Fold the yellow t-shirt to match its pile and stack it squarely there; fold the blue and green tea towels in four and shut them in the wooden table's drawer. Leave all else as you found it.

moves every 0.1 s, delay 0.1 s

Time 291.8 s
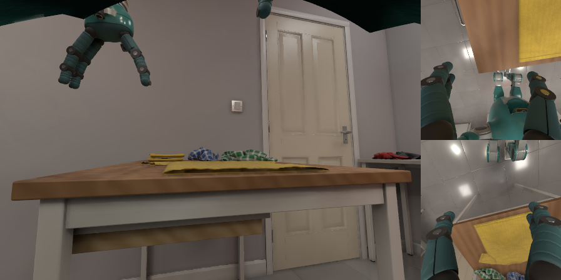C494 R535455292501600500400501500126t500425646i512574647m488574647e602426283 L448462328500600501600500500126t500575645i512426647m488426647e394430285 E501495

hold
R500499500 L500498500
R500495499e498501505 L500495499e500501504
R500490499e497499509 L500490499e500500506
R500486500e497494508 L500486500e501495505
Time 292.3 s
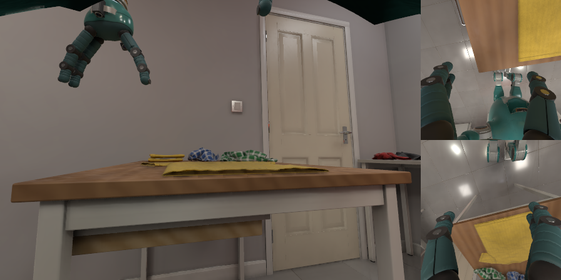C494 R535454291501600500400501500126t500425646i512574647m488574647e601428285 L448461327500600501600500500126t500575645i512426647m488426647e394432286 E501495

R500482499e497490505 L500482500e501490504
R500478499e496487505 L501478499e502487503
R500474500e495485504 L500474500e503485503
R500474500e495483502 L500474500501500500500e504484502
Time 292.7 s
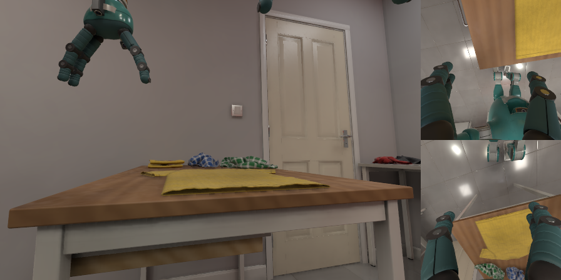C494 R535453291500600500400500500126t500425646i512574647m488574647e599430287 L448460327500600501600500500126t500575645i512426647m488426647e395435287 E501495

R500478500e497482499 L500478500e503485501
R500480500501500500500e499481497 L500480500e502485501
R500480500e500480496 L500480500e502482500
R500479500e500479496 L500479500e502480498
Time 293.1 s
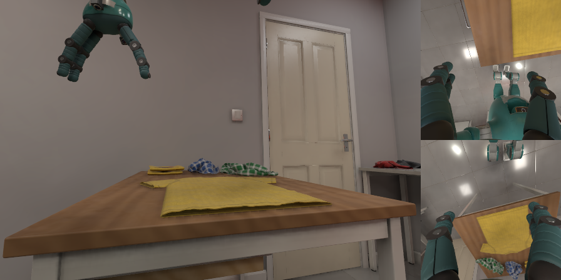C494 R535452290500600501400500500126t500425646i512574647m488574647e599430286 L448458326500600502600500500126t500575645i512426647m488426647e396436287 E501495

R500481500e500479496 L500480500e502480498
R500480500e500479496 L500479500e502480498
R500478500e499478496 L500478500e502479497
R500478500e499479496 L500479500e501479497
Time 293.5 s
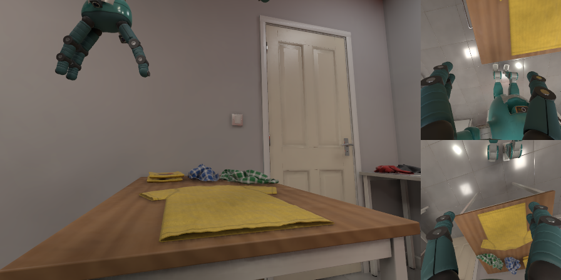C494 R535451289501600501400501500126t500425646i512574647m488574647e598430283 L448458325500600502600500500126t500575645i512426647m488426647e397436285 E501495

R500480499e500479496 L500480499e501479497
R500480499e500479496 L500479499e501479497
R500478499e500478495 L500477500e502478496
R500478499501500500500e499478495 L500477500501500500500e502478496
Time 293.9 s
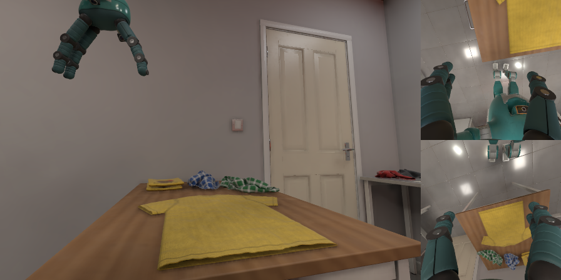C494 R535452288500600501400500500126t500425646i512574647m488574647e598430280 L448458324500600502600500500126t500575645i512426647m488426647e398436282 E501495

R500479500e499479495 L500479499e502479496
R500480500e500480495 L500481499e502480496
R500480500e499480495 L500480500e503480496
R500479499e499478493 L501478500e503478495
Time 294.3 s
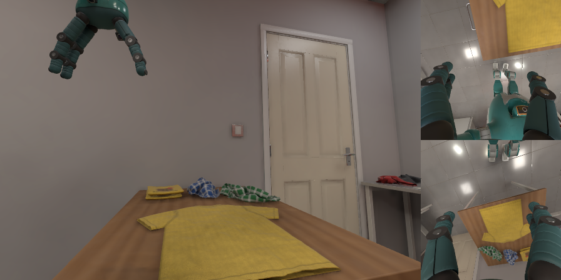C494 R534453286500600502400500500126t500425646i512574647m488574647e598432276 L448459322500600503600500500126t500575645i512426647m488426647e399438279 E501495

R500479499e499478492 L500479499e504477493
R500481500e499480492 L500481499e504479493
R500482500e499481491 L500483500e505480493
R500483501e499481489 L500484502e506482492
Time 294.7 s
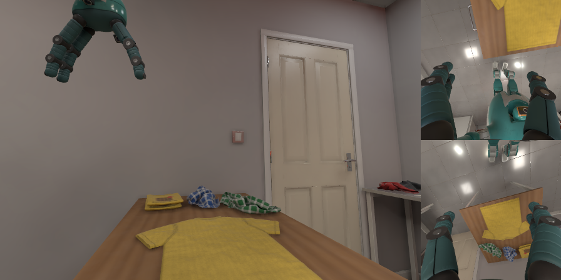C494 R534456285500600502400500500126t500425646i512574647m488574647e597434271 L448462321500600503600500500126t500575645i512426647m488426647e401440275 E501495

R500489502e499483487 L500490502499500500500e507484491
R500493503499500500500e499487489 L500494502e506488493
R500500504498500500500e499496496 L500502503499500500500e504497498
R500505504 L500507504
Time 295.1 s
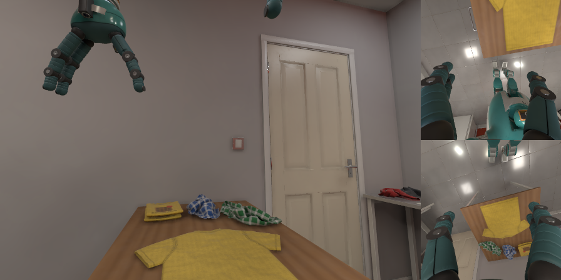C494 R534463286501600499400501500126t500425646i512574647m488574647e597439267 L448470322499600501600501500126t500575645i512426647m488426647e404445273 E501495

L500498502500500500500
L500496499
hold
hold
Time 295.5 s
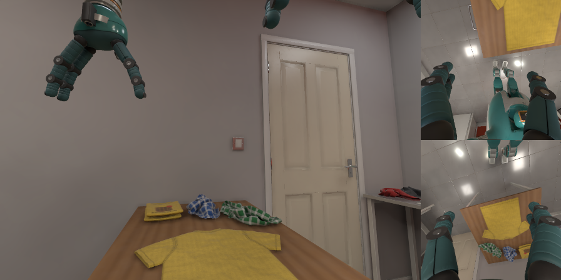C494 R534463286501600500400501500126t500425646i512574647m488574647e597439267 L448470322499600500600501500126t500575645i512426647m488426647e404445273 E501495

E500526
hold
hold
hold
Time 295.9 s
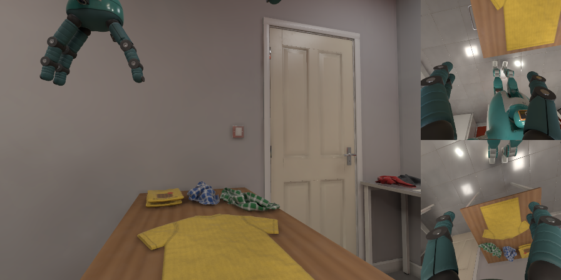C499 R534461285501600500400501500126t500425646i512574647m488574647e597437266 L448468321499600500600501500126t500575645i512426647m488426647e404443272 E501500

hold
hold
E500508
E499532
E498564
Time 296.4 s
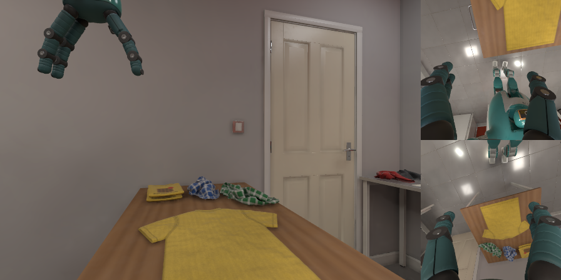C501 R534460285501600500400501500126t500425646i512574647m488574647e597436266 L448467321499600501600501500126t500575645i512426647m488426647e404442271 E501501

L500499499 E498590
E498598
E498585
E499555
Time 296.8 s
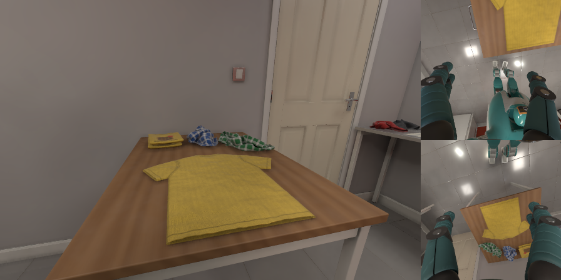C522 R534451285501600500400501499126t500425646i512574647m488574647e597427267 L447458320499600501600501501126t500575645i512426647m488426647e404433270 E500522

hold
hold
hold
hold
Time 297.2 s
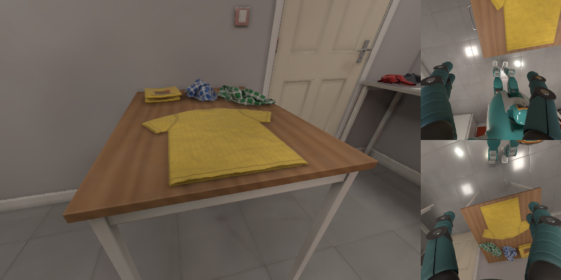C530 R533448286501600500400501498126t500425646i512574647m488574647e596424268 L447455320499600501600501501126t500575645i512426647m488426647e404430270 E500530

hold
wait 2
B506497503
B516491509
B527485515
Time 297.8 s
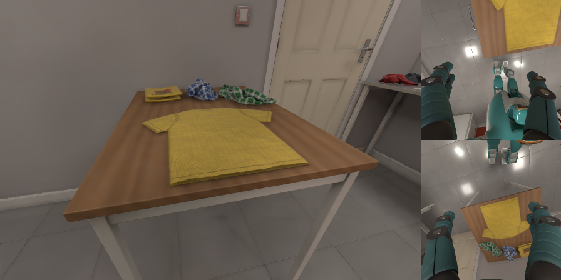C529 R533447286501600500400501498126t500425646i512574647m488574647e597424269 L447454320500600501600500501126t500575645i512426647m488426647e404430271 E500530

B537480519
B545476524
B551473527
B554471529
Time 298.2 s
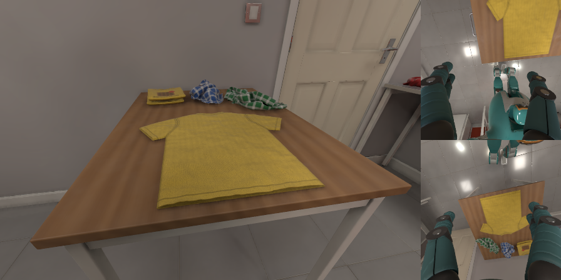C530 R534448286501600500400501498126t500425646i512574647m488574647e596424268 L447455320500600501600500501126t500575645i512426647m488426647e403430271 E500530

B555470530
R501500501 B554471529
B549474526
B543477523
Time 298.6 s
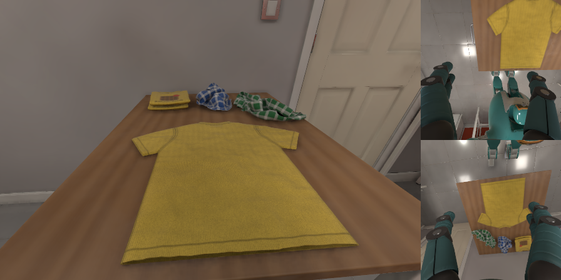C530 R534448286500600500400500498126t500425646i512574647m488574647e596424268 L447455321499600500600501501126t500575645i512426647m488426647e403430270 E500530

B535482519
B525487514
B514492508
hold
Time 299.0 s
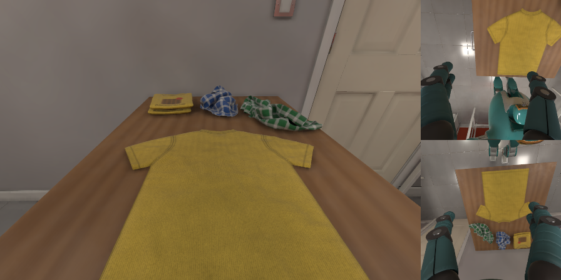C530 R534448286500600499400500498126t500425646i512574647m488574647e596424268 L447455321499600500600501502126t500575645i512426647m488426647e403430270 E500530

hold
hold
hold
hold
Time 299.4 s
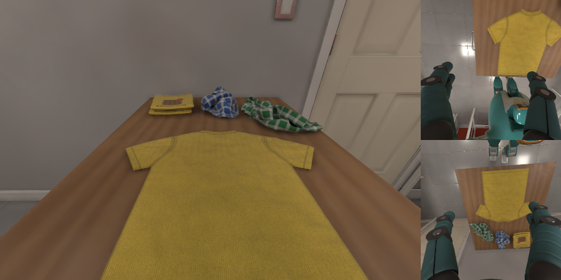C530 R534447286501600500400501498126t500425646i512574647m488574647e597424268 L447454320500600501600500501126t500575645i512426647m488426647e404430271 E500530

hold
hold
hold
hold
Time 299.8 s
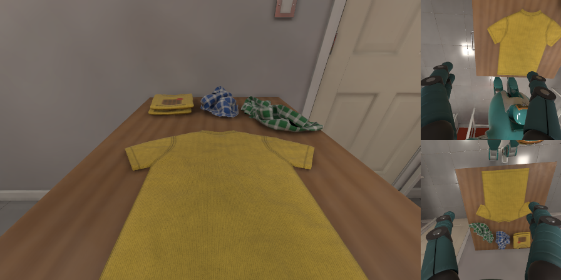C530 R534447286501600500400501498126t500425646i512574647m488574647e597424268 L447454320499600501600501501126t500575645i512426647m488426647e404430270 E500530

hold
E500504
E500521
E500541
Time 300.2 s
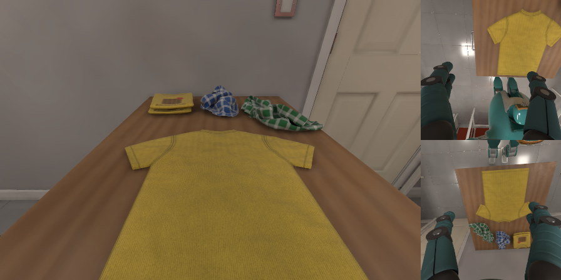C531 R534447286501600500400501498126t500425646i512574647m488574647e596423268 L447454321499600501600501502126t500575645i512426647m488426647e404429271 E500531

E500550
E500538
hold
hold
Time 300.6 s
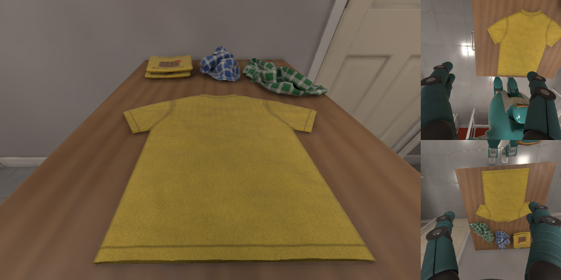C541 R534443288501600500400501498126t500425646i512574647m488574647e596419270 L446450322499600501600501502126t500575645i512426647m488426647e403426272 E500541

hold
hold
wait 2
R492513498t500503500i500497500m500497500e500497498 L501512503500499500500t500497500i500503500m500503500e497499498
R484525495t500505502i500496501m500496501e500493496 L502524506500497500500t500494502i500505502m500505502e495498495
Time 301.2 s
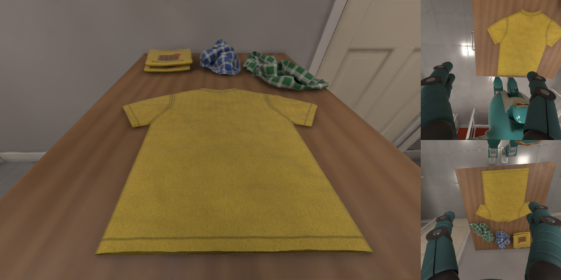C541 R532445288500600500400500498126t500426646i512573647m488573647e596419270 L447452323500600501600500502126t500575646i512427647m488427647e403425272 E500542

R481530494t500503500i500497500m500497500e498492496 L501528507500496500500t500497500i500503500m500503500e496497496
R481529495t500504501i500497501m500497501e495495499 L502526506500496500500t500496501i500503501m500503501e497500498
R481530495t500512503i500491503m500491503e493502506 L502528506500496500500t500488503i500509502m500509502e497507502
R482530495t500503499i500497499m500497499 L502528507500497500500t500497499i500503499m500503499
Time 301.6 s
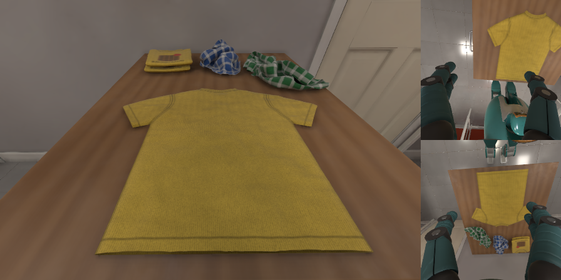C541 R524458285501600500400501498119t500432647i512568648m488568648e594417270 L448464326499600500600501508119t500568647i512432648m488432648e402426271 E500542

R482530495 L501529507500497500500
R481529495t500501498i500497498m500497498 L502527507500496499500t500499497i500503498m500503498
R481529495t500501499i500498499m500498499 L502528506500496499500t500499499i500502499m500502499
R481530494t500506500i500496500m500496500 L502528506500497500500t500494500i500504500m500504500
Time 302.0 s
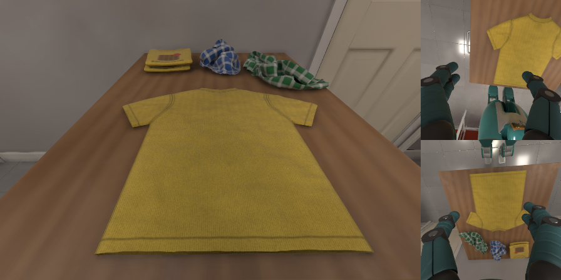C541 R516471283501600500400501498110t500436646i512563647m488563647e589421276 L448477329500600500599500513110t500564645i512437647m488437647e401431274 E500542

R481530494t500503500i500496500m500496500 L502528507500497500500t500497500i500505500m500505500
R482530495t500507500i500496500m500496500e485508510 L502528507500496500500t500493500
R482530495t500507500i500496500m500496500 L502528507501496500500t500498500i500505500m500505500
R481529495t500505500i500496500m500496500 L502527507501497500500t500495500i500505500m500505500
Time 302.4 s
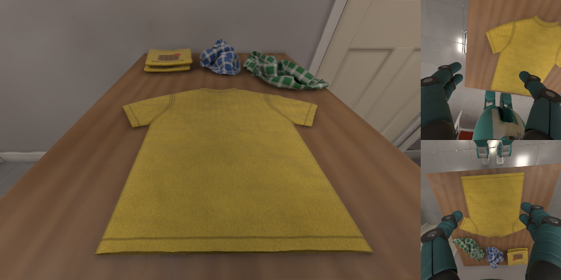C542 R508485280501600500400501498100t500442646i512559647m488559647e582425280 L449489332500600500598500519100t500559646i512442647m488442647e401437276 E500542

R481531494t500506500i500495500m500495500 L502529506500497500500t500493500i500505500m500505500
R482530495t500503500i500492500m500492500 L502528507500496500500t500491500i500505500m500505500
R482529495t500506500i500495500m500495500 L502527507500496500500i500505500m500505500
R482530495t500507500i500495500m500495500 L502527507500496500500t500497500i500505500m500505500
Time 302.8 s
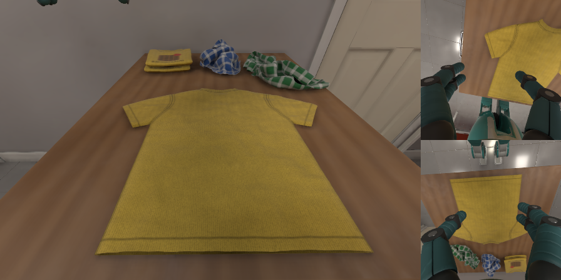C542 R500498278501600499400501498088t500447646i512552647m488552647e573431285 L450501335500600500597500524087t500551646i512447647m488447647e403443278 E500542

R482530495i500495500m500495500e479511507 L502528506500497500500t500495500i500505500m500505500
R481530494t500506500 L502528506500497500500t500493500i500505500m500505500
R481529494t500505499i500495500m500495500 L501528507500496500500i500505500m500505500
R482529495t500506499i500495500m500495500 L502528507500496500500t500497500i500505500m500505500
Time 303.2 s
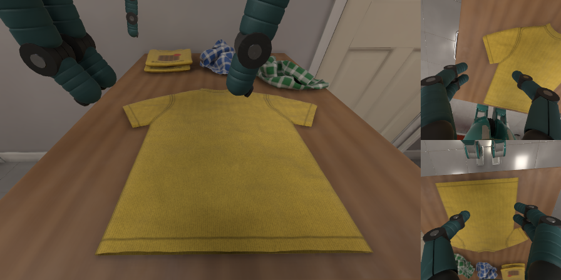C541 R491512275501600499400501498076t500455646i512548647m488548647e563438288 L451514338499600500596501529075t500545646i512453647m488453647e405449281 E500542

R482530495i500495500m500495500 L502528507501497500500t500496500i500505500m500505500
R482530495t500502500i500495500m500495500 L502528506501497500500t500497500i500505500m500505500
R481530494t500504500i500495500m500495500 L502527506500496499500t500494500i500505500m500505500
R481529494501501501500t500504500i500495500m500495500 L502527506500496500500i500505500m500505500e508512505
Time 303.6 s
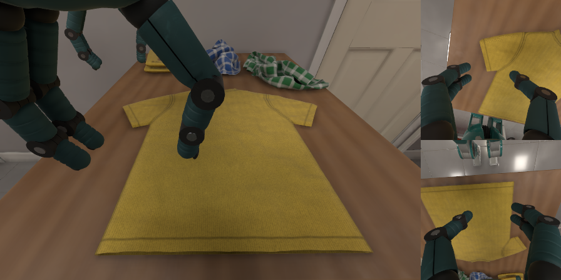C541 R483525273501600499400501498066t500459645i512542647m488542647e552446290 L452526341500600500594500534066t500541646i512458647m488458647e408456283 E500542

R482529495t500505500i500495500m500495500 L502528507500497500500t500496500i500505500m500505500e509512505
R483530495500500500500t500505500i500495500m500495500 L502528507500497500500t500495500i500505500m500505500
R482530495t500505500i500495500m500495500 L502527507501497500500t500495500i500505500m500505500
R481530495t500505500i500495500m500495500e477517496 L502527507501496500500t500495500i500505500m500505500
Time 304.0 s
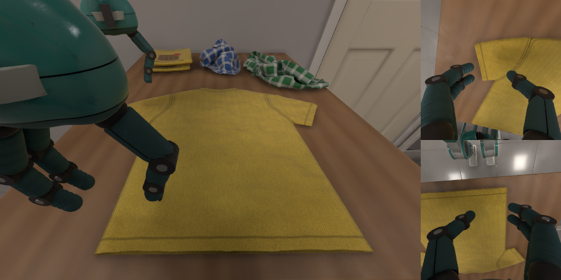C542 R475538270501600500400501499055t500465645i512537647m488537647e542455290 L452538344500600500592500539055t500535646i512464647m488464647e412462285 E500542

R481529494t500505500i500495500m500495500 L502528506500496500500t500495500i500505500m500505500
R483527495t500505500i500495500m500495500 L502526506500497500500t500495500i500505500m500505500
R490517497i500495500m500495500 L501517504i500505500m500505500
R497505499t500503499i500497499m500497499 Lt500495499
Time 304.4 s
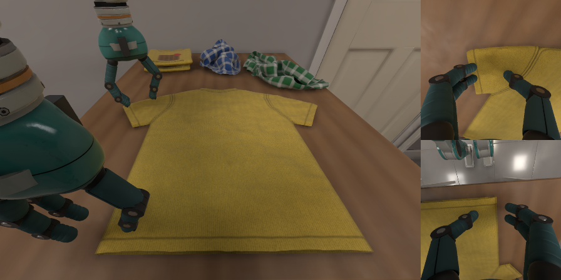C542 R468549268501600499400501499044t500470645i512531647m488531647e534462288 L453549346500600500590500543044t500530646i512469647m488469647e416468286 E500542

Rt500511497i500491498m500491498 Lt500488497i500509498m500509498
Rt500503500i500497500m500497500 Lt500500499i500502500m500502500
Rt500508498i500493499m500493499 L500501500t500503500
R502502502500500499500t500494502i500502501m500502501 L500503501500499500500
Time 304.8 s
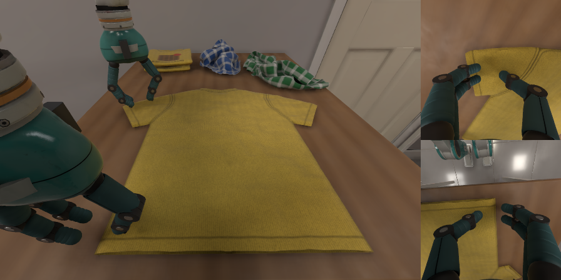C541 R468549268500600500400500499032t500476644i512526646m488526646e534462288 L453549347500600500590500543036t500526644i512474646m488474646e416469286 E500542

R503505502 L500504502t500503501
R503506502500499498500 L500505503
R502505502500499497500 L500505503
R502504501 L499504502500499500500
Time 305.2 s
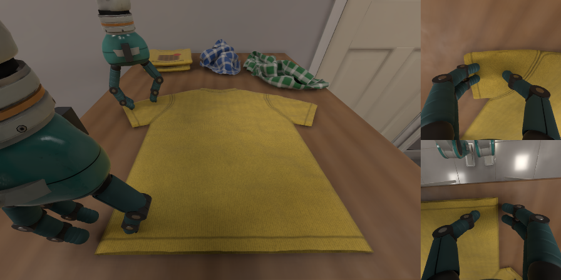C542 R470551269503600500400503498039t500471646i512527646m488527646e534463287 L453551348500600500590500544040t500529645i512473647m488473647e418470286 E500542

R501504501500499498500 L499504501
R501504501 L500504500
R500504500 L500504500
R500504500 L500503500
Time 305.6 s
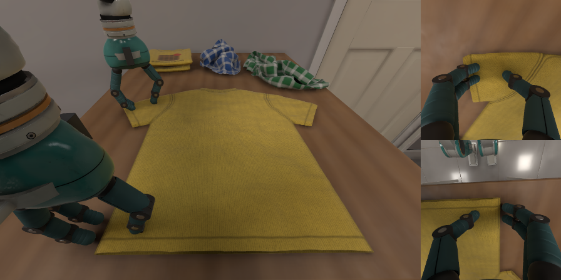C542 R470553269505600500400505497039t500471646i512527646m488527646e533464287 L453553348500600500590500544040t500529645i512473647m488473647e418471286 E500542

R500503500 L500503500
R500503500 L500504500i500499500m500499500
R500503500 L500505500
hold
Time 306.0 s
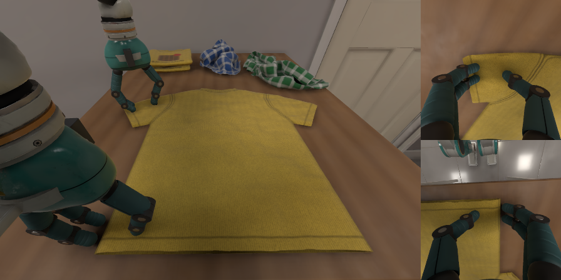C541 R470554270505600500400505497039t500471646i512527646m488527646e533465287 L453553348500600500590500544040t500529645i512472646m488472646e419472287 E500542

hold
Rt500503499i500499500m500499500 L501504500t500497500i500502500m500502500
R502502500500500499500t500508498i500495499m500495499 Lt500488497i500509498m500509498
Rt500516495i500489497m500489497 L502504501t500479493i500516496m500516496
R503502501t500518495i500487497m500486497 L502504501t500474489i500521494m500521494
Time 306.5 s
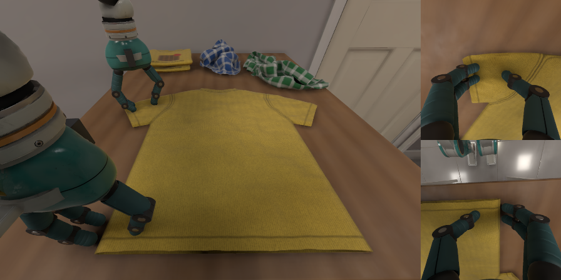C541 R470554269505600500400505497033t500475644i512525646m488525646e533465287 L453553348500600500590501544030t500523644i512476645m488476645e420472287 E500542

R503502501t500521492i500483495m500482495 L502502501t500479491i500518495m500518495
R502500500500500499500t500519492i500483495m500483495 L502501501t500488496i500512497m500512497
Rt500512496i500488497m500488497 L502500501t500497501i500505500m500506500
R501500500500500499500t500503501i500495500m500495500 L502500501t500500503i500502501m500503501
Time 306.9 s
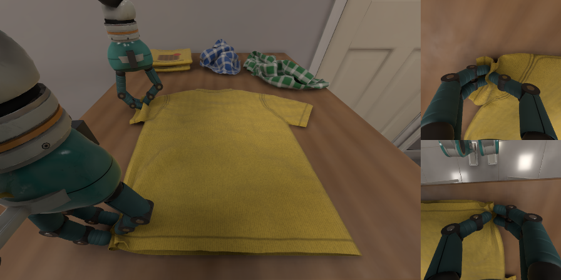C542 R471554269506600500400506497000t500496637i512508641m488509642e533465287 L454554348500600500590500544000t500505638i512491642m488490642e420472287 E500542

R502500500t500499503i500499502m500498501 Lt500503503i500500501m500501501
R502500500t500497503i500500502m500499501 L502501501t500503503i500500501m500501501
R502501500t500496503i500501501m500500501 L502501501t500504503i500499502m500499501
R502501500500500499500t500496503i500501501m500501501 L503501501t500502502i500500501m500500501
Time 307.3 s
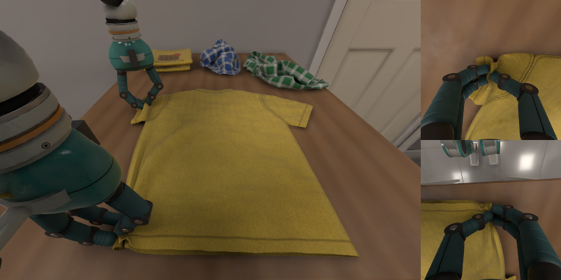C541 R472554269507600500400507497000t500495641i512508644m488508644e533465287 L455554349500600500590500544000t500507641i512490644m488490644e421472287 E500542

R502501500t500496502i500502501m500502501 Lt500498500i500503500m500503500
R502501500t500492504i500505503m500505503 L502502500t500495498i500505499m500505499
R502501501t500498502i500500501m500501501 L502502501t500489495i500509497m500510497
R502501501500500499500t500505499i500495499m500495499 Lt500487494i500511496m500511496
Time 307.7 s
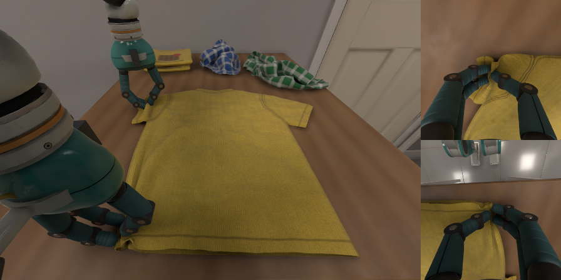C541 R472554269507600500400507497003t500491643i512510645m488510645e534465287 L455553349500600500590500544000t500507642i512492644m488492644e422472287 E500542

R503502500t500516493i500487495m500487495 L502501501t500483491i500514494m500514494
Rt500520489i500483492m500482492 L502501501t500482490m500515493
R501501501t500519489i500484492m500484492 L502501501t500482490i500515493m500516493
R502501501i500485493m500484493 L502501501
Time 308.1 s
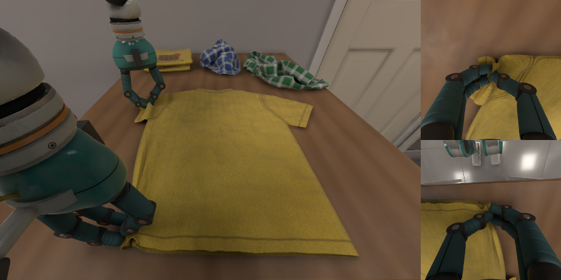C541 R473554269508600500400508497000t500499641i512504643m488505644e534465287 L456553350500600500590500544000t500506642i512493644m488493644e423473287 E500542

Lt500482489
Rt500513492
Ri500488494m500488494 Lt500481489
Rt500514492
hold
Ri500488494
Ri500487494 Li500516493m500516492
Rm500487493
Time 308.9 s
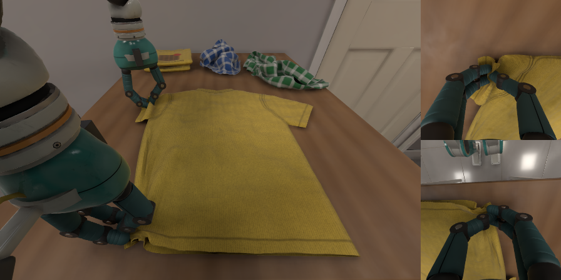C541 R474554270508600500400508497000t500502640i512501643m488501643e534465287 L456553350500600500590500544000t500506642i512494645m488493645e423473287 E500542

Rt500514492
Rt500514491
R500500500m500488494
R500496500t500508495i500492496m500492496
R500491500t500495502i500503501m500502501
R500491501t500487505i500509503m500509503
R500493501t500486505i500510503m500510503
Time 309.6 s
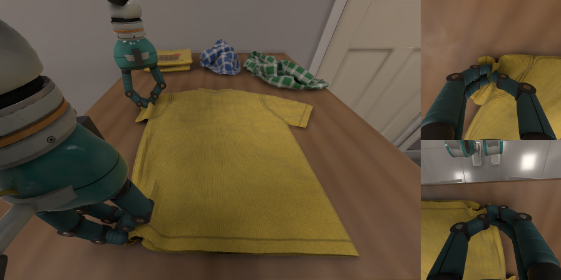C541 R474552269508600500400508497000t500501641i512502644m488502644e534463288 L456553350500600500590500544000t500506642i512494645m488493645e423473287 E500542

R500496501t500485505i500511503m500511503
R500498501t500489504i500507502m500507502
R500499501500500501500t500492501i500508501m500507501
Rt500496500i500504500m500504500
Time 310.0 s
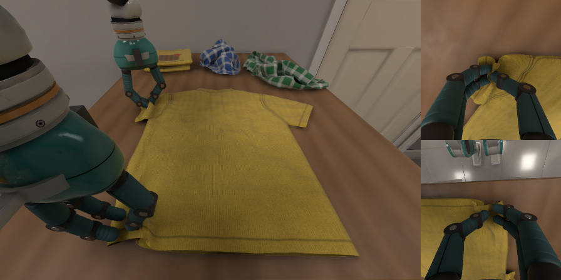C541 R474550270508600500400508497008t500487645i512512647m488512647e535462288 L456553350500600500590500544000t500506642i512494645m488493645e423473287 E500542

Rt500493500i500507500m500507500
R499500501500500501500t500497500i500503500m500503500
Rt500493500i500507500m500507500
R499500501500500501500t500497500i500503500m500504500
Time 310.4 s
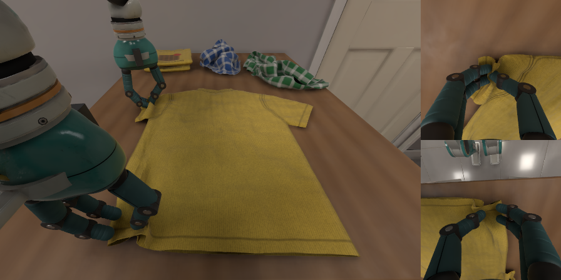C541 R474550270507600500400507497019t500481645i512518647m488518647e536462288 L456553350500600500590500544000t500506642i512494645m488493645e423473287 E500542

R499500501500500501500t500493500i500507500m500507500
R500500501500500501500t500497500i500503500m500503500
R500500500500500501500t500493500i500507500m500507500
R499500500500500501500t500497500i500503500m500503500
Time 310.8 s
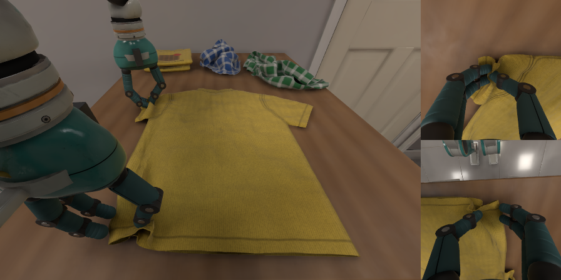C541 R473550270505600500400505497031t500475646i512523647m488523647e536462288 L456553350500600500590500544000t500506642i512494645m488493645e423473287 E500542

R499500501500500501500t500493500i500507500m500507500
R500500501500500501500
hold
hold
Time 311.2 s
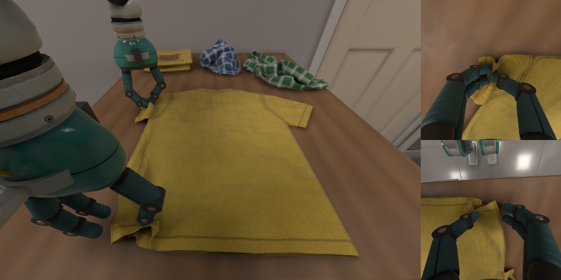C541 R473550270504600500400504497044t500469646i512530647m488530647e537463288 L456553350500600500590500544000t500506642i512494645m488493645e423473287 E500542

hold
hold
R498498502500500501500 L502495500501502501500
R497496503 L505488499502504502500
R497495503500500501500 L506484500502505502500
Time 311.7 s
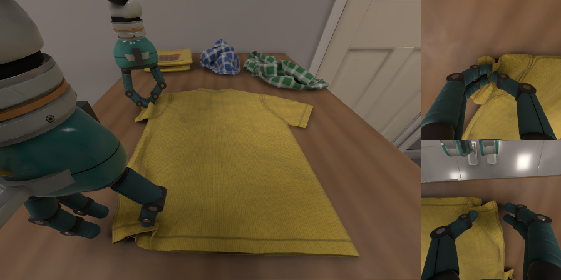C542 R472549271503600500400503497046t500468646i512531647m488531647e537462289 L457552350499600501591501542000t500506642i512494645m488493644e423470288 E500542

R497496502500500502500 L506484500502505502500m500516492
R496497503 L507485499502506502500
R496498503500500501500 L509486500502506502500
R497499503500500501500 L510488500502506503500
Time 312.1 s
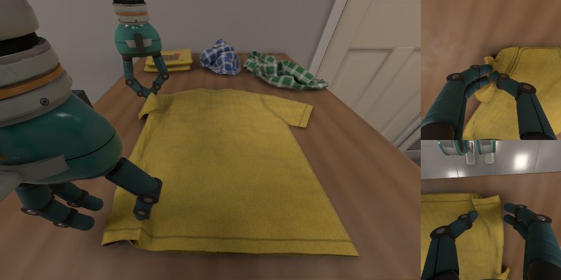C541 R471548272501600500400501497046t500468646i512531647m488531647e537462289 L460545350496600504594502535000t500506642i512494645m488493644e423466288 E500542

R497500504 L511488500503507503500
R497500504 L512489499503507503500
R497500503 L512489499503507504500
R497500504 L514489500502507504500
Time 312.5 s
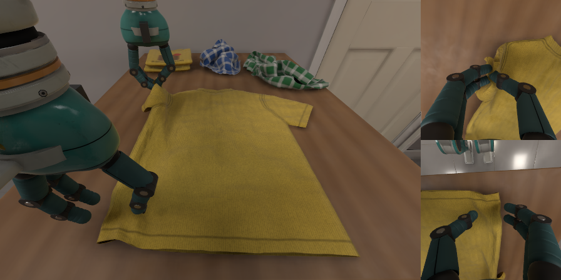C542 R470547274500600500400500497046t500468646i512531647m488531647e537462288 L465539350492599509597506525000t500506642i512494645m488493644e425462289 E500542

R497500505 L516490500502507504500
R497501505e497498499 L517491500503508504500
R497501504 L516492499503507503500
L510495500502504502500
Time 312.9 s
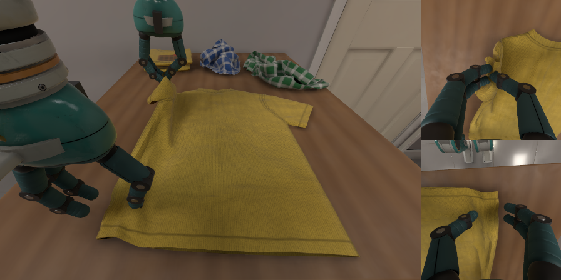C542 R468548276500600500400500497046t500468646i512531647m488531647e536462288 L472535350487598515598511514000t500506642i512494645m488493644e430459289 E500542

hold
R500500500
hold
hold
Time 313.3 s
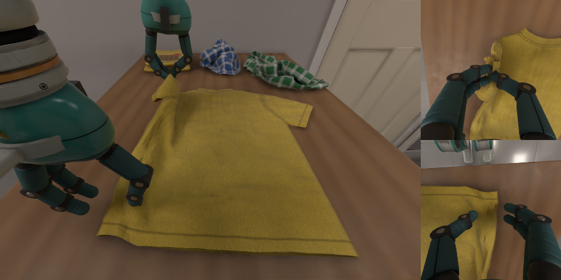C541 R468548276500600500400500497046t500468646i512531647m488531647e536462288 L474534350486598516598512512000t500506642i512494645m488493644e431459290 E500542

hold
L500500500
hold
R500501500500500499500 L501499500
R500503501500500497500 L502498500500501500500
R499505502500500494500 L504497500500502501500
R499506503500500493500 L504496500500502501500
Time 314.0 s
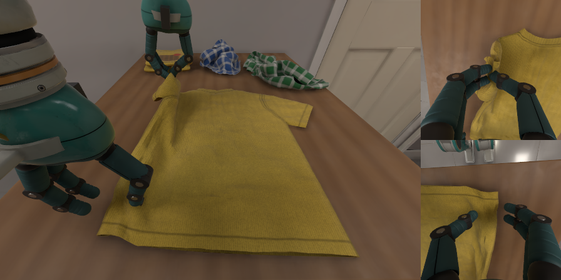C542 R468549277505600500400505497046t500468646i512531647m488531647e533462287 L474534350486598516599513511000t500506642i512494645m488493644e432459290 E500542

R499506502500500493500 L504496501501502501500
R499506502500500493500 L505496501501502501500
R499505502500500493500 L505496500
R500505502500500493500 L504496500501501501500
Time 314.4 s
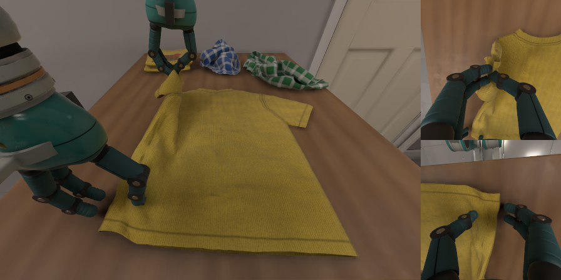C542 R468551277515599500401515497046t500468646i512531647m488531647e527464285 L476532350485597517599514509000t500506642i512494645m488493644e434458290 E500542

R500505502500501494500 L504497501501502501500
hold
hold
R500501500 L500500500
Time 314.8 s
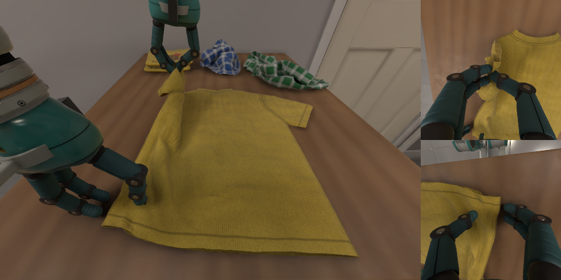C542 R468552278521598500402521498046t500468646i512531647m488531647e524466283 L477531351484597518599515507000t500506642i512494645m488493644e435457290 E500542

hold
hold
R501502501500500502500m500501500
R502502501500499505500i500501500
R503503502500500506500
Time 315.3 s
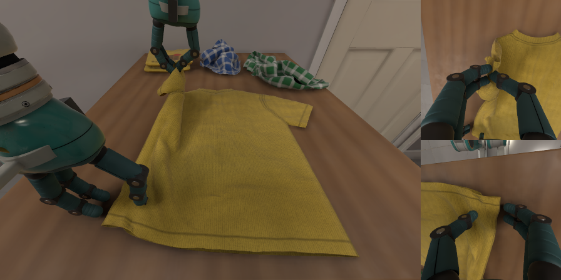C541 R468553278517599500401517497045t500468646i512530647m488530647e526466284 L477531351484597518599515507000t500506642i512494645m488493644e435457290 E500542

R503503502500500505500
R503503502500500505500
R503504501500500505500i500501500m500501500
R503504502500500505500
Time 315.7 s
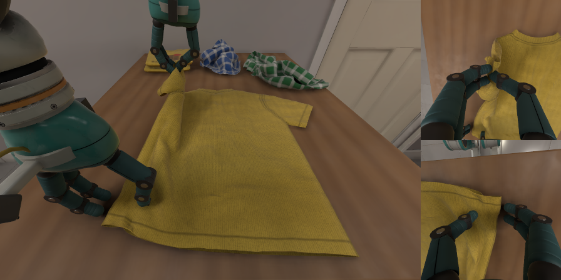C541 R469553278508600500400508497046t500468646i512531646m488531646e532466287 L477531351484597518599515507000t500506642i512494645m488493644e435457290 E500542

R503504502500500505500
hold
hold
Ri500500501
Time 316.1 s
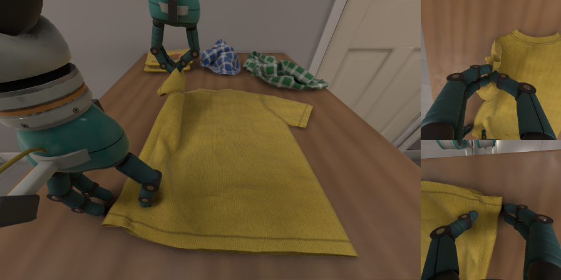C541 R469554279503600499400503497046t500468645i512531646m488531646e535466288 L477531351484597518599515507000t500506642i512494645m488493644e434457290 E500542

hold
Rt500502500i500498501m500498501
R502503501t500506499i500496500m500497500
R503503501501501500500t500513497i500491498m500491498
Rt500521494i500484496m500484496
R503503501t500521493i500482496m500482496
Rt500521492i500481495m500482495
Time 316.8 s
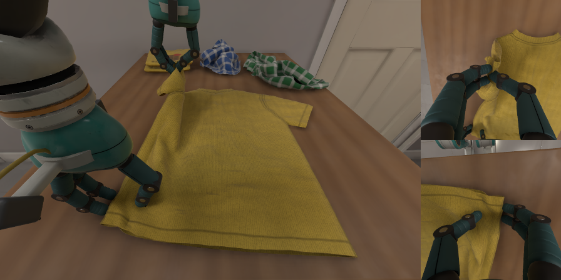C542 R470554279503600500400503498021t500483642i512521644m488521644e536466288 L477531351484597518599515507000t500506642i512494645m488493644e435457290 E500542

R501501500500500500500t500511497i500488498m500489498
R501500500t500502501i500496500m500496500e501497500
R502500500t500498503i500500502m500499502e501497500
Rt500495504i500502502m500501502e502498501
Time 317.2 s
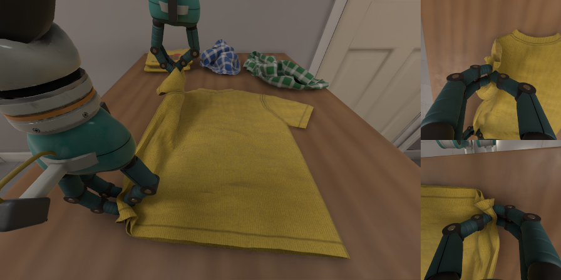C541 R470555279503600500400503498000t500494639i512510643m488511643e536466288 L477531351484597518599515507000t500506642i512494645m488493644e435457290 E500542

R501502500500500501500t500491505i500505503m500505503
R501501501t500488505i500507503m500507503
R502502500t500490504i500505503m500506503
R502503500t500491503i500505502m500505502
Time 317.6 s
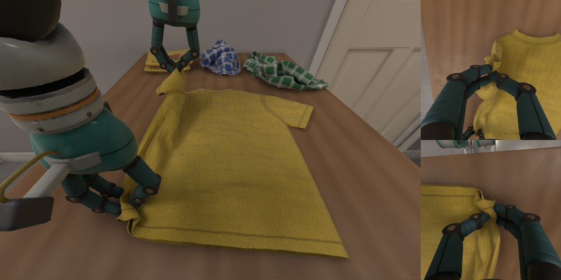C541 R471554279502600500400502498009t500488643i512514645m488514645e537466288 L477531351484597518599515507000t500506642i512494645m488493644e435457290 E500542

R502504500t500496503i500501502m500501502
R502504500t500503499i500497499m500497499
R503505500500500501500t500512496i500491497m500490497
R503505500t500521490i500483493m500482493
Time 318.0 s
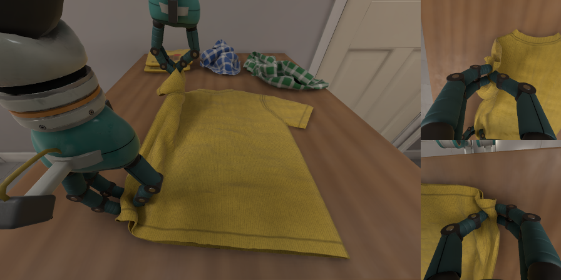C541 R471554279501600500400501498010t500487644i512514646m488514646e538466288 L477531351484597518599515507000t500506642i512494645m488493644e435457290 E500542

R502504500t500520489i500483492m500482492
R502503500t500517491i500485494m500485493
R502503500
R502503500
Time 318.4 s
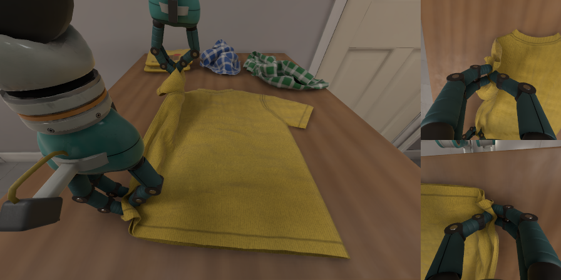C541 R472555279500600500400500498000t500495641i512508644m488508644e539466289 L477531351484597518599515507000t500506642i512494645m488493644e435457290 E500542

R503503500499500500500
Rm500485493
R502503500500500500500i500485493
hold
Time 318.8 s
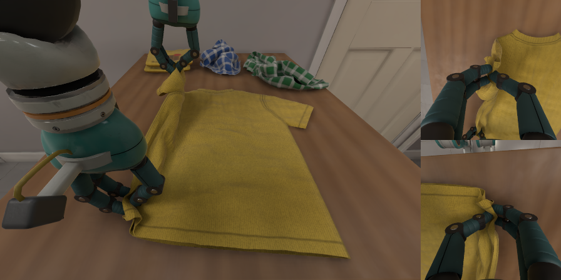C541 R472555279500600500400500498000t500495641i512508644m488508644e540466289 L477531351484597518599515507000t500506642i512494645m488493644e435457290 E500542

Rt500516491
hold
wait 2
R502497499500500502500 L501500500500501501500
R503491498500500504500 L503500500501503502500
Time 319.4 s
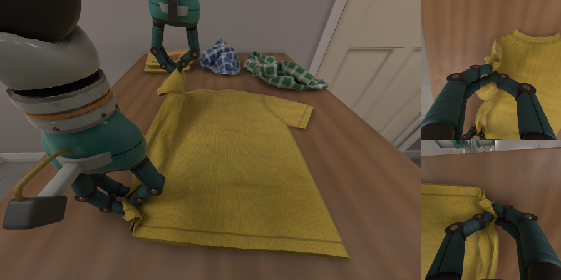C541 R473554279499600500400499498000t500495641i512508644m488508644e541465289 L478531351484597518599515507000t500506642i512494645m488493644e435457290 E500542

R502487498500500505500 L505501500501504503500
R502487497500500505500m500485493 L506502500501504502500
R503490498500500505500 L507502500501504502500
R504493498500500506500i500484493 L508502500501504503500
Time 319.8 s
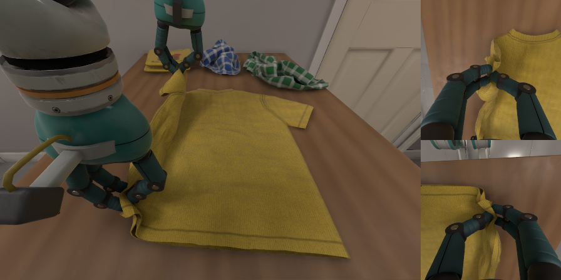C541 R474549278491600500400491498000t500495641i512508644m488508644e547463290 L480532351481596521598519501000t500506642i512494645m488493644e437457290 E500542

R506496497499500506500 L510504500502504504500
R508497497499500506500t500517490 L513507499503504506500
R509498497500500507500m500484493e520498502 L516509499503504507500
R510499496500500507500 L517510500503505507500
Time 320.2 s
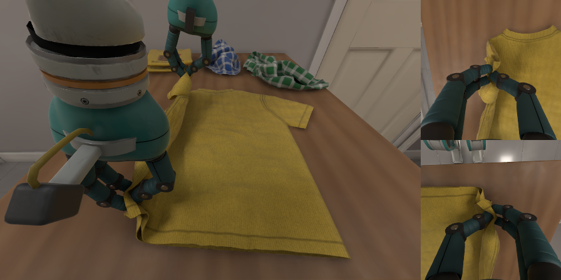C541 R476547277481598500402481498000t500495641i512508644m488507644e555462291 L485534351475593526596527496000t500505642i512494645m488493644e445459290 E500542

R510499496500500507500 L516511499502505507500
R509500497500500507500m500484492 L516511499503505507500
R508501497500499506500t500518490 L515512499502504507500
R508502497499500505500 L513513499501504507500
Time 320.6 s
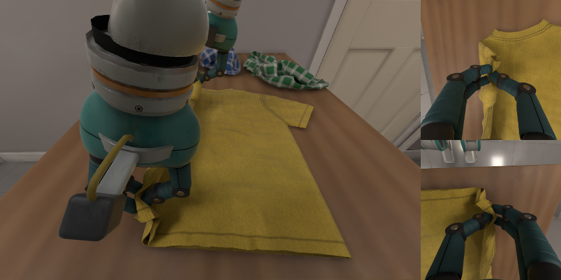C541 R480547275471596499404471497000t500495642i512508644m488507645e564463291 L492539351467589531592538490000t500505642i512494645m488493644e456463289 E500542

R507502498500500505500 L512513499501504507500
R507503498500500505500 L512513500501503507500
R507505497500500505500 L512512500502503506500
R506506498500500505500 L511513499502504506500
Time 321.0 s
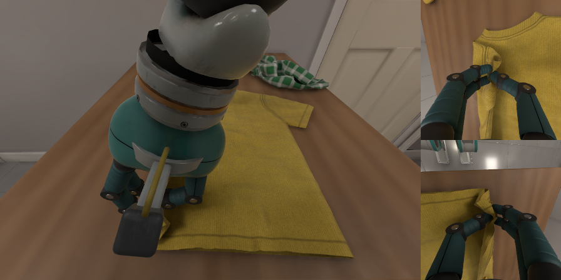C542 R483548274464593499407464498000t500495642i512508645m488507645e572466290 L497544351460585534587547486000t500505642i512494645m488493644e468469285 E500542

R505506498500500505500 L510514499501504507500
R505506499500500505500 L509513499501503507500
R503504499 L506508499501502504500t500481489
R501502499
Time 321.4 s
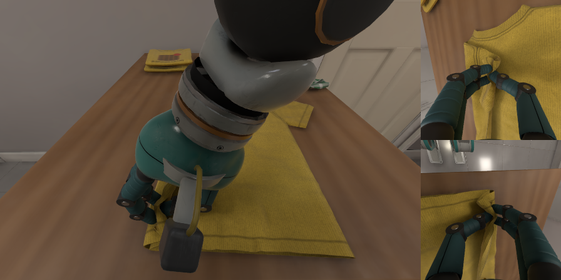C541 R485550274458591499409458498000t500495642i512508645m488507645e577470289 L501549350454581537582555483000t500505642i512494645m488493645e478477280 E500542

hold
Lm500517492
Li500516492
hold
L502501500501501499500
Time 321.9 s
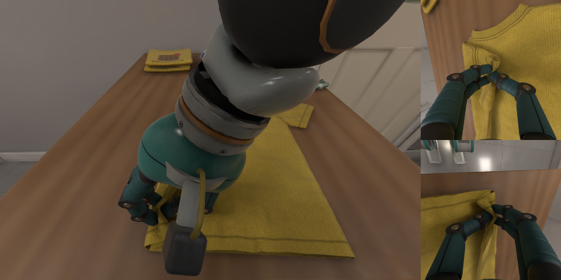C542 R485551273458591499409458498000t500495642i512508645m488507645e577470289 L501549351454581537582555483000t500505642i512494645m488493645e478477280 E500542

L505502500502501498500
R500501500500500499500 L506502500502501497500
L506501500502501497500
L505501500503501498500
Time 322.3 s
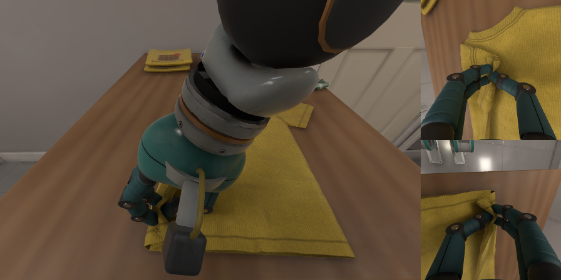C541 R485551273459591499409459498000t500495642i512508645m488507645e576470289 L503550351457581540583552483000t500505642i512494645m488493645e476476281 E500542

R501500499500500499500t500516491i500485493m500485493 L505501500503501498500
R501500499500500497500t500511495i500489496m500490496 L505501500503501496500t500486493i500511495m500512495
R501499499500500494500t500509496i500491497m500491496 L505500500502500494500t500499499i500500499m500501499
R501500500500500493500t500505498i500494498m500495498 L504500500502500493500t500509503i500493502m500494502
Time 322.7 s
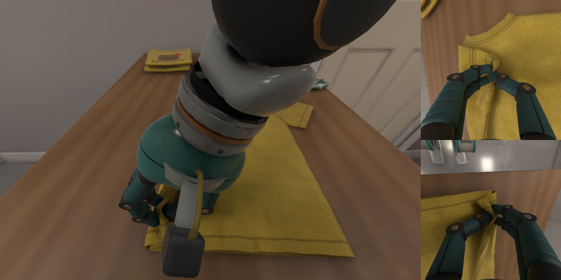C541 R485551273462592499408462498000t500495642i512508645m488507645e574468290 L505550351462581544586549484000t500505643i512494645m488493645e473474282 E500542

R501500500500500494500t500496501i500502500m500502500 L504500500502500493500t500511503i500491502m500492502
R503500500500500494500t500488503i500508501m500509501 L504500500502500494500t500514503i500488502m500489502
R504500500500500493500t500489503i500507501m500508501 L504500500502500494500t500507501i500494501m500494501
R504500500500500493500t500486502i500511501m500512501 L504500500503500494500t500506500i500494500m500493500
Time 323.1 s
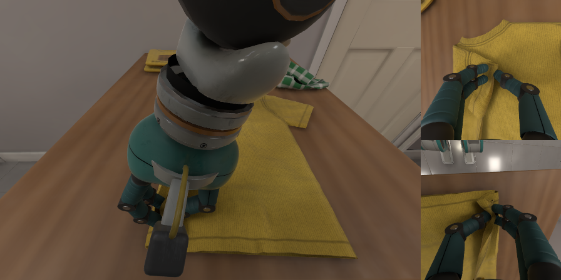C542 R487551273471596499404471498006t500488644i512512646m488511646e569465291 L507550351470583547590541486016t500517646i512484647m488484647e469471285 E500542

R504500500500500494500t500494501i500505501m500505501 L503500500503500493500m500497500
R504499500500500494500t500493500i500508500m500508500e490491501 L503500500502501493500t500505500i500494500m500494500
R504499500500500494500t500496500i500505500m500505500 L502499500502501494500m500496500
R502500501500500496500
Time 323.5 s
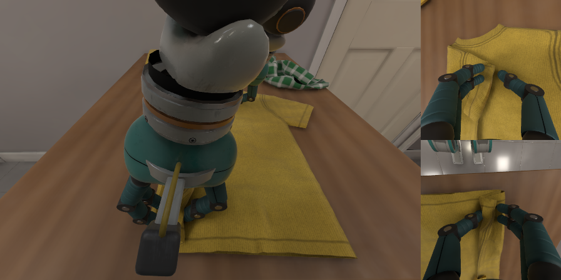C542 R489551273481598500402480498025t500478645i512520646m488520647e565462291 L509550351479584550594532486026t500522646i512479647m488479647e464469286 E500542

L500501500
R501500500
L501500500
hold
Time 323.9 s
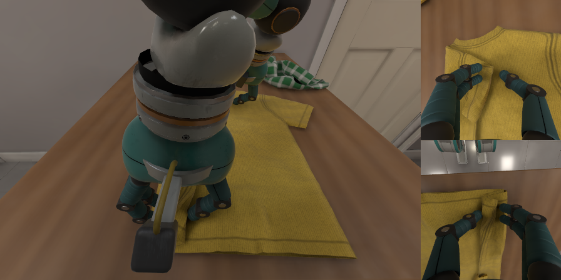C542 R489551273483599500402483498030t500476645i512523646m488523647e565462291 L509550351480584551594531486030t500524646i512477647m488477647e463469287 E500542

hold
R500500499500500495500 L500500498499502495500
R501500499500500491500 L501500496498505491500
R501500499500500489500 L501499496497506489500
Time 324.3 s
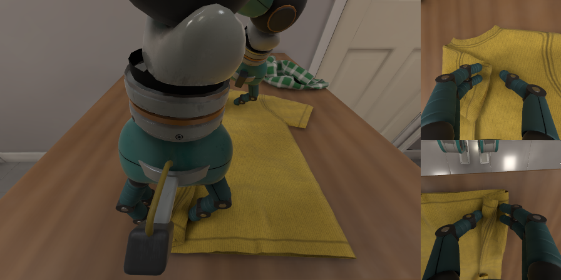C542 R490551273490599500401490497030t500476645i512523646m488523647e561461291 L510550350487585550595524483030t500524646i512477647m488477647e459468288 E500542

R503500499500500489500 L504499495497506489500
R505500499500500492500 L508499495497505492500
R507500500500500495500 L510500494497504495500
R509500500500500496500 L513500493497503496500
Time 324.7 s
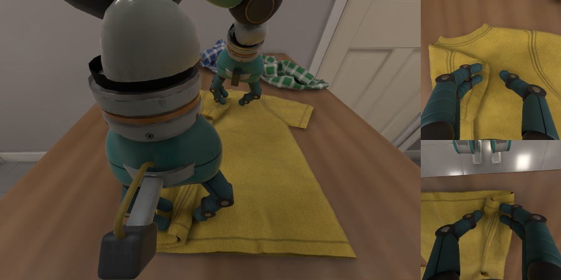C542 R492551273502600500400502497030t500476645i512523646m488523647e555460291 L513550348502588547596511474030t500524646i512477647m488477647e452467289 E500542

R510499500500500496500 L515499494497503496500
R511499500500500496500 L516499494497503496500
R511499501500500496500 L516500493498503496500
R510500501 L516500493499502498500
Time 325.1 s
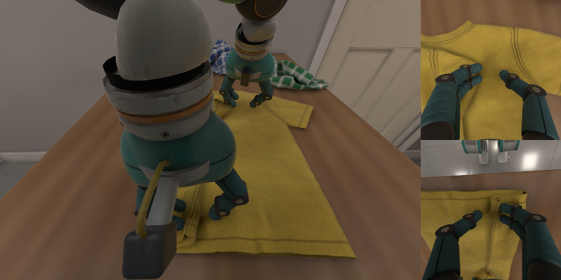C542 R497550273508600500400508497030t500476645i512523646m488523647e556458291 L520550345510590543595504470030t500524646i512477647m488477647e454468289 E500542

R510500500 L516500494
R512500500 L515500494
R512500500 L515500494
R512501500 L515500495
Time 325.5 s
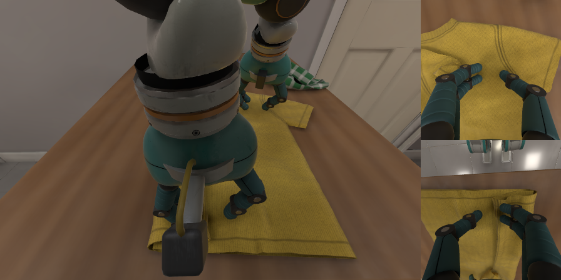C541 R502550273509600500400509497030t500476645i512523646m488523647e560458291 L527550342510590543595504469030t500524646i512477647m488477647e459469288 E500542

R511501500e508496500 L514501494
R506501500 L509501496
hold
hold
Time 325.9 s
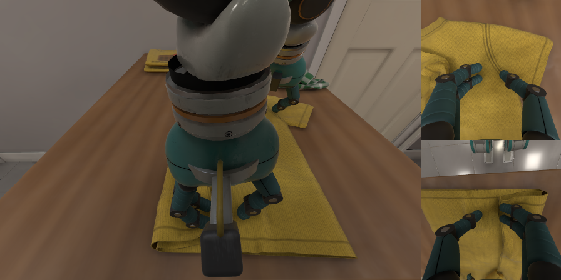C542 R505551273509600500400509497030t500476645i512523646m488523647e562456292 L531550341510590543595504469030t500524646i512477647m488477647e463470287 E500542

hold
R512487502500502502500 L494488501499497502500
R524475503500503505500 L489477501498494504500
R528474506501503506500 L487475502498494505500
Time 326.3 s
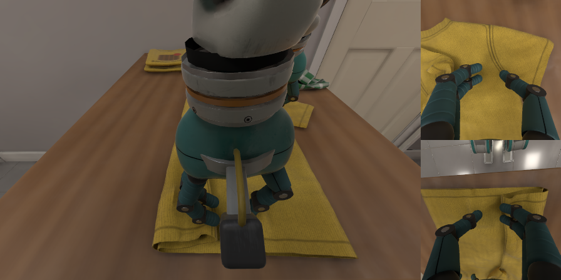C542 R510545274505600500400505500030t500476645i512523646m488523647e571452290 L529544341506590542596506474030t500524646i512477647m488477647e462466287 E500542

R528481508500503505500t500499500i500501500m500501500 L486484501498494505500t500501500i500499500m500499500
R529488512500504503500 L484489503497495503500
R530494516500504501500t500498500i500502500m500502500 L482494503495497501500t500502500i500498500m500498500
R533497521499504500500t500498500 L479496503494498499500
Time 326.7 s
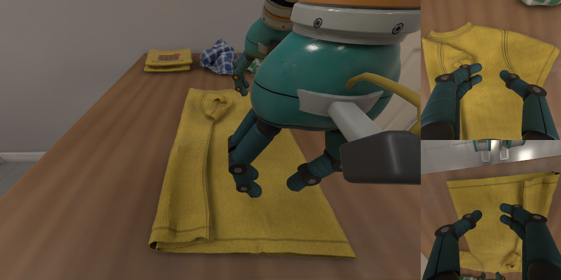C541 R522539279500600500400500505032t500475645i512524647m488524647e589447285 L521539342499593538597510480032t500525646i512476647m488476647e459462288 E500542

R535497526499504499500t500497500i500503500m500502500e530491484 L478496503494498499500t500502500i500498500m500498500
R536497530500504499500i500502500m500502500 L478497503494498499500
R535497533501504500500t500497500i500503500m500503500 L479498503495498499500t500502500i500498500m500498500
R533499534500504500500m500502500 L480499503495498500500
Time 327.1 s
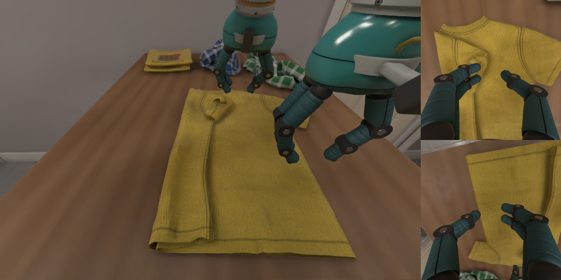C541 R537538292500600500401500511037t500472646i512527647m488526647e602445278 L512538342500595530598506482036t500527646i512474647m488474647e450461290 E500542

R529498536500504499500t500498500i500502500m500503500 L482498504494498500500t500502500i500498500m500498500
R523499536500504499500m500502500 L486499503494497499500
R518500536500505500500t500499500i500501500 L489500502495497499500
R513501535501505500500e496502504 L493500501497499500500
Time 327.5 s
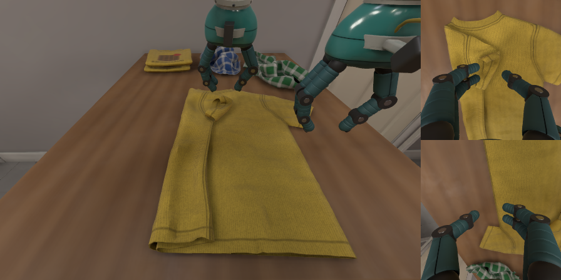C542 R548538308500600499402500518041t500470646i512528647m488529647e606446275 L505538343500598522599504485039t500529646i512472647m488473647e446462290 E500542

R509501534501505500500 L495499500498500500500
R507503534500506500500 L496500500
R506506534500506500500 L497500501
R506509534501506499500 L498501500499500500500
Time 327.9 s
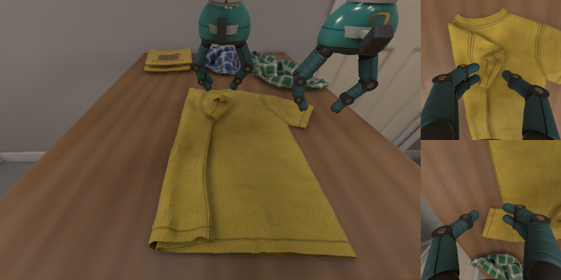C541 R551539323500600499404500526042t500470646i512529647m488529647e602449279 L503537343500598520599503485039t500529646i512472647m488472647e445462290 E500542

R505510534501506499500 L498501500
R504510534500506500500 L498501500499500500500
R504512534500506500500e479515511 L498502500
R502513534501506500500e475516512 L499502500499500500500
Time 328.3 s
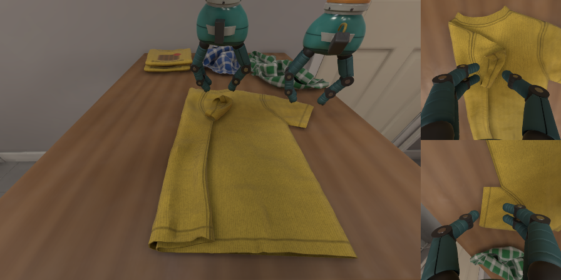C542 R553544339500600499406500535042t500470646i512529647m488529647e593456284 L502538343500598518599503485039t500529646i512472647m488472647e444462290 E500542

R501512532501505500500 L500502500499500500500
R501508520501503500500
R501503507
hold
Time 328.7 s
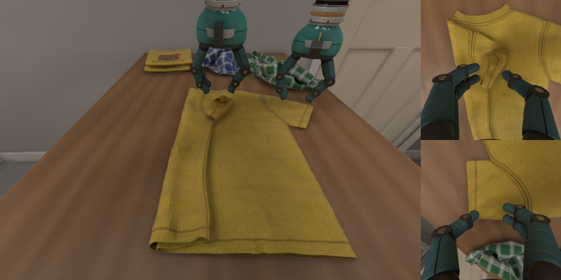C542 R553548348500600500408500540042t500470646i512529647m488529647e586462287 L503539343500598517599503485039t500529646i512472647m488472647e445463290 E500542

hold
L494504500501503495500
L489508500502507491500
L487508500502508489500
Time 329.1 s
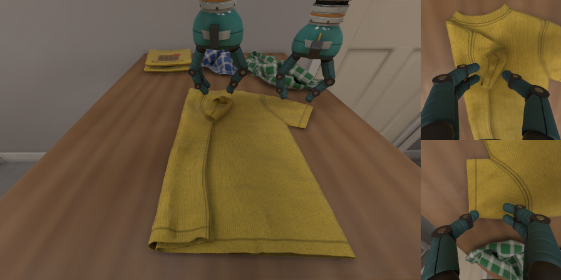C542 R553548348500600500408500540042t500470646i512529647m488529647e586462287 L500541343507598519598497480039t500529646i512472647m488472647e438464290 E500542

L490507500502509489500
L493507499503509489500
L495508499502508490500
L497508500501504493500
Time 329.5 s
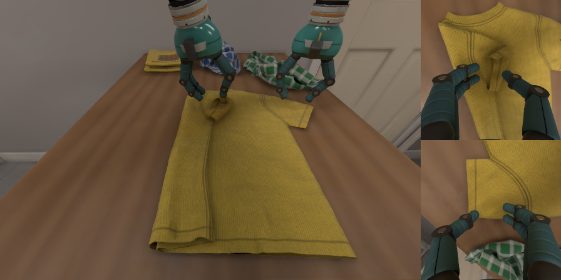C541 R553548348500600500408500540042t500470646i512529647m488529647e586461287 L497544343525595520593482467040t500529646i512472647m488472647e425468288 E500542

L499509500
L501510499
L502509499e504502501
L502507499e504500501
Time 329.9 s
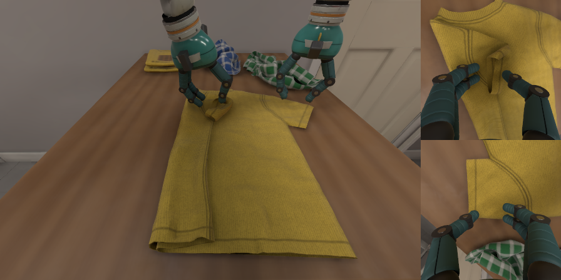C541 R553548348500600500408500540042t500470646i512529647m488529647e586461287 L498548343528594520592480466040t500529646i512472647m488472647e425471288 E500542

L503505500
L505503499
L507502497
L511500496
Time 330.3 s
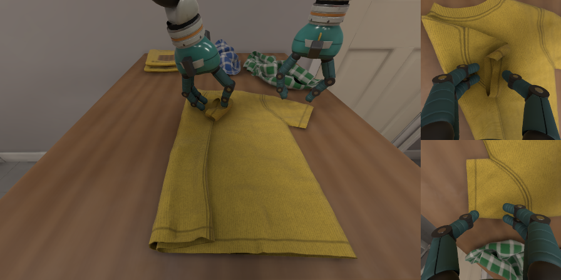C542 R553548348500600500408500540042t500470646i512529647m488529647e586461287 L500549342528594520592480467040t500529646i512472647m488472647e427471288 E500542

L514500496
L516500496
L517500496
L517500496
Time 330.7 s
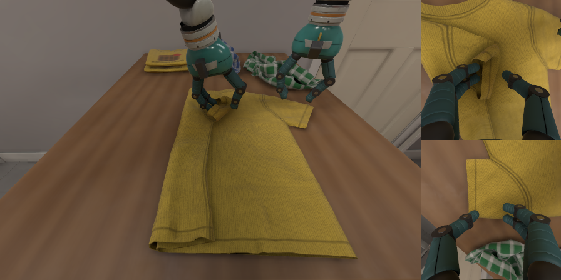C542 R553548348500600500408500540042t500470646i512529647m488529647e586461287 L506549340528594520592480467040t500529646i512472647m488472647e432471289 E500542

L516500495
L515500495
L516500496500501500500
L516501496
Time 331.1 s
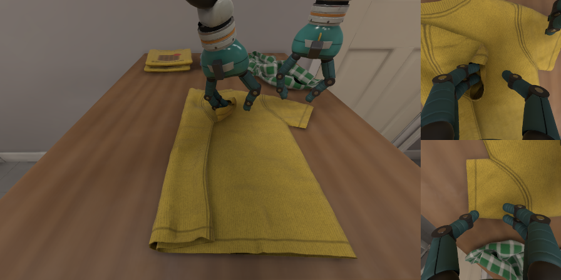C541 R553548348500600500408500540042t500470646i512529647m488529647e586461287 L514549339528594520592480466040t500529646i512472647m488472647e437472289 E500542

L516501495500500500500
L516501495
L515500496
L514500496
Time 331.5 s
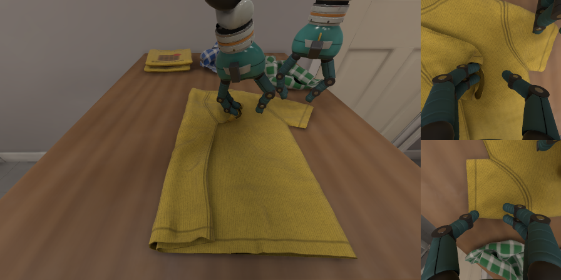C541 R553548348500600500408500540042t500470646i512529647m488529647e586461287 L520550337527594520592480466040t500529646i512472647m488472647e443473289 E500542

L513500496
L511500496
L509499496
L507495496m500500499
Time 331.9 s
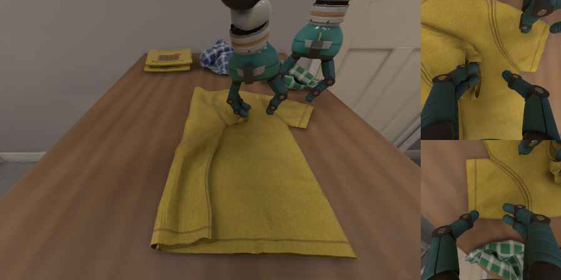C542 R553548348500600500408500540042t500470646i512529647m488529647e586461287 L525549335528594520592480466040t500529646i512472647m488472647e447473289 E500542

L505489495
L503481495
L501478494
L500485496
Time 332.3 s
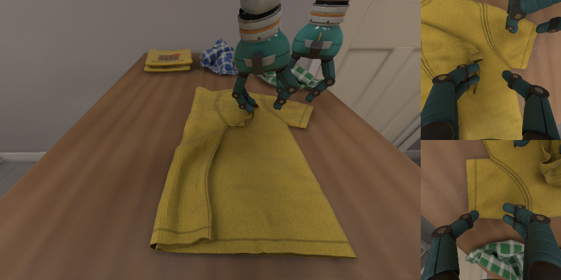C542 R553548348500600500408500540042t500470646i512529647m488529647e586461287 L527542333528594521592480466040t500529646i512472647m488472646e446468290 E500542

hold
hold
hold
L482502510498497505500
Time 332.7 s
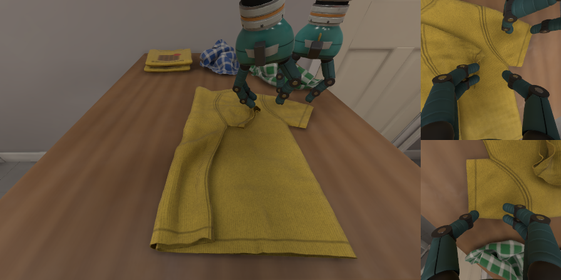C542 R553548348500600500408500540042t500470646i512529647m488529647e586461287 L527541332528594520592480466040t500529646i512472647m488472646e446467290 E500542

L463504520495493510500
L459505523494492511500
L464506520495492511500
L473507515495492512500
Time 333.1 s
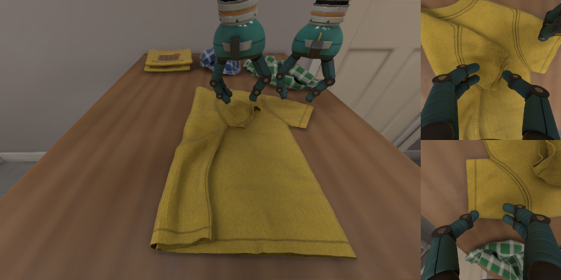C542 R553548348500600500408500540042t500470646i512529647m488529647e586461287 L511543341511598515597493478040t500529646i512472647m488472646e446467290 E500542

L481507511495493511500
L488508507496496507500
L492508504497498502500
L494509502498499500500
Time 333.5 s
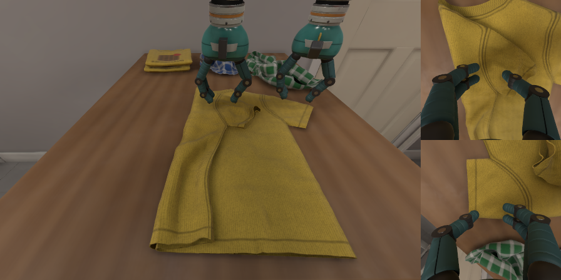C542 R553548348500600500408500540042t500470646i512529647m488529647e586461287 L504547344500600508599501485040t500529646i512472647m488472646e452470289 E500542

L496510502498500500500
L498511502
L499510501498500500500
L499506500
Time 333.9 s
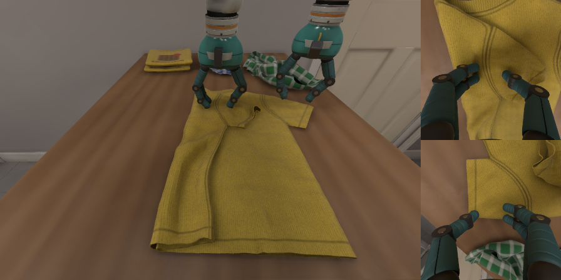C542 R553548348500600500408500540042t500470646i512529647m488529647e586461287 L502551345500600505599501485040t500529646i512472647m488472646e454473288 E500542

L500502500
hold
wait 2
L496500501
L493500502
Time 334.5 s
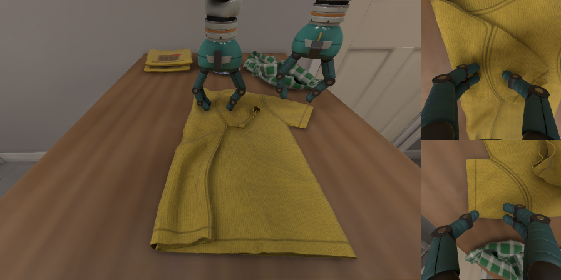C542 R553548348500600500408500540042t500470646i512529647m488529647e586461287 L502552345500600505599501485040t500529646i512472647m488472646e454473288 E500542

L491500503
L491500503
L491500503
L492500502
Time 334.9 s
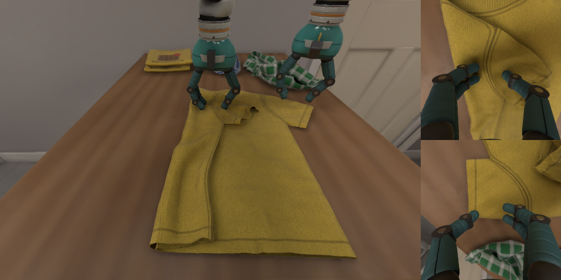C542 R553548348500600500408500540042t500470646i512529647m488529647e586461287 L498552346500600505599501485040t500529646i512472647m488472646e451473289 E500542

L492500502
L491500503
L491500503
L492500502
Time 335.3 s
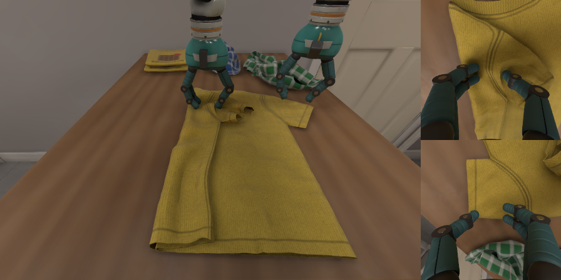C541 R553548348500600500408500540042t500470646i512529647m488529647e586461287 L495552347500600505599501485040t500529646i512472647m488472646e448473289 E500542

L492500502
L492500502
L495501501
hold
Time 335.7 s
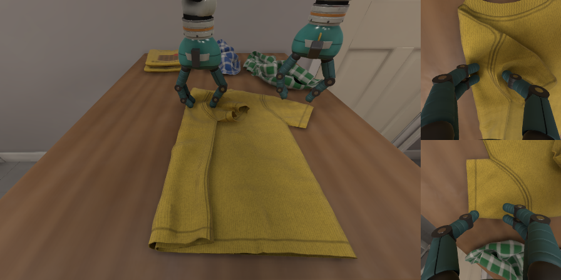C542 R553548348500600500408500540042t500470646i512529647m488529647e586461287 L491552347500600505599501485040t500529646i512472647m488472646e446473289 E500542

hold
hold
R500500500500501500500 L500489499
R501500500500502500500 L501479496499499500500
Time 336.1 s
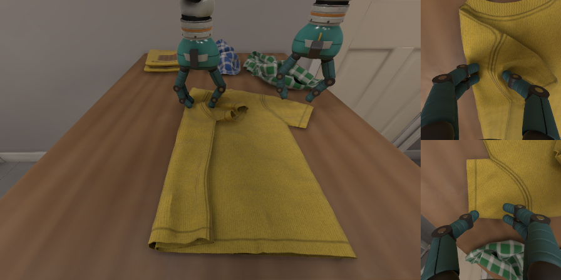C542 R553548348500600500408500540042t500470646i512529647m488529647e586461287 L491550347500600505599501485040t500529646i512472647m488472646e445472289 E500542

R501499499500503500500 L502477494
R501500499 L503483490499499500500
R501501499500502500500 L505488485499498501500
R501501500 L509491480498498501500
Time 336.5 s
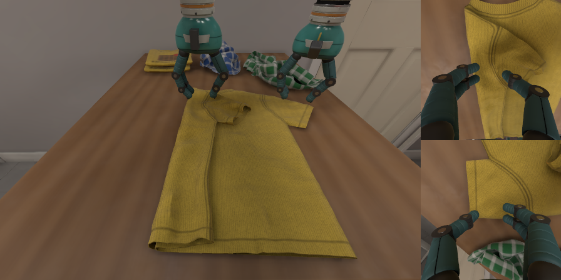C542 R554548347500600500410500544042t500470646i512529647m488529647e587461287 L493542343499600504599501488040t500529646i512472647m488472646e442466290 E500542

R501500500500501500500 L514492473498498501500
R501500499500501500500 L519493466499498501500
R501501499500502500500 L522495460499498502500
L525495457499497502500
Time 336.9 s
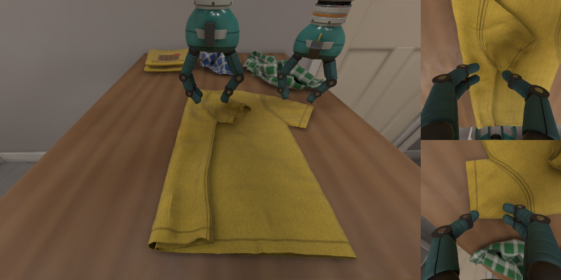C541 R554548347500600500411500546042t500470646i512529647m488529647e587461287 L501539329497600502600503491040t500529646i512472647m488472646e441462290 E500542

R501502500500501500500 L527496455498497501500
R501501499500501500500 L526497455498498501500
R500501499500502500500 L525498457498498502500
R500501500 L523499461499498502500e519494498
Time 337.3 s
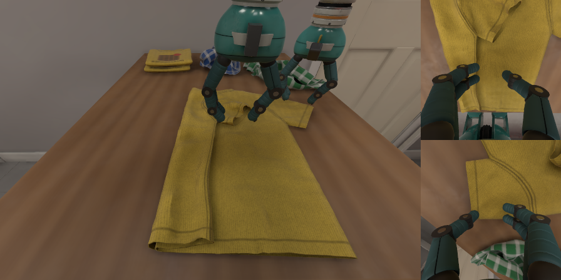C541 R554548347500600500412500547042t500470646i512529647m488529647e587462286 L512538309495600501600505494040t500529646i512472647m488472646e446460290 E500542

R500502500500501500500 L522500464499498501500
Rm500499500 L520502467499498501500
R500502499500501500500 L519505469500498501500
R501501500 L519507469500498501500
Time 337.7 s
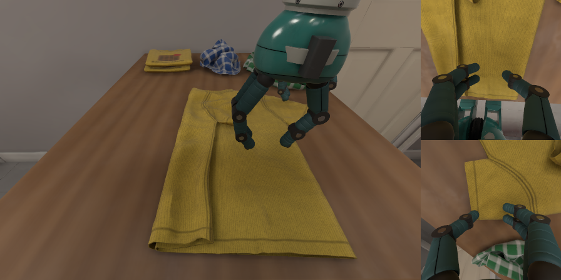C542 R554549347500600500413500549041t500470646i512529647m488529647e587462286 L522539294493600500600507497040t500529646i512472647m488472646e455459289 E500542

R501501500500501500500 L518509470500498501500
R500501500t500501500 L518511470500498502500
R500501500500501500500 L518513472
R500502500 L518514473500499501500
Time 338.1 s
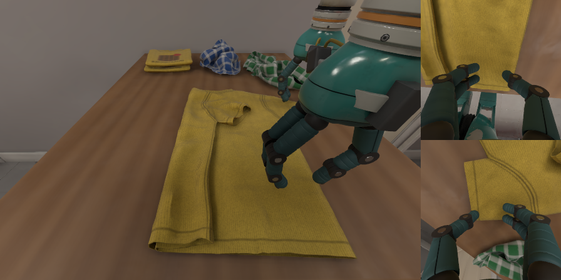C541 R555550347500600500413500550041t500471646i512529647m488528647e587462286 L530544282491600500600509500040t500529646i512472647m488472646e465462287 E500542

R500502499500501500500 L517516473500498501500
L515516475500498501500
R501501500 L510510485500499501500
hold
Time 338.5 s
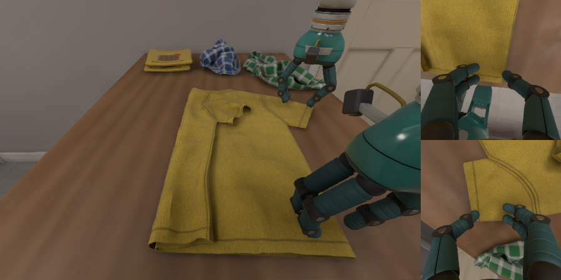C541 R555550347500600500414500551040t500471646i512529647m488528647e587463286 L536550272489599500599511502040t500529646i512472647m488472646e474466283 E500542

L500500500
hold
hold
R500501500 L500502500
R500503500 L501505500
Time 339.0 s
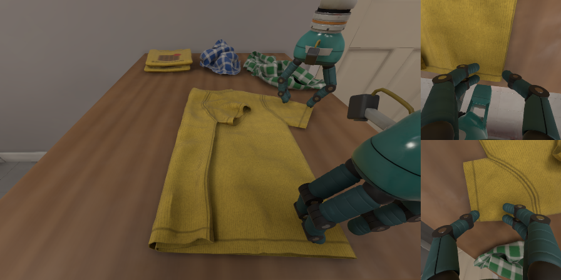C541 R555550347500600500414500551040t500471646i512529647m488528647e587463286 L537550272489599500599511502040t500529646i512472647m488472646e474466283 E500542

R500505499 L501506500
R501504499 L501505500
R501504500 L501505500
R501504500 L501506500
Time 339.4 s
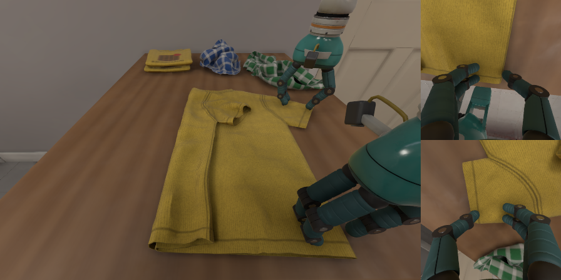C542 R555552346500600500414500551040t500471646i512529647m488528647e587464286 L537552272489599500599511502040t500529646i512472647m488472646e475468282 E500542

R500504499 L501506500
R501504500 L500506500t500501500
R501503500
Lt500504501
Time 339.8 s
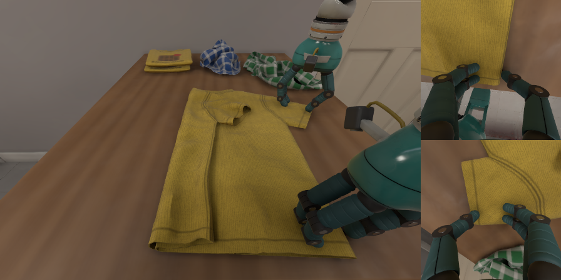C541 R555554346500600500414500551040t500471646i512529647m488528647e587465286 L538553272490600500600510502037t500526644i512472647m488472646e475469282 E500542

L499505500
Rt500499500i500499500 Lt500505502
Rt500501500 Lt500504502i500501500
R500501500t500507498i500495499m500495499 L498505501t500499501i500504499m500502500
R499501501t500514496i500490497m500489497 L497505501500500501500t500493499i500509498m500507499
R498501501t500523492i500483495m500482495 L496505500t500484496i500515496m500513497
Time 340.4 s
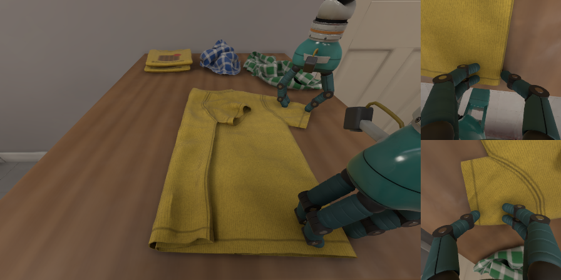C541 R555554347500600500414500551031t500477644i512525646m488525646e587465287 L538553272492600500600508502034t500525644i512475646m488474646e475469283 E500542

R498501501t500524490i500480494m500480494 L494505500t500481494i500515496m500515496
R498500502t500518493i500484496m500484495 L495504501t500479492i500516495m500517495
R498499502t500506499i500492499m500492499 L497502501500500500500t500488496i500511497m500512497
R498499501t500498504i500499502m500499502 L498501500t500497501i500505500m500505500
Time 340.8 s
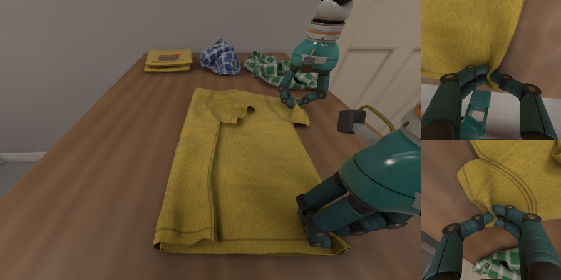C541 R554554347500600500414500551000t500496638i512510642m488509642e586465287 L536554272491600500600509503000t500505638i512490642m488490642e474469283 E500542

R498500501t500497504i500500502m500500502 L498501500t500502503i500502501m500501501
Rt500494504i500502502m500503502 L498501500t500504504i500499502m500498502
R499501501t500491504i500505502m500505502 L497502500t500508504i500495503m500495503
R498501501t500489504i500507502m500507502 L497502500t500510504i500492503m500493503
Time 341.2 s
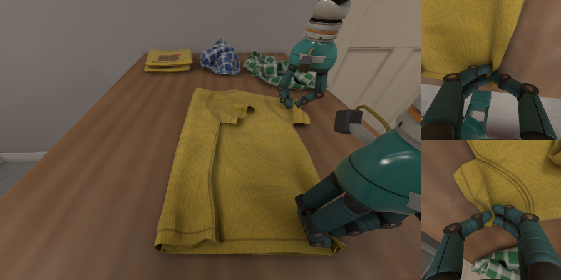C541 R553554347500600500414500551003t500490642i512511645m488511644e585466287 L535554272491600500600509503001t500509642i512491643m488490644e473469283 E500542

R498501501t500493503i500504502m500504502 L497503500t500508504i500493503m500494503
R498501502t500495503 L497503500500500499500t500508504i500493503m500495503
Rt500502500i500499500m500499500 L497504500t500505504i500497503m500498503
R498501501t500512495i500492497m500492497 L497505500t500497499i500503499m500503499
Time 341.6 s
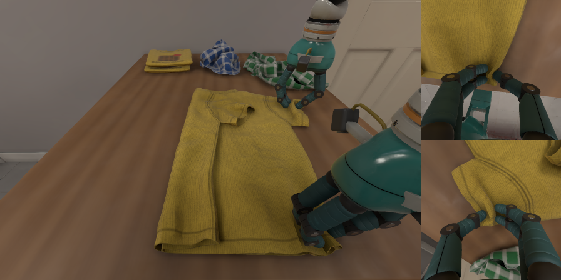C541 R552554348500600500414500551013t500484645i512514646m488514646e584466287 L535554272492600500600508503009t500512644i512486646m488487646e472468284 E500542

R498502502t500521490i500485494m500485494 L497505500t500487494i500512496m500511496
R498501502t500523487i500482492m500482492 L496506500t500477488i500519492m500518492
R498500502t500517491i500485494m500485494 L497504500
R498500502 L498504500500500499500m500514494
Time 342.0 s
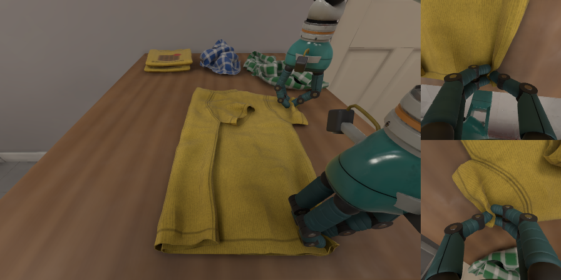C541 R552554348500600500414500551000t500495641i512507643m488508644e583466288 L534554272492600500600508503000t500506641i512492644m488493643e471468284 E500542

L497504500t500483491i500515494
R498500501t500517491i500486494m500485493 L496504500m500514494
R498500501
Ri500485493 Lt500482490
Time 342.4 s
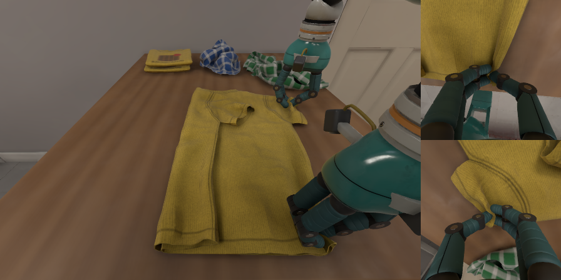C541 R551554349500600500414500551000t500495642i512507644m488508644e582467288 L533554272493600500600507503000t500506642i512493644m488493644e470468285 E500542

Rt500518490m500484493 L497505500m500514494
Li500515493
hold
hold
Ri500484492m500483492
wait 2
R499495501501498499500 L497501500499500499500
R497490500503496499500e503487500 L496498500499500498500
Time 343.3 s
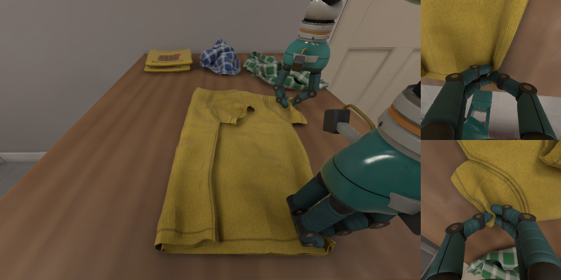C541 R550553349500600501413500550000t500495642i512507644m488507645e582466288 L533554272494600500600506503000t500506642i512493644m488494644e469468285 E500542

R495487500504495499500 L497495500500500497500m500514493
R494486500503495498500 L498493500500500496500
R493488500503495498500 L498493500500500497500m500515493
R492488500503494498500 L497494500500500497500
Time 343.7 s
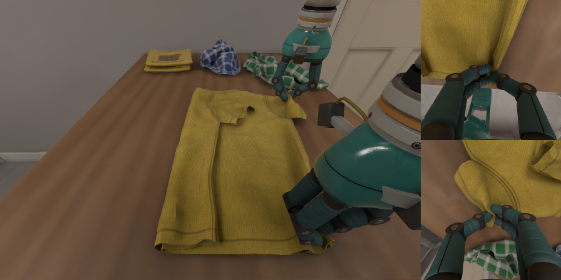C541 R548548349502600506410499543000t500495642i512507644m488507645e584460288 L531551272498600500600502502000t500506642i512493644m488493644e465467286 E500542

R490487500503492497500 L497495500500500496500
R486486500503490496500 L497496499500500496500t500481490
R482486500503489496500 L495496500500500496500t500481489
R479485500503489496500 L494496500500500495500i500516492
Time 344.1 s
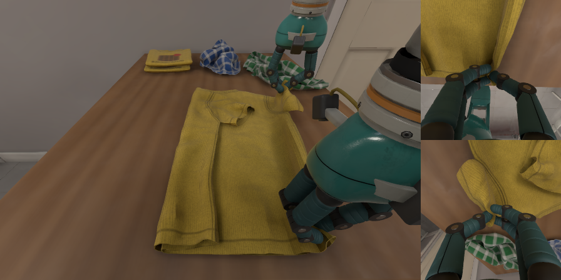C541 R542541349506599512404502529000t500495642i512507644m488507645e582455288 L530549272504600501600496502000t500506642i512493645m488493645e460465288 E500542

R477486501503489495500 L494496500499500495500t500481489
R475488500503489495500 L494497499499500496500
R475491500503489496500e483490503 L494498500500500496500
R476495500503489496500 L494499500500500496500i500517492
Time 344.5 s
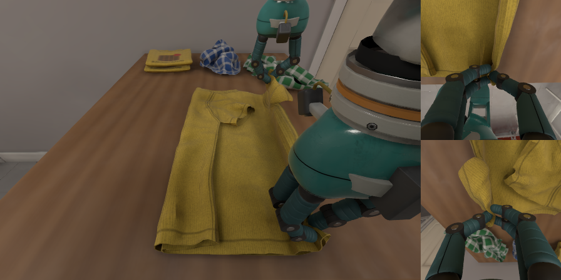C542 R532536349510598518401508513000t500495642i512507644m488507645e575451289 L528548272511599500599489502000t500506642i512493645m488493645e453465289 E500542

R476499500503488494500 L493500500500500496500
R475502501502488494500 L493501500500500496500
R474505501501488494500 L494502500500500497500m500516492
R475507500501488493500 L494502500500500497500
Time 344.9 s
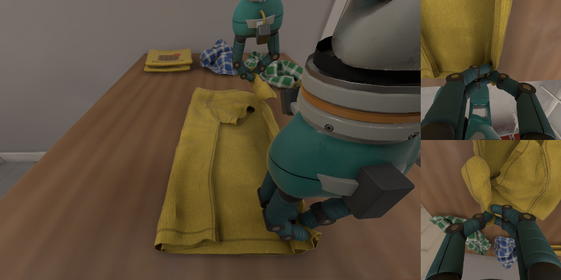C542 R521536349515596524401516495000t500495642i512507644m488507645e565452291 L525548271517599500599483502000t500506642i512493645m488493645e448465290 E500542

R477508500502488493500 L494501500500500497500
R479509501502488494500 L494502500500500497500
R481510500501490496500 L495502500
R484509500500492497500 L496502500500500499500
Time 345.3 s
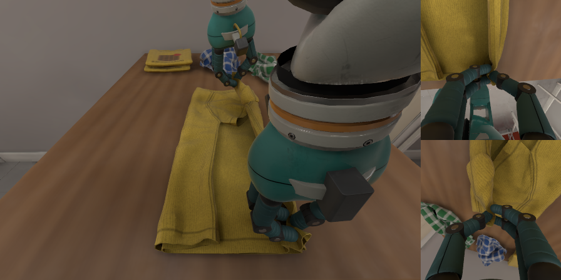C541 R512540349519594529406525479000t500495642i512507644m488507645e555455291 L522548271521598501598479502000t500506642i512493645m488493645e443466290 E500542

R485509501500493498500 L497502500500500499500
R486510500500494499500e485506499 L497503500500500499500
R487510500501494499500 L497503500500500499500
R489510500501493498500 L497503500500500499500
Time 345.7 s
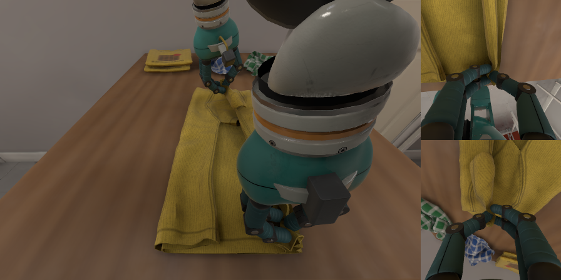C542 R505544350518593531409528470000t500495642i512507644m488507645e549458291 L521550272523597501597477502000t500506642i512493645m488493645e441467290 E500542

R491512499500493498500 L497503499500500499500
R492512500500494498500 L498503499500500499500
R496507501 L499502500500500499500
R498502500500499500500
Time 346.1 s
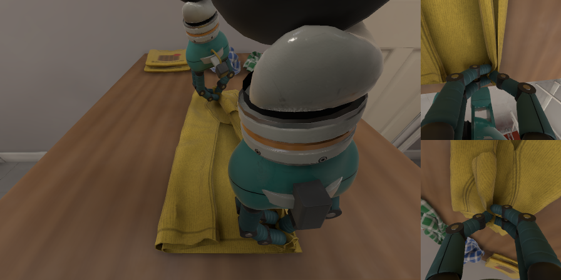C542 R502549349518593533412530462000t500495642i512507644m488507645e545462290 L520551271524597501597476502000t500506642i512493645m488493645e439468290 E500542

hold
hold
hold
R500501500500499502500 L498500500500500502500
R500501500500498504500 L497501500500500504500
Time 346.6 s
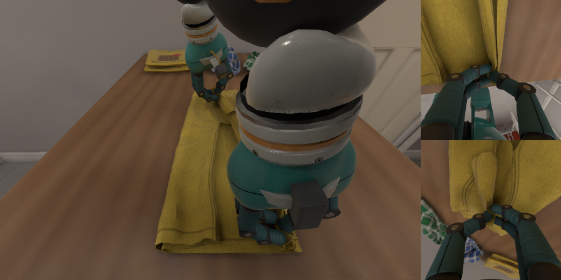C542 R502549349517593533412530462000t500495642i512507644m488507645e546462290 L520551271524597501597476502000t500506642i512493645m488493645e440468290 E500542

R499501500500498504500 L498501500500500504500
R499501499499499504500m500484492 L498500499500500505500
R498502498499499504500t500513494i500489496m500488495 L497500499500500505500t500486493i500512495m500511495
R498502498499499503500t500500501i500499500m500499499 L497500500500500504500t500499499i500501499m500501499e508494501
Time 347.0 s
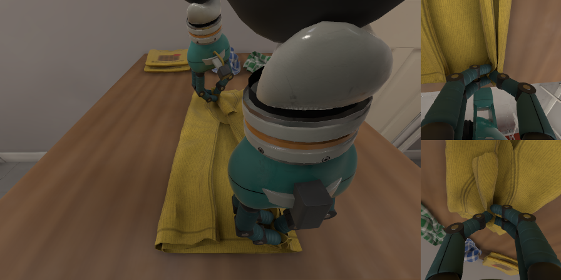C542 R501549349511594532412524460000t500495642i512507644m488507645e550462291 L519551271517599501599483502000t500506642i512493645m488493645e443467290 E500542

R499502498499499503500t500491503i500506502m500506501 L497501500499500504500t500508503i500494502m500494502e507494501
R498502497500499503500t500489503i500508502m500508502 L497500500500500505500t500511503i500492502m500491502e507496500
R498501496500500503500t500486503i500511502m500511502 L497499500500500505500t500514503i500489501m500489502e507497499
R498502495499500503500t500493501i500506501m500506501 L497500500500500505500t500508501i500494500m500494501
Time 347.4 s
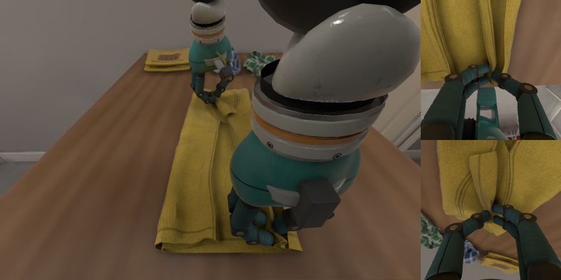C542 R500549348506595532411520459009t500487645i512512646m488513646e552461291 L517551271510599501599490503009t500513645i512487647m488488646e446464290 E500542

R498502495499499503500t500494500i500506500m500506500 L497501500500500505500t500506500i500494500m500494500
R497502494500499503500 L497501500500500504500
R497501494500500503500t500495500i500506500m500506500 L496500500500500504500t500505500i500495500m500494500
R496501494500500504500 L494500500500500505500i500496500
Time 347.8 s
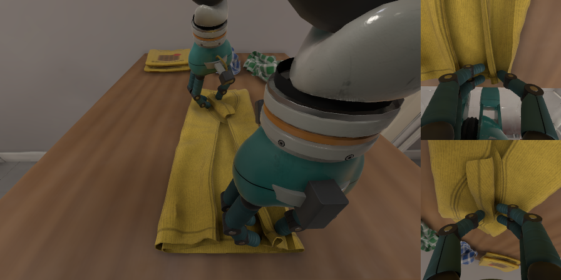C542 R499550345502595531411515458022t500479645i512519647m488519647e555461291 L515551271503600500600497503023t500521645i512481647m488481647e448464290 E500542

R493500493499499505500m500503500 L492500500500500505500
R490499492498499506500 L489499500500500505500
R487499492499499507500 L487499500500500506500
R487500492499499506500 L486500500500500506500
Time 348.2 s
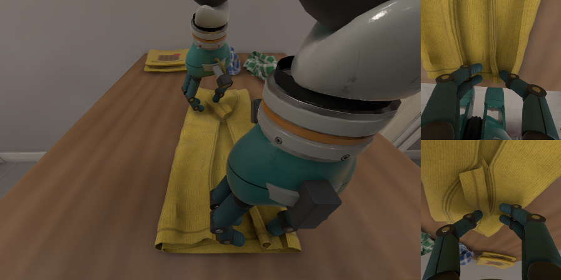C542 R496550342494595530410507457029t500476646i512523647m488523647e557461291 L511551271496600500600504503030t500524646i512477647m488477647e449462290 E500542

R487500492499499504500e497499500 L487500500
R487500493 L488500500
R488500494 L488500500
R489501494 L489500500
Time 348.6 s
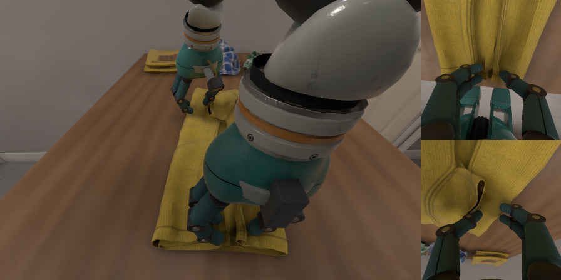C541 R490550339489595529410503456029t500476646i512523647m488523647e555461291 L506551271492600500600508503030t500524646i512477647m488477647e445461290 E500542

R491500496 L491500500
R493500496 L492500499
R494496497 L494497500
R495490498 L496492501
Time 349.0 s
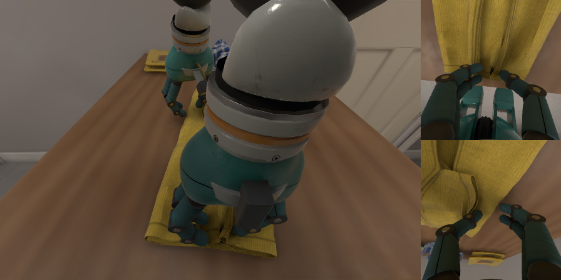C542 R486550337489595529410503456029t500476646i512523647m488523647e553461291 L502551271492600500600508503031t500524646i512477647m488477647e442461290 E500542

R497484498 L497487500
R498482498 L498485500
R499488499 L499490500
L500496500
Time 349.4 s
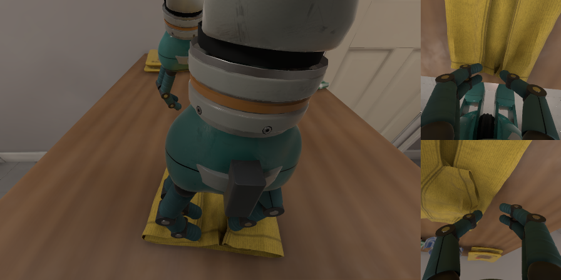C541 R485544336489595529410503456029t500476646i512523647m488523647e553457291 L500545271492600500600508503030t500524646i512477647m488477647e440457290 E500542

hold
L500500500
R501498500 L499499500
R506493499499496499500 L493494501500495497500
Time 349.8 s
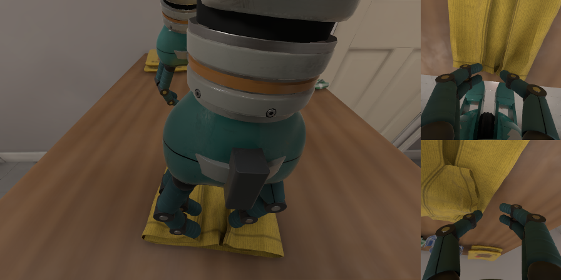C542 R485543336489595529410503456029t500476646i512523647m488523647e554457291 L500545271492600500600508503030t500524646i512477647m488477647e440457290 E500542

R511487497498493499500 L487489502499491494500
R513484495498492499500e515485500 L484487502499489493500
R513485494498492498500 L484487502500488493500
R514487494498492498500 L484488503500488493500e466491493
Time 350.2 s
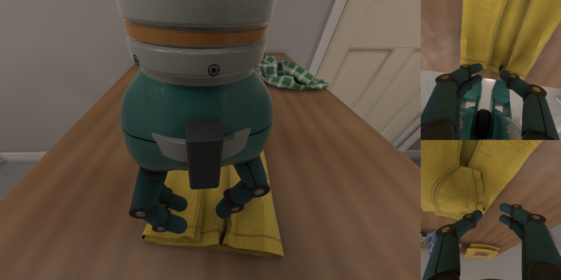C542 R490537334488596525415503447029t500476646i512523647m488523647e560452291 L495540271500600499599500516030t500524646i512477647m488477647e426454289 E500542

R515489493498491498500 L484490503500489493500
R516492493498491498500 L484492503500489493500
R516495492498492498500t500498500i500501500m500501500 L484494503499488493500t500501500i500499500m500499500
R517498491498491499500 L484495504498487495500
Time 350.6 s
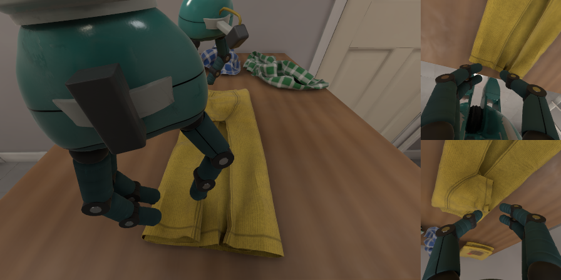C541 R496533331487597521423504436030t500476646i512523647m488523647e568449290 L488536273512599500594489533031t500524646i512477647m488477647e411452284 E500542

R518499490498489500500t500498500i500502500m500502500 L484496504498485498500t500502500i500498500m500498500
R519500488498488500500m500502500 L484497504497484499500i500498500
R520500486498489500500t500498500i500502500m500503500 L484498504497484499500t500502500i500497500m500498500
R520500484498489500500 L484498504497484499500i500498500
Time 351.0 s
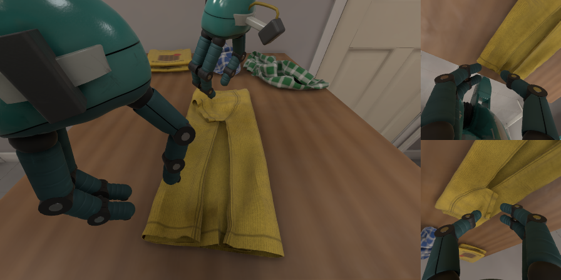C542 R504533326485597516435502424033t500474646i512525647m488525647e578448288 L481534274516599500583487554034t500526646i512475647m488475647e401452279 E500542

R520500483498488500500t500497500i500503500m500503500 L484498505497484499500t500502500i500498500m500497500
R520501481498488500500e523496492 L484498505497484499500t500502500e483495489
R521501479497489500500t500498500i500503500m500502500e523495491 L484499505497485500500t500503500i500498500m500497500
R522500478497489500500e525497489 L484499505497485499500t500502500i500498500
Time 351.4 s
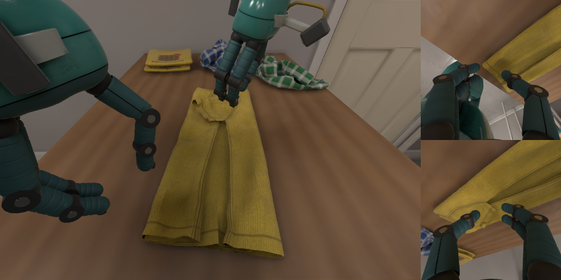C542 R513533318482598511449500414039t500471646i512527647m488528647e589446285 L474533276518598500567488573038t500528646i512473647m488473647e393450274 E500542

R522499477498489501500t500498500i500502500m500502500e525497487 L484499505497484499500t500502500i500497500m500498500
R523501475498488500500 L483499504497484499500
R524501475498488500500t500497500i500502500m500503500 L484499505497484499500t500502500i500497500m500498500
R524501474497489500500 L484500506497484499500
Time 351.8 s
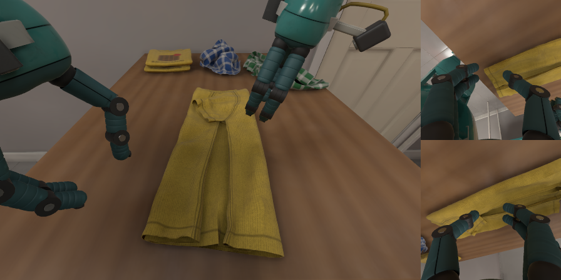C541 R523533307480598504465497406043t500470646i512529647m488529647e600446279 L466533278520598500547491588043t500530646i512470647m488471647e385449267 E500542

R523500475498490500500 L485500506498485499500i500499500
R514500484499493500500 L490500503499491500500
hold
R500500500
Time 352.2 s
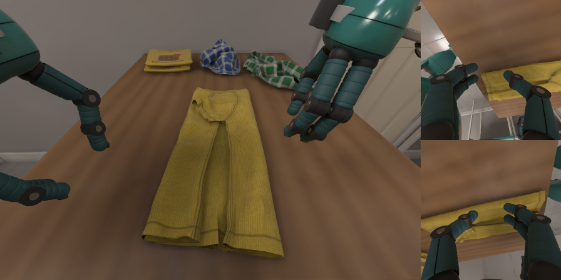C541 R531533299479598500477495403046t500468646i512530647m488531647e607445275 L461533280521598501531493595045t500532646i512469647m488469647e382449263 E500542

hold
R499501498 L502500500500500500500
R493505484501498498500 L512504496500497501500
R486510468503496496500 L522510491501493503500
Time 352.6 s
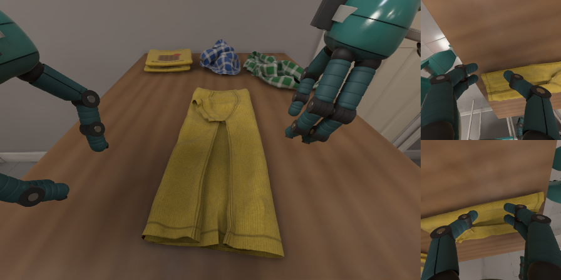C541 R531533298480598500477495403046t500468646i512530647m488531647e606446275 L462533280520598501530493595045t500532646i512469647m488469647e384450265 E500542

R484512464504496496500e484500511 L526512490502492504500
R484511467504496496500e481501513 L525511491502492504500
R485511469503495496500e479505514 L523511491502492504500
R486511473503495496500 L520512492501492504500
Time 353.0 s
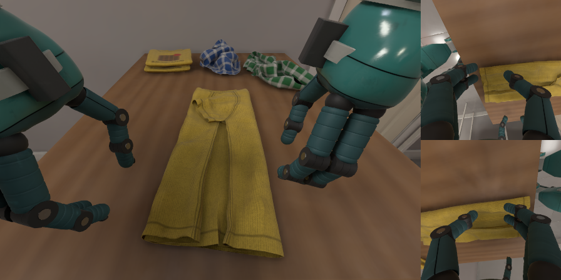C541 R524538283486599504484502401046t500468646i512531647m488531647e598447280 L473538276515599505519492598045t500532646i512469647m488469647e397456277 E500542

R487511478503495496500 L517511494501492503500
R488511482503496496500 L515510495502492503500
R489511485502497498500 L514510496
R489510489 L512510497e517508508
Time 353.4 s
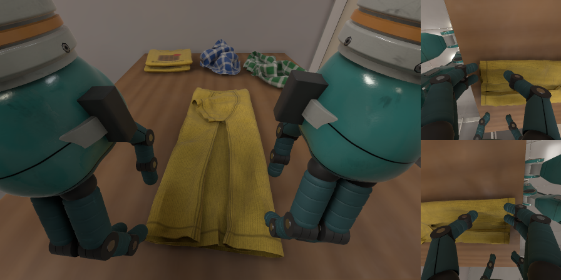C542 R519543273491599508491507401046t500468646i512531647m488531647e588452286 L481543273509599509508490599045t500532646i512469647m488469647e407462283 E500542

R490510491500500500500 L510510497500500500500
R490510492 L509510498
R491509495 L508509498
R492509497 L506509498
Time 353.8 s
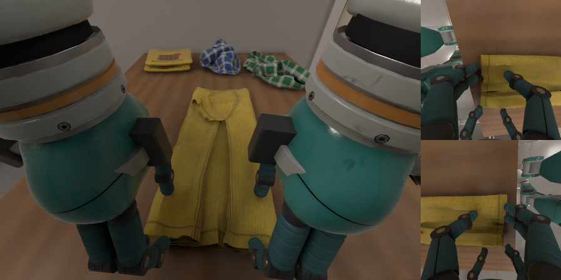C542 R515547269491599508492508401046t500468646i512531647m488531647e582456288 L485547273509599509508490599045t500532646i512469647m488469647e413465285 E500542

R495505499 L503506499
hold
R500500500
hold
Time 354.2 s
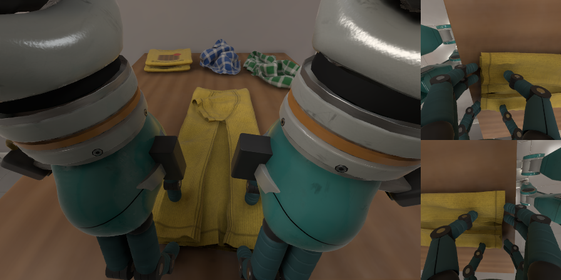C541 R513549269491599508492508401046t500468646i512531647m488531647e580458289 L486549272509599509508490599045t500532646i512469647m488469647e413467285 E500542

hold
R500502498 L500502500
R500503496 L500504500
R500504496 L500504500
R500504498 L500504500
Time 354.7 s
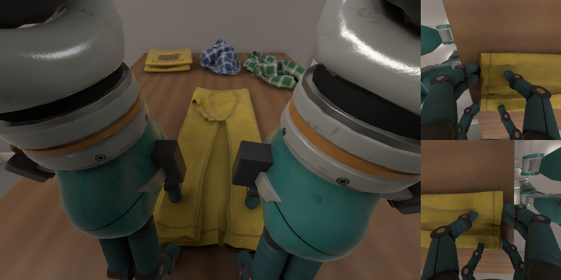C542 R513550268491599508492508401046t500468646i512531647m488531647e580459289 L486550272509599509508490599045t500532646i512469647m488469647e414468285 E500542

R500504499 L500504500
R500504499 L500504500
R500505499 L500504500
R500505500 L500504500
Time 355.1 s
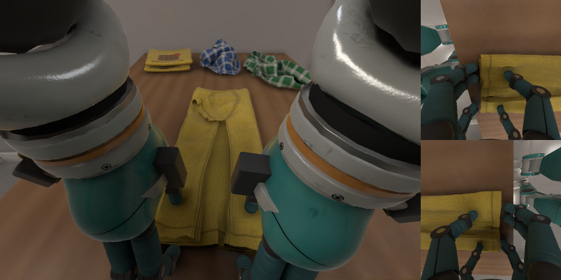C542 R513552267491599508492508401046t500468646i512531647m488531647e579461289 L486552272509599509508490599045t500532646i512469647m488469647e414469285 E500542

R500505500 L500503500
R500504500 L500503500
R501504500i500501500
R501504501i500502500 L500503501
Li500498501
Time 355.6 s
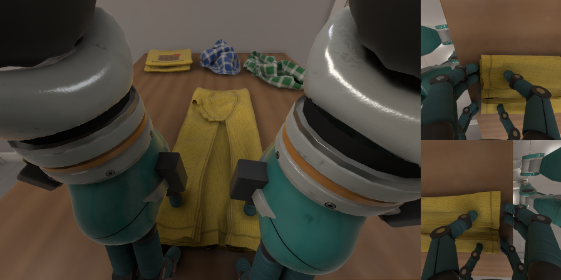C541 R513553267491599508492507401046t500467646i512529645m488531647e579462289 L486553272509599508508491599045t500532646i512470646m488469647e414470285 E500542

Rt500501499i500503501
Rm500499499 Lt500499500i500499501m500501500
R501503502t500506499i500498501m500496499 L500503502t500495499i500502500m500504499
R501503503t500512498i500494500m500491498 L500503503t500491498i500505500m500507499
R501503504t500519495i500487498m500486497 L500503504t500483495i500512498m500513497
R501503505t500520494i500483497m500484496 L500503505500500500500t500477492i500519496m500518495
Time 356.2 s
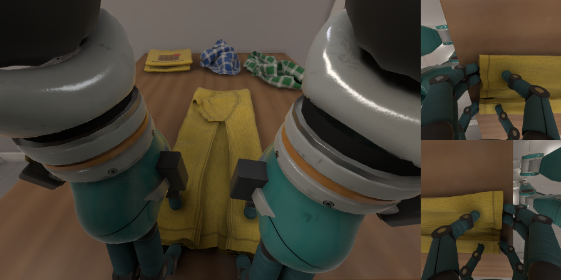C541 R513553268491599508491507401031t500477644i512526645m488524645e580462289 L486553273508599508508491599032t500523644i512473645m488475646e414470285 E500542

R501503505500500500500t500522491i500480495m500482495 L500503505t500479492i500520495m500518494
Rt500513496i500487497m500487497 L500501503t500487496i500513497m500512497
R500501502t500505500i500494500m500494500 L500500502t500498501i500505500m500505500
R500501502t500500502i500499501m500498501 L501500502t500501503i500501502m500501502
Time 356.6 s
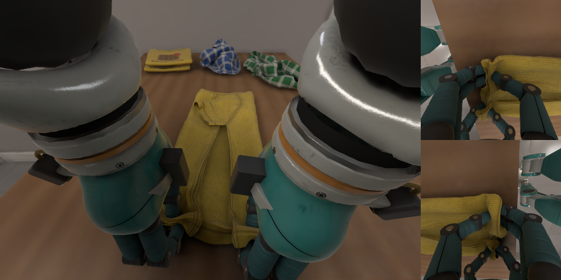C541 R513554269491599508492507401003t500492639i512512643m488512643e580462289 L486553274508599508508491599003t500508640i512488643m488488643e414470285 E500542

R501501503t500497503i500501502m500500501 L501501503t500504503i500499502m500499502
R501501504499500500500t500492504i500505503m500504502 L500501503t500508503i500496502m500495502
R500502504t500489505i500507503m500507502 L500501503499500500500t500510504i500493503m500493503
R500503503i500505503m500505502 L500502503i500495503m500495502
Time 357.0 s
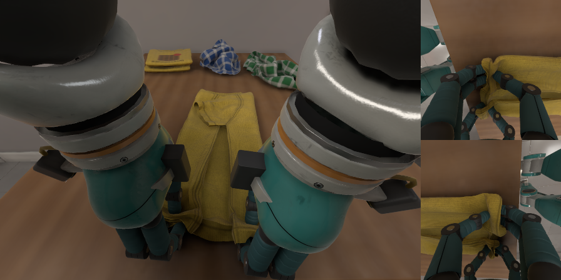C541 R513554270491599507492506401010t500488642i512514645m488515645e580461289 L486553275508599507508492599012t500515643i512486644m488485645e414470285 E500542

R500503503t500492504i500505503 L500502503t500506503i500495503
R501504504t500496503i500502502m500498501 L500503503t500501502i500498502m500501501
Rt500504499i500497499m500495498 L500504503t500494498i500503499m500506498
R501505505499500500500t500514494i500489496m500487495 L500504504t500484493i500511496m500513495
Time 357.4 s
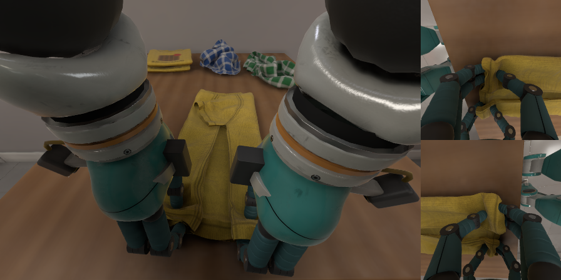C541 R513553271491599507492506401013t500486644i512516646m488516646e581461289 L486553276508599507508492599015t500516645i512485645m488484646e413469285 E500542

R501505505t500522489i500481493m500481492 L500504504499499500500t500476488i500518493m500520492
R501504503t500519490i500483493 L500503503t500479489i500516494e501498500
Rm500485494 L500502502m500514494
R501504502t500517491i500485494 L500503502i500514495m500515494
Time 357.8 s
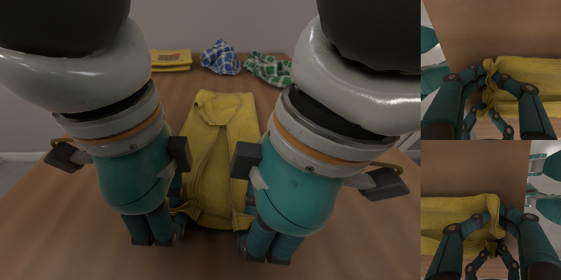C541 R513554272491599506492505400001t500492641i512510644m488511644e581461289 L487554277508599507507493599000t500508642i512491643m488491644e414469285 E500542

R501504503499500500500 L500503503t500482490
R501504504 L500503504499501500500i500514494
R501504504 L500503504t500482491m500515493
R501504504m500484493 Li500515494
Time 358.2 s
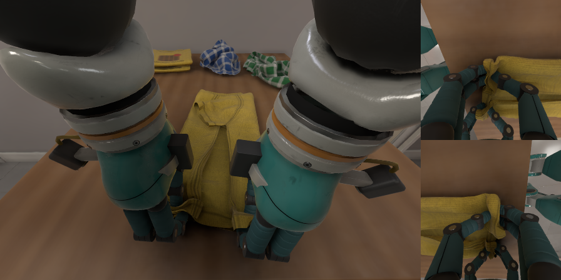C541 R513554273491599505492505400001t500493641i512510644m488511644e581460289 L487554278508599506508494599000t500508642i512491644m488491644e414469285 E500542

R501505504 L500503503
Lm500516493
Lt500482490
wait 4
R501500503 L500500502
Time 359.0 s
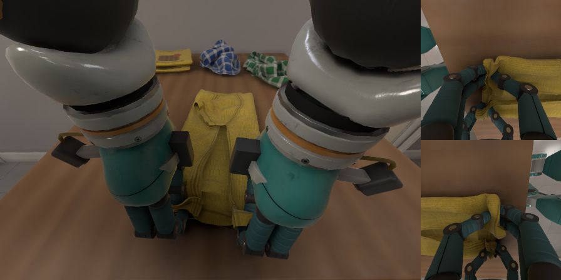C541 R513554273491599505492504400001t500493641i512510644m488511644e581460289 L487554278508599506508494599000t500507642i512491644m488491645e414469285 E500542

R501496504 L500496503
R501492505499501500500t500517491i500484493 L500491505i500516493
R500488506t500518491 L501488505
R500486507 L501487506500501500500t500481490
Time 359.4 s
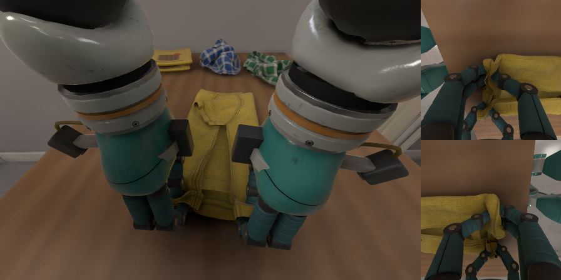C542 R514551275491600505491504400001t500492642i512510644m488511644e582457288 L487550280509599506508494599000t500508642i512491644m488491645e413466285 E500542

R501485508t500518490m500484493 L501486508
R501484509500501500500t500518490 L501485509
R501483510i500484493 L501484509t500481489i500516493m500517492
R501481512501501500500t500519490 L501482512e500484500
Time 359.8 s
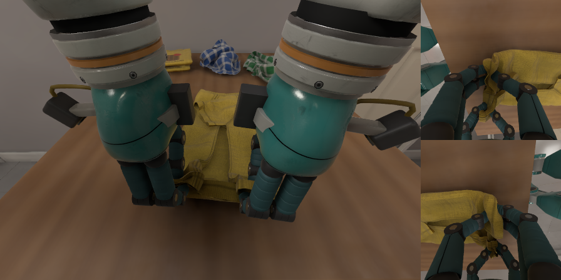C542 R514543279491600505490504401000t500493642i512509644m488510644e585451287 L487543283508599506509494599000t500507642i512491645m488491645e412461285 E500542

R501479515m500484493 L502479515501501500500
R502477519501500500500e506480494 L503476518502500500500
R503475523502500500500t500519489m500483493e506480494 L503476521
R503476525i500484492e506483494 L503477524501500500500
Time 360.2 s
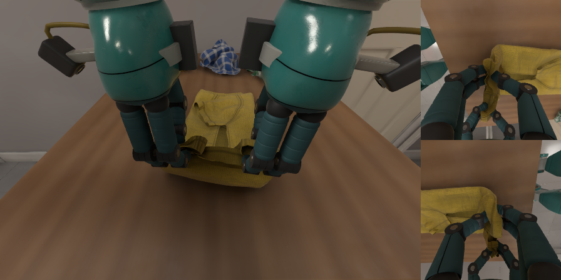C541 R515533287491599508490507401000t500493643i512509645m488510644e587443285 L488533291509599508509492599000t500507642i512491645m488491645e412453285 E500542

R503480525501500500500 L502480524501500500500
R503480527502500500500t500520489 L503480525503500500500
R503484527502500500500 L503485525503500500500
R503487528502500500500 L503487526502500500500
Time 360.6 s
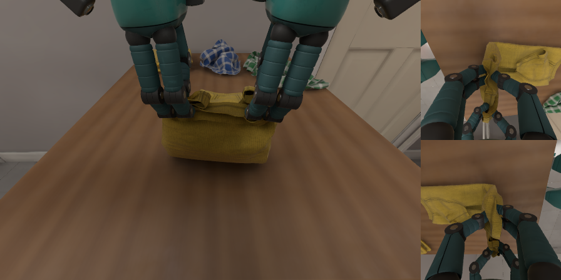C541 R516525299491599510490509401000t500493643i512509645m488510645e589439283 L489525302508599511509489599000t500507642i512491645m488491645e413449284 E500542

R504488529503500500500i500483492 L503487527502500500500
R504491529503500500500 L504491528503500500500
R503494529502501500500t500520488m500483492 L504495528503500500500
R503500529502501500500e495502503 L503500528502500500500
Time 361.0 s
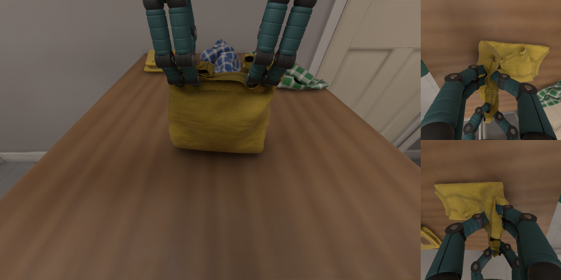C541 R517520312491599513489512401000t500493643i512508645m488510645e590439283 L490520315508599514509485599000t500507642i512491645m488491645e416448285 E500542

R504504529502500500500 L503504529502500500500
R504507529502500500500 L503508529
R503510529502500500500 L504510529502500500500
R503512528502500500500 L504512528
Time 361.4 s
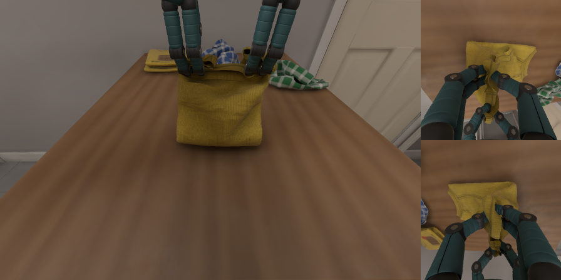C542 R518523325491598515489514402000t500493643i512508645m488510645e587442285 L492523328508598516509484598000t500507642i512491645m488491645e421452287 E500542

R503513527502500499500 L503513527502500500500
R503514525502500500500 L502515525503500500500i500516492m500517492e513508503
R503517523502500500500 L502517524
R503518522502500500500 L503518523502500499500
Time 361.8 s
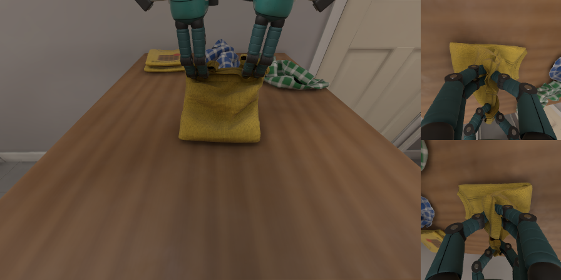C541 R519529336491598518490517402000t500493643i512508645m488510645e584448287 L493529339508598518509481598000t500508642i512491645m488491645e427456289 E500542

R503520521502500500500e490513505 L503520521502500499500
R502518518502500500500 L502518518502500500500
R501517515502500500500 L501516515502500500500
R502515512 L501514512502499500500
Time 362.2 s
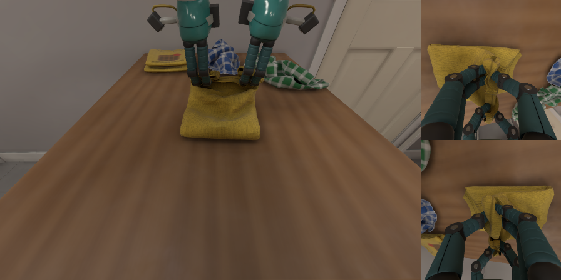C542 R520538345491598520490519402000t500493643i512508645m488510645e580454289 L494537347508598520509479597000t500508642i512491645m488491645e433463290 E500542

R501512510501501500500 L501513510
R501510509 L502511509501500500500
R501511508501500500500 L501511508
R501510507 L501510506501500500500
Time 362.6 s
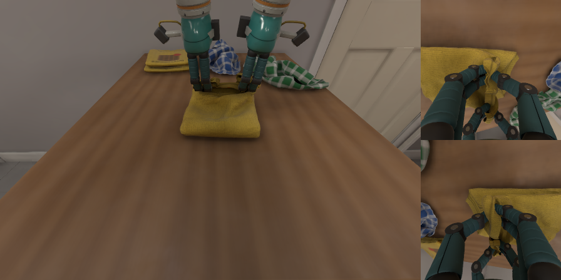C542 R521543349491597521489520403000t500493643i512508645m488510645e577459290 L494543352508597522509478597000t500508642i512491645m488491645e437467290 E500542

R501509506501500500500 L500509506
R500507504 L500507505501500500500
R500506502501500500500 L501506502
R501503501 L500503501
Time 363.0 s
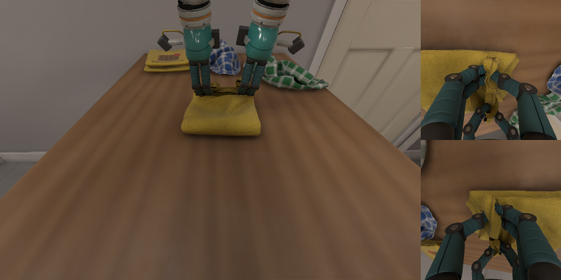C542 R521546351491597522489521403000t500493643i512508645m488510645e576461290 L494546354508597523509477597000t500508642i512491644m488491645e439469290 E500542

hold
hold
L500500500
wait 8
R500502499 L500501501
R500503497499500500500 L500503501499500500500
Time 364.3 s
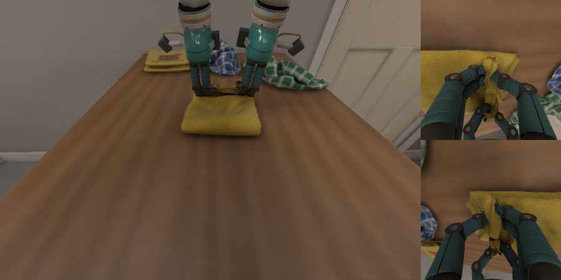C541 R521546351491597522489521403000t500493643i512508645m488510645e576462290 L494546354508597523509477597000t500508642i512491644m488491645e439469290 E500542

R500503497 L501503501
R499501498499500500500t500518490i500485493m500485493 L501502502499500500500t500482490i500515493m500516493
Rt500515492i500488495m500487495 L500501502t500485492i500513495m500514494
R500500500t500513494i500489496m500489496 L500500502t500486493i500512495m500513495
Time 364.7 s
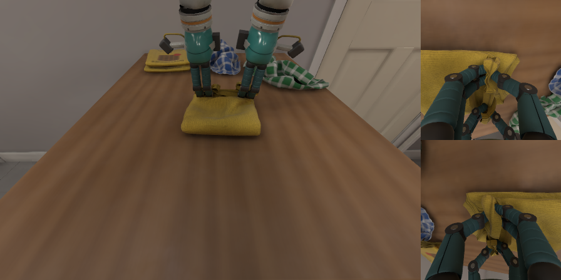C542 R521547350491597521489520403000t500493643i512508645m488510645e576462290 L494547354508597521509478597000t500508643i512491645m488491645e441470290 E500542

R501500501t500508496i500493497m500492497 L500499502t500490496i500508497m500508497
R501500502t500498500i500502500m500501500 L500499503501500500500t500501500i500499500m500499500
R500499503t500491502i500508501m500507501 L500499503t500509502i500492502m500492501
R500499503501500500500t500491502i500508502m500507502 L500499503t500509502
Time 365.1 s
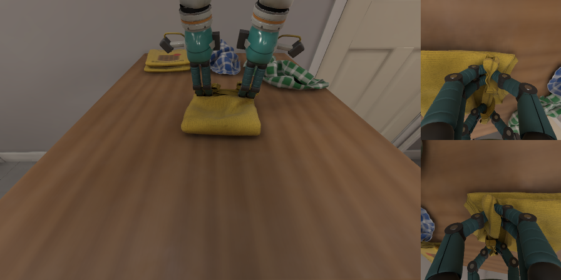C541 R521547350491597521489520403004t500490644i512510645m488511645e576462290 L494547356508597522509477597004t500510644i512489645m488489646e441470290 E500542

R501499504t500486502i500512502m500511502 L501499504t500514502i500488501m500488501
R501499505t500494501i500506501m500505501 L501499504t500507501i500494500m500494500
R501499505t500493500i500507500m500507500 L501499504501500500500t500507500i500493500m500493500
R500500506501500500500 L501500505t500503500
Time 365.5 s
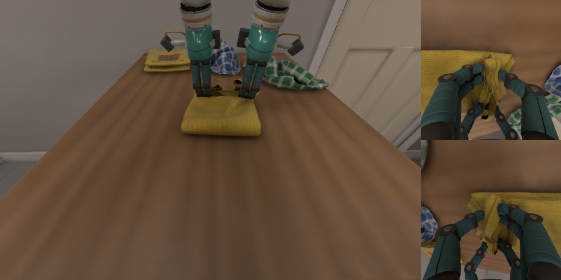C542 R522546352491597522489521403024t500479646i512520647m488520647e575463290 L495546357508597522509477597025t500522645i512480646m488480646e443471290 E500542

R501500508502500500500 L501500508502500500500
R502500510503500500500 L501500511503500500500
R502500513503500500500 L501500513504500500500
R501501514503500500500 L502501513503500500500
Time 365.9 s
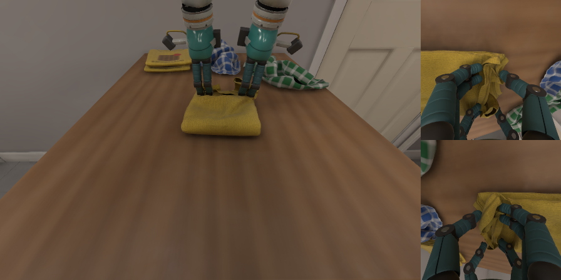C541 R522546357491596525489524404030t500476645i512523647m488523647e574464290 L495546362508596526509473596030t500524645i512477647m488477646e446472289 E500542

R501501512503500500500e494500501 L501501512503500500500
R501500510503500500500 L502500511503500500500
R501499510503500500500 L501500510503499500500
R501500509503500500500 L501500508
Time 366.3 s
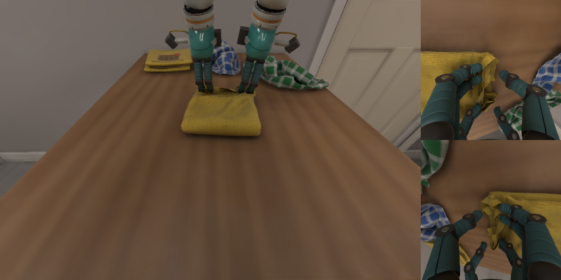C541 R522546362491595529489528405030t500476645i512523647m488523647e571464291 L496546367508595530508469595030t500524645i512477647m488477646e452473289 E500542

R501500507 L500500507502500500500
R501500505502500500500 L501499505503500500500
R500498503503500500500 L500498504503500500500
R500495501 L500495502502500500500
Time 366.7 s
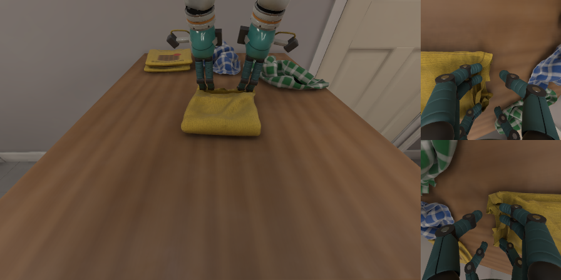C542 R523546365491594533489532406030t500476645i512523647m488523647e571465291 L496546369508594533508466594030t500524645i512477647m488477646e453474288 E500542

R500490501502500500500 L500491501502500500500
R500487501503501500500 L500487501503500500500
R500484501 L500484501
R500485500502500500500 L499484500502500500500
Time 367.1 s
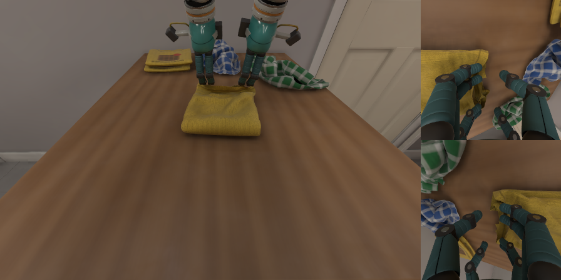C542 R523541365491593536488535407030t500476645i512523647m488523647e573461290 L496540370508593536508463592030t500524645i512477647m488477646e449470289 E500542

R500491500 L499491500
R500497500 L500497500
hold
hold
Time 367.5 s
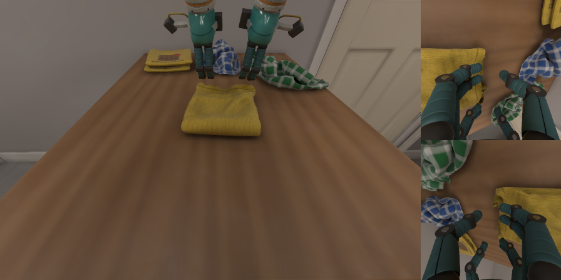C542 R523538365491592537488536407030t500476645i512523647m488523647e574459290 L496538370508592538508462592030t500524645i512477647m488477646e447468290 E500542

hold
R498496488499499500500t500497500i500503500m500502500 L498497486499499500500t500503500i500498500m500497500
R495493476498499500500t500496500i500504500m500504500 L497494472497499500500t500505500i500496500m500496500
R494492471497499499500t500495500i500505500m500505500e510484496 L495493466497499500500t500505500i500495500m500495500
R494496470496498499500e508485497 L496496465496499499500
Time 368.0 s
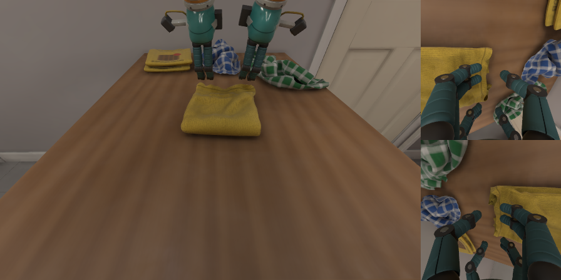C542 R521536358491593535489534407035t500473645i512525647m488525647e578455289 L495536362508593536507464593035t500527645i512475647m488474646e438463290 E500542

R495497470497498500500t500496500i500504500m500504500 L496497464496499499500t500504500i500496500m500496500
R495501468497499500500t500496500i500504500m500504500 L496499464496499500500t500504500i500496500m500496500
R495500467497499500500t500496500i500504500m500504500 L497499464497499500500t500504500i500496500m500496500
R495502465497499499500t500497500i500504500m500504500 L496503462497499500500t500504500i500496500m500496500
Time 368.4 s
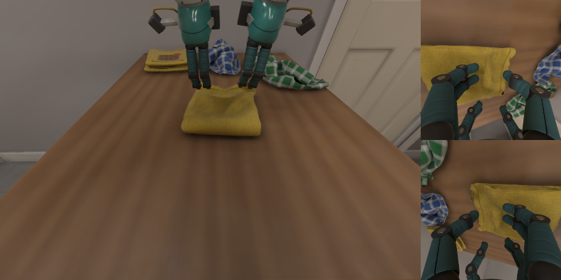C542 R519535344490595531492530405044t500469645i512530647m488530647e582450288 L493535346508595532505468595045t500531646i512470647m488470646e428458289 E500542

R495505463497499499500t500497500 L496506461497499500500
R495508462497499500500t500497500i500504500m500503500e505495497 L496508461497499500500t500503500i500496500m500497500
R495511461497499500500t500497500e504497498 L496511460497500500500
R496511463498499500500i500502500m500502500e503500499 L496511463497500500500i500498500m500498500
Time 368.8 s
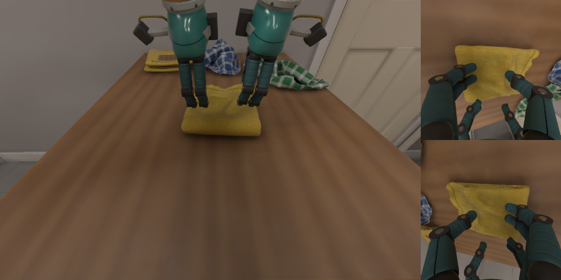C542 R517538327491596527494527404051t500465645i512534647m488533647e585449286 L492538329508596529504471596051t500535645i512466647m488467646e421458288 E500542

R498509476 L498508476
L500502493
hold
L500501500
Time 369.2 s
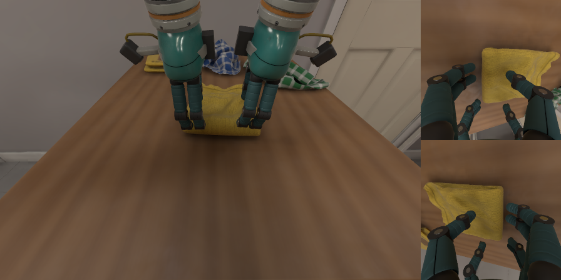C541 R517541319491596526494526404053t500464645i512535647m488535647e585449287 L491540320508596527504473596053t500536645i512465647m488465646e420458287 E500542

R500501500t500501500i500499500m500499500 L500501500t500499500i500501500
R500506499t500504500i500497500m500497500 L501506502m500501500
R500512499500501499500t500502500i500498500m500498500 L502513504500501501500m500500501e507505502
R501515499t500506499i500495499m500495499 L502515503t500495499i500504499m500504499
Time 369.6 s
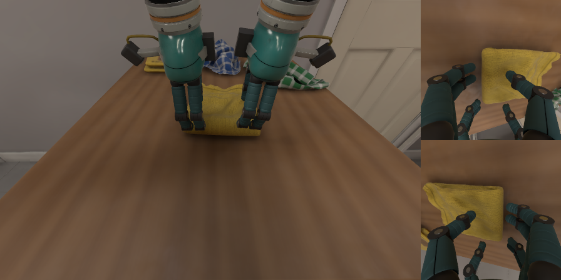C541 R517542319491596526494525403051t500466645i512534647m488533647e585451287 L492543321508596526504473596053t500535645i512466647m488466646e421460288 E500542

R501513499500501499500t500501500i500499500m500499500 L502512503500501501500t500499500i500502500m500502500
R500511499t500499500 L501510502t500494499i500504499m500505499
R500510500 L500509502t500501500i500500501m500500501
R500509501t500499500i500501500m500501500 L500508502i500499500
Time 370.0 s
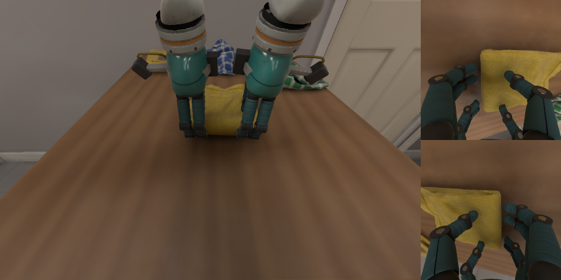C541 R517548319493596526493525404047t500467645i512532647m488532647e583454288 L492548322507596526505474596046t500531645i512469646m488469646e423463288 E500542

R500508501 L500508501
R500507501 L500506501
R500506502 L500505500
hold
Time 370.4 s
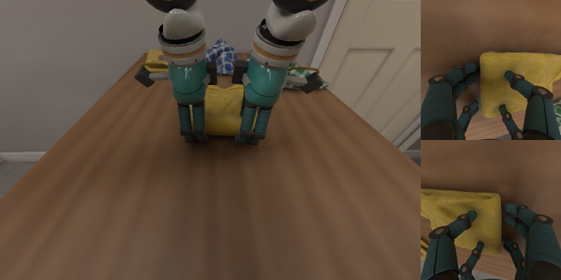C542 R517551319492596526493525404049t500467645i512532647m488532647e583456288 L492551323507596526505474596049t500533645i512467646m488467647e423464288 E500542

L500501500
hold
Li500500501
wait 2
Li500499501
Rm500499500 Li500500501m500501499
R500501502t500505499i500496499m500496499 L500501502t500496500i500504500m500505499
R500501503t500511498i500492499m500491499 L500502503t500490498i500508498m500509498
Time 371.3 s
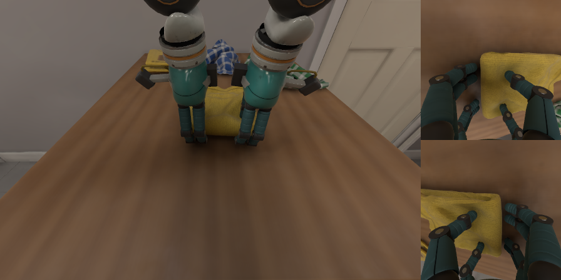C541 R517552319493596526493525404048t500467645i512532646m488532647e583457288 L492551322506596526505474596048t500533645i512468647m488468647e424465288 E500542

R500502503t500520495i500485497m500485497 L500502504t500481495i500515496m500515496
R500501503t500520494i500484496m500484496 L500501504t500480494i500515496m500516496
R500500502t500522492i500481495m500481494 L501501503t500486497m500512498
R500501502t500511497i500489498m500489498 L501501502t500494500i500507500
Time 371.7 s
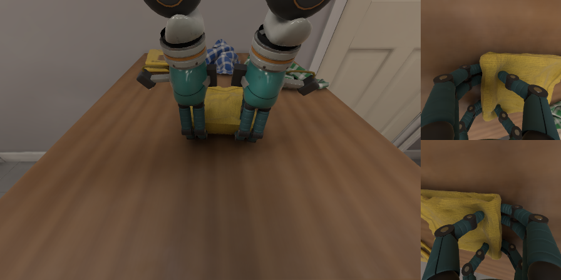C542 R517552321493596526493525404014t500486640i512518643m488517643e582457288 L492552324507596526506474596016t500515641i512482643m488483643e424465288 E500542

R500502503t500502502i500496501m500496501 L500501503t500500502i500503501m500502501
R501501503t500498503i500499502m500499502 L500501503t500502502i500501501m500501501
R500501503t500496503i500502502m500502502 L500501503t500503502i500499501m500499501
R500501503t500492503i500505502m500505502 L500501503t500505503i500497502m500497502
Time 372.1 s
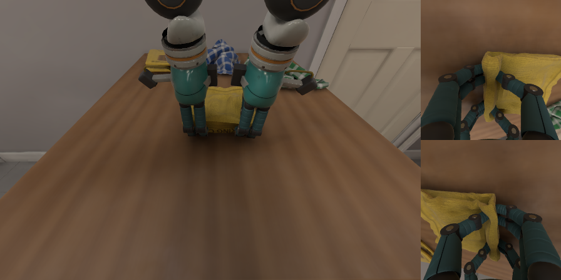C541 R517553322493596526493525404008t500488642i512514644m488513644e582457288 L492552325507596526505474596014t500515643i512484644m488484645e424466288 E500542

R500502502t500490503i500507502m500507502 L500502503t500506503i500495502m500495502
R500502503t500493503i500504502m500504502 L500502503t500503501i500497501m500497501
R500501503t500495502i500502501m500502501 L500502503t500497500i500502500m500502500
R500502503t500498501 L500503503t500492497i500506499m500507498
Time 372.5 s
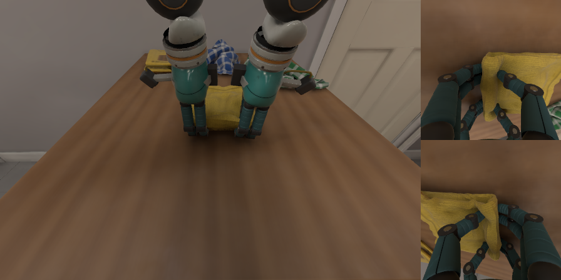C541 R517553323493596526493525404021t500480645i512518646m488519647e582458288 L492552326507596526506474596022t500520645i512481646m488480646e425466289 E500542

R501503504t500509497i500494498m500492497 L500503503t500484494i500512497m500513496
R501503504t500518493i500487496m500486495 L500502503t500480491i500516495m500517494
Rt500521491i500485495m500483494 Lt500485494i500512496m500512496
Rt500515494m500488496 Lt500492497i500507498m500508498
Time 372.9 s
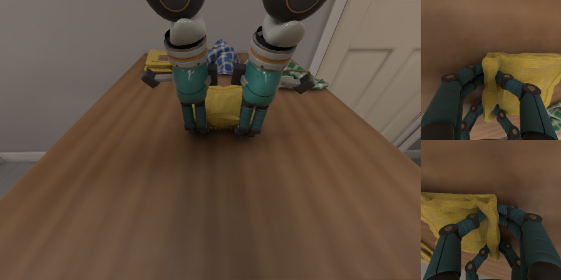C542 R517553324493596526493525404006t500488642i512512644m488512644e582458288 L492553327507596526505474596005t500510642i512488644m488488644e425466289 E500542

Ri500490497 L500501500t500493498m500507498
Lt500492497
Rt500516492i500488495m500487495 Lt500488495i500510496m500510496
Rt500520490i500485494m500484494 L500502500t500481490i500516493m500516493
Ri500485493m500484493 Lt500480490i500517493m500517493
Rt500520489i500484493m500484493
R500502501t500521489m500483493 Lt500480489m500517492
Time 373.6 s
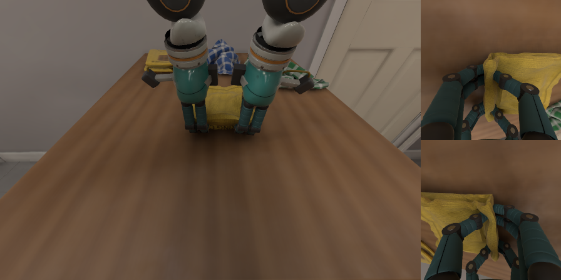C541 R517553324492596526493526404004t500489643i512510644m488510645e582458289 L493553327507596526505473596004t500510643i512489645m488489645e425466289 E500542

Li500517493
hold
Rm500483492
L500503500
R500502500
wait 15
R500496502499500500500 L500497501
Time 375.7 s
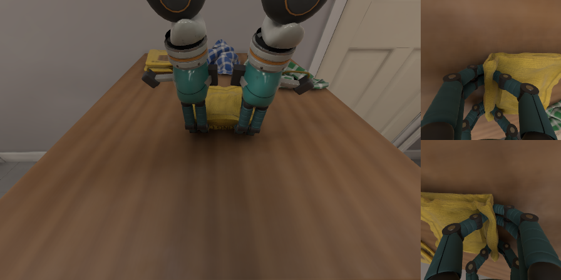C541 R517554324492596526493526404004t500489643i512510644m488510645e582458289 L493553327507596526505473596004t500509643i512489645m488489645e425466289 E500542

R500491503498500500500 L500491502498500500500
R501487504498500500500 L500487504
R501485505498500500500i500484493 L500485505499500501500m500517492
R501483506 L501484506499500501500
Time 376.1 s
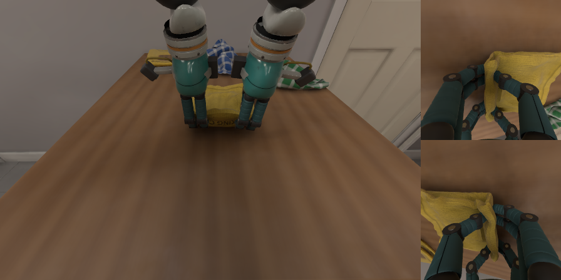C542 R517549325492597524493523403003t500489643i512510644m488510645e582455288 L492549328506597524506475597004t500509643i512489645m488489645e425463289 E500542

R501483507499500500500 L501483507498500500500
R500482508498500501500e500489499 L501482508497500500500
R501480510497500501500e499488499 L501480511497500500500i500517492
R502478513497500500500 L501479513497500500500
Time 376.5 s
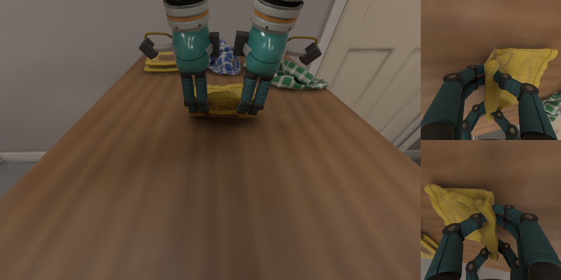C542 R517541328492597521493521402003t500489643i512510644m488510645e583450288 L493541332506598521506478597004t500509643i512489645m488489645e426460289 E500542

R502477515497500500500 L502477515
R502476517497500500500 L503476517498500500500
R503475518497501500500m500483492 L502475518497500501500
R502476517497500500500 L502475517497500501500
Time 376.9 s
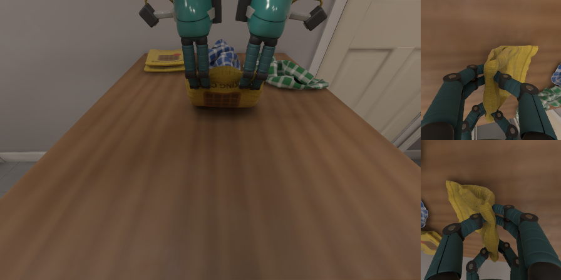C541 R518531335492598517493516402003t500489643i512510644m488510645e582447287 L494530339506598517506482598004t500509643i512489645m488489645e430456289 E500542

R502475516497500501500 L502475516497500500500
R502475516497500501500 L502475516497500500500
R502475516497500500500 L502475517497500500500
R502476516497500500500e487493502 L503476516497500500500
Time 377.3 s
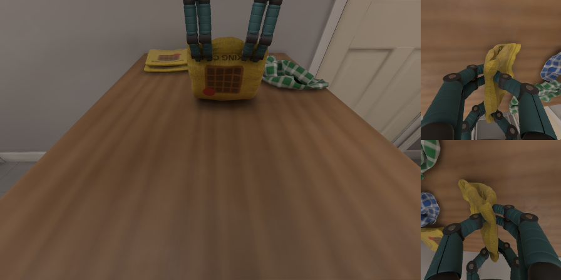C541 R519519343491599512493511401003t500490643i512510645m488510645e579445288 L494519346505599513506487599004t500509643i512489645m488489645e437453290 E500542

R502475516497500500500e486493502 L502475517497500501500
R501474515497500500500e485494502 L501475516497500501500
R501476513496501500500e484496502 L501476514497500501500
R500475510497501500500e484494502 L500475511497500501500
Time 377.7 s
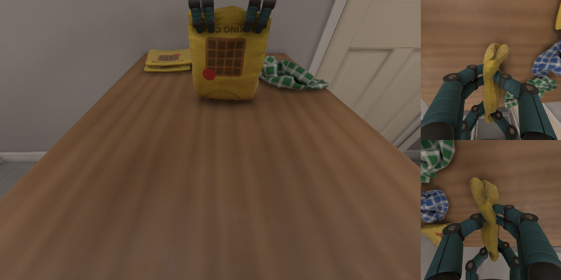C541 R520508349491599507493506400003t500490643i512510645m488510645e572443289 L495508353504600507506492600004t500509643i512489645m488489645e448450289 E500542

R500474506497500501500e487493501 L500474507497500500500
R499475501498502501500e491491500 L498475502498502500500
R497476497498505500500e494489498 L497477499499505501500
R495476491498506500500e498486497 L495476496499506501500
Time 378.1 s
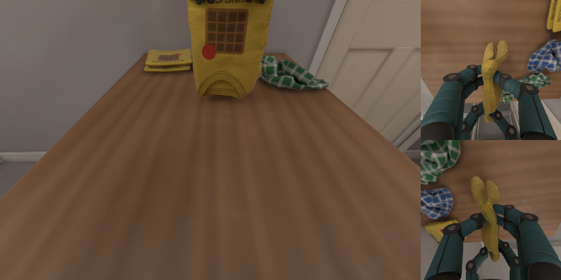C542 R519497351490599503490502401003t500490643i512510645m488510645e568439288 L494497355504600503508496600003t500509642i512489645m488489645e457445288 E500542

R493477486498506500500 L494477492498506500500
R493476483499506500500 L494475489498506500500
R493478481499506500500 L494478487498506500500
R496486487 L496486491
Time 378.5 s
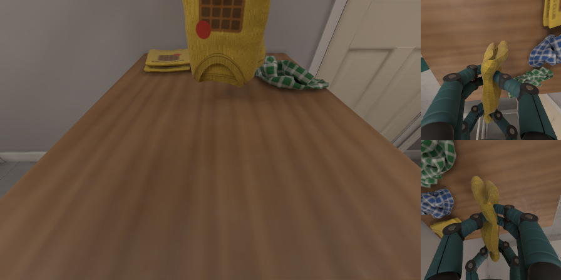C542 R517486345490600502481500402003t500490643i512510645m488510645e570432286 L492486351504600500518499598003t500509642i512489645m488489645e452439287 E500542

hold
hold
R500501501
hold
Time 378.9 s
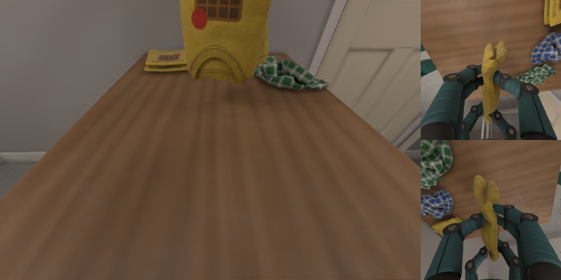C542 R516484343490600502479500402003t500490643i512510645m488510645e570431286 L491484349504600500519500598003t500509642i512489645m488489645e450439287 E500542

hold
L500500500
hold
hold
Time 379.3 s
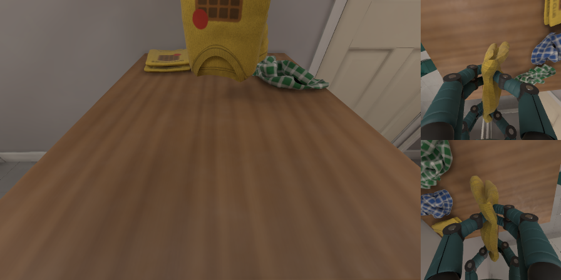C541 R516484343490600502479500402003t500490643i512510645m488510645e570431286 L492484349504600500519499598003t500509642i512489645m488489645e451439287 E500542

hold
hold
hold
hold
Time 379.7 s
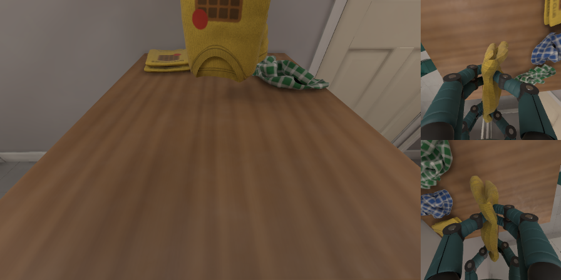C541 R516484343490600502479500402003t500490643i512510645m488510645e570431286 L492484349504600500519500598003t500509642i512489645m488489645e451439287 E500542

hold
hold
hold
hold
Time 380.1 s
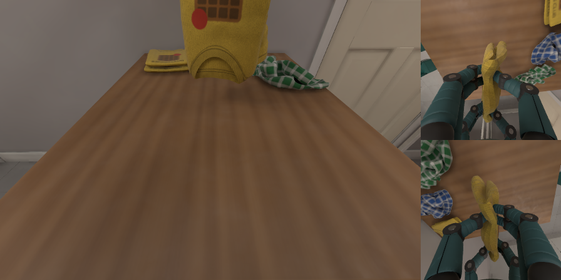C542 R516484343490600502479500402003t500490643i512510645m488510645e570431286 L492484349504600500519500598003t500509642i512489645m488489645e451439287 E500542

hold
hold
hold
hold
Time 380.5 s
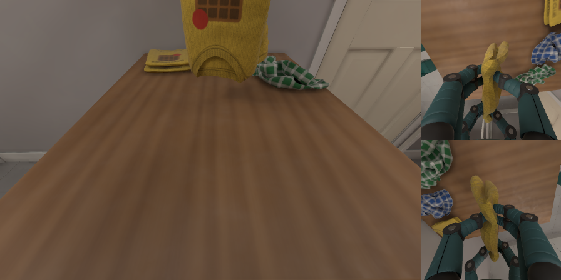C542 R516484343490600502479500402003t500490643i512510645m488510645e570431286 L492484349504600500519500598003t500509642i512489645m488489645e451439287 E500542

hold
hold
R493499490499506501500 L495499496500506501500
R486499481499512501500 L490499491499512501500
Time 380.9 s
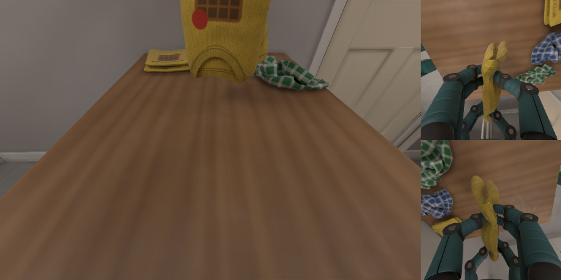C542 R515484342490600501478499402003t500490643i512510645m488510645e571431285 L491484349504600500520500598003t500509642i512489645m488489645e449438287 E500542

R483498478499514501500 L488498489498513500500
R483498479498513501500e500490496 L488498490498513500500
R483498480498513501500e499489495 L489499490499513501500
R483499480499513501500 L490499490499513501500
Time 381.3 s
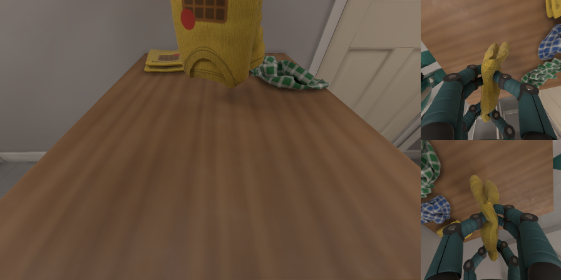C541 R508484333489599501459497409003t500490643i512510645m488510645e571427284 L486483344502600497540502592003t500509642i512489645m488489645e440437287 E500542

R483499480499513501500 L489499490498514501500
R483499480498513501500 L489499489498514500500
R482499481498514501500 L490499489499513500500
R482499481498514501500 L490499490499513501500
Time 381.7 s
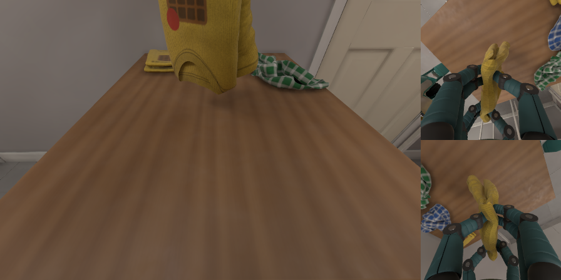C542 R501483324489599502441495419003t500490643i512510645m488510645e570424283 L482483340500600495558504582003t500509642i512489645m488489645e433437287 E500542

R483499482498513502500e494490496 L490499490498513501500
R483499482499513502500e493490496 L490499490498513501500
R482500482499513501500e491492497 L490500489499513501500
R482500483499512501500 L490500489500512501500
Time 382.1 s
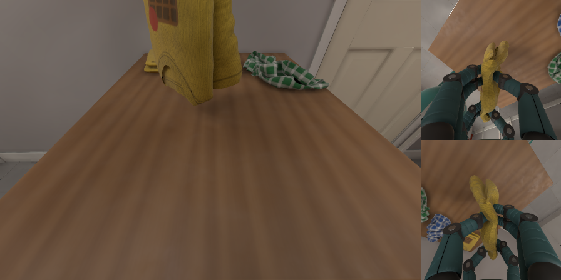C542 R493483315487599502426492433003t500490643i512510645m488510645e566420281 L477482335497600493573507568003t500509642i512489645m488489645e427437286 E500542

R482500484499512501500 L490500489499512501500
R482499484500512501500t500520489 L491499489499512501500
R482500484500512502500i500484493 L491500489499512501500
R482500484499512502500 L490500489499512501500
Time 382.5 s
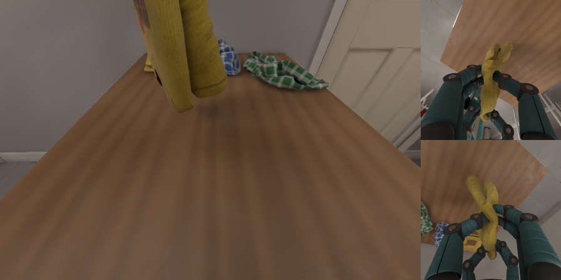C542 R485483308487599504415491448002t500490643i512510645m488510645e562417280 L473482330495600493584508554003t500509642i512489645m488489645e422436284 E500542

R481500484499512501500 L490500489500512501500e487496495
R481500485500512501500 L491500489500513501500e487495495
R481499485500512501500e484489493 L491500489499513501500
R481500485499512502500i500484492 L491501489499512501500
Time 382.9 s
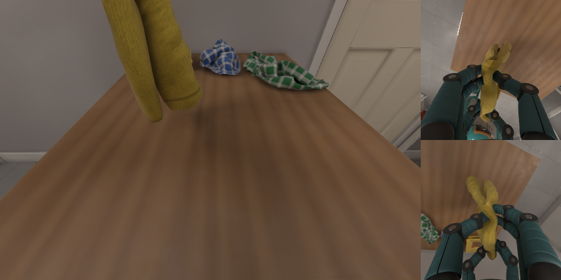C541 R477483301486599506407489465002t500490643i512509645m488510645e555413278 L469482325492599494593510537003t500509642i512489645m488489645e416435282 E500542

R480498486500512502500 L492498489500512501500
R481501486499512501500t500520489m500483492 L491500488500512501500
R481500486499512501500 L491500488499512501500
R480499487500512502500 L492500489499512501500
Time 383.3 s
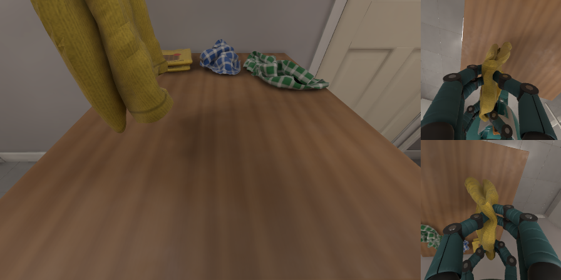C541 R469483295486599508402487483002t500491643i512509645m488510645e548411275 L465482320489599496597512519003t500509642i512489645m488489645e411435280 E500542

R480500488500512502500e480492490 L492500489499512501500
R482500489499511501500 L493500490500511501500
R489500492500507501500 L496499494500507500500
R497501497 L498501498
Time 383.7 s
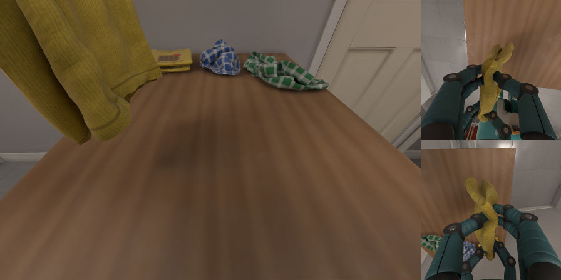C541 R461483290485598510401485500002t500491643i512509645m488510645e540409272 L462483315487599497599513502003t500509642i512489645m488489645e407435278 E500542

hold
hold
hold
hold
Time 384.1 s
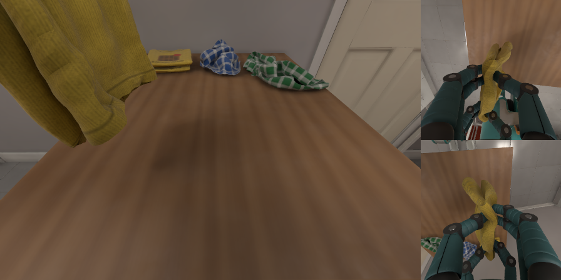C542 R460483290485598510401485500002t500491643i512509645m488510645e540408271 L461483315487599497599513501003t500509642i512489645m488489645e407435278 E500542

B500503500
B499509500
B498515500
B498515501
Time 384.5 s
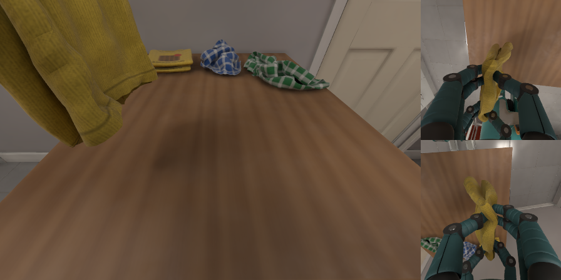C542 R461483290485598510401485500002t500491643i512509645m488510645e539408271 L462483315487599497599513501003t500509642i512489645m488489645e405435278 E500542

B499509501
hold
B500500499
B500501499
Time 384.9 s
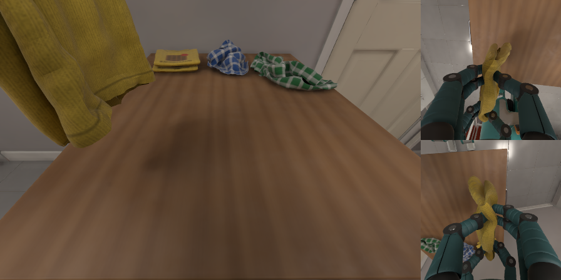C542 R460483290485598510401485500002t500491643i512509645m488510645e541408271 L461483315487599497599513502003t500509642i512489645m488489645e407435278 E500542

B499503500
B499504501
B500505501
B500505500
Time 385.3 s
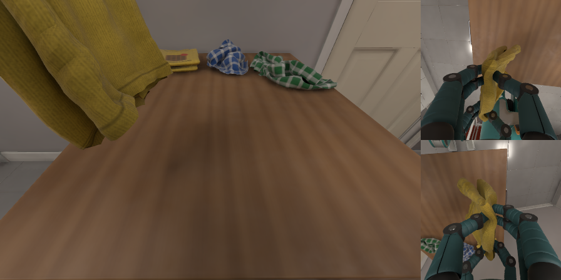C541 R460483290485598511401485500002t500491643i512509645m488510645e540408272 L461483315487599497599513502003t500509642i512489645m488489645e407435278 E500542

B499506500
L500500500 B499507500
B499508500
B499509500
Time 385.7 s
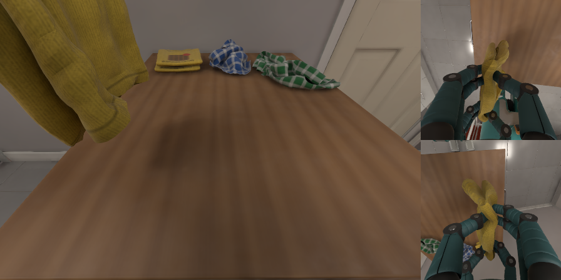C541 R461483290485598510401485500002t500491643i512509645m488510645e540408271 L461483315487599497599513502003t500509642i512489645m488489645e406435278 E500542

B499509500
B499509500
B499509500
B499510500
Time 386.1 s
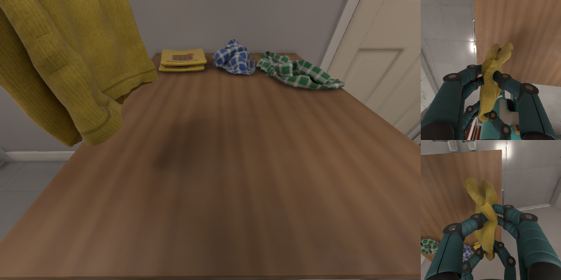C542 R461483290485598510401485500002t500491643i512509645m488510645e540408271 L462483315487599497599513502003t500509642i512489645m488489645e406435278 E500542

B499510501
R499500500 B498510501
B498511500
B499511500
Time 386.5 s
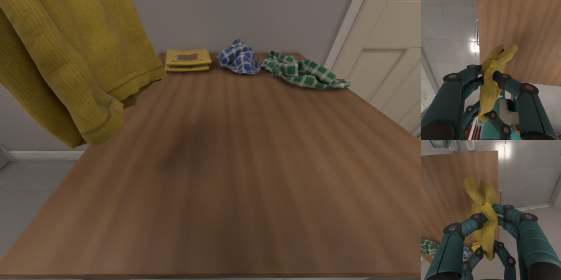C542 R460483290485598510401485500002t500491643i512509645m488510645e540408271 L462483315487599497599513502003t500509642i512489645m488489645e406435278 E500542

B499510500
B499510500
B499510500
B499510501
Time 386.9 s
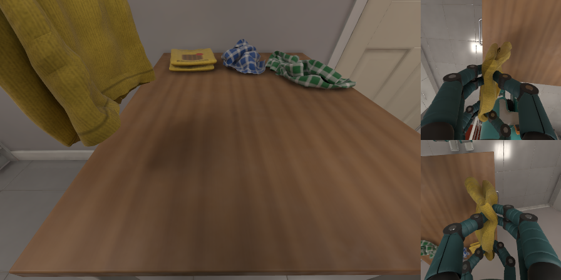C542 R460483290485598510401485500002t500491643i512509645m488510645e540408271 L462483315487599497599513502003t500509642i512489645m488489645e406435278 E500542

B499510501
B499509500
B499508500
B499508500
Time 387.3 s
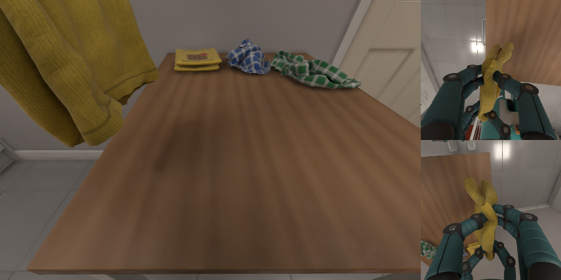C542 R460483290485598510401485500002t500491643i512509645m488510645e540408271 L462483315487599497599513502003t500509642i512489645m488489645e407435278 E500542

B499507500
B499506500
B499506500
B499505500
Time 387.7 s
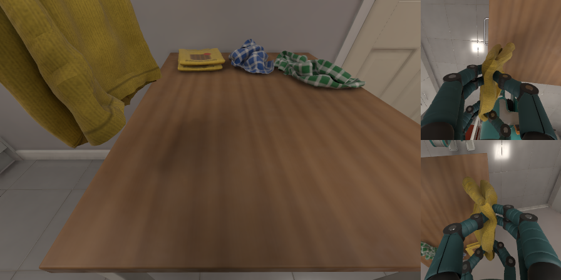C542 R460483290485598510401485500002t500491643i512509645m488510645e540408271 L462483315487599497599513502003t500509642i512489645m488489645e407435278 E500542

B500504500
B500503500
B500502500
hold
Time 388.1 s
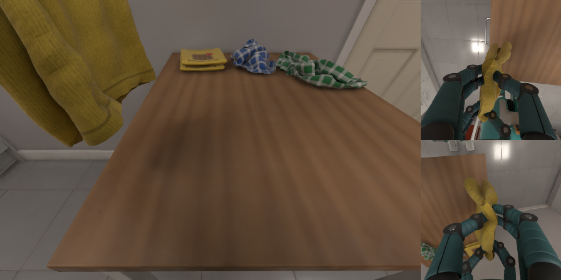C542 R460483290485598510401485500002t500491643i512509645m488510645e540408271 L462483315487599497599513502003t500509642i512489645m488489645e407435278 E500542

hold
hold
hold
hold
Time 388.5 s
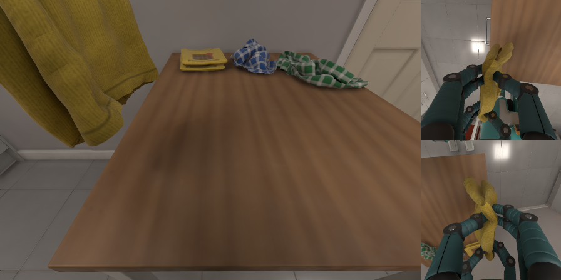C542 R460483290485598510401485500002t500491643i512509645m488510645e540408271 L462483315487599497599513502003t500509642i512489645m488489645e407435278 E500542

hold
hold
hold
R500500500 L500500500
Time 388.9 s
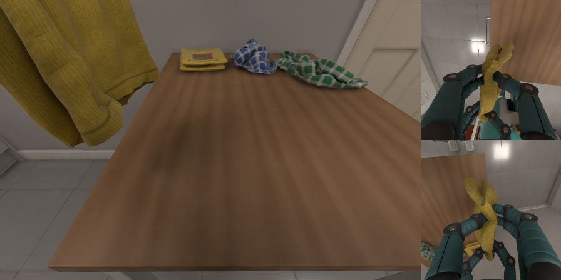C542 R460483290485598510401485500002t500491643i512509645m488510645e540408271 L462483315487599497599513502003t500509642i512489645m488489645e407435278 E500542

hold
hold
hold
hold
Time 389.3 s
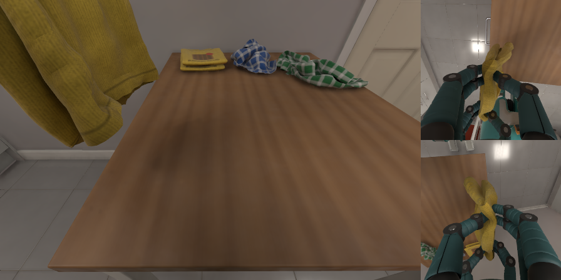C542 R460483290485598510401485500002t500491643i512509645m488510645e540408271 L462483315487599497599513502003t500509642i512489645m488489645e407435278 E500542

R500500500
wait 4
E502499
E520492
E550480
E584466
E609456
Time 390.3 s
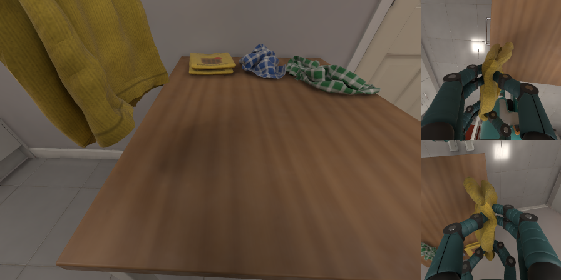C539 R468484294486598512402485512002t500491643i512509645m488510645e545410266 L472484318487599498599513490003t500509642i512489645m488489645e413436288 E507539

E619452
E610455
E584466
E550480
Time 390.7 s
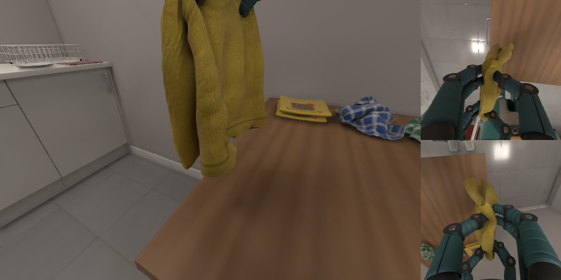C527 R503489299494598517419485557002t500491643i512509645m488510645e558414238 L518488319487599505582513444003t500509642i512489645m488489645e452440320 E535528

hold
hold
hold
hold
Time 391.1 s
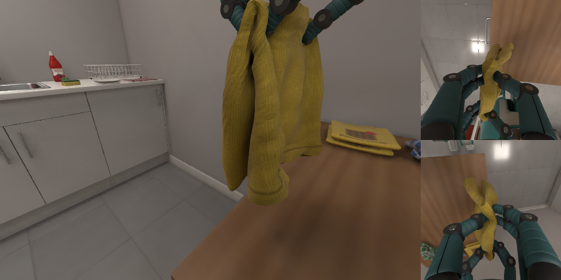C525 R512490298496598518427485566002t500491643i512509645m488510645e559415231 L529490316488599506575513435003t500509642i512489645m488489645e464441325 E542525

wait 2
B499501500
B493506500
B484513501
B476521501
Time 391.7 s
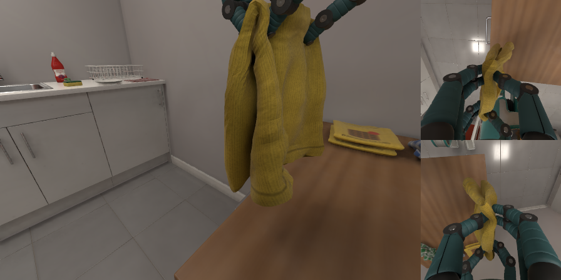C525 R512490298495598518427485566002t500491643i512509645m488510645e558415231 L529490316487599506575514435003t500509642i512489645m488489645e463441325 E542525

B469527501
B465530501
B465530501
B468527501
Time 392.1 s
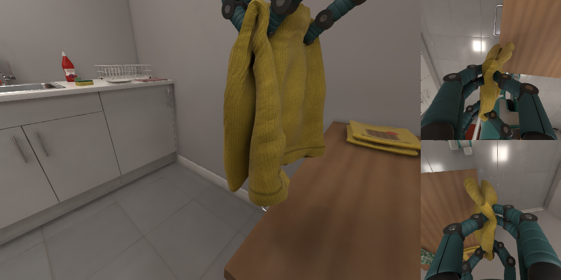C525 R512490298496598518427485566002t500491643i512509645m488510645e559415231 L529490316488599506575513435003t500509642i512489645m488489645e464441325 E542525

B473523501
B481516501
B490508500
B498504500
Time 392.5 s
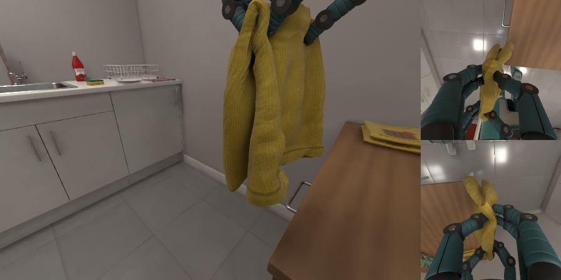C525 R512490298496598518427485566002t500491643i512509645m488510645e560415231 L529489316489599506575513435003t500509642i512489645m488489645e465442325 E542525

B501508500
B501517500
B500525500
B500528500
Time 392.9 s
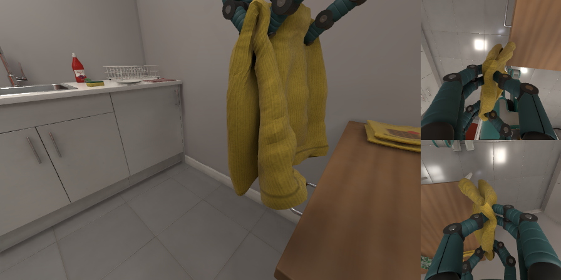C525 R512490298496598518427485566002t500491643i512509645m488510645e558415231 L529490316488599506575513435003t500509642i512489645m488489645e464441325 E542525

B500528500
B500524500
B500517500
B499508500
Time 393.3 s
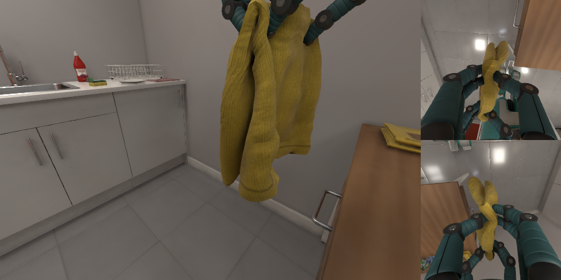C525 R512490298496598518427485566002t500491643i512509645m488510645e559415230 L529490316488599506575513435003t500509642i512489645m488489645e464441325 E542525

B499502499
B500502497
B500504493
B500507489
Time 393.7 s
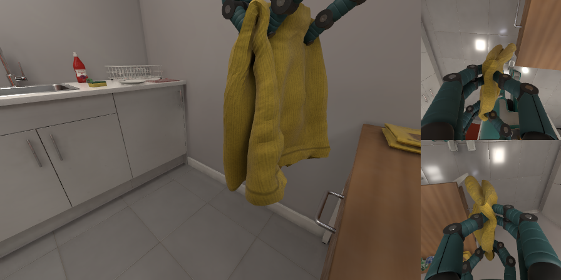C524 R512490298496598518427485566002t500491643i512509645m488510645e558415231 L529490316488599506575513435003t500509642i512489645m488489645e463441325 E542525

B500510485
B501513481
B501515478
B500516475
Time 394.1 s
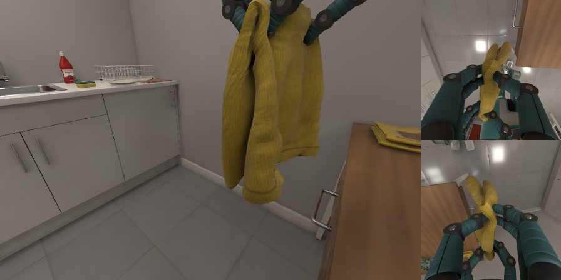C525 R512490298496598518427485566002t500491643i512509645m488510645e559415231 L529490316488599506575513435003t500509642i512489645m488489645e464441325 E542525

B500518472
B501521469
Rt500520489 B501523465
Rm500483492 B501524462
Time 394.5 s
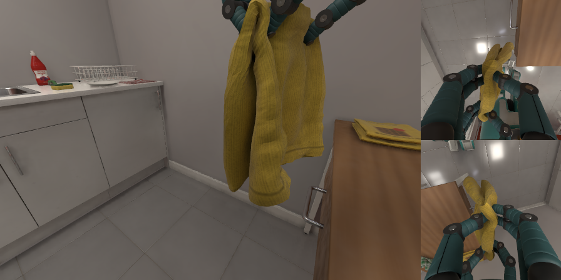C525 R512490298496598518427485566001t500491643i512509645m488510645e559415231 L529489316488599506575513435003t500509642i512489645m488489645e464441325 E542525

B501526459
B501528457
B501530455
B501531453
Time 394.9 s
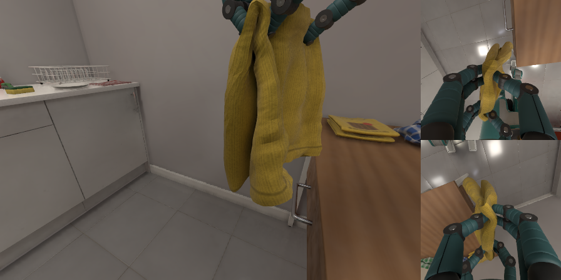C525 R512490298496598518427485566001t500491643i512509645m488509645e559415231 L529490316488599506575513435003t500509642i512489645m488489645e464441325 E542525

B501532450
B502534448
B502535446
B502536445
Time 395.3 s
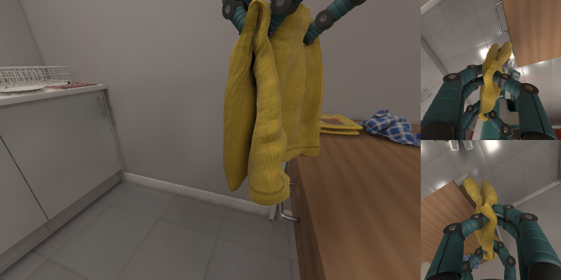C525 R512490298496598518427485566001t500491643i512509644m488509645e559415231 L529490316488599506575513435003t500509642i512489645m488489645e464441325 E542525

B502537443
B502537442
B502538441
Ri500484493 B502539441
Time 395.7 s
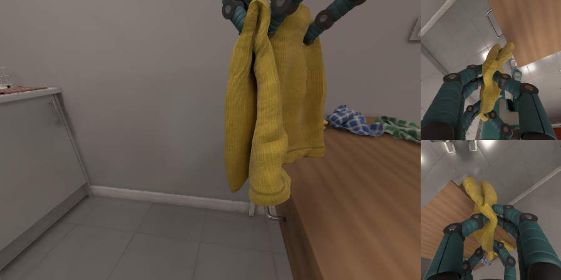C525 R512490298496598518427485566001t500491643i512509644m488509645e559415231 L529490316488599506575513435003t500509642i512489645m488489645e464441325 E542525

B502539440
B502540439
B502539440
Rt500520489 B502539439
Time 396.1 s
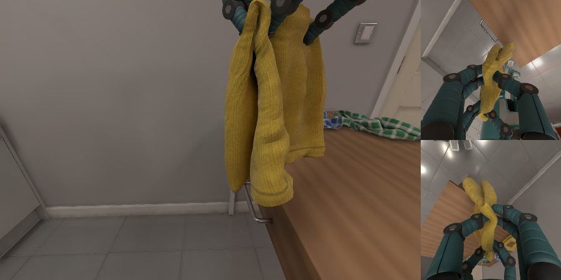C525 R512490298496598518427485566001t500491643i512509645m488509645e559415231 L529490316488599506575513435003t500509642i512489645m488489645e464441325 E542525

B502539439
B502539440
B502539441
B502538442
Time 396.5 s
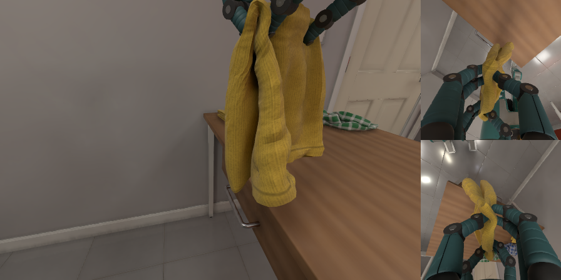C525 R512490298496598518427485566001t500491643i512509645m488509645e559415231 L529490316488599506575513435003t500509642i512489645m488489645e464441325 E542525

B502537443
B502537444
B502536445
B502534447
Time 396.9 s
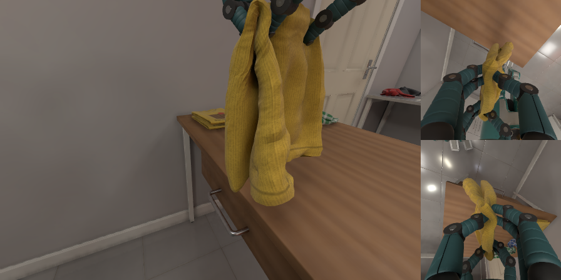C525 R512490298496598518427485566000t500491643i512509645m488509645e559415231 L529490316488599506575513435003t500509642i512489645m488489645e464441325 E542525

B502533449
B501531452
B501530454
B501529456
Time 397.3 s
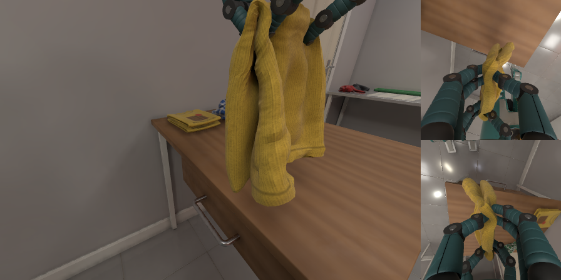C525 R512490298496598518427485566000t500491643i512509645m488509645e559415231 L529490316488599506575513435003t500509642i512489645m488489645e464441325 E542525

B501527458
B501525462
B501523465
B501521467
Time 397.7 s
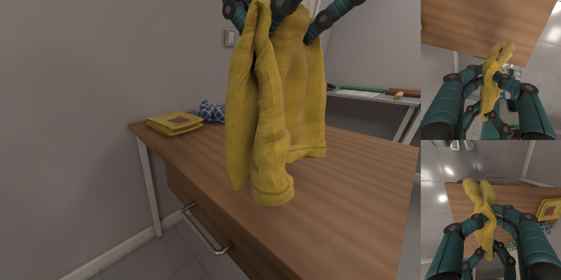C525 R512490298496598518427485566000t500491643i512509645m488509645e559415231 L529490316488599506575513435003t500509642i512489645m488489645e464441325 E542525

B501519470
Rm500483492 B500517474
B500515477
B500513481
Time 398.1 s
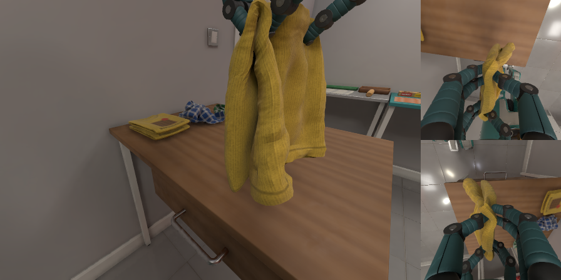C525 R512490298496598518427485566000t500491643i512509645m488509645e559415231 L529490316488599506575513435003t500508642i512489645m488489645e464441325 E542525

B500511484
B500508487
B500505491
B500503495
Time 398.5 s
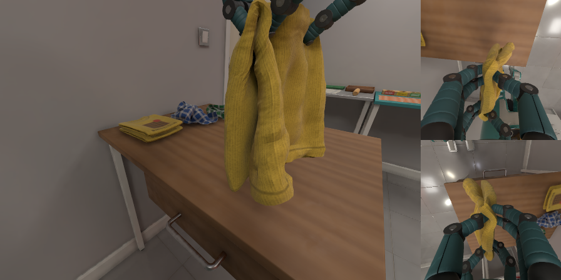C525 R512490298496598518427485566000t500491643i512509645m488509645e559415231 L529490316488599506575513435003t500508642i512489645m488489645e464441325 E542525

hold
B501503500
B502506500
B503510500
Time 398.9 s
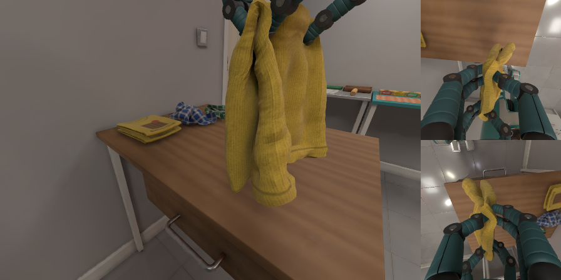C524 R512490298496598518427485566000t500491643i512509645m488509645e559415231 L529489316488599506575513435003t500508642i512489645m488489645e464441325 E542525

B504514500
B506518500
B507521500
B507524500
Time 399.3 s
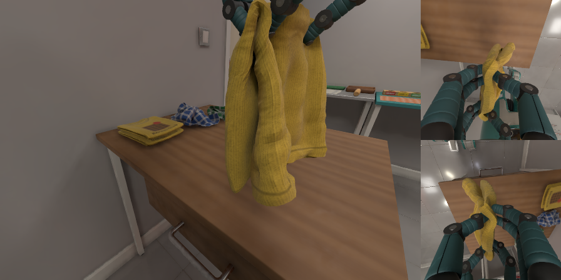C525 R512490298496598518427485566000t500491643i512509645m488509645e559415231 L529490316488599506575513435003t500508642i512489645m488489645e464441325 E542525

B508527500
B509529500
B510532500
B511534500
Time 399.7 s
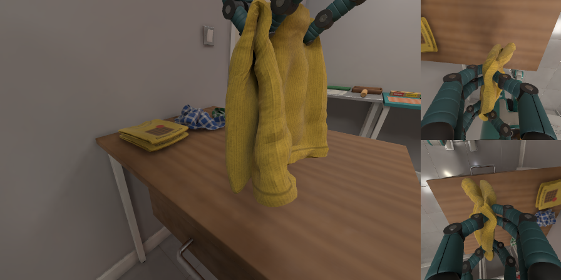C525 R512490298496598518427485566000t500491643i512509645m488509645e559415231 L529490316488599506575513435003t500508642i512489645m488489645e464441325 E542525

B511535500
B511536500
B511537500
B512538500
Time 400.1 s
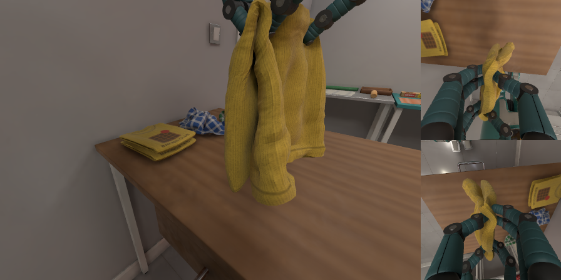C525 R512490298496598518427485566000t500491643i512509645m488509645e559415231 L529490316488599506575513435003t500508642i512489645m488489645e464441325 E542525

B512538500
B511537500
B511536500
B511535500
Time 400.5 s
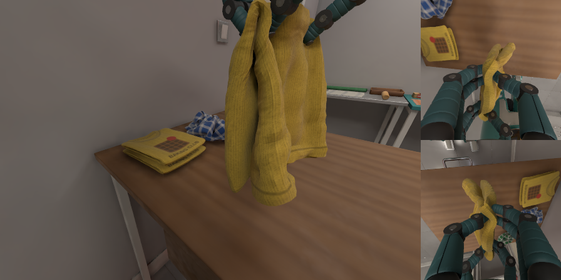C525 R512490298496598518427485566000t500491643i512509645m488509645e559415231 L529490316488599506575513435003t500508642i512489645m488489645e464441325 E542525

B510533500
B510531500
B509529500
B508527500
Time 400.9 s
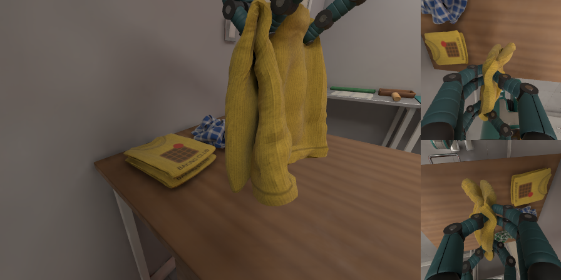C525 R512490298496598518427485566000t500491643i512509645m488509645e559415231 L529490316488599506575513435003t500508642i512489645m488489645e464441325 E542525

B507524500
B506520501
B505516501
B505513500
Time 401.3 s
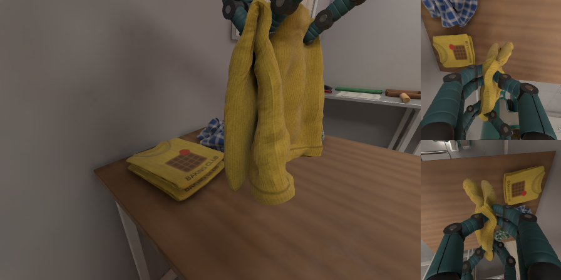C525 R512490298496598518427485566000t500491643i512509645m488509645e559415231 L529490316488599506575513435003t500508642i512489645m488489645e464441325 E542525

B503509499
B502506500
hold
hold
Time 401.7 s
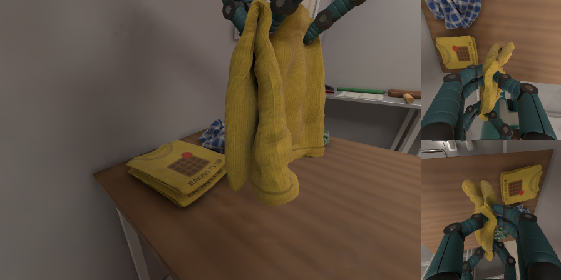C525 R512490298496598518427485566000t500491643i512509645m488509645e559415231 L529490316488599506575513435003t500508642i512489645m488489645e464441325 E542525

hold
hold
hold
hold
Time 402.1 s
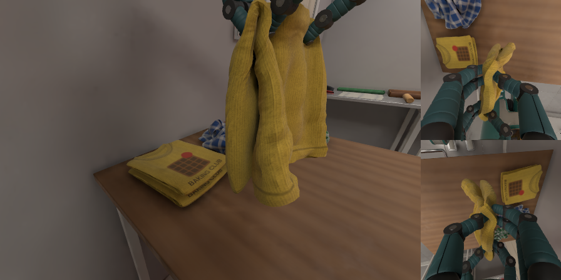C525 R512490298496598518427485566000t500491643i512509645m488509645e559415231 L529490316488599506575513435003t500508642i512489645m488489645e464441325 E542525

hold
hold
hold
hold
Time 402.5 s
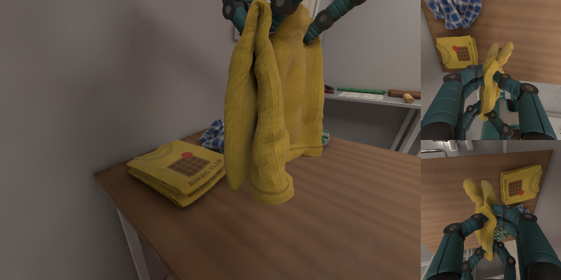C525 R512490298496598518427485566000t500491643i512509645m488509645e559415231 L529490316488599506575513435003t500508642i512489645m488489645e464441325 E542525

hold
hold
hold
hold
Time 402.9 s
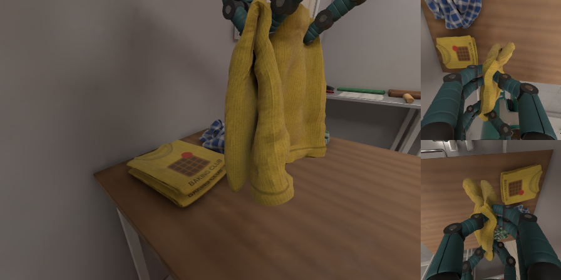C525 R512490298496598518427485566000t500491643i512509645m488509645e559415231 L529490316488599506575513435003t500508642i512489645m488489645e464441325 E542525

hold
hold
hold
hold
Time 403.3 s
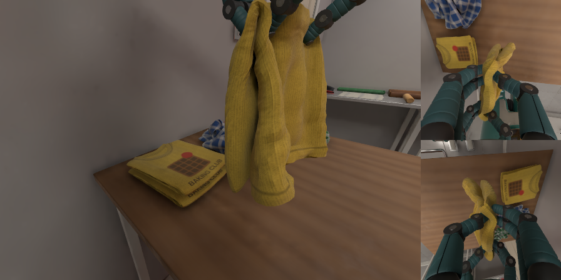C525 R512490298496598518427485566000t500491643i512509645m488509645e559415231 L529490316488599506575513435003t500508642i512489645m488489645e464441325 E542525

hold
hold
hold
B500500502
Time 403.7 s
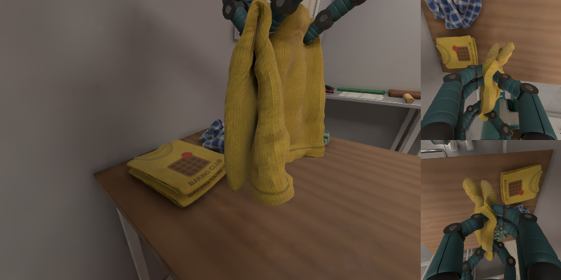C525 R512490298496598518427485566000t500491643i512509645m488509645e559415231 L529490316488599506575513435003t500508642i512489645m488489645e464441325 E542525

B500500511
B500500526
B500500541
B500500552
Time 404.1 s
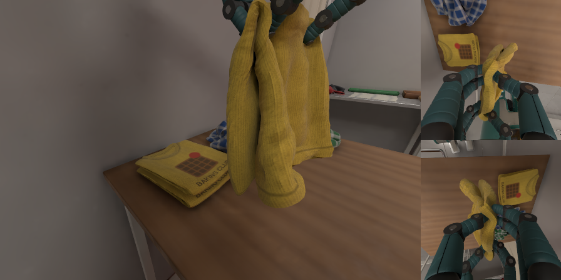C525 R512490298496598518427485566000t500491643i512509645m488509645e559415231 L529490316488599506575513435003t500508642i512489645m488489645e464441325 E542525

B500500561
B500500568
B500500571
Ri500484492 B500500570
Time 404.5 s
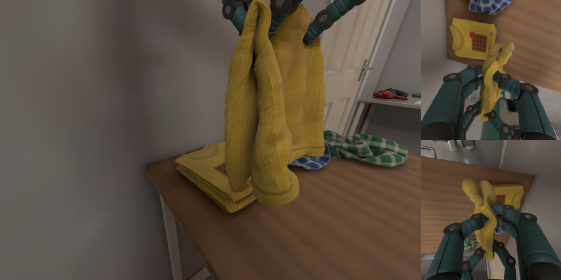C525 R512490298496598518427485566000t500491643i512509645m488509645e559415231 L529490316488599506575513435003t500509642i512489645m488489645e464441325 E542525

B500500566
B500500558
B500500547
B500500534
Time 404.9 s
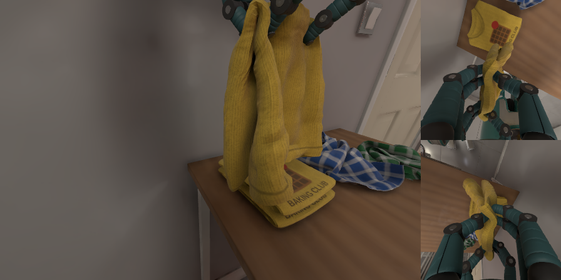C525 R512490298496598518427485566000t500491643i512509645m488509645e559415231 L529490316488599506574513435003t500509642i512489645m488489645e464441325 E542525

B500500520
hold
hold
hold
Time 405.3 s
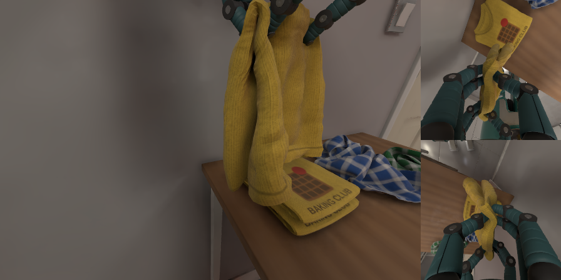C525 R512490298496598518427485566000t500491643i512509645m488509645e559415231 L529490316488599506574513435003t500509642i512489645m488489645e464441325 E542525

hold
hold
R500500500
E495500
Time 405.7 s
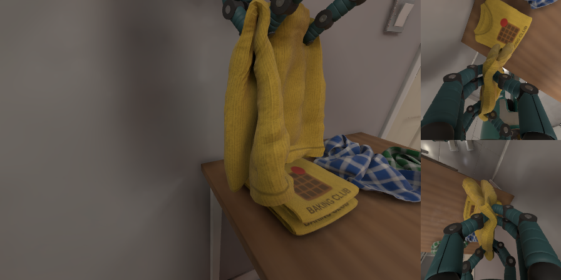C525 R512490298496598518427485566000t500491643i512509645m488509645e559415231 L529490316488599506574513435003t500509642i512489645m488489645e464441325 E542525

E475497
L500500500 E445494
E419491
E408490
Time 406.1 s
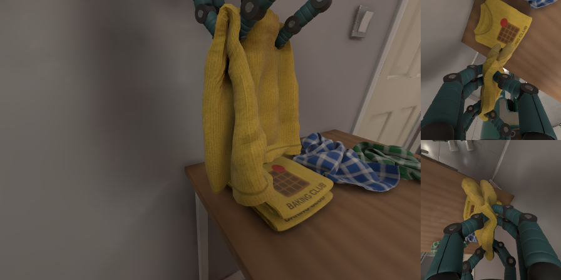C523 R498490299493598517416485552000t500491643i512509645m488509645e557416242 L512490319487599504585513450003t500509642i512489645m488489645e446442317 E531524

E420491
E449494
hold
hold
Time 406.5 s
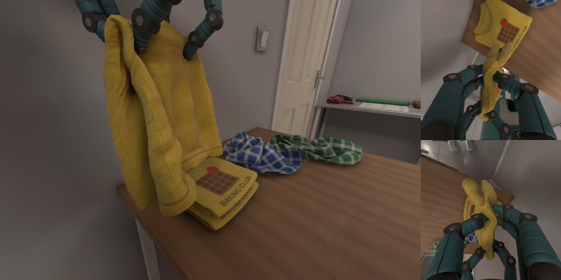C522 R478491296488598514405485527000t500491643i512509645m488509645e551417256 L486491319486599500596513475003t500509642i512489645m488489645e423443298 E516522

hold
hold
hold
hold
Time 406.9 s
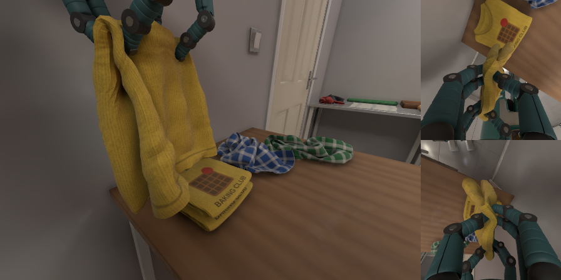C522 R478491296488598514405485526000t500491643i512509645m488509645e550417257 L485491319486599500596513476003t500509642i512489645m488489645e423443298 E515522

hold
hold
hold
R500500513502503503500 L504501512501503501500
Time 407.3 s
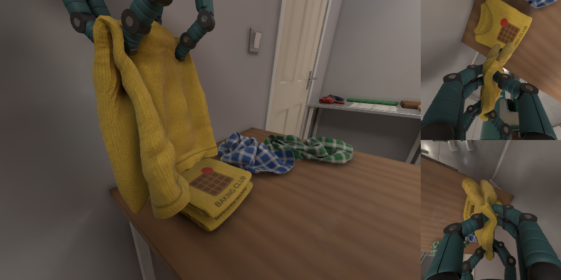C522 R478491296488598514405485526000t500491643i512509645m488509645e550417257 L485491319486599500596513476003t500509642i512489645m488489645e423443298 E515522

R500501527503507506500 L507501525501507503500e518494501
R500502532504508508500 L507502530501508503500e520492500
R499502531505508508500 L505501530502507503500
R496501530505508508500 L502503529503507503500m500518492
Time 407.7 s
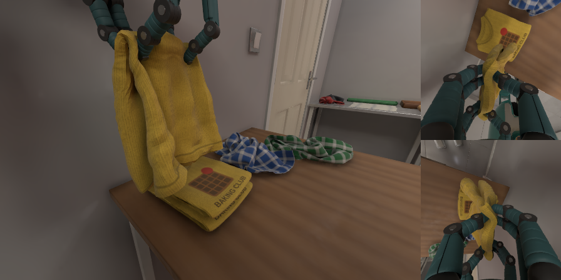C522 R477492308480596521410473535000t500491643i512509645m488509645e552420259 L487492331482598503592518466003t500508642i512489645m488489645e430441298 E515522

R494503529504507508500 L500504528502508503500
R492504529505507508500e495509506 L498504527502508503500
R491505528505508508500e493508505 L497505526502507503500
R488505527506507508500e492510506 L494506526502506503500
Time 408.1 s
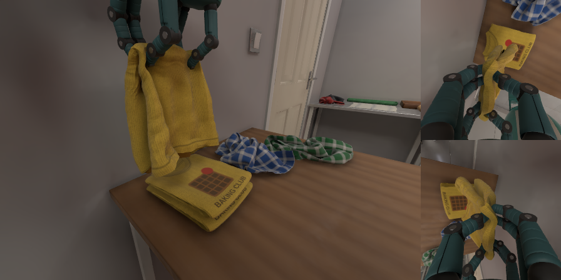C522 R474494322472591530419461543000t500491643i512509645m488509645e550425262 L486493343478597508587523456003t500508642i512489645m488489645e436443299 E515522

R487507527506506508500e492512506 L493508526502505502500
R486511527507505508500e490513506 L491511526503505502500
R485514528507505509500t500520489e489515507 L490514527503505502500
R483516527507505509500 L488516527502505502500
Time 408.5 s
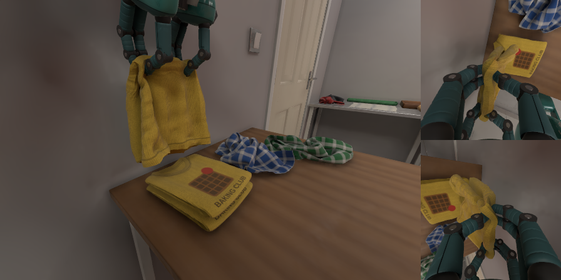C522 R468498334464584541428447545000t500492643i512509645m488509645e546431265 L482498354475596512582528450003t500508642i512489645m488489645e439447300 E515522

R483516525507504508500 L488516525502504502500
R488508515505502505500 L492509515
R495502504502501502500 L498502504501501501500
hold
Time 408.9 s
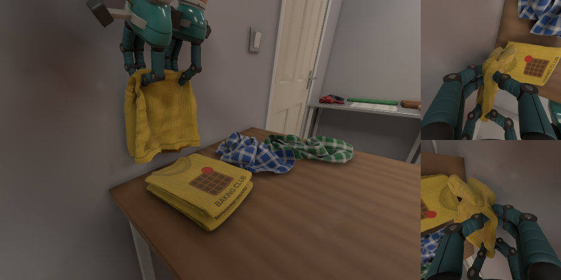C522 R464502342460579547434440545000t500492643i512509645m488509645e542436267 L478502361473595515579530447002t500508642i512489645m488489645e440449301 E515522

hold
hold
hold
hold
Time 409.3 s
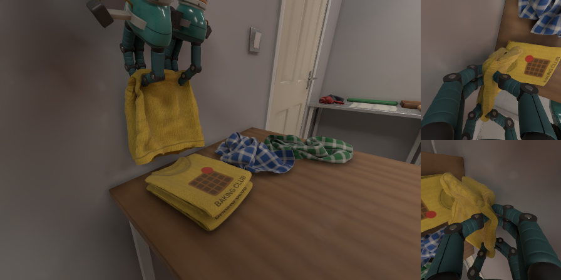C522 R464502342460578548434439545000t500492643i512509645m488509645e542436267 L478502361473595515579531447002t500508642i512489645m488489645e440449301 E515522

hold
hold
hold
hold
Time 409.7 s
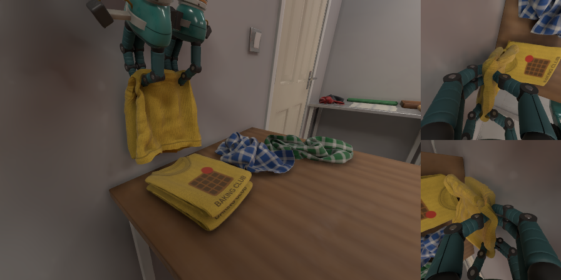C522 R464502342460578548434439545000t500492643i512509645m488509645e542436267 L478502361473595515579531447002t500508642i512489645m488489645e440449301 E515522

hold
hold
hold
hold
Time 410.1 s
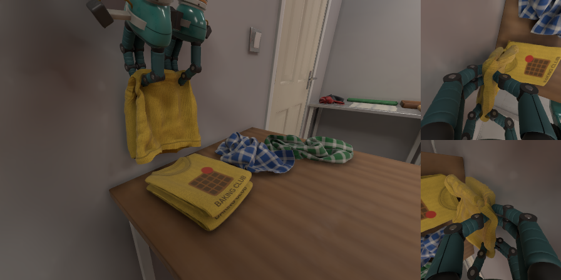C522 R464502342460578548434439545000t500492643i512509645m488509645e542436267 L478502361473595515579531447002t500508642i512489645m488489645e440449301 E515522

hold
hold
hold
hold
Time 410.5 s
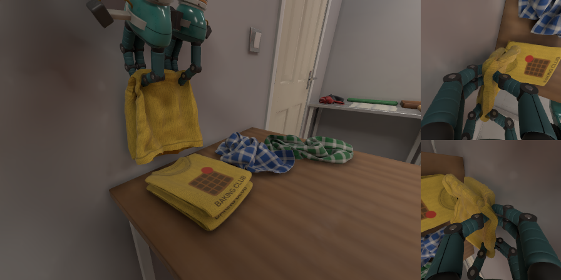C522 R464502342460578548434439545000t500492643i512509645m488509645e542436267 L478502361473595515579531447002t500508642i512489645m488489645e440449301 E515522

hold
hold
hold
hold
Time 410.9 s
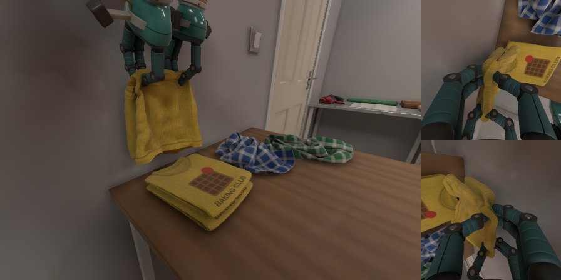C522 R464502342460578548434439545000t500492643i512509645m488509645e542436267 L478502361473595515579531447002t500508642i512489645m488489645e440449301 E515522

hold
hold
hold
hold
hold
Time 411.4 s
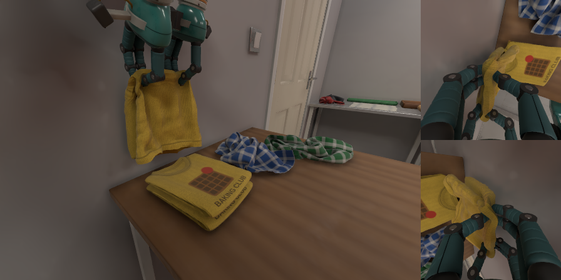C522 R464502342460578548434439545000t500492643i512509645m488509645e542436267 L478502361473595515579531447002t500508642i512489645m488489645e440449301 E515522

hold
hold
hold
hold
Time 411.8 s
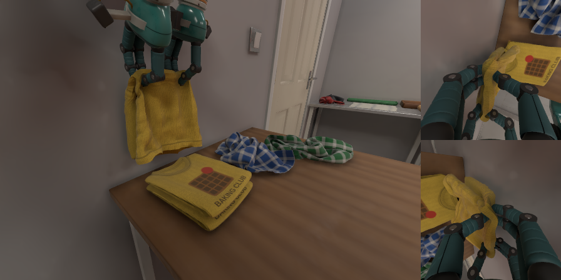C522 R464502342460578548434439545000t500492643i512509645m488509645e542436267 L478502361473595515579531447002t500508642i512489645m488489645e440449301 E515522

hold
R498504499 L502504500
R498508499 L502509499
R499511499500500501500 L502511499501500501500
R499510498 L501509500
R499510498 L502510499
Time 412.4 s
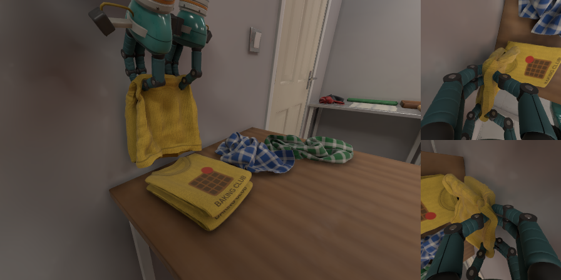C522 R464506342460578548435439545000t500492643i512509645m488509645e542438268 L478505361472595516579532447002t500508642i512489645m488489645e440451302 E515522

R498510498 L501510499501499500500
R498510498501499501500 L501510499501499501500
R499510498 L502509499501500501500
R501509497 L504509497501500502500
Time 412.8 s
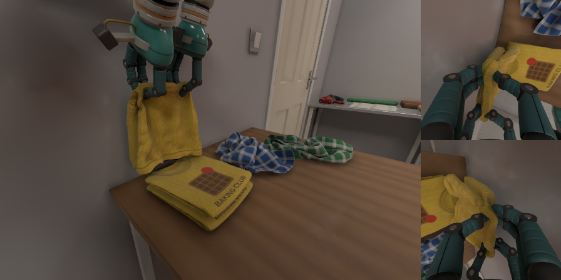C522 R464510341459577548435438544000t500492643i512509645m488509645e542440269 L478510361471594517579534448002t500508642i512489645m488489645e440453302 E515522

R502509495501500501500 L506509496502500502500
R506509493501500502500e501491496 L509509494503500503500
R508508491501500502500e502488495 L511509492502500503500
R510508490e502487495 L513509490502500503500
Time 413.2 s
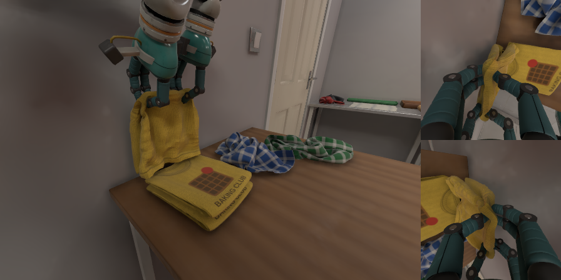C522 R466514340458576550436436543000t500492643i512509645m488509645e543437267 L481514359467592520577539449002t500508642i512489645m488489645e443455302 E515522

R511510489501500501500 L514511489502500503500
R511509490501499502500 L515509490503500503500
R511508490501499502500e496486493 L514508490503499503500
R511510489e500492496 L514510489502499503500
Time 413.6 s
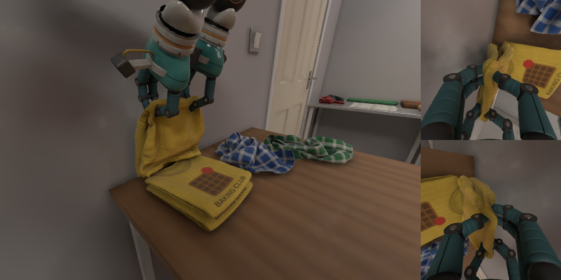C522 R472518336456574551438434542000t500492643i512509645m488509645e542431265 L486518356463590523575544450002t500508642i512489645m488489645e447456302 E515522

R511511488500500501500i500483492e515502502 L513511490502500503500
R512512489500500502500e530513508 L514511490503500503500
R512513490500499502500e535519509 L514512490503500503500t500481490
R512512490501499502500e533520508 L515512489502500503500
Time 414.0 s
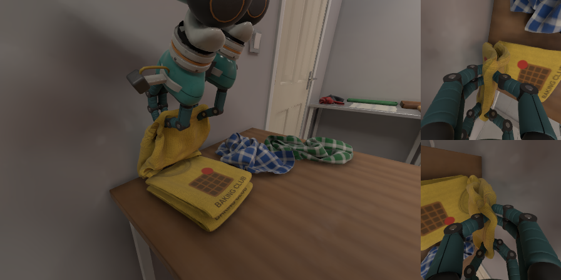C522 R477523332455573551439433542000t500492643i512509645m488509645e553436267 L492523352458587526573549452002t500508642i512489645m488489645e453459301 E515522

R512511490501499502500 L514511489502500503500
R512513489500499502500 L514513489503499503500
R512511490501500502500 L514511490503499503500i500518492
R507507493 L509508493
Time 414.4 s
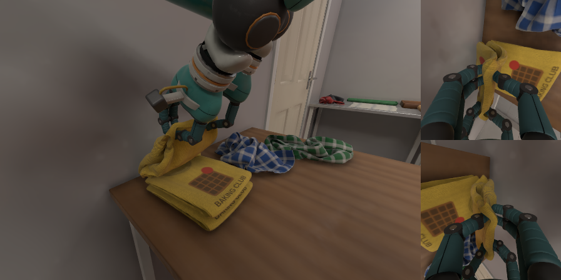C522 R483528328452571551440431540000t500492643i512509645m488509645e565443269 L497528348454584529570554454002t500508642i512489645m488488645e460462300 E515522

R502503497
hold
L500500499
hold
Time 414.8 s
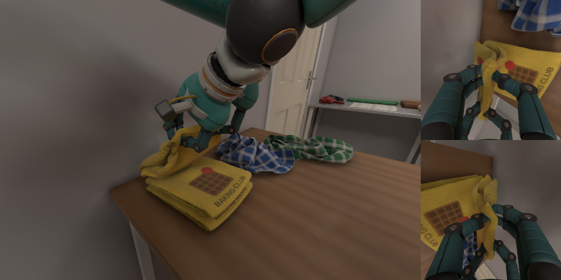C522 R484529327452571552441430540000t500492643i512509645m488509645e567445269 L499529347453583530570556455002t500508642i512489645m488489645e461463300 E515522

L502500499500500500500
hold
hold
hold
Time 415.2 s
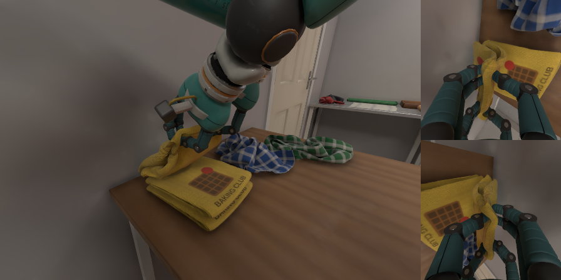C522 R484529327452571552441430540000t500492643i512509645m488509645e567445269 L499530346453583530569556454002t500508642i512489645m488488645e461463300 E515522

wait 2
R504505495 L505505496501500501500
R509511491 L511510492
R512513490 L513513490501499502500
R511512491 L513512490502499502500
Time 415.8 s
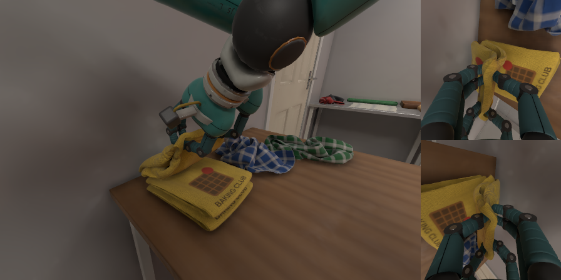C522 R487532325452571552441430540000t500492643i512509645m488509645e572449269 L502532345452582531569557455002t500508642i512489645m488488645e465465299 E515522

R510512491499499500500 L512512490502500502500
R510512491 L511512491502500502500
R510512492 L510511492502500502500
R509512492 L510511493502500502500
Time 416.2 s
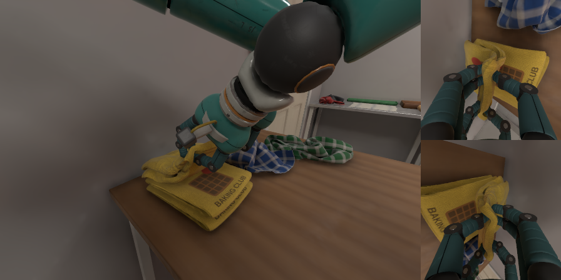C522 R492537321451571551441430540000t500492643i512509645m488509645e577454269 L507538341449579533567561457002t500508642i512489646m488488646e471469296 E515522

R508511493 L510511493501500502500
R508510494 L509511493501500502500
R508510494 L508510494501500502500
R508510494 L508509494501500501500
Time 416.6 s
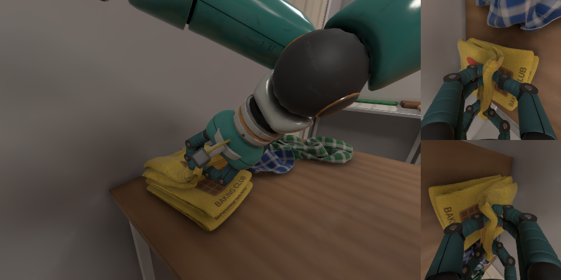C522 R495542318451571551441430540000t500492643i512509645m488509645e582459268 L511543338447577534565564458002t500508642i512489646m488488646e477473293 E515522

R507510494e508508497 L508509494501500501500
R506510494e507507497 L507510495501500501500
R507510495e507508497 L507510495501500501500
R506509495499499501500e507508498 L506509495501500502500
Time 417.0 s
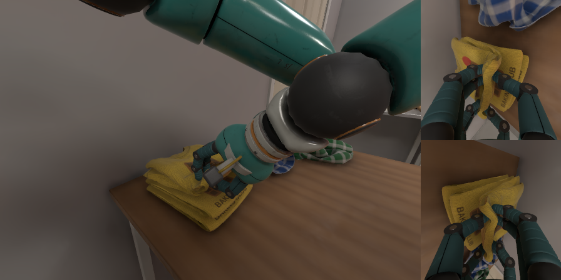C522 R499547316451571551441430540000t500492643i512509645m488509645e585463266 L514547336445576535564565459002t500508642i512489646m488488646e481477290 E515522

R503505497e505504499 L504504497501500501500
R501502499500500500500
L500499501
hold
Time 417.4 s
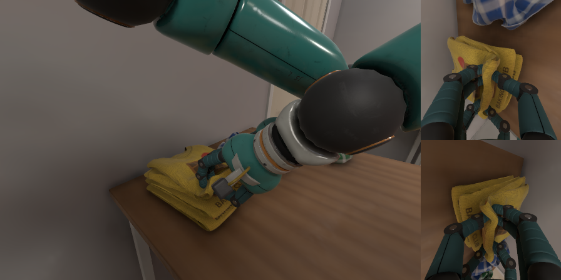C522 R500548315450571550441430540000t500492643i512509645m488509645e587464266 L515548335444575536563566459002t500508642i512489646m488488646e482478289 E515522

hold
hold
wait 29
R501501499 L502501499
R502502498 L503502499501500501500
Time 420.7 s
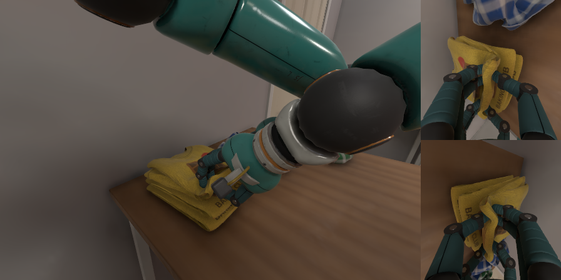C522 R500548315450571550441430540000t500492643i512509645m488509645e587464266 L515549334444575536563566459002t500508642i512489646m488488646e483478289 E515522

R503503498501500501500 L503503498
R503503498 L503503498
R503503497 L503503498
R503502498 L503502498500500501500
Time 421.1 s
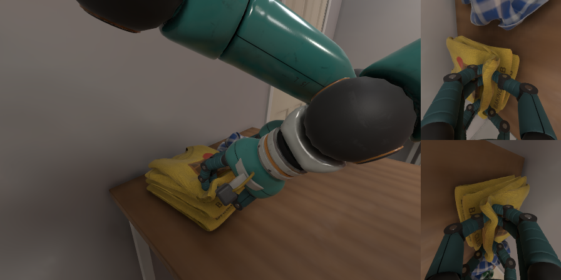C522 R501550314450570551441429539000t500492643i512509645m488509645e589466265 L516550334444574537562567460002t500508642i512489646m488488646e485479288 E515522

L502502499
hold
hold
hold
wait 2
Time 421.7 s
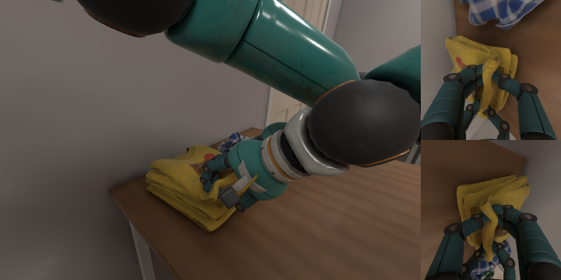C522 R502550314450570551441429539000t500492643i512509645m488509645e589467265 L517550333443574537562568460002t500508642i512489646m488488646e486480287 E515522

R498499501 L498498501
R496498502t500519490i500484493m500484493 L497497502
R496497502t500513494i500489495m500488495 L496497503t500487494i500513494m500514494
R497497502t500501499i500499499m500499499 L497498503t500499500i500503499m500504499
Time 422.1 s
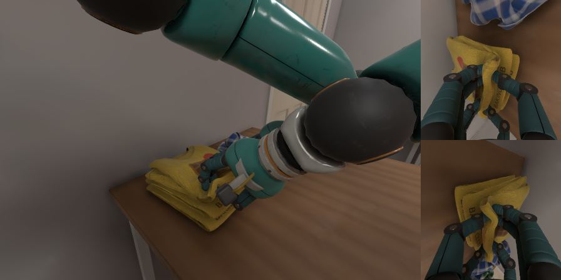C522 R501549314450570551441429540001t500492643i512509645m488509645e588466265 L516549334443574537562568460003t500508642i512489646m488488646e484479288 E515522

R497497502t500492502i500506501m500506501 L498497502t500508503i500496501m500497501
R498497501t500490502i500508501m500508501 L498498501t500511503i500493501m500494501
R499498501t500488502i500510501m500510501 L498498501t500512503i500492501m500492501
R499498501t500491502i500507501m500507501 L499498501t500509501i500495500m500494500
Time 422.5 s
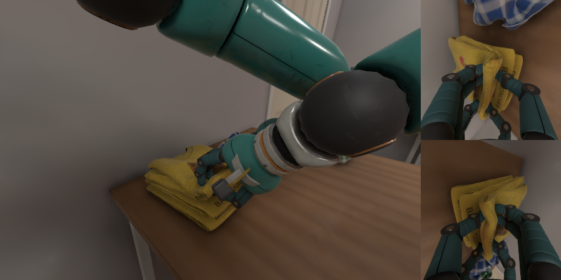C522 R500548315450570551441429539017t500482645i512516646m488516646e587465266 L515548335443574537562568460018t500518646i512483647m488483647e483478289 E515522

Rt500494500i500505500m500505500 Li500495500m500495500
R500499500t500496500i500504500m500504500 L500499500
R500499500i500504500m500504500 L500499500t500503500i500495500m500496500
hold
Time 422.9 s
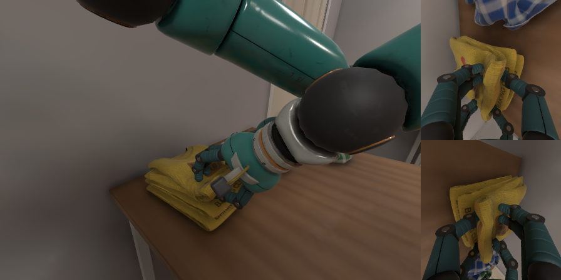C522 R500548315450570551441429540029t500476645i512522646m488522647e587464266 L515548335443574537562568460028t500523646i512479647m488479647e483478289 E515522

R500499500 L500499500
hold
R502500499 L501500499
R504500498 L503500498
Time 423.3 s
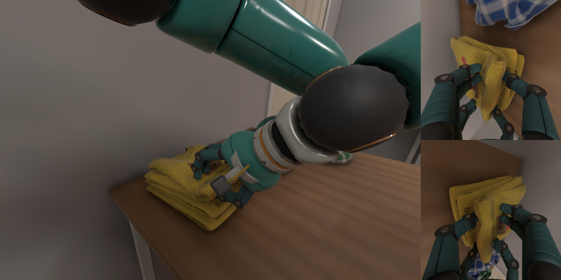C522 R500547315450570551441429539031t500475645i512524647m488524647e587464266 L515548335443574537562568460032t500525646i512476647m488477647e483478289 E515522

R506500496 L506500496
R508500494 L509500494
R511500492 L511500492
R512500491500500501500 L512500491
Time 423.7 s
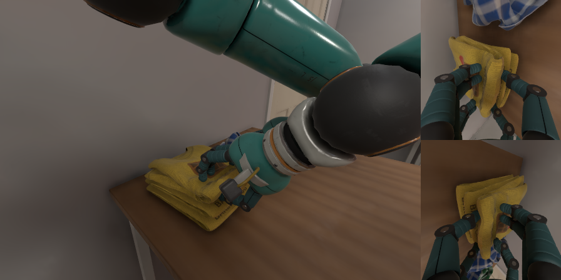C522 R503547312450570551441429539031t500475645i512524647m488524647e591464264 L518548332443574537562568460032t500525646i512476647m488476647e486479286 E515522

R513500491 L513500490
R513500490500500500500 L513500490
R513500491 L512499490
R512499491e510496492 L511499490
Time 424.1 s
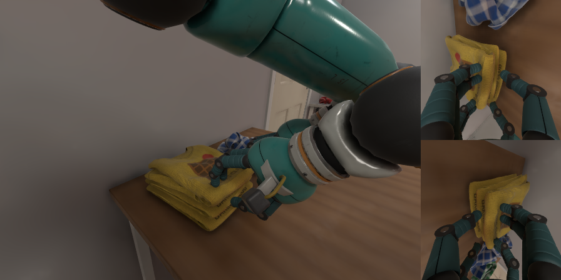C522 R509547308449570551442429539031t500475645i512524647m488524647e598465260 L524547328443574537562568460032t500525646i512476647m488476647e492480282 E515522

R510496491e509494493 L510496491
R509493491e509492492 L510493491
R510489491e510488492 L510489491
R510482492e510483490 L509482492
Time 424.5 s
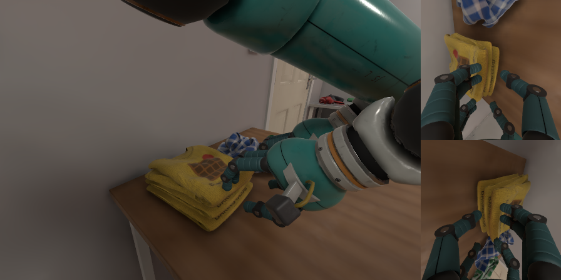C522 R514544304449569551442429539031t500475645i512524647m488524647e602461256 L529544324443574537562568460032t500525646i512476647m488476647e495479279 E515522

R509480491e509481490 L509480491
R508478492e508479489 L509479491
R505488494e505487493 L505488494
R502496498e501495498
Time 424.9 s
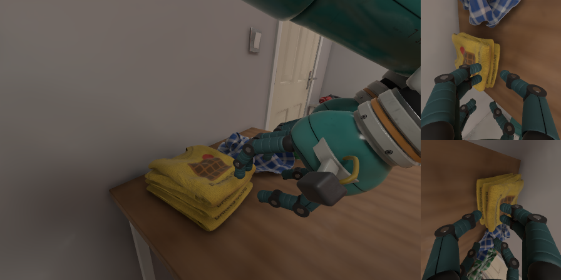C522 R517536301449569551442429539031t500475645i512524647m488524647e605454252 L532537321443574537562568460032t500525646i512476647m488476647e497474278 E515522

hold
hold
hold
hold
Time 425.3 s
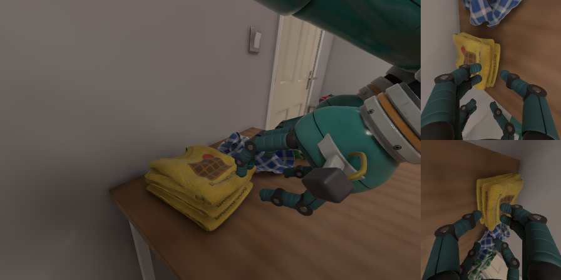C522 R517536301449570551442429539031t500475645i512524647m488524647e606454252 L532536321443574537562568460032t500525646i512476647m488476647e497474278 E515522

B500500496
B500500486
B500500471
B500500457
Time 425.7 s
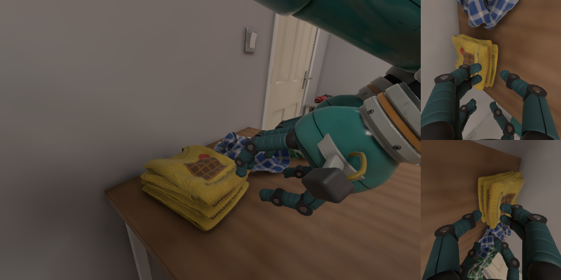C522 R517536301449570551442429539031t500475645i512524647m488524647e606454252 L532537321443574537562568460032t500525646i512476647m488476647e497474278 E515522

B500500446
B500500437
B500500431
B500500430
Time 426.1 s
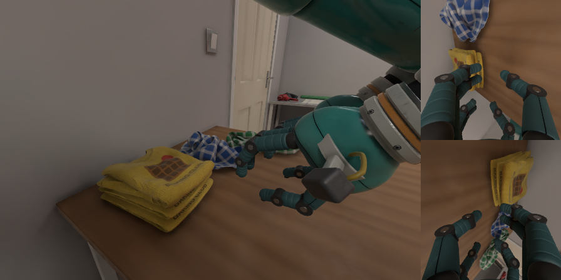C522 R517536301449570551442429539031t500475645i512524647m488524647e606454252 L532537321443574537562568460032t500525646i512476647m488476647e497474278 E515522

B500500431
B500500436
B500500445
B500500456
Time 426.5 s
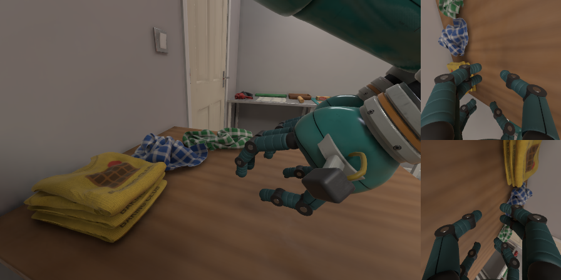C522 R517536301449569551442429539031t500475645i512524647m488524647e606454252 L532537321443574537562568460032t500525646i512476647m488476647e497474278 E515522

B500500469
B500500485
hold
hold
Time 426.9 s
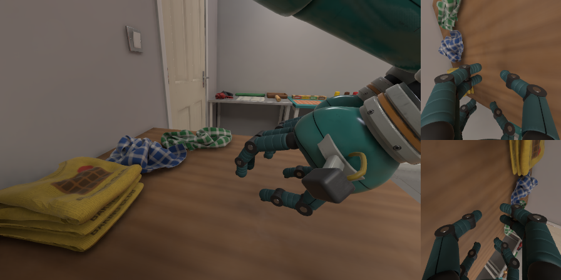C522 R517536301449570551442429539031t500475645i512524647m488524647e606454252 L532537321443574537562568460032t500525646i512476647m488476647e497474278 E515522

R501495502499498497500 L486493506500499497500 B500500500
R502489504497497494500 L471486512500497494500
R501486506496496493500 L463482516500496492500e453469537
R502487507496496493500 L462484515499496492500e453469530
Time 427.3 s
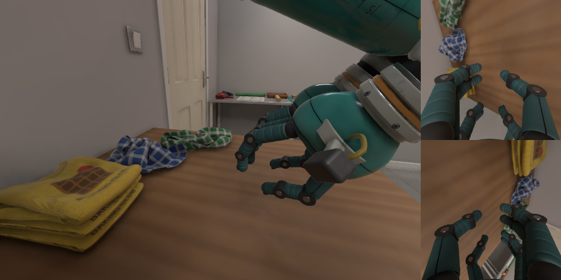C522 R518533302452575546435434539031t500475645i512524647m488524647e600442253 L522532325448578535568563462032t500525646i512476647m488476647e483466290 E515522

R504487507496496493500 L463483515499496492500
R505487507496496492500 L463484516499496492500
R505487508497496492500 L464484517500496491500
R505488508496496492500 L465486516500496492500
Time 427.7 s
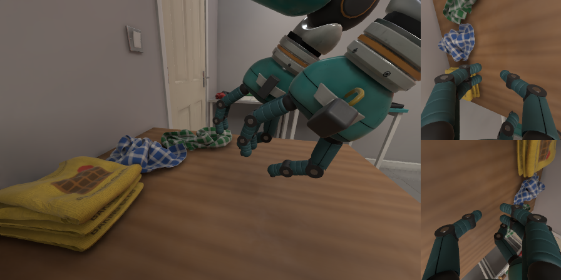C522 R520527305458582540426444538031t500475645i512524647m488524647e584423253 L506525331457584533578553466032t500525646i512476647m488476647e461456299 E515522

R504490507497496493500 L472490513500496493500
R504492506498497495500 L479493510500497495500
R504495504498498497500e472486496 L484495508500498496500
R504494505498498496500e481491496 L485494508500498496500
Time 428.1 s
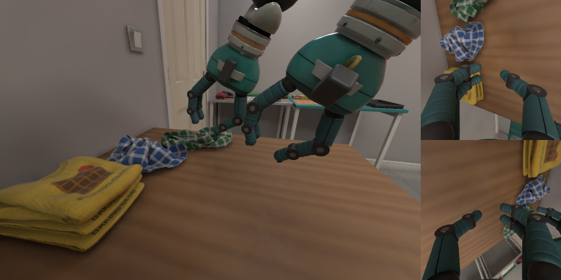C522 R522524308463586535421451537031t500475645i512524647m488524647e565412251 L496521336463588531584546470032t500525646i512476647m488476647e447453301 E515522

R504494505498497495500e490494497 L481493510500498495500
R505494506497497494500e494498499 L476494512499497494500
R507495508497496493500t500499500i500501500m500501500e494497499 L473496514499497493500i500499500m500499500
R509488511501493491500e493494496 L472489517502499491500
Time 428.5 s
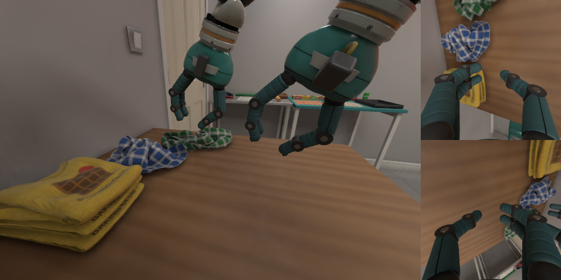C522 R524521311469590530415460533032t500475645i512524647m488524647e561410250 L486518341470591530589538473032t500525646i512476647m488476647e434450301 E515522

R511495508502490490500t500498500i500502500m500502500e497498499 L470496515502499491500t500501500m500498500
R511490510504488490500e500497497 L471491516503499491500i500499500
R513490509504488490500t500498500i500502500m500502500e500497497 L472492516502500491500t500502500i500498500m500498500
R516494509503489490500e504500499 L472496516502500491500
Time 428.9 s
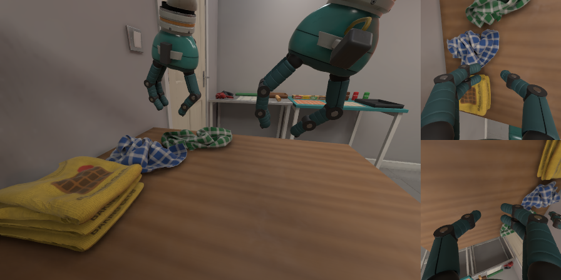C522 R530517315478593530405472517035t500473645i512526647m488526647e561409249 L473515348482593532593526475035t500526646i512475647m488474647e417449298 E515522

R517494510503488490500i500502500m500502500e505500499 L473496517502499490500t500502500i500498500m500498500
R517492510504488490500t500499500i500501500m500501500e505499498 L475495517502499490500
R519496509503489490500t500498500i500502500m500502500e505501500 L474499516502499491500t500502500i500499500
R520494510503489490500i500501500m500501500e508501499 L475497516503500491500i500499500
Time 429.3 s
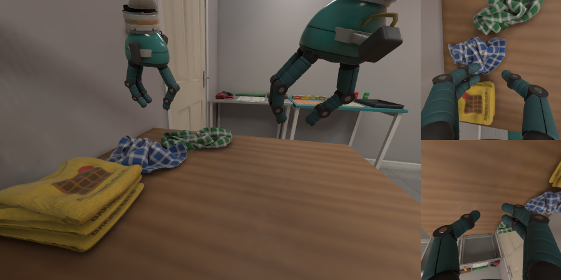C522 R538515319486594531401486498038t500472646i512527647m488527647e563409249 L461514355496593535596513477039t500528646i512473647m488473647e403450293 E515522

R517494509503490492500t500499500 L481497514502500492500
R509499504502495496500 L490500507501500495500
R503501501
L500500500
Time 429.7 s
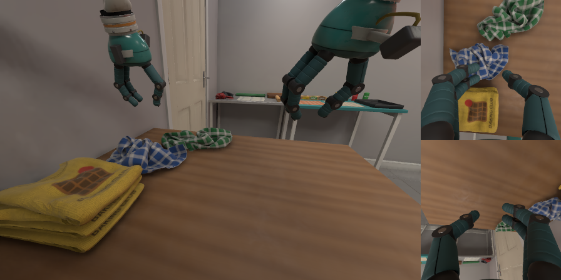C522 R543514322490594533401494489040t500471646i512528647m488528647e565410249 L456514359503593537597506477040t500529646i512472647m488473647e397451290 E515522

hold
E505501
E522505
E543510
E553513
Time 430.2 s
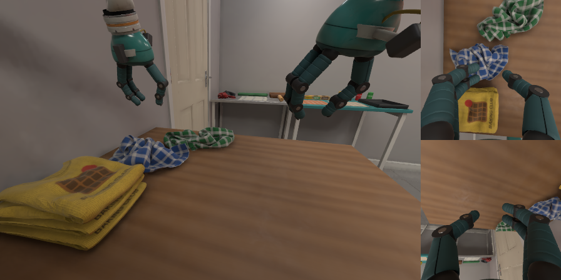C522 R547514319492594533400494494040t500471646i512528647m488528647e566409246 L463514361505593537596506472040t500529646i512472647m488473647e401451295 E518523

E543510
hold
hold
hold
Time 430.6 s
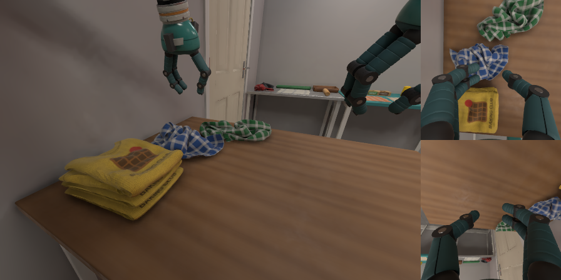C524 R563513310498594534401494511040t500471646i512528647m488528647e569408234 L486513365511593536590506456040t500529646i512472647m488473647e414450311 E528525

hold
hold
hold
L505500500500493498500
L510501501499486496500
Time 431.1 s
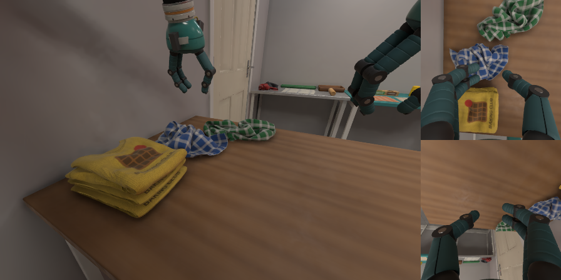C525 R563513310498594534401494511040t500471646i512528647m488528647e569408234 L488513365511593536591505459040t500529646i512472647m488473647e415450312 E528525

L512502502499484495500
L512504502499484495500
L510505502499484495500
L510506502499484496500t500499500i500501500
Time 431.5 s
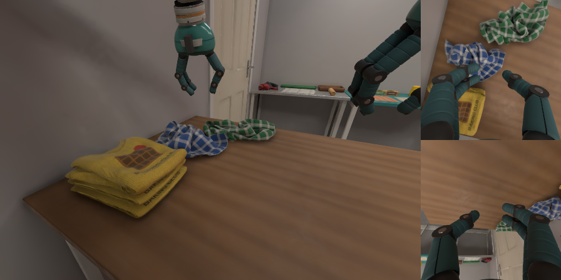C525 R563513310498594534401494511040t500471646i512528647m488528647e569408234 L493514366509592537598497483040t500529646i512472647m488473647e421452314 E528525

L510506502499484496500
L509507502499484495500
L509508503500484495500
L509509504500484495500m500501500
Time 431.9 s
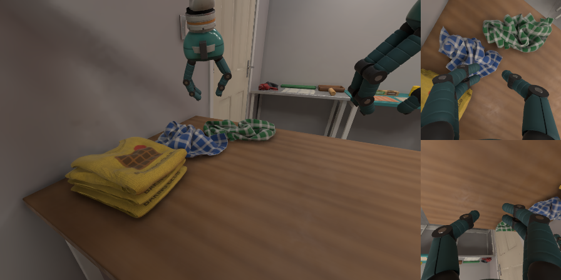C525 R563513310498594534401494511040t500471646i512528647m488528647e569408234 L497517367507592538599490508039t500528646i512473647m488473647e426454315 E528525

L509510504499484495500
L508511504499484495500
L507512504499484495500
L507512505500484495500t500499500
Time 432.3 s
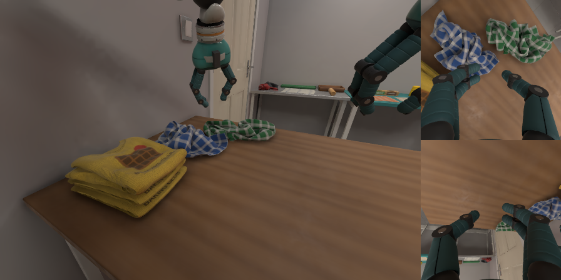C525 R563513310498594534401494511040t500471646i512528647m488528647e569408234 L501522369504592538593482532038t500528646i512473647m488473647e431457316 E528525

L507511505500484495500
L507513505499484495500
L507513505499484495500
L507514506499484495500i500501500
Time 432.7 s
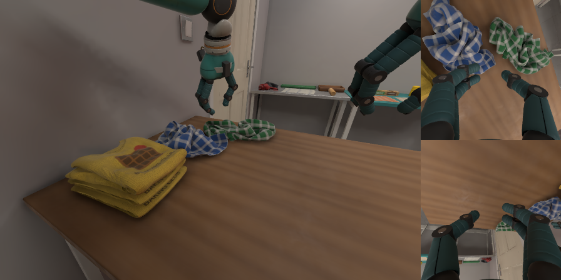C525 R563513310498594534401494511040t500471646i512528647m488528647e569408234 L504528372502592538581476554037t500528646i512473647m488473647e437461317 E528525

L506513506500485495500
L506514506500485495500e512506501
L506517506500486496500
L505520507500488497500
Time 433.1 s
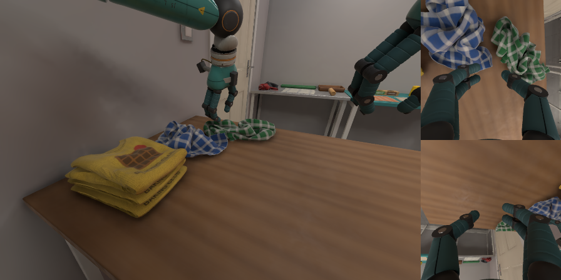C525 R563512310498594534401494511040t500471646i512528647m488528647e569408234 L506534374500592538565471571037t500528646i512474647m488473647e443465317 E528525

L504523509501490497500
L504527509501490497500
L503525508501489497500
L502522506501490497500
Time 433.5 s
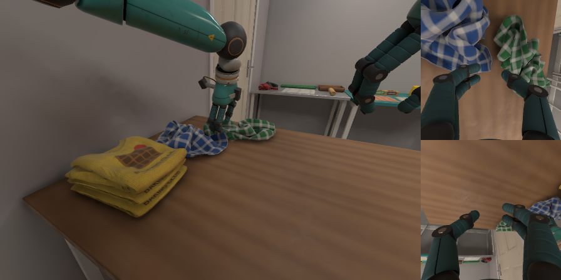C525 R563512310498594534401494511040t500471646i512528647m488528647e569408234 L508545378498592539551467580037t500527646i512474647m488473647e449472317 E528525

L501518505501494498500
L500515504
L500512503
L500511503
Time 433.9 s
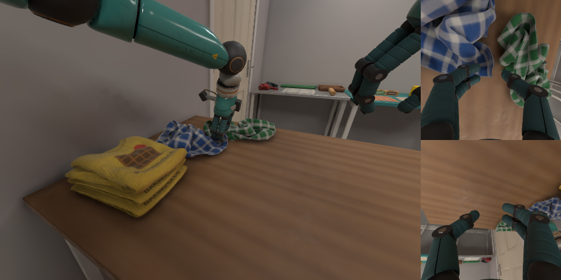C525 R563512310498594534401494511040t500471646i512528647m488528647e569408234 L508552380497592539546466582037t500527646i512474647m488473647e452477316 E528525

L499509503
L499507502
hold
L500501500
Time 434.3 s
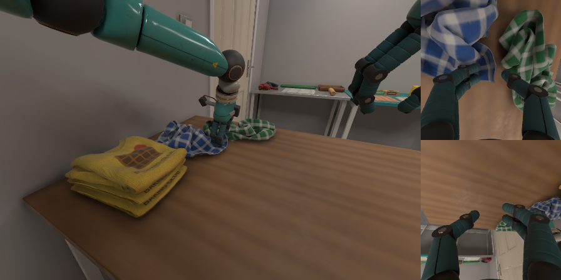C525 R563512310498594534401494511040t500471646i512528647m488528647e569408234 L508555381497592540546466582037t500527646i512474647m488473647e453479316 E528525

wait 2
Lt500496499i500502499m500503499
Lt500490497i500506498m500507498
L500501500t500496499i500503500m500503500
Lt500491498i500507499m500507499
Lt500502501i500498501m500499501
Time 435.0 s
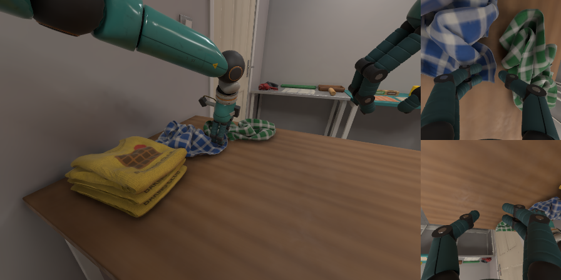C525 R563512310498594534401494511040t500471646i512528647m488528647e569408234 L508555381497592540546466582027t500521644i512478646m488478646e453479316 E528525

Lt500494499i500504499m500505499
Lt500501502i500501501m500502501
Lt500496499i500503499m500504499
Lt500487495i500511497m500511497
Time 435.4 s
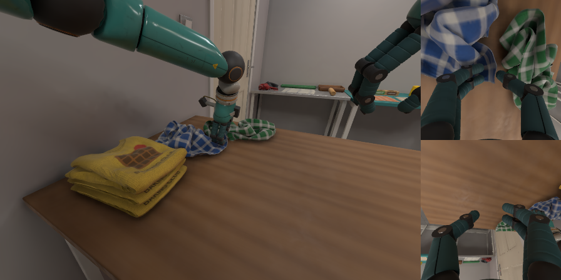C525 R563512310498594534401494511040t500471646i512528647m488528647e569408234 L508555381497592540546466582020t500518645i512480646m488481646e453479315 E528525

Lt500498500i500501500m500501500
L500501500t500494498i500504499m500505499
Lt500506503i500498502m500497502
Lt500502503i500501502m500501502
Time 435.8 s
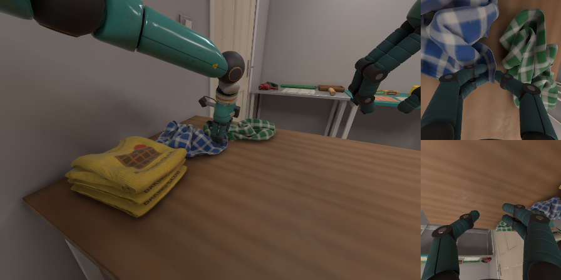C525 R563512310498594534401494511040t500471646i512528647m488528647e569408234 L508555381497592540546466582009t500512643i512485645m488486645e453479315 E528525

Lt500502503i500501502
Lt500500501i500501500m500501500
Lt500492497i500506498m500507498
L500501500t500497500i500503500m500503500
Lt500494498i500504499m500504499
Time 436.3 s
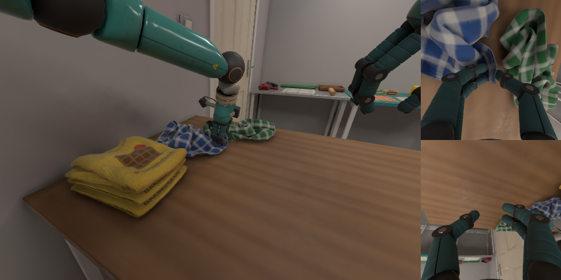C525 R563512310498594534401494511040t500471646i512528647m488528647e569408234 L508555381497592540546466582006t500511644i512487646m488489646e453479315 E528525

Lt500488495i500509497m500509496
Lt500499500i500501500m500502500
Lt500494497i500505498m500506498
Lt500487493i500511495m500512495
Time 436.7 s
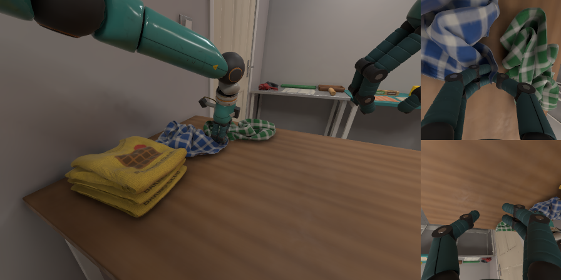C525 R563512310498594534401494511040t500471646i512528647m488528647e569408234 L508556381497592540546466582000t500506643i512491645m488493645e453479315 E528525

Lt500479488i500517492m500518491
hold
hold
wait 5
L500491499
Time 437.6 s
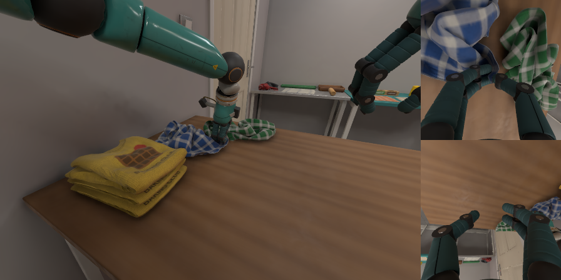C525 R563512310498594534401494511040t500471646i512528647m488528647e569408234 L508556381498592540546466582000t500503642i512493644m488495644e453479315 E528525

L501482499
L503477498
L504477496
L503475496
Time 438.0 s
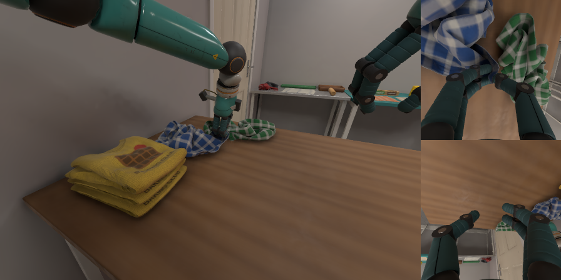C525 R563512310498594534401494511040t500471646i512528647m488528647e569408234 L509548380498592540546466582000t500503642i512493644m488495644e451474316 E528525

L504473496
L505472494499501496500
L506471492498502492500
L506469490497502491500
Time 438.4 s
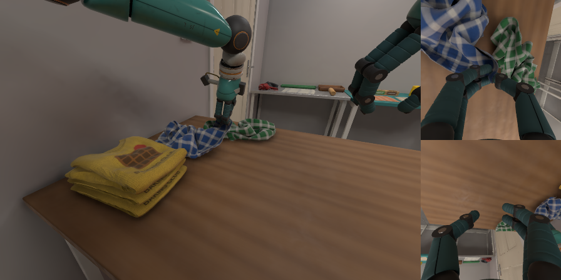C525 R563512310498594534401494511040t500471646i512528647m488528647e569408234 L511536378502592539545464582000t500503642i512493644m488495644e446467317 E528525

L507467488497502490500
L509466486498502490500
L510466484498502491500
L511464482498502491500
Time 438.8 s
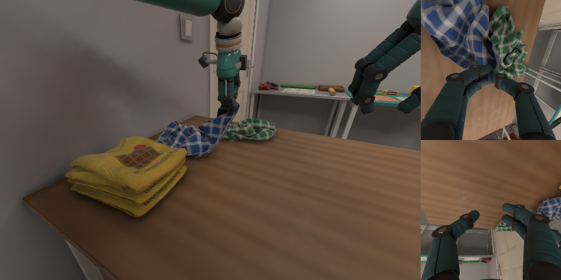C525 R563512310498594534401494511040t500471646i512528647m488528647e569408234 L515521372517592536542460582000t500503642i512493644m488495644e438461317 E528525

L511465482498501491500m500516492
L506479488498501494500
L502493496
Li500516492
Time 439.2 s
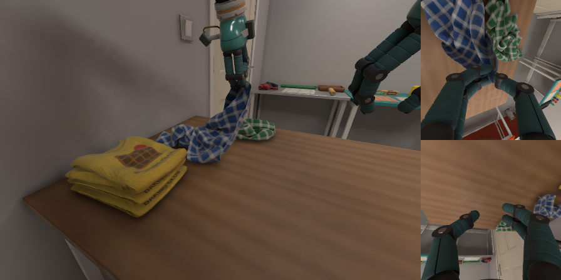C525 R563512310498594534401494511040t500471646i512528647m488528647e569408234 L518510366527590534539458582000t500503642i512494644m488495644e435458317 E528525

hold
hold
hold
hold
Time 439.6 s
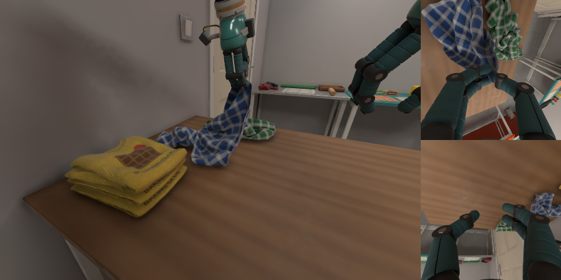C525 R563512310498594534401494511040t500471646i512528647m488528647e569408234 L518510366527590533540458582000t500503642i512494644m488495644e435458317 E528525

hold
L500498500
L503486496498501496500
L507474491497502492500
L508468489496502491500
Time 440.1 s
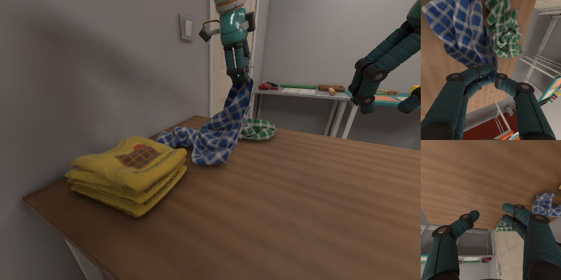C525 R563512310498594534401494511040t500471646i512528647m488528647e569408234 L520504364533589531538458582000t500503642i512494644m488495644e433456316 E528525

L508468488495502491500e493489498
L508469488495502491500
L508469489495502491500
L508468489495502491500
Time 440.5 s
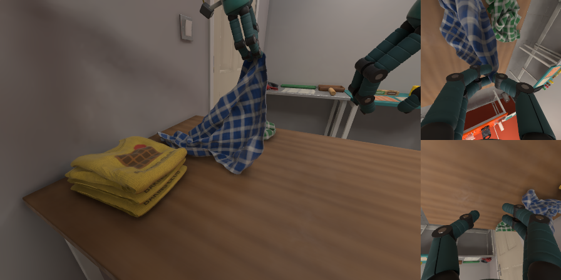C525 R563512310498594534401494511040t500471646i512528647m488528647e569408234 L524490359546586523535458584000t500503642i512494644m488495644e430452316 E528525

L508469488496502491500
L508469488496503491500
L507469488495503491500
L507469488495502491500
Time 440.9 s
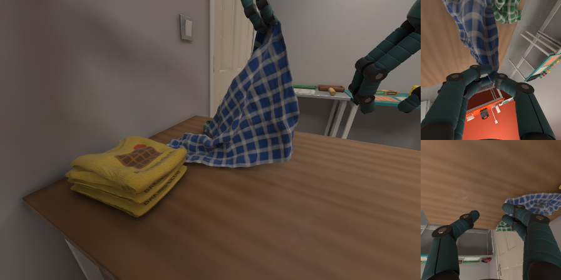C525 R563512310498594534401494511040t500471646i512528647m488528647e569408234 L528476353558580516533459585000t500503642i512494644m488496644e429450315 E528525

L508468487494502490500
L508468487494503490500
L507469487494503491500
L507470487494503491500
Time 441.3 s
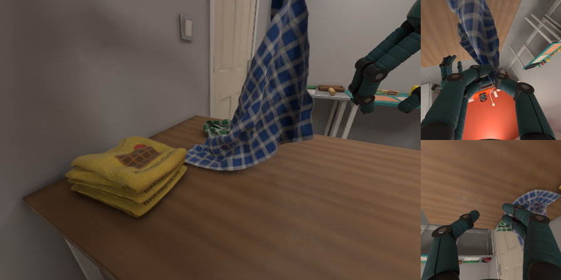C525 R563512310498594534401494511040t500471646i512528647m488528647e569408234 L531462347569572507530462588000t500503642i512494644m488496644e429448315 E528525

L507470487494503491500
L507469486495502491500
L507469486495502491500
L507469486494503491500
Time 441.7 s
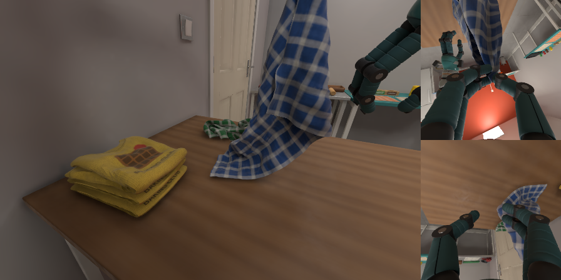C525 R563512310498594534401494511040t500471646i512528647m488528647e569408234 L535448341578562499528465589000t500503642i512494644m488496644e429447314 E528525

L507471487494503491500
L504482492
hold
hold
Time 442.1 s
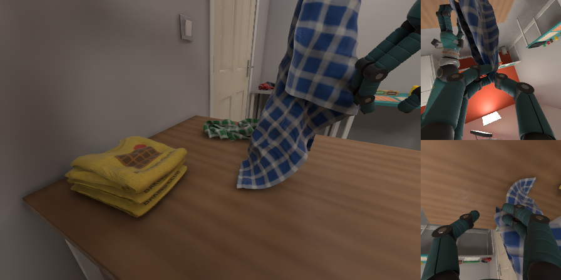C525 R563512310498594534401494511040t500471646i512528647m488528647e569408234 L537439337583555494528468590000t500503642i512494644m488496644e430446314 E528525

hold
hold
hold
E497497
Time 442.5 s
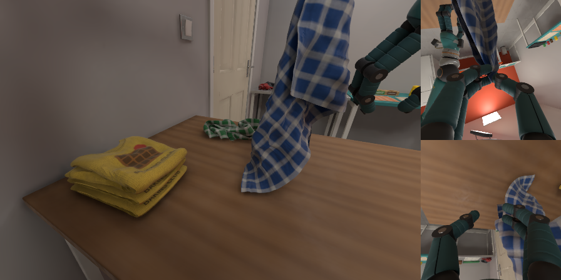C525 R563512310498594534401494511040t500471646i512528647m488528647e569408234 L537440337583555494528468590000t500503642i512494644m488496644e430446314 E528525

E481479
E456452
E434428
E428421
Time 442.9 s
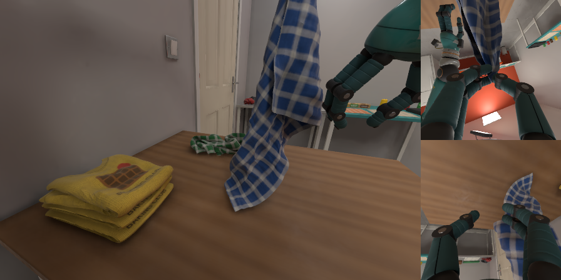C515 R550516318493594534400494497040t500471646i512528647m488528647e567412243 L520444341583556506515468593000t500503642i512494644m488496644e418450302 E519516

E443437
hold
hold
hold
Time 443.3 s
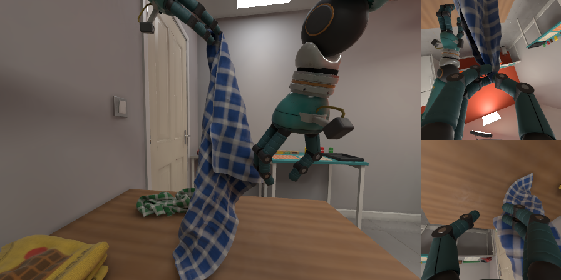C503 R531521326487594532403494478040t500471646i512528647m488528647e562417256 L498449343580556522496468595000t500503642i512494644m488496644e405455286 E508503

hold
hold
hold
hold
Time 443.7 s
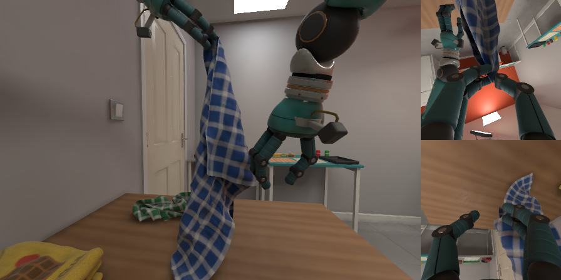C503 R531521326487594532403494477040t500471646i512528647m488528647e562417256 L497449343580556522496468595000t500503642i512494644m488496644e405455285 E508503

hold
hold
hold
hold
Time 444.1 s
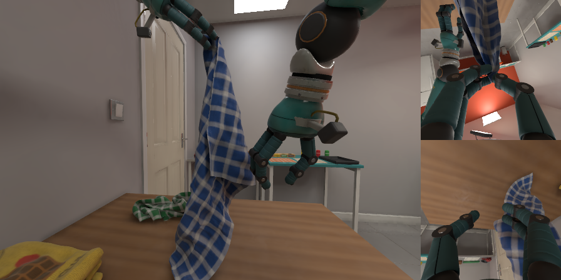C503 R531521326487594532403494477040t500471646i512528647m488528647e562417256 L497449343580556522496468595000t500503642i512494644m488496644e405455285 E508503

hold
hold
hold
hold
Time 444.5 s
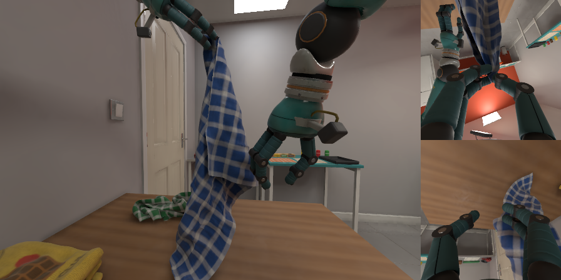C503 R531521326487594532403494477040t500471646i512528647m488528647e562417256 L497449343580556522496468595000t500503642i512494644m488496644e405455285 E508503

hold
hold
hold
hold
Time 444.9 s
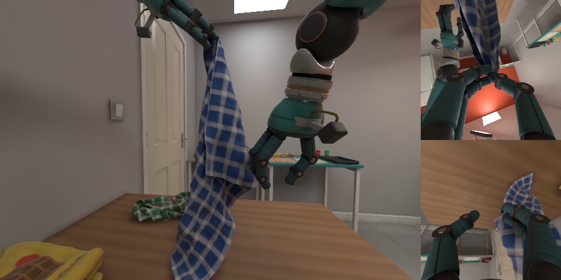C503 R531521326487594532403494477040t500471646i512528647m488528647e562417256 L497449343580556522496468595000t500503642i512494644m488496644e405455285 E508503

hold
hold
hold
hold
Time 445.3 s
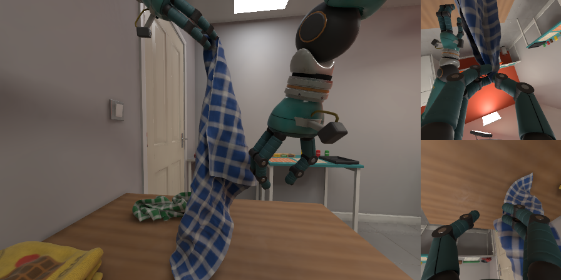C503 R531521326487594532403494477040t500471646i512528647m488528647e562417256 L497449343580556522496468595000t500503642i512494644m488496644e405455285 E508503

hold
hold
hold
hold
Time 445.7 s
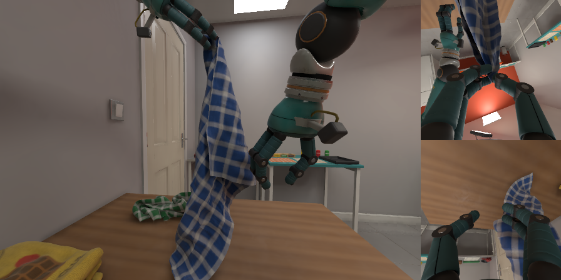C503 R531521326487594532403494477040t500471646i512528647m488528647e562417256 L497449343580556522496468595000t500503642i512494644m488496644e405455285 E508503

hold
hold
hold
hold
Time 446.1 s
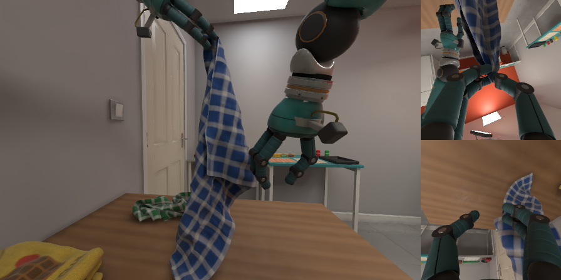C503 R531521326487594532403494477040t500471646i512528647m488528647e562417256 L497449343580556522496468595000t500503642i512494644m488496644e405455285 E508503

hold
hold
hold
L501497501499495499500
L502494502499489498500
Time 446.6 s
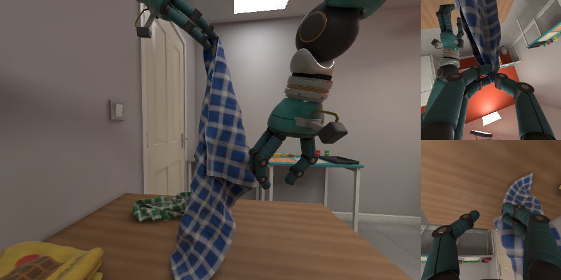C503 R531521326487594532403494477040t500471646i512528647m488528647e562417256 L497449343580555523495468595000t500503642i512494644m488496644e404455285 E508503

L502492502499487498500
L502492502498488498500
L502493503498488498500
L502493503499487498500
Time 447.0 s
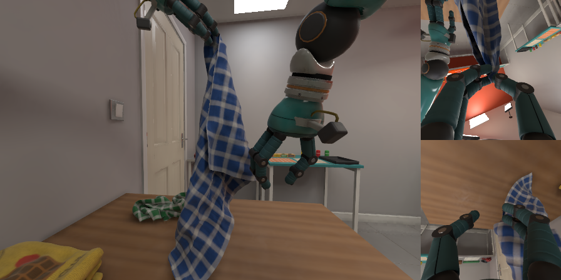C503 R531521326487594532403494477040t500471646i512528647m488528647e562417257 L498446344576554536476471593000t500503642i512494644m488496644e403451283 E508503

L502493503499487498500
L502493502498488498500
L502494503498488498500
L502494503499487498500e502486495
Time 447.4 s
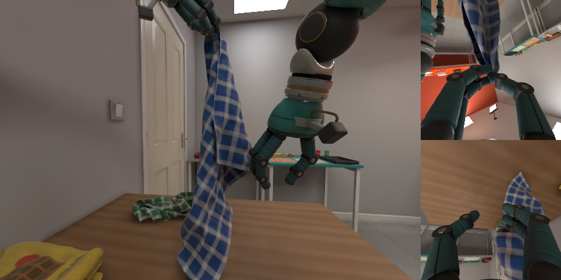C503 R531521326487594532403494477040t500471646i512528647m488528647e562417256 L499443346570552549458474587000t500503642i512494644m488496644e403446281 E508503

L503494502499487498500
L502493502498487498500
L503495503498488498500
L503495503498488498500
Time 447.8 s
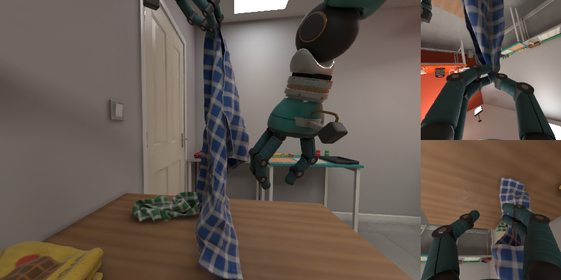C503 R531521326487594532403494477040t500471646i512528647m488528647e562417256 L499440347560551561441477577000t500503642i512494644m488496644e405441280 E508503

L503495502498487498500
L503495502499487498500
L503495503499487498500t500482489
L503495503498487498500
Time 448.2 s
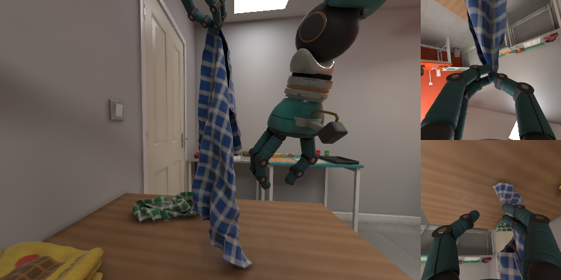C503 R531521326487594532403494477040t500471646i512528647m488528647e562417256 L500438349550551571427481565000t500503642i512494644m488496644e410437280 E508503

L502495503499487498500m500516492
L503496503500487498500
L503496502500487498500
L503495502500488498500
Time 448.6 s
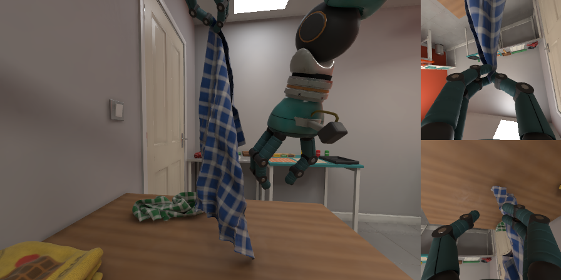C503 R531521326487594532403494477040t500471646i512528647m488528647e562417256 L501436350536550579415484550000t500502642i512494644m488497645e416433280 E508503

L503496503501487498500
L504496503501487497500i500516492
L504496502500487497500
L504496502500487497500
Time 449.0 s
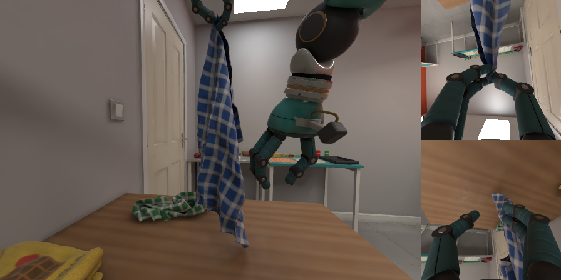C503 R531521326487594532403494477040t500471646i512528647m488528647e562417256 L502434352523548585406488532000t500502642i512494644m488497645e424430280 E508503

L504497502501487498500
L504497502501487498500
L504496502500487497500
L504496503500487497500
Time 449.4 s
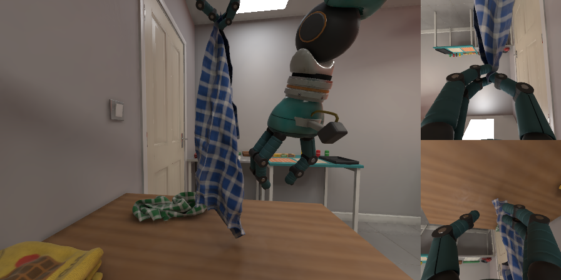C503 R531521326487594532403494477040t500471646i512528647m488528647e562417256 L504432353507547588401492513000t500502642i512494644m488497645e433427280 E508503

L505497503500487498500
L505497502501487498500e525494495
L505496502501487497500
L504497502500487497500
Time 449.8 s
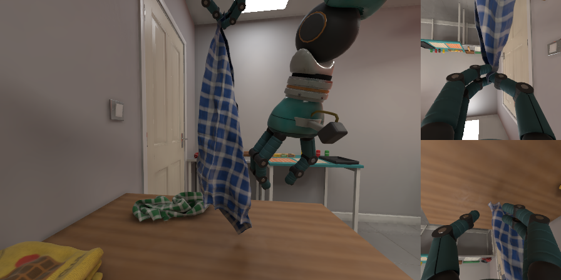C503 R531522326487594532403494477040t500471646i512528647m488528647e562417256 L505430354492546588400496493000t500502642i512494644m488497645e445425279 E508503

L504499503500487498500t500482489
L504497503501488498500
L503498502501493498500i500517492
hold
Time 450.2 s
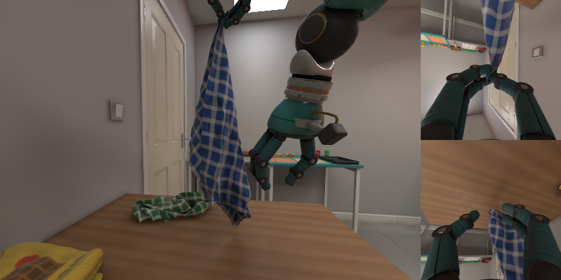C503 R531522326487594532403494477040t500471646i512528647m488528647e562417256 L507430355478547586403500475000t500502642i512494644m488497645e455425277 E508503

hold
Lt500482489
hold
R499501500500499500500
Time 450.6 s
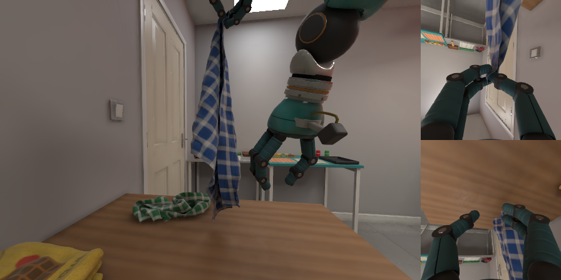C503 R531522326487594532403494477040t500471646i512528647m488528647e562417256 L507429355478547586403500475000t500502642i512494645m488497645e455426277 E508503

R495505498500498502500
R489509497500496504500
R483514495500494506500
R477517493500492509500
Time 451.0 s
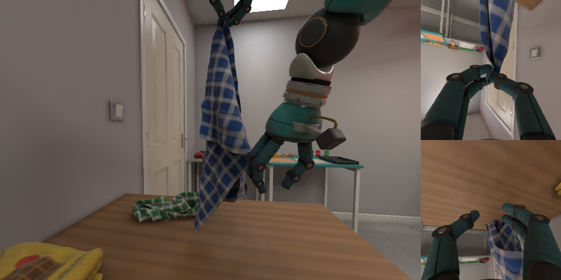C503 R527524325481593531404490473040t500471646i512528647m488528647e564420259 L507429355478547586403500475000t500502642i512494645m488497645e455426277 E508503

R473518490500491512500
R469518489502490514500
R466516488504490516500
R465512487505490517500
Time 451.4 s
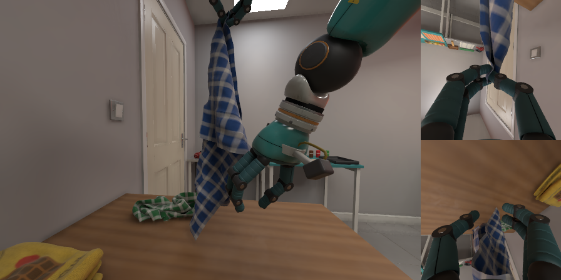C503 R514532321460587529412474460040t500471646i512528647m488528647e573430264 L507429355478547586403500475000t500502642i512494645m488497645e455425277 E508503

R466508488507490518500
R469502489510492519500
R474496491512494519500
R480490494514496518500e536542502
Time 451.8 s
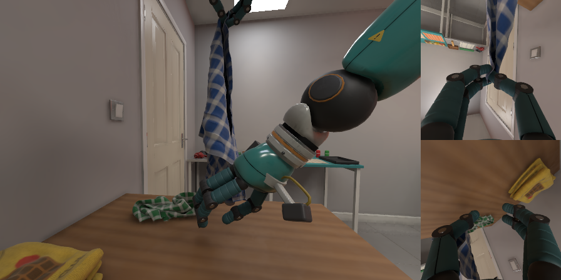C503 R499534315435569532428458445040t500471646i512528647m488528647e585444268 L507429355478547586403500475000t500502642i512494645m488497645e455425277 E508503

R487486497516498517500
R496482501518501516500e537545493
R504477504520504514500e535542488
R513477506520507511500e534542485
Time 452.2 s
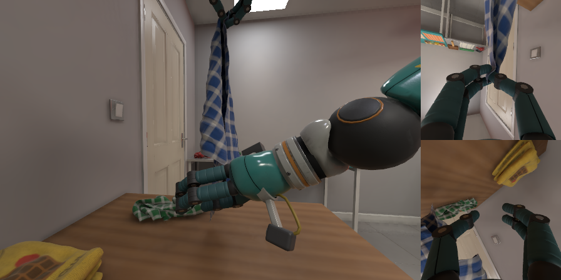C503 R494525315421541545439457433040t500471646i512528647m488528647e600462265 L507429355478546586403500475000t500502642i512494645m488497645e455425277 E508503

R521478508520510509500e532541482
R528478509520512506500e529537479
R533478509519514503500e526532476
R536481507517515501500e523529475
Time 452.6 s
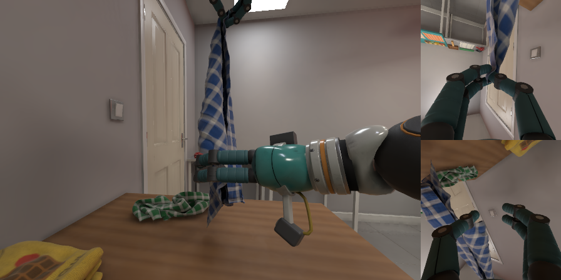C503 R505514320427516566432471432040t500471646i512528647m488528647e613478257 L507429355478546586403500475000t500502642i512494645m488497645e455425277 E508503

R539483505516515500500e521524475
R539486504514515498500e518521476
R538487503512514497500e516518477
R535488501511513497500e513513479
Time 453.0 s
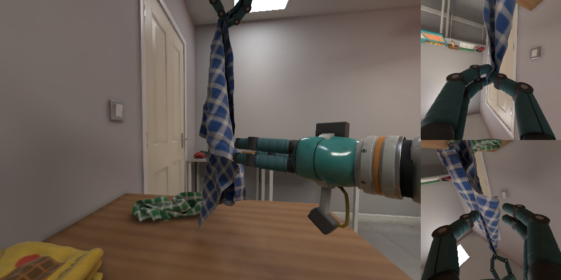C503 R522507322444500583418487445040t500471646i512528647m488528647e622487246 L507429355478547586403500475000t500502642i512494645m488497645e455425277 E508503

R530492499509512497500e510511483
R525492498507510496500e508508485
R520495498505508497500e506506488
R514496499503505498500e504504492
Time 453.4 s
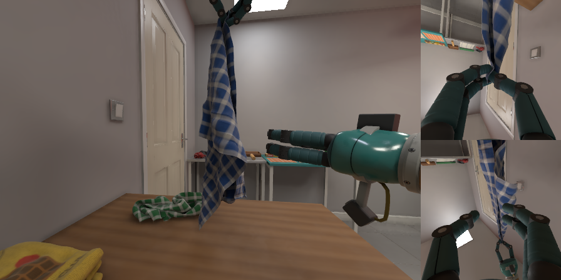C503 R535503322459492591409498458040t500471646i512528647m488528647e626490239 L507429355478547586403500475000t500502642i512494645m488497645e455425277 E508503

R507498500502503499500
R502500500
hold
hold
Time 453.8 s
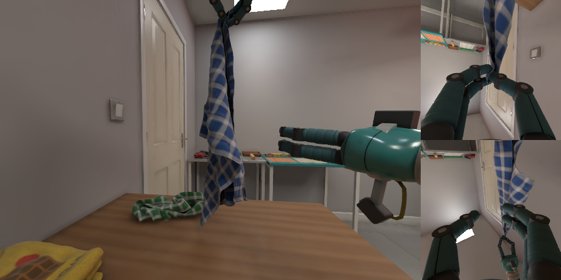C503 R538502322462490592408500462040t500471646i512528647m488528647e626491238 L507429355478547586403500475000t500502642i512494645m488497645e455425277 E508503

hold
hold
hold
hold
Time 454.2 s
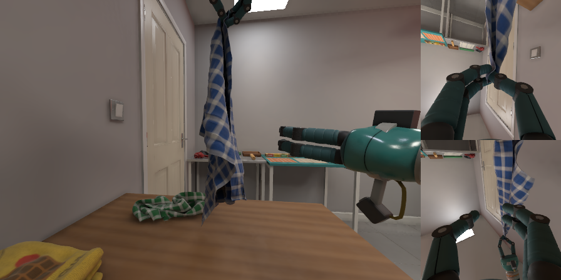C503 R538502322462490592408500462040t500471646i512528647m488528647e626491238 L507429355478547586403500475000t500502642i512494645m488497645e455425278 E508503

hold
hold
hold
hold
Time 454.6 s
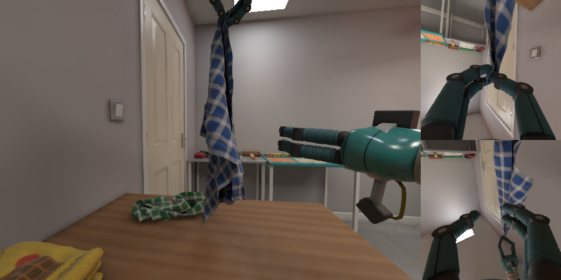C503 R538502322462490592408500462040t500471646i512528647m488528647e626491238 L507429355478547586403500475000t500502642i512494645m488497645e455425278 E508503

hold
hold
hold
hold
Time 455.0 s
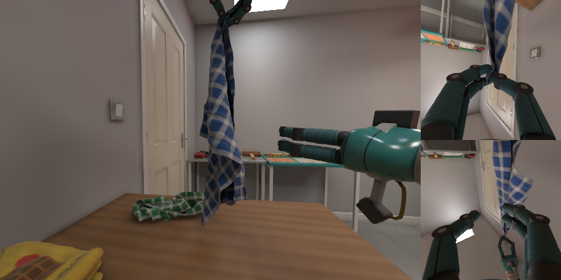C503 R538502322462490592408500462040t500471646i512528647m488528647e626491238 L507429355478547586403500475000t500502642i512494645m488497645e455425278 E508503

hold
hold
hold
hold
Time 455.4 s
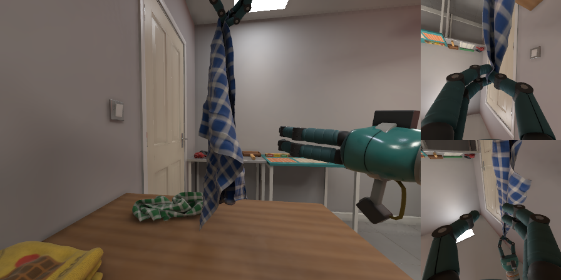C503 R538502322462490592408500462040t500471646i512528647m488528647e626491238 L507429355478547586403500475000t500502642i512494645m488497645e455425278 E508503

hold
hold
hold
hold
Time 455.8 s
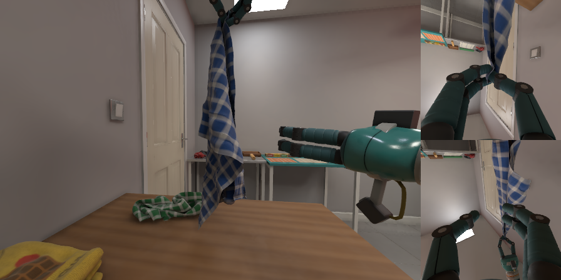C503 R538502322462490592408500462040t500471646i512528647m488528647e626491238 L507429355478547586403500475000t500502642i512494645m488497645e455425278 E508503

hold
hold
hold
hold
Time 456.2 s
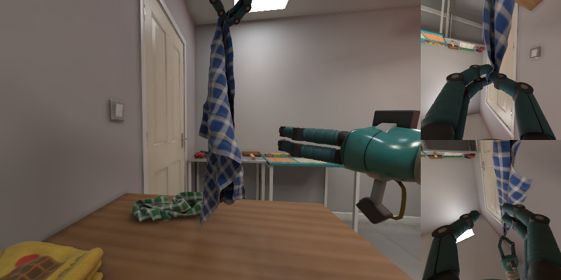C503 R538502322462490592408500462040t500471646i512528647m488528647e626491238 L507429355478547586403500475000t500502642i512494645m488497645e455425278 E508503

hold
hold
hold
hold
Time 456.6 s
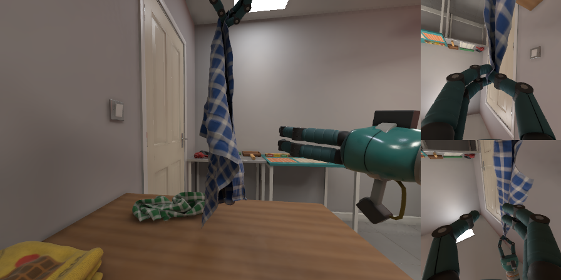C503 R538502322462490592408500462040t500471646i512528647m488528647e626491238 L507429355478547586403500475000t500502642i512494645m488497645e455425278 E508503

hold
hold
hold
L498500499500505500500
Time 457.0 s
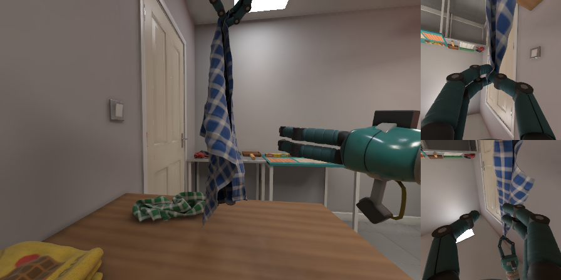C503 R538502322462490592408500462040t500471646i512528647m488528647e626491238 L507429355478547586403500475000t500502642i512494645m488497645e455425278 E508503

L497500498500510501500
L495500498500512501500
L496500498500513501500
L496500499500513501500m500516491
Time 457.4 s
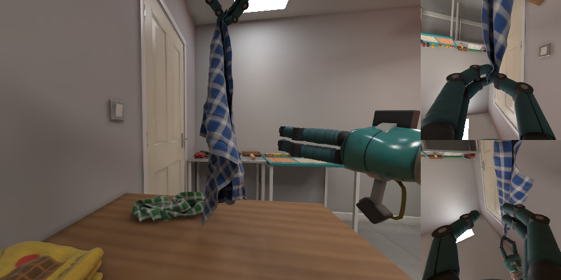C503 R538502322462490592408500462040t500471646i512528647m488528647e626491238 L506429354492546588400499492000t500502642i512494645m488497645e444425279 E508503

L496500499500512500500
L496500498500512500500
L496500498500513501500
L497499499500513501500
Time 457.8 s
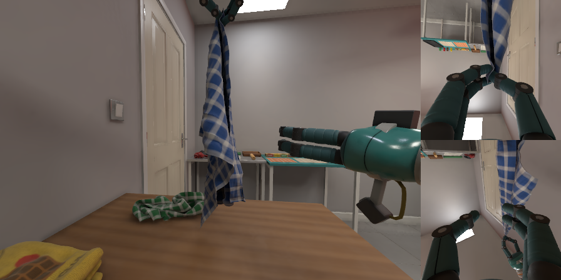C503 R538502322462490592408500462040t500471646i512528647m488528647e626491238 L504429354508546589401497511000t500502642i512494645m488497645e433427280 E508503

L497500499500512501500t500481488
L497500499500512501500e479503498
L496500499500513501500
L496499499500513500500
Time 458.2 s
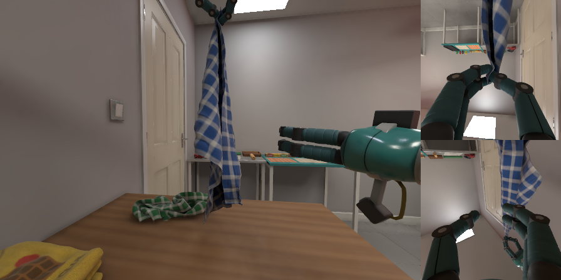C503 R538502322462490592408500462040t500471646i512528647m488528647e626491238 L503429353524546586404496529000t500502642i512494645m488497645e424429280 E508503

L496500500500513500500
L497500499500512501500
L497499499500512501500
L497499499500513501500
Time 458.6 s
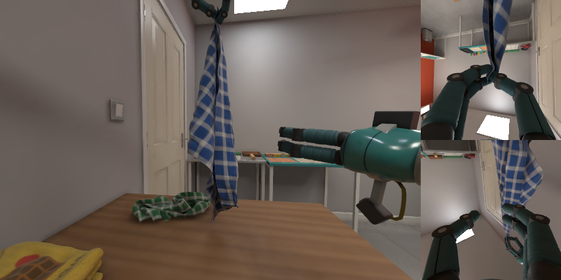C503 R538502322462490592408500462040t500471646i512528647m488528647e626491238 L502429353539546579412494547000t500502643i512495645m488497645e417432280 E508503

L496500500501513500500
L496500500501512500500
L497500499500512501500
L498499499500512501500
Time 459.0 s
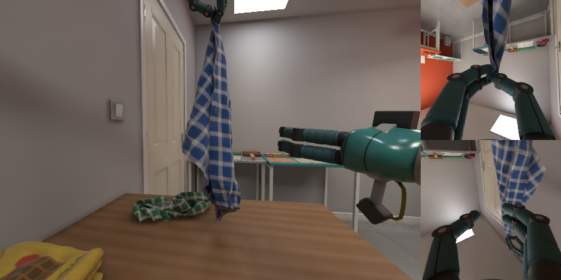C503 R538502322462490592408500462040t500471646i512528647m488528647e626491238 L501429352553546571422493563000t500503643i512495644m488496645e412436280 E508503

L498500500501512500500
L497500500501513500500
L497500500501512500500
L498499499502512500500
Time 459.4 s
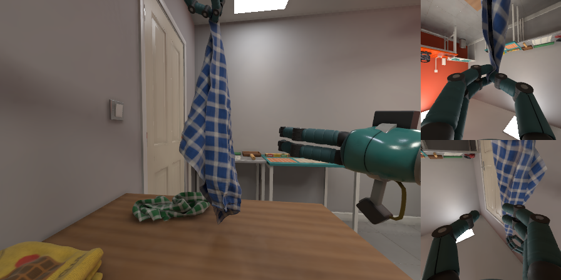C503 R538502322462490592408500462040t500471646i512528647m488528647e626491238 L500429352565546560435492576000t500503643i512495644m488496645e409441282 E508503

L498500499502512501500
L497500500501512501500
L498500500501512500500
L498500500501512500500
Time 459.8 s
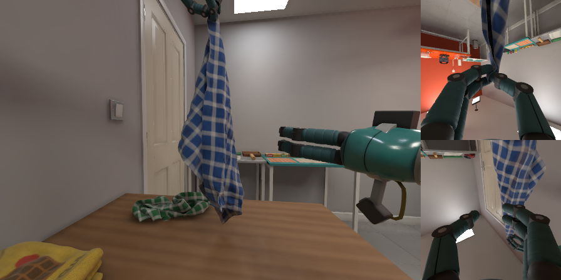C503 R538502322462490592408500462040t500471646i512528647m488528647e626491238 L499429351575545549450490586000t500503643i512495644m488496645e409445283 E508503

L498500500501513500500
L498500500501512500500
L498501500502512501500
L498500499502512501500
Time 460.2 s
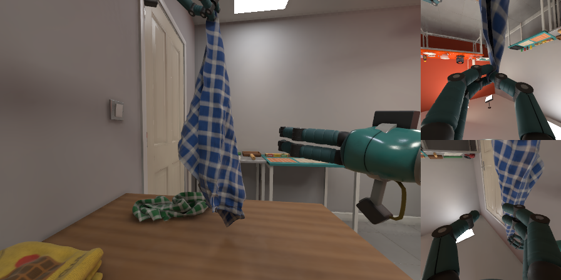C503 R538502322462490592408500462040t500471646i512528647m488528647e626491238 L499429351582545535467488594000t500503643i512495644m488496645e411448286 E508503

L498500500501512500500
L499500500501512500500
L499500500501511500500
L499500500501507500500
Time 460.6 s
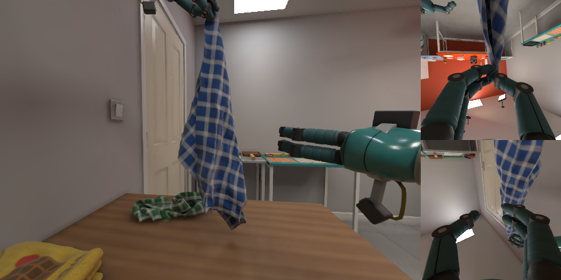C503 R538502322462490592408500462040t500471646i512528647m488528647e626491238 L498429350587545520485486598000t500503643i512496644m488496645e417448288 E508503

hold
L500499500
hold
hold
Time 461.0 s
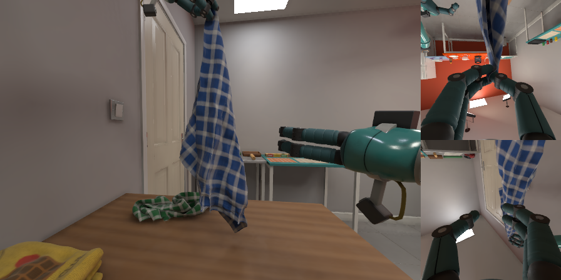C503 R538502322462490592408500462040t500471646i512528647m488528647e626491238 L498429350587545518487486598000t500503643i512496644m488496645e418448288 E508503

L500501500
hold
hold
hold
hold
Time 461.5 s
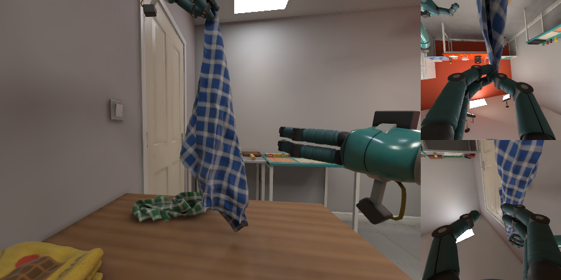C503 R538502322462490592408500462040t500471646i512528647m488528647e626491238 L498429350587545518487486598000t500503643i512496644m488496645e418448288 E508503

hold
hold
hold
hold
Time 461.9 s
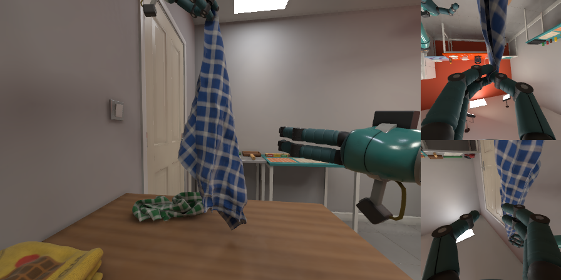C503 R538502322462490592408500462040t500471646i512528647m488528647e626491238 L498429350587545518487486598000t500503643i512496644m488496645e418449288 E508503

hold
R500500502500494500500 L498500495500501501500
R499500504500488500500 L497500491500503501500
R500500505500486500500 L497499489500503500500
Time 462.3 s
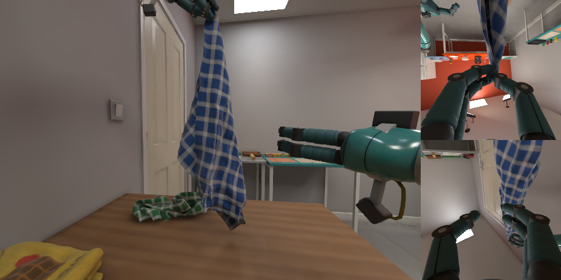C503 R538502323456490589410500456040t500471646i512528647m488528647e628490236 L497429349587546518488486598000t500503643i512496644m488496645e416449288 E508503

R500500505500487500500 L497500489499503500500
R499500504500486500500 L496499489499503500500
R499500504500486500500 L496500490500503500500
R499501504500489500500 L497500492500503500500
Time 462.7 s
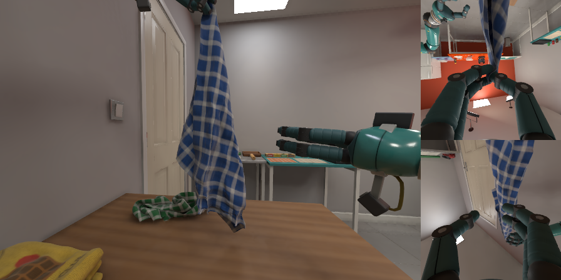C503 R537502324438489578421500438040t500471646i512528647m488528647e629493232 L496429344588546513492487599000t500503643i512496644m488496645e413450287 E508503

R500501503500492501500 L498500493
R501500503500493501500e498512498 L498500494499502500500
R500500504500492500500 L498500493
R498500505501489500500 L497500491500502500500
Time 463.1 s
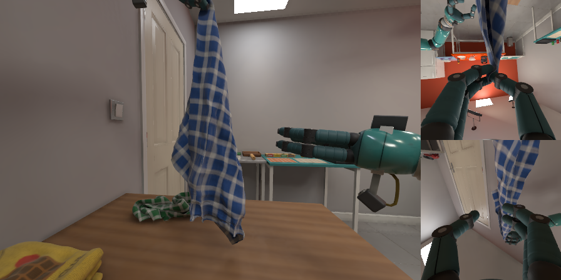C503 R537502326429489570430499429040t500471646i512528647m488528647e628497232 L495429341588546510495487599000t500503643i512496644m488496645e412450287 E508503

R498500505501487500500 L496499490500503500500
R498500504500486500500 L496500490500504500500
R498500504499486500500 L497500489499503500500
R498500504499486500500 L497500489499503500500
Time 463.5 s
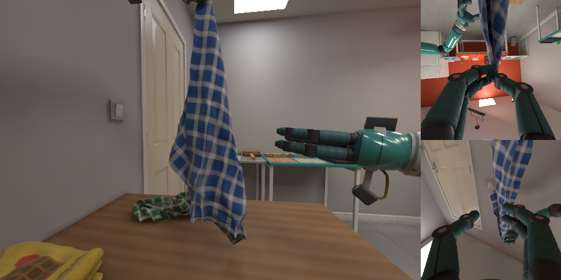C503 R536502328417488555445500417040t500471646i512528647m488528647e626483240 L494429336589546507499487599000t500503643i512496644m488496645e409451286 E508503

R498500505500486500500 L497500489500503500500
R498500505500486500500 L496500490500503500500
R498500505500486500500 L496499490500503500500
R498500506500487500500 L497499489499503500500
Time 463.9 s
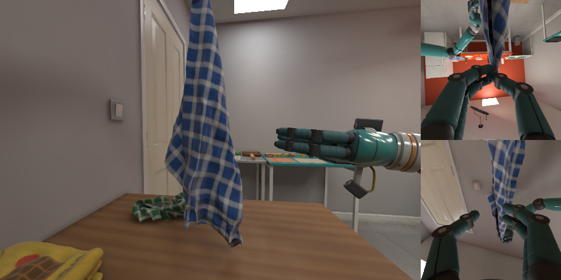C503 R535502329407488536464500407040t500471646i512528647m488528647e620479249 L492429332589546503503488599000t500503643i512496644m488496645e407452285 E508503

R498500504500490500500e485495518 L498500491499503500500
R499500502500495500500 L498500496
R500499501 L499500499
hold
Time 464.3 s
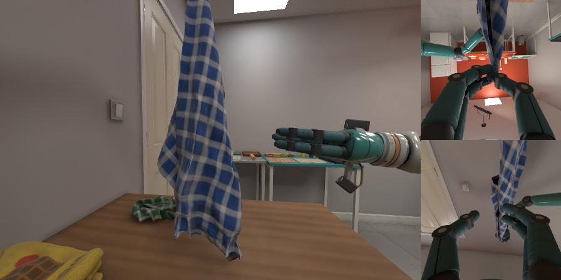C503 R535502331404488524476500403040t500471646i512528647m488528647e616478254 L491429328589546500506489599000t500503643i512496644m488497645e406452285 E508503

R500500500500500500500
R500500500
hold
hold
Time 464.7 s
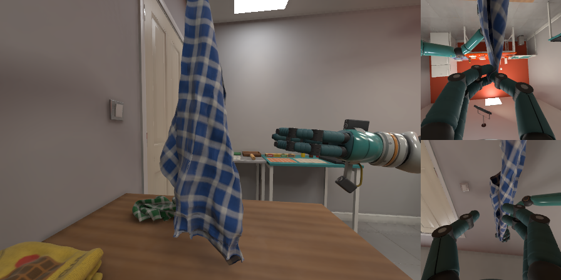C503 R534502331404488524476500403040t500471646i512528647m488528647e616477254 L491429328589546500506489599000t500503643i512496644m488497645e406452285 E508503

hold
hold
hold
hold
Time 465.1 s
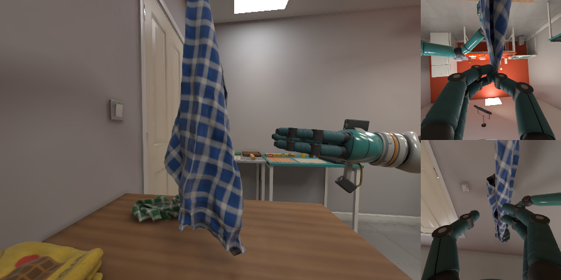C503 R534502331404488524476500403040t500471646i512528647m488528647e616477254 L491429328589546500506489599000t500503643i512496644m488497645e406452285 E508503

hold
hold
hold
hold
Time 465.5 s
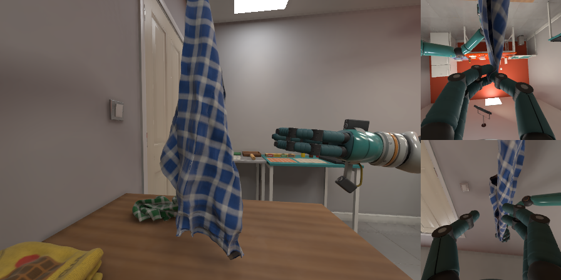C503 R534502331404488524476500403040t500471646i512528647m488528647e616477254 L491429328589546500506489599000t500503643i512496644m488497645e406452285 E508503

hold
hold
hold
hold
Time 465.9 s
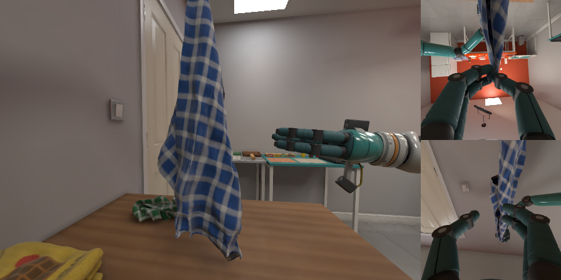C503 R535502331404488524476500403040t500471646i512528647m488528647e616477254 L491429328589546500506489599000t500503643i512496644m488497645e406452285 E508503

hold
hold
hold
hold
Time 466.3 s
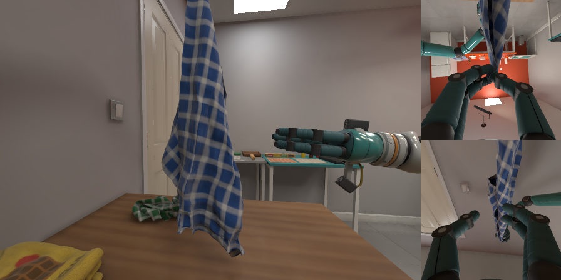C503 R535502331404488524476500403040t500471646i512528647m488528647e616477254 L491429328589546500506489599000t500503643i512496644m488497645e406452285 E508503

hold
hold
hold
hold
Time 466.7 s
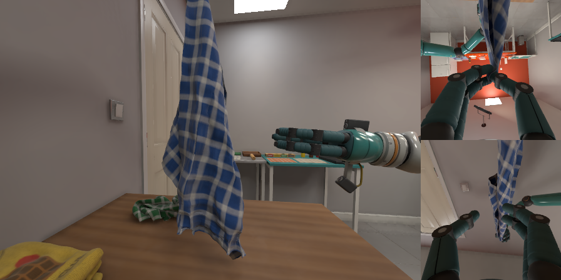C503 R535502331404488524476500403040t500471646i512528647m488528647e616477254 L491429328589546500506489599000t500503643i512496644m488497645e406452285 E508503

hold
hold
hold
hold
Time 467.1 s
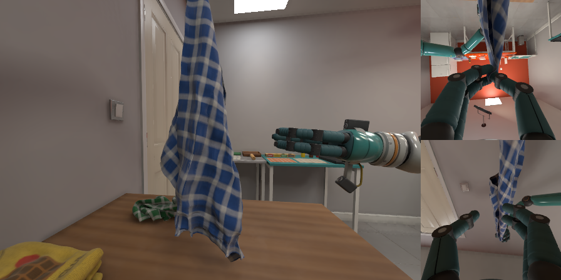C503 R534502331404488524476500403040t500471646i512528647m488528647e616477254 L491429328589546500506489599000t500503643i512496644m488497645e406452285 E508503

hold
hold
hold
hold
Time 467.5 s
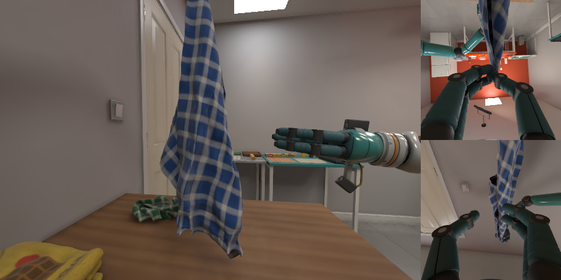C503 R534502331404488524476500403040t500471646i512528647m488528647e616477254 L491429328589546500506489599000t500503643i512496644m488497645e406452285 E508503

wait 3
R500499501
R500498502500501501500
R500496505501503502500
R500494508502504502500
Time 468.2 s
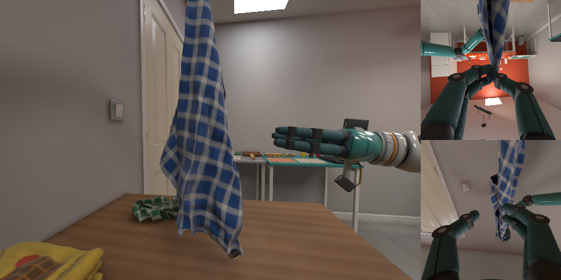C503 R535501332404487526473500404040t500471646i512528647m488528647e616478254 L491429328589546500506489599000t500503643i512496644m488497645e406452285 E508503

R500491511502505503500e499498502
R501488514502507504500e498497502 Le498498498
R502487516502509504500e498498501
R503485519502510505500e498498501
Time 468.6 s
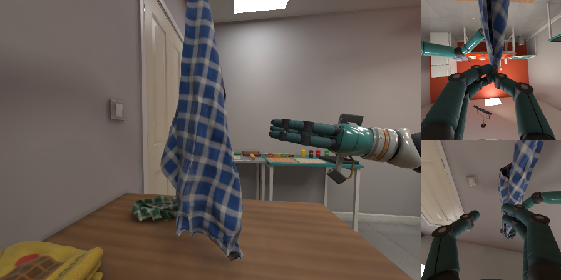C503 R535496338408481535464502407040t500471646i512528647m488528647e615477254 L491429328589546500506489599000t500503643i512496644m488497645e405451284 E508503

R503487521501511505500e498500503
R504487523501513505500e498500503
R506484524501514505500e498498502
R507487524499514504500e497498502
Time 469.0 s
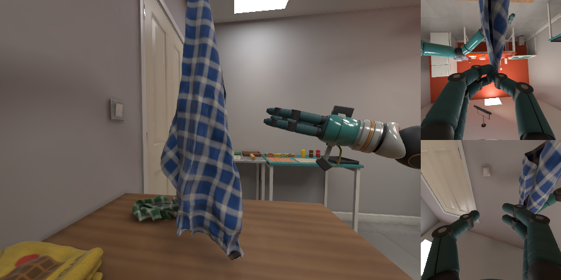C503 R537489348418474551447500415040t500471646i512528647m488528647e614476256 L491429328589546500506489599000t500503643i512496644m488497645e405451284 E508503

R507491524497514503500e497499503
R508492525496515503500e497499503
R508496525495514503500e497499504
R507498523494514502500e496499504
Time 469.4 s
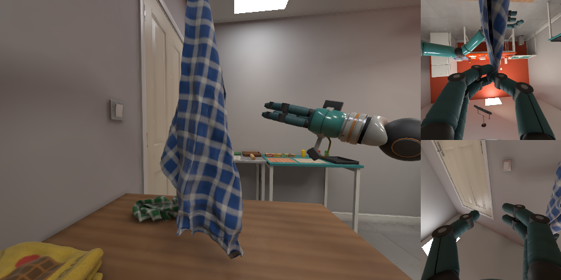C503 R541486360432474569430492429040t500471646i512528647m488528647e612476258 L491429328589546500506489599000t500503643i512496644m488497645e405451285 E508503

R506502521492513501500e496499504
R504503519490511501500e496497504
R501509516488509501500e495498504
R498511513487507500500e496498504
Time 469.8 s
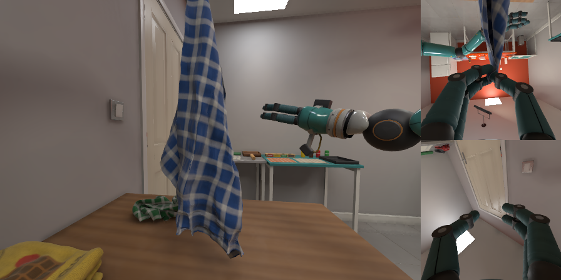C503 R543489369445485582420482443040t500471646i512528647m488528647e610475259 L491429329589546500506489599000t500503643i512496644m488497645e405452285 E508503

R494512509486505499500e495497504
R489517505485502499500e495498505
R490520504484500496500e495498504
R494537503481496491500e494502505
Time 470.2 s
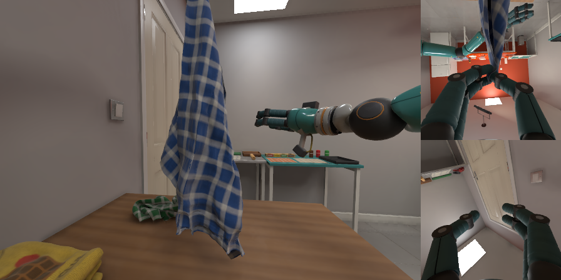C503 R539497372448506585417473451040t500471646i512528647m488528647e608475261 L491429328589546500506489599000t500503643i512496644m488497645e405451285 E508503

R494541498481491489500
R490536492483487490500e493503505
R485527485485483494500e493503506
R480515480489479499500e494503505
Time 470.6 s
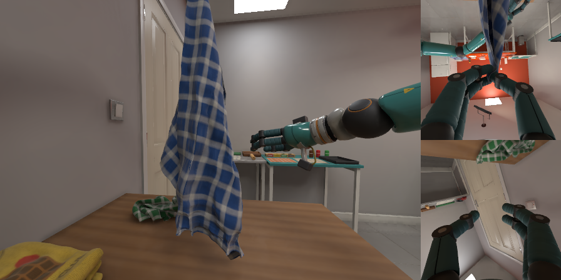C503 R534513368436533569423471443040t500471646i512528647m488528647e605476263 L491429328589546500506489599000t500503643i512496644m488497645e405452284 E508503

R478506477493478502500e494504505
R479494477497477505500e494504505
R481485476501477509500e493504505
R483480476504478512500e493505504
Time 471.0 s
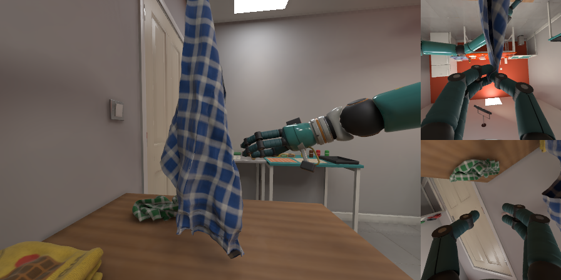C503 R524511357414531541449463422040t500471646i512528647m488528647e603478265 L491429329589546500506489599000t500503643i512496644m488497645e405451285 E508503

R490483479507480511500e493506505
R497496482508482508500e492509506
R501501484510484507500e491510506
R503498485511486508500e491508504
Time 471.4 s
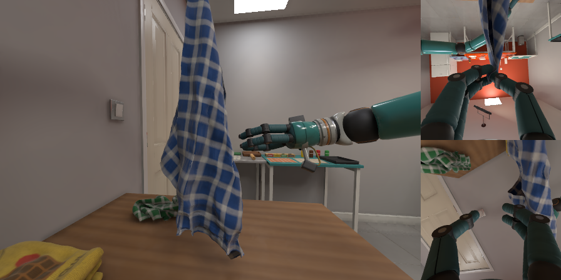C503 R522506348403514519478468408040t500471646i512528647m488528647e599481268 L491429329589546500506489599000t500503643i512496644m488497645e405451285 E508503

R504496486511489508500e492507504
R505496487511490508500e493508504
R506495489511491509500e493507504
R506496490510493508500e494506503
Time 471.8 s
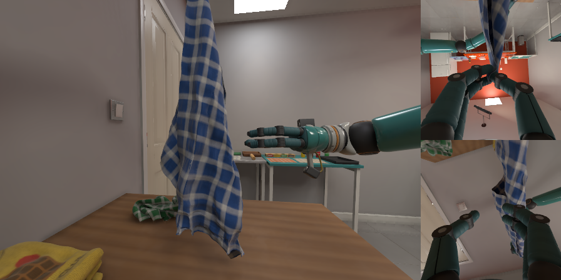C503 R524504342400499504496483402040t500471646i512528647m488528647e596484269 L491429329589546500506489599000t500503643i512496644m488497645e405452285 E508503

R506493492509495508500e495505502
R506493493509496507500e495504502
R505497494507497505500e496505502
R504496495505497504500e497503501
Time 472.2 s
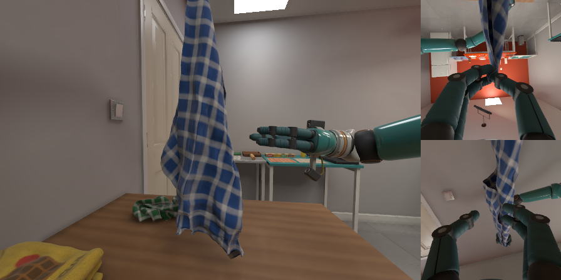C503 R527501339401489497503496400040t500471646i512528647m488528647e595486270 L491429328589546500506489599000t500503643i512496644m488497645e405452285 E508503

R503497497504498503500e497502501
R501500498502499502500
hold
hold
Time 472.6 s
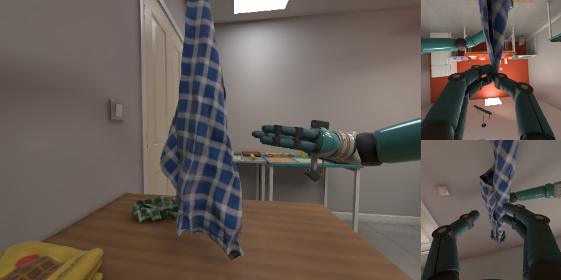C503 R528501338401486495505500400040t500471646i512528647m488528647e594487270 L491429328589546500506489599000t500503643i512496644m488497645e405452284 E508503

R490497503t500501500i500499500m500499500
R480495506
R477494507t500505499i500496499m500496499
R479495506t500503500i500498500m500498500
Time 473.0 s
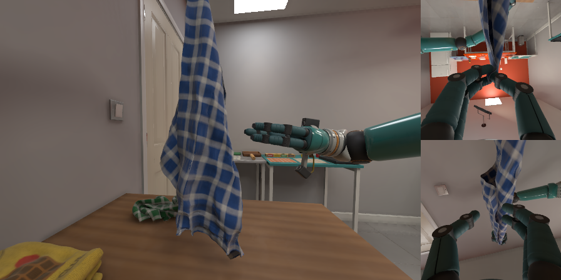C503 R521499340401486495505500400038t500472645i512527647m488527647e590487272 L491429328589546500506489599000t500503643i512496644m488497645e405452284 E508503

R481496504t500506499i500495499m500495499
R484497503t500499500i500500501m500500501
R485497503t500499500m500500501
R487497502i500501500m500501500
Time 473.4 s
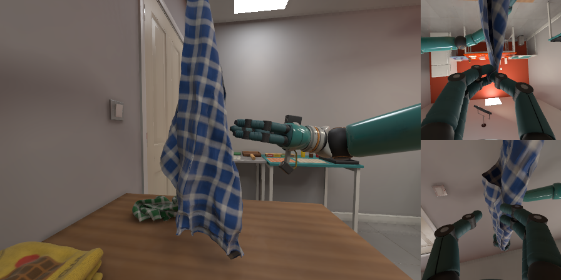C503 R513497341401486495505499400033t500475645i512525647m488525647e586487274 L491429328589546500506489599000t500503643i512496644m488497645e405452284 E508503

R487498501
R488499500
R489499499
R490499499
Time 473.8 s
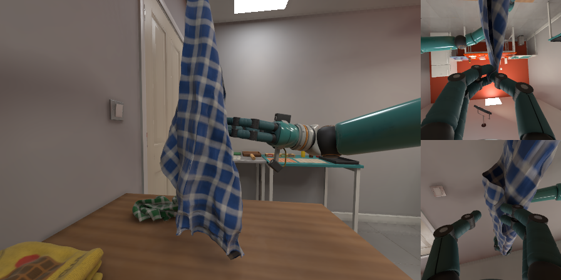C503 R508497341401486495505500400033t500474645i512525646m488525646e584486275 L491429328589546500506489599000t500503643i512496644m488497645e405452284 E508503

R491499498
R493500498e500496501
R497500498
hold
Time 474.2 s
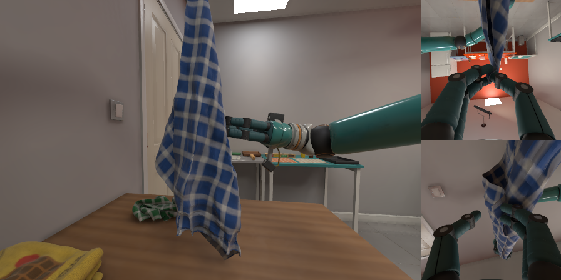C503 R505496341401486495505499400033t500474645i512525646m488525646e584485275 L491429329589546500506489599000t500503643i512496644m488497645e405452285 E508503

R500499500501500500500
hold
hold
hold
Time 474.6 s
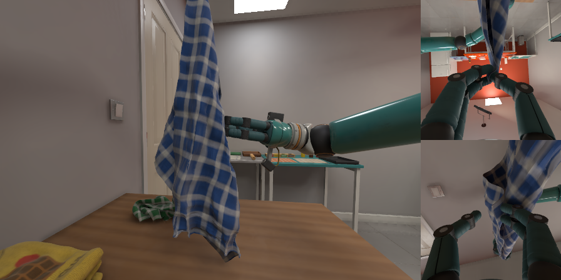C503 R505496341401486495505500400033t500474645i512525646m488525646e584485275 L491429328589546500506489599000t500503643i512496644m488497645e405451285 E508503

hold
hold
hold
hold
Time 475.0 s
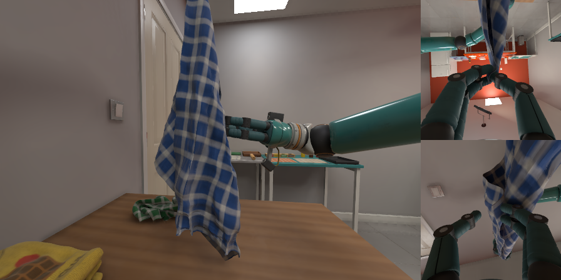C503 R505496341401486495505500400033t500474645i512525646m488525646e584485275 L491429328589546500506489599000t500503643i512496644m488497645e405451285 E508503

hold
hold
hold
hold
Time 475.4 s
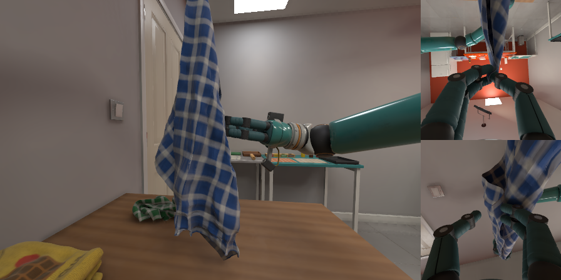C503 R505496341401486495505500400033t500474645i512525646m488525646e584485275 L491429328589546500506489599000t500503643i512496644m488497645e405451285 E508503

hold
hold
hold
hold
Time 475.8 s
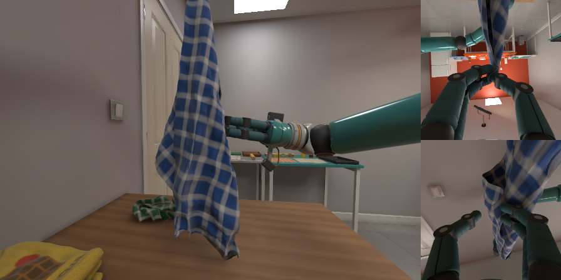C503 R505496341401486495505500400033t500474645i512525646m488525646e584485275 L491429328589546500506489599000t500503643i512496644m488497645e405451285 E508503

hold
hold
R507501500 L500500499
R514502499 L500500498499500500500
R516502498 L500500497
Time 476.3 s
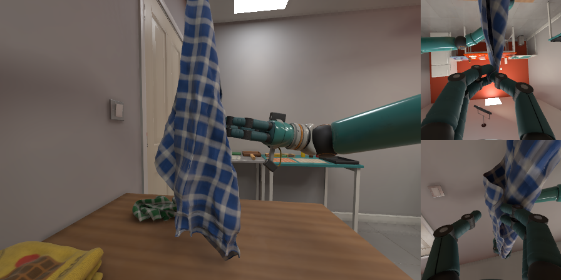C503 R508497340401486495505500400033t500474645i512525646m488525646e585485274 L491429328589546499506490599000t500503643i512496644m488497645e405452284 E508503

R514501497 L500500496499501500500
R513501497 L499500496
R511501497 L499500496499502500500
R510501496500497500500 L499499495499503500500
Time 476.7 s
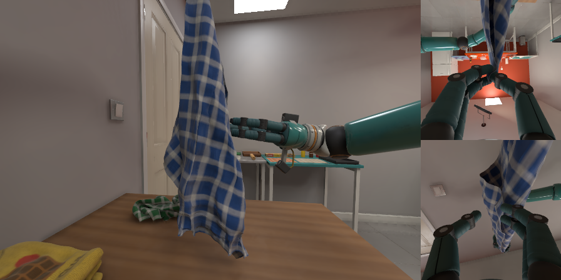C503 R514497339401486495505500400033t500474645i512525646m488525646e589485273 L491429326589546497508491599000t500503643i512496644m488497645e405452284 E508503

R509501496500495500500 L499499494500505500500
R507501495500494500500 L499500494501507500500
R507501493500494500500 L499500494501507500500
R506501492500494500500 L499500492500506500500
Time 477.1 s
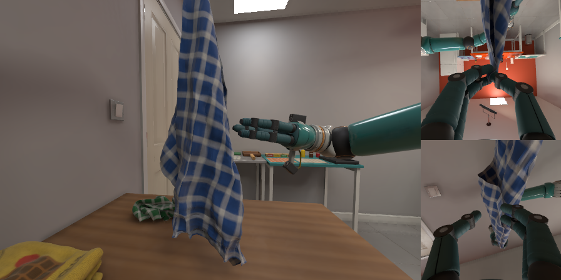C503 R517497337402486487513500401033t500474645i512525646m488525646e587486274 L491429323588546490516490598000t500503643i512496644m488497645e406452285 E508503

R505501491500494500500 L499500491500506500500
R504500490499494500500 L499501491501506500500
R504500489499494500500 L498500490501506500500
R503500488500494500500 L498500489500507500500
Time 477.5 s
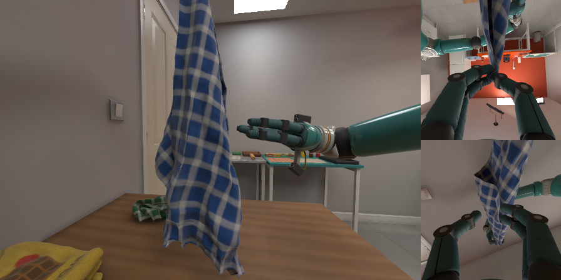C503 R520498332403486478522499402033t500474645i512525646m488525646e586487274 L490429319587546482525490596000t500503643i512496644m488497645e407453285 E508503

R502501487501494500500 L499500489500507499500
R500501486500494501500 L499500488501506499500
R499500485500495501500 L498499487501506500500
R498500484500494500500 L498499487500506500500
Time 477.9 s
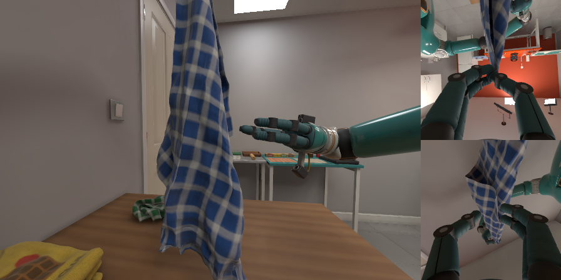C503 R520498326406485470530500405033t500474645i512525646m488525646e588486273 L489429314585546475534489593000t500503643i512496644m488496645e407453286 E508503

R498500484500494500500e504494499 L499500487500506500500t500479487
R499500490 L499501493500504500500
L499500498m500517491
Li500515492
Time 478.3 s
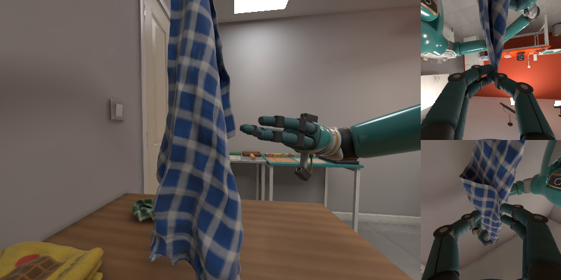C503 R520498321407485465535500406033t500474645i512525646m488525646e590485272 L489429310583546470539489591000t500503643i512496644m488496645e407454286 E508503

hold
hold
hold
hold
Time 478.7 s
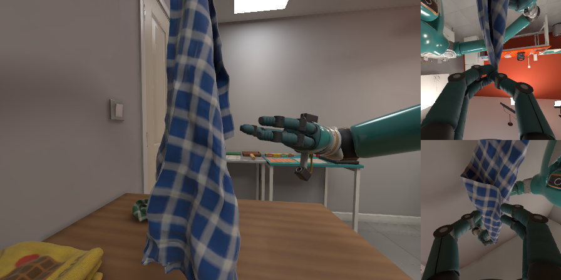C503 R520498321407485465535500406033t500474645i512525646m488525646e590485272 L489429310583546470539489591000t500503643i512496644m488496645e407454286 E508503

hold
hold
hold
hold
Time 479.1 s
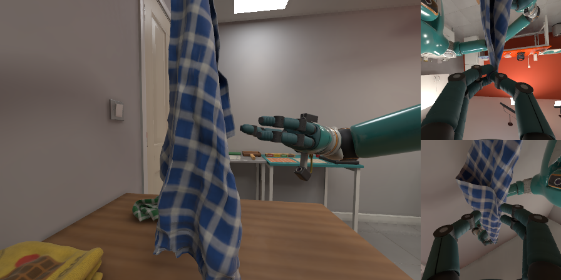C503 R520498321407485465535500406033t500474645i512525646m488525646e590485272 L489429310583546470539489591000t500503643i512496644m488496645e407454286 E508503

hold
hold
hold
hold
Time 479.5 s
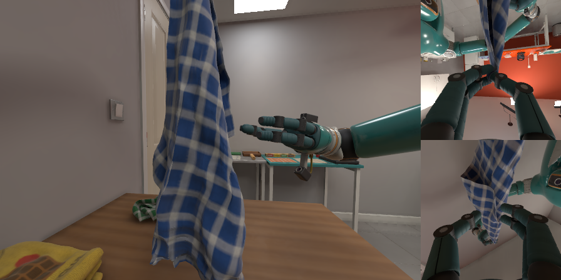C503 R520498321407485465535500406033t500474645i512525646m488525646e590485272 L489429310583546470539489591000t500503643i512496644m488496645e407454286 E508503

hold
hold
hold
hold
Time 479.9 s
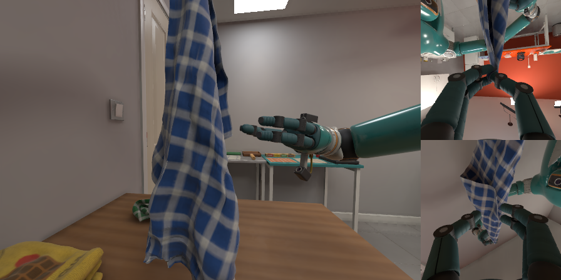C503 R520498321407485465535500406033t500474645i512525646m488525646e590485272 L489429310583546470539489591000t500503643i512496644m488496645e407454286 E508503

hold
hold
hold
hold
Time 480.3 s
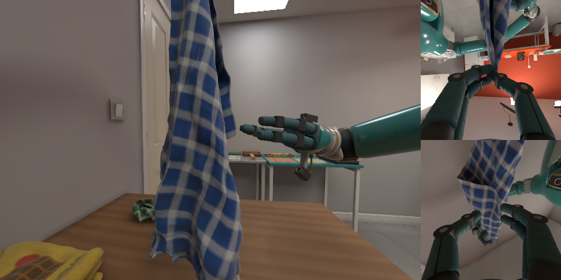C503 R520498321407485465535500406033t500474645i512525646m488525646e590485272 L489429310583546470539489591000t500503643i512496644m488496645e407454286 E508503

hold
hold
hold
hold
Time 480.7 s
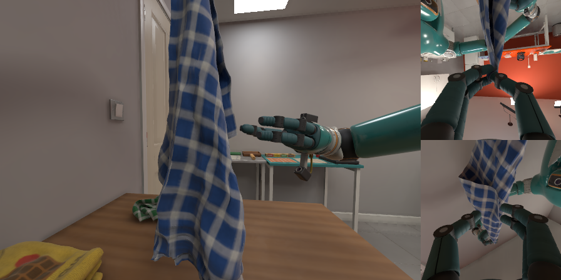C503 R520498321407485465535500406033t500474645i512525646m488525646e590485272 L489429310583546470539489591000t500503643i512496644m488496645e407454286 E508503

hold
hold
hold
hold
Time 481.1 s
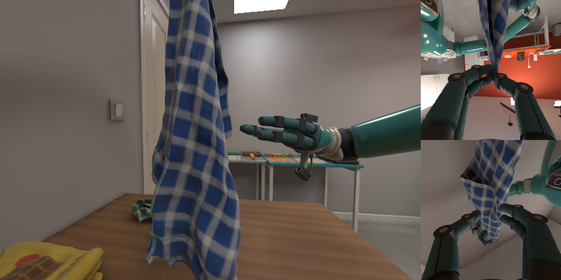C503 R520498321407485465535500406033t500474645i512525646m488525646e590485272 L489429310583546470539489591000t500503643i512496644m488496645e407454286 E508503

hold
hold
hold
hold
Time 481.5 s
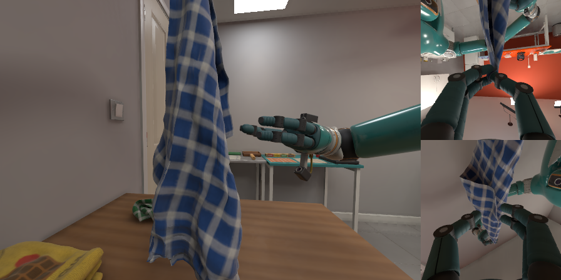C503 R520498321407485465535500406033t500474645i512525646m488525646e590485272 L489429310583546470539489591000t500503643i512496644m488496645e407454286 E508503

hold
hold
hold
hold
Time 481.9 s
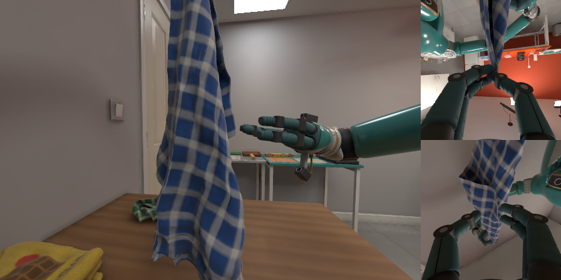C503 R520498321407485465535500406033t500474645i512525646m488525646e590485272 L489429310583546470539489591000t500503643i512496644m488496645e407454286 E508503

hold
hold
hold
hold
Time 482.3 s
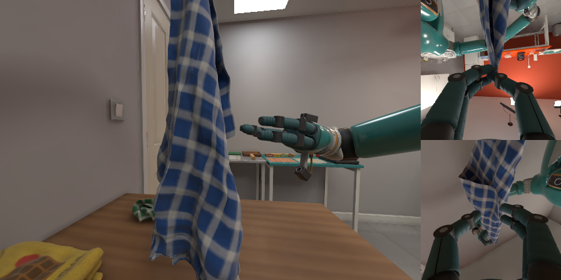C503 R520498321407485465535500406033t500474645i512525646m488525646e590485272 L489429310583546470539489591000t500503643i512496644m488496645e407454286 E508503

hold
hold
R496499495
R493498490
R492498489
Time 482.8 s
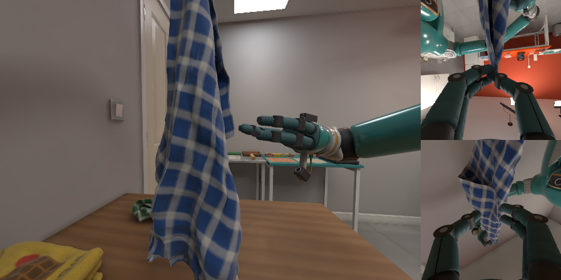C503 R518497319407485465535500406033t500474645i512525646m488525646e592484271 L489429310583546470539489591000t500503643i512496644m488496645e407454286 E508503

R492498490
R492498491 L500500500
R492498492
R491498493
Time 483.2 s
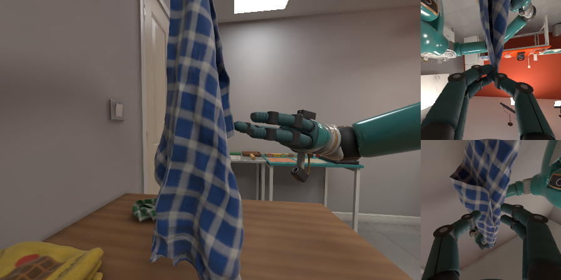C503 R514497315407485465535500406033t500474645i512525646m488525646e595482270 L489429310583546470539489591000t500503643i512496644m488496645e407454286 E508503

R491498494
R491498495
R491498495
R490498496
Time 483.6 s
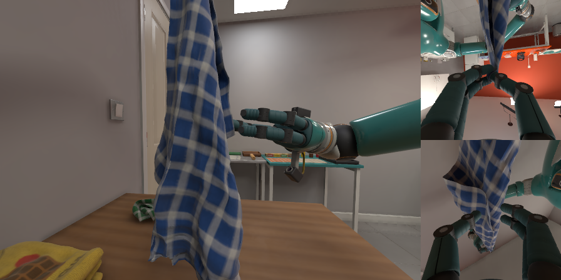C503 R510496313407485465535500406033t500474645i512525646m488525646e596481270 L489429310583546470539489591000t500503643i512496644m488496645e407454286 E508503

R489498497
R489498498
R490498498
R494499499
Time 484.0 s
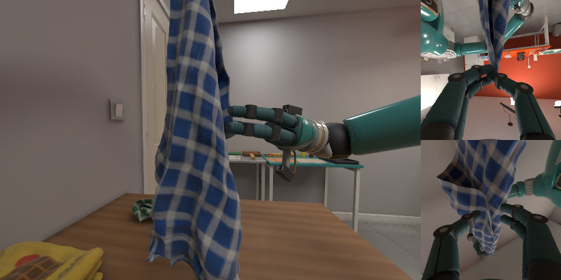C503 R506495311407485465535500406033t500474645i512525646m488525646e595481270 L489429310583546470539489591000t500503643i512496644m488496645e407454286 E508503

R498499500
hold
hold
hold
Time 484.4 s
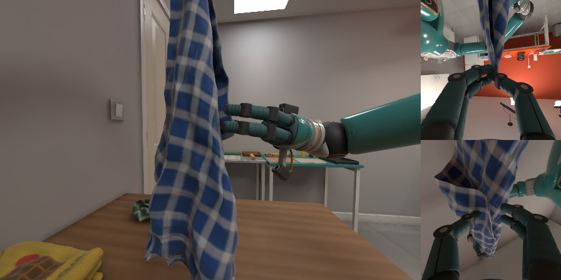C503 R505495311407485465535500406033t500474645i512525646m488525646e595481270 L489429310583546470539489591000t500503643i512496644m488496645e407454286 E508503

hold
hold
hold
hold
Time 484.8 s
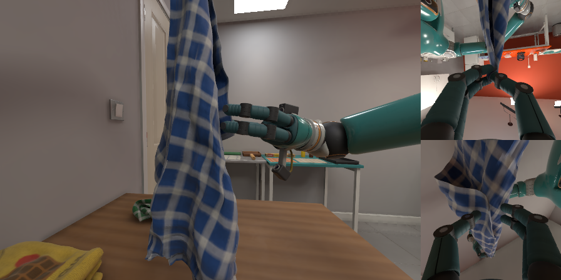C503 R505495311407485465535500406033t500474645i512525646m488525646e595481270 L489429310583546470539489591000t500503643i512496644m488496645e407454286 E508503

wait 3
Rt500501500m500499500
Rt500508498i500494499m500494499
R499501500t500501500i500499500m500499500
Rt500510497i500492498m500492498
Rt500498501i500501500m500501500
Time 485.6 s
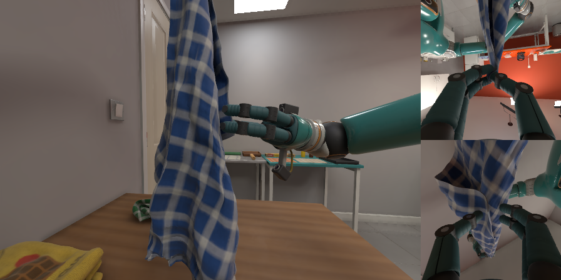C503 R505495311407485465535500406027t500478644i512522646m488522646e594481270 L489429310583546470539489591000t500503643i512496644m488496645e407454286 E508503

Rt500506499i500495499m500495499
R500500499t500497502i500501501m500501501
Rt500504499i500497500m500497500
Rt500498501i500501501m500501501
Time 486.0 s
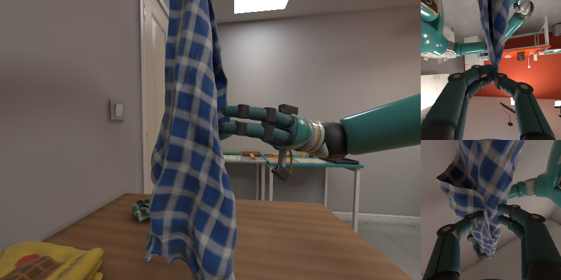C503 R505495311407485465535500406022t500481644i512519646m488519646e595481270 L489429310583546470539489591000t500503643i512496644m488496645e407454286 E508503

Rt500498501
Rt500498501
R499500500t500506498i500495499m500495499
Rt500501500i500499500m500499500
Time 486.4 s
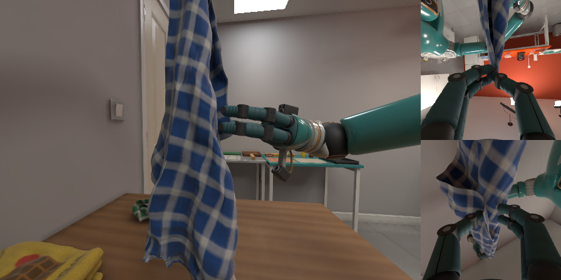C503 R505495311407485465535500406023t500480645i512520646m488519646e595481270 L489429310583546470539489591000t500503643i512496644m488496645e407454286 E508503

Rt500509497i500493498m500493498
Rt500499501i500501501m500500501
Rt500504499i500497499m500496499
Rt500509497i500492498m500492498
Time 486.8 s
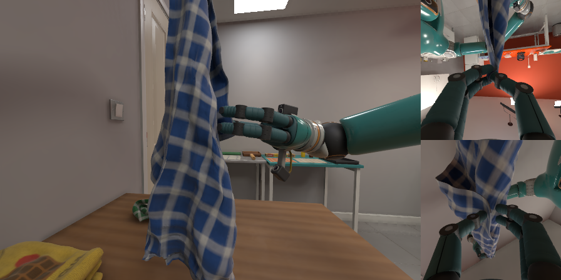C503 R505495311407485465535500406014t500485644i512516646m488515646e594481270 L489429310583546470539489591000t500503643i512496644m488496645e407454286 E508503

Rt500518492i500485494m500485494
R499501499t500521490i500483493m500483493
Ri500486494m500486494
Rt500511495i500489496m500490496
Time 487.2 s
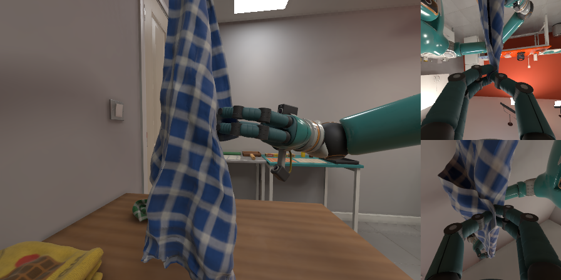C503 R504495311407485465535500406000t500496640i512508643m488507643e595481270 L489429310583546470539489591000t500503643i512496644m488496645e407454286 E508503

hold
R499500500t500514493i500487495m500487495
Rt500515492i500486494m500486494
R499500499
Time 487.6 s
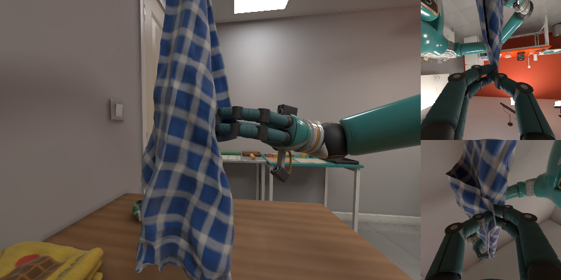C503 R504495311407485465535500406000t500496641i512507644m488507644e594481270 L489429310583546470539489591000t500503643i512496644m488496645e407454286 E508503

Rt500516491i500485493m500485493
R500501500
hold
Ri500485493
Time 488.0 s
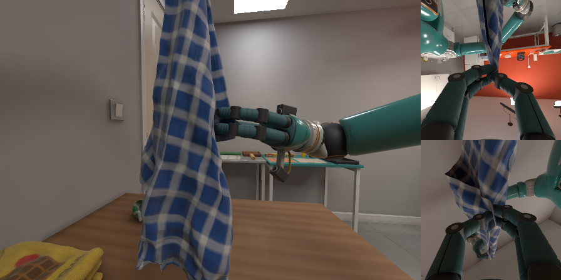C503 R504495311407485465535500406000t500496641i512507644m488506644e594481270 L489429310583546470539489591000t500503643i512496644m488496645e407454286 E508503

hold
hold
hold
Rt500517491
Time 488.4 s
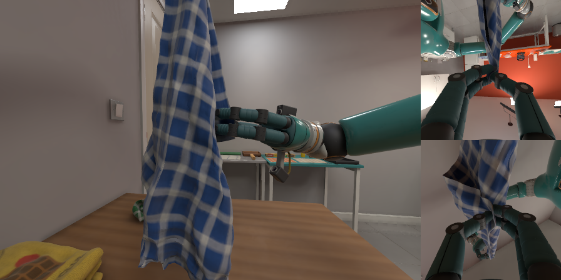C503 R504495311407485465535500406000t500496641i512507644m488506644e594481270 L489429310583546470539489591000t500503643i512496644m488496645e407454286 E508503

hold
Rm500485493
Rt500517490i500484492
Rm500484492
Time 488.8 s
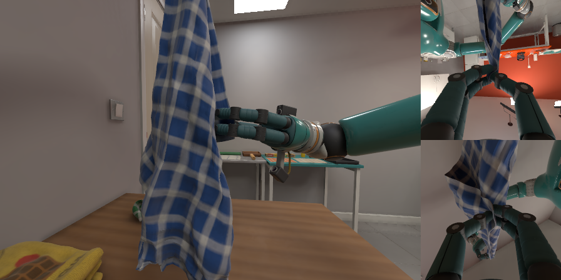C503 R504495311407485465535500406000t500496642i512507645m488506645e594481270 L489429310583546470539489591000t500503643i512496644m488496645e407454286 E508503

hold
R505498503501502498500 L500500502501498500500
R513496507501506495500 L500500506502495500500
R518494509501509494500e517481490 L500500508502494500500
R519493509501509494500m500484492e517481489 L501500509502494500500
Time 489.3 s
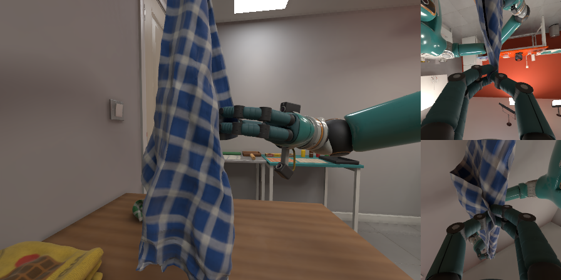C503 R507494313405490471529499404000t500497641i512507644m488506644e599477268 L489429312585546474535487593000t500503643i512496644m488496645e405454285 E508503

R518492510501509493500 L501501509502494500500
R518493510501509493500 L500502510502493501500
R518491510501509494500 L500501510502493500500
R518490509501509494500 L501501509502494500500
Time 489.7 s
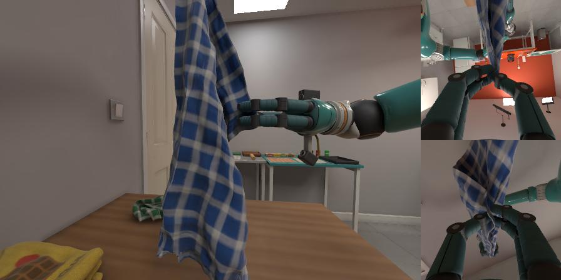C503 R515491318401500484516499401000t500497641i512507644m488506644e606470262 L489430316587548484526485595000t500503643i512496644m488496645e404453284 E508503

R518489509502508494500 L501502510501494500500
R518488509502508493500m500484492 L501501510501493501500
R518488509502509493500 L501502511503493501500
R519487508504509492500 L501502511504494501500
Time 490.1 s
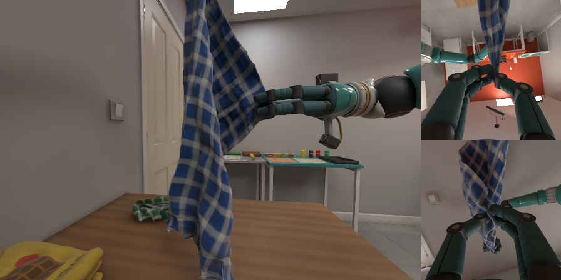C503 R523487322401510497503500400000t500497641i512507644m488506645e611462257 L490430321587548494516483597000t500503643i512496644m488496645e402453283 E508503

R520486508505508492500 L501503511504495500500
R521484508505508492500 L501503512504495500500
R520483508504508491500i500484492 L501504513504494501500
R520482508504508491500e504477485 L502504513505494501500
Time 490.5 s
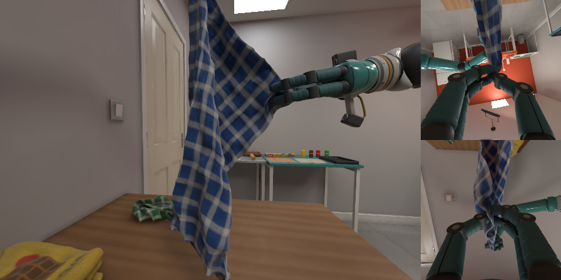C503 R532481326403522511491508401000t500497641i512507644m488506645e615454250 L490432327587549504509477597000t500503643i512496644m488496645e402453283 E508503

R520481508505508491500t500517490 L502504512505494501500
R520480508505508491500 L501504512504494501500
R519479507505508492500 L501504513504494501500
R517480508505508492500 L502504513505495501500
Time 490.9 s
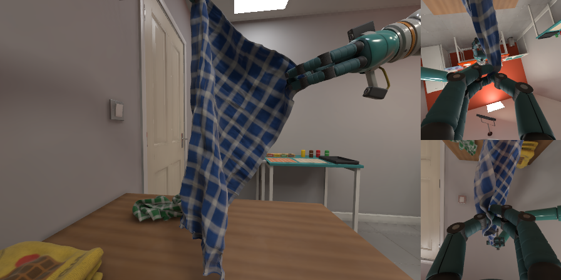C503 R541472330409533525480517403000t500497641i512507644m488506645e616445244 L491433333585550515500471596000t500503643i512496644m488496645e401453283 E508503

R515481508505508492500 L502504512505495501500
R512481508505508491500 L502504512504494500500
R510481508505508491500i500484492 L502504512504495501500i500516492
R509481509505507490500 L501503511504496502500
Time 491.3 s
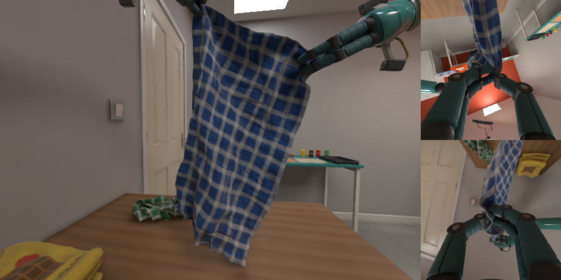C503 R547464334417542538472528408000t500497641i512506644m488506645e616439239 L491435338583549525493464593000t500503643i512496644m488496645e401453283 E508503

R509483509505506490500 L502502511505497503500
R508483508505506490500 L502503511505497503500
R507482508505506490500 L502504511504497503500
R506482508506506490500 L501503511504497503500
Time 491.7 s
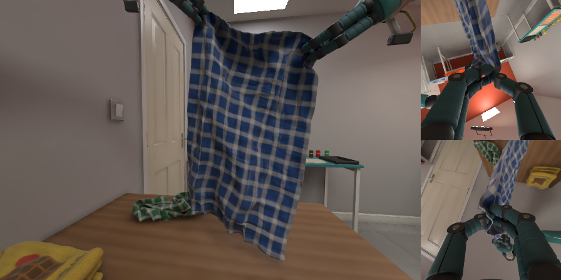C503 R551457338428550549468539414000t500497641i512506644m488506645e612432237 L492437343580551533490458590000t500503643i512496644m488496645e403452283 E508503

R506482508506506490500e489481495 L501502511505497502500m500518490
R506483507505506490500 L502503510505497502500
R505482507505506490500 L502503510505497503500
R505484508505506490500 L502504511504497503500
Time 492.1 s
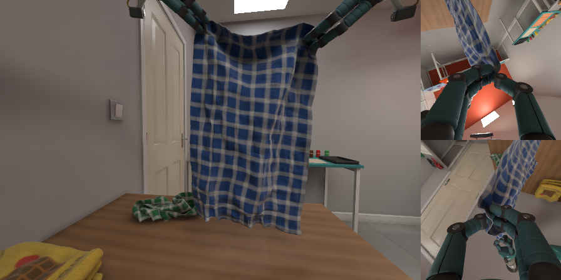C503 R554450341441555559468551420000t500497641i512506644m488506645e608425235 L493438348576551540488451586000t500502643i512496644m488496645e404452284 E508503

R504483507505506490500m500483491 L502502510504497503500
R503482507505506490500 L502502509505497503500
R501487505504504493500 L501501506
R500495502 L500501503
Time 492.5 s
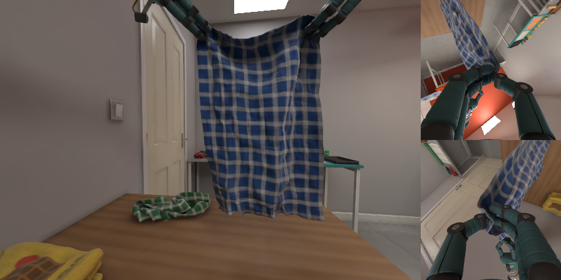C503 R556442345455558568470562427000t500497641i512506644m488506645e602419234 L493439353572552546487445583000t500502643i512496644m488496646e406451284 E508503

hold
hold
hold
hold
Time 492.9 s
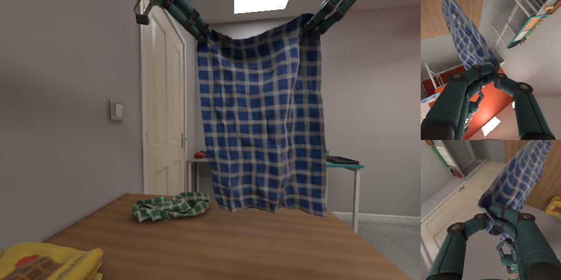C503 R556442345456558569470562428000t500497641i512506644m488506645e602418234 L493439353572552546487445582000t500502643i512496644m488496646e406451284 E508503

hold
E496500
E480500
E460500
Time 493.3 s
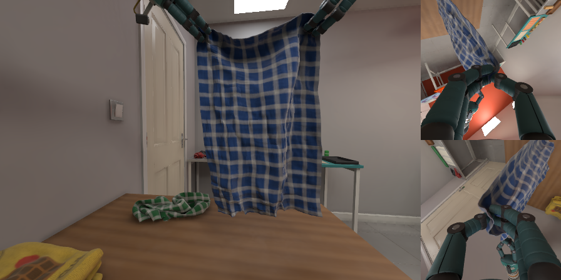C503 R555442346455558568471562428000t500497641i512506644m488506645e602418235 L492439353572552547486445582000t500502643i512496644m488496646e405451283 E507503

E450500
E460500
hold
hold
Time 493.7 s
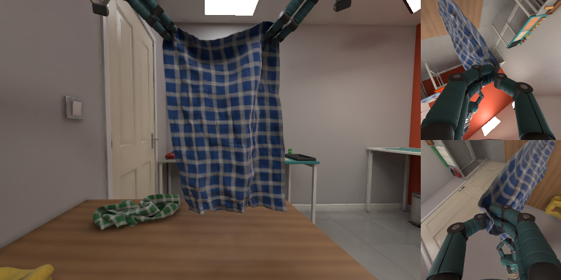C503 R532442354444558559484562423000t500497641i512506644m488506645e599418254 L469439350562552559471445578000t500502643i512496644m488496646e396451265 E497503

hold
hold
hold
hold
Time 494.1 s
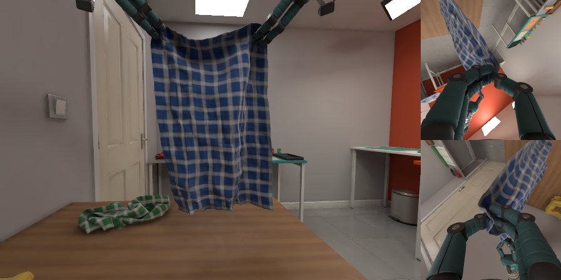C503 R530442354442558558486562423000t500497641i512506644m488506645e598418255 L467439349561552560470445578000t500502643i512496644m488496646e396451263 E496503

hold
hold
hold
hold
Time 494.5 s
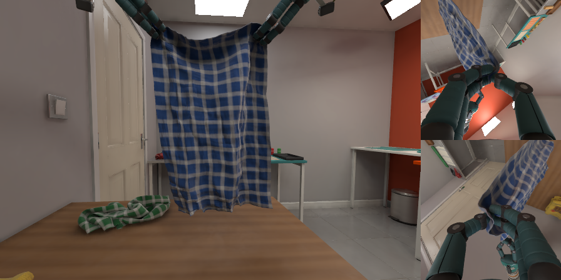C503 R530442354442558558486562423000t500497641i512506644m488506645e598418255 L467439349561552560470445578000t500502643i512496644m488496646e396451263 E496503

hold
hold
hold
hold
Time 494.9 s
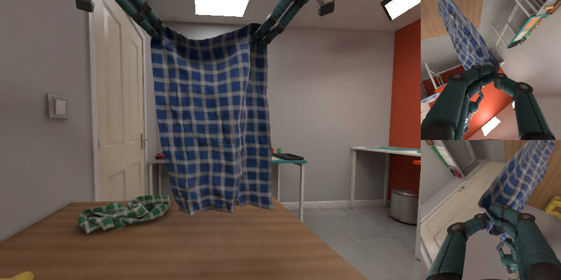C503 R530442354442558558486562423000t500497641i512506644m488506645e598418255 L467439349561552560470445578000t500502643i512496644m488496646e396451263 E496503

hold
hold
hold
hold
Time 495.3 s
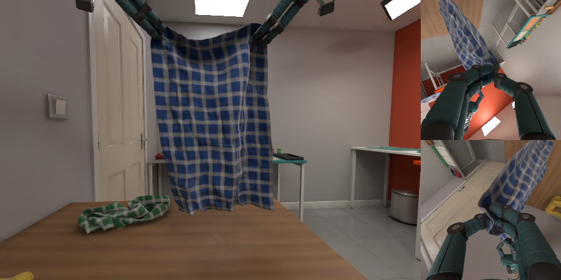C503 R530442354442558558486562423000t500497641i512506644m488506645e598418255 L467439349561552560470445578000t500502643i512496644m488496646e396451263 E496503

R502500508502502497500 L500501508503499500500
R503500517503503495500 L500502517505498499500
R503499520503503494500 L500504521505498498500
R504500520503504493500 L500504520505498498500
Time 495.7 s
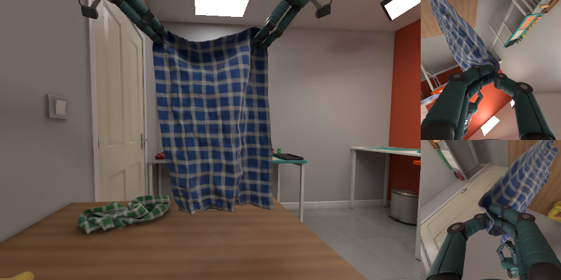C503 R531442360448559561487566426000t500497641i512506644m488506645e594418258 L467440355561547564467441574000t500502643i512496645m488496646e397453265 E496503

R504500520504504493500 L500503519506498499500
R504499519504504494500 L501503519506499499500
R505500519504504494500 L501504519506499498500
R504500520504503495500 L502504519505498498500
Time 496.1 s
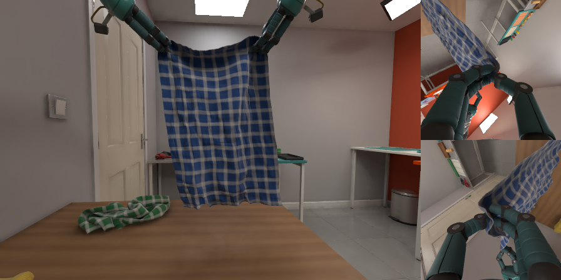C503 R533442369458560568490571430000t500497641i512505644m488506645e588418262 L467441364560540569465436568000t500502643i512496645m488496646e400456268 E496503

R504501520504502497500 L503505520505498499500
R505502520504502499500 L503505520505498500500
R505503520504501500500 L504506519504498500500
R505505519505501501500 L504505519504498499500
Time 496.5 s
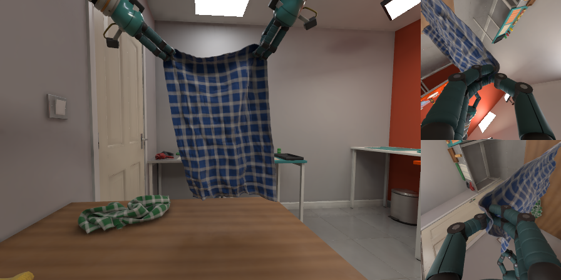C503 R535443378461557572490575435000t500497641i512505644m488506645e584421267 L468443372559535573462432563000t500502643i512496645m488496646e404458271 E496503

R505507520505501501500 L503506520504498499500
R505507520504501500500 L503506520505498500500
R505508520504501500500 L503506520505498500500
R505508518505501501500 L503507518504498500500
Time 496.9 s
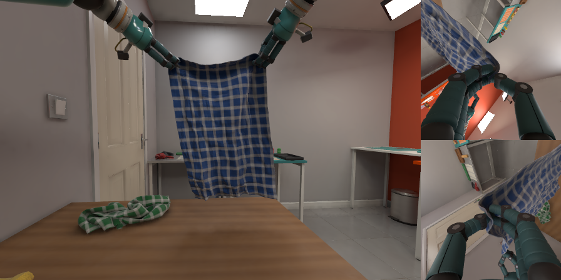C503 R538446387462552576489579440000t500498641i512505644m488506645e582426272 L470446381557529577460428557000t500502643i512496645m488495646e410461275 E496503

R503505511 L502504511
hold
hold
L499500499
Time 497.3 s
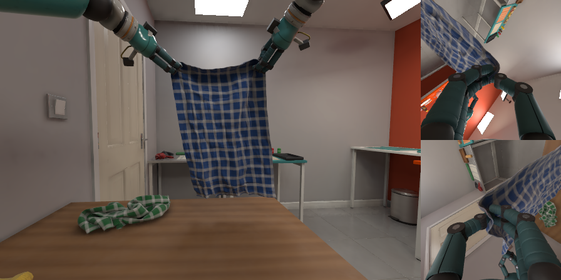C503 R538447390462550578488581442000t500498641i512505644m488506645e582428274 L470447384556528578460427555000t500502643i512496645m488495646e412461276 E496503

hold
hold
hold
hold
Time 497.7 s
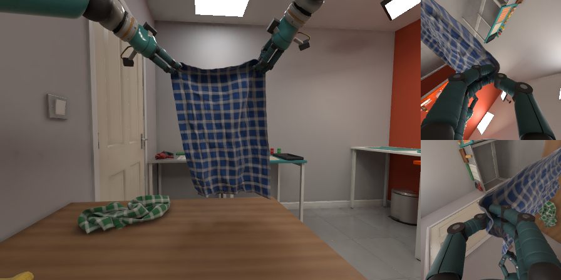C503 R538447390462550578488581442000t500498641i512505644m488506645e582428274 L470447384556528578460427555000t500502643i512496645m488495646e412462276 E496503

hold
hold
hold
hold
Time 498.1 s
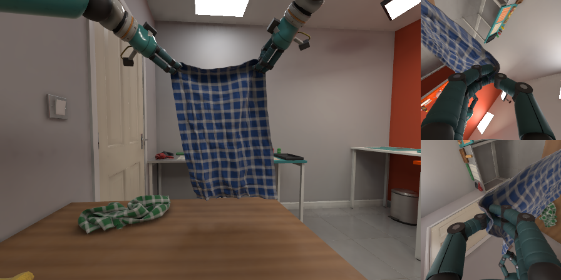C503 R538447390462550578488581442000t500498641i512505644m488506645e582428274 L470447384556528578460427555000t500502643i512496645m488495646e412462276 E496503

hold
hold
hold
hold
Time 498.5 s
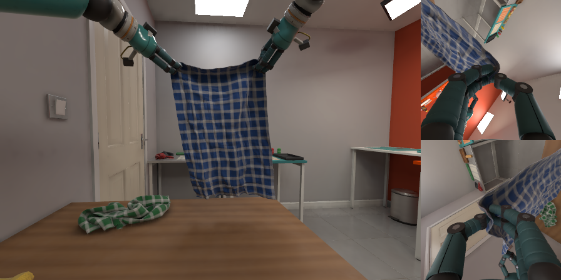C503 R538447390462550578488581442000t500498641i512505644m488506645e582428274 L470447384556528578460427555000t500502643i512496645m488495646e412462276 E496503

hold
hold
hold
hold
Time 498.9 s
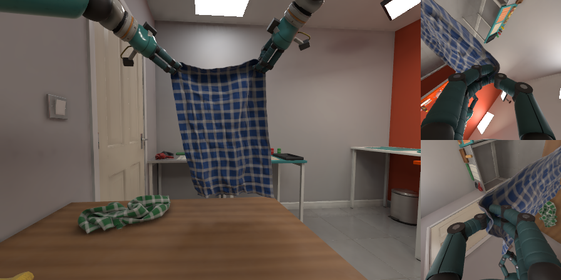C503 R538447390462550578488581442000t500498641i512505644m488506645e582428274 L470447384556528578460427555000t500502643i512496645m488495646e412462276 E496503

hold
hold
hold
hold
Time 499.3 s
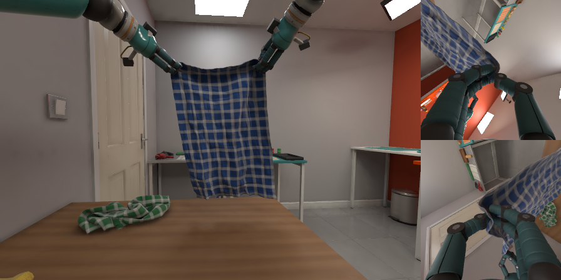C503 R538447390462550578488581442000t500498641i512505644m488506645e582428274 L470447384556528578460427555000t500502643i512496645m488495646e412462276 E496503

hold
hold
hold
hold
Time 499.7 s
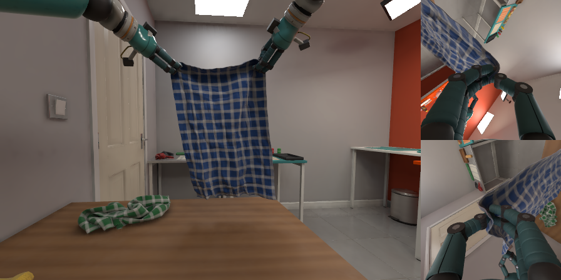C503 R538447390462550578488581442000t500498641i512505644m488506645e582428274 L470447384556528578460427555000t500502643i512496645m488495646e412462276 E496503

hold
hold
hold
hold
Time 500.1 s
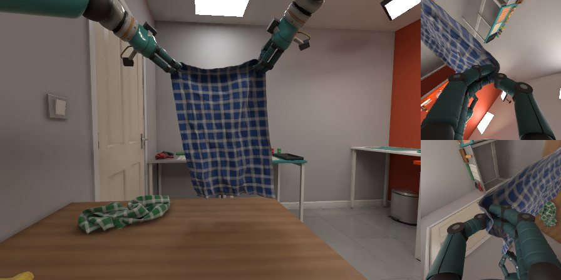C503 R538447390462550578488581442000t500498641i512505644m488506645e582428274 L470447384556528578460427555000t500502643i512496645m488495646e412462276 E496503

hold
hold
E499507
E497526
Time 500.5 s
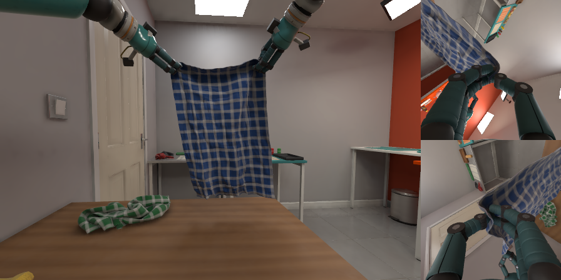C503 R538447390462550578488581442000t500498641i512505644m488506645e582428274 L470447384556528578460427555000t500502643i512496645m488495646e412461276 E496503

E494549
E492560
E493549
hold
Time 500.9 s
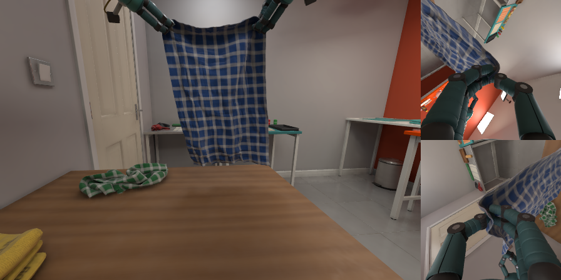C515 R533442391459550577489581442000t500498641i512505644m488506645e581423276 L465442383554528580458427554000t500502643i512496645m488495646e410456273 E494516

hold
hold
hold
hold
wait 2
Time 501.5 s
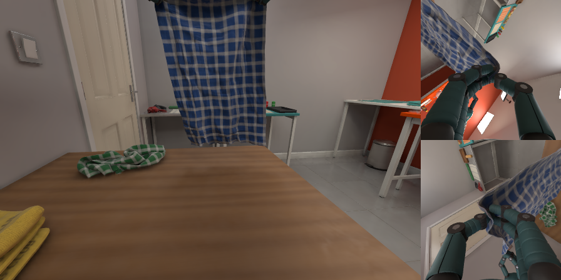C518 R532441391459550576490581442000t500498641i512505644m488506645e580422277 L464441383553528580458427554000t500502643i512496645m488495646e410455272 E494518

R498507500 L498508500
R496515500499500500500 L496515500499501500500
R496519500498500499500 L495519500498501500500
R497518500498499499500 L496517499
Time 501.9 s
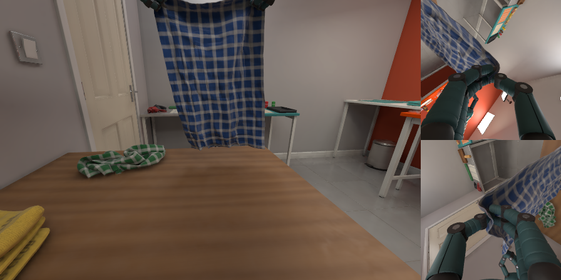C518 R531446391459551576490580441000t500498641i512505644m488506645e580422277 L463446383554529579458428555000t500502643i512496645m488495646e408458272 E494518

R498517498498499500500 L498517498499500500500
R498517498498500500500 L499517498498501500500
R498515498 L498515497498501500500
R498515497498499500500 L498515497498501500500
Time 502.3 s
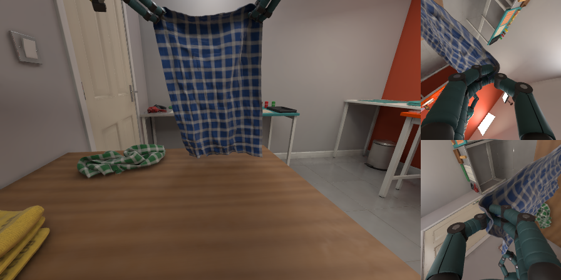C518 R530453390459553574491578439000t500498641i512505644m488506645e581424278 L462453382554531578458429557000t500502643i512496645m488495646e406462271 E494518

R500514495497499500500 L499515495498501500500
R501515492497499499500 L501515492497501500500
R502514489497500499500 L502514489497501500500
R502513487496500499500 L502513486497502500500
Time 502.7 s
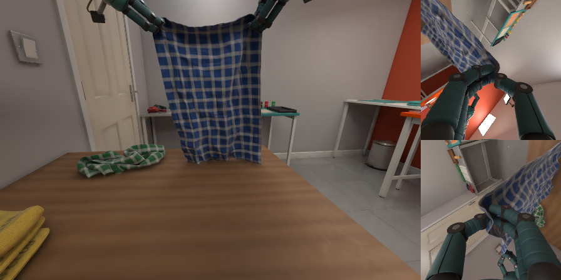C518 R530460387458557571492576435000t500498641i512505644m488506645e584423276 L462460378556534576459432560000t500502643i512496645m488496646e402464269 E494518

R502512485496499499500 L501512485496502501500
R502511484496499499500 L502511484496502501500
R502508483496499500500 L502509482496502500500
R502507481496499499500 L502507481496502500500
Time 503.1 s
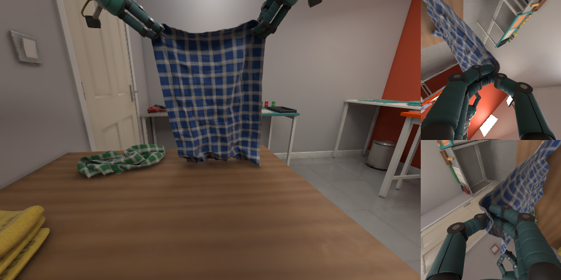C518 R531465380458561567493572431000t500497641i512505644m488506645e587421273 L463465371557538572461435565000t500502643i512496645m488496646e397466266 E494518

R503505479495499499500 L502504479496502500500
R503504477495499499500 L502504477496502500500
R503505476495499499500e514496489 L503505476496502500500
R502505476495500499500e516500491 L503505476495502500500
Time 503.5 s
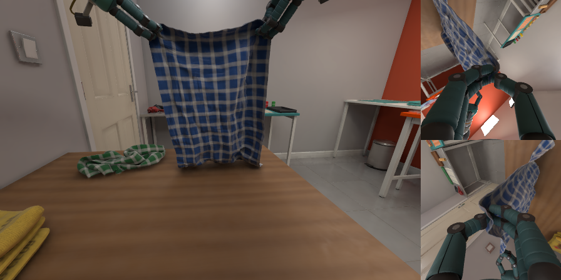C518 R532467369458566562496567426000t500497641i512505644m488506645e592418268 L464467361559542569463439570000t500502643i512496645m488496646e391465262 E494518

R503505478495500499500e514499490 L502505477495502500500
R503503479496499500500e513498490 L502503478496502500500
R502507479495499500500e512502493 L502506480496502500500
R502513481494499499500e510504497 L502512482495502500500
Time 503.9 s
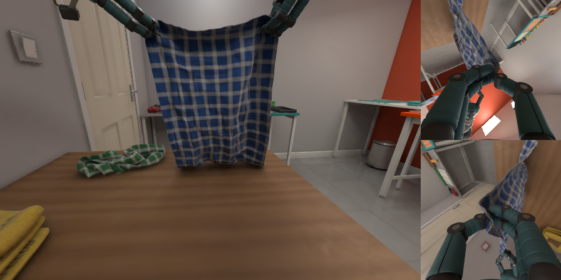C518 R533470360458571557497562421000t500497641i512505644m488506645e598418265 L465470351561547564464444575000t500502643i512496645m488496646e387464258 E494518

R502511484495498499500 L502511483495503500500
R502511484494498499500 L502511483495503500500
R502515483494499499500 L502514483494502500500
R501515484494499499500 L502515484494502500500
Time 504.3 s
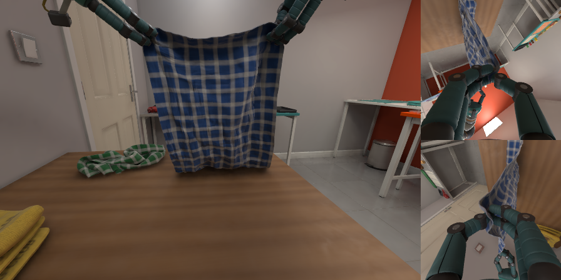C518 R534475352458576550499555416000t500497641i512505644m488506645e602419263 L466475344563551558467450580000t500502643i512496645m488496646e384465255 E494518

R502516485494499499500i500485493e509507500 L501516485495503500500
R502516487495499499500e508509501 L501516487495503500500
R501510492 L501510492
R500503497499500500500 L501503497
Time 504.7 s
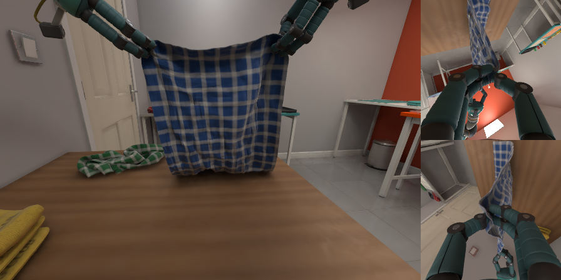C518 R535481346458579545501549413000t500497641i512505644m488506645e604421263 L467481338565555552470456584000t500502643i512496645m488496646e382467253 E494518

hold
hold
hold
hold
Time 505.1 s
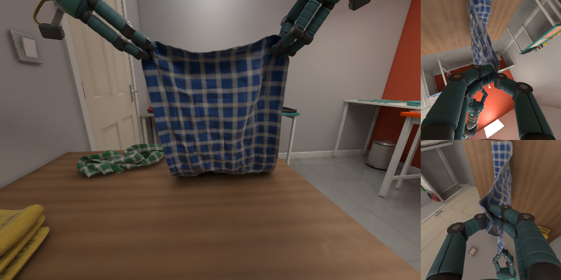C518 R535481346458579544501549413000t500497641i512505644m488506645e604421263 L467481338565555552470456584000t500502643i512496645m488496646e382467253 E494518

hold
hold
hold
hold
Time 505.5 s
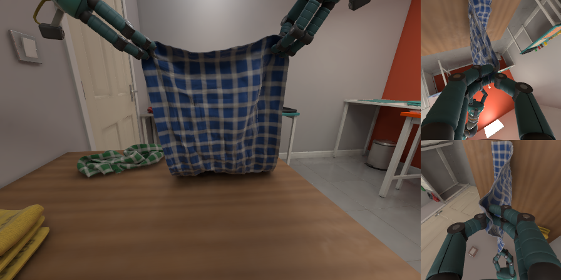C518 R535481346458579544501549413000t500497641i512505644m488506645e604421263 L467481338565555552470456584000t500502643i512496645m488496646e382467253 E494518

hold
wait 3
R501507492497500498500 L501507492497500501500
R502514484494500496500 L502513484494501502500
R502516481493500496500 L502516481493502503500
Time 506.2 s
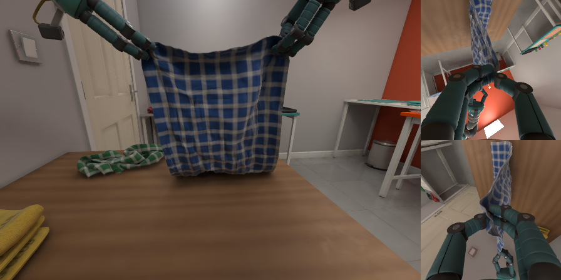C518 R535483344460582542502546411000t500497641i512505644m488506645e604421262 L467483336565557551470458586000t500502643i512496645m488496646e381467252 E494518

R502515482494499496500 L502515481493502503500e497496496
R502515483494499496500e504504501 L502515482493502503500
R502515483493500496500e503505502 L502514483493502503500
R501515483493500495500e500502502 L502515483493502503500
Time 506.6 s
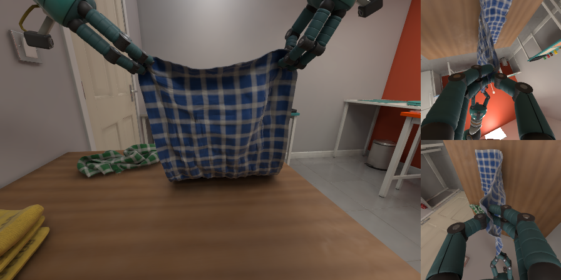C518 R536490336465587533505537407000t500497642i512505644m488506645e606422262 L468490327563565542474466590000t500503643i512496645m488496646e380466250 E494518

R501514484494499495500i500485493e497499502 L502514483494503503500
R501514484495499496500 L502514484495502503500
R501513484496500497500 L502514484495501504500
R502513485496500497500e502503501 L502513484495501503500
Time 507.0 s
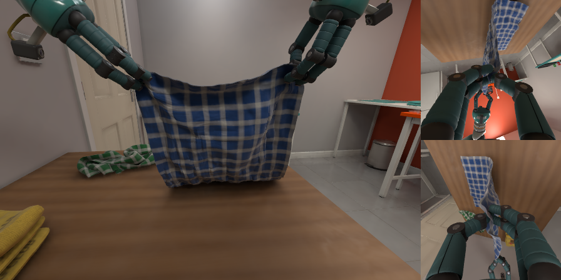C518 R537497328471592526508529405000t500497642i512505644m488505645e605422263 L469497320561571535478473594000t500503643i512496645m488496646e380466250 E494518

R502513485496500497500e504506501 L503512485496501503500
R501513485497500497500e502505502 L502513486496501503500
R501511486497500497500 L502510486497501503500
R501512486496500497500 L501512486496501503500
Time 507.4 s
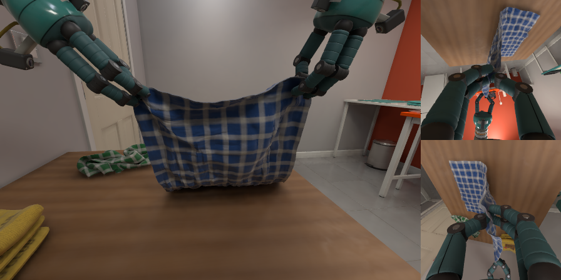C518 R538502321475594521509524403000t500497642i512505644m488505645e606423263 L470502313558576530480478596000t500503643i512496645m488496646e379466249 E494518

R501513486496500497500 L502512486496501503500
R501512488497500496500 L502511487496501503500
R501510489497500497500 L502510488496501503500
R501505493498500498500 L501506493
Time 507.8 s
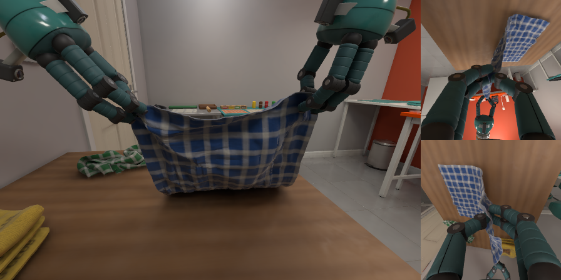C518 R539508315480597516511519402000t500497642i512505644m488505645e605423264 L471508307555580524482483597000t500503643i512496644m488496646e379467249 E494518

R501502497
hold
L500500500
hold
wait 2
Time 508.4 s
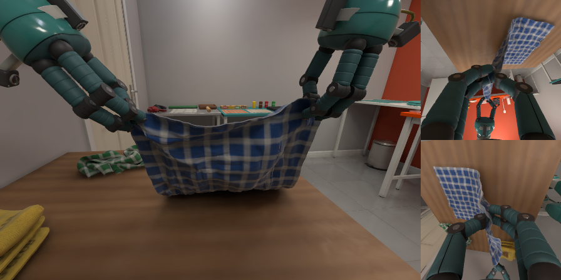C518 R539509314481597515511517402000t500497642i512505644m488505645e605423264 L471509306555580523483484597000t500503643i512496644m488496645e379467249 E494518

hold
R502500485499500500500e511504494 L502500485499500501500
R505500471e519507488 L505500471
R507500468499500500500e518504486 L506499468499500501500
R506500472498500500500e514501487 L506499471498501501500
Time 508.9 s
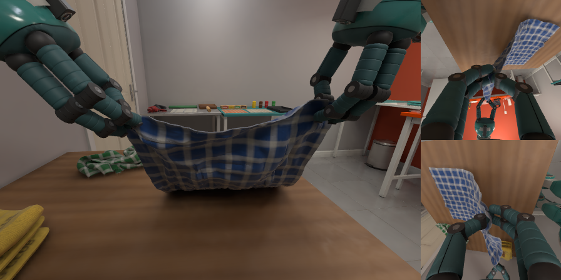C518 R541509305481597514511516402000t500497642i512505644m488505645e611425260 L473509296554581523483484597000t500503643i512496644m488496645e377465246 E494518

R505501477e510500490 L505501477497501501500
R504501480498500500500 L504502480
R504501483498500500500 L504501483498501501500
R504500486498500499500 L504500485498501501500
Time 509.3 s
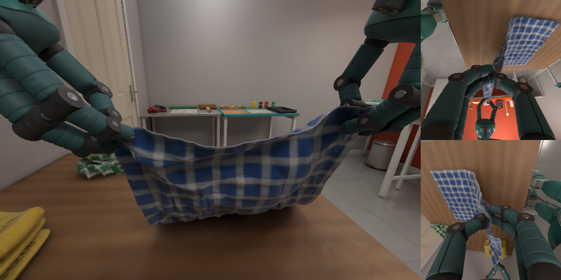C518 R543510295481597512511514402000t500497642i512505644m488505645e615426255 L475510287553583519484487598000t500503643i512496644m488496645e377464245 E494518

R504500489 L504500489498500501500
R503501492498500500500 L503500492498500501500
R502501495 L502500495498501501500
R501501497498500500500 L501500497
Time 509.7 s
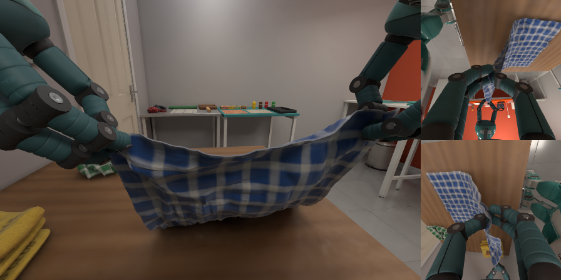C518 R544510291481598509511512401000t500497642i512505644m488505645e617427253 L476510283552584517485490598000t500503643i512496644m488496645e377464245 E494518

R500501500 L500502501500500502500
R500503504501500500500 L500503504
R500505509 L501505508
R500507513501500500500 L500507513501500501500
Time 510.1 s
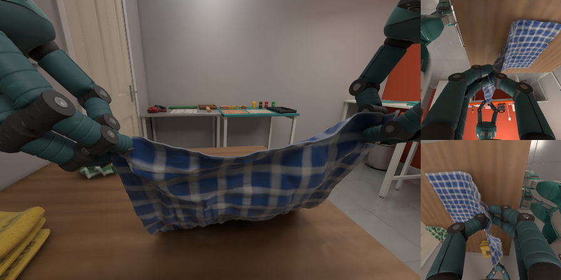C518 R544511293481598509511512401000t500497642i512505644m488505645e616427254 L477511285551585517485489598000t500503643i512496644m488496645e378464247 E494518

R500508517 L500509518501499502500
R499510521501500500500 L500510520501499502500
R499510525502500500500e488500514 L499510524
R499510524 L498510525501500501500
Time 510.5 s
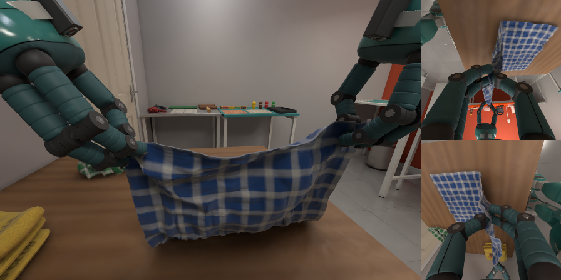C518 R544515302481598511511513401000t500497642i512505644m488505645e613428260 L476515294549585518484488598000t500503643i512496644m488496646e381467251 E494518

R499506515 L499506516
L500500505
R500499500
hold
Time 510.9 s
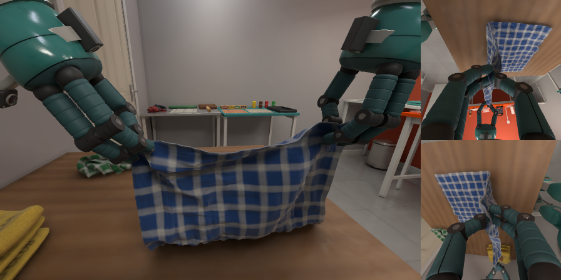C518 R544516306481597512511514402000t500497642i512505644m488505645e611428262 L476516298548586519485487598000t500503643i512496644m488496646e382468253 E494518

hold
hold
hold
hold
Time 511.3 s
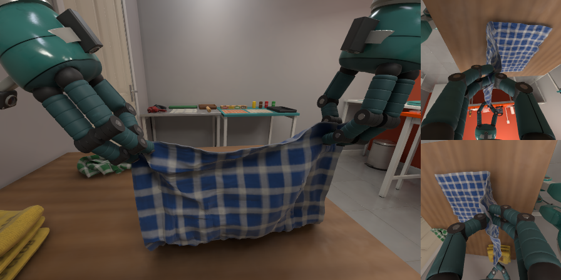C518 R544516306481598512511514402000t500497642i512505644m488505645e611428262 L476516298548586519485487598000t500503643i512496644m488496646e382468253 E494518

hold
hold
hold
hold
R501508512 L500508512501500500500
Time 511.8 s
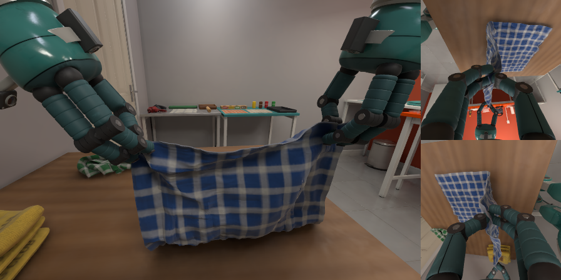C518 R544516306481598512511514402000t500497642i512505644m488505645e611428262 L476516298548586519485487598000t500503643i512496644m488496646e382468253 E494518

R501516523501500500500 L501516524
R501520528501500500500 L501520528501499500500
R500518528502500500500 L501518528
R500517527 L500518527e510508510
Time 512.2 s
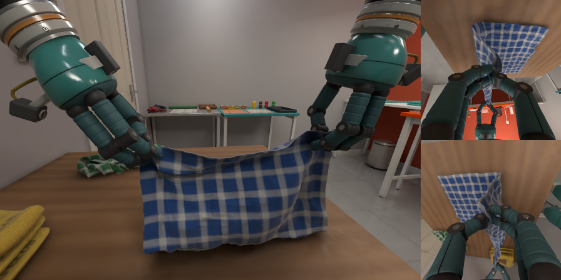C518 R544523316481597512511515402000t500497642i512505644m488505645e607432269 L476523307548585520484486598000t500503643i512496644m488496646e386474257 E494518

R500517526 L500518526502500500500
R501519526501500500500 L500518526
R501519527502500500500e487511515 L500519526502499501500
R500519527502500500500 L500520527
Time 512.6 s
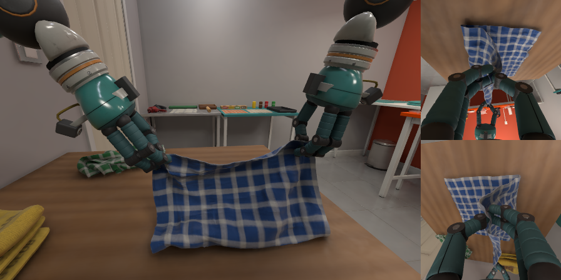C518 R544531328481597514511516402000t500497642i512505644m488505645e601437276 L476531319548585522484484597000t500503643i512496644m488496646e391478261 E494518

R500519526502500500500 L500519526502499500500
R500519526502500501500 L500520526
R500520527502500501500 L499520527502500500500
R499520527502501500500 L499520527502500501500
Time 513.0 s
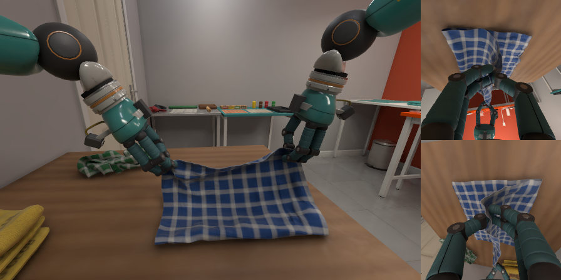C518 R544539339480597516511519402000t500497642i512505644m488505645e596445282 L476540331547585524483482597000t500503643i512496644m488496646e397484265 E494518

R499519526502501500500 L499519526502499501500
R499518523503500500500 L499518523502499500500
R499517521 L499517521502499500500
R499515519502500500500 L499515520502499500500
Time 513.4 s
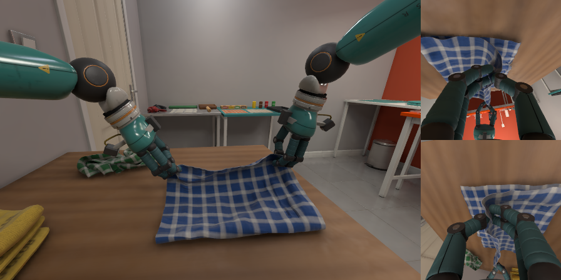C518 R543548350480596519510522403000t500497642i512505644m488505645e591455287 L475548342547584526483480596000t500503643i512496644m488496646e404489268 E494518

R499514518 L499514519
R499513517 L498513517502499500500
R499513516501501500500 L498513517
R498512515502500500500 L498513516
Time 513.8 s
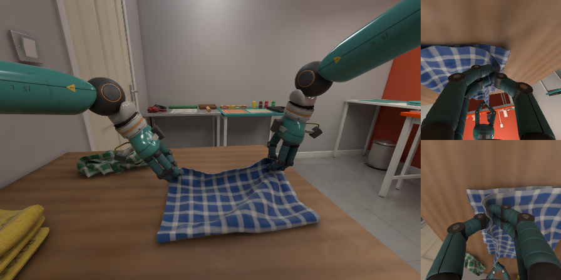C518 R543554358480596520510523403000t500497642i512505644m488505645e586463290 L474554350547584529482477596000t500503643i512496644m488496646e411493271 E494518

R498512514502500500500 L499512514501500501500
R498511513 L498511513502500501500
R498509510501500500500 L498509512
R499506506501500500500 L499505506501499500500
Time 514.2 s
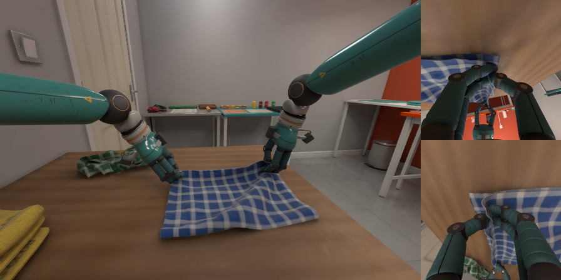C518 R542559365480595523510525404000t500497642i512505644m488505645e582469292 L473559357546583530482476595000t500503643i512496644m488496646e418496273 E494518

R500502502 L500501502
hold
hold
hold
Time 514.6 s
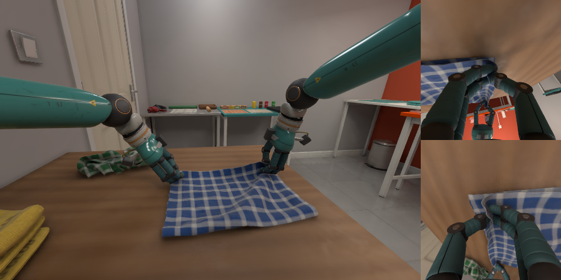C518 R542560366480595523510525404000t500497642i512505644m488505645e581470292 L473560358546583531481475595000t500503643i512496644m488496646e418496273 E494518

hold
hold
L500500500
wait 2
R500502500502501497500 L501502498499500504500
R500504501503501495500 L501504496499499508500
R500504501503501494500 L502503496499499509500
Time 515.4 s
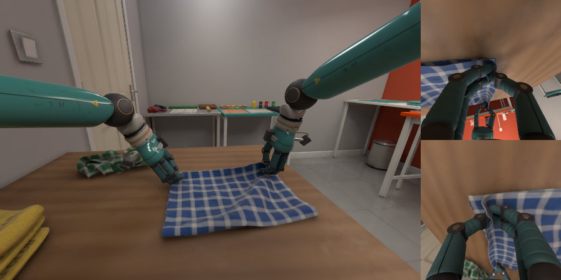C518 R542561366484595526510527404000t500497642i512505644m488505645e580469292 L474561357541586530482475595000t500503643i512496644m488496646e419495273 E494518

R501503501503501494500m500484492 L500502497499499508500m500518490
R500501502502501496500t500511494i500490496m500489495 L500501498499500505500t500486491i500511495m500513493
R500500502t500499500i500501500m500500499 L500500500t500499498i500501499m500502498
R500499502t500490503i500508502m500507501 L500499502t500510502i500492502m500492501
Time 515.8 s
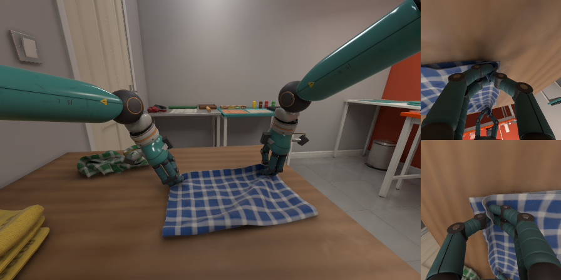C518 R542561366490595528510529405000t500497642i512505644m488506645e577467293 L473561356534589530484475595000t500503643i512496644m488496646e420493275 E494518

R500498503t500488504i500509503m500509501 L499498503m500493501
R500498503t500485503i500511502m500511501 L499498503t500514503i500488502m500488501
R500498502t500492502i500507501m500507501 L499498503t500508501i500494501m500494500
R500498503t500494500i500506500m500505500 L499498504t500508500i500493500m500492500
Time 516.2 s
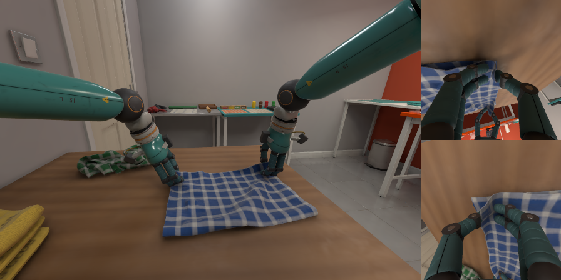C518 R542561368490595528510529405016t500482645i512516647m488516646e577468293 L473561357534589529484475595014t500516646i512485647m488486647e421492275 E494518

R500498504t500497500i500504500m500504500 L499498504t500503500i500497500m500496500
R500499504t500496500i500504500m500504500 L498499504t500505500i500495500m500494500
R500499505 L499499505t500503500i500496500
R500499508502500500500 L499499506501499501500
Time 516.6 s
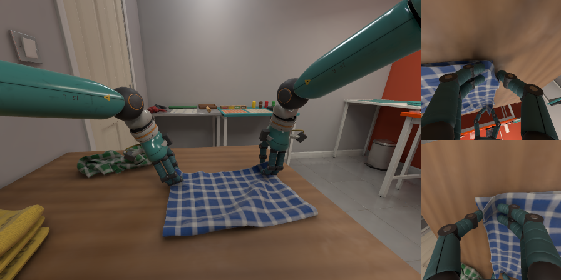C518 R542560370490595528510529405024t500479646i512520647m488520646e576469293 L472560359534589529484475595024t500521646i512481647m488480646e423492276 E494518

R499499511504500500500 L499498506502499502500m500499500
R499499514504500501500 L499499507502499502500
R499499515504500501500 L499500507502499502500
R500500513505500500500 L500500506502500502500
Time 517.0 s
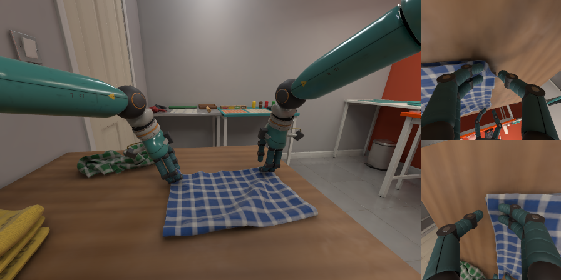C518 R542560375489593534510535407026t500478646i512521647m488521647e574472294 L472560362531589532483472594026t500522645i512479646m488479646e426492276 E494518

R499499510505500500500 L500498505502500502500
R500495505 L500495502501499502500
R500491502 L501492501500499503500
R500485500 L501486501500499504500
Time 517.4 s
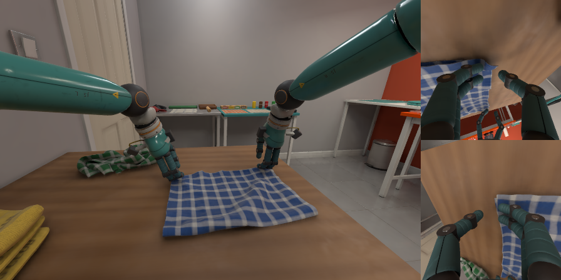C518 R541557378489592538510539408026t500478646i512521647m488521647e573472294 L472557364528590534483470594026t500522645i512479646m488479646e427490277 E494518

R500481499 L502482500500499504500
R501477499 L502478499499500504500
R500476499 L502477500499500503500
R500484500 L502485500
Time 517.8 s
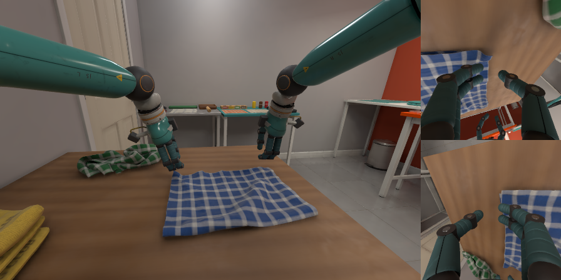C518 R541548378489592538510539408026t500478646i512521647m488521647e576464293 L473548364522591534484469594026t500522645i512479646m488479646e427484278 E494518

R500495500 L501496500500500501500
L500501500
hold
hold
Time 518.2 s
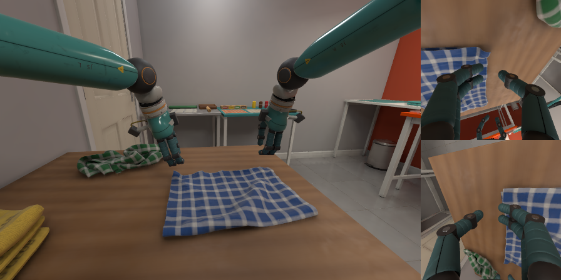C518 R541547378489592538510539408026t500478646i512521647m488521647e576464293 L473547364522592534485469594026t500522645i512479646m488479646e427483278 E494518

hold
B500498503
L500500500 B501492514
B502485529
B502477543
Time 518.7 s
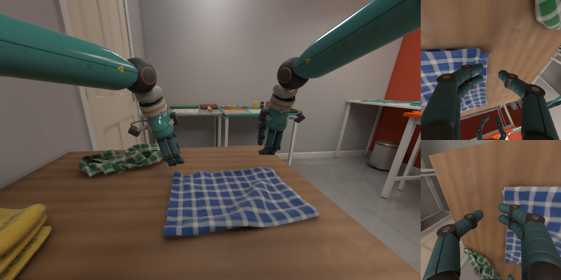C518 R542546378489592538510539408026t500478646i512521647m488521647e576464295 L473547364522592534484469594026t500522645i512479646m488479646e427483278 E494518

B503472552
B504470556
B504471556
B503474551
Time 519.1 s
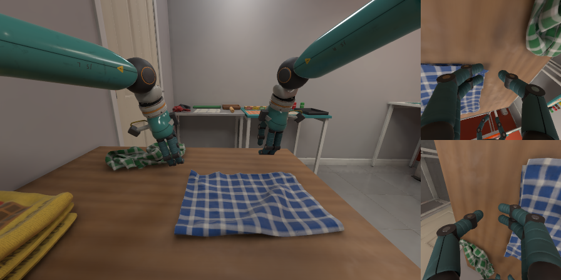C518 R541547378489592538510539408026t500478646i512521647m488521647e575464295 L473547364522592534485469594026t500522645i512479646m488479646e426483277 E494518

B502479542
B502485528
B501493513
hold
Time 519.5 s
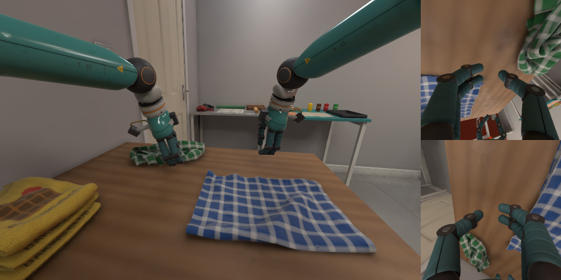C518 R541547378489592538510539408026t500478646i512521647m488521647e575464293 L473547364522592534485469594026t500522645i512479646m488479646e426483278 E494518

hold
hold
hold
hold
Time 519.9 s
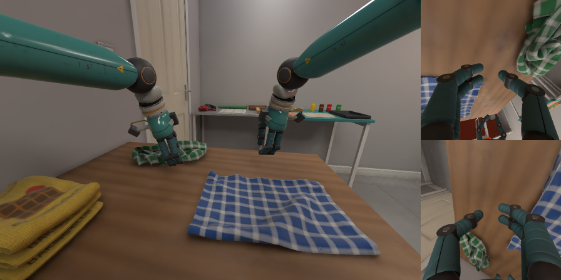C518 R541546378489592538510539408026t500478646i512521647m488521647e576464293 L473547364522592534485469594026t500522645i512479646m488479646e427483278 E494518

hold
hold
R499500496499494497500t500499500i500501500m500501500 L514500485497494500500t500501500i500499500m500499500
R498501492497489494500t500498500i500502500m500503500 L529500470493488500500t500503500i500498500m500498500
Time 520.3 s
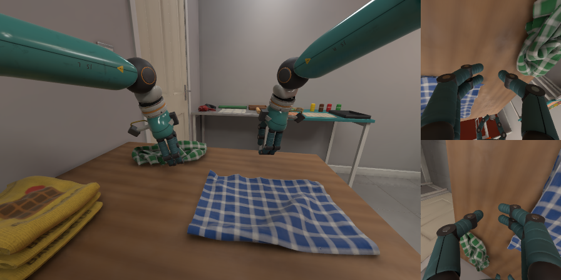C518 R541547377489592537514538409026t500478646i512521647m488521647e576464293 L475547361521592533481471594026t500522645i512479646m488479646e426482278 E494518

R497501491496487493500 L533499466492487500500
R497502491496487492500t500497500i500503500m500503500 L531500467492487499500t500503500i500497500m500497500
R497502491497487492500 L530500468492486499500
R497502491497486493500t500497500i500503500m500502500 L530500469491486500500t500502500i500497500m500497500
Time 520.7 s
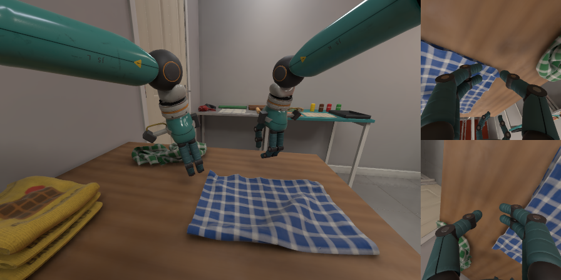C518 R540547373493595530536530412032t500475646i512524647m488524647e574463293 L489547346516595526461482590032t500525645i512476647m488476647e429480279 E494518

R497503491497487493500 L528500472491486500500
R497504491496487492500t500498500i500502500m500502500 L527500474492486499500t500502500i500498500m500498500
R497502491496487492500i500502500m500502500 L525499475492487499500
R497502491497487493500t500498500i500502500m500503500 L524500477492487500500t500503500i500498500m500498500
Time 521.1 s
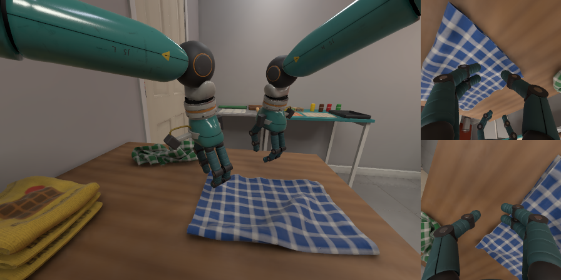C518 R539549369499597524556521420036t500473646i512526647m488526647e572463294 L501547335512598517443493582036t500527645i512474647m488474647e436479280 E494518

R497503491497487493500i500502500 L523500480492486500500t500502500i500498500m500498500
R497504491496487493500t500498500i500502500m500502500 L521500482492486500500t500502500i500498500m500498500
R497504491496486495500 L520500484494486500500
R498504491496486498500t500498500i500502500m500501500 L518502485497486500500t500501500i500498500m500498500
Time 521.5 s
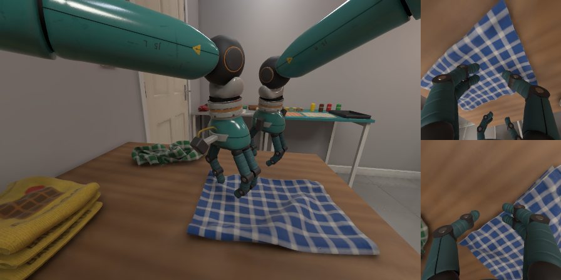C518 R538550365503598519573511433040t500471646i512528647m488528647e570463294 L511547326510599509427501568040t500529645i512472647m488472647e444479281 E494518

R499504491496487499500t500499500i500501500m500501500 L518504485498486501500t500501500
R498505491496487499500t500499500i500501500m500502500 L518505485498486502500t500502500
R497505491496486499500i500501500 L517506487498486501500i500499500m500499500
R497505491496486499500t500499500i500502500 L516507488498486501500i500499500m500499500
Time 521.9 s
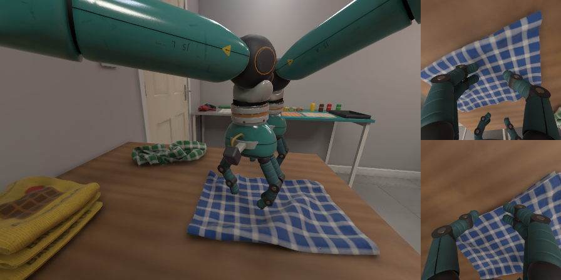C518 R537552361501599514586506449043t500470646i512529647m488530647e571465294 L519549320506600508414502551043t500531645i512471647m488471647e451480280 E494518

R497505492496486499500 L514508489498486501500i500499500m500499500
R498506491496486499500t500498500m500501500 L514508489498486501500t500501500i500498500m500498500
R498507491496486499500 L513510490498486501500
R497507491496487499500t500498500i500501500m500502500 L512510492498486502500t500502500i500498500m500498500
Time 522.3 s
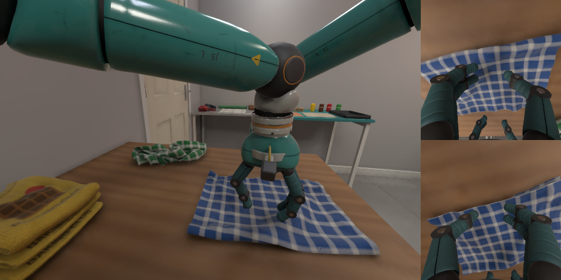C518 R536555357500600508595502469045t500468646i512531647m488531647e572467294 L525553316503600506405502531046t500532645i512469647m488469647e458482279 E494518

R497507491496487499500 L510511494498486502500
R498506492496487499500i500501500 L508510495498487501500
R499504495498492499500 L505506497499492500500
L502502499500497500500
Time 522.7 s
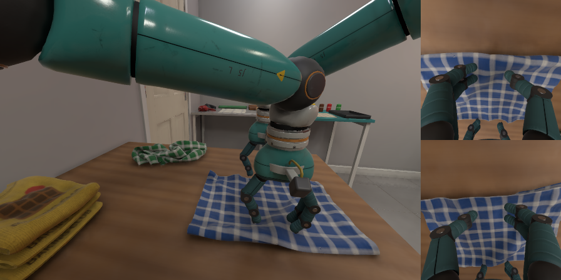C518 R535557353501600503599500486047t500467646i512531647m488532647e571468294 L528557313501600503401500513048t500533645i512468647m488468647e463485277 E494518

R500500500500500500500
L500500500
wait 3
L499500500
hold
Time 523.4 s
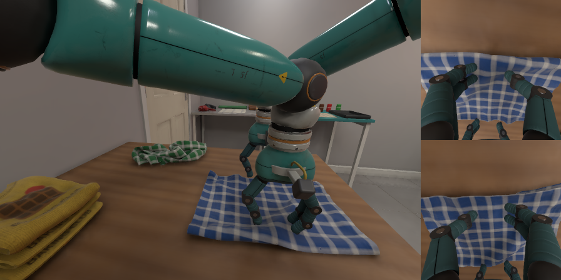C518 R535557353501600503599500486048t500467646i512532647m488532647e571469294 L529557313501600504401500513048t500533645i512468647m488468647e463485277 E494518

hold
hold
R501502500 L500502500
R501505499 L500505500
R501507499 L500506500
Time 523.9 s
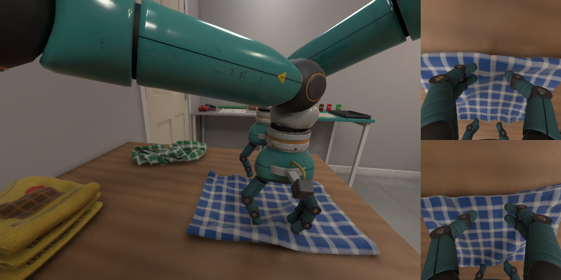C518 R535558353501600503599500486048t500467646i512532647m488532647e572469294 L528558313501600504401500513048t500533645i512468647m488468647e464485277 E494518

R501506499 L501506500
R501505500 L501505500
R501506499 L500506500
R501506499 L499506500
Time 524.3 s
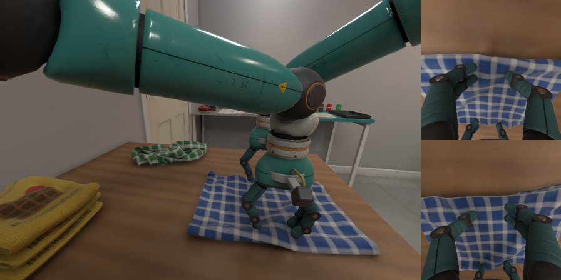C518 R536561353501600503599500486048t500467646i512532647m488532647e572471294 L529560313501600504401500513048t500533645i512468647m488468647e464487277 E494518

R501506499 L500506500
R502506499 L500506500
R502506499 L500506500
hold
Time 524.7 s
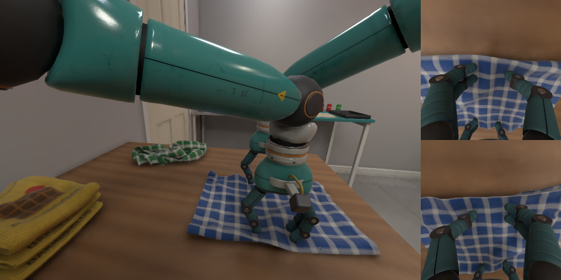C518 R536563352501600503599500486048t500467646i512532647m488532647e572472294 L528563313501600504401500513048t500533645i512468647m488468647e465488276 E494518

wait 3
R500502500
Rt500501500i500499500
R500503500t500506498i500495499m500495499 Lt500493499i500505499m500506499
Rt500512497i500491498m500491498 Lt500485497i500511498m500511498
Rt500515496i500489498m500488498 Lt500480495i500515497m500516497
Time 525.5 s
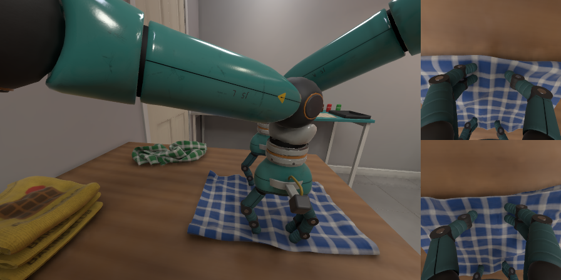C518 R536564352501600503599499486044t500469645i512530646m488531646e572473294 L528563314501600504401500513044t500531645i512470646m488470646e465488276 E494518

Rt500514496i500489497m500488498 Lt500481495i500515497m500515497
Rt500510498i500491499m500491499 Lt500490498i500509499m500510498
Rt500504500i500495500m500495500 Lt500497500m500505499
Rt500499502i500500501m500499501 Lt500503502i500500501m500499501
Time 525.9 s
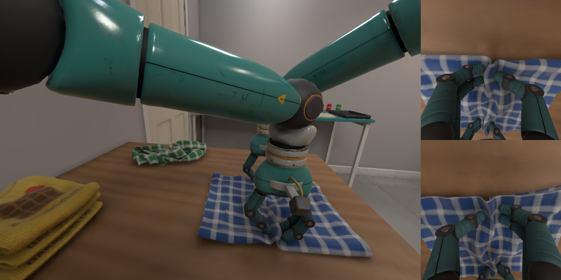C518 R536564352501600503599499486017t500485641i512518644m488519644e572472294 L529564313501600504401500513012t500513641i512483644m488485644e465488276 E494518

Rt500492503i500505502m500505502 Lt500509503i500494502m500493502
Rt500489503i500508502m500508502 Lt500513504i500491503m500489503
Ri500508502m500508502 Lt500512503i500490502
Ri500508501m500508502 Lt500511503i500491502m500492502
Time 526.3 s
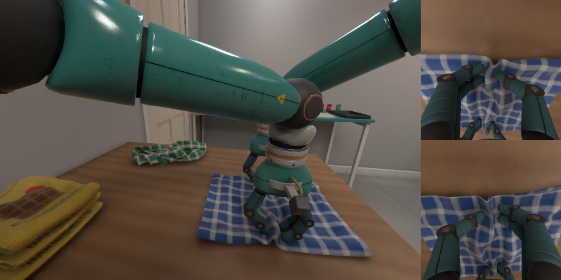C518 R536564352501600504599500486027t500477644i512522646m488521645e572472294 L528563313501600504401500513025t500521644i512480645m488479646e465488276 E494518

Rt500497501i500506501m500507502 Lt500509502i500492502m500494501
Rt500497501i500505501 Lt500508502m500495501
Rt500499501i500503501m500504502 Lt500503501i500497501m500498500
Rt500507498i500495499m500496499 Lt500494499i500504499m500506499
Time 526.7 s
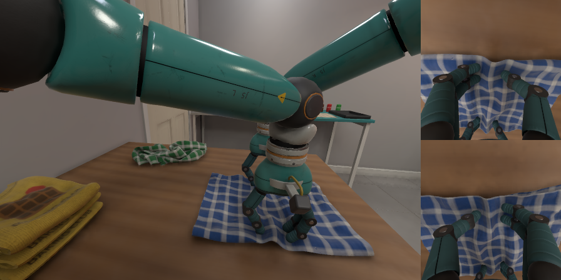C518 R536564352501600504599500486036t500473645i512527646m488525646e572472294 L529563313501600504401500513038t500527645i512474647m488473647e465488276 E494518

Rt500515495i500488497m500490497 Lt500486496i500510497m500512497
Rt500521493i500483496m500485496 Lt500478492i500516495m500517495
Rt500518493i500484495m500484496 Lt500478491i500517495m500518494
Rt500511496i500489497m500489498 Lt500486495i500512497m500512497
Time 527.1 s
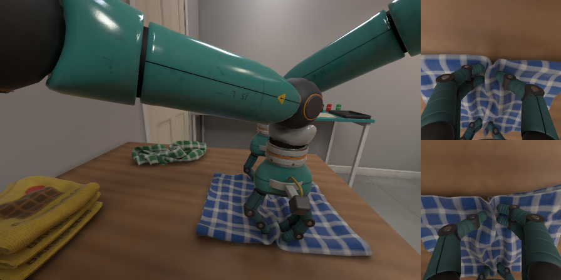C518 R536564352501600503599500486005t500491640i512513643m488513643e572473294 L528564313501600503401500513007t500510640i512485643m488486643e465488276 E494518

Rt500503501i500496500m500495500 Lt500496500i500505500m500505500
Rt500499502i500499501m500499501 Lt500500502i500500501m500504500
Rt500497503i500501502m500501502 Lt500503503i500498502m500502501
Rt500491503i500505502m500506502 Lt500507503i500494502m500497501
Rt500488504i500508503m500509503 Lt500510503i500491503m500494502
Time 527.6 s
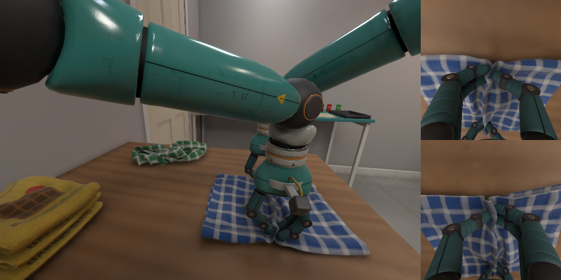C518 R536564352501600504599500486004t500490642i512512644m488511644e572472294 L528563313501600504401500513007t500511642i512488644m488486645e465488276 E494518

Rm500509502 Lt500510503i500492503m500493502
Ri500507502m500509502 Lt500509503i500493503m500493502
Rt500498501i500504501m500505502 Lt500504502i500496502m500497501
Ri500501500m500503501 Lt500497500i500501500m500503500
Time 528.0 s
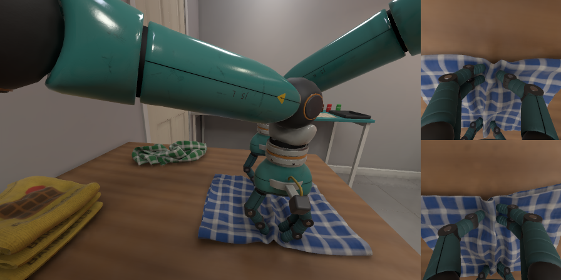C518 R536564352501600504599500486021t500480645i512518646m488518646e572472294 L529563313501600504401500513021t500519645i512482646m488481646e465488276 E494518

Rt500505499i500496499m500497500 Lt500491497i500505498m500508498
Rt500510497i500492498m500493499 Lt500489496i500508497m500510497
Rt500515494i500488496m500489497 Lt500488495i500509497m500510496
Rt500520491i500483494m500484494 Lt500489495i500510497m500510496
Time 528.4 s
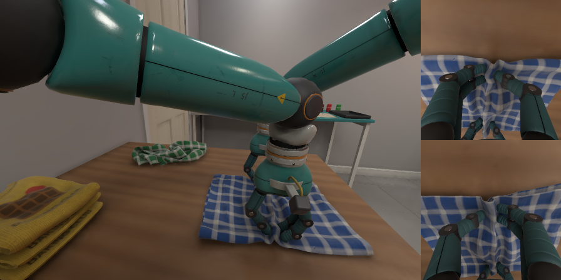C518 R536564352501600503599500486011t500486644i512514645m488515645e572472294 L529563313501600503401500513008t500512643i512486644m488487645e465488276 E494518

R499502500t500517492i500485495m500486495 Lt500488495i500511497m500511497
Rt500512494i500489496 L500502500t500484492i500514495m500515494
R500501500t500514493i500488495m500488496 L500502500t500485493i500513495m500514494
Rt500516492i500486494m500487495 Lt500484492i500513495m500515494
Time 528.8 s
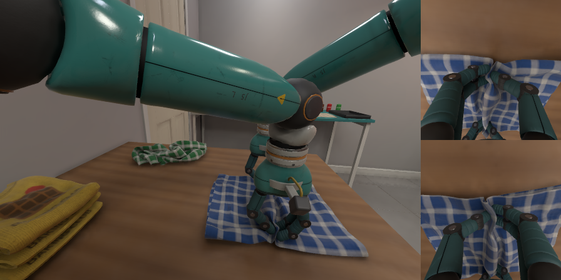C518 R536564352501600504599500486000t500492642i512508644m488509644e572473294 L529564313501600504401500513000t500507641i512492643m488491644e465488276 E494518

hold
R500502501t500518491i500485494m500486494 Lt500484491i500514494m500516493
Rt500518490i500484493 Lt500483491
Rm500485494
R500503500t500518490 L500503500m500516493
Rm500485493 Li500515494
Rt500519490
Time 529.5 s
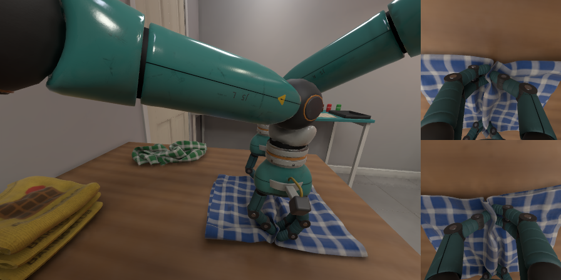C518 R536564352501600504599500486000t500493642i512508645m488508644e572473294 L529564314501600504401501513000t500506642i512492644m488491645e465488276 E494518

Lm500517492
Li500515493
Ri500483492
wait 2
R500496500 L499497500
R500489500 L499490500
R500484501t500519489m500484493 L500485501
R500483500 L500484500t500483490
R500485500 L500485499
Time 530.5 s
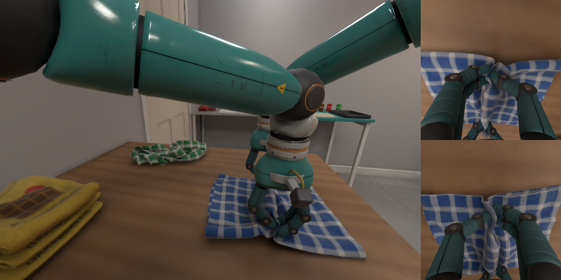C518 R536559352501600504599500486000t500493642i512508645m488508644e573468294 L528559313501600504401500513000t500506641i512492644m488491645e463485277 E494518

R500485500e501488499 L500485500
R500486500e501488499 L500486500
R500485500 L500486500
R500486499 L500486500
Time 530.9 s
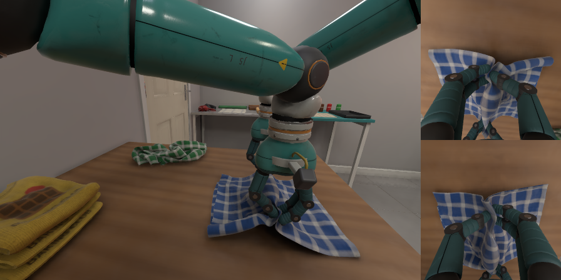C518 R536552352501600504599500486000t500493642i512508645m488508645e574464293 L528552313501600504401500513000t500506641i512492644m488491645e462481278 E494518

R500484500 L500485500
R500485500 L500485500
R500487500 L500487500
R500492500 L500493500
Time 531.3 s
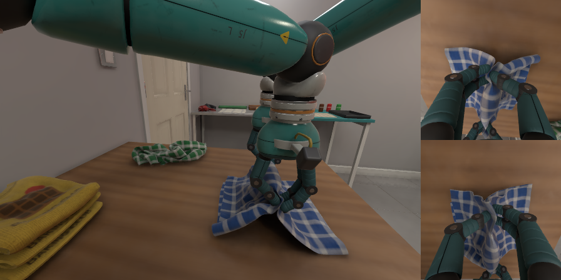C518 R536545352501600504599500486000t500493642i512508645m488508645e575460293 L528545313501600504401500513000t500506641i512492644m488491645e462478279 E494518

L500498500
hold
hold
R500491500 L500491500
R500482500 L500482500
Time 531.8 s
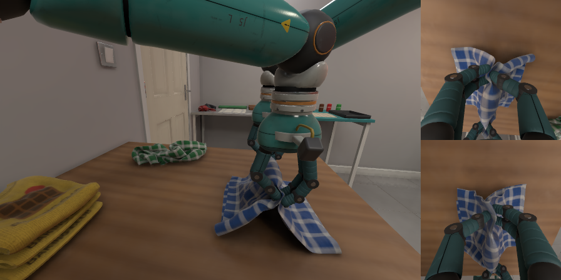C518 R536544352501600503599500486000t500493642i512508645m488508645e575458293 L528544313501600504401500513000t500506641i512492644m488491645e461476279 E494518

R500478500 L500478500
R500480500 L500480499
R500479500 L500479500
R500478500 L500479500
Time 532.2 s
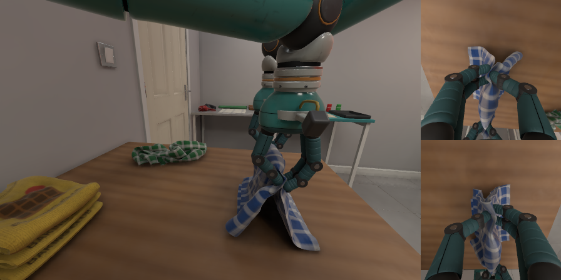C518 R536534352501600504599500486000t500493642i512508645m488508645e577453292 L528534313501600504401500513000t500506641i512492644m488491645e461471279 E494518

R500479500 L500479500
R500479500 L500479500
R500479500 L500479500
R500481500 L500481500
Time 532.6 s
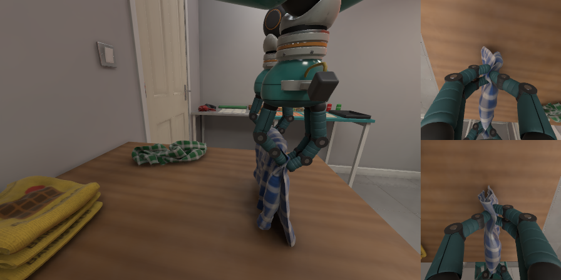C518 R536525352501600504599500486000t500493642i512508645m488508645e577449290 L529525313501600504401501513000t500506641i512492644m488491645e461466279 E494518

R500488500 L500488500
R500496500
hold
hold
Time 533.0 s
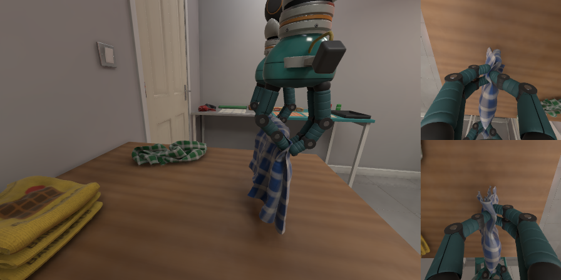C518 R536520352501600504599500486000t500493642i512508645m488508645e577447290 L528520313501600504401501513000t500506641i512492644m488491645e461464279 E494518

hold
B500501498
B501505490
B502513476
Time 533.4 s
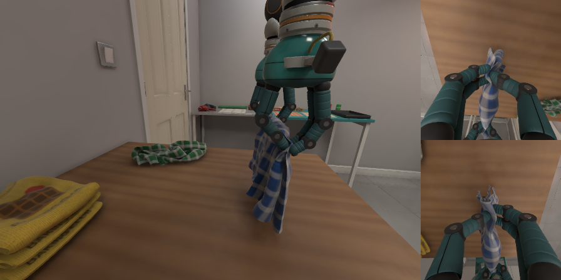C518 R536520352501600504599500486000t500493642i512508645m488508645e577447290 L528520313501600504401500513000t500506641i512492644m488491645e461464280 E494518

B504521461
B506526450
B507529444
B507530444
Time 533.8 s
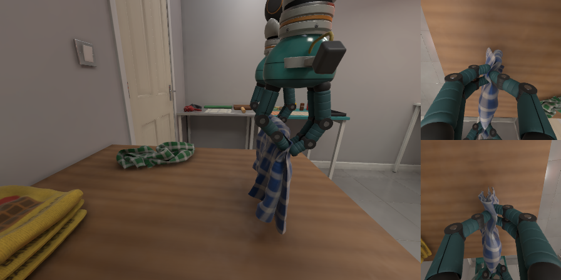C518 R536520352501600504599500486000t500493642i512508645m488508645e578447289 L528520313501600504401500513000t500506641i512492644m488491645e461464280 E494518

B506527448
B504522457
B503515471
B501507487
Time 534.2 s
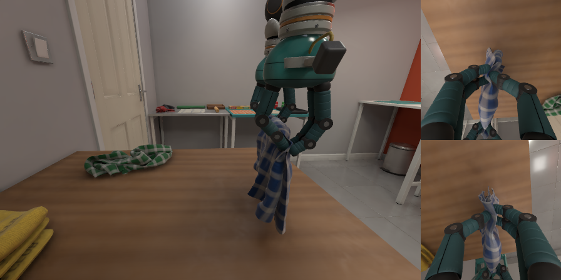C518 R536520352501600504599500486000t500493642i512508645m488508645e578447290 L529520313501600504401501513000t500506641i512492644m488491645e461464280 E494518

hold
hold
hold
hold
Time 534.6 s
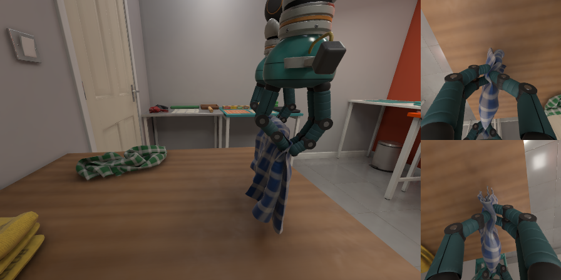C518 R536520352501600504599500486000t500493642i512508645m488508645e577447290 L528520313501600504401500513000t500506641i512492644m488491645e461464279 E494518

hold
hold
hold
hold
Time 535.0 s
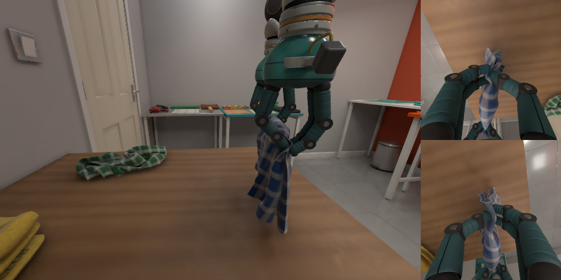C518 R536520352501600504599500486000t500493642i512508645m488508645e577447290 L528520313501600504401500513000t500506641i512492644m488491645e461464279 E494518

hold
hold
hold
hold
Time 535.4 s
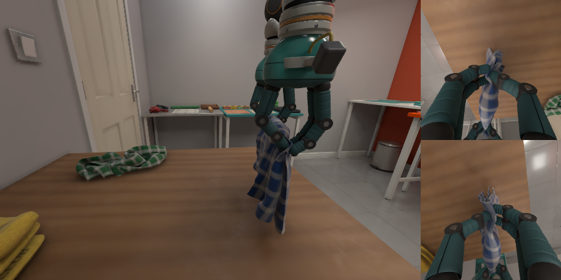C518 R536520352501600504599500486000t500493642i512508645m488508645e577447290 L528520313501600504401500513000t500506641i512492644m488491645e461464279 E494518

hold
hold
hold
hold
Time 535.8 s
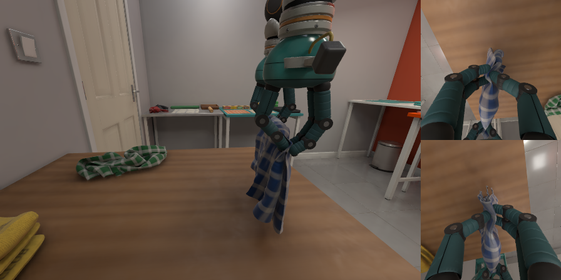C518 R536520352501600504599500486000t500493642i512508645m488508645e577447290 L528520313501600504401500513000t500506641i512492644m488491645e461464279 E494518

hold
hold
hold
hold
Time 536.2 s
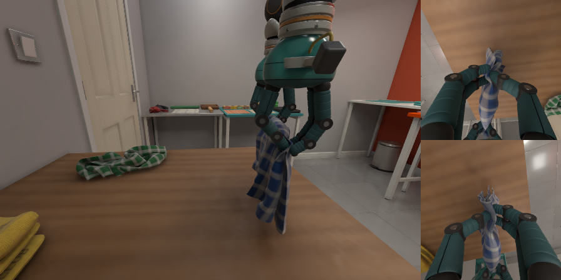C518 R536520352501600504599500486000t500493642i512508645m488508645e577447290 L528520313501600504401500513000t500506641i512492644m488491645e461464279 E494518

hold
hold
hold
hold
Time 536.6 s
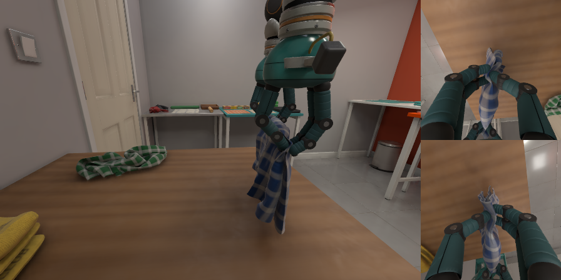C518 R536520352501600504599500486000t500493642i512508645m488508645e577447290 L528520313501600504401500513000t500506641i512492644m488491645e461464279 E494518

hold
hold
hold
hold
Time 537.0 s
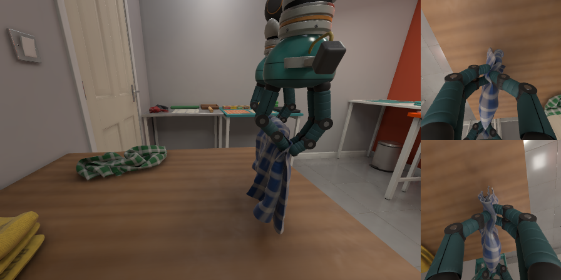C518 R536520352501600504599500486000t500493642i512508645m488508645e577447290 L528520313501600504401500513000t500506641i512492644m488491645e461464279 E494518

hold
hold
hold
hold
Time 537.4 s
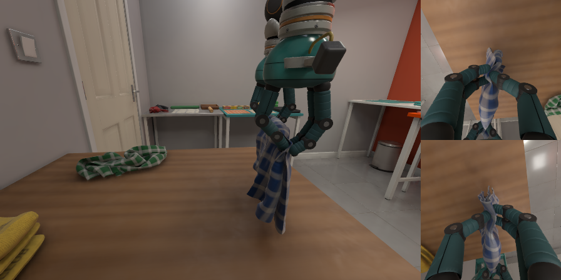C518 R536520352501600504599500486000t500493642i512508645m488508645e577447290 L528520313501600504401500513000t500506641i512492644m488491645e461464279 E494518

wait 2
R506500496500506501500 L498500499500506501500
R513500492501511502500 L496500498501511501500
R515500491501513502500 L496500497501513501500
R514500491501513502500 L496500497501513502500
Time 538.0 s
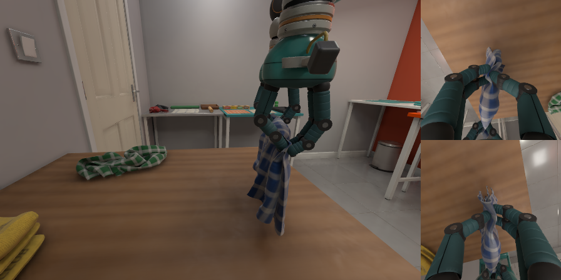C518 R540520350500600504597502475000t500493642i512508645m488508645e583446288 L527520313500600504403499523000t500506641i512492644m488491645e459464279 E494518

R514500491501513501500 L496501497501513502500
R514500490501513501500 L496500498501513502500
R512501490501513502500 L497500498501513502500
R512501489501513502500 L497500498501513501500
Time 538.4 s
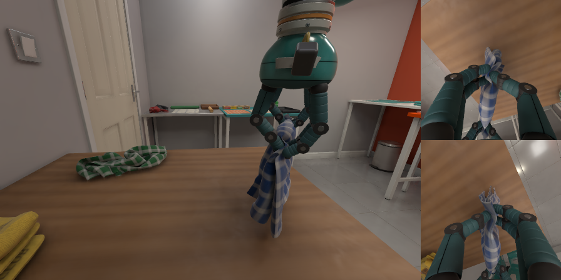C518 R546521346498600506590504456000t500493642i512508645m488508645e591443284 L526521312498600506409496542000t500506641i512492644m488491645e458463280 E494518

R512500489500513502500 L497501498501513501500
R511500489500513502500 L497501499501513502500
R510500489501513502500 L498501500501513502500
R510501489501513501500 L499500500501513502500
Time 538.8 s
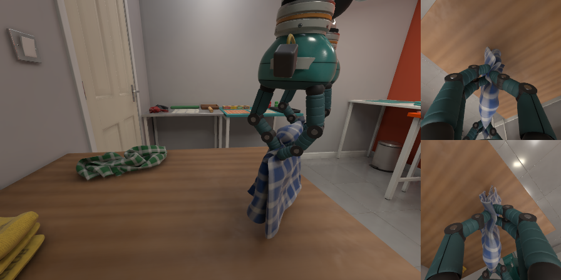C518 R551521341497600508579507439000t500493642i512508645m488508645e598441280 L525521311497600508420493560000t500506641i512492644m488491645e457463280 E494518

R510501488502512501500 L500501499502512501500
R509501487503512502500 L500501499503512501500
R509501487503512502500e512492488 L499501500503512501500
R508502487502512501500 L499501500503512501500
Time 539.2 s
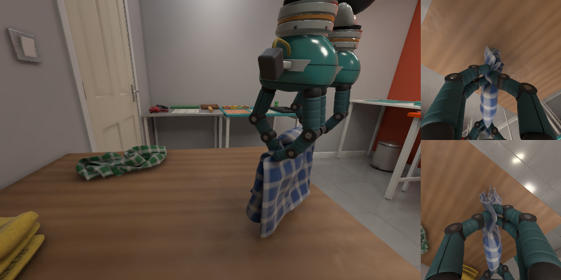C518 R555521336496599512566511426000t500493642i512508645m488508645e604438275 L524521311497599512433489573000t500506641i512492644m488491645e456463280 E494518

R507501487503512501500 L499502500503512501500
R508502486503512501500 L499503500503512501500
R508502486503512502500 L499502500503512502500
R507503485503513502500 L500502500503513502500
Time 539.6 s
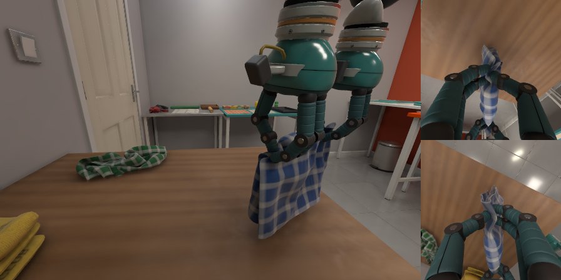C518 R558522330497599517551516415000t500493642i512508645m488508645e609436270 L524522311497599517448484584000t500506641i512492644m488491645e454463280 E494518

R506503485503513501500 L500503500503513501500
R506502484502512501500 L499503500503512501500
R505503484502512502500 L499503500503512501500
R505504484503512502500 L500503501503512501500
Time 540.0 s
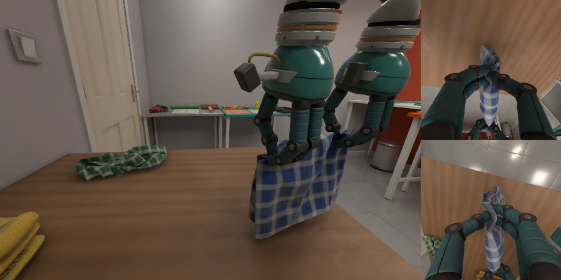C518 R561523323498598521534521408000t500493642i512508645m488508645e614436265 L524523311499598522465479591000t500506641i512492644m488491645e453463280 E494518

R505503484503512501500 L500504501503512501500
R504502485503512501500 L500503501503511501500
R502502491 L500502501502507501500
L500500500
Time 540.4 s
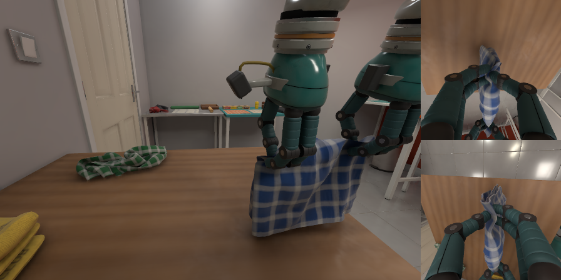C518 R563525316501597526517525405000t500493642i512508645m488508645e617436262 L524525312501597526482475595000t500506641i512492644m488491645e451463281 E494518

R500501500500501500500
R500500500
hold
L500500500
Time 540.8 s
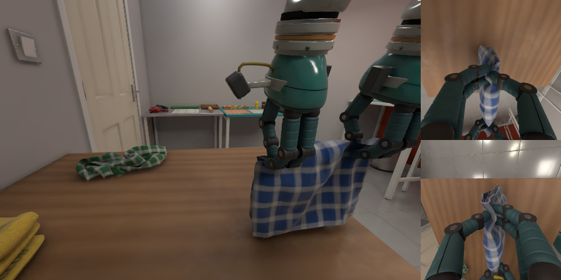C518 R563525316501597526516526405000t500493642i512508645m488508645e617436262 L524525312501597526482474595000t500506641i512492644m488491645e451463280 E494518

E496503
E477516
E446537
E418557
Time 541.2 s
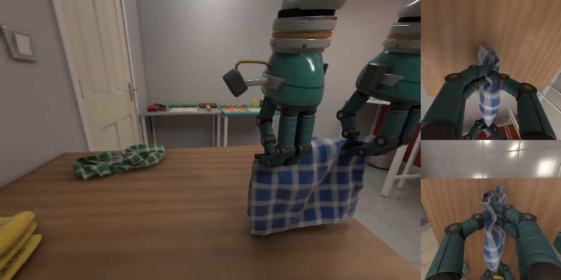C520 R558524319500597526521525406000t500493642i512508645m488508645e615435268 L519524313499597526477474594000t500506641i512492644m488491645e448462278 E491520

E405566
E413560
E439541
hold
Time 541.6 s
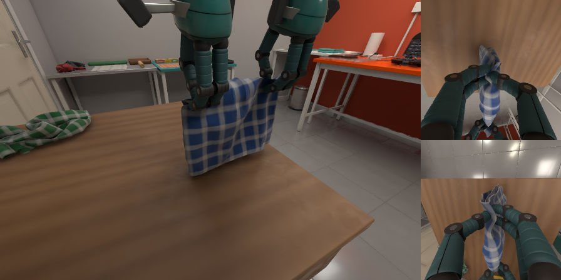C535 R519518336490597524555525420000t500493642i512508645m488508645e591429309 L485518315490597524444474579000t500506641i512492644m488491645e433456257 E469535

hold
hold
hold
hold
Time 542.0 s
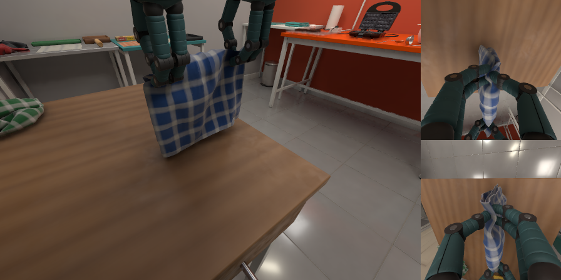C537 R511517338488597523560525424000t500493642i512508645m488508645e585428316 L479517315488597523438474574000t500506641i512492644m488491645e431455252 E465538

hold
hold
hold
hold
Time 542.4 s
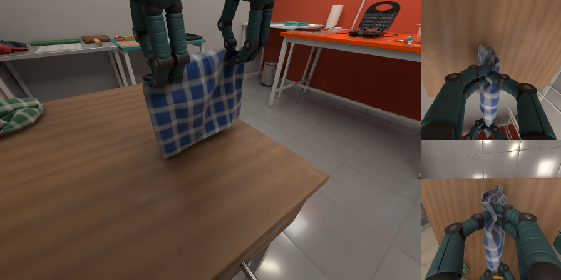C537 R511517338488597523560525424000t500493642i512508645m488508645e584428316 L479517315488597523438474574000t500506641i512492644m488491645e431455252 E465538

hold
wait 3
R502506498501500501500e499500500 L501506498501500500500
R503512496e500502501 L503512496502500501500
R504514494502500501500e502503501 L504514494
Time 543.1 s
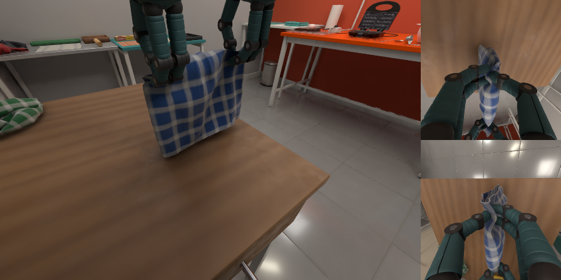C537 R512518337488596524560526425000t500493642i512508645m488508645e584428317 L479518314488596524438474574000t500506641i512492644m488491645e430456252 E465538

R504512494502500502500 L505512494502500501500
R505514492502500502500 L505514492502500501500
R506515492e505512503 L505515491501500501500
R506513491500500500500e506513503 L506512491
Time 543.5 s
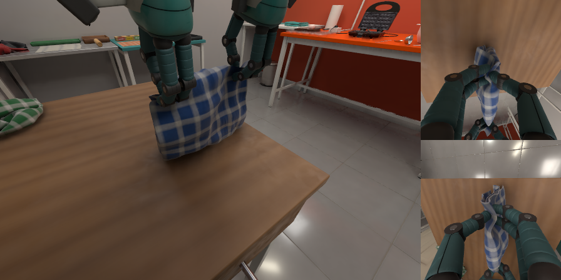C537 R513525334485595527560530425000t500493642i512508645m488508645e586431317 L481525311486595527439471573000t500506641i512492644m488491645e430459252 E465538

R507513490499500499500 L508513490499500500500
R509512488498500499500 L509512488498501499500
R510511487498500499500 L509511487498500499500
R510512485498500498500 L509512485498500499500
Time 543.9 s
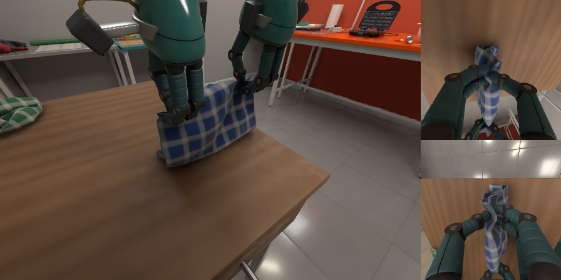C537 R517529329486596525560528425000t500493642i512508645m488508645e588434318 L485529306487596525439472574000t500506641i512492644m488491645e431461253 E465538

R510513484 L510513485498500498500
R510513485498500499500 L511513485498500498500
R511514485497500499500 L511513484498500499500
R511515485498500498500 L511514484497500499500
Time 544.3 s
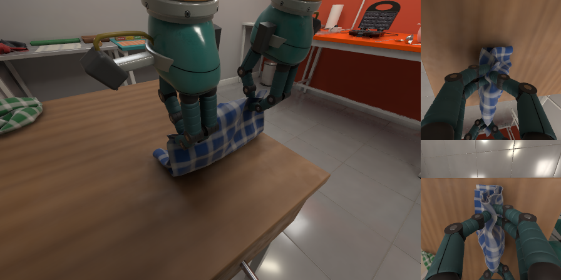C537 R522535323489597522560524424000t500493642i512508645m488508645e589436318 L489535300489597523438475575000t500506641i512492645m488491645e432465253 E465538

R511516485498500498500 L510515485497500498500
R510517485497500498500e498505503 L510516485497500498500
R510517485497500499500e497506502 L511516485498500498500
R510516486498500498500 L510515486498500498500
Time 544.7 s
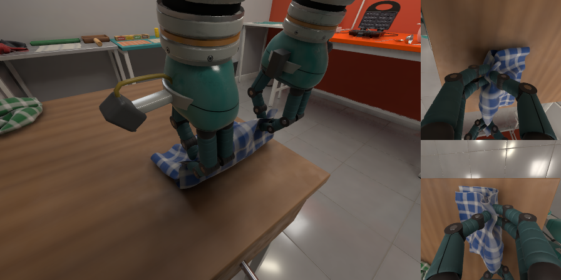C538 R526542316491598519561520423000t500493642i512508645m488508645e589440319 L494542293491598519438480575000t500506641i512492645m488491645e433470253 E465538

R509515487498500498500 L508515487497500498500
R507513489498500499500 L507513489
R506511491498500499500 L507511491499500499500
R506510492498500499500e503510502 L506510492499500499500
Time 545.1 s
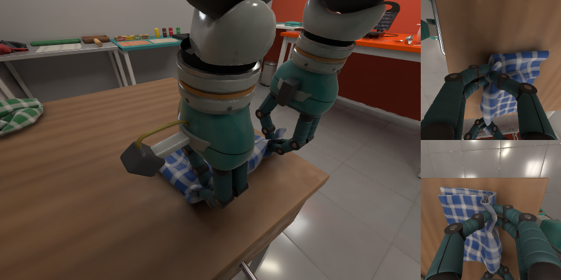C537 R530549311493599516561516423000t500493642i512508645m488508645e588444320 L498549288494599516437484576000t500506641i512492645m488491645e435475253 E465538

R505509493e504511501 L505509492498500499500
R505508494499500499500e502509501 L504508493
R503506495e499504501 L503505496499500499500
Re498502502 L502505497
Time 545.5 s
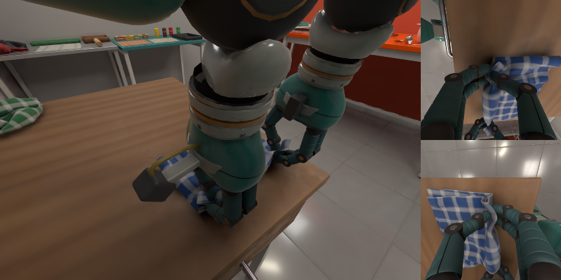C537 R533553308495599514562514423000t500493642i512508645m488507645e588447321 L500553285495599514437486576000t500506641i512492645m488491645e435477252 E465538

R500502500499500500500i500482492
R500501501
hold
Rt500520489
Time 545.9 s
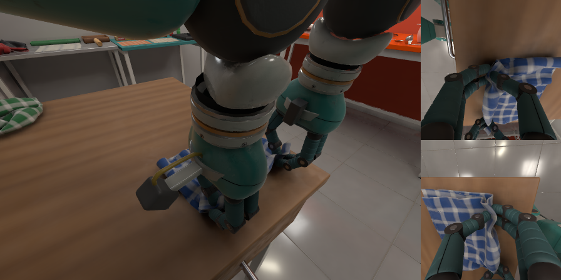C538 R533553307495599513562513423000t500493642i512508645m488507645e588447321 L500553284495599513437487576000t500506641i512492645m488491645e435477253 E465538

hold
R501500499t500516492i500485493m500488494 L501500499t500485492i500514493m500515493
R502500498t500513494i500488495m500490496 L502500498t500486493i500513494m500514494
R502500498t500511495i500489496m500491497 L502500498t500488494i500511495m500512495
R502500497t500504498i500495498m500497499 L502500498t500496499i500505498m500506498
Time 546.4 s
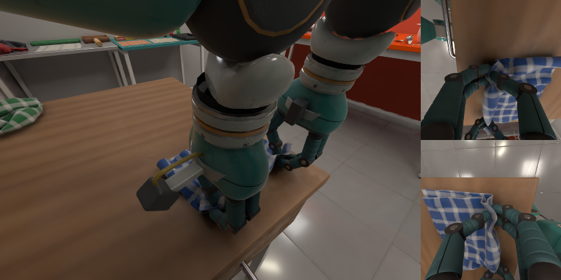C537 R533553307495599513562513422000t500492643i512508646m488508645e589447321 L501553284496599513437487576000t500506641i512492645m488491645e436477253 E465538

R502500497t500493502i500505501m500506501 L502500498t500508503i500495501m500496501
R502500498t500490502i500508501m500509501 L502500497t500512504i500492502m500493502
R502500498t500487502i500512501m500512501 L502500497t500516503i500488502m500489501
R502500497i500509501m500508501 L502500498t500513502i500491501
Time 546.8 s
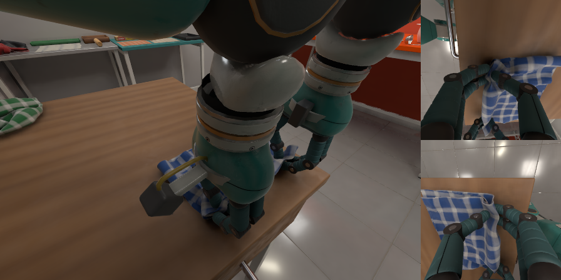C537 R534553306495599513562513423010t500486645i512513646m488513646e590447321 L502553283496599513437487576010t500513645i512487646m488487646e436478253 E465538

R502500497t500493500i500507500m500507500 L502500498i500492500m500492500
R501500498t500496500m500504500 L502500498t500503500i500496500m500496500
R501500498t500495500i500505500m500506500 L502500497t500504500i500495500m500495500
R502500497i500504500 L502500497t500503500
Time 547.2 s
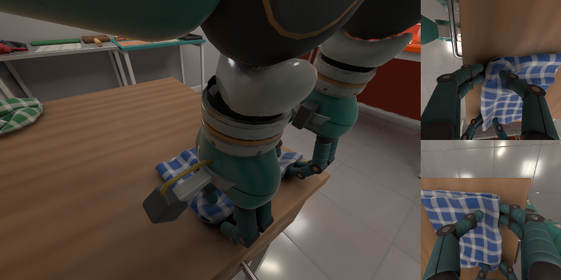C537 R535553305495599513562513423027t500477645i512521647m488521646e590447321 L503553282496599513437487576028t500523646i512478646m488478647e437478253 E465538

Rm500503500
R501500499
hold
hold
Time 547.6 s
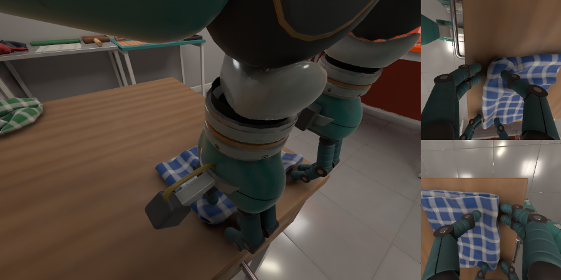C537 R535553304495599513562513423034t500474645i512525647m488525647e591448320 L503553281496599513437487576034t500526646i512475647m488475647e437478253 E465538

R500487502496500498500 L499487500498501500500
R499475503492501496500 L498475501496501501500
R497472504491502496500 L496473503496501501500
R496476505491501497500 L495477503496501500500
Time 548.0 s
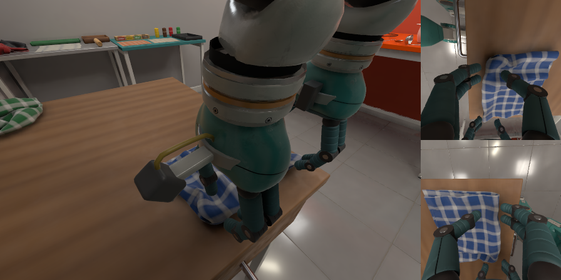C537 R535545305499600504561504421034t500474645i512525647m488525647e593442318 L502545281495599509438490578034t500526646i512475647m488475647e436473254 E465538

R494480507494501500500 L491479504498504501500
R494483508499501502500 L487482504501508503500
R492485510501500503500 L482483505502509504500
R490486512501500504500e502493496 L476484506502509504500
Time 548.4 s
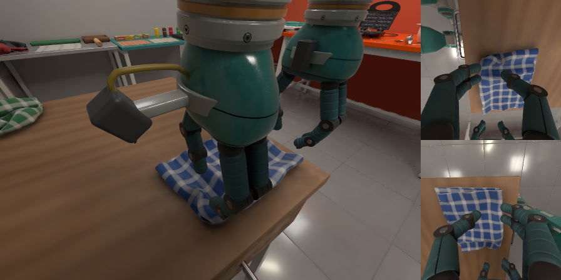C537 R532537308497600500561501421034t500474645i512525647m488525647e596438315 L497536283492599510446488583034t500526646i512475647m488475647e432467253 E465538

R488487516501501504500 L470485507502509504500
R486488518501501503500 L466486509502509503500
R485489519501501503500 L463486510502509503500
R484490520502501504500 L459486510502509504500
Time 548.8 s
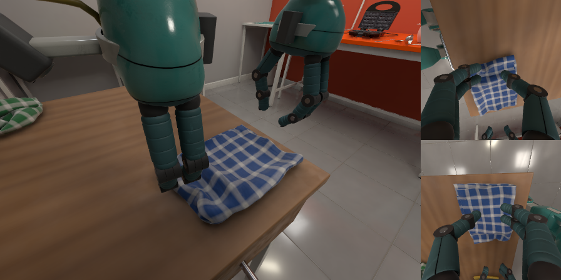C537 R526531316492600501559506420034t500474645i512525647m488525647e595436315 L482529287489598514459483589034t500526646i512475647m488475647e422461248 E465538

R483490522502500504500 L457487510502509504500
R483490522501500504500 L455488511502509504500
R483490522501501504500 L454490511502509503500e475487479
R483491521501501504500 L454490510502509503500
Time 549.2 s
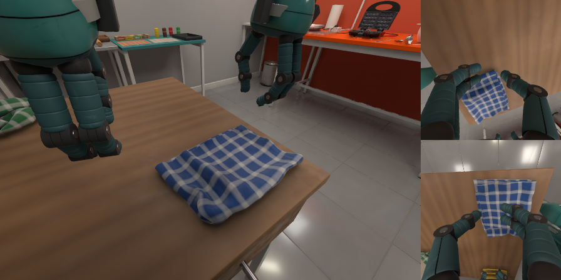C537 R518527325486599503558511419034t500474645i512525647m488525647e592435316 L462524291486597519473478594034t500526646i512475647m488475647e410455239 E465538

R483491521502500504500 L454490510502510504500
R485491519502500503500e490496503 L456492510502510504500
R486490518501501503500 L458493510502509504500
R487489517501501504500 L459493510502509504500
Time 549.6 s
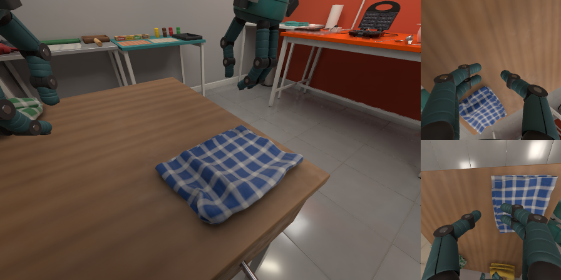C537 R511523334481598505557515419034t500474645i512525647m488525647e588434317 L442520295483596524488474596034t500526646i512475647m488475647e401452229 E465538

R489491514501500505500 L461494510501510505500
R490490513501500506500 L463493509501511506500i500499500m500499500
R491490513500500506500 L464494509501511507500
R490490513500500506500 L464494509500512507500t500501500
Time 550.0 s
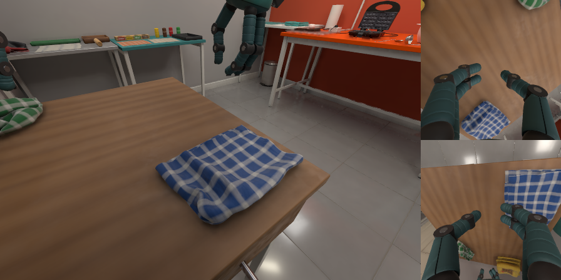C537 R506518340473596506555520419034t500474645i512525647m488525647e588434318 L425517299479594528506473596035t500526646i512475647m488475647e396451223 E465538

R490490512500500506500 L463494509500512507500i500499500
R491490512500500506500 L463495509501511506500m500499500
R491490512500500506500 L464495508501512506500
R491491511501500506500 L464495508500512507500t500501500i500499500
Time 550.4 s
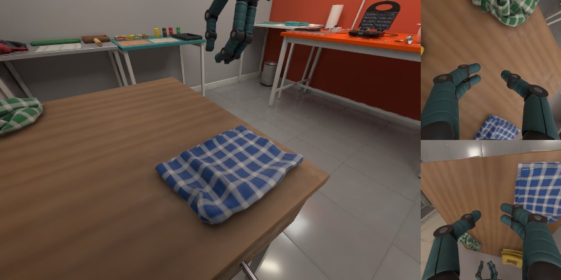C537 R502514346464593505553525419034t500474645i512525647m488525647e588435318 L409515303475592532526475593036t500527646i512474647m488474647e393450217 E465538

R491490511501499506500 L464496509500511507500
R492490511500499506500 L463497509500511507500i500499500m500499500e496497492
R492491510500500506500 L463496508500512507500
R492491510500500506500 L463496508501512507500t500501500i500499500
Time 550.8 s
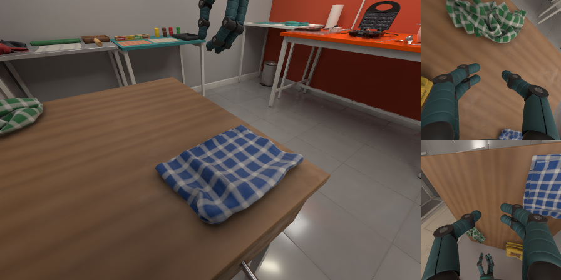C537 R497509350456590506551530420034t500474645i512525647m488525647e588436318 L392513306472589536544479587038t500528646i512473647m488473647e392449214 E465538

R493490509500500506500 L463497508501512507500
R493491509500500506500e499499500 L464498509500512506500i500499500m500499500
R493492509500500506500 L463499509501511506500
R494492508500500506500 L466500508501510507500
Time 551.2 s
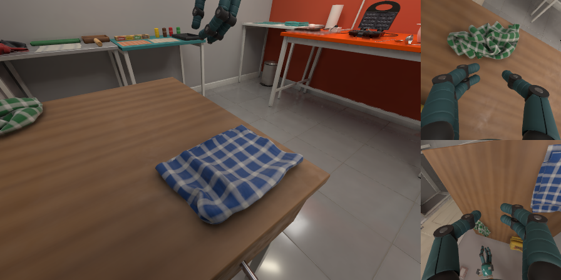C537 R494505354448585506548535419034t500474645i512525647m488525647e588436318 L376512310470586541561484578039t500529646i512472647m488472647e390451212 E465538

R496495504 L479500504500507505500
L494499502
hold
hold
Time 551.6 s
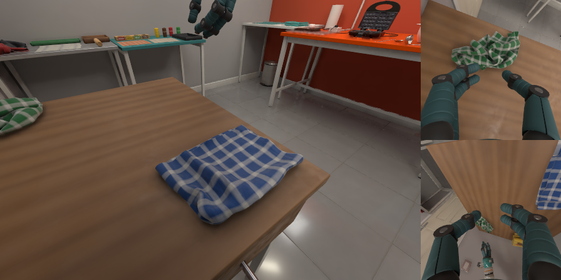C537 R493504355445584505547536419034t500474645i512525647m488525647e588436318 L371512311469585543566487574040t500529646i512472647m488472647e390452212 E465538

hold
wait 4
E509499
E533495
E565490
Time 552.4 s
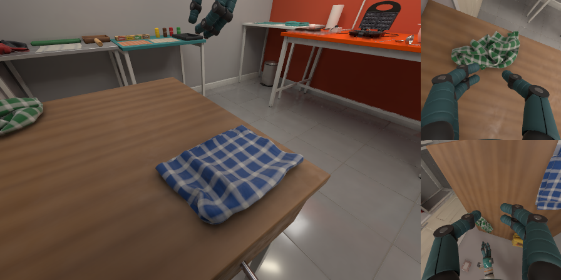C537 R495504355446584507546536419034t500474645i512525647m488525647e590437317 L372512314470585544567487573040t500529646i512472647m488472647e390452215 E466538

E595485
E610482
E606483
E583486
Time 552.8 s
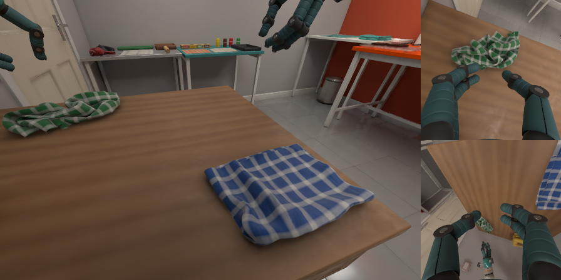C534 R545505347452584527511536407034t500474645i512525647m488525647e617438274 L415513356489585552590487541040t500529646i512472647m488472647e393453257 E489534

E550492
hold
hold
hold
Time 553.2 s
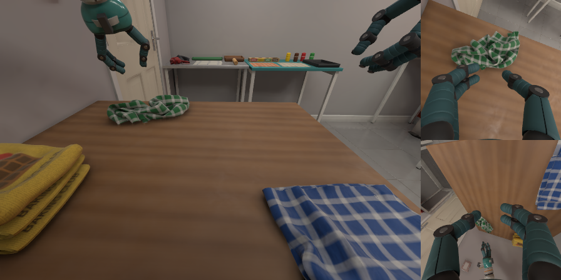C532 R571506333460584537489536407034t500474645i512525647m488525647e625439246 L446514371501585553597487520040t500529646i512472647m488472647e403454280 E502532

hold
hold
hold
L500506498499494496500
L500512497498488493500
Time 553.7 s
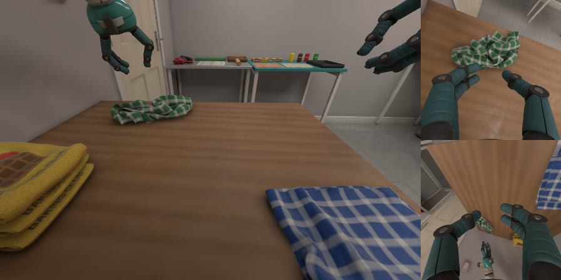C532 R571506333460584537489536407034t500474645i512525647m488525647e625439246 L447515371501585553596484523040t500529646i512472647m488472647e403455281 E502532

R500500500 L499514497497486492500
L498513498497486493500
L499513498497486493500
L500513498498486492500
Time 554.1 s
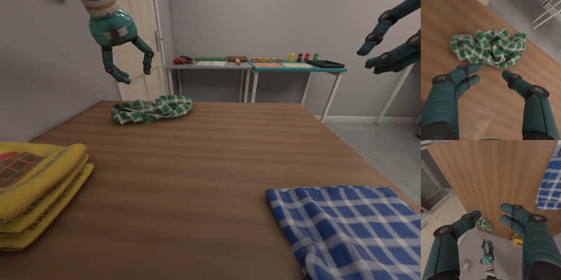C532 R571506333460584537489536407034t500474645i512525647m488525647e625439246 L447521370500587549587475543040t500529646i512472647m488472647e404458282 E502532

L499514498498486492500
L498514498497486492500
L498513499497487493500
L499514499497487493500
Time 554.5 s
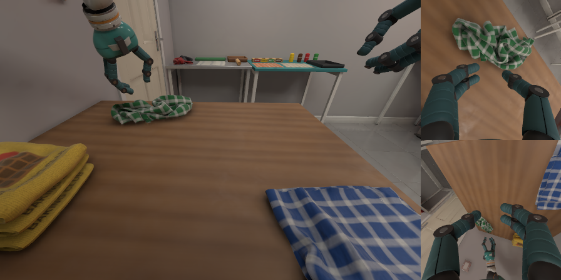C532 R571506333460584537489536407034t500474645i512525647m488525647e625439246 L446527369501589546572467561040t500529646i512472647m488472647e404462282 E502532

L500514499498487493500
L499513499499487494500
L498513500498487494500
L498513500498488494500
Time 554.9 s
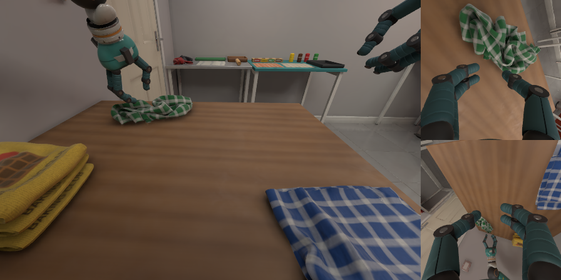C532 R571506333460584537489536407034t500474645i512525647m488525647e625439246 L446533369501590544555463575040t500529646i512472647m488472647e405465282 E502532

L499513500499488495500
L499514500499488495500
L498514500498488494500
L497513501498488494500
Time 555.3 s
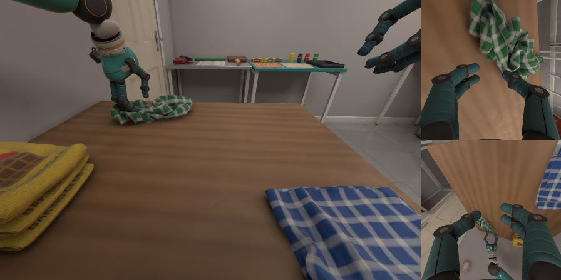C532 R571506333460584537489536407034t500474645i512525647m488525647e625439246 L445539369501591542537460584040t500529646i512472647m488472647e406469283 E502532

L498513501498488494500
L498513500499488495500
L499508500499493497500
hold
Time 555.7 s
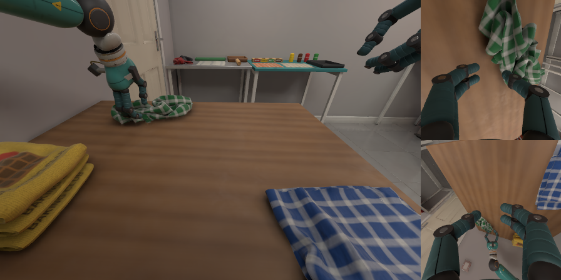C532 R571506333460584537489536407034t500474645i512525647m488525647e625439246 L444544369501591540520460589040t500529646i512472647m488472647e407472283 E502532

L500500500500500500500
hold
L499501501501499500500
L494504508504498499500
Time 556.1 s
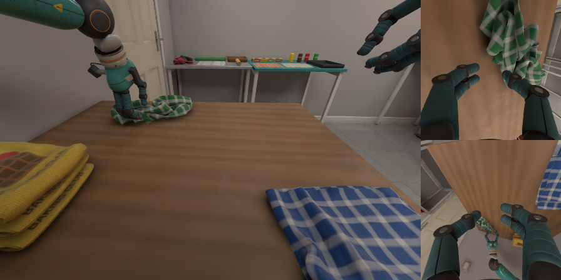C532 R571506333460584537489536407034t500474645i512525647m488525647e625439246 L444544369501591541519460589040t500529646i512472647m488472647e407472283 E502532

L489509515508496497500t500499500i500501500m500501500
L489510517510495497500
L491509515510495497500
L494508512506497498500
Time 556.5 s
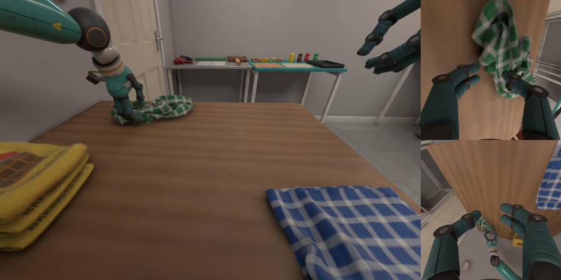C532 R571506333460584537489536407034t500474645i512525647m488525647e625439246 L439548376502585553512448584038t500528646i512473647m488473647e406476282 E502532

L496507510
L497506510501500500500
L498506508
L498505506
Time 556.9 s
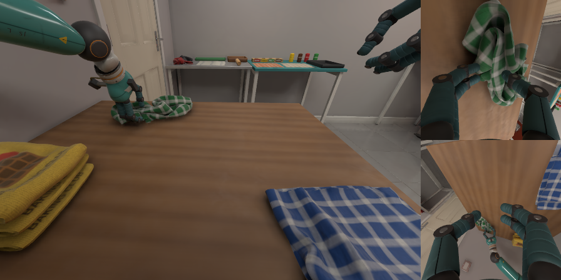C532 R571506333460584537489536407034t500474645i512525647m488525647e625439246 L438551380502584554511446583038t500528646i512473647m488473647e409480283 E502532

L499503505
L500502503
L501501501
hold
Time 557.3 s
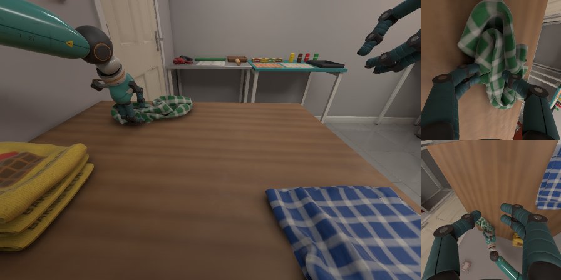C532 R571506333460584537489536407034t500474645i512525647m488525647e625439246 L438552381502584554511446583038t500528646i512473647m488473647e411481283 E502532

hold
L500500501t500497500i500502500m500502500
Lt500492498i500506499m500506499
L501500502t500498500i500501500m500501500
L501500502t500490497i500508498m500507498
L501499502t500482494i500514496m500514496
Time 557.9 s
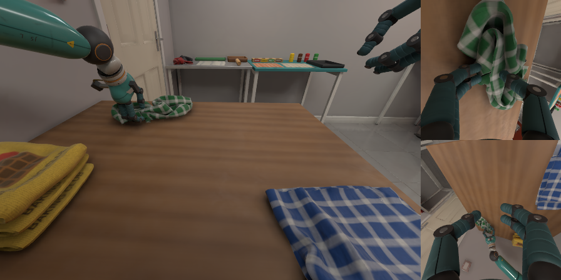C532 R571506333460584537489536407034t500474645i512525647m488525647e625439246 L438552382502584554511446583030t500523645i512476646m488476646e412481284 E502532

L500499502t500474488i500521493m500521493
L500500502t500478490i500518494m500519494
L501501502t500486494i500514496m500514496
L501500502t500493499
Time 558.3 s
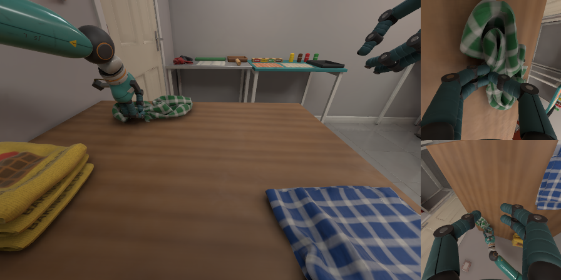C532 R571506333460584537489536407034t500474645i512525647m488525647e625439246 L438552383502584554511446583000t500500636i512494641m488494641e413481284 E502532

L501500502i500508498m500508498
Li500508498
L501500502t500512507i500494504m500493504
Lt500503503i500500501m500500501
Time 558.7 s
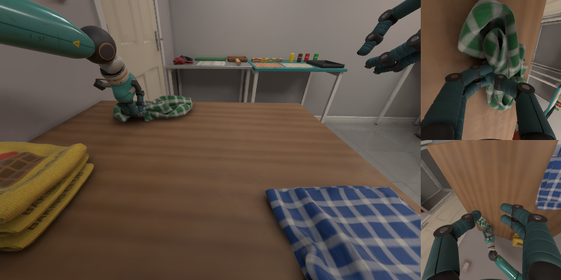C532 R571506333460584537489536407034t500474645i512525647m488525647e625439246 L438552384502584554511446583000t500499638i512495643m488495642e415481285 E502532

L501500502t500494498i500508497m500507497
L500500502t500483491i500515493m500515493
L501500502i500514493m500514493
Lt500485491i500513493m500513494
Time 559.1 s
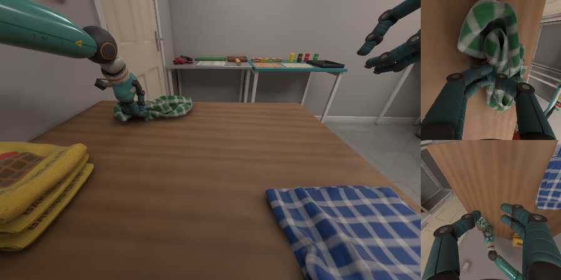C532 R571506333460584537489536407034t500474645i512525647m488525647e625439246 L438552384502584554511446583000t500500640i512496643m488496643e416482285 E502532

Li500513494
hold
Lm500513494
hold
Lt500486491i500514493
hold
Lm500513493
L500499500t500485491
L501491499
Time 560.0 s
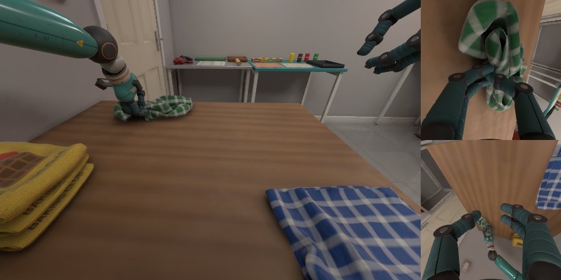C532 R571506333460584537489536407034t500474645i512525647m488525647e625439246 L439552385502584554511446583000t500500640i512497644m488497643e416482285 E502532

L503482497
L505478496m500514493
L506478495e492482500
L507476494i500514493
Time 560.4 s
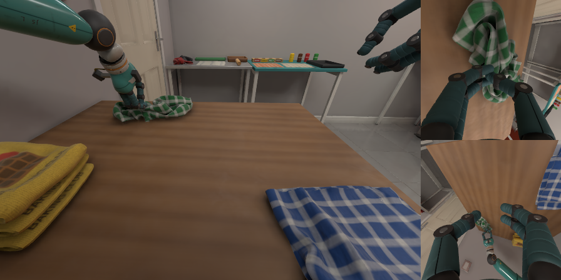C532 R571506333460584537489536407034t500474645i512525647m488525647e625439246 L441543383502584555511446583000t500499640i512497644m488497643e412475285 E502532

L507475493
L508475492499500498500
L510473492498500495500t500485491
L510472490498499494500
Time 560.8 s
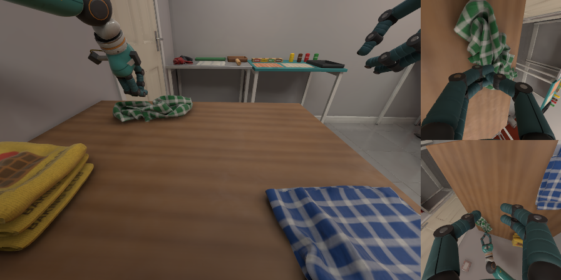C532 R571506333460584537489536407034t500474645i512525647m488525647e625439246 L445532380504584554509446584000t500499641i512497644m488497644e408468284 E502532

L511470489498499495500t500487492i500513494m500512494
L514469488498500495500t500492496i500508497m500507497
L515469487498500494500t500498499i500503499m500503499
L516468485498499494500t500504502i500498501m500498502
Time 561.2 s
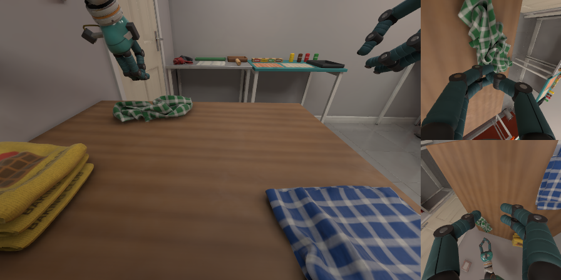C532 R571506333460584537489536407034t500474645i512525647m488525647e625439246 L450518374511585552504448585000t500500642i512496645m488497644e404462282 E502532

L517467483498499495500t500506502i500497501m500496502
L519465483498500495500i500497501
L518467483498500495500
L511479489m500499500
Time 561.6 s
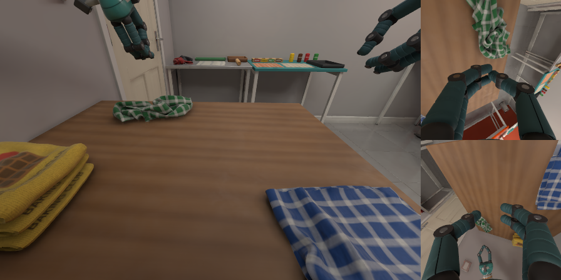C532 R571506333460584537489536407034t500474645i512525647m488525647e625439246 L459503367517585550499450586000t500505643i512494646m488493646e402455280 E502532

L503494497499500499500t500492496i500507497m500507497
Lt500482490i500515493m500515493
Lt500478486i500518490m500518490
L499501500500501501500t500483490i500514493m500514493
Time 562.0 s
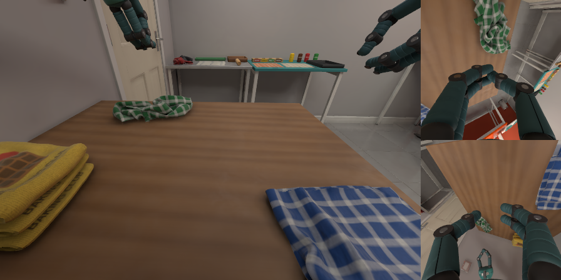C532 R571506333460584537489536407034t500474645i512525647m488525647e625439246 L459502366518585549498450587000t500501641i512497644m488497645e402454280 E502532

L492507502501505504500t500491495i500508496m500508496
L485514503501509507500t500505501i500497500m500497500
L481518504501511509500t500515504i500488503m500488503
L480517505501511510500i500490503m500490503
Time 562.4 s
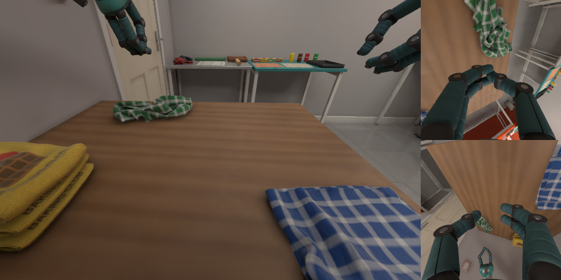C532 R571506333460584537489536407034t500474645i512525647m488525647e625439246 L454507367516586548513450586000t500504642i512494645m488494645e400456280 E502532

L480517504502511510500t500515503i500488502m500487502
L481517504502511510500t500508502i500494501m500494501
L481517504501511510500t500508501i500493500m500493500
L481517504501511510500t500504500
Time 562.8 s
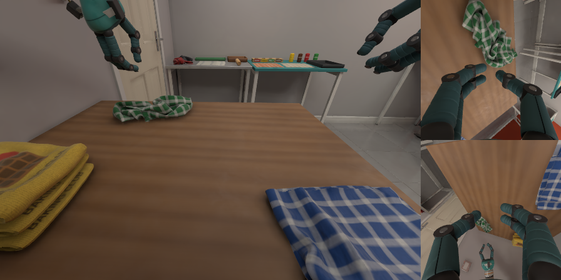C532 R571506333460584537489536407034t500474645i512525647m488525647e625439246 L445514369510588547535452581018t500519645i512483647m488483647e399458279 E502532

L481517504502512510500t500506500i500494500m500494500
L481516504502511510500t500503500m500496500
L481517504501511509500t500505500i500494499m500495499
L482517504501511509500t500503500i500497499e499503499
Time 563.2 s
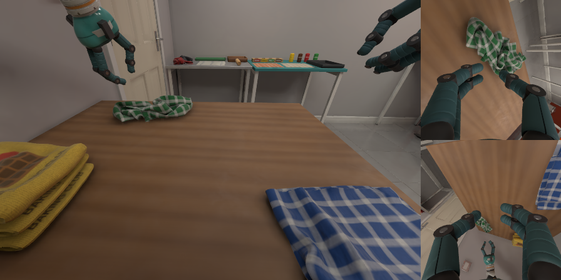C532 R571506333460584537489536407034t500474645i512525647m488525647e625439246 L437522370505588548555458572029t500524645i512478647m488478647e398461278 E502532

L481517504501511510500t500506500i500494500m500494500
L482516504502511510500t500504500i500496500m500496500
L481518503502511510500t500506500i500494500m500494500
L481517503501512510500t500503500m500496500
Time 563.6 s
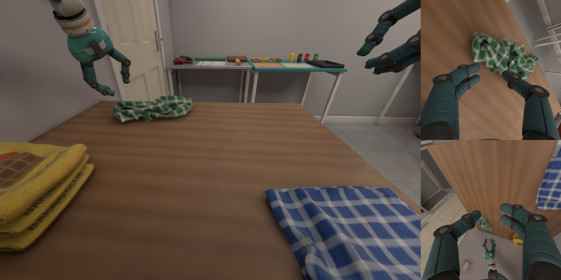C532 R571507333460584537489536407034t500474645i512525647m488525647e625439246 L428529372500587549572466560040t500529645i512472647m488472647e397464278 E502532

L481516504501512510500t500506500i500494500m500494500
L483516504502510509500
L489510502501506505500
Lm500498500
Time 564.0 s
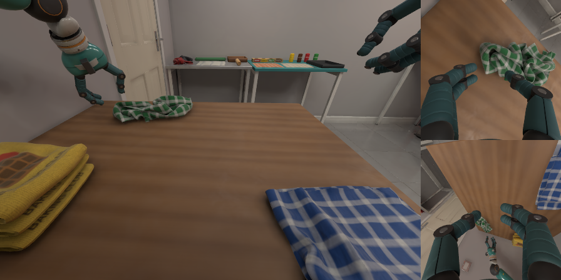C532 R571506333460584537489536407034t500474645i512525647m488525647e625439246 L421536373497587550584475548051t500535645i512467647m488467647e396467277 E502532

L500500500
hold
hold
hold
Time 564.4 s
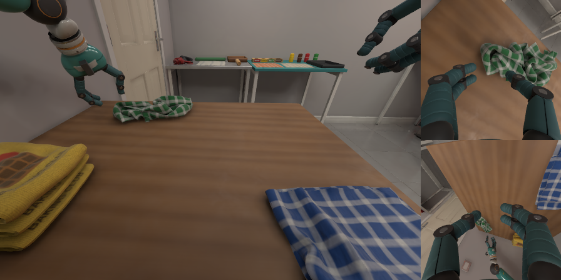C532 R571506333460584537489536407034t500474645i512525647m488525647e625439246 L421536373497587550584475548052t500535645i512467647m488466647e396467277 E502532

L500511501500504502500t500498500i500502500m500502500
L500522503501507505500t500493499i500505499m500506499
L499525504501508505500t500496500i500503500m500503500
L499521504501508505500t500488497i500509498m500509498
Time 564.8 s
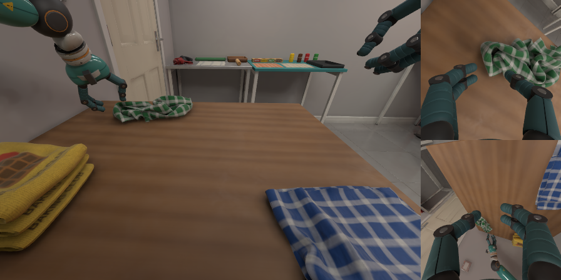C532 R571507333460584537489536407034t500474645i512525647m488525647e625439246 L421543374496586551589480541044t500531645i512470646m488470646e398471278 E502532

L499519503501508505500t500498500i500502500m500502500
L500516502501508504500t500491498i500507499m500507499
L499513502500505503500t500504502i500498501m500498501
L500512502
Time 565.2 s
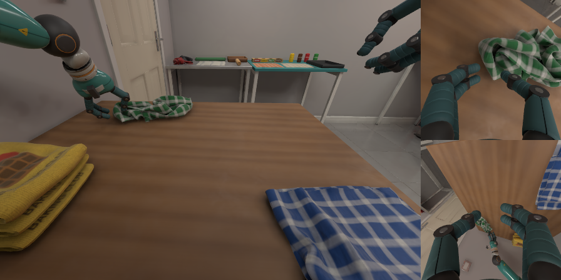C532 R571506333460584537489536407034t500474645i512525647m488525647e625439246 L421550376496586552594485531032t500524644i512475646m488475646e400475279 E502532

L501510502i500496501m500496501
L500509502
L500508502
L500507502t500501500
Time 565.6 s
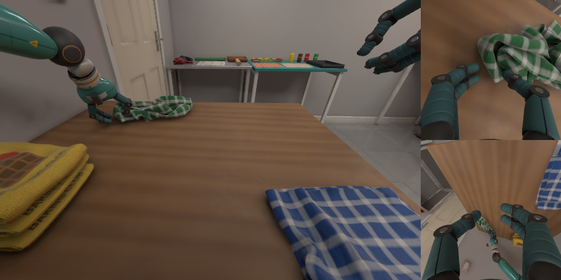C532 R571506333460584537489536407034t500474645i512525647m488525647e625439246 L421554376496586551594485531041t500529646i512471646m488471646e403478280 E502532

L499504502
L500505501
L500505501
hold
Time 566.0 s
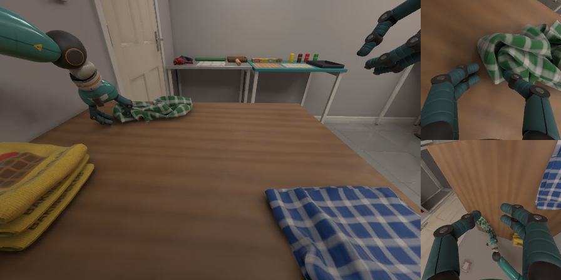C532 R571507333460584537489536407034t500474645i512525647m488525647e625439246 L420555377496586551594486531041t500530646i512471646m488473645e404479280 E502532

Lm500497502
hold
Lt500499500
L500504501t500495499i500503500m500501501
L500505502t500489497i500507498m500505499
Lt500481494i500514497m500512498
Lt500477492i500519495m500517496
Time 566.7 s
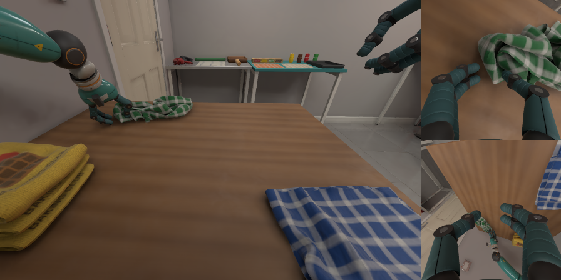C532 R571507333460584537489536407034t500474645i512525647m488525647e625439246 L420555377496586551594486531031t500523644i512475646m488475645e404479281 E502532

L501503501t500506502i500498501m500498502
Lt500512505i500494503m500493504
Lm500488505
L499502500m500489505
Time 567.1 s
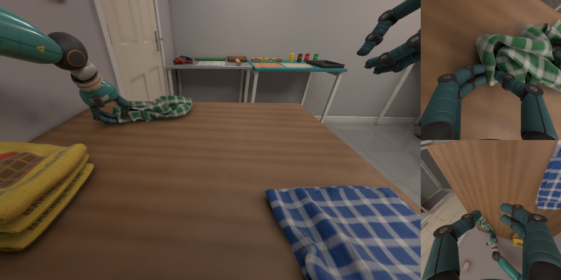C532 R571506333460584537489536407034t500474645i512525647m488525647e625439246 L421555378496586551594485531024t500521645i512479646m488483644e404479281 E502532

L498503501t500498500i500501500m500496502
Lt500498500m500495502
L498504501t500497499i500502499m500499501
L498504501t500492497i500507498m500504500
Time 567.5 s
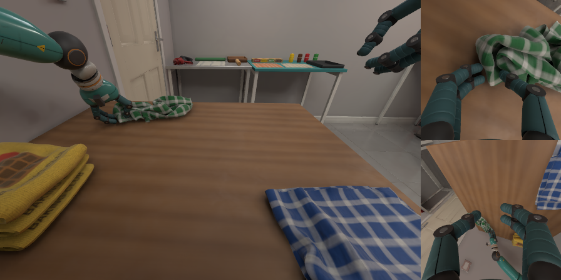C532 R571506333460584537489536407034t500474645i512525647m488525647e625439246 L420555378496586551594485531025t500522645i512478647m488483645e405479281 E502532

Lt500485494i500512496m500509498
Lt500478491i500518494m500514495
L501503502t500482492i500516495m500514495
Lt500491497i500509498m500508498
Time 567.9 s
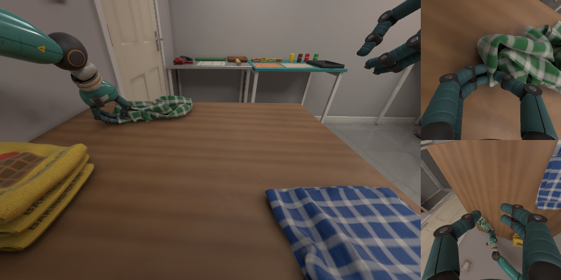C532 R571506333460584537489536407034t500474645i512525647m488525647e625439246 L420556378496586551594486531000t500507640i512490643m488492642e405480281 E502532

Lt500496499i500505499m500504500
L499500500t500498501i500503500m500501501
L499501501t500501502i500501501m500499502
hold
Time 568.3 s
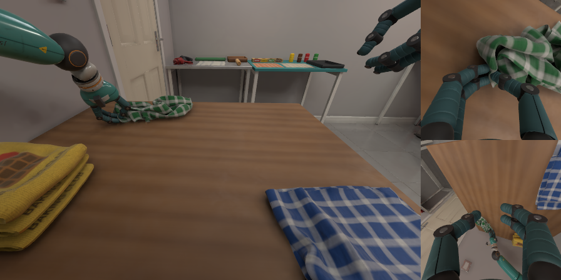C532 R571506333460584537489536407034t500474645i512525647m488525647e625439246 L420556379496586551594485531000t500508641i512490644m488493643e406480281 E502532

L500502501t500500501i500502500m500500501
Lt500497499i500504499m500502500
Lt500495498i500505498m500503499
L500502501t500492497i500508497m500505499
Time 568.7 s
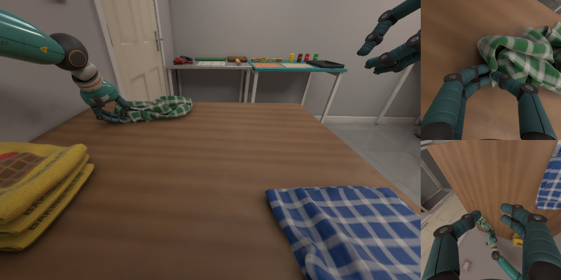C532 R571506333460584537489536407034t500474645i512525647m488525647e625439246 L420556379496586551594485531000t500509643i512490645m488494644e406480281 E502532

Lt500485493i500513495m500511496
L500502501t500481489i500517492m500514493
Lt500480489m500515493
L500503501i500516492
Lt500480489
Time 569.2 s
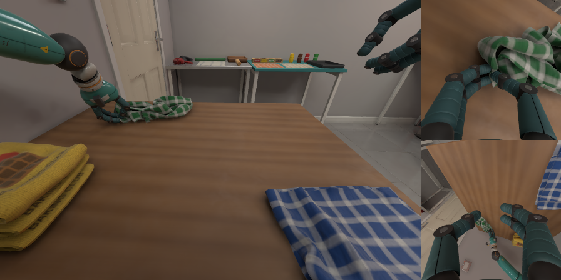C532 R571506333460584537489536407034t500474645i512525647m488525647e625439246 L420556379496586551594485531000t500508643i512492644m488495644e406481281 E502532

L500502501
hold
hold
hold
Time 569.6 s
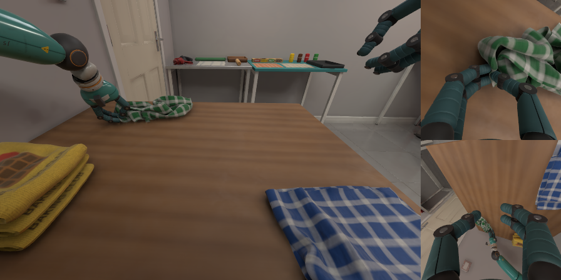C532 R571506333460584537489536407034t500474645i512525647m488525647e625439246 L420556380496586551594485531000t500507643i512492644m488495644e407481281 E502532

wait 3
L501494500500499498500
L502485499500498497500
L502479498500498497500t500482490i500514494m500514494
L503478496500498497500t500488494i500510496m500509496
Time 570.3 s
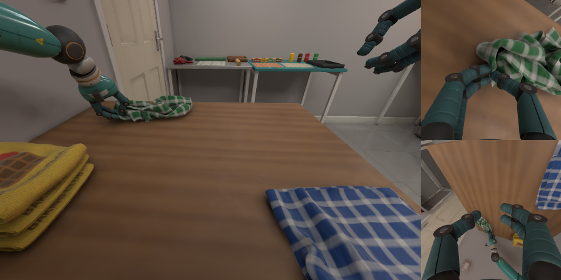C532 R571506333460584537489536407034t500474645i512525647m488525647e625439246 L420551379498586551593482533000t500507643i512493644m488494644e404477281 E502532

L505478496500498496500t500494497i500505498m500505498
L505477497500497496500t500493497
L506477497499497497500i500505498
L507475496499497496500
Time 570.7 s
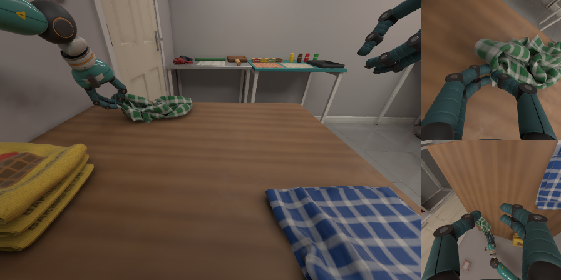C532 R571506333460584537489536407034t500474645i512525647m488525647e625439246 L423540377500586551590477537000t500508643i512492644m488494645e400471279 E502532

L507474496498496494500
L508473496497495491500i500506498
L510471495496495490500
L511470494496494490500
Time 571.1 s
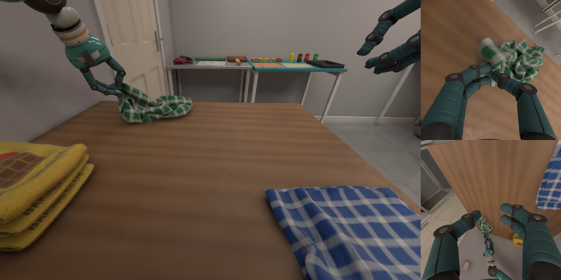C532 R571506333460584537489536407034t500474645i512525647m488525647e625439246 L427528375507587548584468544000t500508643i512492645m488494645e397466278 E502532

L513468494496494490500
L513468494496494490500m500506498
L515466494496494490500e499483499
L516466493496494490500e500483498
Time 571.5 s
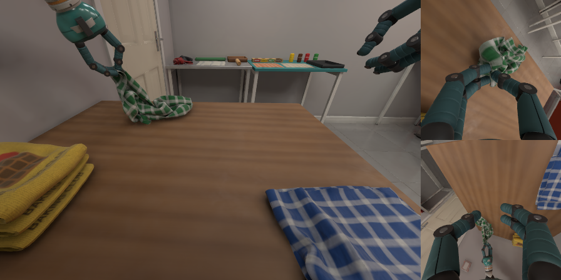C532 R571506333460584537489536407034t500474645i512525647m488525647e625439246 L433514373517588545574459554000t500508643i512492645m488493645e396459277 E502532

L516466493496494490500
L517465493496494490500
L517469492496495490500
L517467492496495490500
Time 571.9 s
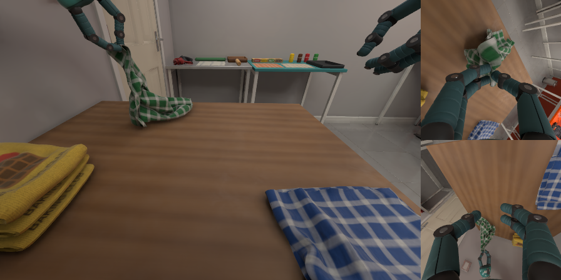C532 R571507333460584537489536407034t500474645i512525647m488525647e625439246 L441499369526587542561451562000t500508643i512493645m488494645e396454277 E502532

L516467492496494490500
L516468492496494490500
L516469492494495490500
L516470492493496489500
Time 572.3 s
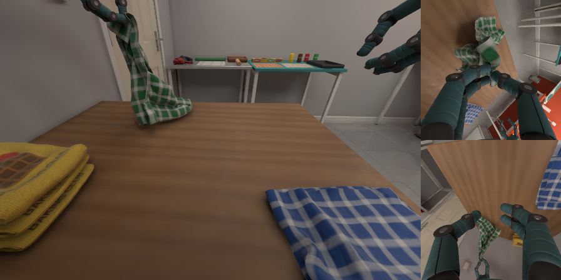C532 R571507333460584537489536407034t500474645i512525647m488525647e625439246 L448485366536585539548448571000t500508644i512493645m488494645e398449276 E502532

L517471492492496489500
L516471491492496489500
L517472490492496489500
L517473490492496489500
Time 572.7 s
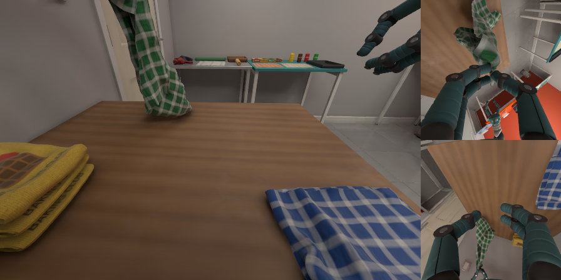C532 R571507333460584537489536407034t500474645i512525647m488525647e625439246 L456472361548582532534449579000t500508644i512493645m488493645e400445277 E502532

L517472490492497489500
L516473490492497489500
L517472489492496489500
L517473489492496489500
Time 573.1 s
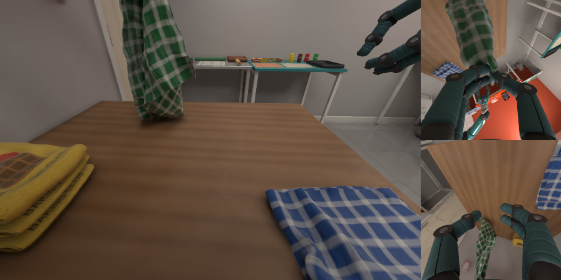C532 R571507333460584537489536407034t500474645i512525647m488525647e625439246 L464459357560576525521455587000t500508644i512493645m488493645e403442278 E502532

L517472489492496489500
L516472490492496490500
L516470491492496489500
L515470491492497489500
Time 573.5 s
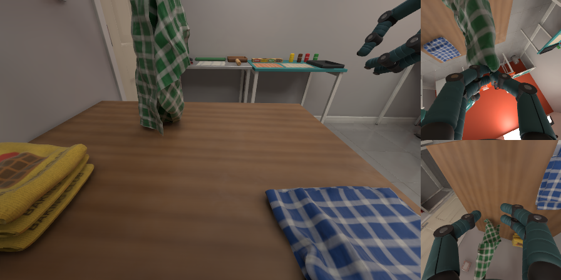C532 R571507333460584537489536407034t500474645i512525647m488525647e625439246 L471446352571567521508463593000t500508644i512493645m488493645e405439278 E502532

L515469491491498489500
L515468492490498489500
L515468493490499489500
L514468493490499489500
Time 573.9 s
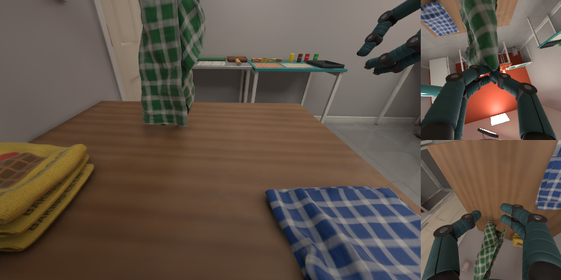C532 R571507333460584537489536407034t500474645i512525647m488525647e625439246 L478432348581557514500476597000t500508644i512493645m488493645e410436279 E502532

L513467493490499489500t500489495i500508497m500508496
L512469493490499489500t500486493i500510496m500510495
L508480496494499493500t500484492i500512495m500513494
Lt500482490i500514494m500514493
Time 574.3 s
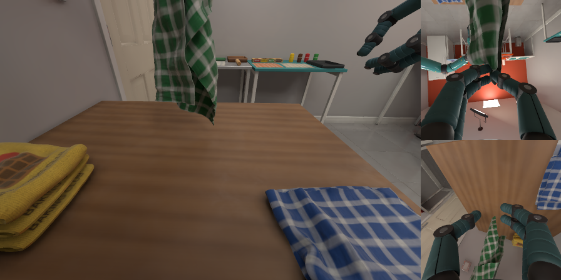C532 R571507333460584537489536407034t500474645i512525647m488525647e625439246 L483420345588546508496489599000t500508643i512493645m488494645e415433280 E502532

Lt500480488i500515493m500516492
L499500500t500478487i500516492m500517491
hold
hold
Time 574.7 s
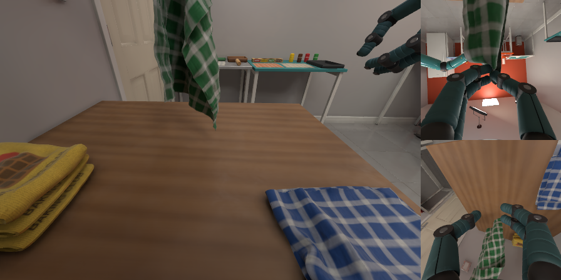C532 R571507333460584537489536407034t500474645i512525647m488525647e625439246 L483420345588546509496489599000t500507643i512494644m488494645e415433280 E502532

hold
E502490
E507464
E513432
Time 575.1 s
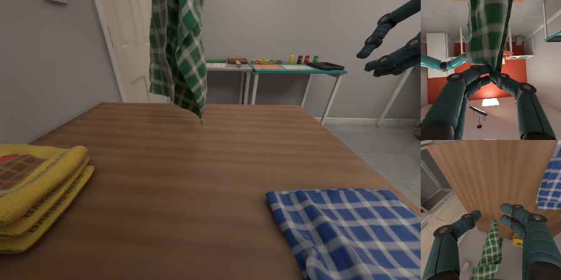C529 R572508332460584538488536407034t500474645i512525647m488525647e625440244 L485421345588546508497489599000t500507643i512494644m488494645e416434280 E503529

E517406
E519398
E517411
E511441
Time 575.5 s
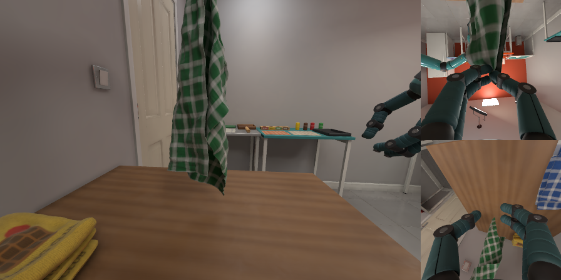C506 R580518325463584541481536409034t500474645i512525647m488525647e626450233 L494431345589546501505489599000t500507643i512494644m488494645e420444286 E507506

hold
hold
hold
hold
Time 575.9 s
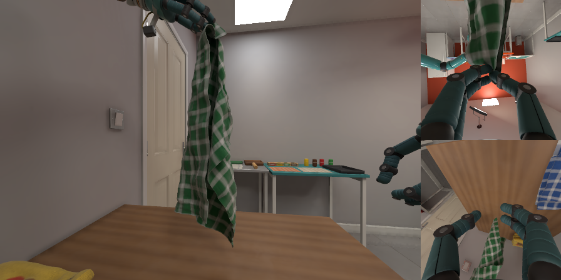C500 R582520324464584541479536409034t500474645i512525647m488525647e626452231 L496433346589546499507489599000t500507643i512494644m488494645e421446288 E508500

hold
hold
hold
hold
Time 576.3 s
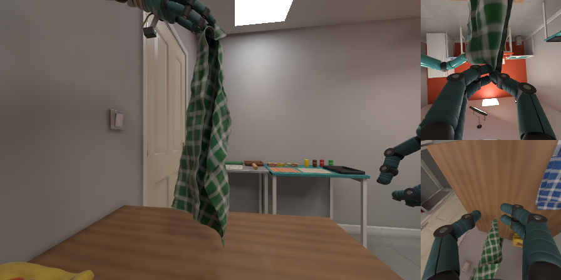C500 R582520324464584541479536409034t500474645i512525647m488525647e626452231 L496433346589546499507489599000t500507643i512494644m488494645e421446288 E508500

hold
hold
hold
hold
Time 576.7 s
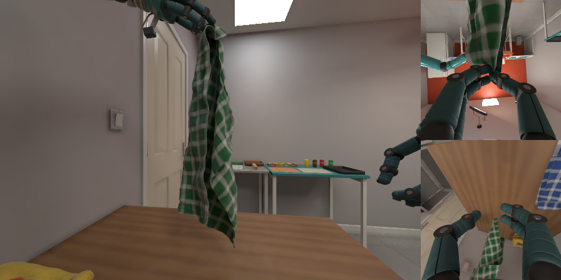C500 R582520324464584541479536409034t500474645i512525647m488525647e626452231 L496433346589546499507489599000t500507643i512494644m488494645e421446288 E508500

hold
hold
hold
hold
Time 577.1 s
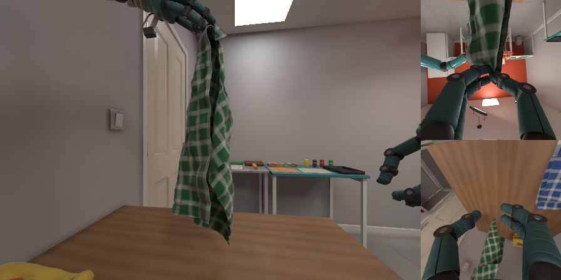C500 R582520324464584541479536409034t500474645i512525647m488525647e626452231 L496433346589546499507489599000t500507643i512494644m488494645e421446288 E508500

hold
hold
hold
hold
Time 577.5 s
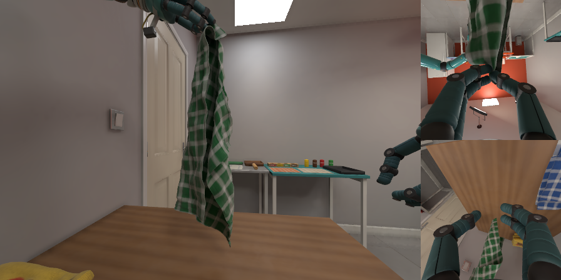C500 R582520324464584541479536409034t500474645i512525647m488525647e626452231 L496433346589546499507489599000t500507643i512494644m488494645e421446288 E508500

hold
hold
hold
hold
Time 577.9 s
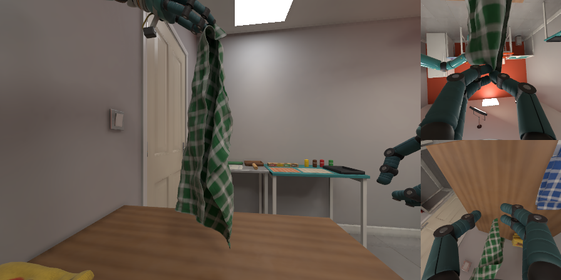C500 R582520324464584541479536409034t500474645i512525647m488525647e626452231 L496433346589546499507489599000t500507643i512494644m488494645e421446288 E508500

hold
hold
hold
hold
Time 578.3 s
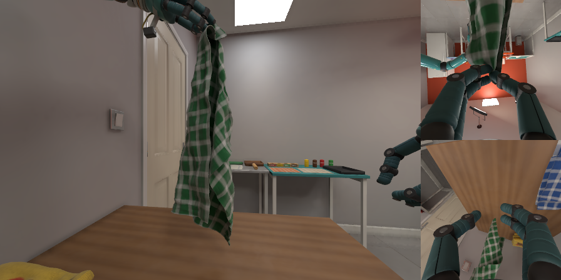C500 R582520324464584541479536409034t500474645i512525647m488525647e626452231 L496433346589546499507489599000t500507643i512494644m488494645e421446288 E508500

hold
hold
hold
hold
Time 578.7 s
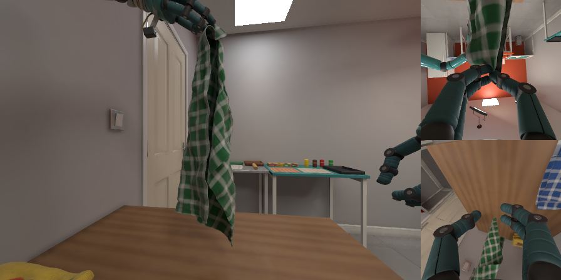C500 R582520324464584541479536409034t500474645i512525647m488525647e626452231 L496433346589546499507489599000t500507643i512494644m488494645e421446288 E508500

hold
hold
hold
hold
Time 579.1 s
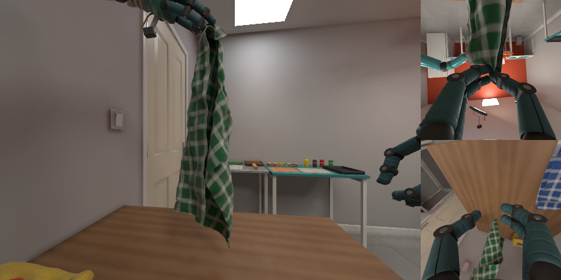C500 R582520324464584541479536409034t500474645i512525647m488525647e626452231 L496433346589546499507489599000t500507643i512494644m488494645e421446288 E508500

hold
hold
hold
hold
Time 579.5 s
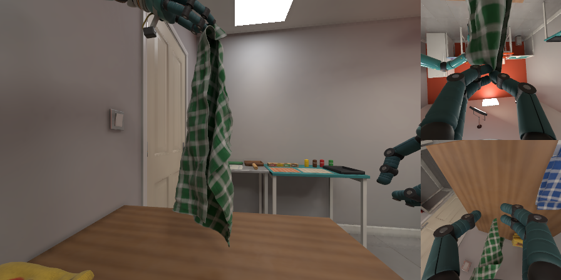C500 R582520324464584541479536409034t500474645i512525647m488525647e626452231 L496433346589546499507489599000t500507643i512494644m488494645e421446288 E508500

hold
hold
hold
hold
R493499504500499505500 L499498500500495500500
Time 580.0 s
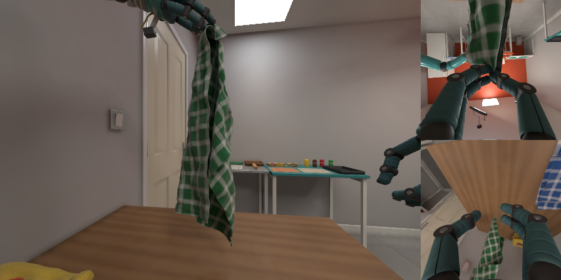C500 R582520324464584541479536409034t500474645i512525647m488525647e626452231 L496433346589546499507489599000t500507643i512494644m488494645e421446288 E508500

R485498508499497510500i500499500m500499500 L499496501500490500500
R482498510499497511500t500501500 L498495501500489500500
R483498510499497511500t500501500 L498495501500489500500e482494492
R483498509498497512500 L499495501500488500500
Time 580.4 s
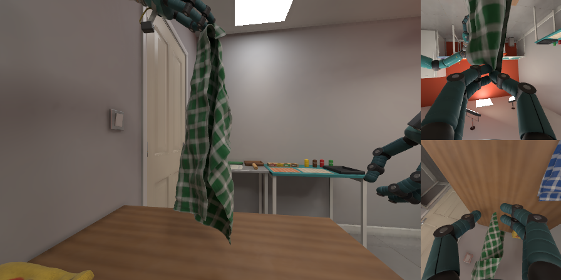C500 R576519327452579539478532408033t500474645i512524647m488524647e625456236 L496431347588546511493489599000t500507643i512494644m488494645e413445285 E508500

R484498508498497512500i500499500 L499495501500488500500t500484492i500512495m500513494
R483499508499497512500 L499494501500489500500t500490495i500507497m500509496
R483500508499497511500 L498495501500489500500t500493497i500505499m500507498
R483500508499497511500 L498496501500489500500i500506498
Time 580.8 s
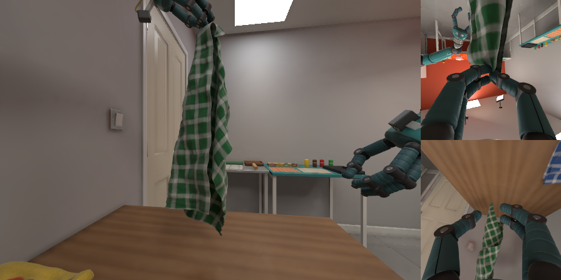C500 R568518331437570534477525406032t500475645i512523647m488524647e624462241 L495429348585546527476489596000t500507643i512494645m488494645e408442282 E508500

R483500508499497511500i500499500 L498495501500489500500t500492496
R484500508499498512500t500504499i500497499m500497499 L499496501500489500500t500491496m500508497
R483500507498497512500t500499500i500499500m500499500 L500495501500489500500
R483501507498497510500t500503499i500497499m500497499 L499496501500489500500
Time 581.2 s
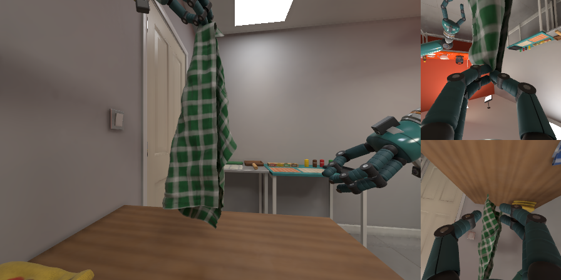C500 R560518334424558530477519405029t500476645i512522646m488523646e621469247 L494427348579546541460489591000t500507644i512494645m488494646e405438278 E508500

R483501507499497509500t500499500i500501500m500500501 L499496501500490501500i500507497
R482502506499497509500 L499496501500490501500
R482501506498497509500t500499501 L499495501500490500500
R483502506498497509500t500500501 L499495501500490500500
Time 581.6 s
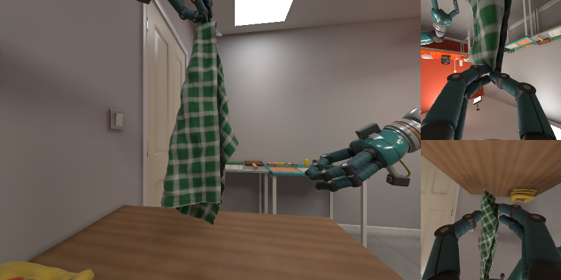C500 R553518337415547524479513403029t500476645i512522646m488523647e618476252 L494425349571546553446489583000t500507644i512494645m488494646e404434275 E508500

R483502505499497509500 L499496501500490500500
R482502504498497509500 L499496501500491500500
R482502504498497509500 L499496501500491500500
R482502504498497509500e488512511 L500496502500490500500
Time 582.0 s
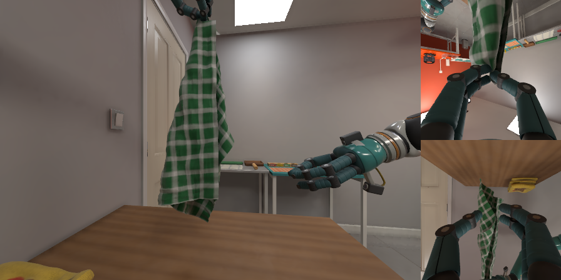C500 R545518339409536519483508402029t500476646i512522646m488523647e613483257 L493423350563546562434489575000t500507644i512494645m488494646e405430273 E508500

R482503504498497509500 L500496501500490500500
R482503504499497509500 L500496501500490501500
R482503503499497509500 L499496501500490501500
R482503503498497509500 L500496501500490500500
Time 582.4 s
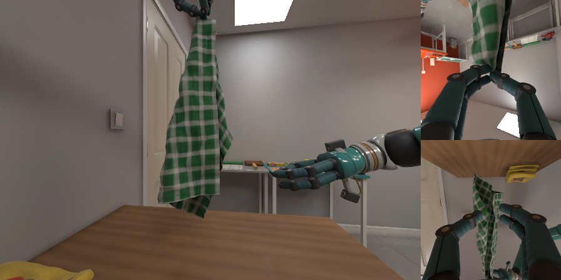C500 R537519340404523514487503401029t500476646i512522646m488523647e607489262 L493421351553546571424488564000t500507644i512494645m488494646e407426271 E508500

R483503502498497508500 L500497501500491500500
R489502501499499505500
R497500501500500502500 L500499500500498500500
hold
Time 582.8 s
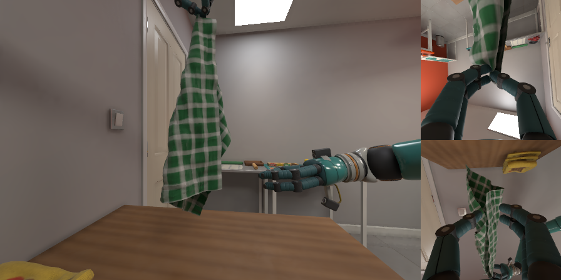C500 R531519341402514510490500401029t500476646i512522646m488523647e603493264 L492420351545546576418489556000t500507644i512494645m488494646e409424270 E508500

hold
hold
hold
hold
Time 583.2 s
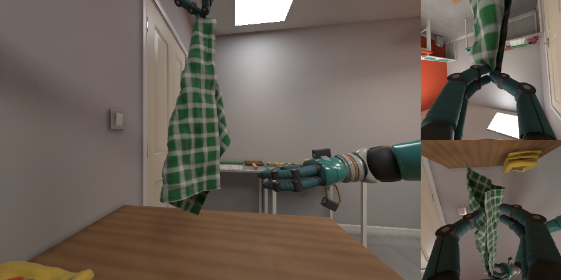C500 R531519341401514510490500401029t500476646i512522646m488523647e603494264 L492420351545546577417489555000t500507644i512494645m488494646e409424270 E508500

hold
hold
hold
hold
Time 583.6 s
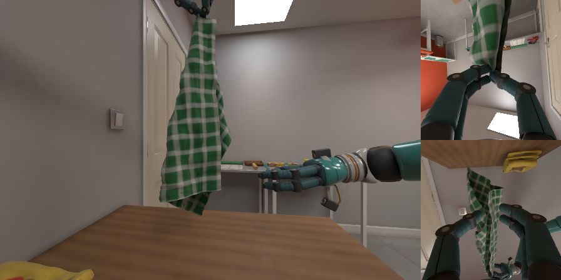C500 R531519341401514510490500401029t500476646i512522646m488523647e603493264 L492420351545546577417489555000t500507644i512494645m488494646e409424270 E508500

R491501501
R483502502500499501500
R479501502500498501500 L499500500
R480501502500498500500
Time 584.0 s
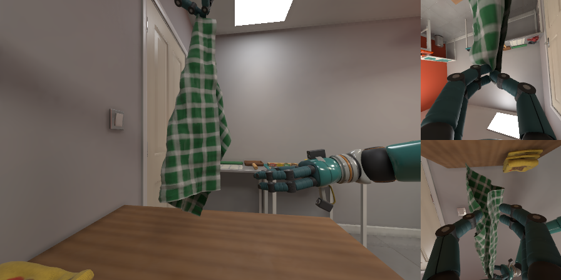C500 R526520342401513509491500400029t500476646i512522646m488523647e599495266 L492420351545546577417489555000t500507644i512494645m488494646e409424270 E508500

R480501502500498500500
R481502502500498501500
R480502502
R480502503500499501500
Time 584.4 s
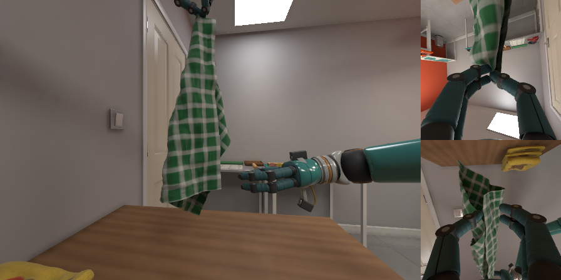C500 R517521343401512506494500400029t500476646i512522646m488523647e594496269 L492420351545546577417489555000t500507644i512494645m488494646e409424270 E508500

R480501503
R480502502500498500500
R481502502500498500500
R480502502500498501500
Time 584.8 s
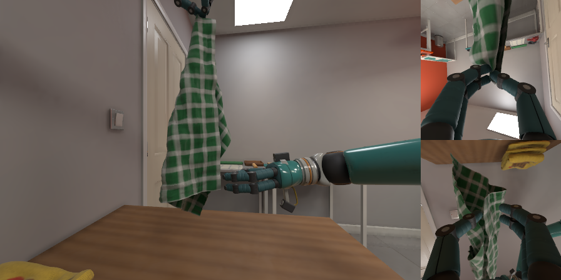C500 R509521344401512504496500400029t500476646i512522646m488523647e587497272 L492420351545546577417489555000t500507644i512494645m488494646e409424270 E508500

R480501503
R482501502500499500500
R489500501
hold
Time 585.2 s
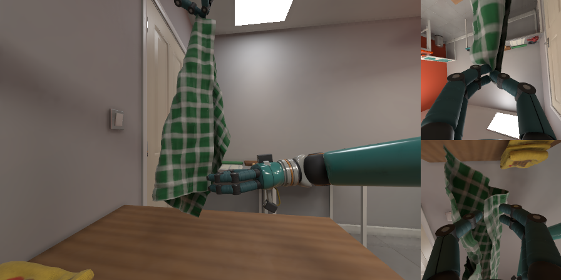C500 R500522344401511502498500400029t500476646i512522646m488523647e580498274 L492420351545546577417489555000t500507644i512494645m488494646e409424270 E508500

hold
hold
R500501500
hold
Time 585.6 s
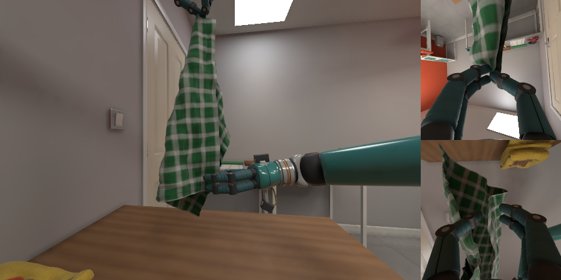C500 R500522344401511502498500400029t500476646i512522646m488523647e580498274 L492420351545546577417489555000t500507644i512494645m488494646e409424270 E508500

hold
hold
hold
hold
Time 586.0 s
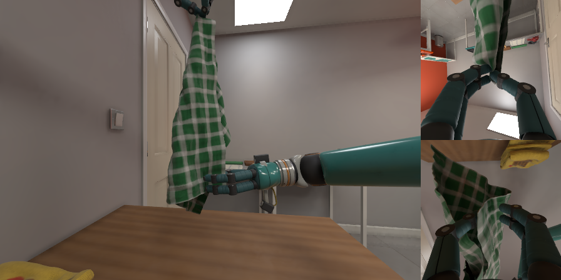C500 R500522344401511502498500400029t500476646i512522646m488523647e580498274 L492420351545546577417489555000t500507644i512494645m488494646e409424270 E508500

hold
hold
hold
hold
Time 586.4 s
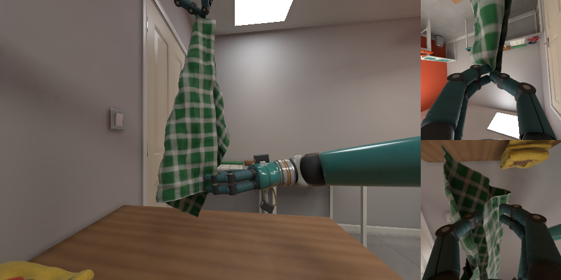C500 R500522344401511502498500400029t500476646i512522646m488523647e580498274 L492420351545546577417489555000t500507644i512494645m488494646e409424270 E508500

hold
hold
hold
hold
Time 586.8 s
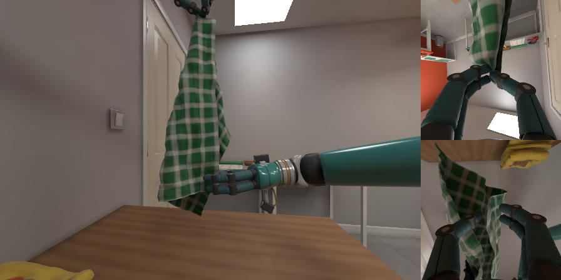C500 R500522344401511502498500400029t500476646i512522646m488523647e580498274 L492420351545546577417489555000t500507644i512494645m488494646e409424270 E508500

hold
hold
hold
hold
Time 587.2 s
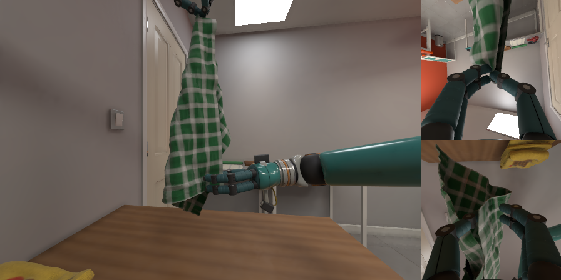C500 R500522344401511502498500400029t500476646i512522646m488523647e580498274 L492420351545546577417489555000t500507644i512494645m488494646e409424270 E508500

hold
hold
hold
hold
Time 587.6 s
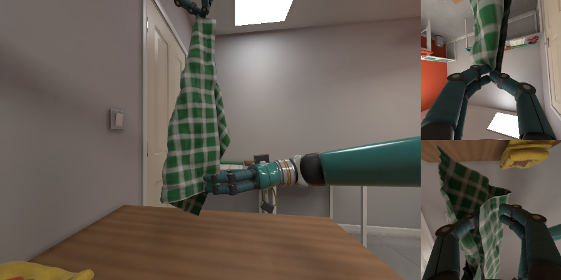C500 R500522344401511502498500400029t500476646i512522646m488523647e580498274 L492420351545546577417489555000t500507644i512494645m488494646e409424270 E508500

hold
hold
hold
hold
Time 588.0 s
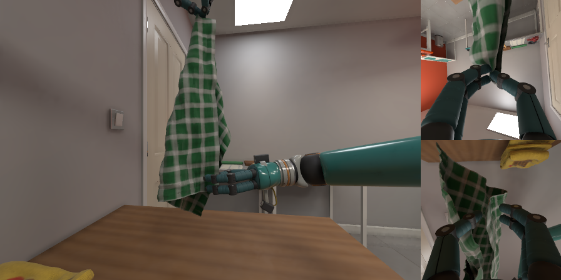C500 R500522344401511502498500400029t500476646i512522646m488523647e580498274 L492420351545546577417489555000t500507644i512494645m488494646e409424270 E508500

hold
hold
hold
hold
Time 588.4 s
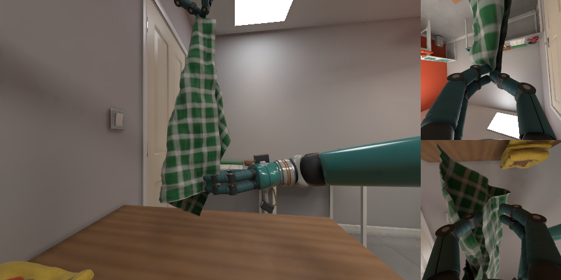C500 R500522344401511502498500400029t500476646i512522646m488523647e580498274 L492420351545546577417489555000t500507644i512494645m488494646e409424270 E508500

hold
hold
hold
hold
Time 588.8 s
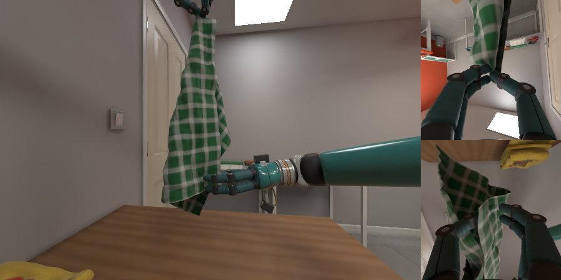C500 R500522344401511502498500400029t500476646i512522646m488523647e580498274 L492420351545546577417489555000t500507644i512494645m488494646e409424270 E508500

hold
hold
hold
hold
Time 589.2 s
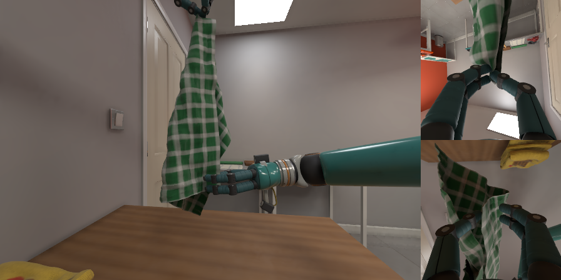C500 R500522344401511502498500400029t500476646i512522646m488523647e580498274 L492420351545546577417489555000t500507644i512494645m488494646e409424270 E508500

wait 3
Rt500502500i500499501m500497500
Rt500504499i500498500m500496499
Rt500501500i500499500m500498499
Rt500501500i500498500
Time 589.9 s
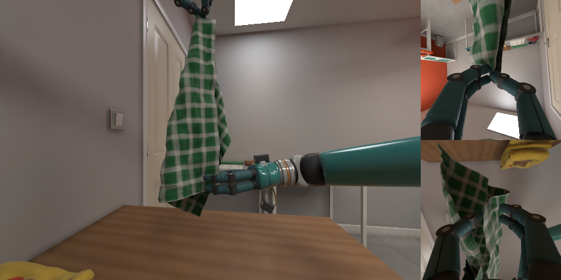C500 R500522344401511502498500400025t500478645i512521647m488520647e580498274 L492420351545546577417489555000t500507644i512494645m488494646e409424270 E508500

Rt500501500m500499500
R500500501t500503499i500497499m500498499
Rt500501500i500499500m500500501
Rt500505499i500496499m500497499
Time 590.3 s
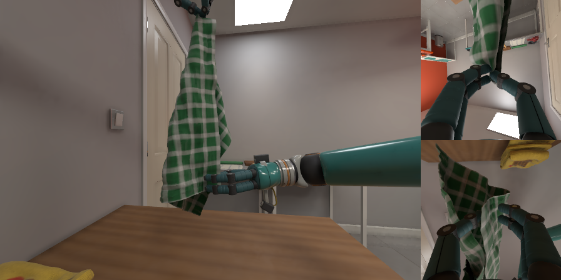C500 R500522345401511502498500400022t500480645i512520646m488519646e580498275 L492420351545546577417489555000t500507644i512494645m488494646e409424270 E508500

Rt500514495i500489497m500490497
Rt500501500i500499500m500499500
Rt500506498i500495499m500494499
Rt500494503i500504502m500504502
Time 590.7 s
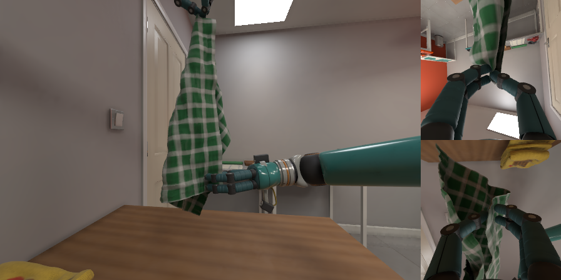C500 R500522345401511502498500400010t500487643i512514645m488514645e580498275 L492420351545546577417489555000t500507644i512494645m488494646e409424270 E508500

Rt500503499i500497499m500497499
Rt500497502i500502501m500502501
Rt500505499i500496499m500496499
R500500501t500500502i500499501m500499501
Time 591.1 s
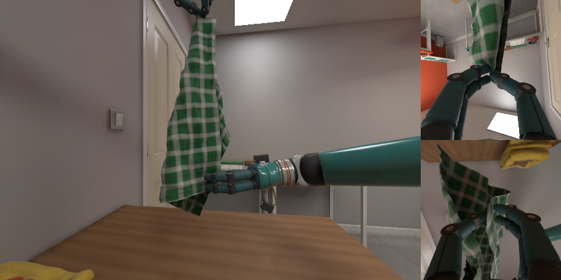C500 R500522345401511502498500400011t500486644i512514645m488514645e580498275 L492420351545546577417489555000t500507644i512494645m488494646e409424270 E508500

Rt500506498i500495499m500495499
Rt500498501i500502501m500502501
Rt500503499i500498500m500499500
Rt500497502i500502501m500502501
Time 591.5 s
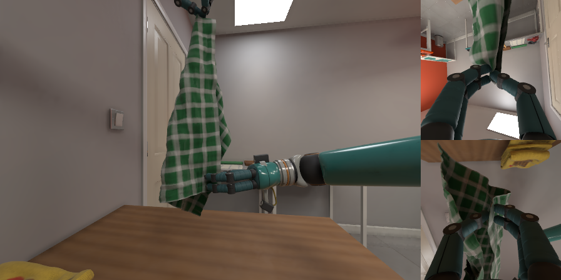C500 R500522345401511502498500400006t500489644i512512646m488512646e579498275 L492420351545546577417489555000t500507644i512494645m488494646e409424270 E508500

Rt500502500i500498500m500498500
R499500501t500511495i500491496m500490496
Rt500500501i500498501m500498501
Rt500506498i500495499m500496499
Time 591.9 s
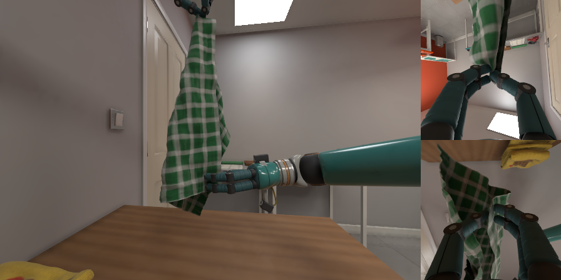C500 R500522345401511502498500400000t500493643i512508645m488508645e579498275 L492420351545546577417489555000t500507644i512494645m488494646e409424270 E508500

Rt500509497i500493498m500494498
Rt500519490i500485493m500486493
Rt500521487i500483491m500483491
Rt500521487i500482491m500483492
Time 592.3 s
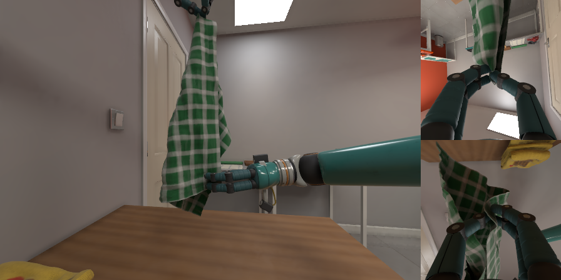C500 R500522345401511502498500400000t500495643i512507645m488507645e579498275 L492420351545546577417489555000t500507644i512494645m488494646e409424270 E508500

hold
hold
hold
hold
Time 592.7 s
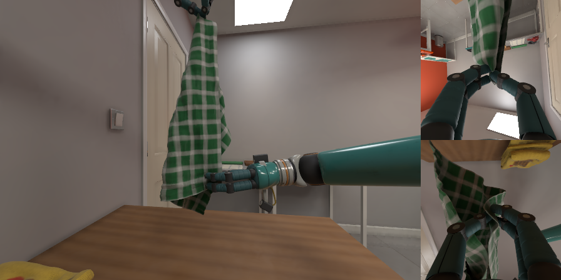C500 R500522345401511502498500400000t500496643i512507645m488506645e579498275 L492420351545546577417489555000t500507644i512494645m488494646e409424270 E508500

hold
hold
hold
hold
R513497502501502496500 L492503502498500499500
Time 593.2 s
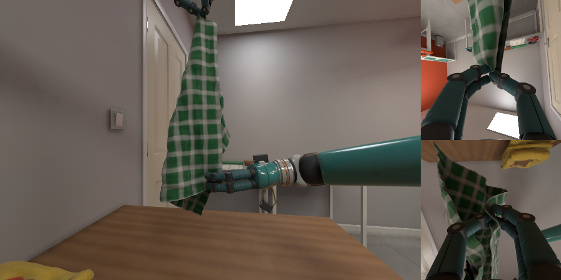C500 R500522345401511502498500400000t500496643i512507645m488506645e579498275 L492420351545546577417489555000t500507644i512494645m488494646e409424270 E508500

R526494504503504492500 L484506504497499497500
R532492505503504490500e526476495 L481508506496498496500
R531492504502504489500e523475494 L482509506496498496500
R531491504502504489500e522477493 L483511506497498497500
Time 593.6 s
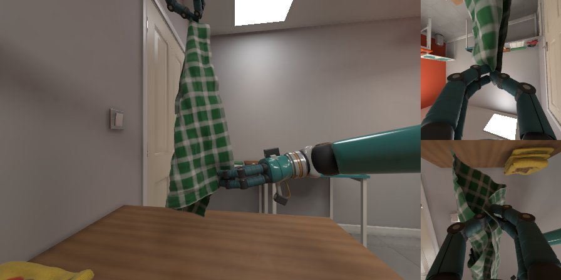C500 R511520347403523508493504400000t500496643i512507645m488506645e590489273 L486423353546548575416495554000t500507644i512494645m488494646e404427270 E508500

R531491503503504490500e520477492 L485513505497499497500
R532491503503504489500e519477491 L486515505496499496500
R532488504502504489500 L488514505496498497500
R533488503501504489500 L489517506497497498500
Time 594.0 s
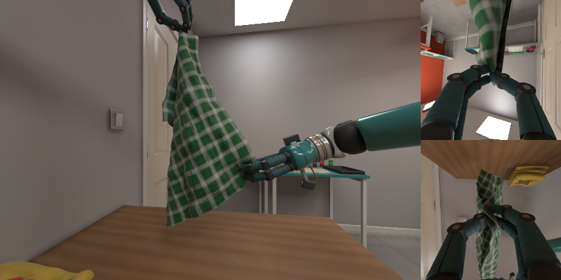C500 R525516349409538515488509401000t500496643i512507645m488506645e598480269 L479429355547549574415502552000t500507644i512494645m488494646e399431269 E508500

R534486503500503488500 L490520506497496500500
R535485502500502487500 L491523507497495500500e496502499
R536484502499502487500 L492526509498494500500
R536483502499502488500 L493527509498494501500
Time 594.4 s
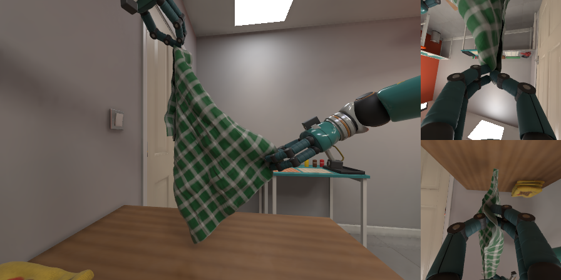C500 R540510350418554519485512402000t500496643i512507645m488506645e602469266 L475438358542552574411505546000t500507644i512494645m488494646e397432269 E508500

R534481502500503488500 L495527509497495501500
R530483502499503487500 L497529508497495500500
R526484502499502487500 L499529507498495500500
R522484502500502489500 L501526506498496501500
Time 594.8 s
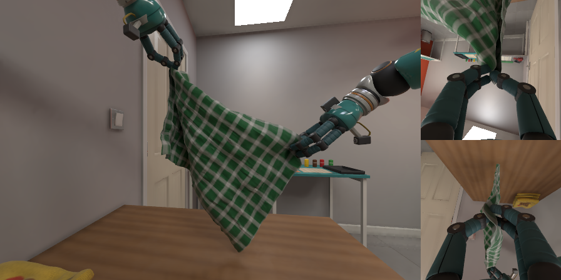C500 R555503351430568522484514402000t500496643i512506645m488506645e602460264 L473451362536555576408507539000t500507644i512494645m488494646e397435271 E508500

R519485502500502490500 L502525504497497501500
R518486502499502491500 L502524504498497501500
R517486502499502491500 L502524504498497501500
R516487502499502491500 L502525504498497500500e505503505
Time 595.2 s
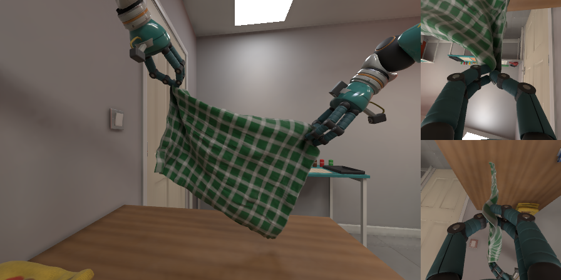C500 R564497352442578523483516403000t500496643i512506645m488506645e600454264 L474462364531558576406506534000t500507644i512494645m488494646e399437274 E508500

R516486502500501491500 L503524503498497500500
R514486501500501491500 L504523503498497501500
R513489501499502491500 L504526503497497501500
R511487502500502491500 L505523503498497501500
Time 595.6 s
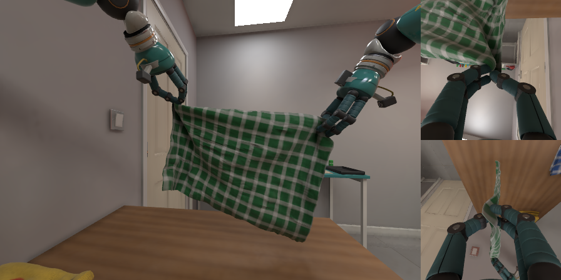C500 R571492353453585524483518403000t500496643i512506645m488506645e595450265 L475474366527561575405507529000t500507644i512494645m488494646e401440277 E508500

R508487502500502491500 L506522502498497501500
R506487501499502491500 L507523501498497501500
R504488501499502491500 L506521502498497500500
R502493501 L504513501e506501504
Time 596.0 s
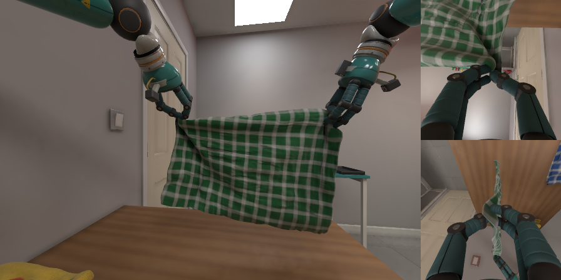C500 R575486354466591525483520403000t500496643i512506645m488506645e590446266 L478484367523563574403507524000t500507644i512494645m488494646e405443280 E508500

L501504500
hold
hold
hold
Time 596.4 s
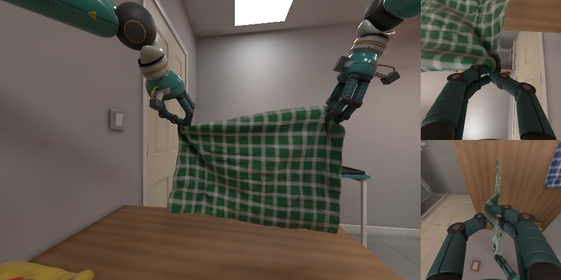C500 R575485354469592525483520404000t500496643i512506645m488506645e590445266 L478485367523563574403507524000t500507644i512494645m488494646e405442280 E508500

hold
L499500501
hold
hold
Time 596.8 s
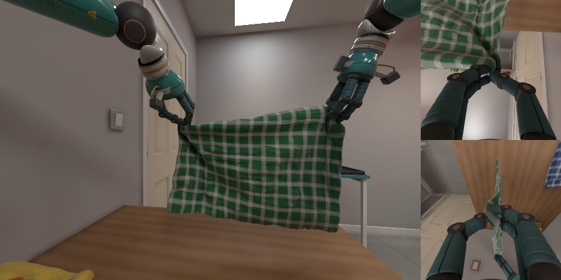C500 R575485354469592525483520404000t500496643i512506645m488506645e590445266 L478485367523564574403507524000t500507644i512494645m488494646e405442280 E508500

hold
hold
E493507
E477526
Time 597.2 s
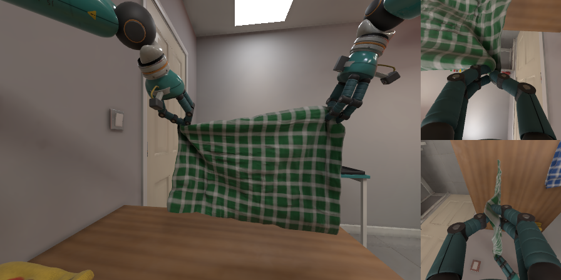C500 R575485354469592525483520404000t500496643i512506645m488506645e590445266 L478485367523563574403507523000t500507644i512494645m488494646e405442280 E508500

E459544
E455549
E468535
hold
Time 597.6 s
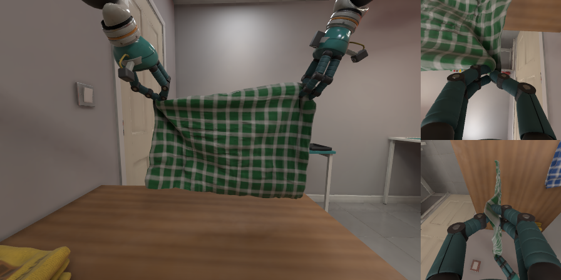C509 R554481363465592519498520402000t500496643i512506645m488506645e582441279 L456481361511563576401507508000t500507644i512494645m488494646e398438264 E499510

hold
hold
hold
hold
hold
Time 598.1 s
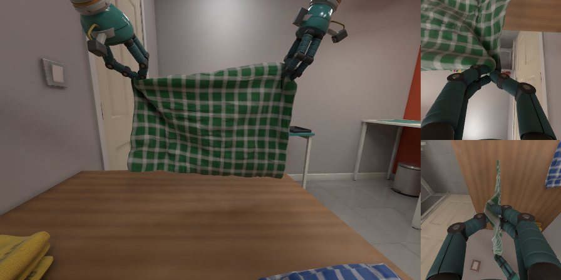C512 R549480365465592518502520402000t500496643i512506645m488506645e580440282 L451480360508563577400507504000t500507644i512494645m488494646e397437260 E497512

hold
hold
hold
R500506500 L500511500499501501500
R500513500 L499522499499502501500
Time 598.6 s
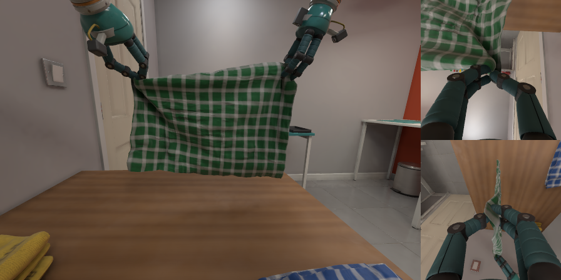C512 R549480365465592518502520402000t500496643i512506645m488506645e581440282 L451481360508564577400507505000t500507644i512494645m488494646e397438261 E497512

R500517500 L499526499499502501500
R500516499 L499524499499502501500
R500516499 L500524499499502500500
R501517498e507500498 L499524498498502500500e499507503
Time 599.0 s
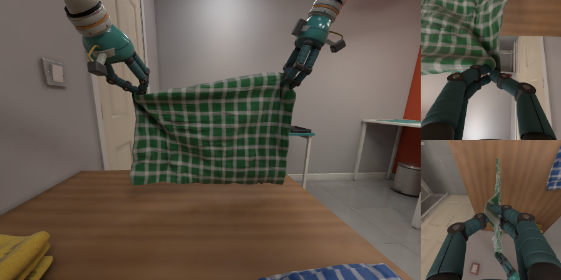C512 R549487365465592518502520402000t500496643i512506645m488506645e585442282 L451492359510565575400506508000t500507644i512494645m488494646e395443262 E497512

R501518498e507500497 L499523498498502501500e500506502
R500518497e508503498 L500521497499502501500e499507502
R501519494501500499500 L500522494498503500500e497508501
R501521490 L499523490497503500500e495508500
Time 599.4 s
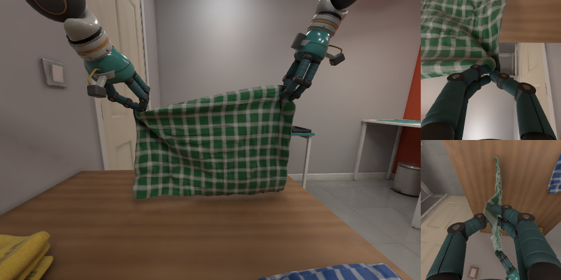C512 R549495364465592518502520402000t500496643i512506645m488506645e589443280 L451502358512567573401505511000t500507644i512494645m488494646e395446263 E497512

R501521485 L499521486497503500500e493506497
R501522481501500501500 L501521482497504500500
R501521479 L500519480497503500500
R502521478500500500500 L500519479496503500500
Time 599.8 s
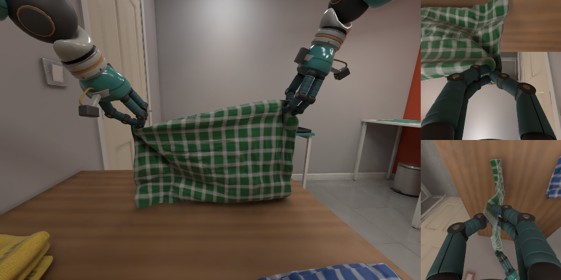C512 R550505357465591520501522402000t500496643i512506645m488506645e598442275 L452511351516570570401506516000t500507644i512494645m488494646e391449261 E497512

R501519478 L500518480497503500500
R501518479501500500500 L500517480497503501500
R501518478 L501517479497503501500e495502496
R502517477 L501515479497503500500
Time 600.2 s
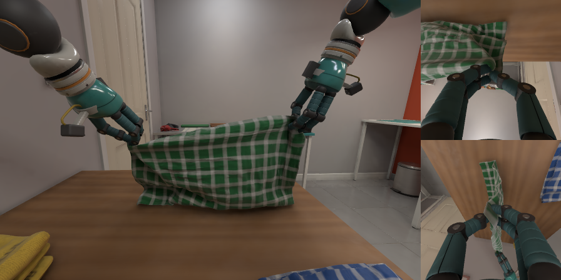C512 R550514347465591521501523403000t500496643i512506645m488506645e605442270 L452519342518574565402506520000t500507644i512494645m488494646e388451259 E497512

R502516477 L501514478497503500500
R501515477500500500500 L501515478498503501500e489513494
R501515476 L501514478498503501500
R501515476 L500514478497503500500
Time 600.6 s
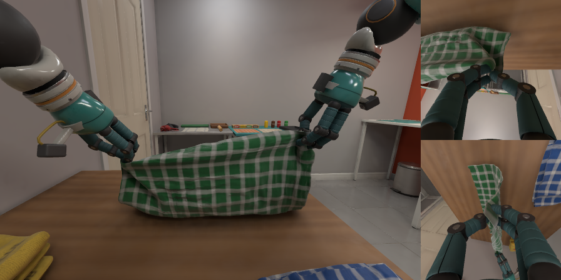C512 R551521336465591521501523403000t500496643i512506645m488506645e611441266 L453526332520576562403507524000t500507644i512494645m488494646e384455257 E497512

R502513477501500500500 L501512479497503500500
R502513477 L501512479497503500500e492512493
R502513478 L501511480498503500500
R501512480 L500511482498502500500
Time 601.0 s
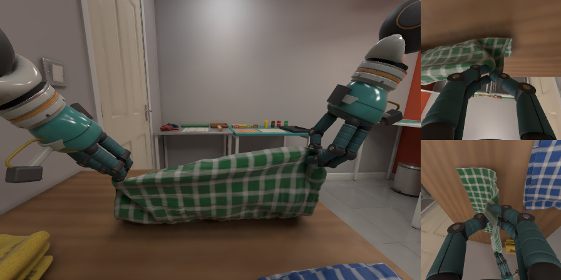C512 R551527326465591522501524403000t500496643i512506645m488506645e615441261 L453532323523578558404508528000t500507644i512494645m488494646e380459253 E497512

R501513480 L500512482498502500500
R502511480 L500510482498502501500e493512494
R501510480 L499510482498502501500
R497497504 L499499500500500500500
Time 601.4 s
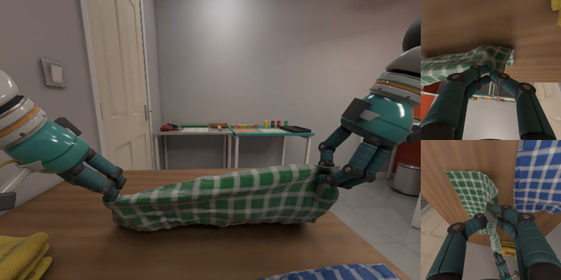C512 R552532317465591522501524403000t500496643i512506645m488506645e617442258 L453535317524579556405508530000t500507644i512494645m488494646e378461252 E497512

hold
hold
R499500500
hold
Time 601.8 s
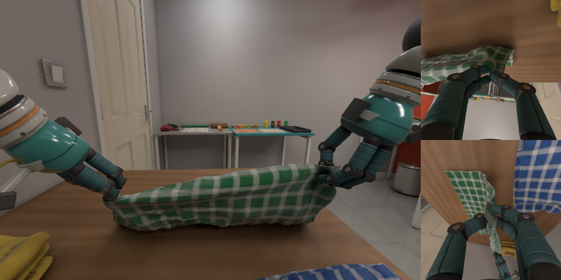C512 R552531319465591522501524403000t500496643i512506645m488506645e617442259 L454535317524579556405508530000t500507644i512494645m488494646e379461252 E497512

hold
E500504
E500523
E500550
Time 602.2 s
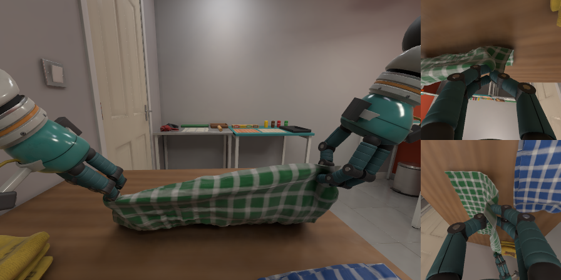C512 R552531319465591522501524403000t500496643i512506645m488506645e617441259 L454535317524579556405508530000t500507644i512494645m488494646e379460252 E497513

E500572
E500573
E500552
hold
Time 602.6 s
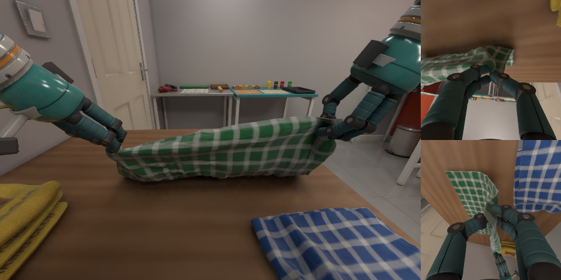C528 R551524320465591522501524403000t500496643i512506645m488506645e616435260 L453528318524579556405508530000t500507644i512494645m488494646e379454253 E497529

hold
hold
hold
hold
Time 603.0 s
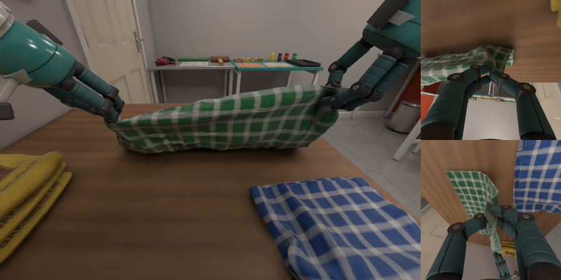C532 R551523321465591522501524403000t500496643i512506645m488506645e616433261 L453527318524579556405508530000t500507644i512494645m488494646e379452253 E497532

hold
R499505504499500499500 L498505503498499503500
R498510508497500497500 L498509505496499506500
R499512510496500497500 L500511507495498507500
R500511511497500497500 L501510508494498507500
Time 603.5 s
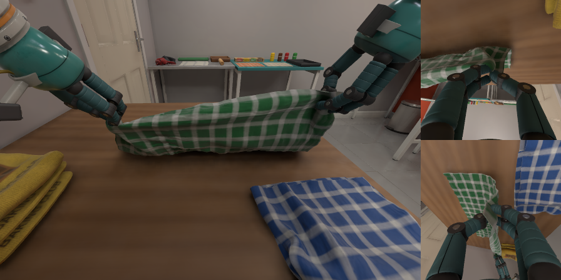C532 R551526323468593518502520402000t500496643i512506645m488506645e614435265 L453530320517584552404503527000t500507644i512494645m488494646e383452257 E497532

R500512511497500497500 L501510508494498507500
R499512512497499497500 L500510509495498507500
R499512513497499497500 L500510510495498507500
R499512514497500497500 L500511511495498507500
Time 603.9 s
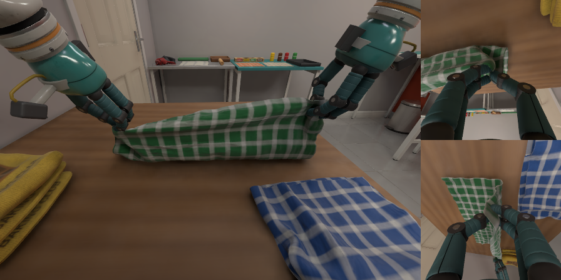C532 R551531329472595514504515401000t500496643i512506645m488506645e608438272 L453535324507589545403495525000t500507644i512494645m488494646e390453265 E497532

R500513515498500497500 L500511512495497507500
R500514517499500497500 L500512513496497507500e521502516
R499514519499500497500 L500512515496496507500
R498514521498500497500 L500512517496496506500
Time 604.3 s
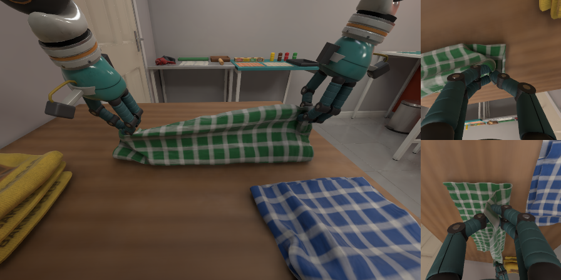C532 R551538336476597511505512401000t500496643i512506645m488506645e602443278 L453540330495592538403487520000t500507644i512493645m488494646e398454272 E497532

R499514522498501497500 L500512518496497506500
R499513521499500497500 L500512518496497506500
R499512520499500497500 L500511517496496506500
R499512519499500497500 L500510516497496506500
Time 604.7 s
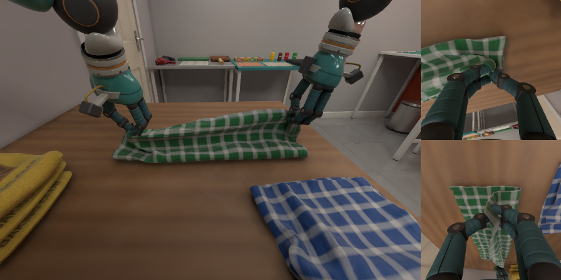C532 R550544346481598508505509401000t500496643i512506645m488506645e594450284 L452545337485594532403479516000t500507644i512493645m488494646e408459278 E497532

R499511517500500497500 L500509515497497506500
R499509516 L500509514498498505500
R499509515501501498500 L500508513498498504500
R499509515502501498500 L500507512498498504500
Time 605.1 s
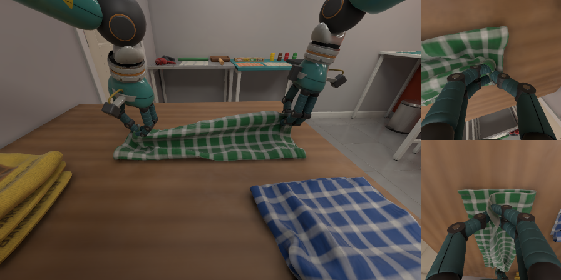C532 R549548353484598508505509401000t500496643i512506645m488506645e587457288 L452549344477594527405473513000t500507644i512493645m488494646e417463281 E497532

R500508514502500498500 L500507512498497504500
R500508513501500498500 L500507512498497504500
R499507513501500498500 L500506511498498504500
R499507513501500498500 L500506511498498504500
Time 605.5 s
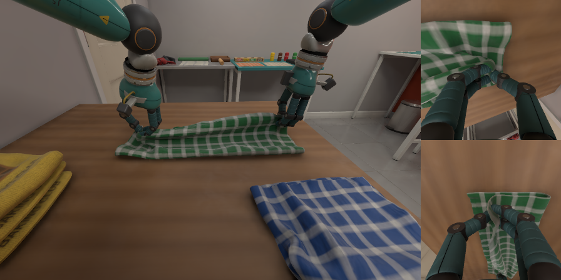C532 R549552359487599510505511401000t500496643i512506644m488506645e581462290 L452552349470593522406468510000t500507644i512494645m488493646e426468283 E497532

R500506512501500498500 L500505511498498504500
R500506510 L500504509498498504500
R500503506501501499500 L500503505
hold
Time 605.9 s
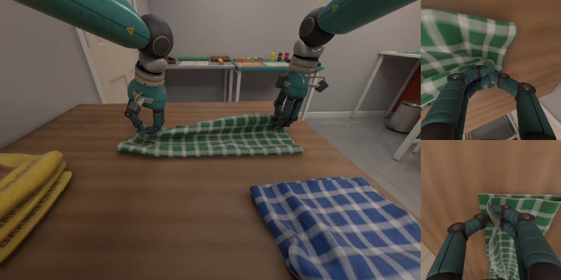C532 R549554363489599511505512401000t500496643i512506644m488506645e576467291 L452554352465592518407463509000t500507644i512494645m488493646e433472284 E497532

hold
Lt500488494i500509496m500511495
Lt500486493i500511495m500513494
Lt500484491i500513494m500515493
Lt500481490i500515493m500516492
R501500501 Lt500479487i500517491m500518490
Lt500478487i500518491m500519490
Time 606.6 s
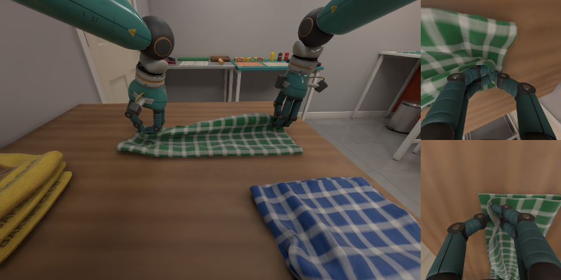C532 R549554363489599511505512401000t500496643i512506644m488506645e576467291 L452554352465592519407463509000t500506644i512494645m488494646e433472285 E497532

hold
hold
R500501500501500499500 L498501502500500496500
R500502500502500498500 L497502503499500491500
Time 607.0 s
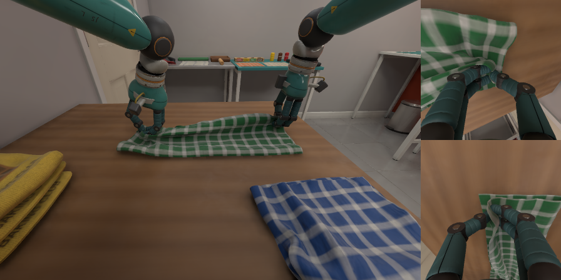C532 R549554363490599512505512401000t500496643i512506644m488506645e576467291 L451554353467593519407466508000t500506643i512494645m488494646e432472284 E497532

R500502501502500498500 L496503503499501489500
R501502502501500498500 L496503503499501489500
R501502502501500498500 L496503503499501489500
R501502502502500498500t500519488 L496503503499501490500
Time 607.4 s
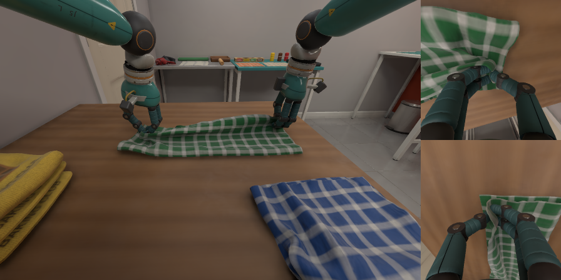C532 R549555364492599514505515401000t500496643i512506644m488506645e575467291 L450555354483597517402482510000t500506643i512494645m488494646e425473283 E497532

R500501502502500498500t500514492i500488495m500488494 L496503502500501493500t500484491i500513494m500513493
R501500503502501499500t500500499i500499500m500499499 L496503502500501495500t500498498i500502499m500502498
R501499505t500491503i500506502m500506501 L496503501500501496500t500507501i500494501m500494500
R502499506501500500500t500489503i500508502m500507501 L496502501500501497500t500508502i500493502m500493501
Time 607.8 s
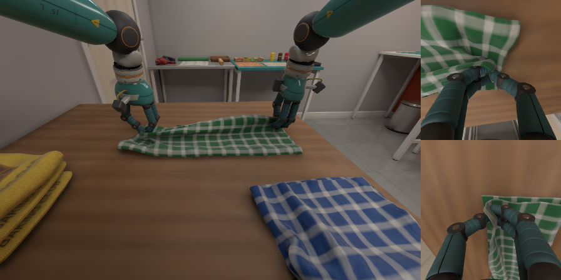C532 R549555365494598517505517402000t500493643i512507645m488509646e575466292 L449555354492598517401490511000t500508644i512492645m488493646e421474282 E497532

R501500506502500500500t500487503i500511502m500509501 L497502502500501497500t500511502i500490501m500489501
R499500506502500500500t500493501i500506501m500506501 L498501502500501497500i500491501m500492501
R500499506502500499500t500494500i500506500m500506500 L498501501501501497500t500506501i500489501m500494501
R500499507 L498501501501501497500t500503500i500489501m500496500
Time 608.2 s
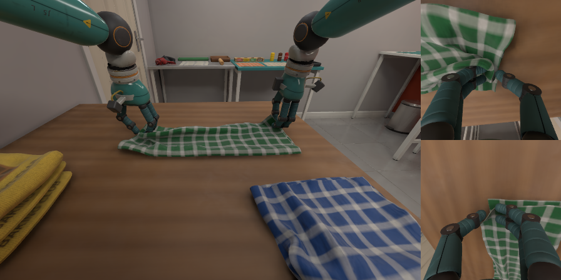C532 R550555368495598520505520402017t500482646i512516647m488516647e574467292 L448556355497598518401495512018t500518646i512484646m488483647e419474281 E497532

R500498507502500500500t500496500i500505500m500505500 L498501501500501497500t500504500i500488501m500496500
R500499506t500497500 L498501501500501497500i500489501m500496500
R500498506502500500500t500495500i500505500m500505500 L499501501500501497500t500505500i500489501m500495500
R499499505 L499501501500501497500t500504500i500490501m500496500
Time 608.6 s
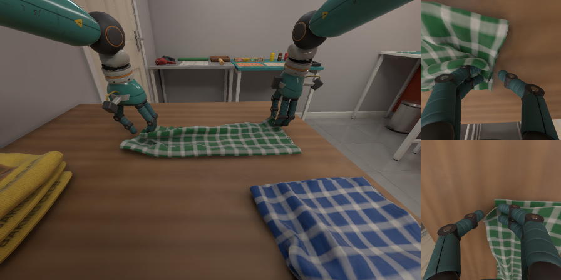C532 R550554371495597522505522403026t500478646i512521647m488521647e572469292 L447556355502598518401499514029t500522646i512475646m488479647e417475281 E497532

R499498503502500500500t500495500i500505500m500505500 L499501501500501497500t500505500i500490501m500495500
R499497502 L499501501500501497500t500504500m500496500
R500494502501500499500t500497500i500504500m500504500 L499497500
R499491501t500497500i500503500m500503500 L499492500t500503500i500496500m500497500
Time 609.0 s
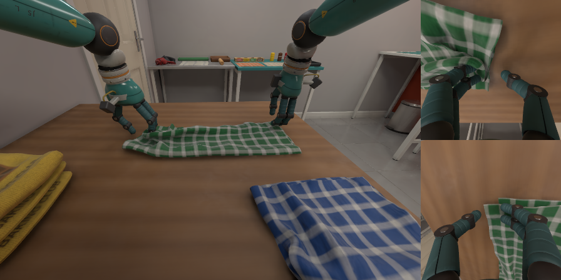C532 R549553372495597524505524403035t500473646i512526647m488526647e572468292 L447555355506598517401503515040t500527646i512467647m488474647e416476280 E497532

R499486500 L500485501i500498500
R499482500t500497500i500502500m500502500 L500480501t500502500i500504500m500498500
R499481500 L500478501i500505500
R499480499i500502500m500502500 L500478500t500502500m500498500
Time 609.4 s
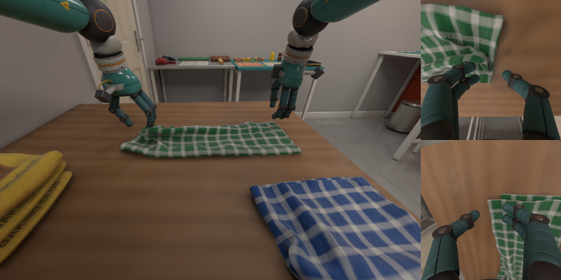C532 R549546372496597524506524403041t500470646i512528647m488528647e573462292 L446547356506598518401503515043t500530646i512468647m488472647e414471280 E497532

R498481498500500501500 L501479499
R497481496500500502500t500499500i500502500m500502500e504482498 L503478499500499501500
R496481493500500502500 L506479496500498502500
R494479490500500502500t500498500i500502500m500502500 L509478495500499502500t500501500i500499500m500498500
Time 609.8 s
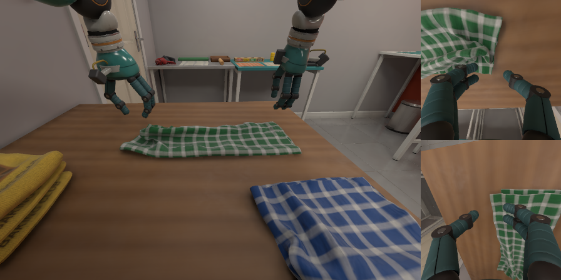C532 R547537370494597524505525403044t500469646i512530647m488530647e576454290 L448538355504598518401502514044t500531646i512470647m488470647e413465279 E497532

R494480486499500502500 L510479492499499502500
R492478484t500498500i500502500m500502500 L512477492500499502500t500502500
R492477482500500502500 L514476491500499502500i500499500e503480500
R492479482 L514478491499499502500
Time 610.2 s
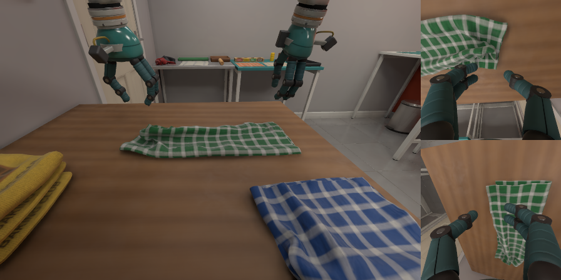C532 R544527363491597524504524403047t500467646i512532647m488532647e581444287 L453528351501598518401499512047t500533646i512469647m488469647e413458279 E497532

R496487489 L509486494499499502500
hold
hold
R499500501
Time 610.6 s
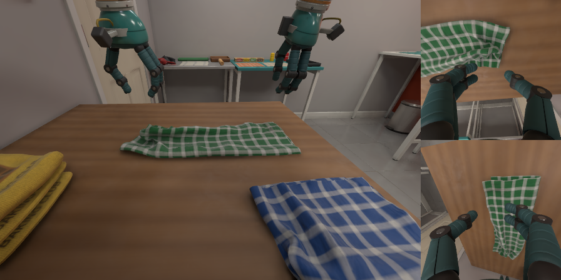C532 R543524360491597524504524403048t500467646i512532647m488532647e583440286 L456525350499599517401497511048t500533646i512468647m488469647e415455280 E497532

hold
hold
L501500500
R499500500 L501500500
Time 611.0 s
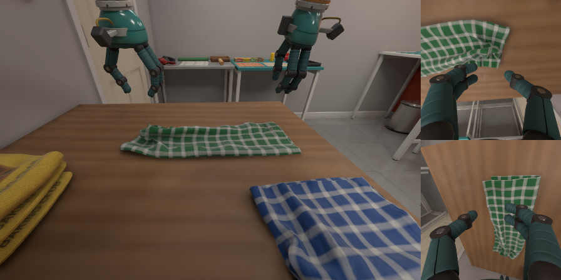C532 R543524360490597524504524403048t500467646i512532647m488532647e582440286 L456524350499598517401497511048t500533646i512468647m488469647e415455280 E497532

hold
hold
hold
B500499501
B500495509
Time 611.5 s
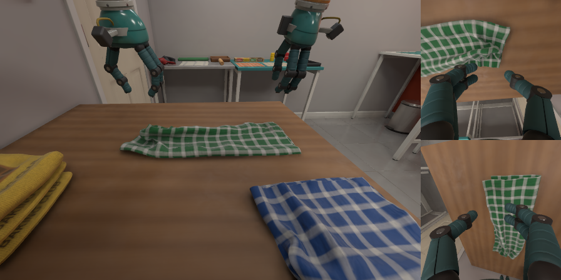C532 R543524360491597524504524403048t500467646i512532647m488532647e582440286 L456524350499599517401497512048t500533646i512468647m488469647e415455280 E497532

B501488525
B503481543
B504474556
B504471562
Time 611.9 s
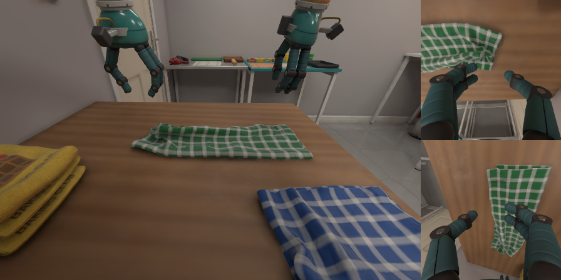C532 R543524360491597524504524403048t500467646i512532647m488532647e582440286 L456524350499598517401497511048t500533646i512468647m488469647e415455280 E497532

R501501500 B504471562
B504474556
R499500500 B503479545
B502486530
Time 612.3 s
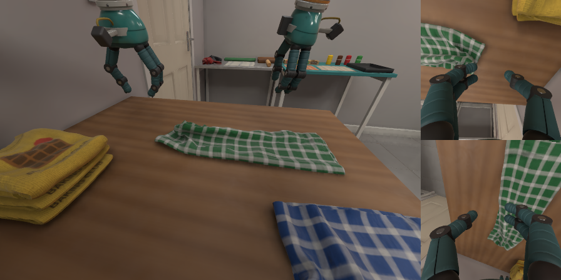C532 R543524360490597524504524403048t500467646i512532647m488532647e582440286 L456524350499598517401497512048t500533646i512468647m488469647e414455280 E497532

B500495513
hold
hold
hold
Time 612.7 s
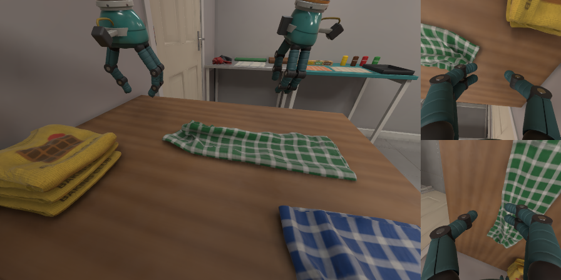C532 R543524360491597524504524403048t500467646i512532647m488532647e583440286 L456524350499598517401497511048t500533646i512468647m488469647e415455280 E497532

hold
hold
hold
hold
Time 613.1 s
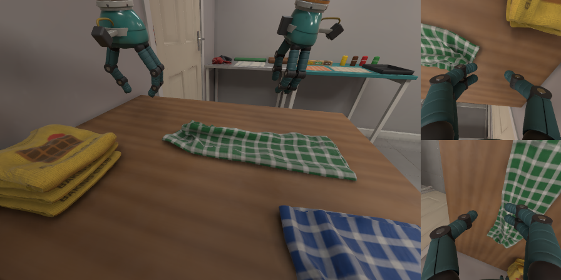C532 R543524360490597524504524403048t500467646i512532647m488532647e582440286 L456524350499599517401497511048t500533646i512468647m488469647e415455280 E497532

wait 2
E496500
E485500
E478500
E481500
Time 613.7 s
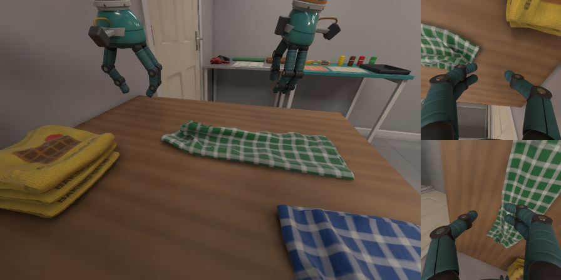C532 R538524362490597524507524403048t500467646i512532647m488532647e580440289 L452524348498599517400497508048t500533646i512468647m488469647e413455277 E495532

hold
hold
hold
hold
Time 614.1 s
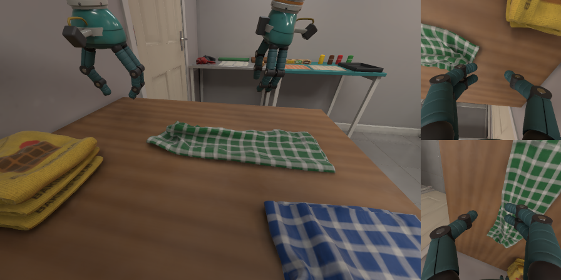C532 R531524363488597523512524404048t500467646i512532647m488532647e577440293 L445524346498599517400497503048t500533646i512468647m488469647e410455272 E492532

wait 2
R496501498499494498500 L511501495
R492502496499488496500 L521502490501501499500
R491504495498486495500 L525503489
R492505495498486495500 L525504490501501499500
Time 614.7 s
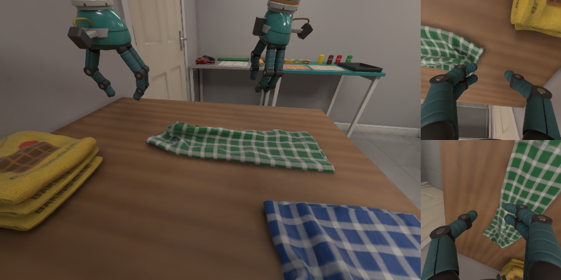C532 R529525362490597521524523406048t500467646i512532647m488532647e575441294 L451525343498598518400498504048t500533646i512468647m488469647e411455272 E492532

R491506496498486495500 L526505490502501499500
R491505497499486495500 L525506490502501499500
R491506496499486495500 L524506490501501499500
R492507497498486495500 L524507490501501499500
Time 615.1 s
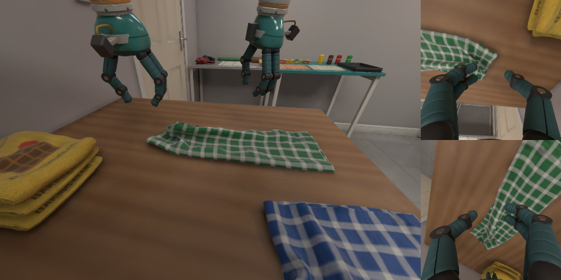C532 R525527360493598516546518413048t500467646i512532647m488532647e570444295 L463527339500598520400499505048t500533646i512468647m488469647e414455274 E492532

R492508497498486495500 L524508490501501498500
R491508497498486496500 L524509491
R491508497498486495500 L524508491501501499500
R492509497499486495500 L525508491
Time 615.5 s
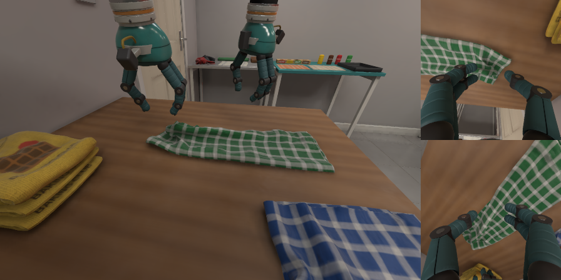C532 R522530359497599512565511425048t500467646i512532647m488532647e565448296 L473531335502598522400501506048t500533646i512468647m488469647e418457275 E492532

R492509497499486495500 L524508492501501499500
R492509498498486496500 L524509492501501499500
R491510498498486497500 L525511492501502499500
R491512498497485499500 L528512493501502500500
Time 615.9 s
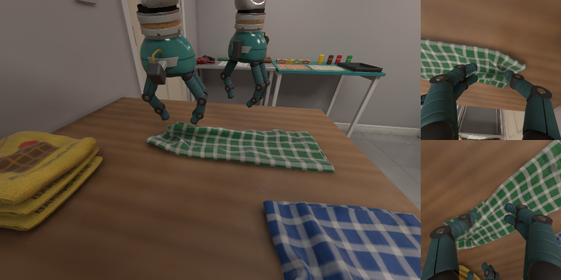C532 R518535358501600510580505440048t500467646i512532647m488532647e560452297 L484535332503597523400502508048t500533646i512468647m488469647e424459278 E492532

R492514498496484500500 L531513495501502500500
R492515498497484500500 L532514496501502500500
R492515499497484500500 L530516497501502500500
R492515499497484500500 L527515499501502501500
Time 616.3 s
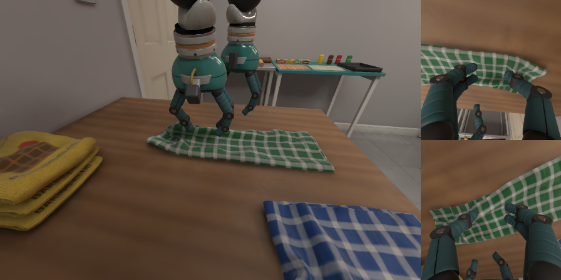C532 R514541357500600505592502461048t500467646i512532647m488532647e556459297 L498541330504597525401501511048t500533646i512468647m488469647e435463280 E492532

R494515498496485499500 L521515500501503501500
R496514499497486499500 L514514501
R497513499498491500500 L507513501
R499512500 L504511501
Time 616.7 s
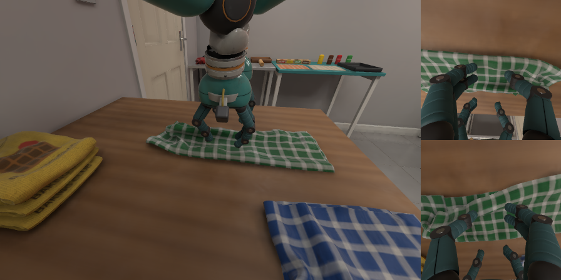C532 R512547356500600500598500482048t500467646i512532647m488532647e551466297 L506547330504597525401500514048t500533646i512468647m488469647e443468280 E492532

R500512500 L502510502
R499512499 L502511501
R499511499 L501511501
R500510500 L501510502
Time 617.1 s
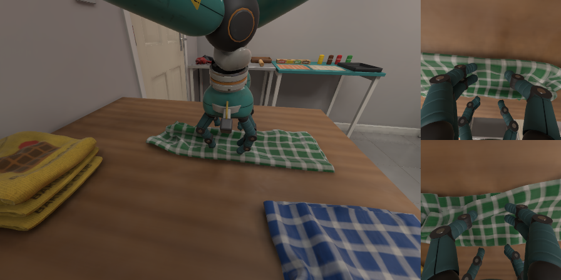C532 R512552356500600500599500483048t500467646i512532647m488532647e550470297 L507552331504597525401500514048t500533646i512468647m488469647e445471280 E492532

R500510500 L501509502
R500511500 L501509501
R500510500 L500508500
R500508500 L500508500
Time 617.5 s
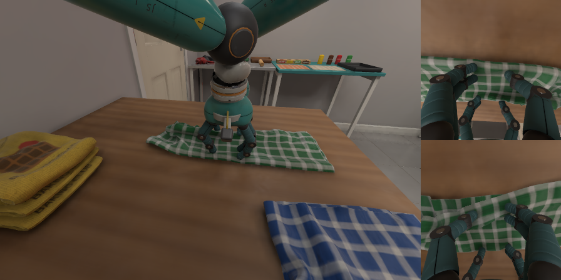C532 R512557356500600500599500483048t500467646i512532647m488532647e548473296 L507556331504597525401500515048t500533646i512468647m488469647e446474280 E492532

R500505500
Li500499500
hold
hold
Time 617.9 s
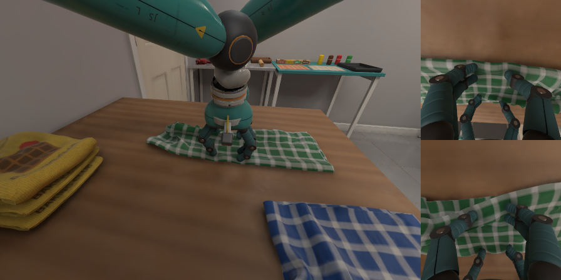C532 R512558356500600500599500483048t500467646i512532647m488532646e548474296 L508557331505597526401501515047t500533646i512469646m488469647e446475280 E492532

L499503500i500498501
hold
Rt500504499i500498500m500498500 Lt500497499i500501501m500503499
Rt500510498i500493499m500493499 Lt500491498i500505500m500507498
Rt500515496i500489498m500489498 Lt500486497i500509499m500510498
Rt500513497i500488498m500489498 Lt500488497i500509499m500509498
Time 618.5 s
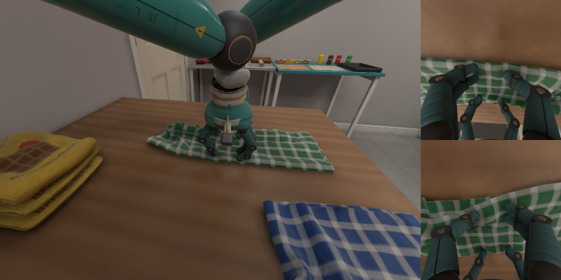C532 R512558356500600500599500483035t500475644i512528646m488527646e548474296 L508557331505597525401501514036t500526644i512471645m488474645e446475280 E492532

Rt500511497i500489498m500490498 Lt500487497i500512498m500511498
Rt500504500i500494500m500494500 Lt500494499i500508500m500506499
Ri500498500m500498500 Lt500498500i500504500m500503500
Rt500495502i500503501m500502501 L499502500t500505502i500499502m500497502
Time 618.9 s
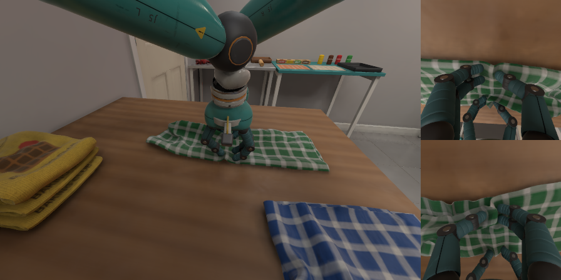C532 R512559356500600500599500483018t500484642i512519645m488519645e548474296 L508557331505597525401501514017t500515642i512481644m488483644e446475280 E492532

Rt500491503i500506502m500506502 Lt500510503i500495502m500493502
Rt500490503i500507502m500507502 Lt500511503i500493502m500492502
Ri500507502 Li500492503
R500502500i500506502m500505501 Lt500504501i500492503
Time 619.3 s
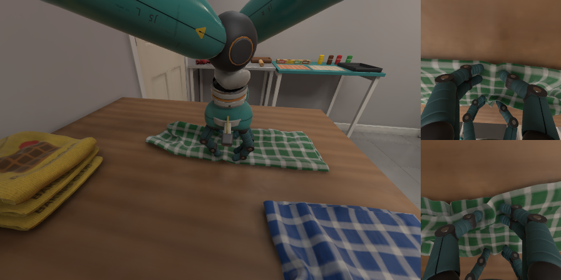C532 R511558356500600500599500483031t500475645i512523646m488523646e548474296 L508557331504597526401501515031t500526645i512479644m488475646e446475280 E492532

Rt500500501i500503501m500502501 Lt500497500i500497502m500502500
Rt500501500i500502501 L500503500t500492498i500502501m500507499
Lt500486496i500506499m500511497
Li500506499
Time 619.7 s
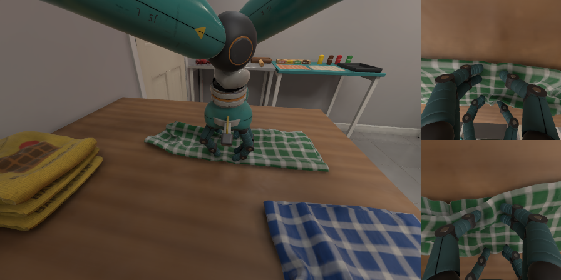C532 R511558356500600500599500483032t500475646i512524646m488524646e548474296 L508557331505597526401501515022t500520644i512480645m488480646e446475280 E492532

Rt500504499i500499500m500498500 Lt500490497i500507499m500508498
R501503500t500511496i500493498m500493498 Lt500497500i500504500m500503500
Rt500517494i500488497m500487496 Lt500501501i500501501m500500501
Rt500516494i500488496m500487496 Lt500503503i500500502
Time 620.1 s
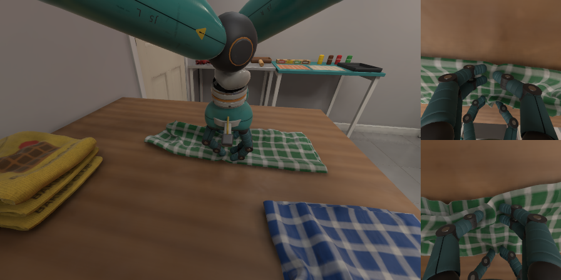C532 R512559356500600500599500483018t500484643i512519645m488518645e548474296 L508557331504597525401501514010t500512642i512485644m488486644e446475280 E492532

Rt500515494i500487496m500487496 Lt500503502i500499502m500498501
R500501501t500508498i500492498m500493498 Lt500505502i500497502m500497501
Rt500503500i500495500m500496500 Lt500505502i500496503m500497502
Rt500499502i500499501m500499501 Li500496503
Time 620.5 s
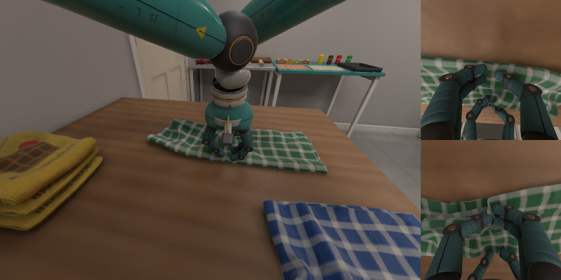C532 R512559356500600500599500483000t500495639i512509643m488510643e548475296 L508557331504597525401501515016t500517645i512485644m488484645e446475280 E492532

Rt500498502i500500501m500499501 Lt500500501i500498503m500500501
Rt500498502i500501501m500500501 L499504501t500492497i500502500m500505498
Rt500497503i500502502m500501502 Lt500483493i500509497m500512495
Rt500496503i500503502m500502502 Lt500481492i500511496m500514495
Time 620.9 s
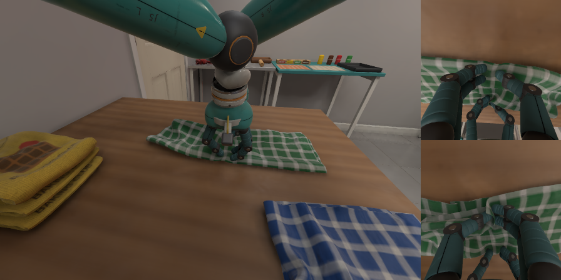C532 R512559356500600500599500483000t500493642i512510644m488510644e548475296 L508557331504597525401501515008t500512643i512487644m488487645e446475280 E492532

Rt500496503 Lt500490496i500508498m500509498
R500502500 Lt500498500i500503500m500502500
Rm500502501 Lm500500501
Rt500497501i500503502m500503501 L499503500t500502502i500501501m500498501
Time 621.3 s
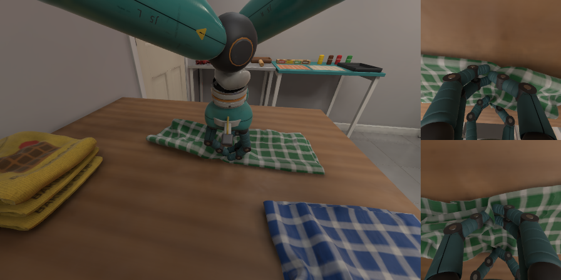C532 R511559356500600500599500483003t500490644i512510645m488510645e548475296 L508558331504597526401501514000t500504641i512491643m488494643e446475280 E492532

Rt500499501m500502501 Lt500498500i500504500m500502500
Rt500503499i500499500m500499500 Lt500496499i500506499m500504499
Rt500508497i500496499m500495499 Li500505499
Rm500494498 Lt500498500i500504500m500502500
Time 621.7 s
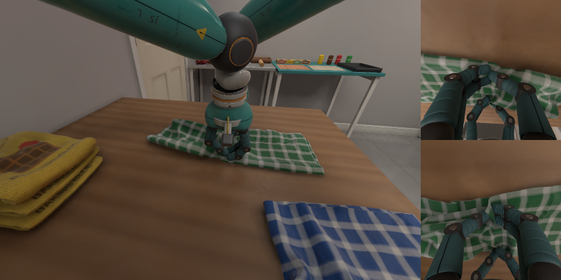C532 R511559356500600500599500483001t500492643i512510645m488510645e548475296 L508557331504597526401501514000t500504641i512492644m488495643e446475280 E492532

R500503500t500512494i500491497m500490496 Lt500493497i500508498m500505498
Rt500515493i500489496m500488495 Lt500492497m500506498
Rt500519490i500486494m500484493 L498504500t500485491i500514494m500512494
R500503500t500519489i500485493m500483493 Lt500484490i500515493m500513494
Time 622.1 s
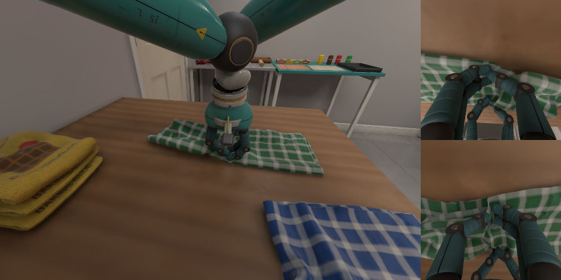C532 R512559356500600500599500483000t500495643i512508644m488508645e548475296 L508557331504597526401501514000t500501640i512493644m488497643e446475280 E492532

Rt500519488i500484493m500483492 Lt500484490i500516493
Lt500485491
Rt500519488m500483492
Lm500512494
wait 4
Rt500515492i500488495m500487494 Lt500487493i500514494m500510495
Rt500510495i500492497m500491496 Lt500496499i500507498m500503499
Rt500509496i500493498m500492497 Lt500509504i500497502m500493503
Rt500502499i500498499m500497499 Lt500513504i500493502m500490503
Rt500494502i500503501m500503501 Lt500515505i500492503
Rt500491503i500505502m500505502 Lt500513504i500491503
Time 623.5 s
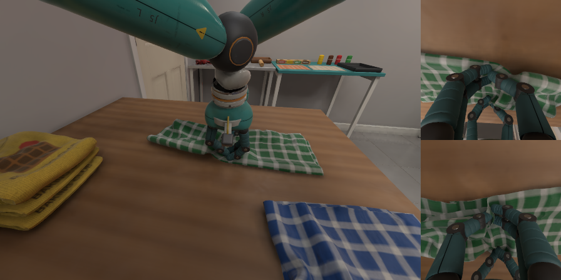C532 R512559356500600500599500483000t500494643i512508645m488508645e548475296 L508557331504597526401501514000t500508644i512493644m488491646e446475280 E492532

Rt500491503i500505502m500506502 Li500491504
Rt500492503i500506503 Li500490504
Rt500489502i500509503m500509502 Lt500508501i500486504m500497500
Rt500489502i500510503m500509502 Li500485504
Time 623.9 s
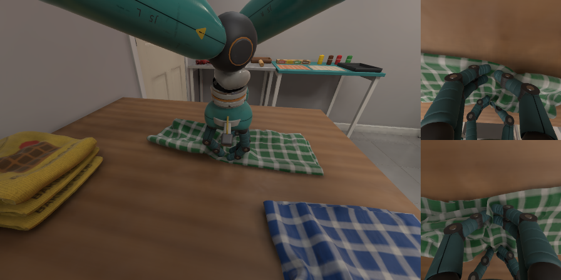C532 R511559356500600500599500483004t500489645i512510645m488510645e548475296 L507557332504597526401500514008t500515645i512492644m488488646e446475280 E492532

Rt500489502i500511503m500509502 Lt500507501i500484505
Rm500508502 Li500485505
Rt500491501i500512502m500510501 Lt500506501i500482505m500497500
Ri500512502m500509501 Li500481505
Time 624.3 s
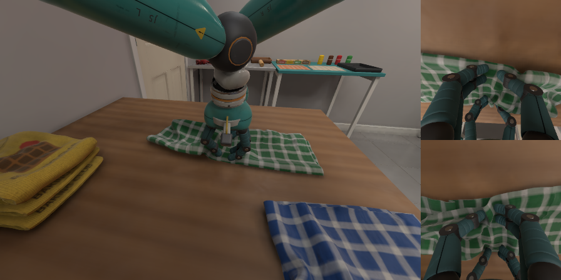C532 R511558356500600500599500483017t500481646i512514646m488516646e548474296 L507557332504597526401500515016t500520646i512488645m488485646e446475280 E492532

Rt500491501i500515502m500511502 Lt500507500i500477504m500495500
R501504500i500514502m500509502 Lt500507500i500476504
Rt500495501i500513502 Li500478504
Rt500504499i500499500m500499500 Lt500499500i500489503m500501500
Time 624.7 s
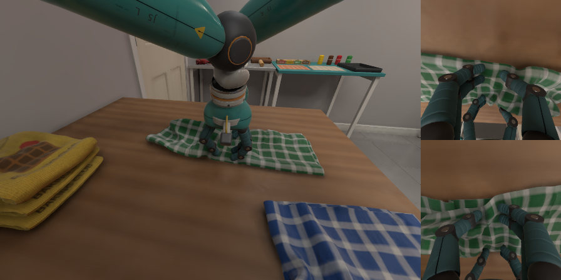C532 R511558356500600500599500483031t500474646i512522647m488522647e548474296 L507557332504597526401500514029t500526646i512479646m488481646e446475280 E492532

Rt500514496i500489498m500491498 Lt500491498i500504500m500506499
Rt500523492i500481495m500483495 Lt500481494i500514497m500513496
Rt500525489i500479493m500480493 Lt500474489i500521494m500519493
Rt500514494i500486496m500487496 Lt500482492i500516495m500514494
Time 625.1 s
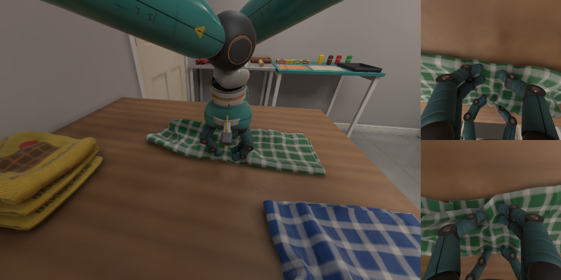C532 R511559356500600500599500483006t500489641i512512644m488513644e547475296 L508557331505597525401501515012t500514643i512484644m488488645e446475280 E492532

Rt500505498i500495498m500495498 Lt500492497i500508498m500506498
Rt500495502i500503501m500504501 L499501500t500505503i500497502m500494502
Rt500486505i500512503m500512503 Lt500515506i500489504m500484505
Rt500483506i500515504m500514504 Lt500518507i500486504m500482505
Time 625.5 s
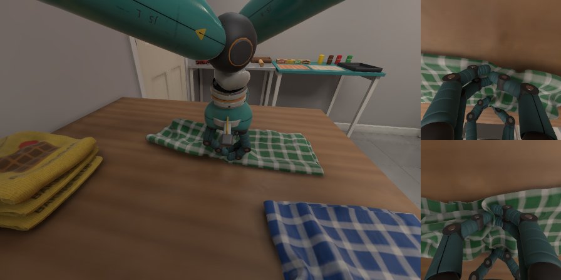C532 R511559356500600500599500483000t500492640i512508643m488509643e548475296 L507558331504597526401500514000t500507640i512491643m488494642e446475280 E492532

Rt500486504i500515503m500512503 Lt500515505i500485504
Rt500493502i500513503m500509502 Lt500508502i500485504
Rt500496501i500511502m500507502 Li500487504
Rt500497501i500509502 Li500487503
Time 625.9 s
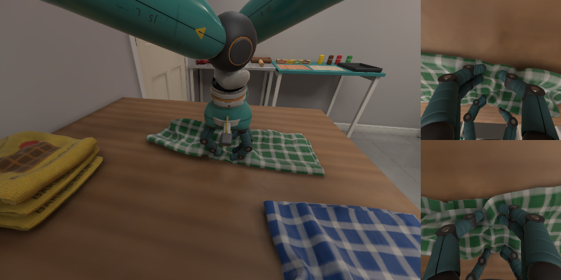C532 R511558356500600500599500483026t500477645i512521646m488521646e548475296 L507557332504597526401500514026t500523645i512482645m488479646e446475280 E492532

Rt500495501i500511502m500508501 Lt500503500i500484503m500497500
Rt500495501i500510502m500508501 Li500484503
R502503500t500495500m500508501 Li500485503
hold
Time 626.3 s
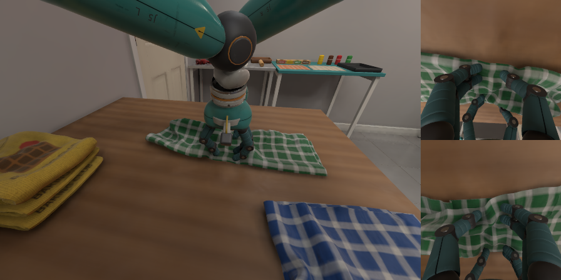C532 R511558356500600500599500483035t500474646i512526646m488526647e548474296 L507557332504597526401501514033t500525645i512475646m488476647e446475280 E492532

Rt500495500i500509501m500507501 Lt500503500i500486503m500497500
Rt500498500 L501504499
Rt500498500i500510501m500508500 Lt500504500i500484502m500495500
R501503500i500509501 Lt500503500
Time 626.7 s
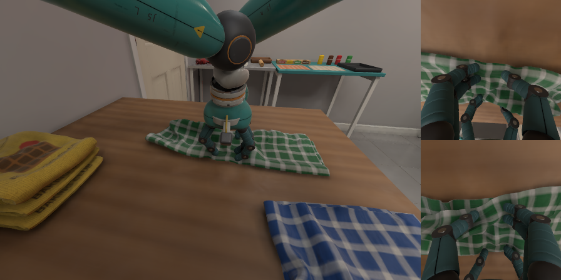C532 R511558356500600500599500483043t500470646i512530647m488530647e548474296 L507557332505597526401501514039t500528645i512471646m488473647e446475280 E492532

Rm500505500 Li500487502
Ri500506501m500502500
Rt500496500i500508500m500503500 Lt500503500i500489502m500497500
Rt500495500 L501504500
R502502500499500500500t500494500m500502500 L501503500498501500500i500491501m500498500
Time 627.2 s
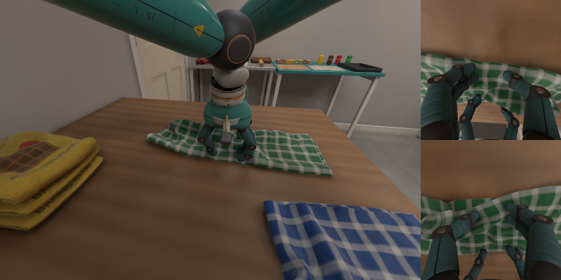C532 R511558356500600500599500483048t500469645i512534647m488535647e548474296 L507557332505597526401501514048t500531645i512464647m488469647e446475280 E492532

R502501500497500499500m500501500 L501503500495501499500i500493501
R500500502496500498500t500499500i500503500 L500502501493500498500i500496501
R500500502496500497500t500509498i500493499m500494499 L500501501493500498500t500496499i500500499m500503499
R500500498497500498500t500519496i500484498m500486498 L500501501495501498500t500492498i500507498m500506499
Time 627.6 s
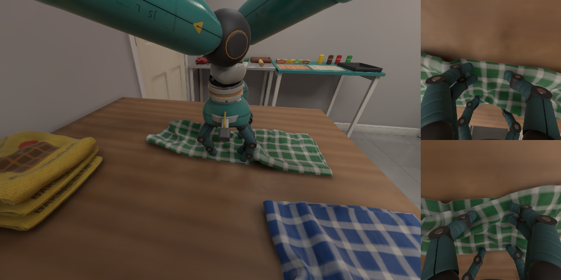C532 R511558357502600496599497483054t500466645i512539647m488536647e538480293 L507557332508598518401505515052t500532645i512459648m488468647e446476279 E492532

Rt500527491i500477495m500479495e487509493 Lt500486497i500514497m500511498
R501502499t500493502i500499501m500501501 L501503500499500500500t500486497i500514498m500511498
R500505498t500485504e503501501 L501505500t500492499i500509499m500507499
R500505498e507498503 L500505500m500504500
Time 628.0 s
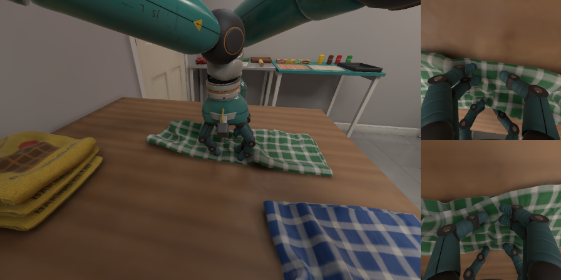C532 R511558356503600495599496484026t500481642i512524645m488524645e535482291 L507558332509599514401507515027t500519642i512472645m488479645e447478279 E492532

Rt500489502e504499501 Lt500501502
Rt500491501m500502500 Lt500502502i500500501m500500501
Rt500491502
Lt500503502m500499501
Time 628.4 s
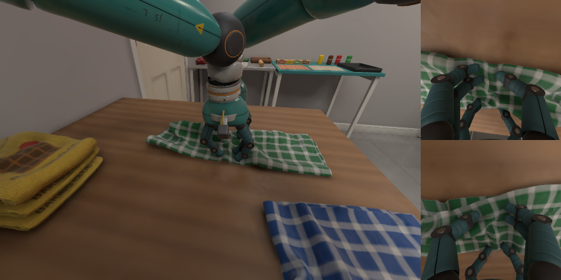C532 R512558356503600495599496483044t500470644i512531647m488532647e536482292 L508558332509599515401507515024t500518643i512473646m488480645e447478279 E492532

Rt500492502i500501500
Rt500492502
Rt500496501i500499500m500498500
Rt500502500i500497499m500497499 Lt500505502i500499501m500499501
Rt500508499i500493499m500493499e493506497 Lt500506502i500500501m500497501
Rt500516496i500486497m500487497 Lt500511502i500499501m500493501
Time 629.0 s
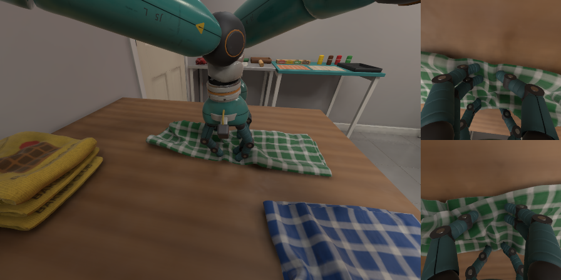C532 R512558356503600495599497483043t500470645i512530646m488530646e535482292 L508558332509599515401507515025t500518644i512474646m488479646e447478279 E492532

R501504498499500498500t500524492i500480495m500481495 L499505501500500499500t500509502i500501500m500496500
R502504498t500522492i500482495m500482495 Lt500510502m500497500
Rt500512497i500488498m500489498 Li500502501m500501500
Rt500501502i500496501m500497501 L498505500499500499500t500509503
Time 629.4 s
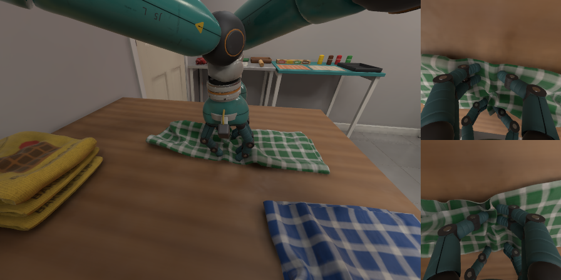C532 R512559356504600494599495483002t500493638i512512642m488512642e535483291 L508558332510598515401507515030t500521644i512475646m488474647e447478279 E492532

Rt500496504i500500502m500501502 L498505500t500505503i500502501m500503500
Rt500495504i500502502m500502502 Lt500498501i500505499m500506499
R500502500t500491504i500506502m500506503 Lt500488496i500512496m500512496
Rt500488504i500510503m500509503 Lt500483494i500516495m500516495
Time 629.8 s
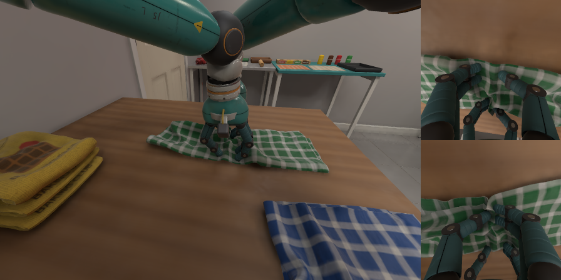C532 R512559356504600494598495483005t500490642i512512644m488512644e534483291 L508557332510598514402508515025t500520644i512478647m488478646e447478279 E492532

Rt500488504i500510503m500510503 L500505500t500489497i500510497m500509497
Rt500488503i500510503m500509502 Lt500498501i500503500m500502500
Rt500489503i500509502m500505501 Lt500502502i500501501m500498502
Rt500490502m500501500 Lt500503502i500500501m500497502
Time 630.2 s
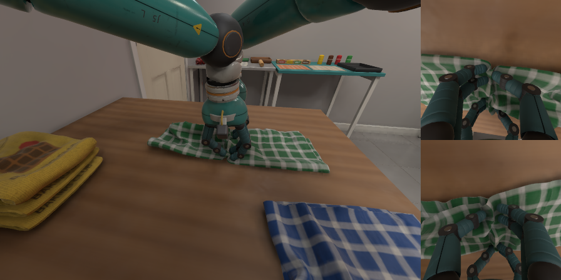C532 R512559356504600494598495483023t500481644i512520646m488522647e534483291 L508558332511598514402508515007t500511642i512485644m488488643e447478279 E492532

Rt500491502i500506501
Rt500491502 Lt500503502i500499501m500498501
Lt500504502i500499502m500498501
Li500498502m500498501
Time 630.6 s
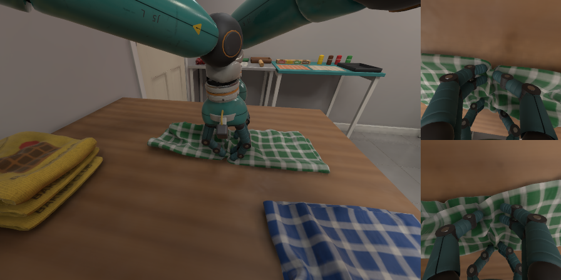C532 R512558356504600494598495483029t500477645i512524647m488522647e535483291 L508558332511598514402509515011t500513643i512486645m488485646e447478279 E492532

Rt500497501i500501500m500498500 Lt500504502
Rt500503500i500496499m500496499
Rt500509498i500491498m500492498e502500501
Rt500517494i500485495m500487495e506498503 L499504500500500500500t500505502i500497501m500498500
Rt500523490i500481493m500482493 Lt500506502
R500503499500500499500i500484494m500485494e507497503 L499504500500500499500t500507502i500496501m500497500
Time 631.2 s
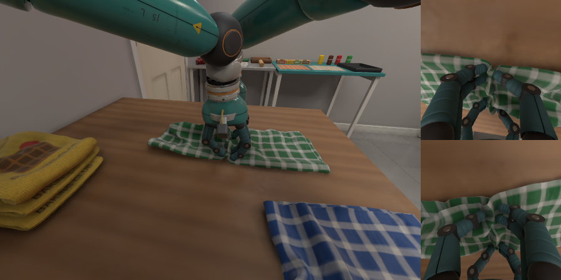C532 R512559356504600494598495483008t500488642i512515644m488513644e536482292 L508558332511598514402509516011t500513643i512485645m488484646e446478279 E492532

R500501500t500511496i500490497m500490497 Lt500505503i500498502m500500501
Rt500507498i500493499m500493499 L499505500t500506503
R499501500501500500500t500509497i500492499m500491498 Lt500500501i500501500m500503500
Rm500490497 Lt500491497i500509498m500510497
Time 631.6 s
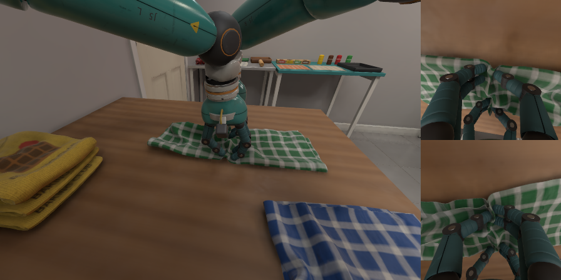C532 R512559355505600495598494483000t500493641i512510643m488509643e539480293 L508557332512598514402510516013t500514644i512484646m488483647e446478279 E492532

Rt500511495i500490497m500489496 L499506500500500500500t500483493i500515495m500515494
Lt500480490i500518493m500517493
R500503501501500500500t500514493i500488495m500487495 Lt500483491i500516494m500514494
Rt500516492i500486494m500485494 L498504500501500500500
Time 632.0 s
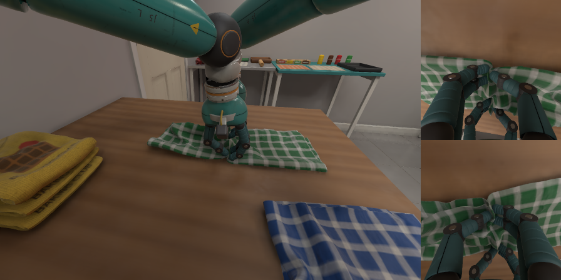C532 R512559355505600496598494483000t500493641i512509644m488509644e540479294 L508558332512598514402510516000t500506642i512490644m488491644e446478279 E492532

Rt500517491m500484494 Li500515494m500514494
L498504500500500500500t500483490i500516493m500515493
Rt500518490i500485493m500483493 Lt500482490i500517493
R500503500501500500500 L499505500500500500500
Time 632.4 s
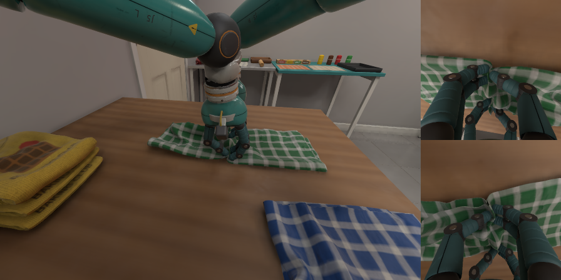C532 R512559355505600496598494483000t500493642i512508644m488509644e541479294 L508558332513598515402511516000t500506642i512490644m488491644e445478279 E492532

hold
hold
hold
Lm500515493
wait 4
R500498501 L498499500500500501500e500494501
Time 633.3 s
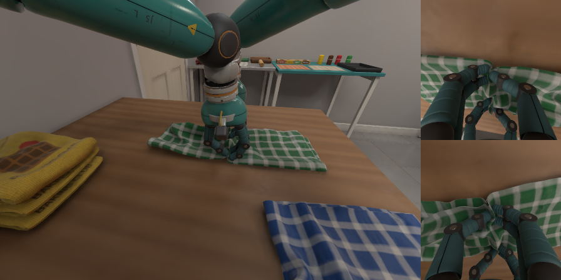C532 R512559355506600497598494483000t500493642i512508644m488509644e542478295 L508558332513598515402511516000t500506642i512490644m488491644e445478279 E492532

R500492500500500501500 L498493499501500502500
R500487499 L500488498501500502500
R500485498500500502500 L501485497501499502500t500482490m500516493
R500487497 L500487497
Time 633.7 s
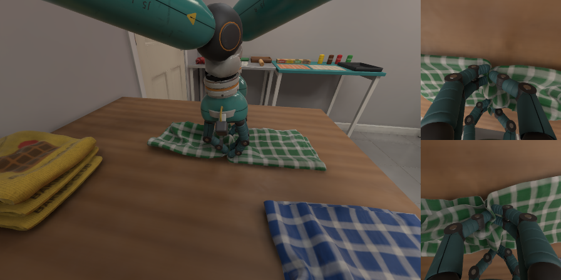C532 R511554355505600497598495483000t500493642i512508644m488509645e547472296 L508554331511598516402508516000t500505642i512491645m488491644e444473280 E492532

R500487498499500502500 L500488498500500502500i500516492
R501488498 L500488499500500502500
R501488498500500502500 L500487498501500502500i500517492
R500487499500500502500 L500487498
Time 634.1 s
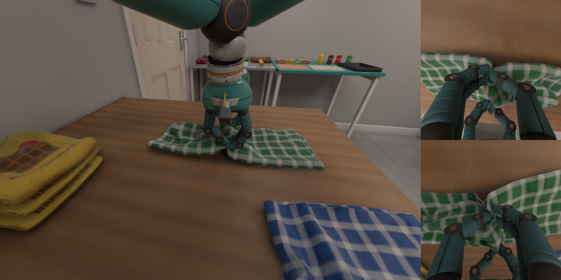C532 R512549354502600497599497483000t500493642i512508644m488509645e552467297 L508548330508598517401505515000t500505642i512491645m488491644e444469280 E492532

R500488498 L500489498500500501500
R500494498 L500494498500500501500
hold
L500501500
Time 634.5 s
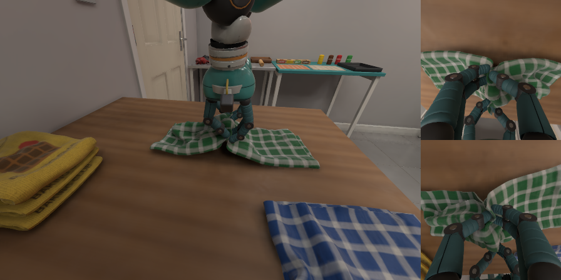C532 R512544353501600497599499483000t500493642i512508644m488509645e553464297 L508544330507598519401504515000t500505642i512492645m488492644e444466280 E492532

hold
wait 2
L500502500
R500502500
hold
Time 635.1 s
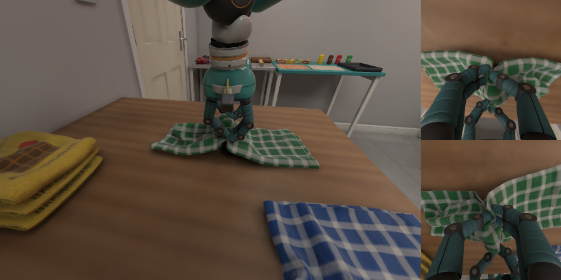C532 R512544353501600497599499483000t500493642i512508644m488509645e553465297 L508544330507598518401504515000t500505642i512492645m488492644e444467280 E492532

hold
hold
R500487500500502500500 L499487499500502500500
R501474500500504500500 L498474499500504500500
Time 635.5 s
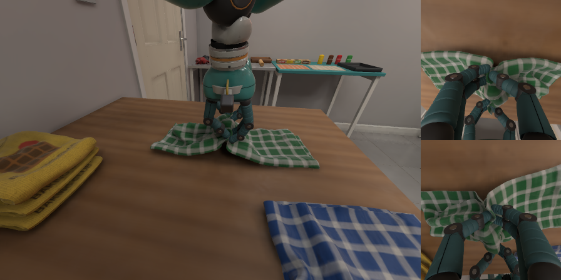C532 R512543353501600496598499482000t500493642i512508644m488509645e553463297 L508542330507598518401504516000t500505642i512492645m488492644e443465280 E492532

R501467499500505500500 L497468499500505500500
R500471497499505500500 L496471498499505500500
R500473498499505500500 L496472499499505500500
R500473498500505501500 L495473500500505500500
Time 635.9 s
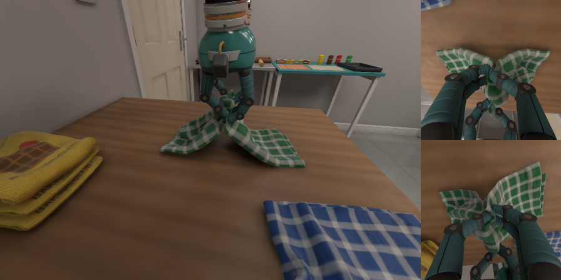C532 R512529353500600496597499475000t500493642i512508644m488509645e556455297 L506528329508598517403504524000t500505642i512492645m488492644e440458280 E492532

R501474497500505500500 L495475499500505500500
R501476497500505500500 L495476499500505500500
R500477497500509500500 L494477499500509500500
R500478496499513500500 L492478500500513500500
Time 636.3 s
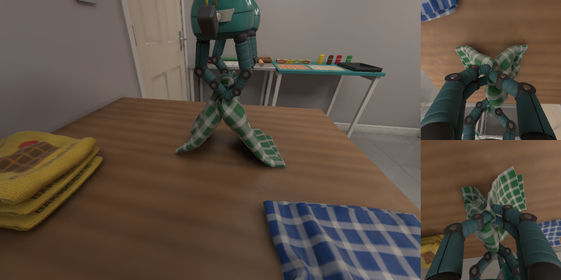C532 R512518351500600497594499465000t500493642i512508644m488509645e559448296 L504518329510598517406504534000t500505642i512492645m488492644e436452279 E492532

R500479495499514500500 L491478499500514500500
R501479494500514500500 L489479499500514500500
R500479493500515500500e505481495 L489480499500515500500
R500481492500515500500 L488481500500515500500
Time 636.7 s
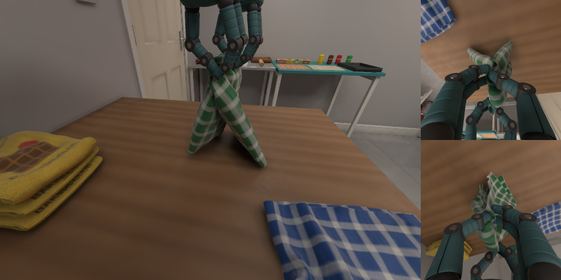C532 R512509349499600496584499445000t500493642i512508644m488509645e561441295 L499508328513598514416504554000t500505642i512492645m488492644e430449278 E492532

R500483492500514500500 L488482500499514500500
R500484492499514500500 L489483501500514500500
R499486492499515500500 L490487501500514500500t500482490
R499489492500515500500 L490489502500515500500
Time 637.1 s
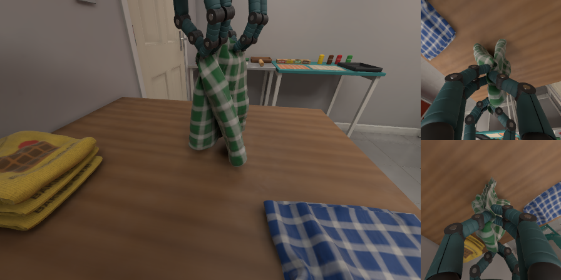C532 R512502345498600496570498428000t500493642i512507644m488509645e563435293 L494501328516598511429504571000t500505642i512492645m488492644e426447276 E492532

R499490492500515500500t500518490 L491491503500515500500
R499492493500516501500 L493492504500516500500t500482489
R499493493500516501500 L493492504500516500500i500517492m500516492
R499493492500516500500 L493493504500516500500
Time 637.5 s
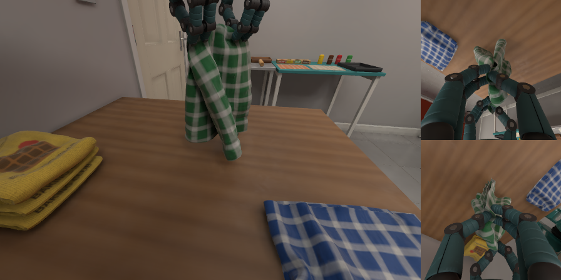C532 R512498342497600497550499414000t500493642i512507644m488509645e566431291 L491497329518598506448504586000t500504642i512492645m488492644e425447276 E492532

R498493492500516500500m500482492 L493494504500516500500m500516493
R498493492499516500500t500518490 L494494504500516500500
R499494492499516500500 L495494504500516500500
R498495492500516500500i500485493 L495495504500516500500
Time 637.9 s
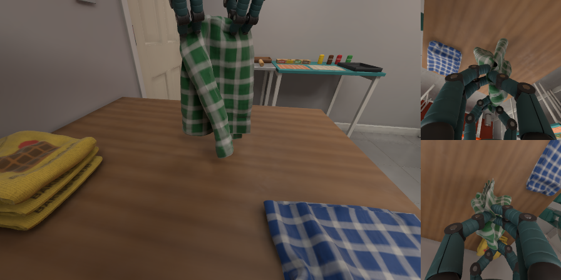C532 R511495338496600497528498404000t500493642i512507644m488509645e567427289 L488494331519598501471504596000t500504642i512492645m488493645e427447277 E492532

R498496492500516500500t500519490m500482491 L495495505501517499500
R498496492500516500500 L495496505501517499500
R497496492500516500500 L496497506500516500500
R498497492500516500500t500519489e500490494 L497498506500516500500m500516492
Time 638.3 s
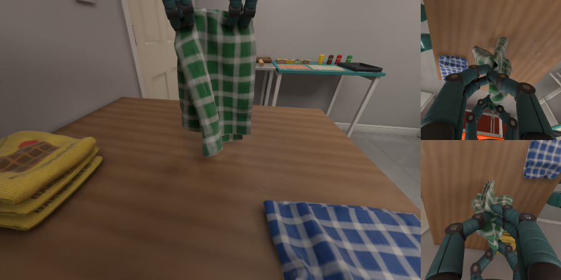C532 R510493334496600498503498400000t500494642i512507644m488509646e568424288 L486492333519598497496504600000t500504642i512492645m488493645e429447277 E492532

R498498492500516500500m500481491e500490494 L497498506500516500500
R497498491500515501500e502492495 L497498506501515500500
R499501495499509500500e501497498 L499501504500509500500
R499499499
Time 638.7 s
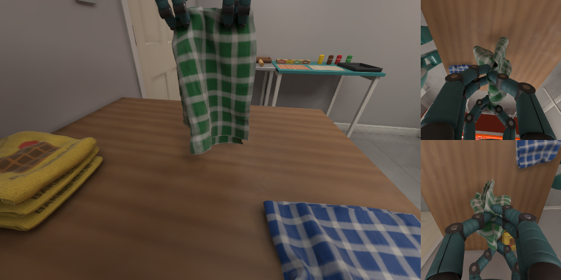C532 R509492331495600499483498402000t500494642i512507644m488509646e568421285 L485492335518598493516504599000t500504642i512492645m488493645e434448278 E492532

Ri500484493 L500500500
R500500500500500500500
hold
hold
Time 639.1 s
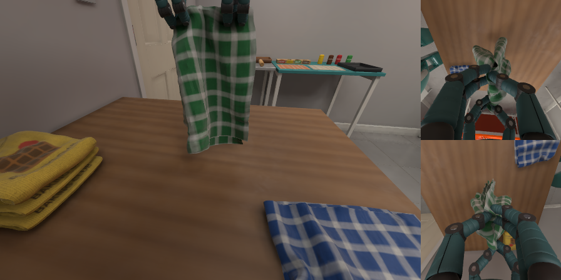C532 R509492331496600499482498402000t500493642i512507644m488509646e568421286 L485492335518598493516504599000t500504642i512492645m488493645e434448278 E492532

R500500500 L500500501
R500499500
hold
hold
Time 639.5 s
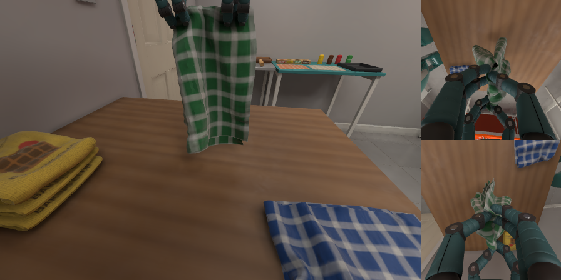C532 R509492331496600499482498402000t500493642i512507644m488509646e568420285 L485492336518598493516504599000t500504642i512492645m488493645e435448278 E492532

hold
hold
hold
hold
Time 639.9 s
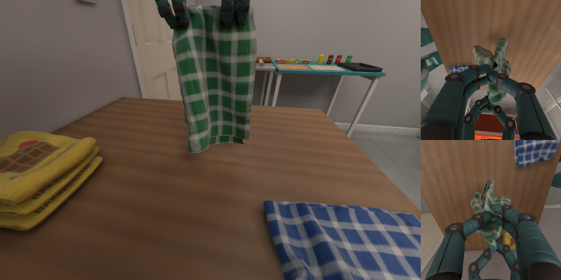C532 R509492331496600499483498402000t500493642i512507644m488509646e568420285 L485492336518598493516504599000t500504642i512492645m488493645e435448278 E492532

hold
hold
hold
hold
hold
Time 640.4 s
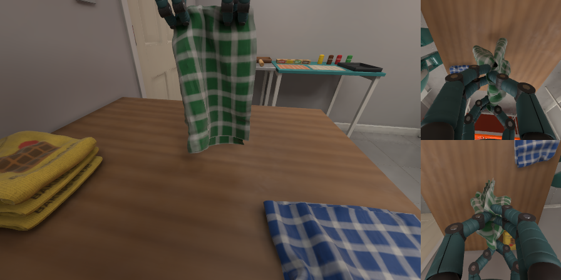C532 R509492331496600499483498402000t500493642i512507644m488509646e568420285 L485492336518598493516504599000t500504642i512492645m488493645e435448278 E492532

hold
R500506500 L500505500501504500500
R500511500 L500511500502507499500
R500514500 L500514500501507498500
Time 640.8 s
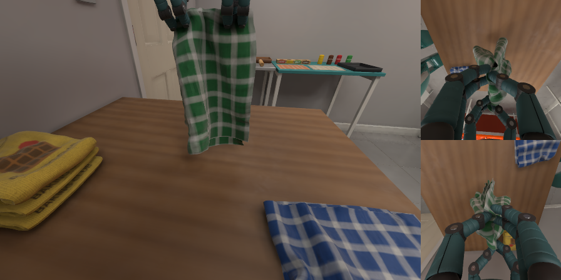C532 R509495331496600499482498402000t500493642i512507644m488509646e568421286 L485494336518598493521503598000t500504642i512492645m488493645e434449278 E492532

R500513500 L499512500501507498500
R500513500 L500513500502507499500
R500513500 L500513499502507499500
R502514498t500520489 L501513498501506499500
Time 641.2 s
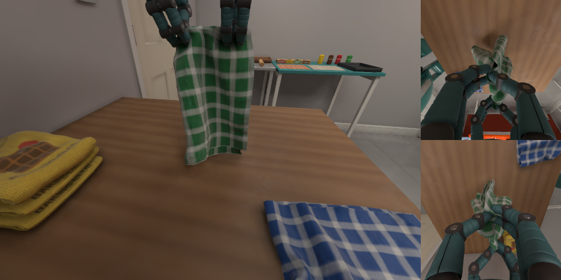C532 R509500331496600499483498402000t500493642i512507644m488509646e568424287 L485500335520598493532500595000t500504642i512492645m488493645e432453279 E492532

R503514496 L503513497500504499500
R506513494 L506513494500503499500
R508513492 L508514490
R508513489m500480490 L508514488501502500500
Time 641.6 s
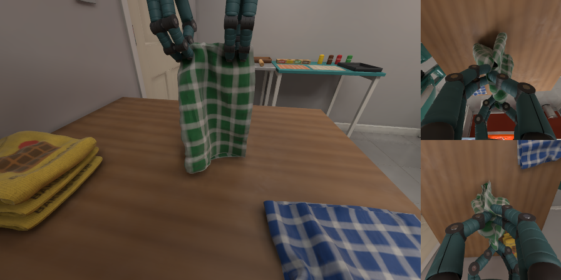C532 R512506329496600499482498402000t500494643i512507645m488509646e571425288 L487506333520598493536499593000t500504642i512492645m488493645e430456279 E492532

R508514487 L508513488501503500500
R507514488 L507514488500503499500
R505514488 L505514487500503499500
R502515487 L501515487500501500500
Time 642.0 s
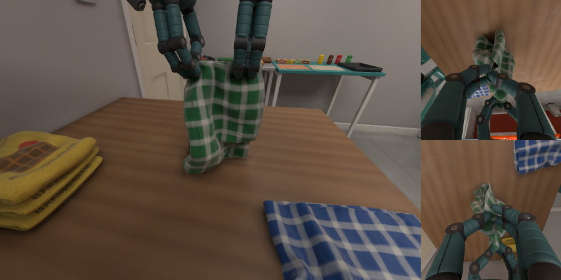C532 R514513323496600499482498402000t500494643i512507645m488509646e575425287 L490512327521598493540498591000t500504642i512492645m488493645e427459278 E492532

R499515486 L498515486500499500500
R497515484 L497514484499498500500
R495515482e496497499 L496515481499498500500
R494515480 L495515480
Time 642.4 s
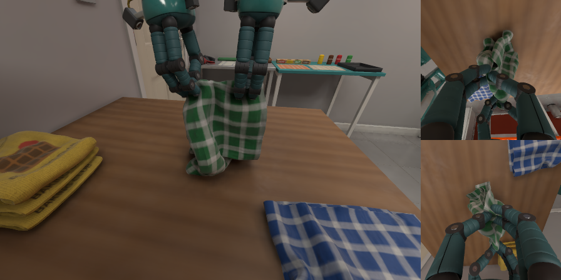C532 R514520316496600499482498402000t500494643i512507645m488509646e574425287 L489519320521598493538499592000t500504642i512492645m488493645e421462277 E492532

R494515479 L494515479499499500500
R494517478 L493517478499498500500
R493517479 L493517478499498500500
R492518477 L493518477499497500500
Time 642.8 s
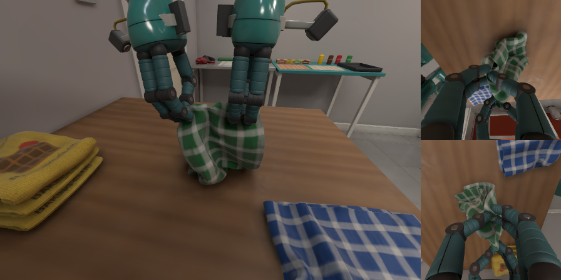C532 R511527306496600499482498402000t500494643i512507645m488509646e571425288 L486526311521598492536499593000t500504642i512492645m488493645e413466274 E492532

R492520476 L493519476499496500500
R492521475 L492520475499496501500
R492521474 L492521474499496501500
R492520475 L492520475499496500500
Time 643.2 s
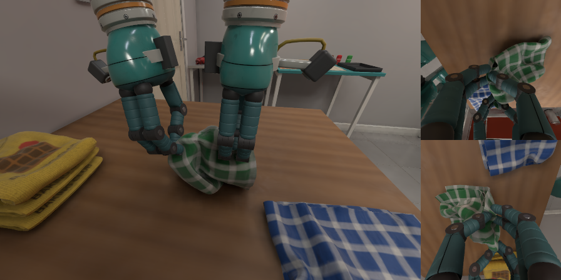C532 R508536295496600499482498402000t500494643i512507645m488509646e564426289 L483535300520598493530501595000t500504642i512492645m488493645e406470270 E492532

R493519477 L493519476499496500500
R494519478500500501500 L494519478499496500500
R495518480e478502500 L495517481499496500500e492505495
R496517481e478502500 L496516481499497501500
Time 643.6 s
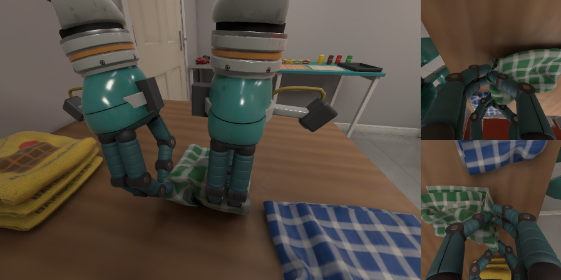C532 R505544285495600499482498402000t500494643i512507645m488509646e554428289 L481543290521597493524502597000t500504642i512492645m488493645e401473267 E492532

R496515483e480505500 L496515482499497501500
R497513484e483506500 L497514484499497500500
R497512486e485506500 L497512487499498500500
R498512487e487507501 L498512487499498500500
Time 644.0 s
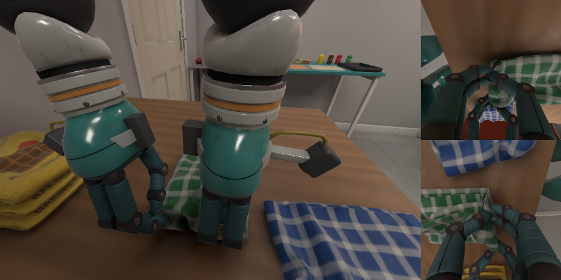C532 R504550278495600499482498402000t500494643i512507645m488509646e547430289 L479550283521598492520503598000t500504642i512492645m488493645e399476265 E492532

R498510489e489506500 L498510489500498500500
R498508491e491506500 L498508490
R498507491e492506500 L498506491500499500500
R499507491e494507501 L499507492499498500500
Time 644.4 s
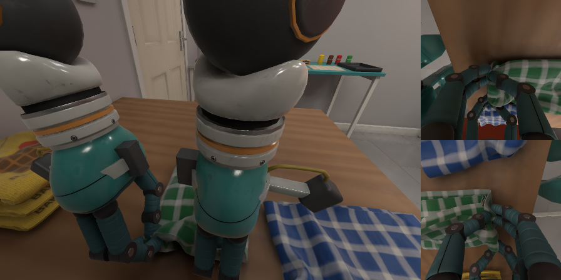C532 R503554274495600499482498402000t500494643i512507645m488509646e542433290 L479554278521598493518503598000t500504642i512492645m488493645e397478264 E492532

R498504494 L499505494
R499502497
hold
L500500500
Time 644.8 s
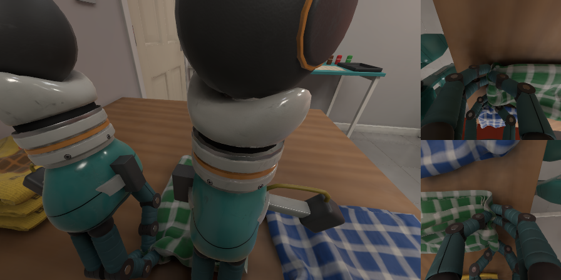C532 R503556272495600499482498402000t500494643i512507645m488509646e541434290 L478555276521597493517504599000t500504642i512492645m488493645e397479263 E492532

hold
Rm500481490 Lt500484491i500515493m500514493
R500500499t500514493i500488495m500485493 L500500499499500501500t500489495i500511496m500509496
R499500497499499500500t500502499i500498499m500496498 L499500497t500491496i500509497m500508497
R499500496t500493502i500505501m500504500 L499500497499500501500t500495498i500506498m500505498
R499501497498500500500t500490503i500508502m500507501 L499500497t500504501i500499500m500498500
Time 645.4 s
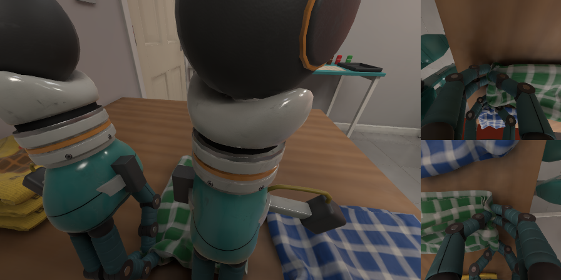C532 R502556271495600498483497402000t500493643i512508645m488509646e541434290 L478555276520598492517505598000t500505643i512492645m488492645e397479263 E492532

R500501497t500488503i500509502m500509501 L500500498498500501500t500511502i500493501m500492501
R500500498499500501500i500507501m500506501 L500500498t500511503
R500500499498500501500t500495500i500505500m500505500 L500500498499500501500t500513502i500490501m500490501
R500500499i500503500 L500500498499500501500t500507501i500495501m500495501
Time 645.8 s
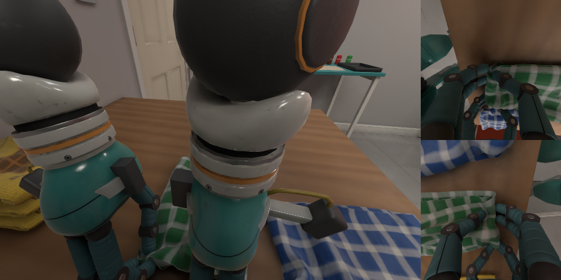C532 R502556270495600496483495402018t500481646i512517647m488517647e542435290 L478555275519598490517507598011t500514645i512486646m488486646e398479264 E492532

R500500499499500500500t500497500i500504500m500504500 L500500499498500501500t500507500i500493500m500494500
R500500499499500500500t500497500i500504500m500504500 Lm500496500
R500500500498500500500t500495500i500505500m500505500 L500500500499500501500t500505500i500494500m500494500
R500499500t500497500m500503500 L500500500499500501500
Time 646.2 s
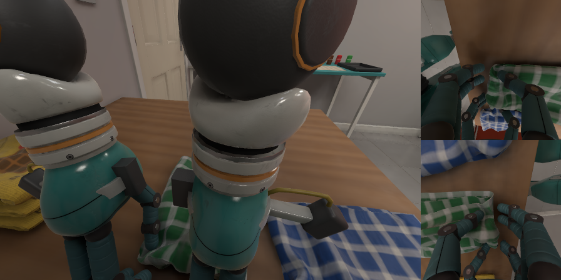C532 R502556270494600493483492402026t500478646i512521647m488521647e543435290 L478555274518598488516510598025t500522645i512479646m488480646e398479264 E492532

R500496501t500497500i500503500m500503500 L501496500t500503500i500497500m500496500
R500491501t500498500i500503500m500503500 L500491501t500503500i500497500
R500485501t500498500m500502500 L500485501
R500480501501500500500t500498500i500502500m500502500 L500480501501500500500t500502500i500498500m500498500
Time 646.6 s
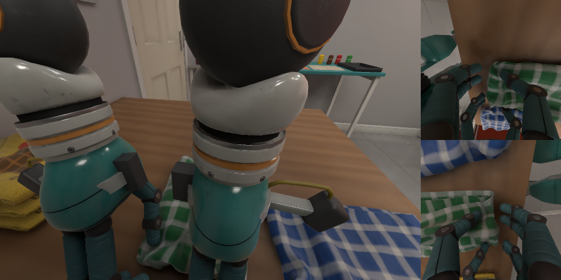C532 R502553270495600493483492402033t500475646i512524647m488524647e545432290 L478552274517598487516510598033t500526645i512476646m488475646e398477265 E492532

R501478502 L501478502
R502478503501500500500t500498500i500502500m500502500 L500478503t500502500i500498500m500498500
R504478505501500501500 L499479506501500499500
R507479507502500502500t500498500i500502500m500502500 L497480508502500498500t500502500i500498500m500498500
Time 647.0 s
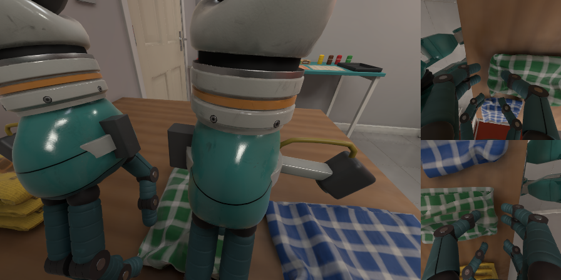C532 R503543271494600494483493402036t500473646i512526647m488526647e551425287 L478543275517598488516509598037t500527645i512474647m488474646e397471265 E492532

R512480510503500503500e522481492 L494480512503500497500
R517480514503500503500t500498500i500502500m500502500 L492480516503500497500t500502500i500498500m500498500
R521478518503500503500 L490480520502500498500
R524478521503500502500t500498500i500502500m500502500 L488479524502500498500t500502500i500498500m500498500
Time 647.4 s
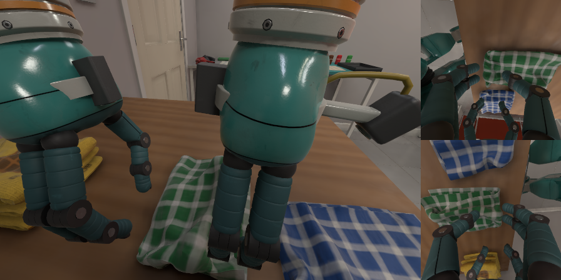C532 R509534277489599498483497402040t500471646i512528647m488528647e564417284 L475533281521597492517504599041t500529645i512472647m488472646e393466262 E492532

R528478523503500502500 L486479526503500498500
R527479522502500502500 L486480525503500498500
R517487513501500501500e532502492 L492488516
L497497505
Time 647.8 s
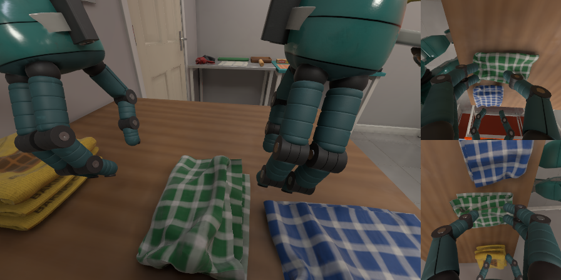C532 R519525286486599502483499401043t500469646i512530647m488529647e582416279 L469525292524597496516500599044t500531645i512470647m488470646e390462260 E492532

hold
R499501500
L500500500
hold
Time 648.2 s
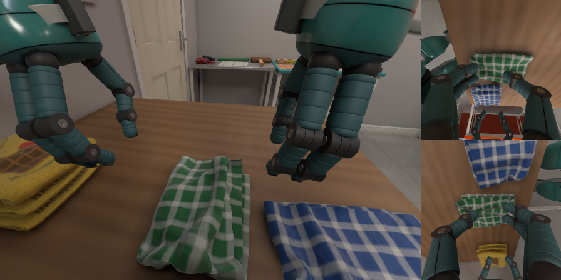C532 R520525286486599502483500401043t500469646i512530647m488530647e583416279 L469525292524597496517500599044t500531645i512470647m488470646e391463259 E492532

R498501503500496500500t500499500i500501500m500501500 L500502500499498499500i500499500m500499500
R494502509500489499500 L500506499498495498500
R491503514500485497500 L499509498497492498500t500501500
R490504515501484497500 L499510497496491498500
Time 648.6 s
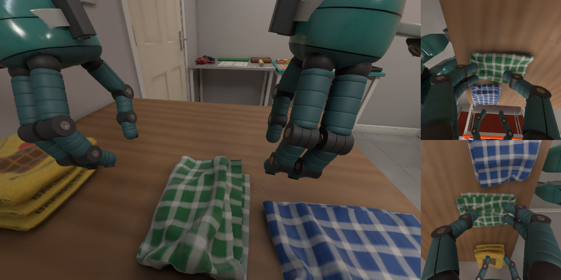C532 R518525289487599501494500400044t500469646i512530647m488530647e581419282 L469526292526597495511502599044t500531645i512470647m488470646e389464259 E492532

R490504515501484497500t500499500i500501500m500501500 L499509497496492498500i500499500m500499500
R491504514500484497500 L499509498497492498500t500501500
R491504514500483497500m500501500 L500510498497492498500t500501500i500499500m500499500
R491503514500483497500 L500510497496492498500e497503498
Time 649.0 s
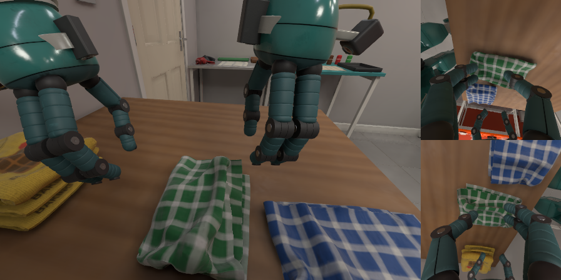C532 R514527295492600498519500402046t500468646i512531647m488531647e576424286 L469531291529595494499507600046t500532645i512469647m488469646e388467257 E492532

R491503514500484497500t500499500i500501500m500501500 L499509498496491498500t500501500i500499500m500499500
R491504515501484498500 L499509498497491498500
R490504514501484498500t500499500i500502500m500502500 L499509497497492498500t500501500i500499500m500499500
R491504514500484497500t500499500i500501500m500501500 L499509497497492498500t500501500i500499500m500499500
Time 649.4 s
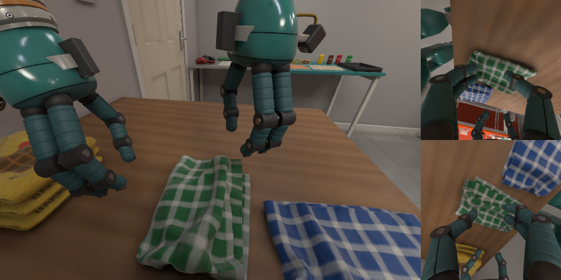C532 R510528302496600497543499410047t500467646i512532647m488532647e571428289 L469535290533594493486512598047t500533645i512468647m488468646e386469256 E492532

R491503514500484497500t500499500i500501500m500501500 L499510498497492498500t500501500i500499500m500499500
R491503514501484497500 L499510498496492498500t500501500i500499500m500499500
R491504514501484497500t500499500i500501500m500501500 L499509498496492498500t500501500i500499500m500499500
R491504514501483497500 L499509497497492498500t500501500i500499500m500499500
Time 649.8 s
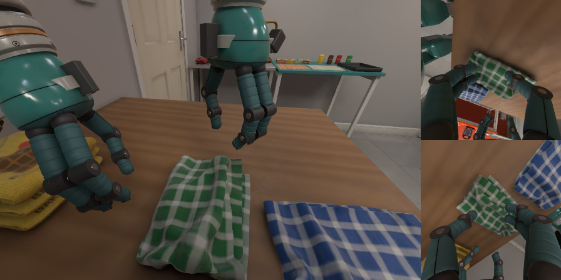C532 R506530308501600497564497423049t500466646i512532647m488532647e565433292 L468539289537592492475518595049t500534645i512468647m488468646e385471254 E492532

R491504514500483497500t500499500i500501500m500502500 L499510497497491498500t500501500i500499500m500498500
R490503514500484498500t500499500i500501500m500501500 L500510498497491498500t500501500i500499500m500499500
R493503511500488498500 L500507499497494498500
R497501505501494499500 L500503499499497499500
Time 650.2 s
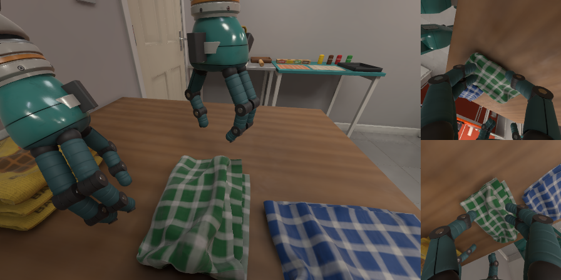C532 R502532314506600498581494441051t500466646i512533647m488534647e560438294 L468543288541591493463524590051t500534645i512467647m488466646e384474252 E492532

R499500501
hold
hold
R504503501499507501500e503499499 L498494507502503498500t500498500i500502500m500502500
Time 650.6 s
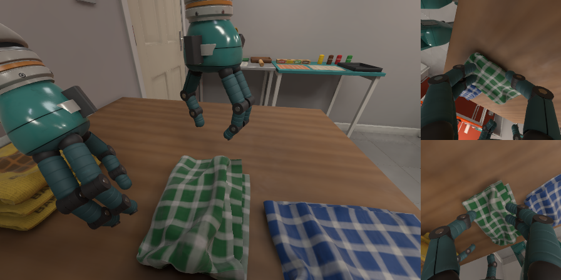C532 R501532315506600499582495444051t500465646i512533647m488534647e559437294 L468543287542591493462524589051t500535645i512467647m488466646e383474252 E492532

R508505501498514503500t500501500i500499500m500499500e508500500 L496487514504506496500t500494499i500505499m500505499
R509505501497517503500 L496485517505508496500t500497500i500503500m500502500
R509507500497517503500 L497487516505508496500t500491498i500507499m500507499
R508505502498516503500t500505499i500496499m500496499 L497485516506507495500t500499500i500501500m500501500
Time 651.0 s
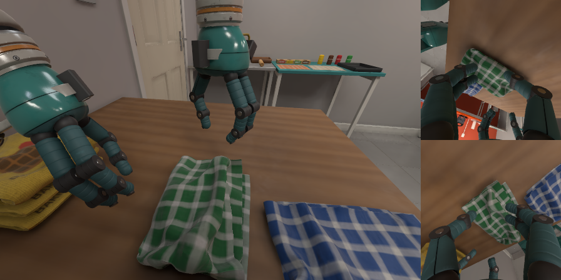C532 R504534315502600495569495428050t500466646i512533647m488533647e563438294 L467538293546589494472520594044t500531645i512470646m488469646e383473251 E492532

R508506501497516503500t500502500i500498500m500497500 L496486515506507495500t500501501m500499501
R508506501497517503500t500506499i500495499m500495499 L496486516505507496500t500503502i500499501m500499501
R509506501498516503500t500501500i500499500m500499500 L496486516505507496500t500501501
R509506500497516503500 L496486516506507496500t500496499i500503500m500503499
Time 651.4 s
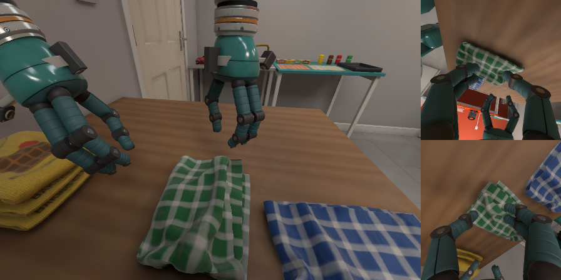C532 R508536315496600491549494413042t500470645i512530646m488529646e569440294 L465532300551586496483514598043t500530646i512471646m488470647e383472251 E492532

R509506500497516503500 L496486516506507495500t500497500i500502500m500503500
R508505501498516503500i500499500m500499500 L497486516505507495500t500494499i500504499m500505499
R508505501498517503500i500501500m500501500 L497486516505507496500t500499500i500502500m500502500
R509506501497516503500t500504500i500497500m500497500 L497486516505507496500t500496499i500504499m500503499
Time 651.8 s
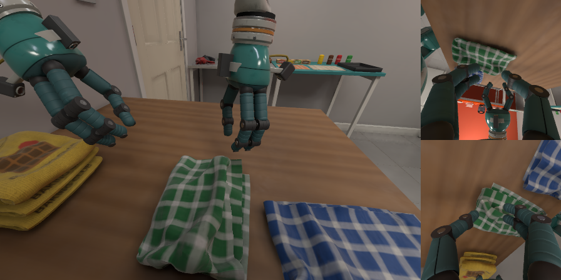C532 R511539316489599489527493404042t500470645i512529646m488529646e574441293 L464526307556583497495507600035t500526645i512474646m488474646e384473252 E492532

R510506500497516503500t500502500m500498500 L496486516505507496500t500492498i500507499m500506499
R509506500498516503500t500507498i500495499m500495499 L496486516506507496500t500499500i500501500m500501500
R508506501498516504500t500501500i500498500m500498500e510499497 L496486516506507495500t500494499i500504500m500505500
R508506501497516504500t500504500i500497500m500497500e510500497 L496486516505507495500t500501501i500500501m500499501
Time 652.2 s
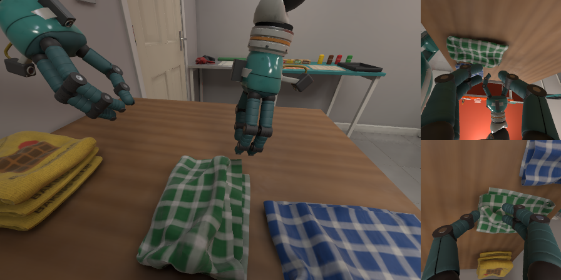C532 R515541316482598489502489401035t500474644i512526646m488526646e580441292 L462519314561579498506498600027t500522644i512478646m488477646e385473254 E492532

R508505500497515503500t500498501i500501501m500501501e510501497 L496488515505506496500t500495499i500504499m500503499
R505504500498510501500i500500501m500500501e506501499 L498492509503504498500t500504502i500498501m500499501
R502501500 Lt500504501
L500500500500500500500
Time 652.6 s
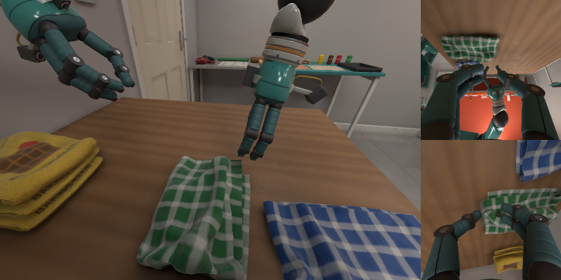C532 R517543316477597489485486402035t500474645i512526647m488526647e582442292 L461515319565576497514492599025t500521645i512479646m488478646e387474256 E492532

L500499500i500499500
hold
hold
L500501500
hold
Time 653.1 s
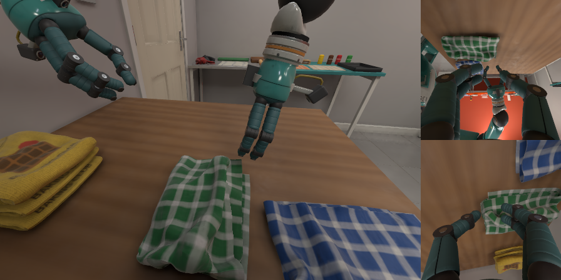C532 R518543316477597490485486402035t500473645i512526647m488526647e582442292 L461515319565576497514492599030t500524645i512477647m488477647e387473256 E492532

hold
hold
R499505501499500501500
R497510503498500501500i500501500m500501500
R497513503497500500500
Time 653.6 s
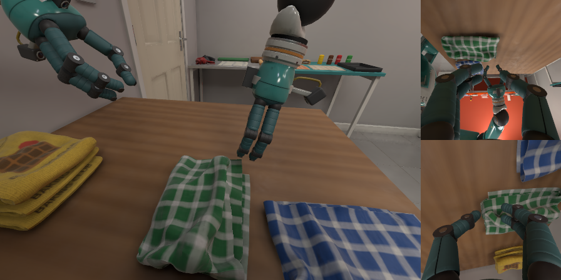C532 R517545316476596488485484402035t500473645i512526647m488526647e582444293 L461515319565576497514492599030t500524645i512477647m488477647e387473256 E492532

R497512503497499500500
R497512502497499501500
R497511503497500501500t500499501
R498512503497500501500
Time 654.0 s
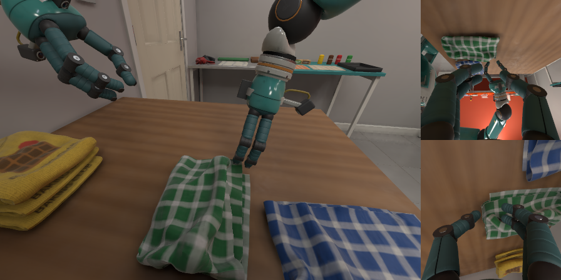C532 R516550318475595483486479403036t500473645i512526647m488527647e580450295 L461515319565576497514492599030t500524645i512477647m488477647e387473256 E492532

R497512503497500501500t500499500
R497512504497500500500
R498511503497500500500
R498506501
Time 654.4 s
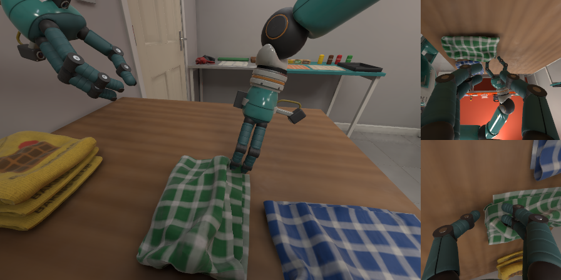C532 R514556319475594478486475404037t500472645i512526647m488527647e578457296 L461515319565576497514492599030t500524645i512477647m488477647e387473256 E492532

hold
hold
hold
R500501500i500499500m500499500
R500501499499499500500t500505499i500495499m500495499
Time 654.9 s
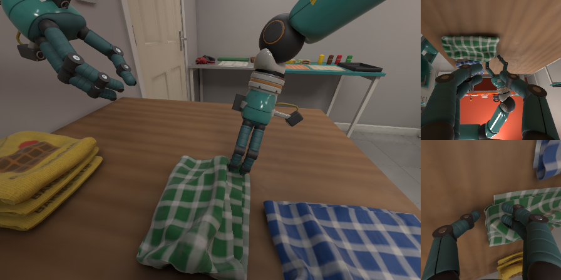C532 R514556319475594478486474404037t500472645i512526647m488527647e577457296 L461515319565576497514492599030t500524645i512477647m488477647e387473256 E492532

R500500498t500503500i500496500m500496500
R499500497t500506499i500495499m500495499
R499500497499500500500t500514496i500489497m500489497
R500500498t500504500i500496500m500496500
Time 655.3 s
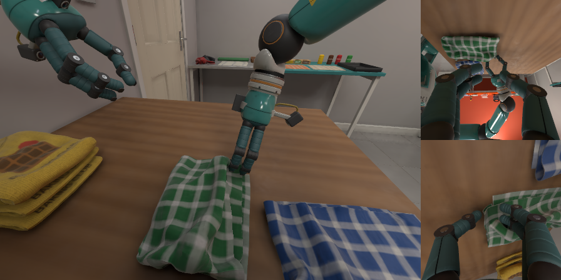C532 R514556318475594477487473404028t500476645i512522646m488522646e577457296 L461515319565576497514492599030t500524645i512477647m488477647e387473256 E492532

R499500498t500499501i500500501m500500501
R499500497499500501500t500504499i500495499m500495499
Rt500517493i500486495m500486495
R500500498t500521491i500483493m500483493
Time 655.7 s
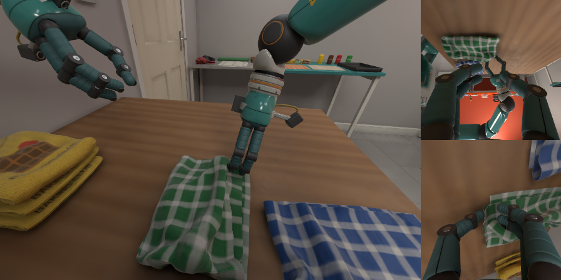C532 R514556317474593476488472405017t500483644i512516646m488516646e578458296 L461515319565576497514492599030t500524645i512477647m488477647e387473256 E492532

R500500497499500500500t500496503i500501502m500501502
R500500497t500495503i500503502m500503502
R499500498t500506499i500495499m500495499
R499500498499500500500t500520490i500484493m500485493
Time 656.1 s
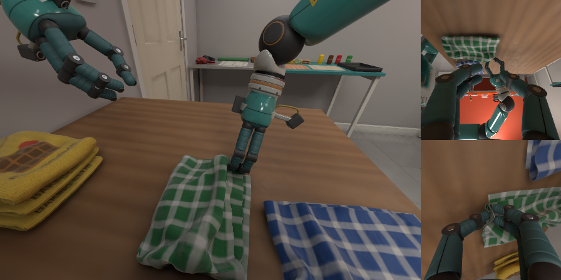C532 R514556316474593475488471405007t500487643i512512645m488512645e578457296 L461515319565576497514492599030t500524645i512477647m488477647e387473256 E492532

R499500497t500521489i500483493m500484493
R500500497t500494503i500504502m500505502
R500500498t500502500i500498500m500499500
R500500498499500500500t500512495i500490496m500491497
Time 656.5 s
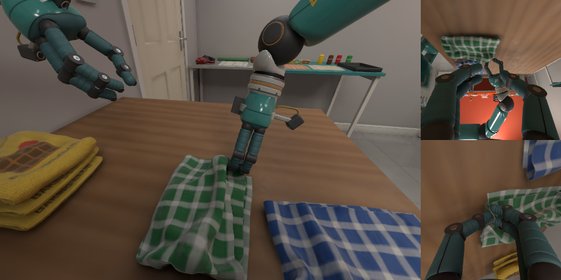C532 R513556315474593474488470405000t500493642i512508644m488507644e578457296 L461515319565576497514492599030t500524645i512477647m488477647e387473256 E492532

Rt500519490i500485493m500485494
Rt500518490i500485493m500485494
Ri500485493
Rt500517490i500484493m500486493
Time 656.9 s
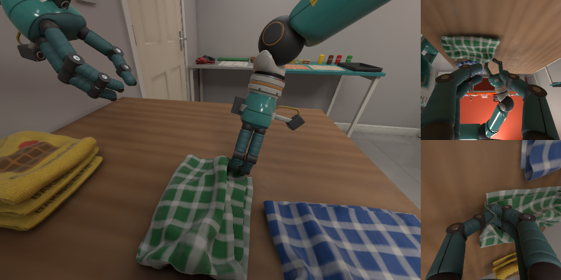C532 R513556314474593473488469406000t500496642i512506644m488505644e578458296 L461515319565576497514492599030t500524645i512477647m488477647e387473256 E492532

Rm500486493
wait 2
R499495501502500500500t500518489m500486493
R498489501503500501500
R497486502503501501500
R497485503503501500500i500484492m500486493
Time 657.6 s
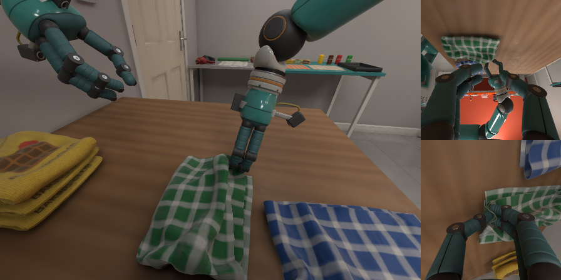C532 R513553315473593476488472405000t500496642i512506644m488505644e579454295 L461515319565576497514492599030t500524645i512477647m488477647e387473256 E492532

R498484504504501500500
R498483504504500501500
R497482504503500501500
R497481504503501501500
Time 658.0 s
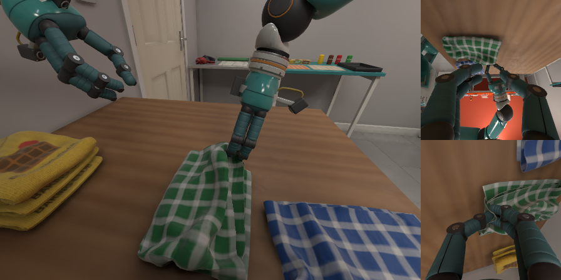C532 R512546316472594481487477403000t500496642i512505644m488504644e580448294 L461515319565576497514492599030t500524645i512477647m488477647e387473256 E492532

R497479504504501502500
R497478505505501503500
R496476506505501504500
R496474507505501505500
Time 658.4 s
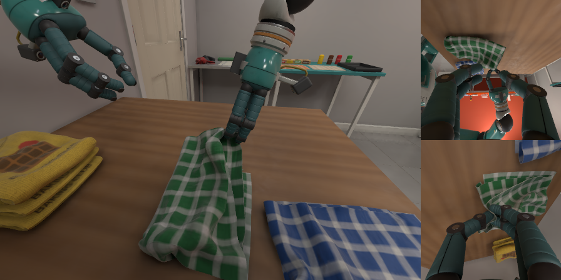C532 R510536319469594488486483402000t500497642i512506644m488504644e583442292 L461515319565576497514492599030t500524645i512477647m488477647e387473256 E492532

R496472508505501505500m500486493
R496471508505501504500t500517490
R495470508505501504500e506483492
R496470508505501505500
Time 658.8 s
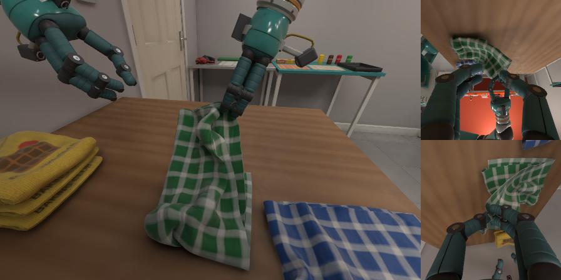C532 R508524322462593496485490402000t500497641i512506645m488504644e587435288 L461515319565576497514492599030t500524645i512477647m488477647e387473256 E492532

R497470507505501505500t500517490 L499500500
R498469507505501504500
R500470506505501504500 L500500500
R501471505505501505500m500486493
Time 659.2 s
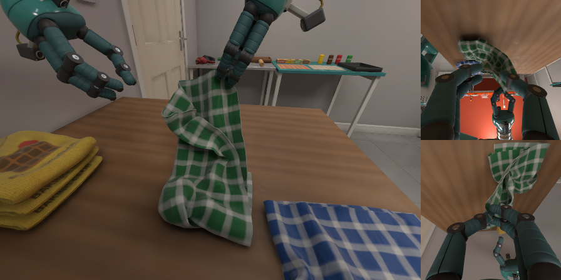C532 R507510326456590504484496401000t500497641i512506645m488504644e591430285 L461514319565576497514492599030t500524645i512477647m488477647e387473256 E492532

R502471504505501505500
R502472504504501506500t500517490
R502472504503501506500
R503472503502500506500
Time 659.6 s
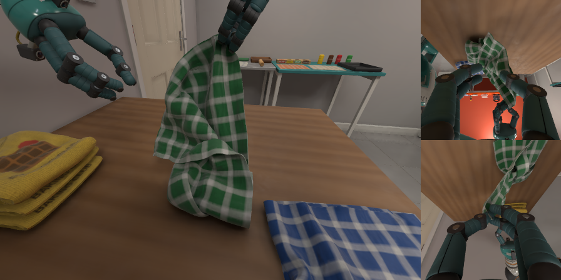C532 R507497328449585511483502402000t500497641i512506645m488504643e597427280 L461515319565576497514492599030t500524645i512477647m488477647e387473256 E492532

R503472503503500506500
R503472504503500506500
R503471503503500507500
R503471503503501507500i500483491e510494489
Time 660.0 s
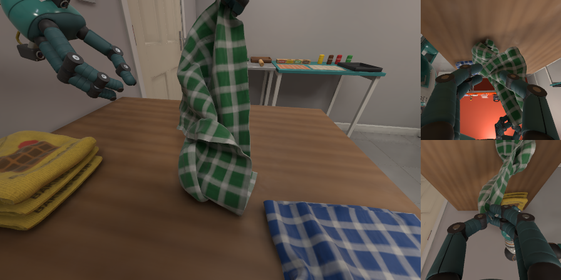C532 R508485329441580514482504402000t500498641i512506645m488503643e602426276 L461515319565576497514492599030t500524645i512477647m488477647e387473256 E492532

R503472502503501506500e508494490
R503472502503501506500
R503472502502500506500
R503471503503500506500
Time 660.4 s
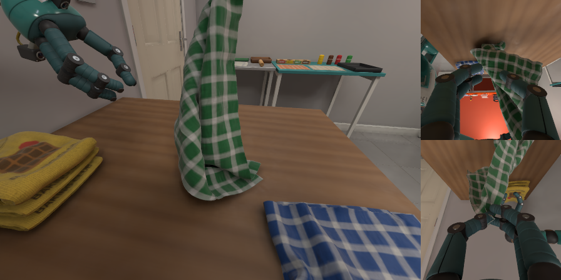C532 R509472330434573518480507402000t500498641i512506645m488503643e606425272 L461515319565576497514492599030t500524645i512477647m488477647e387474256 E492532

R503471502503500506500
R503470501503500507500
R503470500502500507500
R504470500502501506500
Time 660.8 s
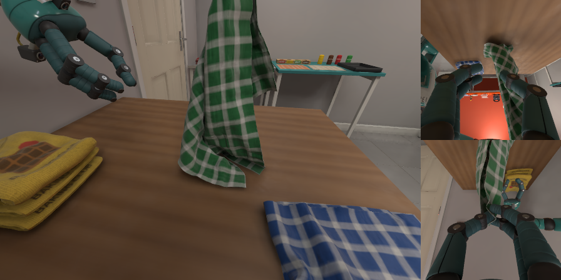C532 R510459331427565521480509402000t500498641i512506645m488503643e609425269 L461515319565576497514492599030t500524645i512477647m488477647e387474256 E492532

R503469500502500506500
R504470500502500506500
R505471500502500506500
R505469499502500507500
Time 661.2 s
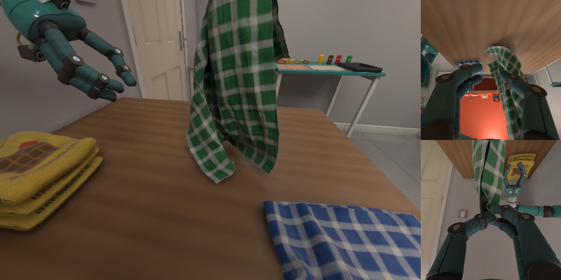C532 R512446331422558523478510403000t500498641i512506645m488503643e611424267 L461515319565576497514492599030t500524645i512477647m488477647e387474256 E492532

R506468498502500507500
R507468498502500506500e504495492
R506468498502500506500
R505471498502500506500m500487494
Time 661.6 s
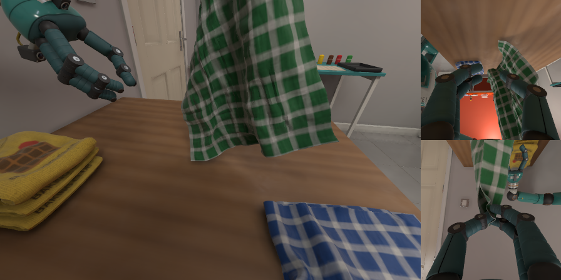C532 R515431330417550525477511403000t500498641i512506645m488502643e613423264 L461515319565576497514492599030t500524645i512477647m488477647e387473256 E492532

R503483499501500504500
Ri500482491
R500499500
Rt500517490
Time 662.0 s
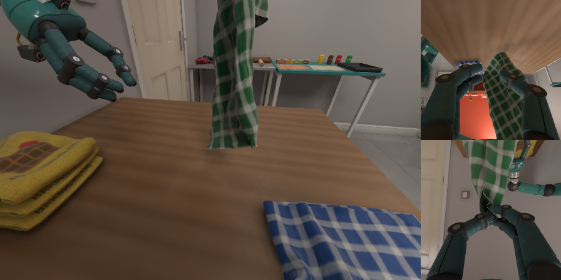C532 R516425330415545526477511403000t500498641i512506645m488502643e613423264 L461515319565576497514492599030t500524645i512477647m488477647e387474256 E492532

R500500500
hold
Rm500486493
Ri500481490 E497491
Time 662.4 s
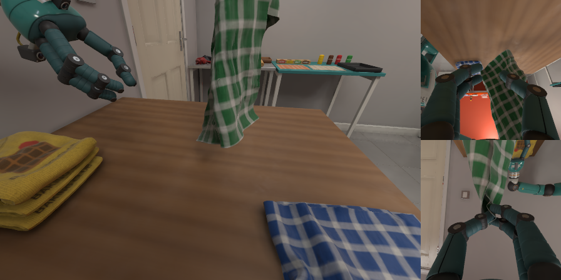C532 R516425330415545526477511403000t500498642i512506646m488502643e613423264 L461515319565576497514492599030t500524645i512477647m488477647e387473256 E492532

E491467
E484435
E477408
E475398
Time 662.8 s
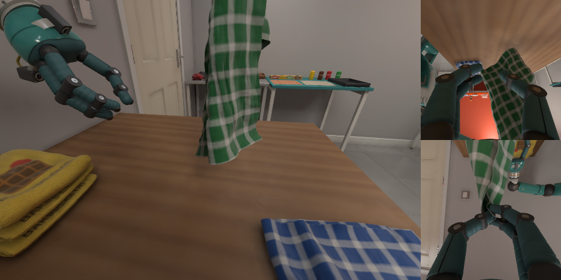C522 R511429330414545522481511402000t500498642i512506646m488502643e612427267 L457519316565576500510492599030t500524645i512477647m488477647e386478250 E490522

E477409
E484438
hold
hold
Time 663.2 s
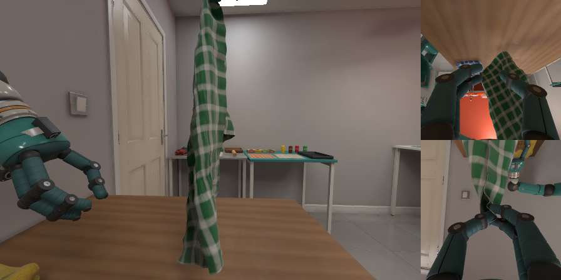C501 R502438330412545514489511401000t500498642i512506646m488502643e607436277 L449528312564576505501492600030t500524645i512477647m488477647e384486240 E484502

hold
hold
hold
hold
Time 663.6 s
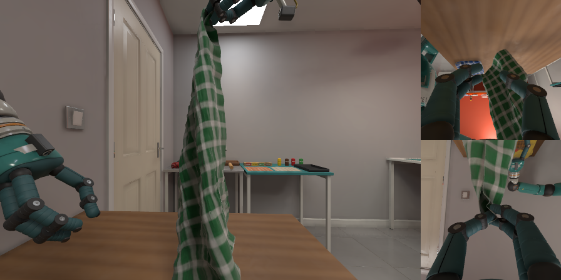C500 R501438331412545514490511401000t500498642i512506646m488502643e607436278 L448528312564576506500492600030t500524645i512477647m488477647e384487239 E484500

hold
hold
hold
hold
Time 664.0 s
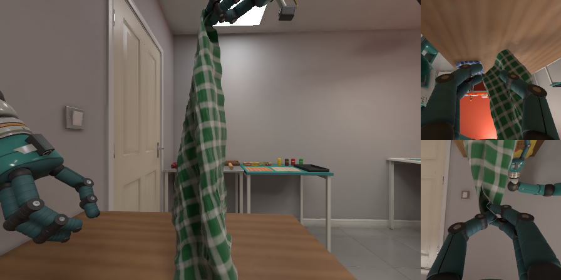C500 R501438331412545514490511401000t500498642i512506646m488502643e607436278 L448528312564576506500492600030t500524645i512477647m488477647e384487239 E484500

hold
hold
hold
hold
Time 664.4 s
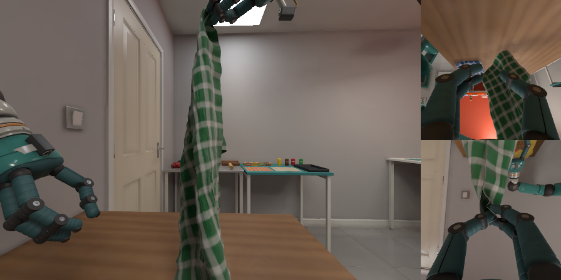C500 R501438331412545514490511401000t500498642i512506646m488502643e607436278 L448528312564576506500492600030t500524645i512477647m488477647e384487239 E484500

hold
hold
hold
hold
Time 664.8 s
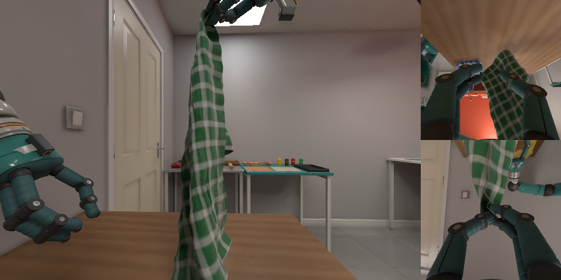C500 R501438331412545514490511401000t500498642i512506646m488502643e607436278 L448528312564576506500492600030t500524645i512477647m488477647e384487239 E484500

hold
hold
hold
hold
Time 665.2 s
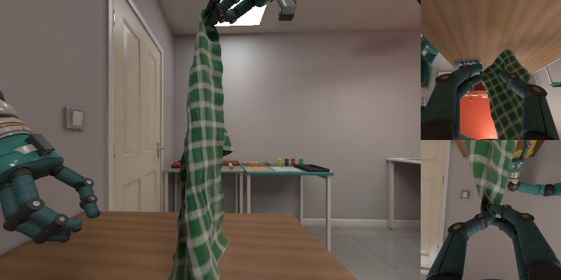C500 R501438331412545514490511401000t500498642i512506646m488502643e607436278 L448528312564576506500492600030t500524645i512477647m488477647e384487239 E484500

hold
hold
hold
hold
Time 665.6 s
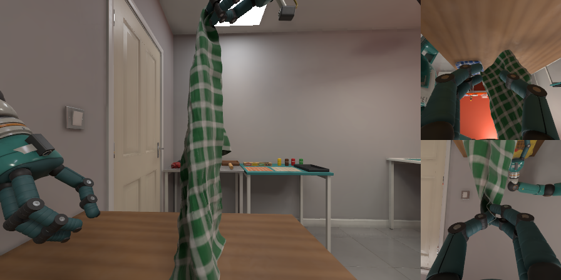C500 R501438331412545514490511401000t500498642i512506646m488502643e607436278 L448528312564576506500492600030t500524645i512477647m488477647e384487239 E484500

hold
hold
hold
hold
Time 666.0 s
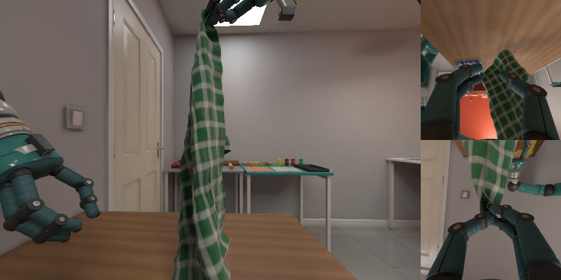C500 R501438331412545514490511401000t500498642i512506646m488502643e607436278 L448528312564576506500492600030t500524645i512477647m488477647e384487239 E484500

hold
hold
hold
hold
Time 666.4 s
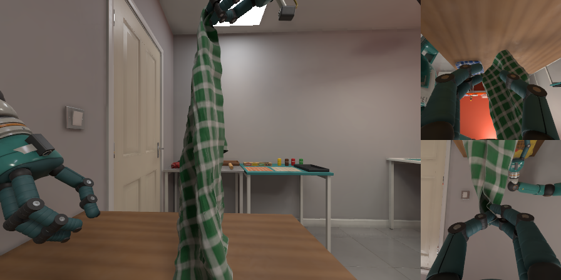C500 R501438331412545514490511401000t500498642i512506646m488502643e607436278 L448528312564576506500492600030t500524645i512477647m488477647e384487239 E484500

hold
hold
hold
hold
R499500500 L499500499 B500500499
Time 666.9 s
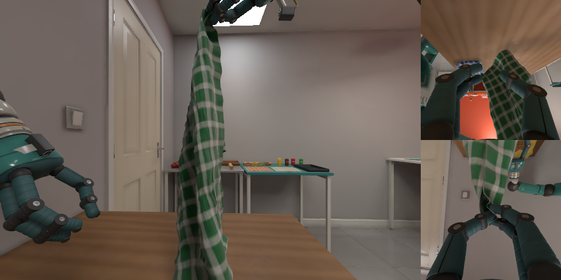C500 R501438331412545514490511401000t500498642i512506646m488502643e607436278 L448528312564576506500492600030t500524645i512477647m488477647e384487239 E484500

R497500500500499500500 L498500498500499500500 B500501496
R495500500 L496500498 B500501494
R493500500500498500500 L494500497500498500500 B500502492
R491500500500498500500 L493500496500497500500 B500502489
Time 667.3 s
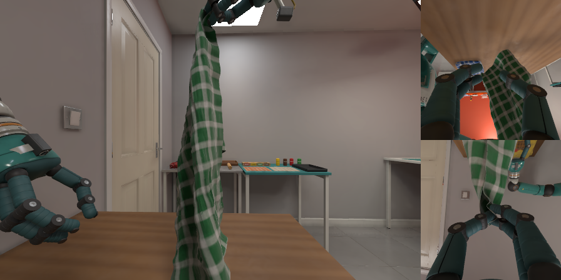C500 R500438331412545513491511401000t500498642i512506646m488502643e606436279 L447528311564576507499492600030t500524645i512477647m488477647e383487238 E484500

R490500500500497500500 L492500495500497500500 B500502486
R489499500500497500500 L491500494500497500500 B500502485
R487500500500497500500 L490500493500497500500 B500503484
R486500500500496500500 L488500493500497500500 B500503482
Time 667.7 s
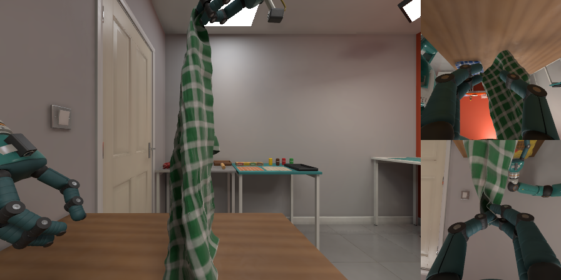C500 R495438331412546509496511401000t500498642i512506646m488502643e602436281 L443528309564576510494492600030t500524645i512477647m488477647e380486234 E484500

R485500499500496500500 L488500492500496500500 B500504480
R485500499500496501500 L488500491500495500500 B500504478
R483500498500496501500 L487500490500496500500 B500504478
R483500498500495500500 L487500490500496500500 B500504478
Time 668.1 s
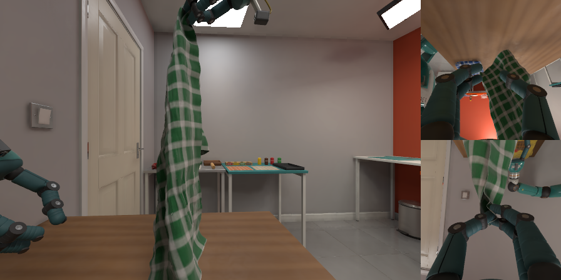C500 R489438330411545503502511401000t500498642i512506646m488502643e596436285 L438528305563576514488492599030t500524645i512477647m488477647e376485227 E484500

R483500498500495500500 L487500490500495500500 B500504477
R483500498500496500500 L487500489500495500500 B500504477
R483500497500496500500 L488500489500496500500 B500503477
R484500497500495500500 L489500489500496500500 B500503478
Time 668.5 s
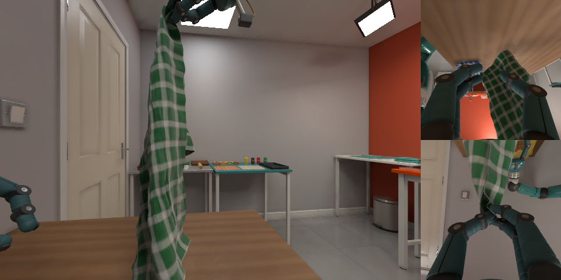C500 R481438329411546497509511401000t500498642i512506646m488502643e589436288 L433528301562576519481492598030t500524645i512477647m488477647e372483220 E484500

R485500498500496500500 L489500490500496500500 B500504479
R485500497500496500500 L489500490500496500500 B500504479
R486500496500496500500 L490500490500496499500 B500503480
R488500497500497501500 L492500492500496499500 B500503483
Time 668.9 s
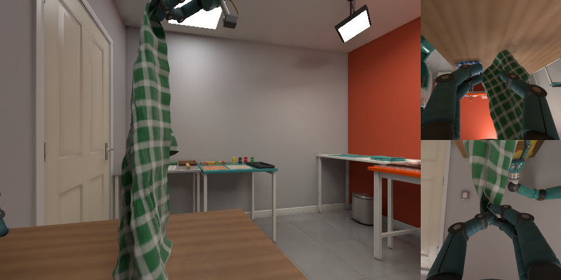C500 R474438327412546491516511402000t500498642i512506646m488502643e583436291 L428529296561576522475492596030t500524645i512477647m488477647e370481212 E484500

R490500498500497501500 L493500492499497500500e497492489 B500503485
R490500498500497500500e490497501 L493499493500498500500 B500502486
R491500497500498500500 L494500494500498500500 B500502488
R493500498500498500500 L496500494500498500500 B500502490
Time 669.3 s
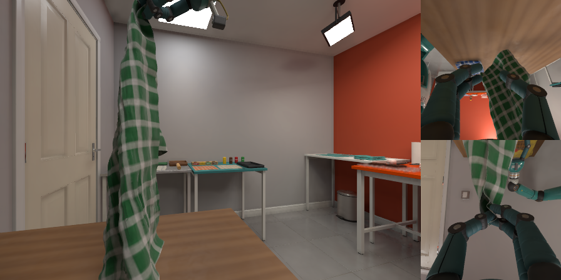C500 R470438326412545487520511403000t500498642i512506646m488502643e578435292 L425528293560576525471492595030t500524645i512477647m488477647e369478207 E484500

R495500499 L496499496 B500501493
R497500499 L497500498500499500500 B500501495
hold
hold
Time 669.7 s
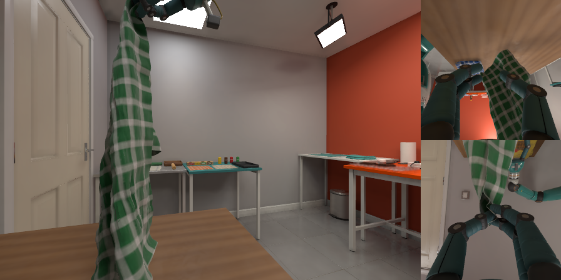C500 R468438326412545486521511403000t500498642i512506646m488502643e576435293 L423528291559576526469492595030t500524645i512477647m488477647e368477205 E484500

hold
hold
hold
hold
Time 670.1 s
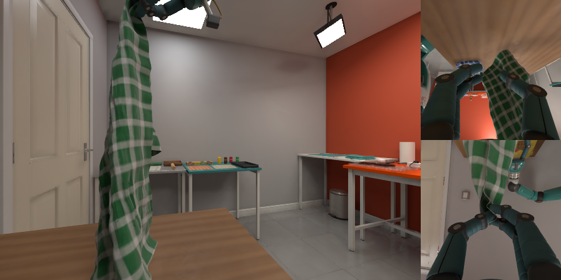C500 R468438325412545486521511403000t500498642i512506646m488502643e577435293 L423528291559576526469492595030t500524645i512477647m488477647e369477205 E484500

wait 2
R501498501503503498500 L500496505501500497500
R501496502507505495500 L500492510502500494500
R501495502508506493500 L500490512503500492500
R501495503508507493500 L500491512503500492500
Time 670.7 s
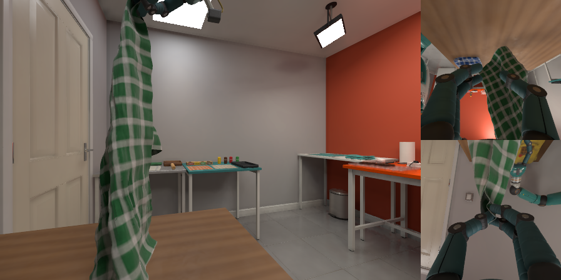C500 R468437326415552495516518403000t500498642i512506646m488502644e576431290 L423525295565571528468492594030t500524645i512477647m488477647e369479206 E484500

R501495503508507494500 L500491512503500493500
R501495503508507494500 L500490512503500493500
R502496503508506494500 L500491512502500492500
R501495502508506494500t500517489 L500491512502500492500
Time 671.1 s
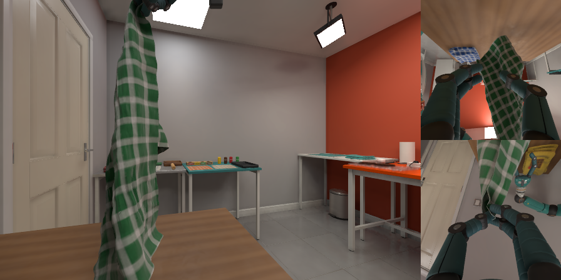C500 R469435328420559510509528405000t500499641i512506646m488503644e576425286 L423521300573562530467492594030t500524645i512477647m488477647e369483209 E484500

R500496502508507494500 L500491512503500493500
R500496502508507493500 L500491512503500493500
R501496502508506493500 L501491511502500493500
R501495503508506494500 L501491511502500492500
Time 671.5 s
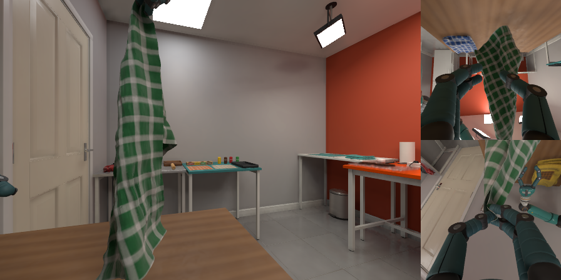C500 R469434330428564525503540408000t500499641i512506645m488503645e574419281 L424517305579552532467492594030t500524645i512477647m488477647e371486213 E484500

R501495503508507494500t500517490 L500491512503500492500
R501496502508507494500 L500491512503500493500
R501496502508506493500 L500491512502500493500
R501496502507506493500 L501491512503500493500
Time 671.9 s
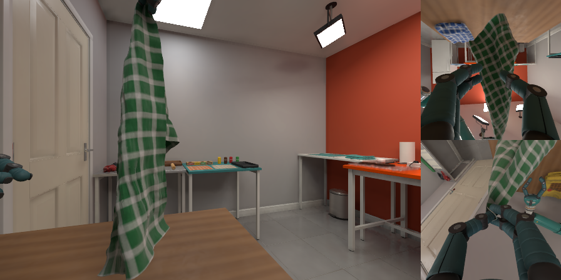C500 R470432331437567540499550414000t500499641i512506645m488504645e571413276 L424512311585541534466492594030t500524645i512477647m488477647e372490217 E484500

R500496502508507494500m500484491 L501491512503500492500
R500497502508507494500 L500492512502500492500
R501496502508507494500 L500491512502500493500
R501496503508507494500 L501490512503500493500
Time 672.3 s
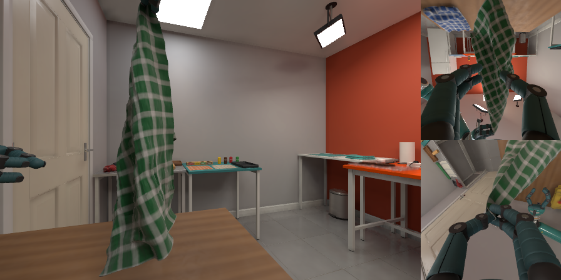C500 R470430333448566554495561421000t500500641i512506645m488504645e567409271 L424508316589530535466493594030t500524645i512477647m488477647e375494221 E484500

R501496503508506494500 L501491511503500493500
R500497502507506494500 L500492511502500493500
R500498501504504496500 L500495507502500495500
hold
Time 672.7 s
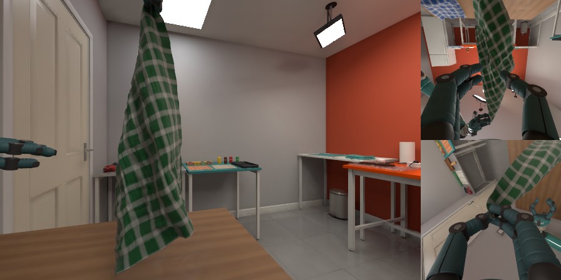C500 R471429334458565564494568427000t500500641i512506645m488504645e562406267 L425504320591520535465492594030t500524645i512477647m488477647e377497225 E484500

L500500500500500500500
R500500500
hold
E502500
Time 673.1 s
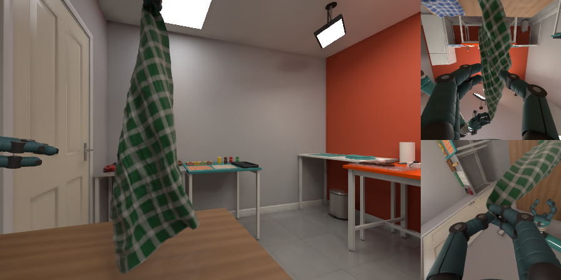C500 R471429334458564564494569427000t500500641i512506645m488504645e562406267 L425504320591520535465492594030t500524645i512477647m488477647e377497226 E484500

E518500
E541500
E560500
E560500
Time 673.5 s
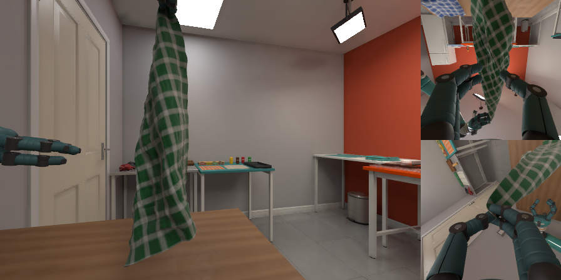C500 R486429337467564569484569429000t500500641i512506645m488504645e567406258 L438504330595520523479492597030t500524645i512477647m488477647e378497242 E492500

E541500
hold
hold
hold
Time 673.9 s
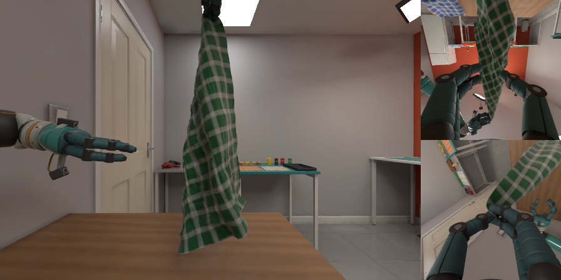C500 R502429338477564573475568432000t500500641i512506645m488504645e571406248 L454504337598520509492492599030t500524645i512477647m488477647e382497259 E500500

hold
hold
hold
hold
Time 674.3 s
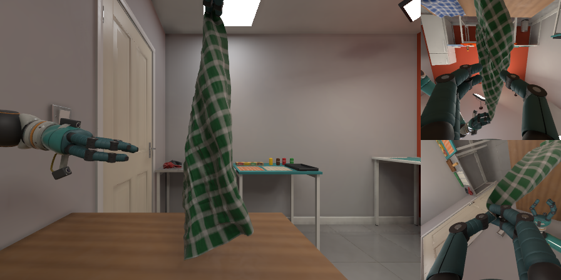C500 R502429338478564573474568432000t500500641i512506645m488504645e571406248 L454504337598520509493492599030t500524645i512477647m488477647e382497260 E500500

hold
hold
hold
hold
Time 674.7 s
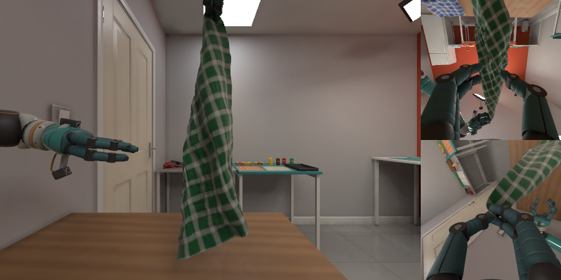C500 R502429338478564573474568432000t500500641i512506645m488504645e571406248 L454504338598520509493492599030t500524645i512477647m488477647e382497260 E500500

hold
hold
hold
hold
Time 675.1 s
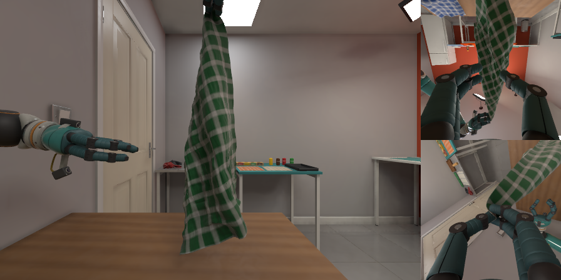C500 R502429338478564573474568432000t500500641i512506645m488504645e571406248 L454504337598520509493492599030t500524645i512477647m488477647e382497260 E500500

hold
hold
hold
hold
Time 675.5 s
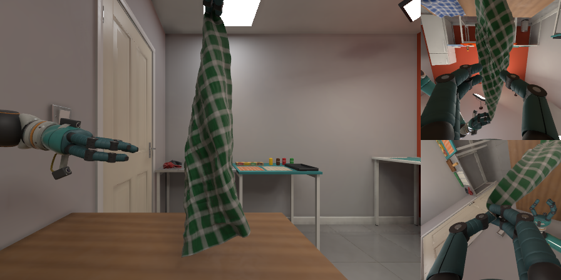C500 R502429338478564573474568432000t500500641i512506645m488504645e571406248 L454504337598520509493492599030t500524645i512477647m488477647e382497260 E500500

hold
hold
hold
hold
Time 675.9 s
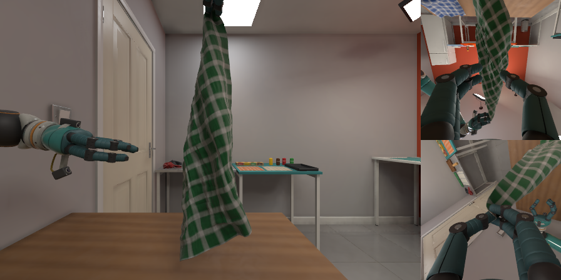C500 R502429338478564573474568432000t500500641i512506645m488504645e571406248 L454504337598520509493492599030t500524645i512477647m488477647e382497260 E500500

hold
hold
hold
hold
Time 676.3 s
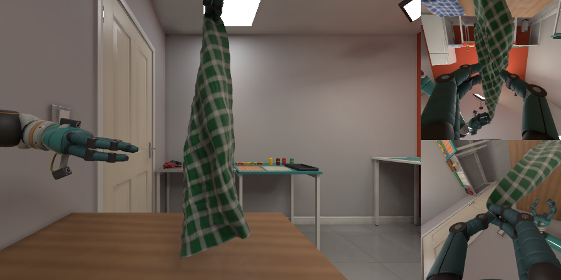C500 R502429338478564573474568432000t500500641i512506645m488504645e571406248 L454504337598520509493492599030t500524645i512477647m488477647e382497260 E500500

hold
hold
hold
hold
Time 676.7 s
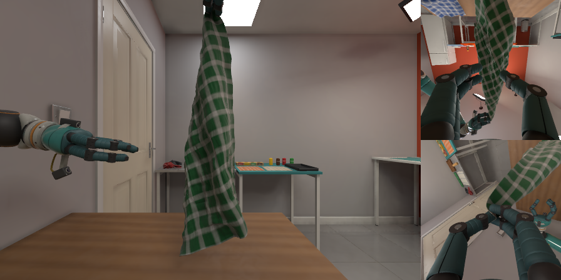C500 R502429338478564573474568432000t500500641i512506645m488504645e571406248 L454504337598520509493492599030t500524645i512477647m488477647e382497260 E500500

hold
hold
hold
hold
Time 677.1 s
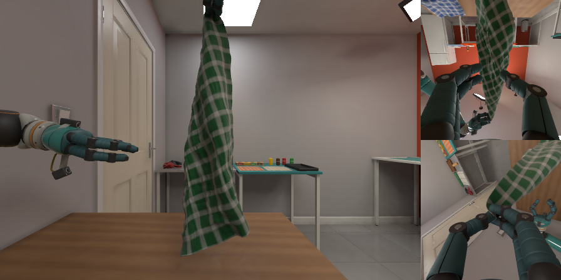C500 R502429338478564573474568432000t500500641i512506645m488504645e571406248 L454504337598520509493492599030t500524645i512477647m488477647e382497260 E500500

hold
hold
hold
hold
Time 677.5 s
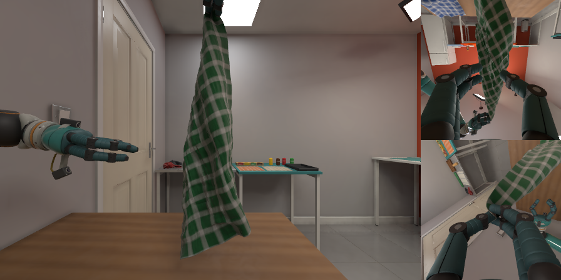C500 R502429338478564573474568432000t500500641i512506645m488504645e571406248 L454504337598520509493492599030t500524645i512477647m488477647e382497260 E500500

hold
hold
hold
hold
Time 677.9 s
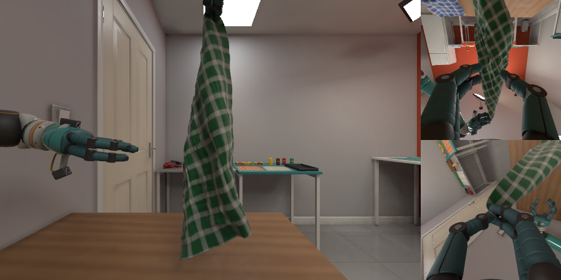C500 R502429338478564573474568432000t500500641i512506645m488504645e571406248 L454504337598520509493492599030t500524645i512477647m488477647e382497260 E500500

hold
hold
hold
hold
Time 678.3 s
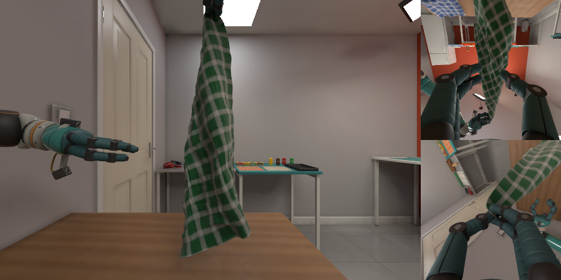C500 R502429338478564573474568432000t500500641i512506645m488504645e571406248 L454504337598520509493492599030t500524645i512477647m488477647e382497260 E500500

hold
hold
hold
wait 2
R500500500502496495500
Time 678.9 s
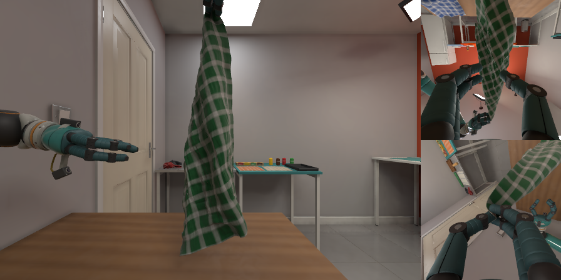C500 R502429338478564573474568432000t500500641i512506645m488504645e571406248 L454504337598520509493492599030t500524645i512477647m488477647e382497260 E500500

R500500500503491490500
R500500500503489489500
R500500500503489489500
R501500500503489489500
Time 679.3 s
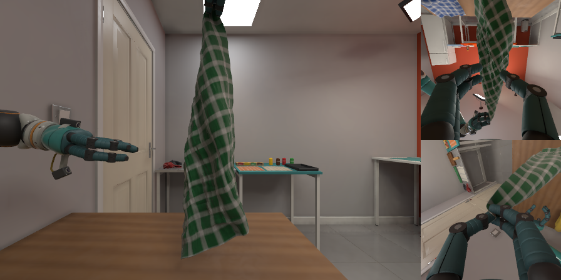C500 R502429338477564573493574433000t500500641i512505645m488505646e572407249 L454504338598520509493492599030t500524645i512477647m488477647e382497260 E500500

R500500500503490489500i500482491
R500500500503490489500
R500500500503490489500t500516490m500482490
R500500500503489489500
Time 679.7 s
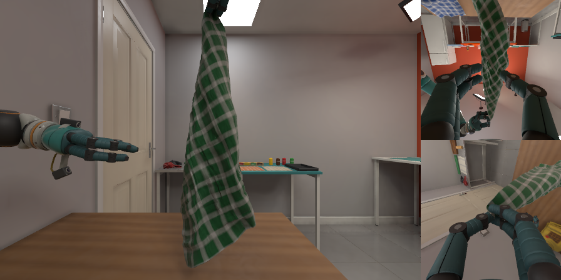C500 R502429338476565572516576437000t500500641i512504645m488505646e573408250 L454504337598520509493492599030t500524645i512477647m488477647e382497260 E500500

R500500500503489489500
R500500500503490489500
R500500500503490489500
R500500500503489489500
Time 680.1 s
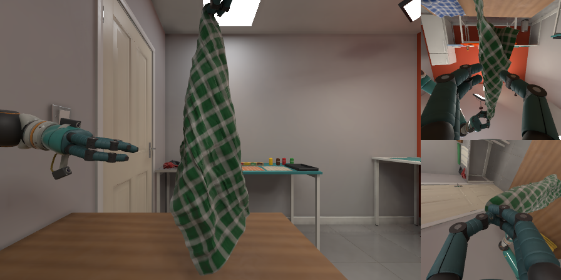C500 R502429338475566571539574445000t500500641i512503645m488505646e573409251 L454504337598520509493492599030t500524645i512477647m488477647e382497260 E500500

R500500500503489489500
R500500500503490489500
R500500500503490489500
R500500500503489489500
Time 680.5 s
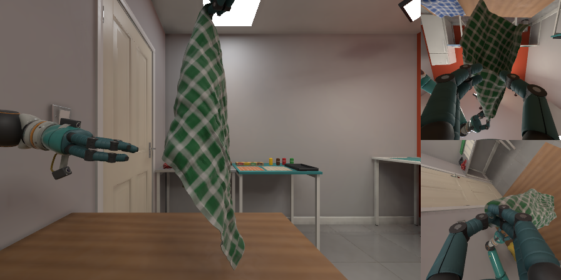C500 R502429338475566570559568457000t500500641i512503645m488505646e574409253 L454504337598520509493492599030t500524645i512477647m488477647e382497260 E500500

R500500500504489489500
R500500500504490489500t500516490
R500499500503490489500
R500499500503490489500
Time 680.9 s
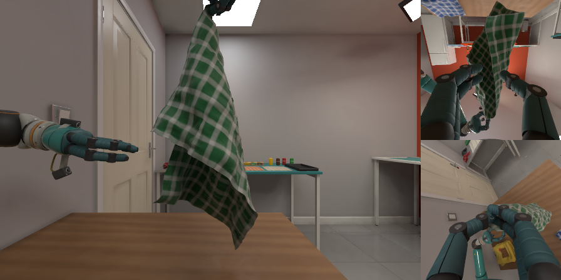C500 R502429338474567570575559471000t500500641i512502645m488505646e574410254 L454504337598520509493492599030t500524645i512477647m488477647e382497260 E500500

R500500500503490490500t500516490i500484491
R500501500503489491500
R500500500503490491500
R500500500503490491500
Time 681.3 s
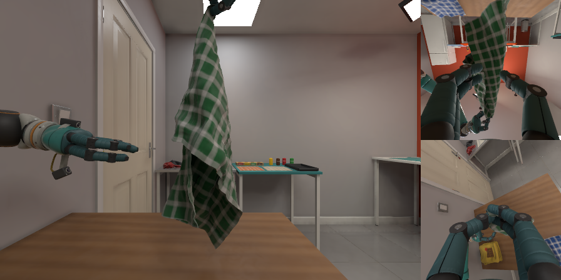C500 R502429338473567569587548487000t500501641i512502645m488506646e574411255 L454504337598520509493492599030t500524645i512477647m488477647e382497260 E500500

R500499500504490491500
R501499500504490490500m500480489
R501499500503490490500
R500501500503490491500
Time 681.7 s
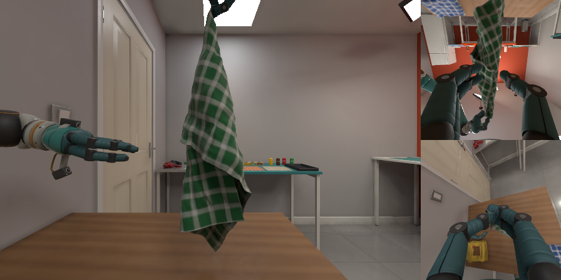C500 R502429338473567569594535503000t500501640i512502645m488506646e575412256 L454504337598520509493492599030t500524645i512477647m488477647e382497260 E500500

R499501500503490491500
R500500500503490490500
R500500500503490490500
R500500500503490491500
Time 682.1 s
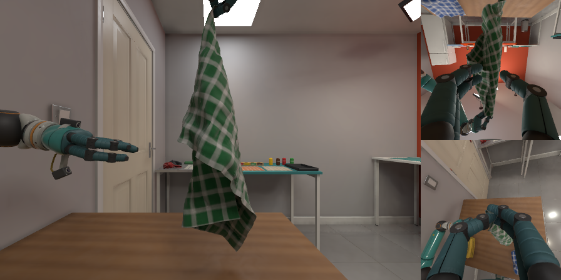C500 R502429338472568567596520520000t500502640i512502645m488506646e575413257 L454504338598520509493492599030t500524645i512477647m488477647e382497260 E500500

R500499500504490491500
R501499500504490491500e500498498
R500500500503490490500
R500500500503490490500
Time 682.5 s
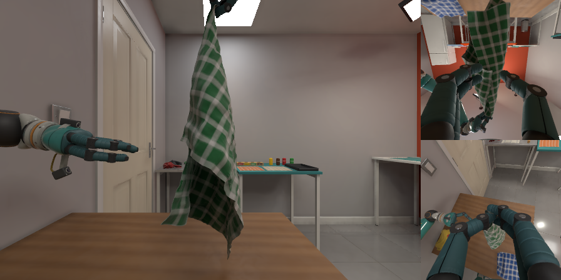C500 R502429338471569567594505535000t500502640i512502645m488506646e575413257 L454504337598520509493493599030t500524645i512477647m488477647e382497260 E500500

R500500500503490491500
R500500500503490491500
R500500500504490490500
R500500500504490490500
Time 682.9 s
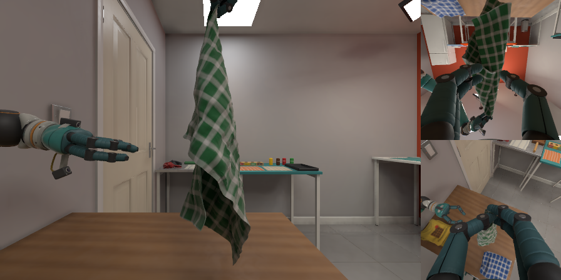C500 R502429338471569566587490549000t500502640i512502645m488506646e575414257 L454504338598520509493492599030t500524645i512477647m488477647e382497260 E500500

R500500500503491491500
R500500500502494495500
hold
hold
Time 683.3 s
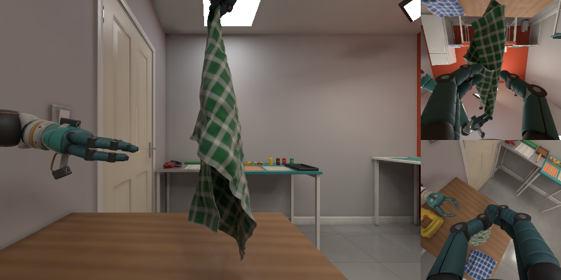C500 R502429338471570566579479557000t500502640i512502645m488506646e575414258 L454504338598520509493492599030t500524645i512477647m488477647e382497260 E500500

hold
hold
hold
R500500500
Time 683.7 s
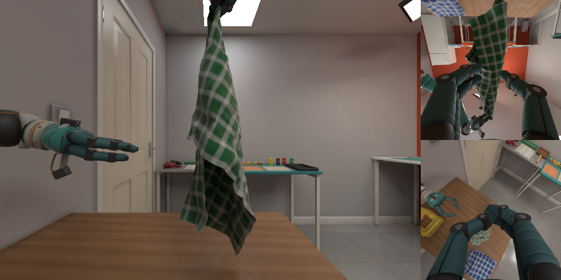C500 R502429338471570566579479557000t500502640i512502645m488506646e575414258 L454504338598520509493492599030t500524645i512477647m488477647e382497260 E500500

hold
hold
hold
hold
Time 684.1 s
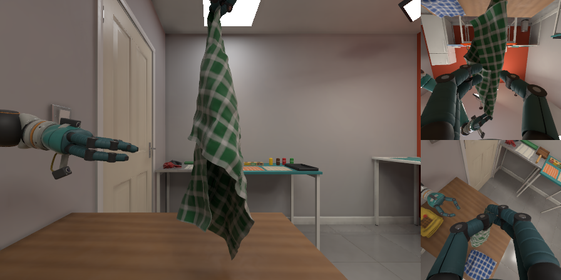C500 R502429338471570566579479557000t500502640i512502645m488506646e575414258 L454504338598520509493492599030t500524645i512477647m488477647e382497260 E500500

hold
hold
hold
hold
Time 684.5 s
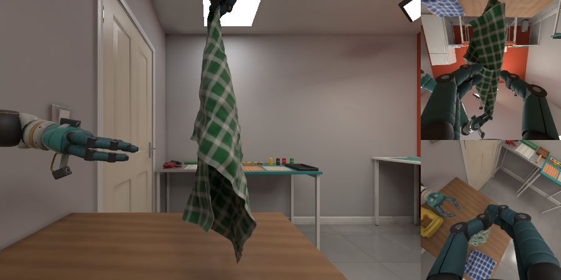C500 R502429338471570566579479557000t500502640i512502645m488506646e575414258 L454504338598520509493492599030t500524645i512477647m488477647e382497260 E500500

hold
hold
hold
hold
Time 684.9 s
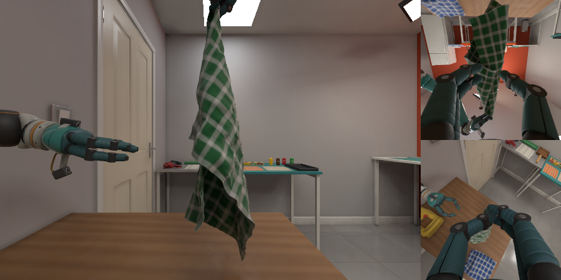C500 R502429338471570566579479557000t500502640i512502645m488506646e575414258 L454504337598520509493492599030t500524645i512477647m488477647e382497260 E500500

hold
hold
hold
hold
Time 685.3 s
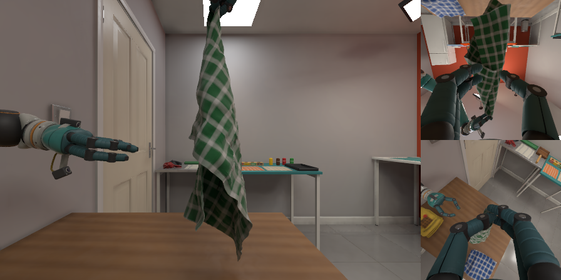C500 R502429338471570566579479557000t500502640i512502645m488506646e575414258 L454504338598520509493492599030t500524645i512477647m488477647e382497260 E500500

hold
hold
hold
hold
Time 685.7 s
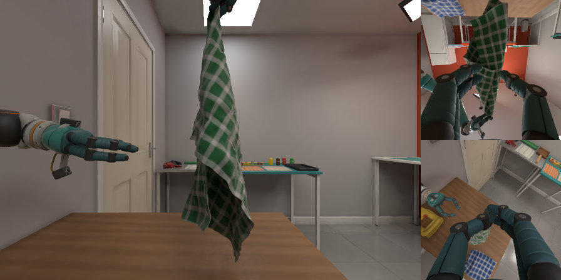C500 R502429338471570566579479557000t500502640i512502645m488506646e575414258 L454504338598520509493492599030t500524645i512477647m488477647e382497260 E500500

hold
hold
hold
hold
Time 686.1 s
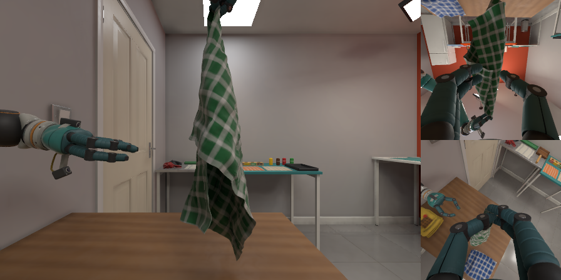C500 R502429338471570566579479557000t500502640i512502645m488506646e575414258 L454504337598520509493492599030t500524645i512477647m488477647e382497260 E500500

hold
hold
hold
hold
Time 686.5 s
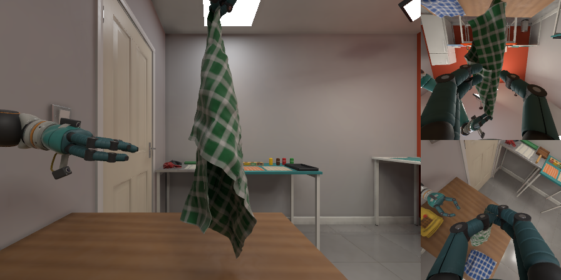C500 R502429338471570566579479557000t500502640i512502645m488506646e575414258 L454504337598520509493492599030t500524645i512477647m488477647e382497260 E500500

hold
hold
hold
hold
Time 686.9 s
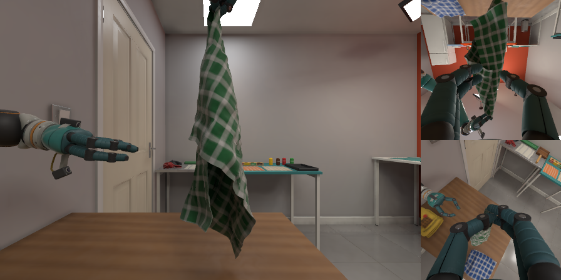C500 R502429338471570566579479557000t500502640i512502645m488506646e575414258 L454504338598520509493492599030t500524645i512477647m488477647e382497260 E500500

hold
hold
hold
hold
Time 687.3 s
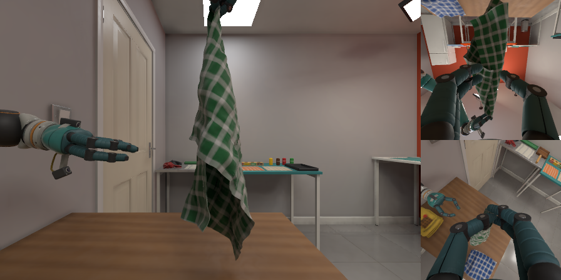C500 R502429338471570566579479557000t500502640i512502645m488506646e575414258 L454504337598520509493492599030t500524645i512477647m488477647e382497260 E500500

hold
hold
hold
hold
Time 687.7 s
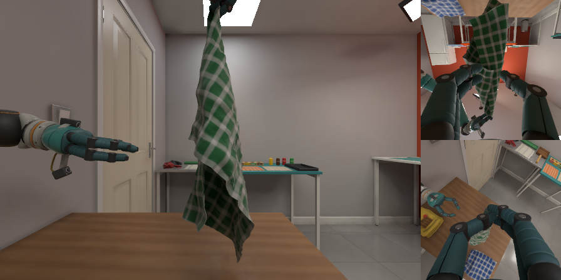C500 R502429338471570566579479557000t500502640i512502645m488506646e575414258 L454504338598520509493492599030t500524645i512477647m488477647e382497260 E500500

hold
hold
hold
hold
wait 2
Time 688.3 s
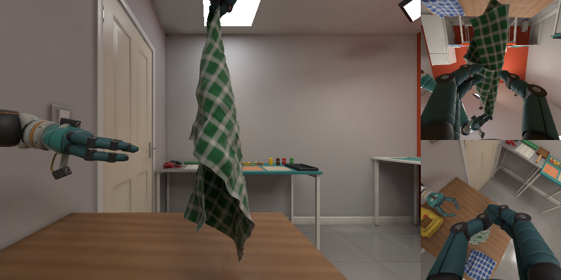C500 R502429338471570566579479557000t500502640i512502645m488506646e575414258 L454504338598520509493492599030t500524645i512477647m488477647e382497260 E500500

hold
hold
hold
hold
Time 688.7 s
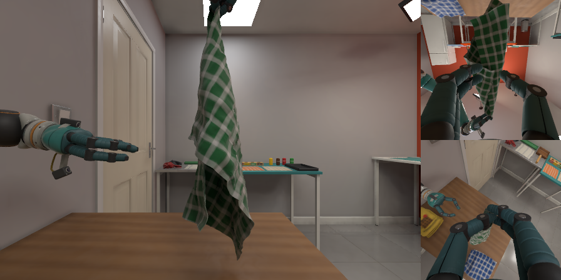C500 R502429338471570566579479557000t500502640i512502645m488506646e575414258 L454504338598520509493492599030t500524645i512477647m488477647e382497260 E500500

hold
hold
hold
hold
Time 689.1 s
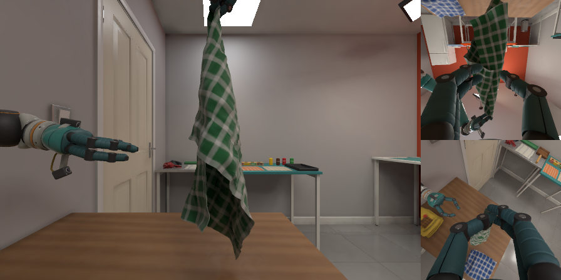C500 R502429338471570566579479557000t500502640i512502645m488506646e575414258 L454504337598520509493492599030t500524645i512477647m488477647e382497260 E500500

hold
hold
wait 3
R500500498500496500500 L502498498499501499500
R501500497500491499500 L505495495499502499500t500499500i500501500m500501500
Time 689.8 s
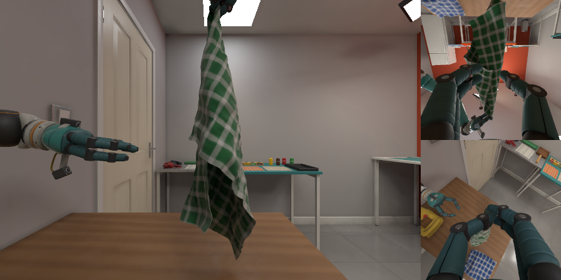C500 R502429338470570565579479558000t500502640i512502645m488506646e576414258 L454504337598520509493493599030t500524645i512477647m488477647e382497260 E500500

R502500497500490499500 L508494495499503499500i500500501
R501500497500490500500 L508493495499503499500i500500501
R500500497500489500500 L507494495499503498500i500499500
R500500497500489500500 L506494494499503498500i500501499
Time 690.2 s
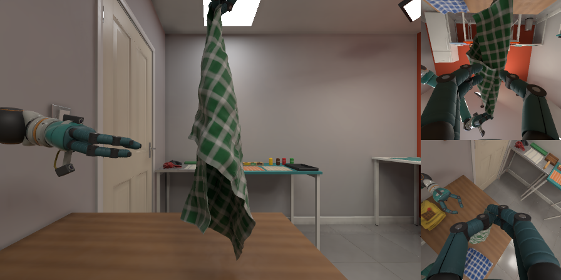C500 R502429336461570560569479569000t500502640i512502645m488506646e580417260 L457501335598518504497494600029t500523645i512477647m488478647e382496260 E500500

R501500497500490500500 L507494494499503499500
R501500497500490500500 L507494495499503499500
R501501497499490500500 L507494495499503498500
R500500497499490500500 L507494495499502498500m500501500
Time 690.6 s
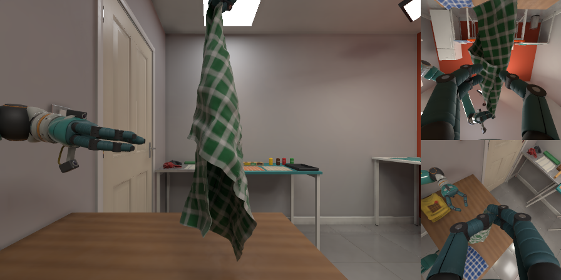C500 R502429334452570553557479579000t500502640i512502645m488506646e583420261 L460499333599516499501496600028t500523645i512478646m488478647e383496261 E500500

R500500497500490500500 L507494495499502499500
R501500496500490500500 L506494494499503499500
R501500497500489500500 L507494494499503498500
R501500497500489500500 L507494495499503498500
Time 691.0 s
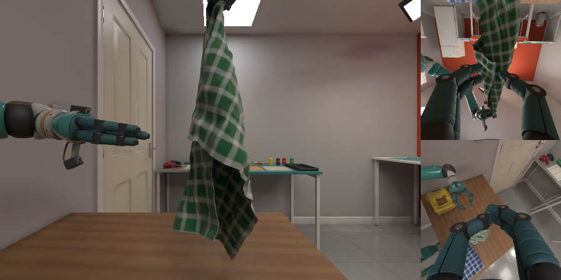C500 R502429333445570545545479587000t500502640i512502645m488506646e584423264 L463496330599514495505498600028t500523645i512478646m488479647e384496262 E500500

R500501497500490500500 L507494495499503499500t500496499i500502499m500503499
R500500497500490500500 L507494495499503499500t500501500i500499500m500501500
R500500497500490500500 L507494495499503498500t500497499i500502500m500503499
R500500497500491500500 L506495495499502498500t500501501i500500501m500499501
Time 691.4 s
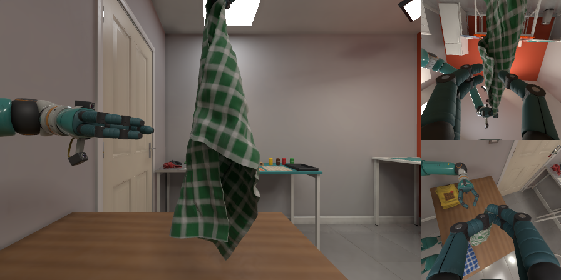C500 R502429331438570536530479593000t500502640i512502645m488506646e585426266 L466493328599512491509499600026t500522645i512479646m488480646e385496263 E500500

R500500498500494500500 L504497497499501499500
L501499499
Lm500499500
hold
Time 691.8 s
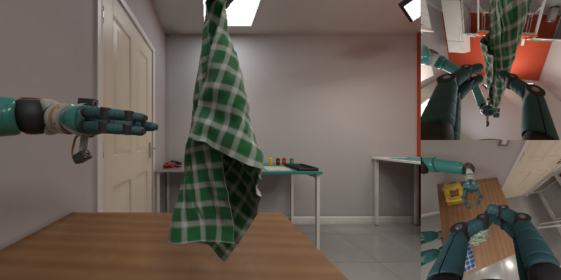C500 R502429330436570531524479595000t500502640i512502645m488506646e584427267 L468492327599510489511500599027t500523646i512479647m488479647e385496263 E500500

hold
hold
hold
R500500500 L500499500
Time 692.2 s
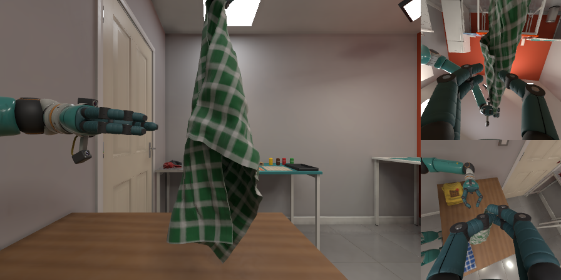C500 R502429330436570531524479595000t500502640i512502645m488506646e584427267 L468492327599510489511500599027t500523646i512479647m488479647e385496263 E500500

hold
hold
hold
hold
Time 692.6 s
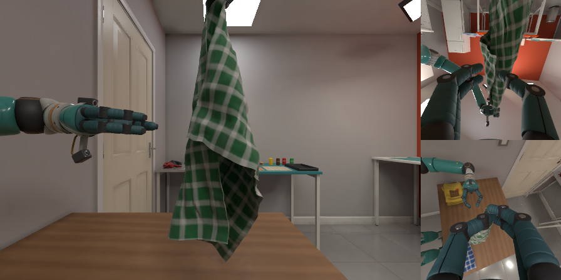C500 R502429330436570531524479595000t500502640i512502645m488506646e584427267 L468492327599510489511500599027t500523646i512479647m488479647e385496263 E500500

hold
hold
hold
hold
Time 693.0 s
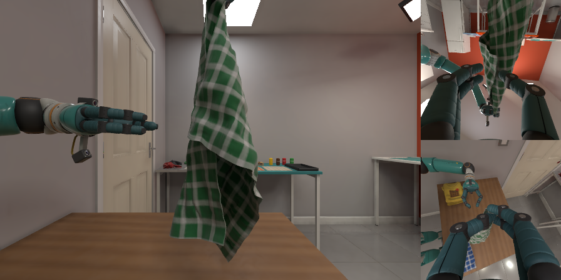C500 R502429330436570531524479595000t500502640i512502645m488506646e584427267 L468492327599510489511500599027t500523646i512479647m488479647e385496263 E500500

hold
hold
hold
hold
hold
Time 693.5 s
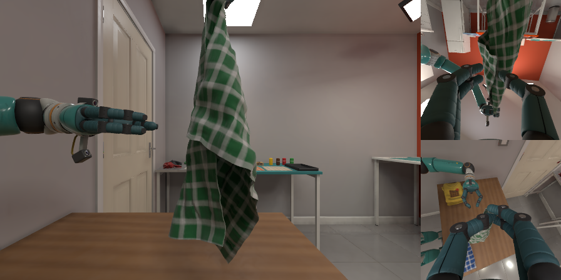C500 R502429330436570531524479595000t500502640i512502645m488506646e584427267 L468492327599510489511500599027t500523646i512479647m488479647e385496263 E500500

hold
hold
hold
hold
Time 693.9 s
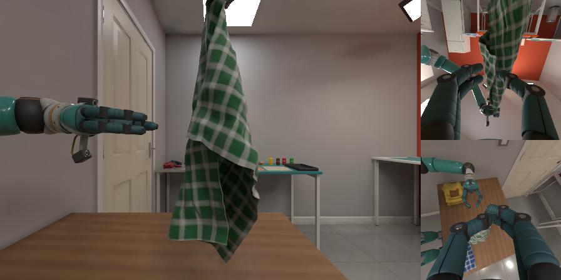C500 R502429330436570531524479595000t500502640i512502645m488506646e584427267 L468492327599510489511500599027t500523646i512479647m488479647e385496263 E500500

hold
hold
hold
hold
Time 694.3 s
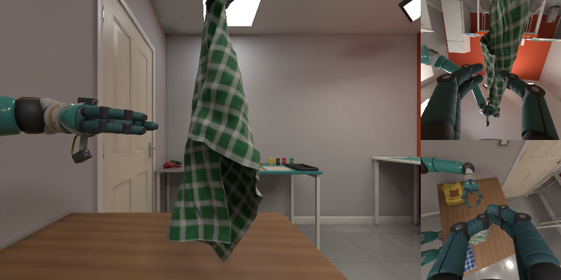C500 R502429330436570531524479595000t500502640i512502645m488506646e584427267 L468492327599510489511500599027t500523646i512479647m488479647e385496263 E500500

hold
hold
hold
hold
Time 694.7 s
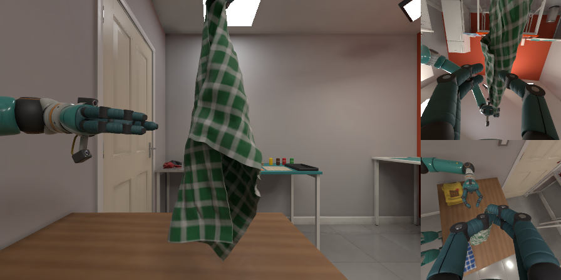C500 R502429330436570531524479595000t500502640i512502645m488506646e584427267 L468492327599510489511500599027t500523646i512479647m488479647e385496263 E500500

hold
L511500501500503499500
L521500502500506499500t500499500
L525501503500507499500
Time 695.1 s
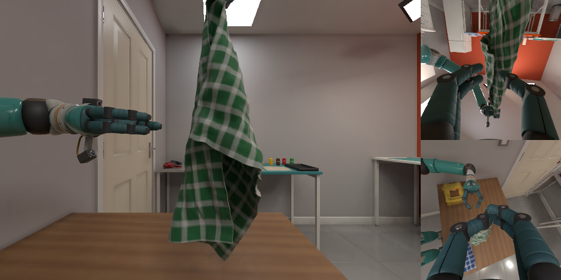C500 R502429330436570531524479595000t500502640i512502645m488506646e584427267 L472492327598509485515500599027t500523646i512479647m488479647e389497267 E500500

L523501502500507499500
L521500500499507499500
L519500499499506499500
L517501498500504499500
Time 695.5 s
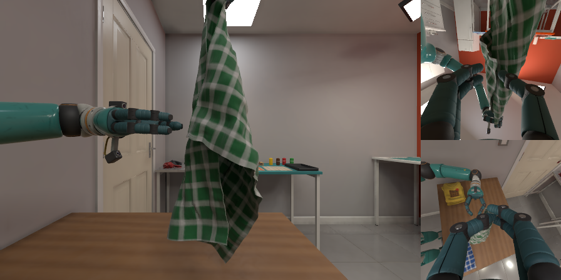C500 R502429330436570531524479595000t500502640i512502645m488506646e584427267 L481492327596507475526500597026t500522646i512479647m488479647e398497273 E500500

L515501497
L514500497
L513500497
L513501496
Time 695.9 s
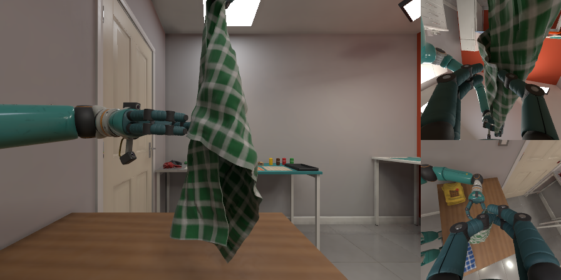C500 R502429330436570531524479595000t500502640i512502645m488506646e584427267 L488492326596507473527500596026t500522646i512479647m488479647e401498274 E500500

L512501496
L510501497
L508501497
L505501498
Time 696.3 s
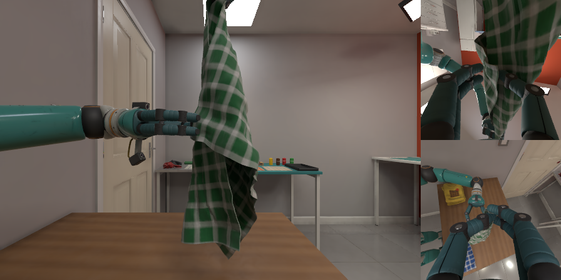C500 R502429330436570531524479595000t500502640i512502645m488506646e584427267 L492493324596507473527500596026t500522646i512479647m488479647e402499275 E500500

hold
hold
hold
hold
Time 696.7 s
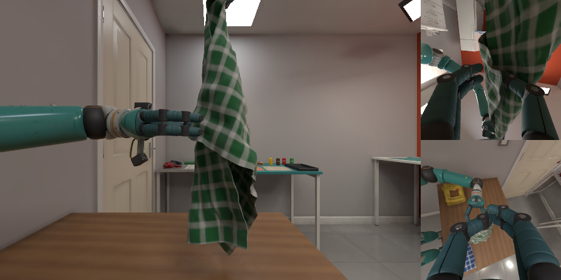C500 R502429330436570531524479595000t500502640i512502645m488506646e584427267 L493493324596507473527500596026t500522646i512479647m488479647e402499275 E500500

hold
hold
hold
hold
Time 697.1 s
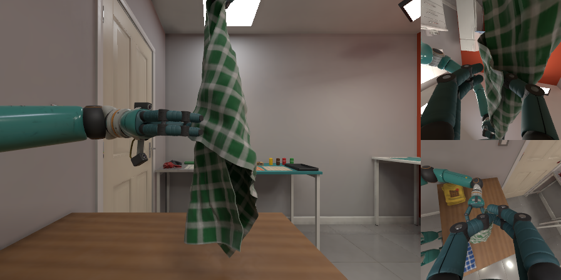C500 R502429330436570531524479595000t500502640i512502645m488506646e584427267 L493493324596507473527500596026t500522646i512479647m488479647e402499275 E500500

hold
hold
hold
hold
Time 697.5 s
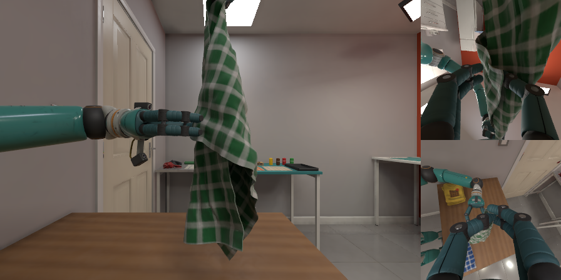C500 R502429330436570531524479595000t500502640i512502645m488506646e584427267 L493493324596507473527500596026t500522646i512479647m488479647e402499275 E500500

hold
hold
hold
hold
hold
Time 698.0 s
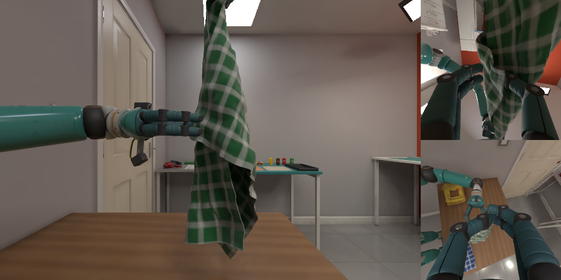C500 R502429330436570531524479595000t500502640i512502645m488506646e584427267 L493493324596507473527500596026t500522646i512479647m488479647e402499275 E500500

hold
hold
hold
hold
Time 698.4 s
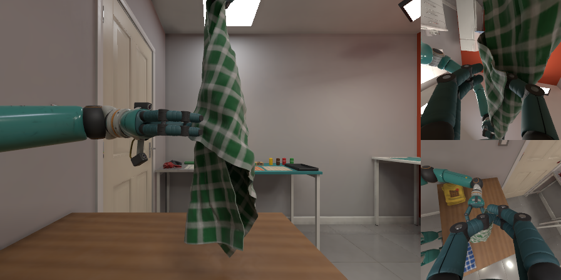C500 R502429330436570531524479595000t500502640i512502645m488506646e584427267 L493493324596507473527500596026t500522646i512479647m488479647e402499275 E500500

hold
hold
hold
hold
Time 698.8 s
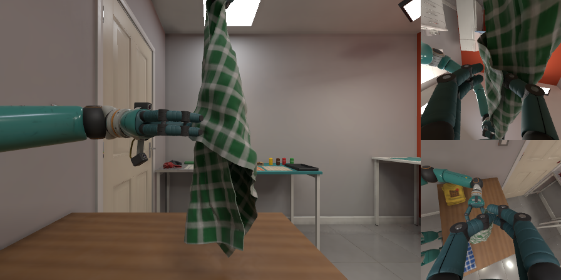C500 R502429330436570531524479595000t500502640i512502645m488506646e584427267 L493493324596507473527500596026t500522646i512479647m488479647e402499275 E500500

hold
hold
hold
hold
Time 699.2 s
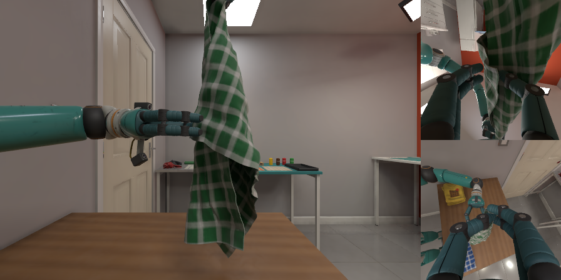C500 R502429330436570531524479595000t500502640i512502645m488506646e584427267 L493493324596507473527500596026t500522646i512479647m488479647e402499275 E500500

Lt500497499i500502499m500502499
Lt500492497i500506498m500506498
Lt500497499i500502499m500502499
Lt500492498i500506499m500506499
L500501499t500502501i500499501m500499501
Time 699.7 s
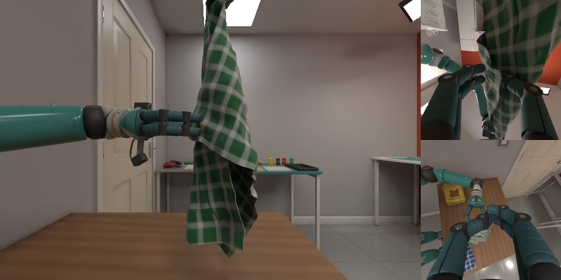C500 R502429330436570531524479595000t500502640i512502645m488506646e584427267 L493493324596507473527500596017t500516644i512483645m488483645e402499275 E500500

Lt500495498i500504499m500504499
Lt500502502i500500501m500500501
Lt500496499i500504499m500504499
Lt500488496i500509497m500509497
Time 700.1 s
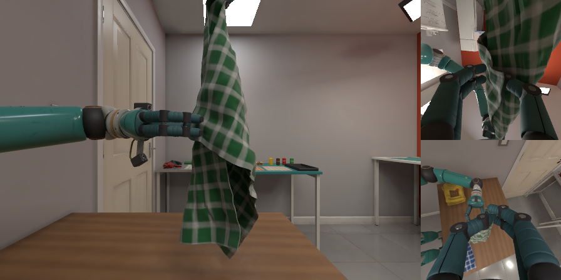C500 R502429330436570531524479595000t500502640i512502645m488506646e584427267 L493493324596507473527500596013t500515644i512485646m488485646e402499275 E500500

Lt500499500i500501500m500501500
Lt500495498i500504499m500504499
Lt500506503i500496502m500496502
Lt500498500i500502500m500502500
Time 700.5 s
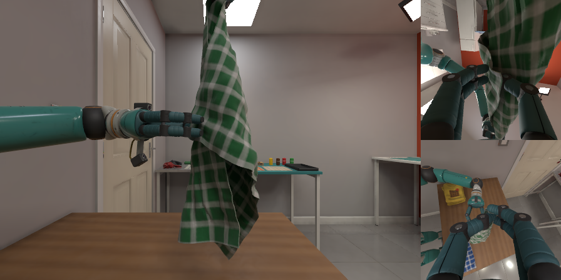C500 R502429330436570531524479595000t500502640i512502645m488506646e584427267 L493493324596507473527500596003t500509643i512489645m488489645e402499275 E500500

Lt500504502i500497501m500497501
Lt500496499i500503499m500503499
L500501499t500503501i500499501m500499501
Lt500493498i500505499m500505499
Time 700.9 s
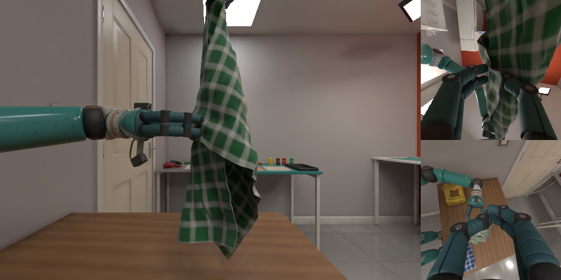C500 R502429330436570531524479595000t500502640i512502645m488506646e584427267 L493493324596507473527500596004t500510644i512489645m488489645e402500275 E500500

Lt500485492i500512495m500512495
Lt500478488i500517492m500518492
Lt500484491i500513494m500514494
Lt500484491i500513494m500515494
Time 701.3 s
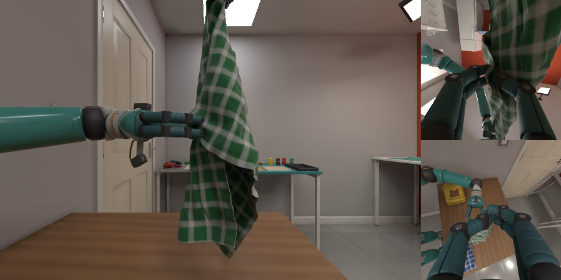C500 R502429330436570531524479595000t500502640i512502645m488506646e584427267 L493493324596507473527500596000t500504641i512494643m488493644e401500274 E500500

Lt500484490i500514494m500515493
Lt500483490
Lm500515493
hold
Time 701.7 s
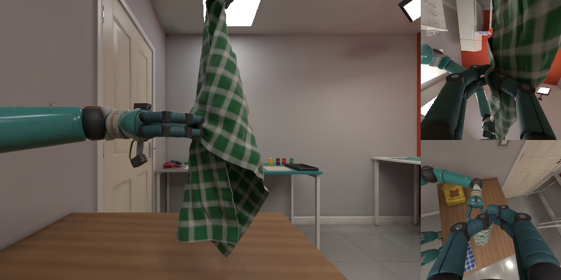C500 R502429330436570531524479595000t500502640i512502645m488506646e584427267 L493493324596507473527500596000t500503641i512494644m488493644e401500274 E500500

Li500514493
hold
hold
hold
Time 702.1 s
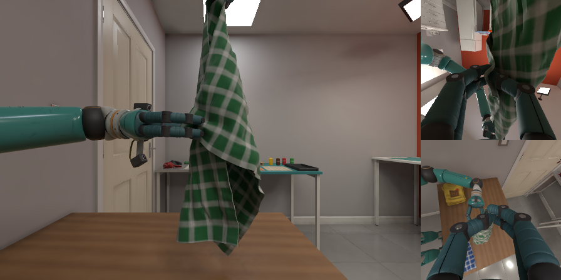C500 R502429330436570531524479595000t500502640i512502645m488506646e584427267 L493493324596507473527500596000t500503641i512494644m488493644e401500274 E500500

hold
hold
hold
hold
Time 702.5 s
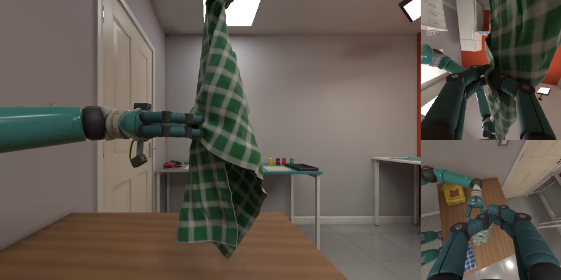C500 R502429330436570531524479595000t500502640i512502645m488506646e584427267 L493493324596507473527500596000t500503641i512494644m488493644e401500274 E500500

hold
hold
hold
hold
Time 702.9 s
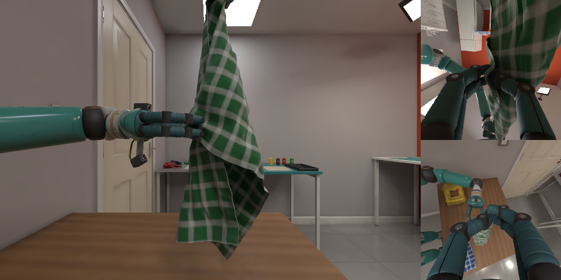C500 R502429330436570531524479595000t500502640i512502645m488506646e584427267 L493493324596507473527500596000t500503641i512494644m488493644e401500274 E500500

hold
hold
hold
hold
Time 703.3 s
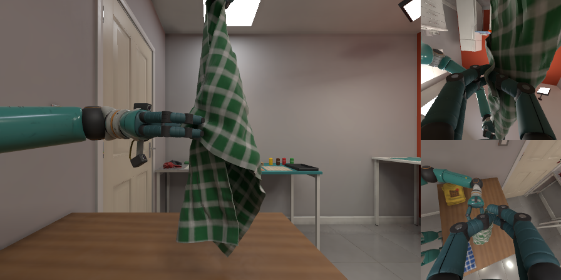C500 R502429330436570531524479595000t500502640i512502645m488506646e584427267 L493493324596507473527500596000t500503641i512494644m488493644e401500274 E500500

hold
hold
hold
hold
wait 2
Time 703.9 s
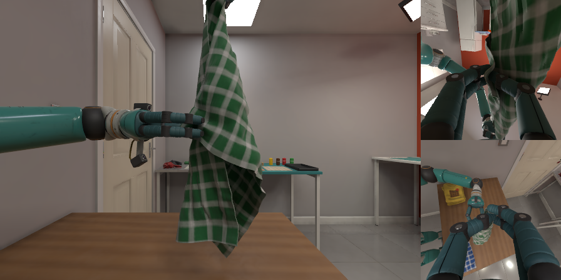C500 R502429330436570531524479595000t500502640i512502645m488506646e584427267 L493493324596507473527500596000t500503641i512494644m488493644e401500274 E500500

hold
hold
R503500499497505502500 L497499501501497501500
R505500499493510504500 L494498503502494503500
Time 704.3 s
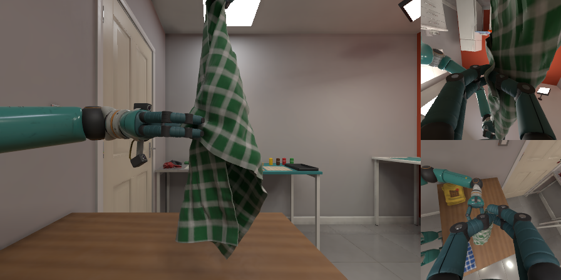C500 R503429330436570532527482594000t500502640i512502645m488506646e585427266 L492493324597508475525499597000t500503641i512494644m488493644e400499274 E500500

R506500498492512504500e505494493 L492497504502494504500
R506500499492512504500 L492497504502494504500m500516492
R506500500492512504500 L493496504503494503500
R506503501492512504500 L493497505502493503500
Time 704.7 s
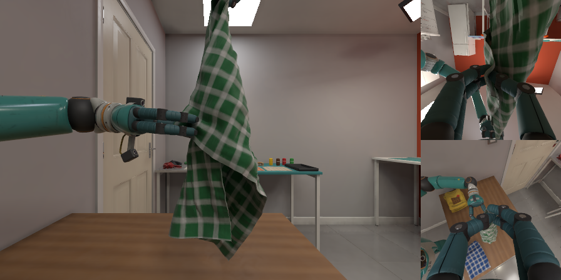C500 R505430330438570535545495589000t500502640i512502645m488506646e587425264 L489493326598514485516497599000t500503641i512494644m488493644e395497271 E500500

R506500500493513504500 L493495505502493503500t500483490
R506499499492513504500 L493495505503494504500
R506500499492512504500 L493495505503494504500
R506501501492512504500 L493495505502494504500
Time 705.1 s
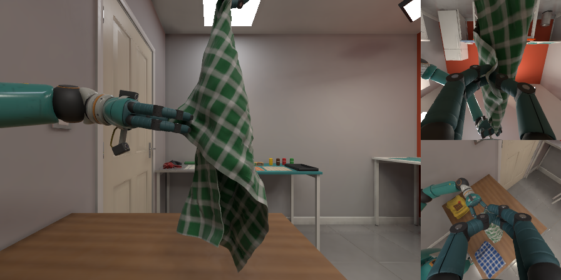C500 R508430330441571538561508579000t500502640i512502645m488506646e589424262 L486491328598520495506494600000t500503641i512494644m488493644e391493269 E500500

R506500501492512504500 L493494505502494503500
R506500501492512505500 L493494505503494503500
R506501501493512505500 L492494506503495505500
R506501502493513505500 L493493506502496506500
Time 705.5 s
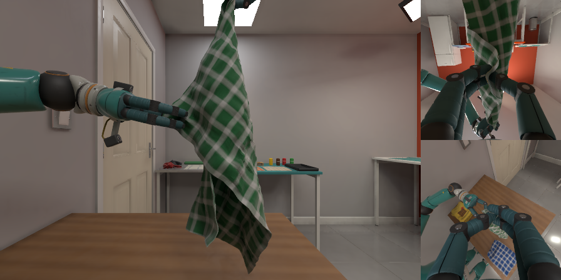C500 R511430331443571541573522565000t500502640i512502645m488505646e590423260 L483488331597525505498490599000t500503641i512494644m488493645e387488267 E500500

R507501504494513505500 L493492506503497506500
R508501506494513505500 L492492507503497506500
R508501507493513506500e502496495 L492491507502497506500
R508501507493513506500 L493490507502497506500e498482500
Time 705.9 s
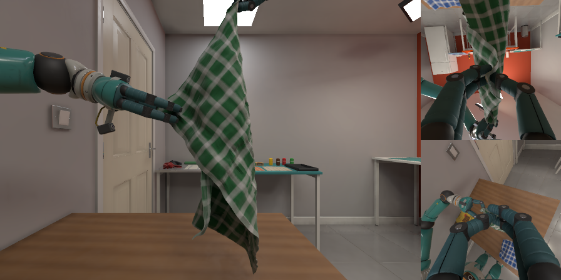C500 R514430333446571545582534546000t500502640i512503645m488505646e591422258 L479484334594534510494486599000t500503641i512494644m488493645e386482267 E500500

R508501508494513505500 L493490507503497506500
R508500508494512505500 L493487507503497506500
R508502509494513506500 L492490507502497506500
R507503510494513506500 L493490508503497506500
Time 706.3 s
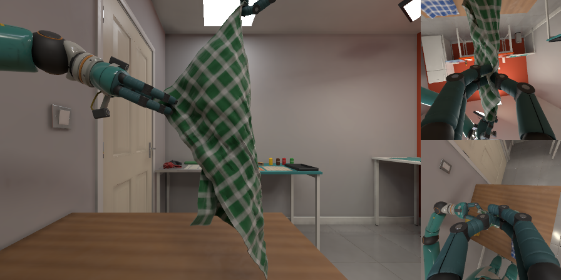C500 R518431337449571548586544525000t500502640i512503645m488505646e591421258 L476480337589542516491481598000t500503641i512494644m488493645e386475267 E500500

R506502510493513505500 L494490508503497506500
R505502510493512505500 L494490508503497506500
R505502509495512506500t500515491 L494489508503497506500
R506503508495513507500 L494489508503496506500
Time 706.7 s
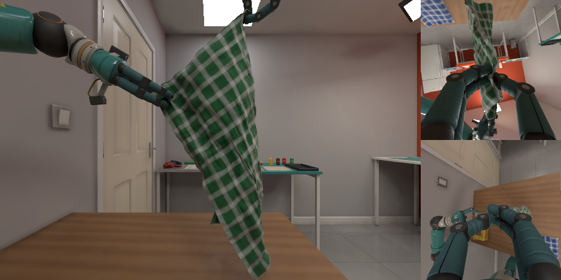C500 R520432341452572550585553504000t500502640i512503645m488505646e590421258 L473475341585549522489476596000t500503641i512495644m488493645e387469267 E500500

R506503508495513507500 L495489508504496505500
R506504509495513507500 L495489508504496505500
R505504510496513507500 L495490509504496506500
R505504510496513507500i500483490m500481489 L495489509503497506500
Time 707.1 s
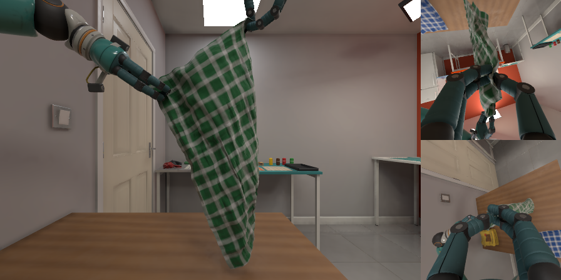C500 R523434346455571554577561484000t500503640i512503645m488505646e590421258 L470471345579554530485469594000t500503641i512495643m488493645e389464267 E500500

R505504509495513507500 L496489509503497505500
R505505509495513507500 L496490509504496505500
R504505509495512507500 L496490509504496506500
R503505509495512507500m500480489 L496489509504496506500
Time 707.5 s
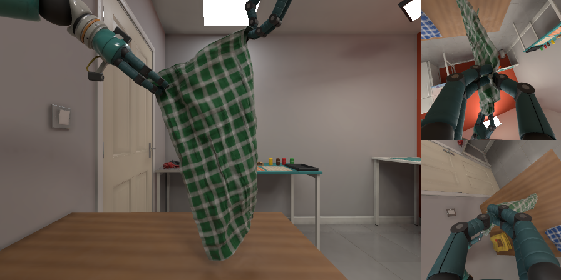C500 R525436350458571557565567465000t500503640i512501644m488505646e589421259 L468466349572558537483463591000t500503641i512495643m488493645e391459268 E500500

R504505509495513507500 L497490509504496506500
R503505509495513507500e495497499 L498492509504496505500
R502505509496512507500 L498491508503497505500
R501505509497511507500 L498492508503498505500
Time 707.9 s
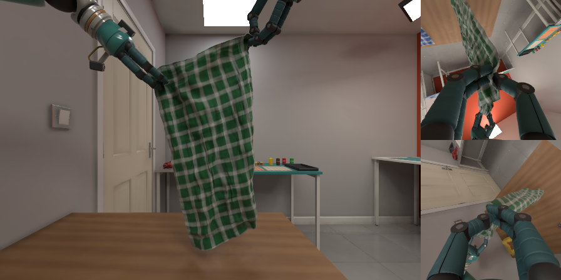C500 R526438354462571560550570449000t500503640i512501644m488505647e587420259 L467462353565562544481457588000t500503641i512495643m488493645e394455269 E500500

R502505509497511507500i500484492 L498492508504497505500
R503505508497510507500t500514491 L498492508504497505500
R502505508497510507500 L499492508503497505500
R501505508496510507500 L499493508503497505500
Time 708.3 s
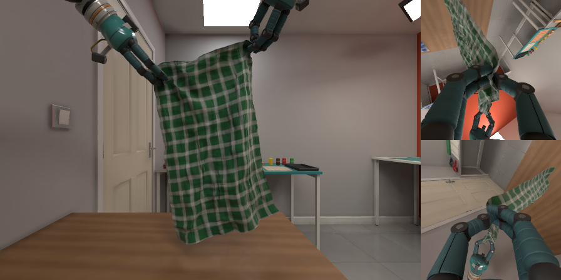C500 R527440358464570562533572439000t500503640i512501644m488504646e586420260 L466459357558564550481451585000t500503641i512495643m488493645e397451270 E500500

R501505508496511507500 L498493508503498504500
R502505508497511506500 L498493507503498504500
R501504508497510506500 L499494507504497505500
R501504507497510507500t500515491 L500494507504497505500
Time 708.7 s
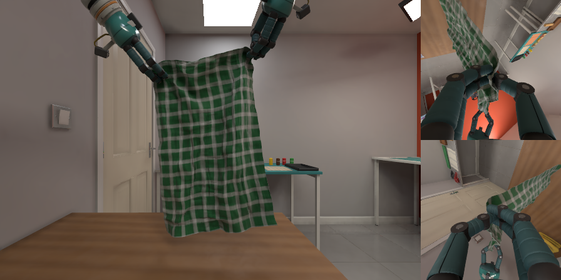C500 R528442361467570564515570431000t500503640i512501644m488504646e583421262 L465456360552565555482445582000t500502641i512495643m488493645e400448270 E500500

R501506507497511507500 L500493508503497505500
R501505507497510507500 L499494508503497505500
R501505508497510507500i500484491 L500495507504498505500
R501505507497510507500 L500496506503498504500
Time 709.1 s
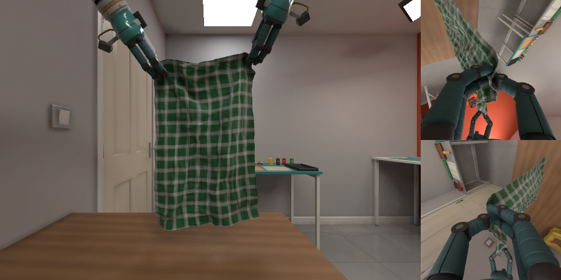C500 R528445365470570565496567426000t500504640i512501645m488505647e581421263 L464453364545566561483440578000t500502641i512495643m488493645e403446271 E500500

R500503504498506504500 L500497504502498502500
L500498501501499501500
hold
hold
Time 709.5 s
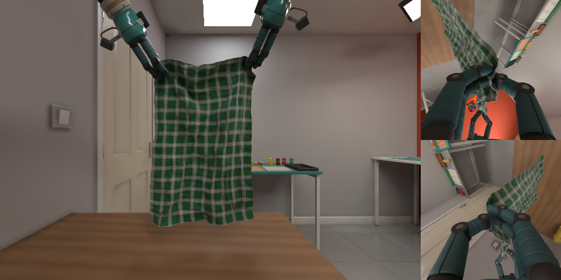C500 R528446366471570565490566425000t500504640i512501645m488505647e580421264 L464452365542566562483438577000t500502641i512495643m488493645e404445271 E500500

hold
hold
hold
hold
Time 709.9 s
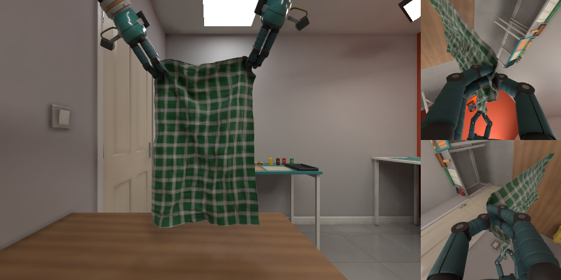C500 R528446366471570565490566425000t500504640i512501645m488505647e580421264 L464452365542566562483438577000t500502641i512495643m488493645e404445271 E500500

hold
hold
hold
hold
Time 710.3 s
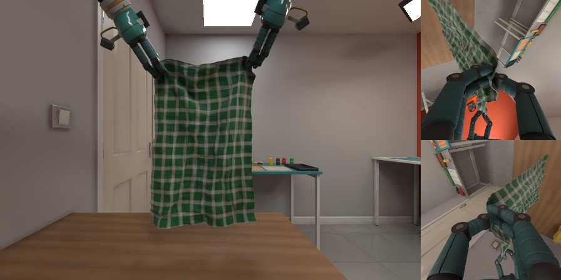C500 R528446366471570565490566425000t500504640i512501645m488505647e580421264 L464452365542566562483438577000t500502641i512495643m488493645e404445271 E500500

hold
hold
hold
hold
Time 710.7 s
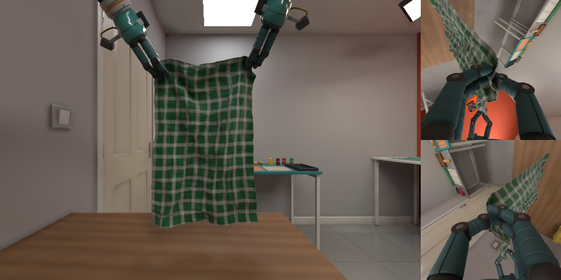C500 R528446366471570565490566425000t500504640i512501645m488505647e580421264 L464452365542566562483438577000t500502641i512495643m488493645e404445271 E500500

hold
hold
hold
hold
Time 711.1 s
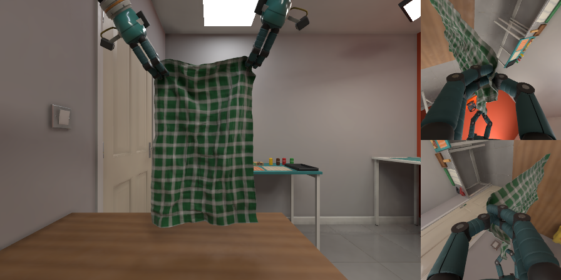C500 R528446366471570565490566425000t500504640i512501645m488505647e580421264 L464452365542566562483438577000t500502641i512495643m488493645e404445271 E500500

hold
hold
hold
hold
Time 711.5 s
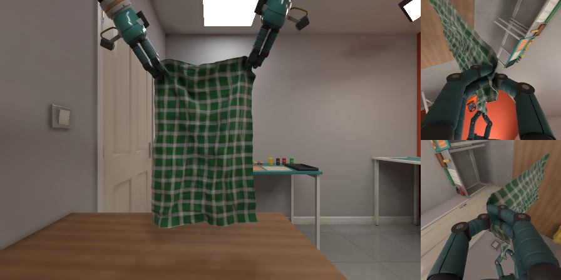C500 R528446366471570565490566425000t500504640i512501645m488505647e580421264 L464452365542566562483438577000t500502641i512495643m488493645e404445271 E500500

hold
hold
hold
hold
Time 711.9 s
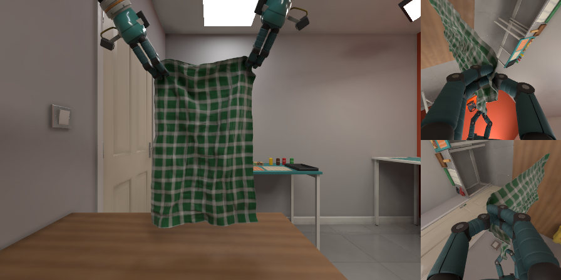C500 R528446366471570565490566425000t500504640i512501645m488505647e580421264 L464452365542566562483438577000t500502641i512495643m488493645e404445271 E500500

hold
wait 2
R500506500 L498506501500500501500
R500512500499501500500 L496512501500499503500
R500516500499501499500 L496516501500499503500
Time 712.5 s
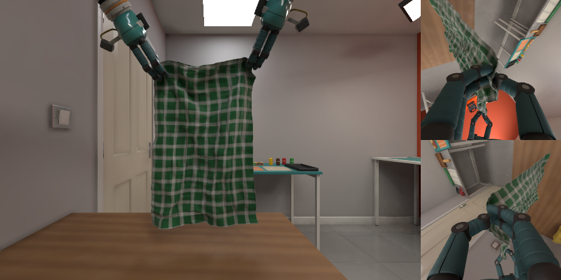C500 R528448366471570565490566425000t500504640i512501645m488505647e581422264 L463455365540567563484438577000t500502641i512495643m488493645e403446271 E500500

R499516500 L498515500501499503500
R500517500499500499500 L498518499501499503500i500513494
R500519500499500499500e500500500 L499519499500499503500
R500521500 L500520500500499503500
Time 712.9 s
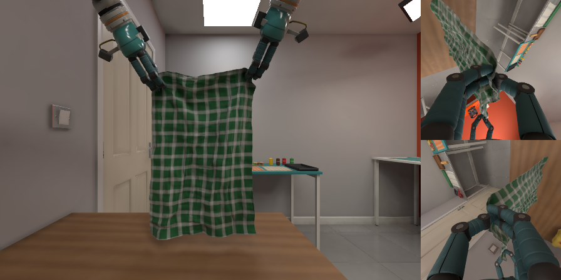C500 R529456366473571564491565424000t500504640i512501645m488505647e582422264 L462463365536568564485437576000t500502641i512495643m488492645e401448271 E500500

R499520499499501499500 L501520498500499503500
R500525496497501499500 L499525495498499502500
R499526491496499499500 L499526490496500501500
R501527484496499500500 L499527483495501500500t500483490
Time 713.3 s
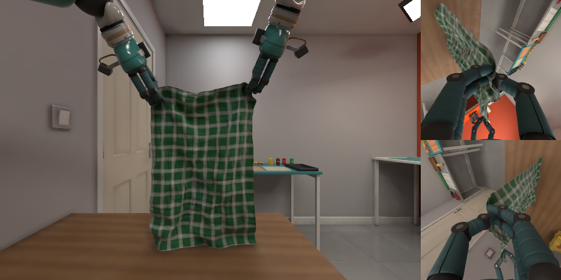C500 R528467363474574562492562422000t500504640i512501645m488505647e583423264 L462473363534571562486438577000t500502641i512495643m488493645e398451270 E500500

R501528478496500500500 L501529477495501500500
R500528475495500500500 L500528475496501500500
R500527475495499500500 L500527474496501500500
R500526475495499500500 L500526475494501502500
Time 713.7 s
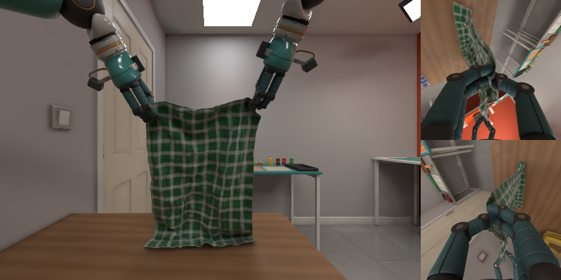C500 R528480353473578557493557418000t500504640i512501645m488505647e588423261 L463486352535574557487443581000t500502641i512495643m488492645e391454266 E500500

R501525475494499500500 L500524476493500503500e493499494
R500523474494499500500 L501522475494500503500
R501523473494499499500e505496493 L501521474494501503500
R500521472494499499500 L500520474494501503500
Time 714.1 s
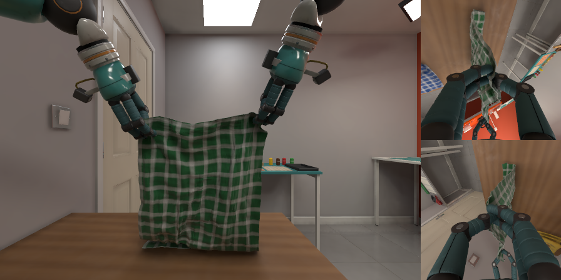C500 R529490341473582550494550414000t500504640i512501645m488505647e591422258 L463496341532581550490450586000t500502641i512495643m488492645e388454264 E500500

R499521472493500500500 L499520474494500502500
R500522471493500500500e512505497 L500521473493500503500
R501520471494499500500e514507498 L501519473493501503500
R501517472494499500500 L501516474494501503500
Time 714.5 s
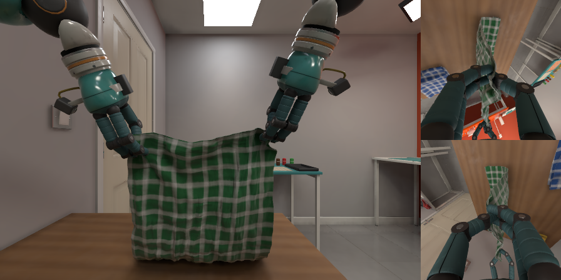C500 R529499328473587542495542409000t500504640i512501645m488505647e596423256 L463505329529586542492458591000t500502641i512495643m488492645e386455262 E500500

R500515472494499500500m500480489 L500515473494500503500
R500514473494499500500 L500513474494500503500
R500514474494499500500 L500513475495500503500
R500514474495499500500e509504497 L501512475495500502500
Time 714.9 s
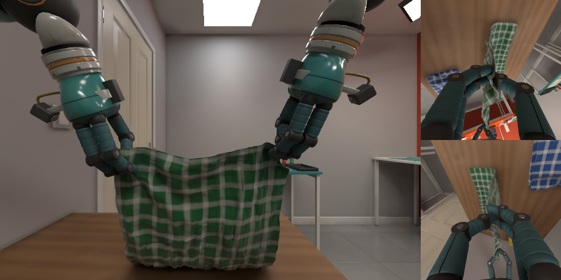C500 R529506316472590534496534406000t500504640i512501645m488505647e599423254 L463511317525590535494465594000t500502641i512495643m488492645e384455260 E500500

R500513474495500500500e510506498 L501512475495501502500
R500512473495500500500 L500512475495501503500
R500512474495499500500 L500512475495500503500m500517492
R500512474495499500500 L500510475495500503500e500497499
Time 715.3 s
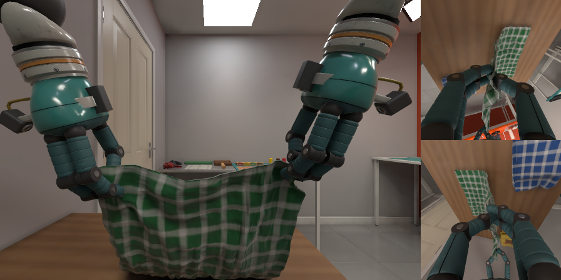C500 R529511304472592527497528404000t500504640i512501645m488505647e602425253 L463517306522593528496472596000t500502641i512495643m488492645e383455259 E500500

R500512474495499500500 L500510475495500503500e500496499
R500510474496499500500 L500509475495500503500i500514494
R501509474496499499500 L500508475495500503500
R500508474495500499500 L501507476495501502500
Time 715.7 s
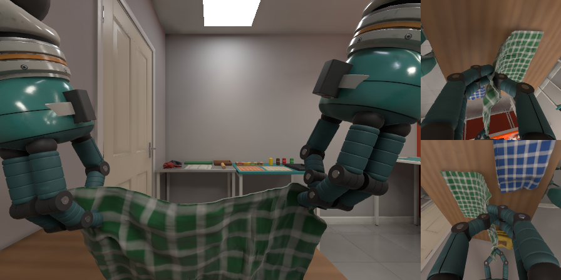C500 R529516292472594521499522402000t500504640i512501645m488505647e604425251 L463521295517596521497479598000t500503642i512496644m488493645e383454259 E500500

R500507475495500500500 L501507476495501502500t500482489m500518491
R500506475495499500500 L500506476495500503500
R500505477495499500500e501497496 L500504477496500503500
R500503486e501497497 L501502486497500502500
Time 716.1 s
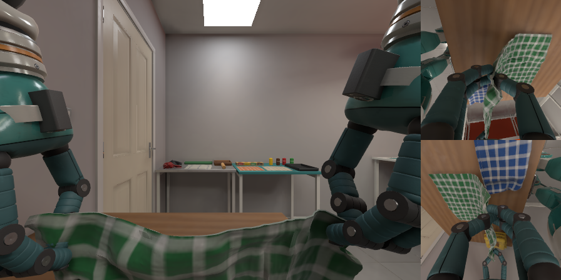C500 R529519281472595514499514401000t500504640i512501645m488505647e605424250 L464523284514598515498485599000t500503642i512496644m488493645e384454259 E500500

R500501495 L500501496i500514493
hold
hold
hold
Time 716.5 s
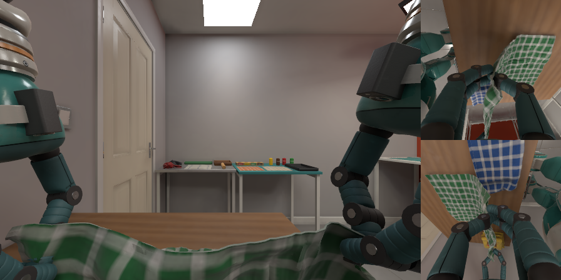C500 R529519280472595513499514401000t500504640i512501645m488505647e605424249 L464524283513598514498487599000t500503642i512496644m488493645e384454260 E500500

hold
hold
L500500500
hold
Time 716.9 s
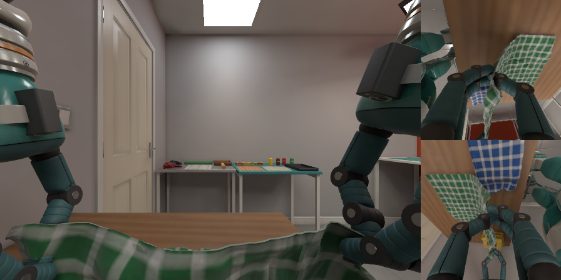C500 R529519280472595513499514401000t500504640i512501645m488505647e605424249 L464524283513598514498487599000t500503642i512496644m488493645e384454260 E500500

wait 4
R499505512 L499505510500500499500
R497511525499500499500 L498510521
R496514530499500498500 L497513526499500499500
R497513530499500498500 L496512526
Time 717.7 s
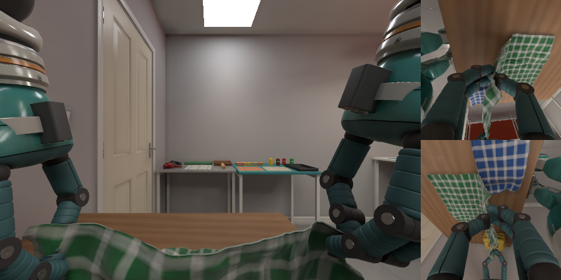C500 R529522287473596512499513401000t500504640i512501645m488504647e601427256 L463527289514598513498487599000t500503642i512496644m488493645e384457261 E500500

R497512529499500498500 L497512524499500499500e503506505
R498513528499500498500 L498513523e504506506
R498514527500500498500 L497513524500500499500e504508507
R498514528500500498500 L497514524e504510507
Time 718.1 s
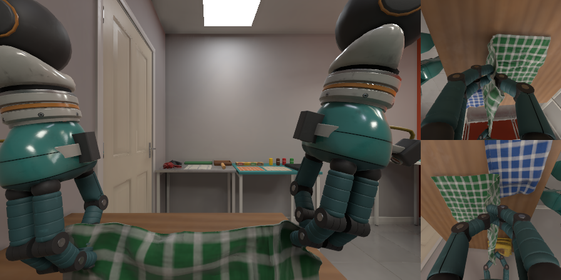C500 R527528299477597511500511401000t500504640i512501645m488504647e595432264 L462532300516598512498489599000t500503642i512496644m488493645e386461264 E500500

R497514528499500498500 L498513523499500499500e505510507
R497513527 L499512523e506508507
R499517526500500498500 L499515523
R499517527 L498515523
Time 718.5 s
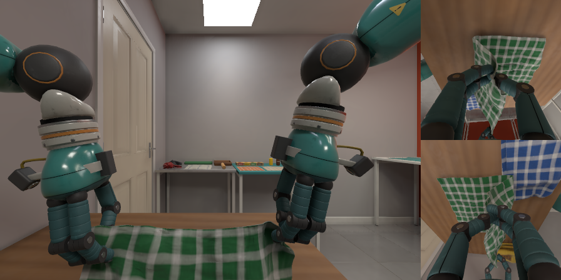C500 R526535311479597510500510401000t500504640i512501645m488504647e590438272 L461538310517598510498490599000t500503642i512496644m488493645e389465268 E500500

R498516528501500498500 L498515523501500500500
R499518528501501498500 L499516523
R499519527501501498500 L499516523
R499519526501500498500 L499516523501500501500
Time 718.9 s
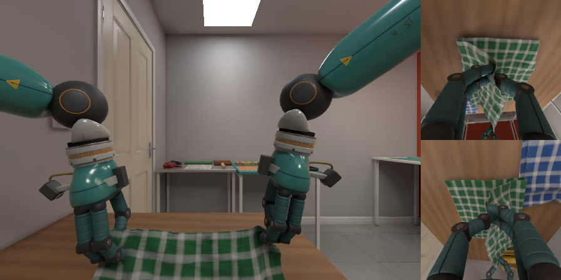C500 R526542324482598511500511401000t500504640i512501645m488505647e584446278 L460545320517598511498490599000t500503642i512496644m488493645e393470272 E500500

R499518526501500498500 L499516522
R500518525 L499516521
R500517523501500498500 L499515520501500500500
R499515522501500498500 L500514519
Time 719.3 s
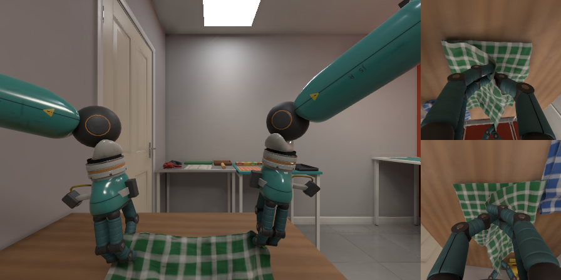C500 R526550335484598511500511401000t500504640i512501645m488504647e578456283 L459552330516598511498489599000t500503642i512496644m488493645e398476275 E500500

R499514521 L500512519502499501500
R500514520501500499500 L500511518
R500513519 L500511517
R499513518501501499500 L500511517501500500500
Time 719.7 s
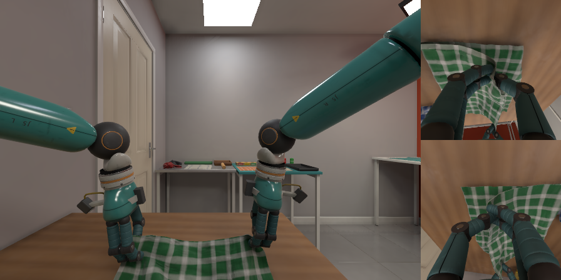C500 R525557344486598512501512401000t500504640i512501645m488504647e573465286 L459558338515598513497487599000t500503642i512496644m488493645e403480278 E500500

R500513517 L499511517
R500512517501500499500 L499511516
R500511517501500499500 L500510515501500501500
R499511516501500499500 L500509515
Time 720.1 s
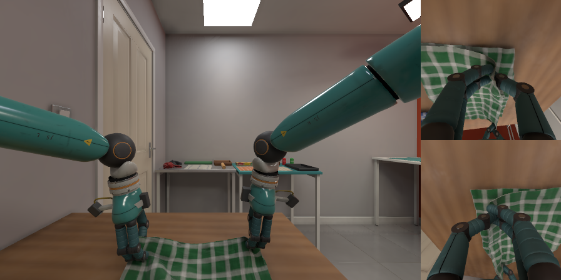C500 R525562352487598513500513401000t500504640i512501645m488504647e567473288 L459562345515598513498487599000t500503642i512496644m488493645e409484281 E500500

R500511515502500499500 L500509514501500501500
R500510514 L501509513502500500500
R500509513501500499500 L501508513
R500509511 L500507512
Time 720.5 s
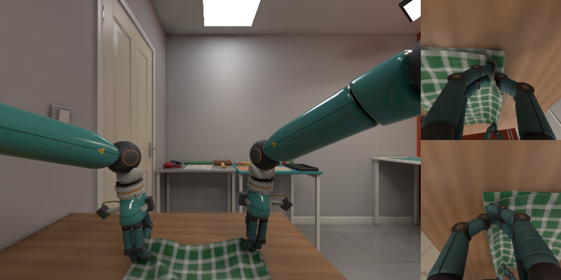C500 R525567359488598515500515401000t500504640i512501645m488504647e561482288 L459566352514598515498485599000t500503642i512496644m488493645e414488283 E500500

R500505506501500499500 L501504507
R500501502 L500501503501500501500
hold
hold
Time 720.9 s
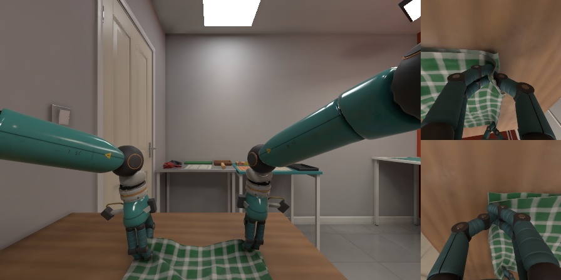C500 R525569361489598516501516401000t500504640i512501644m488504647e559484288 L459568354514598516498484599000t500503642i512496644m488493645e416489283 E500500

hold
E500503
E500521
E500551
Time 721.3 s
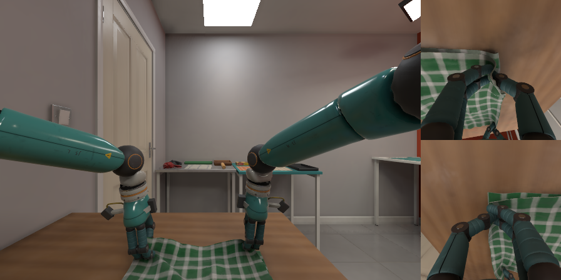C500 R525569361489598516501516401000t500504640i512501644m488504647e559484288 L459568354514598516498484599000t500503642i512496644m488493645e416489283 E500501

E500582
E500601
E500599
E500575
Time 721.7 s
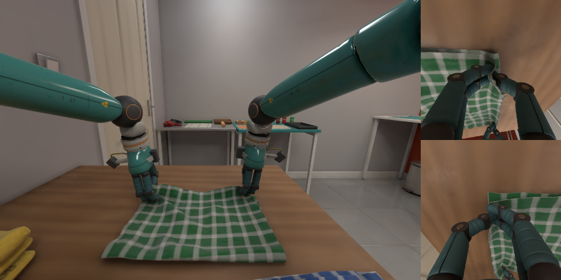C520 R525560361489598516501516401000t500504640i512501644m488504647e559476288 L458559354513598516498484599000t500503642i512496644m488493645e416481282 E500520

hold
hold
hold
hold
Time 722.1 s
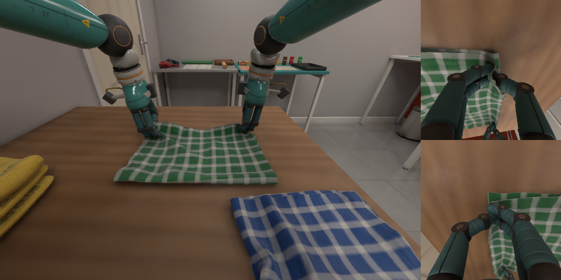C531 R524555362489598516501516401000t500504640i512501644m488504647e559471289 L458554355513598516497484599000t500503642i512496644m488493645e416476283 E500532

hold
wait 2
R500500502t500513492i500486492m500481490 L500500503t500484490i500512494m500516492
R501500504501500499500t500504497i500494496m500490494 L499500506501499500500t500493496i500505498m500508496
R501501504502501499500t500489504i500507501m500503499 L499500508502499501500t500506502i500495502m500498500
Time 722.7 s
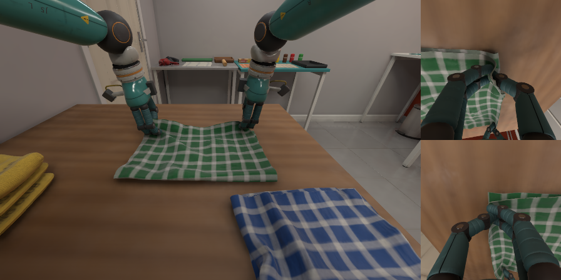C531 R524555363489598516501516401000t500504640i512501644m488504647e558471289 L458554356513598516497484599000t500503642i512496644m488493645e417476284 E500532

R501500504502501499500t500486505i500509502m500505500 L499499508503500501500t500512504i500490503m500493501
R501499504t500477506i500517503m500513500 L500499506503500501500t500516504i500486503m500490501
R500499504501500499500t500478508i500515504m500509501 L499499506502500501500t500512503i500491502m500493501
R500499503502500499500t500468508i500524504m500518501 L499499506502500501500t500509501i500492501m500492501
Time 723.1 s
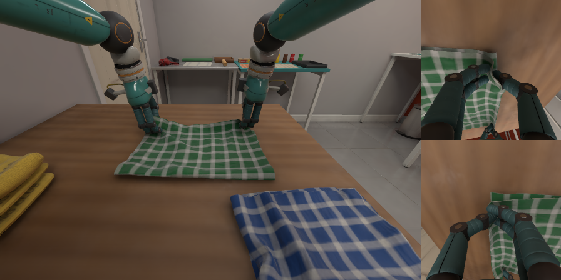C531 R525555365490598518501518402000t500498640i512504644m488509646e557472289 L458554359512597520497480598012t500515645i512486646m488486646e418476284 E500532

R501499503502500499500t500484504i500512502m500506501 L500499505503500501500t500503500i500497500m500496500
R501498503502500499500t500494500i500507500m500507500 L500499504t500505500i500495500m500494500
R500498501 L500499504502500500500t500503500m500497500
R500498501501500499500t500501499i500502500m500504500 L500498503503499501500t500506500i500494500m500494500
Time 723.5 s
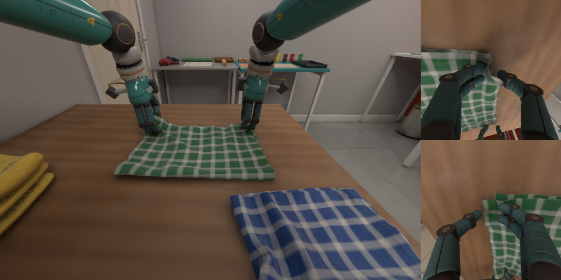C531 R525555366492597521501521402028t500475647i512521647m488520647e557471289 L457554361511597523497477597024t500521646i512480647m488480647e419476284 E500532

R501497501502500499500t500499499i500503500m500504500 L500498502t500503500i500497500m500497500
R500494501 L500495502501500500500t500504500i500496500m500495500
R501490501t500497500i500503500m500503500 L501491502i500497500
R500486500t500498500 L500487502t500503500i500497500m500497500
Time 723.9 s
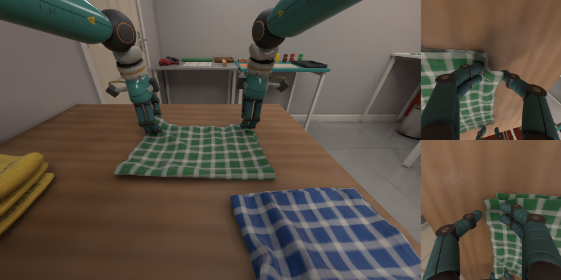C531 R525552366493597523501523403032t500475646i512524647m488524647e558468289 L457552362510596526497474597033t500526646i512476647m488475647e418474284 E500532

R500482500t500497500i500503500m500503500 L500484502t500503500i500497500m500497500
R501481500 L500482501
R502482499t500497500i500502500m500503500 L501482500500499500500i500498500m500498500
R503483499499495499500 L502483497498494500500
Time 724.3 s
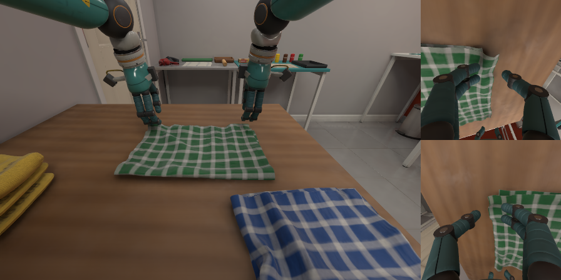C531 R526545366493597523501523403037t500472646i512527647m488527647e560462290 L458545363510596526497474597040t500529646i512473647m488472647e417470284 E500532

R504485497498490497500t500498500i500502500m500502500 L504484494497490499500t500502500i500498500m500498500
R506486495499488496500 L507485489497487498500
R508487493499487497500t500498500i500502500m500502500 L509486483496487498500i500498500m500498500e494483499
R510488491499487497500e512484498 L512485477496487498500e492481498
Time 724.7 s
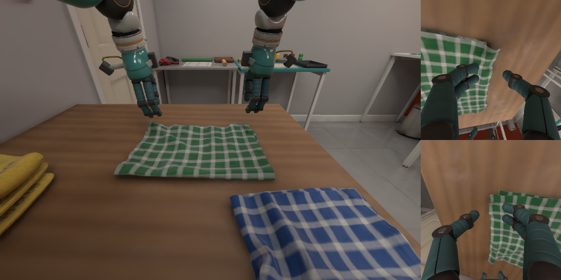C531 R528538364494598520516521404041t500470646i512528647m488529647e564457289 L460538359508597524481478596043t500531646i512471647m488471647e416464284 E500532

R512488489499488496500t500498500i500502500m500502500 L515485472496487498500t500502500i500498500m500498500
R513486488499488496500 L517484468496487498500m500499500
R515489486498488497500t500498500i500503500m500502500 L519486463496486498500i500498500m500498500
R516490485498488497500 L521486461496486498500m500499500
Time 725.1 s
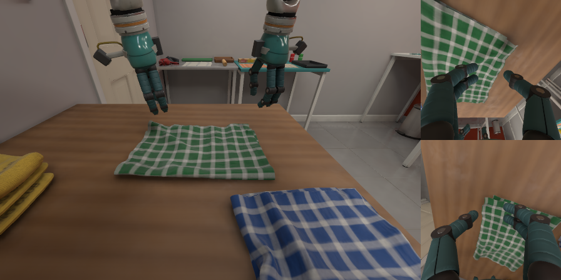C531 R533533359495598518536518408045t500468646i512530647m488530647e571449287 L467531346507598520461484591046t500532646i512469647m488469647e412457282 E500532

R515490485499488497500 L520486462496488498500
R510494490499493498500 L512492476497493499500
L503498492
L500500500
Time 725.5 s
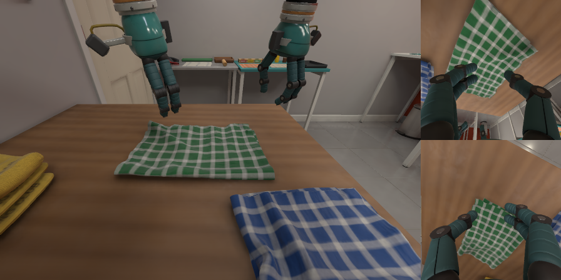C531 R539529354496599516548516414047t500467646i512532647m488532647e577445286 L474527333506598518448488585047t500532646i512468647m488468647e411453282 E500532

hold
hold
hold
hold
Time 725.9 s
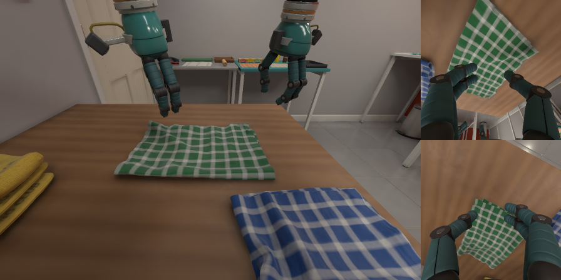C531 R539529354496599516548516414047t500467646i512532647m488532647e577445286 L474526333507598517448489585047t500532646i512468647m488468647e411453282 E500532

L501500500
hold
hold
hold
R500500500500499500500 B500499504
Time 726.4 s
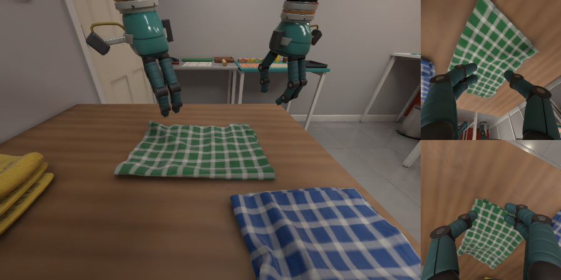C531 R538529354496599516548515414047t500467646i512532647m488532647e577445286 L474526333507598517448489585047t500532646i512468647m488468647e411453282 E500532

B500497516
B500494534
B500492550
B500490559
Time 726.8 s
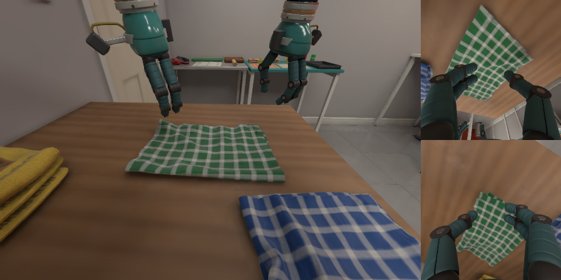C531 R538529354496599515548515414047t500467646i512532647m488532647e577445286 L474526333506598517448488585047t500532646i512468647m488468647e411453282 E500532

B500489563
B500489562
B501491555
B501493542
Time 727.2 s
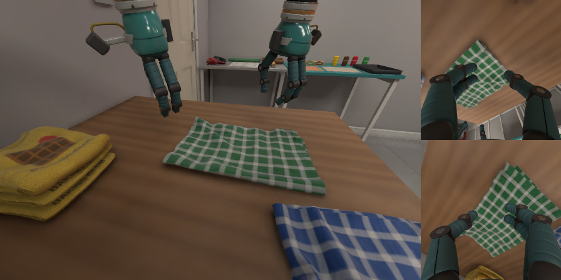C531 R538529354496599515549515414047t500467646i512532647m488532647e576445286 L474526333507598517448488585047t500532646i512468647m488468647e411453282 E500532

B500496525
B500499509
hold
hold
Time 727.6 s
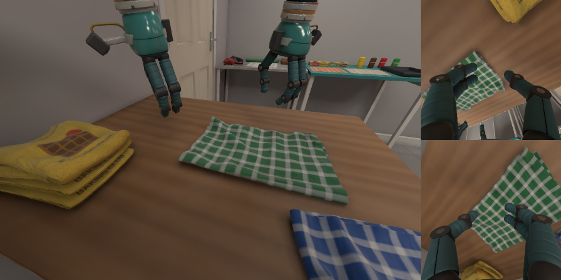C531 R539529354496599516548515414047t500467646i512532647m488532647e577445286 L474526333507598517448489585047t500532646i512468647m488468647e411453282 E500532

hold
hold
hold
R498502500499495499500 L511502494498494499500
R497504500498490497500 L522505488497489499500
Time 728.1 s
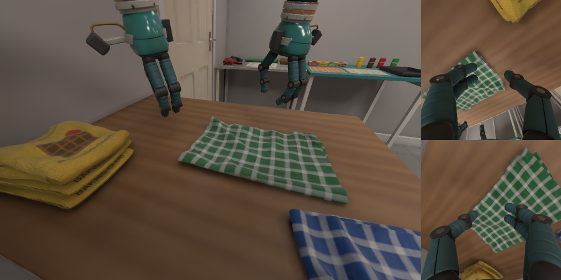C531 R538529354496599515549515414047t500467646i512532647m488532647e576446286 L475526333507598517447489584047t500532646i512468647m488468647e412453282 E500532

R497506499498488497500 L526507487496487499500
R497506499498488497500 L525508487496487498500
R497507499498488497500 L525508488497487498500
R497508499498488497500 L525509488497487498500
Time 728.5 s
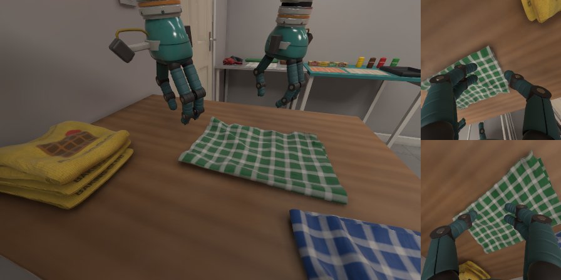C531 R537532354498599512565510424047t500467646i512532647m488532647e573449287 L486530327506599513432495573047t500532646i512468647m488468647e420455285 E500532

R497509500498488497500 L526510488496487498500
R497509500497488497500 L526511488496486498500
R497510499497488497500 L526512489496486498500
R496510498498487497500 L526512489496487498500
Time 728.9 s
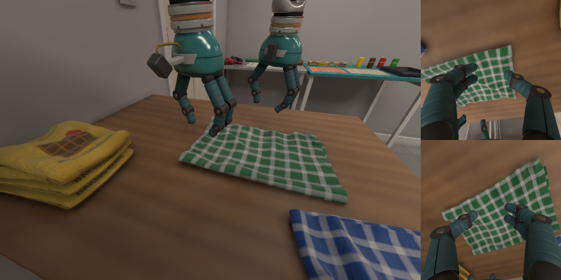C531 R536536354501600508578504437047t500467646i512532647m488532647e570453288 L497534322507599509418501557047t500532646i512468647m488468647e429458287 E500532

R497512498498488498500 L528514488497489499500
R497513499497488498500 L531515488498490500500
R498515499497488498500 L532517489498490501500
R497516499497488499500 L530518490498490501500
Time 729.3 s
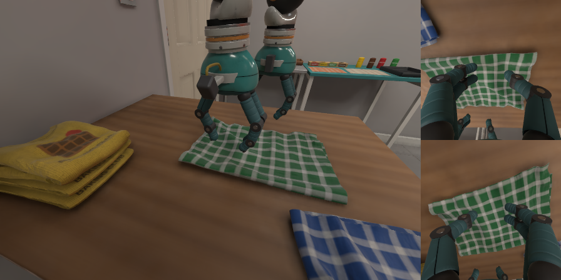C531 R534541353503600504589499454047t500467646i512532647m488532647e566459289 L511541317507600506409504542047t500532646i512468647m488468647e442463288 E500532

R498516499497488499500 L524518492498491500500
R497515499497489499500 L518516495499492500500
R499513499499494499500 L510514498499495500500
R499512499 L504512499500498500500
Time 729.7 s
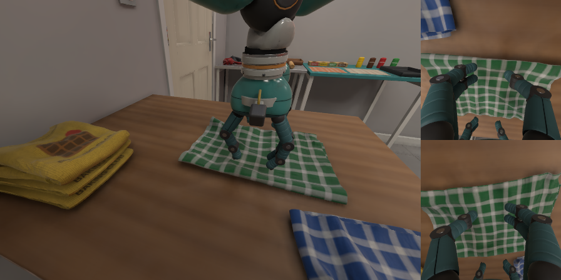C531 R533548352504600500595496469047t500467646i512532647m488532647e563465290 L520548315505600504405504529047t500532646i512468647m488468647e451468288 E500532

R500512500500500500500 L501511500
R500511500 L501511500
R499510500 L501511500
R499510500 L501509500
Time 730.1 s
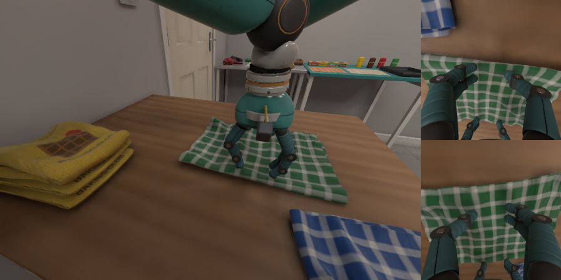C531 R533553352504600500595496470047t500467646i512532647m488532647e561468290 L521553315505600504404504528047t500532646i512468647m488468647e453471287 E500532

R500510500 L501508500
R500509500 L500508500
R500508500 L500507500
R500507500 L500506500
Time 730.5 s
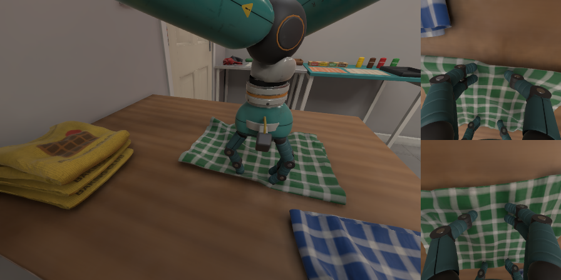C531 R533557352504600501595496470047t500467646i512532647m488532647e560472289 L521557315505600504404504528047t500532646i512468647m488468647e453474287 E500532

R500504500
Lt500501500
Rt500499500i500500499
hold
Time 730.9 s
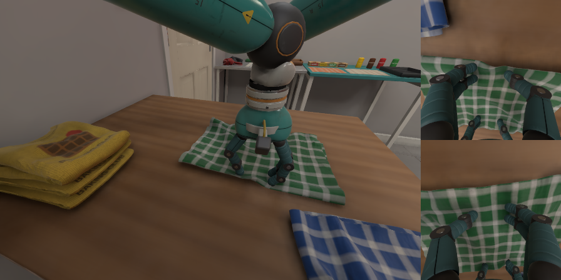C531 R533558352503600501595497470047t500468645i512532647m488532647e560472289 L521557315505600504404503529047t500532645i512468647m488468647e454474287 E500532

Rt500501500i500499500m500499500 Lt500499500i500501500m500501500
Rt500505499i500495499m500496499 Lt500495499i500505499m500504499
Rt500512497i500490498m500490498 L500503500499500499500t500488498i500510498m500509498
R501503500499500498500t500521494i500484496m500484496 L500503500499500498500t500479494i500516496m500516496
Rt500526491i500480494m500479494 Lt500473491i500521494m500521494
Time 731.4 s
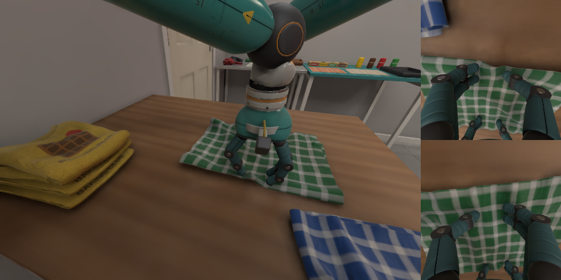C531 R533559352504600500595496470029t500478643i512524645m488524645e560473289 L521558315505600504404504528030t500523643i512476645m488476645e453474287 E500532

Rt500520493i500483495m500482495 Li500518494m500518495
Rt500509498i500490498m500490498 L500500500t500491498i500510498m500509498
Rt500499504i500498502m500498502 L500500500500500499500t500501503i500503501m500503501
R500500500500500499500t500497504i500500502m500500502 Lt500503504i500501502m500501502
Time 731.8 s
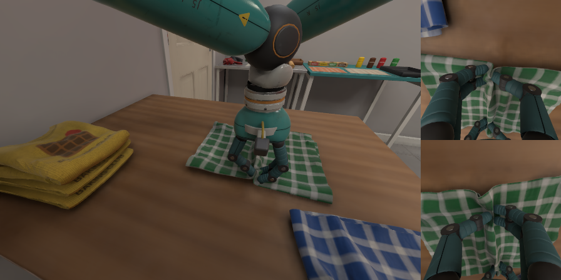C531 R533559352505600500595495470001t500493639i512511642m488511643e559473289 L521558315507600503404505528004t500509640i512488643m488487643e453474287 E500532

Rt500494504i500503502m500502502 Lt500505504i500498502m500499502
Rt500491504i500506503m500506503 Lt500507503i500495502m500496502
Rt500488504i500508503m500508503 L500501499500500499500t500510503i500493502m500494502
Rt500492503i500505502m500506502 Lt500508503i500495502m500496501
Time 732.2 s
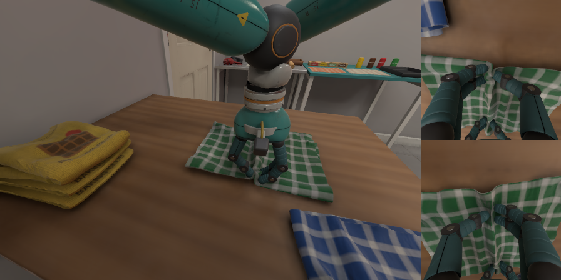C531 R533559352506600500595494470012t500486643i512516645m488515645e558473289 L521558315508600504404506529012t500514643i512485645m488484645e452474287 E500532

R499502500499500499500t500493503m500505502 Lt500507503m500498501
Rm500502501 L499503501499500500500t500503503i500501501m500502501
Rt500504499i500495499m500495499 Lt500495499i500506498m500506498
R500504499t500513495i500488496m500487496 Lt500485494i500515495m500515495
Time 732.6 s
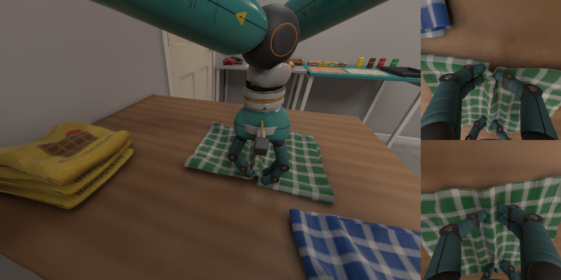C531 R533558353507600500595494470016t500484644i512517646m488518646e557473289 L521558315508600503404507529014t500514644i512484646m488484646e452474287 E500532

R500504499500500499500t500522489i500481492m500480492 L499504501500500499500t500477488i500521491m500521491
Rt500521489i500482492m500482492 Lt500481490
Rt500517491i500485494m500484494
Rm500485494 Lt500486493i500514494m500514494
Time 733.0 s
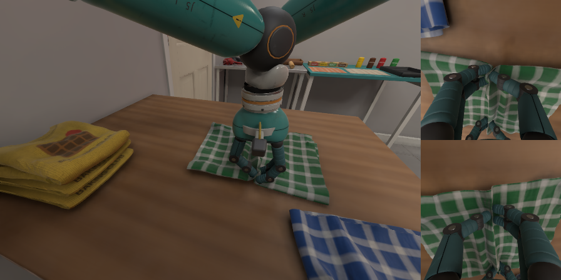C531 R533559352508600500595493470000t500492641i512510644m488510644e557473289 L521558315509600503405508529000t500505640i512492643m488492643e451475287 E500532

R500502500499500499500 L499501500499500499500
Rt500517491i500485494m500484494
Rt500518491 Lt500485493i500515494
Rm500484493 L500502500t500485492
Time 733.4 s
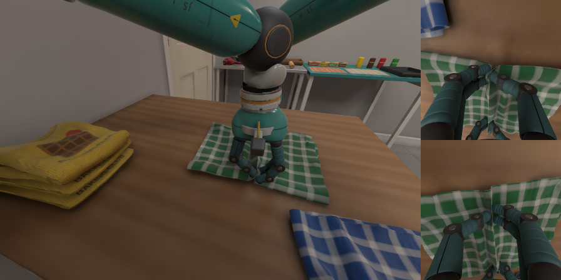C531 R533559352509600499595491470000t500492642i512509645m488510645e556474289 L521558315510599502405509529000t500505641i512492644m488492644e451475287 E500532

Rt500519490i500485493 Lm500515493
Ri500484493m500483493 Lt500484491i500516493
Rm500483492
hold
Lm500516493
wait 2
R500498500 L500498500500500501500
R500494500501500502500 L500494500501500502500
R500489501 L500489500501500502500i500516492
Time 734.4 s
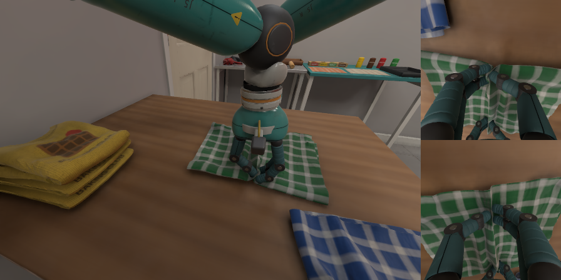C531 R533558352508600499595492470000t500492642i512509645m488510645e558472289 L521557314509600503405508529000t500505641i512492645m488493645e451474287 E500532

R501486500501500502500 L500486499501500502500
R500487499501500503500 L500487499501500502500m500516492
R500486500 L500487499500500503500
R500485500500500502500 L500485499500500503500
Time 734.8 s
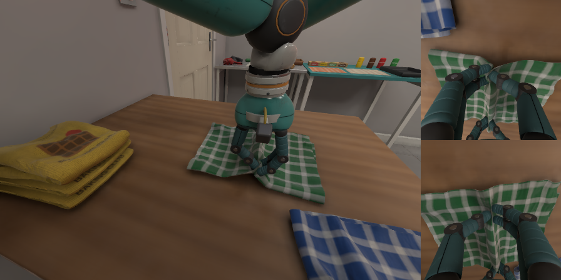C531 R533551352504600501595496469000t500492642i512509645m488510645e562467290 L521551314505600504404504529000t500505641i512492645m488493645e452470287 E500532

R500485499500500502500 L500484499
R501482499500502502500 L499482499500502501500
R500480499500505501500t500520489 L497480499500505501500
R500478498500506500500 L495478500500506500500
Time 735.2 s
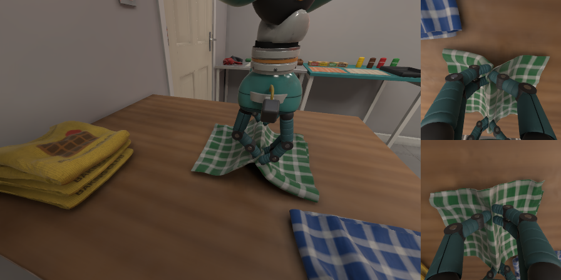C531 R533543352502600501594499466000t500492642i512509645m488510645e566461289 L520543314503600504405502532000t500505641i512492645m488493645e451464288 E500532

R499476498500506500500i500484492 L493476501500505500500
R499475497500506500500m500482492e502480498 L491475500500505500500
R499475496500505500500 L491475501500506500500
R499477497500505500500 L490478501500506500500
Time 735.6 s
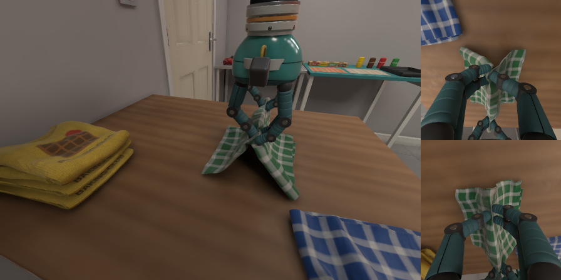C531 R533532351502600502591499458000t500492643i512509645m488510645e568452288 L517531314504600505408502540000t500505641i512492645m488493645e446458288 E500532

R499481496499507500500i500483492 L489481501499506500500
R499483495499510500500 L487482501499510500500
R499484493500514500500 L485484501500514500500
R498485490500516500500 L483485500500516500500
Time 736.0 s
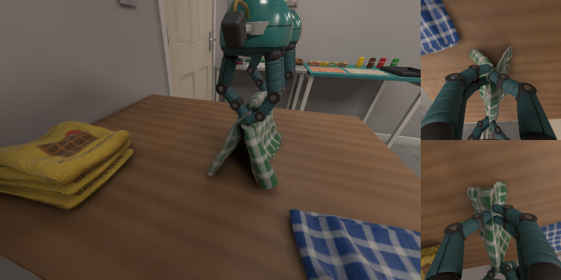C531 R532524348502600501583498445000t500492643i512509645m488510645e569446287 L511523315504600503416502554000t500505641i512492645m488493645e440453287 E500532

R497485487500516500500 L482485500500516500500
R498486486500516500500 L480486501500516500500
R497487485500516500500 L479487501500516500500
R497489484499515500500 L479489502500515500500
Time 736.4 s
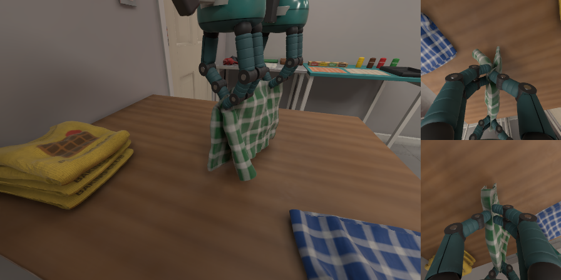C531 R531518342503600500567499426000t500492643i512509645m488510645e573439284 L503517315505600503431502573000t500505641i512492645m488493645e431450286 E500532

R497492483499515500500 L480491503500515500500
R497494483500516500500t500521488 L483494504500516500500
R496496485500516500500m500482491 L486496504499516500500e490497498
R496499486500515501500e501488495 L488498505499515500500
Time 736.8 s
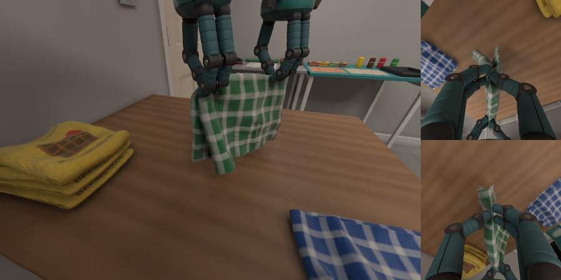C531 R530515335503600499548498412000t500492643i512509645m488510646e575433282 L495514316506600501451502587000t500505641i512492645m488493645e424449285 E500532

R496500486500515500500 L490499506500515500500
R496499486500515500500m500481491 L491500506501514500500
R496501486499514500500 L491501506501514500500
R495500487500514500500 L492500506500515500500
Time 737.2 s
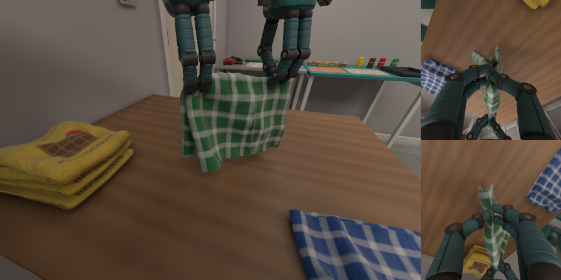C531 R528515329502600499527499404000t500491643i512508645m488509645e575429280 L490514318506600500471502596000t500505641i512492645m488493645e422450284 E500532

R495500486499515500500 L492500506500515500500
R495500486499515500500i500483492 L492500506500514500500
R495500486500514500500t500523487 L493500505500514500500
R495500485500514500500 L494500505500515500500
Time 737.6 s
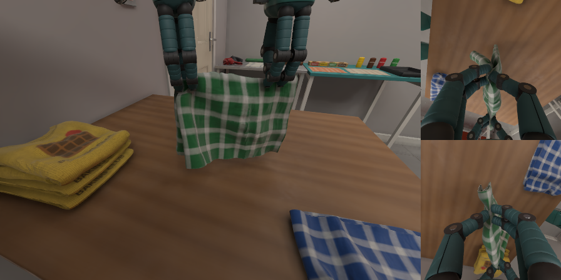C531 R526515323502600498505498400000t500490644i512507644m488507644e575425278 L487514321505600498493502600000t500505641i512492645m488493645e420451284 E500532

R494500486500515500500 L495500506500515500500
R494500486500515500500 L495500506501514500500
R494501485500514500500t500525486 L496500506501514500500
R494500486500514500500 L497500506500515500500
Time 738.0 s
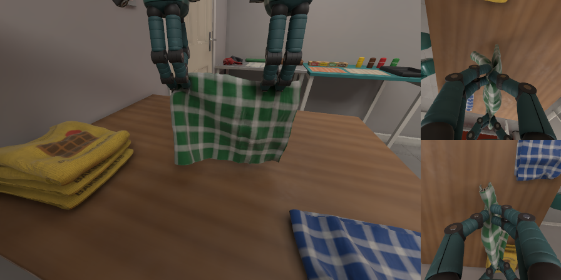C531 R523515316502600498482498402000t500489645i512506644m488506644e574421276 L485514323505600498516502599000t500505641i512492645m488493645e420452284 E500532

R495500487500513500500i500485493 L498500505500514500500
R497500491500508501500t500526485 L499500503500508500500
L499500501
hold
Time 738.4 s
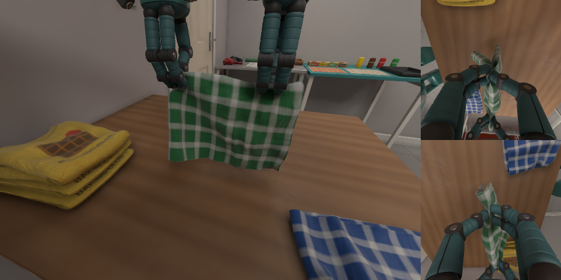C531 R522515313501600498470498405000t500489645i512506644m488506644e573419275 L484514325504600497529502596000t500505641i512492645m488493645e421453285 E500532

Rm500484493
R499500501500500500500
hold
R500500500i500485493
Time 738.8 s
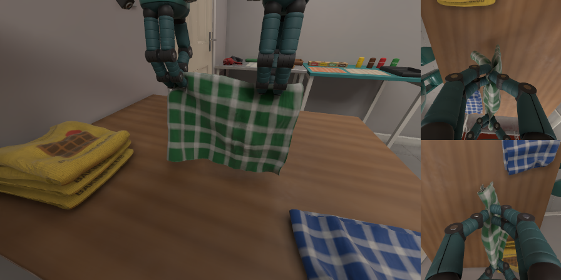C531 R522515313501600498470498405000t500489645i512505644m488506644e573420276 L484514325504600497528502596000t500505641i512492645m488493645e421453285 E500532

L499500500
hold
hold
hold
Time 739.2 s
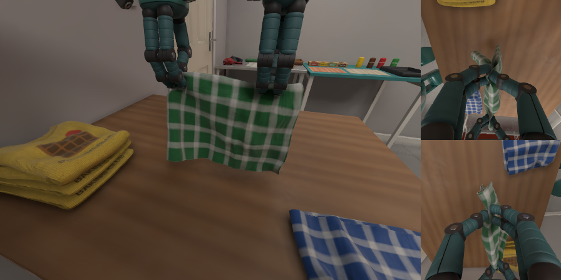C531 R522515313501600498470498405000t500489645i512505644m488505644e573420276 L484514325504600497528502596000t500505641i512492645m488493645e420453285 E500532

hold
L500501500500501500500
R497503501 L498503501501503502500
R495506503501500502500 L496505503501505504500
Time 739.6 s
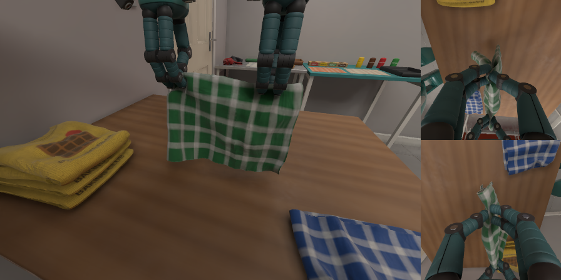C531 R521515313501600498470498405000t500489645i512505644m488505644e573420276 L483515325503600497530502595000t500505641i512492645m488493645e420453285 E500532

R495507503 L496507503501506504500
R496507502501500502500 L496507502501506505500
R496507501501500502500 L497508500502507505500
R498508500501500503500 L498508500502507505500
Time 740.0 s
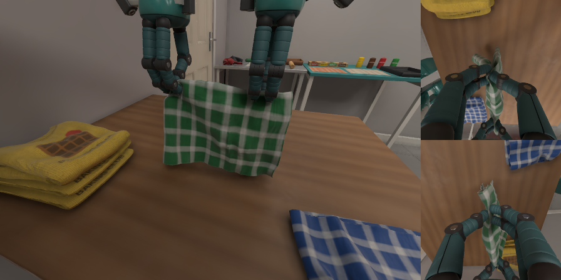C531 R519518314498600499470499405000t500489645i512505644m488505644e573422277 L481518326496600499539502592000t500505641i512492645m488493645e423454285 E500532

R499508500 L499508499501506505500
R499509499500500502500 L499508499501506504500
R499509498 L499509498501505503500
R500509496 L500510496
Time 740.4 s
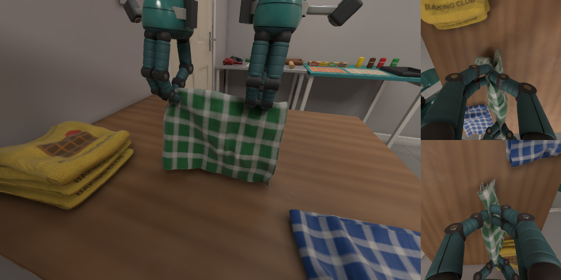C531 R519522313495600500470498405000t500489645i512505644m488505644e573424278 L481521326489599501547504588000t500505641i512492645m488493645e424454286 E500532

R501510493 L502510493500502500500
R502511491e498498500 L502511491500502500500
R502511490 L501511490500502501500
R502510489 L501511489500502501500
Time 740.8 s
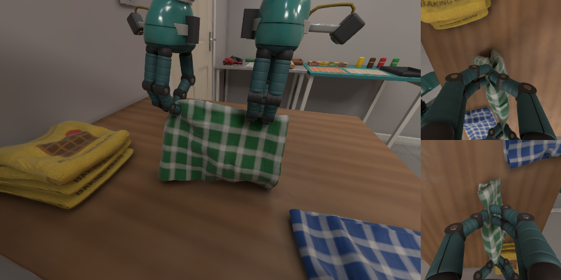C531 R519527310495600499470498405000t500489645i512505644m488505644e573423278 L481526322488599502549504587000t500505641i512492645m488493645e424456286 E500532

R501510489 L501510488500503500500
R501511488 L501511487
R499512487 L499511488
R497511487 L497511487500499500500
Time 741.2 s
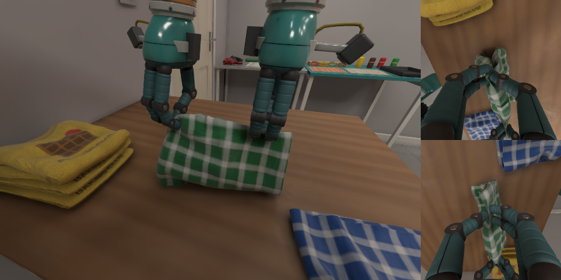C531 R520531304495600500470498405000t500489645i512505644m488505644e572423278 L482531317488599502552504585000t500505641i512492645m488493645e422458286 E500532

R496512486 L496511485500497500500
R495511484 L496511484
R495511483 L495512484500498499500
R495512483 L494512483500497499500
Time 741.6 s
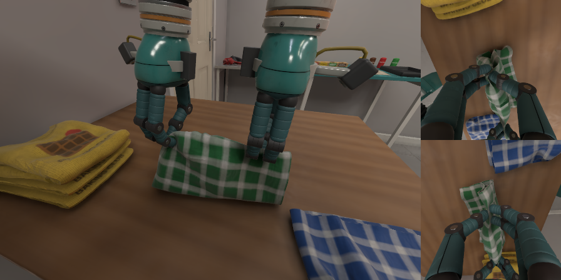C531 R518536298495600500470498405000t500489645i512505644m488505644e567423279 L480536310489599502549504587000t500505641i512492645m488493645e418460285 E500532

R494513483 L493512482e492502497
R493513482 L494513482499498500500
R494513481e486502502 L494513482499496499500
R493514481e490507504 L492515481500496499500
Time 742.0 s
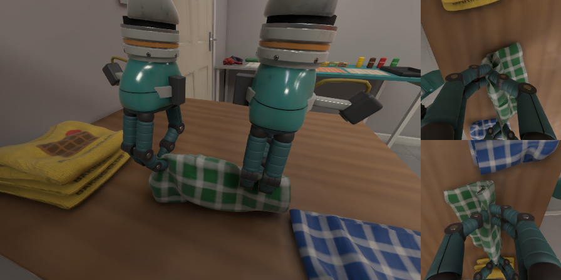C531 R515542290495600500470498405000t500489645i512505644m488505644e561423280 L477542302490599501545504589000t500505641i512492645m488493645e414462284 E500532

R492515481e492511506 L492515481500496499500
R492515480e491511506 L493514481500495498500
R493516481e488510505 L493515481499495498500
R494512484e492510504 L494512484500496499500
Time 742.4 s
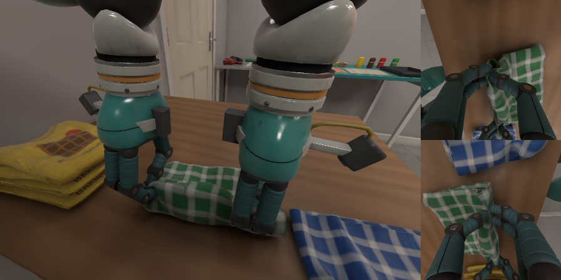C531 R512549281495600499470498405000t500489645i512505644m488505644e556428282 L474548293492600500539503592000t500505641i512492645m488493645e409466282 E500532

R495511487e499514506 L494511487500496499500
R496511489500500501500e498513506 L495511489499497499500
R496509490e494508503 L496508491499497498500
R496507491 L497507492500497498500
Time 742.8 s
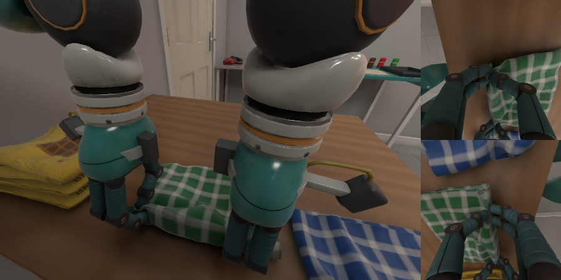C532 R510553276494600500470498405000t500489646i512505644m488505644e554433284 L472553288494600500534502594000t500505641i512492645m488493645e406469280 E500532

R497506492t500527484i500485493 L497506492500497499500
R499506495 L498506494500497499500
R499503498 L499503497
R499501499
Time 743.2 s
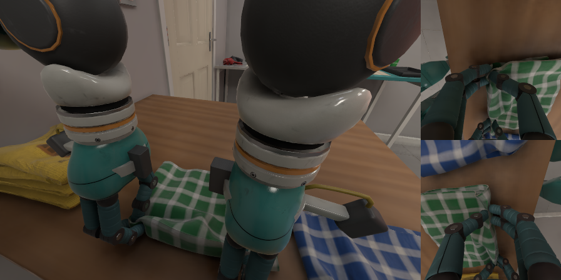C531 R509556273494600500470498405000t500489646i512505644m488505644e552435284 L471555286496600500530501595000t500505641i512492645m488493645e405470279 E500532

L500501500
hold
L500501500499500500500t500485492i500515493m500514493
R500501499t500521489i500490496m500489496 L499501498t500488494i500512495m500512495
R499501498499500500500t500507496i500501500m500501500 L499500497499500500500t500489495i500511495m500511495
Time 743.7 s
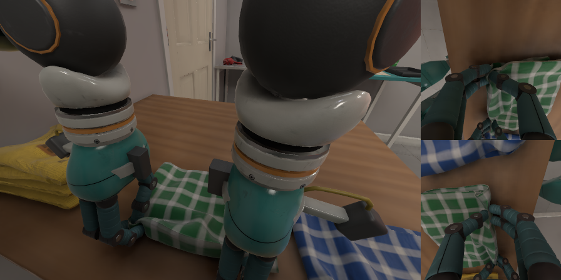C531 R509556273494600500470498405000t500489646i512505644m488505644e552435284 L471555286496600499530502595000t500505641i512492645m488493645e404471279 E500532

R498500497t500498499i500508502m500507502 L499500497499500500500t500494498i500507497m500507497
R498500497498500501500t500496500i500510503m500509503 L499500497499500499500t500504502i500498500m500498500
R499500497t500493500i500511502m500510502 L499501497498500499500t500511504i500493502m500492502
R499500498499500500500t500494501i500507501m500507501 L499500498t500513504i500492502m500492502
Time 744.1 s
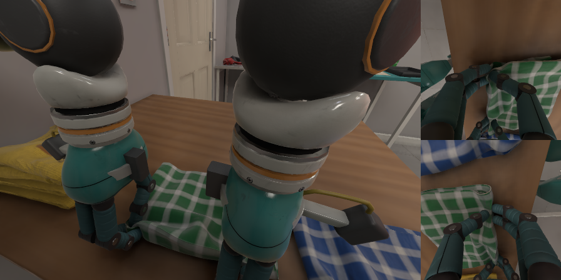C531 R509556272494600497470496405008t500487645i512512646m488512646e553436285 L471555284497600498530503595000t500506642i512491645m488491645e404471279 E500532

R499500499499500500500t500495500i500505500m500506500 L499500499499500500500t500515503i500489501m500489501
R499500499498500501500t500496500i500503500 L499500499499500500500i500494500m500495500
R500500499t500495500i500504500m500504500 L500500499499500500500t500507500i500494500m500494500
R501500499499500500500m500504500 L500500500498500499500t500503500
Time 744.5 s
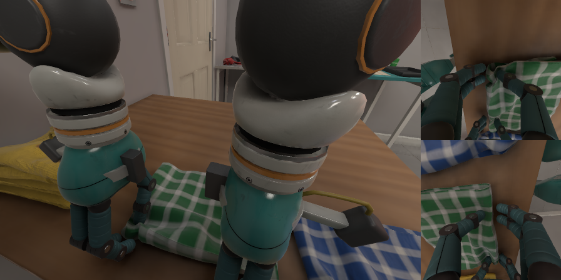C531 R508556271493600495470493405021t500480645i512519647m488519647e553436285 L471555283497600496530505595023t500521646i512482646m488482647e403471279 E500532

R501500499498500500500t500495500i500505500m500505500 Lt500503500i500495500m500495500
R500499500 L499499500t500503500i500496500m500495500
R500495500500500501500t500497500m500503500 L500495500
R501490500501500501500t500498500i500503500m500502500 L500490500500500499500t500502500i500497500
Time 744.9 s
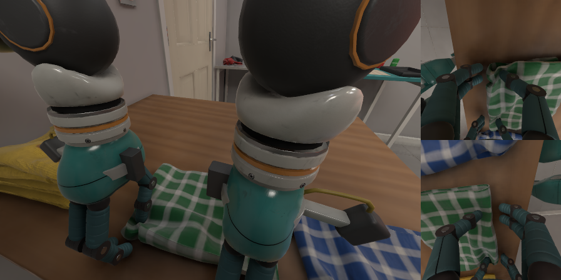C531 R509555271493600494470492405031t500475645i512523647m488523647e555436285 L470555283498600494530506595031t500525646i512477647m488477647e403470278 E500532

R502484500502500500500i500502500m500502500 L500485501500500498500
R502479501502500500500t500498500i500502500e505480492 L500480501500500498500t500501500i500498500m500499500
R503477502t500499500e507479491 L499478501500500498500t500501500
R504477501501500500500t500498500i500502500m500502500e510480491 L500478502500500498500t500502500i500498500m500498500
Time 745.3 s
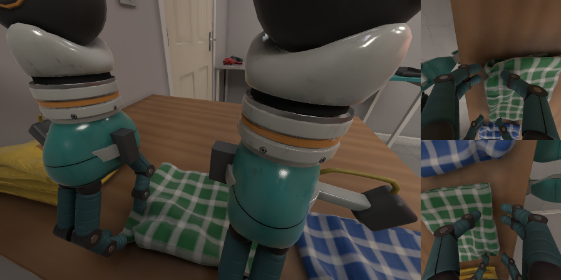C531 R509548271492600496470494405035t500473645i512526647m488525647e557428282 L470547283501600494530505595035t500526646i512474647m488475647e400466277 E500532

R506479502502500501500 L500480504500500498500
R510480502502500501500t500498500i500502500m500502500 L500481505500500497500t500502500i500498500m500498500
R515481503502500501500 L501482506500499496500
R519481503503500502500t500498500i500502500m500502500 L502482508500500496500t500502500i500498500m500498500
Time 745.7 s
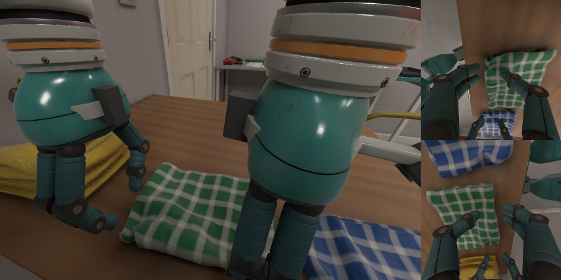C531 R513538272491600499470496405038t500472645i512527647m488527647e565420277 L470538285505600495530504595039t500528646i512473647m488473647e397461275 E500532

R524482503 L503482511501500496500
R528483503502501501500t500498500i500502500m500502500 L504482512501500496500t500502500i500498500m500498500
R531482504502501501500e546494481 L504482514500500496500e499489498
R530483503502500501500e552503481 L503483514500500497500
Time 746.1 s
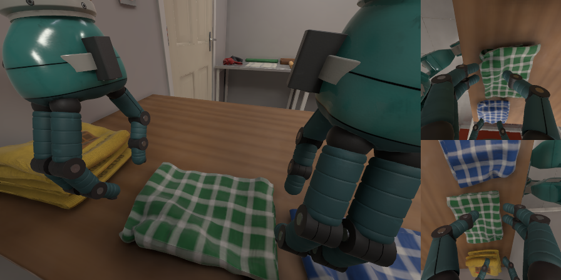C531 R524530274488599503470499405042t500470645i512529647m488529647e582415270 L472530290511599496531501595042t500530646i512471647m488471647e395457274 E500532

R519490502e534506488 L503490509
L501497503500500499500
L499500500
R499500500
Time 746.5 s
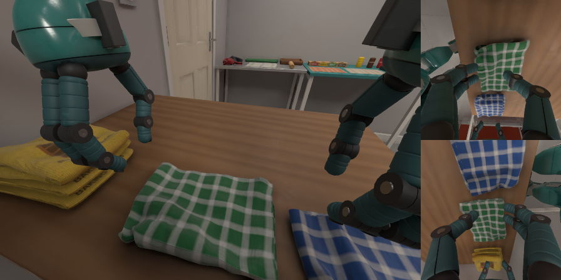C531 R530527275487599504470500405043t500469645i512530647m488529647e591417267 L473527293513599495531500595043t500531646i512470647m488471647e395456273 E500532

hold
hold
hold
L500501500
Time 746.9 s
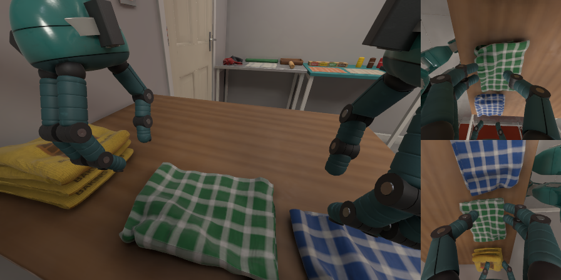C531 R530527275487599504470500405043t500469645i512530647m488529647e591417267 L473527293513599496530500595043t500531646i512470647m488471647e395456273 E500532

hold
hold
hold
B497501498
B490502494
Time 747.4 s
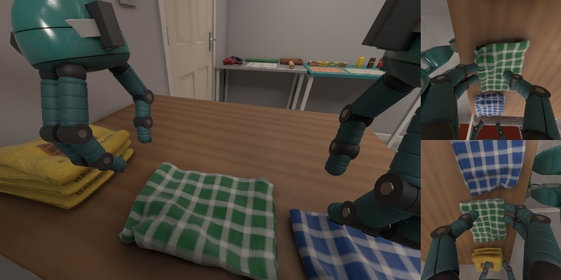C531 R530527275487599504470500405043t500469645i512530647m488529647e591417267 L473527293513599495530500595043t500531646i512470647m488471647e395456273 E500532

B479504488
B468507482
B459509477
B450511472
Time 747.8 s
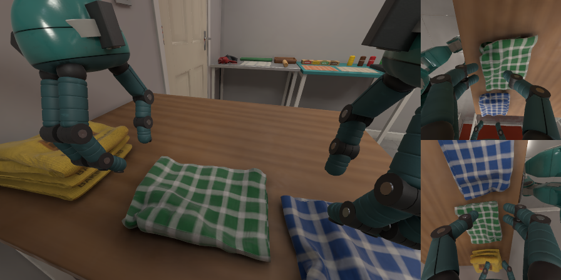C532 R530527275487599504470500405043t500469645i512530647m488529647e591417263 L473527293513599495530500595043t500531646i512470647m488471647e395456272 E500532

B444513468
B440514465
B437514464
B436515463
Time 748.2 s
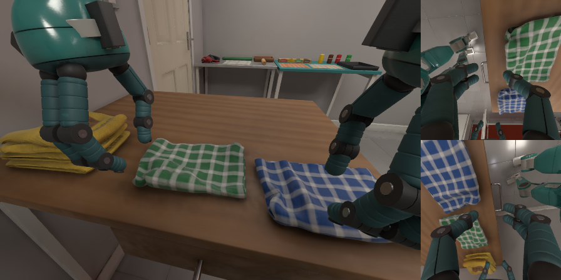C531 R530527275487599504470500405043t500469645i512530647m488529647e591417262 L473527293513599495530500595043t500531646i512470647m488471647e396456271 E500532

B438515464
B441514466
R499500502500500500500 B446512469
B453510473
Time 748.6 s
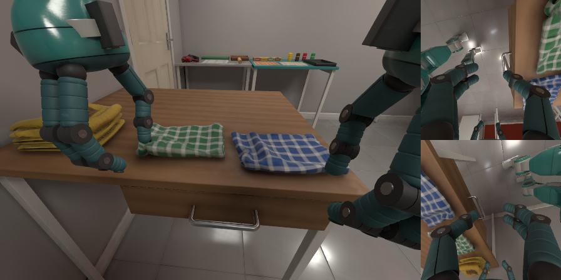C531 R530527275487599504470500405043t500469645i512530647m488529647e591417264 L473527293513599496530500595043t500531646i512470647m488471647e396456272 E500532

B461509477
R500501502 B470507482
B480504489
B491501495
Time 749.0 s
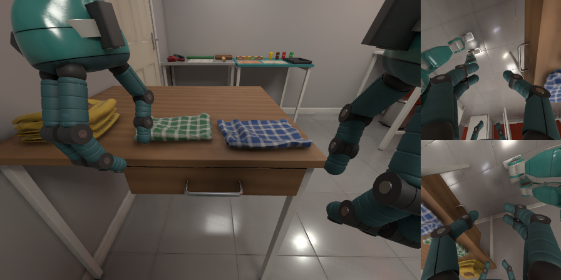C531 R530527275487599505470500405043t500469645i512530647m488529647e591417267 L473527293513599496530500595043t500531646i512470647m488471647e396456274 E500532

hold
hold
hold
hold
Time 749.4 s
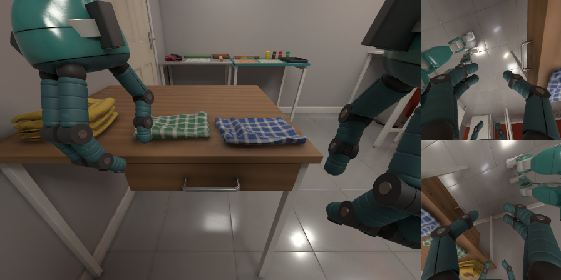C532 R530527275487599504470500405043t500469645i512530647m488529647e591417267 L473527293513599495530500595043t500531646i512470647m488471647e395456273 E500532

hold
hold
hold
hold
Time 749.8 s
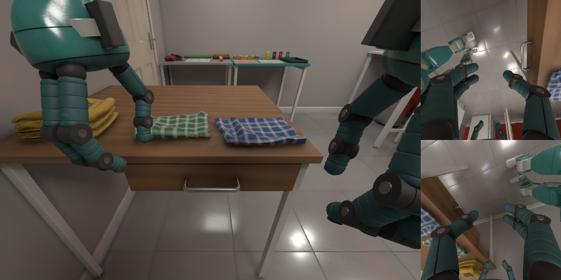C531 R530527275487599504470500405043t500469645i512530647m488529647e591417267 L473527293513599496530500595043t500531646i512470647m488471647e395456274 E500532

hold
E500501
E500509
E500521
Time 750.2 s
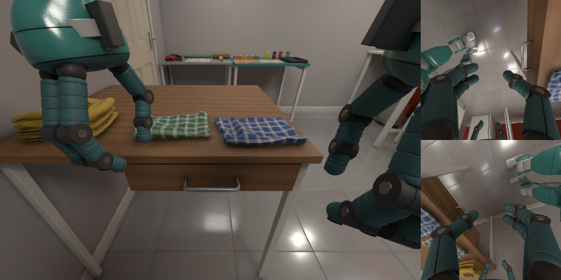C532 R530527275487599504470500405043t500469645i512530647m488529647e591417267 L473527293513599496530500595043t500531646i512470647m488471647e395456274 E500532

E500527
E500521
hold
hold
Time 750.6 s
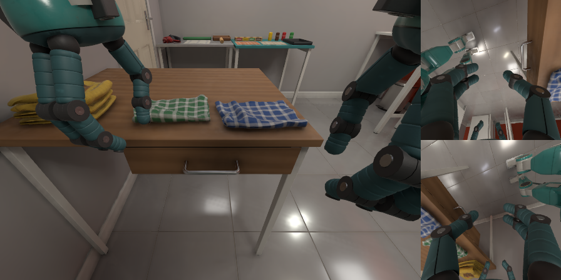C537 R530524276487599504470500405043t500469645i512530647m488529647e591415268 L473525294513599496530500595043t500531646i512470647m488471647e395454274 E500538

hold
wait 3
B499500500
B489500501
B476500502
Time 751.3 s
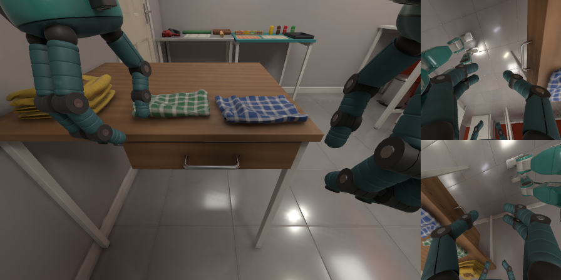C538 R530524276487599504470500405043t500469645i512530647m488529647e591414267 L473524294513599495530500595043t500531646i512470647m488471647e395453273 E500538

B468500502
B470500502
B483500501
hold
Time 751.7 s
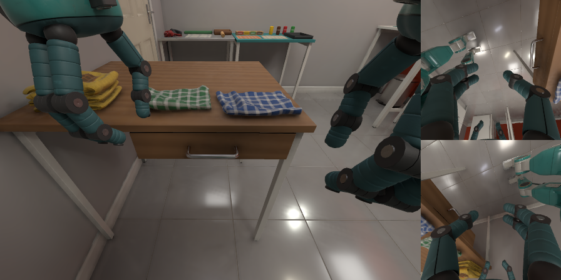C537 R530524276487599505470501405043t500469645i512530647m488529647e591415269 L473524294514599496530499595043t500531646i512470647m488471647e395454275 E500538

hold
hold
hold
hold
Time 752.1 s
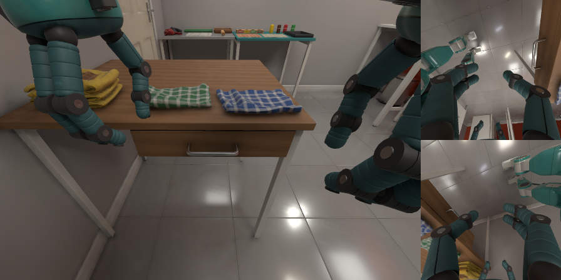C538 R530524276487599504470500405043t500469645i512530647m488529647e591414268 L473524294513599495530500595043t500531646i512470647m488471647e395453274 E500538

hold
hold
hold
hold
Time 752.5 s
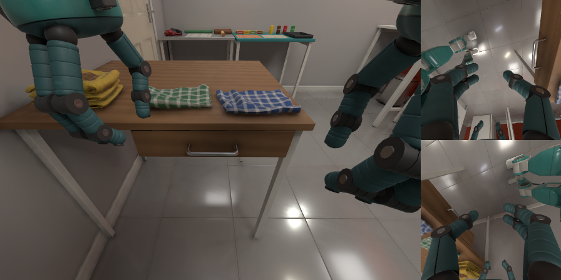C538 R530524276487599504470500405043t500469645i512530647m488529647e591414268 L473524294513599495530500595043t500531646i512470647m488471647e395454274 E500538

R495509508506497498500t500501500i500499500m500499500 L496499500501498500500
R490520517512494496500t500503500i500497500m500497500 L492498502502496500500
R488524520514493496500t500506499i500495499m500495499 L489498503502495500500
R487522520514493496500t500503500i500496500m500496500 L489498504502495500500
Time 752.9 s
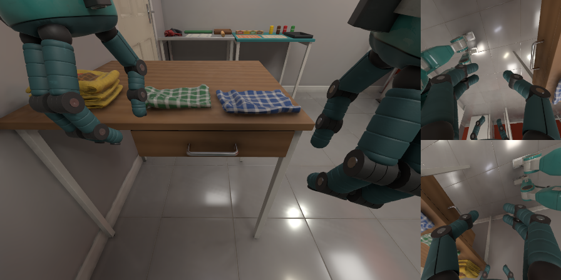C538 R527530281490598515476512404040t500471645i512528647m488528647e582418275 L470524294514599498527498596043t500531646i512470647m488471647e393453272 E500538

R487522520515493496500t500505499i500495499m500495499 L490497503502495500500
R487522521515493497500t500511497i500491498m500491498 L489497503502495500500
R486522522514493497500t500502500i500498500m500498500 L488498504502496500500
R485523522514493496500t500507499i500494499m500494499e484537517 L488498505502496500500
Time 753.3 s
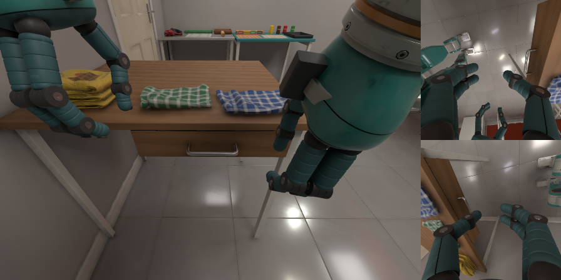C538 R522540290493594535487534407025t500479644i512521646m488521646e572430284 L465523296514599502519495598043t500531646i512470647m488471647e389452269 E500538

R485523522515493496500t500499501i500500501m500500501e484539515 L488497505502495500500
R486522523515493497500t500505499i500496499m500495499e484538513 L488497504501495499500
R485523524513496497500t500497502i500502501m500502501e482536510 L488498504501495499500
R485523524511500497500e479533507 L487498506501495499500
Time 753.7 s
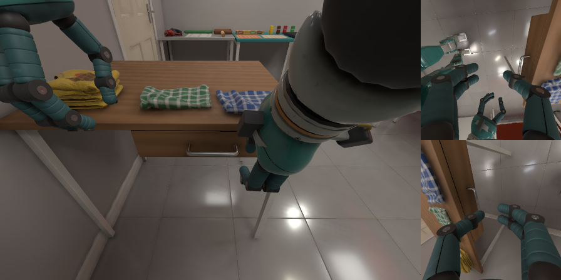C538 R515550301493584553499553415020t500481644i512519646m488518646e564447290 L460522298514599505512493599043t500531646i512470647m488471647e384451265 E500538

R484521526511501498500e476529504 L486496508501496499500
R484524525510501498500t500499500i500501500e476530503 L486499507501496499500
R483523527510501498500e476530501 L486497509501495498500
R482522528510501498500i500499500m500499500e476530499 L486496510501495498500
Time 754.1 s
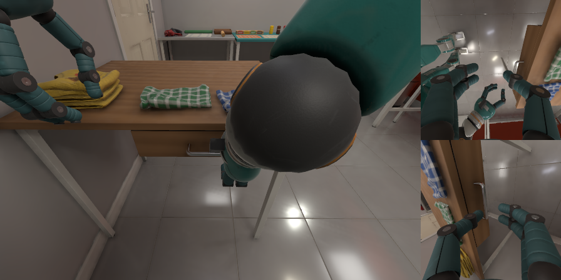C538 R508560313497575566500566425026t500478646i512521646m488521647e554461290 L454521301515598508505491599043t500531646i512470647m488471647e381450260 E500538

R482523528510501498500e476532497 L485498510501496499500
R483521526510500499500e478530495 L486498509501496499500
R489512516507500499500 L491498506501497499500
hold
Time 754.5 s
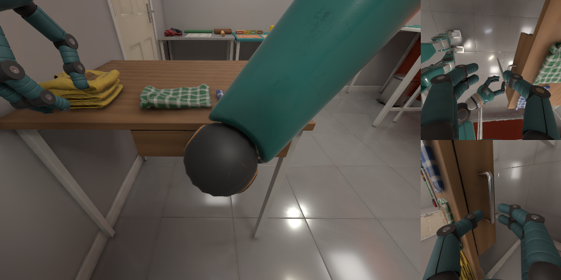C538 R500569325499565576501576435025t500478645i512520646m488520647e545472289 L448519305517598511498490599043t500531646i512470647m488471647e378449257 E500538

Rm500501500
hold
R501502501
R501508506
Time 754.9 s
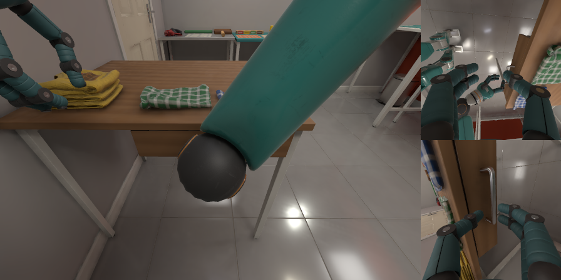C538 R500569325499564577501577436025t500478645i512520646m488521647e545473289 L448519305517598511498489599043t500531646i512470647m488471647e378449257 E500538

R502514511
R502516511
R501513510
R501510510
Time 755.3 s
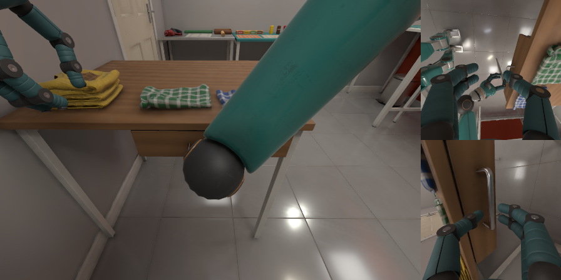C538 R501575329500564577501577436025t500478645i512520646m488521647e545478288 L448519305517598511498489599043t500531646i512470647m488471647e378449257 E500538

R501509509
R501508507
R500506507
R500506507
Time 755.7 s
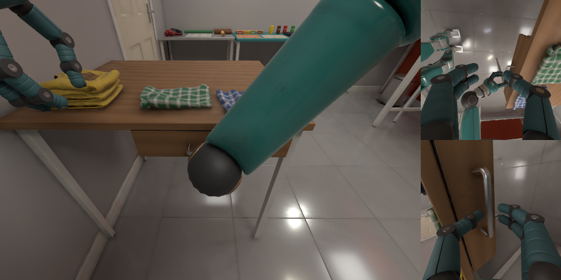C538 R501579333500564577501577436025t500478645i512520646m488521647e545481287 L448519305517598511498489599043t500531646i512470647m488471647e378449257 E500538

R500505506
R499503505
R499502504
R499501502
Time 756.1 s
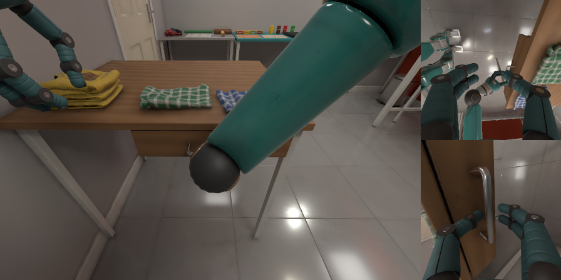C538 R501581336499564577501577436025t500478645i512520646m488521647e545483287 L448519305517598511498489599043t500531646i512470647m488471647e378449257 E500538

R500500501
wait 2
Rt500502500i500499500m500498500
Rt500510497i500492498m500492498
Rt500503499i500498499m500498499
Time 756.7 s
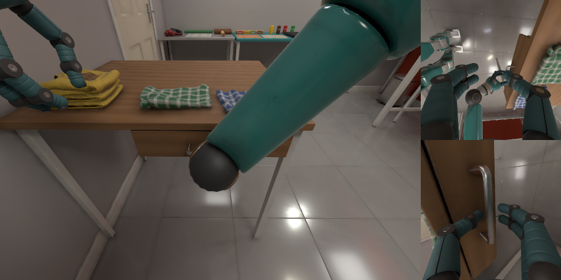C538 R501581336499564577501577436021t500481645i512519646m488519646e545483287 L448519305517598511498489599043t500531646i512470647m488471647e378449257 E500538

Rt500511496i500491497m500490497
Rt500517493i500486495m500486495
Ri500487496
Rt500513494i500492497m500492497
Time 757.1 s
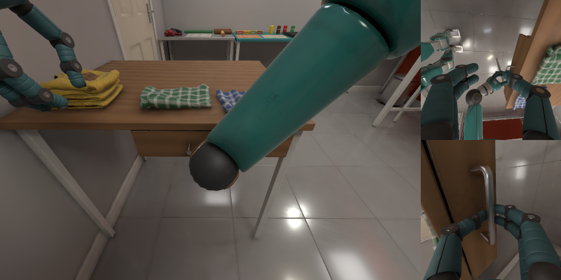C538 R501581337499564577501577436005t500488643i512510644m488510644e545483286 L448519305517598511498489599043t500531646i512470647m488471647e378449257 E500538

Rt500515492i500491496m500491496
Rt500518491i500489495m500489495
Rt500518490i500488495m500488495
Rt500520489i500486494m500486494
hold
Ri500486494
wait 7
R500500496499500500500
R500500494498500500500e498495501
R500500492
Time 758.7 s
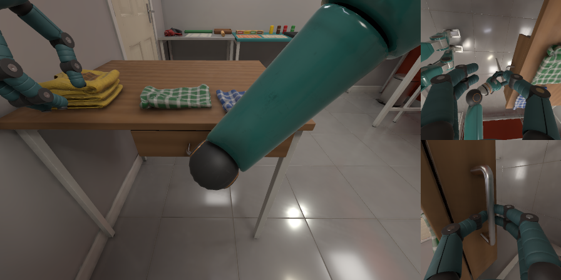C538 R501581337500564577501577436004t500489643i512510644m488510644e544482287 L448519305517598511498489599043t500531646i512470647m488471647e378449257 E500538

R499500489498500500500
R499500485497500500500
R499500482
R499500480496499500500
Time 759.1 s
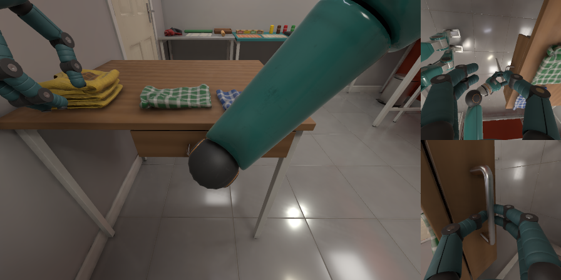C538 R501580335500566575501575434004t500488643i512509644m488510644e544481287 L448519305517598511498489599043t500531646i512470647m488471647e378449257 E500538

R500500478493500500500
R500500474492500501500
R499501471492500500500e501491502
R499501469492500500500e499492502
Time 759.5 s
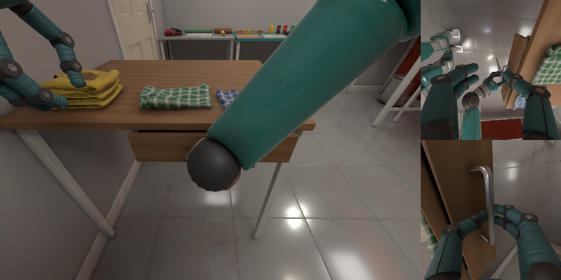C538 R501580328499572570500570428004t500488643i512509644m488509644e546478287 L448519305517598511498489599043t500531646i512470647m488471647e378449257 E500538

R500501467493499500500e501493502
R500501467492499500500
R500501469492500500500
R500501471492500500500
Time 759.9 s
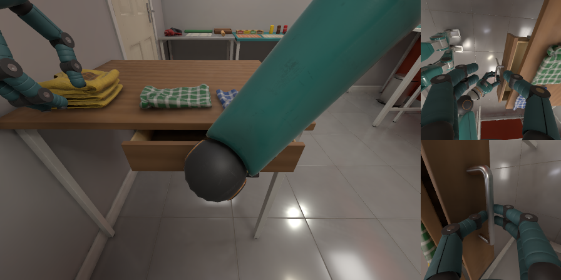C538 R501580318500578563501563422004t500488643i512509644m488509644e547476288 L448519305517598511498489599043t500531646i512470647m488471647e378449257 E500538

R500501472491500500500
R500501472491500500500
R500501472492500500500e500494500
R500501472492499500500e499494500
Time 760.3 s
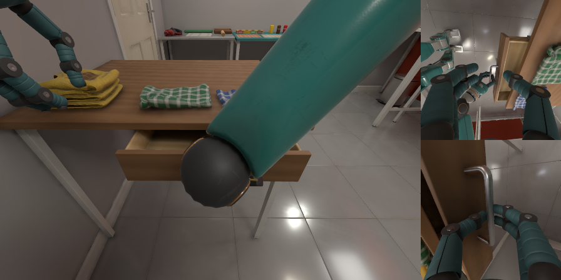C538 R501580310500584555500555416003t500488643i512508644m488508644e547474289 L448519305517598511498489599043t500531646i512470647m488471647e378449257 E500538

R500501473491499500500e501495501
R500501473491500500500e502496501
R500500474491500500500t500521489m500490496e501497501
R500500474492500500500i500490495e501496501
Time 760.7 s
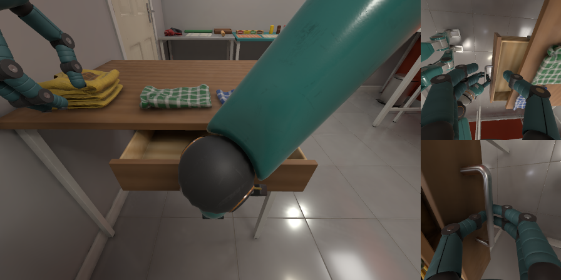C538 R501581302500589546501546411001t500488643i512506643m488506643e548472289 L448519305517598511498489599043t500531646i512470647m488471647e378449257 E500538

R500500474492500500500
R500500474491499500500t500522488
R500500476492499500500
R500499481495500500500m500492496
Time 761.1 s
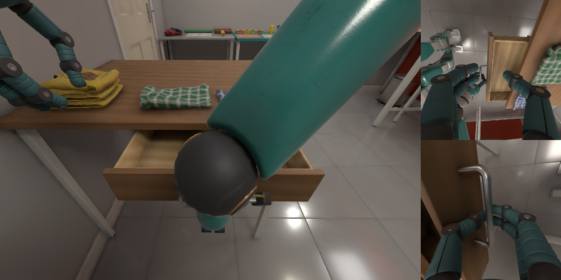C538 R501581295500593536501536407000t500488643i512505643m488505643e549471289 L448519305517598511498489599043t500531646i512470647m488471647e378449257 E500538

R500499487497500500500
hold
hold
R500500487
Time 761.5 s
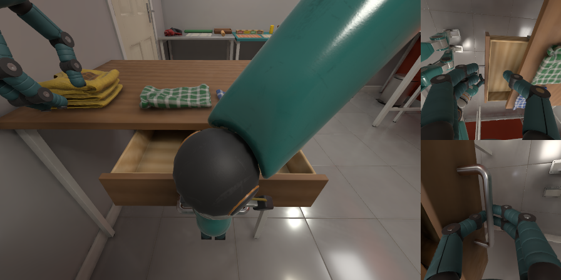C538 R501581293500594534501534406000t500489643i512505643m488505643e549471289 L448519305517598511498489599043t500531646i512470647m488471647e378449257 E500538

R500499482500500500500
R500499479
R500500479
R500500480500499500500e495502499
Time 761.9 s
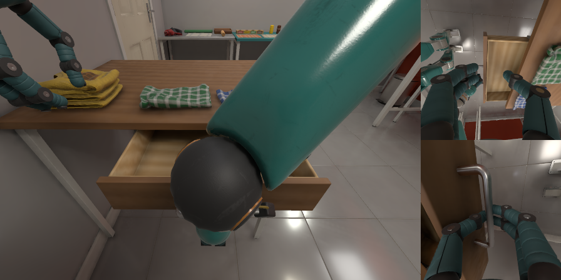C538 R501581290500594535500535406000t500489643i512505643m488505643e549472289 L448519305517598511498489599043t500531646i512470647m488471647e378449257 E500538

R500499480e494501499
R500499480500500500500e496503499
R500499480e496504499
R500499479i500492496e496504498
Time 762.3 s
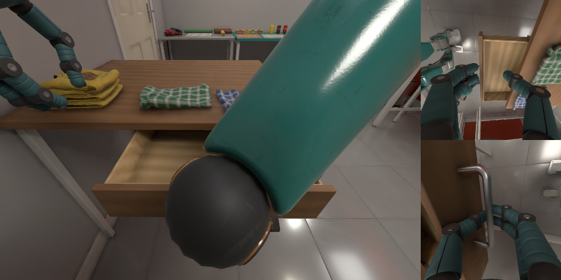C538 R501581285500593536500536407000t500489643i512505643m488505643e547473289 L448519305517598511498489599043t500531646i512470647m488471647e378449257 E500538

R500499480500499500500e496504498
R500499484e497503499
Re498502500
hold
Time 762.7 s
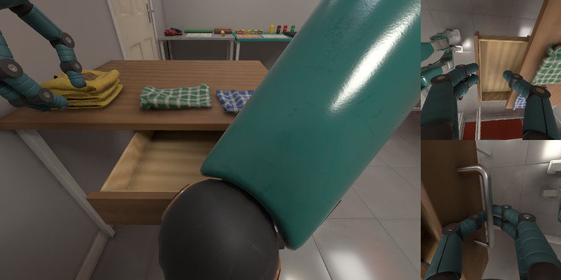C538 R501581282500593537501537407000t500489643i512505643m488505643e546474288 L448519305517598511498490599043t500531646i512470647m488471647e378449257 E500538

hold
R500499492
R500500494t500519490i500493497m500494497
Rt500516492i500495498m500496498
R500499494500500500500t500511495i500497499m500498499
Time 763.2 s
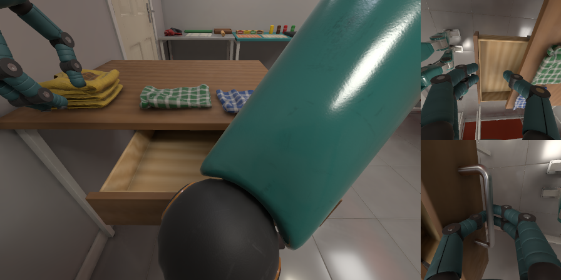C538 R501581282500593537501537407000t500490642i512505643m488505643e546474288 L448519305517598511498489599043t500531646i512470647m488471647e378449257 E500538

R500499495t500503499i500499500m500499500
Rt500499500i500500499m500500499
Rt500498500i500502500m500501500
Rt500501499i500499499m500499499
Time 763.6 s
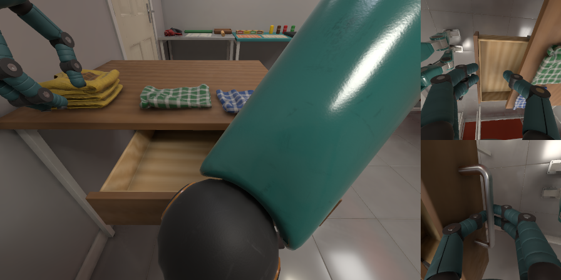C538 R501581282500593537501537407001t500488644i512506644m488506644e546475289 L448519305517598511498489599043t500531646i512470647m488471647e378449257 E500538

Rt500501499i500501500m500501500
R500499498501500501500t500499499i500503500m500503500
R500497497500499503500t500498499m500504500 L502500501
R500493495499499505500i500503500 L504500501
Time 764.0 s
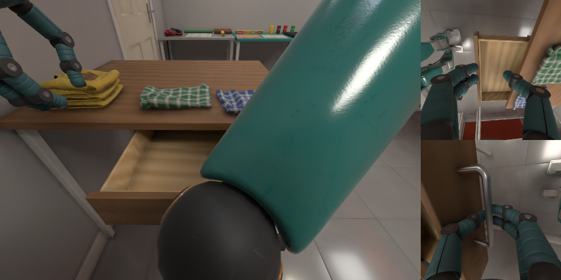C538 R501581281499593538501538407006t500484644i512508643m488508644e547475289 L448519305517598511498489599043t500531646i512470647m488471647e378449257 E500538

R501488494499499507500 L506500502501500500500
R501484493499498507500t500502498e515489503 L508500504
R502481493500498507500t500503498e514486503 L510500505501500500500
R503480496499499507500t500499500i500506501m500506501e519487502 L511500505
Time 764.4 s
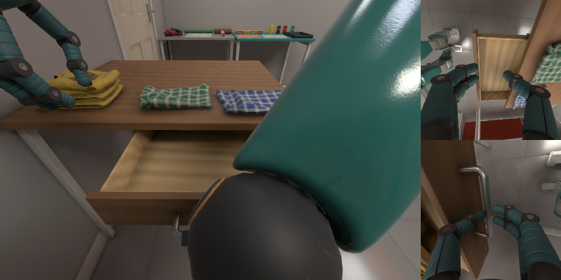C538 R501575279489593536499536407009t500484643i512510644m488510644e554470290 L451519307517598512498488599043t500531646i512470647m488471647e380450260 E500538

R506477500497499507500t500496502i500508502m500508502e535490501 L513501505501500500500
R509474502495498507500t500493503i500510502m500510502e544486499 L517502506502500500500
R513471505494498508500i500508502m500508502e544476496 L521503507503500500500
R515469508494498508500t500495501i500507501m500507501e542467493 L524504508
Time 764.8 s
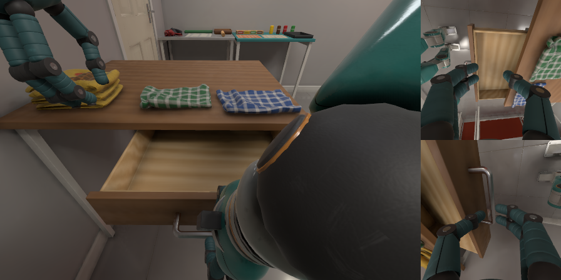C538 R504564279478593531497531405021t500480644i512518645m488518645e571463290 L457520309517598514498486599043t500531646i512470647m488471647e385451265 E500538

R517471508494498508500t500496501e542466489 L525505507502499500500
R518473509495498507500t500496501i500504501m500504501e538468487 L525505507502499500500t500501500m500499500
R518477510497499503500e524468488 L524505506502500500500
R517480511499500498500t500497500i500503500m500503500 L523506506502500500500
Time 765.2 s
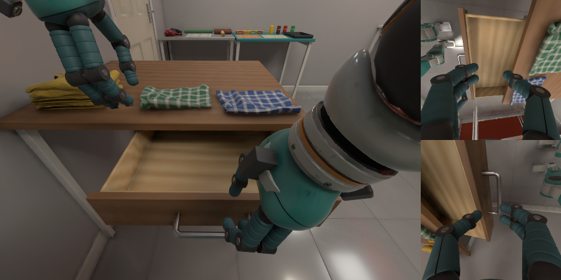C538 R511551282467592523497523403032t500475646i512524646m488524647e586448285 L468522313517597517497483599044t500531646i512470647m488470647e393453273 E500538

R517481514500501496500i500502500 L522503506502500501500
R518483516500501495500t500497500i500503500m500503500 L521505505502500501500t500501500i500499500m500499500
R520483519500500495500 L522505505
R521483522500500495500t500498500i500503500m500503500 L523505505502500500500i500498500
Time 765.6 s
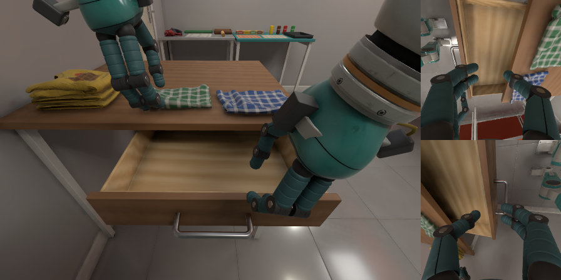C538 R519543289472593523498523403037t500472646i512526647m488527647e589435280 L478524316516597520498480598045t500532646i512470647m488470647e402455279 E500538

R521484524500501495500m500502500e505476488 L523504505502500501500i500499500
R522485525500501495500t500498500i500503500m500502500e511488489 L522505504502499501500t500501500i500499500m500499500
R523487527500501495500t500498500e518496489 L522505504
R524488529501501495500t500497500i500502500m500503500e519501490 L523505504502500500500i500499500
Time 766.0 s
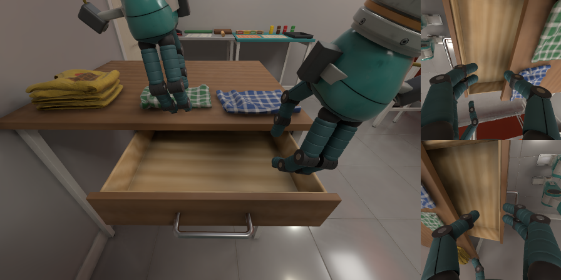C538 R529537299479595523498523403042t500470646i512529647m488529647e594428276 L488526318515596522497478597047t500532646i512469647m488469647e411457283 E500538

R525489531501500495500m500502500 L523503504
R527493532500500495500t500497500i500502500m500503500 L522507503501500501500t500501500i500499500m500499500
R527493535500501495500i500502500 L522506504502500501500
R525495534500501496500 L522505503
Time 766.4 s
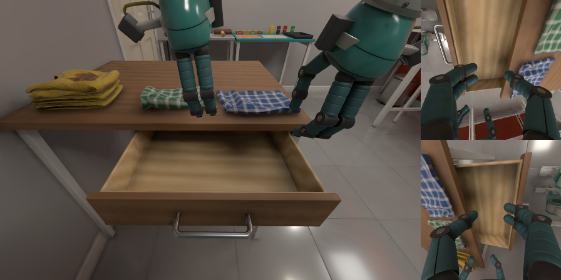C538 R540532314486596524499524403047t500467646i512531647m488531647e598428273 L498528320514596525497475597048t500533646i512468647m488468647e421459286 E500538

R516498520500500497500 L513503501501500500500
L504501500
R500500500
hold
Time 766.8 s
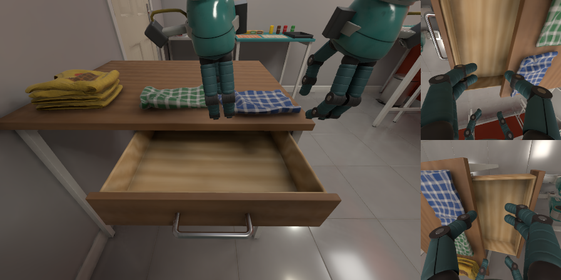C538 R545532321490597524500524403049t500466646i512532647m488532647e599429273 L503529321514596526497474597049t500533646i512468647m488468647e424460287 E500538

hold
hold
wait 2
L500500501
L500500501
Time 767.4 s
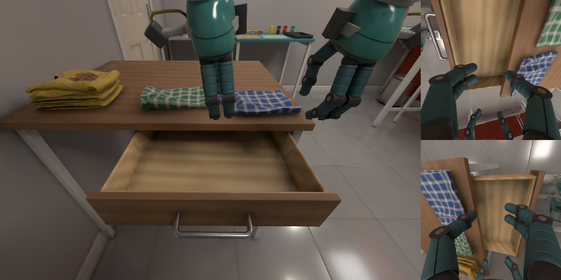C538 R545532321490597524500524403049t500466646i512532647m488532647e599429273 L503529321514596526497474597049t500533646i512468647m488468647e424460287 E500538

hold
hold
B505500500
B517499498
B531498497
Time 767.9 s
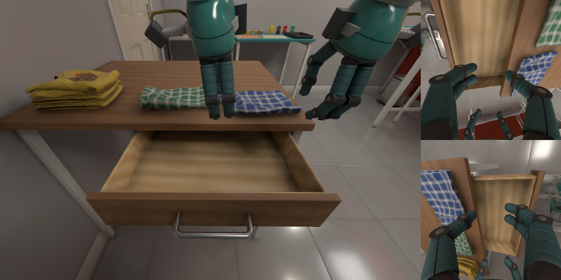C537 R545532321490596524500524403049t500466646i512532647m488532647e599429275 L503529321514595526497474596049t500533646i512468647m488468647e424460290 E500538

B539498496
B536498497
B523498498
hold
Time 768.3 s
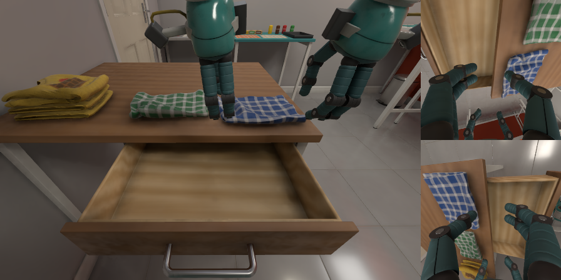C538 R545532321490597523500523403049t500466646i512532647m488532647e599429272 L503530321514596525497475597049t500533646i512468647m488468647e424460287 E500538

L500496494
hold
hold
hold
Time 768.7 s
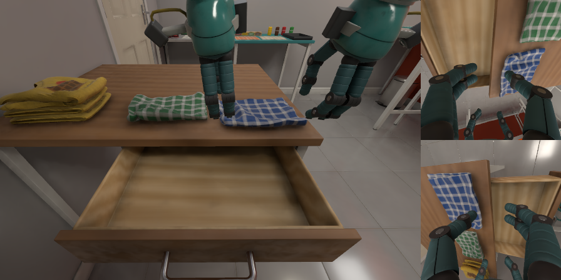C537 R545532321490596524500524403049t500466646i512532647m488532647e599429273 L503529321514595526497474596049t500533646i512468647m488468647e424460288 E500538

hold
hold
hold
hold
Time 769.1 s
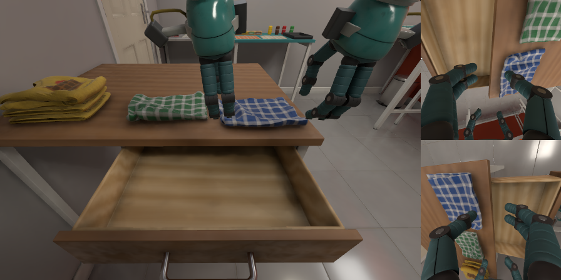C538 R545532321490597524500524403049t500466646i512532647m488532647e599429273 L503529321514596526497474597049t500534646i512468647m488468647e424460287 E500538

hold
R502503505500500499500 L504504505500500501500
R504505510 L509507509
R504507512501500498500 L510510510500499502500
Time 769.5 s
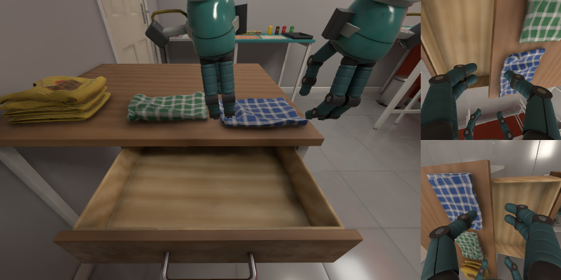C538 R546533322491597524500524403049t500466646i512532647m488532647e598430274 L504530322513596526498474597049t500534646i512468647m488468647e427461288 E500538

R504507512501500498500 L510510511500499502500
R504507511 L510509511500499502500
R504507511501500498500 L510509510
R504507511 L510509510500500502500
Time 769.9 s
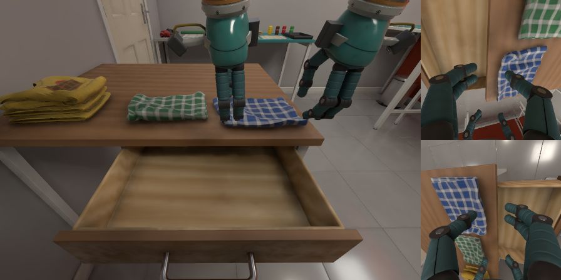C538 R548536328493597525500525403049t500466646i512532647m488532647e596433276 L508535327510596526497474597049t500534646i512468647m488468647e434464289 E500538

R504507511500500498500 L509510511500500502500
R505507512500500498500 L510509511500499502500
R504507511 L509509510
R503504506501500499500 L505505506501500501500
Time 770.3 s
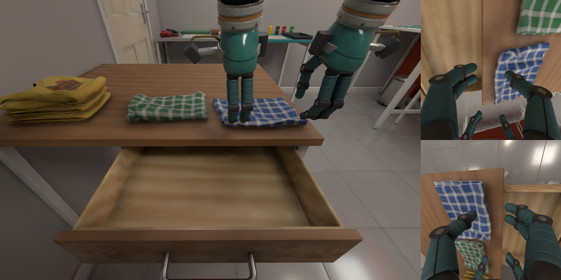C538 R550539333496597525501525403049t500466646i512532647m488532647e594436278 L512539332507597525497475597049t500534646i512468647m488468647e442467289 E500538

R501501502
hold
hold
L501500500
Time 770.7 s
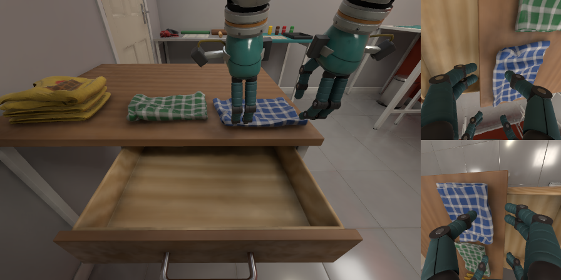C538 R550539334496596526501526403049t500466646i512532647m488532647e594436278 L513540333506596526497474597049t500534646i512468647m488468647e443467289 E500538

hold
R500503505498500500500 L501503505498500500500
R501509515495500500500 L503510514496500501500
R502515522494500499500 L504515520495500501500
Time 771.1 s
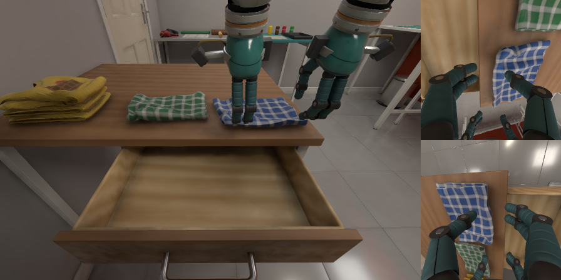C538 R550541336496597524501524403049t500466646i512532647m488532647e593439280 L513541335506597524497476597049t500533646i512468647m488468647e446469289 E500538

R502516522493500499500 L504514520494500501500
R501513517493500499500 L503512516494500501500
R501511512494500499500 L502512511495500502500
R500510508495500500500 L501511507496500501500
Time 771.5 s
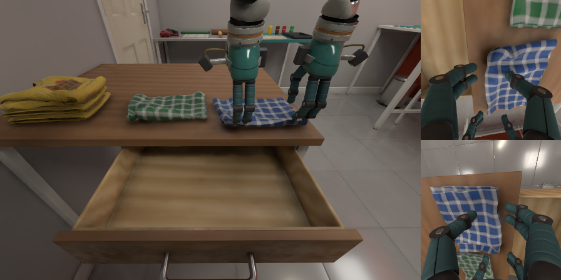C538 R551547344498599513502513401049t500466646i512532647m488532647e587450285 L515547342504599515498485599049t500534646i512468647m488468647e458474286 E500538

R500510504497500500500 L501509504
R500510501 L500508502499500500500
R500509501500500500500 L499508501499500500500
R500509501499500500500 L500508500499500500500
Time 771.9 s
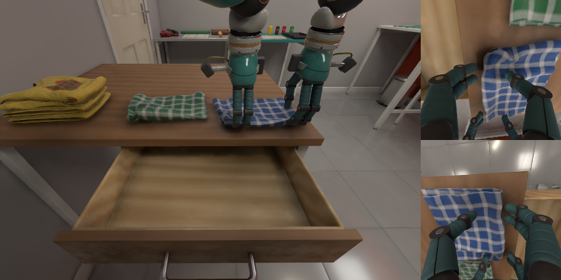C538 R551551345498600509502509400049t500466646i512532647m488532647e585454286 L515551344504599511498489599049t500534646i512468647m488468647e463477285 E500538

R500508501 L500508501
R500506501499500500500 L500506501499500500500
R500506500 L500505500
R500504500499500500500 L500503500499500500500
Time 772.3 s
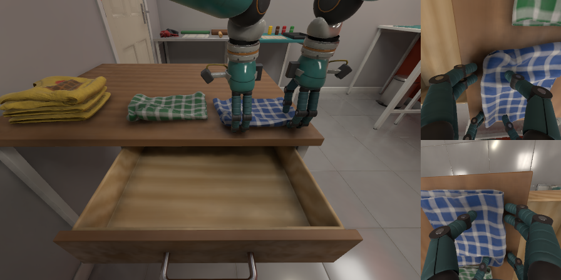C538 R551554346498600508502508400049t500466646i512532647m488532647e584457287 L515554344504600509498491600049t500534646i512468647m488468647e465479284 E500538

R500502500
hold
R500500500
Li500499500
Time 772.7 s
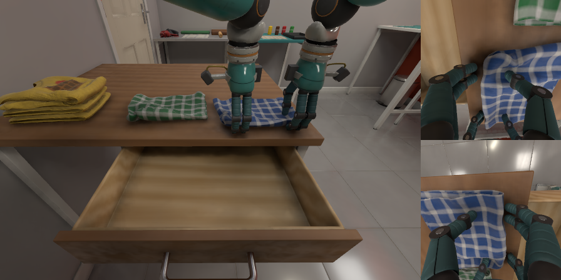C538 R551555346498600507502507400049t500466646i512532647m488532647e584458287 L515554344504600508498492600049t500533646i512468646m488468647e466479283 E500538

Rt500503500i500498500m500498500 Lt500498500i500501500m500502500
R500500500t500508498i500494499m500494499 L500501500t500492499i500505500m500506499
R500500500501500500500t500515497i500489498m500488498 L500501500501500500500t500485496i500511498m500511497
R500500499t500524492i500481495m500481495 L500501500t500477492i500519495m500518495
R500500499501500500500t500499501i500501501m500500501 L500501500501500500500t500480494i500518496m500517496
R500500500501500500500t500493503i500504502m500504502 Lt500507503i500497502m500496502
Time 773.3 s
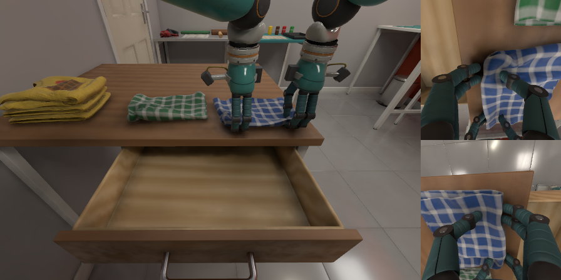C538 R551555345498600508502508400017t500484641i512519644m488519644e584457287 L515555344504600509498491600018t500516641i512481644m488481644e465479284 E500538

R500501500501500500500t500490505i500505503m500506503 L500500499501500500500t500508505i500495503m500495503
R500501499t500497502m500501501 L500501499t500504503i500498502m500498502
R500501499501500500500t500504499i500497499m500497499 L500501500501500500500t500497500i500503500m500503500
Rt500515495i500489497m500488497 L500501500501500500500t500499500i500501500m500501500
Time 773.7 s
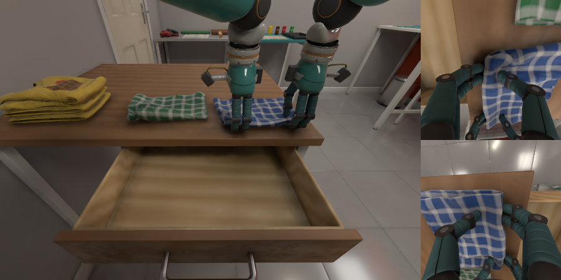C538 R551556345498600509502509400032t500475646i512524646m488524647e584457286 L515555343504599511498489599022t500519644i512480646m488480646e464479284 E500538

R500501500501500500500t500525490i500482494m500481494 L500501499501500500500t500493498i500506499m500506499
Rt500525489i500480493m500480493 Lt500487495i500511497m500510497
R500500499501500500500t500518491i500484494m500484494 L500501499501500500500t500479491i500516494m500516494
Rt500510496i500490497m500489497 Lt500482491i500515494m500515494
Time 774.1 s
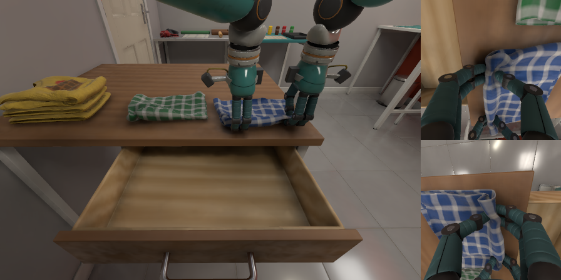C538 R551556345498599510502511401000t500494639i512510642m488510642e585456286 L515555343503599512498488599006t500510641i512488644m488487644e462479284 E500538

R500500499501500500500t500512495i500489497m500488496 L500500500501500500500t500486494i500513496m500513496
L500501500t500489495i500511496m500511496
Rt500514493i500487495m500486494 L500501500501500500500t500486493i500513495m500513495
R500501499501500500500i500486494 L500501499t500484492i500514494m500514494
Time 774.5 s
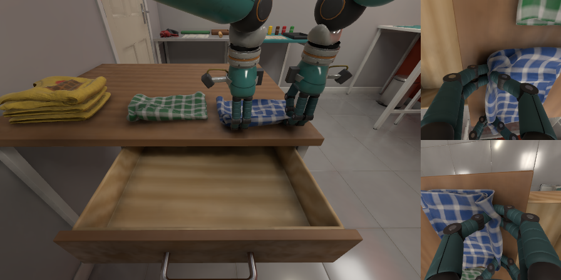C538 R551556345498599512502512401000t500494640i512510644m488509644e585456286 L515555343503599513498487599000t500507641i512491644m488490644e461479285 E500538

R500502499t500515492 L500501499501500500500i500515494
R500501500501500500500m500485494 Lm500515494
R500501499 L500502499t500483491
Ri500486494 L500502499501500500500i500516493m500516493
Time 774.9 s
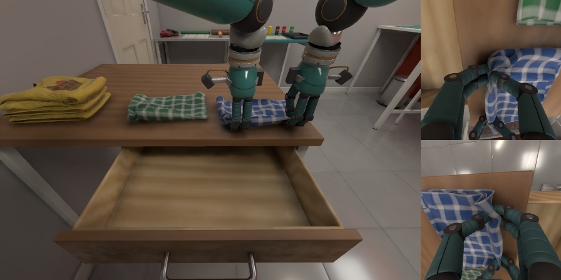C538 R551556345498599513502513401000t500494640i512509644m488509644e586455286 L515555343503599515498485599000t500506641i512491645m488491644e460479285 E500538

Rt500516492
R500502500m500485493
Ri500485494 Lt500482490
R500502500500500500500
Rt500517491
Rm500484492
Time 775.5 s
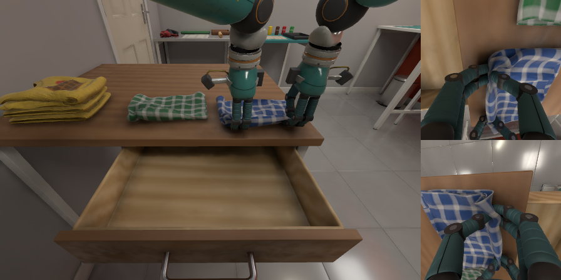C538 R551556345498599514502514401000t500494641i512509644m488509645e586455286 L515555343503599516498484599000t500507642i512491645m488491645e460479285 E500538

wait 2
R500495500i500484493 L500496500
R501488499501500500500 L500489500499500501500
R500483500 L500483500i500516492
R500481499501500500500m500483492e502484497 L500481499500500501500
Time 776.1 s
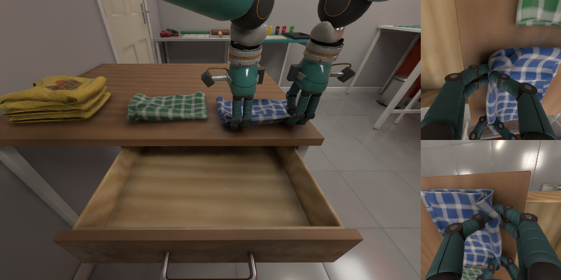C538 R551552344498599514502515401000t500494641i512509645m488509645e587451285 L515552342503599515498485599000t500506642i512491645m488491645e459476286 E500538

R500481499e502484496 L499482498m500516493
R500481499 L499481499500500501500
R499479498500500500500 L499479498
R498477496501500500500 L498477496
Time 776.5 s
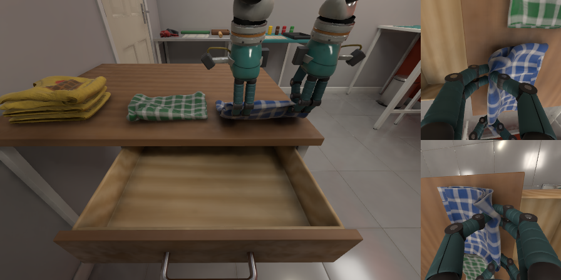C538 R551544344498599515502515401000t500494641i512509645m488509645e588445283 L515543342501599516498484599000t500507642i512491645m488491645e457470287 E500538

R497474495 L496474495t500481490m500516492
R495472493t500518490 L494472494501500500500
R493472491500500500500 L493472493i500517492
R493473490 L492473491t500481489m500517492
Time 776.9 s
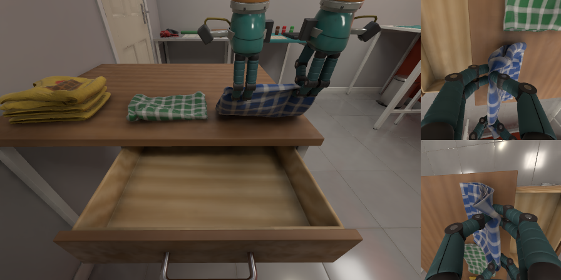C538 R549532341498599517502517401000t500494642i512509645m488509645e590436280 L513531340501599517498483599000t500506642i512491645m488491645e450463289 E500538

R492476489i500483492 L492476490
R491479488500500500500 L490480489
R488483486 L488483486
R485485482 L485486483
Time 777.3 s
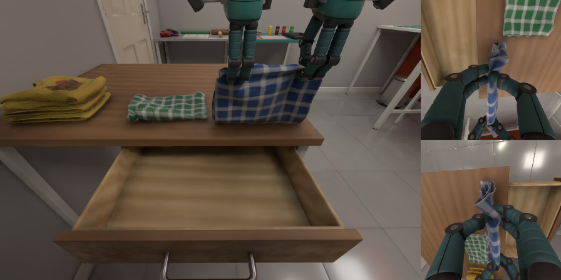C538 R545522336498599517502517402000t500494642i512509645m488509645e591429277 L509521335502599517498483599000t500506642i512491645m488491645e442456289 E500538

R482487478e496482493 L482487479
R479488475 L479487475
R477489472500500500500 L477489473
R477491472 L477491473
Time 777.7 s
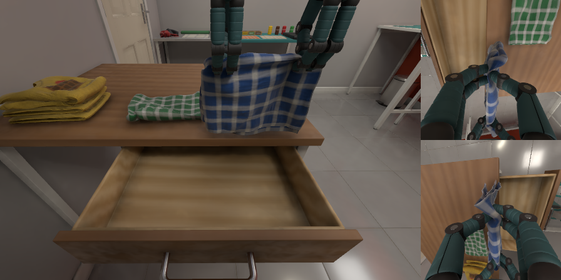C538 R537516326498599517502517402000t500494642i512509645m488509645e589422274 L501515325502598517498483598000t500506642i512491645m488491645e429452288 E500538

R479494474 L479493474
R482496476 L481496477
R484498479 L484499480
R486500482 L487500482
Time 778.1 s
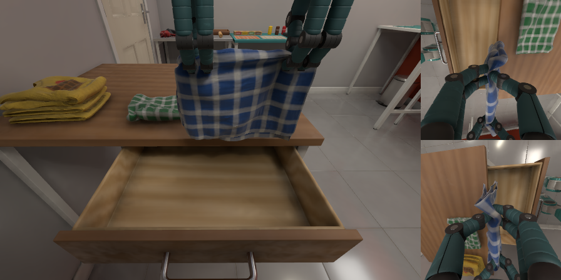C538 R529513314498598517502517402000t500494642i512509645m488509645e585417273 L492513314502598517498483598000t500506642i512491645m488491645e419449285 E500538

R488501483 L488501483
R488501483 L488501483
R489502484e491493499 L489502484
R489503485 L489502485
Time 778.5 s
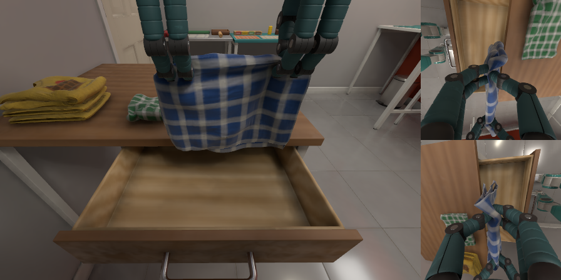C538 R523514306498598517502517402000t500494642i512509645m488509645e581415273 L487513306502598517498483598000t500506642i512491645m488491645e412449283 E500538

R490504486 L490503486e490496495
R491505486 L491505486
R492506487500500501500 L492506487
R493508488 L492508488
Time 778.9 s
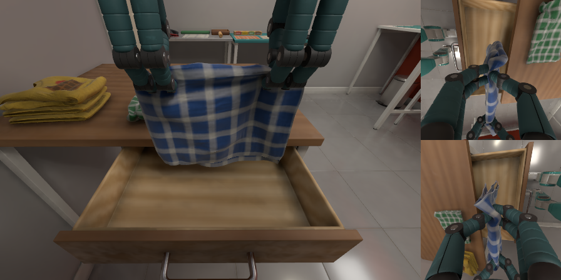C538 R519516300498598517502517402000t500494642i512509645m488509645e577414273 L483515299502599517498483599000t500506642i512491645m488491645e408449281 E500538

R494509490 L494509490
R495510491 L495510491
R498507494 L497507494
hold
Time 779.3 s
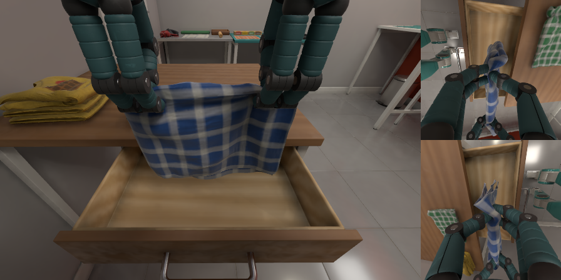C538 R517519296498598517502517402000t500494642i512509645m488509645e574415275 L480519295502599517498483599000t500506642i512491645m488491645e406450280 E500538

hold
hold
hold
hold
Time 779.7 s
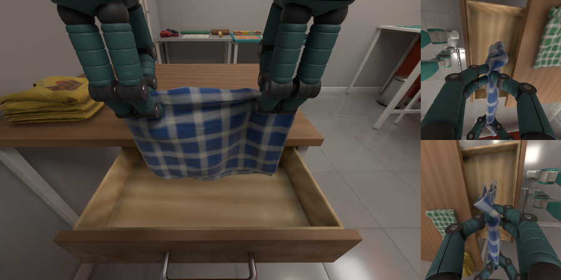C538 R517520295498598517502517402000t500494642i512509645m488509645e574415275 L480519295502599517498483599000t500506642i512491645m488491645e406450280 E500538

hold
hold
hold
hold
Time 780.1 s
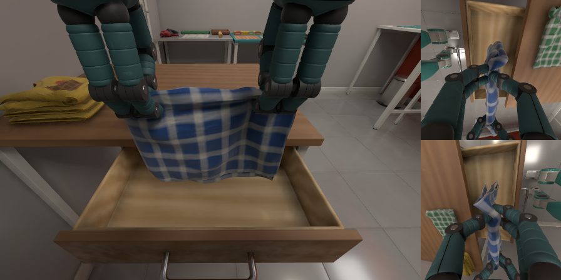C538 R517520295498598517502517402000t500494642i512509645m488509645e574415275 L480519295502599517498483599000t500506642i512491645m488491645e406450280 E500538

hold
hold
hold
hold
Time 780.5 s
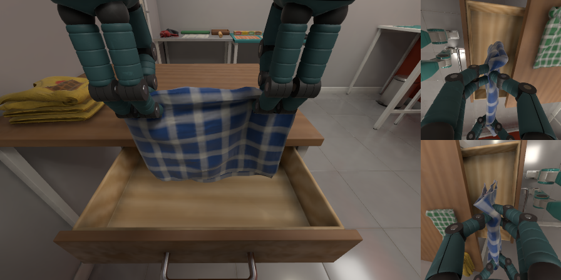C538 R517520295498598517502517402000t500494642i512509645m488509645e574415275 L480519295502599517498483599000t500506642i512491645m488491645e406450280 E500538

hold
hold
hold
R500500502 L500500502
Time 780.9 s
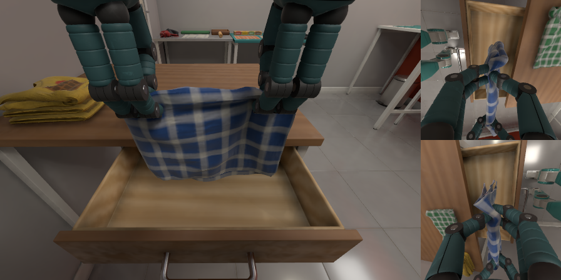C538 R517520295498598517502517402000t500494642i512509645m488509645e574415275 L480519295502599517498483599000t500506642i512491645m488491645e406450280 E500538

R500500511498500500500 L500501511499500500500
R500501521497500500500 L500501521497500500500
R500503525496500500500 L500502525496500500500
R500504523496500500500 L500504524496500500500
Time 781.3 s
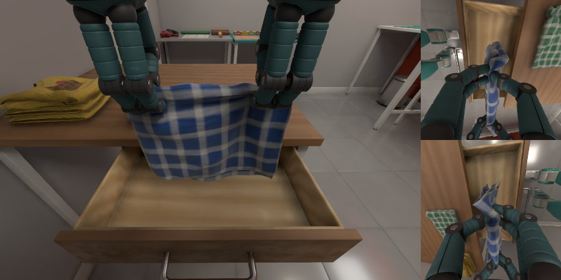C538 R517520302498599514502514401000t500494642i512509645m488509645e575419277 L480519301502599514498486599000t500506642i512491645m488491645e407452281 E500538

R500504521496500500500 L500505521496500500500
R500504519496500500500 L500505518496500500500
R500505516497500500500 L500505516497500500500
R500507514497500500500 L500507514497500500500
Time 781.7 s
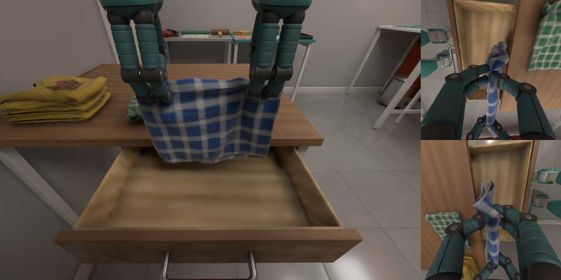C538 R516522310498600507502507400000t500494642i512509645m488509645e575425280 L480522310502600507498493600000t500506642i512491645m488491645e410454282 E500538

R500509511497500500500 L500509512497500500500
R500513509498500500500 L500512509498500500500
R500516508498500500500 L500516507498500500500
R500518507498500500500 L500518507498500500500
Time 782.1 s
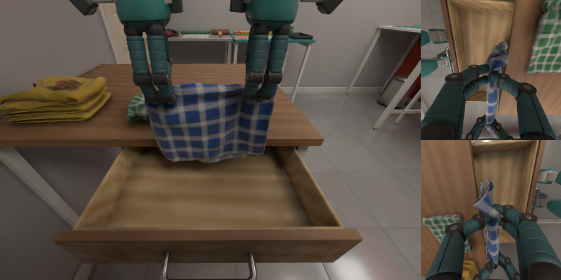C538 R516527315498600503502503400000t500494642i512509645m488509645e573431283 L480526314502600503498497600000t500506642i512491645m488491645e412458283 E500538

R500518507498500500500 L500519507498500500500
R500518507498500500500 L500519507498500500500
R500517507e493511505 L500517507
R500515507 L500515507
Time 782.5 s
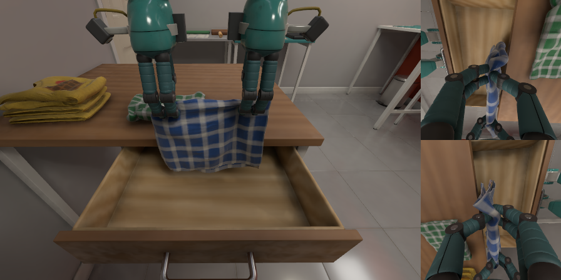C538 R516535318498600500502500400000t500495642i512509645m488509645e571437286 L480534317502600500498500600000t500506642i512491645m488491645e414463284 E500538

R500514508 L500514508
R501514508 L500513508
R501514507 L500514507
R500513506 L499514506
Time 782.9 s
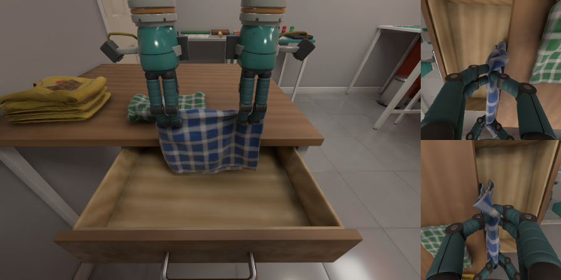C538 R516541321498600500502500400000t500495642i512509645m488509645e569442288 L480541321502600500498500600000t500506642i512491645m488491645e416467285 E500538

R500514505 L499514504
R500514503 L500514503
R500515500499500500500 L500515499499500500500
R500515496 L500515496
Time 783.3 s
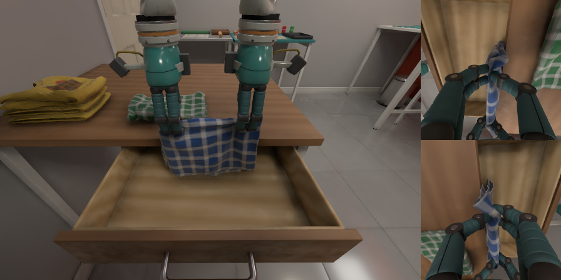C538 R516547323498600500502500400000t500495642i512509645m488509645e567447289 L480547322502600499498501600000t500506642i512491645m488491645e418471285 E500538

R500516492498500500500 L500515493498500500500e501505500
R500516489498500500500 L500516489498500500500
R500516487498500500500 L500516487498500500500
R500516486498500500500 L500516485497500500500
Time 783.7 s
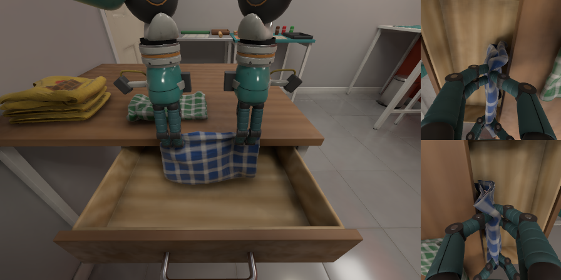C538 R516554319498600497502497400000t500495642i512509645m488509645e567451290 L480554319502600497498503600000t500506642i512491645m488491645e418474285 E500538

R501517485497500500500 L500516485
R501516486497500500500 L500516485498500500500
R500515487497500500500 L500515486497500500500
R500515486497500500500 L500514487496500500500
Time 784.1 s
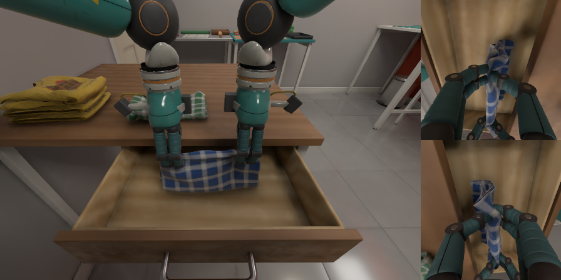C538 R516561313498600493502493400000t500495642i512509645m488509645e566455290 L480561312502600493498507600000t500506642i512491645m488491645e417478284 E500538

R500515486497500500500 L500515486496500500500
R500514485497500500500 L500514486497500500500
R500514485496499500500 L500514485497500500500
R500514486496499500500 L500514485496500500500
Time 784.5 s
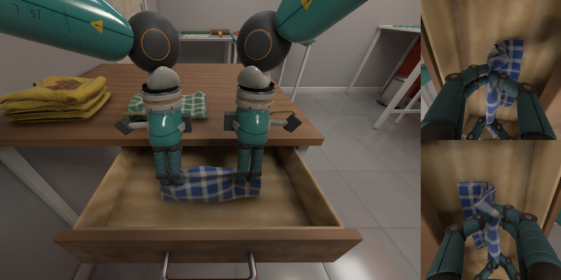C538 R516568306498599488502488401000t500495642i512509645m488509645e566459290 L480567306502599488498512599000t500506642i512491645m488491645e417482283 E500538

R500513487497500500500 L500513487496500500500
R501512488497500500500 L500512488497500500500
R501512488496500500500 L500511488497500500500
R500511489 L500511489497500500500
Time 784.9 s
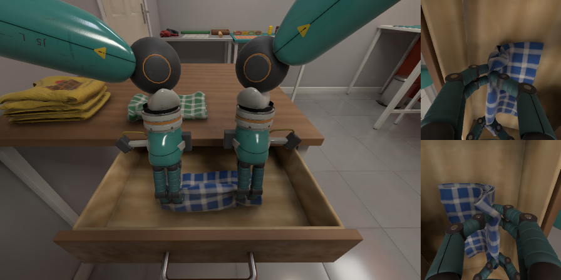C538 R517574301499598482503483402000t500495642i512509645m488509645e566464290 L480573300502598483498517598000t500506642i512491645m488491645e418486282 E500538

R500510490497500500500 L500511490497500500500
R500510491496500500500 L500510491497500500500
R500510491497500500500 L500509492497500500500
R500508493498500500500 L500508493497500500500
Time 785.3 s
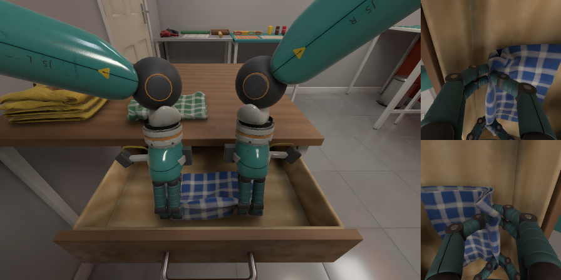C538 R517578296499597477502477403000t500495642i512509645m488509645e565468290 L480578295502597478498522597000t500506642i512491645m488491645e418489281 E500538

R500505496m500483492 L500505495
hold
hold
hold
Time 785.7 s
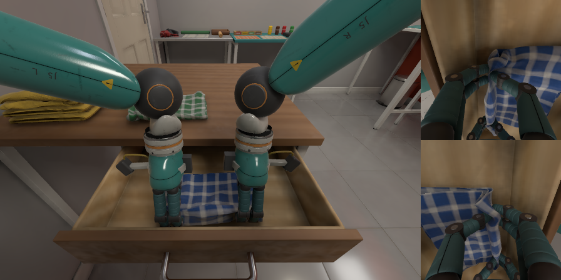C538 R517580295499597476502476403000t500495642i512509645m488509645e565469290 L480579294502597476498524597000t500506642i512491645m488491645e418490281 E500538

R501500502t500515492i500486494m500485493 L500500502t500485492i500514494m500514494
R501500503t500513493i500487494m500486494 L500500503t500486493i500513494m500513494
R500500504t500508496i500491496m500491496 L500500503t500491496i500509496m500509496
R500500504t500497501i500500499m500500499 L500500503t500502500i500499499m500500499
R500500503t500490503i500506501m500507501 L500500504t500510503i500493501m500494501
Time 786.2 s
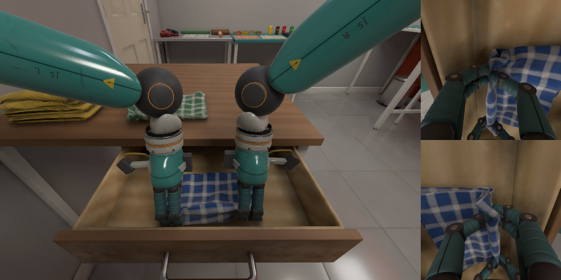C538 R517580296499597476502476403000t500494642i512509645m488509645e565470290 L480579295502597476498524597000t500507643i512491645m488491645e419490281 E500538

R500500503t500488504i500507502m500508502 L500500504t500511503i500492501m500494501
R500500503t500486503i500510502m500511502 L500500503t500513503i500490502m500490502
R500500503t500493501i500506501m500506501 L500500502t500507501i500494501m500494501
R499499503t500494500i500506500m500506500 L500499502t500506500i500494500m500494500
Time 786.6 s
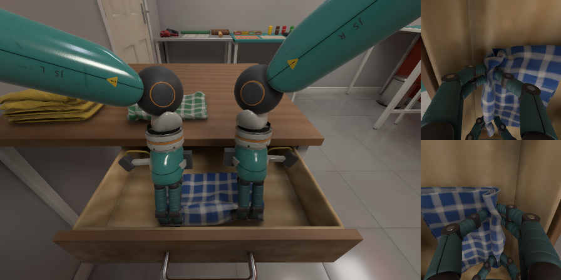C538 R517580297499597476502476403019t500481646i512517647m488517647e565470290 L480579296502597476498524597018t500518646i512483646m488483646e419490281 E500538

L500499503
R500500502t500495500i500505500m500505500 L500500503t500505500i500495500m500495500
R500499503 L500499503
R500493503 L500493502501500500500
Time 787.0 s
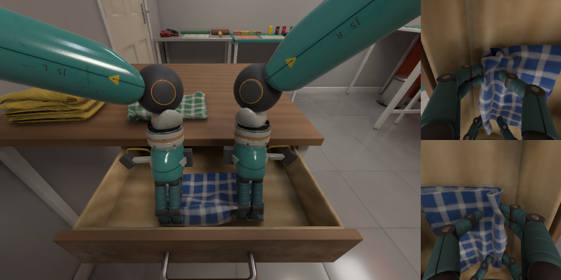C538 R517580298499597476502476403029t500476645i512522647m488522647e565470290 L480579297502597476498524597028t500523645i512478646m488478646e420490281 E500538

R500485502502500500500 L500486502502500500500
R500477502 L499479502502500500500
R500472502502500500500t500499500i500502500m500502500 L499474502502500500500t500501500i500498500m500498500
R499470503503500500500e502472499 L499471504503500500500
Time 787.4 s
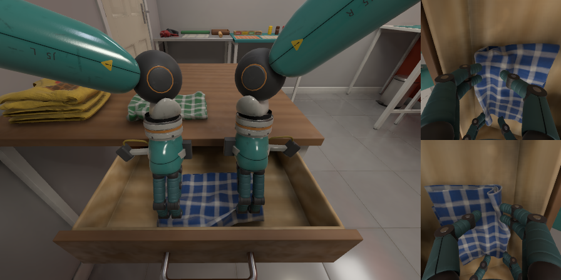C538 R516572299498598478502478402032t500475645i512524647m488524647e567462290 L480572298502598478498522598032t500525646i512476647m488476647e417485282 E500538

R498471506504500500500t500498500i500503500m500503500 L498471506503500500500t500503500i500497500m500497500
R496470509503500500500t500498500i500502500 L496469509503500500500t500502500
R495469510503500500500t500497500i500503500m500502500 L495469511503500500500t500503500i500497500m500497500
R494468512504500500500i500502500 L494468514504500500500m500498500
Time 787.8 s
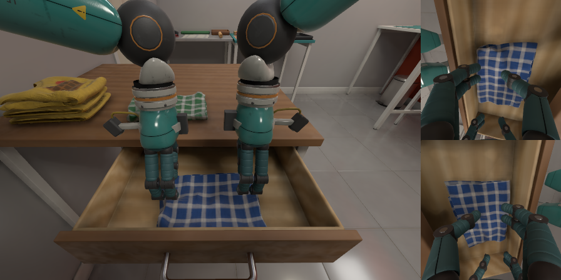C538 R515559303498599484502484401037t500473645i512526647m488527647e568451289 L479559302502599484498516599037t500527646i512474647m488474647e413476283 E500538

R494469513504500500500t500497500i500503500m500503500 L494470514504500500500t500503500i500497500m500497500
R493471514504500500500 L494472515504500500500
R492472516504500500500t500497500i500503500m500503500 L492473516504500499500t500503500i500497500m500497500
R491473518504500500500 L491473518504500499500
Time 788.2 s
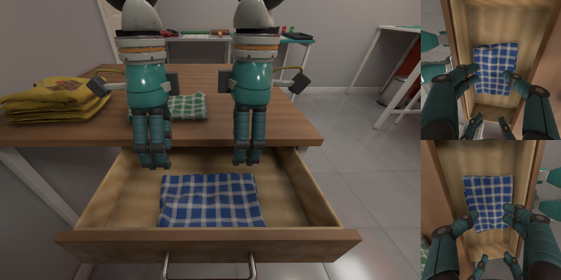C538 R512546309498599490502490401042t500470645i512529647m488529647e567443288 L476546308502599490498510599043t500530646i512471647m488471647e410468282 E500538

R490474520504500500500t500497500i500503500m500503500 L490474520504500499500t500503500i500497500m500497500
R490475521504500500500 L490476522505500500500
R490478520504500500500 L490478521504500500500
R493487513503500500500 L494486513503500499500
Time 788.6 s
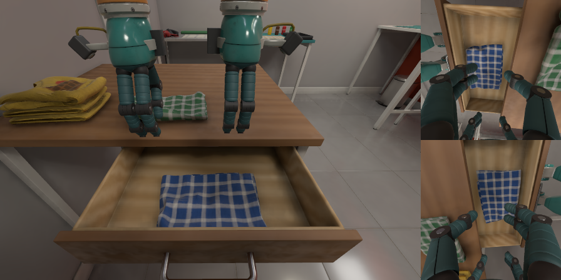C538 R508534318498600496502496400048t500467645i512532647m488532647e564439287 L472535317503600497498503600048t500533646i512468647m488468647e407462281 E500538

R498496505
L500501500500500500500
hold
R499500502 L499501502
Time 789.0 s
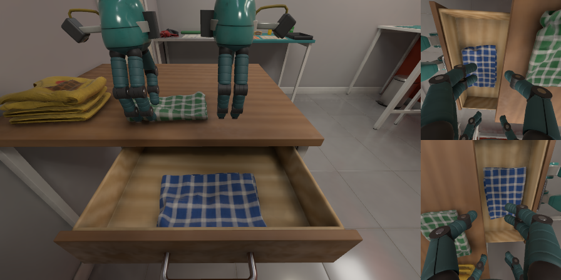C538 R507532320498600498502498400048t500467645i512532647m488532647e564438287 L470532319504600498498502600049t500533646i512468647m488468647e406462281 E500538

R491503515503500501500 L490503514502500500500
R482506528506500503500 L481506527504500500500e497500499
R478507534507500503500 L477508533505500500500
R477506535507500503500 L477508534505500500500
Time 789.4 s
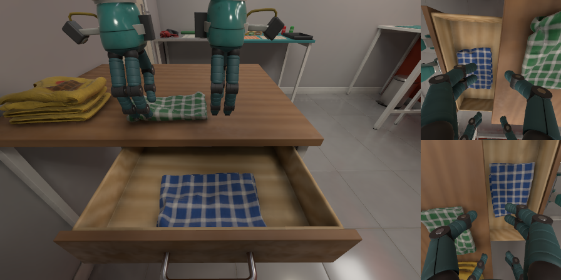C538 R502534328495600504502504400048t500467645i512532647m488532647e558443289 L465534327504600502498498600049t500533646i512468647m488468647e405462281 E500538

R478506534507500504500 L477507533505500500500
R479507534507500504500 L478507533505500500500
R479507535507500504500 L478507533505500500500
R480506532507500503500 L479507530505500500500
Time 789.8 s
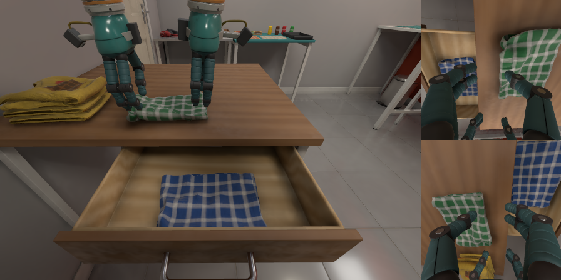C538 R491537344490599513502514401048t500467645i512532647m488532647e547454289 L454537342504600509498491600049t500533646i512468647m488468647e406465281 E500538

R488504519505501502500 L487504519
R496501506 L495501506
R500500501
hold
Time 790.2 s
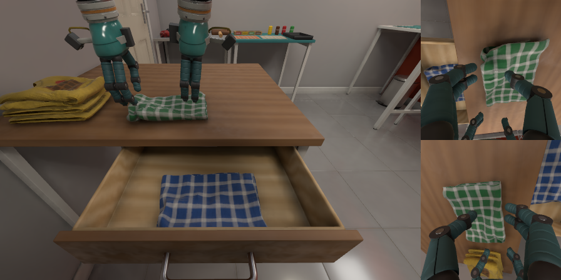C538 R487538351488597519501519402048t500467645i512532647m488532647e543457289 L450538349504599512498488599049t500533646i512468647m488468647e407466281 E500538

L500501500
R500502500 L501502500
R501510501499499500500 L506510500
R501519501497499501500 L510519500499500500500
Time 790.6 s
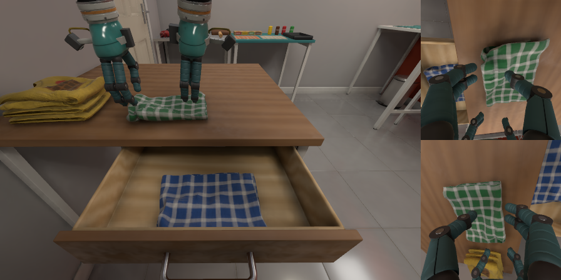C538 R487539351488597519501519402048t500467645i512532647m488532647e542459289 L450539349504599512498488599049t500533646i512468647m488468647e408467281 E500538

R500523501496500501500 L509522500
R500520501497500501500 L507519501499500501500
R499516500498500501500 L504516501
R500514500 L502514500500500500500
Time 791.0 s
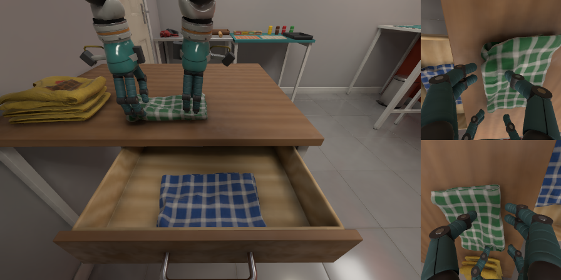C538 R487548351486598514501514401048t500467645i512532647m488532647e539468287 L454548349503599510498490599049t500533646i512468647m488468647e412472283 E500538

R500513500499500500500 L501512500
R500512501 L501511500
R500510500 L501509500
R501508500 L500506500
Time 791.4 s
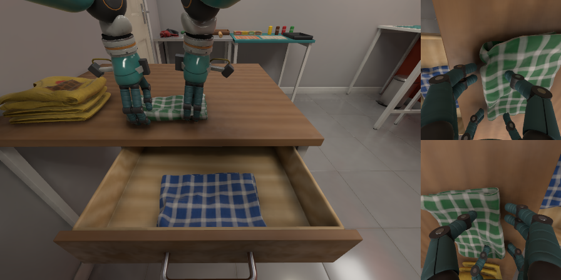C538 R487553352486598512501513401048t500467645i512532647m488532647e536473286 L454553349503599510498490599049t500533646i512468647m488468647e413475283 E500538

L500503500
R500501500499500500500
hold
hold
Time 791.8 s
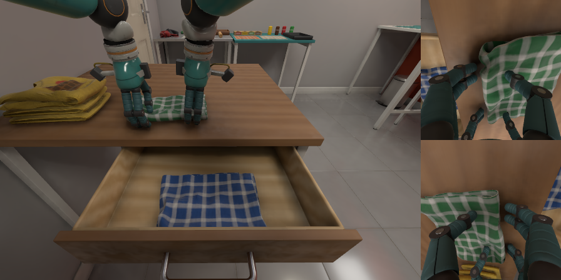C538 R487555352486598511501512401048t500467645i512532647m488532647e535475286 L454554349503599510498490599049t500533646i512468647m488468647e414475283 E500538

Ri500499500m500499500 L500501500t500499500
R499501500501500500500t500505499i500496499m500495499 Lt500494499i500504500m500504500
Rt500514497i500490498m500489497 L500502500501500500500t500486497i500510498m500511498
Rt500517496i500488498m500487497 L500502499t500483495i500513497m500513497
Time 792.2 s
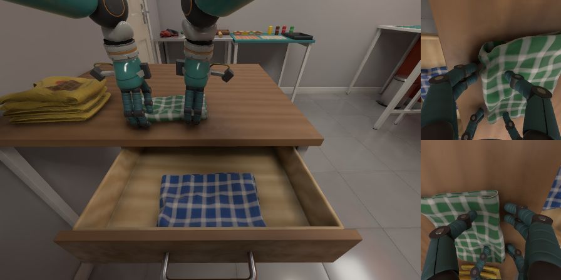C538 R487555351486598512501512401044t500469645i512530646m488530647e535474286 L454554349503599510498490599045t500531645i512469646m488469647e413475283 E500538

R500501501t500522493i500482496m500482495 Lt500478492i500519495m500519495
Rt500518494i500484496m500484496 L499500500501500500500t500477491i500520494m500519494
R500500499t500495503i500503502m500503502 Lt500485495i500514497m500514497
Rt500489506i500507504m500508504 L500500499t500495500i500507500m500507499
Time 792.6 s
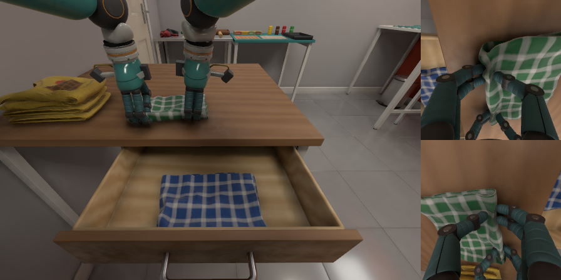C538 R487555351486598512501512401004t500492639i512512642m488512642e535474286 L454555348503599512498488599001t500506638i512489641m488489642e413475283 E500538

R501501500t500487506 L500501499501500500500t500501504i500501502m500502502
R500501500 Lt500503503m500500501
Rt500503500i500498500m500498500 L500501500t500505503i500498501m500498501
R500502499t500510497i500493498m500492498 L501501500t500508504i500496502m500496502
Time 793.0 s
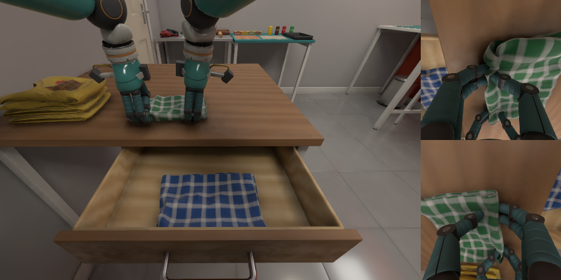C538 R487555351486598512501513401025t500479645i512520646m488521646e535474286 L454555348503599513498487599001t500507641i512489644m488489644e412475283 E500538

R500502499501500500500t500518493i500487496m500486496 L501501500501500500500t500510505i500494503m500494503
Rt500525488i500481493m500480492 L500501499t500507503
Ri500483493m500483493 Lt500497499i500502500m500502499
Rt500513494i500488496m500488496 Lt500487495i500508498m500509497
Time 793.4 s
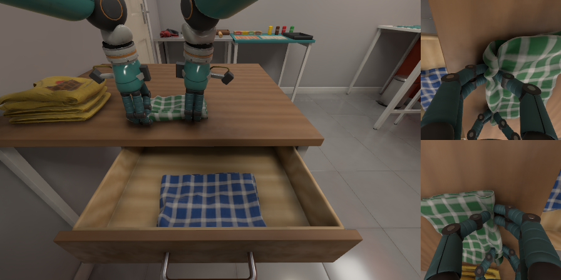C538 R487556351486598513501513401000t500493640i512510643m488510643e537474286 L454555348503599514498486599014t500516645i512486645m488485646e411475282 E500538

R499501499t500507497i500493498m500492498 L500502499501500500500t500479490i500515494m500516493
Rt500502500i500497500m500497500 Lt500478489i500517493m500517493
R500501500t500503500i500496499m500496499 Li500515493m500516493
R500501500
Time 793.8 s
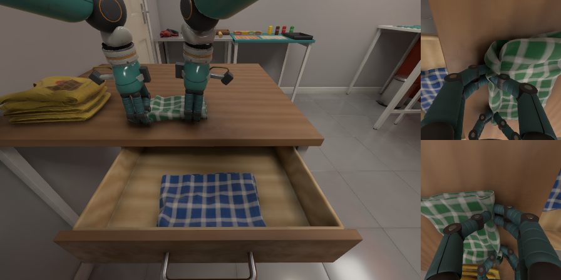C538 R487556351486598513501513401001t500492641i512510644m488510644e537474286 L454555348503599515498485599000t500505641i512492644m488491644e411475282 E500538

Rt500505499m500495499 L500501499501500500500t500484492
R500501499i500495498
Rt500507497i500493498m500493498 Lt500484491i500515493m500515493
Rt500510496i500491497m500490496 Li500516493m500516493
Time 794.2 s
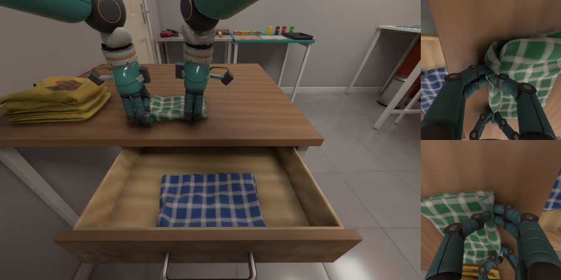C538 R487556350486598513501513401001t500493642i512510644m488511645e537474287 L454555348503599516498484599000t500504641i512492644m488491644e410475282 E500538

Rt500513494i500489496m500488495 Lt500484491
Rt500515492i500487495m500486494
Rt500518490i500484493m500484492
Rt500519489i500483492m500483492 Lt500483490m500516492
Rm500483492
hold
Rt500519489
hold
R500501501501500500500
R500497501 L499497501
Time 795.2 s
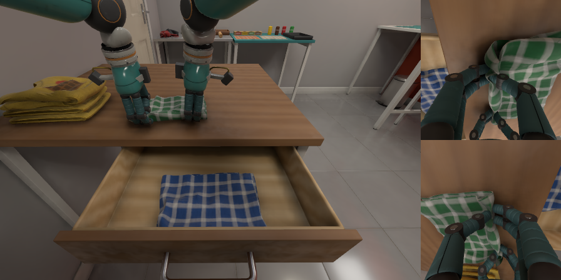C538 R487556350486598514501514401000t500493642i512509645m488509645e537473287 L454555347503599516498484599000t500504641i512492644m488492645e410475282 E500538

R500493501 L499493501
R500489501501500499500 L500489502i500516492
R500487500t500514493i500487495m500487495 L501487501
R500486500t500509496i500492497m500492497 L501486501
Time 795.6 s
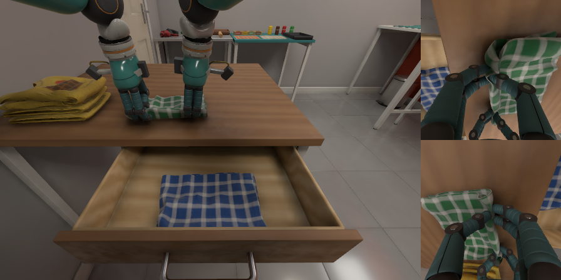C538 R487552351487598515501515401000t500493642i512509645m488509645e539469288 L454551348503599516498484599000t500504641i512492645m488492645e410473282 E500538

R500486500t500506498i500494498m500494498 L500486501
R500486500500500499500m500493497 L500486501
R500484500t500507497 L500485500
R501482499500500499500t500508497i500493498 L500482500
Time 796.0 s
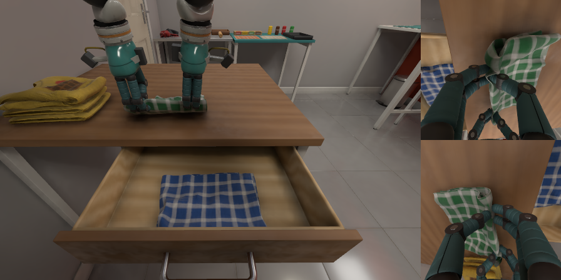C538 R487545351488598515501515401000t500492643i512509645m488509646e540464288 L454545348503599516498484599000t500504641i512492645m488492645e409469282 E500538

R500480499500500499500 L500480500
R500479499500500498500 L501478500
R501477498m500492497 L501477499
R501476498500500499500i500492497 L501476500500500501500
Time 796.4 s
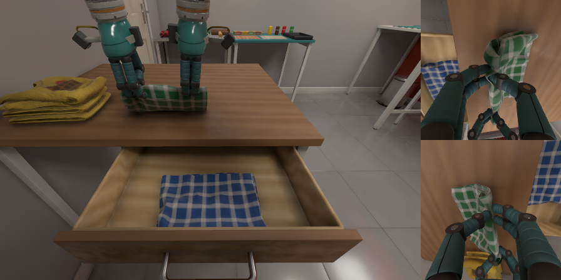C538 R487536350490598515502516401000t500493644i512509646m488509646e541457288 L455535348503599516498484599000t500504641i512492645m488492645e407464282 E500538

R501475498500501498500 L501476500
R501478497t500509496 L501477499
R501479497500500498500e500482498 L501479499499500501500
R501482497 L502482499
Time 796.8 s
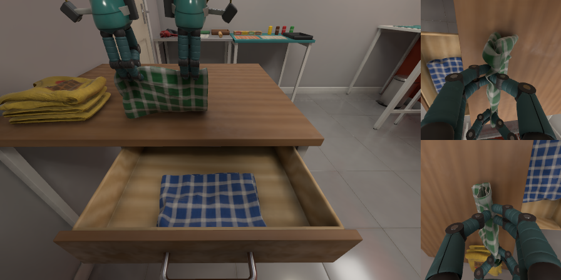C538 R488525349493598516501516401000t500492644i512509646m488509646e542449288 L455525348501599516498485599000t500504641i512492645m488492645e407459282 E500538

R502483497499500499500 L502484498
R503485496499500499500 L503485497
R503485495499500499500 L504485496499500500500e501489499
R504487494499500499500 L504486494
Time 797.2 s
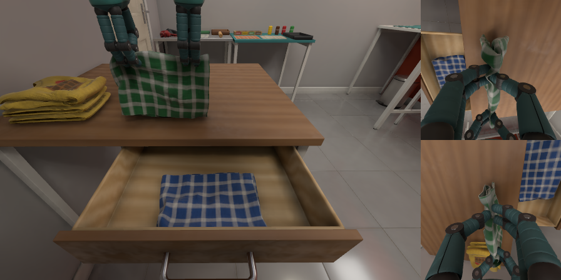C538 R489518347494599515502515401000t500493644i512509646m488509646e544444287 L456518346501599515498485599000t500504641i512492645m488492645e408455281 E500538

R505487493499500498500 L504487494
R505489493 L505489493499500500500
R504490493 L505490493
R503494496 L503494496
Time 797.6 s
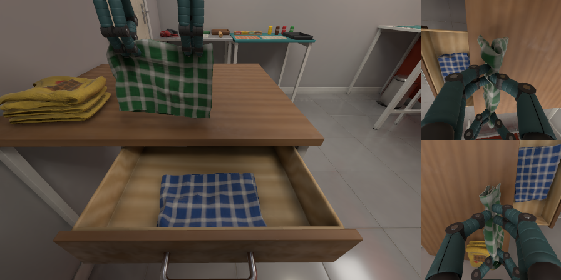C538 R491513344496599514502514401000t500493644i512509646m488509646e547439286 L458512344501599514498486599000t500504641i512492645m488492645e407452281 E500538

hold
R500501500
hold
R500500500500500499500
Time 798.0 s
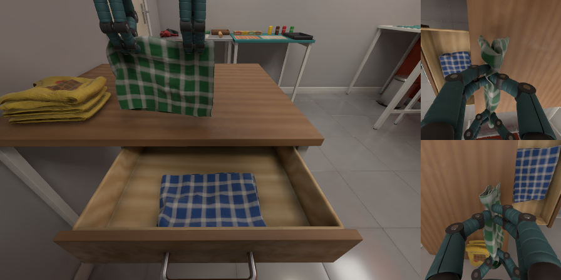C538 R491513344496599514502514401000t500493644i512509646m488509646e547438286 L459512343501599514498486599000t500504641i512492645m488492645e407452281 E500538

hold
hold
hold
hold
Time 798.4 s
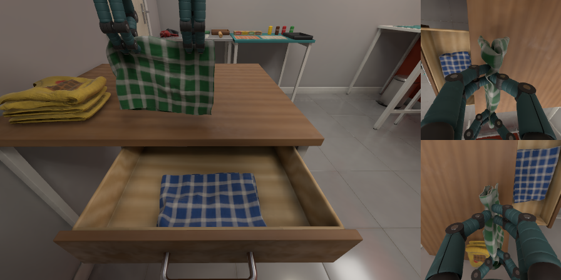C538 R491513344497599514502514401000t500493644i512509646m488509646e547438286 L459512343501599514498486599000t500504641i512492645m488492645e407452281 E500538

hold
hold
hold
R505500490 L505500489
R511500480499500500500 L510501479499500500500
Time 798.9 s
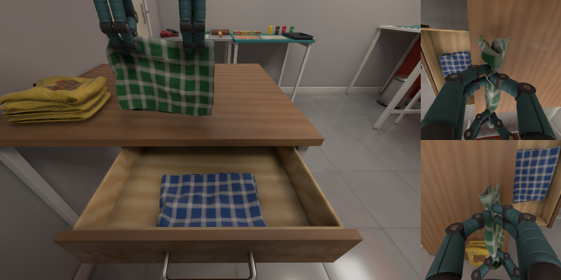C538 R491513343497599514502514401000t500493644i512509646m488509646e548437286 L459512343501599514498486599000t500504641i512492645m488492645e407451281 E500538

R514499477 L513501476
R513500477498500500500 L513502477498500500500
R512501478 L512503479
R512501480 L512503481498500500500
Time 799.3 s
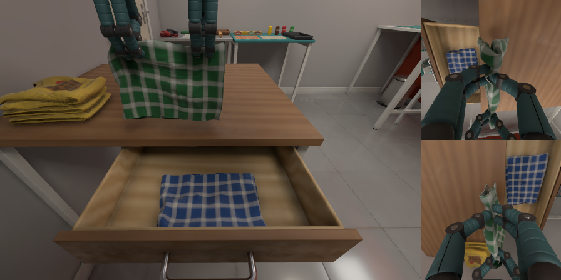C538 R497513333497599512502512401000t500493644i512509646m488509646e557431285 L465513333501599512498488599000t500504641i512492645m488492645e405451280 E500538

R513500482499500500500 L513503481
R515501483498500500500 L514504481499500500500
R515502483498500500500 L515506482498500500500
R515504483498500500500 L516507483
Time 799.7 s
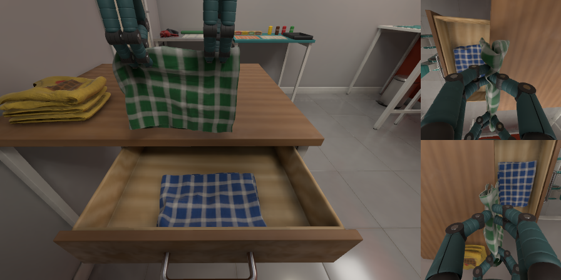C538 R503513325497599511502511401000t500493644i512509646m488510646e565427283 L471515324501599511498489599000t500504641i512492645m488492645e407451281 E500538

R516506483498500500500 L516509483498500500500
R517508483498500500500e515495495 L517510483498500500500
R517510485497500500500e514496496 L516511484498500500500
R515510487e513499497 L515512486498500500500
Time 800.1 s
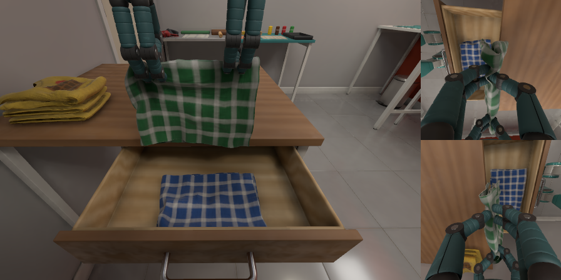C538 R511516317497600508502508400000t500493644i512509646m488510646e572425281 L478519317501600508498492600000t500504641i512492645m488492645e410453282 E500538

R512512490498500500500 L511514490498500500500
R508509495498500500500 L509510494498500499500
R506512497 L505513497
R504512501498500500500 L503513501498500500500
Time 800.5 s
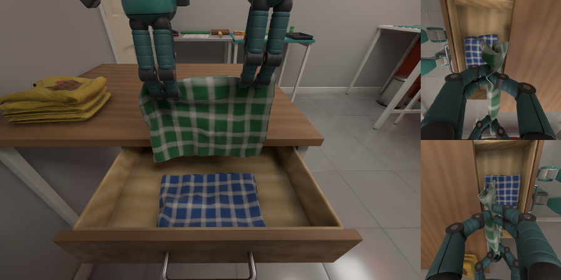C538 R515521314496600505502505400000t500493644i512509646m488510646e575427281 L483524313502600505498495600000t500504641i512492645m488492645e413457284 E500538

R503512503 L503512503
R503513504498500500500 L503513505499500500500
R503513506 L503513506498500500500
R502513506499500500500 L502513506
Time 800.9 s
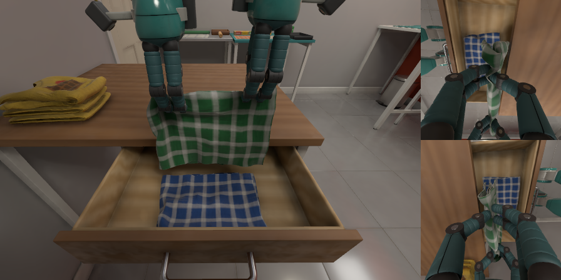C538 R517526315496600502502502400000t500493644i512509646m488510646e575431283 L484530315502600502498498600000t500504641i512492645m488492645e416460285 E500538

R502513506498500500500 L502513506499500500500
R502513506 L502513506499500500500
R502513506 L501513506
R501513507 L501513507
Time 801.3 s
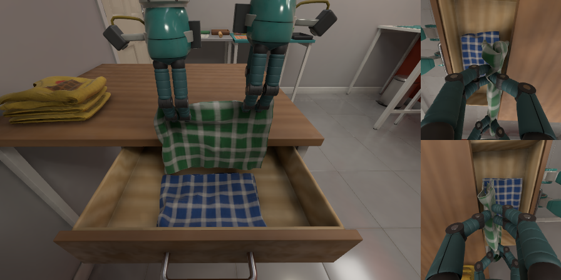C538 R518532318496600500502500400000t500493644i512509646m488510646e574436285 L485536317502600500498500600000t500504641i512492645m488492645e418464286 E500538

R500513507 L500514507
R500513508 L500514507
R500513507 L500513507
R499514506 L500513506
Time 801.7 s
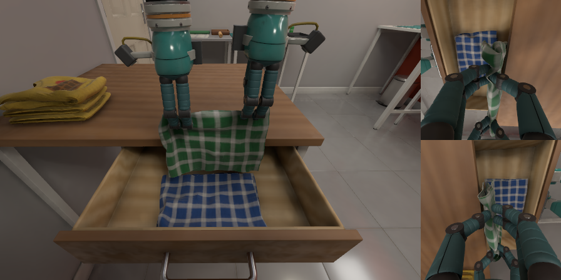C538 R518538321496600500502500400000t500493644i512509646m488510646e573441287 L485542320502600500498500600000t500504641i512492645m488492645e421468286 E500538

R500514505 L499514505
R500514503 L499514503
R500514500499500500500 L500514500499500500500
R500515496498500500500 L501515496498500500500
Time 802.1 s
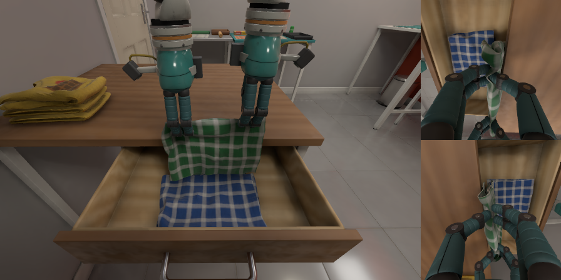C538 R518544323496600500502500400000t500493644i512509646m488510646e571446288 L485548322502600500498500600000t500504641i512492645m488492645e422471286 E500538

R500516492498500500500 L500515493498500500500
R500517489498500500500 L500515490498500500500
R500516487498499500500 L500516488498500500500e500506499
R500516486498499500500 L500516487498500500500
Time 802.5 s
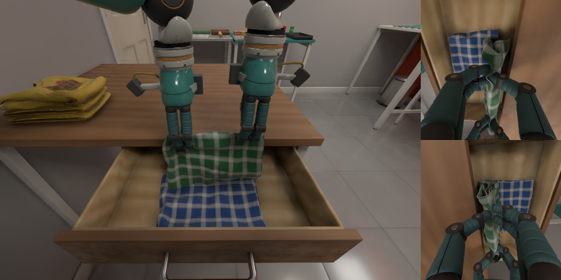C538 R518551319496600496502497400000t500493644i512509646m488510646e571450289 L485555318502600496498504600000t500504641i512492645m488492645e422475286 E500538

R500516485498500500500 L500514487498500500500
R500516486497500500500 L500514487497500500500
R500516486497500500500 L500514487497500500500
R500515486497500500500 L500514488497500500500
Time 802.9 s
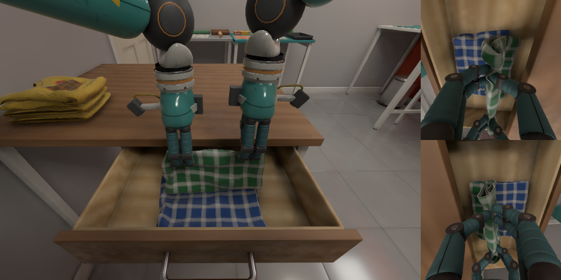C538 R518559313497600493502493400000t500493644i512509646m488510646e570454289 L485561313502600493498507600000t500504641i512492645m488492645e422479285 E500538

R500514486497500500500e496507501 L500513488496500500500
R500515486496500500500e496507501 L500513487496500500500
R500515485496500500500e498509501 L500512487497500500500
R500514486496500500500 L500512488497500500500
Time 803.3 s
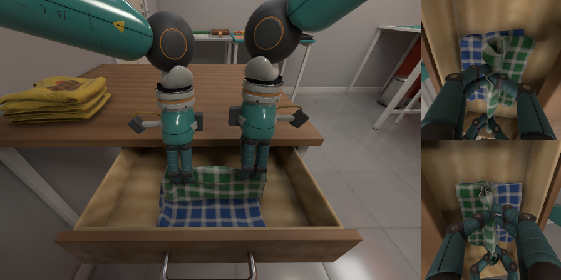C538 R518565306497599487502487401000t500493644i512509646m488510646e569457290 L485567307502599487498513599000t500504641i512492645m488492645e422482284 E500538

R500511488497500500500 L500510489497500500500
R500512488497500500500 L500509490496500500500
R500511489497500500500 L501508491
R501509491497500500500 L500507492497500499500
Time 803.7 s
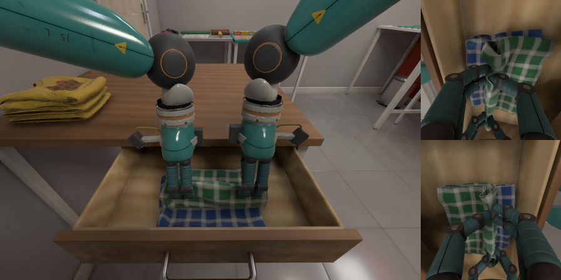C538 R518571300497598482503483402000t500493644i512509646m488510646e569461290 L485572302502598483498518598000t500504641i512492645m488492645e422485283 E500538

R501509492498500500500 L500507493
R500509493498500500500 L500506494498500500500
R500508493498500500500 L500506493498500500500
R500507494498500500500 L500506494497500500500
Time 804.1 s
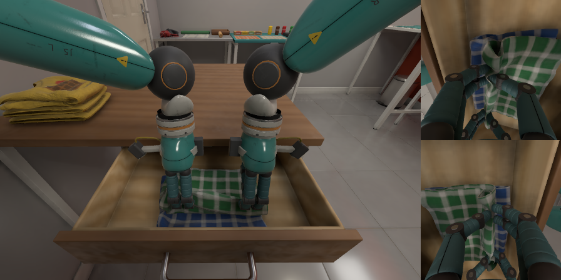C538 R518574297497598479502479402000t500493644i512509646m488510646e569465290 L485575299502598479498521598000t500504641i512492645m488492645e422488283 E500538

R500506494497500500500 L500505495
R500505495 L500503497498500500500
R500503497499500500500 L500502498
R500502499
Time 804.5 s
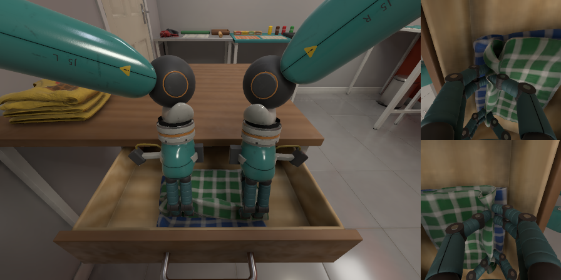C538 R518577294497597476502476403000t500493644i512509646m488510646e568467290 L485576297503597476498524597000t500504641i512492645m488492645e423489282 E500538

hold
hold
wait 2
L500499500
hold
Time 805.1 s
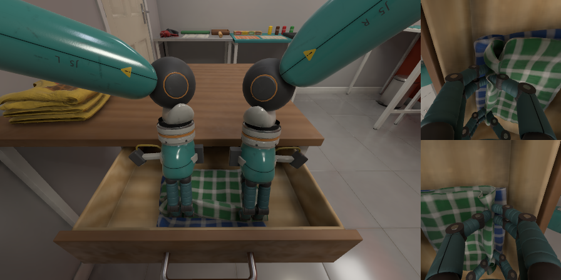C538 R518577294497597476502476403000t500493644i512509646m488510646e568467290 L485577297503597476498524597000t500504641i512492645m488492645e423489282 E500538

L499500500
hold
hold
hold
R500500502t500508497i500493497m500492497 L500500501t500487493i500513494m500513494
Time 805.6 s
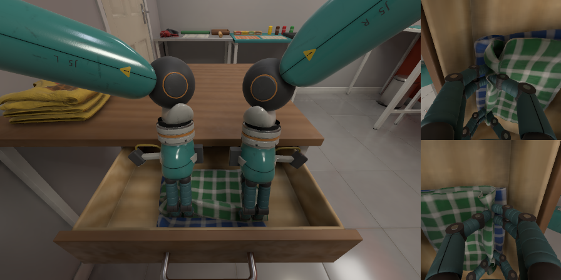C538 R518577294497597476502476403000t500493644i512509646m488510646e568467290 L485577297503597476498524597000t500504641i512492645m488492645e423489282 E500538

R500500504t500502499i500498499m500497499 L500500502t500488494i500512495m500512495
R500500504t500495501i500503500m500502500 L501499502t500493497i500508497m500508497
R500500503t500492502i500505501m500505501 L501499502t500504502i500499500m500499500
R500499503t500490502i500508501m500507501 L500500502t500512504i500493502m500493502
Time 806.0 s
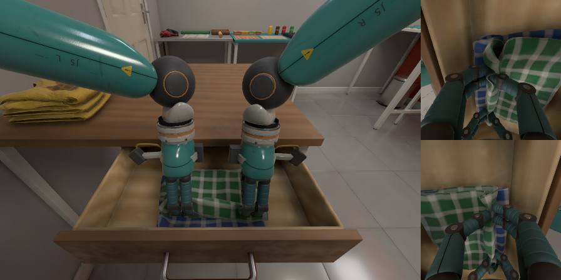C538 R518577296497597476502476403005t500489645i512511646m488511646e568468290 L485576298503597476498524597000t500505642i512492645m488492645e423489282 E500538

R499499504t500493501i500505501 L500500502t500513504i500492502m500492502
R500500504t500494500i500506500m500506500 L500500502t500514503i500490502m500490502
R500500503t500497500i500503500m500503500 L500499502t500506501i500495501m500495501
R500500502t500495500i500505500m500505500 Lt500506500i500494500m500494500
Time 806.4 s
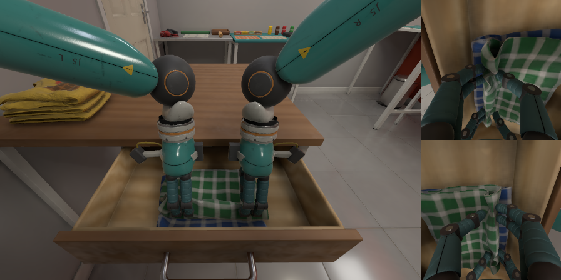C538 R518577297497597476502476403020t500481646i512517647m488518647e568468290 L485576298503597476498524597020t500519646i512483647m488483647e423489283 E500538

R500499502t500497500 L500499501t500502500i500497500m500497500
R500499502t500495500i500506500m500505500 Lt500505500i500494500m500494500
R500498502m500504500 L500498501t500503500i500497500m500497500
R500492502501500500500 L500492500501500500500t500504500i500496500m500496500
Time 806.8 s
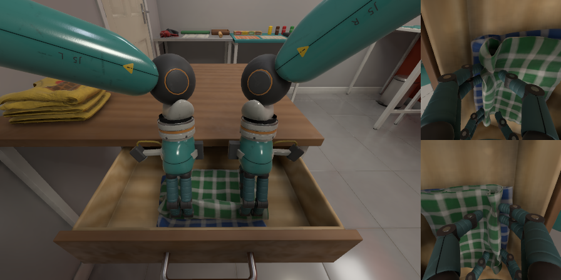C538 R518576298497597476502476403029t500476646i512523647m488522647e568468290 L485576299503597476498524597029t500524646i512478647m488478647e423489283 E500538

R500485502502500500500i500501500 L499485500502500500500
R500478501502500500500 L499478500502500500500i500498500
R500473500502500500500 L499474500502500500500t500502500i500498500m500498500
R500472501504500500500 L497472501503500500500
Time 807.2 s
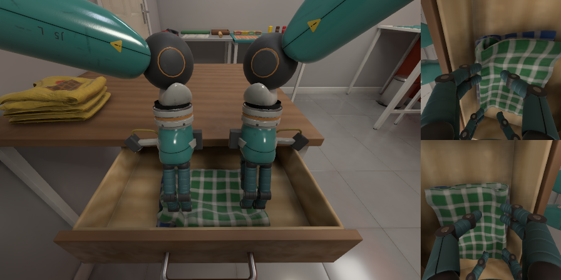C538 R518567299497598479502479402032t500475646i512524647m488524647e570460290 L485567299503598479498521598034t500526646i512476647m488475647e420483284 E500538

R500474501505500500500 L495472502504500500500t500502500i500497500m500498500
R500474501505500501500 L493471503504500500500
R500474501505500501500 L492470505504500499500t500502500m500498500
R500476501505500501500 L490470506504500499500m500498499
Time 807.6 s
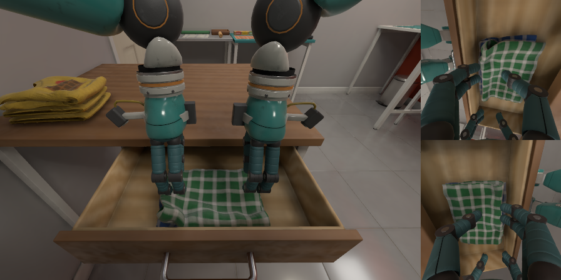C538 R518556299496599487503487401032t500475646i512524647m488524647e573448288 L482554300503599486498514599038t500528646i512473647m488474647e414474283 E500538

R500478501505500501500 L489471506504500500500t500503499i500498499m500497499
R500480501505500500500 L488473507504500500500t500502500
R500482501505501500500 L487475508504500499500t500503500i500497500m500497500
R500484501506501501500e501480494 L484476508504500499500i500497500
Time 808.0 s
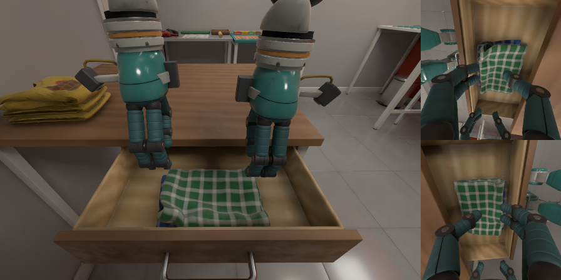C538 R518547300495600495502495400032t500475646i512524647m488524647e575440286 L477542303504600492498508600043t500531646i512471646m488471646e407466281 E500538

R500485501506500501500e500481494 L483476508505500499500t500503500i500496500m500497500
R500487500506500501500 L481477509505500500500i500497500
R500489500505500501500 L482480509504500500500
R501493500503500500500 L489488506
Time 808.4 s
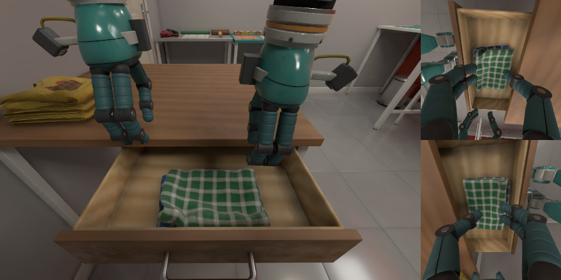C538 R518541300493600504502504400032t500475646i512524647m488524647e575432284 L469532307505600499498501600048t500533646i512468646m488468646e400460278 E500538

hold
hold
hold
B499500500
B490500500
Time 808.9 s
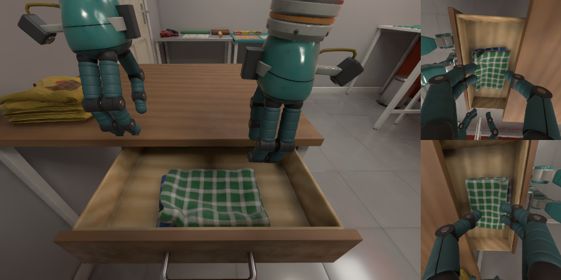C538 R518540300493600505502505400032t500475646i512524647m488524647e575432283 L468531308505600500498500600049t500533646i512468646m488468646e399459277 E500538

B475500501
L500498497 B462500501
B456499501
B460499501
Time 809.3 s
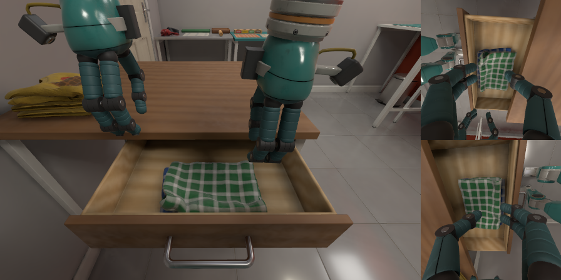C538 R518540300493600505502505400032t500475646i512524647m488524647e575432281 L468531308505600499498501600049t500533646i512468646m488468646e399459274 E500538

B474500501
hold
R499502505
hold
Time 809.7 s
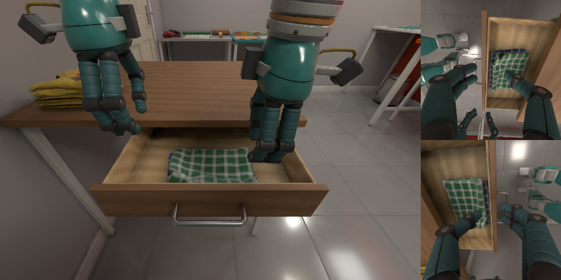C537 R518540300493600505502505400032t500475646i512524647m488524647e575432284 L468531308505600500498500600049t500533646i512468646m488468646e399459278 E500538

hold
hold
hold
hold
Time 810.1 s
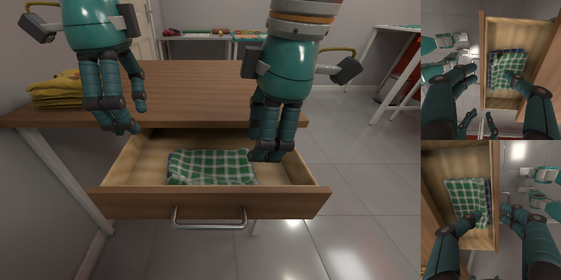C538 R518540301493600505502505400032t500475646i512524647m488524647e575432284 L468530308505600500498500600049t500533646i512468646m488468646e399459277 E500538

hold
hold
hold
R497505491504500501500t500502499i500498499m500498499
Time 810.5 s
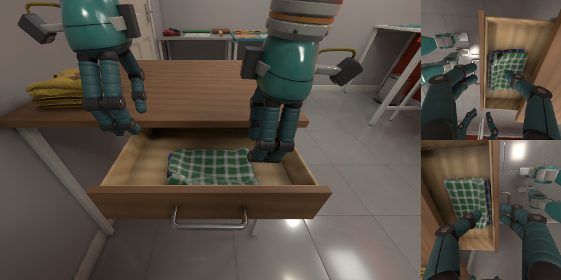C538 R518540300493600505502505400032t500475646i512524647m488524647e575432283 L468531308505600500498500600049t500533646i512468646m488468646e399459277 E500538

R494510483507500502500t500506499i500496499m500495499
R493512481508500502500t500502500i500498500m500498500
R493512482508500502500t500509497i500494498m500493498
R493513483508500503500t500502500i500498500m500498500
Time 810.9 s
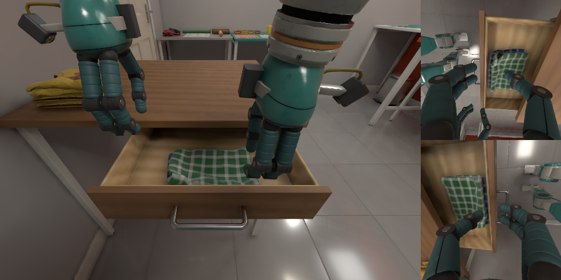C538 R516545294491598515502515401025t500479645i512521646m488521646e570432284 L468531308505600500498500600049t500533646i512468646m488468646e399459277 E500538

R494514486508501503500t500504499i500497499m500497499
R495515489508501503500t500510497i500492498m500492498e498523508
R495515491508500503500t500502501i500497501m500497501
R495516493507500502500t500501501
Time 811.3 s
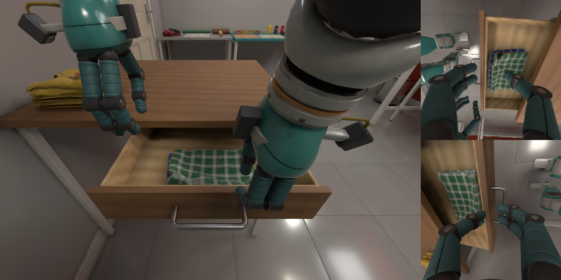C538 R513551288487596526500527404012t500487643i512516645m488515645e569441288 L468531308505600500498501600049t500533646i512468646m488468646e399459277 E500538

R495516495507501501500t500499503i500499502m500499502
R495518496507501501500i500497501m500497501
R495519497507500501500t500503499i500497499m500497499
R496519497507500501500t500512495i500490496m500490496
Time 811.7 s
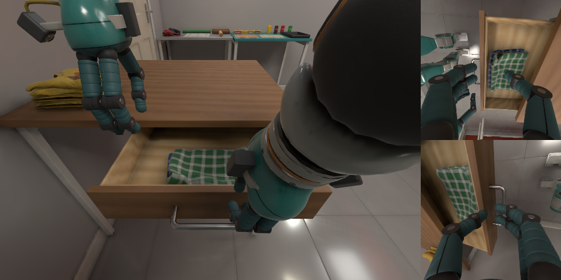C538 R511558286485592537499537407010t500486646i512514647m488513647e567454290 L468530308505600500498500600049t500533646i512468646m488468646e399459277 E500538

R496520497507500501500t500505500i500495500m500495500e499536501
R496521499507500500500t500502501i500497501m500497501e499537499
R497520499507501500500t500499503i500499502m500499502e495531498
R498512499t500502501i500497500m500496500e495517499
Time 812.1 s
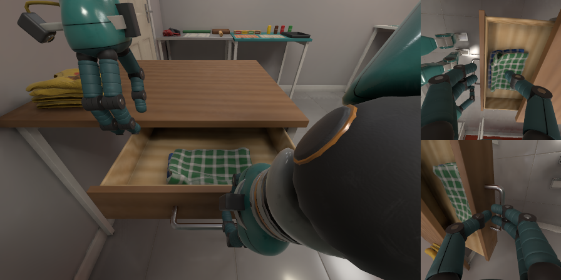C538 R509567286484587546498546411000t500492645i512509646m488508646e566469290 L468531308505600500498500600049t500533646i512468646m488468646e399459277 E500538

Ri500495500m500496500
R500501500t500506497i500495498m500495498
Rt500514493i500489495m500489495
Rt500523486i500482490m500482490
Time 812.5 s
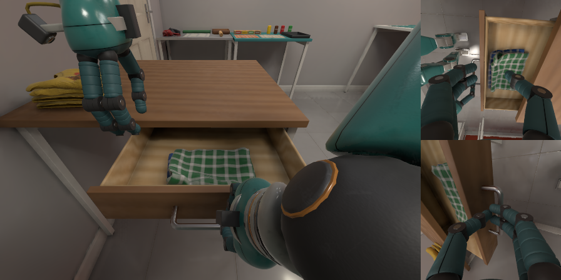C538 R509569286485586548497548412000t500495645i512505646m488505646e565471290 L468531308505600500498500600049t500533646i512468646m488468646e399459277 E500538

R500501504502500500500t500517491i500487494m500486494
R500502508503500500500t500509495i500493497m500492496
R500502510504500500500t500501499i500499500m500498499
R500501512504500500500t500498501i500502501m500501501
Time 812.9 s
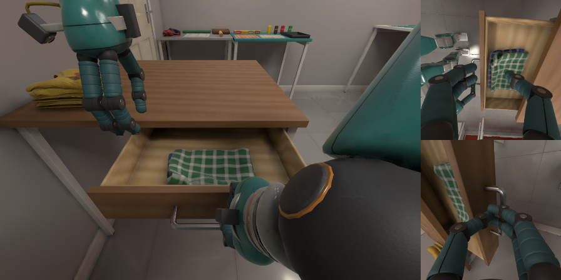C538 R509570288485585551497551414000t500498643i512503645m488503645e565472290 L468531308505600500498500600049t500533646i512468646m488468646e399459277 E500538

R500501513504500500500m500501500e499500500
R500501514504500500500e498499500
R499501514504501500500e498500500
R500501518505501500500t500502498i500496498m500496498e499501500
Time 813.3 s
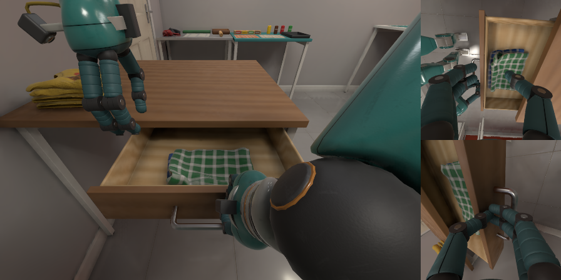C538 R509570293484582555497556417000t500499643i512506646m488505646e565472290 L468531308505600500498500600049t500533646i512468646m488468646e399459277 E500538

R500501523505501499500t500509494i500488494m500487494
R500501527505501499500t500515489i500480490m500480490
R500501528505501499500i500481490m500481490
R500501529506501499500t500509494i500484492m500485492
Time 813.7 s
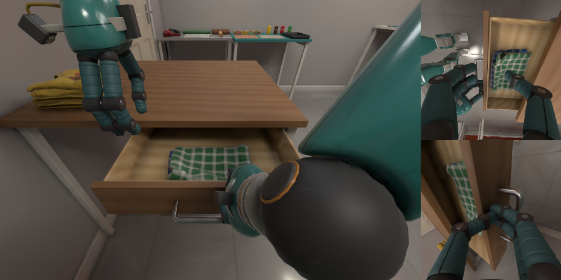C538 R509570299486578560497561420000t500504640i512506645m488504646e564473290 L468531308505600500498500600049t500533646i512468646m488468646e399459277 E500538

R500500529506501499500t500506496i500487494m500488494e497499500
R500500529506501500500t500503499i500490496m500491496e496498501
R500499530506501500500t500499501i500493498m500494498
R500499530506501499500t500496503i500496499m500497499
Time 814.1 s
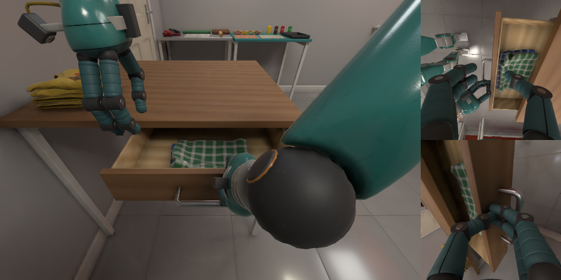C538 R508571308487574565497566425000t500503640i512505645m488504645e563473290 L468530308505600500498500600049t500533646i512468646m488468646e399459278 E500538

R500500530507501499500
R500500530507501499500i500496499m500496499e494501500
R500500531506500499500e489496501
R500499532506500499500e487494501
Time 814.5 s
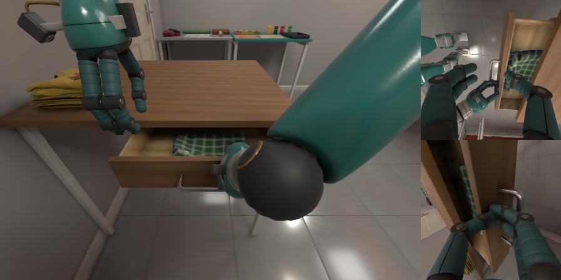C538 R508570317489570571497571430000t500502641i512506646m488505646e560473290 L468530308505600500498500600049t500533646i512468646m488468646e399459277 E500538

R500499532506501500500e486495500
R500499532507501500500e486496500
R500499531507501499500e486498500
R500498529506501499500e487499500
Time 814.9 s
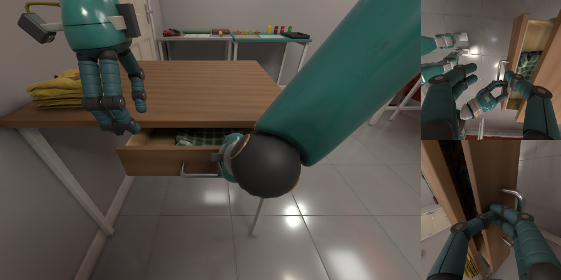C538 R508571327490564576497576435000t500502641i512507646m488505646e554471290 L468530308505600500498500600049t500533646i512468646m488468646e399459277 E500538

R500498527506501500500e487499499
R500498525506501500500e488500498
R500498523505500499500e492501499
R500498522e497501500
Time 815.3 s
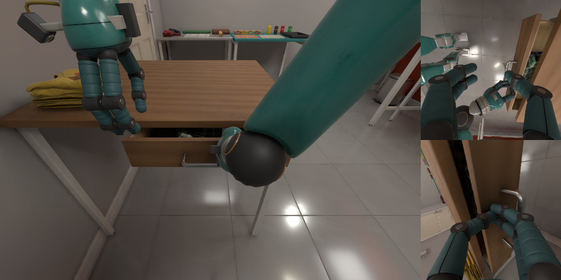C538 R508571335491560580497580440000t500501641i512507647m488506647e550471290 L468530308505600500498500600049t500533646i512468646m488468646e399459277 E500538

R500498521
R500497520
R500497519
R500497519503500501500t500495503i500496499m500497499
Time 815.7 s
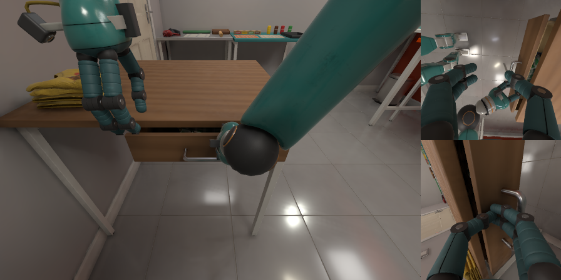C538 R508571340491560580498580440000t500501641i512508647m488506647e550471290 L468530308505600500498500600049t500533646i512468646m488468646e399459277 E500538

R500498518
R500497517
R500497515t500498501i500494498m500495498
R500498513
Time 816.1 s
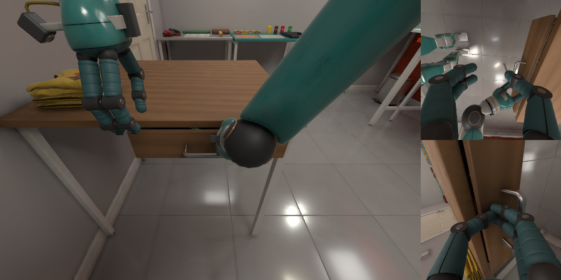C538 R508571344491559580497581441000t500501642i512508647m488506647e550472290 L468530308505600500498500600049t500533646i512468646m488468646e399459277 E500538

R500498511
hold
hold
R499497510503501500500
R499497512
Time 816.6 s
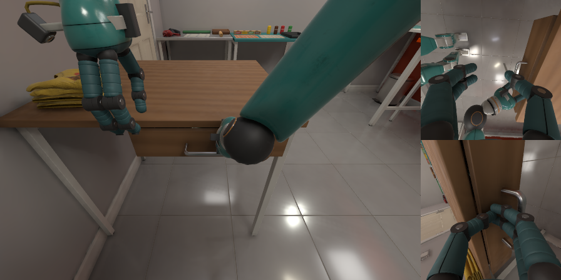C538 R508571345491559580497581441000t500501642i512508647m488506647e550473290 L468530308505600500498500600049t500533646i512468646m488468646e399459277 E500538

R499497513503500500500e495501499
R500497512e494500499
R500497512504500500500t500496503i500496499m500497499e494500499
R499497512e495501499
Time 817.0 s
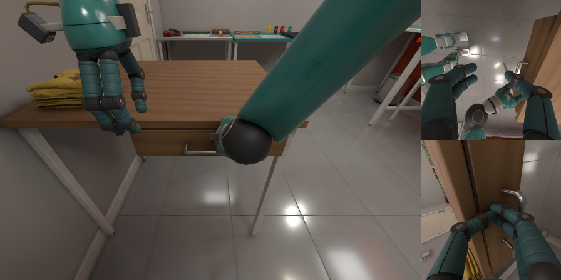C538 R508571346491557581497582442000t500501642i512508647m488506647e548473289 L468530308505600500498500600049t500533646i512468646m488468646e399459277 E500538

R499497513e496501499
R499496513503500500500t500498501i500494498m500495498e496500499
R499497512e495501500
R499497512503500501500e496501500
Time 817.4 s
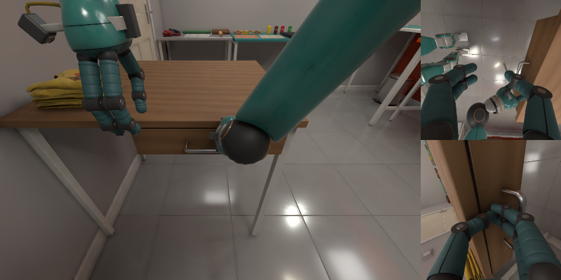C538 R508571348492556583497583444000t500501642i512508647m488506647e546473289 L468531308505600500498500600049t500533646i512468646m488468646e399459277 E500538

R499496513504500501500e496501499
R499496514e496501499
hold
hold
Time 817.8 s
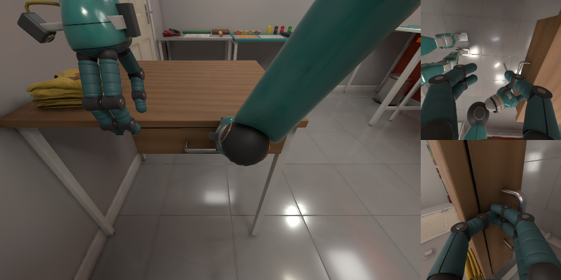C537 R508571348492555583497583445000t500501642i512508646m488506646e545473289 L468530308505600500498500600049t500533646i512468646m488468646e399459278 E500538

hold
R500493505502499500500 L499501501501500500500t500502500i500498500m500498500
R500490496501499501500t500495502i500496499m500497499 L499500501502500500500t500504500i500496500m500496500
R501490487499500501500t500494503i500497499m500499499 L499499500502500500500
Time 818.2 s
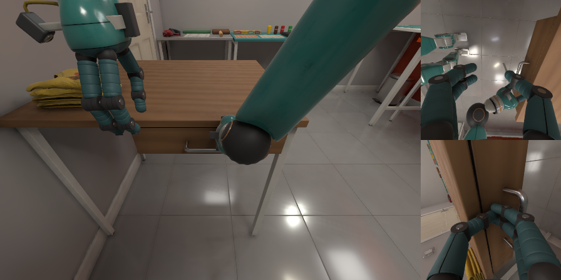C538 R508569347491554583497584445000t500501642i512507647m488505646e546470289 L468530308505600501498499600051t500535646i512466646m488467646e399459277 E500538

R502492480497500501500t500491503i500501500m500503500 L499499498502500500500t500504500i500496500m500496500
R503491480497499501500t500488503i500505500m500507500 L499498498503500500500t500503500i500497500m500497500
R504490482497499500500t500489503i500504500m500505501e513488502 L499497498503500500500t500504500i500496500m500496500
R506489484496500500500t500489501i500508500m500508500e519489502 L498497499503500499500t500504500i500496500m500496500
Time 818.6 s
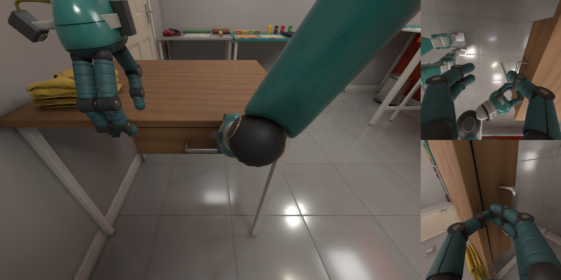C538 R509565339490558581497581441002t500490645i512509647m488509646e550465290 L467530307505600505498495600059t500539646i512463646m488463646e397458276 E500538

R507488485495500500500t500496500i500504500m500504500e523488502 L498496499503500499500t500504500i500496500m500496500
R508486485495499500500t500492500i500508500m500508500e526487501 L497495498503500500500t500504500i500496500m500496500
R510483485495499501500t500497500i500504500m500504500e528486500 L497494498503500500500t500504500i500496500m500496500
R511482486495500501500t500491500i500509500m500509500e530486498 L496494498503500500500t500504500i500495500m500495500
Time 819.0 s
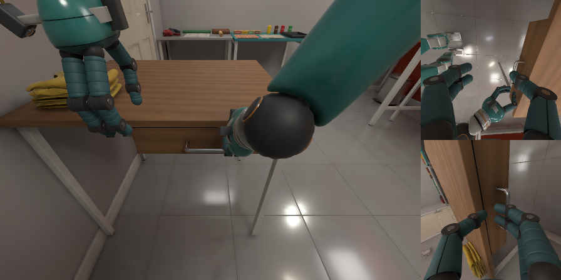C538 R513559332489564576497576435016t500482645i512516647m488516647e561459290 L466528306506599510498490599068t500543646i512458646m488458646e395457274 E500538

R512483486494500500500t500497500i500504500m500504500e530488497 L496494498503500499500t500503500
R512483488494499500500t500491500i500509500m500509500e530488496 L496493498503500499500t500505500i500495500m500495500
R512485489494499500500t500496500i500504500m500504500e528489495 L496493498503500500500
R512486490495500500500t500490500i500510500m500510500 L497493498503500500500t500505500i500495500m500495500
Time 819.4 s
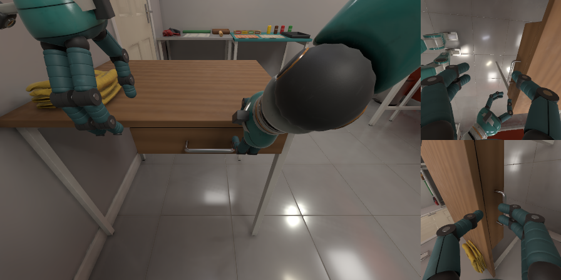C538 R518551326488571570497570429031t500475645i512523647m488523647e574454289 L464525306506599515498486599078t500548646i512453647m488453647e392455272 E500538

R511487491495500501500t500497500i500504500m500504500 L497493498503500499500
R509490492495500500500t500490500i500510500m500510500 L496494499503500499500t500505500i500495500m500495500
R509492493496500500500t500497500i500504500m500503500e514491494 L496495499503500500500t500503500i500497500m500497500
R510492494497499500500t500489500i500511500m500511500e516493494 L497495499503500500500t500505500i500495500m500495500
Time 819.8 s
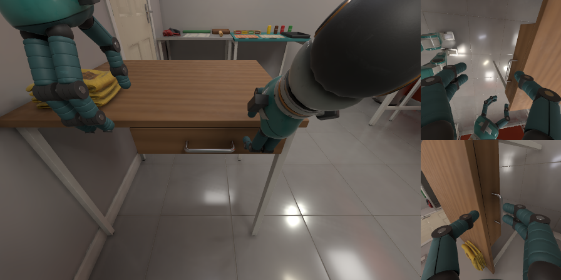C538 R522547322488575565497565424047t500467645i512531647m488531647e581449287 L463522305507598519498481598087t500553646i512448647m488449647e390453270 E500538

R510492494497499500500t500497500i500503500m500503500e513491494 L498495499503500500500t500502500i500498500m500497500
R509493494497500500500t500489500i500510500m500511500e510490495 L498495499503500500500t500505500i500495500m500494500
R508492494497500500500t500497500i500503500m500503500e509489494 L497493499503500500500t500502500i500497500m500497500
R509494493497500500500t500489500i500511500m500511500e511492494 L497495498502500500500t500506500i500494500m500495500
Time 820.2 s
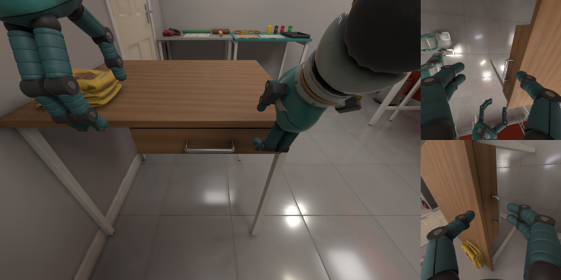C538 R527544319487578561497561421063t500459646i512539647m488539647e586445284 L462520304507597524498477597096t500557646i512444647m488444647e388452268 E500538

R509493494497500500500t500497500i500504500m500503500e514494493 L498495499502500500500t500503500i500497500m500498500
R509494495497500500500t500489500i500511500m500511500e515496493 L498495500503500500500t500506500i500494500m500495500
R508494495497500500500t500497500i500504500m500504500e514495493 L497495500503500500500t500502500i500498500m500497500
R508494495497500500500t500489500i500511500m500511500 L497495499502500500500t500506500i500494500m500494500
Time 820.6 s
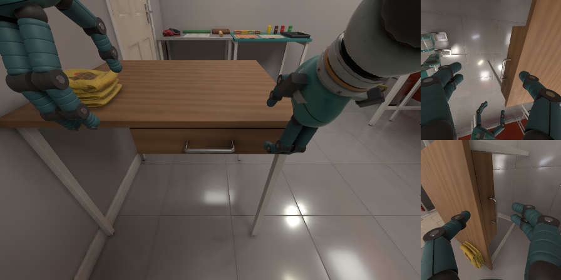C538 R530541316487581558497558418079t500451646i512547647m488547647e592442281 L461518304507596527498473596105t500562646i512439647m488440647e386451267 E500538

R508494495497500500500t500497500i500504500m500504500 L498495499503500499500t500503500i500497500m500497500
R508495495496500501500t500489500i500511500m500511500 L498495499503500499500t500506500i500494500m500494500
R507495497497499501500t500497500i500503500m500503500e512495493 L498495499502500500500t500502500i500497500m500497500
R508496497497499500500t500490500i500510500m500510500e510496493 L498495499502499500500t500505500i500495500m500495500
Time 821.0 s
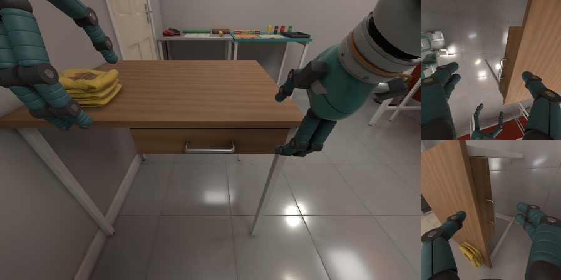C538 R534538314486583554497554416096t500443646i512556647m488556647e597439278 L460515304508595531497469595116t500567646i512434647m488434647e385450265 E500538

R508497497497500500500t500498499i500502499m500502499e507495494 L498496499503499500500t500503500
R507496497497500500500t500490499i500510499m500510499e505492494 L498494500503500500500t500505500i500495500m500495500
R507499497496500500500t500498499i500502499m500503499e505494495 L498496499503500500500i500498500m500497500
R506498499497500500500t500490500i500510500m500510500e506496495 L498495500503500500500t500504500i500496500m500495500
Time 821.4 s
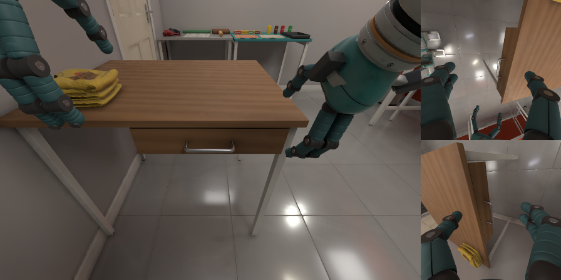C538 R537537313486586549498549413110t500436645i512563647m488563647e600437275 L459513304508593536497465593126t500572646i512429647m488429647e384449263 E500538

R506499499497500500500t500490500i500509500m500511500e507499495 L498496500502500500500t500503500m500497500
Ri500509500m500509500e505500497 L499497500
Rt500494500i500506500m500505500
R500500500
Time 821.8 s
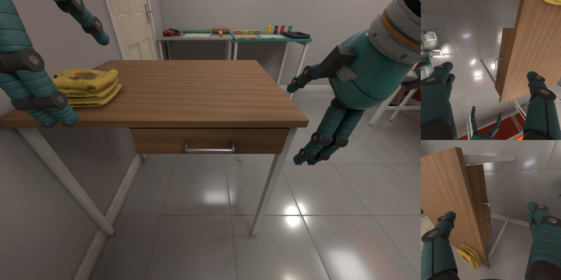C538 R538537313486587547498547412126t500426645i512573646m488573646e601437274 L459512304508592537497463593126t500575646i512426647m488426647e383448263 E500538

Ri500501500
hold
hold
hold
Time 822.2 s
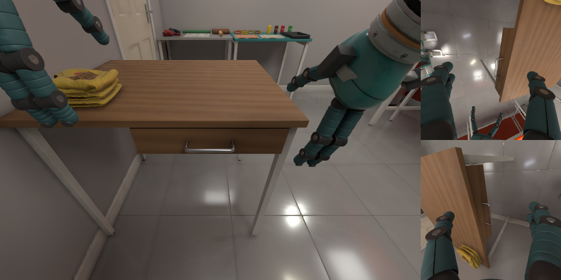C538 R538537313486587547498547412126t500425645i512574647m488574647e601436274 L459512304508592537497463593126t500575646i512426647m488426647e383448263 E500538

hold
hold
hold
hold
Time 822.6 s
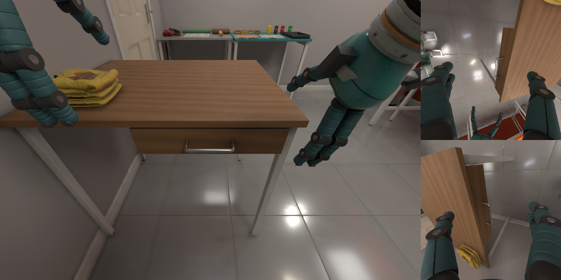C538 R538537313486587547498547412126t500425645i512574647m488574647e601436274 L459512304508593537497463593126t500575646i512426647m488426647e383448263 E500538

done
